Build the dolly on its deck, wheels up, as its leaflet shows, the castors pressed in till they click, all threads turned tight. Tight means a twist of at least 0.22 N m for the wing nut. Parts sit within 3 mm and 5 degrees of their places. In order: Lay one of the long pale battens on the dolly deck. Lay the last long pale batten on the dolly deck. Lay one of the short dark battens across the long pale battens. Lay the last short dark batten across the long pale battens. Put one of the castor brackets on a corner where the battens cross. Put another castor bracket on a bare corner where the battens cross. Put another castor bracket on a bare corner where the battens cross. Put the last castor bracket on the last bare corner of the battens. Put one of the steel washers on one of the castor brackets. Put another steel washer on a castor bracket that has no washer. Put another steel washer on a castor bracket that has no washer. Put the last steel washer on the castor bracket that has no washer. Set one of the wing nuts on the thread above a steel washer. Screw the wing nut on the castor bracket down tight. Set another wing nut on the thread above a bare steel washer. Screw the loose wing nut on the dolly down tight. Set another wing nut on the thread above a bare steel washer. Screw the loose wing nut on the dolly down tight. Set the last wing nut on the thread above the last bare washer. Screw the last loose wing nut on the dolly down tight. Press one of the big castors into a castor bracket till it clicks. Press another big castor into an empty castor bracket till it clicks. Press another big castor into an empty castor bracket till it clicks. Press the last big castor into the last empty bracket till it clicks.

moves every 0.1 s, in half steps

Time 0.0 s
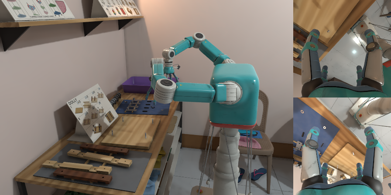C519 R536618667500600500468500405126t500427623i572500623m500572623r428500623e594548706 L513619580501600500531500595126t500573623i573500623m500427623r427500623e518583510

R502498500 L502498500
R502494500 L502494500
R502484500e499496504 L502484500e500490500
R502470500e500486508 L502470500e502478500
R502460500e498476507 L502460500e502468500
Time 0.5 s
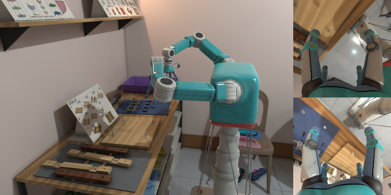C519 R536615667500600499468500405126t500427623i572500623m500572623r428500623e594546706 L513616581501600500531500595126t500573623i573500623m500427623r427500623e518581510

R502452500e500470506 L504454499e502462501
R501444498e501466506 L502444500e502456501
R502446500e501464504 L502446500e502456501
R502454500e501464504 L502452500e502458501
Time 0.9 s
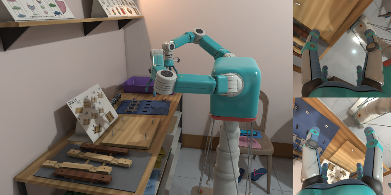C519 R536604667500600499468499405126t500427623i572500623m500572623r428500623e594539707 L513605580501600500531500595126t500573623i573500623m500427623r427500623e519571511

R502458500e499466502 L502456500e502460500
R501456498e499466502 L502456500e502460500
R502458500e499466502 L502458500e502462500
R502458500e499466504 L502458500e502460500
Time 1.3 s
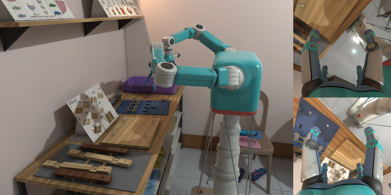C519 R536596667500600500468500405126t500427623i572500623m500572623r428500623e594532708 L513597580501600500531500595126t500573623i573500623m500427623r427500623e519563511

R502456500e499464504 L502456500e502460500
R502452500e499462502 L502452500e500458500
R502452500e499464502 L502452500e500458500
R501454498e499466504 L502454500e500458500
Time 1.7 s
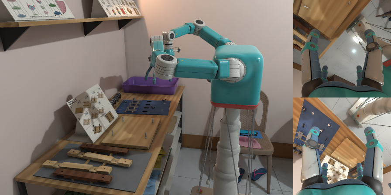C519 R536586667500600500468500405126t500427623i572500623m500572623r428500623e594524709 L513587581501600500531500595126t500573623i573500623m500427623r427500623e519554511

R502454500e499466504 L502454500e500458500
R502458500e499468504 L502458500e500460500
R502458500e499470504 L502458500e500462500
R504464499e497474505 L502464500e500466498
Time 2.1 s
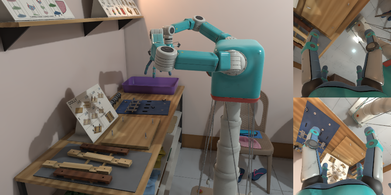C519 R535577667500600500468500405126t500427623i572500623m500572623r428500623e593517709 L513578581501600500531500595126t500573623i573500623m500427623r427500623e519545511

R502474500e496480507 L502474500e500474498
R502486500e495494505 L502486500
L502494500
hold
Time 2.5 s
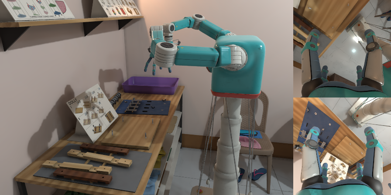C519 R536574667500600500468500405126t500427623i572500623m500572623r428500623e593515710 L513575581501600500531500595126t500573623i573500623m500427623r427500623e519541511

hold
hold
E500501
E503514
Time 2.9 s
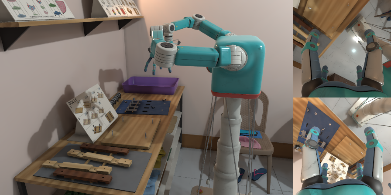C519 R536574667500600500468500405126t500427623i572500623m500572623r428500623e593514710 L513575581501600500531500595126t500573623i573500623m500427623r427500623e519541511

E510542
E518574
E524598
E525603
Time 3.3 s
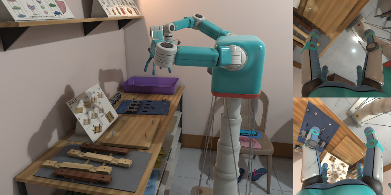C519 R536574667500600500468500405126t500427623i572500623m500572623r428500623e593514710 L513575581501600500531500595126t500573623i573500623m500427623r427500623e519541511

E521586
E513554
hold
hold
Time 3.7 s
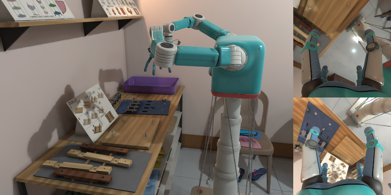C519 R536574667500600500468500405126t500427623i572500623m500572623r428500623e593514710 L513575581501600500531500595126t500573623i573500623m500427623r427500623e519541511

hold
hold
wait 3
B500500504
B500500510
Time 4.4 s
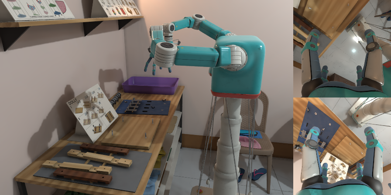C519 R535574667500600500468500405126t500427623i572500623m500572623r428500623e592514710 L513575580501600500531500595126t500573623i573500623m500427623r427500623e519541511

B500500519
B500501527
R502496496 L504496496 B500501533
B500503538
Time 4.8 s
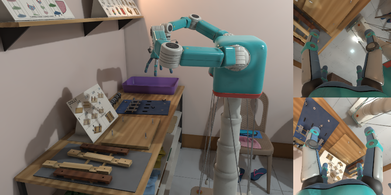C519 R530574661500600500475500403126t500427623i572500623m500572623r428500623e584514708 L514575573501600500524500597126t500573623i573500623m500427623r427500623e525541504

B500504545
B501505551
B501507556
R500498498 B501509559
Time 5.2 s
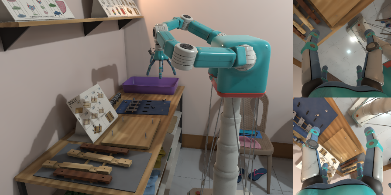C519 R521574647500600500490500401126t500427623i572500623m500572623r428500623e567514702 L517575558501600500510500600126t500573623i573500623m500427623r427500623e539541492

L502498498 B500511564
B500513567
B501516573
R500498498 B502518578
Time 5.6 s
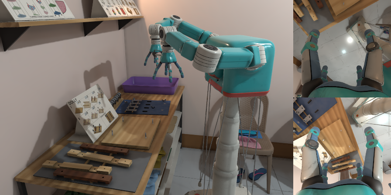C519 R511574627500600500510500401126t500427623i572500623m500572623r428500623e545514690 L526575539501600500489500599126t500573623i573500623m500427623r427500623e561541478

B503521578
B504523578
B505526577
B505529574
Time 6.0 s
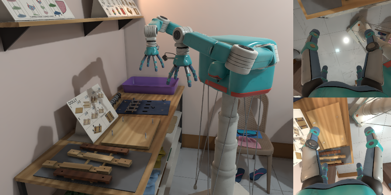C519 R504574598500600500535500406126t500427623i572500623m500572623r428500623e521514668 L541575517501600501464500593126t500573623i573500623m500427623r427500623e590541468

B505531572
L501498498 B504534569
B504537566
B504540561
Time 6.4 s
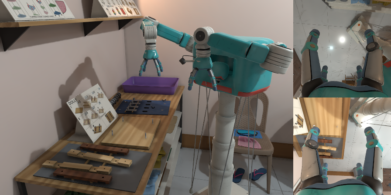C519 R504574568500600500558500419126t500427623i572500623m500572623r428500623e501514640 L561575500500600501441500581126t500573623i573500623m500427623r427500623e621541464

B504543558
B504546555
B503549550
B502551547
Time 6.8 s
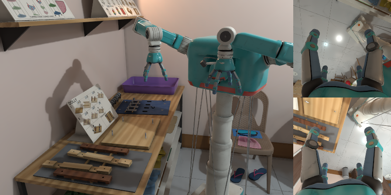C519 R509574542500600500575500434126t500427623i572500623m500572623r428500623e490514611 L580575488500600501424500565126t500573623i573500623m500427623r427500623e647541468

B502554542
B501556538
B500558532
B500560526
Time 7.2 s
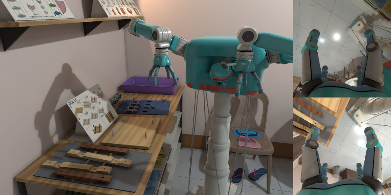C519 R517574522500600500586500449126t500427623i572500623m500572623r428500623e486514587 L596575482500600501414500551126t500573623i573500623m500427623r427500623e666541474

B500562520
L498498501 B499564514
B498565508
B498567501
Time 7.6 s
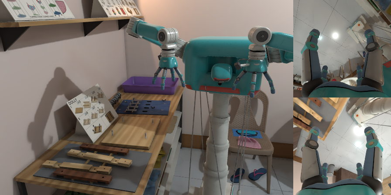C519 R522574511500600500590500457126t500427623i572500623m500572623r428500623e485514573 L605575479500600501409499542126t500573623i573500623m500427623r427500623e675541478

B497567500
B496568494
R501496504
hold
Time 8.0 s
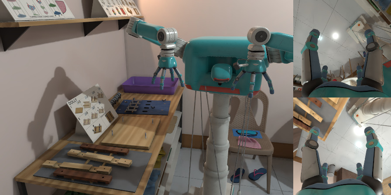C519 R521574513500600500590500455126t500427623i572500623m500572623r428500623e485514576 L603575479500600501410499544126t500573623i573500623m500427623r427500623e673541476

hold
hold
R506498499
R500498502
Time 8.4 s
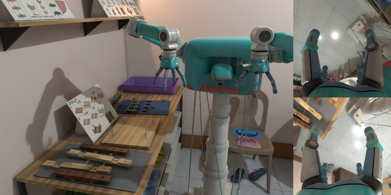C519 R524574510500600500591500459126t500427623i572500623m500572623r428500623e485514571 L607575479500600501409499541126t500573623i573500623m500427623r427500623e677541479

hold
hold
hold
hold
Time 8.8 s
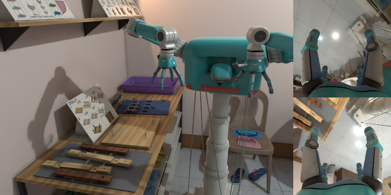C519 R521574513500600500590500456126t500427623i572500623m500572623r428500623e485514575 L604575479500600501410500544126t500573623i573500623m500427623r427500623e674541477

B503500501
B512500498
B522500500
B530501510
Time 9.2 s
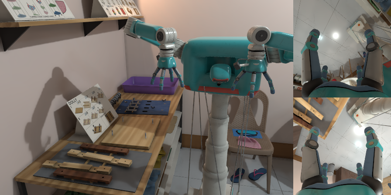C519 R521574506501600500591499459126t500427623i572500623m500572623r428500623e483514565 L604575475500600500408500540126t500573623i573500623m500427623r427500623e675541474

B541500489
B549500491
B556499495
B563499499
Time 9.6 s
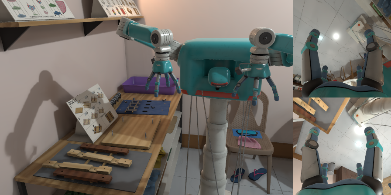C519 R513574486500600500591499459126t500427623i572500623m500572623r428500623e474514546 L596575455500600501408500540126t500573623i573500623m500427623r427500623e667541454

B564499503
B564499504
B563499504
B557500504
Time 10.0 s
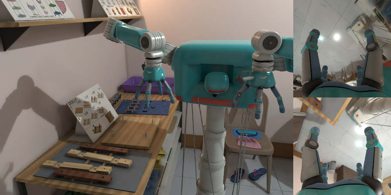C519 R504574458500600500592500461126t500427623i572500623m500572623r428500623e464514518 L588575429500600501408500538126t500573623i573500623m500427623r427500623e658541431

B550500504
B541500501
B529500498
B517500497
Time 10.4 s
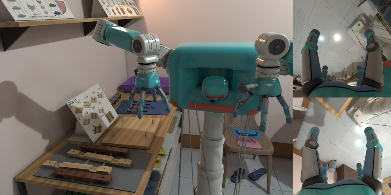C519 R499574439501600500593500463126t500427623i572500623m500572623r428500623e458514499 L583575412500600501407500536126t500573623i573500623m500427623r427500623e654541416

hold
hold
hold
hold
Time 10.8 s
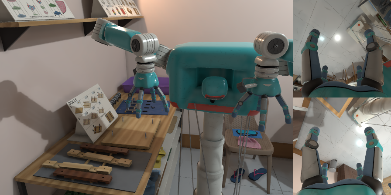C519 R498574440500600500593500463126t500427623i572500623m500572623r428500623e457514499 L582575412500600501407500537126t500573623i573500623m500427623r427500623e652541414

hold
B500500500 E495499
E477493
E448485
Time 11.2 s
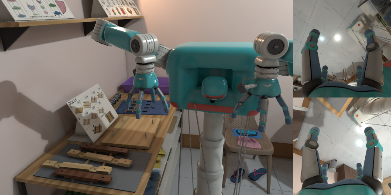C519 R498574439500600500593500463126t500427623i572500623m500572623r428500623e457514498 L582575411500600501407500537126t500573623i573500623m500427623r427500623e652541414

E415475
E385466
E364460
E354457
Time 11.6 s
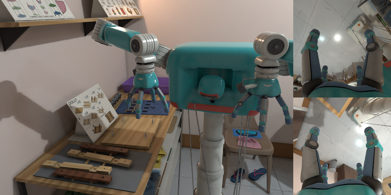C519 R498574439500600500593500463126t500427623i572500623m500572623r428500623e457514499 L582575411500600501407500537126t500573623i573500623m500427623r427500623e652541414

E357458
E372462
E398470
E433480
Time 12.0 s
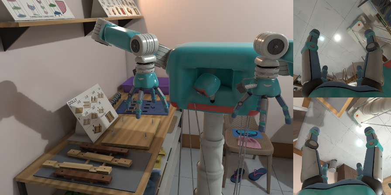C519 R498574439500600500593500462126t500427623i572500623m500572623r428500623e457514499 L582575411500600501407500537126t500573623i573500623m500427623r427500623e652541414

hold
hold
hold
hold
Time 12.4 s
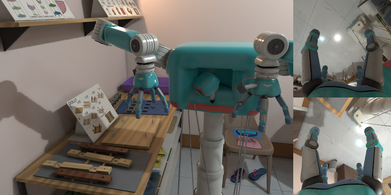C519 R498574439500600500593500462126t500427623i572500623m500572623r428500623e457514499 L582575411500600501407500537126t500573623i573500623m500427623r427500623e652541414

hold
hold
R501496502t500501500i499500500m500499500r501500500
R501494502t500509500i491500500m500491500r509500500
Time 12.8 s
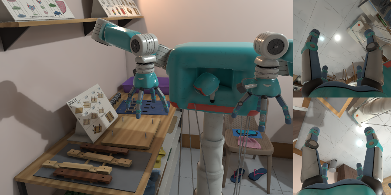C519 R498574439500600500593500462126t500428623i572500623m500572623r428500623e457514499 L582575411500600501407500537126t500573623i573500623m500427623r427500623e652541414

Rt500512500i488500500m500488500r512500500
R500494502t500511500i489500500m500489500r511500500
Rt500508499i490500499m500490499r510500499
R501496502t500506500i489500500m500489500r510500500
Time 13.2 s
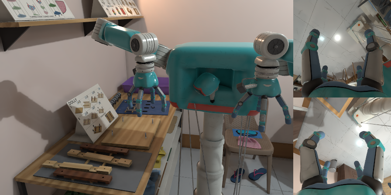C519 R498573439500600500593500463105t500441623i559500624m500559624r441500624e457514499 L582575411500600501407500537126t500573623i573500623m500427623r427500623e652541414

Rt500505500i489500500m500489500r511500500
Rt500506500i490500500m500490500r510500500
Rt500507500i496500500m500496500r504500500
R501496502t500508500i496500500m500496500r504500500
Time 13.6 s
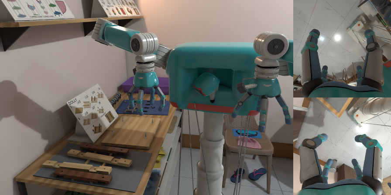C519 R498573439500600500593500462087t500448623i548500623m500548623r452500623e457514499 L582575411500600501407500537126t500573623i573500623m500427623r427500623e652541414

Rt500499500i495500500m500495500r505500500
Rt500509500i479500497m500479497r521500497
R501496502t500502500i499500500m500499500r501500500
Rt500501500i502500500m500502500r498500500
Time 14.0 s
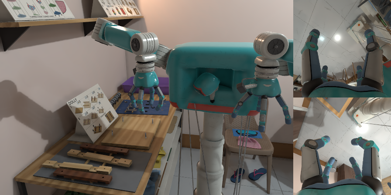C519 R498573439500600500593500463068t500455623i536500622m500536622r464500622e457514499 L582575411500600501407500537126t500573623i573500623m500427623r427500623e652541414

Rt500499500i510500501m500510501r490500501
R501498502r495500500
R505500503500500498500t500501500
R512502503500500492500
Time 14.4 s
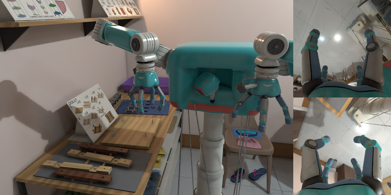C519 R498573439501600500593499462078t500454623i545500623m500545623r455500623e457514499 L582575411500600501407500537126t500573623i573500623m500427623r427500623e652541414

R520504503500500485500
R530508503499500479500
R539510501500502475500
R547510501500504469500
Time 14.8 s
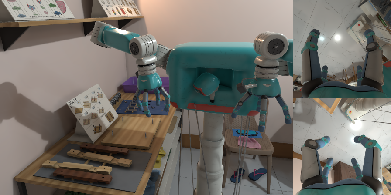C519 R504575439515599500591486462078t500454623i546500623m500546623r455500623e456517498 L582575411500600501407500537126t500573623i573500623m500427623r427500623e652541414

R555506501499504461500
R559502502501506455500
R562496501500510451500e479548503
R563486497501514447500e476556506
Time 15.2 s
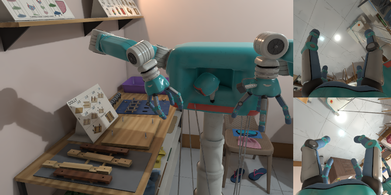C519 R518576439545589499580458458078t500454623i546500623m500546623r455500623e452525499 L582575411500600501407500537126t500573623i573500623m500427623r427500623e652541414

R559476494500516440500
R554466489501520436500
R545456484502526435500
R531448477504532433500
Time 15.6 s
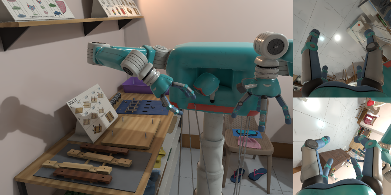C519 R530569436579560490547429447078t500454623i546500623m500546623r455500623e447537501 L582575411500600501407500537126t500573623i573500623m500427623r427500623e652541414

R512442470507538432500
R491438463509542430500
R466440456511546431500
R440446452515552430500
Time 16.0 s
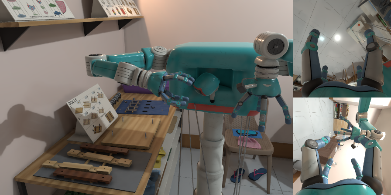C519 R529555427592517465490424436078t500454623i546500623m500546623r455500623e442551508 L582575411500600501407500537126t500573623i573500623m500427623r427500623e652541414

R415458452519556433500
R390474454523560434500
R370494459526562436500
R355518470532562440500
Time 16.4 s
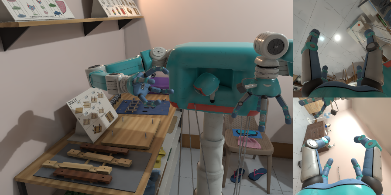C519 R505549416568485429431454444078t500454623i546500623m500546623r455500623e439566520 L582575411500600501407500537126t500573623i573500623m500427623r427500623e652541414

R346542482537562443500
R339564499541562444500
R343584518544560447500e501546577
R350602539548558450500e507546578
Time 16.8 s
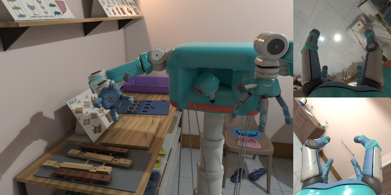C519 R470563414524492403403503476078t500454623i546500623m500546623r455500623e438576535 L582575411500600501407500537126t500573623i573500623m500427623r427500623e652541414

R363614561553554453500e509538581
R379622581554552456500e511530581
R397624598556548458500e513522580
R417620611555542460500e514514578
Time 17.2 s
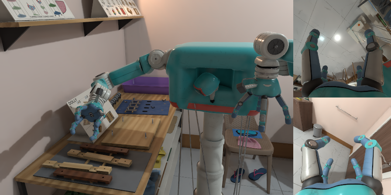C519 R443590430490529405409536521078t500454623i546500623m500546623r455500623e440582553 L582575411500600501407500537126t500573623i573500623m500427623r427500623e652541414

R434612624554538464500e515506574
R449602631555534468500e515500572
R462588635553530470500e517494566
R472576637550526471500e515486564
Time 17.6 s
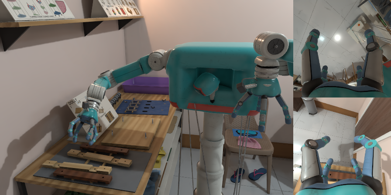C519 R431613458481567429429541558078t500454623i546500623m500546623r455500623e444582569 L582575411500600501407500537126t500573623i573500623m500427623r427500623e652541414

R478562637549522475500e514482559
R482548630546520481500e514480553
R485534624543518484500e513478547
R490524615539514485500e511472540
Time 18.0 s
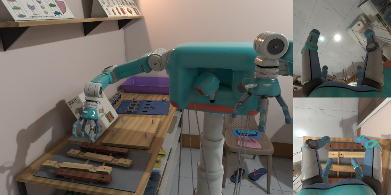C519 R427626487485590459445527579078t500454623i546500623m500546623r455500623e447578581 L582575411500600501407500537126t500573623i573500623m500427623r427500623e652541414

R494516608537512484500e509470537
R496508598534510486500e507472529
R498502584530508489500e506476524
R500496574525508490500
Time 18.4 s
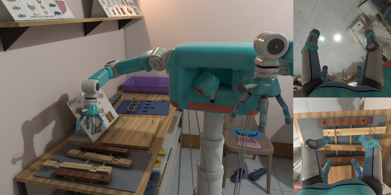C519 R426628509492598483454512588078t500454623i546500623m500546623r455500623e449572588 L582575411500600501407500537126t500573623i573500623m500427623r427500623e652541414

R502494565521506491500
R503492554518504492500
R502494542516504494500
R502494532512502495500
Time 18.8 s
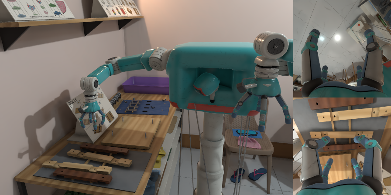C519 R427628521498600497458502591078t500454623i546500623m500546623r455500623e450568591 L582575411500600501407500537126t500573623i573500623m500427623r427500623e652541414

R503494521507502498500
R501496511
hold
R500498502
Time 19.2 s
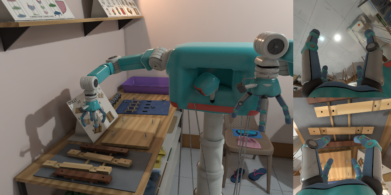C519 R427627524499600500458500591078t500454623i546500623m500546623r455500623e451567592 L582575411500600501407500537126t500573623i573500623m500427623r427500623e652541414

hold
hold
R501520502500500498500
R501546502
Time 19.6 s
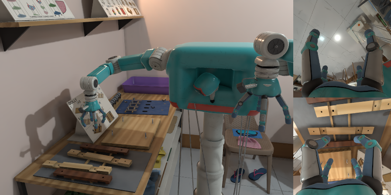C519 R427629524500600500458500591078t500454623i546500623m500546623r455500623e451568592 L582575411500600501407500537126t500573623i573500623m500427623r427500623e652541414

R502572500
R502590500
R502602500500498500500
R502604500
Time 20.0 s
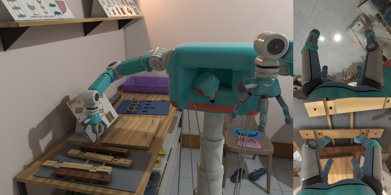C519 R427648524500600501458500591078t500454623i546500623m500546623r455500623e452577590 L582575411500600501407500537126t500573623i573500623m500427623r427500623e652541414

R504594501
R504580501
R502558500
R502542500
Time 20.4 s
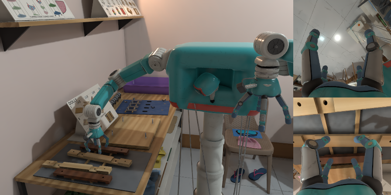C519 R427666524500600500458500591078t500454623i546500623m500546623r455500623e454588586 L582575411500600501407500537126t500573623i573500623m500427623r427500623e652541414

R501522502
R500504502500500500500
hold
R500496500
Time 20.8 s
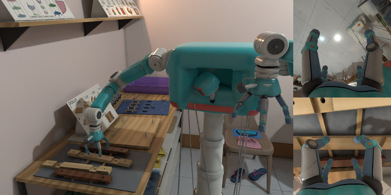C519 R427669524500600501458500591078t500454623i546500623m500546623r455500623e455589585 L582575411500600501407500537126t500573623i573500623m500427623r427500623e652541414

hold
hold
R500498500
hold
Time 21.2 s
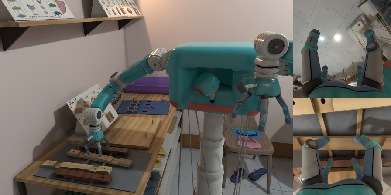C519 R427669524500600501458500591078t500454623i546500623m500546623r455500623e455589585 L582575411500600501407500537126t500573623i573500623m500427623r427500623e652541414

R500498500
hold
hold
R501518496500500502500
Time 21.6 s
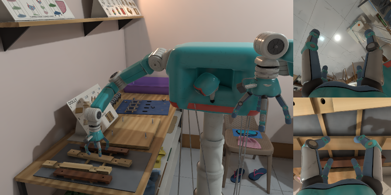C519 R427669524500600501458500591078t500454623i546500623m500546623r455500623e455590585 L582575411500600501407500537126t500573623i573500623m500427623r427500623e652541414

R500536492500498502500
R501540494
R500534498
R502520500
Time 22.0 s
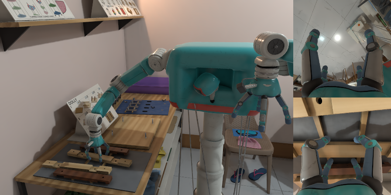C519 R427677522500600500457499590078t500454623i546500623m500546623r455500623e457595582 L582575411500600501407500537126t500573623i573500623m500427623r427500623e652541414

hold
hold
Rt500504500i496500500m500496500r504500500
Rt500505500i495500500m500495500r505500500
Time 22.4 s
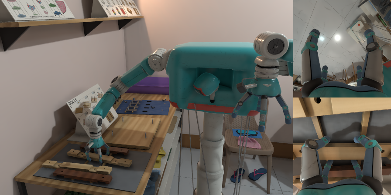C519 R427678522499600500457499590078t500454623i545500623m500545623r455500623e457595582 L582575411500600501407500537126t500573623i573500623m500427623r427500623e652541414

Rt500505500r505500500
Rt500505500i495500500m500495500r505500500
Rt500505500i495500500m500495500r505500500
Rt500505500i495500500m500495500r505500500
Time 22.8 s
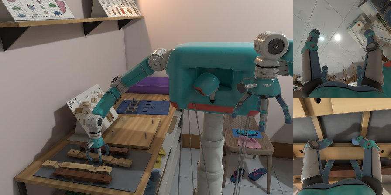C519 R427678522499600500457499590065t500461624i540500623m500540623r461500623e457595582 L582575411500600501407500537126t500573623i573500623m500427623r427500623e652541414

Rt500506500i495500500m500495500r505500500
Rt500506500i495500500m500495500r505500500
Rt500501500i494500500m500499500r500500499
Rt500506498i492500498m500492498r508500498
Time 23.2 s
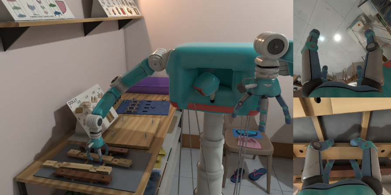C519 R427678522499600500457499590059t500465624i535500624m500537624r463500623e457595582 L582575411500600501407500537126t500573623i573500623m500427623r427500623e652541414

Rt500518494i477500492m500475492r524500492
Rt500528488i464500482m500462482r538500483
Rt500530486i460500478m500459478r541500478
Ri462500479
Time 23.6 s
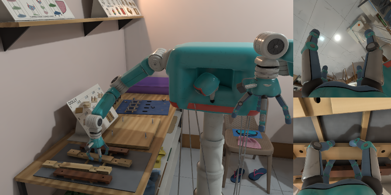C519 R427678522499600500457499590053t500468623i532500623m500534623r466500622e457595582 L582575411500600501407500537126t500573623i573500623m500427623r427500623e652541414

hold
Ri462500479r539500479
hold
hold
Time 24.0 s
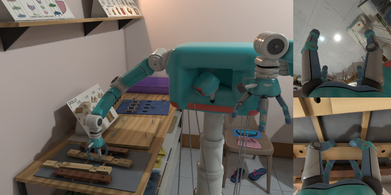C519 R427678522499600500457499590052t500468622i532500622m500534623r466500622e457595582 L582575411500600501407500537126t500573623i573500623m500427623r427500623e652541414

Re514516503
R500496500e532538502
Re544550499
Re547552495
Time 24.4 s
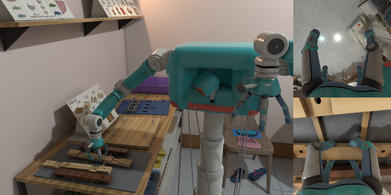C519 R427678522499600500457500590052t500468622i532500622m500534623r466500622e462602582 L582575411500600501407500537126t500573623i573500623m500427623r427500623e652541414

Re548552489
Re548548483
Re542542482
R502498500
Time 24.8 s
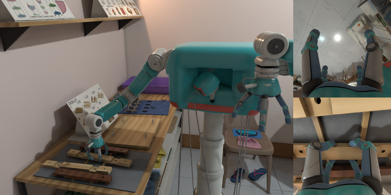C519 R427678522499600500457499590052t500468622i532500622m500534623r466500622e472612579 L582575411500600501407500537126t500573623i573500623m500427623r427500623e652541414

hold
hold
hold
R500474500
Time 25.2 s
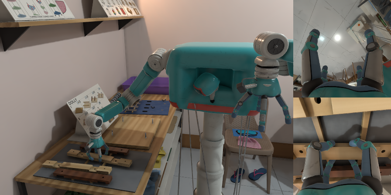C519 R427678522499600501457499590052t500468622i532500622m500534623r466500622e472613578 L582575411500600501407500537126t500573623i573500623m500427623r427500623e652541414

R501450502
R503424513498506500500
R508404527498512500500
R515402549500524500500
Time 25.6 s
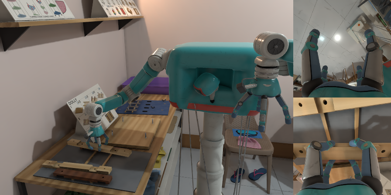C519 R428661526499600499463500593052t500468622i532500622m500534623r466500622e472609584 L582575411500600501407500537126t500573623i573500623m500427623r427500623e652541414

R521410571500534500500
R529426590500542500500e542474570
R533442601500548498500t500528487m499461479e548462580
R533458605500552498500m499461479e562466575
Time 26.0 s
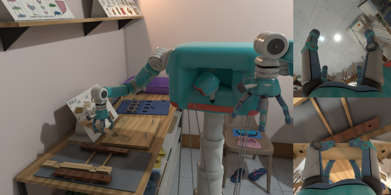C519 R434646546499600500495500600052t500468622i532500622m500534623r466500622e480603599 L582575411500600501407500537126t500573623i573500623m500427623r427500623e652541414

R534468610500554498500m499461479
R536476610500554500500m499461479
R536484612500554500500m499461479
R536492612500554498500m499461479
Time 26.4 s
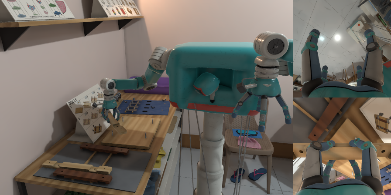C519 R442642570500600499535501594052t500468622i532500622m500534623r466500622e499599611 L582575411500600501407500537126t500573623i573500623m500427623r427500623e652541414

R536498610500554498500m498461479e588498518
R536508612500554498500m498461479
R536516610502552499500m498461479
R535530606502550499500m498461479
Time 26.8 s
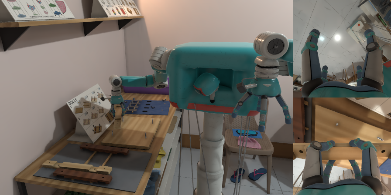C519 R449645594501600499569500572052t500468622i532500622m500534623r466500622e517598614 L582575411500600501407500537126t500573623i573500623m500427623r427500623e652541414

R532542595500546500500m498461479e557512485
R523554572500536500500m498461479e539522477
R517560548502524500500m498461479e522532468
R508552525502512499500i462501479m498461479r539501479e508536467
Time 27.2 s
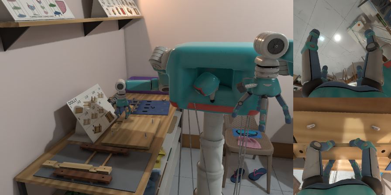C519 R454657608501600499584500554052t500468622i532500622m500534623r466500622e526603609 L582575411500600501407500537126t500573623i573500623m500427623r427500623e652541414

R504540509i462501479m498461479r539501479e502528474
R501522502500502500500i462501479m498461479r539501479
Ri462501479m498461479r539501479
Ri462501479m498461479r539501479
Ri462501479m498461479r539501479
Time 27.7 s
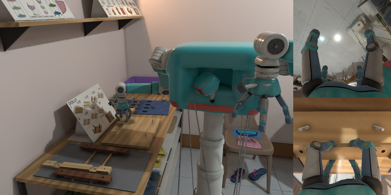C519 R454662609501600499585500553052t500468622i532500622m500534623r466500622e526606606 L582575411500600501407500537126t500573623i573500623m500427623r427500623e652541414

R498498500i462501479m498461479r539501479
R483500502i462501479m498461479r539501479
R466504504i462501479m498461479r539501479
R453508507500498500500i462501479m498461479r539501479
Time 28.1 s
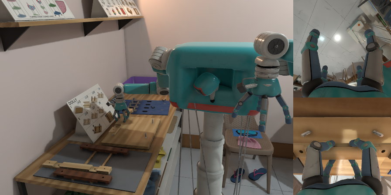C519 R449663609501600499585500553052t500468622i532500622m500534623r466500622e523607606 L582575411500600501407500537126t500573623i573500623m500427623r427500623e652541414

R453510507i462501479m498461479r539501479
R464510505i462501479m498461479r539501479
R477510502i462501479m498461479r539501479
R489506501i462501479m498461479r539501479
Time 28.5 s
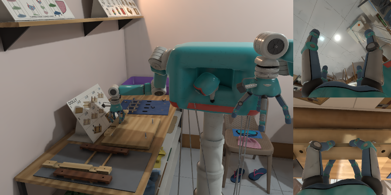C519 R442666610501600499585500553052t500468622i532500622m500534623r466500622e515608605 L582575411500600501407500537126t500573623i573500623m500427623r427500623e652541414

Ri462501479m498461479r539501479
R500498500i462501479m497461479r539501479
Ri462501479m497461479r539501479
Ri462501479m497461479r539501479
Ri462501479m497461479r539501479
R501498502i462501479m497461479r539501479
R501500502i462501479m497461479r539501479
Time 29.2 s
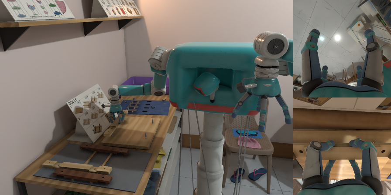C519 R442666610501600499585500553052t500468622i532500622m500534623r466500622e514608605 L582575411500600501407500537126t500573623i573500623m500427623r427500623e652541414

R501502502i462501479m497461479r539501479
R502506500i462501479m497461479r539501479
R502510500i462501479m497461479r539501479
R502514500i462501479m497461479r539501479
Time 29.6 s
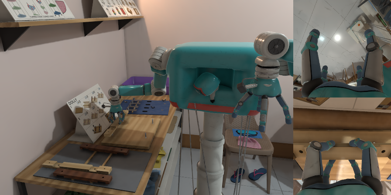C519 R442667610501600499585500553052t500468622i532500622m500534622r466500622e514608605 L582575411500600501407499537126t500573623i573500623m500427623r427500623e652541414

R500498500i462501479m497461479r539501479
Ri462501479m497461479r539501479
Ri462501479m497461479r539501479
Ri462501479m497461479r539501479
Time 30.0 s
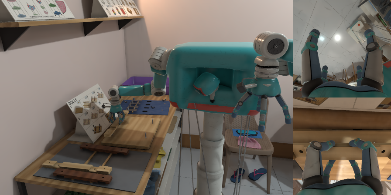C519 R442667610501600499585500553052t500468622i532500622m500534622r466500622e514608605 L582575411500600501407500537126t500573623i573500623m500427623r427500623e652541414

Ri462501479m497461479r539501479
Ri462501479m497461479r539501479
Ri462501479m497461479r539501479
Ri462501479m497461479r539501479
R498498500i462501479m497461479r539501479
R499500498i462501479m497461479r539501479
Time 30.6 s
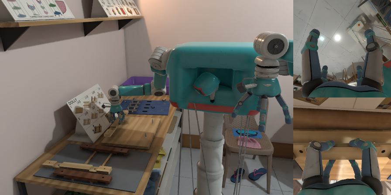C519 R442667610501600499585500553052t500468622i532500622m500534622r466500622e514608605 L582575411500600501407500537126t500573623i573500623m500427623r427500623e652541414

R501502496i462501479m497461479r539501479
R503502497500500500500i462501480m497461479r539501479
R504500499i462501480m497461479r539501479
R504500501i462501480m497461479r539501479
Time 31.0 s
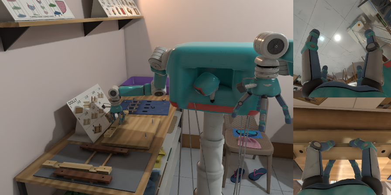C519 R443667610501600499585500553052t500468622i532500622m500534622r466500622e515608605 L582575411500600501407500537126t500573623i573500623m500427623r427500623e652541414

R501500502500498500500i462501480m497461479r539501479
R500500502500500500500i462501480m497461479r539501479
R498498500i462501480m497461479r539501479
R499498498i462501480m497461479r539501479
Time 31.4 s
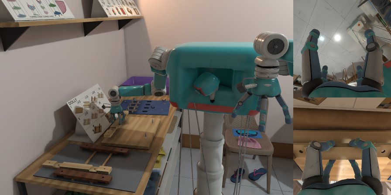C519 R442668610501600499585500553052t500468622i532500622m500534622r466500622e514608605 L582575411500600501407500537126t500573623i573500623m500427623r427500623e652541414

R501498496i462501480m497461479r539501479
R503500497i463501480m497461479r539501479
R504500499i462501480m497461479r539501479
R502500500i462501480m497461479r539501479
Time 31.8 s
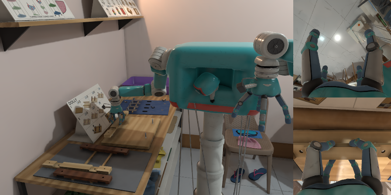C519 R443668610501600499585500553052t500468622i532500622m500534622r466500622e515608605 L582575411500600501407500537126t500573623i573500623m500427623r427500623e652541414

R501500502i462501480m497461479r539501479
R500500502i463501480m497461479r539501479
R500498500i463501480m497461479r539501479
Ri463501480m496461479r539501479
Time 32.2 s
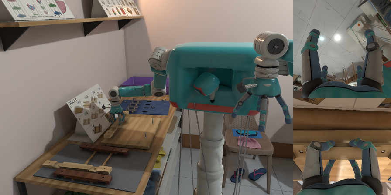C519 R443668610501600499585500553052t500468622i532500622m500534622r466500622e514609604 L582575411500600501407500537126t500573623i573500623m500427623r427500623e652541414

Ri463501480m496461479r539501479
Ri463501480m496461479r539501479
Ri463501480m496461479r539501479
R500498500i463501480m496461479r539501479
R500502500i463501480m496461479r539501479
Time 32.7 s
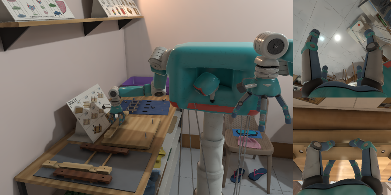C519 R443669610501600499585500553052t500468622i532500622m500534622r466500622e514609604 L582575411500600501407500537126t500573623i573500623m500427623r427500623e652541414

R500506500i463501480m496461479r539501479
R499506498i463501480m496461479r539501479
R499508498i463501480m496461479r539501479
R497508497i463501480m496461479r539501479
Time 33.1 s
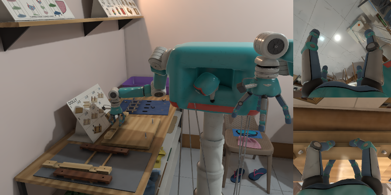C519 R442671610501600499585499553052t500468622i532500622m500534622r466500622e514609604 L582575411500600501407500537126t500573623i573500623m500427623r427500623e652541414

R497508497t500527487i463501480m496461479r539501479
R497508495i463501480m496461479r539501479
R497508495i463501480m496461479r539501479
R497510495i463501480m496461479r539501479
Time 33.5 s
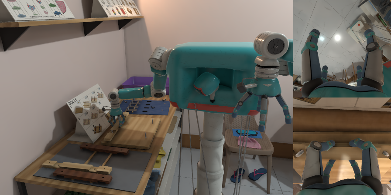C519 R442673610501600500585499553052t500468622i532500622m500534622r466500622e513610603 L582575411500600501407500537126t500573623i573500623m500427623r427500623e652541414

R497510495i463501480m496461479r539501479
R497510495i463501480m496461479r539501479
R499510496i463501481m496461479r539501479
R499510496i463501481m496461479r539501479
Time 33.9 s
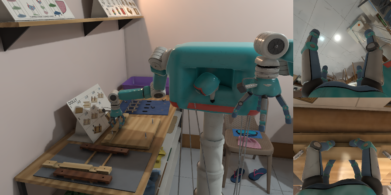C519 R442675610501600500585499553052t500468622i532500622m500534622r466500622e513610603 L582575411500600501407500537126t500573623i573500623m500427623r427500623e652541414

R499510496i463501481m496461479r539501479
R499510496i463501480m496461479r539501479
R499510496i463501480m496461479r539501479
Rt500527488i463501480m496461479r539501479
R499498498i463501481m496461479r539501479
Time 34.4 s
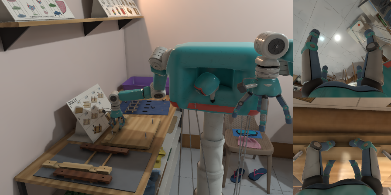C519 R442676610501600500585500553052t500468622i532500622m500534622r466500622e513611602 L582575411500600501407499537126t500573623i573500623m500427623r427500623e652541414

Ri463501481m496461479r539501479
Ri463501480m496461479r539501479
Ri463501481m496461479r539501479
Ri463501481m496461479r539501479
Ri463501481m496461479r539501479
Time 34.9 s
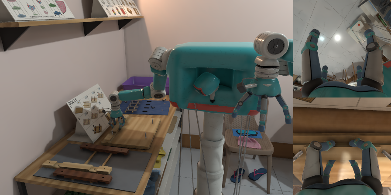C519 R442676610501600499585500553052t500468622i532500622m500534622r466500622e513611602 L582575411500600501407500537126t500573623i573500623m500427623r427500623e652541414

R500498500i463501481m496461479r539501479
Ri463501481m496461479r539501479
Ri463501481m496461479r539501479
Ri463501481m496461479r539501479
Ri463502481m496461479r539501479
Ri463502481m496461479r539501479
Ri463502481m496461479r539501479
Ri464502481m496461479r539501479
R500498500500500500500t500520493i473501489m498470488r530501488
Rt500506499i491500498m499491498r509500498
Rt500499500i501500500m500501500r499500500
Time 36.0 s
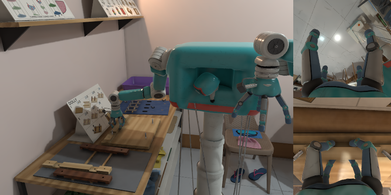C519 R442676610501600499585500553054t500467623i533500623m500535623r465500623e513611602 L582575411500600501407500537126t500573623i573500623m500427623r427500623e652541414

Rt500498500i502500500m500502500r498500500
Rt500497500i503500500m500503500r497500500
Rt500496500i504500500m500503500r497500500
Rt500490500i510500500m500509500r491500500
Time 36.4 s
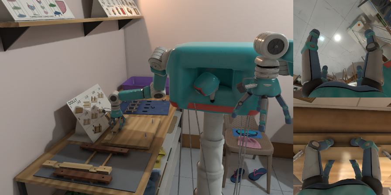C519 R442676610501600499585500553062t500463623i537500623m500538623r462500623e513611602 L582575411500600501407500537126t500573623i573500623m500427623r427500623e652541414

Rt500490500i510500500m500510500r490500500
Rt500494500i507500500m500506500r494500500
Rm500502500r498500500
hold
hold
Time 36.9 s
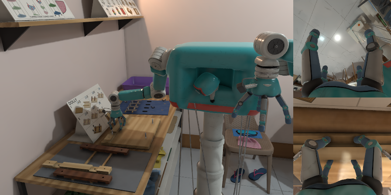C519 R442676610501600499585500553077t500455623i545500623m500545623r455500623e513611602 L582575411500600501407500537126t500573623i573500623m500427623r427500623e652541414

R499476498
R496454491500496500500
R483448461500484500500
R469454426500472500500
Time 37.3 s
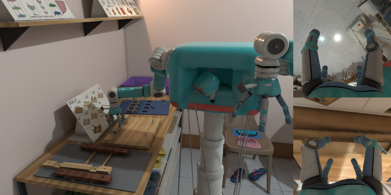C519 R440667604501600499581500559077t500455623i545500623m500545623r455500623e513610603 L582575411500600501407500537126t500573623i573500623m500427623r427500623e652541414

R457464401500462502500
R453476389500456502500
R454484386500454500500
R452486385500454500500e432506475
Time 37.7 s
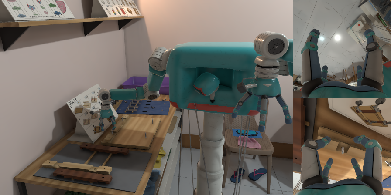C519 R430663580500600500557500582077t500455623i545500623m500545623r455500623e502612600 L582575411500600501407500537126t500573623i573500623m500427623r427500623e652541414

R452488385500456502500e427504471
R452492385500456502500
R454494386500454502500
R454492387500454500500
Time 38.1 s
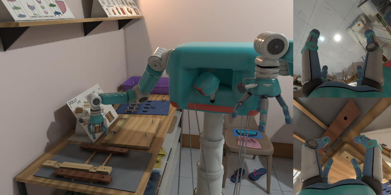C519 R420661555499600500527500596077t500455623i545500623m500545623r455500623e486613592 L582575411500600501407500537126t500573623i573500623m500427623r427500623e652541414

R452494385500454500500
R452496385500456502500
R454498386500456502500
R452498385500454500500e429484420
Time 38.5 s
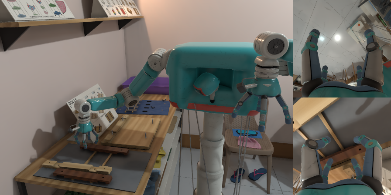C519 R410661530498600500493500600077t500455623i545500623m500545623r455500623e470612577 L582575411500600501407500537126t500573623i573500623m500427623r427500623e652541414

R452500387500456500500e433480415
R455502392500456502500e444480410
R462506404500462502500e458482413
R470512422500470502500
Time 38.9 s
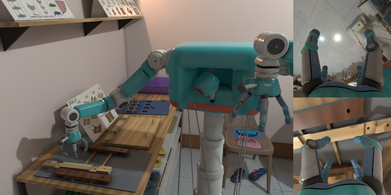C519 R401663508498600500464499593077t500455623i545500623m500545623r455500623e458608558 L582575411500600501407500537126t500573623i573500623m500427623r427500623e652541414

R483524454500482500500
R494530484500492500500
R500522498
hold
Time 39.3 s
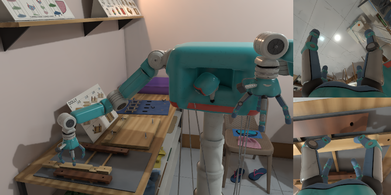C519 R399668504498600501459498591077t500455623i545500623m500545623r455500623e456607550 L582575411500600501407500537126t500573623i573500623m500427623r427500623e652541414

hold
hold
R508510502499494498500t500503500i496500500m500496500r504500500
R514522501498488493500t500509499i487500499m500487499r513500499
R516532502498486493500t500504500i494500500m500495500r505500500
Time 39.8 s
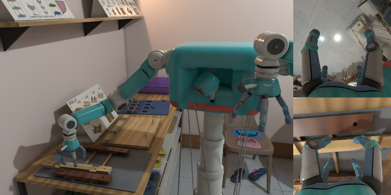C519 R400670504500600500455500589070t500458623i542500623m500542623r458500623e457608549 L582575411500600501407500537126t500573623i573500623m500427623r427500623e652541414

R510534500497490495500t500499500i501500500m500501500r499500500
R506532501
R502522500
R502510500
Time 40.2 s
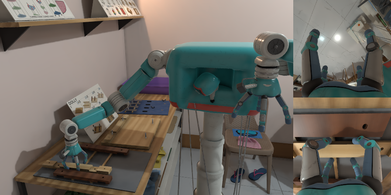C519 R402677504502600499451502587071t500458623i542500623m500542623r458500623e458609547 L582575411500600501407500537126t500573623i573500623m500427623r427500623e652541414

hold
hold
Rt500504500i496500500m500496500r504500500
Rt500505500i495500500m500495500r505500500
hold
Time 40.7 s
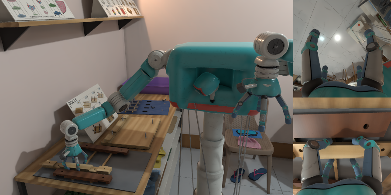C519 R402678504502600499451502587065t500461623i539500623m500539623r461500623e458609547 L582575411500600501407500537126t500573623i573500623m500427623r427500623e652541414

Rt500505500i495500500m500495500r505500500
Rt500505500i495500500m500495500r505500500
Rm500495500
Rt500500501i500500501m500499500r500500501
Rt500511497i484500496m500484496r516500496
Rt500522492i469500487m500469487r531500487
R500498502500498500500t500530486i459500478m500460478r541500478
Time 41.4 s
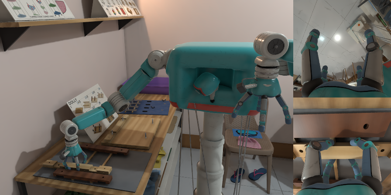C519 R402678504502600499451502587054t500466623i534500623m500534623r466500623e458609547 L582575411500600501407500537126t500573623i573500623m500427623r427500623e652541414

Ri461500479m500461479r539500479
Ri462500480m500462480r538500480
Rt500527488
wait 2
R502476500
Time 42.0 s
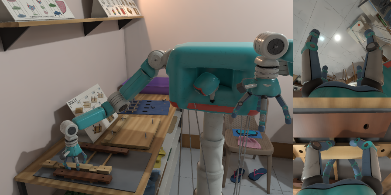C519 R402678504502600499450502587052t500467622i533500622m500533622r467500622e458609547 L582575411500600501407500537126t500573623i573500623m500427623r427500623e652541414

R506454501500496500500
R528444513498472500500
R558448525498444500500
R580458536498422501500
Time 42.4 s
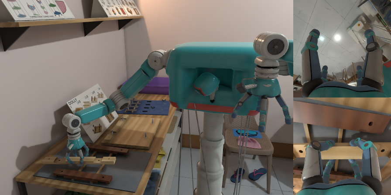C519 R408668506502600498433502574052t500467622i533500622m500533622r467500622e459609558 L582575411500600501407500537126t500573623i573500623m500427623r427500623e652541414

R589470541498412500500e519488597
R590478545498408500500
R585482546498408500500
R582486549498408500500
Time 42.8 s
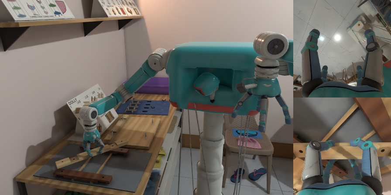C519 R427663515501600499401501516052t500467622i533500622m500533622r467500622e464605578 L582575411500600501407500537126t500573623i573500623m500427623r427500623e652541414

R582486551498406500500
R580486553500408500500
R579488555500408500500
R577490554498408500500
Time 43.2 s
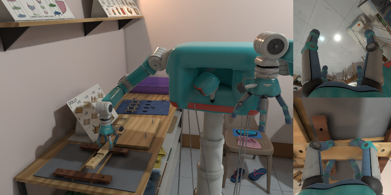C519 R444661526500600499414500449052t500467622i533500622m500533622r467500622e467595595 L582575411500600501407500537126t500573623i573500623m500427623r427500623e652541414

R577490556499408498500
R574492560500408500500
R571492561500408500500
R571492561498408500500
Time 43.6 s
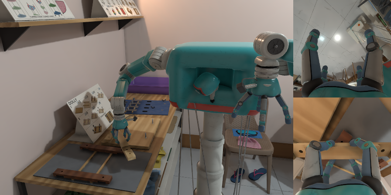C519 R460660539501600499467500406052t500467622i533500622m500533622r467500622e468580606 L582575411500600501407500537126t500573623i573500623m500427623r427500623e652541414

R571492563498408500500
R568492565500408500500
R566492566500410500500
R565494570500408500500
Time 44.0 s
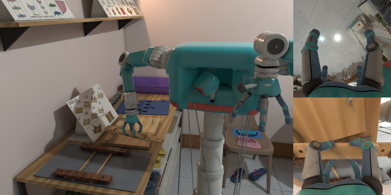C519 R475659552501600499534499406052t500467622i533500622m500533622r467500622e468564612 L582575411500600501407500537126t500573623i573500623m500427623r427500623e652541414

R565494570500408500500
R563494569500408500500e459438473
R560496573500408500500e449448458
R558496574500410498500e465470467
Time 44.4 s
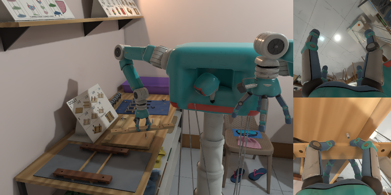C519 R489659568501600500587499451052t500467622i533500622m500533622r467500622e462551607 L582575411500600501407500537126t500573623i573500623m500427623r427500623e652542414

R557498576500410500500e477490478
R555500578498410500500e480502481
R549500576498414500500e484512484
R543500568500424500500e490520491
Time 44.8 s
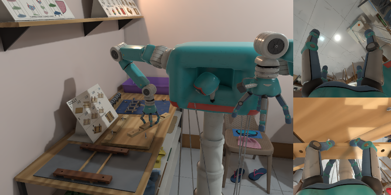C519 R501659585501600499599500516052t500467622i533500622m500533622r467500622e458551603 L582575411500600501407500537126t500573623i573500623m500427623r427500623e652541414

R535502558500438500500e495524495 Le500500500
R528506546500454500500e497526495
R519508532500468498500e499520498
R508506516500484498500e500514498
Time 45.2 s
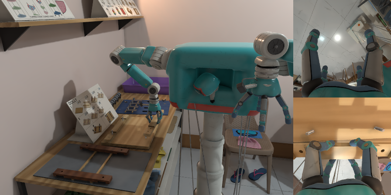C519 R506661595501600500586500551052t500467622i533500622m500533622r467500622e457555603 L582575411500600501407500537126t500573623i573500623m500427623r427500623e652541414

R502500507502494500500
hold
hold
R486502505
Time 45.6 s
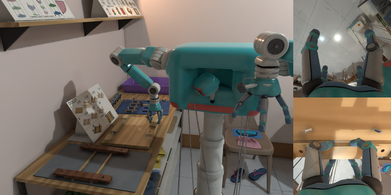C519 R507661595500600500585500553052t500467622i533500622m500533622r467500622e457556602 L582575411500600501407500537126t500573623i573500623m500427623r427500623e652541414

R471506509498502500500
R462508511
R462510513
R471512509
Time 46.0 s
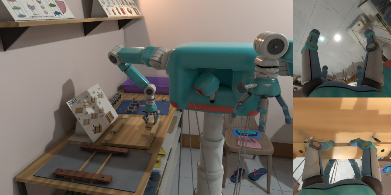C519 R500664597501600500585500552052t500467622i533500622m500533622r467500622e455554600 L582575411500600501407500537126t500573623i573500623m500427623r427500623e652541414

R484512506
R493506502
R498500501
hold
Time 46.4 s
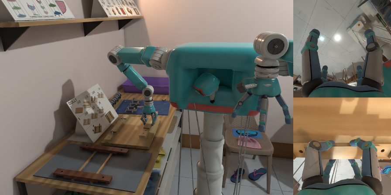C519 R497666598501600500585500552052t500467622i533500622m500533622r467500622e454554600 L582575411500600501407500537126t500573623i573500623m500427623r427500623e652541414

hold
hold
R500500500502500500500
R500502500
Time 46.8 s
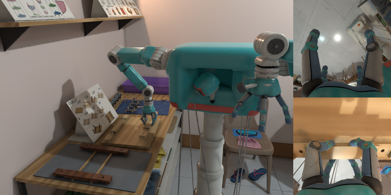C519 R497666598500600500585500552052t500467622i533500622m500533622r467500622e454554600 L582575411500600501407500537126t500573623i573500623m500427623r427500623e652541414

R502504500
R502506500
R502508500
R500510502
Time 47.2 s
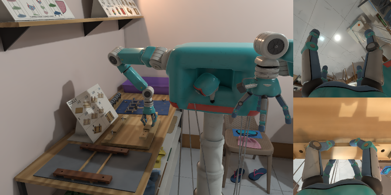C519 R497668598500600500585500552052t500467622i533500622m500533622r467500622e455556600 L582575411500600501407500537126t500573623i573500623m500427623r427500623e652541414

R500510502
R500508502
R500508500
R500510500
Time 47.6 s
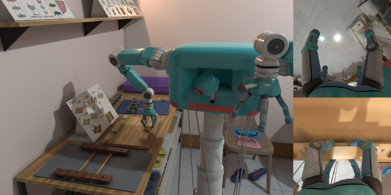C519 R497670598500600500585500552052t500467622i533500622m500533622r467500622e455558601 L582575411500600501407500537126t500573623i573500623m500427623r427500623e652541414

R500510500
R500508500
R500508500
R500508500
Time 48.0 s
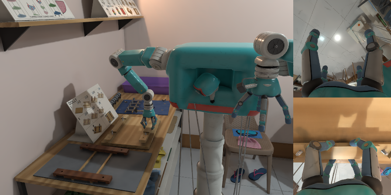C519 R497673598500600500585500552052t500467622i533500622m500533622r467500622e456560601 L582575411500600501407500537126t500573623i573500623m500427623r427500623e652541414

R500508500
R500508500
R500508500
R500508502
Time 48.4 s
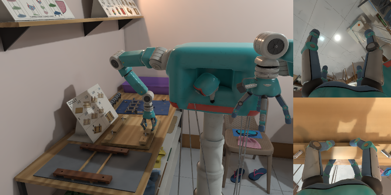C519 R497675598500600500585500552052t500467622i533500622m500533622r467500622e457562602 L582575411500600501407500537126t500573623i573500623m500427623r427500623e652541414

R500508502
R502508500
hold
R500498500
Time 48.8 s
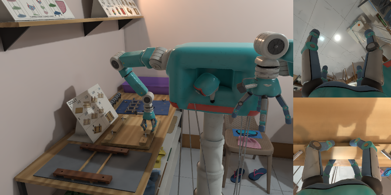C519 R497676598500600501585499552052t500467622i533500622m500533622r467500622e457563602 L582575411500600501407500537126t500573623i573500623m500427623r427500623e652541414

hold
hold
hold
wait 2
Rt500518493i473500489m500474490r527500489
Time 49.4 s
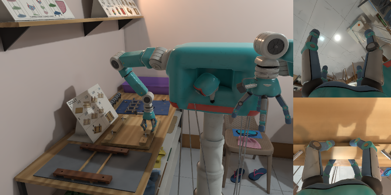C519 R497676598500600501585499552052t500467622i533500622m500533622r467500622e457563602 L582575411500600501407500537126t500573623i573500623m500427623r427500623e652541414

Rt500504499i493500499m500493499r507500499
Rt500499500i501500500m500501500r499500500
Rt500498500i502500500m500502500r498500500
Rt500497500i503500500m500503500r497500500
Rt500495500i504500500m500505500r495500500
Rt500491500i509500500m500509500r491500500
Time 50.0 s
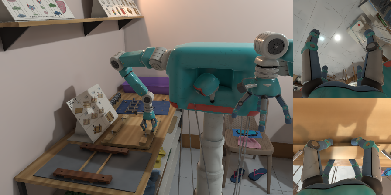C519 R497676598500600500585500552063t500461622i538500623m500538623r462500623e457563602 L582575411500600501407500537126t500573623i573500623m500427623r427500623e652541414

Rt500491500i509500500m500509500r491500500
Rt500495500i506500500m500506500r494500500
Ri502500500r498500500
Rt500501501
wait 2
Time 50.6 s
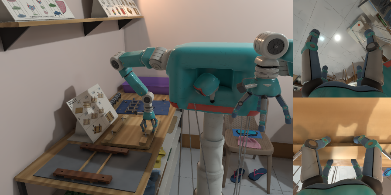C519 R497676598500600500585500552076t500455623i545500623m500545623r455500623e457563602 L582575411500600501407500537126t500573623i573500623m500427623r427500623e652541414

R500476500t500499500i501500500r499500500
R499454496500506500500
R493450478500534500500
R488458458500564500500
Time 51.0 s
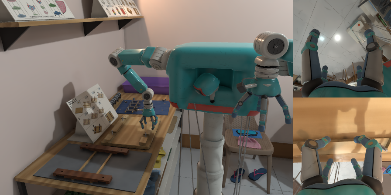C519 R496669596500600500590500543077t500455623i545500623m500545623r455500623e455557600 L582575411500600501407500537126t500573623i573500623m500427623r427500623e652541414

R483468446500584500500
R477478445500590500500
R473484444500594500500
R472488446500594500500
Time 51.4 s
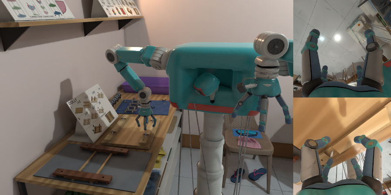C519 R492664584501600500598499479077t500454623i546500623m500545623r455500623e452551596 L582575411500600501407500537126t500573623i573500623m500427623r427500623e652541414

R471490450500594502500
R469490451501596502500
R467492452502596500500
R466492454500594500500
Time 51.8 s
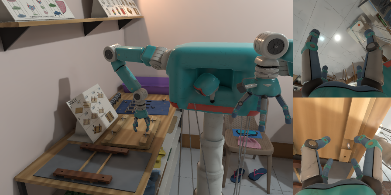C519 R485662573500600501560500420077t500454623i546500623m500545623r455500623e450549593 L582575411500600501407500537126t500573623i573500623m500427623r427500623e652541414

R465494458500592500500
R463494460500594500500
R461494459500594502500
R460494461500594502500
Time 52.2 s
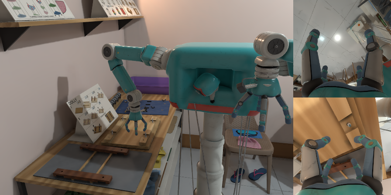C519 R477661564501600500495500400077t500454623i546500623m500545623r455500623e448547591 L582575411500600501407500537126t500573623i573500623m500427623r427500623e652541414

R457496465500594500500
R457496467500594500500
R455496466500596502500
R454498468500594502500
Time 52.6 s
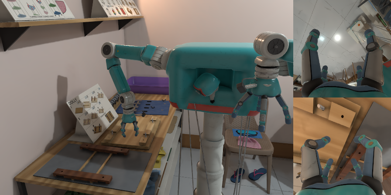C519 R468661556501600500431500428077t500454623i546500623m500545623r455500623e448546590 L582575411500600501407500537126t500573623i573500623m500427623r427500623e652541414

R452498469500594500500
R450498471500594500500e501510502
R449498473500594500500e503514505
R449498475500594500500e507522512
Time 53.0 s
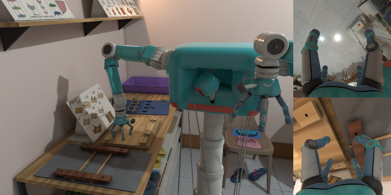C519 R457661549501600499401501490077t500454623i546500623m500545623r455500623e448548591 L582575411500600501407500537126t500573623i573500623m500427623r427500623e652541414

R446500478500594500500e507526512
R445502480501592502500
R443502482501592502500
R444504484500588500500
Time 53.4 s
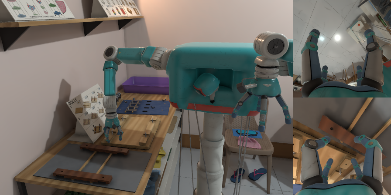C519 R445661544500600500418501557077t500454623i546500623m500545623r455500623e450555594 L582575411500600501407500537126t500573623i573500623m500427623r427500623e652541414

R447508489500578500500
R456512493500564500500
R474522496500540502500
R490530500
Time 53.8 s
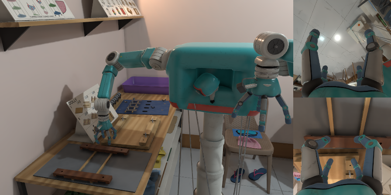C519 R436665542501600499452501588077t500454623i546500623m500545623r454500623e452563595 L582575411500600501407500537126t500573623i573500623m500427623r427500623e652541414

R498520500500502500500
R500506500
hold
R501498502
R500500502
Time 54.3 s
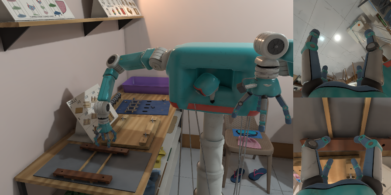C519 R435668542501600499453501588077t500454623i546500623m500545623r454500623e452567595 L582575411500600501407500537126t500573623i573500623m500427623r427500623e652541414

R490508506500500502500
R481518512500498502500
R479530511500498502500
R482538508501498502500
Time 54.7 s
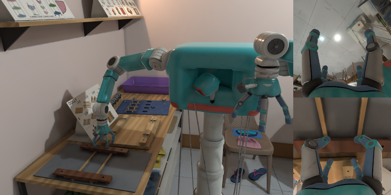C519 R432672544500600499453501588077t500454623i546500623m500545623r454500623e453570595 L582575411500600501407500537126t500573623i573500623m500427623r427500623e652541414

R491536504
R498526501
R500512502
hold
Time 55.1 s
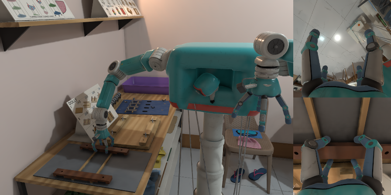C519 R430678544499600500452500588077t500454623i546500623m500545623r454500623e454576594 L582575411500600501407500537126t500573623i573500623m500427623r427500623e652541414

hold
R502498500
Rt500504500i495500500m500496500r505500500
Rt500505500m500495500
Rt500505500i495500500r505500500
Rt500505500i495500500m500495500r505500500
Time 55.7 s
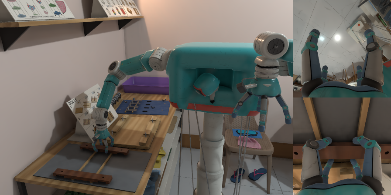C519 R431678544499600500452500588068t500459623i541500623m500541623r459500623e454576594 L582575411500600501407500537126t500573623i573500623m500427623r427500623e652541414

Rt500505500i495500500m500495500r505500500
Rt500505500i495500500r505500500
Rt500505500i495500500m500496500r505500500
Rt500505500i496500500m500496500r504500500
Rt500499500i501500500m500496500r499500500
Rt500511497i485500496m500485496r515500496
Rt500522492i470500488m500470489r531500488
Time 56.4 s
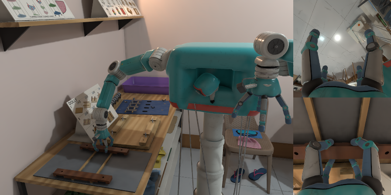C519 R431678544499600500452500588057t500464623i536500623m500535623r464500623e454576594 L582575411500600501407500537126t500573623i573500623m500427623r427500623e652541414

Rt500531486i459500479m500461480r541500479
Rr539500480
Rt500528487i462500480
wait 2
R500476502e492474500
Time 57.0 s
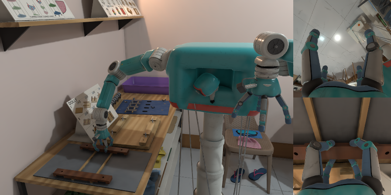C519 R431678544499600500452500588052t500467622i533500622m500533622r467500622e454576594 L582575411500600501407500537126t500573623i573500623m500427623r427500623e652541414

R500454506
R510434525
R525428549
R539438576
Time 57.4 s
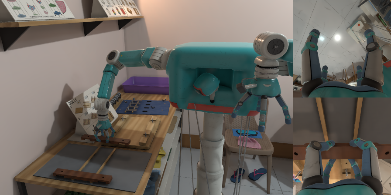C519 R434664552499600500452500588052t500467622i533500622m500533622r467500622e453561597 L582575411500600501407500537126t500573623i573500623m500427623r427500623e652541414

R548454588498498500500e535422548 Le502500500
R541472576e575488581
R530482561500498500500e610552597
R525486556e623576586
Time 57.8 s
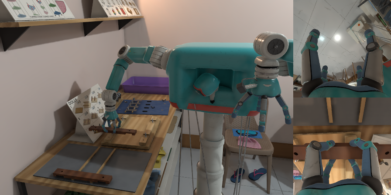C519 R442659567499600499451501587052t500467622i533500622m500533622r467500622e468556613 L582575411500600501407500537126t500573623i573500623m500427623r427500623e652541414

R526488554e622570565
R532488562e636574550
R539488576500498500500e652580534
R548490590e661572517
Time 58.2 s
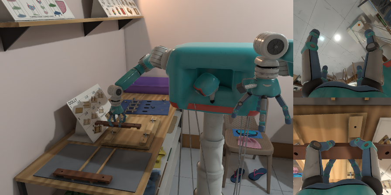C519 R449657582498600499450500586052t500467622i533500622m500533622r467500622e498572624 L582575411500600501407500537126t500573623i573500623m500427623r427500623e652541414

R553490600500498498500e651564497
R554492606e639554481
R554494606e618540474
R554496606500498500500e598534469
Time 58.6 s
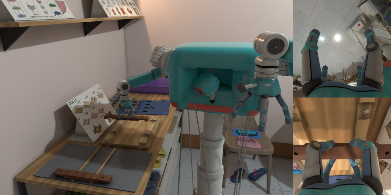C519 R460655605499600499449500586052t500467622i533500622m500533622r467500622e527583621 L582575411500600501407500537126t500573623i573500623m500427623r427500623e652541414

R553498608e581536463
R552502604502498500500e562540458
R551506601e543538461
R547512592500498498500e525536467
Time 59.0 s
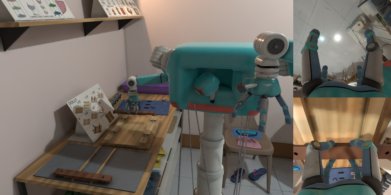C519 R471657628498600499448500586052t500467622i533500622m500533622r467500622e542591613 L582575411500600501407500537126t500573623i573500623m500427623r427500623e652541414

R540516580e511532474
R530520561500498500500e501530478
R519522540e495530478
R511520521e494526482
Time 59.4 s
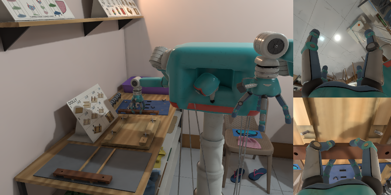C519 R477662639499600499447500585052t500467622i533500622m500533622r467500622e542598608 L582575411500600501407500537126t500573623i573500623m500427623r427500623e652541414

hold
hold
hold
R500498500
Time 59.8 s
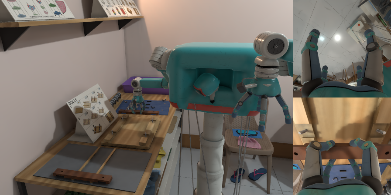C519 R477662640499600499447500585052t500467622i533500622m500533622r467500622e542600607 L582575411500600501407500537126t500573623i573500623m500427623r427500623e652541414

hold
hold
hold
R500498500
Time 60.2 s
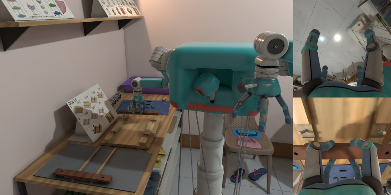C519 R477662640499600499447500585052t500467622i533500622m500533622r467500622e542600607 L582575411500600501407500537126t500573623i573500623m500427623r427500623e652541414

hold
hold
R495500486e497516487
R491502471502500500500e496528476
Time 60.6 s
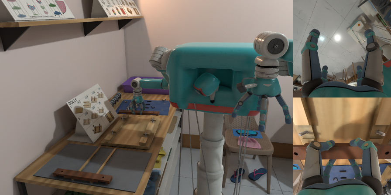C519 R477663638499600499447500585052t500467622i533500622m500533622r467500622e542601606 L582575411500600501407500537126t500573623i573500623m500427623r427500623e652541414

R489502460502500499500e500526475
R489502460502500499500
R491508471
R496510483
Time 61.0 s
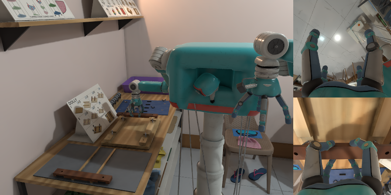C519 R475665631499600501447499585052t500467622i533500622m500533622r467500622e542605602 L582575411500600501407500537126t500573623i573500623m500427623r427500623e652541414

R498506491
hold
hold
hold
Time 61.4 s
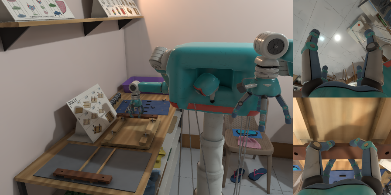C519 R474665630499600501447499585052t500467622i533500622m500533622r467500622e542606601 L582575411500600501407500537126t500573623i573500623m500427623r427500623e652541414

R501498502
hold
R501500502502502500500
R501502502
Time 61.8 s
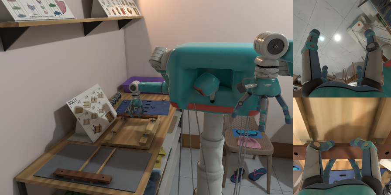C519 R475666631499600502448498585052t500467622i533500622m500533622r467500622e542606601 L582575411500600501407500537126t500573623i573500623m500427623r427500623e652541414

R501504502500502500500
R500506500
R500508500
R500508500
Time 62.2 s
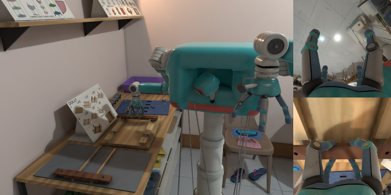C519 R475668631499600501449498586052t500467622i533500622m500533622r467500622e541606601 L582575411500600501407500537126t500573623i573500623m500427623r427500623e652541414

R500508500
R500508500
R498510500
R498514500
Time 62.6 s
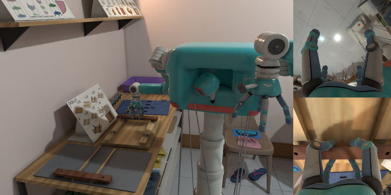C519 R475669631499600502449498586052t500468622i533500622m500533622r467500622e541607600 L583575411500600501407499537126t500573623i573500623m500427623r427500623e652541414

R500498500
hold
hold
R502498500
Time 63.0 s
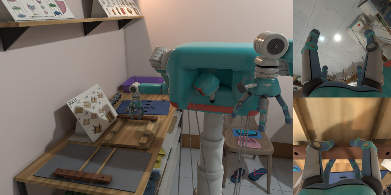C519 R475669631499600501448498586052t500468622i533500622m500533622r467500622e541607600 L582575411500600501407500537126t500573623i573500623m500427623r427500623e652541414

hold
hold
hold
R500500502t500527489i462499481m500462480r538499480
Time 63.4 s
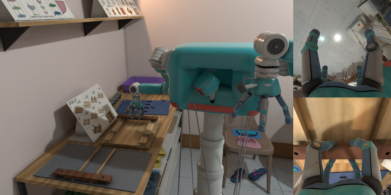C519 R475669631499600501448498586052t500468622i533500622m500533622r467500622e541607600 L582575411500600501407500537126t500573623i573500623m500427623r427500623e652541414

hold
R500500500
R500500498
R502500499
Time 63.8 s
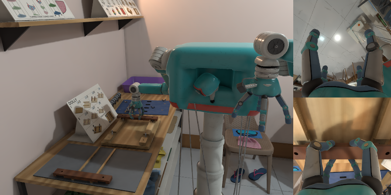C519 R475669631499600501448498586052t500468622i533500622m500533622r467500622e541607600 L582575411500600501407500537126t500573623i573500623m500427623r427500623e652541414

R504500501
R503498503
R501498504
R497500503
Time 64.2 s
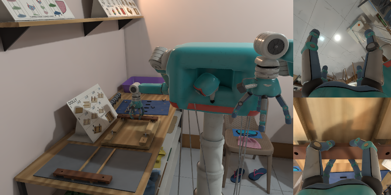C519 R475669631499600501449498586052t500467622i533500622m500533622r467500622e542607600 L582575411500600501407500537126t500573623i573500623m500427623r427500623e652541414

R496500501
R498498500
R499498498
R502500499
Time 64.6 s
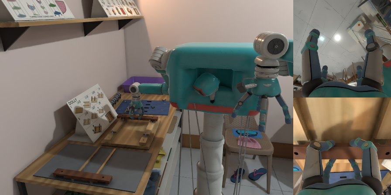C519 R475669631499600501449498586052t500467622i533500622m500533622r467500622e541607600 L582575411500600501407500537126t500573623i573500623m500427623r427500623e652541414

hold
R501498502
R499498504
hold
R500500502
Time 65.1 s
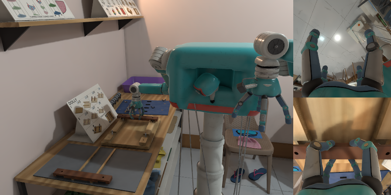C519 R475669631499600501449498586052t500467623i533500622m500533622r467500622e542607600 L582575411500600501407500537126t500573623i573500623m500427623r427500623e652541414

hold
Rt500527488i462499481r538499480
Ri462499481r538499480
Ri462499481r538499480
Ri462499480r538499479
R500504500i462499480r538499479
R498508500i462499480r538499479
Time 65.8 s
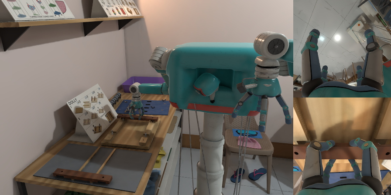C519 R475669631498600501449498586052t500467622i533500622m500533622r467500622e542607600 L582575411500600501407500537126t500573623i573500623m500427623r427500623e652541414

R498512500i462499481r538499480
R496512499i462499481m499462480r538499480
R500498502500500500500i462499481m499462480r538499480
R500496502499500498500i462499481m499462480r538499480
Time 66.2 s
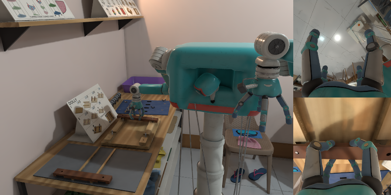C519 R475670631497600502449497586052t500467622i533500622m500533622r467500622e542607600 L582575411500600501407500537126t500573623i573500623m500427623r427500623e652541414

Ri462499481m499462480r538499480
Ri462499481m499463480r538499480
R498498500i462499481m499462480r538499480
Ri462499481m499462480r538499480
Ri462499480r538499479
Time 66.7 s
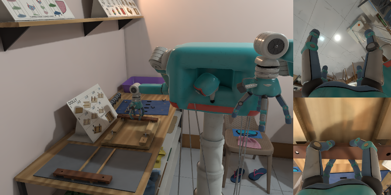C519 R475669631498600501449498586052t500467622i533500622m500533622r467500622e542607600 L582575411500600501407500537126t500573623i573500623m500427623r427500623e652541414

R496498501500498498500i462499480r538499479
R492500500500496498500i462499481m499462480r538499480
R492500498i462499481m499462480r538499480
R493498496i463499481m499462480r538499480
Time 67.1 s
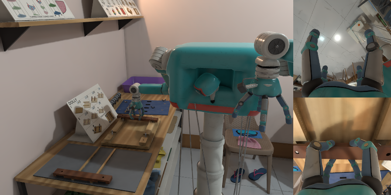C519 R475669631498600502448498586052t500467622i533500622m500533622r467500622e541607600 L583575411500600501407499537126t500573623i573500623m500427623r427500623e652541414

R495500495499500498500i463499481m499462480r538499480
R497500495498502500500i463498481m499462480r538499480
R499500496i463498481m499462480r538498480
R500498498500502498500i463498480m499462479r538498479
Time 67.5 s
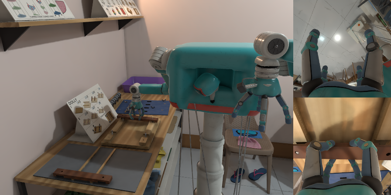C519 R475669631498600502449498586052t500467622i533500622m500533622r467500622e542607600 L582575411500600501407500537126t500573623i573500623m500427623r427500623e652541414

R502500500i463498480m499462479r538498479
R501500502499498498500i462498480m499462479r538498479
R501500504i462498481m499462480r538498480
R499500506499498498500i462498481m499462480r538498480
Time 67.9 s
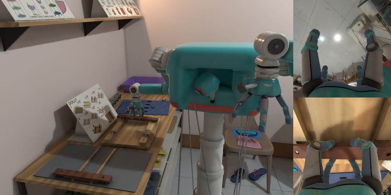C519 R475669631498600501448498586052t500467622i533500622m500533622r467500622e542607600 L582575411500600501407500537126t500573623i573500623m500427623r427500623e652541414

Ri462498481m499462480r538498480
R495500505500500498500i462498481m499463480r538498480
R493498502500502498500i462498481m499463480r538498480
Ri462498481m499463480r538498479
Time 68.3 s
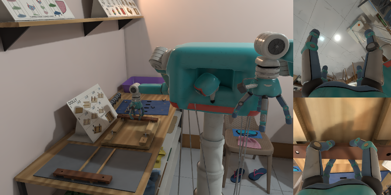C519 R475669631499600501449498586052t500467622i533500622m500533622r467500622e541607600 L582575411500600501407499537126t500573623i573500623m500427623r427500623e652541414

R494500500i463498481m499463480r538498479
R496498499i463498481m499463480r538498479
R498498500500500500500i463498481m499463480r538498479
Ri463498481m499462480r538498479
Ri463498481m499462480r538498479
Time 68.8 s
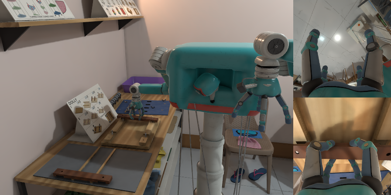C519 R475669631498600501448498586052t500467622i533500622m500533622r467500622e542607600 L582575411500600501407500537126t500573623i573500623m500427623r427500623e652541414

Ri463498481m499462480r538498479
R498500500i463498481m499462480r538498479
R496504499i463498481m499462480r538498479
R494508499i463498481m499462480r538498479
R494512499i463498481m499462480r538498479
R498498501i463498481m499462480r538498479
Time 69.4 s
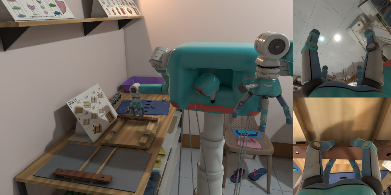C519 R475670631498600502449498586052t500467622i533500622m500533622r467500622e541607600 L583575411500600501407499537126t500573623i573500623m500427623r427500623e652541414

Ri463498481m499462480r538498479
Ri463498481m499462480r538498479
Ri463498481m499463480r538498479
Ri463498481m499462480r538498479
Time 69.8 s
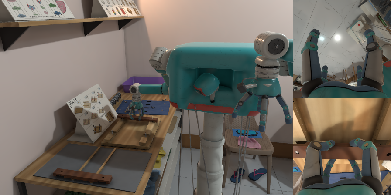C519 R475670631498600501449498586052t500467622i533500622m500533622r467500622e541607600 L582575411500600501407500537126t500573623i573500623m500427623r427500623e652541414

Ri463498481m499462480r538498479
Ri463498481m499462480r538498479
R494498500i463498481m499462480r538498479
R492498500i463498481m499462480r538498479
R492500498i463498481m499462480r538498479
R493500496i463498481m499462480r538498479
Ri463498481m499462480r538498479
R495498495i463498481m499462480r538498479
R497498497500502500500i463498481m499462480r538498479
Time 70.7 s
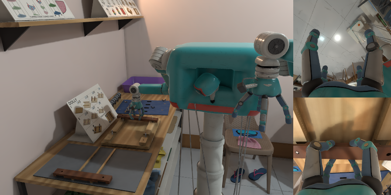C519 R475670631498600502448498586052t500467622i533500622m500533622r467500622e541607600 L582575411500600501407500537126t500573623i573500623m500427623r427500623e652541414

R498500500i463498481m499462479r538498479
R500498502i463498481m499462479r538498479
R499500504499500498500i463498481m499462479r538498479
R499500506i463498481m499463480r538498479
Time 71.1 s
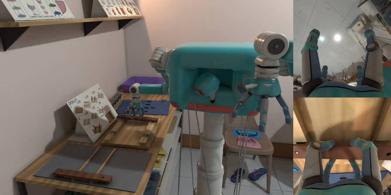C519 R475670630499600501448498585052t500467622i533500622m500533622r467500622e541607600 L582575411500600501407500537126t500573623i573500623m500427623r427500623e652541414

R499498506500500500500i463498481m499463480r538498479
R497496505i463498481m499463480r538498479
R495498505i463498481m499463480r538498479
R493498504500502500500i463498481m499463480r538498479
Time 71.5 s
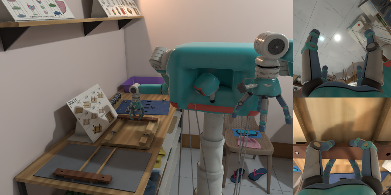C519 R475670630499600501448499585052t500467622i533500622m500533622r467500622e541607600 L582575411500600501407500537126t500573623i573500623m500427623r427500623e652541414

Ri463498481m499463480r538498479
R495498503502502500500i463498481m499463480r538498479
Ri463498481m499463480r538498479
R497498503i463498481m499463480r538498479
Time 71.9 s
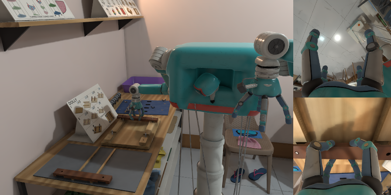C519 R475670630499600501448498586052t500467622i533500622m500533622r467500622e541607600 L582575411500600501407500537126t500573623i573500623m500427623r427500623e652541414

Ri463498481m499463480r538498479
Ri463498481m499463480r538498479
Ri463498481m499463480r538498479
Ri463498481m499463480r538498479
R496500501i463498481m499463480r538498479
R494504500i463498481m499463480r538498479
R494508500i463497481m499463480r538498479
R492510500i463497481m499463479r538498479
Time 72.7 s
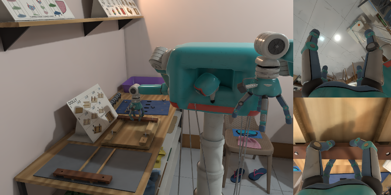C519 R475671630500600501448499586052t500467622i533500622m500533622r467500622e541607600 L583575411500600501407499537126t500573623i573500623m500427623r427500623e652541414

R492512500i463497481m499463479r538498479
R492512500i463497481m499463480r538498479
R498496501500500500500i463497481m499463480r538497479
Ri463497481m499463480r538497479
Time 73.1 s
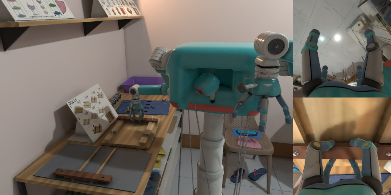C519 R475672630500600501448499585052t500467622i533500622m500533622r467500622e540607600 L582575411500600501407500537126t500573623i573500623m500427623r427500623e652541414

Ri463497481m499463480r538497479
Ri463497481m499463480r538497479
Ri463497481m499463480r538497479
Ri463497481m499463480r538497479
R498496501i463497481m499463480r538497479
R495498503i463497481m499463480r538497479
R493500502500500500500i463497481m499463480r538497479
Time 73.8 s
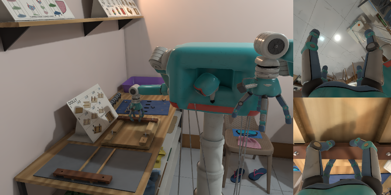C519 R475672630500600501448499586052t500467622i533500622m500533622r467500622e540607600 L582575411500600501407500537126t500573623i573500623m500427623r427500623e652541414

R494500500i463497481m499463480r538497479
R494500499i463497481m499463480r538497479
R496500499i463497481m499463480r538497479
R499500498500502502500i463497481m499463480r538497479
Ri463497481m499463480r538497479
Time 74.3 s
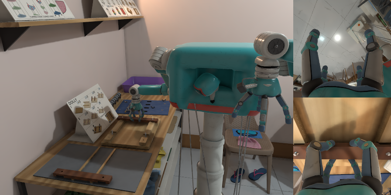C519 R475672630500600501448499586052t500468622i533500622m500533622r467500622e540607600 L582575411500600501407500537126t500573623i573500623m500427623r427500623e652541414

R500498500500502500500i463497481m499463480r538497479
R502498500500500500500i463497481m499463480r538497479
R501500502i463497481m499463480r538497479
R501500504500500500500i463497481m499463480r538497479
R499498506i463497481m499463480r538497479
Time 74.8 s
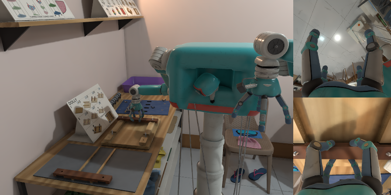C519 R475672631500600501448499585052t500467622i533500622m500533622r467500622e540607600 L582575411500600501407500537126t500573623i573500623m500427623r427500623e652541414

R497498505i462497481m499463480r538497479
R495498503i462497481m499463480r538497479
R493498502i463497481m499463480r538497479
R493500502500502500500i462497481m499463480r538497479
R496500501i463497481m499463480r538497479
R498498501i463497481m499463480r538497479
Ri463497481m499463480r538497479
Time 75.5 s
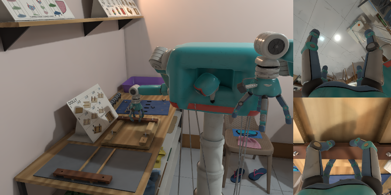C519 R475672631500600501448499585052t500467622i533500622m500533622r467500622e540607600 L582575411500600501407500537126t500573623i573500623m500427623r427500623e652541414

Ri462497481m499463480r538497479
Ri462497481m499463480r538497479
Ri462497481m499463480r538497479
Ri462497481m499463480r538497479
R498502501i462497481m499463480r538497479
R496504501i462497481m499463480r538497479
R496508501i462497481m499463480r538497479
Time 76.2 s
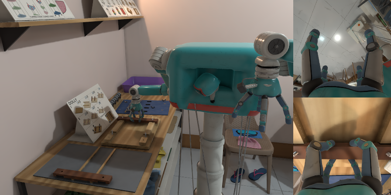C519 R475673631500600501448499585052t500467622i533500622m500533622r467500622e540608600 L582575411500600501407500537126t500573623i573500623m500427623r427500623e652541414

R496510501i463497481m499463480r538497479
R496510501i463497481m499463480r538497479
R498498501500500500500i463497481m499463480r538497479
Ri463497481m499463480r538497479
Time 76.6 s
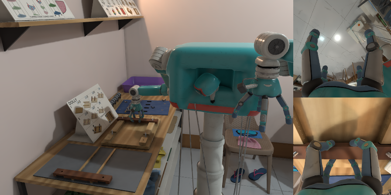C519 R475674631500600501448499585052t500467622i533500622m500533622r467500622e540608600 L582575411500600501407500537126t500573623i573500623m500427623r427500623e652541414

Ri463497481m499463480r538497479
Ri463497481m499463480r538497479
Ri462497481m499463480r538497479
Ri463497481m499463480r538497479
Ri463497481m499463480r538497479
R498502501i463497481m499463480r538497479
Ri463497481m499463480r538497479
Ri463497481m499463480r538497479
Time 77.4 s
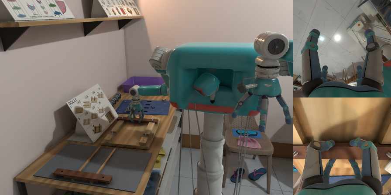C519 R475674631500600501448499585052t500467622i533500622m500533622r467500622e540608600 L582575411500600501407500537126t500573623i573500623m500427623r427500623e652541414

R496504501i463497481m499463480r538497478
R498504501500502500500i463497481m499463480r538497478
R500504500i463497481m499463480r538497478
Ri462497481m499463480r538497479
R502504500i462497481m499463480r538497479
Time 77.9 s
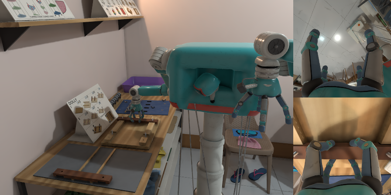C519 R475674631500600502448498585052t500467622i533500622m500533622r467500622e540608600 L582575411500600501407500537126t500573623i573500623m500427623r427500623e652541414

Ri463497481m499463480r538497478
Ri462497481m499463480r538497478
R500500500i462497481m499463480r538497478
R502498500i462497481m499463480r538497478
R502500500i462497481m499463480r538497478
R502502500i462497481m499463480r538497478
R502504500i462497481m499463480r538497478
Ri462497481m499463480r538497478
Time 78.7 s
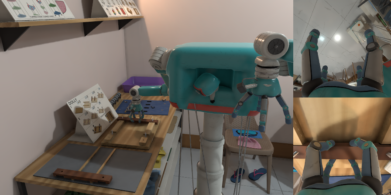C519 R475674631499600502448498585052t500467622i533500622m500533622r467500622e540608600 L582575411500600501407500537126t500573623i573500623m500427623r427500623e652541414

R502506500i462497481m499463480r538497478
Ri462497481m499463480r538497478
R502506500500500498500i462497481m499463480r538497478
R502506500501500502500i462496481m499463480r538497478
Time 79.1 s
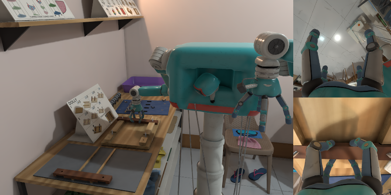C519 R475674631499600502448497585052t500467622i533500622m500533622r467500622e541608599 L582575411500600501407500537126t500573623i573500623m500427623r427500623e652541414

R502506500502498507500i462496481r538497479
R502504499504498507500i462496481r538497479
R502504500505500505500i462496481r538497479
R500502502i463496481m499463480r538497479
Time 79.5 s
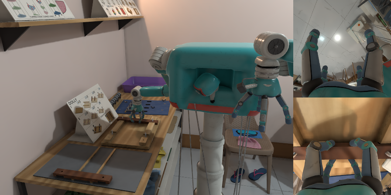C519 R475674631494600505448492585052t500467622i533500622m500533622r467500622e543608598 L582575411500600501407500537126t500573623i573500623m500427623r427500623e652541414

R502500500i462496481m499463480r538497479
Ri462496481m499463480r538497479
R500498500i462496481m499463480r538497479
Ri462496481r538497479
Ri462496480m499463480r538497478
R498496500i462496480r538496478
R496496501i462496480r538496478
R496500501i462496480r538496478
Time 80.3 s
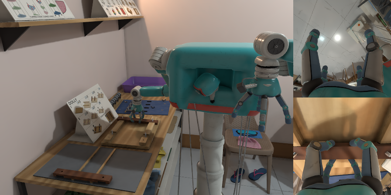C519 R475674630495600505448493585052t500467622i533500622m500533622r467500622e543608598 L582575411500600501407500537126t500573623i573500623m500427623r427500623e652541414

R496502501i462496481r538496479
R496502501i462496480r538496479
Ri462496480r538496479
R494502500i462496480r538496479
R493500502i462496480r538496479
R497500503i462496481r538496479
R498500501i462496481r538496479
R500502502i462496480r538496479
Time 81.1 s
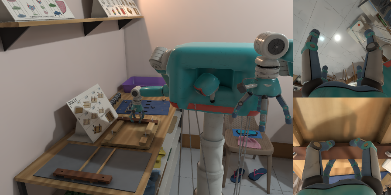C519 R475674631495600505448493585052t500467622i533500622m500533622r467500622e543608598 L582575411500600501407500537126t500573623i573500623m500427623r427500623e652541414

Ri462496480r538496479
R500504502i462496480r538496479
Ri462496480r538496479
R499502504i462496480r538496479
R500500506i462496480r538496479
R501500504i462496480r538496479
R503498503i462496480r538496479
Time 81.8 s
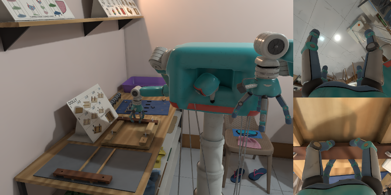C519 R475674631494600505448493585052t500467622i533500622m500533622r467500622e543608598 L582575411500600501407500537126t500573623i573500623m500427623r427500623e652541414

R501498504i462496480r538496479
R501500504i462496480r538496479
R499502504501500502500i462496480r538496479
Ri462496480r538496479
R500504502i462496480r538496479
Ri462496480r538496479
R501502502i462496480r538496479
R504502501t500526489i462496480r538496479
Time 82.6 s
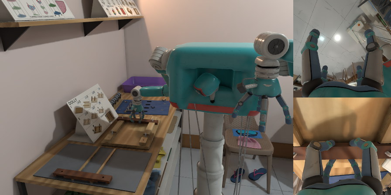C519 R475674631494600505448492585052t500467622i533500622m500533622r467500622e543608598 L582575411500600501407500537126t500573623i573500623m500427623r427500623e652541414

R502500499i462496480r538496479
R500498498i462496480r538496479
R503498497i462496480r538496479
R501498496i462496480m500464481r538496479
R499496498i462496480r538496479
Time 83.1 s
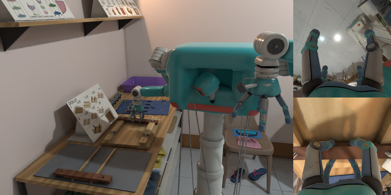C519 R475674630494600506448492585052t500467622i533500622m500533622r467500622e544608597 L582575411500600501407500537126t500573623i573500623m500427623r427500623e652541414

R497500497i462496480r538496479
R497502497i462496480r538496479
R497504497i462496480r538496479
Ri462496480r538496479
R495502497i462496480r538496480
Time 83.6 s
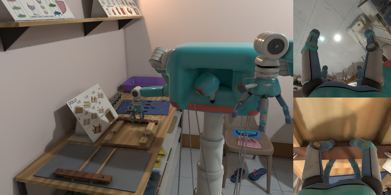C519 R475675630495600506448492585052t500467622i533500622m500533622r467500622e543608598 L582575411500600501407500537126t500573623i573500623m500427623r427500623e652541414

R496502499i462496480r538496480
Ri462496480r538496480
R496502499i462496480r538496480
R496504499500500500500i462496480r538496480
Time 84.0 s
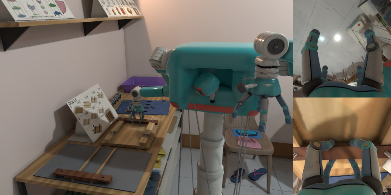C519 R475675630495600505448493585052t500467622i533500622m500533622r467500622e543608598 L582575411500600501407500537126t500573623i573500623m500427623r427500623e652541414

R496504501497500495500i462496480r538496480
R498504501496500493500i462496480r538496480
R498502501496502491500i462496480r538496479
R500504502496502491500i462496480r538496479
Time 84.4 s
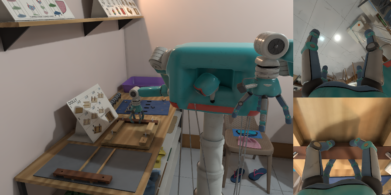C519 R475676630501600502448498585052t500467622i533500622m500533622r467500622e539608600 L582575411500600501407500537126t500573623i573500623m500427623r427500623e652541414

R500504500498502493500i462496480r538496479
R502504500498502500500i462496480r538496479
R502506500499500506500i462496480r538496479
R502504500500498508500i462496480r538496479
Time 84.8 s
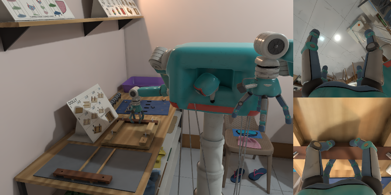C519 R475676630500600501448499585052t500467622i533500622m500533622r467500622e539608600 L582575411500600501407500537126t500573623i573500623m500427623r427500623e652541414

R502504500500498510500i462496480r538496479
R500498502500500498500i462496480r538496479
Ri462496480r538496480
R498500501500500498500i462496480r538496479
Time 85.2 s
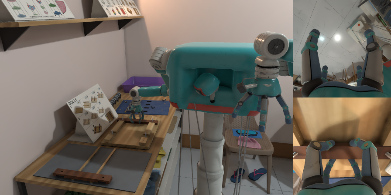C519 R475676630499600501447499585052t500467622i533500622m500533622r467500622e540608600 L582575411500600501407500537126t500573623i573500623m500427623r427500623e652541414

Ri462496480r538496479
Ri462496480r538496479
Rt500520493i470498487m500471488r530498487
Rt500507498i489499497m500489497r511499497
Rt500499500i501500500m500501500r499500500
Rt500498500i502500500m500502500r498500500
Rt500497500i503500500m500503500r497500500
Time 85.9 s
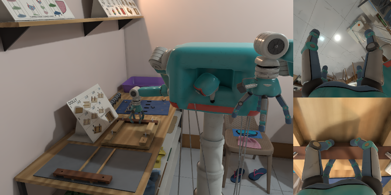C519 R475676630499600501448499585057t500465623i535500622m500535622r465500622e540608600 L582575411500600501407500537126t500573623i573500623m500427623r427500623e652541414

Rt500497500i503500500m500503500r497500500
Rt500491500i509500500m500509500r491500500
Rt500490500i510500500m500510500r490500500
Rt500493501i507500501m500507501r493500501
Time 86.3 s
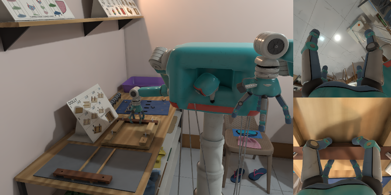C519 R475676630499600501447499585072t500457623i542500623m500542622r458500622e540608599 L582575411500600501407500537126t500573623i573500623m500427623r427500623e652541414

Rt500498501m500503501r498500501
Rt500501500
Ri499500500m500499500r501500500
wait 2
R502476500t500499500i501500500m500501500r499500500
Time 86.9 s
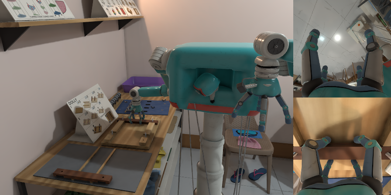C519 R475676630499600501447499585076t500456623i545500623m500545623r456500623e540608600 L582575411500600501407500537126t500573623i573500623m500427623r427500623e652541414

R500454494500496500500i501500500
R486450466500478500500
R470458431498458500500t500499500
R459468407498444500500
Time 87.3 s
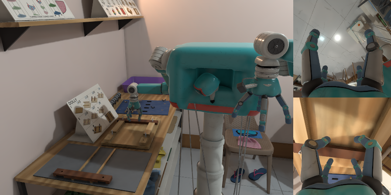C519 R471666620499600501430499572077t500455623i546500623m500546623r455500623e542606601 L582575411500600501407500537126t500573623i573500623m500427623r427500623e652541414

R457478399498436500500
R456484394500434500500
R455488392500434500500
R455490392498434500500
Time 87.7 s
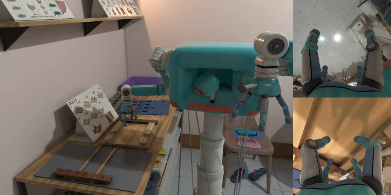C519 R461663597499600501405499530078t500454623i546500623m500546623r455500623e536607602 L582575411500600501407500537126t500573623i573500623m500427623r427500623e652541414

R455490392498432500500
R454492394499434498500
R454492394498434500500e421518495
R454492394498434500500e417518487
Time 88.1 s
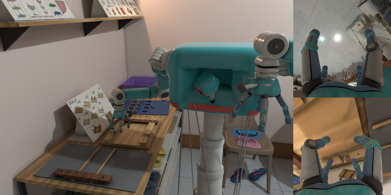C519 R452662574499600500402499481078t500454623i546500623m500546623r455500623e521610603 L582575411500600501407500537126t500573623i573500623m500427623r427500623e652541414

R455494392500434500500
R455494392500434500500
R456494394498434500500
R456496394498434500500
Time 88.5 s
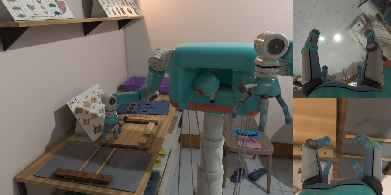C519 R442661550500600500423499436078t500454623i546500623m500546623r455500623e500613598 L582575411500600501407500537126t500573623i573500623m500427623r427500623e652541414

R456496394498434500500
R455496392498434500500
R454496394498434500500
R454496396498434500500e417496428
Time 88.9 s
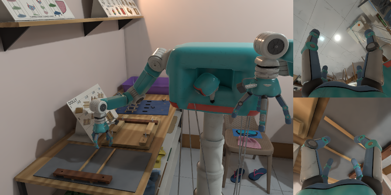C519 R432660527500600499463499407078t500454623i546500623m500546623r455500623e479613586 L582575411500600501407500537126t500573623i573500623m500427623r427500623e652541414

R456498394498434501500
R457498392498434501500
R456500394500434500500
R454500394500434500500
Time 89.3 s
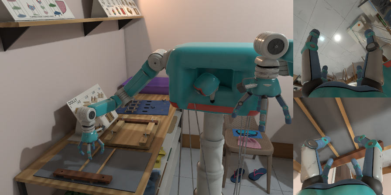C519 R423661503500600499512499401078t500454623i546500623m500546623r455500623e463610568 L582575411500600501407500537126t500573623i573500623m500427623r427500623e652541414

R457502401498438501500
R464506413498446501500
R470512429498454501500
R484522459500472500500
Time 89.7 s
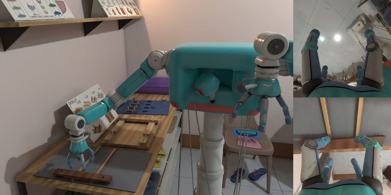C519 R415663486500600498548498412078t500454623i546500623m500546623r455500623e454605549 L582575411500600501407500537126t500573623i573500623m500427623r427500623e652541414

R495528486500490500500
R500520500
hold
hold
hold
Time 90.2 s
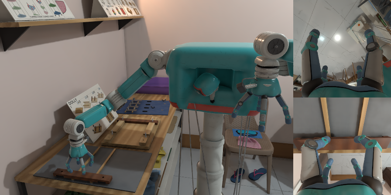C519 R415667485500600499549499413078t500454623i546500623m500546623r455500623e455606546 L582575411500600501407500537126t500573623i573500623m500427623r427500623e652541414

hold
hold
R501496502
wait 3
R500522500500498500500
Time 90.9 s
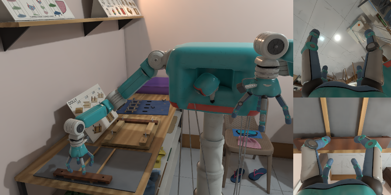C519 R415667485500600499549499413078t500454623i546500623m500546623r455500623e455606546 L582575411500600501407500537126t500573623i573500623m500427623r427500623e652541414

R500544500500496502500
R502550500
R501538502
R501522502
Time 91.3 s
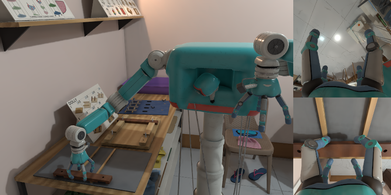C519 R415677485500600498551499414078t500454623i546500623m500546623r455500623e457608544 L582575411500600501407500537126t500573623i573500623m500427623r427500623e652541414

R500506500500498500500
R500498500
hold
Rt500504500i496500500m500496500r504500500
Rt500505500i495500500m500495500r505500500
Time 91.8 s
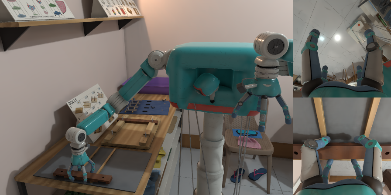C519 R415678485500600498551499414077t500455623i545500623m500545623r455500623e457608543 L582575411500600501407500537126t500573623i573500623m500427623r427500623e652541414

Rt500505500r505500500
Rt500505500i495500500m500495500r505500500
Rt500505500i495500500m500495500r505500500
Rt500505500i495500500m500495500r505500500
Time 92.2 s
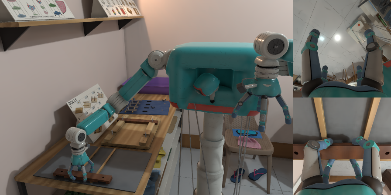C519 R415678485500600499551499414063t500462623i539500623m500539623r462500623e457608543 L582575411500600501407500537126t500573623i573500623m500427623r427500623e652541414

Rt500505500i495500500m500495500r505500500
Rt500502500i495500500m500495500r505500500
Rt500499500i495500500m500498500r501500500
Rt500506498i492500498m500492498r508500498
Rt500518495i476500492m500476492r524500492
Rt500529489i463500482m500462482r538500482
Rt500530487i460500479m500460479r540500479
hold
Rt500528487i462500479
hold
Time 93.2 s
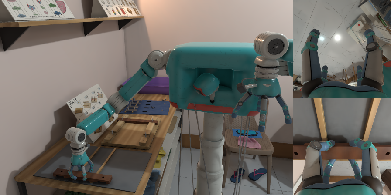C519 R415678485500600499551499414053t500467622i533500623m500533623r467500623e457608543 L582575411500600501407500537126t500573623i573500623m500427623r427500623e652541414

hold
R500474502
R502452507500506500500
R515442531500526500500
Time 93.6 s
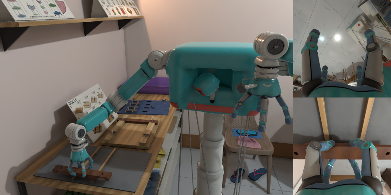C519 R415672486500600498548499412052t500467622i533500623m500533623r467500623e456607545 L582575411500600501407500537126t500573623i573500623m500427623r427500623e652541414

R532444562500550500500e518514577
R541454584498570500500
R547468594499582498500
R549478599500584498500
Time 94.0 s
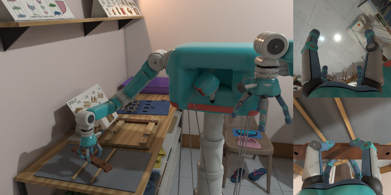C519 R424663504500600498497498400052t500467622i533500622m500533623r467500623e462611564 L582575411500600501407500537126t500573623i573500623m500427623r427500623e652541414

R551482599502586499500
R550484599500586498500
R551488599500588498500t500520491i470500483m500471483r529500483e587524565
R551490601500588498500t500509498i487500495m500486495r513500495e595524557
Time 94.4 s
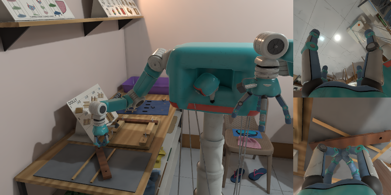C519 R435661526500600498437498422002t500492613i505500611m500507612r495500611e479616581 L582575411500600501407500537126t500573623i573500623m500427623r427500623e652541414

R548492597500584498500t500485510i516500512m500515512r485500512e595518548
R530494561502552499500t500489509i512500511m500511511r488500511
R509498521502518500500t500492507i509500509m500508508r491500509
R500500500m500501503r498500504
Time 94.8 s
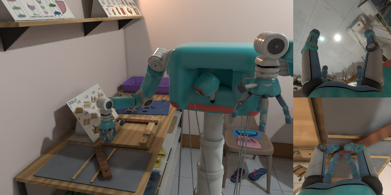C519 R440660536499600498416499446022t500482623i516500623m500517623r484500623e492618588 L582575411500600501407500537126t500573623i573500623m500427623r427500623e652541414

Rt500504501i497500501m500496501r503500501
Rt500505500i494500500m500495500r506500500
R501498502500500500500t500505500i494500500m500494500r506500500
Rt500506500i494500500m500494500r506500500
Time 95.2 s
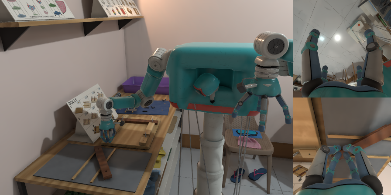C519 R440660536499600499416499446011t500487623i511500624m500512624r489500624e492618587 L582575411500600501407500537126t500573623i573500623m500427623r427500623e652541414

R500498500t500505500i494500500m500494500r506500500
Rt500505500i494500499m500494499r507500499
Rt500504500m500495499r504500499
R496498491500490502500t500492500i510500499m500509499r490500499
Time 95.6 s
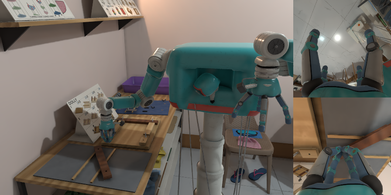C519 R440660536499600499416499446004t500491624i508500624m500508624r493500624e492618587 L582575411500600501407500537126t500573623i573500623m500427623r427500623e652541414

R488500472498476501500t500482500i519500499m500518499r481500499
R480502448497458503500t500479499i526500499m500526499r473500499
R471504425497442505500t500472499i530500500m500530500r470500500
R470510420497436505500t500478499i524500500m500525500r475500500
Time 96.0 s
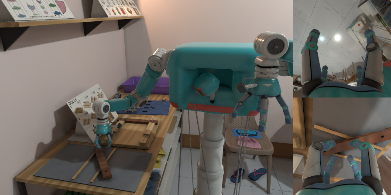C519 R435661523497600496440495420056t500465623i534500623m500534624r466500624e483617583 L582575411500600501407500537126t500573623i573500623m500427623r427500623e652541414

R472518429497442505500m500516500
R483528452497460503500
R493534480498482501500t500498500
R499526496
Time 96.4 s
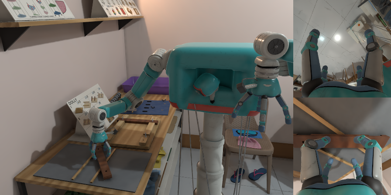C519 R432668514496600494461493408077t500455623i545500623m500545623r454500623e476616577 L582575411500600501407500537126t500573623i573500623m500427623r427500623e652541414

R502510500500500502500
hold
R500498502500500500500
R500498502
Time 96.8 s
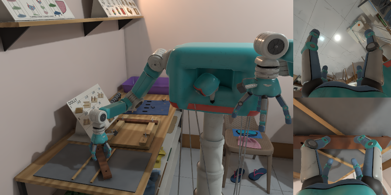C519 R432669514496600494461493408078t500455623i545500623m500545623r454500623e477617577 L582575411500600501407500537126t500573623i573500623m500427623r427500623e652541414

hold
R500512506502502500500
R501534513504504501500
R501544513
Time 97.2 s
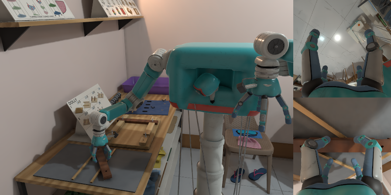C519 R432674516496600496460494409078t500455623i545500623m500546623r454500623e477617577 L582575411500600501407500537126t500573623i573500623m500427623r427500623e652541414

R500542508
R499528504
hold
R502500500
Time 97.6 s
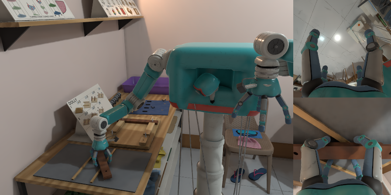C519 R432679516495600496460494409078t500455623i545500623m500546623r454500623e479618576 L582575411500600501407500537126t500573623i573500623m500427623r427500623e652541414

R502498500
Rt500501500i499500500m500499500r501500500
Rt500505500i495500500m500495500r505500500
hold
Rt500505500i495500500m500495500r505500500
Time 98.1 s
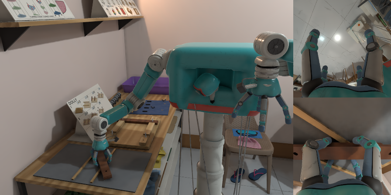C519 R432679516495600496460494409070t500458623i541500623m500542623r458500623e479618576 L582575411500600501407500537126t500573623i573500623m500427623r427500623e652541414

Rt500505500i495500500m500495500r505500500
Rt500505500i495500500m500495500r505500500
Rt500505500i495500500m500495500r505500500
Rt500505500i495500500m500494500r505500500
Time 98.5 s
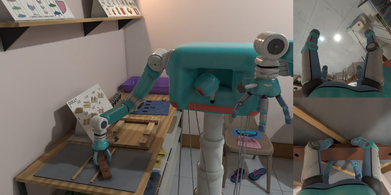C519 R432679516495600496460494409059t500464623i537500623m500537624r463500623e479618576 L582575411500600501407500537126t500573623i573500623m500427623r427500623e652541414

Rt500505500i495500500m500494500r505500500
Rt500501500i498500500m500498500r502500500
Rt500513496i481500494m500481494r519500494
Rt500524491i467500486m500466485r534500485
Rt500530486i459500478m500459477r541500478
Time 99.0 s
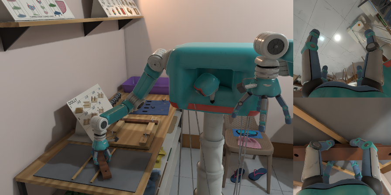C519 R432679516496600496460494409053t500467623i534500623m500533623r467500623e479618576 L582575411500600501407500537126t500573623i573500623m500427623r427500623e652541414

Ri461500479m500461478r539500479
Rt500528487
Rm500462479
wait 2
R500482500
R500460502
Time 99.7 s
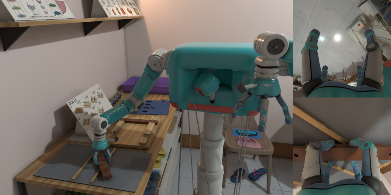C519 R432678516496600496460494409052t500467622i533500622m500533622r467500622e478618576 L582575411500600501407500537126t500573623i573500623m500427623r427500623e652541414

R510444519500516500500
R523436547500540500500e534500535
R535442575499562498500e563506547
R543456591497578497500
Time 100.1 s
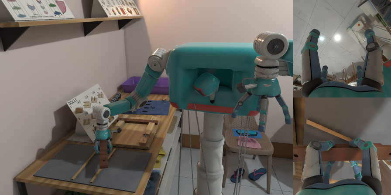C519 R436666525495600496437494422052t500468622i533500622m500533622r467500622e485618583 L582575411500600501407500537126t500573623i573500623m500427623r427500623e652541414

R548470598499584496500
R548476598499586496500
R547480600499588498500
R549484601499588498500
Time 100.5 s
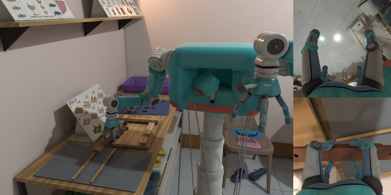C519 R446661547496600497403495476052t500468622i533500622m500533622r467500622e506619592 L582575411500600501407500537126t500573623i573500623m500427623r427500623e652541414

R549488601499588496500
R549490601501586496500
R547494600500586498500
R546496598500586498500
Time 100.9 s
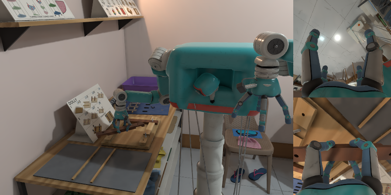C519 R457659569497600498409498540052t500468622i533500622m500533622r467500622e527617593 L582575411500600501407500537126t500573623i573500623m500427623r427500623e652541414

R544498589500578498500
R538502578500568498500
R528506561500552498500
R520512542500536500500
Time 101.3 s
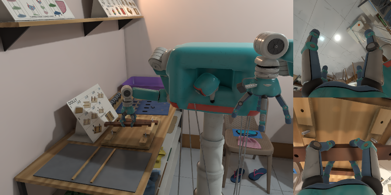C519 R465660586498600499440500580052t500468622i533500622m500533622r467500622e538616590 L582575411500600501407500537126t500573623i573500623m500427623r427500623e652541414

R511510523500520500500
hold
R500498502502500500500
hold
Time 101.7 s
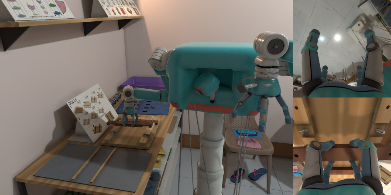C519 R466662589498600499447499585052t500468622i533500622m500533622r467500622e540616589 L582575411500600501407500537126t500573623i573500623m500427623r427500623e652541414

hold
R500500492
R498504477
R495508464502502499500
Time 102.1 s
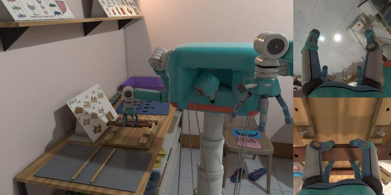C519 R466663587497600500447499585052t500468622i533500622m500533622r467500622e540617588 L582575411500600501407500537126t500573623i573500623m500427623r427500623e652541414

R494512457504502499500
R495514464
R496514476
R499510489
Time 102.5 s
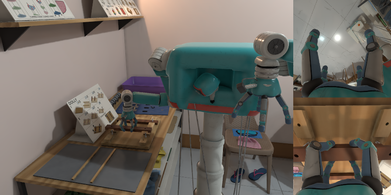C519 R465666579498600502448497585052t500468622i533500622m500533622r467500622e538620584 L582575411500600501407500537126t500573623i573500623m500427623r427500623e652541414

hold
hold
hold
R500498502
R500500502500502498500
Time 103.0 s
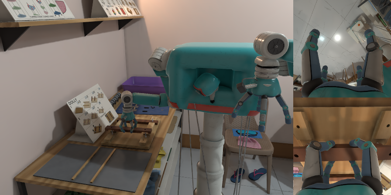C519 R465667579498600502448498585052t500468622i533500622m500533622r467500622e538620584 L582575411500600501407500537126t500573623i573500623m500427623r427500623e652541414

R500504502
R500506500
R502508500
R502508500
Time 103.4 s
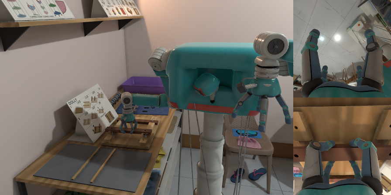C519 R465669579499600502449498586052t500468622i533500622m500533622r467500622e538620583 L582575411500600501407500537126t500573623i573500623m500427623r427500623e652541414

R500508502
R500508500
R500510500
R500512500
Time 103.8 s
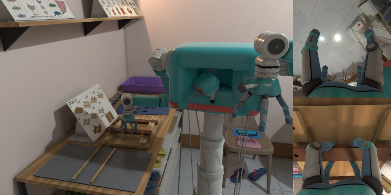C519 R464670579498600502449497586051t500468622i532500622m500533622r467500622e538620583 L582575411500600501407499537126t500573623i573500623m500427623r427500623e652541414

R500498500500500500500
R502498500
hold
hold
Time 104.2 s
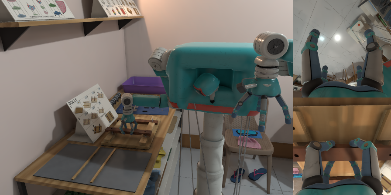C519 R465670579498600502449497586051t500468622i532500622m500533622r467500622e538620583 L582575411500600501407500537126t500573623i573500623m500427623r427500623e652541414

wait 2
R501498502
hold
R500500502500498498500
R498498500500500498500
R500498498
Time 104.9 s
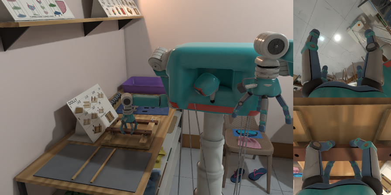C519 R465670579499600503449497586051t500468622i532500622m500533622r467500622e538620583 L582575411500600501407500537126t500573623i573500623m500427623r427500623e652541414

R502500499
R504498501500500500500
R503500503
R501498504500498500500
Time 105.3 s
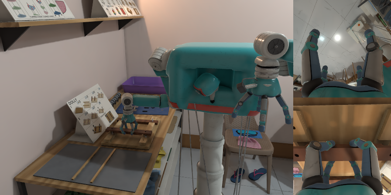C519 R465670579498600503449497586051t500468622i532500622m500533622r467500622e539620582 L582575411500600501407500537126t500573623i573500623m500427623r427500623e652541414

R497498503500500500500
R496498501
R496498499
R499500498
R500500498
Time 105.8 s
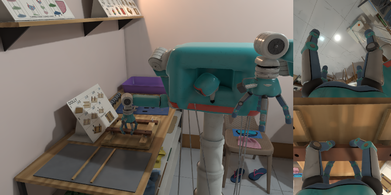C519 R465670579498600503449496586051t500468622i532500622m500533622r467500622e538620582 L582575411500600501407500537126t500573623i573500623m500427623r427500623e652541414

R502498500
R501498502
R501498504
R500500502
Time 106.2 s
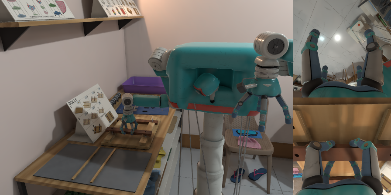C519 R465670579498600503449497586051t500468622i532500622m500533622r467500622e539620582 L582575411500600501407500537126t500573623i573500623m500427623r427500623e652541414

hold
hold
R500498500
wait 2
R500500500499500498500
R498502500
R498504500
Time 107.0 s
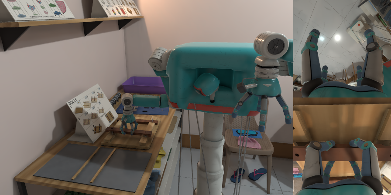C519 R465671579498600502449497586051t500468622i532500622m500533622r467500622e538620582 L582575411500600501407500537126t500573623i573500623m500427623r427500623e652541414

R498508500
R496512499
R496514499i463500481m500462480
R498496500
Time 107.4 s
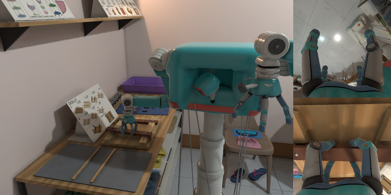C519 R465672579498600503449496586051t500468622i532500622m500533622r467500622e538620582 L583575411500600501407499537126t500573623i573500623m500427623r427500623e652541414

hold
hold
R498498500500500500500
hold
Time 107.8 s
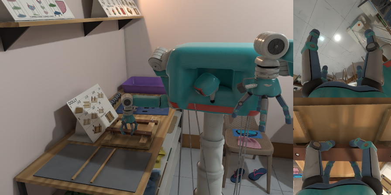C519 R465671579498600503449497586051t500468622i532500622m500533622r467500622e538620582 L582575411500600501407500537126t500573623i573500623m500427623r427500623e652541414

hold
R494498500500498498500
R490498500
R488498499
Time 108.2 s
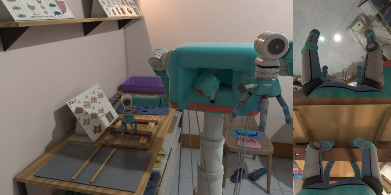C519 R465671579499600503449497586051t500468622i532500622m500533622r467500622e538620582 L583575411500600501407499537126t500573623i573500623m500427623r427500623e652541414

R488500497498498500500
R490498498
R493496496500502502500
R495498497
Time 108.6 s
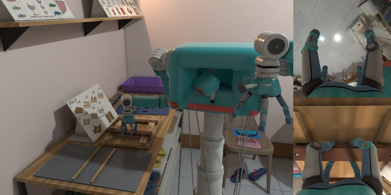C519 R465672579499600502448497586051t500468622i532500622m500533622r467500622e538621582 L582575411500600501407500537126t500573623i573500623m500427623r427500623e652541414

R497498497500504502500
R498498500
R500498502500500500500
R499500504
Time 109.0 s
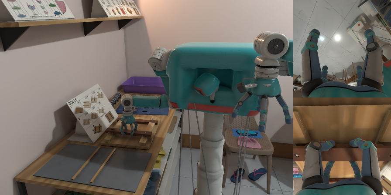C519 R465672579499600502448497586051t500468622i532500622m500533622r467500622e538620582 L582575411500600501407500537126t500573623i573500623m500427623r427500623e652541414

R497498505500498500500
R495498505
R493498504
R491498504500502500500
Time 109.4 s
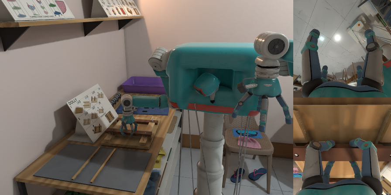C519 R465672579499600502448498585052t500468622i532500622m500533622r467500622e538620583 L582575411500600501407500537126t500573623i573500623m500427623r427500623e652541414

R489498501502504500500
R489498501501504502500
R494498500
R494498500500500502500
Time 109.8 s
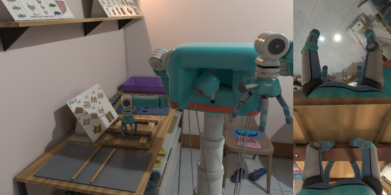C519 R465672579499600503449497586051t500468622i533500622m500533622r467500622e537621582 L583575411500600501407499537126t500573623i573500623m500427623r427500623e652541414

hold
hold
hold
R494500500
R494504499
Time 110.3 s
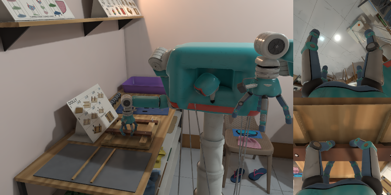C519 R465672579499600502448498586051t500468622i532500622m500533622r467500622e537621582 L582575411500600501407500537126t500573623i573500623m500427623r427500623e652541414

R494508499
R494510500
R494510500
R494510500
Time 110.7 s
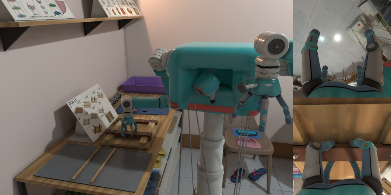C519 R465674579500600502449498586051t500468622i532500622m500533622r467500622e537621582 L582575411500600501407500537126t500573623i573500623m500427623r427500623e652541414

R494510500
R494510500
R494510500
R498498501500500500500
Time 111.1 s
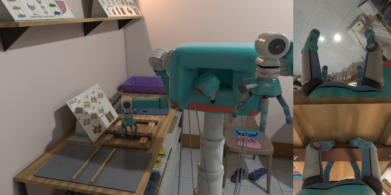C519 R465675579499600502449498586051t500468622i532500622m500533622r467500622e537621582 L583575411500600501407499537126t500573623i573500623m500427623r427500623e652541414

R496498501
hold
hold
hold
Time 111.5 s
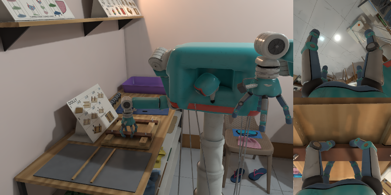C519 R465675579500600502448498586051t500468622i532500622m500533622r467500622e537621582 L582575411500600501407500537126t500573623i573500623m500427623r427500623e652541414

Rt500526488i463501481m499462480r539501479
R496498501500500502500i463501481m499462480r539501479
R495500503497500505500i463501481m499462480r539501479
R497500505495500505500i463501481m499462480r539501479
R495500505502500500500i463501481m499462480r539501479
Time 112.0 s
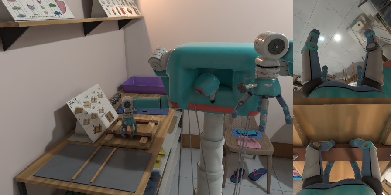C519 R465675579498600500448499586051t500468622i532500622m500533622r467500622e538621582 L582575411500600501407500537126t500573623i573500623m500427623r427500623e652541414

R493500504511500497500i463501481m499462480r539501479
R491498504511502497500i463501481m499462480r539501479
R489500503502502499500i463501481m499462480r539501479
R489500501491502502500i463501481m499462480r539501478
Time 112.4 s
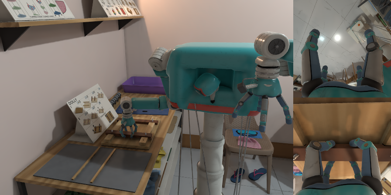C519 R465675579501600504449497586051t500468622i532500622m500533622r467500622e536621582 L583575411500600501407499537126t500573623i573500623m500427623r427500623e652541414

R489500501486502505500i463501481m499462480r539501478
R490500498495500505500i463501481m499462480r539501478
R491500496505500503500i463501481m498462480r539501478
R493500494512500501500i463501481m498462480r539501478
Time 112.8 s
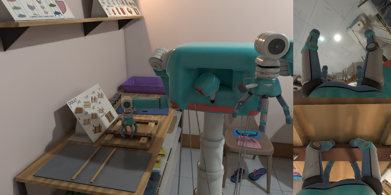C519 R465675579499600501448498586051t500468622i532500622m500533622r467500622e538621582 L583575411500600501407499537126t500573623i573500623m500427623r427500623e652541414

R495500495512500501500i463501481m498462480r539501479
R496500499501500502500i463501481m498462480r539501479
R498500501488502505500i463501481m498462480r539501478
R497500503486502505500i463501481m498462480r539501478
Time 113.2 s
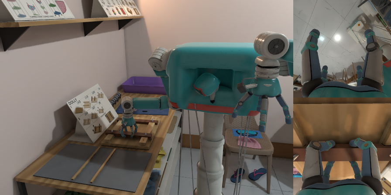C519 R465675579498600503449497586051t500468622i532500622m500533622r467500622e539621581 L582575411500600501407500537126t500573623i573500623m500427623r427500623e652541414

R497500505491502502500i463501481m498462480r539501478
R495500503500502498500i463501481m498462480r539501479
R494500500507500498500i463501481m498462480r539501479
Ri463501481m498462480r539501479
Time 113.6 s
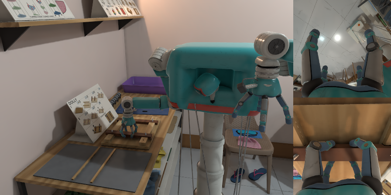C519 R465675579499600501448498586051t500468622i532500622m500533622r467500622e538621582 L582575411500600501407500537126t500573623i573500623m500427623r427500623e652541414

R494500500502502500500i463501481m498462480r539501478
Ri463501481m498462480r539501478
Ri463501481m498462480r539501478
Ri463501481m498462480r539501478
R494504500i463501481m498462480r539501478
R493508502i463501481m498462480r539501478
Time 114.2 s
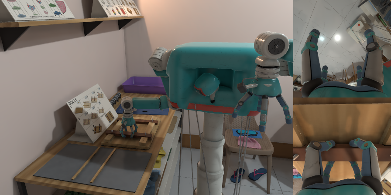C519 R465676579499600502449497586051t500468622i532500622m500533622r467500622e538621581 L583575411500600501407499537126t500573623i573500623m500427623r427500623e652541414

R494512500i463501481m498462480r539501478
R494516500i463501481m498462480r539501478
R496498501500500500500i463501481m498462480r539501478
Rr538500479
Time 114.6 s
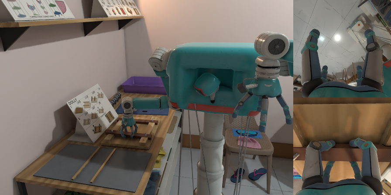C519 R465676579498600502448497586051t500468622i532500622m500533622r467500622e538621581 L582575411500600501407500537126t500573623i573500623m500427623r427500623e652541414

hold
hold
hold
hold
R493498502
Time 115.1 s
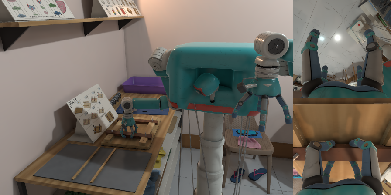C519 R465676579498600502448497586051t500468622i532500622m500533622r467500622e538621581 L582575411500600501407500537126t500573623i573500623m500427623r427500623e652541414

R489498503500502498500
R487500503499502498500
R487500501494502500500
R490500500493502502500
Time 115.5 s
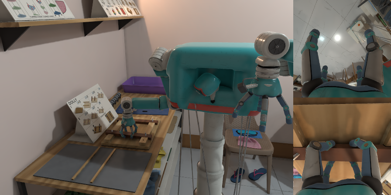C519 R464676579500600500449499586051t500468622i532500622m500533622r467500622e537621582 L583575411500600501407499537126t500573623i573500623m500427623r427500623e652541414

R492500498503500503500
R493500496512500501500
R497500497510500500500
R498500500502500500500
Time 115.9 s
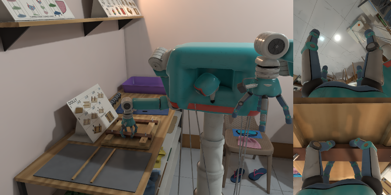C519 R465676579498600505448494585051t500468622i532500622m500533622r467500622e538621581 L582575411500600501407500537126t500573623i573500623m500427623r427500623e652541414

R499500504491502502500
R499500506487502503500
R496500507494502500500
R494500507503502497500
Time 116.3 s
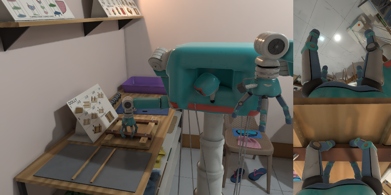C519 R465676579497600499449499586051t500468622i533500622m500533622r467500622e539621581 L582575411500600501407500537126t500573623i573500623m500427623r427500623e652541414

R492500506512502495500
R490500506512500495500
R488500505502500499500
R489500503494500500500
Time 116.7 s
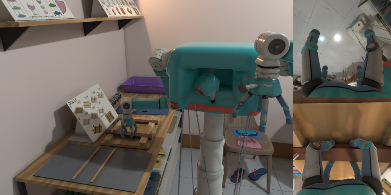C519 R464676579500600504448496586051t500468622i532500622m500533622r467500622e537621581 L583575411500600501407499537126t500573623i573500623m500427623r427500623e652541414

R491500504495500503500
R493500502
hold
hold
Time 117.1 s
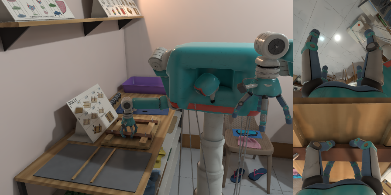C519 R465676579499600502448498586051t500468622i532500622m500533622r467500622e538621581 L583575411500600501407499537126t500573623i573500623m500427623r427500623e652541414

R493500502
R493502502
R493504502
R493508502500502500500
R493512502
R498498501500500500500
R496498501
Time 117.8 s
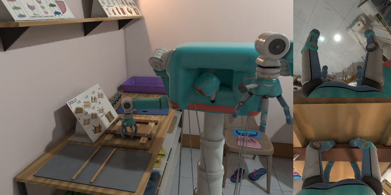C519 R465676579498600502449497586051t500468622i532500622m500533622r467500622e538621581 L583575411500600501407499537126t500573623i573500623m500427623r427500623e652541414

hold
hold
hold
hold
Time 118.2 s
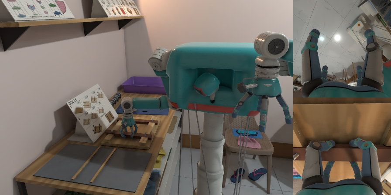C519 R465676579499600502449498586051t500468622i532500622m500533622r467500622e538621581 L582575411500600501407500537126t500573623i573500623m500427623r427500623e652541414

R493500502
R493502502
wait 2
R495504503
R498504501
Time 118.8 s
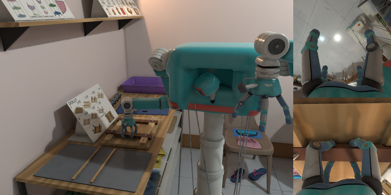C519 R465676579498600502449497586051t500468622i532500622m500533622r467500622e538621581 L583575411500600501407499537126t500573623i573500623m500427623r427500623e652541414

R500502502
hold
R500504502
R500502502
R498500501
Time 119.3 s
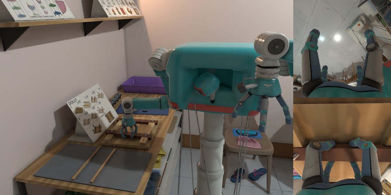C519 R465676579498600502449497586051t500468622i532500622m500533622r467500622e538621581 L582575411500600501407500537126t500573623i573500623m500427623r427500623e652541414

R497500503
R499498504
R500496500
R500500500
R500502500
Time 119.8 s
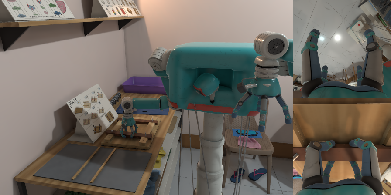C519 R465676579498600502449497586051t500468622i532500622m500533622r467500622e538621581 L582575411500600501407500537126t500573623i573500623m500427623r427500623e652541414

R500504500
hold
R500504500
hold
R500502498
R499500498
R499498498
R497498497
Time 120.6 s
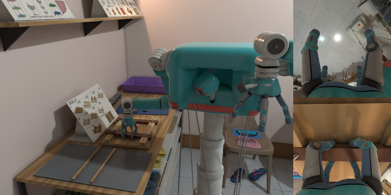C519 R465676579498600502449497586051t500468622i532500622m500533622r467500622e538621581 L582575411500600501407500537126t500573623i573500623m500427623r427500623e652541414

hold
R494496500
R498496500
R500500500
R500502500
R500504500
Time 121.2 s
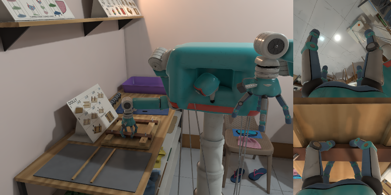C519 R465676579498600502448497586051t500468622i532500622m500533622r467500622e538621581 L582575411500600501407500537126t500573623i573500623m500427623r427500623e652541414

R500506500
hold
R497504503500502498500
R499502506
hold
R499500506
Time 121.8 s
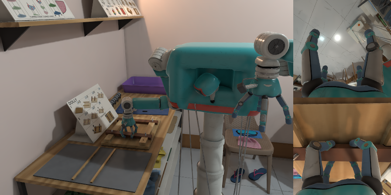C519 R465676579498600502449497586051t500468622i532500622m500533622r467500622e538621581 L582575411500600501407500537126t500573623i573500623m500427623r427500623e652541414

R501498504
R501500504
R501502504
R501502502
R501504502
hold
R505502505
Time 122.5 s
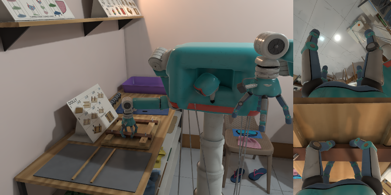C519 R465676579498600502449497586051t500468622i533500622m500533622r467500622e538621581 L582575411500600501407500537126t500573623i573500623m500427623r427500623e652541414

R505500503
hold
R504498501
R506498501
R506502501
hold
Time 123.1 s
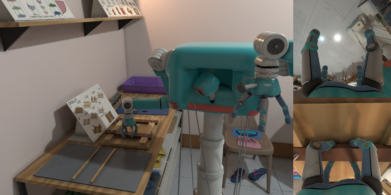C519 R465676579498600503449497586051t500468622i533500622m500533622r467500622e539621581 L582575411500600501407500537126t500573623i573500623m500427623r427500623e652541414

R506502501
R506504501
R504502499
R504500499
hold
R502502500
R502504500
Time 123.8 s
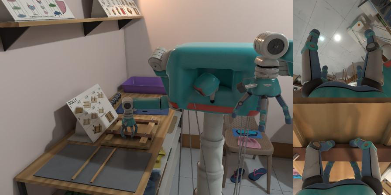C519 R465676579498600503449497586051t500468622i533500622m500533622r467500622e539621581 L582575411500600501407500537126t500573623i573500623m500427623r427500623e652541414

hold
hold
R501502496
R499502496
R497502495
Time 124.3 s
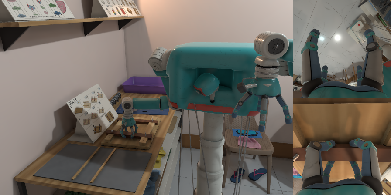C519 R465676579499600503449497586051t500468622i532500622m500533622r467500622e538621581 L582575411500600501407500537126t500573623i573500623m500427623r427500623e652541414

R495498495
hold
R499502496
R500502498
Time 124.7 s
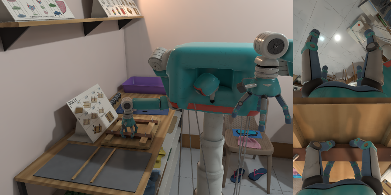C519 R465677579499600503448497586051t500468622i533500622m500533622r467500622e538621581 L582575411500600501407500537126t500573623i573500623m500427623r427500623e652541414

R500502498
R500502498
R500504500499498498500
R500504500498496493500
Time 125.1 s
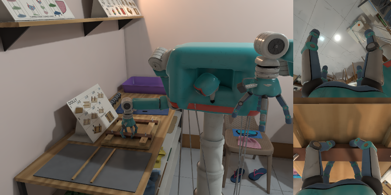C519 R465677579500600502447498585052t500468622i532500622m500533622r467500622e538621581 L582575411500600501407500537126t500573623i573500623m500427623r427500623e652541414

R500506500498494491500
R502506500498496493500
R502506500495502497500
R502504500496508499500
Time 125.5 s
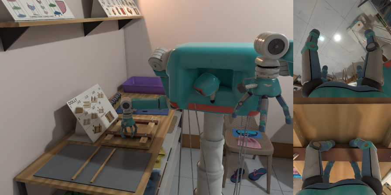C519 R465677579501600499448501585051t500468622i532500622m500533622r467500622e536621582 L582575411500600501407500537126t500573623i573500623m500427623r427500623e652541414

R504504499498510501500
R502504500498508501500
R502500500
hold
R502500500
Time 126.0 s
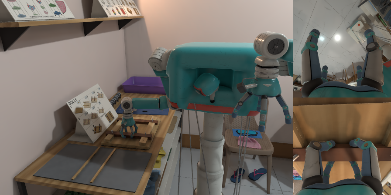C519 R465677579500600499450501586051t500468622i533500622m500532622r467500622e537621581 L582575411500600501407500537126t500573623i573500623m500427623r427500623e652541414

R504498501
R502498499
R502496499
R501496496i462500480
R501498496
R501502496
R502504499
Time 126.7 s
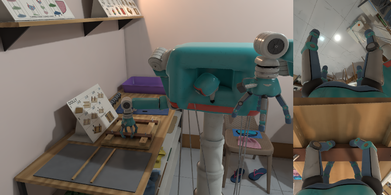C519 R465677579500600499450501586051t500468622i533500622m500532622r467500622e537621581 L582575411500600501407500537126t500573623i573500623m500427623r427500623e652541414

R502506499
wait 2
R502506500
R500504498
R499502498
hold
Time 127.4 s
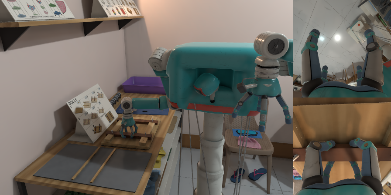C519 R465677579500600499450501586051t500468622i533500622m500532622r467500622e537621581 L582575411500600501407500537126t500573623i573500623m500427623r427500623e652541414

R497500497
R496498499
hold
R497502497
R498502500500506500500
R500504500
hold
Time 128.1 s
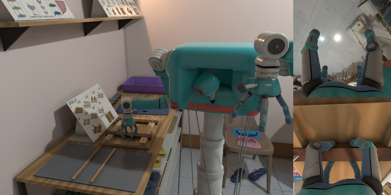C519 R465677579500600499450501586051t500468622i533500622m500532622r467500622e537621581 L582575411500600501407500537126t500573623i573500623m500427623r427500623e652541414

R500506500
R500504502
R499502504
R497500503
R499498504
R501498504
R499500504
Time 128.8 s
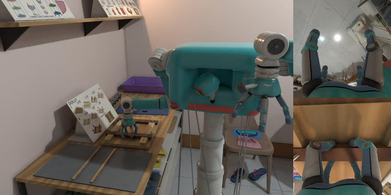C519 R465677579500600499450501586051t500468622i533500622m500532622r467500622e537621581 L582575411500600501407500537126t500573623i573500623m500427623r427500623e652541414

R499502504
hold
R501504502
hold
R501504504
R503502503
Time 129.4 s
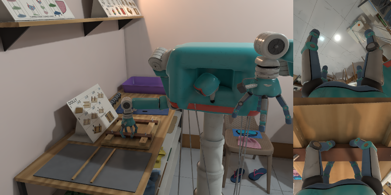C519 R465677579500600499450501586051t500468622i533500622m500532622r467500622e537621581 L582575411500600501407500537126t500573623i573500623m500427623r427500623e652541414

R505500503
hold
R506498501
hold
R506496500
R504496499
R502500500
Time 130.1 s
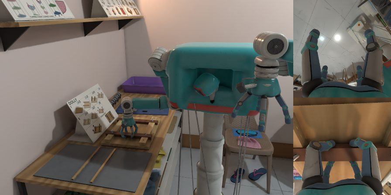C519 R465677579500600499450501586051t500468622i533500622m500532622r467500622e538621581 L582575411500600501407500537126t500573623i573500623m500427623r427500623e652541414

R502502500
R502504500
R500506500
hold
R501504496
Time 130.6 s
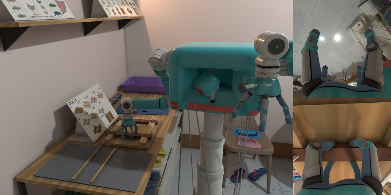C519 R465677579500600499450501587051t500468622i533500622m500532622r467500622e537621581 L582575411500600501407500537126t500573623i573500623m500427623r427500623e652541414

R499502496
R497502495
R496500493
R497498495
R500500498
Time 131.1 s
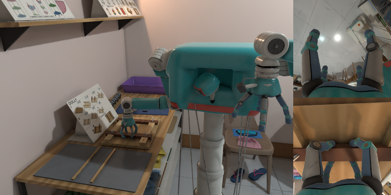C519 R465677579501600499450501587051t500468622i533500622m500532622r466500622e537621581 L582575412500600501407500537126t500573623i573500623m500427623r427500623e652541414

R500502498
Rt500525489i462500479m501462480r539500480
R500504500
hold
R498502500
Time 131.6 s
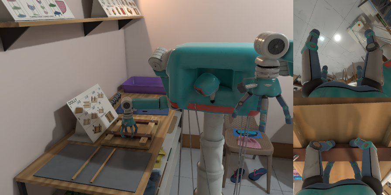C519 R465677579500600499450501586051t500468622i533500622m500532622r467500622e537621581 L582575411500600501407500537126t500573623i573500623m500427623r427500623e652541414

R495500497
R492500498
R494498500
R498498501
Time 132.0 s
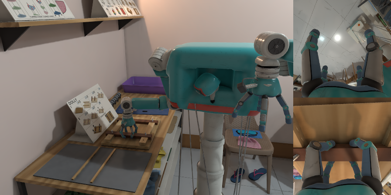C519 R465677579501600499450501587051t500468622i533500622m500532622r466500622e537621581 L582575411500600501407500537126t500573623i573500623m500427623r427500623e652541414

R500500502
R500502502
hold
R500504500
R498504501
R497500503
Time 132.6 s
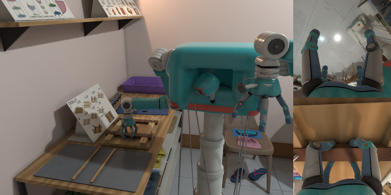C519 R465677579500600499450501586051t500468622i533500622m500532622r467500622e537621581 L582575411500600501407500537126t500573623i573500623m500427623r427500623e652541414

R495500505
R493500504
R495498505
R499498504
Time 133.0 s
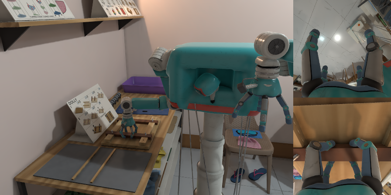C519 R465677579501600499450501586051t500468622i533500622m500532622r467500622e537621581 L582575411500600501407500537126t500573623i573500623m500427623r427500623e652541414

R501500504
R501502504
hold
R501504504
hold
R500500508
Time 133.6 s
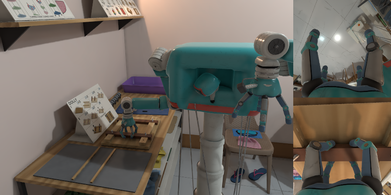C519 R465677579500600499450501586051t500468622i533500622m500532622r467500622e537621581 L582575411500600501407500537126t500573623i573500623m500427623r427500623e652541414

hold
R501500511
R501498511
R502498507
R503500505
R501502504
hold
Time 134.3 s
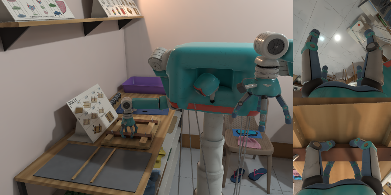C519 R465677579500600499450501586051t500468622i533500622m500532622r467500622e537621581 L582575411500600501407500537126t500573623i573500623m500427623r427500623e652541414

R501504502
R503504505
R505500505
R504500507
hold
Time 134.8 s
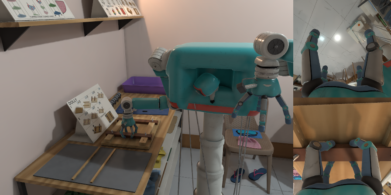C519 R465677579500600499450501586051t500468622i533500622m500532622r467500622e538621581 L582575411500600501407500537126t500573623i573500623m500427623r427500623e652541414

hold
R504502507
R504506507
R506508508i461500478m501463480
Rm501463480
R504508507m501463480
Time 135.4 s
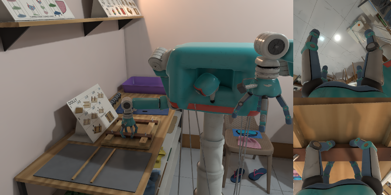C519 R465677579500600499450501586051t500468622i533500622m500532622r467500622e538621581 L582575411500600501407500537126t500573623i573500623m500427623r427500623e652541414

R500498502500500500500m501463480
Rm501463480
Rm501462480
Rm501462480
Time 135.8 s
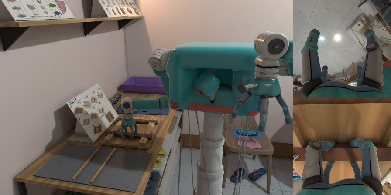C519 R465677579499600499449500586051t500468622i533500622m500533622r467500622e538621581 L582575411500600501407500537126t500573623i573500623m500427623r427500623e652541414

Rm501462480
Rm501462480
Rt500514496i478500492m501479493r522500493
Rt500501500i499500500m500499500r501500500
Rt500499500i501500500m500501500r499500500
R500500502t500498500i502500500m500502500r498500500
Rt500497500i502500500m500503500r497500500
Rt500492500i507500500m500509500r492500500
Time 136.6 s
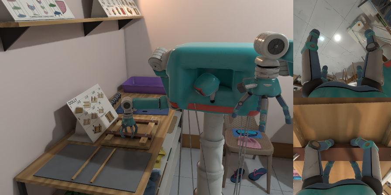C519 R465677579499600499449500586058t500464622i536500622m500535622r464500623e538621581 L582575411500600501407500537126t500573623i573500623m500427623r427500623e652541414

Rt500490500i510500500m500511500r490500500
Ri511500500m500512500r489500500
Rt500496501i510500501m500511501r491500500
hold
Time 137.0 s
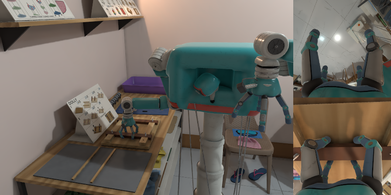C519 R465677579499600499450500586077t500455623i545500622m500545622r454500623e538621581 L582575411500600501407500537126t500573623i573500623m500427623r427500623e652541414

Ri506500501m500506501r499500500
Rt500501500r503500500
Ri503500500
Rm500503500
Ri502500500
R500492500i501500500m500502500
R500474500i500500501
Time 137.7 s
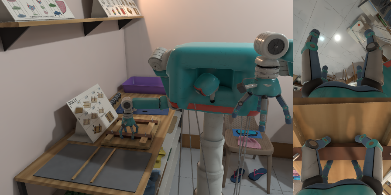C519 R465676579499600499450500586080t500455623i549500623m500548623r454500623e538621581 L582575411500600501407500537126t500573623i573500623m500427623r427500623e652541414

R500452502i497500500m500498500
R500436502m500496500
R500436500i497500500e494490523
R500446500i498500500e494484533
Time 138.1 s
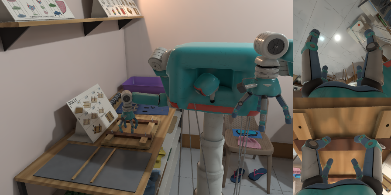C519 R465665579499600499450500586077t500455623i546500623m500546623r454500623e537619585 L582575411500600501407500537126t500573623i573500623m500427623r427500623e652541414

R500466502e494484532
R500484502
R500494500
hold
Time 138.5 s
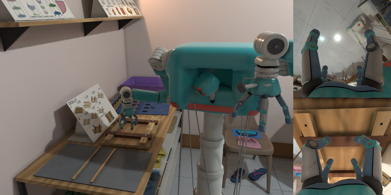C519 R465660579500600499449501586076t500455623i545500623m500545623r454500623e536617589 L582575411500600501407500537126t500573623i573500623m500427623r427500623e652541414

hold
B496500504
B486500517
B473499535
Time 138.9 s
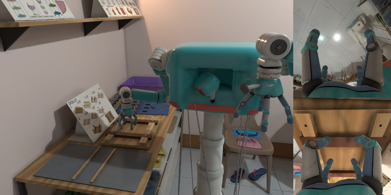C519 R464660578500600499447500585076t500455623i545500623m500545623r454500623e536617591 L586576414500600501406500534126t500573623i573500623m500427623r427500623e655541418

R502498507 L507492512 B461499550
B453500559
B450501567
R500498496 B452501572
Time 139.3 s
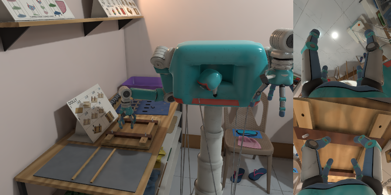C519 R463660582500600499435501576076t500455623i545500623m500545623r454500623e532617602 L608575437500600501402500521126t500573623i573500623m500427623r427500623e674541447

L501500498 B460501566
B471502554
R499500497 B485502537
R500498496
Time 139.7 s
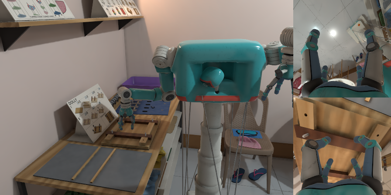C519 R463660578500600499427501569076t500455623i545500623m500545623r454500623e529618607 L623575450499600500400499510126t500573623i573500623m500427623r427500623e688541471

L498500492
R499498502 L494498499
hold
hold
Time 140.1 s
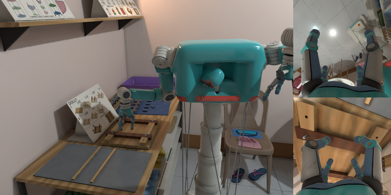C519 R462660577500600499427501568076t500455623i545500623m500545623r454500623e528617607 L623575450500600501400500509126t500573623i573500623m500427623r427500623e689541472

R500498500
hold
hold
hold
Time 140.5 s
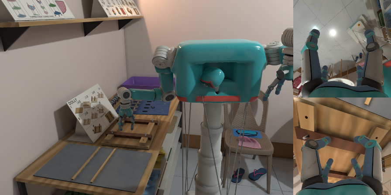C519 R462660577500600499427501568076t500455623i545500623m500545623r454500623e528617607 L623575450500600501400500509126t500573623i573500623m500427623r427500623e689541472

hold
B495500499
B485500498
B473500496
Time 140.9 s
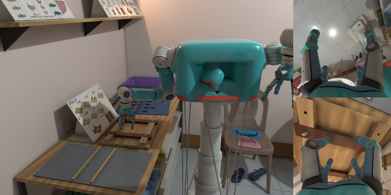C519 R463660581500600499428500569076t500455623i545500623m500545623r454500623e529617610 L622576453500600501400500510126t500573623i573500623m500427623r427500623e689541475

B462500496
B452499496
B444499494
B438499491
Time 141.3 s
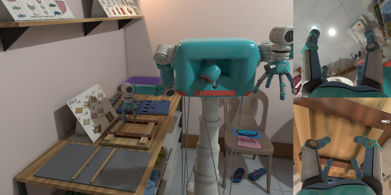C519 R466660605500600499429501570076t500455623i545500623m500545623r454500623e532617631 L623575475500600501401500511126t500573623i573500623m500427623r427500623e690541493

B435499489
B435499488
B437499487
B443499487
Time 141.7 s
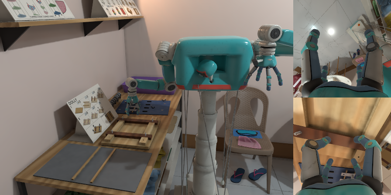C519 R470660636500600499430501572076t500456623i545500623m500545623r454500623e536617659 L624575502500600501401500513126t500573623i573500623m500427623r427500623e691541518

B450499488
B459499490
B471499492
B483500494
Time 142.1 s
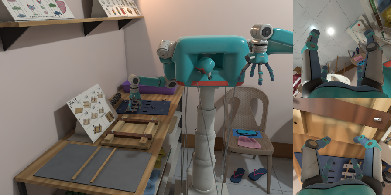C519 R472660654500600498432501573076t500455623i545500623m500545623r454500623e540617678 L624575517500600500401500516126t500573623i573500623m500427623r427500623e692541533

hold
hold
hold
hold
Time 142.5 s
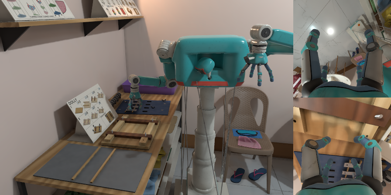C519 R472660655500600499432501573076t500455623i545500623m500545623r454500623e540617680 L623575516500600501401500516126t500573623i573500623m500427623r427500623e691541534

hold
hold
hold
hold
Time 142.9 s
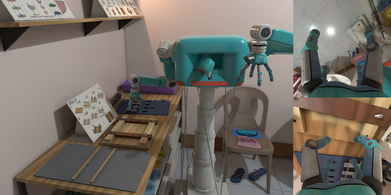C519 R472660655500600499432501573076t500455623i545500623m500545623r454500623e540617680 L623575516500600501401500516126t500573623i573500623m500427623r427500623e691541534

hold
B500500499
B497500491
B493500474
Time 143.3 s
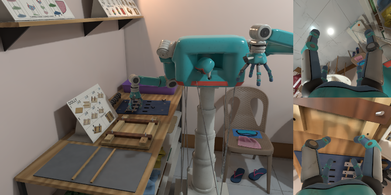C519 R473660657500600499433500575076t500455623i545500623m500545623r454500623e541617681 L621575516500600501402500518126t500573623i573500623m500427623r427500623e690541534

R502498505 B490500457
L499496506 B487499448
B487498446
B489497449
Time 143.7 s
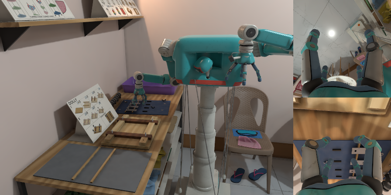C519 R480660679500600499444501583076t500456623i545500623m500545623r454500623e550617692 L608575520500600501405500531126t500573623i573500623m500427623r427500623e680541528

R500498500 B493497462
hold
R499498498
L501498498
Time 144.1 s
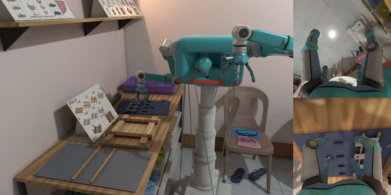C519 R483660685500600499448501585076t500455623i545500623m500545623r454500623e554617697 L603575520500600501406500535126t500573623i573500623m500427623r427500623e673541524

hold
hold
hold
hold
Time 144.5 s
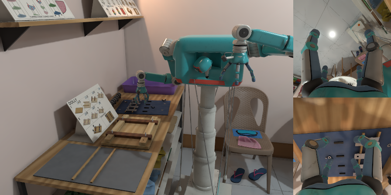C519 R483660686500600499448501585076t500455623i545500623m500545623r454500623e554617697 L604575521500600501406500535126t500573623i573500623m500427623r427500623e673541524

R491498502500486500500t500502500i498500500m500497500r503500500 B500500500
R479498507500468500500t500511500i489500500m500489500r511500500
R468500510500450500500t500512500i488500500m500488500r512500500
R458500511500434500500t500512500i488500500m500488500r512500500
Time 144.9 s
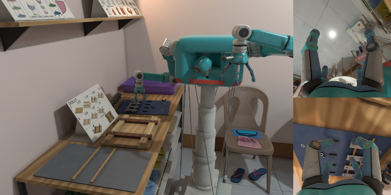C519 R478661687500600499426500568057t500465623i536500623m500536623r463500623e550616701 L604575521500600501406500535126t500573623i573500623m500427623r427500623e674541524

R451500512499422502500t500512500i487500500m500488500r512500500
R446500514498416501500t500512500i487500500m500488500r512500500
R446500514498414499500t500505500i494500500m500493500r510500500
R444500516500414500500t500504500i494500500m500495500r505500500
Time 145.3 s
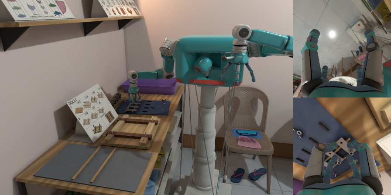C519 R466661690500600499401500511035t500476623i525500624m500525623r476500623e537609712 L604575521500600501406500535126t500573623i573500623m500427623r427500623e674541524

R446504514499416502500t500502499i497500499m500498499r501500499
R449506513499420502500t500507497i490500496m500491497r507500497
R457508513500430500500t500501500i498500500m500498500r502500500
R464510511500444500500t500504499i492500498m500493498r507500498
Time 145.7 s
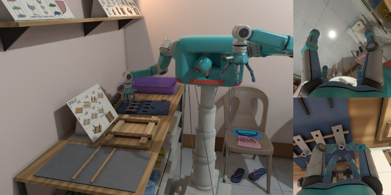C519 R456663692500600499409499458027t500480622i519500622m500520622r480500622e525602718 L603575521500600501406500535126t500573623i573500623m500427623r427500623e674541524

R474512505499460502500t500508497i487500495m500488495r513500495
R482514504499472502500t500498501i503500501m500502501r498500501
R493510502500484500500
R498502501r492500504
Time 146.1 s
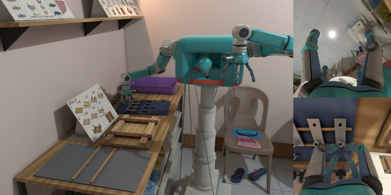C519 R453665693499600499419499442026t500480623i519500622m500519622r481500622e520600719 L603575520500600501406500535126t500573623i573500623m500427623r427500623e673541524

hold
hold
R501512502
R502526507
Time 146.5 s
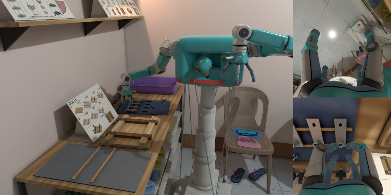C519 R453667693499600499419499442030t500478623i522500623m500522623r479500623e520600719 L604575520500600501406500535126t500573623i573500623m500427623r427500623e673541524

R502536507
R503540505
R501534502
R502522501
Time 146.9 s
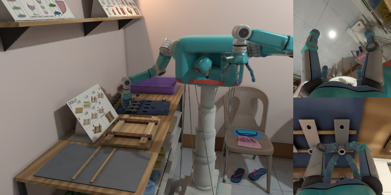C519 R453675694499600499419499442030t500478623i522500623m500522623r478500623e521603716 L603575521500600501406500535126t500573623i573500623m500427623r427500623e673541524

R500510500
R499502502
hold
hold
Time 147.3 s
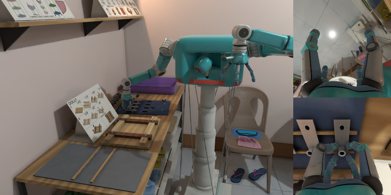C519 R453676694499600499418499442030t500478623i522500623m500522623r478500623e520604716 L603575521500600501406500535126t500573623i573500623m500427623r427500623e673541524

hold
hold
R500498500
hold
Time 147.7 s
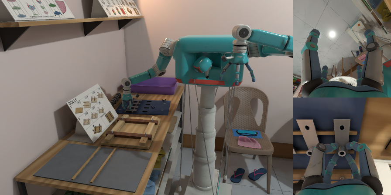C519 R453676694499600499418499442030t500478623i522500623m500522623r478500623e520604716 L603575521500600501406500535126t500573623i573500623m500427623r427500623e673541524

hold
Rt500505500i495500500m500495500r505500500
hold
Rt500506500i495500500m500495500r506500500
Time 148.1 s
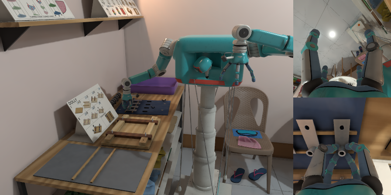C519 R453676694499600499418499442023t500482623i518500623m500518623r482500623e520604716 L603575520500600501406500535126t500573623i573500623m500427623r427500623e673541524

R500498500t500506500i495500500m500495500r506500500
Rt500505500i495500500m500495500r506500500
Rt500506500i495500500m500495500r506500500
Rt500501500i494500500m500499500r501500500
Rt500505497i494500497m500494497r507500496
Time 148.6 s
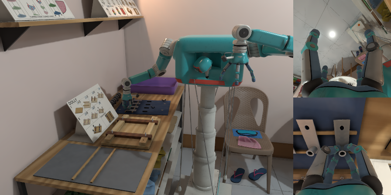C519 R453676694499600499419499442015t500486624i515500624m500515624r486500625e520604716 L604575521500600501406500535126t500573623i573500623m500427623r427500623e673541524

Rt500510494i487500492m500486492r514500491
Rt500513493i483500489m500482490r519500489
Rt500510495i486500492m500485492r515500492
Rr514500493
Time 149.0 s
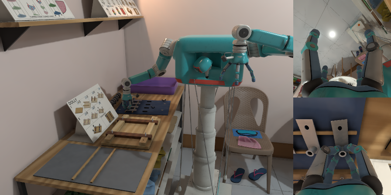C519 R453676694499600499419499442013t500488623i514500623m500514623r488500623e520604716 L603575521500600501406500535126t500573623i573500623m500427623r427500623e673541524

hold
hold
R501476498e506498502
R500454492500498500500
R498448460500486500500
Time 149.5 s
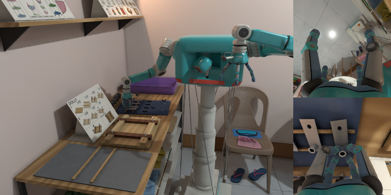C519 R453672693499600499419499442013t500488623i514500623m500514623r488500623e521603716 L603575521500600501406500535126t500573623i573500623m500427623r427500623e673541524

R493450426500474500500t500510495i485500492m500485492
R490458398500464500500t500511494i483500491m500483491r516500491
R492470386500460500500t500512493i482500489m500481489r518500489
R493478382500460500500t500513493i481500489r519500489
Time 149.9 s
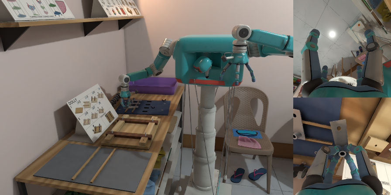C519 R451664674499600499435499424012t500488623i513500623m500513623r488500623e513603714 L603575520500600501406500535126t500573623i573500623m500427623r427500623e674541524

R491480381500458500500
R490482383500458500500
R491484381498458499500
R491488381498460499500e436518431
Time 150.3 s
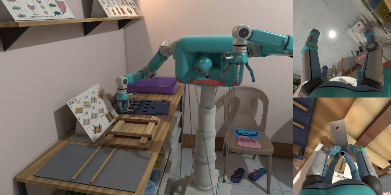C519 R450660648499600499462499408012t500488623i513500623m500513623r488500623e498605703 L603575520500600501406500535126t500573623i573500623m500427623r427500623e674541524

R491488380500460500500e437518421
R493488380500458500500
R490490383500458500500
R491492381500458500500
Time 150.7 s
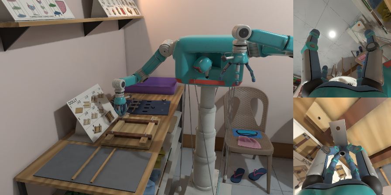C519 R448659622499600499492499400012t500488623i513500623m500513623r488500623e484608686 L603575520500600501406500535126t500573623i573500623m500427623r427500623e674541524

R491492381500458500500
R493494382500460500500
R491494381498460499500
R492496386498460499500
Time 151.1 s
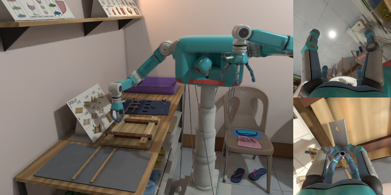C519 R446658596499600499522499402012t500488623i513500623m500513623r488500623e475607663 L603575520500600501406500535126t500573623i573500623m500427623r427500623e674541524

R493496388500460500500
R494500401499464502500
R493502419499472502500
R495506441498480499500
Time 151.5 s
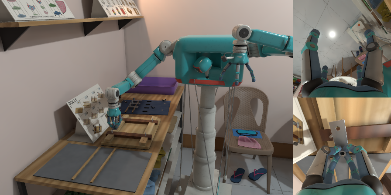C519 R444659575499600499547500412012t500488623i513500623m500513623r488500623e473604642 L603575520500600501406500535126t500573623i573500623m500427623r427500623e674541524

R498508462498486499500
R501506482
hold
hold
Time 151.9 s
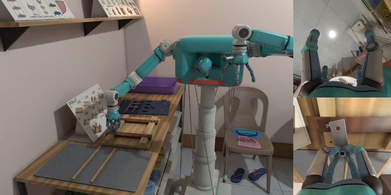C519 R444660569500600499552499415012t500488623i513500623m500513623r488500623e473603636 L603575520500600501406500535126t500573623i573500623m500427623r427500623e673541524

hold
R499496502
R498496501
R486498505500506500500
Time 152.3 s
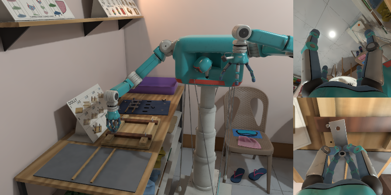C519 R443660569499600499552499415012t500488623i513500623m500513623r488500623e473603636 L603575520500600501406500535126t500573623i573500623m500427623r427500623e673541524

R475500510502514501500
R466502511502520501500
R462504510500520500500
R471506509500516500500
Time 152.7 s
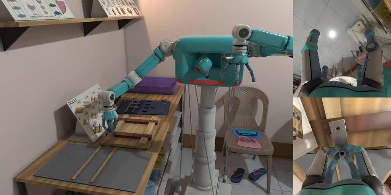C519 R436662571500600499541500409012t500488623i513500623m500513623r488500623e472601634 L603575520500600501406500535126t500573623i573500623m500427623r427500623e673541524

R482508505500510500500
R493504504
hold
hold
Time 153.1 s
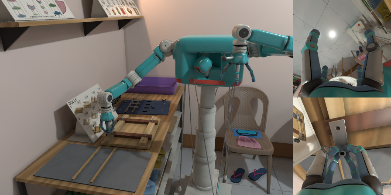C519 R434663571500600499537499407012t500488623i513500623m500513623r488500623e472601633 L603575520500600501406500535126t500573623i573500623m500427623r427500623e673541524

R501498502
Rt500514492i481500489r518500490
R501498502
hold
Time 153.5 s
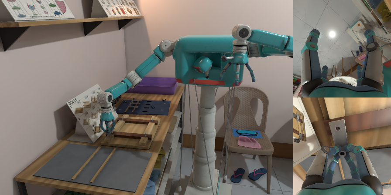C519 R434663572500600499537500407012t500488623i513500623m500513623r488500623e472601633 L603575520500600501406500535126t500573623i573500623m500427623r427500623e673541524

hold
hold
R502498501500502500500
R502500501
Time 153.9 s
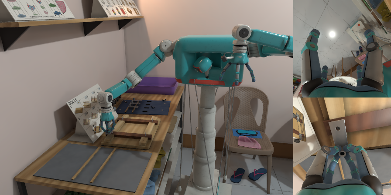C519 R434663572500600499536500407012t500488623i513500623m500513623r488500623e472601633 L603575520500600501406500535126t500573623i573500623m500427623r427500623e673541524

R502502501
R502504501
R501504502
R499502502
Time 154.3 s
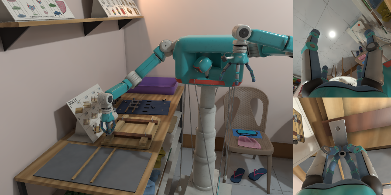C519 R434665571500600499536500407012t500488623i513500623m500513623r488500623e473601633 L603575520500600501406500535126t500573623i573500623m500427623r427500623e673541524

R499500502
R500500500
R502500501
R502500501
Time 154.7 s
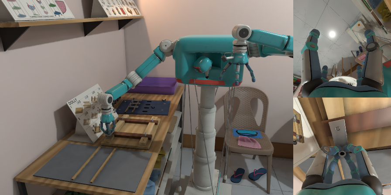C519 R434666571500600499536500407012t500488623i513500623m500513623r488500623e473601632 L603575520500600501406500535126t500573623i573500623m500427623r427500623e673541524

R503500503
R501502502
R499502502
R499500502
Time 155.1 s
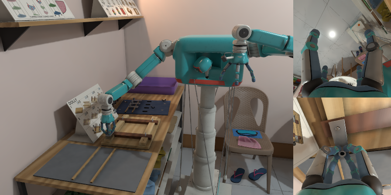C519 R434667572500600500536500407012t500488623i513500623m500513623r488500623e473602632 L603575520500600501406500535126t500573623i573500623m500427623r427500623e673541524

R499502502
R502504501
R502506501
R502506501
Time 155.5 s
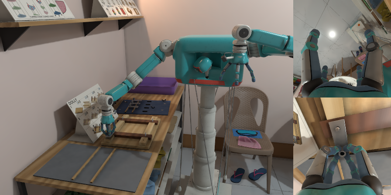C519 R434668571500600499536500407012t500488623i513500623m500513623r488500623e474602632 L603575520500600501406500535126t500573623i573500623m500427623r427500623e673541524

R499506502
R502506501
R502504501
hold
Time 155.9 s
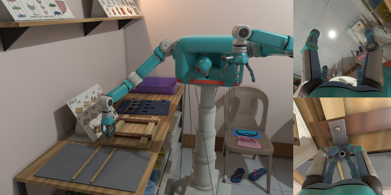C519 R434670571500600499536500407012t500488623i513500623m500513623r488500623e474602631 L603575520500600501406500535126t500573623i573500623m500427623r427500623e673541524

hold
Rt500511494i486500492m500486493r514500493
Rt500504498i495500498m500495498r505500498
Rt500499500i501500500m500501500r499500500
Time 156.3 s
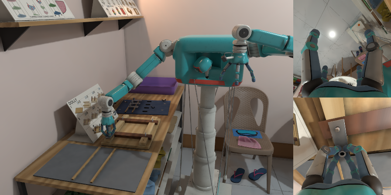C519 R434670571499600499536500407012t500488623i513500623m500513623r487500623e474602631 L603575520500600501406500535126t500573623i573500623m500427623r427500623e673541524

Rt500498500i502500500m500502500r498500500
Rt500497500i503500500m500503500r497500500
Rt500496500i504500500m500504500r496500500
Rt500495500i505500500m500505500r495500500
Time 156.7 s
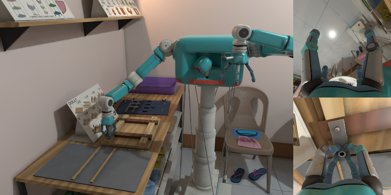C519 R434670571500600499536500407019t500484623i516500623m500516623r484500623e474602631 L603575520500600501406500535126t500573623i573500623m500427623r427500623e673541524

R499498502m500503500
hold
hold
hold
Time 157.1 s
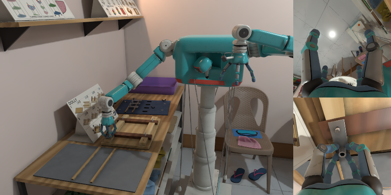C519 R434670572500600500536500407025t500481623i520500623m500519623r480500623e474602631 L603575520500600501406500535126t500573623i573500623m500427623r427500623e673541524

hold
hold
hold
R500496500
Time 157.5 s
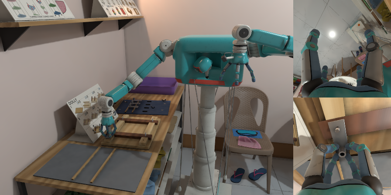C519 R434670572500600499536500407025t500481623i520500623m500519623r480500624e474602631 L603575520500600501406500535126t500573623i573500623m500427623r427500623e673541524

hold
hold
hold
R502476507498502499500t500498500i502500500m500502500r498500500
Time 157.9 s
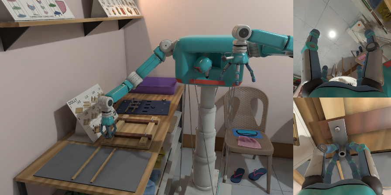C519 R434670571500600499536500407025t500481623i520500623m500519623r480500624e474602631 L603575520500600501406500535126t500573623i573500623m500427623r427500623e674541524

R504458516498506499500
R507460552500516500500m500502500
R514474587500528500500e501524598
R518482610500536500500
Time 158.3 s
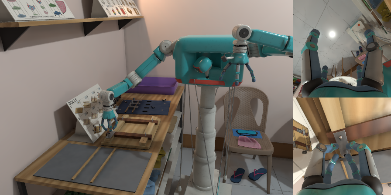C519 R436663581499600499525499403029t500479623i522500623m500521623r478500624e473605645 L603575520500600501406500535126t500573623i573500623m500427623r427500623e673541524

R520486619500538500500
R521492622500538500500
R519494621501538498500
R519494621501538498500
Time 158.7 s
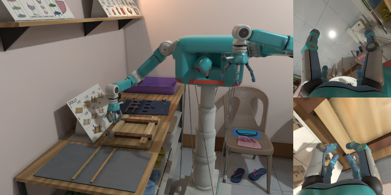C519 R440661607499600499496499400029t500479623i522500623m500521623r478500624e477607670 L603575520500600501406500535126t500573623i573500623m500427623r427500623e673541524

R519496621500540500500e547504602
R521498622500540500500
R521498620500538500500
R520498619500538500500
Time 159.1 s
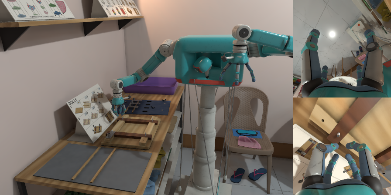C519 R444661633499600499468498405029t500479623i522500623m500521623r478500624e488607692 L604575520500600501406500535126t500573623i573500623m500427623r427500623e673541524

R520498619501540498500
R519500621501540498500
R519500621500538500500e573488565
R520500619500538500500
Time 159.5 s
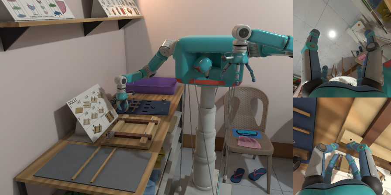C519 R448661659499600499442498419029t500479623i522500623m500521623r478500624e502604708 L604575520500600501406500535126t500573623i573500623m500427623r427500623e673541524

R520502619500538500500
R520504619500538500500
R520504619500538500500
R520504619500538500500
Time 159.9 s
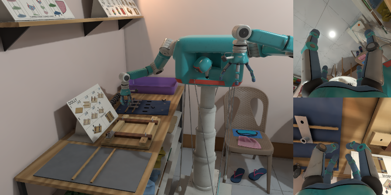C519 R452662685499600498421498439029t500479623i522500623m500521623r478500624e517600718 L604575521500600501406500535126t500573623i573500623m500427623r427500623e673541524

R519506613500538500500
R516508600500532500500
R513508582500526500500
R510510561500520500500
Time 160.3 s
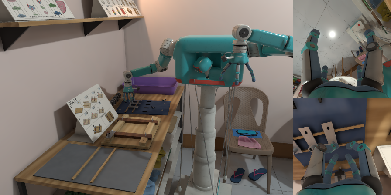C519 R456664706499600498408498460029t500479623i522500623m500521623r478500624e526596722 L604575521500600501406500535126t500573623i573500623m500427623r427500623e673541524

R508512539502514501500
R503508519
hold
R500498500500500500500
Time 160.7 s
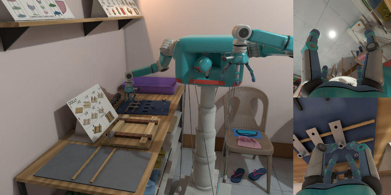C519 R456666712498600499406498466029t500479623i522500623m500521623r478500624e528596723 L604575521500600501406500535126t500573623i573500623m500427623r427500623e673541524

hold
hold
hold
hold
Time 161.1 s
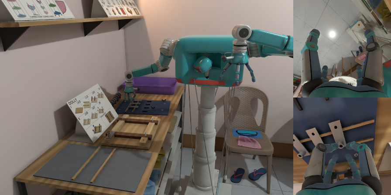C519 R456666712499600499406498466029t500479623i522500623m500521623r478500624e528596723 L604575521500600501406500535126t500573623i573500623m500427623r427500623e673541524

R500500500
hold
hold
hold
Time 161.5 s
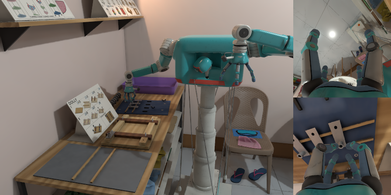C519 R456666712499600499406498466029t500479623i522500623m500521623r478500624e528597723 L604575521500600501406500535126t500573623i573500623m500427623r427500623e673541524

R499520504
R498542508501498498500
R498548508
R497538503
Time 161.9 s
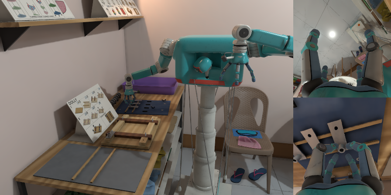C519 R456673713499600499406499465029t500479623i522500623m500521623r478500624e526599720 L604575521500600501406500535126t500573623i573500623m500427623r427500623e673541524

R499522502
hold
R502498501
hold
Rt500505500i496500500m500496500r505500500
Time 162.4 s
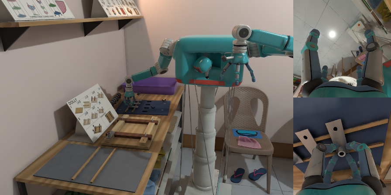C519 R456676713499600499406499465029t500479623i522500623m500521623r478500624e525600719 L604575521500600501406500535126t500573623i573500623m500427623r427500623e673541524

Ri495500500m500495500r506500500
Rt500505500
Rt500505500i495500500m500495500r506500499
Rt500505500i495500500m500495500r506500499
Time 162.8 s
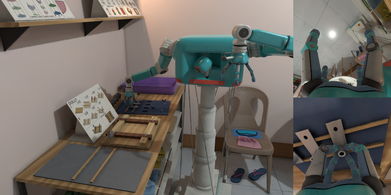C519 R456676713499600499406499465019t500484623i517500623m500517623r484500624e525600719 L604575521500600501406500535126t500573623i573500623m500427623r427500623e673541524

Rt500505500i495500500m500495500r506500500
Rt500506500i495500500m500495500r505500500
Rt500502499i498500499m500498499r502500499
Rt500506496i492500496m500491495r509500495
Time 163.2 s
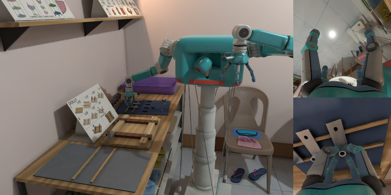C519 R456676713499600499406499465014t500487624i514500624m500515624r486500624e525600720 L604575520500600501406500535126t500573623i573500623m500427623r427500623e673541524

Rt500511493i485500491m500484490r516500490
Rt500515491i480500488m500479487r521500487
Rt500514492m500480489r520500488
Rt500510495i487500493m500487493r513500493
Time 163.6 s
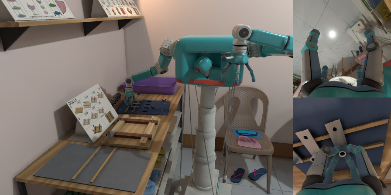C519 R456676713499600499406499465011t500488623i513500623m500513623r488500623e525600719 L604575521500600501406500535126t500573623i573500623m500427623r427500623e673541524

hold
hold
R501476498e506498502
R501456490500498500500
R505450458500488500500
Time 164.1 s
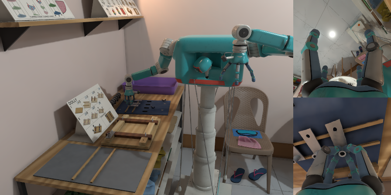C519 R456672712499600499407499464012t500488623i513500623m500513623r488500623e526599720 L603575521500600501406500535126t500573623i573500623m500427623r427500623e673541524

R511454422500476500500i486500492m500486492r515500492
R516462396500470500500t500512493i484500491m500484491r517500490
R516472386500468500500t500513492i483500490m500482490r518500489
R516478380500466500500t500514492i482500489m500481489r519500488
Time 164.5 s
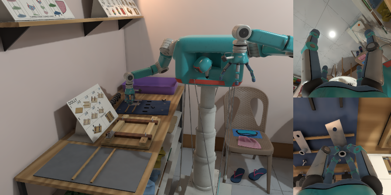C519 R459664692499600499416499446011t500488623i513500623m500513623r488500623e526599720 L604575520500600501406500535126t500573623i573500623m500427623r427500623e674541524

R518482381500466500500
R518486381498466499500r519500489
R516488380498466499500
R515488382500466500500e448532455
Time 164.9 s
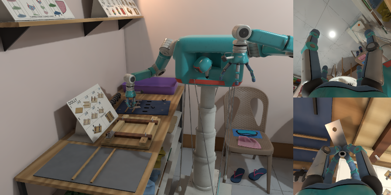C519 R463662666499600499432499427011t500488623i513500623m500513623r488500623e517604715 L604575521500600501406500535126t500573623i573500623m500427623r427500623e674541524

R516488380501466498500
R518490381499466498500
R518490381498466499500
R518492381500466500500
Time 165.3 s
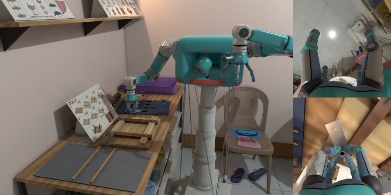C519 R467660640500600499453499412011t500488623i513500622m500513623r488500623e505610702 L604575520500600501406500535126t500573623i573500623m500427623r427500623e674541524

R518492381500466500500
R515492382500466500500
R515494382498466499500
R518494381498466499500e460520394
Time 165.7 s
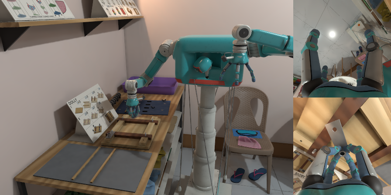C519 R470659614500600499477499403011t500488623i513500622m500513623r488500623e493615683 L604575520500600501406500535126t500573623i573500623m500427623r427500623e674541524

R518494381500466500500e468516388
R518496381501466498500
R518498381501466498500
R517498382498466499500
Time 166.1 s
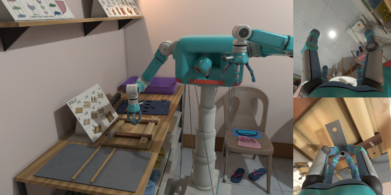C519 R474659588501600500502500400011t500488623i513500622m500513623r488500623e486617659 L603575520500600501406500535126t500573623i573500623m500427623r427500623e674541524

R516498388498468499500
R514500404498472499500
R514504419498476499500
R510506441499482502500
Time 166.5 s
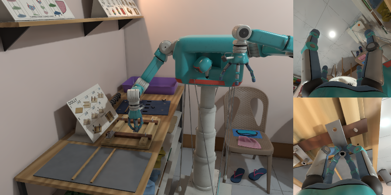C519 R477660567501600500523500403011t500488623i513500622m500513623r488500623e485615638 L604575520500600501406500535126t500573623i573500623m500427623r427500623e674541524

R507508460499488502500
R503504480
hold
hold
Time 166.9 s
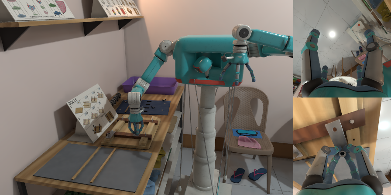C519 R478661561500600500528500404011t500488623i513500622m500513623r488500623e485614633 L603575520500600501406500535126t500573623i573500623m500427623r427500623e674541524

hold
hold
hold
R501496504
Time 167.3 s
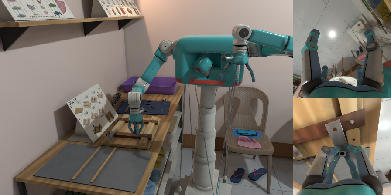C519 R478661561500600500528500404011t500488623i513500622m500513623r488500623e485614633 L603575520500600501406500535126t500573623i573500623m500427623r427500623e674541524

hold
hold
hold
R515498498500502500500
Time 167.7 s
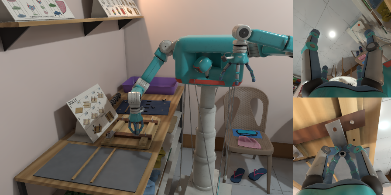C519 R478661561500600500528500404011t500488623i513500622m500513623r488500623e485614633 L603575520500600501406500535126t500573623i573500623m500427623r427500623e674541524

R530500496500504500500
R539500494500504500500
R541502494500506500500
R532504496
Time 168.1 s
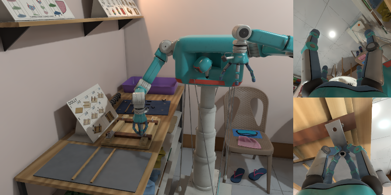C519 R485662560500600500525499403011t500488623i513500622m500513623r488500623e489616632 L604575520500600501406500535126t500573623i573500623m500427623r427500623e674541524

R521506498501502498500
R508504500
hold
hold
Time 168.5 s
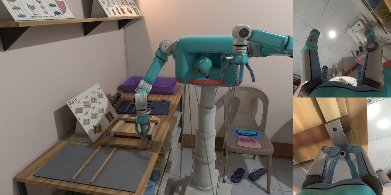C519 R488664559501600500524500403011t500488623i513500622m500513623r488500623e490617632 L603575520500600501406500535126t500573623i573500623m500427623r427500623e674541524

hold
R502498501499502502500
R502500501
R502502501
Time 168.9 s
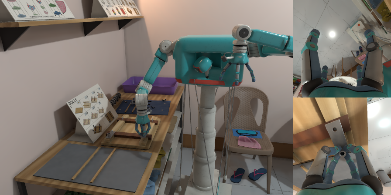C519 R488664559500600500523500403011t500488623i513500622m500513623r488500623e490617632 L603575520500600501406500535126t500573623i573500623m500427623r427500623e674541524

R502504501498500499500
R501504502
R499502502
R499500502
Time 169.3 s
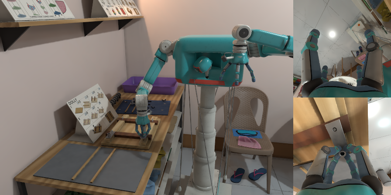C519 R488665559501600499523499403011t500488623i513500622m500513623r488500623e491617632 L603575520500600501406500535126t500573623i573500623m500427623r427500623e674541524

R500500500
R502502501
hold
R504500501
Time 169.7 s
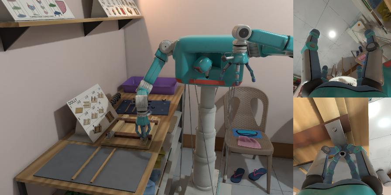C519 R488666559501600499523499403011t500488623i513500622m500513623r488500623e491617632 L603575520500600501406500535126t500573623i573500623m500427623r427500623e674541524

R501502502
R499502504
R497500503
R499502502m499482490
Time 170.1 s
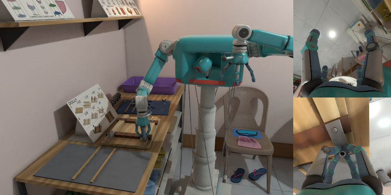C519 R488667559501600499523499403011t500488623i513500622m500513623r488500623e491617632 L603575520500600501406500535126t500573623i573500623m500427623r427500623e674541524

R502504501
R502506501
R500506500
R500508500
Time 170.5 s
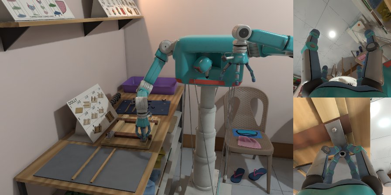C519 R488669559501600499523499403011t500488623i513500622m500513623r488500623e491618632 L603575520500600501406500535126t500573623i573500623m500427623r427500623e674541524

R502506501
R502504501
hold
R501496502
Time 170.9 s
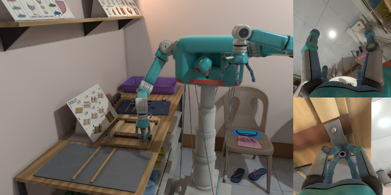C519 R488670559501600499523499403011t500489623i512500622m500513623r488500623e492618632 L604575520500600501406500535126t500573623i573500623m500427623r427500623e674541524

hold
hold
hold
hold
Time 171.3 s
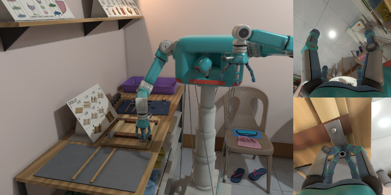C519 R488670559501600499523499403011t500489623i512500622m500513623r488500623e492618632 L603575520500600501406500535126t500573623i573500623m500427623r427500623e674541524

hold
Rt500512494i485500492m499484492r517500491
Rt500505498i493500497m500493497r507500497
Rt500499500i501500500m500501500r499500500
Rt500498500i502500500m500502500r498500500
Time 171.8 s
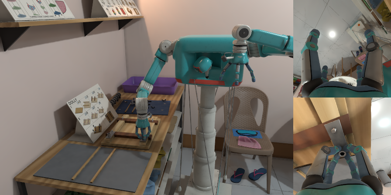C519 R488670559501600499523499403014t500487623i514500623m500515623r486500623e492618632 L603575520500600501406500535126t500573623i573500623m500427623r427500623e674541524

Rt500497500i503500500m500503500r497500500
Rt500496499i504500499m500504499r497500499
Rt500495500i505500500m500505500r495500500
Rm500503500r496500500
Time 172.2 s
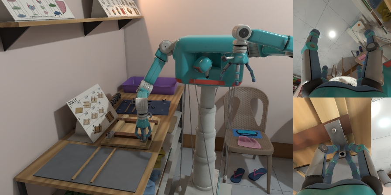C519 R488670559501600499523499403023t500483623i518500622m500519623r483500623e492618632 L603575520500600501406500535126t500573623i573500623m500427623r427500623e674541524

Rt500497500
R500498500
hold
hold
R498474506500502500500t500498500i502500500m500502500r498500500
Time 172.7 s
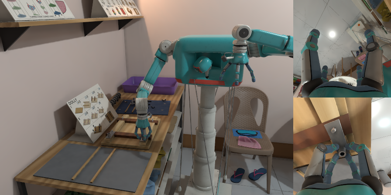C519 R488670559501600499523499403025t500480623i519500623m500519623r481500623e492618632 L603575520500600501406500535126t500573623i573500623m500427623r427500623e674541524

R494454515500504500500
R479452548500512500500m500502500r498500500
R463460583500520500500
R454470608500526500500
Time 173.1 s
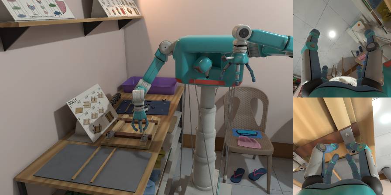C519 R482661571500600498512498401029t500479623i521500623m500521623r479500623e488618641 L603575520500600501406500535126t500573623i573500623m500427623r427500623e674541524

R454478618500528500500
R457484621502530501500
R459486621502530501500e487480617
R461490622500530500500e493470618
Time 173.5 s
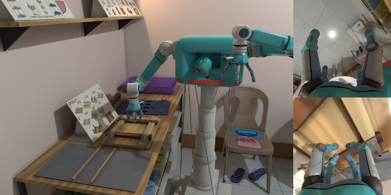C519 R473658597500600499490499401029t500479623i521500623m500521623r479500623e486616666 L604575520500600501406500535126t500573623i573500623m500427623r427500623e673541524

R464492625500530500500
R468492624500530500500
R470494625500532500500
R472496625502532501500
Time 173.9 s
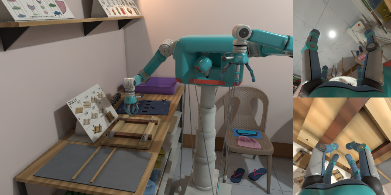C519 R466657624500600498467498406029t500479623i521500623m500521623r479500623e490610690 L604575520500600501406500535126t500573623i573500623m500427623r427500623e673541524

R474496628502530501500
R478496629500530500500e559470587
R480498629500530500500
R484500626500530500500
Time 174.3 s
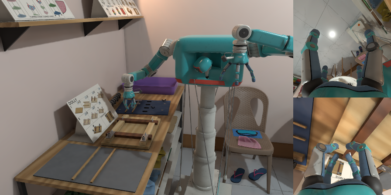C519 R461656651499600499447498415029t500479623i521500623m500521623r479500623e502603709 L604575521500600501406500535126t500573623i573500623m500427623r427500623e673541524

R484500628500532500500e570476554
R486502627500532500500e573482545
R490502628502530501500e564476538
R492502628502530501500
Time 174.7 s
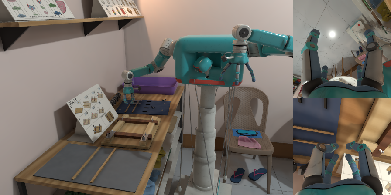C519 R458657679499600499429499430029t500479623i521500623m500521623r479500623e517597720 L604575520500600501406500535126t500573623i573500623m500427623r427500623e673541524

R494504629500530500500
R498506628500530500500
R501506627501530502500e545498508
R503508625501530502500e544522491
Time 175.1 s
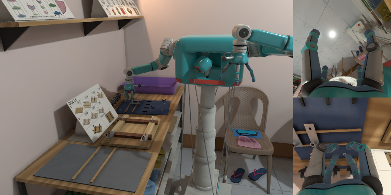C519 R457659707498600499415498448029t500479623i521500623m500521623r479500623e527593725 L604575521500600501406500535126t500573623i573500623m500427623r427500623e674541524

R507514620500528500500e531516492
R511516606500524500500e514500502
R511518590502520501500e507496504
R509522565502516501500
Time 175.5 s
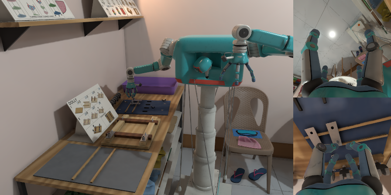C519 R459663728498600499407498463029t500479623i521500623m500521623r479500623e532594724 L604575521500600501406500535126t500573623i573500623m500427623r427500623e674541524

R506522539500510500500
R501512519
R498502506
R500498500502500501500
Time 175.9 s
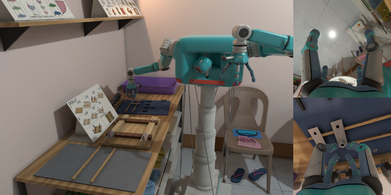C519 R460665732498600499406498466029t500479623i521500623m500521623r479500623e531595724 L604575521500600501406500535126t500573623i573500623m500427623r427500623e674541524

hold
hold
hold
hold
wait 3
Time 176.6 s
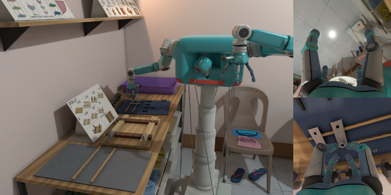C519 R460665732498600500406498466029t500479623i521500623m500521623r479500623e531595724 L604575521500600501406500535126t500573623i573500623m500427623r427500623e674541524

R498514499
R496530499
R496540499500498500500
R496542499
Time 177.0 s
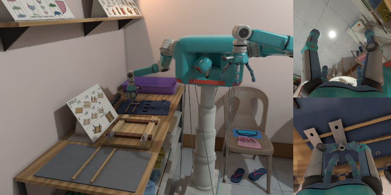C519 R459671732498600499406498465029t500479623i521500623m500521623r479500623e529597722 L604575521500600501406500535126t500573623i573500623m500427623r427500623e674541524

R498536499
R500524500
R501512502
hold
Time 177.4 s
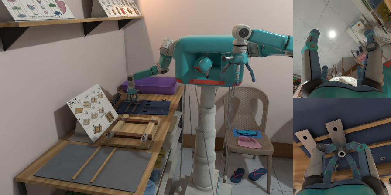C519 R459677732498600500406498465029t500479623i521500623m500521623r479500623e528600720 L604575521500600501406500535126t500573623i573500623m500427623r427500623e674541524

hold
hold
R500498500t500504500i496500500m500495500r505500500
hold
Rt500504500r505500500
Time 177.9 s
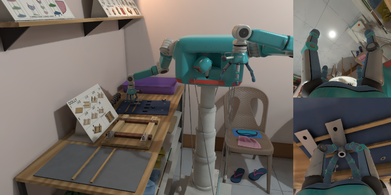C519 R459677732498600500406498465023t500482623i519500623m500518623r482500623e528600720 L604575521500600501406500535126t500573623i573500623m500427623r427500623e674541524

Rt500504500i496500500m500495500r506500500
Rt500504500i496500500m500495500r505500500
Rt500504500i496500500m500495500r506500500
Rt500504500i495500500m500495500r506500499
Rt500499500i495500500m500499499r501500499
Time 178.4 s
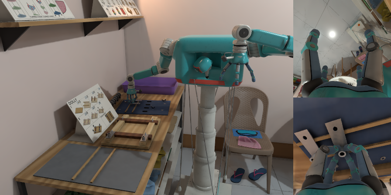C519 R459677732498600500406498465014t500486624i514500623m500514624r487500624e528600720 L604575521500600501406500535126t500573623i573500623m500427623r427500623e674541524

Rt500502499i497500499m500496498r505500498
Rt500508496i490500495m500488494r513500494
Rt500511495i487500492m500485492r517500491
R500498500i487500492
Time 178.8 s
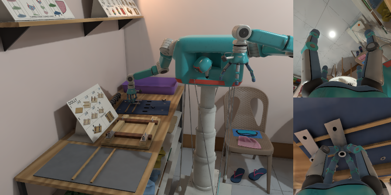C519 R459677732498600500406498465012t500487623i513500623m500512623r488500624e528600720 L604575521500600501406500535126t500573623i573500623m500427623r427500623e674541524

hold
Rr515500492
hold
hold
Re494492507
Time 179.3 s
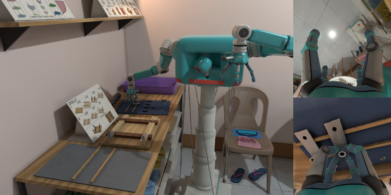C519 R459677732498600500406498465012t500487623i513500622m500512623r488500623e528600720 L604575521500600501406500535126t500573623i573500623m500427623r427500623e674541524

Re490478516
Re488466522
Re481452530
Re483460524
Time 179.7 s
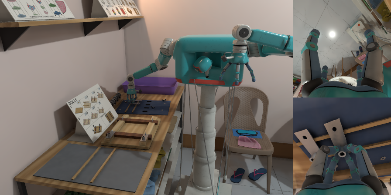C519 R459677732498600500406498465012t500487623i513500622m500512623r488500623e525593724 L604575521500600501406500535126t500573623i573500623m500427623r427500623e674541524

hold
hold
R500474500
R494452492498504499500e511490507
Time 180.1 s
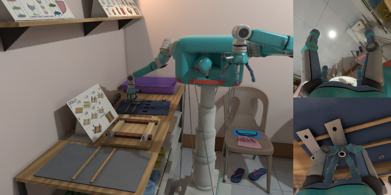C519 R459674732498600500406498465012t500487623i513500622m500512623r488500623e525590726 L603575521500600501406500535126t500573623i573500623m500427623r427500623e674541524

R479442461498522499500e502504499
R465446428501540498500t500510495i487500493m500486493e488514491
R460456404501552498500t500511494i485500492m500484492r518500490e475520485
R461466390500560500500t500512493i483500490m500482490r519500488
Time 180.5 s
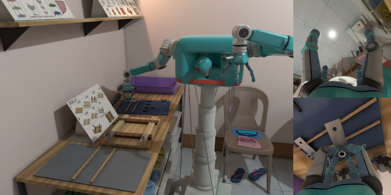C519 R452664715499600499400499495012t500487623i513500622m500512623r488500623e523592725 L603575520500600501406500535126t500573623i573500623m500427623r427500623e673541524

R472474383500566500500t500513493i482500490m500481489r520500488
R481478381500568500500
R491484380498568499500i482500489
R499488380498568499500e477546456
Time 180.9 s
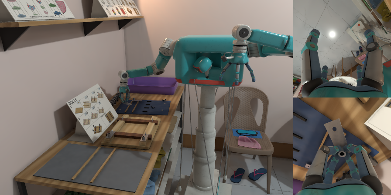C519 R448660689499600499410500544011t500487623i513500622m500512623r488500623e518601717 L603575521500600501406500535126t500573623i573500623m500427623r427500623e674541524

R510488378500568500500e481548449
R519490383501568498500e487554441
R529494384499568498500
R537496388498564499500e500550438
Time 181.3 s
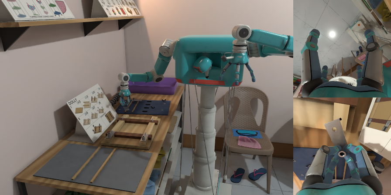C519 R453659664500600498442501581011t500487623i513500622m500512623r488500623e515613705 L603575520500600501406500535126t500573623i573500623m500427623r427500623e674541524

R539498403500556500500e498530460
R539502424500546500500e500522469
R531508446498534499500e510522472
R524512463498522499500
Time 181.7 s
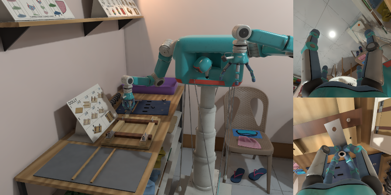C519 R461660649499600498469502595011t500487623i513500622m500512623r488500623e516619697 L604575520500600501406500535126t500573623i573500623m500427623r427500623e674541524

R513508481
hold
hold
hold
R501496502
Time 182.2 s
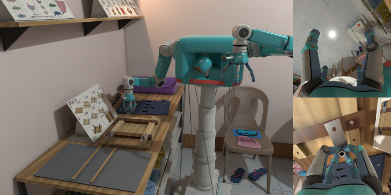C519 R462661647499600498471502596011t500487623i513500622m500512623r488500623e517620695 L604575520500600501406500535126t500573623i573500623m500427623r427500623e673541524

R499498502500502500500
R486500505
R473504509498504501500
R463506513496506501500
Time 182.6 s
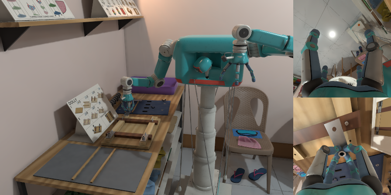C519 R458662649499600497474503596011t500487623i513500622m500512623r488500623e516620694 L603575520500600501406500535126t500573623i573500623m500427623r427500623e673541524

R462506510496504501500
R469508508498504501500
R482510505
R491506504
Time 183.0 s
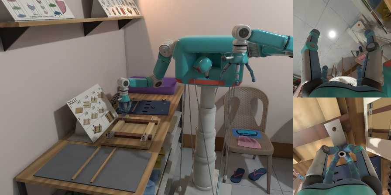C519 R452664650499600496476504597011t500487623i513500622m500512623r488500623e513620693 L603575520500600501406500535126t500573623i573500623m500427623r427500623e674541524

R498500501499500502500
hold
hold
hold
R500500500498498499500
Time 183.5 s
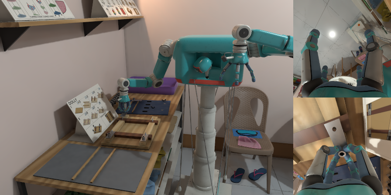C519 R452665650498600496476504597011t500487623i513500622m500512623r488500623e513620693 L604575520500600501406500535126t500573623i573500623m500427623r427500623e673541524

R501502498
R500504500
R500504500
R499504502
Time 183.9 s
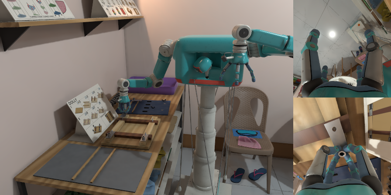C519 R452666650498600495475505597011t500487623i513500622m500512623r488500623e513620693 L604575520500600501406500535126t500573623i573500623m500427623r427500623e673541524

R500502500
R500502500
R502500499
R504500499
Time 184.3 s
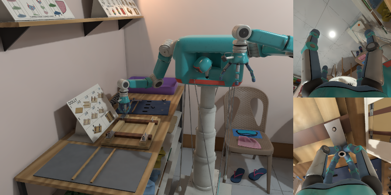C519 R452667650498600495475505597011t500487623i513500622m500512623r488500623e513620693 L603575520500600501406500535126t500573623i573500623m500427623r427500623e673541524

R502502501
R501502504
R499502504
Rt500513492i483499490r519499488
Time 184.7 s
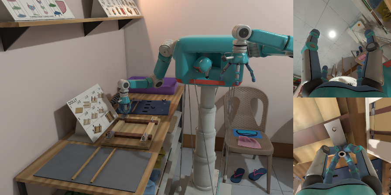C519 R452668650498600495475505597011t500487623i513500622m500512623r488500623e514620693 L603575520500600501406500535126t500573623i573500623m500427623r427500623e673541524

R498502499
R500506500
R502508501
R502506501
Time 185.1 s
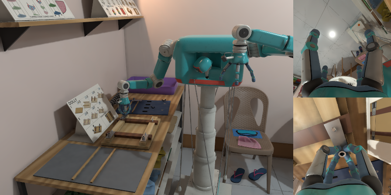C519 R452669650498600495475505597011t500488622i513500622m500512623r488500623e514621692 L603575520500600501406500535126t500573623i573500623m500427623r427500623e673541524

R500506500
R500508500
hold
R500496500
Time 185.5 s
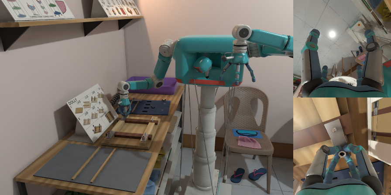C519 R452671650498600495475505597011t500487622i513500622m500512623r488500623e514621692 L604575520500600501406500535126t500573623i573500623m500427623r427500623e673541524

hold
R499498502
hold
hold
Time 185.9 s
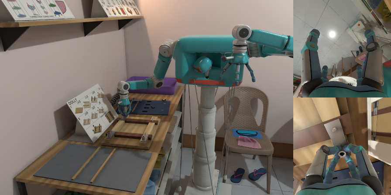C519 R452671650498600495475505597011t500487622i513500622m500512623r488500623e514621692 L604575520500600501406500535126t500573623i573500623m500427623r427500623e673541524

hold
Rt500511493i485499491m500484491r516499491
Rt500505498i493500497m500493497r507500497
Rt500499500i501500500m500501500r499500500
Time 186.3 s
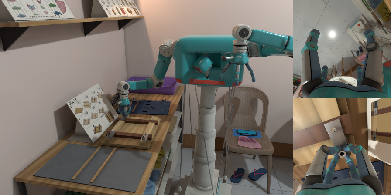C519 R452671650498600495475505597012t500487622i513500622m500512623r488500623e514621692 L604575520500600501406500535126t500573623i573500623m500427623r427500623e673541524

Rt500498500i502500500m500502500r498500500
Rt500497500i503500500m500503500r497500500
Rt500497500i504500500m500504500r496500500
Rt500496500i504500500m500506500r494500500
hold
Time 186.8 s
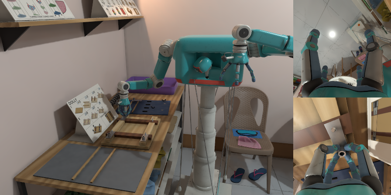C519 R452671650498600495475505597021t500483623i518500623m500517623r483500623e514621692 L604575520500600501406500535126t500573623i573500623m500427623r427500623e673541524

Rm500503500r497500500
hold
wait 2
R500498500e505506491
Re517520467
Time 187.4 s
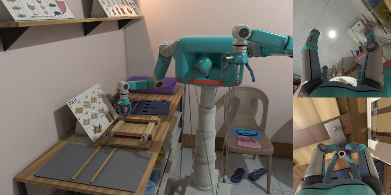C519 R452671650498600495475505597025t500481623i519500623m500519623r481500623e514621692 L604575520500600501406500535126t500573623i573500623m500427623r427500623e673541524

R501498498e527532447
Re527532437
Re524528434
R502498501e520520443
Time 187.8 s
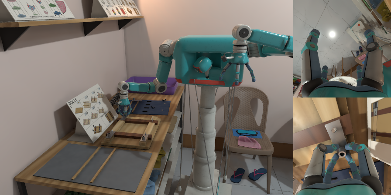C519 R452671650498600494475505597025t500481623i519500623m500519623r481500623e520628679 L604575520500600501406500535126t500573623i573500623m500427623r427500623e673541524

Re509510467
hold
hold
R501478504500498500500t500498500i502500500m500502500r498500500
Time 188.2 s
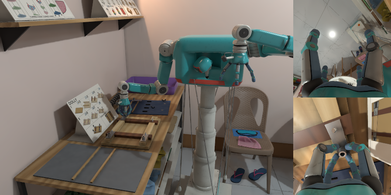C519 R452671650498600495475505597025t500481623i519500623m500519623r481500623e521629675 L604575520500600501406500535126t500573623i573500623m500427623r427500623e674541524

R502458515500492500500
R505458549502476501500
R508470587502460501500
R509480610501450502500
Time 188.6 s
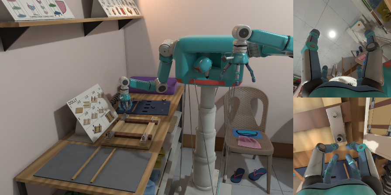C519 R453663660498600496459503591029t500479623i521500623m500521623r479500623e521626684 L604575520500600501406500535126t500573623i573500623m500427623r427500623e674541524

R511486619499446502500
R514490618502444501500
R513492620502442501500
R511494619502442501500
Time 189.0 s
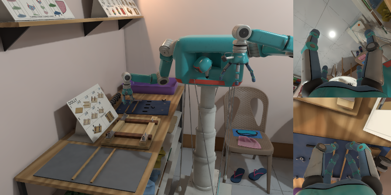C519 R455661685498600497426501567029t500479623i521500623m500521623r479500623e527616703 L604575520500600501406500535126t500573623i573500623m500427623r427500623e673541524

R513496622502442501500
R513496620501444502500
R513498620499444502500
R511500621502442501500
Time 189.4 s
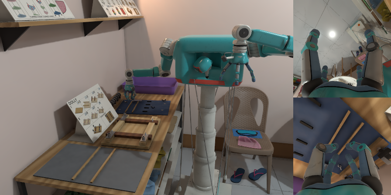C519 R458661711498600497405499531029t500479623i521500623m500521623r479500623e531604717 L604575520500600501406500535126t500573623i573500623m500427623r427500623e673541524

R511500621502442501500
R512502617502444501500
R513504613502444501500
R511506598502450501500
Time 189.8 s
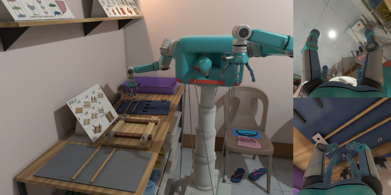C519 R460662736499600499401498489029t500479623i521500623m500521623r479500623e531593725 L604575521500600501406500535126t500573623i573500623m500427623r427500623e674541524

R509508583502460501500
R506512562502470501500
R506514541502480501500
R503508519500490500500
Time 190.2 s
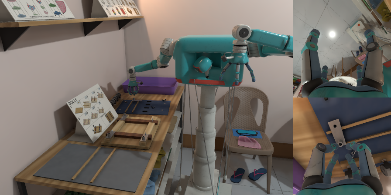C519 R461665750498600500406498466029t500479623i521500623m500521623r479500623e528590726 L604575521500600501406500535126t500573623i573500623m500427623r427500623e674541524

hold
hold
hold
R501514498
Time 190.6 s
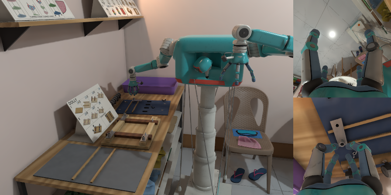C519 R462665751498600499406498465029t500479623i521500623m500521623r479500623e527590726 L604575521500600501406500535126t500573623i573500623m500427623r427500623e674541524

R501530498502500501500
R500540500
R500540500
R501534498
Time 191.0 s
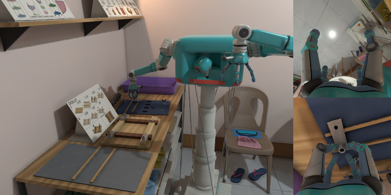C519 R462674751498600500406498465029t500479623i521500623m500521623r479500623e525594724 L604575521500600501406500535126t500573623i573500623m500427623r427500623e674541524

R500524500
R499512502
hold
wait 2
Rt500504500i496500500m500495500r506500500
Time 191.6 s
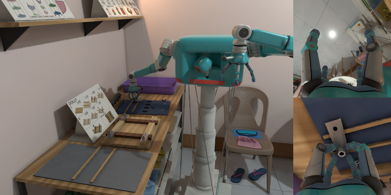C519 R462677751498600500406498465029t500479623i521500623m500521623r479500623e524596723 L604575521500600501406500535126t500573623i573500623m500427623r427500623e674541524

hold
Rt500504500i496500500m500495500
Rt500504500i496500500m500495499r506500499
Rt500504501i496500501m500495500r506500500
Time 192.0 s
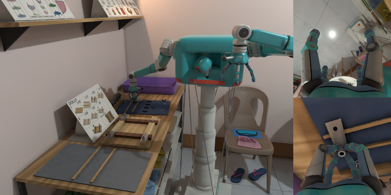C519 R462677751498600500406498465020t500483623i517500623m500516623r485500623e524595723 L604575521500600501406500535126t500573623i573500623m500427623r427500623e674541524

Rt500504500i496500500m500495500
Rt500505500i495500500m500496500r505500500
Rt500502499i498500499m500499499r503500499
Rt500506497i491500496m500491496r510500495
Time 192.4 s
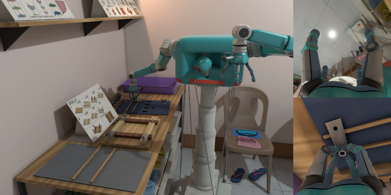C519 R462677751498600500406498465014t500486624i515500624m500514623r487500624e524595723 L604575521500600501406500535126t500573623i573500623m500427623r427500623e674541524

Rt500511494i484500491m500484491r517500490
Rt500514492i479500488m500480488r521500487
Ri480500488
hold
Rm500482489
Rt500511494i484500491m500485491r517500490
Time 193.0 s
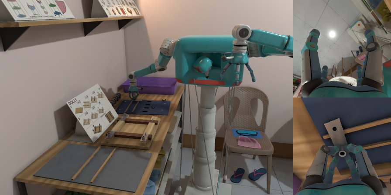C519 R462677751498600500406498465012t500487623i514500623m500512623r489500623e524596723 L604575521500600501406500535126t500573623i573500623m500427623r427500623e674541524

Rt500509495i487500493m500487493r514500492
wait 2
Re495484511
Re493470519
Re490464520
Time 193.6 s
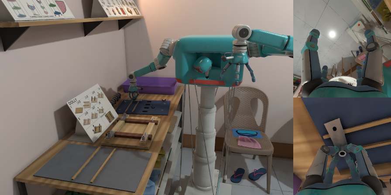C519 R461677751498600500406498465012t500487623i514500623m500512623r489500623e523592725 L604575521500600501406500535126t500573623i573500623m500427623r427500623e673541524

Re487466517
Re489472511
hold
hold
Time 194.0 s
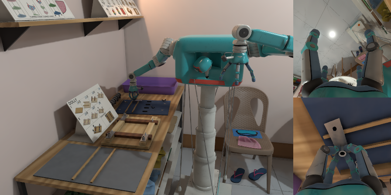C519 R461677751498600500406498465012t500487623i514500623m500512623r489500623e521587727 L604575521500600501406500535126t500573623i573500623m500427623r427500623e674541524

hold
hold
R501474498
R494454490500502500500
R479448457500514500500e517492507
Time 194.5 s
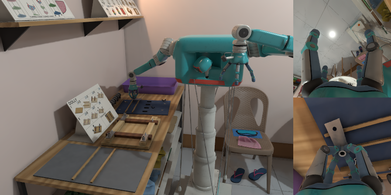C519 R461672750498600500406498466012t500487623i514500623m500512623r489500623e523584729 L604575521500600501406500535126t500573623i573500623m500427623r427500623e674541524

R463456422498526499500i485500492r515500491e511526491
R457464397498534499500t500511494i483500490m500485491r517500489e504550476
R460472388500538500500t500512493i481500489m500483490r519500488e494544476
R470478382500542500500t500513493m500482489r520500488
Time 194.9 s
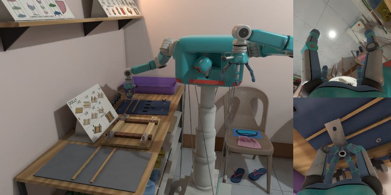C519 R453664729498600500401498488011t500487623i514500623m500512622r489500623e524591725 L603575520500600501406500535126t500573623i573500623m500427623r427500623e673541524

R479480380501544498500
R490484377498548499500r519500488
R500486378498548499500
R513488377498550499500
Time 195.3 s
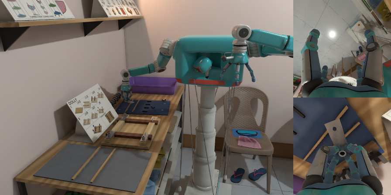C519 R451661703499600499402499522011t500487623i514500623m500512622r489500623e522598720 L603575521500600501406500535126t500573623i573500623m500427623r427500623e674541524

R520488379500550500500
R532488382500552500500e502544463
R543490385498550499500
R556492391499550498500
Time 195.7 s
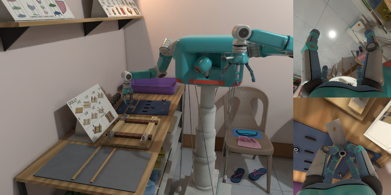C519 R458659678499600499417500556011t500487623i514500623m500512622r489500623e523608712 L603575520500600501406500535126t500573623i573500623m500427623r427500623e673541524

R564494395499550498500
R572496401500548500500e528538458
R581496408500546500500e525520476
R589498416500544500500e531518477
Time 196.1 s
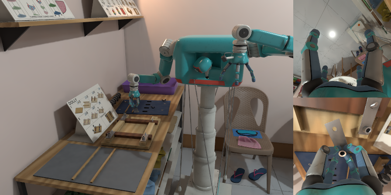C519 R473659656499600499442500581011t500487623i514500623m500512622r489500623e528617703 L603575520500600501406500535126t500573623i573500623m500427623r427500623e673541524

R593500426498542499500e547524463
R587502439498536499500e559526458
R573504451499528498500e557518464
R557508466499520498500e547510473
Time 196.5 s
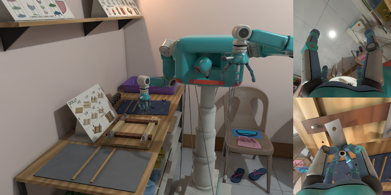C519 R491660642500600499465501594011t500487623i514500623m500512622r489500623e540621696 L604575520500600501406500535126t500573623i573500623m500427623r427500623e673541524

R541508480500514500500
R521504493500506500500
R507500498
hold
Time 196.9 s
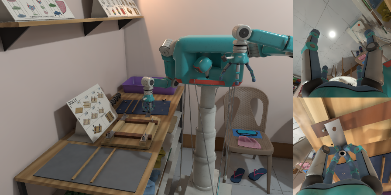C519 R497661640500600499471501596011t500487623i514500623m500512622r489500623e544622693 L604575520500600501406500535126t500573623i573500623m500427623r427500623e673541524

hold
R522502496499504502500
R542506491498508501500
R546508492498508501500
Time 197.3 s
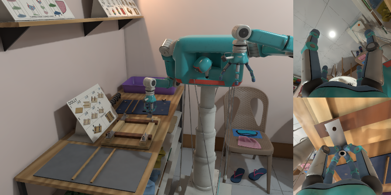C519 R501663638499600498474502597011t500487623i514500623m500512622r489500623e549621693 L603575520500600501406500535126t500573623i573500623m500427623r427500623e673541524

R535510493498506501500
R518506496500504500500
hold
R500498500
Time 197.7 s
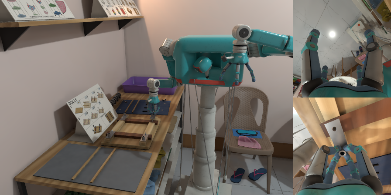C519 R506664637499600498477502597011t500487623i514500623m500512622r489500623e554620693 L604575520500600501406500535126t500573623i573500623m500427623r427500623e673541524

hold
hold
R502500501
R502502501
R502502501
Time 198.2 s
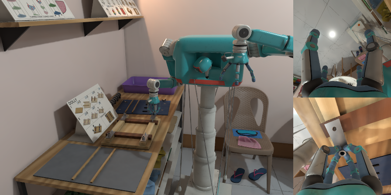C519 R506665637499600498477502597011t500487623i514500623m500512622r489500623e554620692 L604575520500600501406500535126t500573623i573500623m500427623r427500623e673541524

R502504501
R499504502
R498502501
R498500499
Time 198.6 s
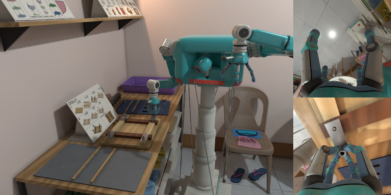C519 R506666637499600498477502597011t500487623i514500623m500512622r489500623e555620692 L604575520500600501406500535126t500573623i573500623m500427623r427500623e674541524

R501502498
R502502499
R504502501i480500488m501483490r519500489
hold
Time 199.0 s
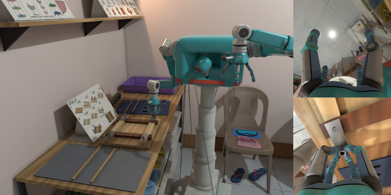C519 R506667637499600498477502597011t500487623i514500623m500512622r489500623e555620692 L604575520500600501406500535126t500573623i573500623m500427623r427500623e674541524

R501502504
R499502504
R498502501
R498504499
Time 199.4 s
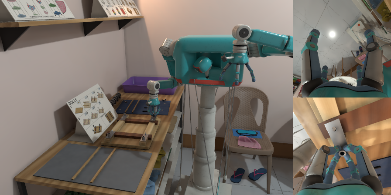C519 R506668638499600498477502597011t500487623i513500623m500512622r489500623e555620693 L604575520500600501406500535126t500573623i573500623m500427623r427500623e674541524

R500506500
R502506501
R502506501
R500508500
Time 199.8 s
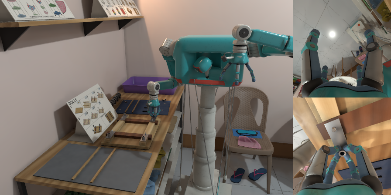C519 R506670637499600498477502597011t500487623i513500623m500512622r489500623e555620692 L604575520500600501406500535126t500573623i573500623m500427623r427500623e674541524

R500508500
hold
R500498500
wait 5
Rt500511494i483500491m501485492r517500491
Rt500505498i493500497m500493497r507500497
Rt500499500i501500500m500501500r499500500
Rt500498500i502500500m500502500r498500500
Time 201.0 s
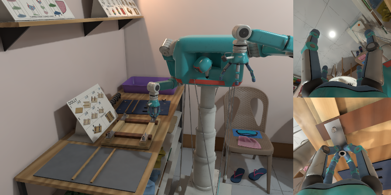C519 R506671637499600498477502597014t500486623i515500623m500513623r487500624e555620692 L604575520500600501406500535126t500573623i573500623m500427623r427500623e674541524

Rt500497500i503500500m500503500r497500500
Rt500496500i504500500m500504500r496500500
R501498502t500495500i504500500m500505500r494500500
hold
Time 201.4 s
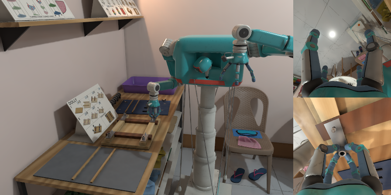C519 R506671637499600498477502597023t500482623i518500623m500518623r483500623e555620692 L604575520500600501406500535126t500573623i573500623m500427623r427500623e674541524

Rt500498500
R500498500
hold
hold
R499476502
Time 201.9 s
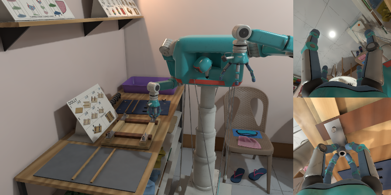C519 R506670637499600498477502597026t500480623i520500623m500519623r481500624e555620692 L604575520500600501406500535126t500573623i573500623m500427623r427500623e674541524

R493452502
R467436508500508500500
R438430516500516500500
R416434529500522500500e421520495
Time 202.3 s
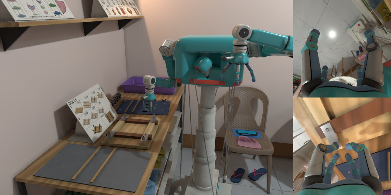C519 R497657640499600497485503599026t500480623i520500623m500519623r480500624e550622690 L604575520500600501406500535126t500573623i573500623m500427623r427500623e674541524

R404444540501528498500e393502527
R399454553501532498500e382478555
R400460564500536500500e394456571
R407464574500538500500e414438580
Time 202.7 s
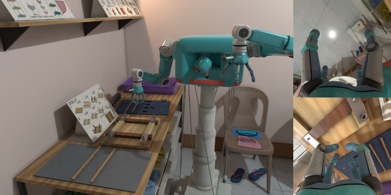C519 R475647652499600497509503600026t500480623i520500623m500519623r480500624e527619700 L603575521500600501406500535126t500573623i573500623m500427623r427500623e674541524

R420466582500540500500e436422582
R431470593500542500500e467428570
R441472604500544500500e496452546
R458476611500544500500
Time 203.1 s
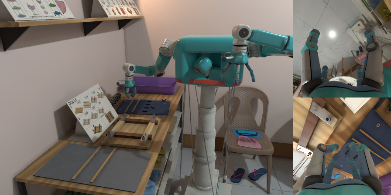C519 R461641672499600498540503592026t500480623i520500623m500519623r480500624e518605714 L604575521500600501406500535126t500573623i573500623m500427623r427500623e674541524

R473480615502542501500
R488484619502542501500
R502486621502540501500
R515488620502536501500
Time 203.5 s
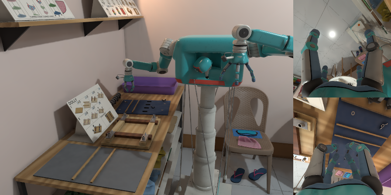C519 R459638698498600499566502575026t500480623i520500623m500519623r480500624e526600720 L604575521500600501406500535126t500573623i573500623m500427623r427500623e673541524

R526492611500532500500
R532496596500528500500e548492507
R532500579502522499500
R527506559502516499500
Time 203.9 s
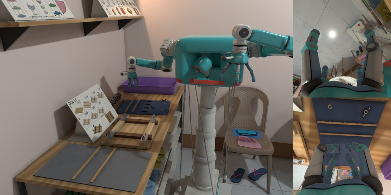C519 R465638718499600499579501561026t500480623i520500623m500519623r480500624e537598722 L604575521500600501406500535126t500573623i573500623m500427623r427500623e673541524

R521508539500510500500
R509504519
hold
R500500500
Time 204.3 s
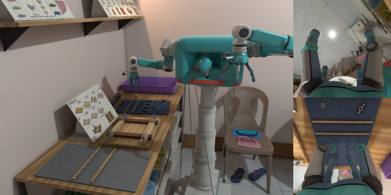C519 R467639721498600499581502559026t500480623i520500623m500519623r480500624e540597722 L604575521500600501406500535126t500573623i573500623m500427623r427500623e673541524

hold
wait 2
Rt500497501i504500501m500503501r496500501
Rt500485504i521500505m500515504r478500504
Rt500469505i543500503m500534505r453500502
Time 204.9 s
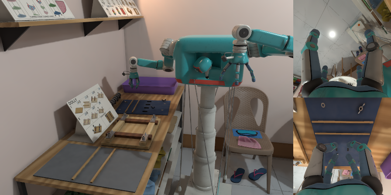C519 R467639721499600499581502559041t500472626i530500626m500526625r470500626e540597722 L604575521500600501406500535126t500573623i573500623m500427623r427500623e673541524

Rt500455500i560500492m500546500r437500490
Rt500463497i552500486m500541496r444500483
Rt500476495i534500486r468500486
Rt500489497
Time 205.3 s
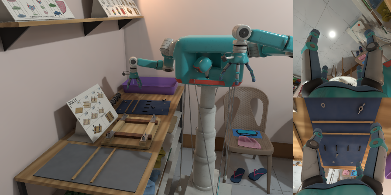C519 R467639721499600499581502559126t500430624i586500616m500570624r411500614e540597722 L604575521500600501406500535126t500573623i573500623m500427623r427500623e673541524

Ri510500493r493500494
Rt500498499i508500494r494500495
R500494500i507500494r494500495 L500494500
R500482500e500492494 L500482500e500486500
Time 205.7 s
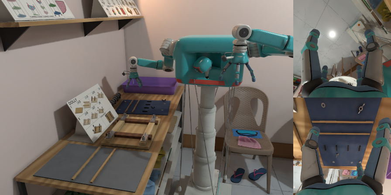C519 R467639721499600499581502559126t500427623i595500610m500573623r404500609e540597722 L604574520500600501406500535126t500573623i573500623m500427623r427500623e673541524

R500464500i502500498e499480489 L500464500e500470500
R500452500e497472489 L500452500e500458500
R500446500e496470493 L501446502e498454499
R502450501e498470493 L499450502e498458499
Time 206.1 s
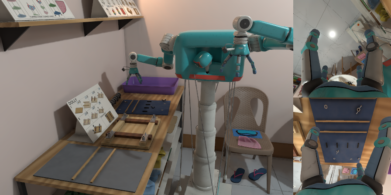C519 R467628721498600499581502559126t500427623i596500608m500573623r403500608e539592720 L604564521500600501406499535126t500573623i573500623m500427623r427500623e673533524

R499456502e498470493 L500454500e498462499
R500460500e496472491 L500460500e500464500
R500458500e496472491 L500460500e500462500
R500462500e497474489 L500462500e500464500
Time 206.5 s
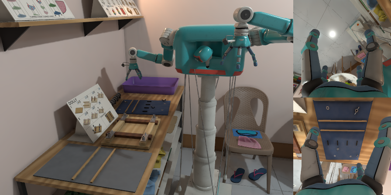C519 R467620721498600499581502559126t500427623i596500608m500573623r403500608e539585719 L603555520500600501406500535126t500573623i573500623m500427623r427500623e673524524

R500474500e498478485 L502472501e502470501
Re498494485
hold
R500498500
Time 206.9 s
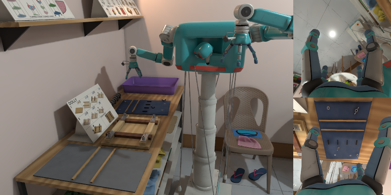C519 R467618721499600499581502559126t500427623i596500608m500573623r403500608e538583716 L604554520500600501406500535126t500573623i573500623m500427623r427500623e673520524

hold
L499496502
R502490501t500506500m500494500
R500470500t500513500m500488500
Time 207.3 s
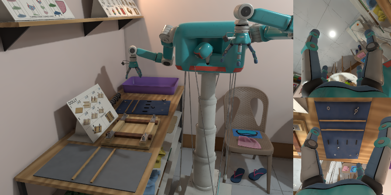C519 R467616721498600499581502559126t500430623i596500608m500570623r403500608e538583716 L604553521500600501406500535126t500573623i573500623m500427623r427500623e673520524

R499448502m500488500e493478519
R499428502t500510500m500489500e493456535
R500420500t500507500m500489500e490452537
R502430499t500505500m500488500e487464525
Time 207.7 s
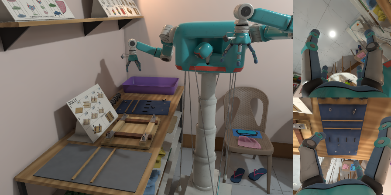C519 R467602721498600499581502559098t500444623i596500608m500555623r403500608e536575722 L604553521500600501406500535126t500573623i573500623m500427623r427500623e673520524

R502450499t500505500m500489500e490476516
R500474500t500505500m500489499e494486509
Rt500507500m500488495
Rt500508500m500488492
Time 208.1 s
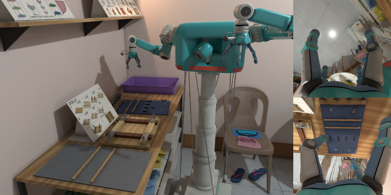C519 R467597721499600499581502559077t500450623i596500608m500541621r403500608e535572725 L604553521500600501406500535126t500573623i573500623m500427623r427500623e673520524

Rt500508500m500486489
R500498500t500508498m500488492
R498498499t500508495m500489495
R496500499500494500500t500510492m500490498
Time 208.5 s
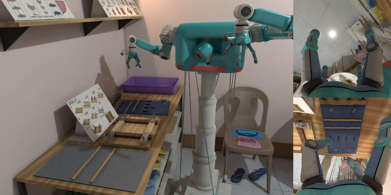C519 R467597721499600499580502559053t500461620i596500608m500527612r403500608e535572725 L604553521500600501406500535126t500573623i573500623m500427623r427500623e673520524

R495504497500488500500t500511489m500494499
R491508495498484499500t500511492m500495500
R487510494496478499500t500509496m500496500
R486514492496472501500t500507499
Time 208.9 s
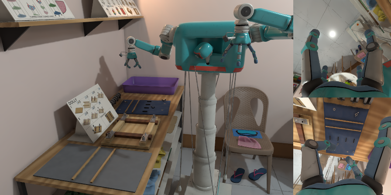C519 R465599719499600497571503570034t500473611i596500608m500521611r403500608e534572725 L604553521500600501406500535126t500573623i573500623m500427623r427500623e673520524

R484516490498466501500t500505500
R482518489498462501500t500505500
R478522488496458501500t500503499m500499499e485506496
R477524485493454502500t500505497i498500502m500494496r502500501e483508495
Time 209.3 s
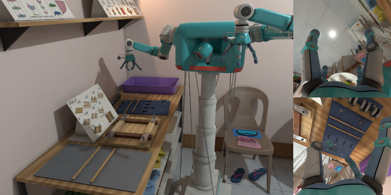C519 R461604717499600494547505588027t500479611i596500608m500519611r403500608e531572725 L604553521500600501406500535126t500573623i573500623m500427623r427500623e673520524

R475526485495448503500t500501500i501500500m500499500r501500500e483506495
R476528483495444503500t500503499i498500502m500495498r501500501
R474532483495442503500t500500501i501500499m500503502r498500499
R474534481495438505500 L500498500
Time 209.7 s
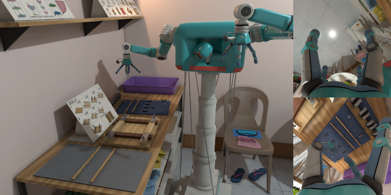C519 R455611713500600491507509599022t500481610i595500609m500516610r403500608e527573724 L604553521500600501406500535126t500573623i573500623m500427623r427500623e673520524

R474536481495434505500t500500501i501500499
R474536481494432507500
R476538481496432507500e479506492
R476538481496430507500e477506492
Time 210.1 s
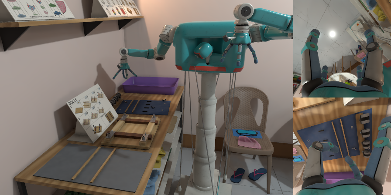C519 R450620708501599488458511590024t500481611i596500608m500519611r405500609e522573723 L604553521500600501406500535126t500573623i573500623m500427623r427500623e673520524

R476540481496428507500e477504494
R478540484496426507500e477502494
R479540484498426508500
R481540487497426510500
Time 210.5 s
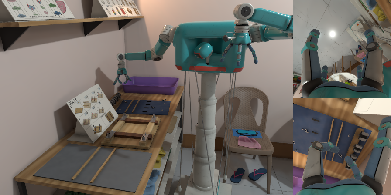C519 R445629704502599487417509554024t500481611i596500608m500519611r405500609e516573722 L604553520500600501406500535126t500573623i573500623m500427623r427500623e673520524

R482540489497426510500
R482540489500426508500
R484538491500428508500
R485536494500428508500
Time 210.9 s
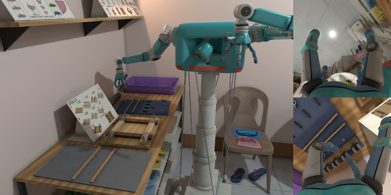C519 R441638702502599488400503503024t500481611i596500608m500519611r405500609e511573720 L603553520500600501406500535126t500573623i573500623m500427623r427500623e673520524

R487534494502430509500
R486532496502434509500
R487532501502436507500
R489530501503438505500
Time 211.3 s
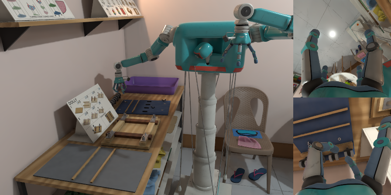C519 R438645702502600491410498456024t500481611i596500608m500519611r405500609e507573719 L604553520500600501406500535126t500573623i573500623m500427623r427500623e673520524

R491526502503440505500
R493524504503444505500
R492520506503450505500
R492518506503454505500
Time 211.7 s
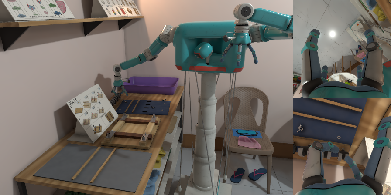C519 R436651703501600494435496424024t500481611i596500608m500519611r405500609e504572717 L604553520500600501406500535126t500573623i573500623m500427623r427500623e673520524

R492516506505456503500
R492514506505462503500
R494512507503466503500
R497510505501472502500
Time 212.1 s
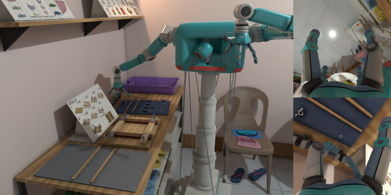C519 R435654704499600498459497409024t500481611i596500608m500519611r405500609e501572716 L603553520500600501406500535126t500573623i573500623m500427623r427500623e673520524

R497506505502476501500
R497504503502482501500
R497502503502488501500
R499500504502494501500
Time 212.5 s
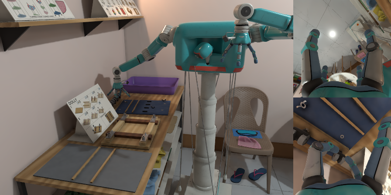C519 R434655705499600499470499405024t500481611i596500608m500519611r405500609e500572716 L603553520500600501406500535126t500573623i573500623m500427623r427500623e673520524

hold
R502498501500498500500
hold
hold
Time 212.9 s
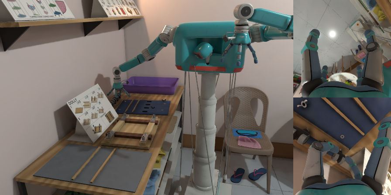C519 R434655705499600499471499404024t500481611i596500608m500519611r405500609e500572716 L604553520500600501406500535126t500573623i573500623m500427623r427500623e673520524

R500516500
R500534500
R500554500
R499566502
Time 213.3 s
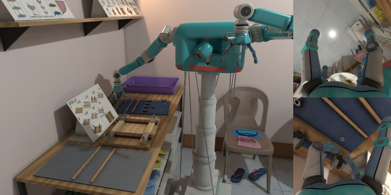C519 R434664705499600499471499404024t500481611i596500608m500519611r405500609e499576712 L604553520500600501406500535126t500573623i573500623m500427623r427500623e673520524

R500568500499502502500
R502558501
R502544501
R500530500
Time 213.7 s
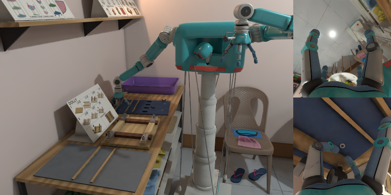C519 R434676705498600499470498405024t500481611i596500608m500519611r405500609e496582704 L604553520500600501406500535126t500573623i573500623m500427623r427500623e673520524

R500516500
hold
hold
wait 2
R502500501501500498500
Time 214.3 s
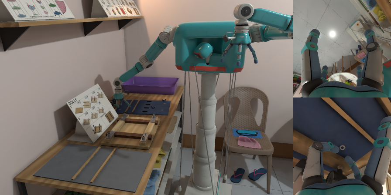C519 R434678705498600499470498405024t500481611i596500608m500519611r405500609e495583702 L604553520500600501406500535126t500573623i573500623m500427623r427500623e673520524

R502504501
R500506500
R500508500
R500508500
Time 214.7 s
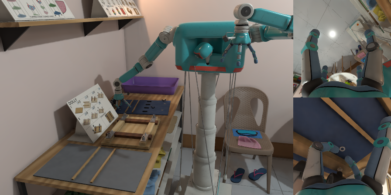C519 R434679705499600499470499405024t500481611i596500608m500519611r405500609e494584700 L604553520500600501406500535126t500573623i573500623m500427623r427500623e673520524

R502508501
R502508501
R502508501
R500508500
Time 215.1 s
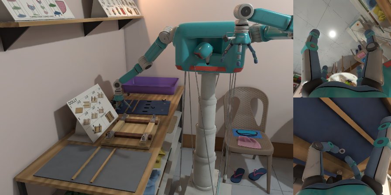C519 R434682705499600499470499405024t500481611i596500608m500519611r405500609e493585698 L604553520500600501406500535126t500573623i573500623m500427623r427500623e673520524

R500508500
R499508502
R499508502
R500506500
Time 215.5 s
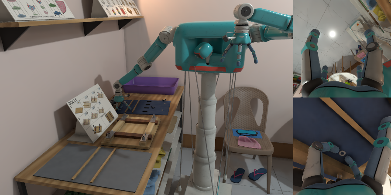C519 R434684705499600499470499405024t500481611i596500608m500519611r405500609e491586695 L604553520500600501406500535126t500573623i573500623m500427623r427500623e673520524

R500504500
hold
R500498500
Rt500499501
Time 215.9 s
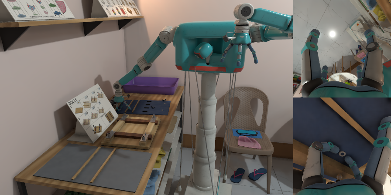C519 R434684705499600499470499405024t500481611i596500608m500519611r405500609e491586694 L604553520500600501406500535126t500573623i573500623m500427623r427500623e673520524

hold
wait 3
Rt500505500m500495500
hold
hold
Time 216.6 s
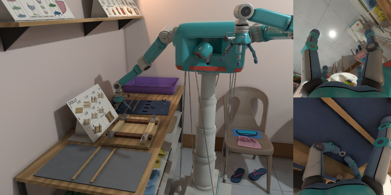C519 R434684705499600499470499405019t500484611i596500608m500516611r405500609e491586694 L604553520500600501406500535126t500573623i573500623m500427623r427500623e673520524

Rt500504500m500495500
R500500500t500504500m500495500
Rt500504500
Rt500504500m500496500
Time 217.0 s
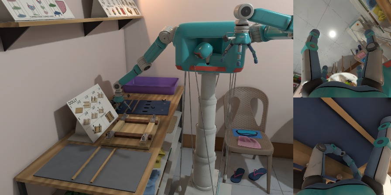C519 R434684705499600499470499405010t500488611i596500608m500512611r405500609e491586694 L604553520500600501406500535126t500573623i573500623m500427623r427500623e673520524

Rt500501499m500498499
Rt500502497i496500503m500495496r501500501
Ri495500504m500494496r504500504
Rt500504498i495500504r506500505
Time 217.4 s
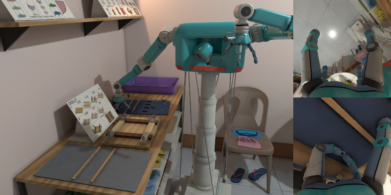C519 R434684705499600499470499405010t500488610i593500611m500511610r406500611e491586694 L604553520500600501406500535126t500573623i573500623m500427623r427500623e673520524

Ri495500504r506500505
Ri495500504r506500504
hold
Ri495500504r505500504
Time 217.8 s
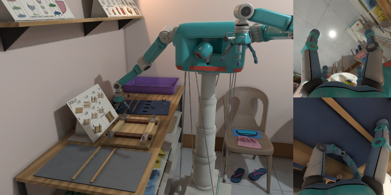C519 R434684705499600499470499405010t500489611i591500613m500512611r409500613e491586694 L604553520500600501406500535126t500573623i573500623m500427623r427500623e673520524

R500492500
R500474500
R501454502i494500504
R503432503i495500503
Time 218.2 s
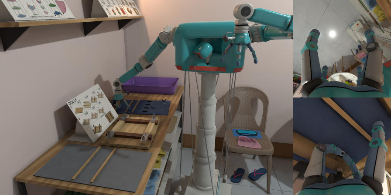C519 R434677705499600499470499405010t500489611i586500617m500512611r413500616e494584700 L603553520500600501406500535126t500573623i573500623m500427623r427500623e673520524

R502424501
R502434499i496500502
R501452498
R500476500500500500500i496500502
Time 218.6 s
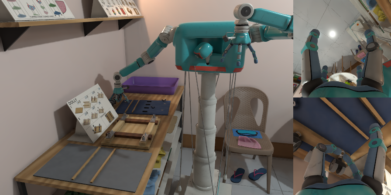C519 R434665704499600499470499405010t500489611i581500619m500512611r413500616e499577710 L604553520500600501406500535126t500573623i573500623m500427623r427500623e673520524

hold
hold
hold
R498496499
R492492492500502500500e498508493
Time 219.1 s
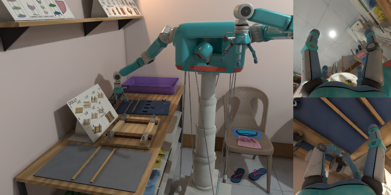C519 R434665704499600500470499405010t500489611i579500620m500512611r413500616e499577711 L604553520500600501406500535126t500573623i573500623m500427623r427500623e673520524

R484486483500508500500e496516482
R477480477500514500500e497524474
R471474476500518500500e494528467
R470470480500524500500e495534464
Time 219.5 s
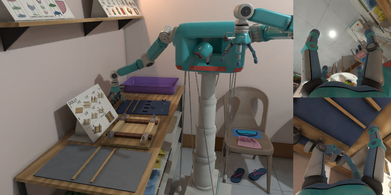C519 R429660700499600499460499409010t500489611i579500620m500512611r413500616e498581706 L604553520500600501406500535126t500573623i573500623m500427623r427500623e673520524

R474466489500530500500e498536460
R485468500500536500500e505536460
R497472510500540500500e510536461
R510478517500542500500e518536463
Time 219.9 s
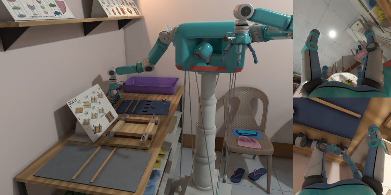C519 R426654700499600499436498423010t500489611i579500620m500512611r413500616e499589698 L603553520500600501406500535126t500573623i573500623m500427623r427500623e673520524

R521486520502542501500e522536465
R527492522502538501500e526534466
R530496520500534500500e525530469
R527498516500526500500e521522477
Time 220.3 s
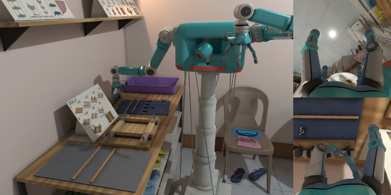C519 R432653705498600499418498443010t500489611i579500620m500512611r413500616e504596691 L604553520500600501406500535126t500573623i573500623m500427623r427500623e673520524

R518500509500516500500e515514483
R509498505
R504498501500502500500
hold
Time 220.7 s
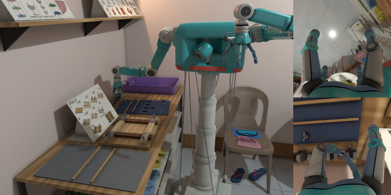C519 R434653706498600499415498448010t500489611i579500620m500512611r413500616e506598689 L603553520500600501406500535126t500573623i573500623m500427623r427500623e673520524

hold
R501498498
R509500482
R520502458
R530502429
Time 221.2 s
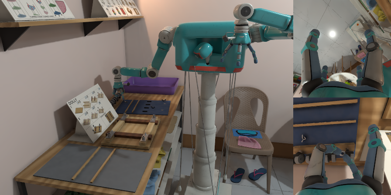C519 R436654701498600499415498448010t500489611i579500620m500512611r413500616e509600687 L603553521500600501406500535126t500573623i573500623m500427623r427500623e673520524

R536504406
R536506392
R531506384e534526437
R527506379e527522431
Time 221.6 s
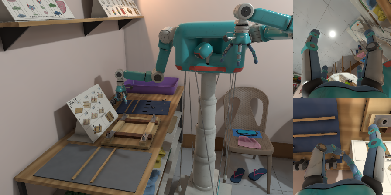C519 R443655679498600499415498448010t500489611i579500620m500512611r413500616e517606676 L604553520500600501406500535126t500573623i573500623m500427623r427500623e673520524

R523506376e521518431
R518506379e514514433
R513506377
R507508375
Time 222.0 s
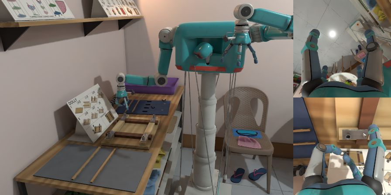C519 R448657652498600499415498448010t500489611i579500620m500512611r413500616e521609661 L604553520500600501406500535126t500573623i573500623m500427623r427500623e673520524

R502508376
R496508377
R492508376
R487510378
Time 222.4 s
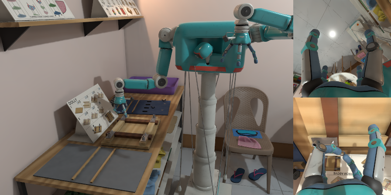C519 R447659625499600499415499448010t500489611i579500620m500512611r413500616e518609646 L604553520500600501406500535126t500573623i573500623m500427623r427500623e673520524

R483510379
R476510382
R472510389
R472512403
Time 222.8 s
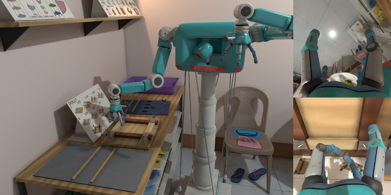C519 R442662599499600499415499448010t500489611i579500620m500512611r413500616e508603631 L603553520500600501406500535126t500573623i573500623m500427623r427500623e673520524

R474512418
R480514443
R485512463
R492506483
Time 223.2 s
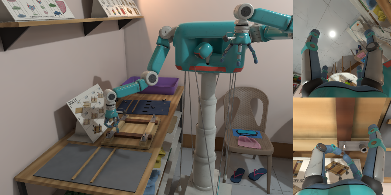C519 R438666586499600499415499448010t500489611i579500620m500512611r413500616e499596622 L603553520500600501406500535126t500573623i573500623m500427623r427500623e673520524

hold
R501498502
hold
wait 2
R499500502
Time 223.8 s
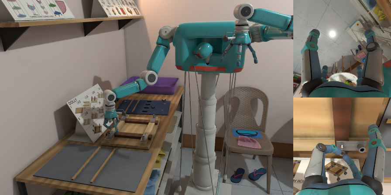C519 R437666585499600499415499448010t500489611i579500620m500512611r413500616e499596622 L603553520500600501406500535126t500573623i573500623m500427623r427500623e673520524

R499500502501500498500
R499502502
R499506502
R500508500
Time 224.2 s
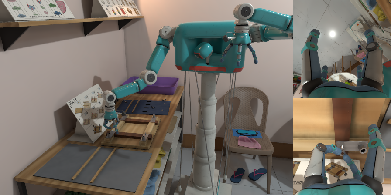C519 R437667585500600499415500448010t500489611i579500620m500512611r413500616e498595622 L603553520500600501406500535126t500573623i573500623m500427623r427500623e673520524

R500506500
R500506500
R501508502
R501506502
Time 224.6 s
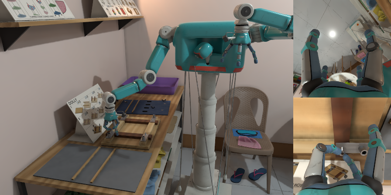C519 R437669585500600499415499448010t500489611i579500620m500512611r413500616e497595621 L603553520500600501406500535126t500573623i573500623m500427623r427500623e673520524

R501504502
R500502500
R500502500
hold
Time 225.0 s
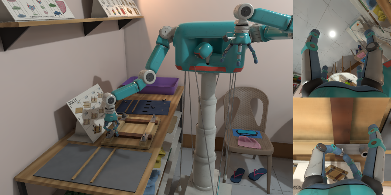C519 R437671585500600499415499448010t500489611i579500620m500512611r413500616e496594621 L603553520500600501406500535126t500573623i573500623m500427623r427500623e673520524

R499500502
R499502502
R501506502
R501508502
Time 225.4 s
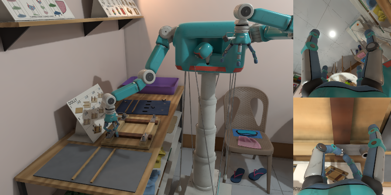C519 R437672585500600499415499448010t500489611i579500620m500512611r413500616e496594621 L603553520500600501406500535126t500573623i573500623m500427623r427500623e673520524

R501508502
R500506500
R502508501
R499508502
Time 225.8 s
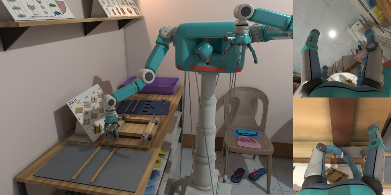C519 R437674585500600499415499448010t500489611i579500620m500512611r413500616e494593621 L603553520500600501406500535126t500573623i573500623m500427623r427500623e673520524

R499506502
R501498502
hold
hold
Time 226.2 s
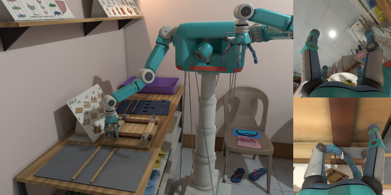C519 R437675585500600499415499448010t500489611i579500620m500512611r413500616e494593621 L603553520500600501406500535126t500573623i573500623m500427623r427500623e673520524

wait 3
Rm500496498
Rt500501499m500499499
Rt500499500m500501500
Rt500497500m500502500
Rt500496500m500504500
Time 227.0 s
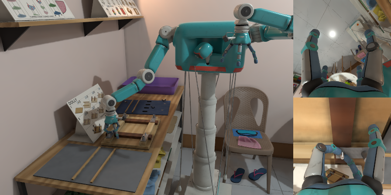C519 R437675585500600499415499448011t500488611i579500620m500512611r413500616e494593621 L603553520500600501406500535126t500573623i573500623m500427623r427500623e673520524

R500496500t500495500m500505500
Rm500505500
Rt500497500i501500499r499500500
Rt500499500i509500495m500501500r495500496
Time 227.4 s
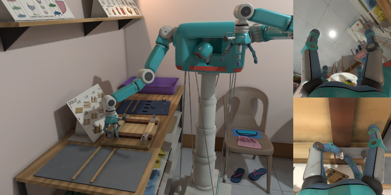C519 R437675585500600499415500448021t500483611i579500620m500517611r413500616e494593621 L603553520500600501406500535126t500573623i573500623m500427623r427500623e673520524

Ri511500493
Ri511500493r496500497
Ri510500493
Rr497500497
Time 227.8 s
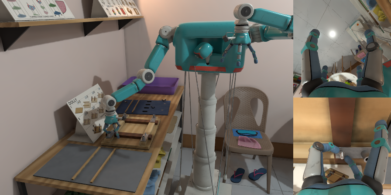C519 R437674585500600499415499448021t500483611i591500613m500517611r410500614e494593621 L603553520500600501406500535126t500573623i573500623m500427623r427500623e673520524

R499494502t500498500i505500496m500502500r497500497
R501482502r497500497
R501464502
R502442501
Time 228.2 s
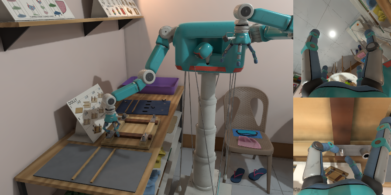C519 R437671585500600499415499448024t500481611i596500609m500519611r410500614e496594621 L603553520500600501406500535126t500573623i573500623m500427623r427500623e673520524

R502428501
R502426501
R501432502
R501444502
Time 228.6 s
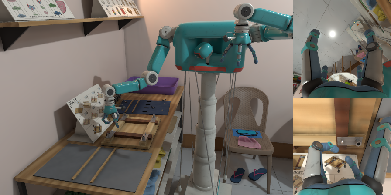C519 R437656585500600499415499448025t500481611i596500609m500519611r410500614e500597622 L603553520500600501406500535126t500573623i573500623m500427623r427500623e673520524

R499458502
R500476500
R500490500
hold
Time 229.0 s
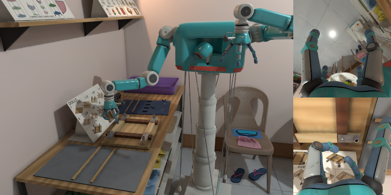C519 R437651585500600499415499448025t500481611i596500609m500519611r410500614e501597622 L603553520500600501406500535126t500573623i573500623m500427623r427500623e673520524

hold
R499496502499498502500
R494496498499494504500
R489494495496488507500
R480490488493478511500
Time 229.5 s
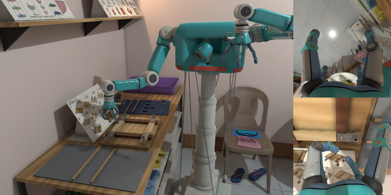C519 R436650584497600498417496444025t500481611i596500609m500519611r410500614e500597622 L603553520500600501406500535126t500573623i573500623m500427623r427500623e673520524

R474488483491468516500e486502521
R471484476490460520500e480504530
R470484471489450524500e480504536
R476484465487442525500e479502540
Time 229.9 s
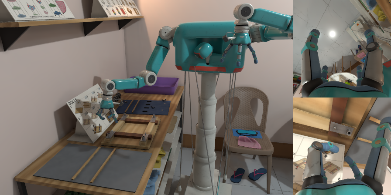C519 R429647579484598489439481423025t500481611i596500609m500519611r410500614e497597628 L603553520500600501406500535126t500573623i573500623m500427623r427500623e673520524

R486488461488434528500e477502546
R497492458490426528500e476502550
R512496456492422529500e474500551
R527496455495418528500e471494552
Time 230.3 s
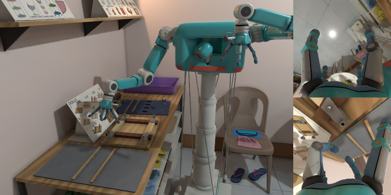C519 R428646569474592471491468406025t500481611i596500609m500519611r410500614e491597638 L603553520500600501406500535126t500573623i573500623m500427623r427500623e673520524

R542498462497416526500e469488552
R538484475503414528500e457478553
R529468493511412534500e441462557
R526466511518412534500e433448556
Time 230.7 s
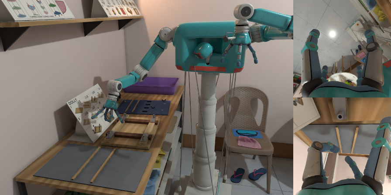C519 R436643562477588459556478420025t500481611i596500609m500519611r410500614e482592649 L604553520500600501406500535126t500573623i573500623m500427623r427500623e673520524

R535480530523414529500e436440553
R543498549529416524500e443436551
R548512567533420517500e448434548
R548524583534426511500e455434544
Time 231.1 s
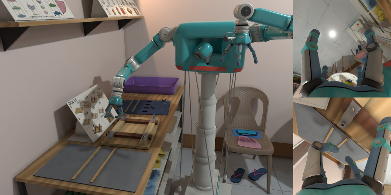C519 R445642572484592465595504468025t500481611i596500609m500519611r410500614e469579660 L603553520500600501406500535126t500573623i573500623m500427623r427500623e673520524

R547528596532434505500e462434540
R542526605531442500500e469436537
R536522605530452496500e475442531
R530516597528460495500e479448523
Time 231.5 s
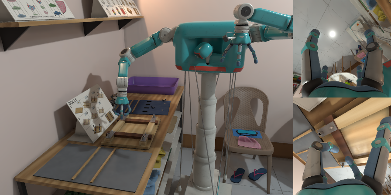C519 R455649594494598483599508513025t500481611i596500609m500519611r410500614e462565668 L603553520500600501406500535126t500573623i573500623m500427623r427500623e673520524

R524512587524468494500e485456519
R519508576521474493500e490464516
R514502556514482495500e493474511
R507500535509490496500e497486505
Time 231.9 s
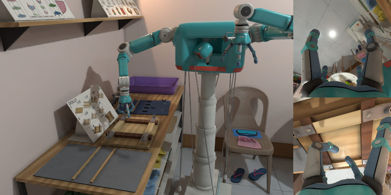C519 R459651610499600497594502533025t500481611i596500609m500519611r410500614e460557672 L603553520500600501406500535126t500573623i573500623m500427623r427500623e673520524

R504498516e498494499
hold
hold
hold
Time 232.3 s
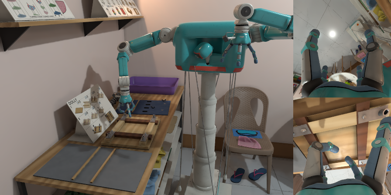C519 R459651612500600499594500535025t500481611i596500609m500519611r410500614e460556672 L603553520500600501406500535126t500573623i573500623m500427623r427500623e673520524

R514502518
R529508537
R546514560
R558518576
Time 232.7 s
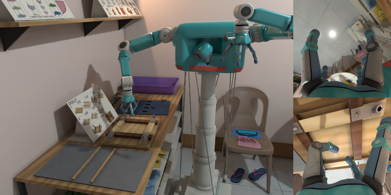C519 R465653619500600499594500535025t500481611i596500609m500519611r410500614e460555676 L603553520500600501406500535126t500573623i573500623m500427623r427500623e673520524

R567520589
R574522593
R574524593
R576524595
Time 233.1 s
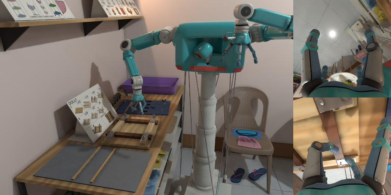C519 R480659638500600499594500535025t500481611i596500609m500519611r410500614e464554687 L603553520500600501406500535126t500573623i573500623m500427623r427500623e673520524

R574524595e535510561
R573524597e542514565
R574524595
R574526595
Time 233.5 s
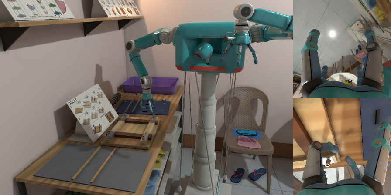C519 R496664659500600500594500535025t500481611i596500609m500519611r410500614e473556700 L604553520500600501406500535126t500573623i573500623m500427623r427500623e673521524

R574526593
R572526592
R572528592
R569528589e574510557
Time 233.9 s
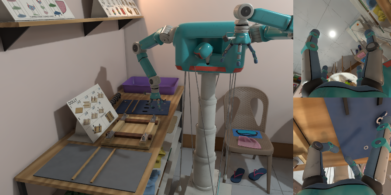C519 R512671679500600500594500535025t500481611i596500609m500519611r410500614e485559713 L603553520500600501406500535126t500573623i573500623m500427623r427500623e673520524

R560526578
R549526563
R536524545
R523520529
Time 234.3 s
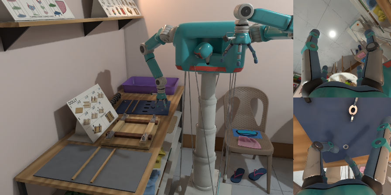C519 R522677693500600500594500535025t500481611i596500609m500519611r410500614e498561721 L604553521500600501406500535126t500573623i573500623m500427623r427500623e673520524

R511512513
hold
hold
hold
R498498499
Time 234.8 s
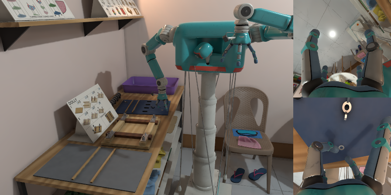C519 R524679695500600500594500535025t500481611i596500609m500519611r410500614e500562721 L604553520500600501406500535126t500573623i573500623m500427623r427500623e673520524

R496500499
R496504499498498501500
R498506499
R500508500500500500500
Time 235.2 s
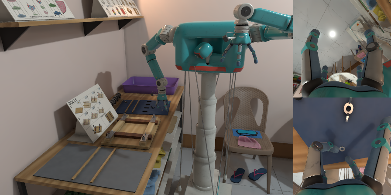C519 R523680695500600499594501535025t500481611i596500609m500519611r410500614e500563721 L604553520500600501406500535126t500573623i573500623m500427623r427500623e673520524

R501508498
R501508498
R502508501
R501508502
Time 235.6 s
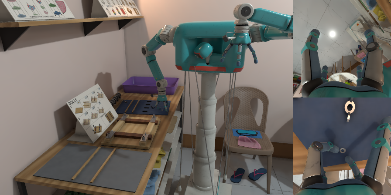C519 R523682694500600499594500535025t500481611i596500609m500519611r410500614e501565720 L603553520500600501406500535126t500573623i573500623m500427623r427500623e673520524

R500508500
R500508500
R500508500
R500508500
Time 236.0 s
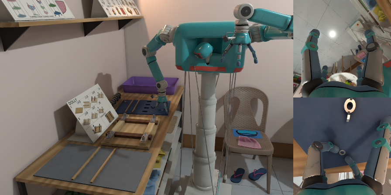C519 R523684694500600499594500535025t500481611i596500609m500519611r410500614e501566720 L604553520500600501406500535126t500573623i573500623m500427623r427500623e673520524

R500508500
R499506502r495500496
R500496500r495500496
Rt500500501m500500501r495500496
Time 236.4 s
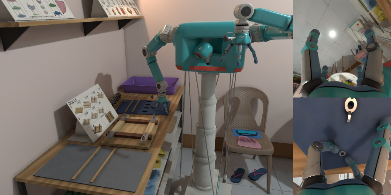C519 R523685694500600499594500535025t500481611i596500609m500519610r407500611e501567719 L604553520500600501406500535126t500573623i573500623m500427623r427500623e673520524

Rr495500496
Rr498500498
hold
hold
Rt500505500m500495500
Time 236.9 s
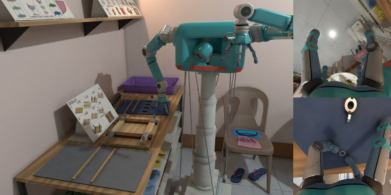C519 R523685694500600499594500535025t500481611i596500609m500519611r404500608e501567719 L604553520500600501406500535126t500573623i573500623m500427623r427500623e673520524

hold
Rt500505500m500495500
Rt500505500m500495500
Rt500504500m500495500
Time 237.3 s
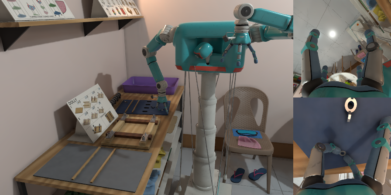C519 R523685694500600499594500535014t500487611i596500609m500514611r404500608e501567719 L604553520500600501406500535126t500573623i573500623m500427623r427500623e673520524

Rt500505500m500495500
R499500502
R499500502t500502498m500496497r501500501
Rt500504496i497500503m500493495r505500504
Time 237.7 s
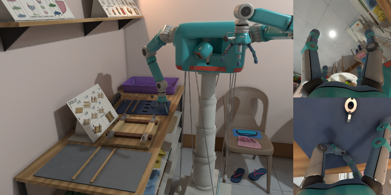C519 R523685694500600499594500535010t500488612i596500609m500512612r404500608e501567719 L604553520500600501406500535126t500573623i573500623m500427623r427500623e673520524

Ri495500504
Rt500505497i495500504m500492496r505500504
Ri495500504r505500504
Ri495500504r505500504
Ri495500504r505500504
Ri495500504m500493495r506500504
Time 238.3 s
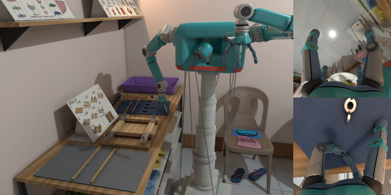C519 R523685694500600499594500535010t500488612i591500613m500512612r410500614e501567719 L604553520500600501406500535126t500573623i573500623m500427623r427500623e673520524

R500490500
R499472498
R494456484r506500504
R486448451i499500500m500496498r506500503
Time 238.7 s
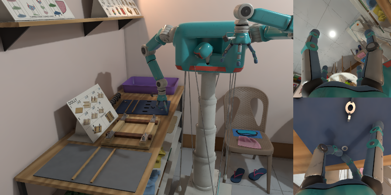C519 R523680693500600499594500535000t500493609i587500616m500506608r415500617e499563720 L604553521500600501406500535126t500573623i573500623m500427623r427500623e673520524

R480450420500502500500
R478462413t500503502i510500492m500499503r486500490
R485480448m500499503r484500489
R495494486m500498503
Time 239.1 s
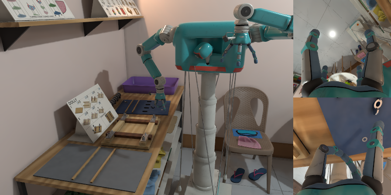C519 R519672678500600499594500534000t500494611i590500614m500506610r409500613e491563715 L603553520500600501406500535126t500573623i573500623m500427623r427500623e673520524

Rt500501500m500499500
R501498504t500502498i502500498m500497498r499500499
R504502522500496500500t500498498m500501498
R511508544500490500500t500491500m500508500
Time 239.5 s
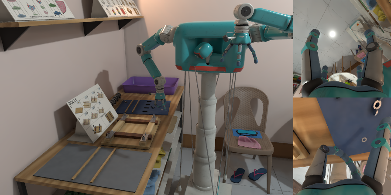C519 R519672680500600499594500535000t500494611i595500609m500505611r404500609e491562715 L603553520500600501406500535126t500573623i573500623m500427623r427500623e673520524

R517514567500486500500t500487500i501500499m500513500r499500499
R519520576500484500500m500513501
R514522562500486500500
R510522540500490500500t500497500
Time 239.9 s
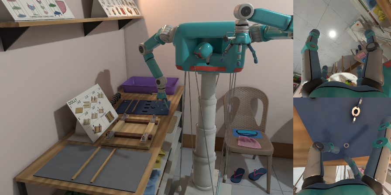C519 R522677694500600499589500545022t500482611i596500609m500518611r404500608e496561719 L604553521500600501406500535126t500573623i573500623m500427623r427500623e673520524

R505514518
hold
R499498502
hold
hold
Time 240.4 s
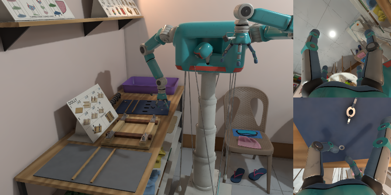C519 R523679696500600499588500547025t500481611i596500609m500519611r404500608e497562720 L604553521500600501406500535126t500573623i573500623m500427623r427500623e673520524

R498500499
R498502499
R498506499
R500508500
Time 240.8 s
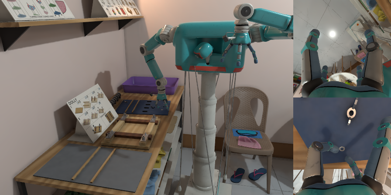C519 R523680696500600500588500547025t500481611i596500609m500519611r404500608e497562719 L604553520500600501406500535126t500573623i573500623m500427623r427500623e673520524

R500508500
R500508500
R500508500
R500508500
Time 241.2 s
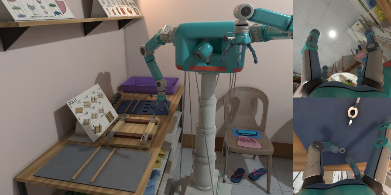C519 R523682696500600499588500547025t500481611i596500609m500519611r404500608e498564719 L604553520500600501406500535126t500573623i573500623m500427623r427500623e673520524

R500508500
R502508501
R502508501
R500508500
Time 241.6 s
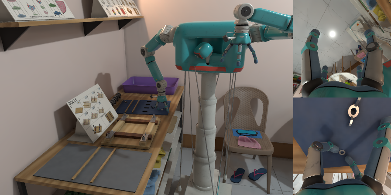C519 R523684696500600499588500547025t500481611i596500609m500519611r404500608e498566718 L604553520500600501406500535126t500573623i573500623m500427623r427500623e673520524

R500508500
R500508500
R500498500
hold
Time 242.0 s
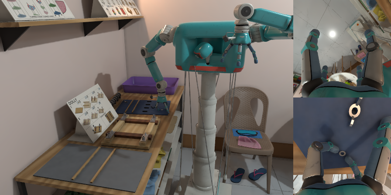C519 R523685696500600499588500547026t500481611i596500609m500520611r404500608e499567718 L604553520500600501406500535126t500573623i573500623m500427623r427500623e673520524

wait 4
Rt500501500m500499500
Rt500505500m500495500
hold
R499500502t500505500m500495500
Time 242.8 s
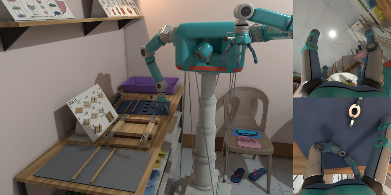C519 R523685696500600499588500547019t500484611i596500609m500517611r404500608e499567718 L604553520500600501406500535126t500573623i573500623m500427623r427500623e673520524

Rt500504500m500495500
R500500500t500504500m500495500
Rt500504500m500495500
Rt500504500m500495500
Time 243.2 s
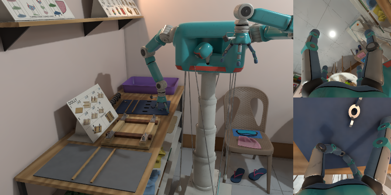C519 R523685696500600500588500547010t500488611i596500609m500512611r404500608e499567718 L604553520500600501406500535126t500573623i573500623m500427623r427500623e673520524

Rt500500499m500498499
Rt500502497i497500503m500495496r504500503
Rt500503497i495500504r505500504
Rt500504498m500495497r505500504
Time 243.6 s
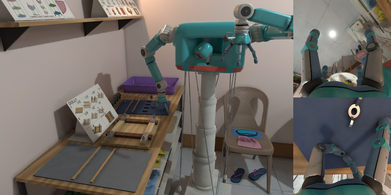C519 R523685696500600500588500547010t500488611i593500611m500512611r407500611e499567718 L604553520500600501406500535126t500573623i573500623m500427623r427500623e673520524

Ri495500504r505500504
Ri495500504r505500504
hold
R500498500i495500504m500494497r505500504
R500486500
R499468498
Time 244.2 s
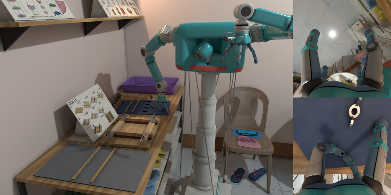C519 R523684696500600499588500547010t500489611i590500614m500512611r411500614e498566718 L604553520500600501406500535126t500573623i573500623m500427623r427500623e673520524

R492452475i496500503m500494496r506500504
R485446440
R477452411
R472462395i500500499r503500502
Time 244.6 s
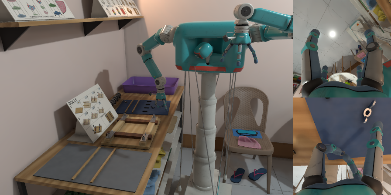C519 R520674684500600499588500547010t500488611i586500617m500512611r416500618e490562715 L604553521500600501406500535126t500573623i573500623m500427623r427500623e673520524

R470470388500498500500
R469476386
R469480384500498500500i496500502
R470482382e469534438
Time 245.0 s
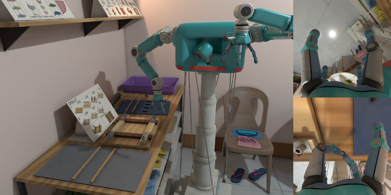C519 R513668660500600499588500548010t500488611i586500616m500512611r418500619e480567702 L604553520500600501406500535126t500573623i573500623m500427623r427500623e673520524

R470484382501498498500e474536435
R470486382i496500503
R467488383500498500500
R468488381
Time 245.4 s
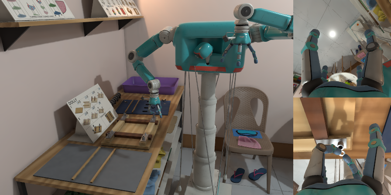C519 R506666634501600500587500549010t500488611i581500620m500512611r418500619e475574687 L604553520500600501406500535126t500573623i573500623m500427623r427500623e673520524

R470490380498498499500
R468492381i501500499
R467492383500498500500
R469492384e503528412
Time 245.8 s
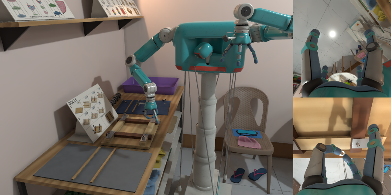C519 R500664608501600499587500550010t500488611i580500620m500512611r418500619e472580669 L604553520500600501406500535126t500573623i573500623m500427623r427500623e673520524

R469494384499498502500i499500500
R471496386
R474498398500498500500
R478502411
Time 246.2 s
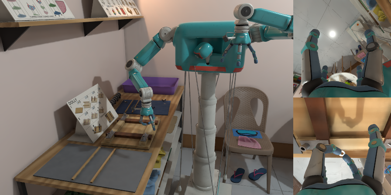C519 R493664584501600499586500551010t500488611i579500620m500512611r418500619e474584649 L603553520500600501406500535126t500573623i573500623m500427623r427500623e673520524

R483506433498498499500
R487508455
R492506475
hold
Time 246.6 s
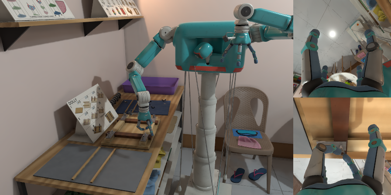C519 R490665573501600499586500552010t500488611i579500620m500512611r418500619e476585640 L603553520500600501406500535126t500573623i573500623m500427623r427500623e673520524

hold
R501498502
hold
hold
R504500501501500502500
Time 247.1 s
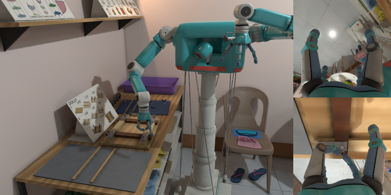C519 R490666573501600499586500552010t500488611i579500620m500512611r418500619e476585639 L603553520500600501406500535126t500573623i573500623m500427623r427500623e673520524

R506502500
R504504499
R502508501
R501510502
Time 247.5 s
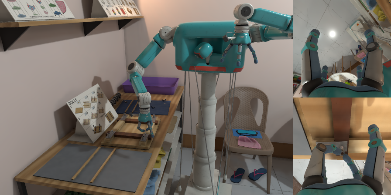C519 R491668572500600499586500552010t500488611i579500620m500512611r418500619e477586638 L603553520500600501406500535126t500573623i573500623m500427623r427500623e673520524

R499508502
R499508502
R502508501
R502506501
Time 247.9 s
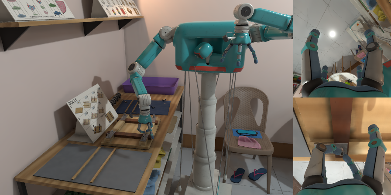C519 R491670572500600499586500552010t500488611i579500620m500512611r418500619e478587638 L603553520500600501406500535126t500573623i573500623m500427623r427500623e673520524

R500502500
R499500502
R501502502
R501502502
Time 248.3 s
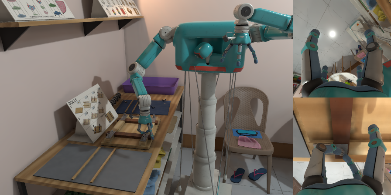C519 R491671572500600499586500552010t500488611i579500620m500512611r418500619e479587638 L603553520500600501406500535126t500573623i573500623m500427623r427500623e673520524

R499502502
R499504502
R499506502
R502508501
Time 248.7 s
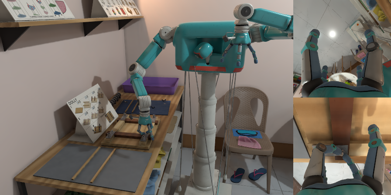C519 R491672572500600499586500552010t500488611i579500620m500512611r418500619e479588638 L603553520500600501406500535126t500573623i573500623m500427623r427500623e673520524

R502508501
R502508501
R499508502
R499506502
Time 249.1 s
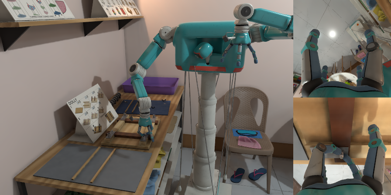C519 R491675572500600499586500552010t500489611i579500620m500512611r418500619e480589637 L603553520500600501406500535126t500573623i573500623m500427623r427500623e673520524

R499506502
R499498502
hold
hold
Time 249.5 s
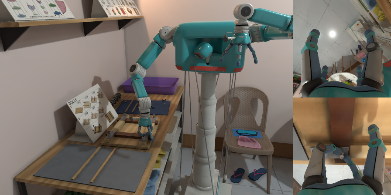C519 R491675572500600499586500552010t500489611i579500620m500512611r418500619e480589637 L603553520500600501406500535126t500573623i573500623m500427623r427500623e673520524

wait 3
Rt500502498m500497498
Rt500501500m500499500
Rt500499500m500501500
Rt500497500m500503500
Rt500495500m500505500
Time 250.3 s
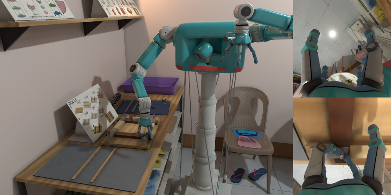C519 R491675573500600499586500552011t500488611i579500620m500512611r418500619e480589637 L603553520500600501406500535126t500573623i573500623m500427623r427500623e673520524

hold
R502496501t500496500
Rm500502500
Ri504500498r497500498
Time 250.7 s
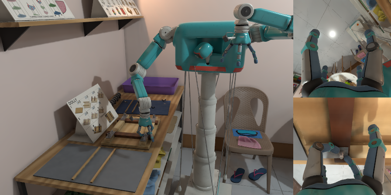C519 R491674572500600499586500552021t500483611i579500620m500517611r418500619e480589637 L603553520500600501406500535126t500573623i573500623m500427623r427500623e673520524

Ri509500494r491500494
Ri513500492r489500492
Ri512500492
Ri509500494r494500495
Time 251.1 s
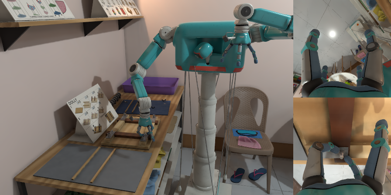C519 R491674572500600499586500552021t500482611i592500612m500517611r408500612e480589637 L603553520500600501406500535126t500573623i573500623m500427623r427500623e673520524

R501490502t500499500i505500496m500502500r495500496
R502470507500498500500
R505456526500492500500i501500499
R515458566500484500500i502500498
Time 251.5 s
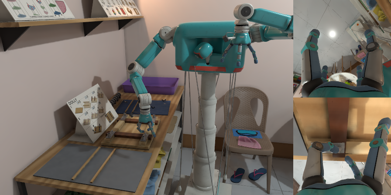C519 R492668576500600499583501555024t500481611i594500610m500519611r404500609e477587640 L603553520500600501406500535126t500573623i573500623m500427623r427500623e673520524

R524468602500476500500
R530480618500472500500
R531488622501470498500
R532492627501468498500
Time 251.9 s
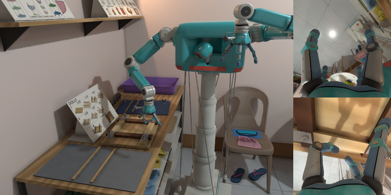C519 R498665601500600499570501571024t500481611i594500610m500519611r404500609e471581658 L604553520500600501406500535126t500573623i573500623m500427623r427500623e673520524

R532494627500468500500e489468586
R532498627500468500500e495468581
R531500624501470498500e497464574
R531500624501470498500e500462570
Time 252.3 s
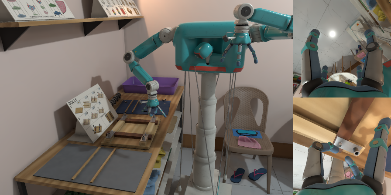C519 R505665628500600499551501586024t500481611i594500610m500519611r404500609e469573676 L604553520500600501406500535126t500573623i573500623m500427623r427500623e673520524

R533502625500470500500
R532502627500468500500
R532504627500468500500
R531504624500470500500
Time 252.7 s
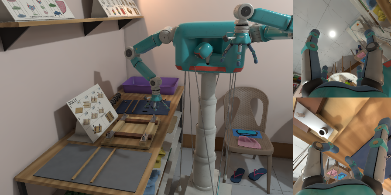C519 R512666655500600499530501595024t500481611i594500610m500519611r404500609e470565689 L603553520500600501406500535126t500573623i573500623m500427623r427500623e673520524

R532506627500470500500
R531506624500468500500
R531508624500468500500e530480556
R529510624500470500500
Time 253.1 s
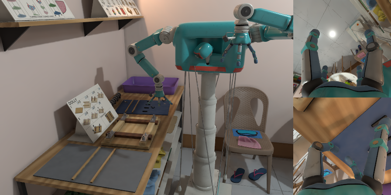C519 R518668683500600500507500600024t500481611i594500610m500519611r404500609e475560701 L603553520500600501406500535126t500573623i573500623m500427623r427500623e673520524

R531510624500470500500
R531512622500470500500
R531514622500470500500
R532516620500470500500
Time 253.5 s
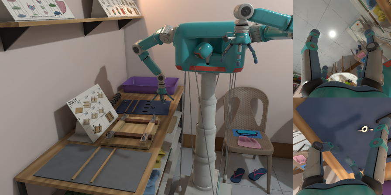C519 R525671709500600500484500599024t500481611i594500610m500519611r404500609e483558712 L603553520500600501406500535126t500573623i573500623m500427623r427500623e673520524

R527518613500470500500
R525522600500474500500
R520524578500480500500
R513524551500488500500
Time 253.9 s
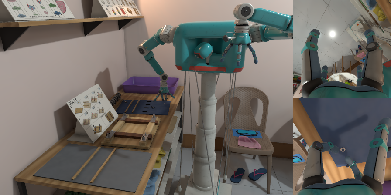C519 R530677729500600500467500594024t500481611i594500610m500519611r404500609e494560719 L604553521500600501406500535126t500573623i573500623m500427623r427500623e673520524

R506520531500492500500
R503512513
hold
hold
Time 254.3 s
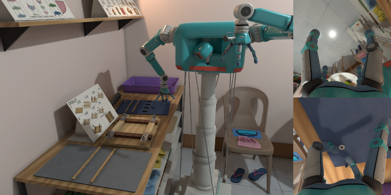C519 R530679731500600500465500594024t500481611i594500610m500519611r404500609e497562720 L604553521500600501406500535126t500573623i573500623m500427623r427500623e673520524

R498498499
hold
R498498499
R498498499
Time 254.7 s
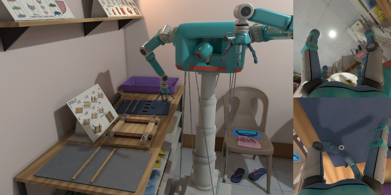C519 R530679731500600500465500594024t500481611i594500610m500519611r404500609e497562719 L604553521500600501406500535126t500573623i573500623m500427623r427500623e673520524

R498498499
hold
hold
hold
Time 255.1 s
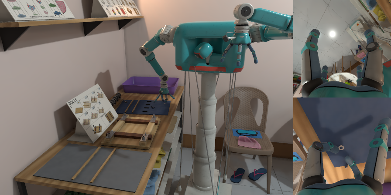C519 R530679731500600500465500594024t500481611i594500610m500519611r404500609e497562719 L604553520500600501406500535126t500573623i573500623m500427623r427500623e673520524

R501500498
R501502496499502502500
R503506497
R502506499
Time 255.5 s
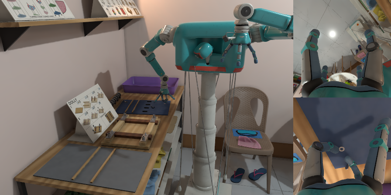C519 R530680731499600500466500594024t500481611i594500610m500519611r404500609e497563719 L604553520500600501406500535126t500573623i573500623m500427623r427500623e673520524

R500508500
R500508500
R500508500
R502508501
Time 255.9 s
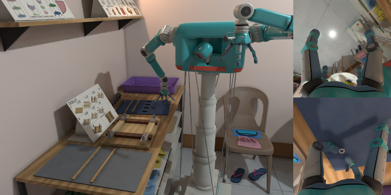C519 R530682731499600500466500594024t500481611i594500610m500519611r404500609e498565719 L604553520500600501406500535126t500573623i573500623m500427623r427500623e673520524

R500508500
R500508500
R500508500
R502508501
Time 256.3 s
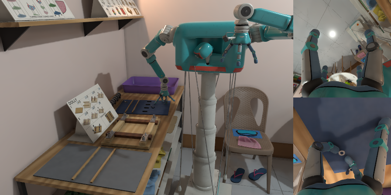C519 R530684731499600500466500594024t500481611i594500610m500519611r404500609e499566719 L604553520500600501406500535126t500573623i573500623m500427623r427500623e673520524

R500506500
R500506500
R500504500
R500498500t500499501m500501501
hold
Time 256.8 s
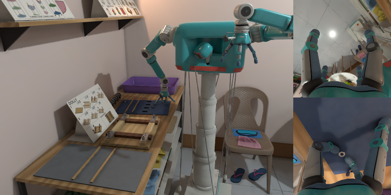C519 R530685731500600500466500594024t500481610i594500610m500519610r404500609e500567718 L604553520500600501406500535126t500573623i573500623m500427623r427500623e673520524

hold
Rm500501501
Rt500499501
hold
Rt500503501i502500498m500497501
Rt500505501m500496501
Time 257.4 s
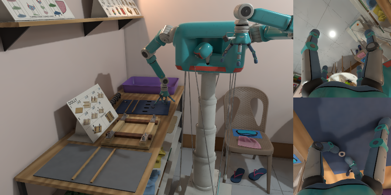C519 R530685731500600500466500594024t500481611i594500610m500519611r404500609e500567719 L604553520500600501406500535126t500573623i573500623m500427623r427500623e673520524

Rm500495500
Rt500504500m500495500
Rt500504500m500495500
Rt500504500m500495500
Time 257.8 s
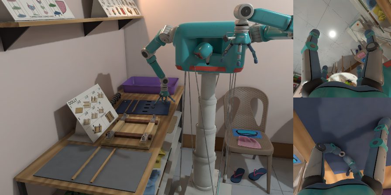C519 R530685731500600500466500594012t500487611i594500610m500513611r404500609e500567719 L604553520500600501406500535126t500573623i573500623m500427623r427500623e673520524

Rt500504500m500495500
Rt500501499m500498499
Rt500503497i500500499m500494496r502500502
Ri497500502m500494495r505500504
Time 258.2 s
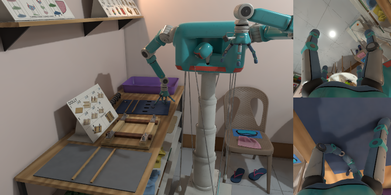C519 R530685731499600500466500594011t500488611i593500611m500512611r405500609e500567719 L604553520500600501406500535126t500573623i573500623m500427623r427500623e673520524

Rt500504497i496500503m500493496r506500505
Ri496500503r506500505
Rr505500504
Ri497500502r505500504
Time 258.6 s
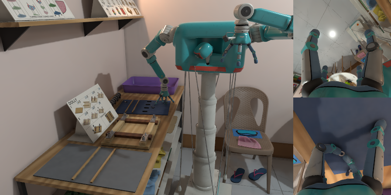C519 R530685731499600500466500594011t500488611i590500614m500512611r411500615e500567719 L604553520500600501406500535126t500573623i573500623m500427623r427500623e673520524

Ri497500502r503500502
R500494500500500500500
R501476498501502498500
R494458492501506496500
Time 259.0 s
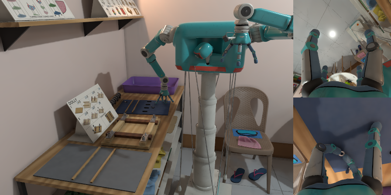C519 R530682730499600500467500594011t500488611i584500618m500512612r416500618e499566719 L604553521500600501406500535126t500573623i573500623m500427623r427500623e673520524

R473450470501526498500
R451448443500548500500
R435458425501562498500
R427468416501568498500
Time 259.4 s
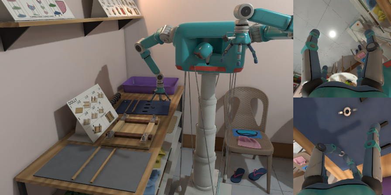C519 R518672717500600500503500600011t500488611i583500619m500512612r416500618e488555716 L604553520500600501406500535126t500573623i573500623m500427623r427500623e673520524

R423476409500572500500
R425480411500572500500
R425482411498572499500
R425484411500572500500
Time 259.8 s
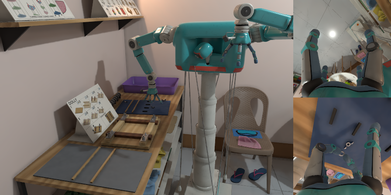C519 R502668698501600500554500584011t500488611i583500619m500512612r416500618e477549708 L604553520500600501406500535126t500573623i573500623m500427623r427500623e673520524

R425488411500572500500
R423490411500572500500
R423490411500574500500
R424490413500572500500
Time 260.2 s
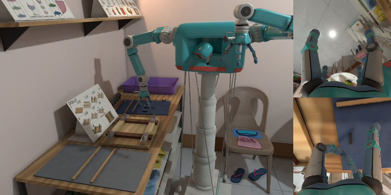C519 R486666678501600499590500544011t500488611i583500619m500512612r416500618e468545698 L604553520500600501406500535126t500573623i573500623m500427623r427500623e673520524

R422492413500574500500
R425492411502574499500
R423494411502574499500
R424496413500572500500
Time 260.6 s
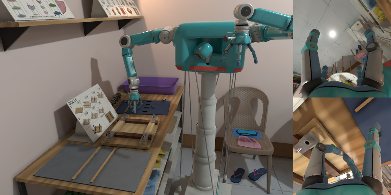C519 R469665659501600499600499490011t500488611i583500619m500512612r416500618e462545688 L603553520500600501406500535126t500573623i573500623m500427623r427500623e673520524

R426496414500572500500
R430498415500570500500
R437502425502562501500
R446504438502552501500
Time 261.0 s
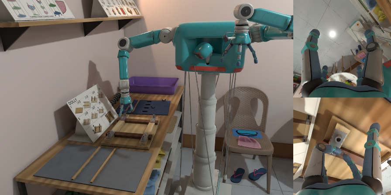C519 R454665641501600499583499444011t500488611i583500619m500512612r416500618e460549680 L603553520500600501406500535126t500573623i573500623m500427623r427500623e673520524

R461508454500538500500
R475510470500526500500
R487506486500514500500
hold
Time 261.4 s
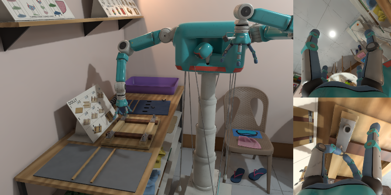C519 R449667635501600499572499431011t500488611i583500619m500512612r416500618e460554676 L603553520500600501406500535126t500573623i573500623m500427623r427500623e673520524

hold
hold
hold
hold
R501498502
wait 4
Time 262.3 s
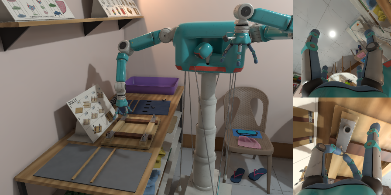C519 R450667636501600499573499431011t500488611i583500619m500512612r416500618e460554676 L603553520500600501406500535126t500573623i573500623m500427623r427500623e673520524

R499500502499502502500
R499502502
R500506500
R500508500
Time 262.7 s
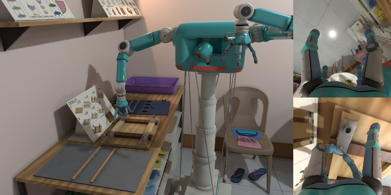C519 R449668636500600499572499431011t500488611i583500619m500512612r416500618e460555676 L603553520500600501406500535126t500573623i573500623m500427623r427500623e673520524

R500508500
R499506502
R499504502
hold
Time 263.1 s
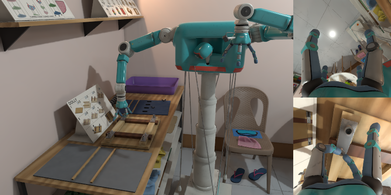C519 R449670636500600499572499431011t500488611i583500619m500512612r416500618e461557676 L603553520500600501406500535126t500573623i573500623m500427623r427500623e673520524

R502500501
R502502501
hold
R499504502
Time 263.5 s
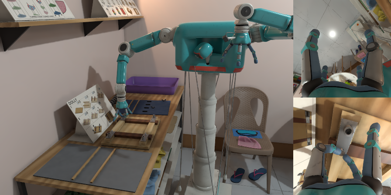C519 R449671636500600499572499431011t500488611i583500619m500512612r416500618e461557676 L603553520500600501406500535126t500573623i573500623m500427623r427500623e673520524

R499506502
R500508500
R500508500
R501508502
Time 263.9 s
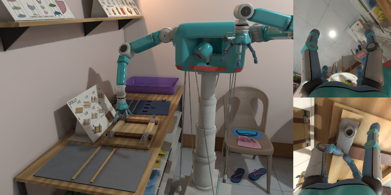C519 R449673636500600499572499431011t500488611i583500619m500512612r416500618e461559675 L603553520500600501406500535126t500573623i573500623m500427623r427500623e673520524

R501508502
R501508502t500504498m500493495
R500508500
R499506502
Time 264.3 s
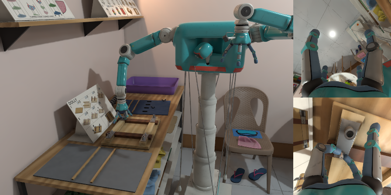C519 R449674636500600499572499431011t500488611i583500619m500512611r416500618e462561675 L604553520500600501406500535126t500573623i573500623m500427623r427500623e673520524

R500498500
hold
R499498502
hold
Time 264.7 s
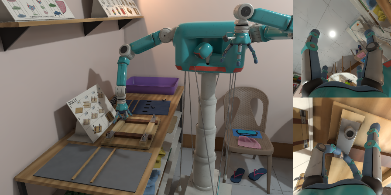C519 R449674636500600499572499431011t500488612i583500619m500512611r416500618e462561675 L603553520500600501406500535126t500573623i573500623m500427623r427500623e673520524

hold
hold
Rt500503498i503500498m500495496r498500498
Rt500501500i501500499m500498499r499500499
Rt500499500i501500500m500501500r499500500
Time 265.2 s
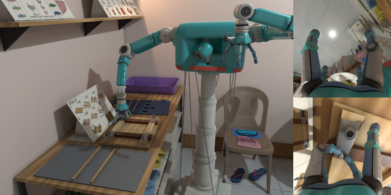C519 R449674636500600499572499431011t500488612i582500619m500512611r418500619e462561675 L604553520500600501406500535126t500573623i573500623m500427623r427500623e673520524

Rt500497500m500502500
Rt500496500m500504500
Rt500495500m500505500
hold
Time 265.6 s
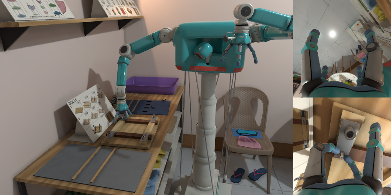C519 R449674636500600499572499431019t500484611i583500618m500516611r416500618e462561675 L603553520500600501406500535126t500573623i573500623m500427623r427500623e673520524

Rt500497500
hold
Ri501500500r501500500
hold
Rt500501500r501500501
hold
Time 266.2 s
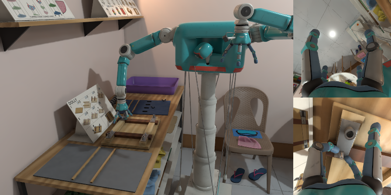C519 R449674636500600499572499431022t500482611i583500619m500517611r417500618e462561675 L603553520500600501406500535126t500573623i573500623m500427623r427500623e673520524

R500496500r501500501
R500486500r499500500
R500474500i505500497r495500497
R501470502r493500495
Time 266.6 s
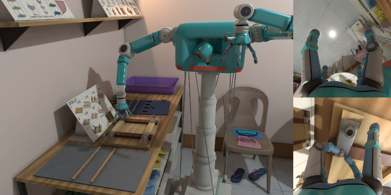C519 R449672636500600499572499431021t500483611i583500619m500517611r416500618e461559675 L603553520500600501406500535126t500573623i573500623m500427623r427500623e673520524

R501472502i509500493r495500497
R502482501i506500496r492500494
R500492500i506500495r493500494
Ri507500495
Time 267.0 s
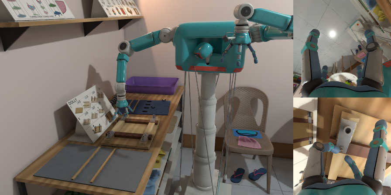C519 R449668636500600499572499431021t500483611i591500613m500517611r409500613e460555676 L604553520500600501406500535126t500573623i573500623m500427623r427500623e673520524

Rr497500497
Rr497500497
Rr498500498
Rt500498502i500500499m500502502r498500499
Rt500486510i495500504m500514510r503500502
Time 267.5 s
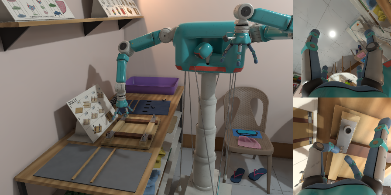C519 R449668636500600499572499431023t500482612i594500611m500518612r408500613e460555676 L603553520500600501406500535126t500573623i573500623m500427623r427500623e673520524

Rt500469514i487500509m500534515r511500507
Rt500454510i482500510m500548510r517500509
Rt500461503i484500508m500543502r516500508
Rt500473498i490500504
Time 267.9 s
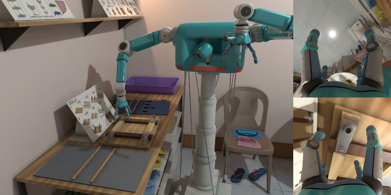C519 R449668636500600499572499431116t500436625i574500623m500565625r424500621e460555676 L603553520500600501406500535126t500573623i573500623m500427623r427500623e673520524

Rt500487498
Rm500505499
hold
Re504506507
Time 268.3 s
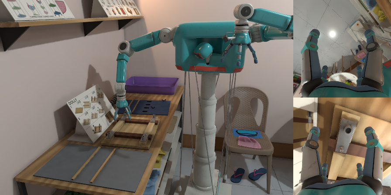C519 R449668636500600499572499431126t500427623i573500623m500573623r427500623e460556676 L603553520500600501406500535126t500573623i573500623m500427623r427500623e673520524

Re511516520
Re517524528
Re521526529
Re524532527
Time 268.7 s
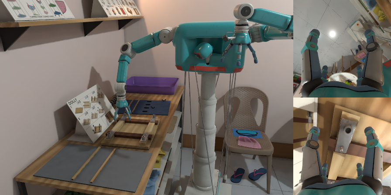C519 R449668636500600499572499431126t500427623i573500623m500573623r427500623e464560681 L603553520500600501406500535126t500573623i573500623m500427623r427500623e673520524

Re526532528
R502500501e528534526
Re531536525
Re533538523
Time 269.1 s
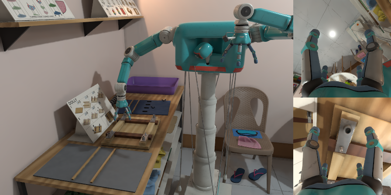C519 R449669636500600499572499431126t500427623i573500623m500573623r427500623e470567687 L603553520500600501406500535126t500573623i573500623m500427623r427500623e673520524

Re535540522
Re529532514
hold
hold
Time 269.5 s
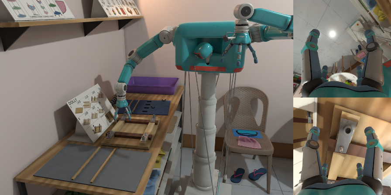C519 R449669636500600499572499431126t500427623i573500623m500573623r427500623e475573690 L603553520500600501406500535126t500573623i573500623m500427623r427500623e673520524

R500498500
hold
hold
R504484509500514500500t500509500i492500500m500491500r510500501
R505470520500530500500t500512500i488500500m500488500r513500501
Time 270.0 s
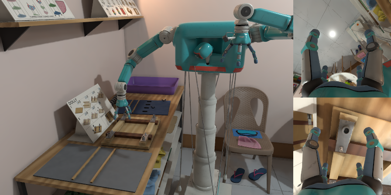C519 R450667637500600499567499426123t500432624i568500624m500568624r432500624e475572691 L603553520500600501406500535126t500573623i573500623m500427623r427500623e673520524

R507468535500552500500i489500500m500489500r512500500
R510472546500572500500t500508499i490500499m500490499r510500499e528490549
R514478556500586500500t500506500i489500500m500489500r510500500
R513484559500590500500t500506500i489500500m500489500r511500500
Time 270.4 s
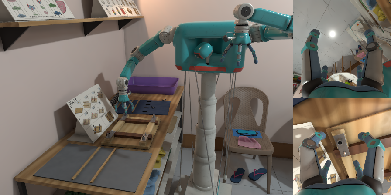C519 R452661647500600499519499402099t500443623i555500623m500555623r446500623e480569701 L604553520500600501406500535126t500573623i573500623m500427623r427500623e673520524

R513488559500592500500t500506500i488500500m500488500r512500500
R513490559500594500500t500507500i488500500m500488500r511500500
R514490562500596500500t500508500i488500500m500488500r512500500
R515492560500594500500t500508500i488500500m500488500r512500500
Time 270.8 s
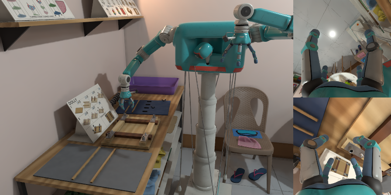C519 R455660660500600499451499413077t500451624i541500623m500541623r459500623e490569711 L603553520500600501406500535126t500573623i573500623m500427623r427500623e673520524

R513494559500592500500t500508500i488500500m500488500r512500500
R513496559500594500500t500508500i488500500m500488500r512500500
R513496559500594500500t500511500i487500500m500488500r513500500
R513496559500594500500t500512500i487500500m500487500r513500500
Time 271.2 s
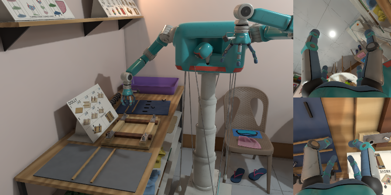C519 R457659673499600498406499465053t500462624i528500624m500528623r473500624e503572717 L603553520500600501406500535126t500573623i573500623m500427623r427500623e673520524

R513498559500594500500t500513500i494500500m500494500r506500500
R515498560500592500500t500513500i494500500m500494500r506500500e564522509
R513500559500592500500t500511499i498500499m500498499r502500499
R513500559500592500500t500507497i486500495m500486495r514500495
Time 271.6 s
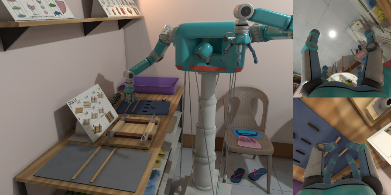C519 R460659686499600498406500533031t500477623i521500623m500521623r479500623e517576720 L604553520500600501406500535126t500573623i573500623m500427623r427500623e673520524

R513502559500594500500t500503500i498500500m500498500r502500500
R513502559501594498500t500506498i491500497m500491497r509500497
R515504560501594498500t500514494i483500490m500483490r517500490
R513504558502592501500t500500501i501500500m500501500r499500500
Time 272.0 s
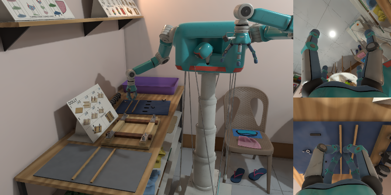C519 R463660699499600498449501586008t500487619i508500618m500508618r493500618e527580719 L604553520500600501406500535126t500573623i573500623m500427623r427500623e673520524

R513506559502592501500t500497502i508500503m500508503r491500503
R513508559500594500500t500493504
R513512559500594500500i508500503m500507503
R513514559500592500500
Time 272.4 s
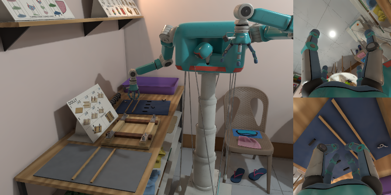C519 R465663712498600499516502599025t500480623i519500623m500519623r481500622e534584715 L604553521500600501406500535126t500573623i573500623m500427623r427500623e673520524

R513516558500590500500r499500501
R514520556500588500500
R510526548500578500500
R507532541501564498500
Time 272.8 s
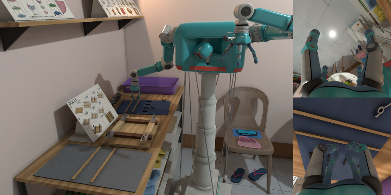C519 R468668723498600498570503571026t500480623i520500623m500519623r480500623e536589711 L604553521500600501406500535126t500573623i573500623m500427623r427500623e673520524

R505534528502544499500
R504532516502524501500
R502518507500510500500
hold
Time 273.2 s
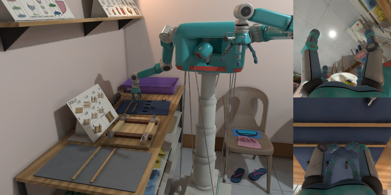C519 R468674726499600499582502558026t500480623i520500623m500519623r480500623e534591708 L604553520500600501406500535126t500573623i573500623m500427623r427500623e673520524

hold
hold
R500500500502500501500
R499502502501500502500
R498504499501500502500
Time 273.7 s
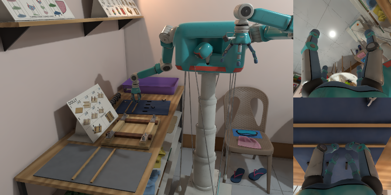C519 R468674726498600499581502558026t500480623i520500623m500519623r480500623e534591708 L604553520500600501406500535126t500573623i573500623m500427623r427500623e673520524

R500506500
R500508500
R499508502
R499508502
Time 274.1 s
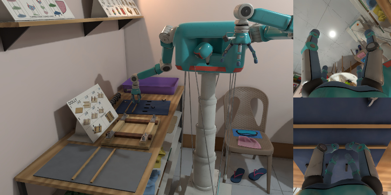C519 R468676726498600500582502558026t500480623i520500623m500519623r480500623e533592707 L604553520500600501406500535126t500573623i573500623m500427623r427500623e673520524

R500508500
R500508500
R500508500
R500508500
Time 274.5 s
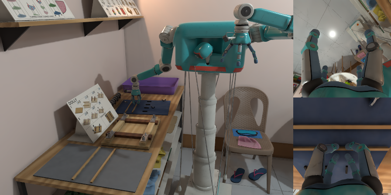C519 R468678726497600500582502558026t500480623i520500623m500519623r480500623e532593706 L604553520500600501406500535126t500573623i573500623m500427623r427500623e673520524

R502508501
R502510501
R500510500
R500506500
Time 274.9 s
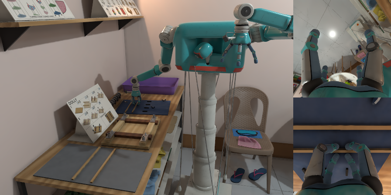C519 R468680726497600500582502558026t500480623i520500623m500519623r480500623e531593705 L604553520500600501406500535126t500573623i573500623m500427623r427500623e673520524

hold
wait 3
Rt500504500i497500500m500496500r505500500
Rt500505500i496500500
Rt500505500i496500500m500495500r506500500
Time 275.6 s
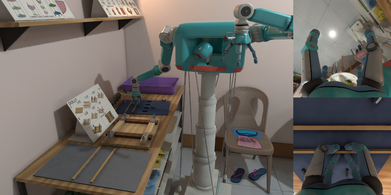C519 R468681726497600500582502558019t500484623i517500623m500517623r484500624e530593705 L604553520500600501406500535126t500573623i573500623m500427623r427500623e673520524

Rt500505500i495500500m500495500r506500500
Rt500505500i495500500m500495500r506500500
Rt500505500i495500500m500495500r501500499
Rt500500499i495500500m500500499
Rt500506497i493500497m500492496r510500495
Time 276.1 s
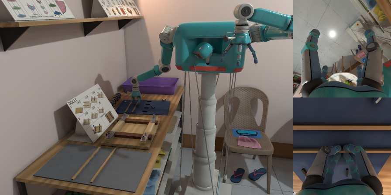C519 R468681726497600500582502558013t500487624i513500624m500514624r486500624e530593705 L604553520500600501406500535126t500573623i573500623m500427623r427500623e673520524

Rt500516491i480500487m500478486r525500486
Rt500524484i470500475m500467475r535500474
Rm500469476r533500475
Rt500518488i476500483m500474482r528500481
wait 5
R498496499
hold
hold
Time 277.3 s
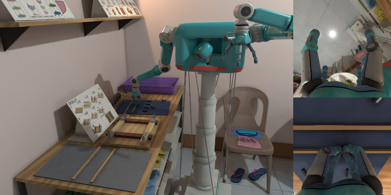C519 R468681726498600500582502558008t500490622i511500622m500511622r489500623e530593705 L604553521500600501406500535126t500573623i573500623m500427623r427500623e673520524

R505496495
R515496492t500520486i473500478m499471478r531500477
R523496485t500522484i470500475m499469475r533500473
R527496485t500524481i467500471m499466471r536500469
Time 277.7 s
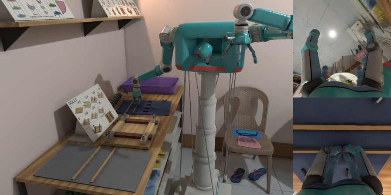C519 R471681724497600500582502558008t500490622i511500622m500511622r489500623e533594705 L603553521500600501406500535126t500573623i573500623m500427623r427500623e673520524

R526496486m499466471
R526496488t500524482m499466471
R523496490m499466471
R520496489
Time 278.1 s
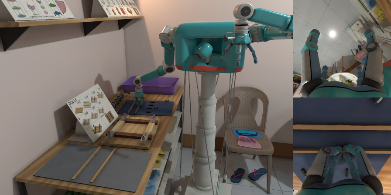C519 R476681722498600500582502558008t500490622i511500622m500511622r489500623e539594704 L603553521500600501406500535126t500573623i573500623m500427623r427500623e673520524

R512496493
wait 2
Rt500519488i473500480m499473480r529500479
Rt500507497i490500495m500490495r511500495
Rt500499500i501500500m500501500r499500500
Rt500498500i502500500m500502500r498500500
Rt500497499i503500499m500503499r497500499
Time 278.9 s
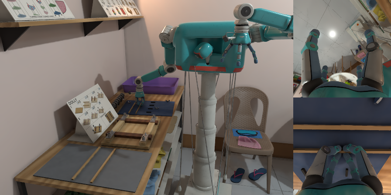C519 R477681721498600500582502558013t500487623i513500623m500513623r487500624e540594704 L604553521500600501406500535126t500573623i573500623m500427623r427500623e673520524

Rt500497499i504500499m500504499r496500499
Rt500494500i506500500m500506500r493500500
Rt500493500i506500501m500506501
Rt500496500i504500501m500503501r496500500
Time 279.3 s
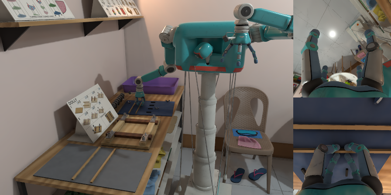C519 R477681721498600500582502558023t500482623i518500623m500518623r481500623e540594704 L604553520500600501406500535126t500573623i573500623m500427623r427500623e673520524

hold
hold
Rt500500501
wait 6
R502500501
hold
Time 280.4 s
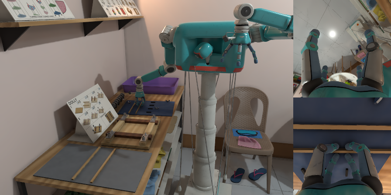C519 R477681721497600500582502558026t500480623i520500623m500520623r480500623e540594704 L604553520500600501406500535126t500573623i573500623m500427623r427500623e673520524

hold
R500498500
hold
R500484500e504492509
R500462500e514486516
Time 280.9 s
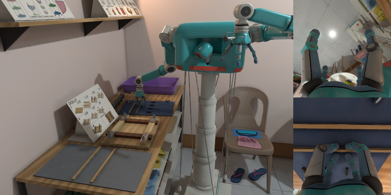C519 R477679721498600500582502558026t500480623i520500623m500520623r480500623e541594704 L603553520500600501406500535126t500573623i573500623m500427623r427500623e673520524

R499448502
R500448500
R502460501
hold
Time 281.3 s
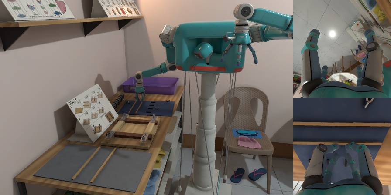C519 R477670721497600500581502558026t500480623i520500623m500520623r480500623e545591707 L604553520500600501406500535126t500573623i573500623m500427623r427500623e673520524

R499494502
hold
hold
Rt500498501i504500502m500503501r496500502
Rt500485504i517500504m500515504r485500504
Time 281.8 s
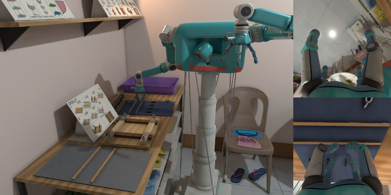C519 R477670721498600500581502558028t500479624i521500624m500521624r478500624e545590708 L604553520500600501406500535126t500573623i573500623m500427623r427500623e673520524

Rt500468504i551500500m500534504r449500500
Rt500458500i568500488m500546500r433500488
Rt500463496i559500482m500541496r441500483
Rm500526495r465500483
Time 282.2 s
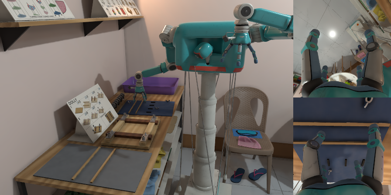C519 R477670721498600500581502558117t500435625i586500616m500565625r414500616e545590708 L604553520500600501406500535126t500573623i573500623m500427623r427500623e673520524

Rt500488497
Ri507500494r493500494
hold
Rr498500498
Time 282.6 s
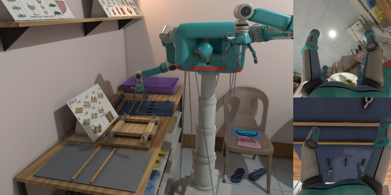C519 R477670721498600500581502558126t500427623i596500609m500572623r404500609e545590708 L604553520500600501406500535126t500573623i573500623m500427623r427500623e673520524

R493492504502500501500t500510500m500492500
R480478513506502502500t500513500m500488500
R462460527511504505500m500489500
R446442539516504509500t500508499m500490499
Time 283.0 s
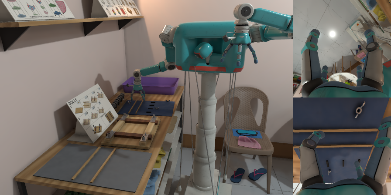C519 R471664725495600506583501556108t500440623i596500608m500561624r404500608e543590709 L604553520500600501406500535126t500573623i573500623m500427623r427500623e673520524

R431428548522504510500t500506500m500489500
R428424551522506510500t500506500m500489500
R423420554524508513500t500506500m500488500
R423420554524508513500t500506500m500489499
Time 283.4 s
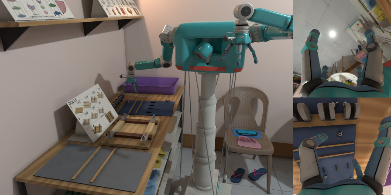C519 R455647737487597523585499552087t500447623i596500608m500548623r404500608e534586714 L604553520500600501406500535126t500573623i573500623m500427623r427500623e673520524

R421420553524506513500t500507500m500489495e448472523
R423422554524506513500t500507500m500488492e446470523
R423422554523506515500t500508499m500487489e446470516
R421422553523506515500t500508497m500488492e441480505
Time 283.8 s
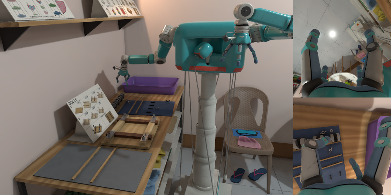C519 R438630748479590539588499548063t500456623i596500608m500533614r404500608e523580718 L604553521500600501406500535126t500573623i573500623m500427623r427500623e673520524

R421424553523506515500t500509494m500489495e438488493
R421426553523506515500t500510492m500490498
R429434549521504514500t500512491m500494499
R439444543520504512500t500510494m500495500
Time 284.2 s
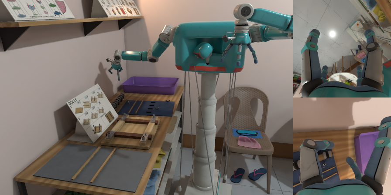C519 R422616760473580554590501544040t500469614i596500608m500523611r404500608e509575718 L603553520500600501406500535126t500573623i573500623m500427623r427500623e673520524

R451458536516504510500t500508496m500496500
R462476527511502507500t500506498
R475490516507502506500t500505499
Rt500505500
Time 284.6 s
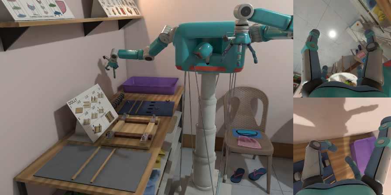C519 R414611765470575560591502542029t500477611i596500608m500519611r404500608e501572716 L603553520500600501406500535126t500573623i573500623m500427623r427500623e673520524

R499498502502500501500t500503500i500500501m500498499
Rt500505498i498500502m500492496r502500502
R501498502t500500499i500500501m500498499r499500500
Rt500504498i497500503m500494497r502500502
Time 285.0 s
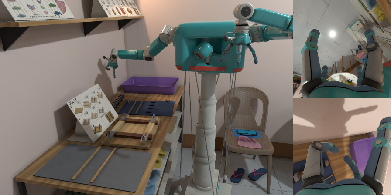C519 R414611765470574560590502543021t500480610i596500609m500515609r404500608e501572716 L604553520500600501406500535126t500573623i573500623m500427623r427500623e673520524

Rt500500501i501500499m500504502r499500499
R500504500e499512496 L500504500e500506500
R500514500e497530489 L500514500e500518500
R500526500r497500497e496546484 L500524500e500530500
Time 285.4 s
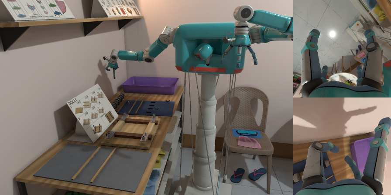C519 R414613765470574560590502543024t500481611i595500610m500518611r406500610e501575715 L604556520500600501406500535126t500573623i573500623m500427623r427500623e673522524

R500534500e496556482 L500534500e500538500
R501544498e495562482 L501544502e500544500
R500552500e493564479 L501552502e502550501
R500550500r497500497e495560482 L500550500e502550501
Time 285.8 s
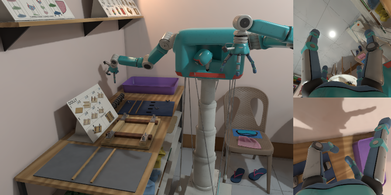C519 R414624765470574560590502543024t500481611i594500610m500519611r406500610e500587711 L604566521500600501406500535126t500573623i573500623m500427623r427500623e673531524

R500544500e495554486 L500542500e500546500
R500538500e496550491 L500538500e500542500
R500540500e496550491 L499540502e500542500
R500542500e496552491 L499540502e500544500
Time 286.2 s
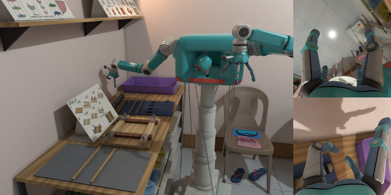C519 R414633765470574560590502543025t500481611i594500610m500519611r406500610e499599709 L603576521500600501406500535126t500573623i573500623m500427623r427500623e673541524

R502542501e496552491 L500540500e500546500
R500540500e497550489 L500540500e500544500
R500540500e495548488 L502542501e500544500
R499538502e496546491 L502538501e500540500
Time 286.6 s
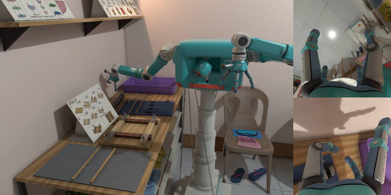C519 R415643765470574560590502543025t500481611i594500610m500519611r406500610e498609707 L604585520500600501406500535126t500573623i573500623m500427623r427500623e673551524

R500540500e496548491 L500538500e500542500
R500538500e494548490 L499540502e500542500
R500540500e494548490 L499540502e501544498
R500540500e495548488 L502540501e501544498
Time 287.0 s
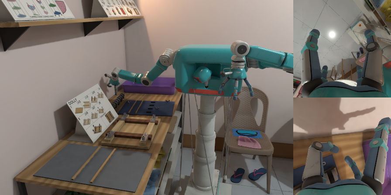C519 R414652765470574560590502543025t500481611i594500610m500519611r406500610e497620705 L603594521500600501406500535126t500573623i573500623m500427623r427500623e673559524

R500540500e493548488 L502538501e501542498
R500538500e493548488 L500538500e501542498
R500532500e491546487 L500532500e498538499
R500524500e491542487 L500524500e498534499
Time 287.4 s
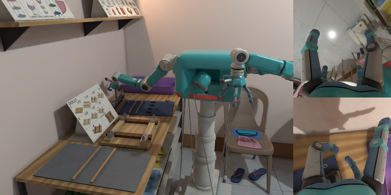C519 R415660765470574560590502543025t500481611i594500610m500519611r406500610e495630702 L604602520500600501406500535126t500573623i573500623m500427623r427500623e673568523

R500512500e491528487 L500510500e498520499
Re492512490
hold
hold
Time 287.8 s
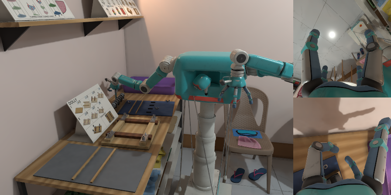C519 R414660765470574560590502543025t500481611i594500610m500519611r406500610e494634700 L603603520500600501406500535126t500573623i573500623m500427623r427500623e673571523

hold
hold
R510506517
R517512529
R516520525498500499500
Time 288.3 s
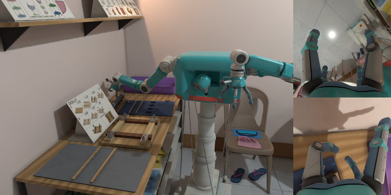C519 R416662768470574560591502542025t500481611i594500610m500519611r406500610e495633701 L603603520500600501406500535126t500573623i573500623m500427623r427500623e673571523

R508526515
R503518505
hold
hold
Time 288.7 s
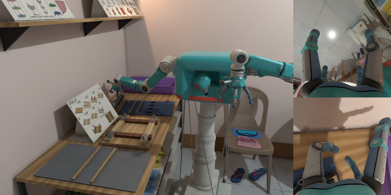C519 R417666770470575560591502542025t500481611i594500610m500519611r406500610e496633701 L603603520500600501406500535126t500573623i573500623m500427623r427500623e673571523

hold
R500500500
R500502500501500502500
R500504500
R500504500
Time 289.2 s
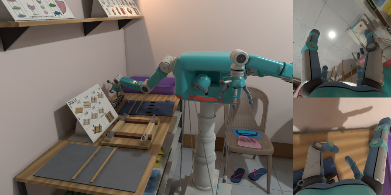C519 R417667769470574560591503542025t500481611i594500610m500519611r406500610e496634701 L603603520500600501406500535126t500573623i573500623m500427623r427500623e673571523

R500506500
R502508501
R502508501
R499506502r498500499
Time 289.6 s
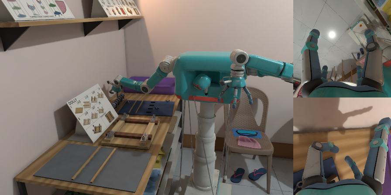C519 R417668769469574560590503542025t500481611i594500610m500519611r406500610e496634701 L604603520500600501406500535126t500573623i573500623m500427623r427500623e673571523

R500498500
Rr498500498
hold
hold
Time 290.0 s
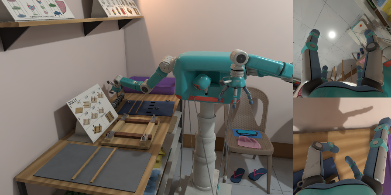C519 R417668769470574560590503542025t500481611i594500610m500519611r404500609e496634701 L604603520500600501406500535126t500573623i573500623m500427623r427500623e673571523

hold
Rr499500499
hold
R501502502
R501504502
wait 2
R503504505
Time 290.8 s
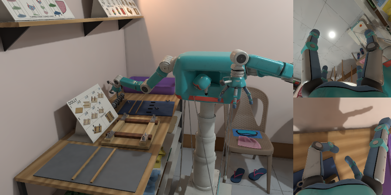C519 R417668769470574560590503542025t500481611i594500610m500519611r403500608e496634701 L604603520500600501406500535126t500573623i573500623m500427623r427500623e673571523

R503504511
R506504522r501500501
R508502531
R510502534
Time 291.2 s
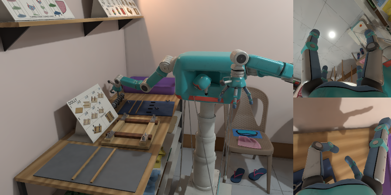C519 R418668774470575559591503542025t500481611i594500610m500519611r401500606e495632703 L604603520500600501406500535126t500573623i573500623m500427623r427500623e673571523

R510502534
R509502529r504500504
R506502524
R505502518r505500505
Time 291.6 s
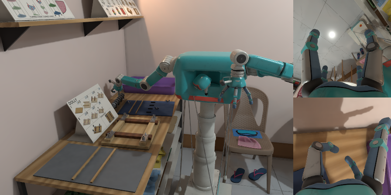C519 R420668779470575559591503542025t500481611i594500610m500519611r401500606e495629705 L604603520500600501406500535126t500573623i573500623m500427623r427500623e673571523

R505502514r504500504
R505502512
R505502512
R506502510
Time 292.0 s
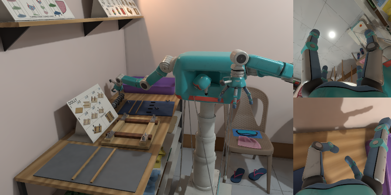C519 R420668781470574559591503542025t500481611i595500610m500519611r403500608e495628706 L604603520500600501406500535126t500573623i573500623m500427623r427500623e673571523

R504502509
R504502509r502500502
R506502510
R505502512
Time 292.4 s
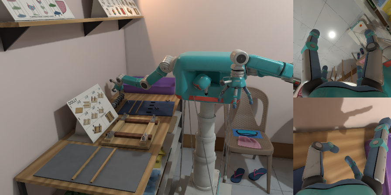C519 R421668782470574560590503542025t500481611i595500610m500519611r403500608e495628707 L604603520500600501406500535126t500573623i573500623m500427623r427500623e673571523

R505502512r502500502
R506502510
R506502510
R506502510r502500502
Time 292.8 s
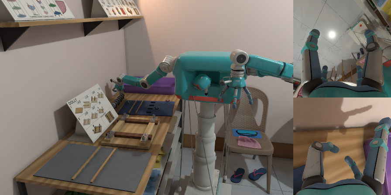C519 R422668784470574560591503542025t500481611i595500610m500519611r405500610e495627708 L604603520500600501406500535126t500573623i573500623m500427623r427500623e673571523

R504502509r502500501
R502498507r500500499
Rr498500498
hold
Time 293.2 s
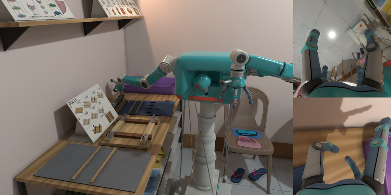C519 R423669785470574560591503542025t500481611i595500610m500519611r405500609e496627708 L603603520500600501406500535126t500573623i573500623m500427623r427500623e673571523

hold
R500478500
R499458496500502500500
R492454477504508501500
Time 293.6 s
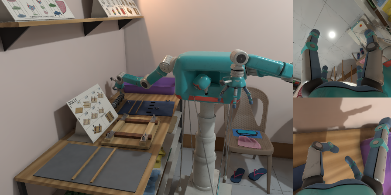C519 R422663784470574561591503541025t500481611i595500610m500519611r404500608e496627709 L604603520500600501406500535126t500573623i573500623m500427623r427500623e673571523

R487464457508512502500
R486484453510512503500
R489500464508510502500
R495504482
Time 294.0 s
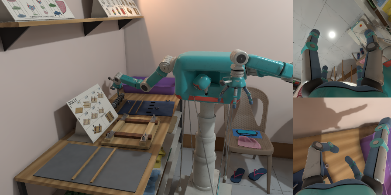C519 R420661776474570567594502534025t500481611i595500610m500519611r404500608e496632703 L603603520500600501406500535126t500573623i573500623m500427623r427500623e673571523

hold
hold
R507500514
R513504528
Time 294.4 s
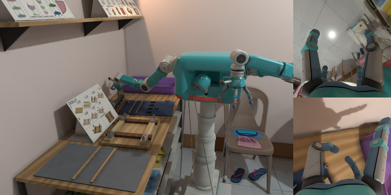C519 R421661778474570567594502534025t500481611i595500610m500519611r404500608e496632703 L603603520500600501406500535126t500573623i573500623m500427623r427500623e673571523

R517508536
R518512534
R511518522
R504522509
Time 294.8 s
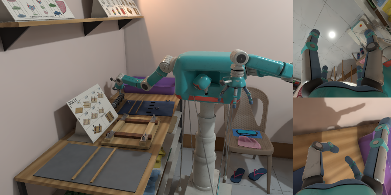C519 R423665783474570567594502534025t500481611i595500610m500519611r404500608e496630706 L604603520500600501406500535126t500573623i573500623m500427623r427500623e673571523

R501514502
hold
hold
hold
R500500500
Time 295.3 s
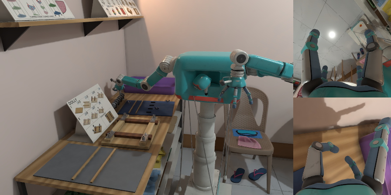C519 R423666783474570567594502534025t500481611i595500610m500519611r404500608e496630706 L603603520500600501406500535126t500573623i573500623m500427623r427500623e673571523

R499502502502500501500
R498502501
R500504500
R500508500
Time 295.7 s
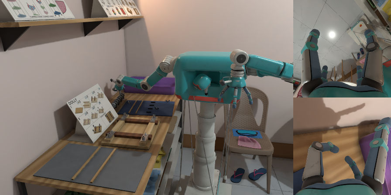C519 R423666784474569568594502534025t500481611i595500610m500519611r404500609e496630705 L604603520500600501406500535126t500573623i573500623m500427623r427500623e673571523

R500498500
hold
hold
hold
hold
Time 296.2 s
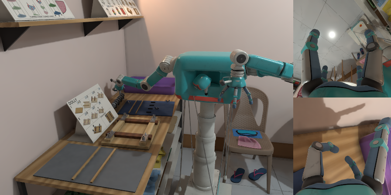C519 R423666784474569568594502534025t500481611i595500610m500519611r404500609e496630705 L604603520500600501406500535126t500573623i573500623m500427623r427500623e673571523

hold
R500484500
R500472500
R500468500
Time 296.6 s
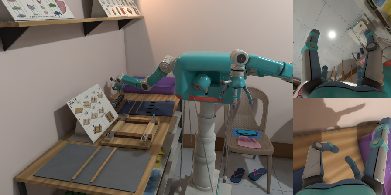C519 R423663783474569568594502534025t500481611i595500610m500519611r404500609e496630706 L603603520500600501406500535126t500573623i573500623m500427623r427500623e673571523

R500472500
hold
hold
R500498500
hold
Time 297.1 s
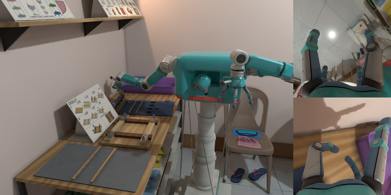C519 R423660783474569568594502534025t500481611i595500610m500519611r404500609e497630706 L603603520500600501406500535126t500573623i573500623m500427623r427500623e673571523

R499498498
R493498486
R486500469
R483500464
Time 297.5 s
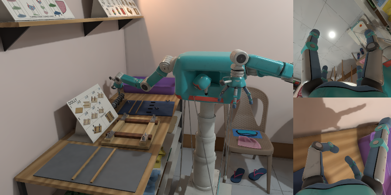C519 R421660779474569568594502534025t500481611i595500610m500519611r404500609e496631705 L603603520500600501406500535126t500573623i573500623m500427623r427500623e673571523

R486500469
R495498482
R500500494
hold
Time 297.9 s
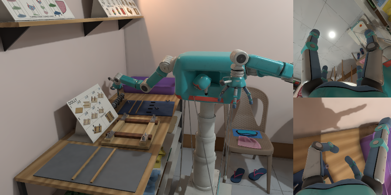C519 R420661776474569568594502534025t500481611i595500610m500519611r404500609e495632702 L604603520500600501406500535126t500573623i573500623m500427623r427500623e673571523

hold
R505498514
R511502528
R515506535498500501500
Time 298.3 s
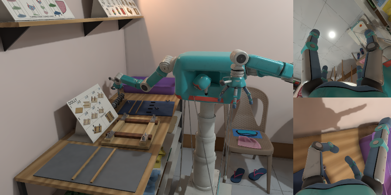C519 R421661779474569567594502534025t500481611i595500610m500519611r404500609e496631704 L603603520500600501406500535126t500573623i573500623m500427623r427500623e673571523

R515510535
R510516523
R504520509
R501512502
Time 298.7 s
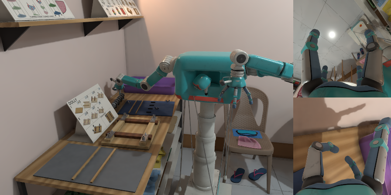C519 R423665783474569567594503534025t500481611i595500610m500519611r404500609e496630705 L603603520500600501406500535126t500573623i573500623m500427623r427500623e673571523

hold
hold
R502500501
R501502502501500498500
R501504502
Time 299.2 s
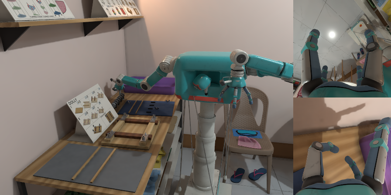C519 R423666784474569567594502534025t500481611i595500610m500519611r404500609e496630705 L603603520500600501406500535126t500573623i573500623m500427623r427500623e673571523

R502504501
R502506501
R500506500
R500506500
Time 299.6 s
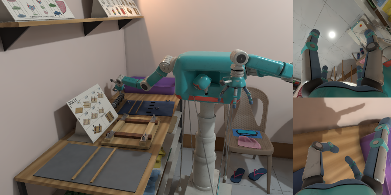C519 R423667784474569567594502534025t500481611i595500610m500519611r404500609e496630705 L603603520500600501406500535126t500573623i573500623m500427623r427500623e673571523

R500508500
R500508500
R500498500
Rr498500498
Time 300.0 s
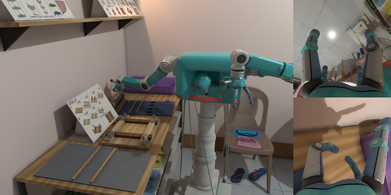C519 R423667784474570567594502534025t500481611i595500610m500519611r405500610e496630705 L604603520500600501406500535126t500573623i573500623m500427623r427500623e673571523

hold
hold
Rr499500500
hold
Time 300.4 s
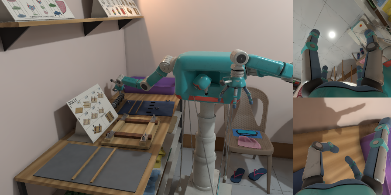C519 R423667784474570567594502534025t500481611i595500610m500519611r404500609e496630705 L604603520500600501406500535126t500573623i573500623m500427623r427500623e673571523

R500500500
R500504500
R500506500r501500501
Rr501500501
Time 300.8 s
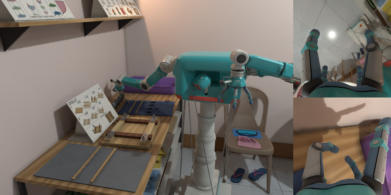C519 R423668784474570567594502534025t500481611i595500610m500519611r406500611e496630705 L604603520500600501406500535126t500573623i573500623m500427623r427500623e673571523

R501504502
Rr499500499
R501504504502500501500
R502504507r498500498
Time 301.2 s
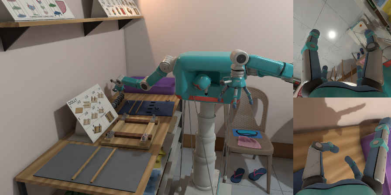C519 R423668784474570567594502534025t500481611i595500610m500519611r406500611e495630705 L604603520500600501406500535126t500573623i573500623m500427623r427500623e673571523

R502504507r498500498
R504502509r498500498
R504504509r498500498
R504504509r498500497
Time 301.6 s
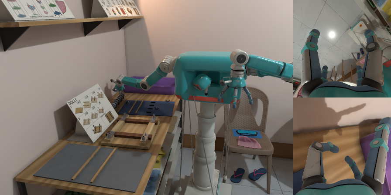C519 R423668785474570567594502534025t500481611i595500610m500519611r405500610e495629706 L604603520500600501406500535126t500573623i573500623m500427623r427500623e673571523

Rr498500497
R504504507r498500497
R504504507r498500497
R504502509r498500497
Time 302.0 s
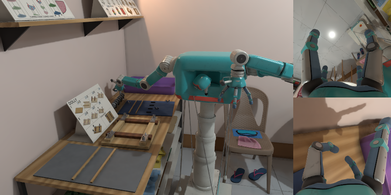C519 R423668786474570567594503534025t500481611i595500610m500519611r404500609e495628706 L604603520500600501406500535126t500573623i573500623m500427623r427500623e673571523

R504502509r498500497
R502502507r498500497
R505500505r498500497
R512500503r501500500
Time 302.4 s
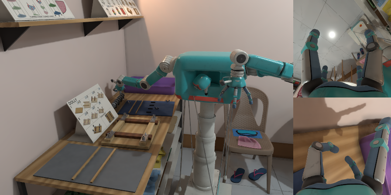C519 R424669787474569567594502534025t500481611i595500610m500519611r405500609e495628707 L603603520500600501406500535126t500573623i573500623m500427623r427500623e673571523

R522500504
R532502505
R538502504r498500497
R541502503r495500495
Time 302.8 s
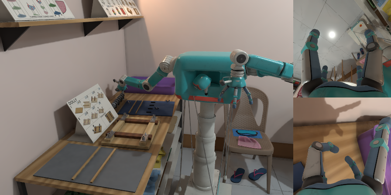C519 R430669788474569567594502534025t500481611i595500610m500519611r409500613e501632707 L604603520500600501406500535126t500573623i573500623m500427623r427500623e673571523

R540502505r494500494
R540504505r493500493
R542504505r493500493
R542504505r493500493
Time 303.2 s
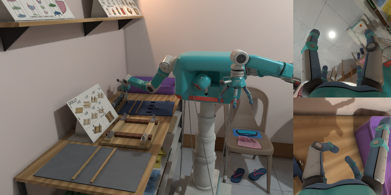C519 R438669788474569567594502534025t500481611i595500610m500519611r407500612e508636706 L604603520500600501406500535126t500573623i573500623m500427623r427500623e673571523

R542504505r495500494
R540504505r496500495
R540504505r496500494
R542504505r495500493
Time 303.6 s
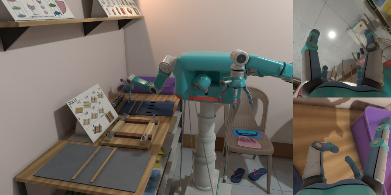C519 R446669789474569567594502534025t500481611i595500610m500519611r406500610e515639706 L604603520500600501406500535126t500573623i573500623m500427623r427500623e673571523

R543504503r495500493
R538504504r494500492
R534504503r493500491
R528504503r493500490
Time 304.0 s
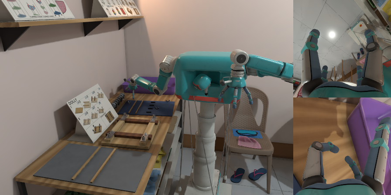C519 R454669790474569567594502534025t500481611i595500610m500519611r404500608e522641706 L604603520500600501406500535126t500573623i573500623m500427623r427500623e673571523

R520502503r492500489
Rr492500489
Rr492500488
R500502500r493500489
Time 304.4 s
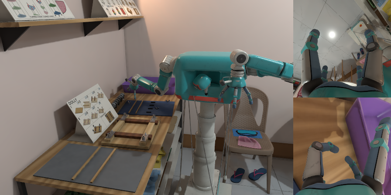C519 R457669790474569567594502534025t500481611i595500610m500519611r399500603e523642705 L604603520500600501406500535126t500573623i573500623m500427623r427500623e673571523

Rr495500491
R500488500r496500493
R500468500r497500493
R479454509r502500501
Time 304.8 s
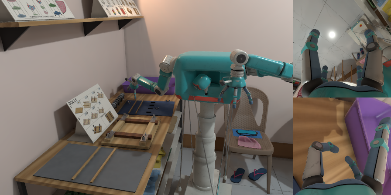C519 R457666790474569568594502534025t500481611i595500610m500519611r396500600e524641706 L603603520500600501406500535126t500573623i573500623m500427623r427500623e673571523

R446452525r506500507
R414460528r507500508
R391472518r505500505
R387484488
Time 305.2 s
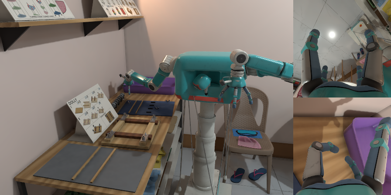C519 R440658794474569567594502534025t500481611i595500610m500519611r402500607e508632711 L603603521500600501406500535126t500573623i573500623m500427623r427500623e673571523

R397494453
R418502434
R445506429
R465512437
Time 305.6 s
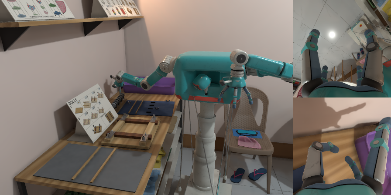C519 R422658782474569567594502534025t500481611i595500610m500519611r404500608e496630705 L603603520500600501406500535126t500573623i573500623m500427623r427500623e673571523

R481516455
R491514473
hold
hold
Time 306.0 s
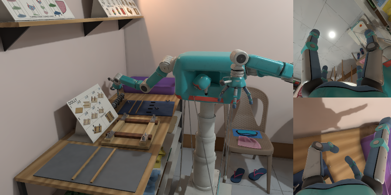C519 R420661775474569567594502534025t500481611i595500610m500519611r404500608e495633702 L603603520500600501406500535126t500573623i573500623m500427623r427500623e673571523

hold
hold
R509500513
R517500523
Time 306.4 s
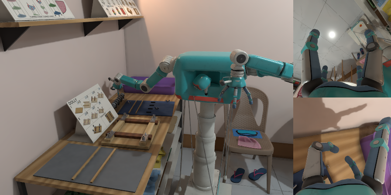C519 R421661777474569568594502534025t500481611i595500610m500519611r404500608e495633702 L603603520500600501406500535126t500573623i573500623m500427623r427500623e673571523

R517508528499500502500
R515516523
R508520515
R503516505
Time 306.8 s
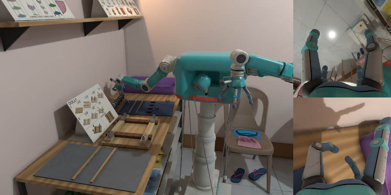C519 R423665781474569567594503534025t500481611i595500610m500519611r404500608e497632704 L603603520500600501406500535126t500573623i573500623m500427623r427500623e673571523

R501508504
R500502506
R502498509
R502498509
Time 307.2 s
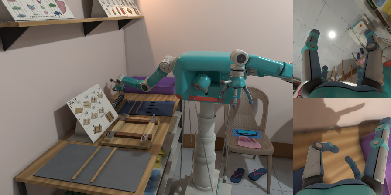C519 R423666782473569567594503534025t500481611i595500610m500519611r404500608e497632704 L603603520500600501406500535126t500573623i573500623m500427623r427500623e673571523

R502498509
R502498509
R502498509
R500496506
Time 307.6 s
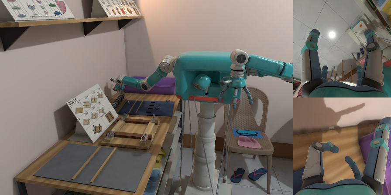C519 R424666784473569567594503534025t500481611i595500610m500519611r404500608e496631705 L603603520500600501406500535126t500573623i573500623m500427623r427500623e673571523

R497486497
R491474487
R485474477e499500498
R483482472
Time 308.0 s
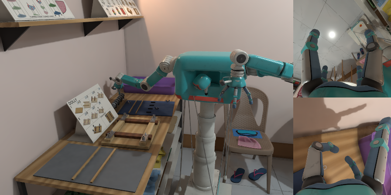C519 R421661781473569567594503534025t500481611i595500610m500519611r404500608e496630705 L603603520500600501406500535126t500573623i573500623m500427623r427500623e673571523

R488490482
hold
hold
hold
R507500512
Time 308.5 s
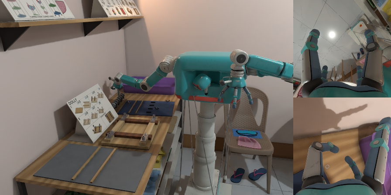C519 R420661779473569567594503534025t500481611i595500610m500519611r404500608e495631704 L604603520500600501406500535126t500573623i573500623m500427623r427500623e673571523

R514504525
R518510534
R516514533499500498500
R511516522
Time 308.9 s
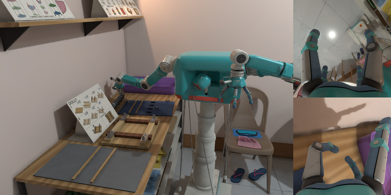C519 R423663785474569567594502534025t500481611i595500610m500519611r404500608e496628707 L604603520500600501406500535126t500573623i573500623m500427623r427500623e673571523

R504520507500500500500
R502514501
hold
hold
hold
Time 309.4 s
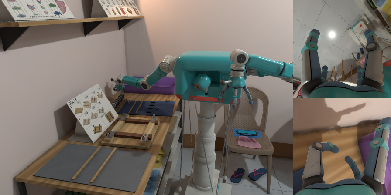C519 R424666786474569567594502534025t500481611i595500610m500519611r404500608e496628707 L603603520500600501406500535126t500573623i573500623m500427623r427500623e673571523

R499500502
R499504502
R501504502
R502506501
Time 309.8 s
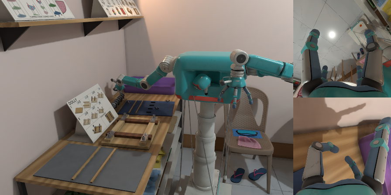C519 R424667786474569567594502534025t500481611i595500610m500519611r404500608e496628707 L603603520500600501406500535126t500573623i573500623m500427623r427500623e673571523

R502508501
R500508500
R500506500
R500498500
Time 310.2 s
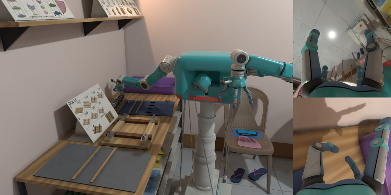C519 R424668786474570567594502534025t500481611i595500610m500519611r404500608e495628707 L604603520500600501406499535126t500573623i573500623m500427623r427500623e673571523

hold
hold
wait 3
R500500500
R500504500
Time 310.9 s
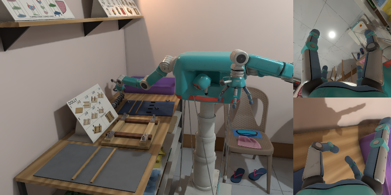C519 R424668786474569567594502534025t500481611i595500610m500519611r404500608e495628706 L603603520500600501406500535126t500573623i573500623m500427623r427500623e673571523

R500506500
hold
R504506501
R512504503
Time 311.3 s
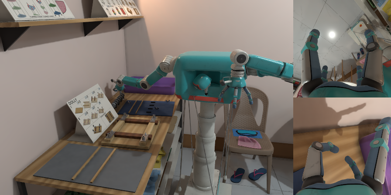C519 R424668786474570567594502534025t500481611i595500610m500519611r404500609e495628707 L604603520500600501406500535126t500573623i573500623m500427623r427500623e673571523

R522504504
R532504505
R540504505
R542504505
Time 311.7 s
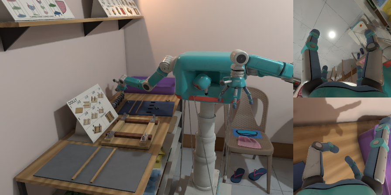C519 R430668787474570567594503534025t500481611i595500610m500519611r404500609e501632707 L604603520500600501406500535126t500573623i573500623m500427623r427500623e673571523

R542500505
R542502507
R540502507
R542502507
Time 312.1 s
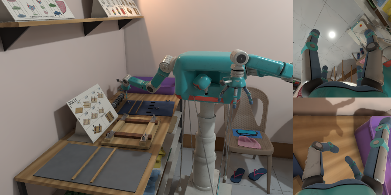C519 R438668788474570567594503534025t500481611i595500610m500519611r404500609e508636707 L604603520500600501406500535126t500573623i573500623m500427623r427500623e673571523

R542502505
R542502505
R542504505r499500499
R542504505
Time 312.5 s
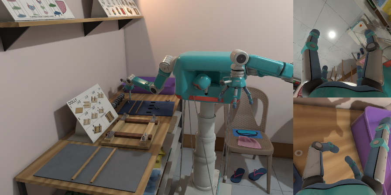C519 R447668789474569567594503534025t500481611i595500610m500519611r404500609e515639706 L604603520500600501406500535126t500573623i573500623m500427623r427500623e673571523

R540504505
R540502507
R536502506
R528502505
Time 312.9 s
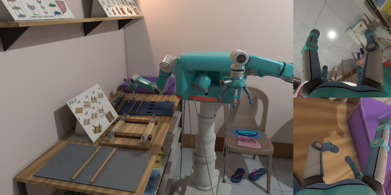C519 R454668790474570567594503534025t500481611i595500610m500519611r404500609e522641706 L604603520500600501406500535126t500573623i573500623m500427623r427500623e673571523

R518502503
R510502503
hold
hold
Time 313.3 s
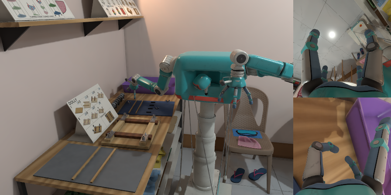C519 R456668790474570567594502534025t500481611i595500610m500519611r404500608e523641706 L604603520500600501406500535126t500573623i573500623m500427623r427500623e673571523

R500478500
R494458498
R461448490
R425452478
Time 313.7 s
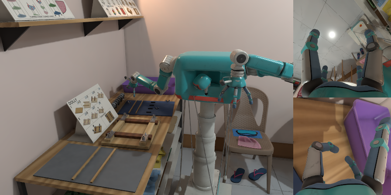C519 R454662789474569567594502534025t500481611i595500610m500519611r403500608e521640707 L604603520500600501406500535126t500573623i573500623m500427623r427500623e673571523

R398468470
R389484468502500501500
R398498470
R416506475
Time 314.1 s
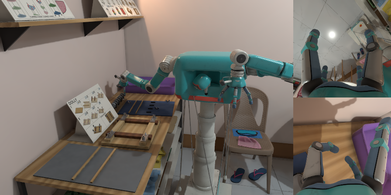C519 R431658782474569568594502534025t500481611i595500609m500519611r403500608e504635705 L603603520500600501406500535126t500573623i573500623m500427623r427500623e673571523

R441514482
R463518490
R483514495
hold
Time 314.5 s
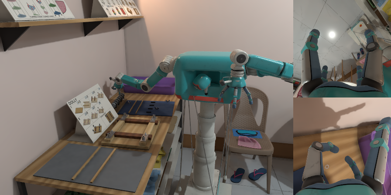C519 R422661780474569568594502534025t500481611i595500609m500519611r403500608e496632704 L603603520500600501406500535126t500573623i573500623m500427623r427500623e673571523

hold
hold
R507498514
R513500528
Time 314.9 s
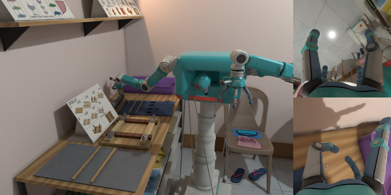C519 R423661781474569568594502534025t500481611i595500609m500519611r403500608e496632704 L603603520500600501406500535126t500573623i573500623m500427623r427500623e673571523

R517504538
R515510537498500499500
R510518523
R504520509
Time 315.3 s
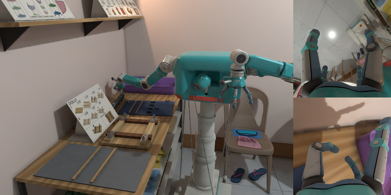C519 R425665787474569567594502534025t500481611i595500609m500519611r403500608e497629707 L603603520500600501406500535126t500573623i573500623m500427623r427500623e673571523

R501514502
hold
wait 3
R500500500
R498504499
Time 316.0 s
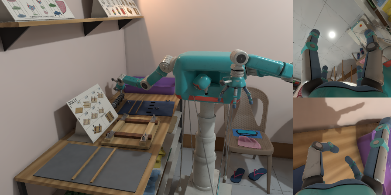C519 R425666788474569567594502534025t500481611i595500609m500519611r403500608e496629707 L603603520500600501406500535126t500573623i573500623m500427623r427500623e673571523

R498508499
R500510500
R502510501
R500508500
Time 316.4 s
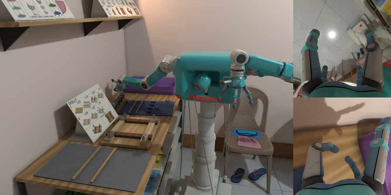C519 R425668788474569567594502534025t500481611i595500609m500519611r403500608e496629707 L603603520500600501406500535126t500573623i573500623m500427623r427500623e673571523

R500504500r501500501
R500498500
hold
hold
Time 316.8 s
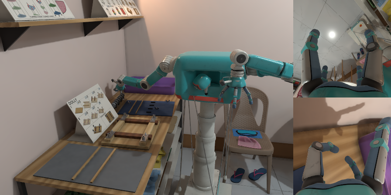C519 R425668787474570567594502534025t500481611i595500609m500519611r404500609e496628707 L604603520500600501406500535126t500573623i573500623m500427623r427500623e673571523

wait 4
R500502500
R500504500
hold
R501502502
R508502502r499500500
R514502504
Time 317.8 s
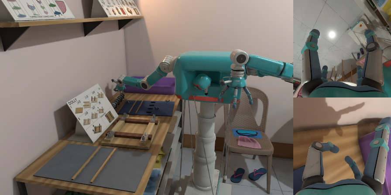C519 R426668787474570567594502534025t500481611i595500609m500519611r404500609e496629707 L603603520500600501406500535126t500573623i573500623m500427623r427500623e673571523

R520502503
R526502505r501500501
R532502505502500501500r501500501
R534502505
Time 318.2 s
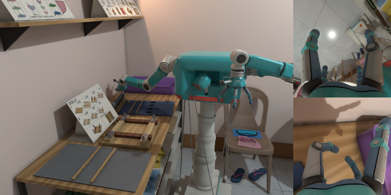C519 R430668788474569567594503534025t500481611i595500609m500519611r406500610e501632707 L603603520500600501406500535126t500573623i573500623m500427623r427500623e673571523

R534502505
R535504507r499500499
R535504507
R536502506r498500498
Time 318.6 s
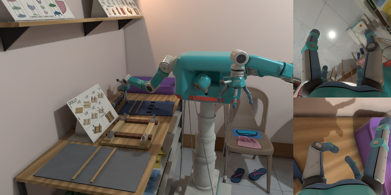C519 R437668789473569567594503534025t500481611i595500609m500519611r407500612e507635706 L604603520500600501406500535126t500573623i573500623m500427623r427500623e673571523

R536502506r496500496
R536502506r495500495
R536502506r494500494
R534502505
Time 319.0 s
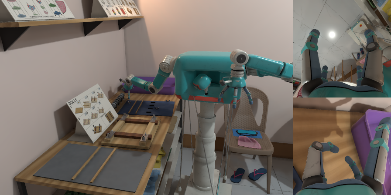C519 R444668790474569567594503534025t500481611i595500609m500519611r407500612e513638706 L604603520500600501406500535126t500573623i573500623m500427623r427500623e673571523

R534502505r493500494
R532502505r493500493
R529504506
R526504505r494500493
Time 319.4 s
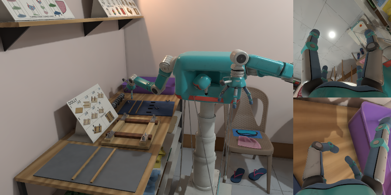C519 R450668790474569567594503534025t500481611i595500610m500519611r405500609e518640706 L604603520500600501406500535126t500573623i573500623m500427623r427500623e673571523

R522502504r494500493
R518502503
Rr493500492
Rr493500492
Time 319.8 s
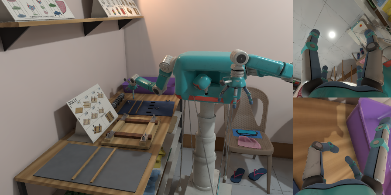C519 R453668791474569567594503534025t500481611i595500609m500519611r403500608e520641706 L604603520500600501406500535126t500573623i573500623m500427623r427500623e673571523

Rr494500493
hold
Rr495500493
R500494500500500500500r495500493
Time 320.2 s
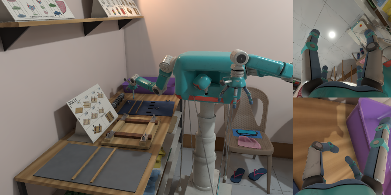C519 R453668791474569567594503534025t500481611i595500609m500519611r402500607e520641706 L604603520500600501406500535126t500573623i573500623m500427623r427500623e673571523

R500478500r495500493
R502464499500494494500r496500493
R507468489492478475500r501500500
R508484477482460458500r502500502
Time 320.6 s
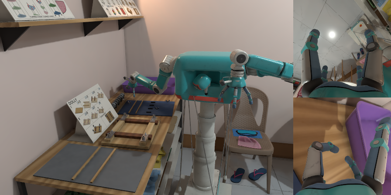C519 R454663790475573564591496541025t500481611i595500609m500519611r401500605e521638709 L604603520500600501406500535126t500573623i573500623m500427623r427500623e673571523

R510504470475446448500
R513520468471438447500
R513526466470434450500r499500499
R513530466468432456500
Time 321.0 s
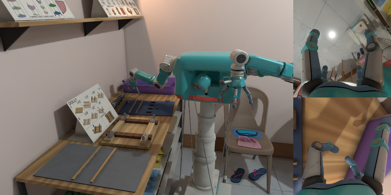C519 R457667782484591539559478577025t500481611i595500609m500519611r404500609e522630717 L604603520500600501406500535126t500573623i573500623m500427623r427500623e673571523

R513532468465430461500
R510532470465432468500
R509532473469440477500r499500499
R508530479473452484500
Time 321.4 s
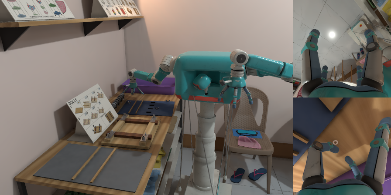C519 R459675775495599511510490599025t500481611i595500609m500519611r404500609e517622721 L603603520500600501406500535126t500573623i573500623m500427623r427500623e673571523

R506528485480466490500
R505522491487478494500
R502512494494490498500
R501502498
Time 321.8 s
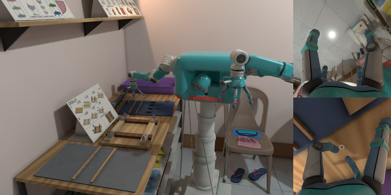C519 R460680772498600500492500600025t500481611i595500609m500519611r405500609e513620722 L603603520500600501406500535126t500573623i573500623m500427623r427500623e673571523

hold
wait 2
R498500499
R497504497
R497508497
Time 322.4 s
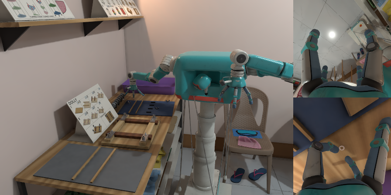C519 R460681772498600500492500600025t500481611i595500609m500519611r405500609e512620721 L604603520500600501406500535126t500573623i573500623m500427623r427500623e673571523

R500510500
R502510501
R500508500
R500508500
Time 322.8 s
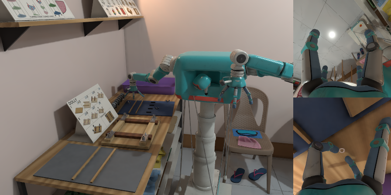C519 R460683772498600500492500600025t500481611i595500609m500519611r405500609e512620721 L604603520500600501406500535126t500573623i573500623m500427623r427500623e673571523

R500510500
R500510500
R500510500
R500510500
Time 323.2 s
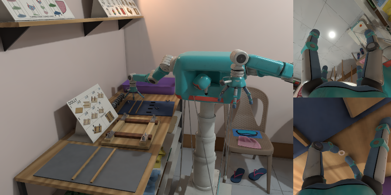C519 R459685772498600500492500600025t500481611i595500609m500519611r405500609e511621720 L603603520500600501406500535126t500573623i573500623m500427623r427500623e673571523

R502508501
R500498500
Rt500500501m500501501
hold
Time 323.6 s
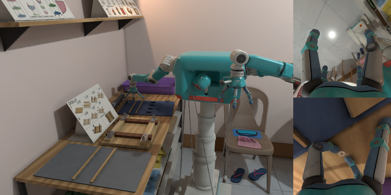C519 R459686772498600500492500600024t500481611i595500609m500519611r405500609e510621720 L604603520500600501406500535126t500573623i573500623m500427623r427500623e673571523

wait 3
Rt500503500i501500499m500497500r499500499
Rt500505500m500495500
hold
R500500500t500504500m500495500
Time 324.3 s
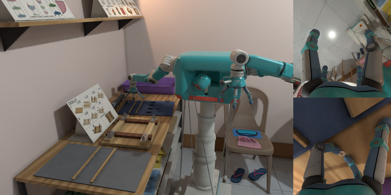C519 R459686772498600500492500600016t500486611i595500610m500515611r405500610e510621720 L604603520500600501406500535126t500573623i573500623m500427623r427500623e673571523

Rt500504500m500495500
R500502500t500504500m500495500
Rt500504500m500495500
R500500500t500500499m500499500
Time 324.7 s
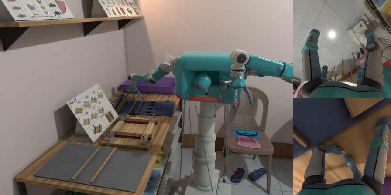C519 R459686772498600500492500600010t500489612i595500610m500512612r405500610e510621720 L604603520500600501406500535126t500573623i573500623m500427623r427500623e673571523

Rt500502498i500500499m500496497r501500500
Rt500503497i497500502m500494496r503500503
Ri495500504r505500504
Ri496500503r504500503
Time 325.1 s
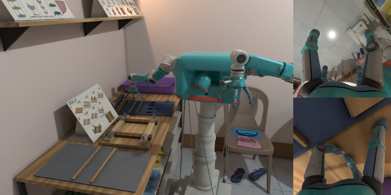C519 R459686772498600500492500600010t500488611i591500613m500511611r408500612e510621720 L604603520500600501406500535126t500573623i573500623m500427623r427500623e673571523

Rt500504498i496500503r505500504
Rr505500504
hold
R500498500500500500500
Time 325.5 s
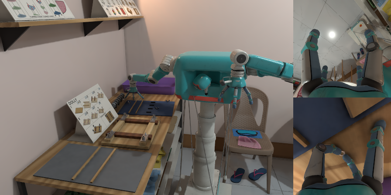C519 R459686772498600500492500600010t500488611i589500614m500511611r409500613e510621720 L604603520500600501406500535126t500573623i573500623m500427623r427500623e673571523

R500494500
R502490501
R504492501
R502494501
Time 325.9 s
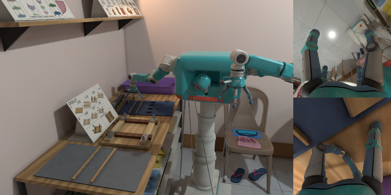C519 R460684772498600500492500600010t500488611i585500617m500511611r413500616e512621721 L604603520500600501406500535126t500573623i573500623m500427623r427500623e673571523

Ri501500499
hold
hold
R500492500 L500492500
R500482500e499480502 L500480500e500484500
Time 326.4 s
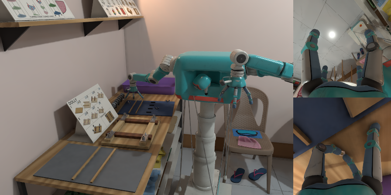C519 R459684771498600500492500600010t500488611i583500619m500511611r413500616e512621721 L603602520500600501406500535126t500573623i573500623m500427623r427500623e673571523

R500470500e499464504 L499468502e502470501
R499458502e501454504 L499458502e501458502
R502450501e505454505 L502452501e499454502
R500444500e507452506 L500442500e499450502
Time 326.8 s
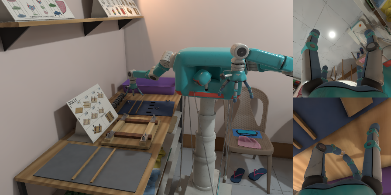C519 R460675772498600500492500600010t500488611i583500619m500511611r413500616e512612722 L603594521500600501406500535126t500573623i573500623m500427623r427500623e673562524

R500446500e505452505 L500444500e499452502
R500452500e503454503 L500454500e499456502
R502456501e501456502 L500458500e502458501
R500456500e499456502 L500456500e502458501
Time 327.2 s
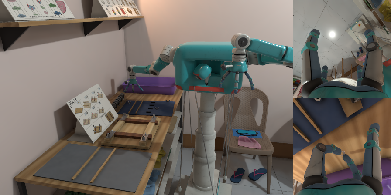C519 R459665772498600500492500600010t500488611i583500619m500511611r413500616e513602722 L603584520500600501406500535126t500573623i573500623m500427623r427500623e673552524

R500456500e499456502 L500456500e500458500
R500454500e501454502 L500454500e500458500
R500452500e501454502 L500452500e500456500
R500454500e501454502 L502454501e500456500
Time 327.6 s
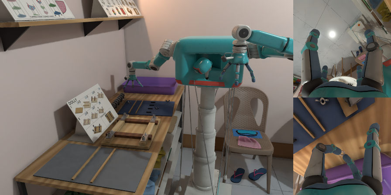C519 R459655772498600500492500600010t500488611i583500619m500511611r413500616e514592723 L603574520500600501406500535126t500573623i573500623m500427623r427500623e673543524

R500458500e499456502 L502458501e502458501
R500458500e499458502 L500458500e500460500
R500456500e499456502 L500458500e500460500
R502464501e498456499 L499464502e502462501
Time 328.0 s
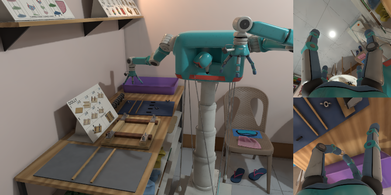C519 R459646771498600500492500600010t500488611i583500619m500511611r413500616e514582723 L604565520500600501406500535126t500573623i573500623m500427623r427500623e673534524

R501476502e496464499 L499476502e502472501
R500490500 L500490500
L500496500
hold
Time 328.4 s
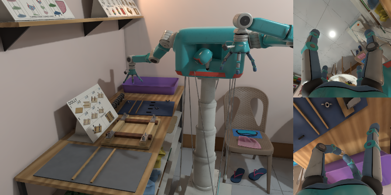C519 R460644771498600500492500600010t500488611i583500619m500511611r413500616e514578723 L603563520500600501406500535126t500573623i573500623m500427623r427500623e673530524

hold
hold
R499500481500486500500
R497502456500470500500
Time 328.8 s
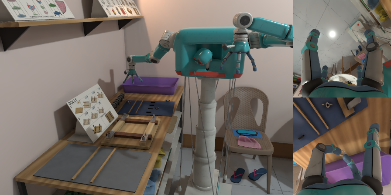C519 R459644770498600500488500599010t500488611i583500619m500511611r413500616e515579723 L603562521500600501406500535126t500573623i573500623m500427623r427500623e673530524

R500506425500452500500
R501508403500438500500
R506510388498428499500
R507510384498422499500
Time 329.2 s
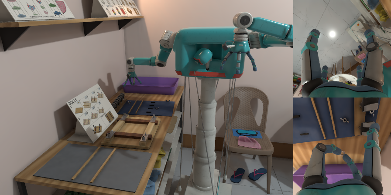C519 R460646751498600500448499585010t500488611i583500619m500511611r413500616e527586721 L604562520500600501406500535126t500573623i573500623m500427623r427500623e673530524

R509510382500420500500
R513512383500422500500
R517512384498422499500
R521510385499422498500
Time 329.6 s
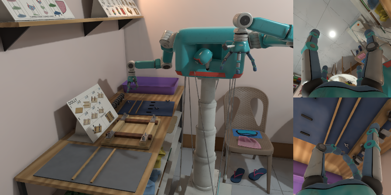C519 R463649725498600500409498541010t500488611i583500619m500511611r413500616e536590718 L603562520500600501406500535126t500573623i573500623m500427623r427500623e673530524

R523510386498422499500
R525512386498420499500
R526512387498420499500
R530512388500422500500
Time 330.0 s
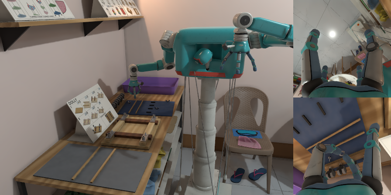C519 R468652700499600500402499482010t500488611i583500619m500511611r413500616e539591717 L604562520500600501406500535126t500573623i573500623m500427623r427500623e673530524

R534512389500420500500
R536512390498420499500
R538512390498422499500
R541514389498422499500
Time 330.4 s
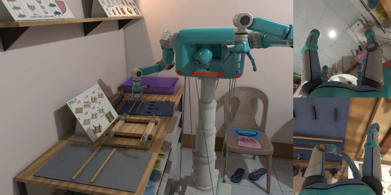C519 R476655676499600499428499430010t500488611i583500619m500511611r413500616e537591717 L603562520500600501406500535126t500573623i573500623m500427623r427500623e673530524

R544514392501422498500e462516486
R548512393501420498500e456520480
R550512393498420499500e451522474
R551514396498422499500
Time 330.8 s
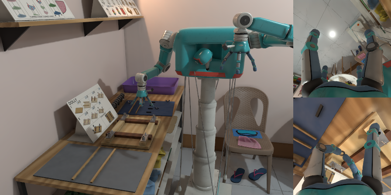C519 R486658653499600499480499402010t500488611i583500619m500511611r413500616e527595713 L603562520500600501406500535126t500573623i573500623m500427623r427500623e673530524

R554516399500424500500
R555518403500426500500
R552516417498436499500
R545516432499446498500
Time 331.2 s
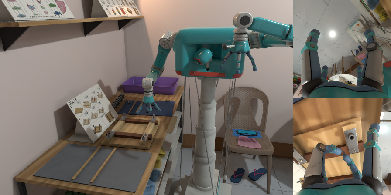C519 R498662632499600499533499406010t500488611i583500619m500511611r413500616e515601703 L603562520500600501406500535126t500573623i573500623m500427623r427500623e673530524

R536516450501460498500
R523514467500474500500
R512508485500488500500
hold
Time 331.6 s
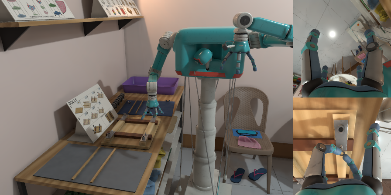C519 R503666624500600500553500415010t500488611i583500619m500511611r413500616e511605696 L603562520500600501406500535126t500573623i573500623m500427623r427500623e673530524

R500498500498500499500
hold
hold
hold
R498500499
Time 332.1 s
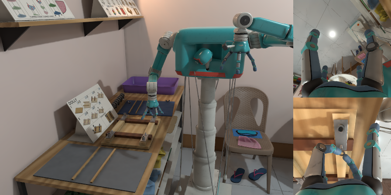C519 R503666624500600499553499415010t500488611i583500619m500511611r413500616e511605696 L603562520500600501406500535126t500573623i573500623m500427623r427500623e673530524

R496502499
R496504499
R498508499
R502510501
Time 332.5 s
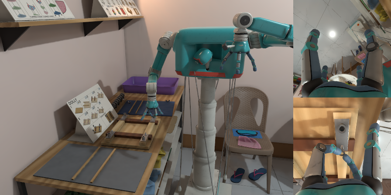C519 R503667624500600499553499415010t500488611i583500619m500511611r413500616e511605696 L603562520500600501406500535126t500573623i573500623m500427623r427500623e673530524

R501510502
R499508502
R499508502
R500506500e509506496
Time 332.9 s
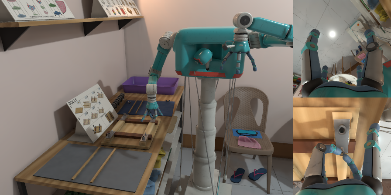C519 R503670624500600499553499415010t500488611i583500619m500511611r413500616e511605696 L603562520500600501406500535126t500573623i573500623m500427623r427500623e673530524

R502504501e509506496
R501502502
R499502502
R500502500
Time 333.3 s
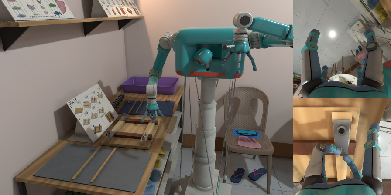C519 R503671624500600499553499415010t500488611i583500619m500511611r413500616e513606696 L603562520500600501406500535126t500573623i573500623m500427623r427500623e673530524

R500502500502500501500
R502504501
R502506501
R499508502
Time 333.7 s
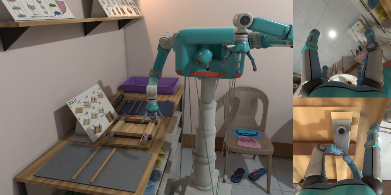C519 R503672624500600500553500415010t500488611i583500619m500511611r413500616e513606695 L603562520500600501406500535126t500573623i573500623m500427623r427500623e673530524

R499508502
R500508500
R500508500
R501508502
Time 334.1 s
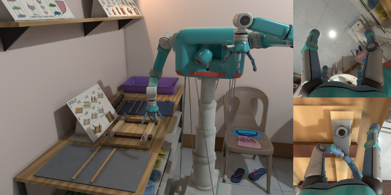C519 R503674624500600500553500415010t500488611i583500619m500512611r413500616e513606694 L603562520500600501406500535126t500573623i573500623m500427623r427500623e673530524

R501508502
hold
R500498500
hold
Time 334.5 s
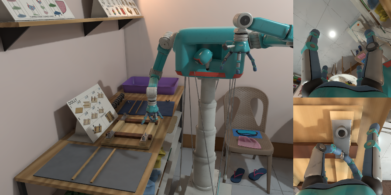C519 R503675624500600500553500415010t500488611i583500619m500512611r413500616e513606694 L603562520500600501406500535126t500573623i573500623m500427623r427500623e673530524

R499498502
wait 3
Rt500502499i502500499m500497499
Rt500499500i501500500m500499500
Rt500498500m500502500
Rt500497500m500503500
Rt500496500i499500500m500505500
Rt500496500i500500501m500505500r499500500
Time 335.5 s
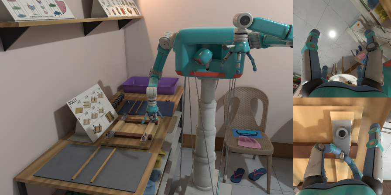C519 R503675624500600500553500415014t500486611i583500619m500514611r413500616e513606694 L603562520500600501406500535126t500573623i573500623m500427623r427500623e673530524

Ri502500499m500504500r499500499
hold
hold
hold
R502486501
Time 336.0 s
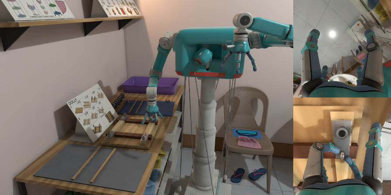C519 R503675624500600500553500415021t500483611i584500618m500517611r415500618e513606694 L603562520500600501406500535126t500573623i573500623m500427623r427500623e673530524

R502474501
R499470502i505500496r493500495
R499472502i508500494r494500496
R500482500i506500495
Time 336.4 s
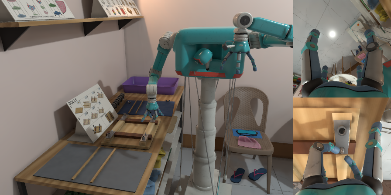C519 R503670624500600500553500415021t500483611i586500617m500517611r412500615e512605696 L603562520500600501406500535126t500573623i573500623m500427623r427500623e673530524

R500492500r493500494
Ri508500493r496500496
Ri509500493r495500496
Ri505500496
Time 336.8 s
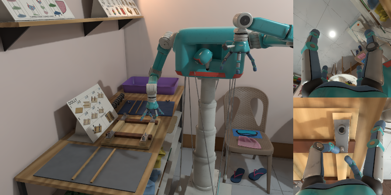C519 R503669624500600500553500415021t500483611i591500613m500517611r407500611e512605696 L603562520500600501406500535126t500573623i573500623m500427623r427500623e673530524

Rt500493506i499500500m500506506r501500501
Rt500480512i491500507m500523514r510500507
Rt500457514i484500510m500540514r518500512
Rt500456508i483500510m500547507r519500512
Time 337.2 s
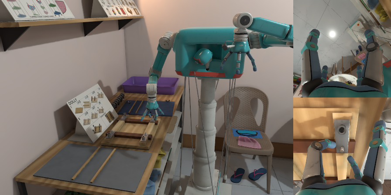C519 R503669624500600500553500415059t500464623i586500616m500536624r413500615e512605696 L603562520500600501406500535126t500573623i573500623m500427623r427500623e673530524

Rt500465500i486500507m500534500r515500508
Rt500481497m500521497
Rr504500501
Rt500497499
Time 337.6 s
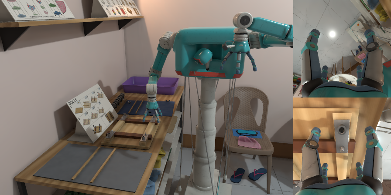C519 R503669624500600500553500415126t500427624i573500623m500572624r428500623e512605696 L603562520500600501406500535126t500573623i573500623m500427623r427500623e673530524

R503496503500498500500t500504499i495500500m500497499r504500500
R511490513500486500500t500512500i488500500m500488500r512500500
R524484527500470500500t500512500i489500500r512500500
R537484547498448499500t500510499i490500499m500490499r511500499
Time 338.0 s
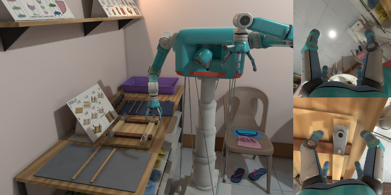C519 R506667628500600500565500424109t500439624i562500624m500561624r439500624e510603698 L603562520500600501406500535126t500573623i573500623m500427623r427500623e673530524

R544488566498430499500t500507499i490500499m500490499r511500499
R547492579500416500500t500505500i489500500m500489500r511500500e463432558
R543494584500410500500t500505500i488500500m500488500r512500500e460428549
R537496587500408500500t500506500i487500500m500488500r513500500e449422542
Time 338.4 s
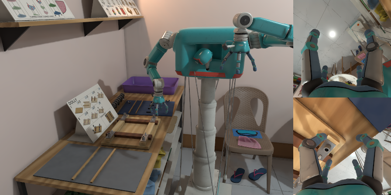C519 R516666645500600499598500478090t500446623i549500623m500549623r451500623e503589710 L603562520500600501406500535126t500573623i573500623m500427623r427500623e673530524

R528498586500408500500t500507500i488500500m500488500r512500500e447422529
R522500589501408498500t500508500i488500500m500488500r512500500e447424519
R517502590501408498500t500508500i488500500m500488500r512500500
R509504589500408500500t500509500i488500500m500488500r512500500
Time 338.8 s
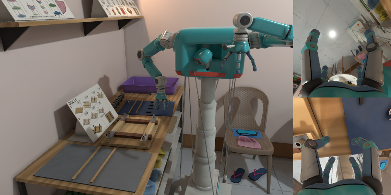C519 R520666664500600499589500545067t500455623i536500623m500536623r465500623e492573715 L603562520500600501406500535126t500573623i573500623m500427623r427500623e673530524

R504504592500408500500t500511500i488500500m500488500r512500500
R496506590500410500500t500512500i488500500m500488500r512500500
R491510593500408500500t500512500i488500500m500487500r512500500
R484512591500408500500t500512500i494500500m500494500r505500500e477462494
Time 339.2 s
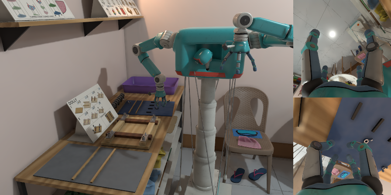C519 R519669683500600499540501592040t500469623i522500623m500522624r478500623e483561713 L603562520500600501406500535126t500573623i573500623m500427623r427500623e673530524

R478516587500414500500t500512500i494500500m500494500r505500500
R477520579500426500500t500510500i498500500m500498500r501500500
R475524564500438500500t500506497i487500495m500486495r513500495
R480526542500458500500t500503500i498500500m500498500r502500500
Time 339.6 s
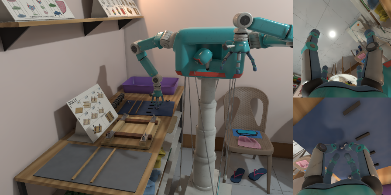C519 R514674699500600499489501599021t500480622i515500622m500515622r485500622e480557712 L603562520500600501406500535126t500573623i573500623m500427623r427500623e673530524

R487524525500476500500t500507498i490500496m500490496r510500496
R495514511500490500500t500515493i482500489m500482489r518500489
Rt500499500i501500500m500501500r499500500
Rt500496503i509500504m500509504r491500504
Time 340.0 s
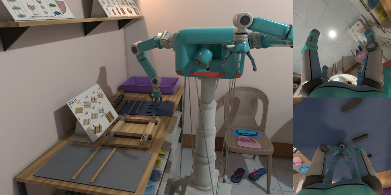C519 R513676701500600499482501598008t500487620i509500619m500509619r491500619e481559712 L603562520500600501406500535126t500573623i573500623m500427623r427500623e673530524

R500498500
hold
hold
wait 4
R501500498
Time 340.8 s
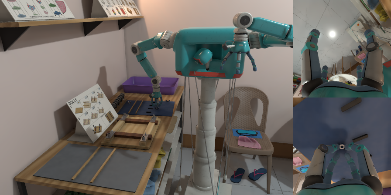C519 R513676701500600499482501598022t500482624i518500623m500517623r482500623e481559712 L603562520500600501406500535126t500573623i573500623m500427623r427500623e673530524

R497502495
R497504497
R498506499501500498500
R500508500
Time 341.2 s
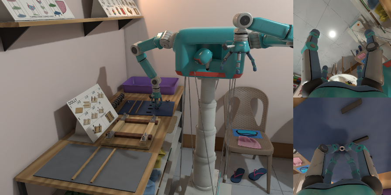C519 R512678700500600499482501598022t500482624i518500623m500517623r482500623e480560711 L603562520500600501406500535126t500573623i573500623m500427623r427500623e673530524

R500508500
R500508500
R500510500
R500510500
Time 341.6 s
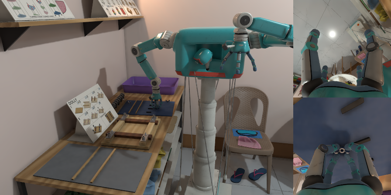C519 R512680700501600500482501598022t500482624i518500623m500517623r482500623e481562711 L603562520500600501406500535126t500573623i573500623m500427623r427500623e673530524

R502508501
R502508501
R500510500
R500498500
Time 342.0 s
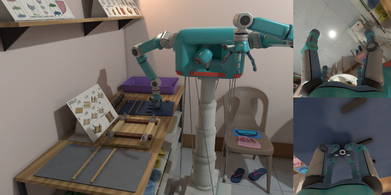C519 R512682700501600500482501598022t500482623i518500623m500517623r482500623e481564711 L604562520500600501406500535126t500573623i573500623m500427623r427500623e673530524

hold
hold
hold
hold
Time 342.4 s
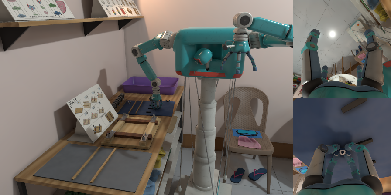C519 R512682700501600500482501598022t500482623i518500623m500518623r482500623e481564711 L604562520500600501406500535126t500573623i573500623m500427623r427500623e673530524

hold
Rt500502500i498500500m500498500r501500500
R498498501t500506500i495500500m500495500r505500500
hold
Rt500506500i495500500m500494500r505500500
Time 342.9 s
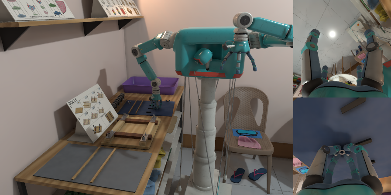C519 R512681700501600500482501598014t500487624i514500623m500515624r485500623e481563711 L603562520500600501406500535126t500573623i573500623m500427623r427500623e673530524

Ri494500500m500494500r505500500
Rt500501499m500499499r501500499
Rt500504498i497500498m500495498r504500498
Rt500508496i492500495m500490495r509500495
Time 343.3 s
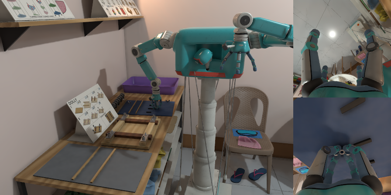C519 R512681700501600500482500598013t500488624i512500624m500514624r486500624e481563711 L603562520500600501406500535126t500573623i573500623m500427623r427500623e673530524

Ri492500495m500489495r511500495
hold
Rt500505497i494500497m500491495r509500496
Rr508500496
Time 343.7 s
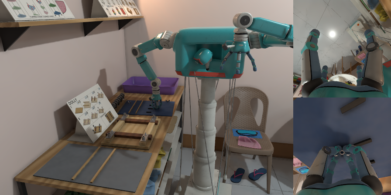C519 R512681700501600500482501598011t500489623i511500623m500513624r486500623e481563711 L603562520500600501406500535126t500573623i573500623m500427623r427500623e673530524

hold
hold
R501482498
R497460495
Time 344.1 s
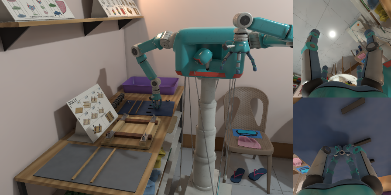C519 R512679700501600499482501598011t500489623i512500623m500513623r486500623e481563711 L603562520500600501406500535126t500573623i573500623m500427623r427500623e673530524

R479448470500508500500
R457446437500516500500
R442454410500520500500
R434464399500524500500
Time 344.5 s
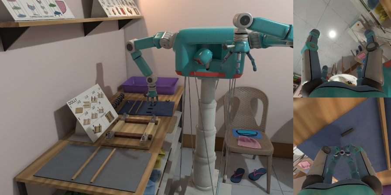C519 R503669685501600499494501600011t500489623i512500623m500513623r486500623e472554704 L603562520500600501406500535126t500573623i573500623m500427623r427500623e673530524

R433474395500526500500
R432478392500526500500
R429482394500524500500
R430484392500524500500
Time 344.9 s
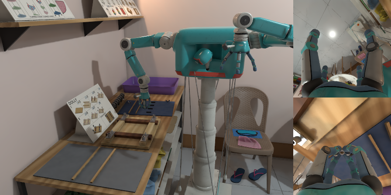C519 R488665662500600499513501599011t500489623i512500623m500513623r487500623e463549690 L603562520500600501406500535126t500573623i573500623m500427623r427500623e673530524

R429486394500526500500m499491496e480500453
R429486394500526500500e484504460
R431488394500526500500
R430488392500526500500m499490496r509500496
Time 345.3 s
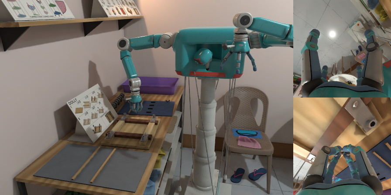C519 R472662638500600499532501595011t500489623i512500623m500513623r487500623e459550681 L603562520500600501406500535126t500573623i573500623m500427623r427500623e673530524

R432490392500526500500m499490496
R432492392500526500500m499490496
R430494392500526500500m499490496
R430494392499524502500i493501496m499490495
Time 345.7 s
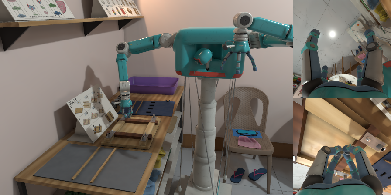C519 R457661614500600499549501587011t500489623i512500623m500513624r487500623e457557670 L603562520500600501406500535126t500573623i573500623m500427623r427500623e673530524

R431494394499524502500t500506498m499490495
R431496394500526500500m498490495r510501496
R439498405500524500500m498490495
R448502417499520502500t500506497m498490495r510501495
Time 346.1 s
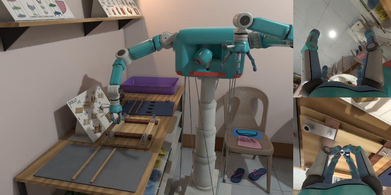C519 R443661593501600499564501577011t500489624i512500623m500513624r487500624e458567654 L603562520500600501406500535126t500573623i573500623m500427623r427500623e673530524

R459506439499514502500m498490495
R470508459499510502500m498490495
R483506479m498490495
R496502493m498490495
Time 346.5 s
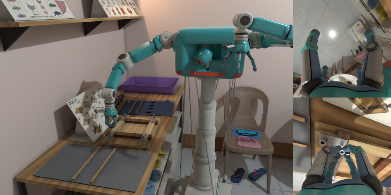C519 R437662585500600499569501573011t500489624i512500623m500513624r487500623e460572644 L603562520500600501406500535126t500573623i573500623m500427623r427500623e673530524

Rm498490495
Rm498490495
Rm498490495
R499498502m498489495
Ri493501497m498489495
R498500501498502499500m498489495
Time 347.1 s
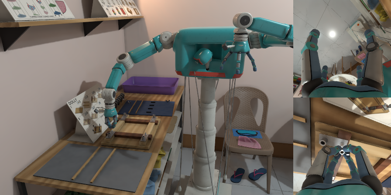C519 R437663585500600499569501573011t500489624i512500623m500513624r487500623e460572643 L603562520500600501406500535126t500573623i573500623m500427623r427500623e673530524

R498502501m498489495
R499506502m498489495
R499506502m498489495
R499508502m498489495
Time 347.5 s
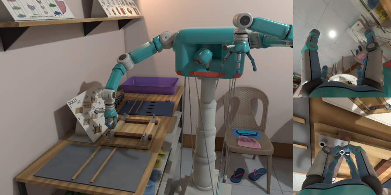C519 R437664585500600498569502572011t500489624i512500623m500513624r487500623e461573643 L603562520500600501406500535126t500573623i573500623m500427623r427500623e673530524

R501508502m498489495
R502508501m498489494
R500508500m498489494
R500508500m498489494
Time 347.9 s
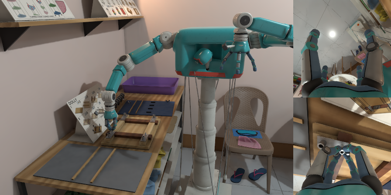C519 R437667585500600498569502572011t500488624i512500623m500513624r487500623e462575642 L603562520500600501406500535126t500573623i573500623m500427623r427500623e673530524

R499508502m498490495
R501508502m498490495
R501510502m498490495
R499508502m498490495
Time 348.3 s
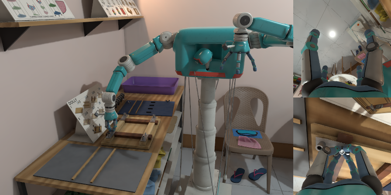C519 R437669585500600498569502572011t500488624i512500623m500513623r487500623e463576641 L603562520500600501406500535126t500573623i573500623m500427623r427500623e673530524

R499506502m498490495
R499502502m498490495
Rm498490495
Rt500507497m498490495
Rm498490495
R499498502m498490495
Rm498490495
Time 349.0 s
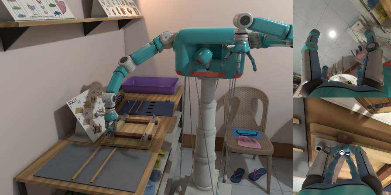C519 R437669584500600498569502572011t500488624i512500623m500513623r487500623e463577641 L604562520500600501406500535126t500573623i573500623m500427623r427500623e673530524

Rm498490495
Rm498490495
Rm498490495r509500496
Rm498490495
R499498502501522498500t500504498i496500498m499494497r505500498
R499496502501568498500t500501500i499500500m500499500r501500500
R499494502502604499500t500499500i501500500m500501500r499500500
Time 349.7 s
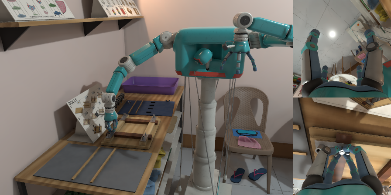C519 R437669585501600498583501555012t500488624i512500623m500513624r486500623e463577641 L603562520500600501406500535126t500573623i573500623m500427623r427500623e673530524

R499496502502616501500t500497500i503500500m500503500r498500500
R499496502502618501500t500496499i504500499m500504499r497500499
R499496502500618500500i504500500r497500500
R498498501500618500500i504500500m500502500r497500499
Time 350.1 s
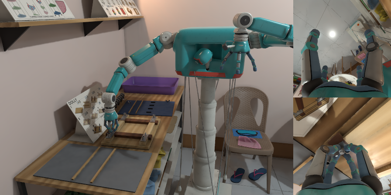C519 R437669585501600499596499472019t500484624i515500623m500516623r483500623e464579642 L603562520500600501406500535126t500573623i573500623m500427623r427500623e673530524

R498498501500618500500i502500500e501502498
R499498502502598501500r498500499
R499496502502550501500
R499498502500514500500r499500500
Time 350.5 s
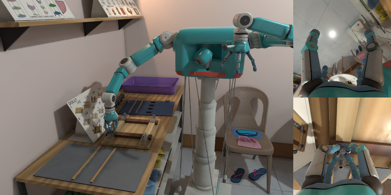C519 R437669584500600499559499420020t500484623i517500623m500517623r481500623e464579641 L603562520500600501406500535126t500573623i573500623m500427623r427500623e673530524

Ri499500500
hold
Rr501500500
R501496502
R503496503r502500500
hold
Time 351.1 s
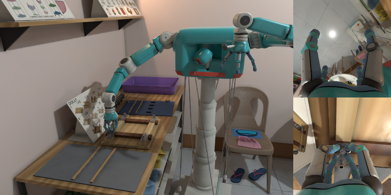C519 R437669585501600499559499419020t500483623i517500623m500517623r480500623e464579642 L603562520500600501406500535126t500573623i573500623m500427623r427500623e673530524

Rr503500500
hold
Rr504500499
Rt500495500i504500500m500503500r500500499
R499496504t500487500i514500500m500511500r490500499
R499494504t500480500i523500500m500519500r479500499
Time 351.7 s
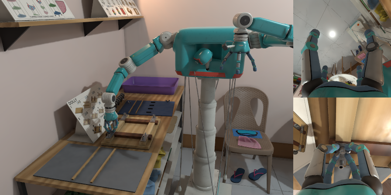C519 R437669585501600499559499419028t500479623i520500623m500520623r479500623e464579642 L603562520500600501406500535126t500573623i573500623m500427623r427500623e673530524

R498494506499500502500i517500500r477500498
R498494506r487500500
R499494504r497500500
R499494504r503500501
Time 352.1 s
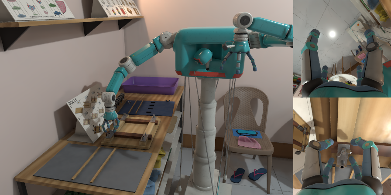C519 R436668586500600499559499419059t500463623i537500623m500536623r460500623e464578643 L603562520500600501406500535126t500573623i573500623m500427623r427500623e673530524

R497496505
R497496505
R497496505
R496496507
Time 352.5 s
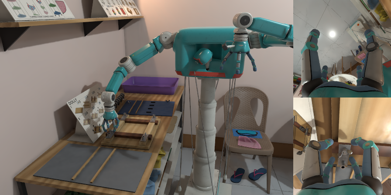C519 R436668586500600499559499419060t500463623i537500623m500536623r463500623e463578644 L603562520500600501406500535126t500573623i573500623m500427623r427500623e673530524

R496498507
R496498507
R491498502
R482496497
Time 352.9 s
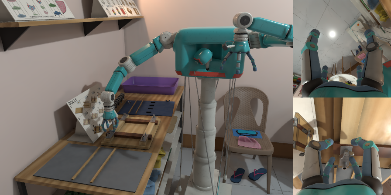C519 R434668588500600499559499419060t500463623i537500623m500536623r463500623e463578644 L603562520500600501406500535126t500573623i573500623m500427623r427500623e673530524

R471496498
R462498508500498500500
R467498524
R477498537500498500500
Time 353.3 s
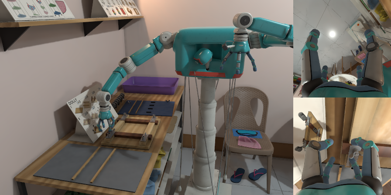C519 R428668589500600498560499420061t500463623i537500623m500537624r463500623e464578641 L603562520500600501406500535126t500573623i573500623m500427623r427500623e673530524

R496498545
R515498543500498500500
R533498532m500495499
R546498514500498500500
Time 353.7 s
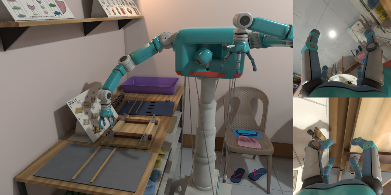C519 R429668596500600498560499420062t500463623i537500623m500538623r463500623e462576650 L603562520500600501406500535126t500573623i573500623m500427623r427500623e673530524

R548500492500496500500m500497499
R538500473
R520500458
R498500454500498500500m500505501
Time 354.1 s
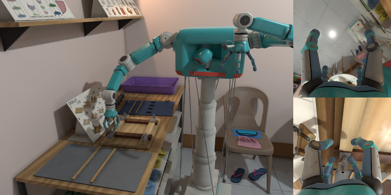C519 R436668592500600498562499421055t500463623i537500623m500531622r463500623e462577649 L603562520500600501406500535126t500573623i573500623m500427623r427500623e673530524

R477500461500498500500m500506502
R464498474500498500500m500507502
R458496495m500506501
R460498518500498500500
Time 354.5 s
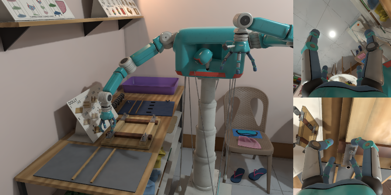C519 R430668587500600498563499422064t500463623i537500623m500540624r463500623e464579641 L603562520500600501406500535126t500573623i573500623m500427623r427500623e673530524

R472498536m500499500
R490498545m500496500
R511498544499498502500m500493499
R529498537m500491499
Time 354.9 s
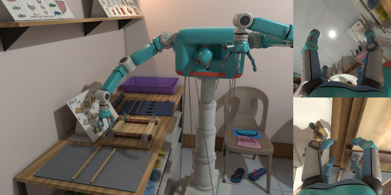C519 R427668594500600498564499423067t500463623i537500623m500543624r463500623e463578647 L603562520500600501406500535126t500573623i573500623m500427623r427500623e673530524

R542500520m500491499
R549500501501498498500m500494499
R543502479501496498500
R527500462
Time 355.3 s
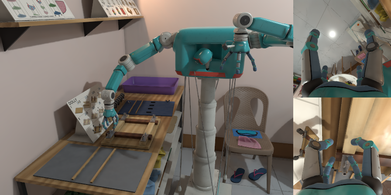C519 R435668595500600498565499424054t500463623i537500623m500530622r463500623e462577651 L604562520500600501406500535126t500573623i573500623m500427623r427500623e673530524

R504500454m500505501
R485500455500498500500m500506502
R469498471m500508502
R456496486m500507502
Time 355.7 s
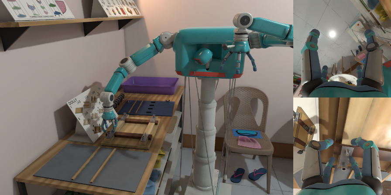C519 R433669587500600498566499425059t500463623i537500623m500536623r463500623e464579642 L604562520500600501406500535126t500573623i573500623m500427623r427500623e673530524

R456496511499498502500m500504500
R465498530
R484498543m500497499
R506498547500498500500m500494499e486486544
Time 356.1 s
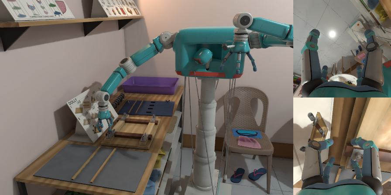C519 R426669591499600498567499426068t500463623i537500623m500544624r463500623e464579643 L603562520500600501406500535126t500573623i573500623m500427623r427500623e673530524

R524498540m500492499
R541498526m500492499
R548500505m500494500
R546502483501496498500m500497500
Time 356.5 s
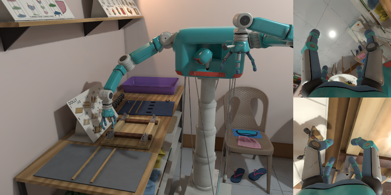C519 R432668596499600498567499426057t500463623i537500623m500533622r463500623e462576651 L603562520500600501406500535126t500573623i573500623m500427623r427500623e673530524

R530502465
R513500452m500504501
R489498456500498500500m500506501
R471498463m500507501
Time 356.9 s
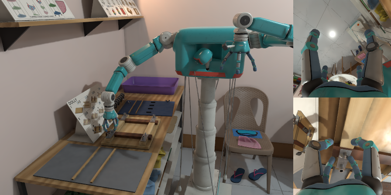C519 R434669589500600499569499428056t500463623i537500623m500532622r463500623e463578645 L603562520500600501406500535126t500573623i573500623m500427623r427500623e673530524

R461496483m500507501
R456496503499498502500m500504501
R464498525
R479498540m500497500
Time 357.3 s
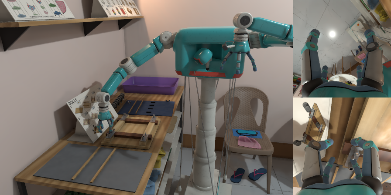C519 R426669588500600498570499429067t500463623i537500623m500543624r463500623e465579639 L603562520500600501406500535126t500573623i573500623m500427623r427500623e673530524

R500498548500500500500m500495499
R520498543500498500500m500493499
R535498530m500492499
R548500513m500493499
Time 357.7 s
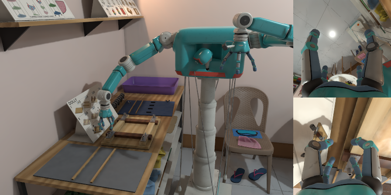C519 R428669596499600498570499429061t500463623i537500623m500537623r463500623e462577649 L603562520500600501406500535126t500573623i573500623m500427623r427500623e673530524

R546502490501496498500
R537502469
R518500455m500504501
R499500452500498500500m500506501
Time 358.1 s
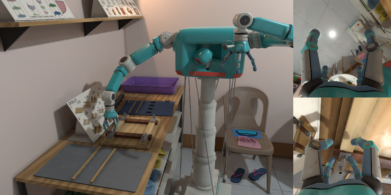C519 R435669591500600499572499430054t500463623i537500623m500530622r463500623e463578648 L603562520500600501406500535126t500573623i573500623m500427623r427500623e673530524

R483498462m500507501
R482496476m500507501
R496496493m500505501
R515496504
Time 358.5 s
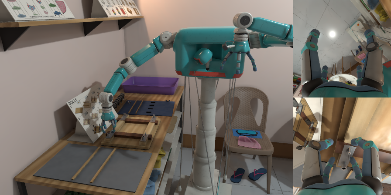C519 R433669586500600498572499431062t500463623i537500623m500538623r463500623e465579641 L603562520500600501406500535126t500573623i573500623m500427623r427500623e673530524

R517498507
Rm500499500
R504496501m500498500
hold
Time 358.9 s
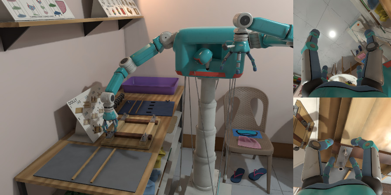C519 R435669587500600498572499431062t500463623i537500623m500538624r463500623e464579643 L603562520500600501406500535126t500573623i573500623m500427623r427500623e673530524

hold
R503496497500498500500t500504500i497500500m500496500r504500500
R504496493t500512500i489500500m500488500r512500500
R506496491t500513500i488500500m500487500r512500500
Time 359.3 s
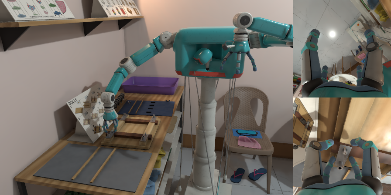C519 R436669586500600498573499431054t500467624i534500623m500534624r466500623e464579643 L603562520500600501406500535126t500573623i573500623m500427623r427500623e673530524

R508496494t500513500i488500500m500487500r512500500
R507496496t500509500i488500500m500488500r512500500
R505496497i495500500m500494500r506500500
R502496499t500504499i495500500m500494499r506500499
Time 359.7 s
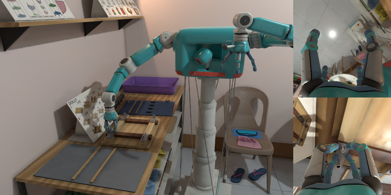C519 R437669585500600499573499431027t500480624i521500623m500520624r480500624e464579642 L603562520500600501406500535126t500573623i573500623m500427623r427500623e673530524

R502496499t500503499i497500499m500496498
Rt500506497i492500497m500491496r508500496
Rt500501499i498500499m500498499r502500499
Rt500504499i494500498m500494498r506500498
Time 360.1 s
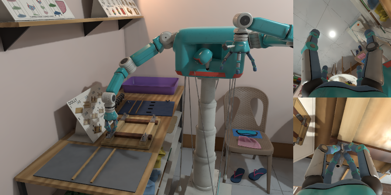C519 R437668584500600499573499431016t500485621i516500621m500514621r485500621e464579642 L603562520500600501406500535126t500573623i573500623m500427623r427500623e673530524

Rt500506498i491500496m500491496r509500496
R499504502t500508497i489500495m500489495r511500495
R499510502t500496502i504500503m500505503r495500503
Rm500509504
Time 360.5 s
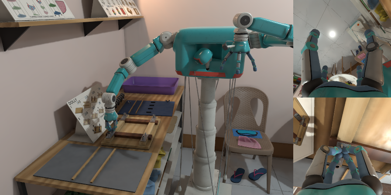C519 R437669584500600498573499431006t500490620i509500619m500509619r492500618e465580642 L604562520500600501406499535126t500573623i573500623m500427623r427500623e673530524

Rt500491504i510500505m500511505r488500506
Rt500497501i510500504m500512505r494500502
Ri503500501m500504501r498500500
R502496501500508500500m500499500
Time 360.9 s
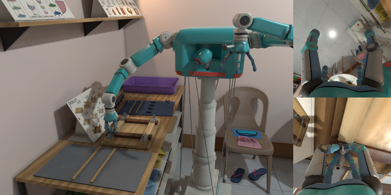C519 R437670584500600499573499431025t500482623i519500624m500520624r482500623e465580641 L603562520500600501406500535126t500573623i573500623m500427623r427500623e673530524

R501498502500546500500i498500500m500497499
R501498502500586500500e499500502
R501498502500608500500
R500496500500612500500
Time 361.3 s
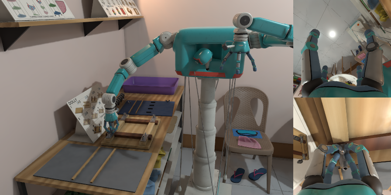C519 R437670585500600499528499404023t500482623i517500624m500518624r482500623e465581642 L603562520500600501406500535126t500573623i573500623m500427623r427500623e673530524

R500496500500612500500
R498496499500610500500t500501500m500498499
R498496501500612500500
R499498502500612500500
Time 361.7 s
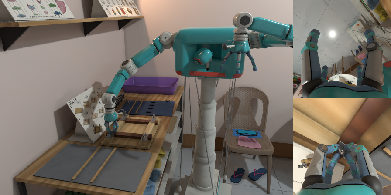C519 R437670584500600499449499414023t500481624i517500624m500518624r482500623e466583642 L603562520500600501406500535126t500573623i573500623m500427623r427500623e673530524

R499498502500612500500t500502499
R499496502500614500500t500503499m500498499e501504502
R499496502500614500500
R499496502500612500500
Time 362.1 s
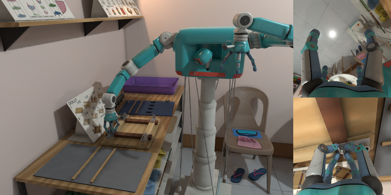C519 R437670584500600498402500479024t500481624i517500624m500518624r482500623e467584643 L603562520500600501406500535126t500573623i573500623m500427623r427500623e673530524

R499498502500614500500
R499496502500608500500t500505498m500497498
R501496498498490499500m500494497
Rt500506497m500494497
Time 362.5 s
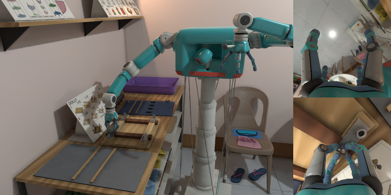C519 R437671586501600499404501528023t500482624i519500624m500519623r482500623e468586644 L604562521500600501406500535126t500573623i573500623m500427623r427500623e673530524

Rt500504498i497500498m500495498
Rt500501500
R503494495i499500499m500493498
R503494495t500499500i500500499
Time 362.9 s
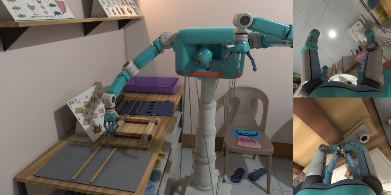C519 R437671585501600499401501517022t500484623i518500623m500520624r482500623e468586643 L603562520500600501406500535126t500573623i573500623m500427623r427500623e673530524

R503478495t500499500
R503456497m500493497
R507450527499496502500t500499500m500491496
R512460570500494500500i500500501m500491496
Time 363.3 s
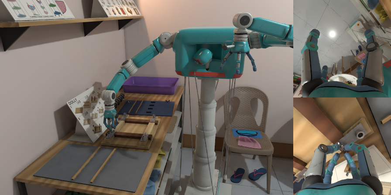C519 R437664587500600498401500516019t500483623i517500622m500515622r482500623e466583649 L603562520500600501406500535126t500573623i573500623m500427623r427500623e673530524

R513480605500494500500m500501500
R512492617498494499500m500504502e488458606
R514498624500494500500m500505502
R515500622501494498500
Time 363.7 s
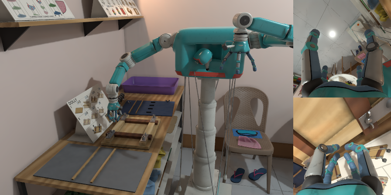C519 R440662611499600498401500511020t500482623i518500623m500516622r482500623e463574671 L603562520500600501406500535126t500573623i573500623m500427623r427500623e673530524

R514502624501494498500
R512504623500492500500
R513504622500492500500
R513504622500494500500
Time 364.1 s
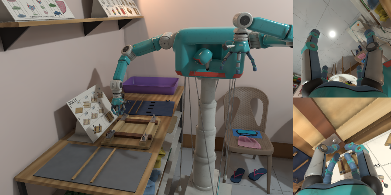C519 R443663637500600499400500506022t500482623i518500623m500517623r482500623e465563689 L603562520500600501406500535126t500573623i573500623m500427623r427500623e673530524

R512506623500494500500
R512506623500494500500
R513506622500494500500
R513508622500494500500
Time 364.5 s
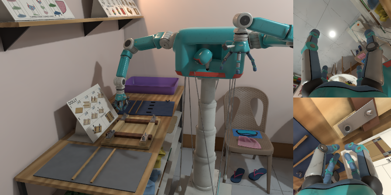C519 R445665663500600498400500501022t500482623i518500623m500517623r482500623e469553700 L603562520500600501406500535126t500573623i573500623m500427623r427500623e673530524

R512508623500494500500
R511508621499494502500
R511510621499494502500
R512510623500494500500
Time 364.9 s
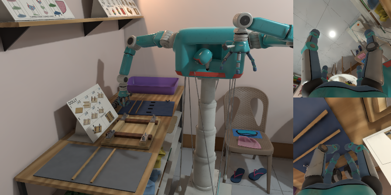C519 R447668689499600498400499497022t500482623i518500623m500517623r482500623e475549708 L603562520500600501406500535126t500573623i573500623m500427623r427500623e673530524

R514510624500494500500
R514512624500492500500
R511514619500492500500
R512514617502494501500
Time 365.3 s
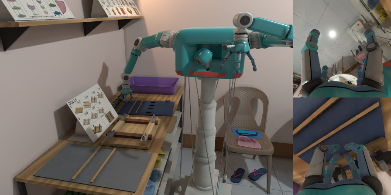C519 R449670716499600498400498492022t500482623i518500623m500517623r482500623e488555720 L604562520500600501406500535126t500573623i573500623m500427623r427500623e673530524

R511514605502494501500
R508514587499494502500
R505516566
R504516545500496500500
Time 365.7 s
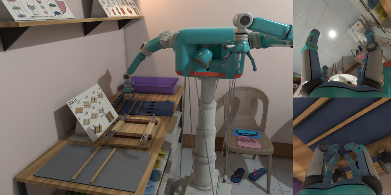C519 R451674735498600498401497489022t500482623i518500623m500517623r482500623e497565723 L604562520500600501406500535126t500573623i573500623m500427623r427500623e673530524

R502510523
hold
R502498501502500501500
hold
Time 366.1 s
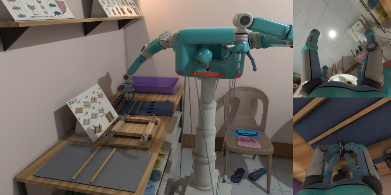C519 R451675738498600499401498488022t500482623i518500623m500517623r482500623e498568722 L603562520500600501406500535126t500573623i573500623m500427623r427500623e673530524

hold
hold
hold
hold
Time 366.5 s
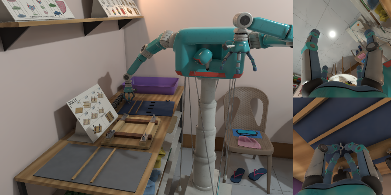C519 R452675738498600499401498488022t500482623i518500623m500517623r482500623e498568722 L603562520500600501406500535126t500573623i573500623m500427623r427500623e673530524

R498498499
hold
hold
hold
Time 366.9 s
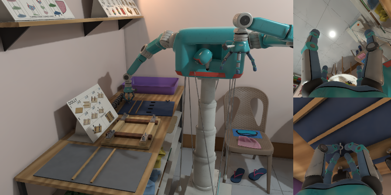C519 R451675738498600499401498488022t500482623i518500623m500517623r482500623e498568722 L603562520500600501406500535126t500573623i573500623m500427623r427500623e673530524

R502498501500502500500
R503500503501506498500
R505504505501506498500
R503508503
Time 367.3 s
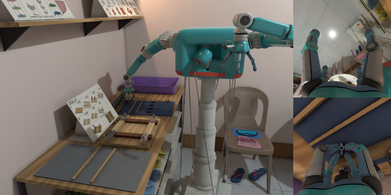C519 R452676739498600499400498491022t500482623i518500623m500517623r482500623e498569721 L603562520500600501406500535126t500573623i573500623m500427623r427500623e673530524

R502510501500502500500
R500510500
R500508500
R500508500
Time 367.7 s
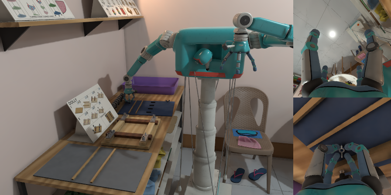C519 R452679739499600499400498492022t500482623i518500623m500517623r482500623e498571720 L603562520500600501406500535126t500573623i573500623m500427623r427500623e673530524

R500508500
R502510501
R502510501
R500510500
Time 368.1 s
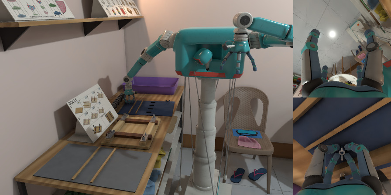C519 R452681739498600499400498492022t500482623i518500623m500517623r482500623e498574718 L603562520500600501406500535126t500573623i573500623m500427623r427500623e673530524

R500508500
R500498500
hold
Ri501500500
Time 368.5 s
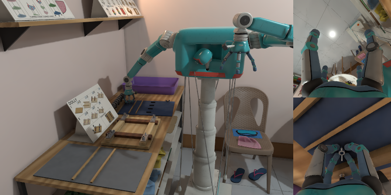C519 R452681739499600499400499492022t500482623i517500623m500517623r483500623e498575718 L603562521500600501406500535126t500573623i573500623m500427623r427500623e673530524

hold
hold
hold
R499498502t500503500i496500500m500497500r503500500
Rt500504500m500496500r504500500
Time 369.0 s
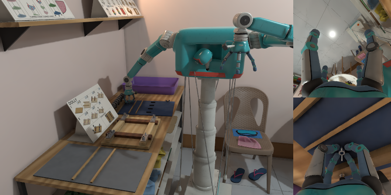C519 R452681739498600499400498492021t500483623i517500623m500517623r483500623e498575718 L603562520500600501406500535126t500573623i573500623m500427623r427500623e673530524

Rt500504500i495500500m500496500r504500500
Rt500504500i495500500m500495500r505500500
Rt500504500i495500500m500495500r505500500
Rt500500499i498500499m500499499r502500499
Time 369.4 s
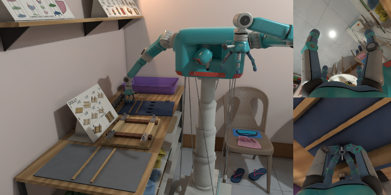C519 R452681739498600499400498492013t500487623i513500624m500514624r486500624e498575718 L604562520500600501406500535126t500573623i573500623m500427623r427500623e673530524

Rt500504497i494500496m500494496r506500496
Rt500505497i491500495m500491495r509500495
Ri492500496m500492496r508500496
hold
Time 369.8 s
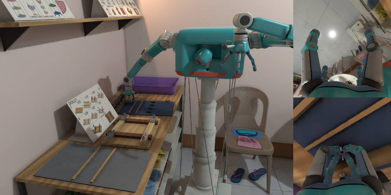C519 R452681739498600499400498492012t500487622i512500623m500512622r487500623e498575718 L603562520500600501406500535126t500573623i573500623m500427623r427500623e673530524

hold
R499476498500498500500
R495456488500492500500
R484450460500474500500
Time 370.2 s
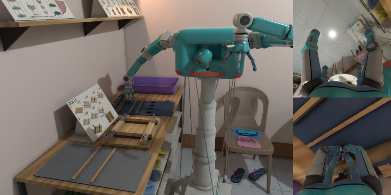C519 R452677738498600500401498489012t500487623i512500623m500512622r487500623e498569721 L603562520500600501406500535126t500573623i573500623m500427623r427500623e673530524

R472456426500456500500
R468464404500440500500
R471472393500432500500
R476478390500430500500e452466477
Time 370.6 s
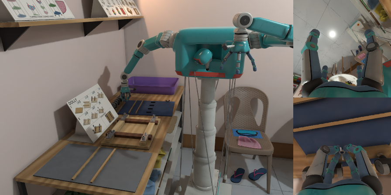C519 R446669719498600500413498450012t500487623i512500623m500512622r487500623e491558721 L603562520500600501406500535126t500573623i573500623m500427623r427500623e673530524

R480480389498428499500e450472470
R483482388499426498500
R487484387501426498500
R493486388500426500500
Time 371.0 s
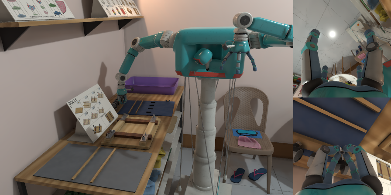C519 R442666694499600499452499412012t500487623i512500623m500512622r487500623e480553713 L603562520500600501406500535126t500573623i573500623m500427623r427500623e673530524

R497488389498424499500
R501488388498424499500
R508488388500424500500
R511490389500424500500
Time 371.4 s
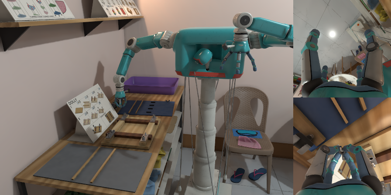C519 R443664670500600499507499400012t500487623i512500623m500512622r487500623e472553705 L603562520500600501406500535126t500573623i573500623m500427623r427500623e673530524

R514490388500422500500
R520490389500422500500
R524490390500422500500
R529492392498422499500
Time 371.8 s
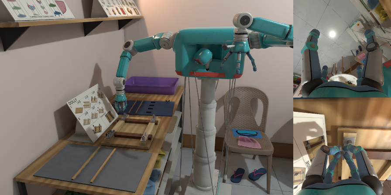C519 R447662646500600499561500421012t500487623i512500623m500512622r487500623e466558694 L603562520500600501406500535126t500573623i573500623m500427623r427500623e673530524

R533494393498422499500
R537494394500422500500
R543492396500422500500
R546494399500424500500
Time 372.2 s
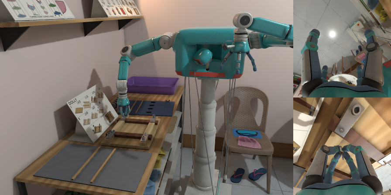C519 R455661623500600499595500468012t500487623i512500623m500512622r487500623e463566682 L603562520500600501406500535126t500573623i573500623m500427623r427500623e673530524

R550494400500424500500
R553494403500424500500
R559496404498424499500
R563498405498426499500
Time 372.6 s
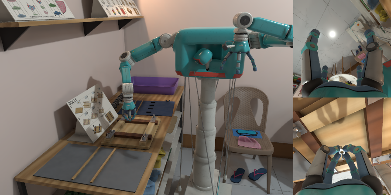C519 R466660601500600499597500525012t500487623i512500623m500512622r487500623e462575667 L603562520500600501406500535126t500573623i573500623m500427623r427500623e673530524

R566498408500428500500
R569498413500430500500
R570500417500432500500
R565502429500440500500
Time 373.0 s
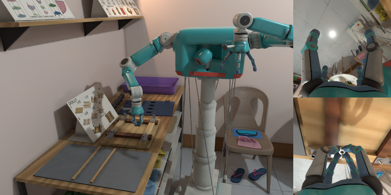C519 R481661582500600499571500570012t500487623i512500623m500512622r487500623e465582648 L603562520500600501406500535126t500573623i573500623m500427623r427500623e673530524

R557502443500452500500
R544504460498466499500
R532506475498478499500
R517506490500488500500
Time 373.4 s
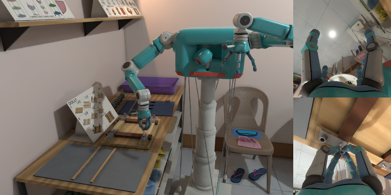C519 R491662573500600499549501587012t500487623i512500623m500512622r487500623e468585638 L603562520500600501406500535126t500573623i573500623m500427623r427500623e673530524

R505500497
Ri493499497m500494498r507499497
Ri493499497r507499497
Ri493499496m500494497r507499496
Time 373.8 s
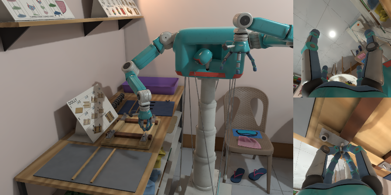C519 R491663572500600499548500588012t500487622i512500623m500513623r487500623e469585637 L603562520500600501406500535126t500573623i573500623m500427623r427500623e673530524

Ri492499496r507499497
Ri492499496r507499497
R501498502i493499497r507499497
Ri493499496r507499496
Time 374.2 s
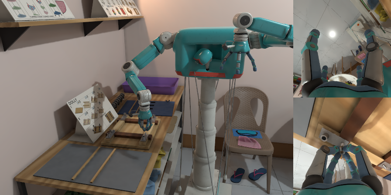C519 R491663572500600499548500588012t500487622i512500623m500513622r487500623e469585637 L603562520500600501406500535126t500573623i573500623m500427623r427500623e673530524

Ri493499496r507499496
R501496502i493499496r507499496
Ri493499496r507499497
R499498502i493499496r507499497
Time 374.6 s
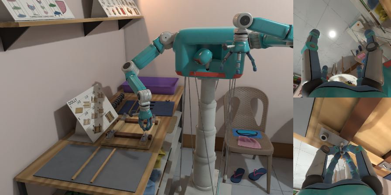C519 R492663572500600499548500588012t500487622i512500622m500512622r487500622e469585637 L603562520500600501406500535126t500573623i573500623m500427623r427500623e673530524

R498500501i493499497r506499497
R498504501i493499497r507499497
R499506502i493499497r507499497
R499508502i493499497r507499497
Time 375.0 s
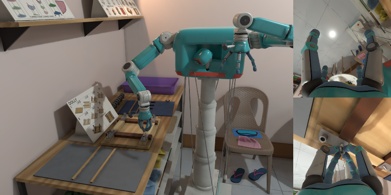C519 R491664572500600499548500588012t500487622i512500622m500512622r487500622e469586637 L603562520500600501406500535126t500573623i573500623m500427623r427500623e673530524

R500508500i493499497r507499497
R502508501i493499497r507499497
R501508502498500499500i493499497r507499497
R499508502i493499497r507499497
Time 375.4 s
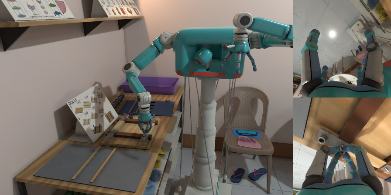C519 R491667572501600499548501588012t500487622i512500623m500513622r487500623e470587637 L603562520500600501406500535126t500573623i573500623m500427623r427500623e673530524

R499506502t500505497i493499496r507499496
R500506500i493499496r507499496
R500508500i493499497r507499497
R499508502i493499497r507499497
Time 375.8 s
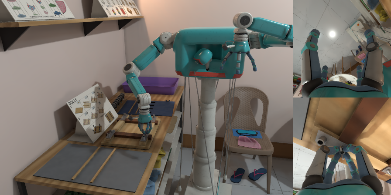C519 R491669572501600499548501588012t500488622i512500622m500513622r487500622e471587637 L603562520500600501406500535126t500573623i573500623m500427623r427500623e673530524

R501508502i493499497r507499497
R501506502i493499497r507499497
Ri493499497r507499497
R499500502i493499497r507499497
Ri493499497r507499497
Ri493499496r507499496
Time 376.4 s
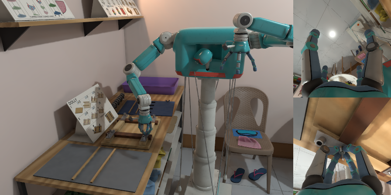C519 R491670572501600498548501588011t500488622i512500622m500513622r487500623e471588637 L603562520500600501406500535126t500573623i573500623m500427623r427500623e673530524

R499498502502526501500t500502499i496499498m500497499r504499498
R499494502502572501500t500499500i499500500m500499500r500500501
R498494501500606500500t500498500i502500500m500501500r498500500e520530518
R498494501500618500500m500502500
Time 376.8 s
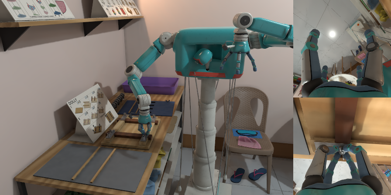C519 R491670572501600499587500549015t500486622i513500623m500514623r486500623e473591639 L603562520500600501406500535126t500573623i573500623m500427623r427500623e673530524

R499496502500618500500
R501498502500618500500m500500499
R500498500502618501500
R500498500502616501500
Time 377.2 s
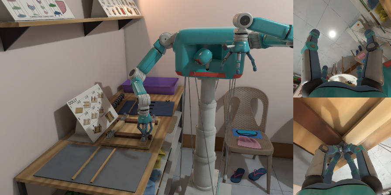C519 R491670572501600500594499465017t500485622i514500622m500516623r485500622e479598642 L603562520500600501406500535126t500573623i573500623m500427623r427500623e673530524

R500496500499592502500
R500496500499546502500
hold
R500498500500502500500m500498499
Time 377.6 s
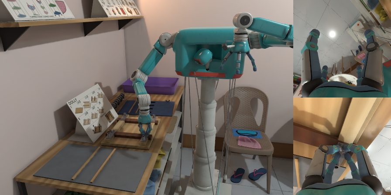C519 R491670572500600500578500438017t500485622i514500622m500516623r485500622e482601643 L603562520500600501406500535126t500573623i573500623m500427623r427500623e673530524

hold
hold
R502494501498498499500t500490500i510500500m500508499r490500500
Rt500478501i519500501m500519500r482500501
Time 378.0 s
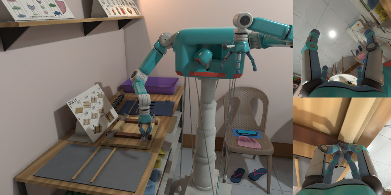C519 R491669572501600499578499438024t500481622i518500622m500518622r482500622e482601643 L603562520500600501406500535126t500573623i573500623m500427623r427500623e673530524

R503494503t500475500i521500501m500526499r479500501
R505494505t500486501m500518501
R505494505t500496500m500508501
R503496505m500501501
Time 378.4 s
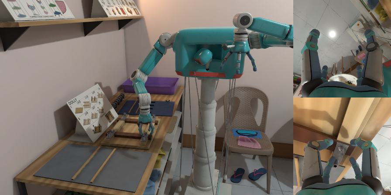C519 R492668573501600499578499438062t500463623i535500623m500538623r464500623e482601644 L603562520500600501406500535126t500573623i573500623m500427623r427500623e673530524

R503496505
R504496507i501500500m500499500
R504496507
R504498507
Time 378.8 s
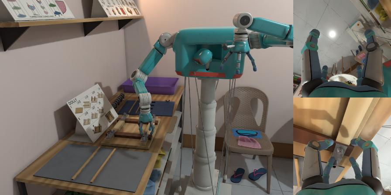C519 R492668574501600499578499438061t500463623i536500623m500537623r463500623e482601645 L603562520500600501406500535126t500573623i573500623m500427623r427500623e673530524

R505498505
R504498507
R499498512
R492498521
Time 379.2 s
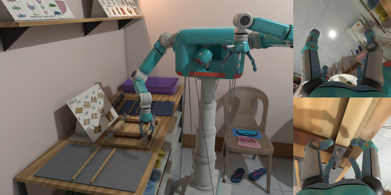C519 R492668576501600499578499438061t500463623i536500623m500537623r463500623e482601647 L603562520500600501406500535126t500573623i573500623m500427623r427500623e673530524

R491498533498498499500
R499496541498496499500e499500543
R516498542e505504536
R533498532499498502500
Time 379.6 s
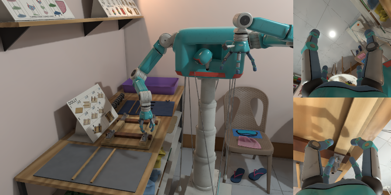C519 R493668584500600498580498439061t500463623i536500623m500537623r462500624e481601654 L603562520500600501406500535126t500573623i573500623m500427623r427500623e673530524

R543498510499496502500
R546500490
R533498470501496498500r504500499
R518498457501496498500r505500499
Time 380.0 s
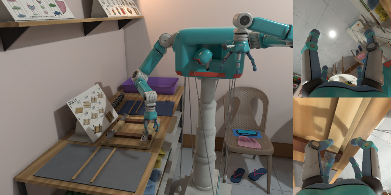C519 R499669581499600499580500441061t500463623i536500623m500537623r462500623e484603652 L603562521500600501406500535126t500573623i573500623m500427623r427500623e673530524

R500498454501494498500
R489498456
R476498467497492497500r494500502
R467496485497492497500r486500504
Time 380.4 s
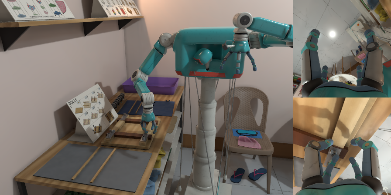C519 R495669576501600498582499442061t500463623i536500623m500537623r480500618e483602647 L604562521500600501406500535126t500573623i573500623m500427623r427500623e673530524

R462496508498492499500r479500505
R472502534r478500505
R496500545500496500500r493500501
R519496545r501500500
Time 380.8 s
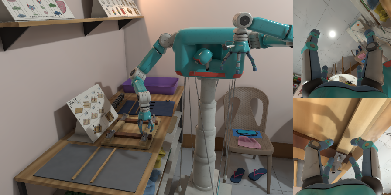C519 R492669583501600498584498445061t500463623i536500623m500537623r459500624e480600653 L603562520500600501406500535126t500573623i573500623m500427623r427500623e673530524

R536498526500496500500r504500499
R542498507
R541498486502496501500r505500499
R536498468r505500499
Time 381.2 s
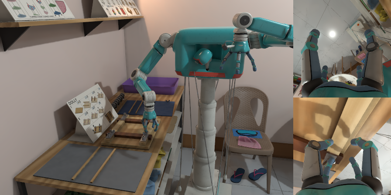C519 R499669583500600499585500447061t500463623i536500623m500537623r461500623e482601654 L603562520500600501406500535126t500573623i573500623m500427623r427500623e673530524

R518498455498496499500
R500498452499494498500r504500500
R482498460
R456500480500494500500r496500502
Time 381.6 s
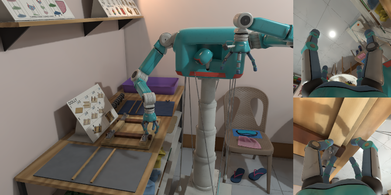C519 R497669575500600498586499449061t500463623i536500623m500537623r469500622e483602646 L604562520500600501406499535126t500573623i573500623m500427623r427500623e673530524

R451500505500496500500r494500501
R459498528500496500500r494500501
R478498544r494500501
R499498549500498500500
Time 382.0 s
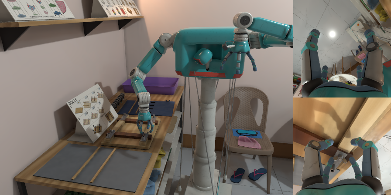C519 R490669581500600498587499451061t500463623i536500623m500537623r459500624e479599651 L603562520500600501406500535126t500573623i573500623m500427623r427500623e673530524

R522498541e505506536
R538498527500498500500r504500499e513512520
R545498504500496500500r506500499e517514498
R544498483r507500499
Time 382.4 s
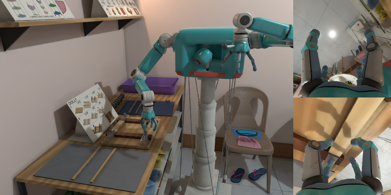C519 R497669585500600498588499453061t500463623i536500623m500537623r459500624e481601655 L603562520500600501406500535126t500573623i573500623m500427623r427500623e673530524

R530498465500496500500r507500499
R516498455501494498500r506500499
R498498454r504500499
R487498457499492498500r498500501
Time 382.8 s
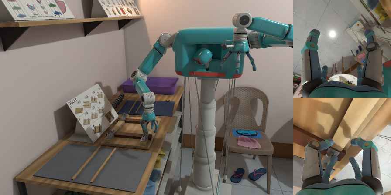C519 R496669579500600499588500453061t500463623i536500623m500537623r476500619e482602649 L603562521500600501406500535126t500573623i573500623m500427623r427500623e673530524

R474498472r491500503
R463496492498492499500r483500505
R458496516r476500506
R459498537499496504500r471500506
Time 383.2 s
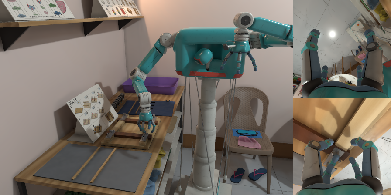C519 R493668579502600497591498458061t500463623i536500623m500537623r477500620e480599649 L604562520500600501406499535126t500573623i573500623m500427623r427500623e673530524

R487504546r470500505
R498506547503500503500r473500503
R513508530r479500502
R525510509503502503500r488500501
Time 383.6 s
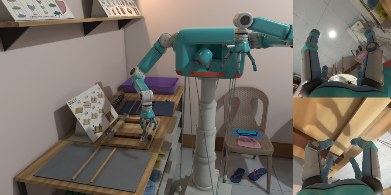C519 R495668585500600497592499460061t500463623i536500623m500537623r452500623e479599656 L604562521500600501406500535126t500573623i573500623m500427623r427500623e673530524

R531508484504500501500r495500501
R533506463r498500501
R511506451503496497500r500500502
R486504453r502500501
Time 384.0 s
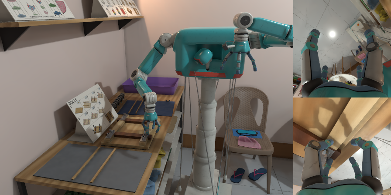C519 R499670578500600498592499461061t500463623i536500623m500537623r452500624e482601650 L604562520500600501406499535126t500573623i573500623m500427623r427500623e673530524

R461498469502496501500r504500501
R457498490500496500500r508500500
R463496507r509500499
R476496512500498500500
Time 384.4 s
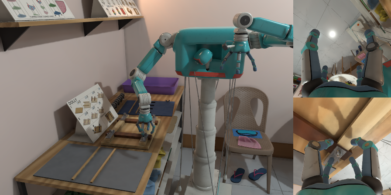C519 R491669577500600498593499463061t500463623i536500623m500537623r460500624e479599647 L604562520500600501406500535126t500573623i573500623m500427623r427500623e673530524

R494498500
R511498489r502500499
R514496487
hold
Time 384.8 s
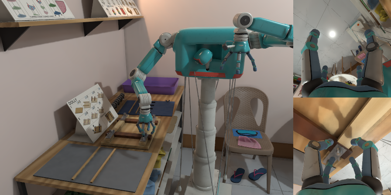C519 R492669575500600498593499464061t500463623i536500623m500537623r463500623e480599645 L604562520500600501406500535126t500573623i573500623m500427623r427500623e673530524

hold
hold
R498498499t500508500i491500500m500492500r508500500
R497496495t500512500i488500500m500488500r512500500
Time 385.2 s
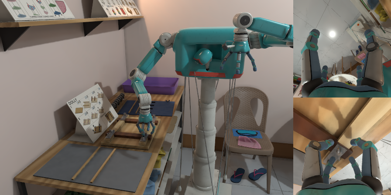C519 R492669574500600498593499464054t500467623i533500624m500534623r466500623e480599645 L603562520500600501406500535126t500573623i573500623m500427623r427500623e673530524

R496494493t500512500i487500500m500488500r512500500
R496494493t500512500i487500500m500488500r512500500
R497496495t500504500i497500499m500495500r504500500
R499496496t500505498i492500497m500493497r507500497
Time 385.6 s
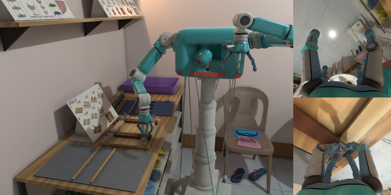C519 R491669573500600498593499464031t500479623i522500623m500523623r477500623e480599644 L603562520500600501406500535126t500573623i573500623m500427623r427500623e673530524

Rt500503500i496500500m500497500r504500500
R501496498t500504500m500496500r504500500
Ri498500501
Rt500501500i498500499m500499500
Rt500505498i492500496m500493497r508500497
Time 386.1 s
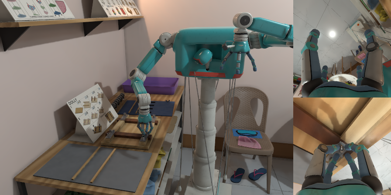C519 R491669572500600498593499464023t500483623i517500623m500519623r482500623e480599643 L603562520500600501406500535126t500573623i573500623m500427623r427500623e673530524

R499498502t500501500i497500499m500498499r502500499
R499504502t500504498i493500497m500493497r507500497
R499510502t500507497i490500496m500490496r509500496
Rt500498501i504500502m500502502r497500502
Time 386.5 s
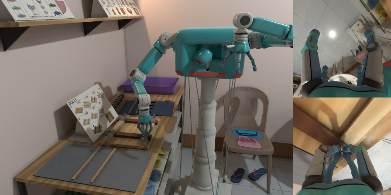C519 R491670572500600498593499464013t500487621i511500620m500513620r487500620e480599643 L603562520500600501406500535126t500573623i573500623m500427623r427500623e673530524

Ri507500503
Rt500494503i508500504m500506504r494500504
Rt500497501i505500502m500504502r496500502
R502498501500508500500t500499500i501500500m500501500r499500500
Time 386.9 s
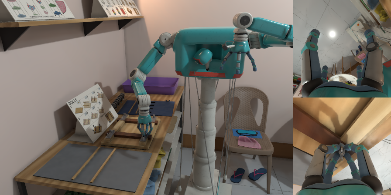C519 R490670572500600498593499464022t500482623i518500624m500518624r482500624e480599643 L603562520500600501406500535126t500573623i573500623m500427623r427500623e673530524

R502498501500544500500
R500498500500584500500r501500499
R500498500501602498500
R501498502501606498500e544532508
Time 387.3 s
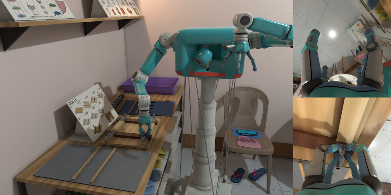C519 R491671572501600498563498423022t500482623i517500623m500518623r483500623e485603644 L603562520500600501406500535126t500573623i573500623m500427623r427500623e673530524

R501496502502606501500t500501500
R502496501502606501500
R502498501500606500500m500499500
R500498500500606500500
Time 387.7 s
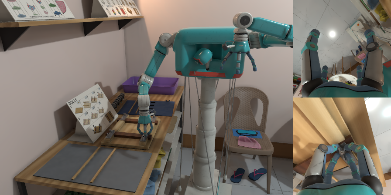C519 R491671572501600499489499401023t500482623i517500623m500518623r483500623e494609645 L603562520500600501406500535126t500573623i573500623m500427623r427500623e673530524

R502496501500604500500t500502500
R502496501500606500500
R500496500500606500500
R500498500502604501500t500502499m500498499
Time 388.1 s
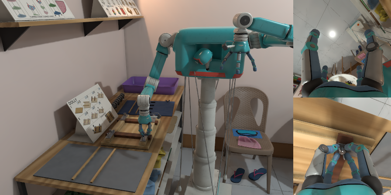C519 R491670572501600498423500437022t500482624i517500623m500518624r483500623e505614644 L603562520500600501406500535126t500573623i573500623m500427623r427500623e673530524

R502498501502606501500
R502496501502606501500
R500496500500608500500
R500496500500606500500
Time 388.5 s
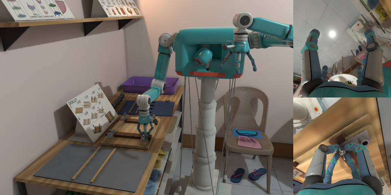C519 R491671572501600499401501511022t500483623i517500623m500518623r483500623e517617641 L603562520500600501406500535126t500573623i573500623m500427623r427500623e673530524

R501496502501606502500
R502496501502606501500
R502496501500606500500t500501499
R502496501500596500500m500497499
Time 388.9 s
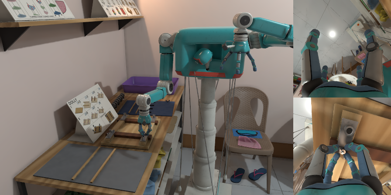C519 R490671572501600499438502578021t500484623i517500623m500518623r483500623e528617635 L603562520500600501406500535126t500573623i573500623m500427623r427500623e673530524

R502496501502562501500
Rt500499500
Rt500499501
hold
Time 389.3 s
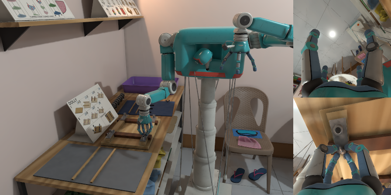C519 R490671572501600499461501592021t500483623i517500623m500518623r483500623e532616632 L603562520500600501406500535126t500573623i573500623m500427623r427500623e673530524

R501494502i499500500r501500500
R501472502498500501500m500498499
R501454502497492503500e497504510
R501464502499454502500e476506518
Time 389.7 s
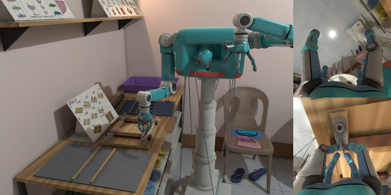C519 R491665572499600498455502589020t500483623i516500623m500516623r483500623e532617633 L604562520500600501406500535126t500573623i573500623m500427623r427500623e673530524

R499484502499414502500m500499500e454506525
R499496502500394500500m500500501
R499498502500388500500m500501501
R500498500500388500500
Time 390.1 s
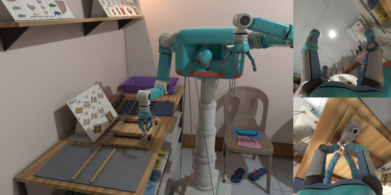C519 R491664572499600498405500532020t500483623i516500623m500516623r484500623e522617639 L603562520500600501406500535126t500573623i573500623m500427623r427500623e673530524

R500498500500390500500
R499498502500390500500
R499498502500388500500
R501498502499390502500
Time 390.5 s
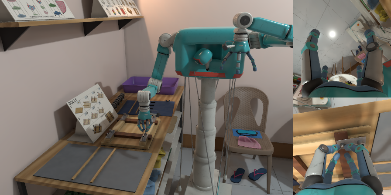C519 R491664572500600498412499452020t500483623i516500623m500517623r484500623e509615643 L603562520500600501406500535126t500573623i573500623m500427623r427500623e673530524

R502498501499390502500
R500496500500390500500
R500496500500390500500
R499498502500390500500
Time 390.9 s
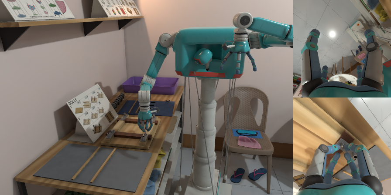C519 R491664572499600498475498403020t500483623i516500623m500517623r484500623e497611646 L603562520500600501406500535126t500573623i573500623m500427623r427500623e673530524

R499498502500390500500
R500496500500390500500
R502496501500390500500
R500496500500390500500
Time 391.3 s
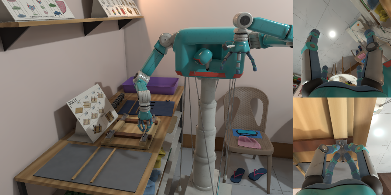C519 R491664572500600498554498416020t500483623i516500623m500517623r484500623e486604645 L603562520500600501406500535126t500573623i573500623m500427623r427500623e673530524

R499498502500388500500
R499498502499390502500
R501496502499390502500
R501496502502390501500
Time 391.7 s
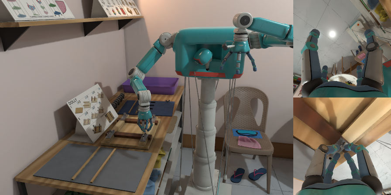C519 R491664572500600498598500482020t500483623i516500623m500517623r484500623e478597643 L603562520500600501406500535126t500573623i573500623m500427623r427500623e673530524

R500496500502388501500
R500498500500388500500
R502500501500396500500
R501512502500436500500
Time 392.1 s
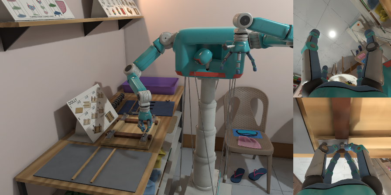C519 R491664572500600499583501555020t500483623i516500623m500517623r484500623e472590639 L603562520500600501406500535126t500573623i573500623m500427623r427500623e673530524

R499524502500476500500
R499526502
R502520501
R502512501
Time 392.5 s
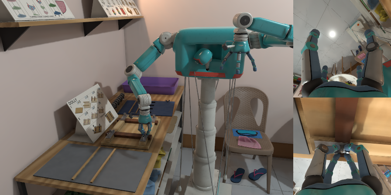C519 R491670572500600499581501559020t500483623i516500623m500517623r484500623e473591638 L603562520500600501406500535126t500573623i573500623m500427623r427500623e673530524

hold
hold
hold
R499496502498546499500
R499496502498590499500
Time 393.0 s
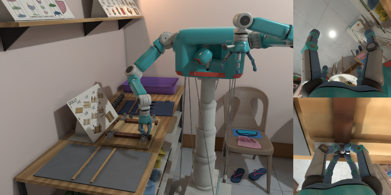C519 R491670572500600498588501548020t500483623i516500623m500517623r484500623e474592639 L603562520500600501406500535126t500573623i573500623m500427623r427500623e673530524

R501498502501606498500e529534516
R504498501501608498500
R504498501500608500500
R504498501500608500500
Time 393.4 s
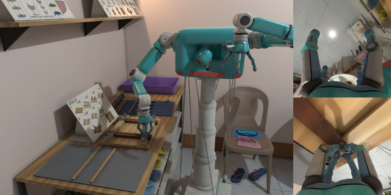C519 R491670572500600498596499471020t500483623i517500623m500517623r483500623e480599643 L603562520500600501406500535126t500573623i573500623m500427623r427500623e673530524

R502498501500608500500
R502496501501608498500
R502496501501608498500i501500500
R502498501500606500500
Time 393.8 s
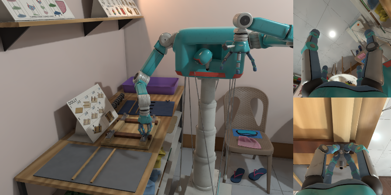C519 R491670572501600499545498411020t500483623i517500623m500517623r483500623e487605644 L603562520500600501406500535126t500573623i573500623m500427623r427500623e673530524

R502498501500606500500
R502496501500608500500
R502496501500608500500
R501498502500608500500i499500500
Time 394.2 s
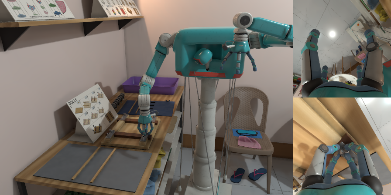C519 R491670572500600498468499405020t500483623i518500623m500517623r482500624e497611645 L603562520500600501406500535126t500573623i573500623m500427623r427500623e673530524

R501498502500608500500
R501498502500608500500
R503496503500606500500r502500499
R504496501501608498500
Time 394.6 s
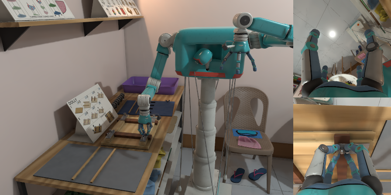C519 R491670572500600498410499457020t500483623i517500623m500517623r483500623e508615644 L603562520500600501406500535126t500573623i573500623m500427623r427500623e673530524

R504496499501608498500
R504496499500606500500
R504496499500608500500r502500499
R502496499500608500500
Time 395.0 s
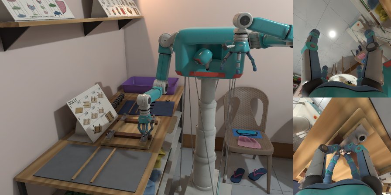C519 R491670572501600498406501535020t500483623i517500623m500517623r483500623e521617640 L603562520500600501406500535126t500573623i573500623m500427623r427500623e673530524

R502496499500608500500
R503496497500602500500
R503496497500564500500r501500500
hold
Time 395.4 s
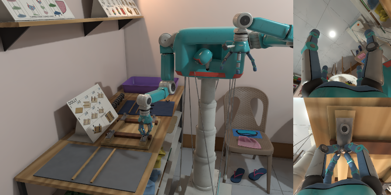C519 R491670573501600499449502586020t500483623i517500623m500517623r484500623e531617634 L603562520500600501406500535126t500573623i573500623m500427623r427500623e673530524

R499494498499502502500
hold
R501494498t500496500i503500500m500504500r496500500
R501478498t500488500i512500500m500513500r486500500
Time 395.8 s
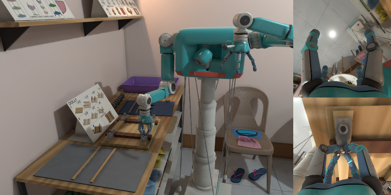C519 R491670572500600499450501587021t500482623i517500623m500517623r483500623e531617634 L603562520500600501406500535126t500573623i573500623m500427623r427500623e673530524

R500462500t500488500i512500500r484500500
R499460502i510500500r485500500
R497466503499500502500r495500500
R497478503
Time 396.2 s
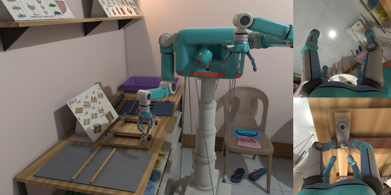C519 R491663572499600498450501586045t500471623i529500623m500529623r468500623e531617634 L603562520500600501406500535126t500573623i573500623m500427623r427500623e673530524

Rr503500500
R499496502
hold
R499500502t500505500i495500500m500495500r504500500
R498508501502500499500t500513500i488500500m500487500r512500500
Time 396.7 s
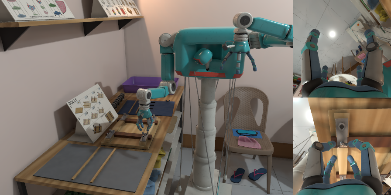C519 R490662572499600498450501586044t500471623i529500623m500529623r471500623e531617634 L603562520500600501406500535126t500573623i573500623m500427623r427500623e673530524

R498514501502492499500i488500500r512500500
R498510501500452500500t500504498i495500498m500494498r506500498
R499502502500410500500t500507497i489500496m500489496r511500496
R499498502500388500500t500502499i498500499m500498499r502500499e438502531
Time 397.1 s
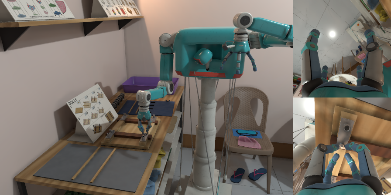C519 R490664572499600499423500564022t500482622i518500622m500517622r482500622e526617636 L603562520500600501406500535126t500573623i573500623m500427623r427500623e673530524

R499498502501386498500t500506499i493500498m500493498r506500498
R499498502501384498500t500507498i491500497m500491496r509500497
R500496500499384498500t500508497i488500495m500488495r512500495
R501498502498384499500t500496502i504500503m500505503r497500503
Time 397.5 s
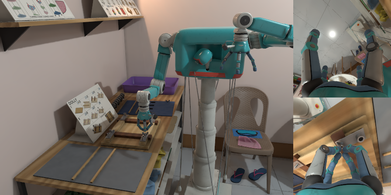C519 R490664572500600500401500483005t500490620i509500619m500508619r491500619e512616641 L603562520500600501406500535126t500573623i573500623m500427623r427500623e673530524

R501498502498386499500i508500504
R500498500501386498500
R500496500501384498500
R500496500498384499500
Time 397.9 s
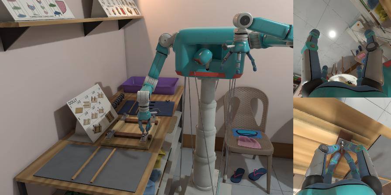C519 R490664572500600500448500415019t500484623i516500623m500516623r484500623e500612644 L603562520500600501406500535126t500573623i573500623m500427623r427500623e673530524

R499496502498384499500
R499496502500386500500
R501498502501386498500
R502498501501384498500
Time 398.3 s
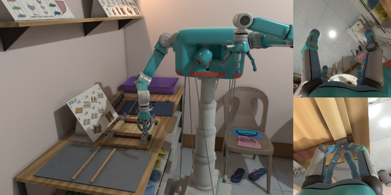C519 R490664572500600499530499405020t500483623i517500623m500517623r484500623e488606645 L603562520500600501406500535126t500573623i573500623m500427623r427500623e673530524

R500500500500390500500
R499512502498432499500
R499524502501476498500
R501526502
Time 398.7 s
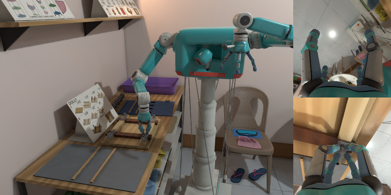C519 R490667572501600500574499433020t500483623i517500623m500517623r484500623e483602644 L603562520500600501406500535126t500573623i573500623m500427623r427500623e673530524

R502520501
R501512502
hold
hold
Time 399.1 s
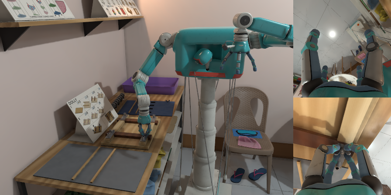C519 R490670572501600500574499433020t500483623i517500623m500517623r484500623e484603643 L603562520500600501406500535126t500573623i573500623m500427623r427500623e673530524

hold
R500496500499544502500
R500496500499590502500
R502496501500608500500
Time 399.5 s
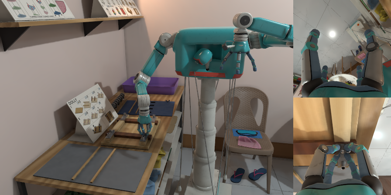C519 R490670572501600499540499408020t500483623i517500623m500517623r483500623e487605644 L603562520500600501406500535126t500573623i573500623m500427623r427500623e673530524

R501498502500610500500
R502498501500610500500
R502498501500610500500
R500498500502610501500r500500499
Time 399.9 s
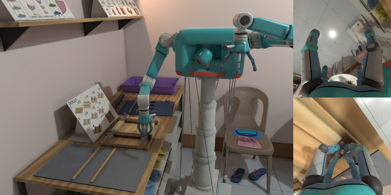C519 R490670572501600499461500408020t500483623i517500623m500517623r483500624e497611645 L603562520500600501406500535126t500573623i573500623m500427623r427500623e673530524

R500496500501608502500
R500496500501608502500
R500496500499610502500
R500498500500608500500i499500500r501500500
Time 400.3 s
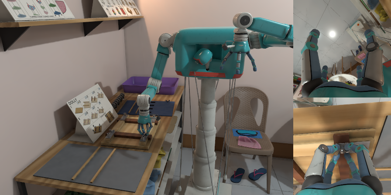C519 R490670572501600499406500465020t500483623i517500623m500517623r482500623e508615643 L603562520500600501406500535126t500573623i573500623m500427623r427500623e673530524

R502498501500608500500
R502496501502610501500
R500496500502610501500
R500498500501608502500r502500499
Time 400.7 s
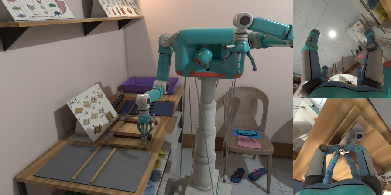C519 R490670572501600500410501544020t500483623i517500623m500517623r482500623e520617639 L603562520500600501406500535126t500573623i573500623m500427623r427500623e673530524

R502496501501610502500
R502496501499608502500
R502496501500600500500r503500499
R502496499500564500500
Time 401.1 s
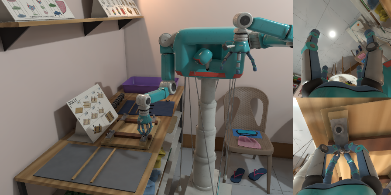C519 R490670572501600499464501593020t500483623i517500624m500517623r483500623e531617633 L603562520500600501406500535126t500573623i573500623m500427623r427500623e673530524

Ri499500499
R500498500
hold
R500494500t500496500i504500500m500504500r498500500
R500480500t500487500i514500500m500513500r488500500
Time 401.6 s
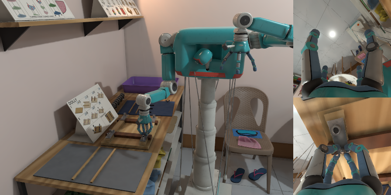C519 R490670572501600499468501595021t500483623i517500623m500517623r483500623e533616632 L603562520500600501406500535126t500573623i573500623m500427623r427500623e673530524

R500464500i515500499r485500499
R500458500i510500500r485500499
R499464502501500502500r493500500
R499478504r499500501
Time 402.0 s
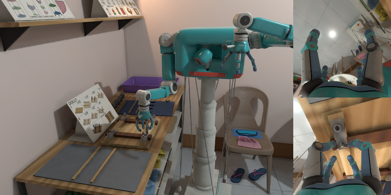C519 R490663572500600499467501595045t500471623i530500623m500529623r468500622e533616631 L603562520500600501406500535126t500573623i573500623m500427623r427500623e673530524

Re495500505
hold
hold
R500508500498500499500t500504500i496500500m500495500r505500500
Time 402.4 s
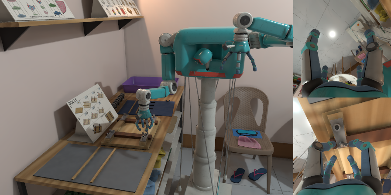C519 R490662572499600500467500595046t500470623i530500623m500529623r470500623e532616632 L603562520500600501406500535126t500573623i573500623m500427623r427500623e673530524

R500514500498494499500t500512500i488500500m500487500r513500500
R499510502498454499500t500512500
R499502502500412500500t500505500i490500500m500494500r506500500
R499498502500392500500t500504500m500496499r505500499
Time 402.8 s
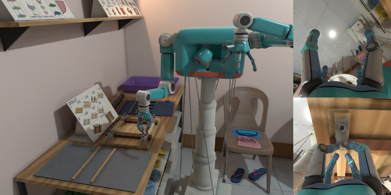C519 R490664572500600499438501579024t500481623i520500623m500519624r480500624e528617634 L603562520500600501406500535126t500573623i573500623m500427623r427500623e673530524

R499496502500388500500t500503499i496500499m500494498r505500498e439502533
R499498502498386499500t500507497i493500496m500489495r510500495
R499498502498386499500t500502499i497500499m500497499r503500499
R502496501500388500500t500499501i501500501m500503501r499500501
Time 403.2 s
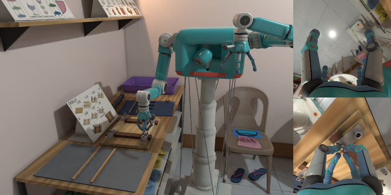C519 R490664572500600498400500507012t500486621i514500621m500511621r487500621e516617641 L603562520500600501406500535126t500573623i573500623m500427623r427500623e673530524

R502496501500388500500
R500498500498388499500m500504502r497500502
R500498500498388499500
R499496502500388500500
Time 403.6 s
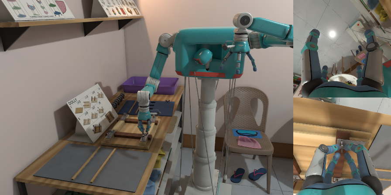C519 R490664572500600498429499430020t500483623i517500623m500517623r484500623e503613644 L603562520500600501406500535126t500573623i573500623m500427623r427500623e673530524

R499496502500388500500
R499498502500388500500
R502498501500386500500
R500498500500386500500
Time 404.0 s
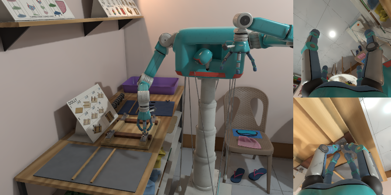C519 R490664572500600499504499400021t500483623i517500623m500517623r483500623e491608645 L603562520500600501406500535126t500573623i573500623m500427623r427500623e673530524

R500496500500388500500
R499496502500388500500
R501496502500386500500
R501498502500386500500
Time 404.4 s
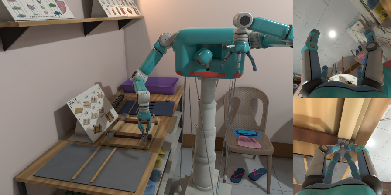C519 R490664572500600499577499436021t500483623i517500623m500517623r483500623e482600644 L603562520500600501406500535126t500573623i573500623m500427623r427500623e673530524

R500498500498386499500
R500498500500388500500
R499496502500386500500
R499496502500386500500
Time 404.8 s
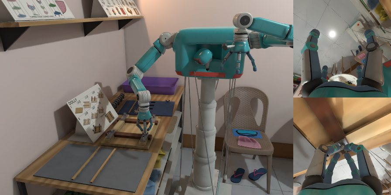C519 R490664572500600499599500515021t500483623i517500623m500517623r483500623e474593641 L603562520500600501406500535126t500573623i573500623m500427623r427500623e673530524

R502500501500396500500
R502512501500436500500
R499524502500476500500
R499526502
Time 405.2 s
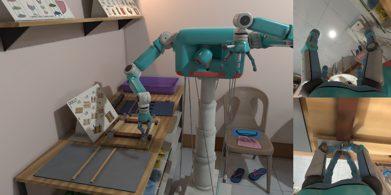C519 R490667572500600499579500561021t500483623i517500623m500517623r483500623e472590639 L603562520500600501406500535126t500573623i573500623m500427623r427500623e673530524

R501522502
hold
R502502501500500500500
R500498500
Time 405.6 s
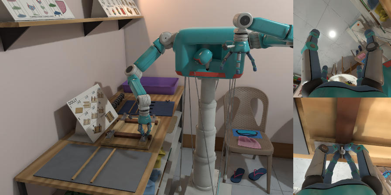C519 R491670572500600499579500561021t500483623i517500623m500517623r483500623e473591638 L603562520500600501406500535126t500573623i573500623m500427623r427500623e673530524

hold
hold
hold
R502496501500544500500e514518510
R502496501500590500500
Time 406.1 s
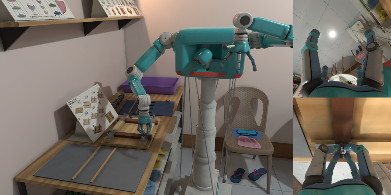C519 R491670572501600499591500542021t500483623i517500623m500517623r483500623e474593639 L603562520500600501406500535126t500573623i573500623m500427623r427500623e673530524

R501498502500608500500
R500498500500608500500
R500498500500610500500
R500498500500610500500m500499499
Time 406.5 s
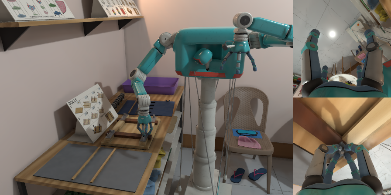C519 R490670572501600499593499464022t500483623i517500623m500518624r483500623e480599642 L603562520500600501406500535126t500573623i573500623m500427623r427500623e673530524

R500498500500608500500m500498499
R501496498500610500500
R501496498500612500500
R500498500500610500500t500502499
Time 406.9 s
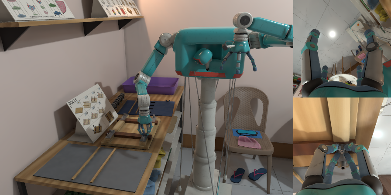C519 R491670572501600499538499408023t500482624i517500623m500517623r483500623e487605644 L603562520500600501406500535126t500573623i573500623m500427623r427500623e673530524

R500498500500610500500m500498499
R500496500500606500500
R500496500500580500500t500503499e542522499
R500498500500468500500t500504498m500497499
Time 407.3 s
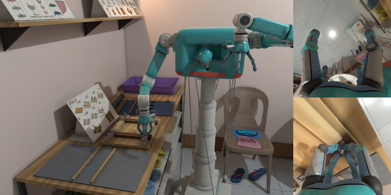C519 R490670572501600499482499402023t500481624i517500623m500518623r483500623e496610645 L603562520500600501406500535126t500573623i573500623m500427623r427500623e673530524

hold
Rt500504498
Rt500500501m500499500
Rt500499501m500501500
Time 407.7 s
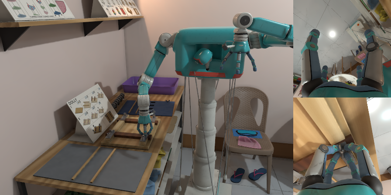C519 R490670572501600499505499400018t500485623i517500623m500515623r483500623e493608644 L603562520500600501406500535126t500573623i573500623m500427623r427500623e673530524

R501494502e493494502 L501494502
R501482502t500499500e489478501 L499480502e500484500
R500466500e492462500 L499464502e500468500
R500456500e494454498 L501456502e500458500
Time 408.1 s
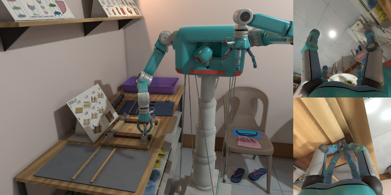C519 R490665572501600499505499400020t500483623i517500623m500516623r483500623e491604645 L603557520500600501406500535126t500573623i573500623m500427623r427500623e673526524

R501460502e496458501 L501460502e502462501
R501472502e496470501 L501474502e500474500
Re496486501
hold
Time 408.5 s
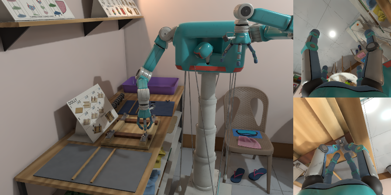C519 R491661572501600499505499400020t500483623i517500623m500516623r483500623e490598644 L603553520500600501406500535126t500573623i573500623m500427623r427500623e673520524

hold
hold
hold
R505492520500486500500t500499500i501500500m500501500r499500500
R511488542500472500500
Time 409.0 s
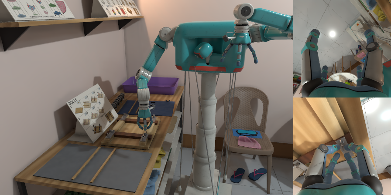C519 R491661573501600499509499400020t500483623i517500623m500517623r483500623e490598646 L603553520500600501406500535126t500573623i573500623m500427623r427500623e673521524

R520488570500454500500
R527492590498440499500
R529494605498430499500
R532496612500426500500
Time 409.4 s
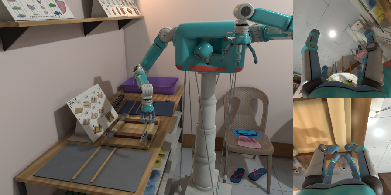C519 R496659591501600498549498413022t500482623i517500623m500517623r483500623e484593662 L604553520500600501406500535126t500573623i573500623m500427623r427500623e673521524

R534500613500424500500
R532502610500426500500
R532502610500426500500
R532502612500424500500
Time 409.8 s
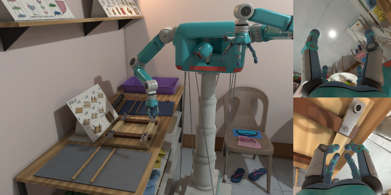C519 R503660615500600499588499452022t500482623i518500623m500517623r483500623e478583679 L603553520500600501406500535126t500573623i573500623m500427623r427500623e673521524

R532502612500424500500
R532502612500426500500
R532504612500424500500
R532504610500426500500
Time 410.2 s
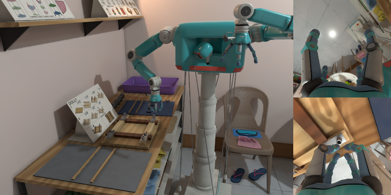C519 R510661639500600499600500507022t500482623i518500623m500517623r483500623e474570690 L603553520500600501406500535126t500573623i573500623m500427623r427500623e673521524

R532504612500426500500e502460540
R532504612500424500500
R534506613500424500500
R532506610500424500500
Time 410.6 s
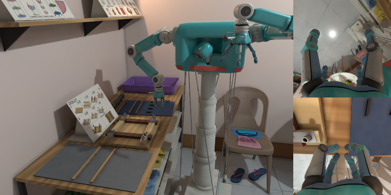C519 R517663663500600499580500559022t500482623i518500623m500517623r483500623e474562698 L604553521500600501406500535126t500573623i573500623m500427623r427500623e673521524

R532506612500424500500
R532508612500426500500
R532508610500426500500
R532508610500426500500
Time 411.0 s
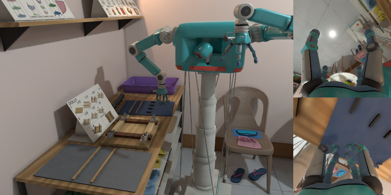C519 R524665687500600500536500593022t500482623i518500623m500517623r483500623e477559704 L604553520500600501406500535126t500573623i573500623m500427623r427500623e673521524

R532510612500424500500
R532510612500426500500
R532512610500426500500
R533514608500426500500
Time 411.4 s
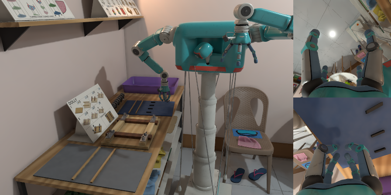C519 R531668712500600500480500598022t500482623i518500623m500517623r483500623e483560709 L604553520500600501406500535126t500573623i573500623m500427623r427500623e673521524

R531516606500426500500
R529516605500430500500
R525518590500440500500
R521520576500448500500
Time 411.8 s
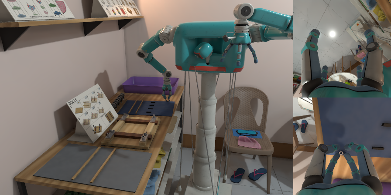C519 R537672734500600500434500575022t500482623i518500623m500517623r483500623e492566714 L604553521500600501406500535126t500573623i573500623m500427623r427500623e673521524

R515524552500464500500
R510522534500478500500
R504514516500490500500
hold
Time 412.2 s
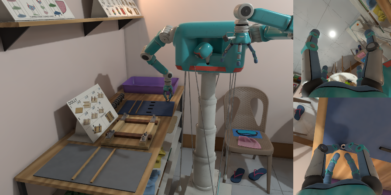C519 R539677742500600500421500561022t500482623i518500623m500517623r483500623e498570715 L604553521500600501406500535126t500573623i573500623m500427623r427500623e673521524

hold
R500498500
R500498500
R497500497
R496500493
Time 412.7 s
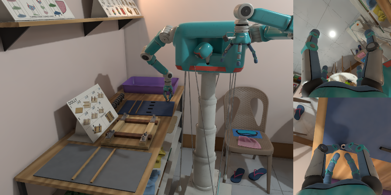C519 R539677742500600500421500561022t500482623i518500623m500517623r483500623e498570715 L604553521500600501406500535126t500573623i573500623m500427623r427500623e673521524

R494502490502500501500
R495504495
R499506498
R500508500
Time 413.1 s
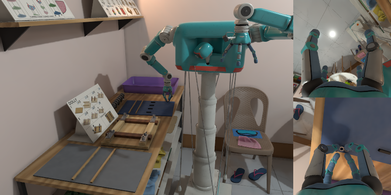C519 R538678740500600501421499561022t500482623i518500623m500517623r483500623e497571714 L604553520500600501406500535126t500573623i573500623m500427623r427500623e673521524

R500508500
R500508500
R502508501
R502508501
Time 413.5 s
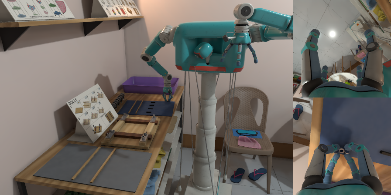C519 R538680740500600501421499561022t500482623i518500623m500517623r483500623e498572714 L604553521500600501406500535126t500573623i573500623m500427623r427500623e673521524

R500508500
R500508500
R500508500
R500504500
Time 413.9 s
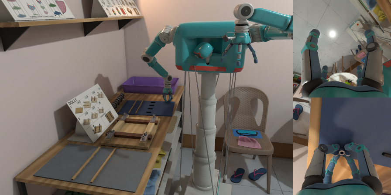C519 R538682740500600501421499562022t500482623i517500623m500517623r483500623e499574714 L604553520500600501406500535126t500573623i573500623m500427623r427500623e673521524

R500498500
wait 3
Rr499500500
hold
Rt500504500i496500500m500497500r504500500
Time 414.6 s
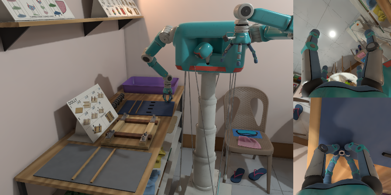C519 R538682740500600501421499562021t500482623i517500623m500517623r482500623e499574714 L604553521500600501406500535126t500573623i573500623m500427623r427500623e673521524

Rm500496500r505500500
Rt500505500i495500500
Rt500505500i495500500m500496500r505500500
Rt500505500i495500500m500495500r505500500
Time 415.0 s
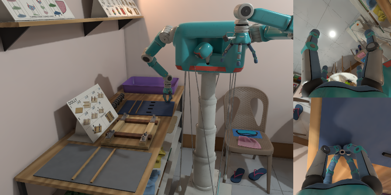C519 R538682740500600501421499562014t500487624i514500624m500514623r486500624e499574714 L604553520500600501406500535126t500573623i573500623m500427623r427500623e673521524

Rt500502499i497500498m500497498r504500498
Rt500504497i492500495m500492495r509500495
Rt500505496m500491494
Ri492500496m500492496
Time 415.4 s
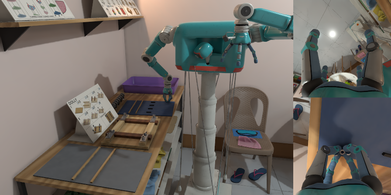C519 R538682740500600501421499562012t500488623i513500623m500513622r488500623e499574714 L604553521500600501406500535126t500573623i573500623m500427623r427500623e673521524

Rm500493497
Rr507500496
hold
hold
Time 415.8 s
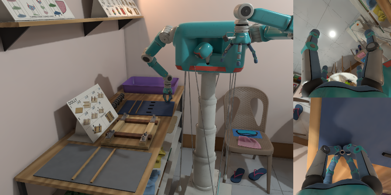C519 R538682740500600501421499562012t500488622i513500623m500513622r488500623e499574714 L604553521500600501406500535126t500573623i573500623m500427623r427500623e673521524

R499476498
R497454489499504502500
R484446460499518502500
R472452428500530500500
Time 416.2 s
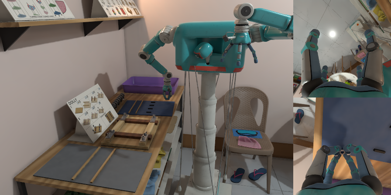C519 R536673734499600501427499568012t500488622i513500623m500513622r488500623e494568714 L604553521500600501406500535126t500573623i573500623m500427623r427500623e673521524

R458460404500540500500
R452468396498544499500
R444474392498546499500
R441478395500548500500
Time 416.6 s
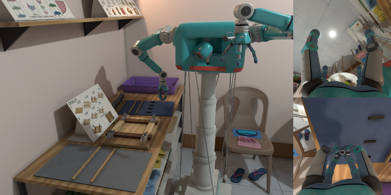C519 R525667712500600501453499588012t500488622i513500623m500513622r488500623e480559708 L604553520500600501406500535126t500573623i573500623m500427623r427500623e673521524

R438482398500548500500
R436484400498548499500
R431486403498548501500
R431488405499548502500
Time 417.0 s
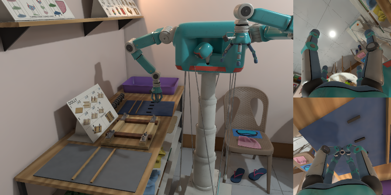C519 R511664690499600500487500599012t500488622i513500623m500513622r488500623e470553699 L604553520500600501406500535126t500573623i573500623m500427623r427500623e673521524

R426488405500548500500
R421488408498550499500
R418490412498550499500
R418492413500548500500
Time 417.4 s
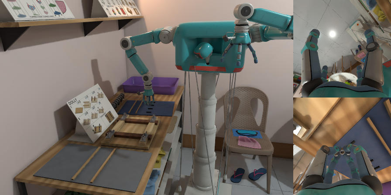C519 R494662670500600499524501597012t500488622i513500623m500513622r488500622e463546689 L604553520500600501406500535126t500573623i573500623m500427623r427500623e673521524

R413492414500548500500
R412492418500548500500
R409494422500548500500
R406494425500548500500
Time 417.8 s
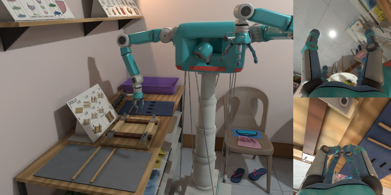C519 R475660652500600499556501583012t500488622i513500623m500513622r488500622e459542680 L604553520500600501406500535126t500573623i573500623m500427623r427500623e673521524

R405496429500548500500
R408498436500546500500
R418502445500540500500
R429504456500534500500
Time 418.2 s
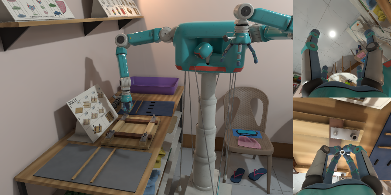C519 R456661638500600498579501561012t500488622i513500623m500513622r488500622e456542671 L603553520500600501406500535126t500573623i573500623m500427623r427500623e673521524

R448506471500524500500
R463508482500516500500
R482506491500508500500
R494500498
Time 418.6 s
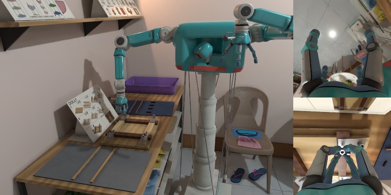C519 R449662635500600499585501552012t500488622i513500623m500513622r488500622e456544668 L603553520500600501406500535126t500573623i573500623m500427623r427500623e673521524

hold
hold
hold
R501500504500502500500
R500502506
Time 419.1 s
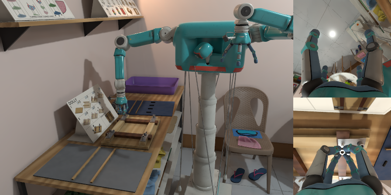C519 R449662635500600499586501552012t500488622i513500623m500513622r488500622e456544668 L603553520500600501406500535126t500573623i573500623m500427623r427500623e673521524

R501506504
R501508502
R499508502
R499508502
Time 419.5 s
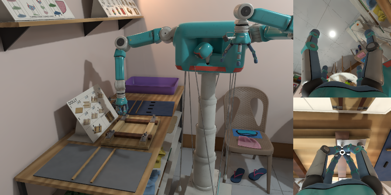C519 R449664635500600499586501551012t500488622i513500623m500513622r488500622e456546668 L603553520500600501406500535126t500573623i573500623m500427623r427500623e673521524

R500508500
R502508501
R502506501
R499506502
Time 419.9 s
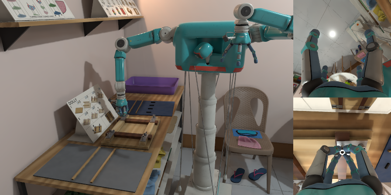C519 R449666635500600499586501551012t500488622i513500623m500513622r488500622e456548667 L603553520500600501406500535126t500573623i573500623m500427623r427500623e673521524

R499508502
R499508502
R500508500
R501508502
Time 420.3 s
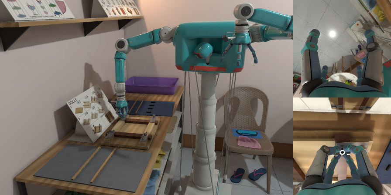C519 R449669635500600499586501551012t500488622i513500623m500513622r488500622e457550667 L603553520500600501406500535126t500573623i573500623m500427623r427500623e673521524

R501508502
R499506502
R499504502
hold
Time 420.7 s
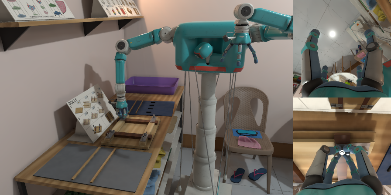C519 R449670635500600498586501551011t500488622i512500622m500513622r488500622e457551666 L604553520500600501406500535126t500573623i573500623m500427623r427500623e673521524

hold
R499498502500548500500t500503498i494500497m501495498r505500498
R499496502502598501500t500501499i498500499m500498499r502500499
R499496502500616500500t500499500i501500500m500501500r499500500
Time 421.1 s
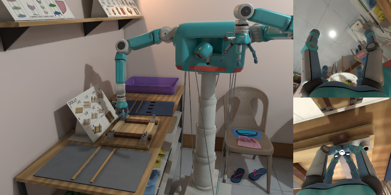C519 R449670635500600499598501519012t500487622i512500622m500513622r487500623e457552667 L604553520500600501406500535126t500573623i573500623m500427623r427500623e673521524

R499496502500616500500t500498500i502500500m500502500r498500500
R499496502500618500500t500498500i502500500m500502500
R498498499500620500500
R500498500500618500500i501500500
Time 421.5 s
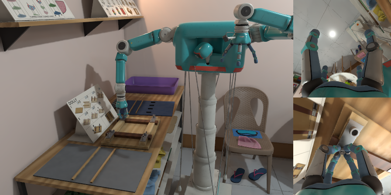C519 R449670635500600499578500437016t500485622i515500623m500515622r485500623e458553670 L604553520500600501406500535126t500573623i573500623m500427623r427500623e673521524

R499498502500610500500
R499498502500568500500r500500499
R499498502500526500500
hold
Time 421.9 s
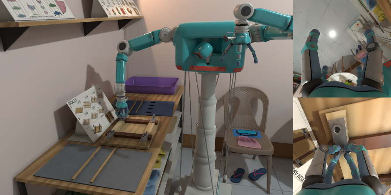C519 R449670635500600499536499407017t500485622i516500623m500515623r484500622e459554672 L604553520500600501406500535126t500573623i573500623m500427623r427500623e673521524

hold
R502494499t500495500i504500499m500504500r496500500
R503492497t500486500i515500499m500513500r485500500
R503492497t500479501i526500499m500521501r475500500
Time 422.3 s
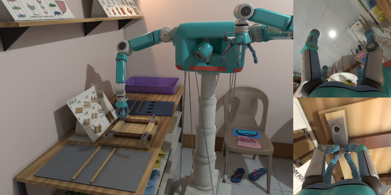C519 R449669635500600499536499407025t500480622i519500622m500519622r481500622e459554672 L603553520500600501406500535126t500573623i573500623m500427623r427500623e673521524

R503494497r481500501
R501494496i512500500r489500500
R501494496i502500501r498500500
R502496494
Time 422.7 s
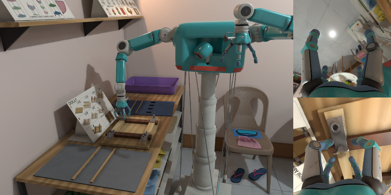C519 R449668634500600499536499407059t500464623i539500622m500536623r463500623e459553672 L603553520500600501406500535126t500573623i573500623m500427623r427500623e673521524

R503496495
R503496495
R503496495
R503498495
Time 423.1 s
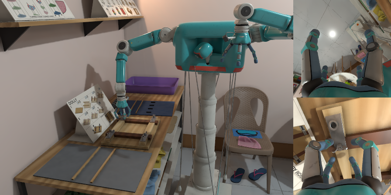C519 R450668633500600499536499407059t500463623i537500623m500536623r463500623e459554671 L603553520500600501406500535126t500573623i573500623m500427623r427500623e673521524

R505498495
R511498497
R519498497500498500500
R531498494
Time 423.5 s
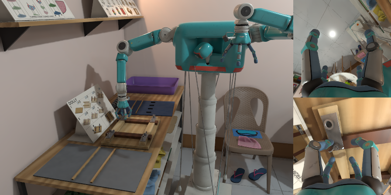C519 R452668632500600499536499407060t500463623i537500623m500536623r463500623e459554671 L603553520500600501406500535126t500573623i573500623m500427623r427500623e673521524

R537498485499498502500
R527498470
R511498459500498500500
R490498460
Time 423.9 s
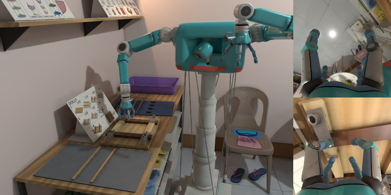C519 R458668626499600499537500407061t500462624i537500623m500536623r463500623e459556669 L604553521500600501406500535126t500573623i573500623m500427623r427500623e673521524

R474498466498496499500
R462498481t500503499
R454498502500496500500
R460498524t500501500
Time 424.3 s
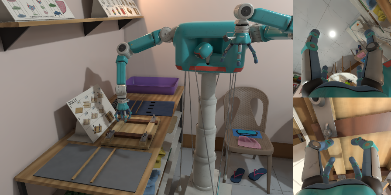C519 R451668622500600499539499408058t500465623i537500623m500536623r463500623e459557666 L604553520500600501406500535126t500573623i573500623m500427623r427500623e673521524

R474498543500498500500
R495498548500498500500
R517500546500498500500t500496501e499486518
R536500535500498500500t500495501e499490512
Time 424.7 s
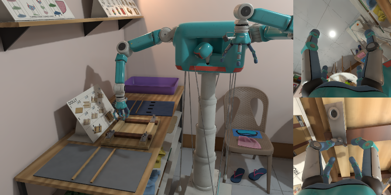C519 R449668630500600499541499409057t500466623i537500623m500536623r463500623e459555670 L603553520500600501406500535126t500573623i573500623m500427623r427500623e673521524

R545498516500498500500
R545498494500498500500t500496500
R536498473500498500500t500499500
R520498458
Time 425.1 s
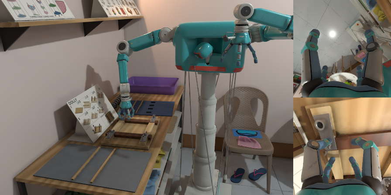C519 R457669630499600499542499409064t500459624i537500623m500536623r463500623e459555670 L604553521500600501406500535126t500573623i573500623m500427623r427500623e673521524

R498498454500498500500t500504499
R477498463t500505499
R463498476498496499500t500506499
R455498496t500506499
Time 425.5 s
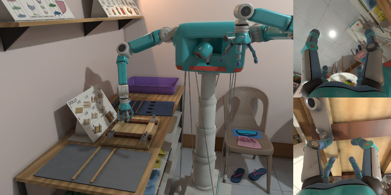C519 R455669622500600499543499410061t500462623i537500623m500536623r463500623e459557666 L604553520500600501406500535126t500573623i573500623m500427623r427500623e673521524

R454496517
R468498535500498500500
R487498548502496501500t500498501
R512500549t500496502
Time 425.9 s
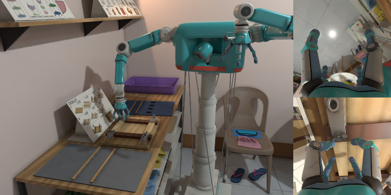C519 R448669627500600499545499411055t500468622i537500623m500536623r463500623e458555668 L603553520500600501406500535126t500573623i573500623m500427623r427500623e673521524

R528500541500498500500t500495502
R542500522500498500500t500495501
R547498502500498500500t500496501
R539498479500498500500t500498500
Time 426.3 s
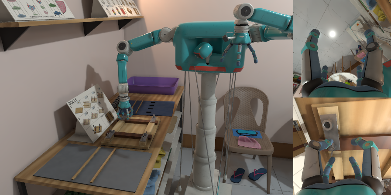C519 R455669632500600499547499412062t500461624i537500623m500536623r463500623e459554671 L603553520500600501406500535126t500573623i573500623m500427623r427500623e673521524

R526498464
R504498455500498500500t500502499
R484498458t500504499
R466498472498498499500t500505499
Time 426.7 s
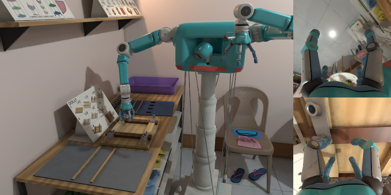C519 R457669624500600500548500412064t500459624i537500623m500536623r463500623e459557667 L604553520500600501406500535126t500573623i573500623m500427623r427500623e673521524

R456498488498496499500t500505499
R454496510t500504500
R463498531t500501500
R481498547499498502500
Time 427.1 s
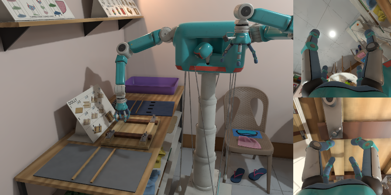C519 R449669625500600499549499413055t500468622i537500623m500536623r463500623e459557667 L603553520500600501406500535126t500573623i573500623m500427623r427500623e673521524

R503498551500496500500t500496501
R526500542t500495501
R540500529502498501500t500495501
R545500508t500495501
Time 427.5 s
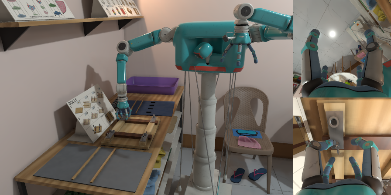C519 R453669632500600499551499414059t500464623i537500623m500536623r463500623e459554671 L603553520500600501406500535126t500573623i573500623m500427623r427500623e673521524

R543498487500498500500
R529498469
R512498456500498500500t500502499
R491498458500498500500t500504499
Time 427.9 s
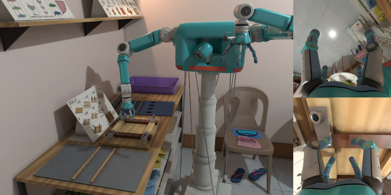C519 R459669627500600499552500415065t500458624i537500623m500536623r463500623e459557669 L604553521500600501406500535126t500573623i573500623m500427623r427500623e673521524

R472498465t500505499
R459496483498498499500t500506499
R452496501498496499500t500505499
R460498526t500502500
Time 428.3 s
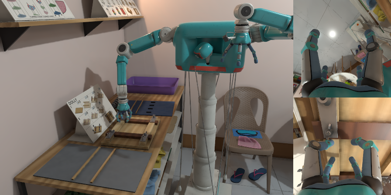C519 R452669623500600498553499416057t500466622i537500623m500536623r463500623e459558666 L604553520500600501406500535126t500573623i573500623m500427623r427500623e673521524

R474498543
R497498551501498502500t500497501
R516500548502496501500t500495501
R526500534t500494501
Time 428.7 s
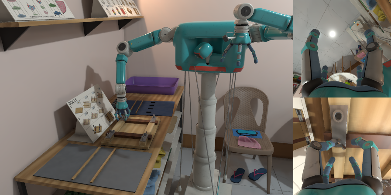C519 R451669631500600499555499417056t500467622i537500623m500536623r463500623e459555670 L603553520500600501406500535126t500573623i573500623m500427623r427500623e673521524

R524498519500500500500t500494501
R506498508
R485498502
R482498499t500501500e497496489
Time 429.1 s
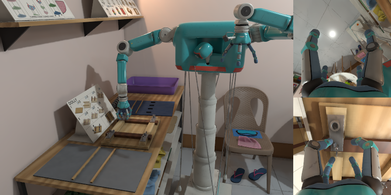C519 R452669633500600499555499417062t500461623i537500623m500536623r463500623e459554671 L604553520500600501406500535126t500573623i573500623m500427623r427500623e673521524

Rt500502500
hold
hold
R497496503t500505500i496500500m500495500r504500500
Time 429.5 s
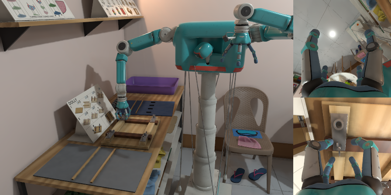C519 R451669633500600499555499417060t500463623i537500623m500536623r463500623e458554670 L604553520500600501406500535126t500573623i573500623m500427623r427500623e673521524

R494494507t500513500i488500500m500487500r511500500
R494494509t500513500i488500500r511500500
R495494509t500513499i488500500m500487499r511500500
R496494507t500506500i488500500m500494500r511500501
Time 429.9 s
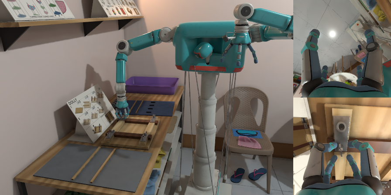C519 R449669634500600499555499417035t500476623i526500623m500525623r473500623e458553671 L603553520500600501406500535126t500573623i573500623m500427623r427500623e673521524

R497496505t500505500i495500500m500494500r507500500
R499498504t500504500i494500500m500495500r505500500
R499498504t500503499i496500498m500496498r504500498
Rt500506497i490500496m500491496r509500496
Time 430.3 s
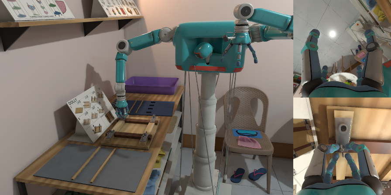C519 R449669635500600499555499417023t500482623i519500623m500518623r481500623e458553671 L603553520500600501406500535126t500573623i573500623m500427623r427500623e673521524

R499496502t500502499i497500499m500497499r503500499
Rt500504499i494500498m500493498r506500498
Rt500506497i491500496m500490496r509500496
R502506501t500508497i490500495m500489495r511500495
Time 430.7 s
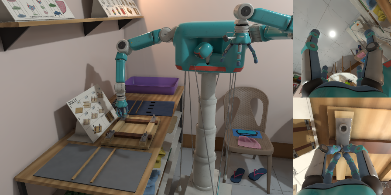C519 R449668635500600499555499417013t500487621i512500620m500512621r488500620e458552671 L603553520500600501406500535126t500573623i573500623m500427623r427500623e673521524

R499510502t500496502i506500503m500505502r495500503
R499508502t500493504m500510505
Rt500491504i512500505m500512505r489500505
Rt500497502i506500503m500507503
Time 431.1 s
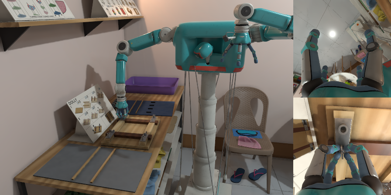C519 R449670635500600499555499417021t500483623i516500623m500517623r484500623e459554671 L603553520500600501406500535126t500573623i573500623m500427623r427500623e673521524

Ri502500501m500501500r498500501
Rt500501499m500498499
Rt500501499i499500499
R499498502500522500500
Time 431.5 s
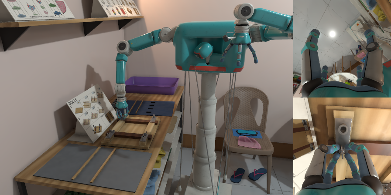C519 R449670635500600499555499417022t500483623i518500624m500518623r482500623e459554671 L604553520500600501406500535126t500573623i573500623m500427623r427500623e673521524

R499498502500566500500
R499498502500598500500
R500498500500608500500
R499498502500608500500
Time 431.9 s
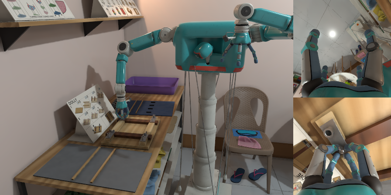C519 R449670635500600499497499400022t500483623i517500623m500518623r482500624e460555673 L604553520500600501406500535126t500573623i573500623m500427623r427500623e673521524

R499498502500608500500
R499496502500608500500m500499500
R499498502500608500500
R500498500500608500500
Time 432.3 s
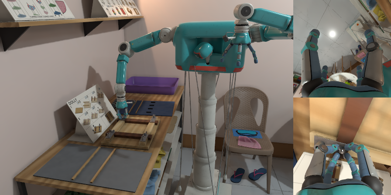C519 R449670635500600499426499432022t500482623i517500623m500518623r482500624e461557676 L604553520500600501406500535126t500573623i573500623m500427623r427500623e673521524

R499498502500610500500t500501500
R499498502500610500500e504506507
R500498500500608500500m500498500
R502498501500610500500
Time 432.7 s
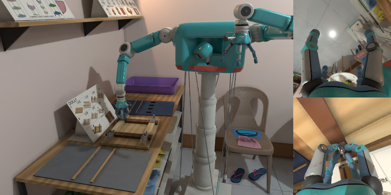C519 R449670635500600499400500505023t500481624i517500623m500518624r482500624e462559678 L604553520500600501406500535126t500573623i573500623m500427623r427500623e673521524

R502498501500610500500t500502499m500498499
R500498500500594500500t500503499
R500498500500566500500
R500498500500470500500
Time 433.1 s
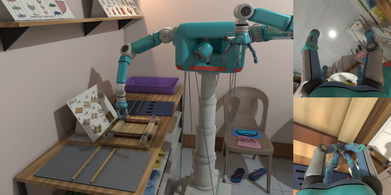C519 R449670635500600499423501564024t500481624i517500623m500519624r482500624e464561680 L604553520500600501406500535126t500573623i573500623m500427623r427500623e673521524

Rt500503499m500496499
Rt500503499m500496499
Rt500501500m500499500
Rm500501500
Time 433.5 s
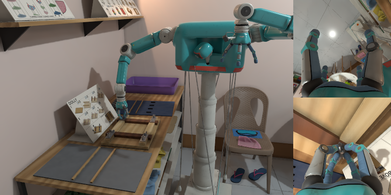C519 R449670635500600499411501545018t500484623i517500623m500516623r482500624e463561679 L603553520500600501406500535126t500573623i573500623m500427623r427500623e673521524

Re505506505
Rt500500499m500502500e516518519
R502498501m500501500e524530527
Re530536529
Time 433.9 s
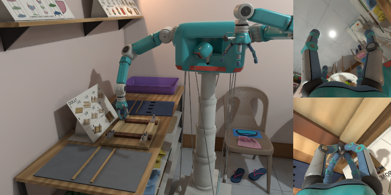C519 R449670635500600499411501545020t500483623i517500623m500517623r482500624e466564683 L603553520500600501406500535126t500573623i573500623m500427623r427500623e673521524

Re534538528
Re537540524
Re540544521
Re541546517
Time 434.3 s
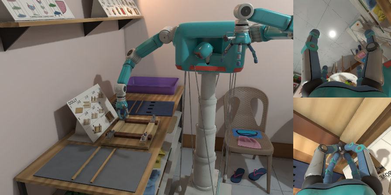C519 R449670635500600499411501545021t500483622i517500623m500517623r482500624e474573688 L603553520500600501406500535126t500573623i573500623m500427623r427500623e673520524

Rt500499500e544546514
Rt500499501e545546508
Re547548502
Re546546498
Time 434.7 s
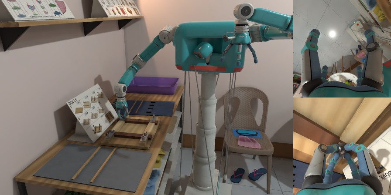C519 R449670635500600499411501545022t500482623i517500623m500517623r482500624e484582690 L603553520500600501406500535126t500573623i573500623m500427623r427500623e673521524

hold
hold
hold
R501494498t500501499r502500499
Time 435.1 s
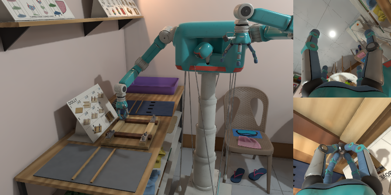C519 R449670636500600499411500545022t500482623i517500623m500517623r482500624e487586690 L603553520500600501406500535126t500573623i573500623m500427623r427500623e673521524

R502474499t500503499i497500499m500497499r504500498
R499450502t500507497i492500497m500491496r510500496
R491422512500504500500t500509496i488500494m500487494r513500494
R481402524500508500500t500506497i491500496m500491496r509500496
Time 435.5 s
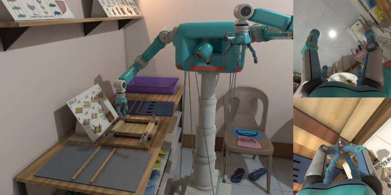C519 R448660636500600499411500546009t500488621i511500620m500511620r490500620e485581694 L604553520500600501406500535126t500573623i573500623m500427623r427500623e673521524

R469398545501516498500t500496502i504500503m500505503r494500503
R457404565501522498500
R449416580501526498500
R447426589501530498500
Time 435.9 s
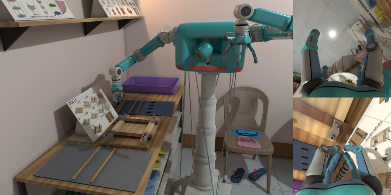C519 R440640649500600499419501558016t500485623i514500623m500514623r486500623e484569704 L604553520500600501406500535126t500573623i573500623m500427623r427500623e673521524

R449436598501532498500
R451444603501534498500i501500500
R457450606501534498500
R460454609501536498500
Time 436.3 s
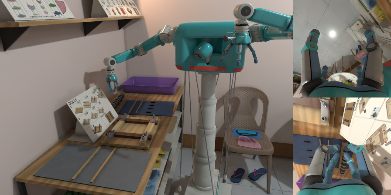C519 R429628670502600498436502577018t500484623i515500623m500515623r484500623e486561713 L604553520500600501406500535126t500573623i573500623m500427623r427500623e673521524

R465458613502536499500
R471460616503536497500
R476462618502536499500
R480466621502536499500
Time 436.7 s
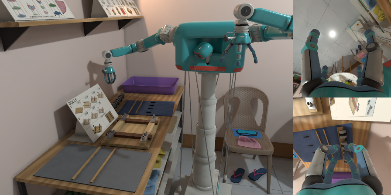C519 R422619695503600499459503591018t500484623i516500623m500515623r484500623e489555718 L603553520500600501406500535126t500573623i573500623m500427623r427500623e673521524

R485470622502536499500
R490470622502538499500
R498474622502536499500
R503476619504534499500
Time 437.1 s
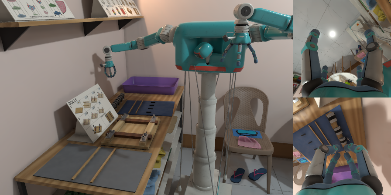C519 R420614721504600498485502599018t500484623i516500623m500515623r484500623e490551720 L603553521500600501406500535126t500573623i573500623m500427623r427500623e673521524

R507482605504530499500
R509488588502526499500
R512498563502518499500
R509504544502512499500
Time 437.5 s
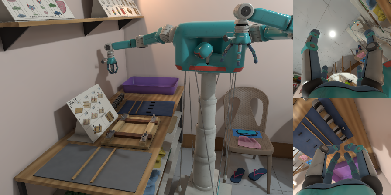C519 R422611740505600499504501600018t500484623i516500623m500515623r484500623e488548719 L604553521500600501406500535126t500573623i573500623m500427623r427500623e673521524

R504504524
hold
hold
hold
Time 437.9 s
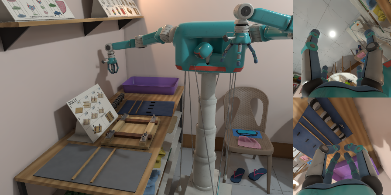C519 R422612743506600499507500600018t500484623i516500623m500515623r484500623e486548718 L604553520500600501406500535126t500573623i573500623m500427623r427500623e673521524

hold
R502504501 L500502500
R500512500e504518501 L500512500e500516500
R500524500e502532501 L499524502e500528500
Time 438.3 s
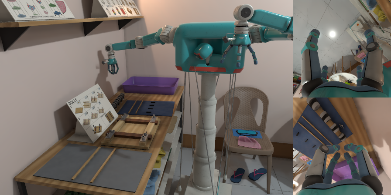C519 R422615743506600500507500600018t500484623i516500623m500515623r484500623e486549718 L603555520500600501406500535126t500573623i573500623m500427623r427500623e673522524

R500532500e502542501 L501532502e500538500
R500540500e501548498 L500538500e500542500
R500550500e501554496 L500548500e500550500
R499556502e498558493 L500556500e502554499
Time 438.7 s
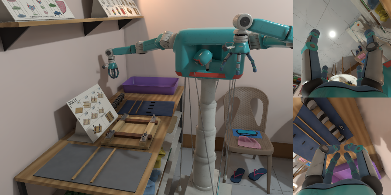C519 R422625743506600500507500600018t500484623i516500623m500515623r484500623e487560717 L603565521500600501406500535126t500573623i573500623m500427623r427500623e673531524

R499552502e499556496 L500554500e502552499
R500546500e501550498 L502548501e502548501
R500544500e502548501 L501542502e500546500
R502546501e501550498 L501544502e500548500
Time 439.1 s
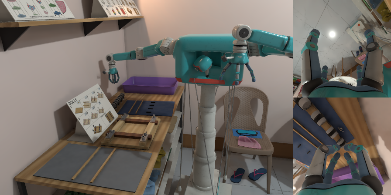C519 R422635743506600500507500600018t500484623i516500623m500515623r484500623e486571717 L604576521500600501406500535126t500573623i573500623m500427623r427500623e673542524

R500542500e502546501 L500540500e498544499
R500540500e502546501 L500542500e500544500
R500542500e501548498 L500544500e500546500
R500544500e501550498 L500544500e500548500
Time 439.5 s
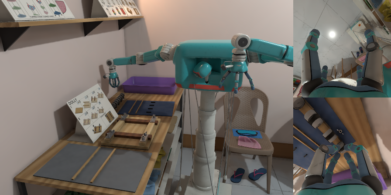C519 R422645743506600500507500600018t500484623i516500623m500515623r484500623e486581717 L604586520500600501406500535126t500573623i573500623m500427623r427500623e673552524

R499544502e501548498 L499542502e500546500
R499544502e501548498 L499542502e501546498
R500542500e501548498 L502542501e501546498
R500542500e501548498 L500544500e501548498
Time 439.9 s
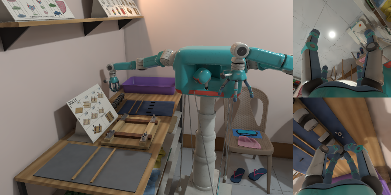C519 R422655743506600500507500600018t500484623i516500623m500515623r484500623e486592716 L604596521500600501406500535126t500573623i573500623m500427623r427500623e673562524

R500544500e501548498 L500544500e501546498
R500544500e501548498 L500544500e501546498
R500542500e501548498 L500540500e501546498
R502538501e502548499 L502536501e499544498
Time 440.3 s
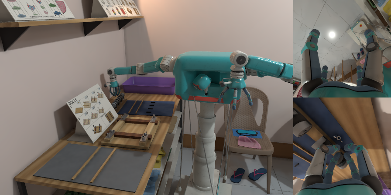C519 R422665743506600500507500600018t500484623i516500623m500515623r484500623e486602716 L603606520500600501406500535126t500573623i573500623m500427623r427500623e673571523

R502530501e502542501 L502530501e499540498
R500520500e502530501 L500518500e499526498
Re501516498 L499508502
hold
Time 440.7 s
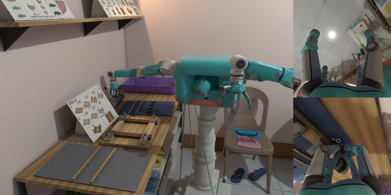C519 R422668743505600500507500600018t500484623i516500623m500515623r484500623e486609716 L603609521500600501406500535126t500573623i573500623m500427623r427500623e673577523

hold
R501502502
L500500500
hold
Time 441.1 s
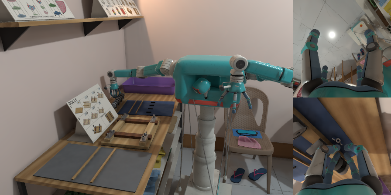C519 R422669744506600500507500600018t500484623i516500623m500515623r484500623e486609715 L604609521500600501406500535126t500573623i573500623m500427623r427500623e673577523

R500510500
R502530501
R502540501
R504540501
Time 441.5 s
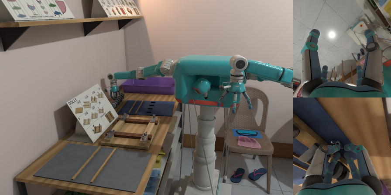C519 R423675744506600500507500600018t500484623i516500623m500515623r484500623e485611714 L603609521500600501406500535126t500573623i573500623m500427623r427500623e673577523

R502526501
R501510502
hold
R500498500
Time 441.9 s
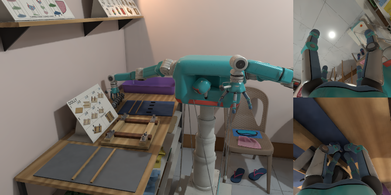C519 R423678744506600500507500600018t500484623i516500623m500515623r484500623e484612712 L604609521500600501406500535126t500573623i573500623m500427623r427500623e673577523

R500498500499500502500
R502500501
R502502501
R500502500
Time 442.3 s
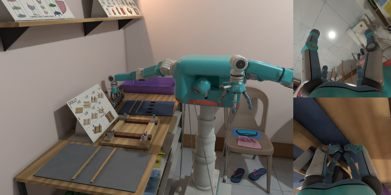C519 R423678744505600499507500600018t500484623i516500623m500515623r484500623e485613713 L604609521500600501406500535126t500573623i573500623m500427623r427500623e673577523

R500502500
R500502500
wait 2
Ri499500500m500499500r501500500
Rt500504500i495500500m500495500r505500500
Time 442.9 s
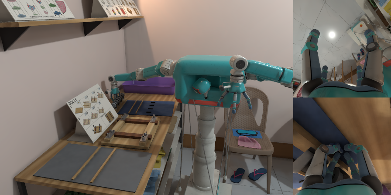C519 R423679744505600499507500600018t500484623i516500623m500515623r484500623e484613712 L604609521500600501406500535126t500573623i573500623m500427623r427500623e673577523

hold
Rt500504500i495500500m500495500r505500500
Rt500504500i494500500m500495500r505500500
Rt500504500i495500500m500495500r505500500
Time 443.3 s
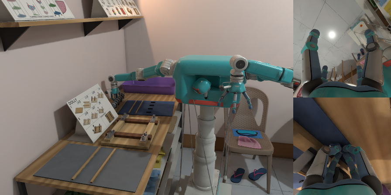C519 R423679744505600499507500600009t500489623i510500624m500511623r489500623e484613712 L604609521500600501406500535126t500573623i573500623m500427623r427500623e673577523

Rt500499500i494500500m500498500r506500500
Rt500499500i494500499m500500499r501500499
Rt500504498i495500497m500492496r506500497
Rt500507497i494500495m500490495r508500495
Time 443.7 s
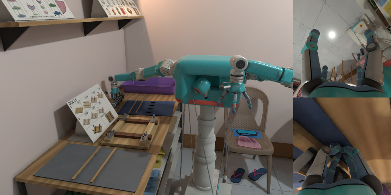C519 R423679744505600499507500600008t500489623i506500624m500510624r491500624e484613712 L604609521500600501406500535126t500573623i573500623m500427623r427500623e673577523

hold
Rm500492496
Ri495500497
hold
Rm500491495r508500495
hold
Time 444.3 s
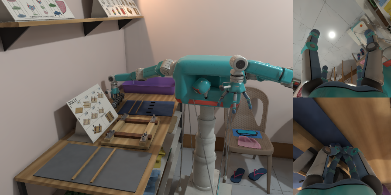C519 R423679744505600499507500600006t500490623i505500622m500509623r492500623e484613712 L604609521500600501406500535126t500573623i573500623m500427623r427500623e673577523

Rt500506497r509500495
hold
Rm500490495
hold
Rt500507497i494500497
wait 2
R501476498t500507496m500489494r510500495
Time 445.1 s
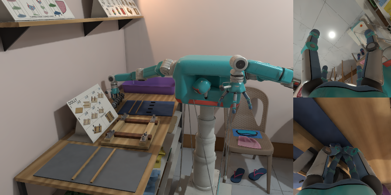C519 R423679744505600499507500600005t500490623i505500622m500509623r492500623e484613712 L604609521500600501406500535126t500573623i573500623m500427623r427500623e673577523

R502448499
R508416500
R518400501
R550420499500500500500
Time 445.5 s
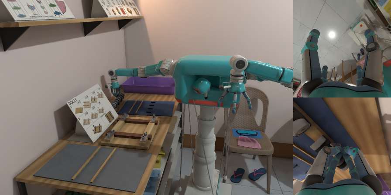C519 R425663743505600500507500600005t500490623i505500622m500509623r493500623e491607719 L603609521500600501406500535126t500573623i573500623m500427623r427500623e673577523

R586452496
R606494498
R610532499
R592560496
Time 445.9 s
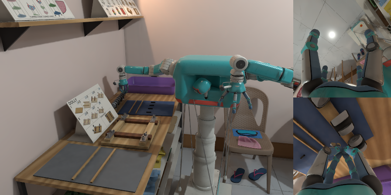C519 R445661743504600500507500600005t500490623i505500622m500509623r493500623e514611729 L604609521500600501406500535126t500573623i573500623m500427623r427500623e673577523

R565570497
R535564499
R516552500
R506530500
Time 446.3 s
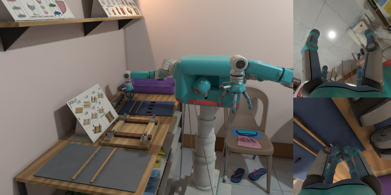C519 R455674743505600500507500600005t500490623i505500622m500509623r493500623e523618728 L603609521500600501406500535126t500573623i573500623m500427623r427500623e673577523

R502512501
hold
R500498500
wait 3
R499500502t500508496m501488494
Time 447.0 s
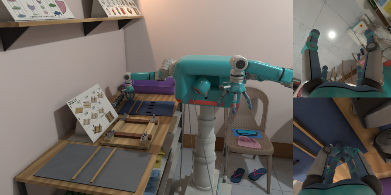C519 R455676743505600500507500600005t500490623i505500622m500509623r493500623e524619728 L604609521500600501406500535126t500573623i573500623m500427623r427500623e673577523

R499502502
R499506502
R500506500
R500506500
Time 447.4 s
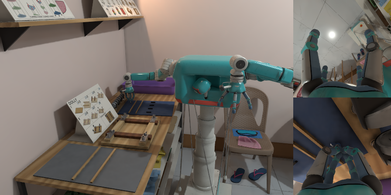C519 R455677743505600500507500600005t500490623i505500622m500509623r493500623e523620728 L604609521500600501406500535126t500573623i573500623m500427623r427500623e673577523

R500508500
R500508500
R500506500
R500498500
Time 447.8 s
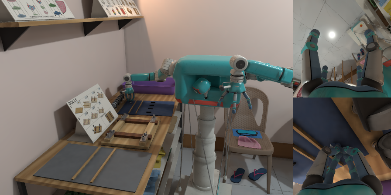C519 R455679743505600500507500600005t500490623i505500622m500509624r493500623e523620727 L604609521500600501406500535126t500573623i573500623m500427623r427500623e673577523

R500496500m501488493
hold
hold
hold
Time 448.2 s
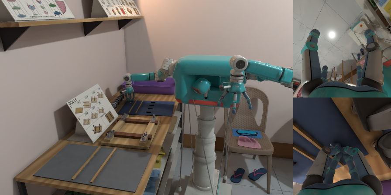C519 R455679743505600500507500600005t500490623i505500622m500509623r493500623e523620727 L604609521500600501406500535126t500573623i573500623m500427623r427500623e673577523

hold
Rt500506497i496500498m501491495r507500496
Rt500502499i499500500m500497499r502500499
Rt500499500i501500500m500501500r499500500
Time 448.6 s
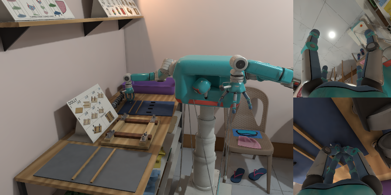C519 R455679743505600500507500600006t500490623i506500623m500509624r492500623e523620727 L604609521500600501406500535126t500573623i573500623m500427623r427500623e673577523

Rt500498500i502500500m500502500r498500500
Rt500497500i504500500m500503500r497500500
Rt500495500i506500500m500505500r495500500
Rt500493500i510500501m500507500r492500500
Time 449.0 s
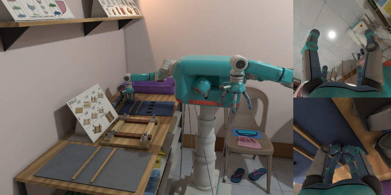C519 R455679743505600500507500600014t500485623i510500622m500513624r488500623e523620727 L604609521500600501406500535126t500573623i573500623m500427623r427500623e673577523

Rt500496500
hold
Ri503500500
hold
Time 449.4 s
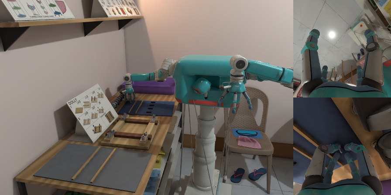C519 R455679743505600500507500600022t500482623i517500623m500518624r483500623e523620727 L604609521500600501406500535126t500573623i573500623m500427623r427500623e673577523

hold
R500484500
R498472499
R498470501
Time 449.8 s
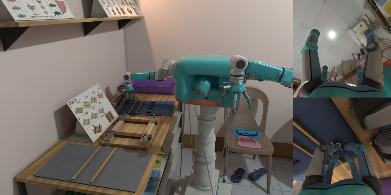C519 R454675743505600500507500600022t500482623i517500623m500518624r482500623e523619728 L604609521500600501406500535126t500573623i573500623m500427623r427500623e673577523

R499474502
R500482500
hold
hold
hold
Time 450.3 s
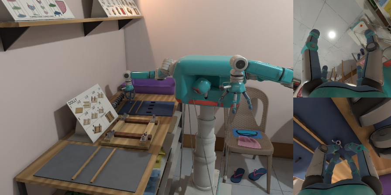C519 R454672743505600500507500600022t500482623i517500623m500518624r482500623e523617729 L604609521500600501406500535126t500573623i573500623m500427623r427500623e673577523

R501500498502514501500
R499500496501532502500
R500502492501548504500
R503504488503560505500
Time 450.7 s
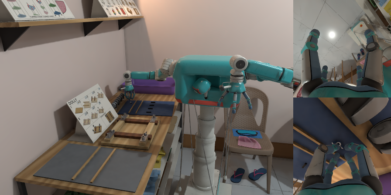C519 R454673742503600499528500596022t500482623i517500623m500518624r482500623e524620728 L604609521500600501406500535126t500573623i573500623m500427623r427500623e673577523

R505504489503562505500
R503504490500556506500
R502508492501544504500
R502510494501530502500
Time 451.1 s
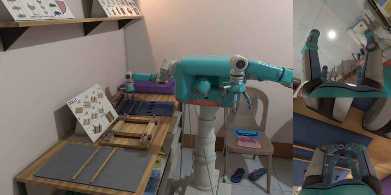C519 R455674740499600500563501577022t500482623i517500623m500518624r482500623e526625725 L604609521500600501406500535126t500573623i573500623m500427623r427500623e673577523

R501508496499516502500
R500502500
hold
hold
hold
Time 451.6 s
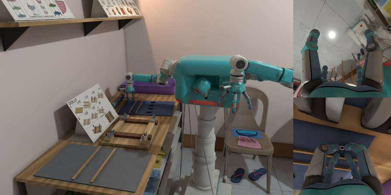C519 R455676739499600499569502573022t500482623i517500623m500518624r482500623e527626725 L604609521500600501406500535126t500573623i573500623m500427623r427500623e673577523

R500500500
R500502500500498500500
R500506500
R502508501
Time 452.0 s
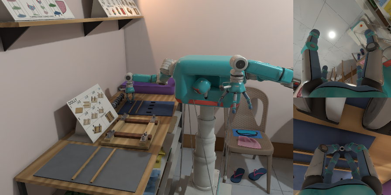C519 R455677739499600499568501573022t500482623i517500623m500518624r482500623e527626725 L604609521500600501406500535126t500573623i573500623m500427623r427500623e673577523

R502510501
R500510500
R500510500
R499508502
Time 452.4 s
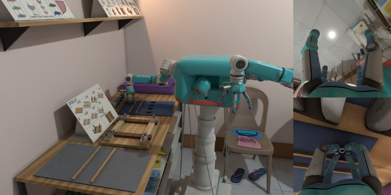C519 R455679739499600499568501573022t500482623i517500623m500518624r482500623e527627724 L603609521500600501406500535126t500573623i573500623m500427623r427500623e673577523

R499508502
R500508500
R500510500
R502508501
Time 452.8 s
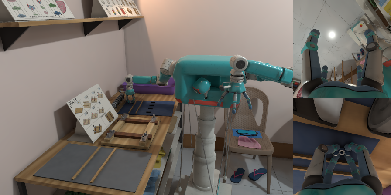C519 R455681739498600499568501573022t500482623i517500623m500517623r483500623e527628723 L604609520500600501406500535126t500573623i573500623m500427623r427500623e673577523

R500498500
hold
hold
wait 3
Rt500505500i495500500m500494500r505500500
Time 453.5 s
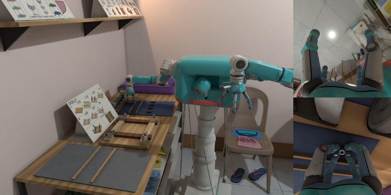C519 R455681739499600499568501573022t500482623i517500623m500518624r483500623e527628723 L604609521500600501406500535126t500573623i573500623m500427623r427500623e673577523

hold
Rt500505500i495500500r506500500
Rt500505500i495500500m500493500r506500500
Rt500501500i498500500m500497499r502500499
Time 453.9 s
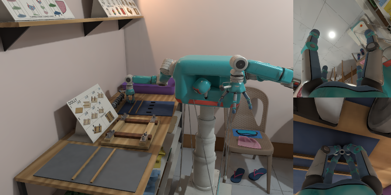C519 R455681739499600499568501573013t500487624i513500624m500514624r486500624e527628723 L604609521500600501406500535126t500573623i573500623m500427623r427500623e673577523

Rt500504498i493500497m500492496r507500496
Rt500506496i491500495m500489494r510500494
Ri491500495m500490494
Rm500491495
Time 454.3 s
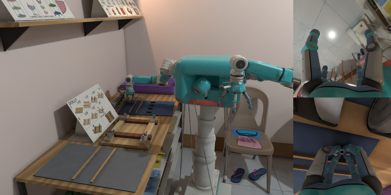C519 R455681739499600499568501573012t500487623i512500623m500512624r487500623e527628723 L604609521500600501406500535126t500573623i573500623m500427623r427500623e673577523

Rr509500496
hold
R502496501
R502490501
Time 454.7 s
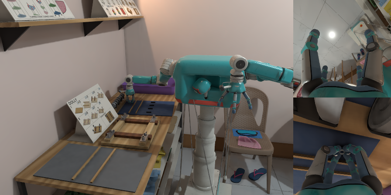C519 R455681739499600499568501573011t500488623i512500623m500512623r487500623e527628723 L604609521500600501406500535126t500573623i573500623m500427623r427500623e673577523

R500484500
hold
R499494502
hold
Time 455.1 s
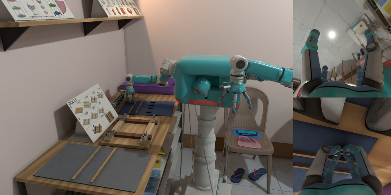C519 R455679739499600499568501573011t500488623i512500623m500512623r487500623e527627724 L604609521500600501406500535126t500573623i573500623m500427623r427500623e673577523

hold
R500496500
R500490500e498496499 L500490500e500494500
R500480500e499488498 L500480500e500482500
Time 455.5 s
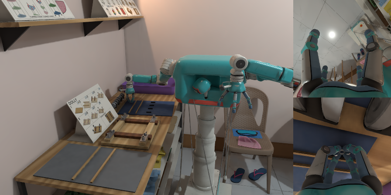C519 R455678739499600499568501573011t500488623i512500623m500512623r487500623e527627724 L604608520500600501406500535126t500573623i573500623m500427623r427500623e673577523

R500470500e499476498 L499468502e499470502
R500462500e499468498 L499460502e499462502
R500452500e498462499 L502450501e499456502
R500446500e500460500 L502446501e499454502
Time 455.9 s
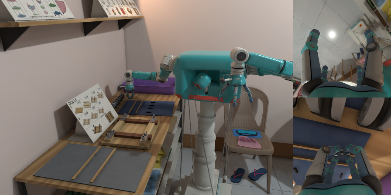C519 R455669739499600499568501573011t500488623i512500623m500512623r487500623e527620724 L604599521500600501406500535126t500573623i573500623m500427623r427500623e673569523

R500448500e500460500 L500448500e499454502
R500456500e499464498 L500456500e499458502
R500458500e499464498 L500458500e499460502
R500456500e499462498 L500456500e499458502
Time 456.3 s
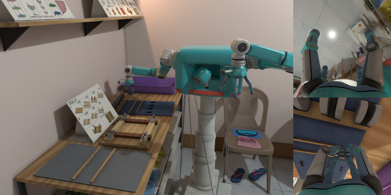C519 R455659739499600499568501573011t500488623i512500623m500512623r487500623e527612723 L604589521500600501406500535126t500573623i573500623m500427623r427500623e673559524

R500454500e499460498 L500456500e500456500
R500456500e501460498 L499456502e500458500
R502456501e500460500 L499456502e500458500
R502456501e501462498 L500456500e500458500
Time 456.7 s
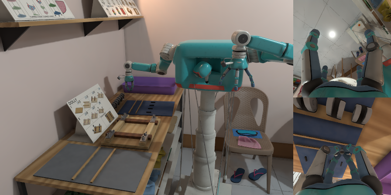C519 R455650739499600499568501573011t500488623i512500623m500512623r487500623e527603723 L603580521500600501406500535126t500573623i573500623m500427623r427500623e673550524

R500454500e499460498 L500454500e500456500
R500452500e499460498 L500452500e500456500
R499456502e499462498 L500456500e502460501
R500458500e499462498 L502458501e502460501
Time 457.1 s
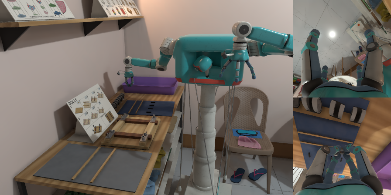C519 R455640739498600499568501573011t500488623i512500623m500512623r487500623e526595723 L603571521500600501406500535126t500573623i573500623m500427623r427500623e673540524

R500456500e499462498 L502456501e502458501
R500456500m499492496r509499495e499464496 L500458500e500458500
R502464501e498466493 L500464500e500462500
R500476500e498474493 L499474502e502472501
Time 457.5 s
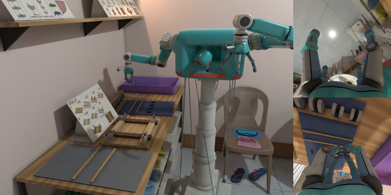C519 R455632739499600499568501573011t500488623i512500623m500512623r487500623e526587722 L604563521500600501406500535126t500573623i573500623m500427623r427500623e673531524

R500488500e497488495
Re499500498 L500496500
hold
Ri492499495r508499496
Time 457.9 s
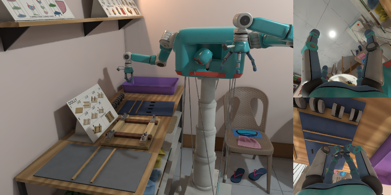C519 R455632739499600499568501573011t500488623i512500623m500512623r487500623e526585721 L603562521500600501406500535126t500573623i573500623m500427623r427500623e673530524

hold
hold
R495498488500488500500
R489502472500470500500
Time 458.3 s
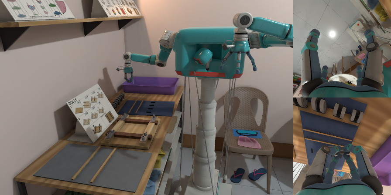C519 R454632737499600499563501577011t500488623i512500622m500512623r487500623e526585721 L604562521500600501406500535126t500573623i573500623m500427623r427500623e673530524

R480506451500446500500
R477510434500424500500i492499496r508499496
R478510421500410500500
R483512419500406500500
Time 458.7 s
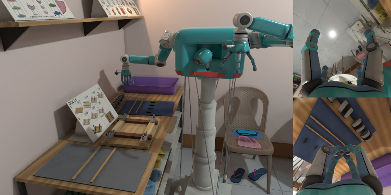C519 R450634723499600500511500599011t500488623i512500622m500512623r487500623e523585721 L603562521500600501406500535126t500573623i573500623m500427623r427500623e673530524

R487512418498402499500i492499496r508499496
R491512419498402499500i492499496m499492496r509499496
R492512421498402499500i492499497m499492496r509499496
R498512425500402500500
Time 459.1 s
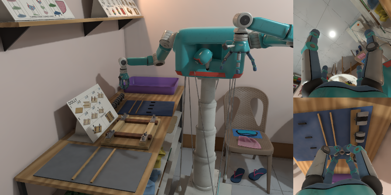C519 R448638705499600500441500581011t500488623i512500623m500512623r487500623e520584721 L603562521500600501406500535126t500573623i573500623m500427623r427500623e673530524

R502512424498400499500
R506512425498402499500i492499496m499492496r508499496
R507514427498402499500
R511514430498402499500
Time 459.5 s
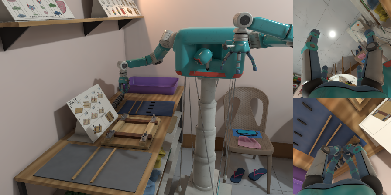C519 R449641689500600499402500521011t500488623i512500623m500512623r487500623e515581722 L603562521500600501406500535126t500573623i573500623m500427623r427500623e673530524

R513512431498402501500
R517512430499402502500
R520512433500402500500
R524514434500400500500
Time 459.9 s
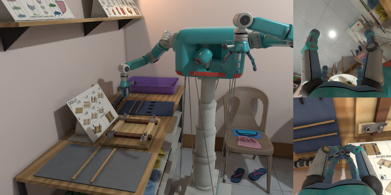C519 R453644674499600499414499449011t500488623i512500623m500512623r487500623e509578721 L603562521500600501406500535126t500573623i573500623m500427623r427500623e673530524

R528514435498402499500
R530512436498402499500
R533512439500402500500t500506497i492499496r508499496
R535514439500402500500i492499496r508499496
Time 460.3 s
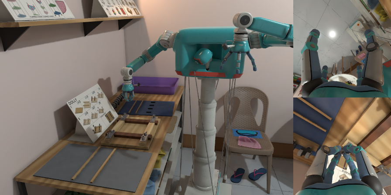C519 R460648660499600499471499404011t500488623i512500623m500512623r487500623e500575719 L603562521500600501406500535126t500573623i573500623m500427623r427500623e673530524

R539514440500402500500i492499496r508499496
R541514441501402498500i492499496r508499496
R544514444499402498500i492499496r508499496
R548514445498402499500i492499496r508499496e457498468
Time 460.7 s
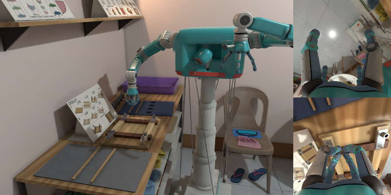C519 R469652647500600499542499409011t500488623i512500623m500512623r487500623e489572714 L603562520500600501406500535126t500573623i573500623m500427623r427500623e673530524

R553514448500402500500i492499496r508499496e459504462
R556514447500402500500i492499496r508499496e456506455
R557514449498402499500i492499496r508499496e461510452
R563516451498402499500i492499496r508499496e465516447
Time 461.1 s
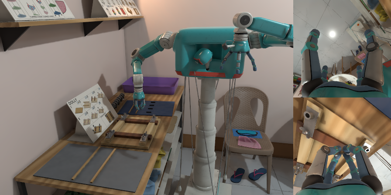C519 R482655636500600499592500461011t500488623i512500623m500512623r487500623e480573705 L603562520500600501406500535126t500573623i573500623m500427623r427500623e673530524

R567518452500402500500i492499496r508499496e470526444
R570518455500404500500i492499496r508499496e476532442
R567516460501414498500i492499496r508499496e486534446
R563516467501424498500i492499496r508499496e492534452
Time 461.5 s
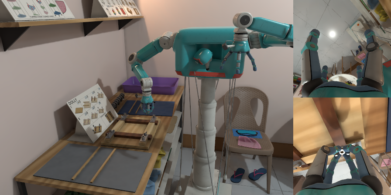C519 R496660627500600500596500528011t500488623i512500623m500512623r487500623e475580693 L603562520500600501406500535126t500573623i573500623m500427623r427500623e673530524

R552516477500440500500i492499496r508499496
R540516484498458499500i492499496r508499496
R521510493500478500500i492499496r508499496
R509502498501492498500i492499496r508499497
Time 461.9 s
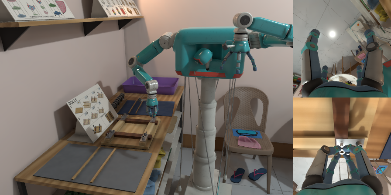C519 R503663624500600500585500552011t500488623i512500623m500512623r487500623e475585686 L603562520500600501406500535126t500573623i573500623m500427623r427500623e673530524

R502498501i492499496r508499497
Ri492499496r508499496
Ri492499496r509499496
R499498502499502502500i492499496r509499496
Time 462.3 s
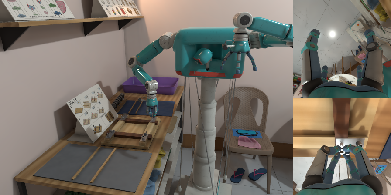C519 R503663624501600500585500552011t500488623i512500623m500512623r487500623e475585686 L603562520500600501406500535126t500573623i573500623m500427623r427500623e673530524

R496500501i492499496r508499496
R498504499i492499496r508499496
R498508499i492499496r508499496
R500510500i492499496r508499496
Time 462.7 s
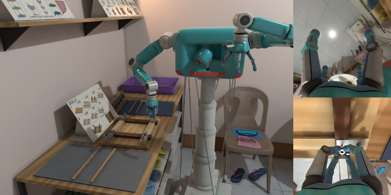C519 R503665623500600500585500552011t500488623i512500623m500512623r487500623e475585686 L603562520500600501406500535126t500573623i573500623m500427623r427500623e673530524

R499508502i492499496r508499496
R502508501i492499496m499493497r508499496
R501510502i492499496r508498496
R500510500i492499496r508498496
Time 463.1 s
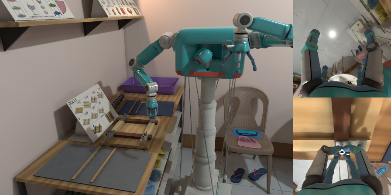C519 R503667623500600499586500552011t500488623i512500623m500513623r487500623e476586686 L603562520500600501406500535126t500573623i573500623m500427623r427500623e673530524

R499508502i492499496r508499496
R502508501i492499496r508499496
R501510502i492499496r508499496
R499510502i492499496m499492496r508499496
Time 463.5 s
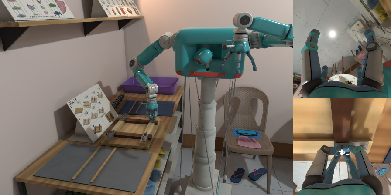C519 R503669623500600499586500552011t500488623i512500623m500513623r487500623e477588685 L603562520500600501406500535126t500573623i573500623m500427623r427500623e673530524

R499510502i492499496r508499496
Ri492499496m499492496r509499496
R499498502i492499496m499493497r508499496
Ri492499496m499493497r508498496
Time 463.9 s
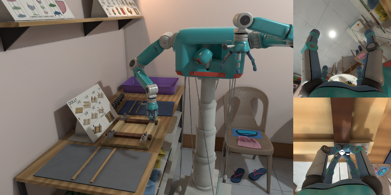C519 R503670623500600499586500552011t500488623i512500623m500512623r487500623e477588685 L603562520500600501406500535126t500573623i573500623m500427623r427500623e673530524

Ri492498496m499493497r508498496
Ri492499496m499493497r508498496
Ri492499496m499493497r508498496
Ri492498496m499493497r508498496
Ri493499496r508499496
R499498502500530500500t500503499i497499499m500497499r504499499
R499494504498578499500t500499500i501500500m500501500r499500500
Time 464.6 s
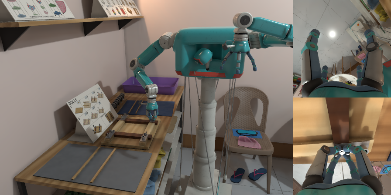C519 R503670623500600499593500537012t500488623i512500623m500513624r487500623e478588686 L603562520500600501406500535126t500573623i573500623m500427623r427500623e673530524

R499494504498608499500t500498500i502500500m500502500r498500500e557534540
R499494502500616500500t500497500i503500500m500503500r498500500
R498496499500618500500i503500500r499500499
R498498499499618502500e584542525
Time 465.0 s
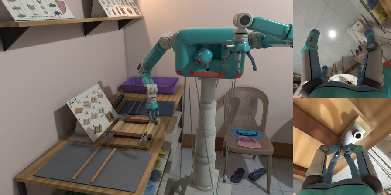C519 R502669623500600498589499454017t500485623i515500623m500516624r484500624e491596693 L604562520500600501406500535126t500573623i573500623m500427623r427500623e673530524

R498498501499616502500r500500499
R499498502500616500500
R499498502500588500500
R501498502500542500500
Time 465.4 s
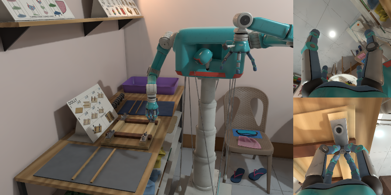C519 R502669624499600498537499407018t500484623i516500623m500516624r483500623e509604696 L604562520500600501406500535126t500573623i573500623m500427623r427500623e673530524

hold
R499498502
hold
Rt500491500i509500500m500509499r491500499
R498496499502498501500t500482500i517500500m500518499r480500499
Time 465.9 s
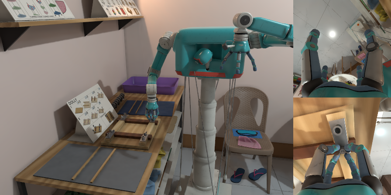C519 R502669624499600499536499407025t500480623i519500623m500519623r480500623e510604696 L603562520500600501406500535126t500573623i573500623m500427623r427500623e673530524

R496494499t500480500i520500500m500520499r474500498
R496494499m500515500r483500500
R497494497r494500501
R497496497r501500501
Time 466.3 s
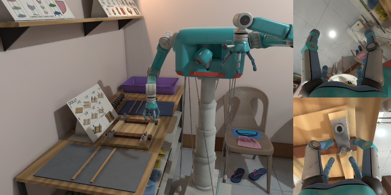C519 R501669623499600499537500407059t500463623i536500623m500536623r461500623e509604695 L603562520500600501406500535126t500573623i573500623m500427623r427500623e673530524

R494496498
R494496498
R494496498
R494498498
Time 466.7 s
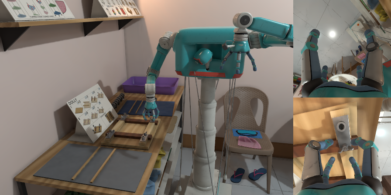C519 R500668623499600499537500407060t500463623i537500623m500537623r463500623e508604695 L603562520500600501406500535126t500573623i573500623m500427623r427500623e673530524

R494498498
R494498498
R496498493500498500500
R500498484500494500500
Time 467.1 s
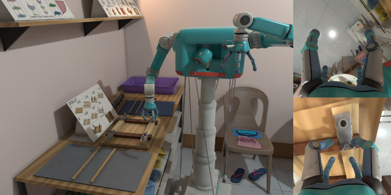C519 R499668621499600499538500407060t500463623i537500623m500537623r463500623e507605694 L603562521500600501406500535126t500573623i573500623m500427623r427500623e673530524

R497498472501490498500
R488498460500484500500
R475498462500482500500e475508464
R463498476498482499500
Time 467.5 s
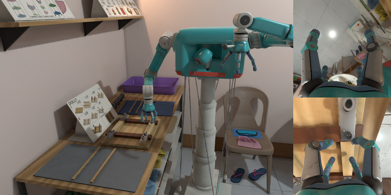C519 R496669614500600500548500412060t500463623i541500623m500537623r463500623e502606687 L604562520500600501406500535126t500573623i573500623m500427623r427500623e673530524

R459498497498482499500i495500500
R462496517499480502500i493500500
R478498534499480502500i492500500
R498500545500480500500i493500500
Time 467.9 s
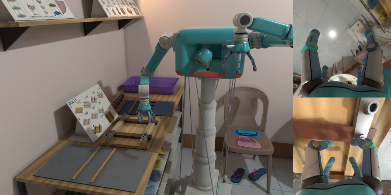C519 R490668618500600498560499420060t500463623i534500623m500537623r463500623e497603689 L603562520500600501406500535126t500573623i573500623m500427623r427500623e673530524

R520500541500480500500i497500500
R540500529500480500500i501500500
R550500507500480500500i504500500
R549500486500480500500i507500501
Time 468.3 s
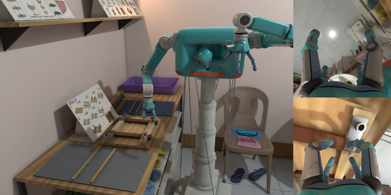C519 R498669622500600499571499430060t500463623i530500622m500537623r463500623e498600694 L603562521500600501406500535126t500573623i573500623m500427623r427500623e673530524

R538498467500480500500i508500501
R521496454500482500500i508500501
R499498450500482500500e488518453
R479498457500482500500
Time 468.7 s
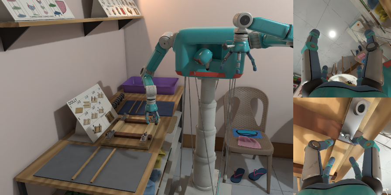C519 R501669613500600499581500441060t500463623i542500624m500537623r463500623e496604686 L604562521500600501406500535126t500573623i573500623m500427623r427500623e673530524

R465498476500482500500
R459498497500482500500i495500499
R464498519500480500500i493500499
R474498536499480502500i492500499
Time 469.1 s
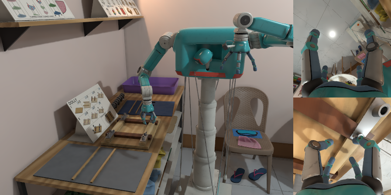C519 R494669612500600499588499452060t500463623i538500623m500537623r463500623e491601683 L604562520500600501406499535126t500573623i573500623m500427623r427500623e673530524

R491498547499480502500i493500499
R517500546500480500500i498500500
R539500531500480500500i501500501
R550500514500480500500i504500501
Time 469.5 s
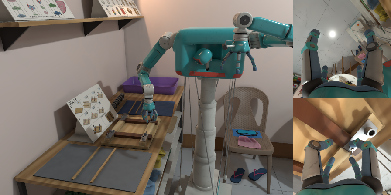C519 R498669620500600499594500466060t500463623i531500622m500537623r463500623e489597690 L603562521500600501406500535126t500573623i573500623m500427623r427500623e673530524

R550498491500480500500i505500502
R541498470500482500500i506500501e510524470
R524498459500482500500i504500501e505524460
R504498454500482500500
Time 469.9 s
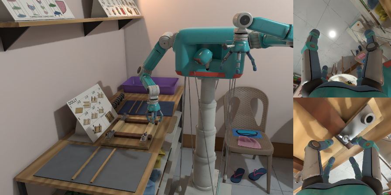C519 R505669614500600500598500480060t500463623i541500624m500537623r463500623e491601685 L604562521500600501406500535126t500573623i573500623m500427623r427500623e673530524

R482498460498482499500
R466498474498482499500
R460498495500480500500i494500499
R460498518499480502500i493500499
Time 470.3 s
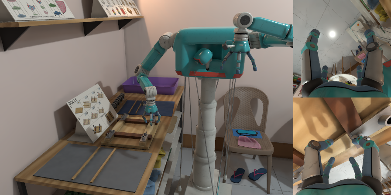C519 R500669610501600499600499493060t500463623i539500623m500537623r463500623e486600679 L604562520500600501406499535126t500573623i573500623m500427623r427500623e673530524

R472498536499480502500i494500499
R491500547500480500500i498500500
R517500546500480500500i502500500
R537500539500480500500i504500501
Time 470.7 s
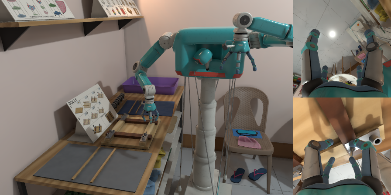C519 R500669618500600499600500508060t500463623i531500622m500537623r463500623e483594685 L603562520500600501406500535126t500573623i573500623m500427623r427500623e673530524

R549498517500482500500i506500501
R551498497500482500500i506500501
R542498476500482500500i505500501e515526475
R527498462500482500500i502500500
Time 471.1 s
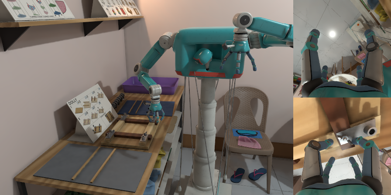C519 R509669616500600500598500522060t500463623i541500624m500537623r463500623e485597684 L603562521500600501406500535126t500573623i573500623m500427623r427500623e673530524

R506498456500480500500
R484498460498480499500i496500499
R467498477498482499500i494500499
R457498497500482500500i493500499
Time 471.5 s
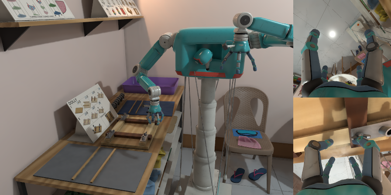C519 R507669610501600500594499535060t500463623i540500623m500537623r463500623e483598676 L604562520500600501406500535126t500573623i573500623m500427623r427500623e673530524

R458498516499480502500i493500500
R464498532497480503500i495500500
R489500549500480500500
R513500553500480500500i504500501
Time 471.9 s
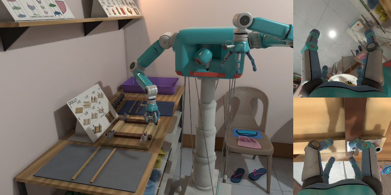C519 R502669617500600499587500549060t500463623i531500622m500537623r463500623e478592680 L603562520500600501406500535126t500573623i573500623m500427623r427500623e673530524

R526500542500482500500i506500501
R531498525500486500500i507500501
R516498510500492500500i506500501
R491498502
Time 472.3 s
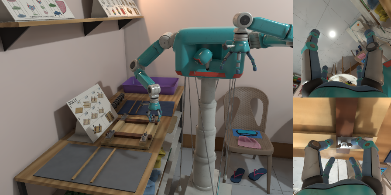C519 R506670621500600499583500556060t500463623i538500623m500537623r463500623e478590683 L603562520500600501406500535126t500573623i573500623m500427623r427500623e673530524

R482498499e497494503
R488498499i499500500
R498498501
hold
Rt500501500i499500500m500499500
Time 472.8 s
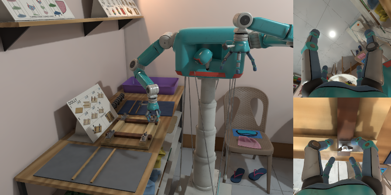C519 R504670621500600499583501556060t500463623i538500624m500537623r463500623e478589684 L603562520500600501406500535126t500573623i573500623m500427623r427500623e673530524

R498496501t500509500i490500500m500491500r509500500
R497494505t500512500i487500500m500488500r512500500
R495494509t500512500i487500500m500488500r512500500
R495496509t500512500i487500499m500488500r512500500
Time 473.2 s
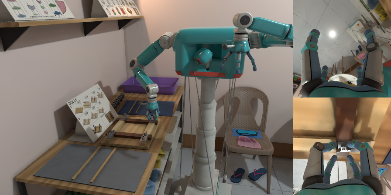C519 R503669622500600499583501556037t500475623i526500624m500526623r473500623e477588684 L603562520500600501406500535126t500573623i573500623m500427623r427500623e673530524

R496496507t500502500i497500499m500496500r505500500
R497496505t500505498i492500497m500493498r507500498
R497498505t500504500i496500500m500496500r504500500
Rm500496500r504500500
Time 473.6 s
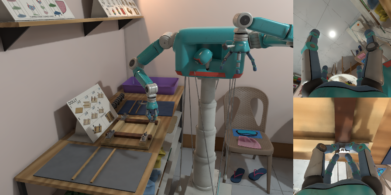C519 R502669623500600499583501556025t500481623i519500622m500519623r480500623e477587685 L603562520500600501406500535126t500573623i573500623m500427623r427500623e673530524

R499498504i498500501r503500501
Rt500503499i495500498m500494498r506500498
Rt500501500i499500500m500499500r501500500
Rt500499500
R500502500t500499500r499500501
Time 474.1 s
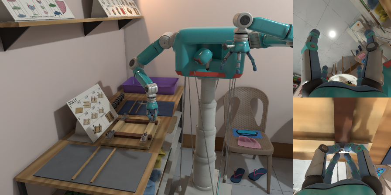C519 R502669623500600499583501556019t500484623i517500623m500516622r483500623e477587685 L603562520500600501406500535126t500573623i573500623m500427623r427500623e673530524

R500508500
R499508502
hold
hold
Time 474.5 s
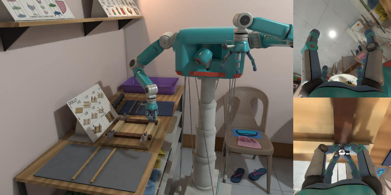C519 R502670623500600499583501556021t500483623i517500623m500517623r482500623e477588685 L603562520500600501406500535126t500573623i573500623m500427623r427500623e673530524

R502498501500508500500
R502498501500544500500
R500498500500582500500e545530527
R500498500500602500500
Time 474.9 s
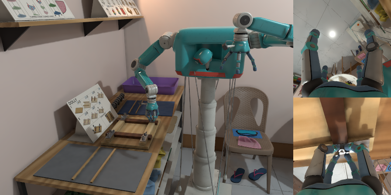C519 R502670623500600499596500528021t500483623i517500623m500517623r482500623e482591688 L603562520500600501406500535126t500573623i573500623m500427623r427500623e673530524

R500498500500606500500
R498498499500604500500
R498498499500604500500r501500499e573540522
R500498500502604501500
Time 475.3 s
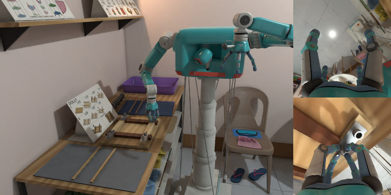C519 R502670623500600499587499452021t500483623i518500623m500517623r482500623e496599694 L603562520500600501406500535126t500573623i573500623m500427623r427500623e673530524

R501498502502604501500
R499498502500604500500i499500500e586534505
R500498500500604500500
R502498501502604501500r502500500
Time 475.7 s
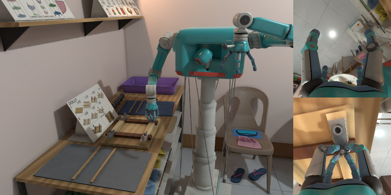C519 R502670623501600499529499404021t500483623i518500624m500517623r482500623e513606695 L603562520500600501406500535126t500573623i573500623m500427623r427500623e673530524

R502498501502606501500
R500498500499606502500i498500499
R500498500499600502500
R502498499500578500500i497500499
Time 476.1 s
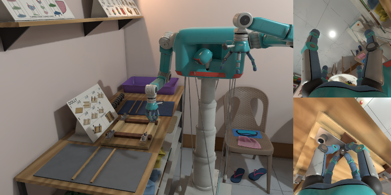C519 R502670624500600499455499410021t500483623i519500624m500517623r482500624e531611690 L604562521500600501406500535126t500573623i573500623m500427623r427500623e673530524

R500498500500500500500r503500499
hold
Ri497500499
Rr503500499
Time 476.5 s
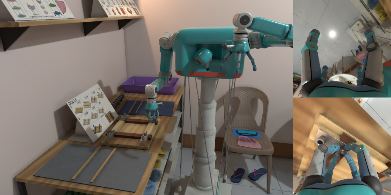C519 R502671624500600499456499410021t500483623i518500624m500517623r483500623e531611691 L603562521500600501406500535126t500573623i573500623m500427623r427500623e673530524

hold
Rt500499501i498500499m500501501r501500499
R499484502t500490501i508500499m500510501r492500499
R499460502t500485500i515500498m500515500r484500498
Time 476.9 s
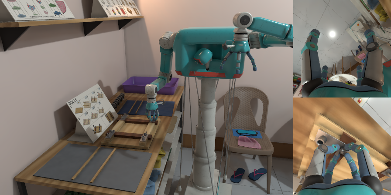C519 R502669624500600499456499410025t500481623i519500623m500519624r482500623e531611691 L603562520500600501406500535126t500573623i573500623m500427623r427500623e673530524

R483446518500498500500i517500499r482500499
R455446544500496500500i512500500r488500500
R430456568500494500500i504500501r496500501
R415468583500492500500
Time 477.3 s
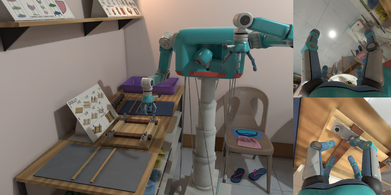C519 R493659632500600499458499409050t500468623i534500623m500531623r466500622e526607698 L603562520500600501406500535126t500573623i573500623m500427623r427500623e673530524

R411480586500490500500e464458555
R408484587500490500500e468456549
R408488587500490500500e468456543
R406490588500490500500e467456539
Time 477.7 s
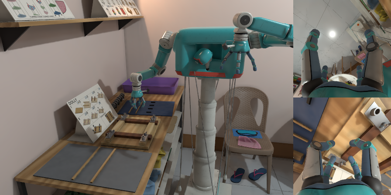C519 R474655650500600499465499406051t500468623i533500623m500532623r467500623e518598708 L603562520500600501406500535126t500573623i573500623m500427623r427500623e673530524

R408492589499490502500
R408492589499490502500
R408494589500490500500
R407496591500492500500
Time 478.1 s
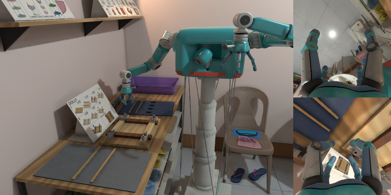C519 R453654669500600499472499404051t500468623i533500623m500532623r467500623e510589714 L604562521500600501406500535126t500573623i573500623m500427623r427500623e673530524

R408498587499492502500
R408500587501490502500e456480494
R416502579502490501500
R430506566500492500500
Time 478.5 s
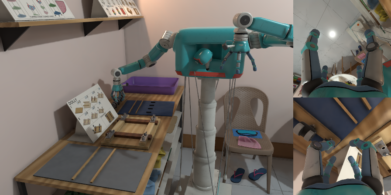C519 R434654687500600499479499402051t500468623i533500623m500532623r467500623e500584714 L603562521500600501406500535126t500573623i573500623m500427623r427500623e673530524

R444508553499494502500
R463512538
R480510521
hold
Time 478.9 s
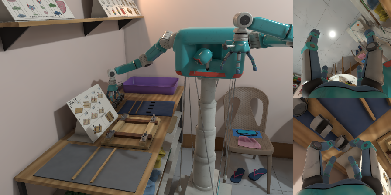C519 R425657696499600498481498402051t500468623i533500623m500532623r467500623e494583710 L603562521500600501406500535126t500573623i573500623m500427623r427500623e673530524

R499500502
hold
hold
R501508498
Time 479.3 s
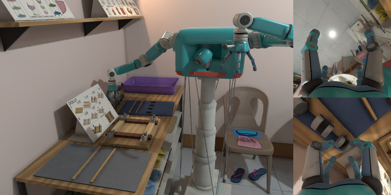C519 R425657696499600499481498402051t500468623i533500623m500532623r467500623e494583710 L603562521500600501406500535126t500573623i573500623m500427623r427500623e673530524

R501522496502498501500
R502536494
R501544496
R500540500
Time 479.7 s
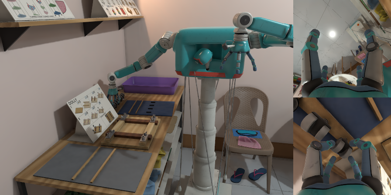C519 R425666695499600499482499402051t500468623i533500623m500532623r467500623e493586707 L603562520500600501406500535126t500573623i573500623m500427623r427500623e673530524

R501530502
R502516501
R500506500
hold
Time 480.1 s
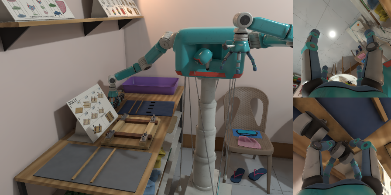C519 R425669695498600499482499402051t500468623i533500623m500532623r467500623e492588704 L603562521500600501406500535126t500573623i573500623m500427623r427500623e673530524

hold
Rm500499500
Rt500504500i495500500m500495500r504500500
hold
Rt500504500m500495500r504500500
Rt500504500i495500500m500495500r504500500
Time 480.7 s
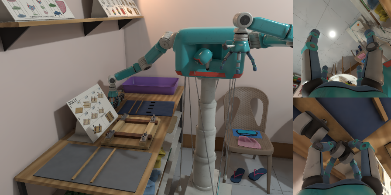C519 R425669695498600499482499402043t500472623i529500623m500528623r470500623e492588704 L603562520500600501406500535126t500573623i573500623m500427623r427500623e673530524

Rt500504500i499500500m500495500r500500501
Rt500499500m500499500r501500500
Rt500511496i483500493m500483493r518500493
Rt500521490i468500483m500469483r533500483
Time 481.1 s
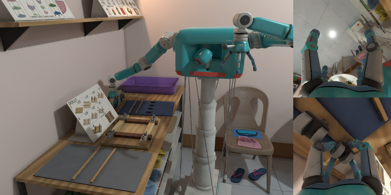C519 R425669695498600499482499402039t500473623i528500623m500526623r472500623e492588704 L603562520500600501406500535126t500573623i573500623m500427623r427500623e673530524

Rt500528484i461500475m500462474r539500475
Rm500464475r537500476
Rm500464476
Rt500526486
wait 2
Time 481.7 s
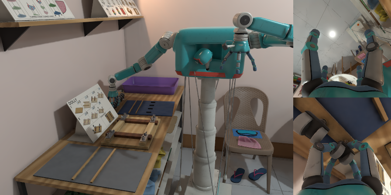C519 R425669695498600499482499402036t500475622i526500622m500524622r474500622e492588704 L603562520500600501406500535126t500573623i573500623m500427623r427500623e673530524

R500474500
R503448497
R512424478500502500500
R523412454500504500500
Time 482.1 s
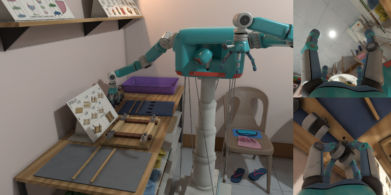C519 R426660693498600499481499402036t500475622i526500622m500524622r474500622e494584709 L603562521500600501406500535126t500573623i573500623m500427623r427500623e673530524

R531418425500506500500
R537436402502508501500
R539450386501508502500e499516487
R534460381499508502500
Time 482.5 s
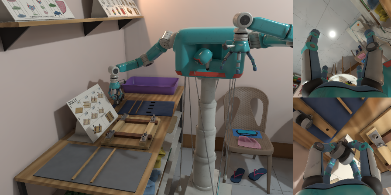C519 R433645674497600501477500403036t500475622i526500622m500524622r474500622e496583712 L603562520500600501406500535126t500573623i573500623m500427623r427500623e673530524

R529468377499510502500
R525474376502510501500
R519480375502508501500
R514482371499508502500
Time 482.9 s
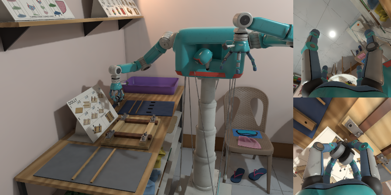C519 R439640647496600502470501405036t500475622i526500622m500524622r474500622e489589700 L603562521500600501406500535126t500573623i573500623m500427623r427500623e673530524

R510486372499510502500
R504488371499510502500
R498492371501510502500
R493496372501510502500
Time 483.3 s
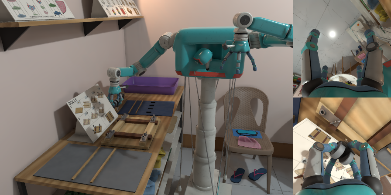C519 R440638619495600503463501407036t500475622i526500622m500524622r474500622e480594679 L603562521500600501406500535126t500573623i573500623m500427623r427500623e673530524

R489500373499510502500
R484504375499508502500
R478510376499508504500
R474516381499508504500
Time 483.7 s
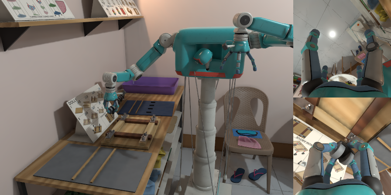C519 R436640592494600503456500410036t500475622i526500622m500524622r474500622e474594653 L603562520500600501406500535126t500573623i573500623m500427623r427500623e673530524

R473522400499508504500
R476530421499506502500
R483534450
R490532475499502502500
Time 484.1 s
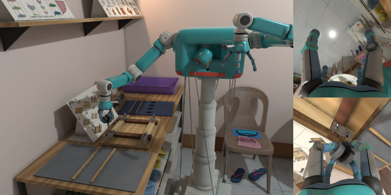C519 R431646574493600504452500412036t500475622i526500622m500524622r474500622e475591633 L603562520500600501406500535126t500573623i573500623m500427623r427500623e673530524

R498520493
hold
hold
R499496502
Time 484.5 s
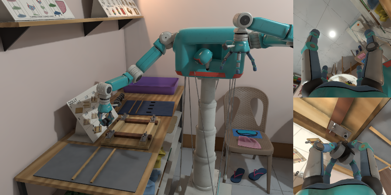C519 R431649572492600504452500412036t500475622i526500622m500524622r474500622e475591631 L603562520500600501406500535126t500573623i573500623m500427623r427500623e673530524

R499498502
R501510502
R503520503
R503522503
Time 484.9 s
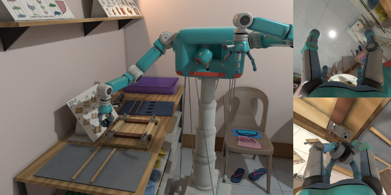C519 R431652573492600504452500413036t500475622i526500622m500524622r474500622e476591630 L603562520500600501406500535126t500573623i573500623m500427623r427500623e673530524

R501518502m500465478
R501508502499500502500
hold
hold
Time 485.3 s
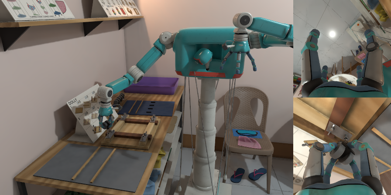C519 R431654573491600504452499413036t500475622i526500622m500524622r474500622e477592630 L603562520500600501406500535126t500573623i573500623m500427623r427500623e673530524

hold
hold
R502498501
R502500501501500498500
R502504501
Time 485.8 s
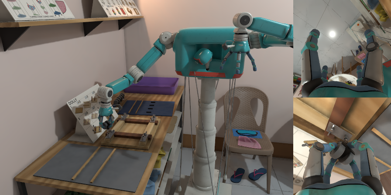C519 R431655573492600504452500413036t500475622i526500622m500524622r474500622e477592630 L603562520500600501406500535126t500573623i573500623m500427623r427500623e673530524

R500506500
R500506500
R501506502
R501508502
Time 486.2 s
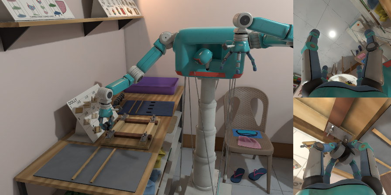C519 R431657573492600504451500413036t500475622i526500622m500524622r474500622e477592629 L603562520500600501406500535126t500573623i573500623m500427623r427500623e673530524

R501508502
R502506501
R502508501
R501508502
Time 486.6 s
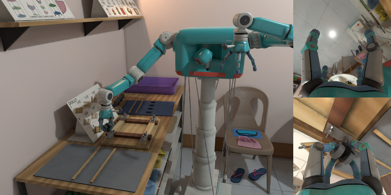C519 R431659573492600504451500413036t500475622i526500622m500524622r474500622e478592628 L603562520500600501406500535126t500573623i573500623m500427623r427500623e673530524

R501508502
R501508502
R499498502
hold
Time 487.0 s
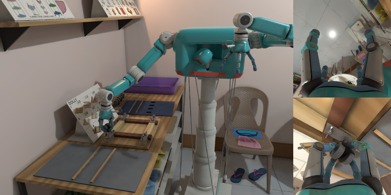C519 R431659573492600504452500412036t500475622i526500622m500524622r474500622e478592628 L604562521500600501406500535126t500573623i573500623m500427623r427500623e673530524

R501498502
hold
hold
hold
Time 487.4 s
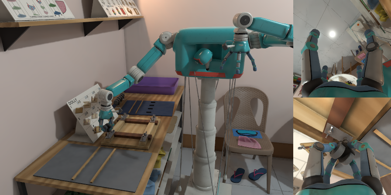C519 R431659573492600504451500413036t500475622i526500622m500524622r474500622e478592628 L603562520500600501406500535126t500573623i573500623m500427623r427500623e673530524

R502502501
R502506501
R502510501
R502516501
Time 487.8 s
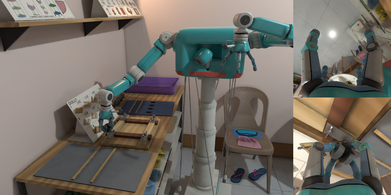C519 R431660573492600504451500413036t500475622i525500622m500524622r474500622e478592627 L604562521500600501406499535126t500573623i573500623m500427623r427500623e673530524

R502520501
R502520501
R502520501m500465477r536500477
hold
R502512501
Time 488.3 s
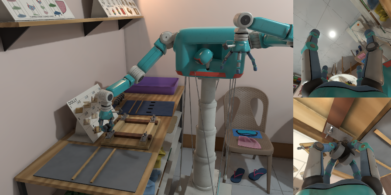C519 R431660573492600504452499412036t500474622i525500622m500523621r474500622e478592627 L604562521500600501406499535126t500573623i573500623m500427623r427500623e673530524

R502506501
R502498501
R502492501
R502492501
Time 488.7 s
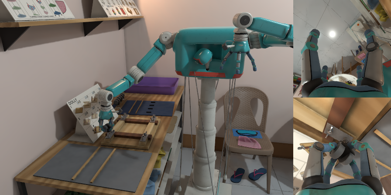C519 R431660573492600504452500413036t500474622i525500622m500524621r474500622e478592628 L603562520500600501406500535126t500573623i573500623m500427623r427500623e673530524

hold
R502492501
hold
hold
R501496502
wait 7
Rt500519491i472500485m500473486r527500486
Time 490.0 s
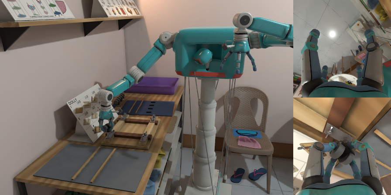C519 R431660573492600504451500413036t500474622i525500622m500524621r474500622e478592628 L603562520500600501406500535126t500573623i573500623m500427623r427500623e673530524

Rt500506498i491500497m500491497r509500497
Rt500499500i501500500m500501500r499500500
Rt500498500i502500500m500502500r498500500
Rt500497500i503500500m500502500r498500500
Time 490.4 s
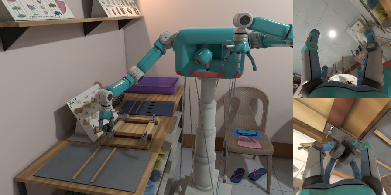C519 R431660573492600504451500413041t500472622i528500623m500527622r471500623e478592628 L603562520500600501406500535126t500573623i573500623m500427623r427500623e673530524

Rt500496500i504500500m500504500r497500500
Rt500494500i506500500m500507501r495500500
Rm500507501
hold
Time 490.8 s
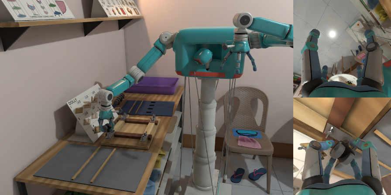C519 R431660573492600504451500413053t500466622i533500623m500533623r467500623e478592628 L603562520500600501406500535126t500573623i573500623m500427623r427500623e673530524

R500498500t500499501
hold
hold
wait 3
R501496502
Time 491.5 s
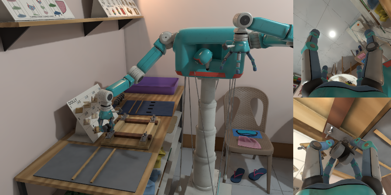C519 R431660573492600504452500413055t500466623i534500623m500534623r466500623e478592628 L603562520500600501406500535126t500573623i573500623m500427623r427500623e673530524

hold
hold
R499494502t500501500
R501472502t500503500i496500500m500497500r503500500
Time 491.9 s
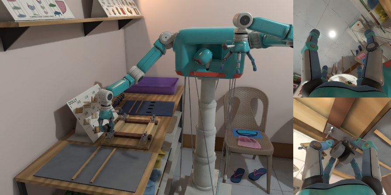C519 R431659573492600504451500413055t500466623i534500623m500534623r466500623e478592628 L603562520500600501406500535126t500573623i573500623m500427623r427500623e673530524

R504448507t500510497i487500497m500487497r513500497
R512440532498498499500t500503499i496500499m500496499r504500499
R520448565498496499500t500499501i501500501m500501501r499500501
R528468597501494498500t500495502
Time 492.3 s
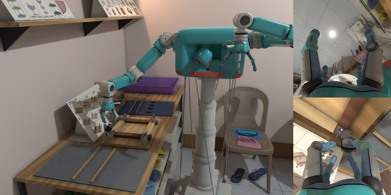C519 R434648582492600503454499411047t500470623i530500622m500530622r470500622e476594640 L603562520500600501406500535126t500573623i573500623m500427623r427500623e673530524

R530484618501492498500t500497501
R528494626499492496500
R524498627499492496500i501500500
R519500627499492498500
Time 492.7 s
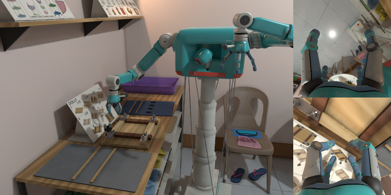C519 R440647608494600502459500409051t500468623i532500623m500532623r468500623e478597667 L603562520500600501406500535126t500573623i573500623m500427623r427500623e673530524

R517502629499492498500
R511502627499492498500
R507502626501492498500
R503504627501492498500e543472593
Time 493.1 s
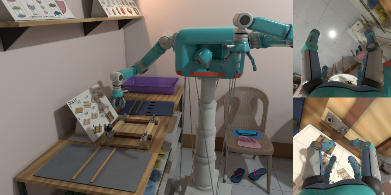C519 R442648636495600501465499406051t500468623i532500623m500532623r468500623e486592692 L603562520500600501406500535126t500573623i573500623m500427623r427500623e673530524

R498504628499492498500e545470585
R495506627499492498500e543466578
R493506626499492498500e541464569
R488508627499492498500e538464558
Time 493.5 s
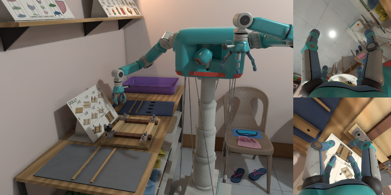C519 R441650663496600500471499404051t500468623i532500623m500532623r468500623e495585709 L603562521500600501406500535126t500573623i573500623m500427623r427500623e673530524

R484508626501492498500e533466546
R481508625501492498500e525470536
R477510624499492498500
R473512623499492498500
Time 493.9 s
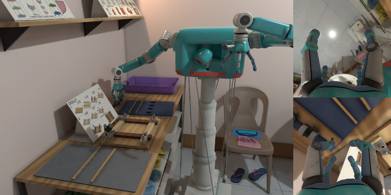C519 R436652690498600499477499403051t500468623i532500623m500532623r468500623e501578718 L603562521500600501406500535126t500573623i573500623m500427623r427500623e673530524

R468512618498492499500
R468510603500492500500
R473510586500494500500
R477514560500496500500
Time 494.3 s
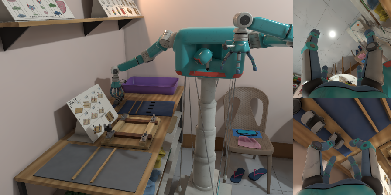C519 R429655711498600498481498402051t500468623i532500623m500532623r468500623e499576718 L603562521500600501406500535126t500573623i573500623m500427623r427500623e673530524

R485514541
R490508520
hold
hold
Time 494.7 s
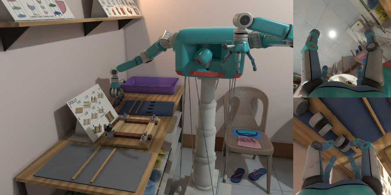C519 R428657714498600498482498402051t500468623i532500623m500532623r468500623e496577716 L603562521500600501406500535126t500573623i573500623m500427623r427500623e673530524

hold
hold
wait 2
R500500500
hold
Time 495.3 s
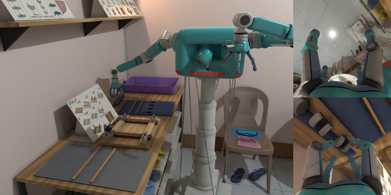C519 R428657714498600498482498402051t500468623i532500623m500532623r468500623e496577716 L603562521500600501406500535126t500573623i573500623m500427623r427500623e673530524

R500498500
hold
R500500500
R502514499501498498500
R503528497
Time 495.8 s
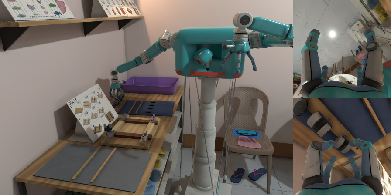C519 R428659714499600499483499402051t500468623i532500623m500532623r468500623e496577715 L604562521500600501406500535126t500573623i573500623m500427623r427500623e673530524

R502540499
R501544498500498500500
R501536498
R500524500
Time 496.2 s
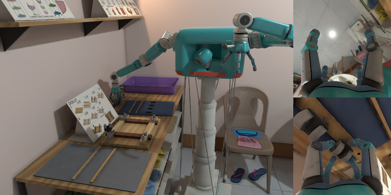C519 R428668713499600499483498401051t500468623i532500623m500532623r468500623e494582710 L603562521500600501406500535126t500573623i573500623m500427623r427500623e673530524

R501512502
hold
R500498500
hold
Rt500505500i495500500m500496500r504500500
Rm500495500r505500500
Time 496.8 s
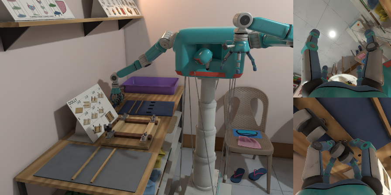C519 R428669714499600499483499401049t500469623i532500623m500531623r469500623e493583709 L603562520500600501406500535126t500573623i573500623m500427623r427500623e673530524

Rt500505500i494500500m500495500r505500500
Rt500505500i494500500m500495500r505500500
Rt500501500i499500500m500495500r501500500
Rm500494500
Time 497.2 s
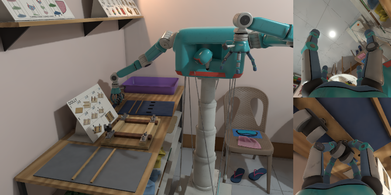C519 R428669714499600499483499401040t500473624i528500624m500527624r471500624e493583709 L603562521500600501406500535126t500573623i573500623m500427623r427500623e673530524

Rt500512495i483500493m500485494r517500493
Rt500523489i468500483m500471484r532500484
Rt500530482i459500472m500462473r540500473
Rt500529483i460500473m500463474r539500474
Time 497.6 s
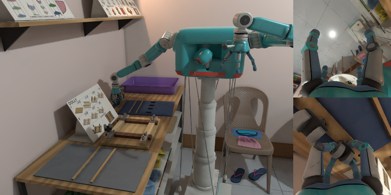C519 R428669714499600499483499401036t500474623i527500623m500524623r474500623e493583709 L603562521500600501406500535126t500573623i573500623m500427623r427500623e673530524

Ri460500474r538500475
Rt500528484m500464475
hold
hold
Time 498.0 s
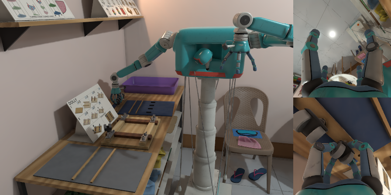C519 R428669714499600499483499401036t500475622i526500623m500524623r474500622e493583709 L603562521500600501406500535126t500573623i573500623m500427623r427500623e673530524

hold
R499476502
R501454496
R511442468499498502500
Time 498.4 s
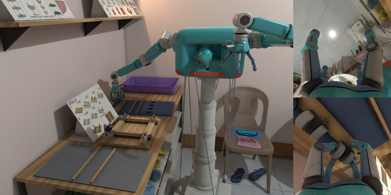C519 R428665713499600499483499401036t500475622i526500623m500524623r474500622e495581712 L603562520500600501406500535126t500573623i573500623m500427623r427500623e673530524

R524444434499494502500
R535454410500492500500
R539466395500492500500
R541476387500492500500
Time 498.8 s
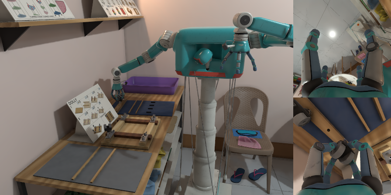C519 R435655695498600499489499401036t500475622i526500623m500524623r474500622e500577718 L604562521500600501406500535126t500573623i573500623m500427623r427500623e673530524

R542480385498490499500
R541482387498490499500
R542484385498490499500e489526478
R542486385498490499500
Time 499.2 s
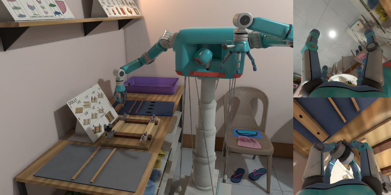C519 R444652670498600499496498400036t500475622i526500623m500524623r474500622e499580716 L603562521500600501406500535126t500573623i573500623m500427623r427500623e673530524

R542488385500490500500
R539488386499490502500
R540490384498490501500
R541492387498490499500
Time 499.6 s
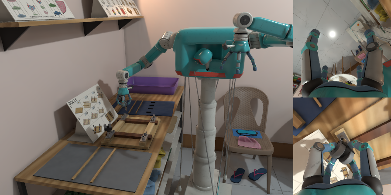C519 R453650645497600498503498400036t500475622i526500623m500524622r474500622e494586707 L603562520500600501406500535126t500573623i573500623m500427623r427500623e673530524

R541492387500490500500i461499474m501464475r538499476
R541492387500490500500e473542422
R541492387498492499500i461499474m501464475r538499476
R542492385498492499500i461499474m501464475r538499476
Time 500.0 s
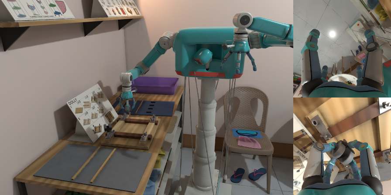C519 R462648621498600498510498401036t500475622i526500623m500524622r474500622e488595691 L603562520500600501406500535126t500573623i573500623m500427623r427500623e673530524

R540492384499490502500i461499474m501464475r538499476
R541494387499490502500i461499474m501464475r538499476
R541496387500490500500i461499474m501464475r538499476
R542496385498490499500i461499474m501464475r538498476
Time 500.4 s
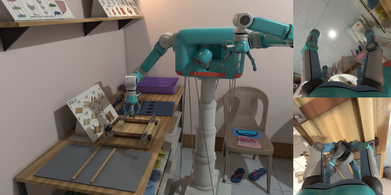C519 R470648596497600498517498401036t500475622i526500623m500524622r474500622e484601669 L603562520500600501406500535126t500573623i573500623m500427623r427500623e673530524

R541496387498490499500i461498474m501464475r538498476
R541498387499492502500i461498474m501464475r538498476
R539498393499492502500i461498474m501464475r538498476
R534500406499492502500i461498474m501464475r538498476
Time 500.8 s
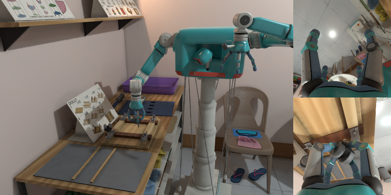C519 R479648571497600497523498403036t500475622i526500623m500524622r474500622e485603645 L603562520500600501406500535126t500573623i573500623m500427623r427500623e673530524

R527502422498492499500i461498474m501464475r538498476
R521506444498494499500i461498474m501464475r538498476
R514508462i461498474m501464475r538498476
R509504482i461498475m501464475r538498476
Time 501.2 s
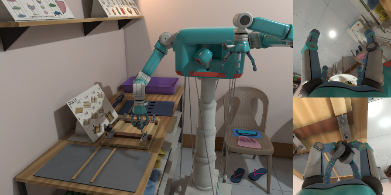C519 R484650558497600497527498404036t500475622i526500623m500524622r474500622e488602632 L603562520500600501406500535126t500573623i573500623m500427623r427500623e673530524

Ri461498475m501464475r538498476
Ri461498474m501464475r538498476
Ri461498474m501464475r538498476
R499498502i461498475m501464475r538498476
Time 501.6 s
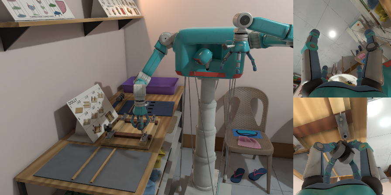C519 R484650557497600497527498404036t500475622i526500623m500524622r474500622e488602631 L603562520500600501406500535126t500573623i573500623m500427623r427500623e673530524

Ri461498475m501464475r538498476
R501504502i461498474m501463474r538498476
R503512505501500498500i461498474m501463474r538498476
R505518505i461498474m501464474r538498476
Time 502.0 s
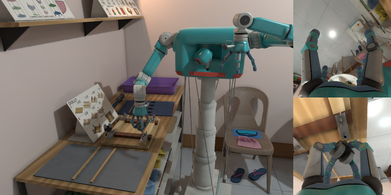C519 R484652557497600497527497404036t500475622i526500623m500524622r474500622e489603632 L603562520500600501406500535126t500573623i573500623m500427623r427500623e673530524

R503516503i461498474m501464474r538498476
R504510501i461498474m501464474r538498476
R502504501i461498474m501464475r537498476
Ri461498474m501464475r537498476
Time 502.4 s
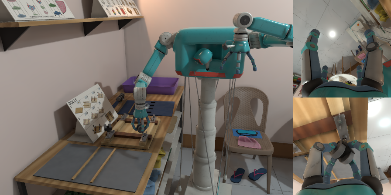C519 R485655558498600497527497404036t500475622i526500623m500524622r474500622e489603632 L603562520500600501406500535126t500573623i573500623m500427623r427500623e673530524

Ri461498474m501464475r537497476
Ri461497474m501464475r537497476
Ri461497474m501464475r537497476
Ri461497474m502464475r537497476
R499494502i461497474m502464475r537497476
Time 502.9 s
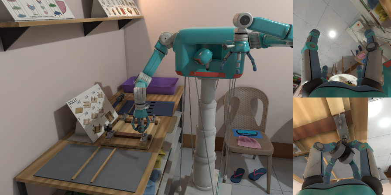C519 R485655558498600497527498404036t500475622i526500623m500524622r474500622e489603632 L603562520500600501406500535126t500573623i573500623m500427623r427500623e673530524

Ri461497474m502464475r537497476
Ri461497474m502464475r537497476
R501498502i461497474m502464475r537497476
Ri461497474m502464475r537497476
Ri461497474m502464475r537497476
R501498502501500498500i461497474m502464475r537497476
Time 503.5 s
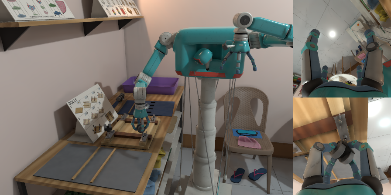C519 R485654558498600497527497404036t500475622i526500623m500524622r474500622e489603632 L603562520500600501406500535126t500573623i573500623m500427623r427500623e673530524

R502500501i461497474m502464475r537497476
R502504501i461497474m502464475r537497476
R502508501i461497474m502464475r537497476
R501508502i461497474m502464475r537497476
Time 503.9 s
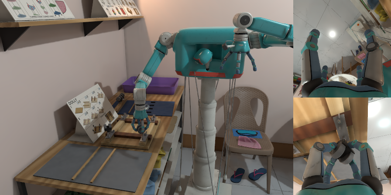C519 R485656558498600497527498404036t500475622i526500623m500524622r474500622e490604632 L603562520500600501406500535126t500573623i573500623m500427623r427500623e673530524

R499508502i461497474m502464475r537497476
R501510502i461497474m502464475r537497476
R501508502i461497474m502464476r537497477
R501508502i461497474m502464476r537497477
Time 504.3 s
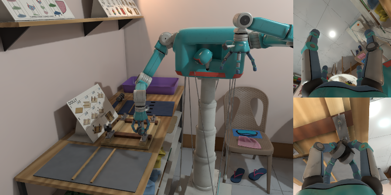C519 R485658558498600497527497404036t500475622i526500623m500524622r474500622e490604632 L603562520500600501406500535126t500573623i573500623m500427623r427500623e673530524

R501508502i461497474m502464476r537497477
R501508502i461497474m502464476r537497477
R501508502i461497474m502464476r537497477
R501496502i461497474m502464476r537497477
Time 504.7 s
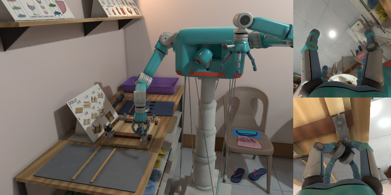C519 R485659558498600497527497404036t500475622i526500623m500524622r474500622e490604632 L604562521500600501406500535126t500573623i573500623m500427623r427500623e673530524

Ri461497474m502464475r537497476
Ri461497474m502464476r537497477
Ri461497474m502464476r537497477
Ri461497474m502464476r537497477
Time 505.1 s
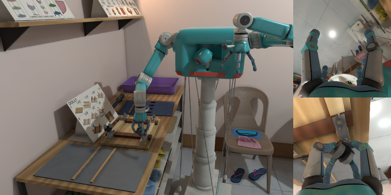C519 R485659558498600497527497404036t500475622i526500623m500524622r474500622e490604632 L603562520500600501406500535126t500573623i573500623m500427623r427500623e673530524

Ri461497474m502464476r537497477
Ri461497474m502464476r537497477
R501502502i461497474m502464476r537497477
R501506502i461497474m502464476r537497477
R501510502i461497474m502464476r537497477
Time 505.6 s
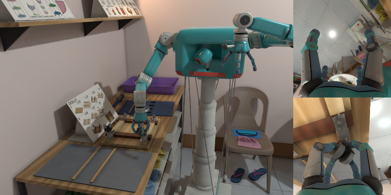C519 R485660558498600497527497404036t500475622i526500623m500524622r474500622e490604632 L604562520500600501406500535126t500573623i573500623m500427623r427500623e673530524

R501514502i461497474m502464476r537497477
R501518502i461497474m502464476r537497477
R503520503i461497474m502464476r537497477
R501520502r538500475
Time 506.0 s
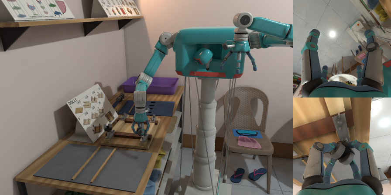C519 R485660558498600496527497404036t500475622i526500622m500524622r475500622e491604632 L604562521500600501406499535126t500573623i573500623m500427623r427500623e673530524

hold
R501512502
R501506502
R501498502
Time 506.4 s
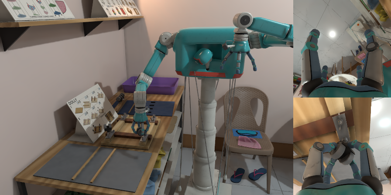C519 R484660558498600497527497404036t500475622i526500623m500524621r475500622e491604632 L604562521500600501406500535126t500573623i573500623m500427623r427500623e673530524

R501492502
R501490502
hold
hold
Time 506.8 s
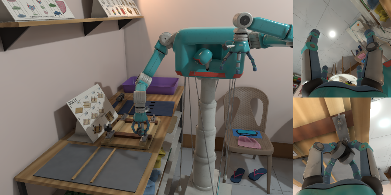C519 R485660558499600497527498404036t500475622i526500623m500524622r474500622e490604632 L603562520500600501406500535126t500573623i573500623m500427623r427500623e673530524

hold
hold
R501496502
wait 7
Rt500523489i467500482m500469483r532500482
Rt500509497i486500495m500487495r514500495
Rt500499500i501500500m500500501r499500500
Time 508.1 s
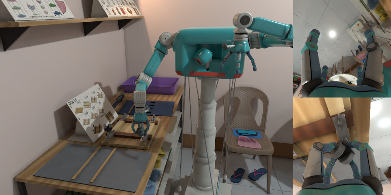C519 R485660558499600497527497404037t500474622i527500623m500525622r474500623e490604632 L603562520500600501406500535126t500573623i573500623m500427623r427500623e673530524

R501498502t500498500i502500500m500502500r498500500
Rt500497500i503500500m500502500r498500500
Rt500497500i503500500m500503500r497500500
Rt500494500i505500500m500506500r495500500
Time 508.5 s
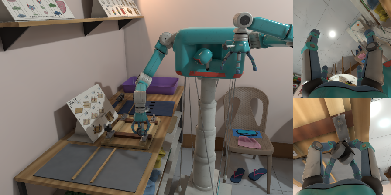C519 R485660558499600497527498404044t500470623i530500623m500528623r470500623e490604632 L603562520500600501406500535126t500573623i573500623m500427623r427500623e673530524

Rt500496500m500507500r495500500
Rm500505500r497500500
hold
Rt500499501i501500500
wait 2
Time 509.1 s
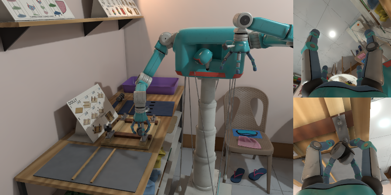C519 R485660558499600497527498404054t500466623i534500623m500533623r466500623e490604632 L603562520500600501406500535126t500573623i573500623m500427623r427500623e673530524

R500470500t500502499i497500499m500498500r503500499
R498446506500502500500t500507498i490500497m500491498r510500497
R491440533500510500500t500503499i496500499m500498500r503500499
R482448568500520500500t500507499i491500498m500492498r509500498
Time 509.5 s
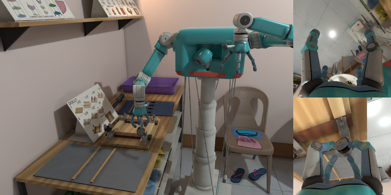C519 R483650562498600497522497403045t500470622i528500622m500529622r472500621e488603634 L603562520500600501406500535126t500573623i573500623m500427623r427500623e673530524

R472466596500530500500t500497501i504500502m500503501r496500502
R467484613501538498500t500497501
R465494621501540498500r494500502
R463496621501540498500m500503501
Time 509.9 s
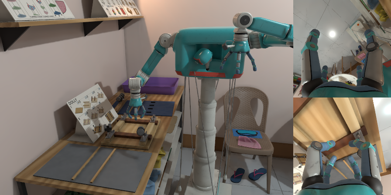C519 R476647586498600497495497400049t500468623i531500623m500531623r469500623e487605656 L603562520500600501406500535126t500573623i573500623m500427623r427500623e673530524

R463496621500540500500
R463498621500540500500i501500500
R465500621501540498500e533492600
R466500619501538498500
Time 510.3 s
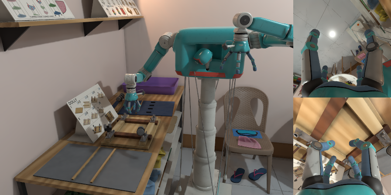C519 R468647612499600497466497406051t500468623i532500623m500532623r468500623e491603679 L603562520500600501406500535126t500573623i573500623m500427623r427500623e673530524

R466502619500540500500
R464502619502540501500
R463502621500540500500
R463502621500540500500
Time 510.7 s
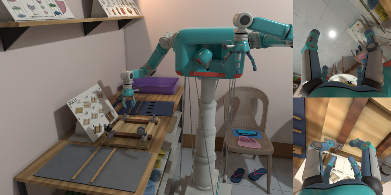C519 R460648638498600498440497420051t500468623i532500623m500532623r468500623e500599698 L603562520500600501406500535126t500573623i573500623m500427623r427500623e673530524

R465502621500540500500
R466502619500538500500
R464504619501538498500e539482540
R463504621502540499500
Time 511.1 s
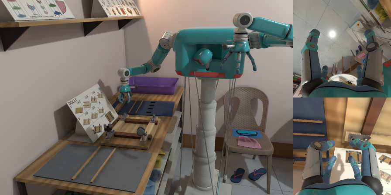C519 R452649664499600498419498441051t500468623i532500623m500532623r468500623e509594709 L603562521500600501406500535126t500573623i573500623m500427623r427500623e673530524

R463504621502540501500
R464504619500540500500
R464506619500540500500
R464506619502540501500
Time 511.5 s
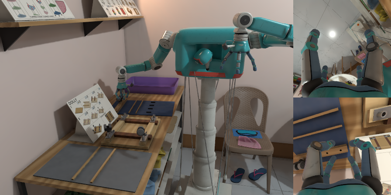C519 R444650689499600498405498468051t500468623i532500623m500532623r468500623e513590714 L603562521500600501406500535126t500573623i573500623m500427623r427500623e673530524

R463506621502540501500
R464506619500538500500
R466508619500538500500
R465508613502538501500
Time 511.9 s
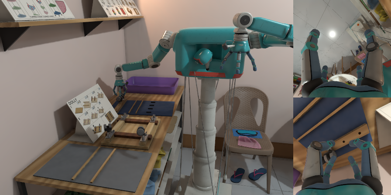C519 R436652715499600498400499497051t500468623i532500623m500532623r468500623e510587716 L604562521500600501406500535126t500573623i573500623m500427623r427500623e673530524

R468510601502534501500
R473510584502528501500
R481512563502522501500
R488512542502514501500
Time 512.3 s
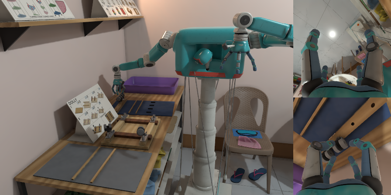C519 R431655731498600499401499516051t500468623i532500623m500532623r468500623e501584714 L603562521500600501406500535126t500573623i573500623m500427623r427500623e673530524

R494506521
R498500506500502500500
hold
hold
hold
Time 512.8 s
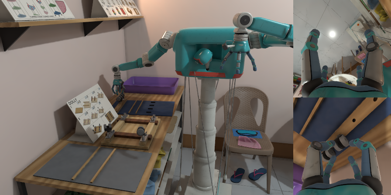C519 R431656733498600499402499518051t500468623i532500623m500532623r468500623e499583713 L603562521500600501406500535126t500573623i573500623m500427623r427500623e673530524

hold
hold
R499500502
hold
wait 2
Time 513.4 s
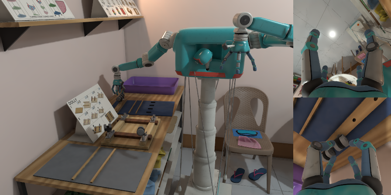C519 R430656733498600499402499518051t500468623i532500623m500532623r468500623e498583713 L603562521500600501406500535126t500573623i573500623m500427623r427500623e673530524

R502514499500510500500
R504532501500518500500
R504546501500516500500
R500550500
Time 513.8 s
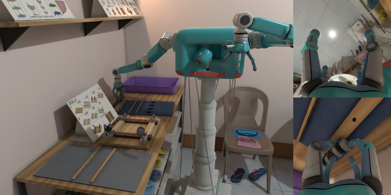C519 R431664733498600499404499528051t500468623i532500623m500532623r468500623e496585710 L603562521500600501406500535126t500573623i573500623m500427623r427500623e673530524

R500540500502504501500
R499528502
R499514502
hold
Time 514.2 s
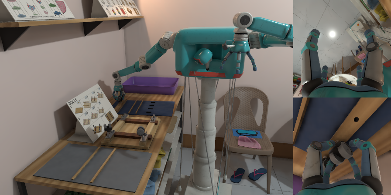C519 R431669733498600500404498529051t500468623i532500623m500532623r468500623e492586705 L603562521500600501406500535126t500573623i573500623m500427623r427500623e673530524

R502498501
hold
hold
Rt500504500i495500500m500496500r505500500
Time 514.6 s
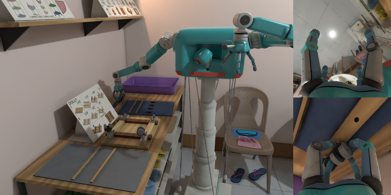C519 R431669733498600500404498529051t500468623i532500623m500532623r468500623e492587706 L603562521500600501406500535126t500573623i573500623m500427623r427500623e673530524

Rt500505500i494500500m500495500
Rm500495500r506500500
Rt500505500i494500500m500495500r506500500
Rt500499500i494500500m500500499r501500500
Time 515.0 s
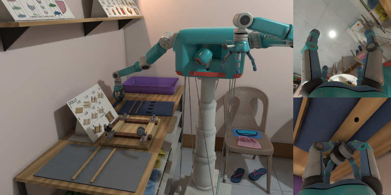C519 R431669733498600500404498529044t500472624i526500624m500529624r472500624e492587706 L604562521500600501406500535126t500573623i573500623m500427623r427500623e673530524

Rt500499500i497500500
Rt500512496i484500494m500483494r518500493
Rt500523490i470500483m500468485r533500483
Rt500530483i461500472m500460475r541500472
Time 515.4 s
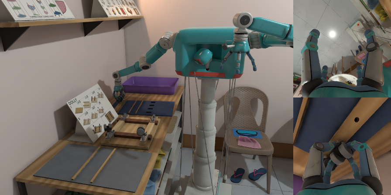C519 R431669733498600500404498529040t500473623i524500623m500527622r474500623e492587706 L603562521500600501406500535126t500573623i573500623m500427623r427500623e673530524

Rt500527485i465500476m500464478r537500476
Rt500521490i472500484m500472486r530500484
hold
Rt500523488i469500481m500468482r533500481
R500494500t500527485i464500476m500463477r538500476
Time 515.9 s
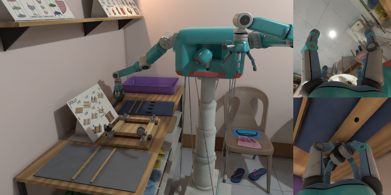C519 R431669733498600500404498529040t500474623i524500623m500527622r474500623e492587706 L603562521500600501406500535126t500573623i573500623m500427623r427500623e673530524

R499476502t500528484i463500474m500462475r539500474
R501456496
R507442475499500502500t500525486i466500478m500465478r536500477
R513436452t500527485i464500476m500462476r539500475
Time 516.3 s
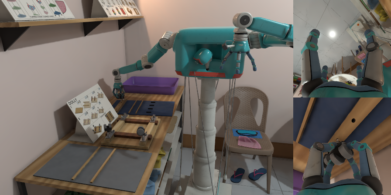C519 R431661731498600500404498528039t500474622i523500622m500526622r474500623e499586711 L603562521500600501406500535126t500573623i573500623m500427623r427500623e673530524

R518444424499498502500i463500475r539500474
R521454400499496502500m500462475
R523466386499498502500
R524472382499498504500e531530486
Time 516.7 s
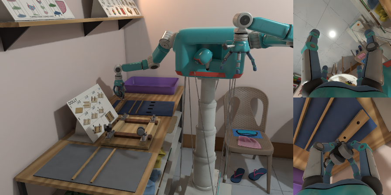C519 R436651711496600500404496527039t500474623i523500622m500526622r474500623e510589714 L603562521500600501406500535126t500573623i573500623m500427623r427500623e673530524

R525478378499498504500
R525482378499498504500
R524486380499496502500
R524488380499496502500
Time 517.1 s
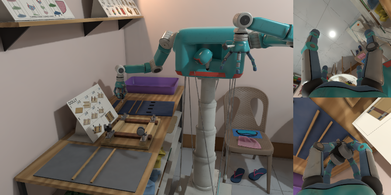C519 R441648685493600500403494525039t500474623i523500622m500526622r474500623e514596709 L603562521500600501406500535126t500573623i573500623m500427623r427500623e673530524

R525490385501498504500
R525492385
R522496396499498502500
R518500412499498502500
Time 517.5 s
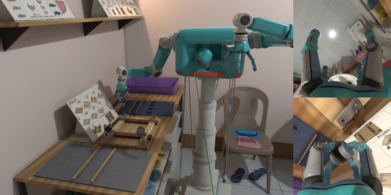C519 R446647661491600501403491524039t500474623i523500622m500526622r474500623e512602700 L604562520500600501406500535126t500573623i573500623m500427623r427500623e673530524

R514506433499498502500
R510510455
R507508475
hold
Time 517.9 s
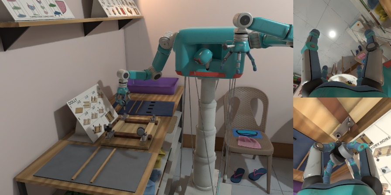C519 R449649650490600501403490523039t500474623i523500622m500526622r474500623e510605694 L603562520500600501406500535126t500573623i573500623m500427623r427500623e673530524

Ri464500476
hold
hold
R500508500
R500520500502500501500
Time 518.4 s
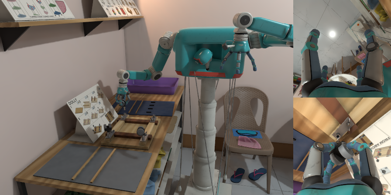C519 R449650650490600501403490523039t500474623i523500622m500526622r474500623e511606694 L603562520500600501406500535126t500573623i573500623m500427623r427500623e673530524

R500526500
R499522502
R501514502
hold
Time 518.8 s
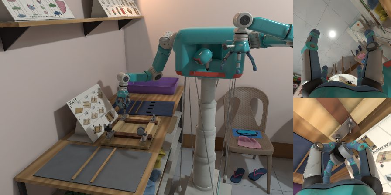C519 R449655650490599502403490523039t500474623i523500622m500526622r474500623e511606693 L603562520500600501406500535126t500573623i573500623m500427623r427500623e673530524

hold
hold
R500498500
R500500500
R500502500t500528484i464500477m501462474
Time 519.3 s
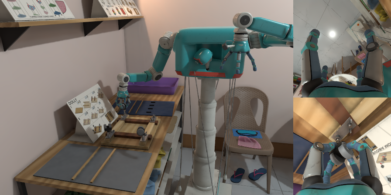C519 R449655650490599502403490523039t500474623i523500622m500526622r474500623e512606693 L603562520500600501406500535126t500573623i573500623m500427623r427500623e673530524

R500504500
R500508500
R502508501
R500508500
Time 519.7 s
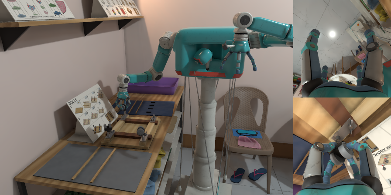C519 R449657650490600502403490523039t500474622i523500622m500526622r474500623e512607693 L603562521500600501406500535126t500573623i573500623m500427623r427500623e673530524

R500508500
R500508500
R500506500
R500508500
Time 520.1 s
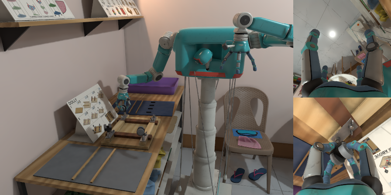C519 R449659650490599502403490523039t500474622i523500622m500526622r474500623e512607693 L603562521500600501406500535126t500573623i573500623m500427623r427500623e673530524

R500508500
R500506500
R500498500m501461474r539500475
hold
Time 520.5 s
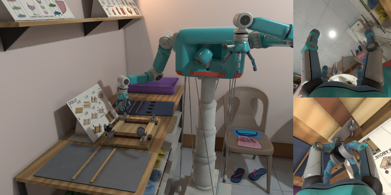C519 R449659650490600502403490523039t500474622i523500622m500526622r474500623e512607692 L604562521500600501406500535126t500573623i573500623m500427623r427500623e673530524

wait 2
Rm501461473
Rm501461473
R500500500m501461473
R500504500m501461473
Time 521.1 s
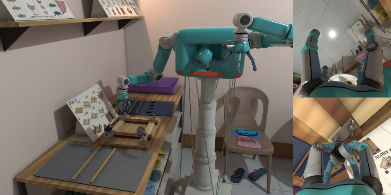C519 R449660650490599502403490523039t500474622i523500622m500526622r474500623e512607692 L604562521500600501406500535126t500573623i573500623m500427623r427500623e673530524

R500508500m501461473
R500512500m501461473
R500516500i464501478m501461474
R502520501t500527485i464501478m501461474
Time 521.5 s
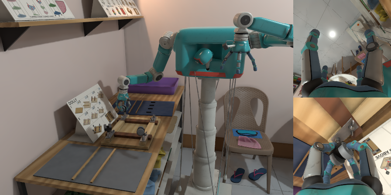C519 R449660650490599502403489523038t500474622i523500622m500526622r474500622e512607692 L604562521500600501406499535126t500573623i573500623m500427623r427500623e673530524

R500520500i464500476m500463477
hold
R500516500
R500510500
R500502500
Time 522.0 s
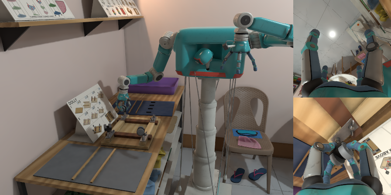C519 R449660650489599502403489523038t500475622i523500622m500526622r474500622e512607692 L604562521500600501406499535126t500573623i573500623m500427623r427500623e673530524

R500496500
R500492500
R500492500
hold
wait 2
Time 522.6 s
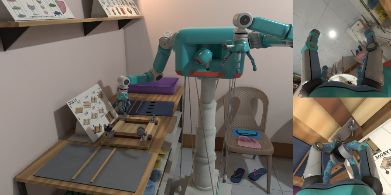C519 R449660650490599502403490523038t500474622i523500622m500526622r474500622e513607692 L603562520500600501406500535126t500573623i573500623m500427623r427500623e673530524

R500492500
hold
hold
R502496501
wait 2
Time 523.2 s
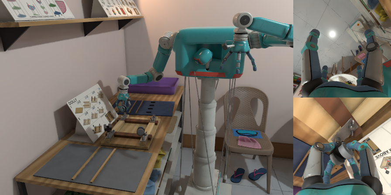C519 R449660650490599502403490523038t500474622i523500622m500526622r474500622e513607692 L603562520500600501406500535126t500573623i573500623m500427623r427500623e673530524

hold
R500498500500500500500
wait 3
Rt500522490i471500484m500470484r531500484
Rt500508497i489500496m500489496r512500496
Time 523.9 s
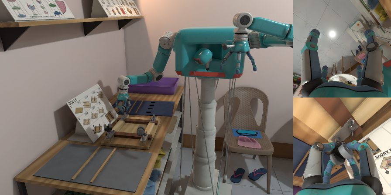C519 R449660650489599502403489523038t500474622i523500622m500526622r474500622e513607692 L603562521500600501406500535126t500573623i573500623m500427623r427500623e673530524

Rt500499500i501500500m500501500r500500501
Rt500498500i502500500m500502500r498500500
Rt500497500i503500500m500503500r498500500
Rt500497500i503500500m500503500r497500500
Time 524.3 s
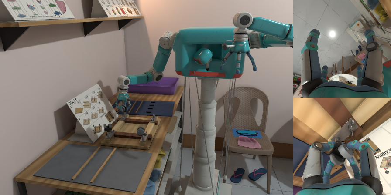C519 R449660650490599502403489523044t500471623i526500622m500529623r471500623e513607692 L603562520500600501406500535126t500573623i573500623m500427623r427500623e673530524

Rt500493500i508500501m500506500r494500500
Rt500495500r494500500
Rr496500500
Ri503500500
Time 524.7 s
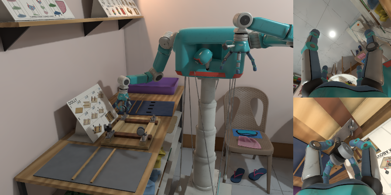C519 R449660650490599502403490523055t500465623i533500623m500534623r466500623e513607692 L603562520500600501406500535126t500573623i573500623m500427623r427500623e673530524

hold
Ri501500500
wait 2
R499472502t500502499i496500499m500497499r504500499
R498446506t500510498i485500496m500485497r515500496
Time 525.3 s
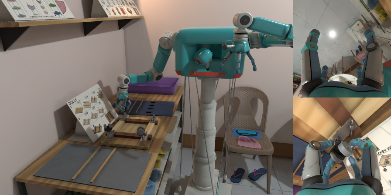C519 R449656650490599502403490523054t500466623i533500623m500533622r467500623e512607693 L603562520500600501406500535126t500573623i573500623m500427623r427500623e673530524

R495438532t500503499i495500499m500495499r505500499
R495446565499500502500t500511497i484500495m500484495r516500495
R492466599499498502500t500497502i507500502m500506502r494500502
R489486617501498504500t500496502i507500502r493500502
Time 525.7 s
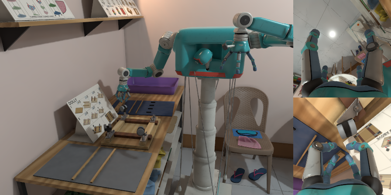C519 R447647666488599502403488522039t500473622i524500621m500525621r476500621e514602702 L603562520500600501406500535126t500573623i573500623m500427623r427500623e673530524

R487498625501498504500
R486502629501498504500
R486504629500498506500
R489506625500498506500
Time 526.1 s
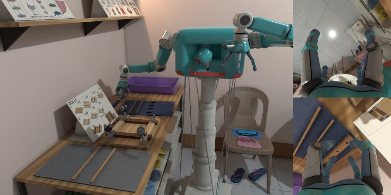C519 R444648693484599502403484521051t500468623i531500623m500532623r468500623e521594713 L603562520500600501406500535126t500573623i573500623m500427623r427500623e673530524

R489508625502498507500
R487508625
R487508625501498504500
R486510627500498506500
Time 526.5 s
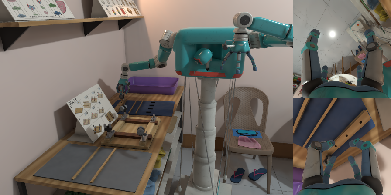C519 R441650720480598502404480519051t500468623i532500623m500532623r468500623e523588719 L603562520500600501406500535126t500573623i573500623m500427623r427500623e673530524

R487512625502498507500
R488514619503498505500
R490514605501500504500
R491516587501500504500
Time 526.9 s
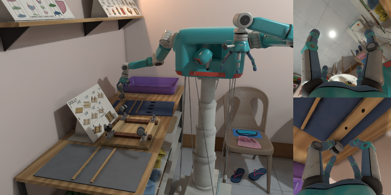C519 R438654744476597503405476519051t500468623i532500623m500532623r468500623e518583721 L603562521500600501406500535126t500573623i573500623m500427623r427500623e673530524

R493516562
R497516541
R499510520502500501500
hold
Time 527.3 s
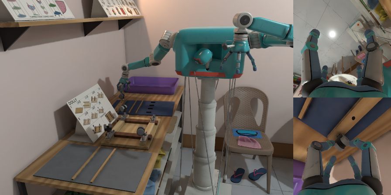C519 R437657752476597503405475518051t500468623i532500623m500532623r468500623e513583720 L603562521500600501406500535126t500573623i573500623m500427623r427500623e673530524

hold
hold
R496514501499500502500
R492532500
R488544499499502502500
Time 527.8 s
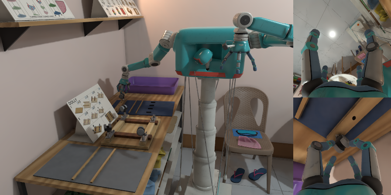C519 R436660752475597503405475518051t500468623i532500623m500532623r468500623e510584718 L604562521500600501406500535126t500573623i573500623m500427623r427500623e673530524

R487544501
R491538502
R493526502
R498512501
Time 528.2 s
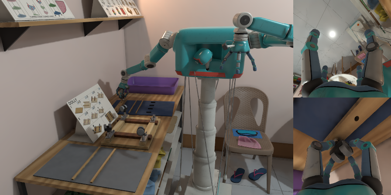C519 R434669752474597504405474519051t500468623i532500623m500532623r468500623e502586713 L603562521500600501406500535126t500573623i573500623m500427623r427500623e673530524

hold
hold
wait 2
Rt500505500i496500500m500495500r504500500
R500498500
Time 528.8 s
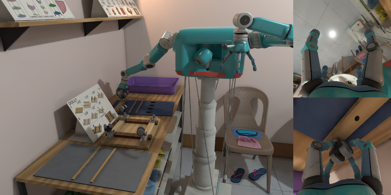C519 R434669752474597504405474519050t500468623i531500623m500531623r469500623e501586712 L603562521500600501406500535126t500573623i573500623m500427623r427500623e673530524

Rt500506500i496500500m500495500r504500500
Rt500500499i496500500m500495500r504500500
Ri496500500m500495500r504500500
Ri496500500m500495500r505500500
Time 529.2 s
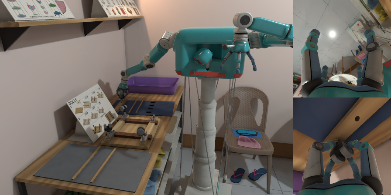C519 R434669752474597504405474519042t500470623i527500623m500526623r473500623e501586712 L604562521500600501406500535126t500573623i573500623m500427623r427500623e673530524

Ri501500500m500495500r499500500
Rt500506499i492500497m500492497r508500497
Rt500517494i476500489m500477488r524500489
Rt500526488i464500478m500466477r537500478
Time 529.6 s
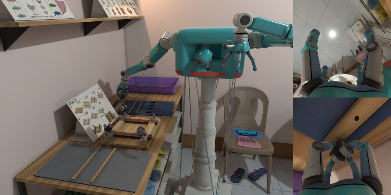C519 R434669752474596504405474519037t500472623i526500623m500522623r474500623e501586712 L603562521500600501406500535126t500573623i573500623m500427623r427500623e673530524

Rt500528485i462500475m500464474r538500475
hold
Rt500526486
Rm500464473
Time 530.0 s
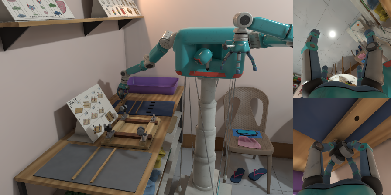C519 R434669752474597504405474519035t500473622i524500622m500522623r475500623e501586712 L603562521500600501406500535126t500573623i573500623m500427623r427500623e673530524

hold
R500486500
R500464500
R497448481503490497500
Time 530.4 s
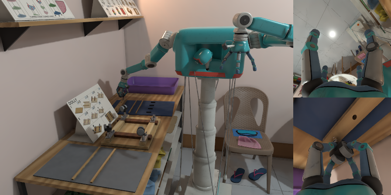C519 R434664752474597504405474518035t500473622i524500622m500522623r475500622e504585714 L603562521500600501406500535126t500573623i573500623m500427623r427500623e673530524

R492442444504474493500
R491450411505460491500
R494460393507450489500
R501470382506442487500
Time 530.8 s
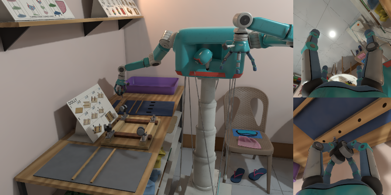C519 R433655732481598502403481486035t500473622i524500622m500522623r475500622e512583719 L603562521500600501406500535126t500573623i573500623m500427623r427500623e673530524

R507476382504438486500
R513480383504438486500
R519482383502436486500
R527484385499434487500
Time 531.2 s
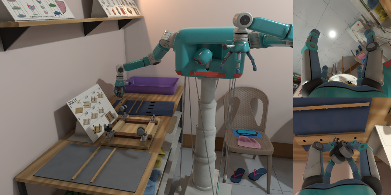C519 R436651706491600498419491442035t500473622i524500622m500522623r475500622e512582720 L603562521500600501406500535126t500573623i573500623m500427623r427500623e673530524

R535486387497432487500
R542486391497430487500
R549488395495430488500e487500494
R554490399492432490500i463501475r537501475
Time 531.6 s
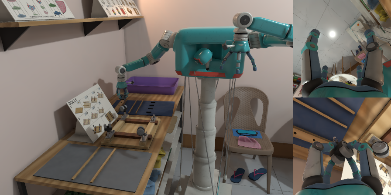C519 R447649682501600494458495409035t500473622i524500622m500522623r475500622e509580720 L603562521500600501406500535126t500573623i573500623m500427623r427500623e673530524

R562490401491432489500i463501475r537501475
R569490405490432491500i464501475r537501475
R575492408488432491500i464501475r537501475
R579494416486432490500i464501475r537501475
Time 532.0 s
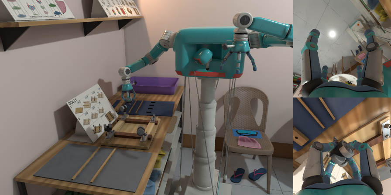C519 R462648662512599490508490401035t500473622i524500622m500522623r475500622e506580719 L603562521500600501406500535126t500573623i573500623m500427623r427500623e673530524

R584494421484434491500i464502476r537502475
R590494427483436493500i464502476r537502475
R595496431481436493500i464502476r537502475e497514489
R600498436481438495500i464502476r537502475e499518487
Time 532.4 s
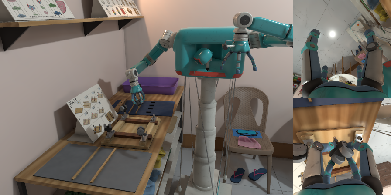C519 R483647646522597487552477418035t500473622i524500622m500522623r475500622e503581717 L603562521500600501406500535126t500573623i573500623m500427623r427500623e673530524

R603498443481442495500i464502476r537502475e501516490
R597500454481448495500i464502476r537502475e503514490
R587502463482456497500i464502476r537502475e506516491
R569506475486468498500i464502476m500464474r537502475
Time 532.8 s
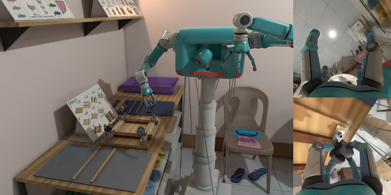C519 R503648636530594484577467446035t500473622i524500622m500522623r475500622e504585715 L603562520500600501406500535126t500573623i573500623m500427623r427500623e673530524

R552508485490478497500i464502476r537502475
R531506492494486498500i464502476r537502475
R513502497i464502476r537502475
Ri464502476r537502475
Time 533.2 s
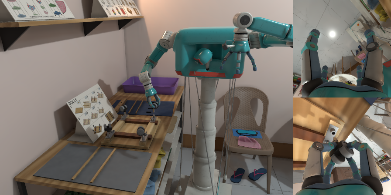C519 R508650635532593483581464454035t500473622i524500622m500522623r475500622e505587714 L603562520500600501406500535126t500573623i573500623m500427623r427500623e673530524

Ri464502476r537502475
Ri464502476r537502475
R499504502i464503476r537503476
R499514504i464503476r537503476
R499518504498500499500i464503476r537503475
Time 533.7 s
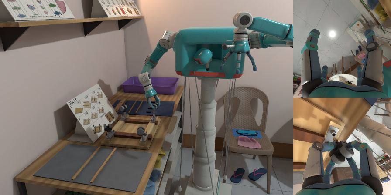C519 R508652635532593483581464453035t500473622i524500622m500522623r475500622e505587714 L603562520500600501406500535126t500573623i573500623m500427623r427500623e673530524

R499518504i464503476r537503475
R501512502i464503476r537503476
R502504501i464503476r537503476
Ri464503476r537503476
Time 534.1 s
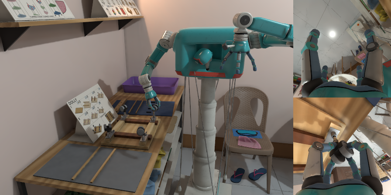C519 R508654635532593483581464454035t500473622i524500622m500522623r475500622e506587714 L603562520500600501406500535126t500573623i573500623m500427623r427500623e673530524

Ri464503476r537503476
Ri464503476r537503475
R500498500i464503476r537503475
R500500500i464503476r537503475
R500504500i464503476r537503475
R501506502i464503476r537503475
R501508502i464503476r537503475
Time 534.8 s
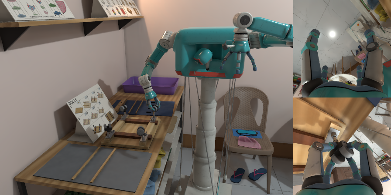C519 R508655635532593483581464454035t500473622i524500622m500522623r475500622e506588713 L603562520500600501406500535126t500573623i573500623m500427623r427500623e673530524

R500508500i464503476r537503475
R500510500i464503476r537503475
R499508502i464503476r537503475
R499508502i464503476r537503475
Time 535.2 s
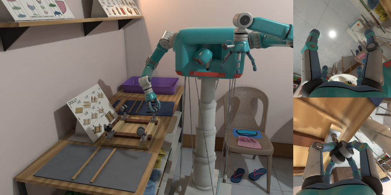C519 R508658635532593483581464454035t500473622i524500622m500522623r475500622e507589713 L603562520500600501406500535126t500573623i573500623m500427623r427500623e673530524

R499508502i464503476r537503475
R499508502i464503476r537503475
R500508500i464504476r537503475
R499508502i464504476r537504475e507508496
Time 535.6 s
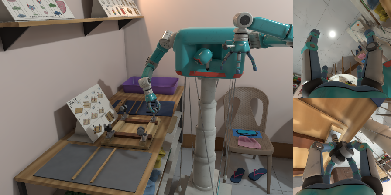C519 R508659635532593482581464454035t500474622i524500622m500522623r475500622e507589712 L604562520500600501406500535126t500573623i573500623m500427623r427500623e673530524

R499496502t500525487i464504477r537504476
R499496502i464504476m499464473r537504475
Ri464504476r537504476
Ri464504476m499464473r537504475
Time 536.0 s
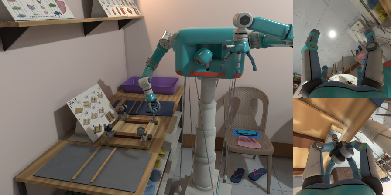C519 R508659635532593483581464454035t500474622i524500622m500522623r475500622e507589713 L603562520500600501406500535126t500573623i573500623m500427623r427500623e673530524

Ri464504476m499464473r537504475
Ri464504476m499464473r537504475
R499500502i464504476m499464473r537504475
R499504502i464504476m499464473r537504475
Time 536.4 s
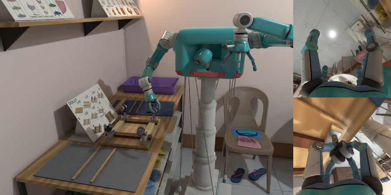C519 R508659635532593482581464454035t500474622i524500622m500522623r475500622e507589713 L604562520500600501406500535126t500573623i573500623m500427623r427500623e673530524

R499510502i464504476m499464473r537504475
R499514502i464504476m499464473r537504475
R499516502i464504476m499464473r537504475
R499520502
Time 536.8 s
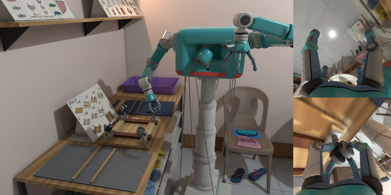C519 R508660635532593482581463454035t500474621i524500622m500522622r475500622e507589712 L604562521500600501406499535126t500573623i573500623m500427623r427500623e673530524

R501522502
hold
R501518502
R501510502
R501502502
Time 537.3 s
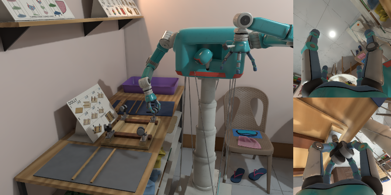C519 R508660635532593482581464454035t500474621i524500622m500522622r475500622e507589713 L604562520500600501406500535126t500573623i573500623m500427623r427500623e673530524

R499496502
R499492502
hold
hold
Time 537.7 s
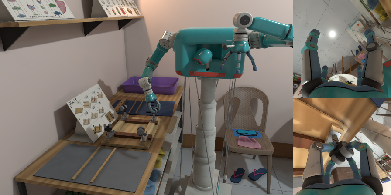C519 R508660635532593483581464453035t500474621i524500622m500522622r475500622e507589713 L603562520500600501406500535126t500573623i573500623m500427623r427500623e673530524

hold
hold
hold
R500498500
hold
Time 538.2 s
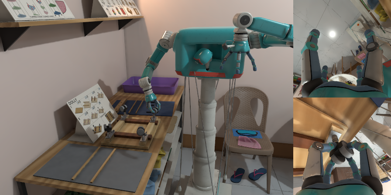C519 R508660635532593483581464454035t500474621i524500622m500522622r475500622e507589712 L603562520500600501406500535126t500573623i573500623m500427623r427500623e673530524

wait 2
Rt500516493i476500488m500476487r525500488
Rt500503499i495500499m500495499r505500499
Rt500499500i501500500m500501500r499500500
Rt500498500i502500500m500503500r498500500
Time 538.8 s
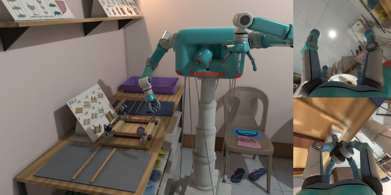C519 R508659635532593483581464454037t500472622i526500623m500522623r473500623e507589712 L604562521500600501406500535126t500573623i573500623m500427623r427500623e673530524

Rt500497500i503500500m500504500r497500500
Rt500494500i507500500m500510500r493500500
Rt500490501i511500500m500514501r490500500
R501498502t500493501i509500500
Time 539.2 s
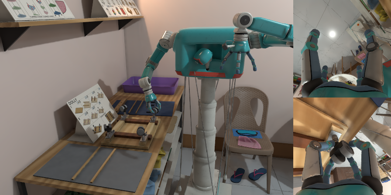C519 R508660635532593483581464454051t500466622i532500623m500530623r468500623e507589712 L603562520500600501406500535126t500573623i573500623m500427623r427500623e673530524

hold
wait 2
R500498500
hold
hold
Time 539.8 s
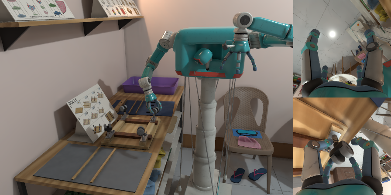C519 R508660635532593483581464454062t500462623i538500623m500538623r462500623e507589713 L603562520500600501406500535126t500573623i573500623m500427623r427500623e673530524

R500476500t500497500i503500500m500503500r497500500
R499450502t500494500i506500500m500507500r494500500
R497430512501500502500i506500500m500506500
R492420523503500505500e491458527
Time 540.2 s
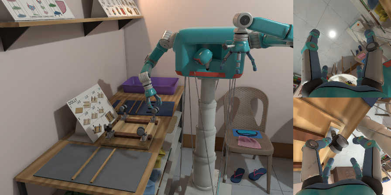C519 R508648637531594483581465453073t500457623i543500623m500543623r457500623e505585715 L603562520500600501406500535126t500573623i573500623m500427623r427500623e673530524

R479426546506500510500e498444539
R469444568508500515500e510430548
R463460581509498519500e521422551
R462470585509498521500e533422548
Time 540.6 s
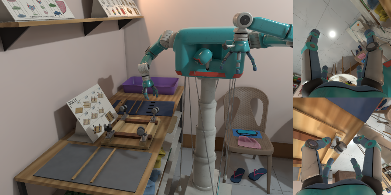C519 R501638651520597489585478452074t500456623i544500623m500544623r456500623e507571725 L603562521500600501406500535126t500573623i573500623m500427623r427500623e673530524

R462480585511500522500e538428543
R461486583511500520500e567464535
R463492577509500519500e604512520
R469498570508500517500e617540505
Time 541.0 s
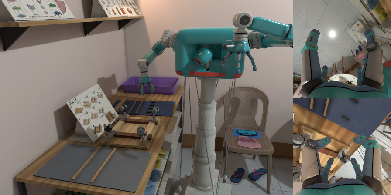C519 R492635669505600496587494451074t500456623i544500623m500544623r456500623e522563732 L603562521500600501406500535126t500573623i573500623m500427623r427500623e673530524

R479508554507500512500e586536496
R486514538506500508500e549522495
R491512518503500505500
R497504505
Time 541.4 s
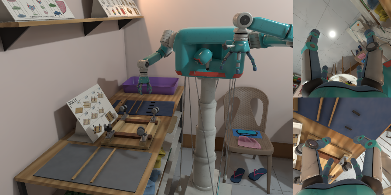C519 R489638676500600499587500451074t500456623i544500623m500544623r456500623e534568731 L603562520500600501406500535126t500573623i573500623m500427623r427500623e673530524

hold
hold
hold
hold
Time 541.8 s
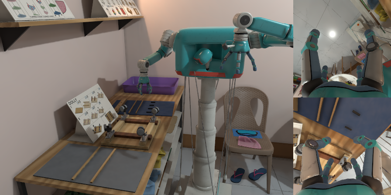C519 R489638676500600499587500451074t500456623i544500623m500544623r456500623e534568731 L603562521500600501406500535126t500573623i573500623m500427623r427500623e673530524

hold
hold
hold
hold
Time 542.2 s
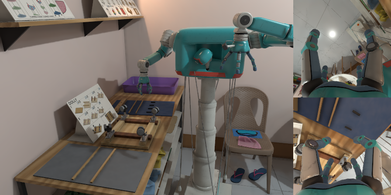C519 R489638676500600499587500451074t500456623i544500623m500544623r456500623e534568731 L603562521500600501406500535126t500573623i573500623m500427623r427500623e673530524

done
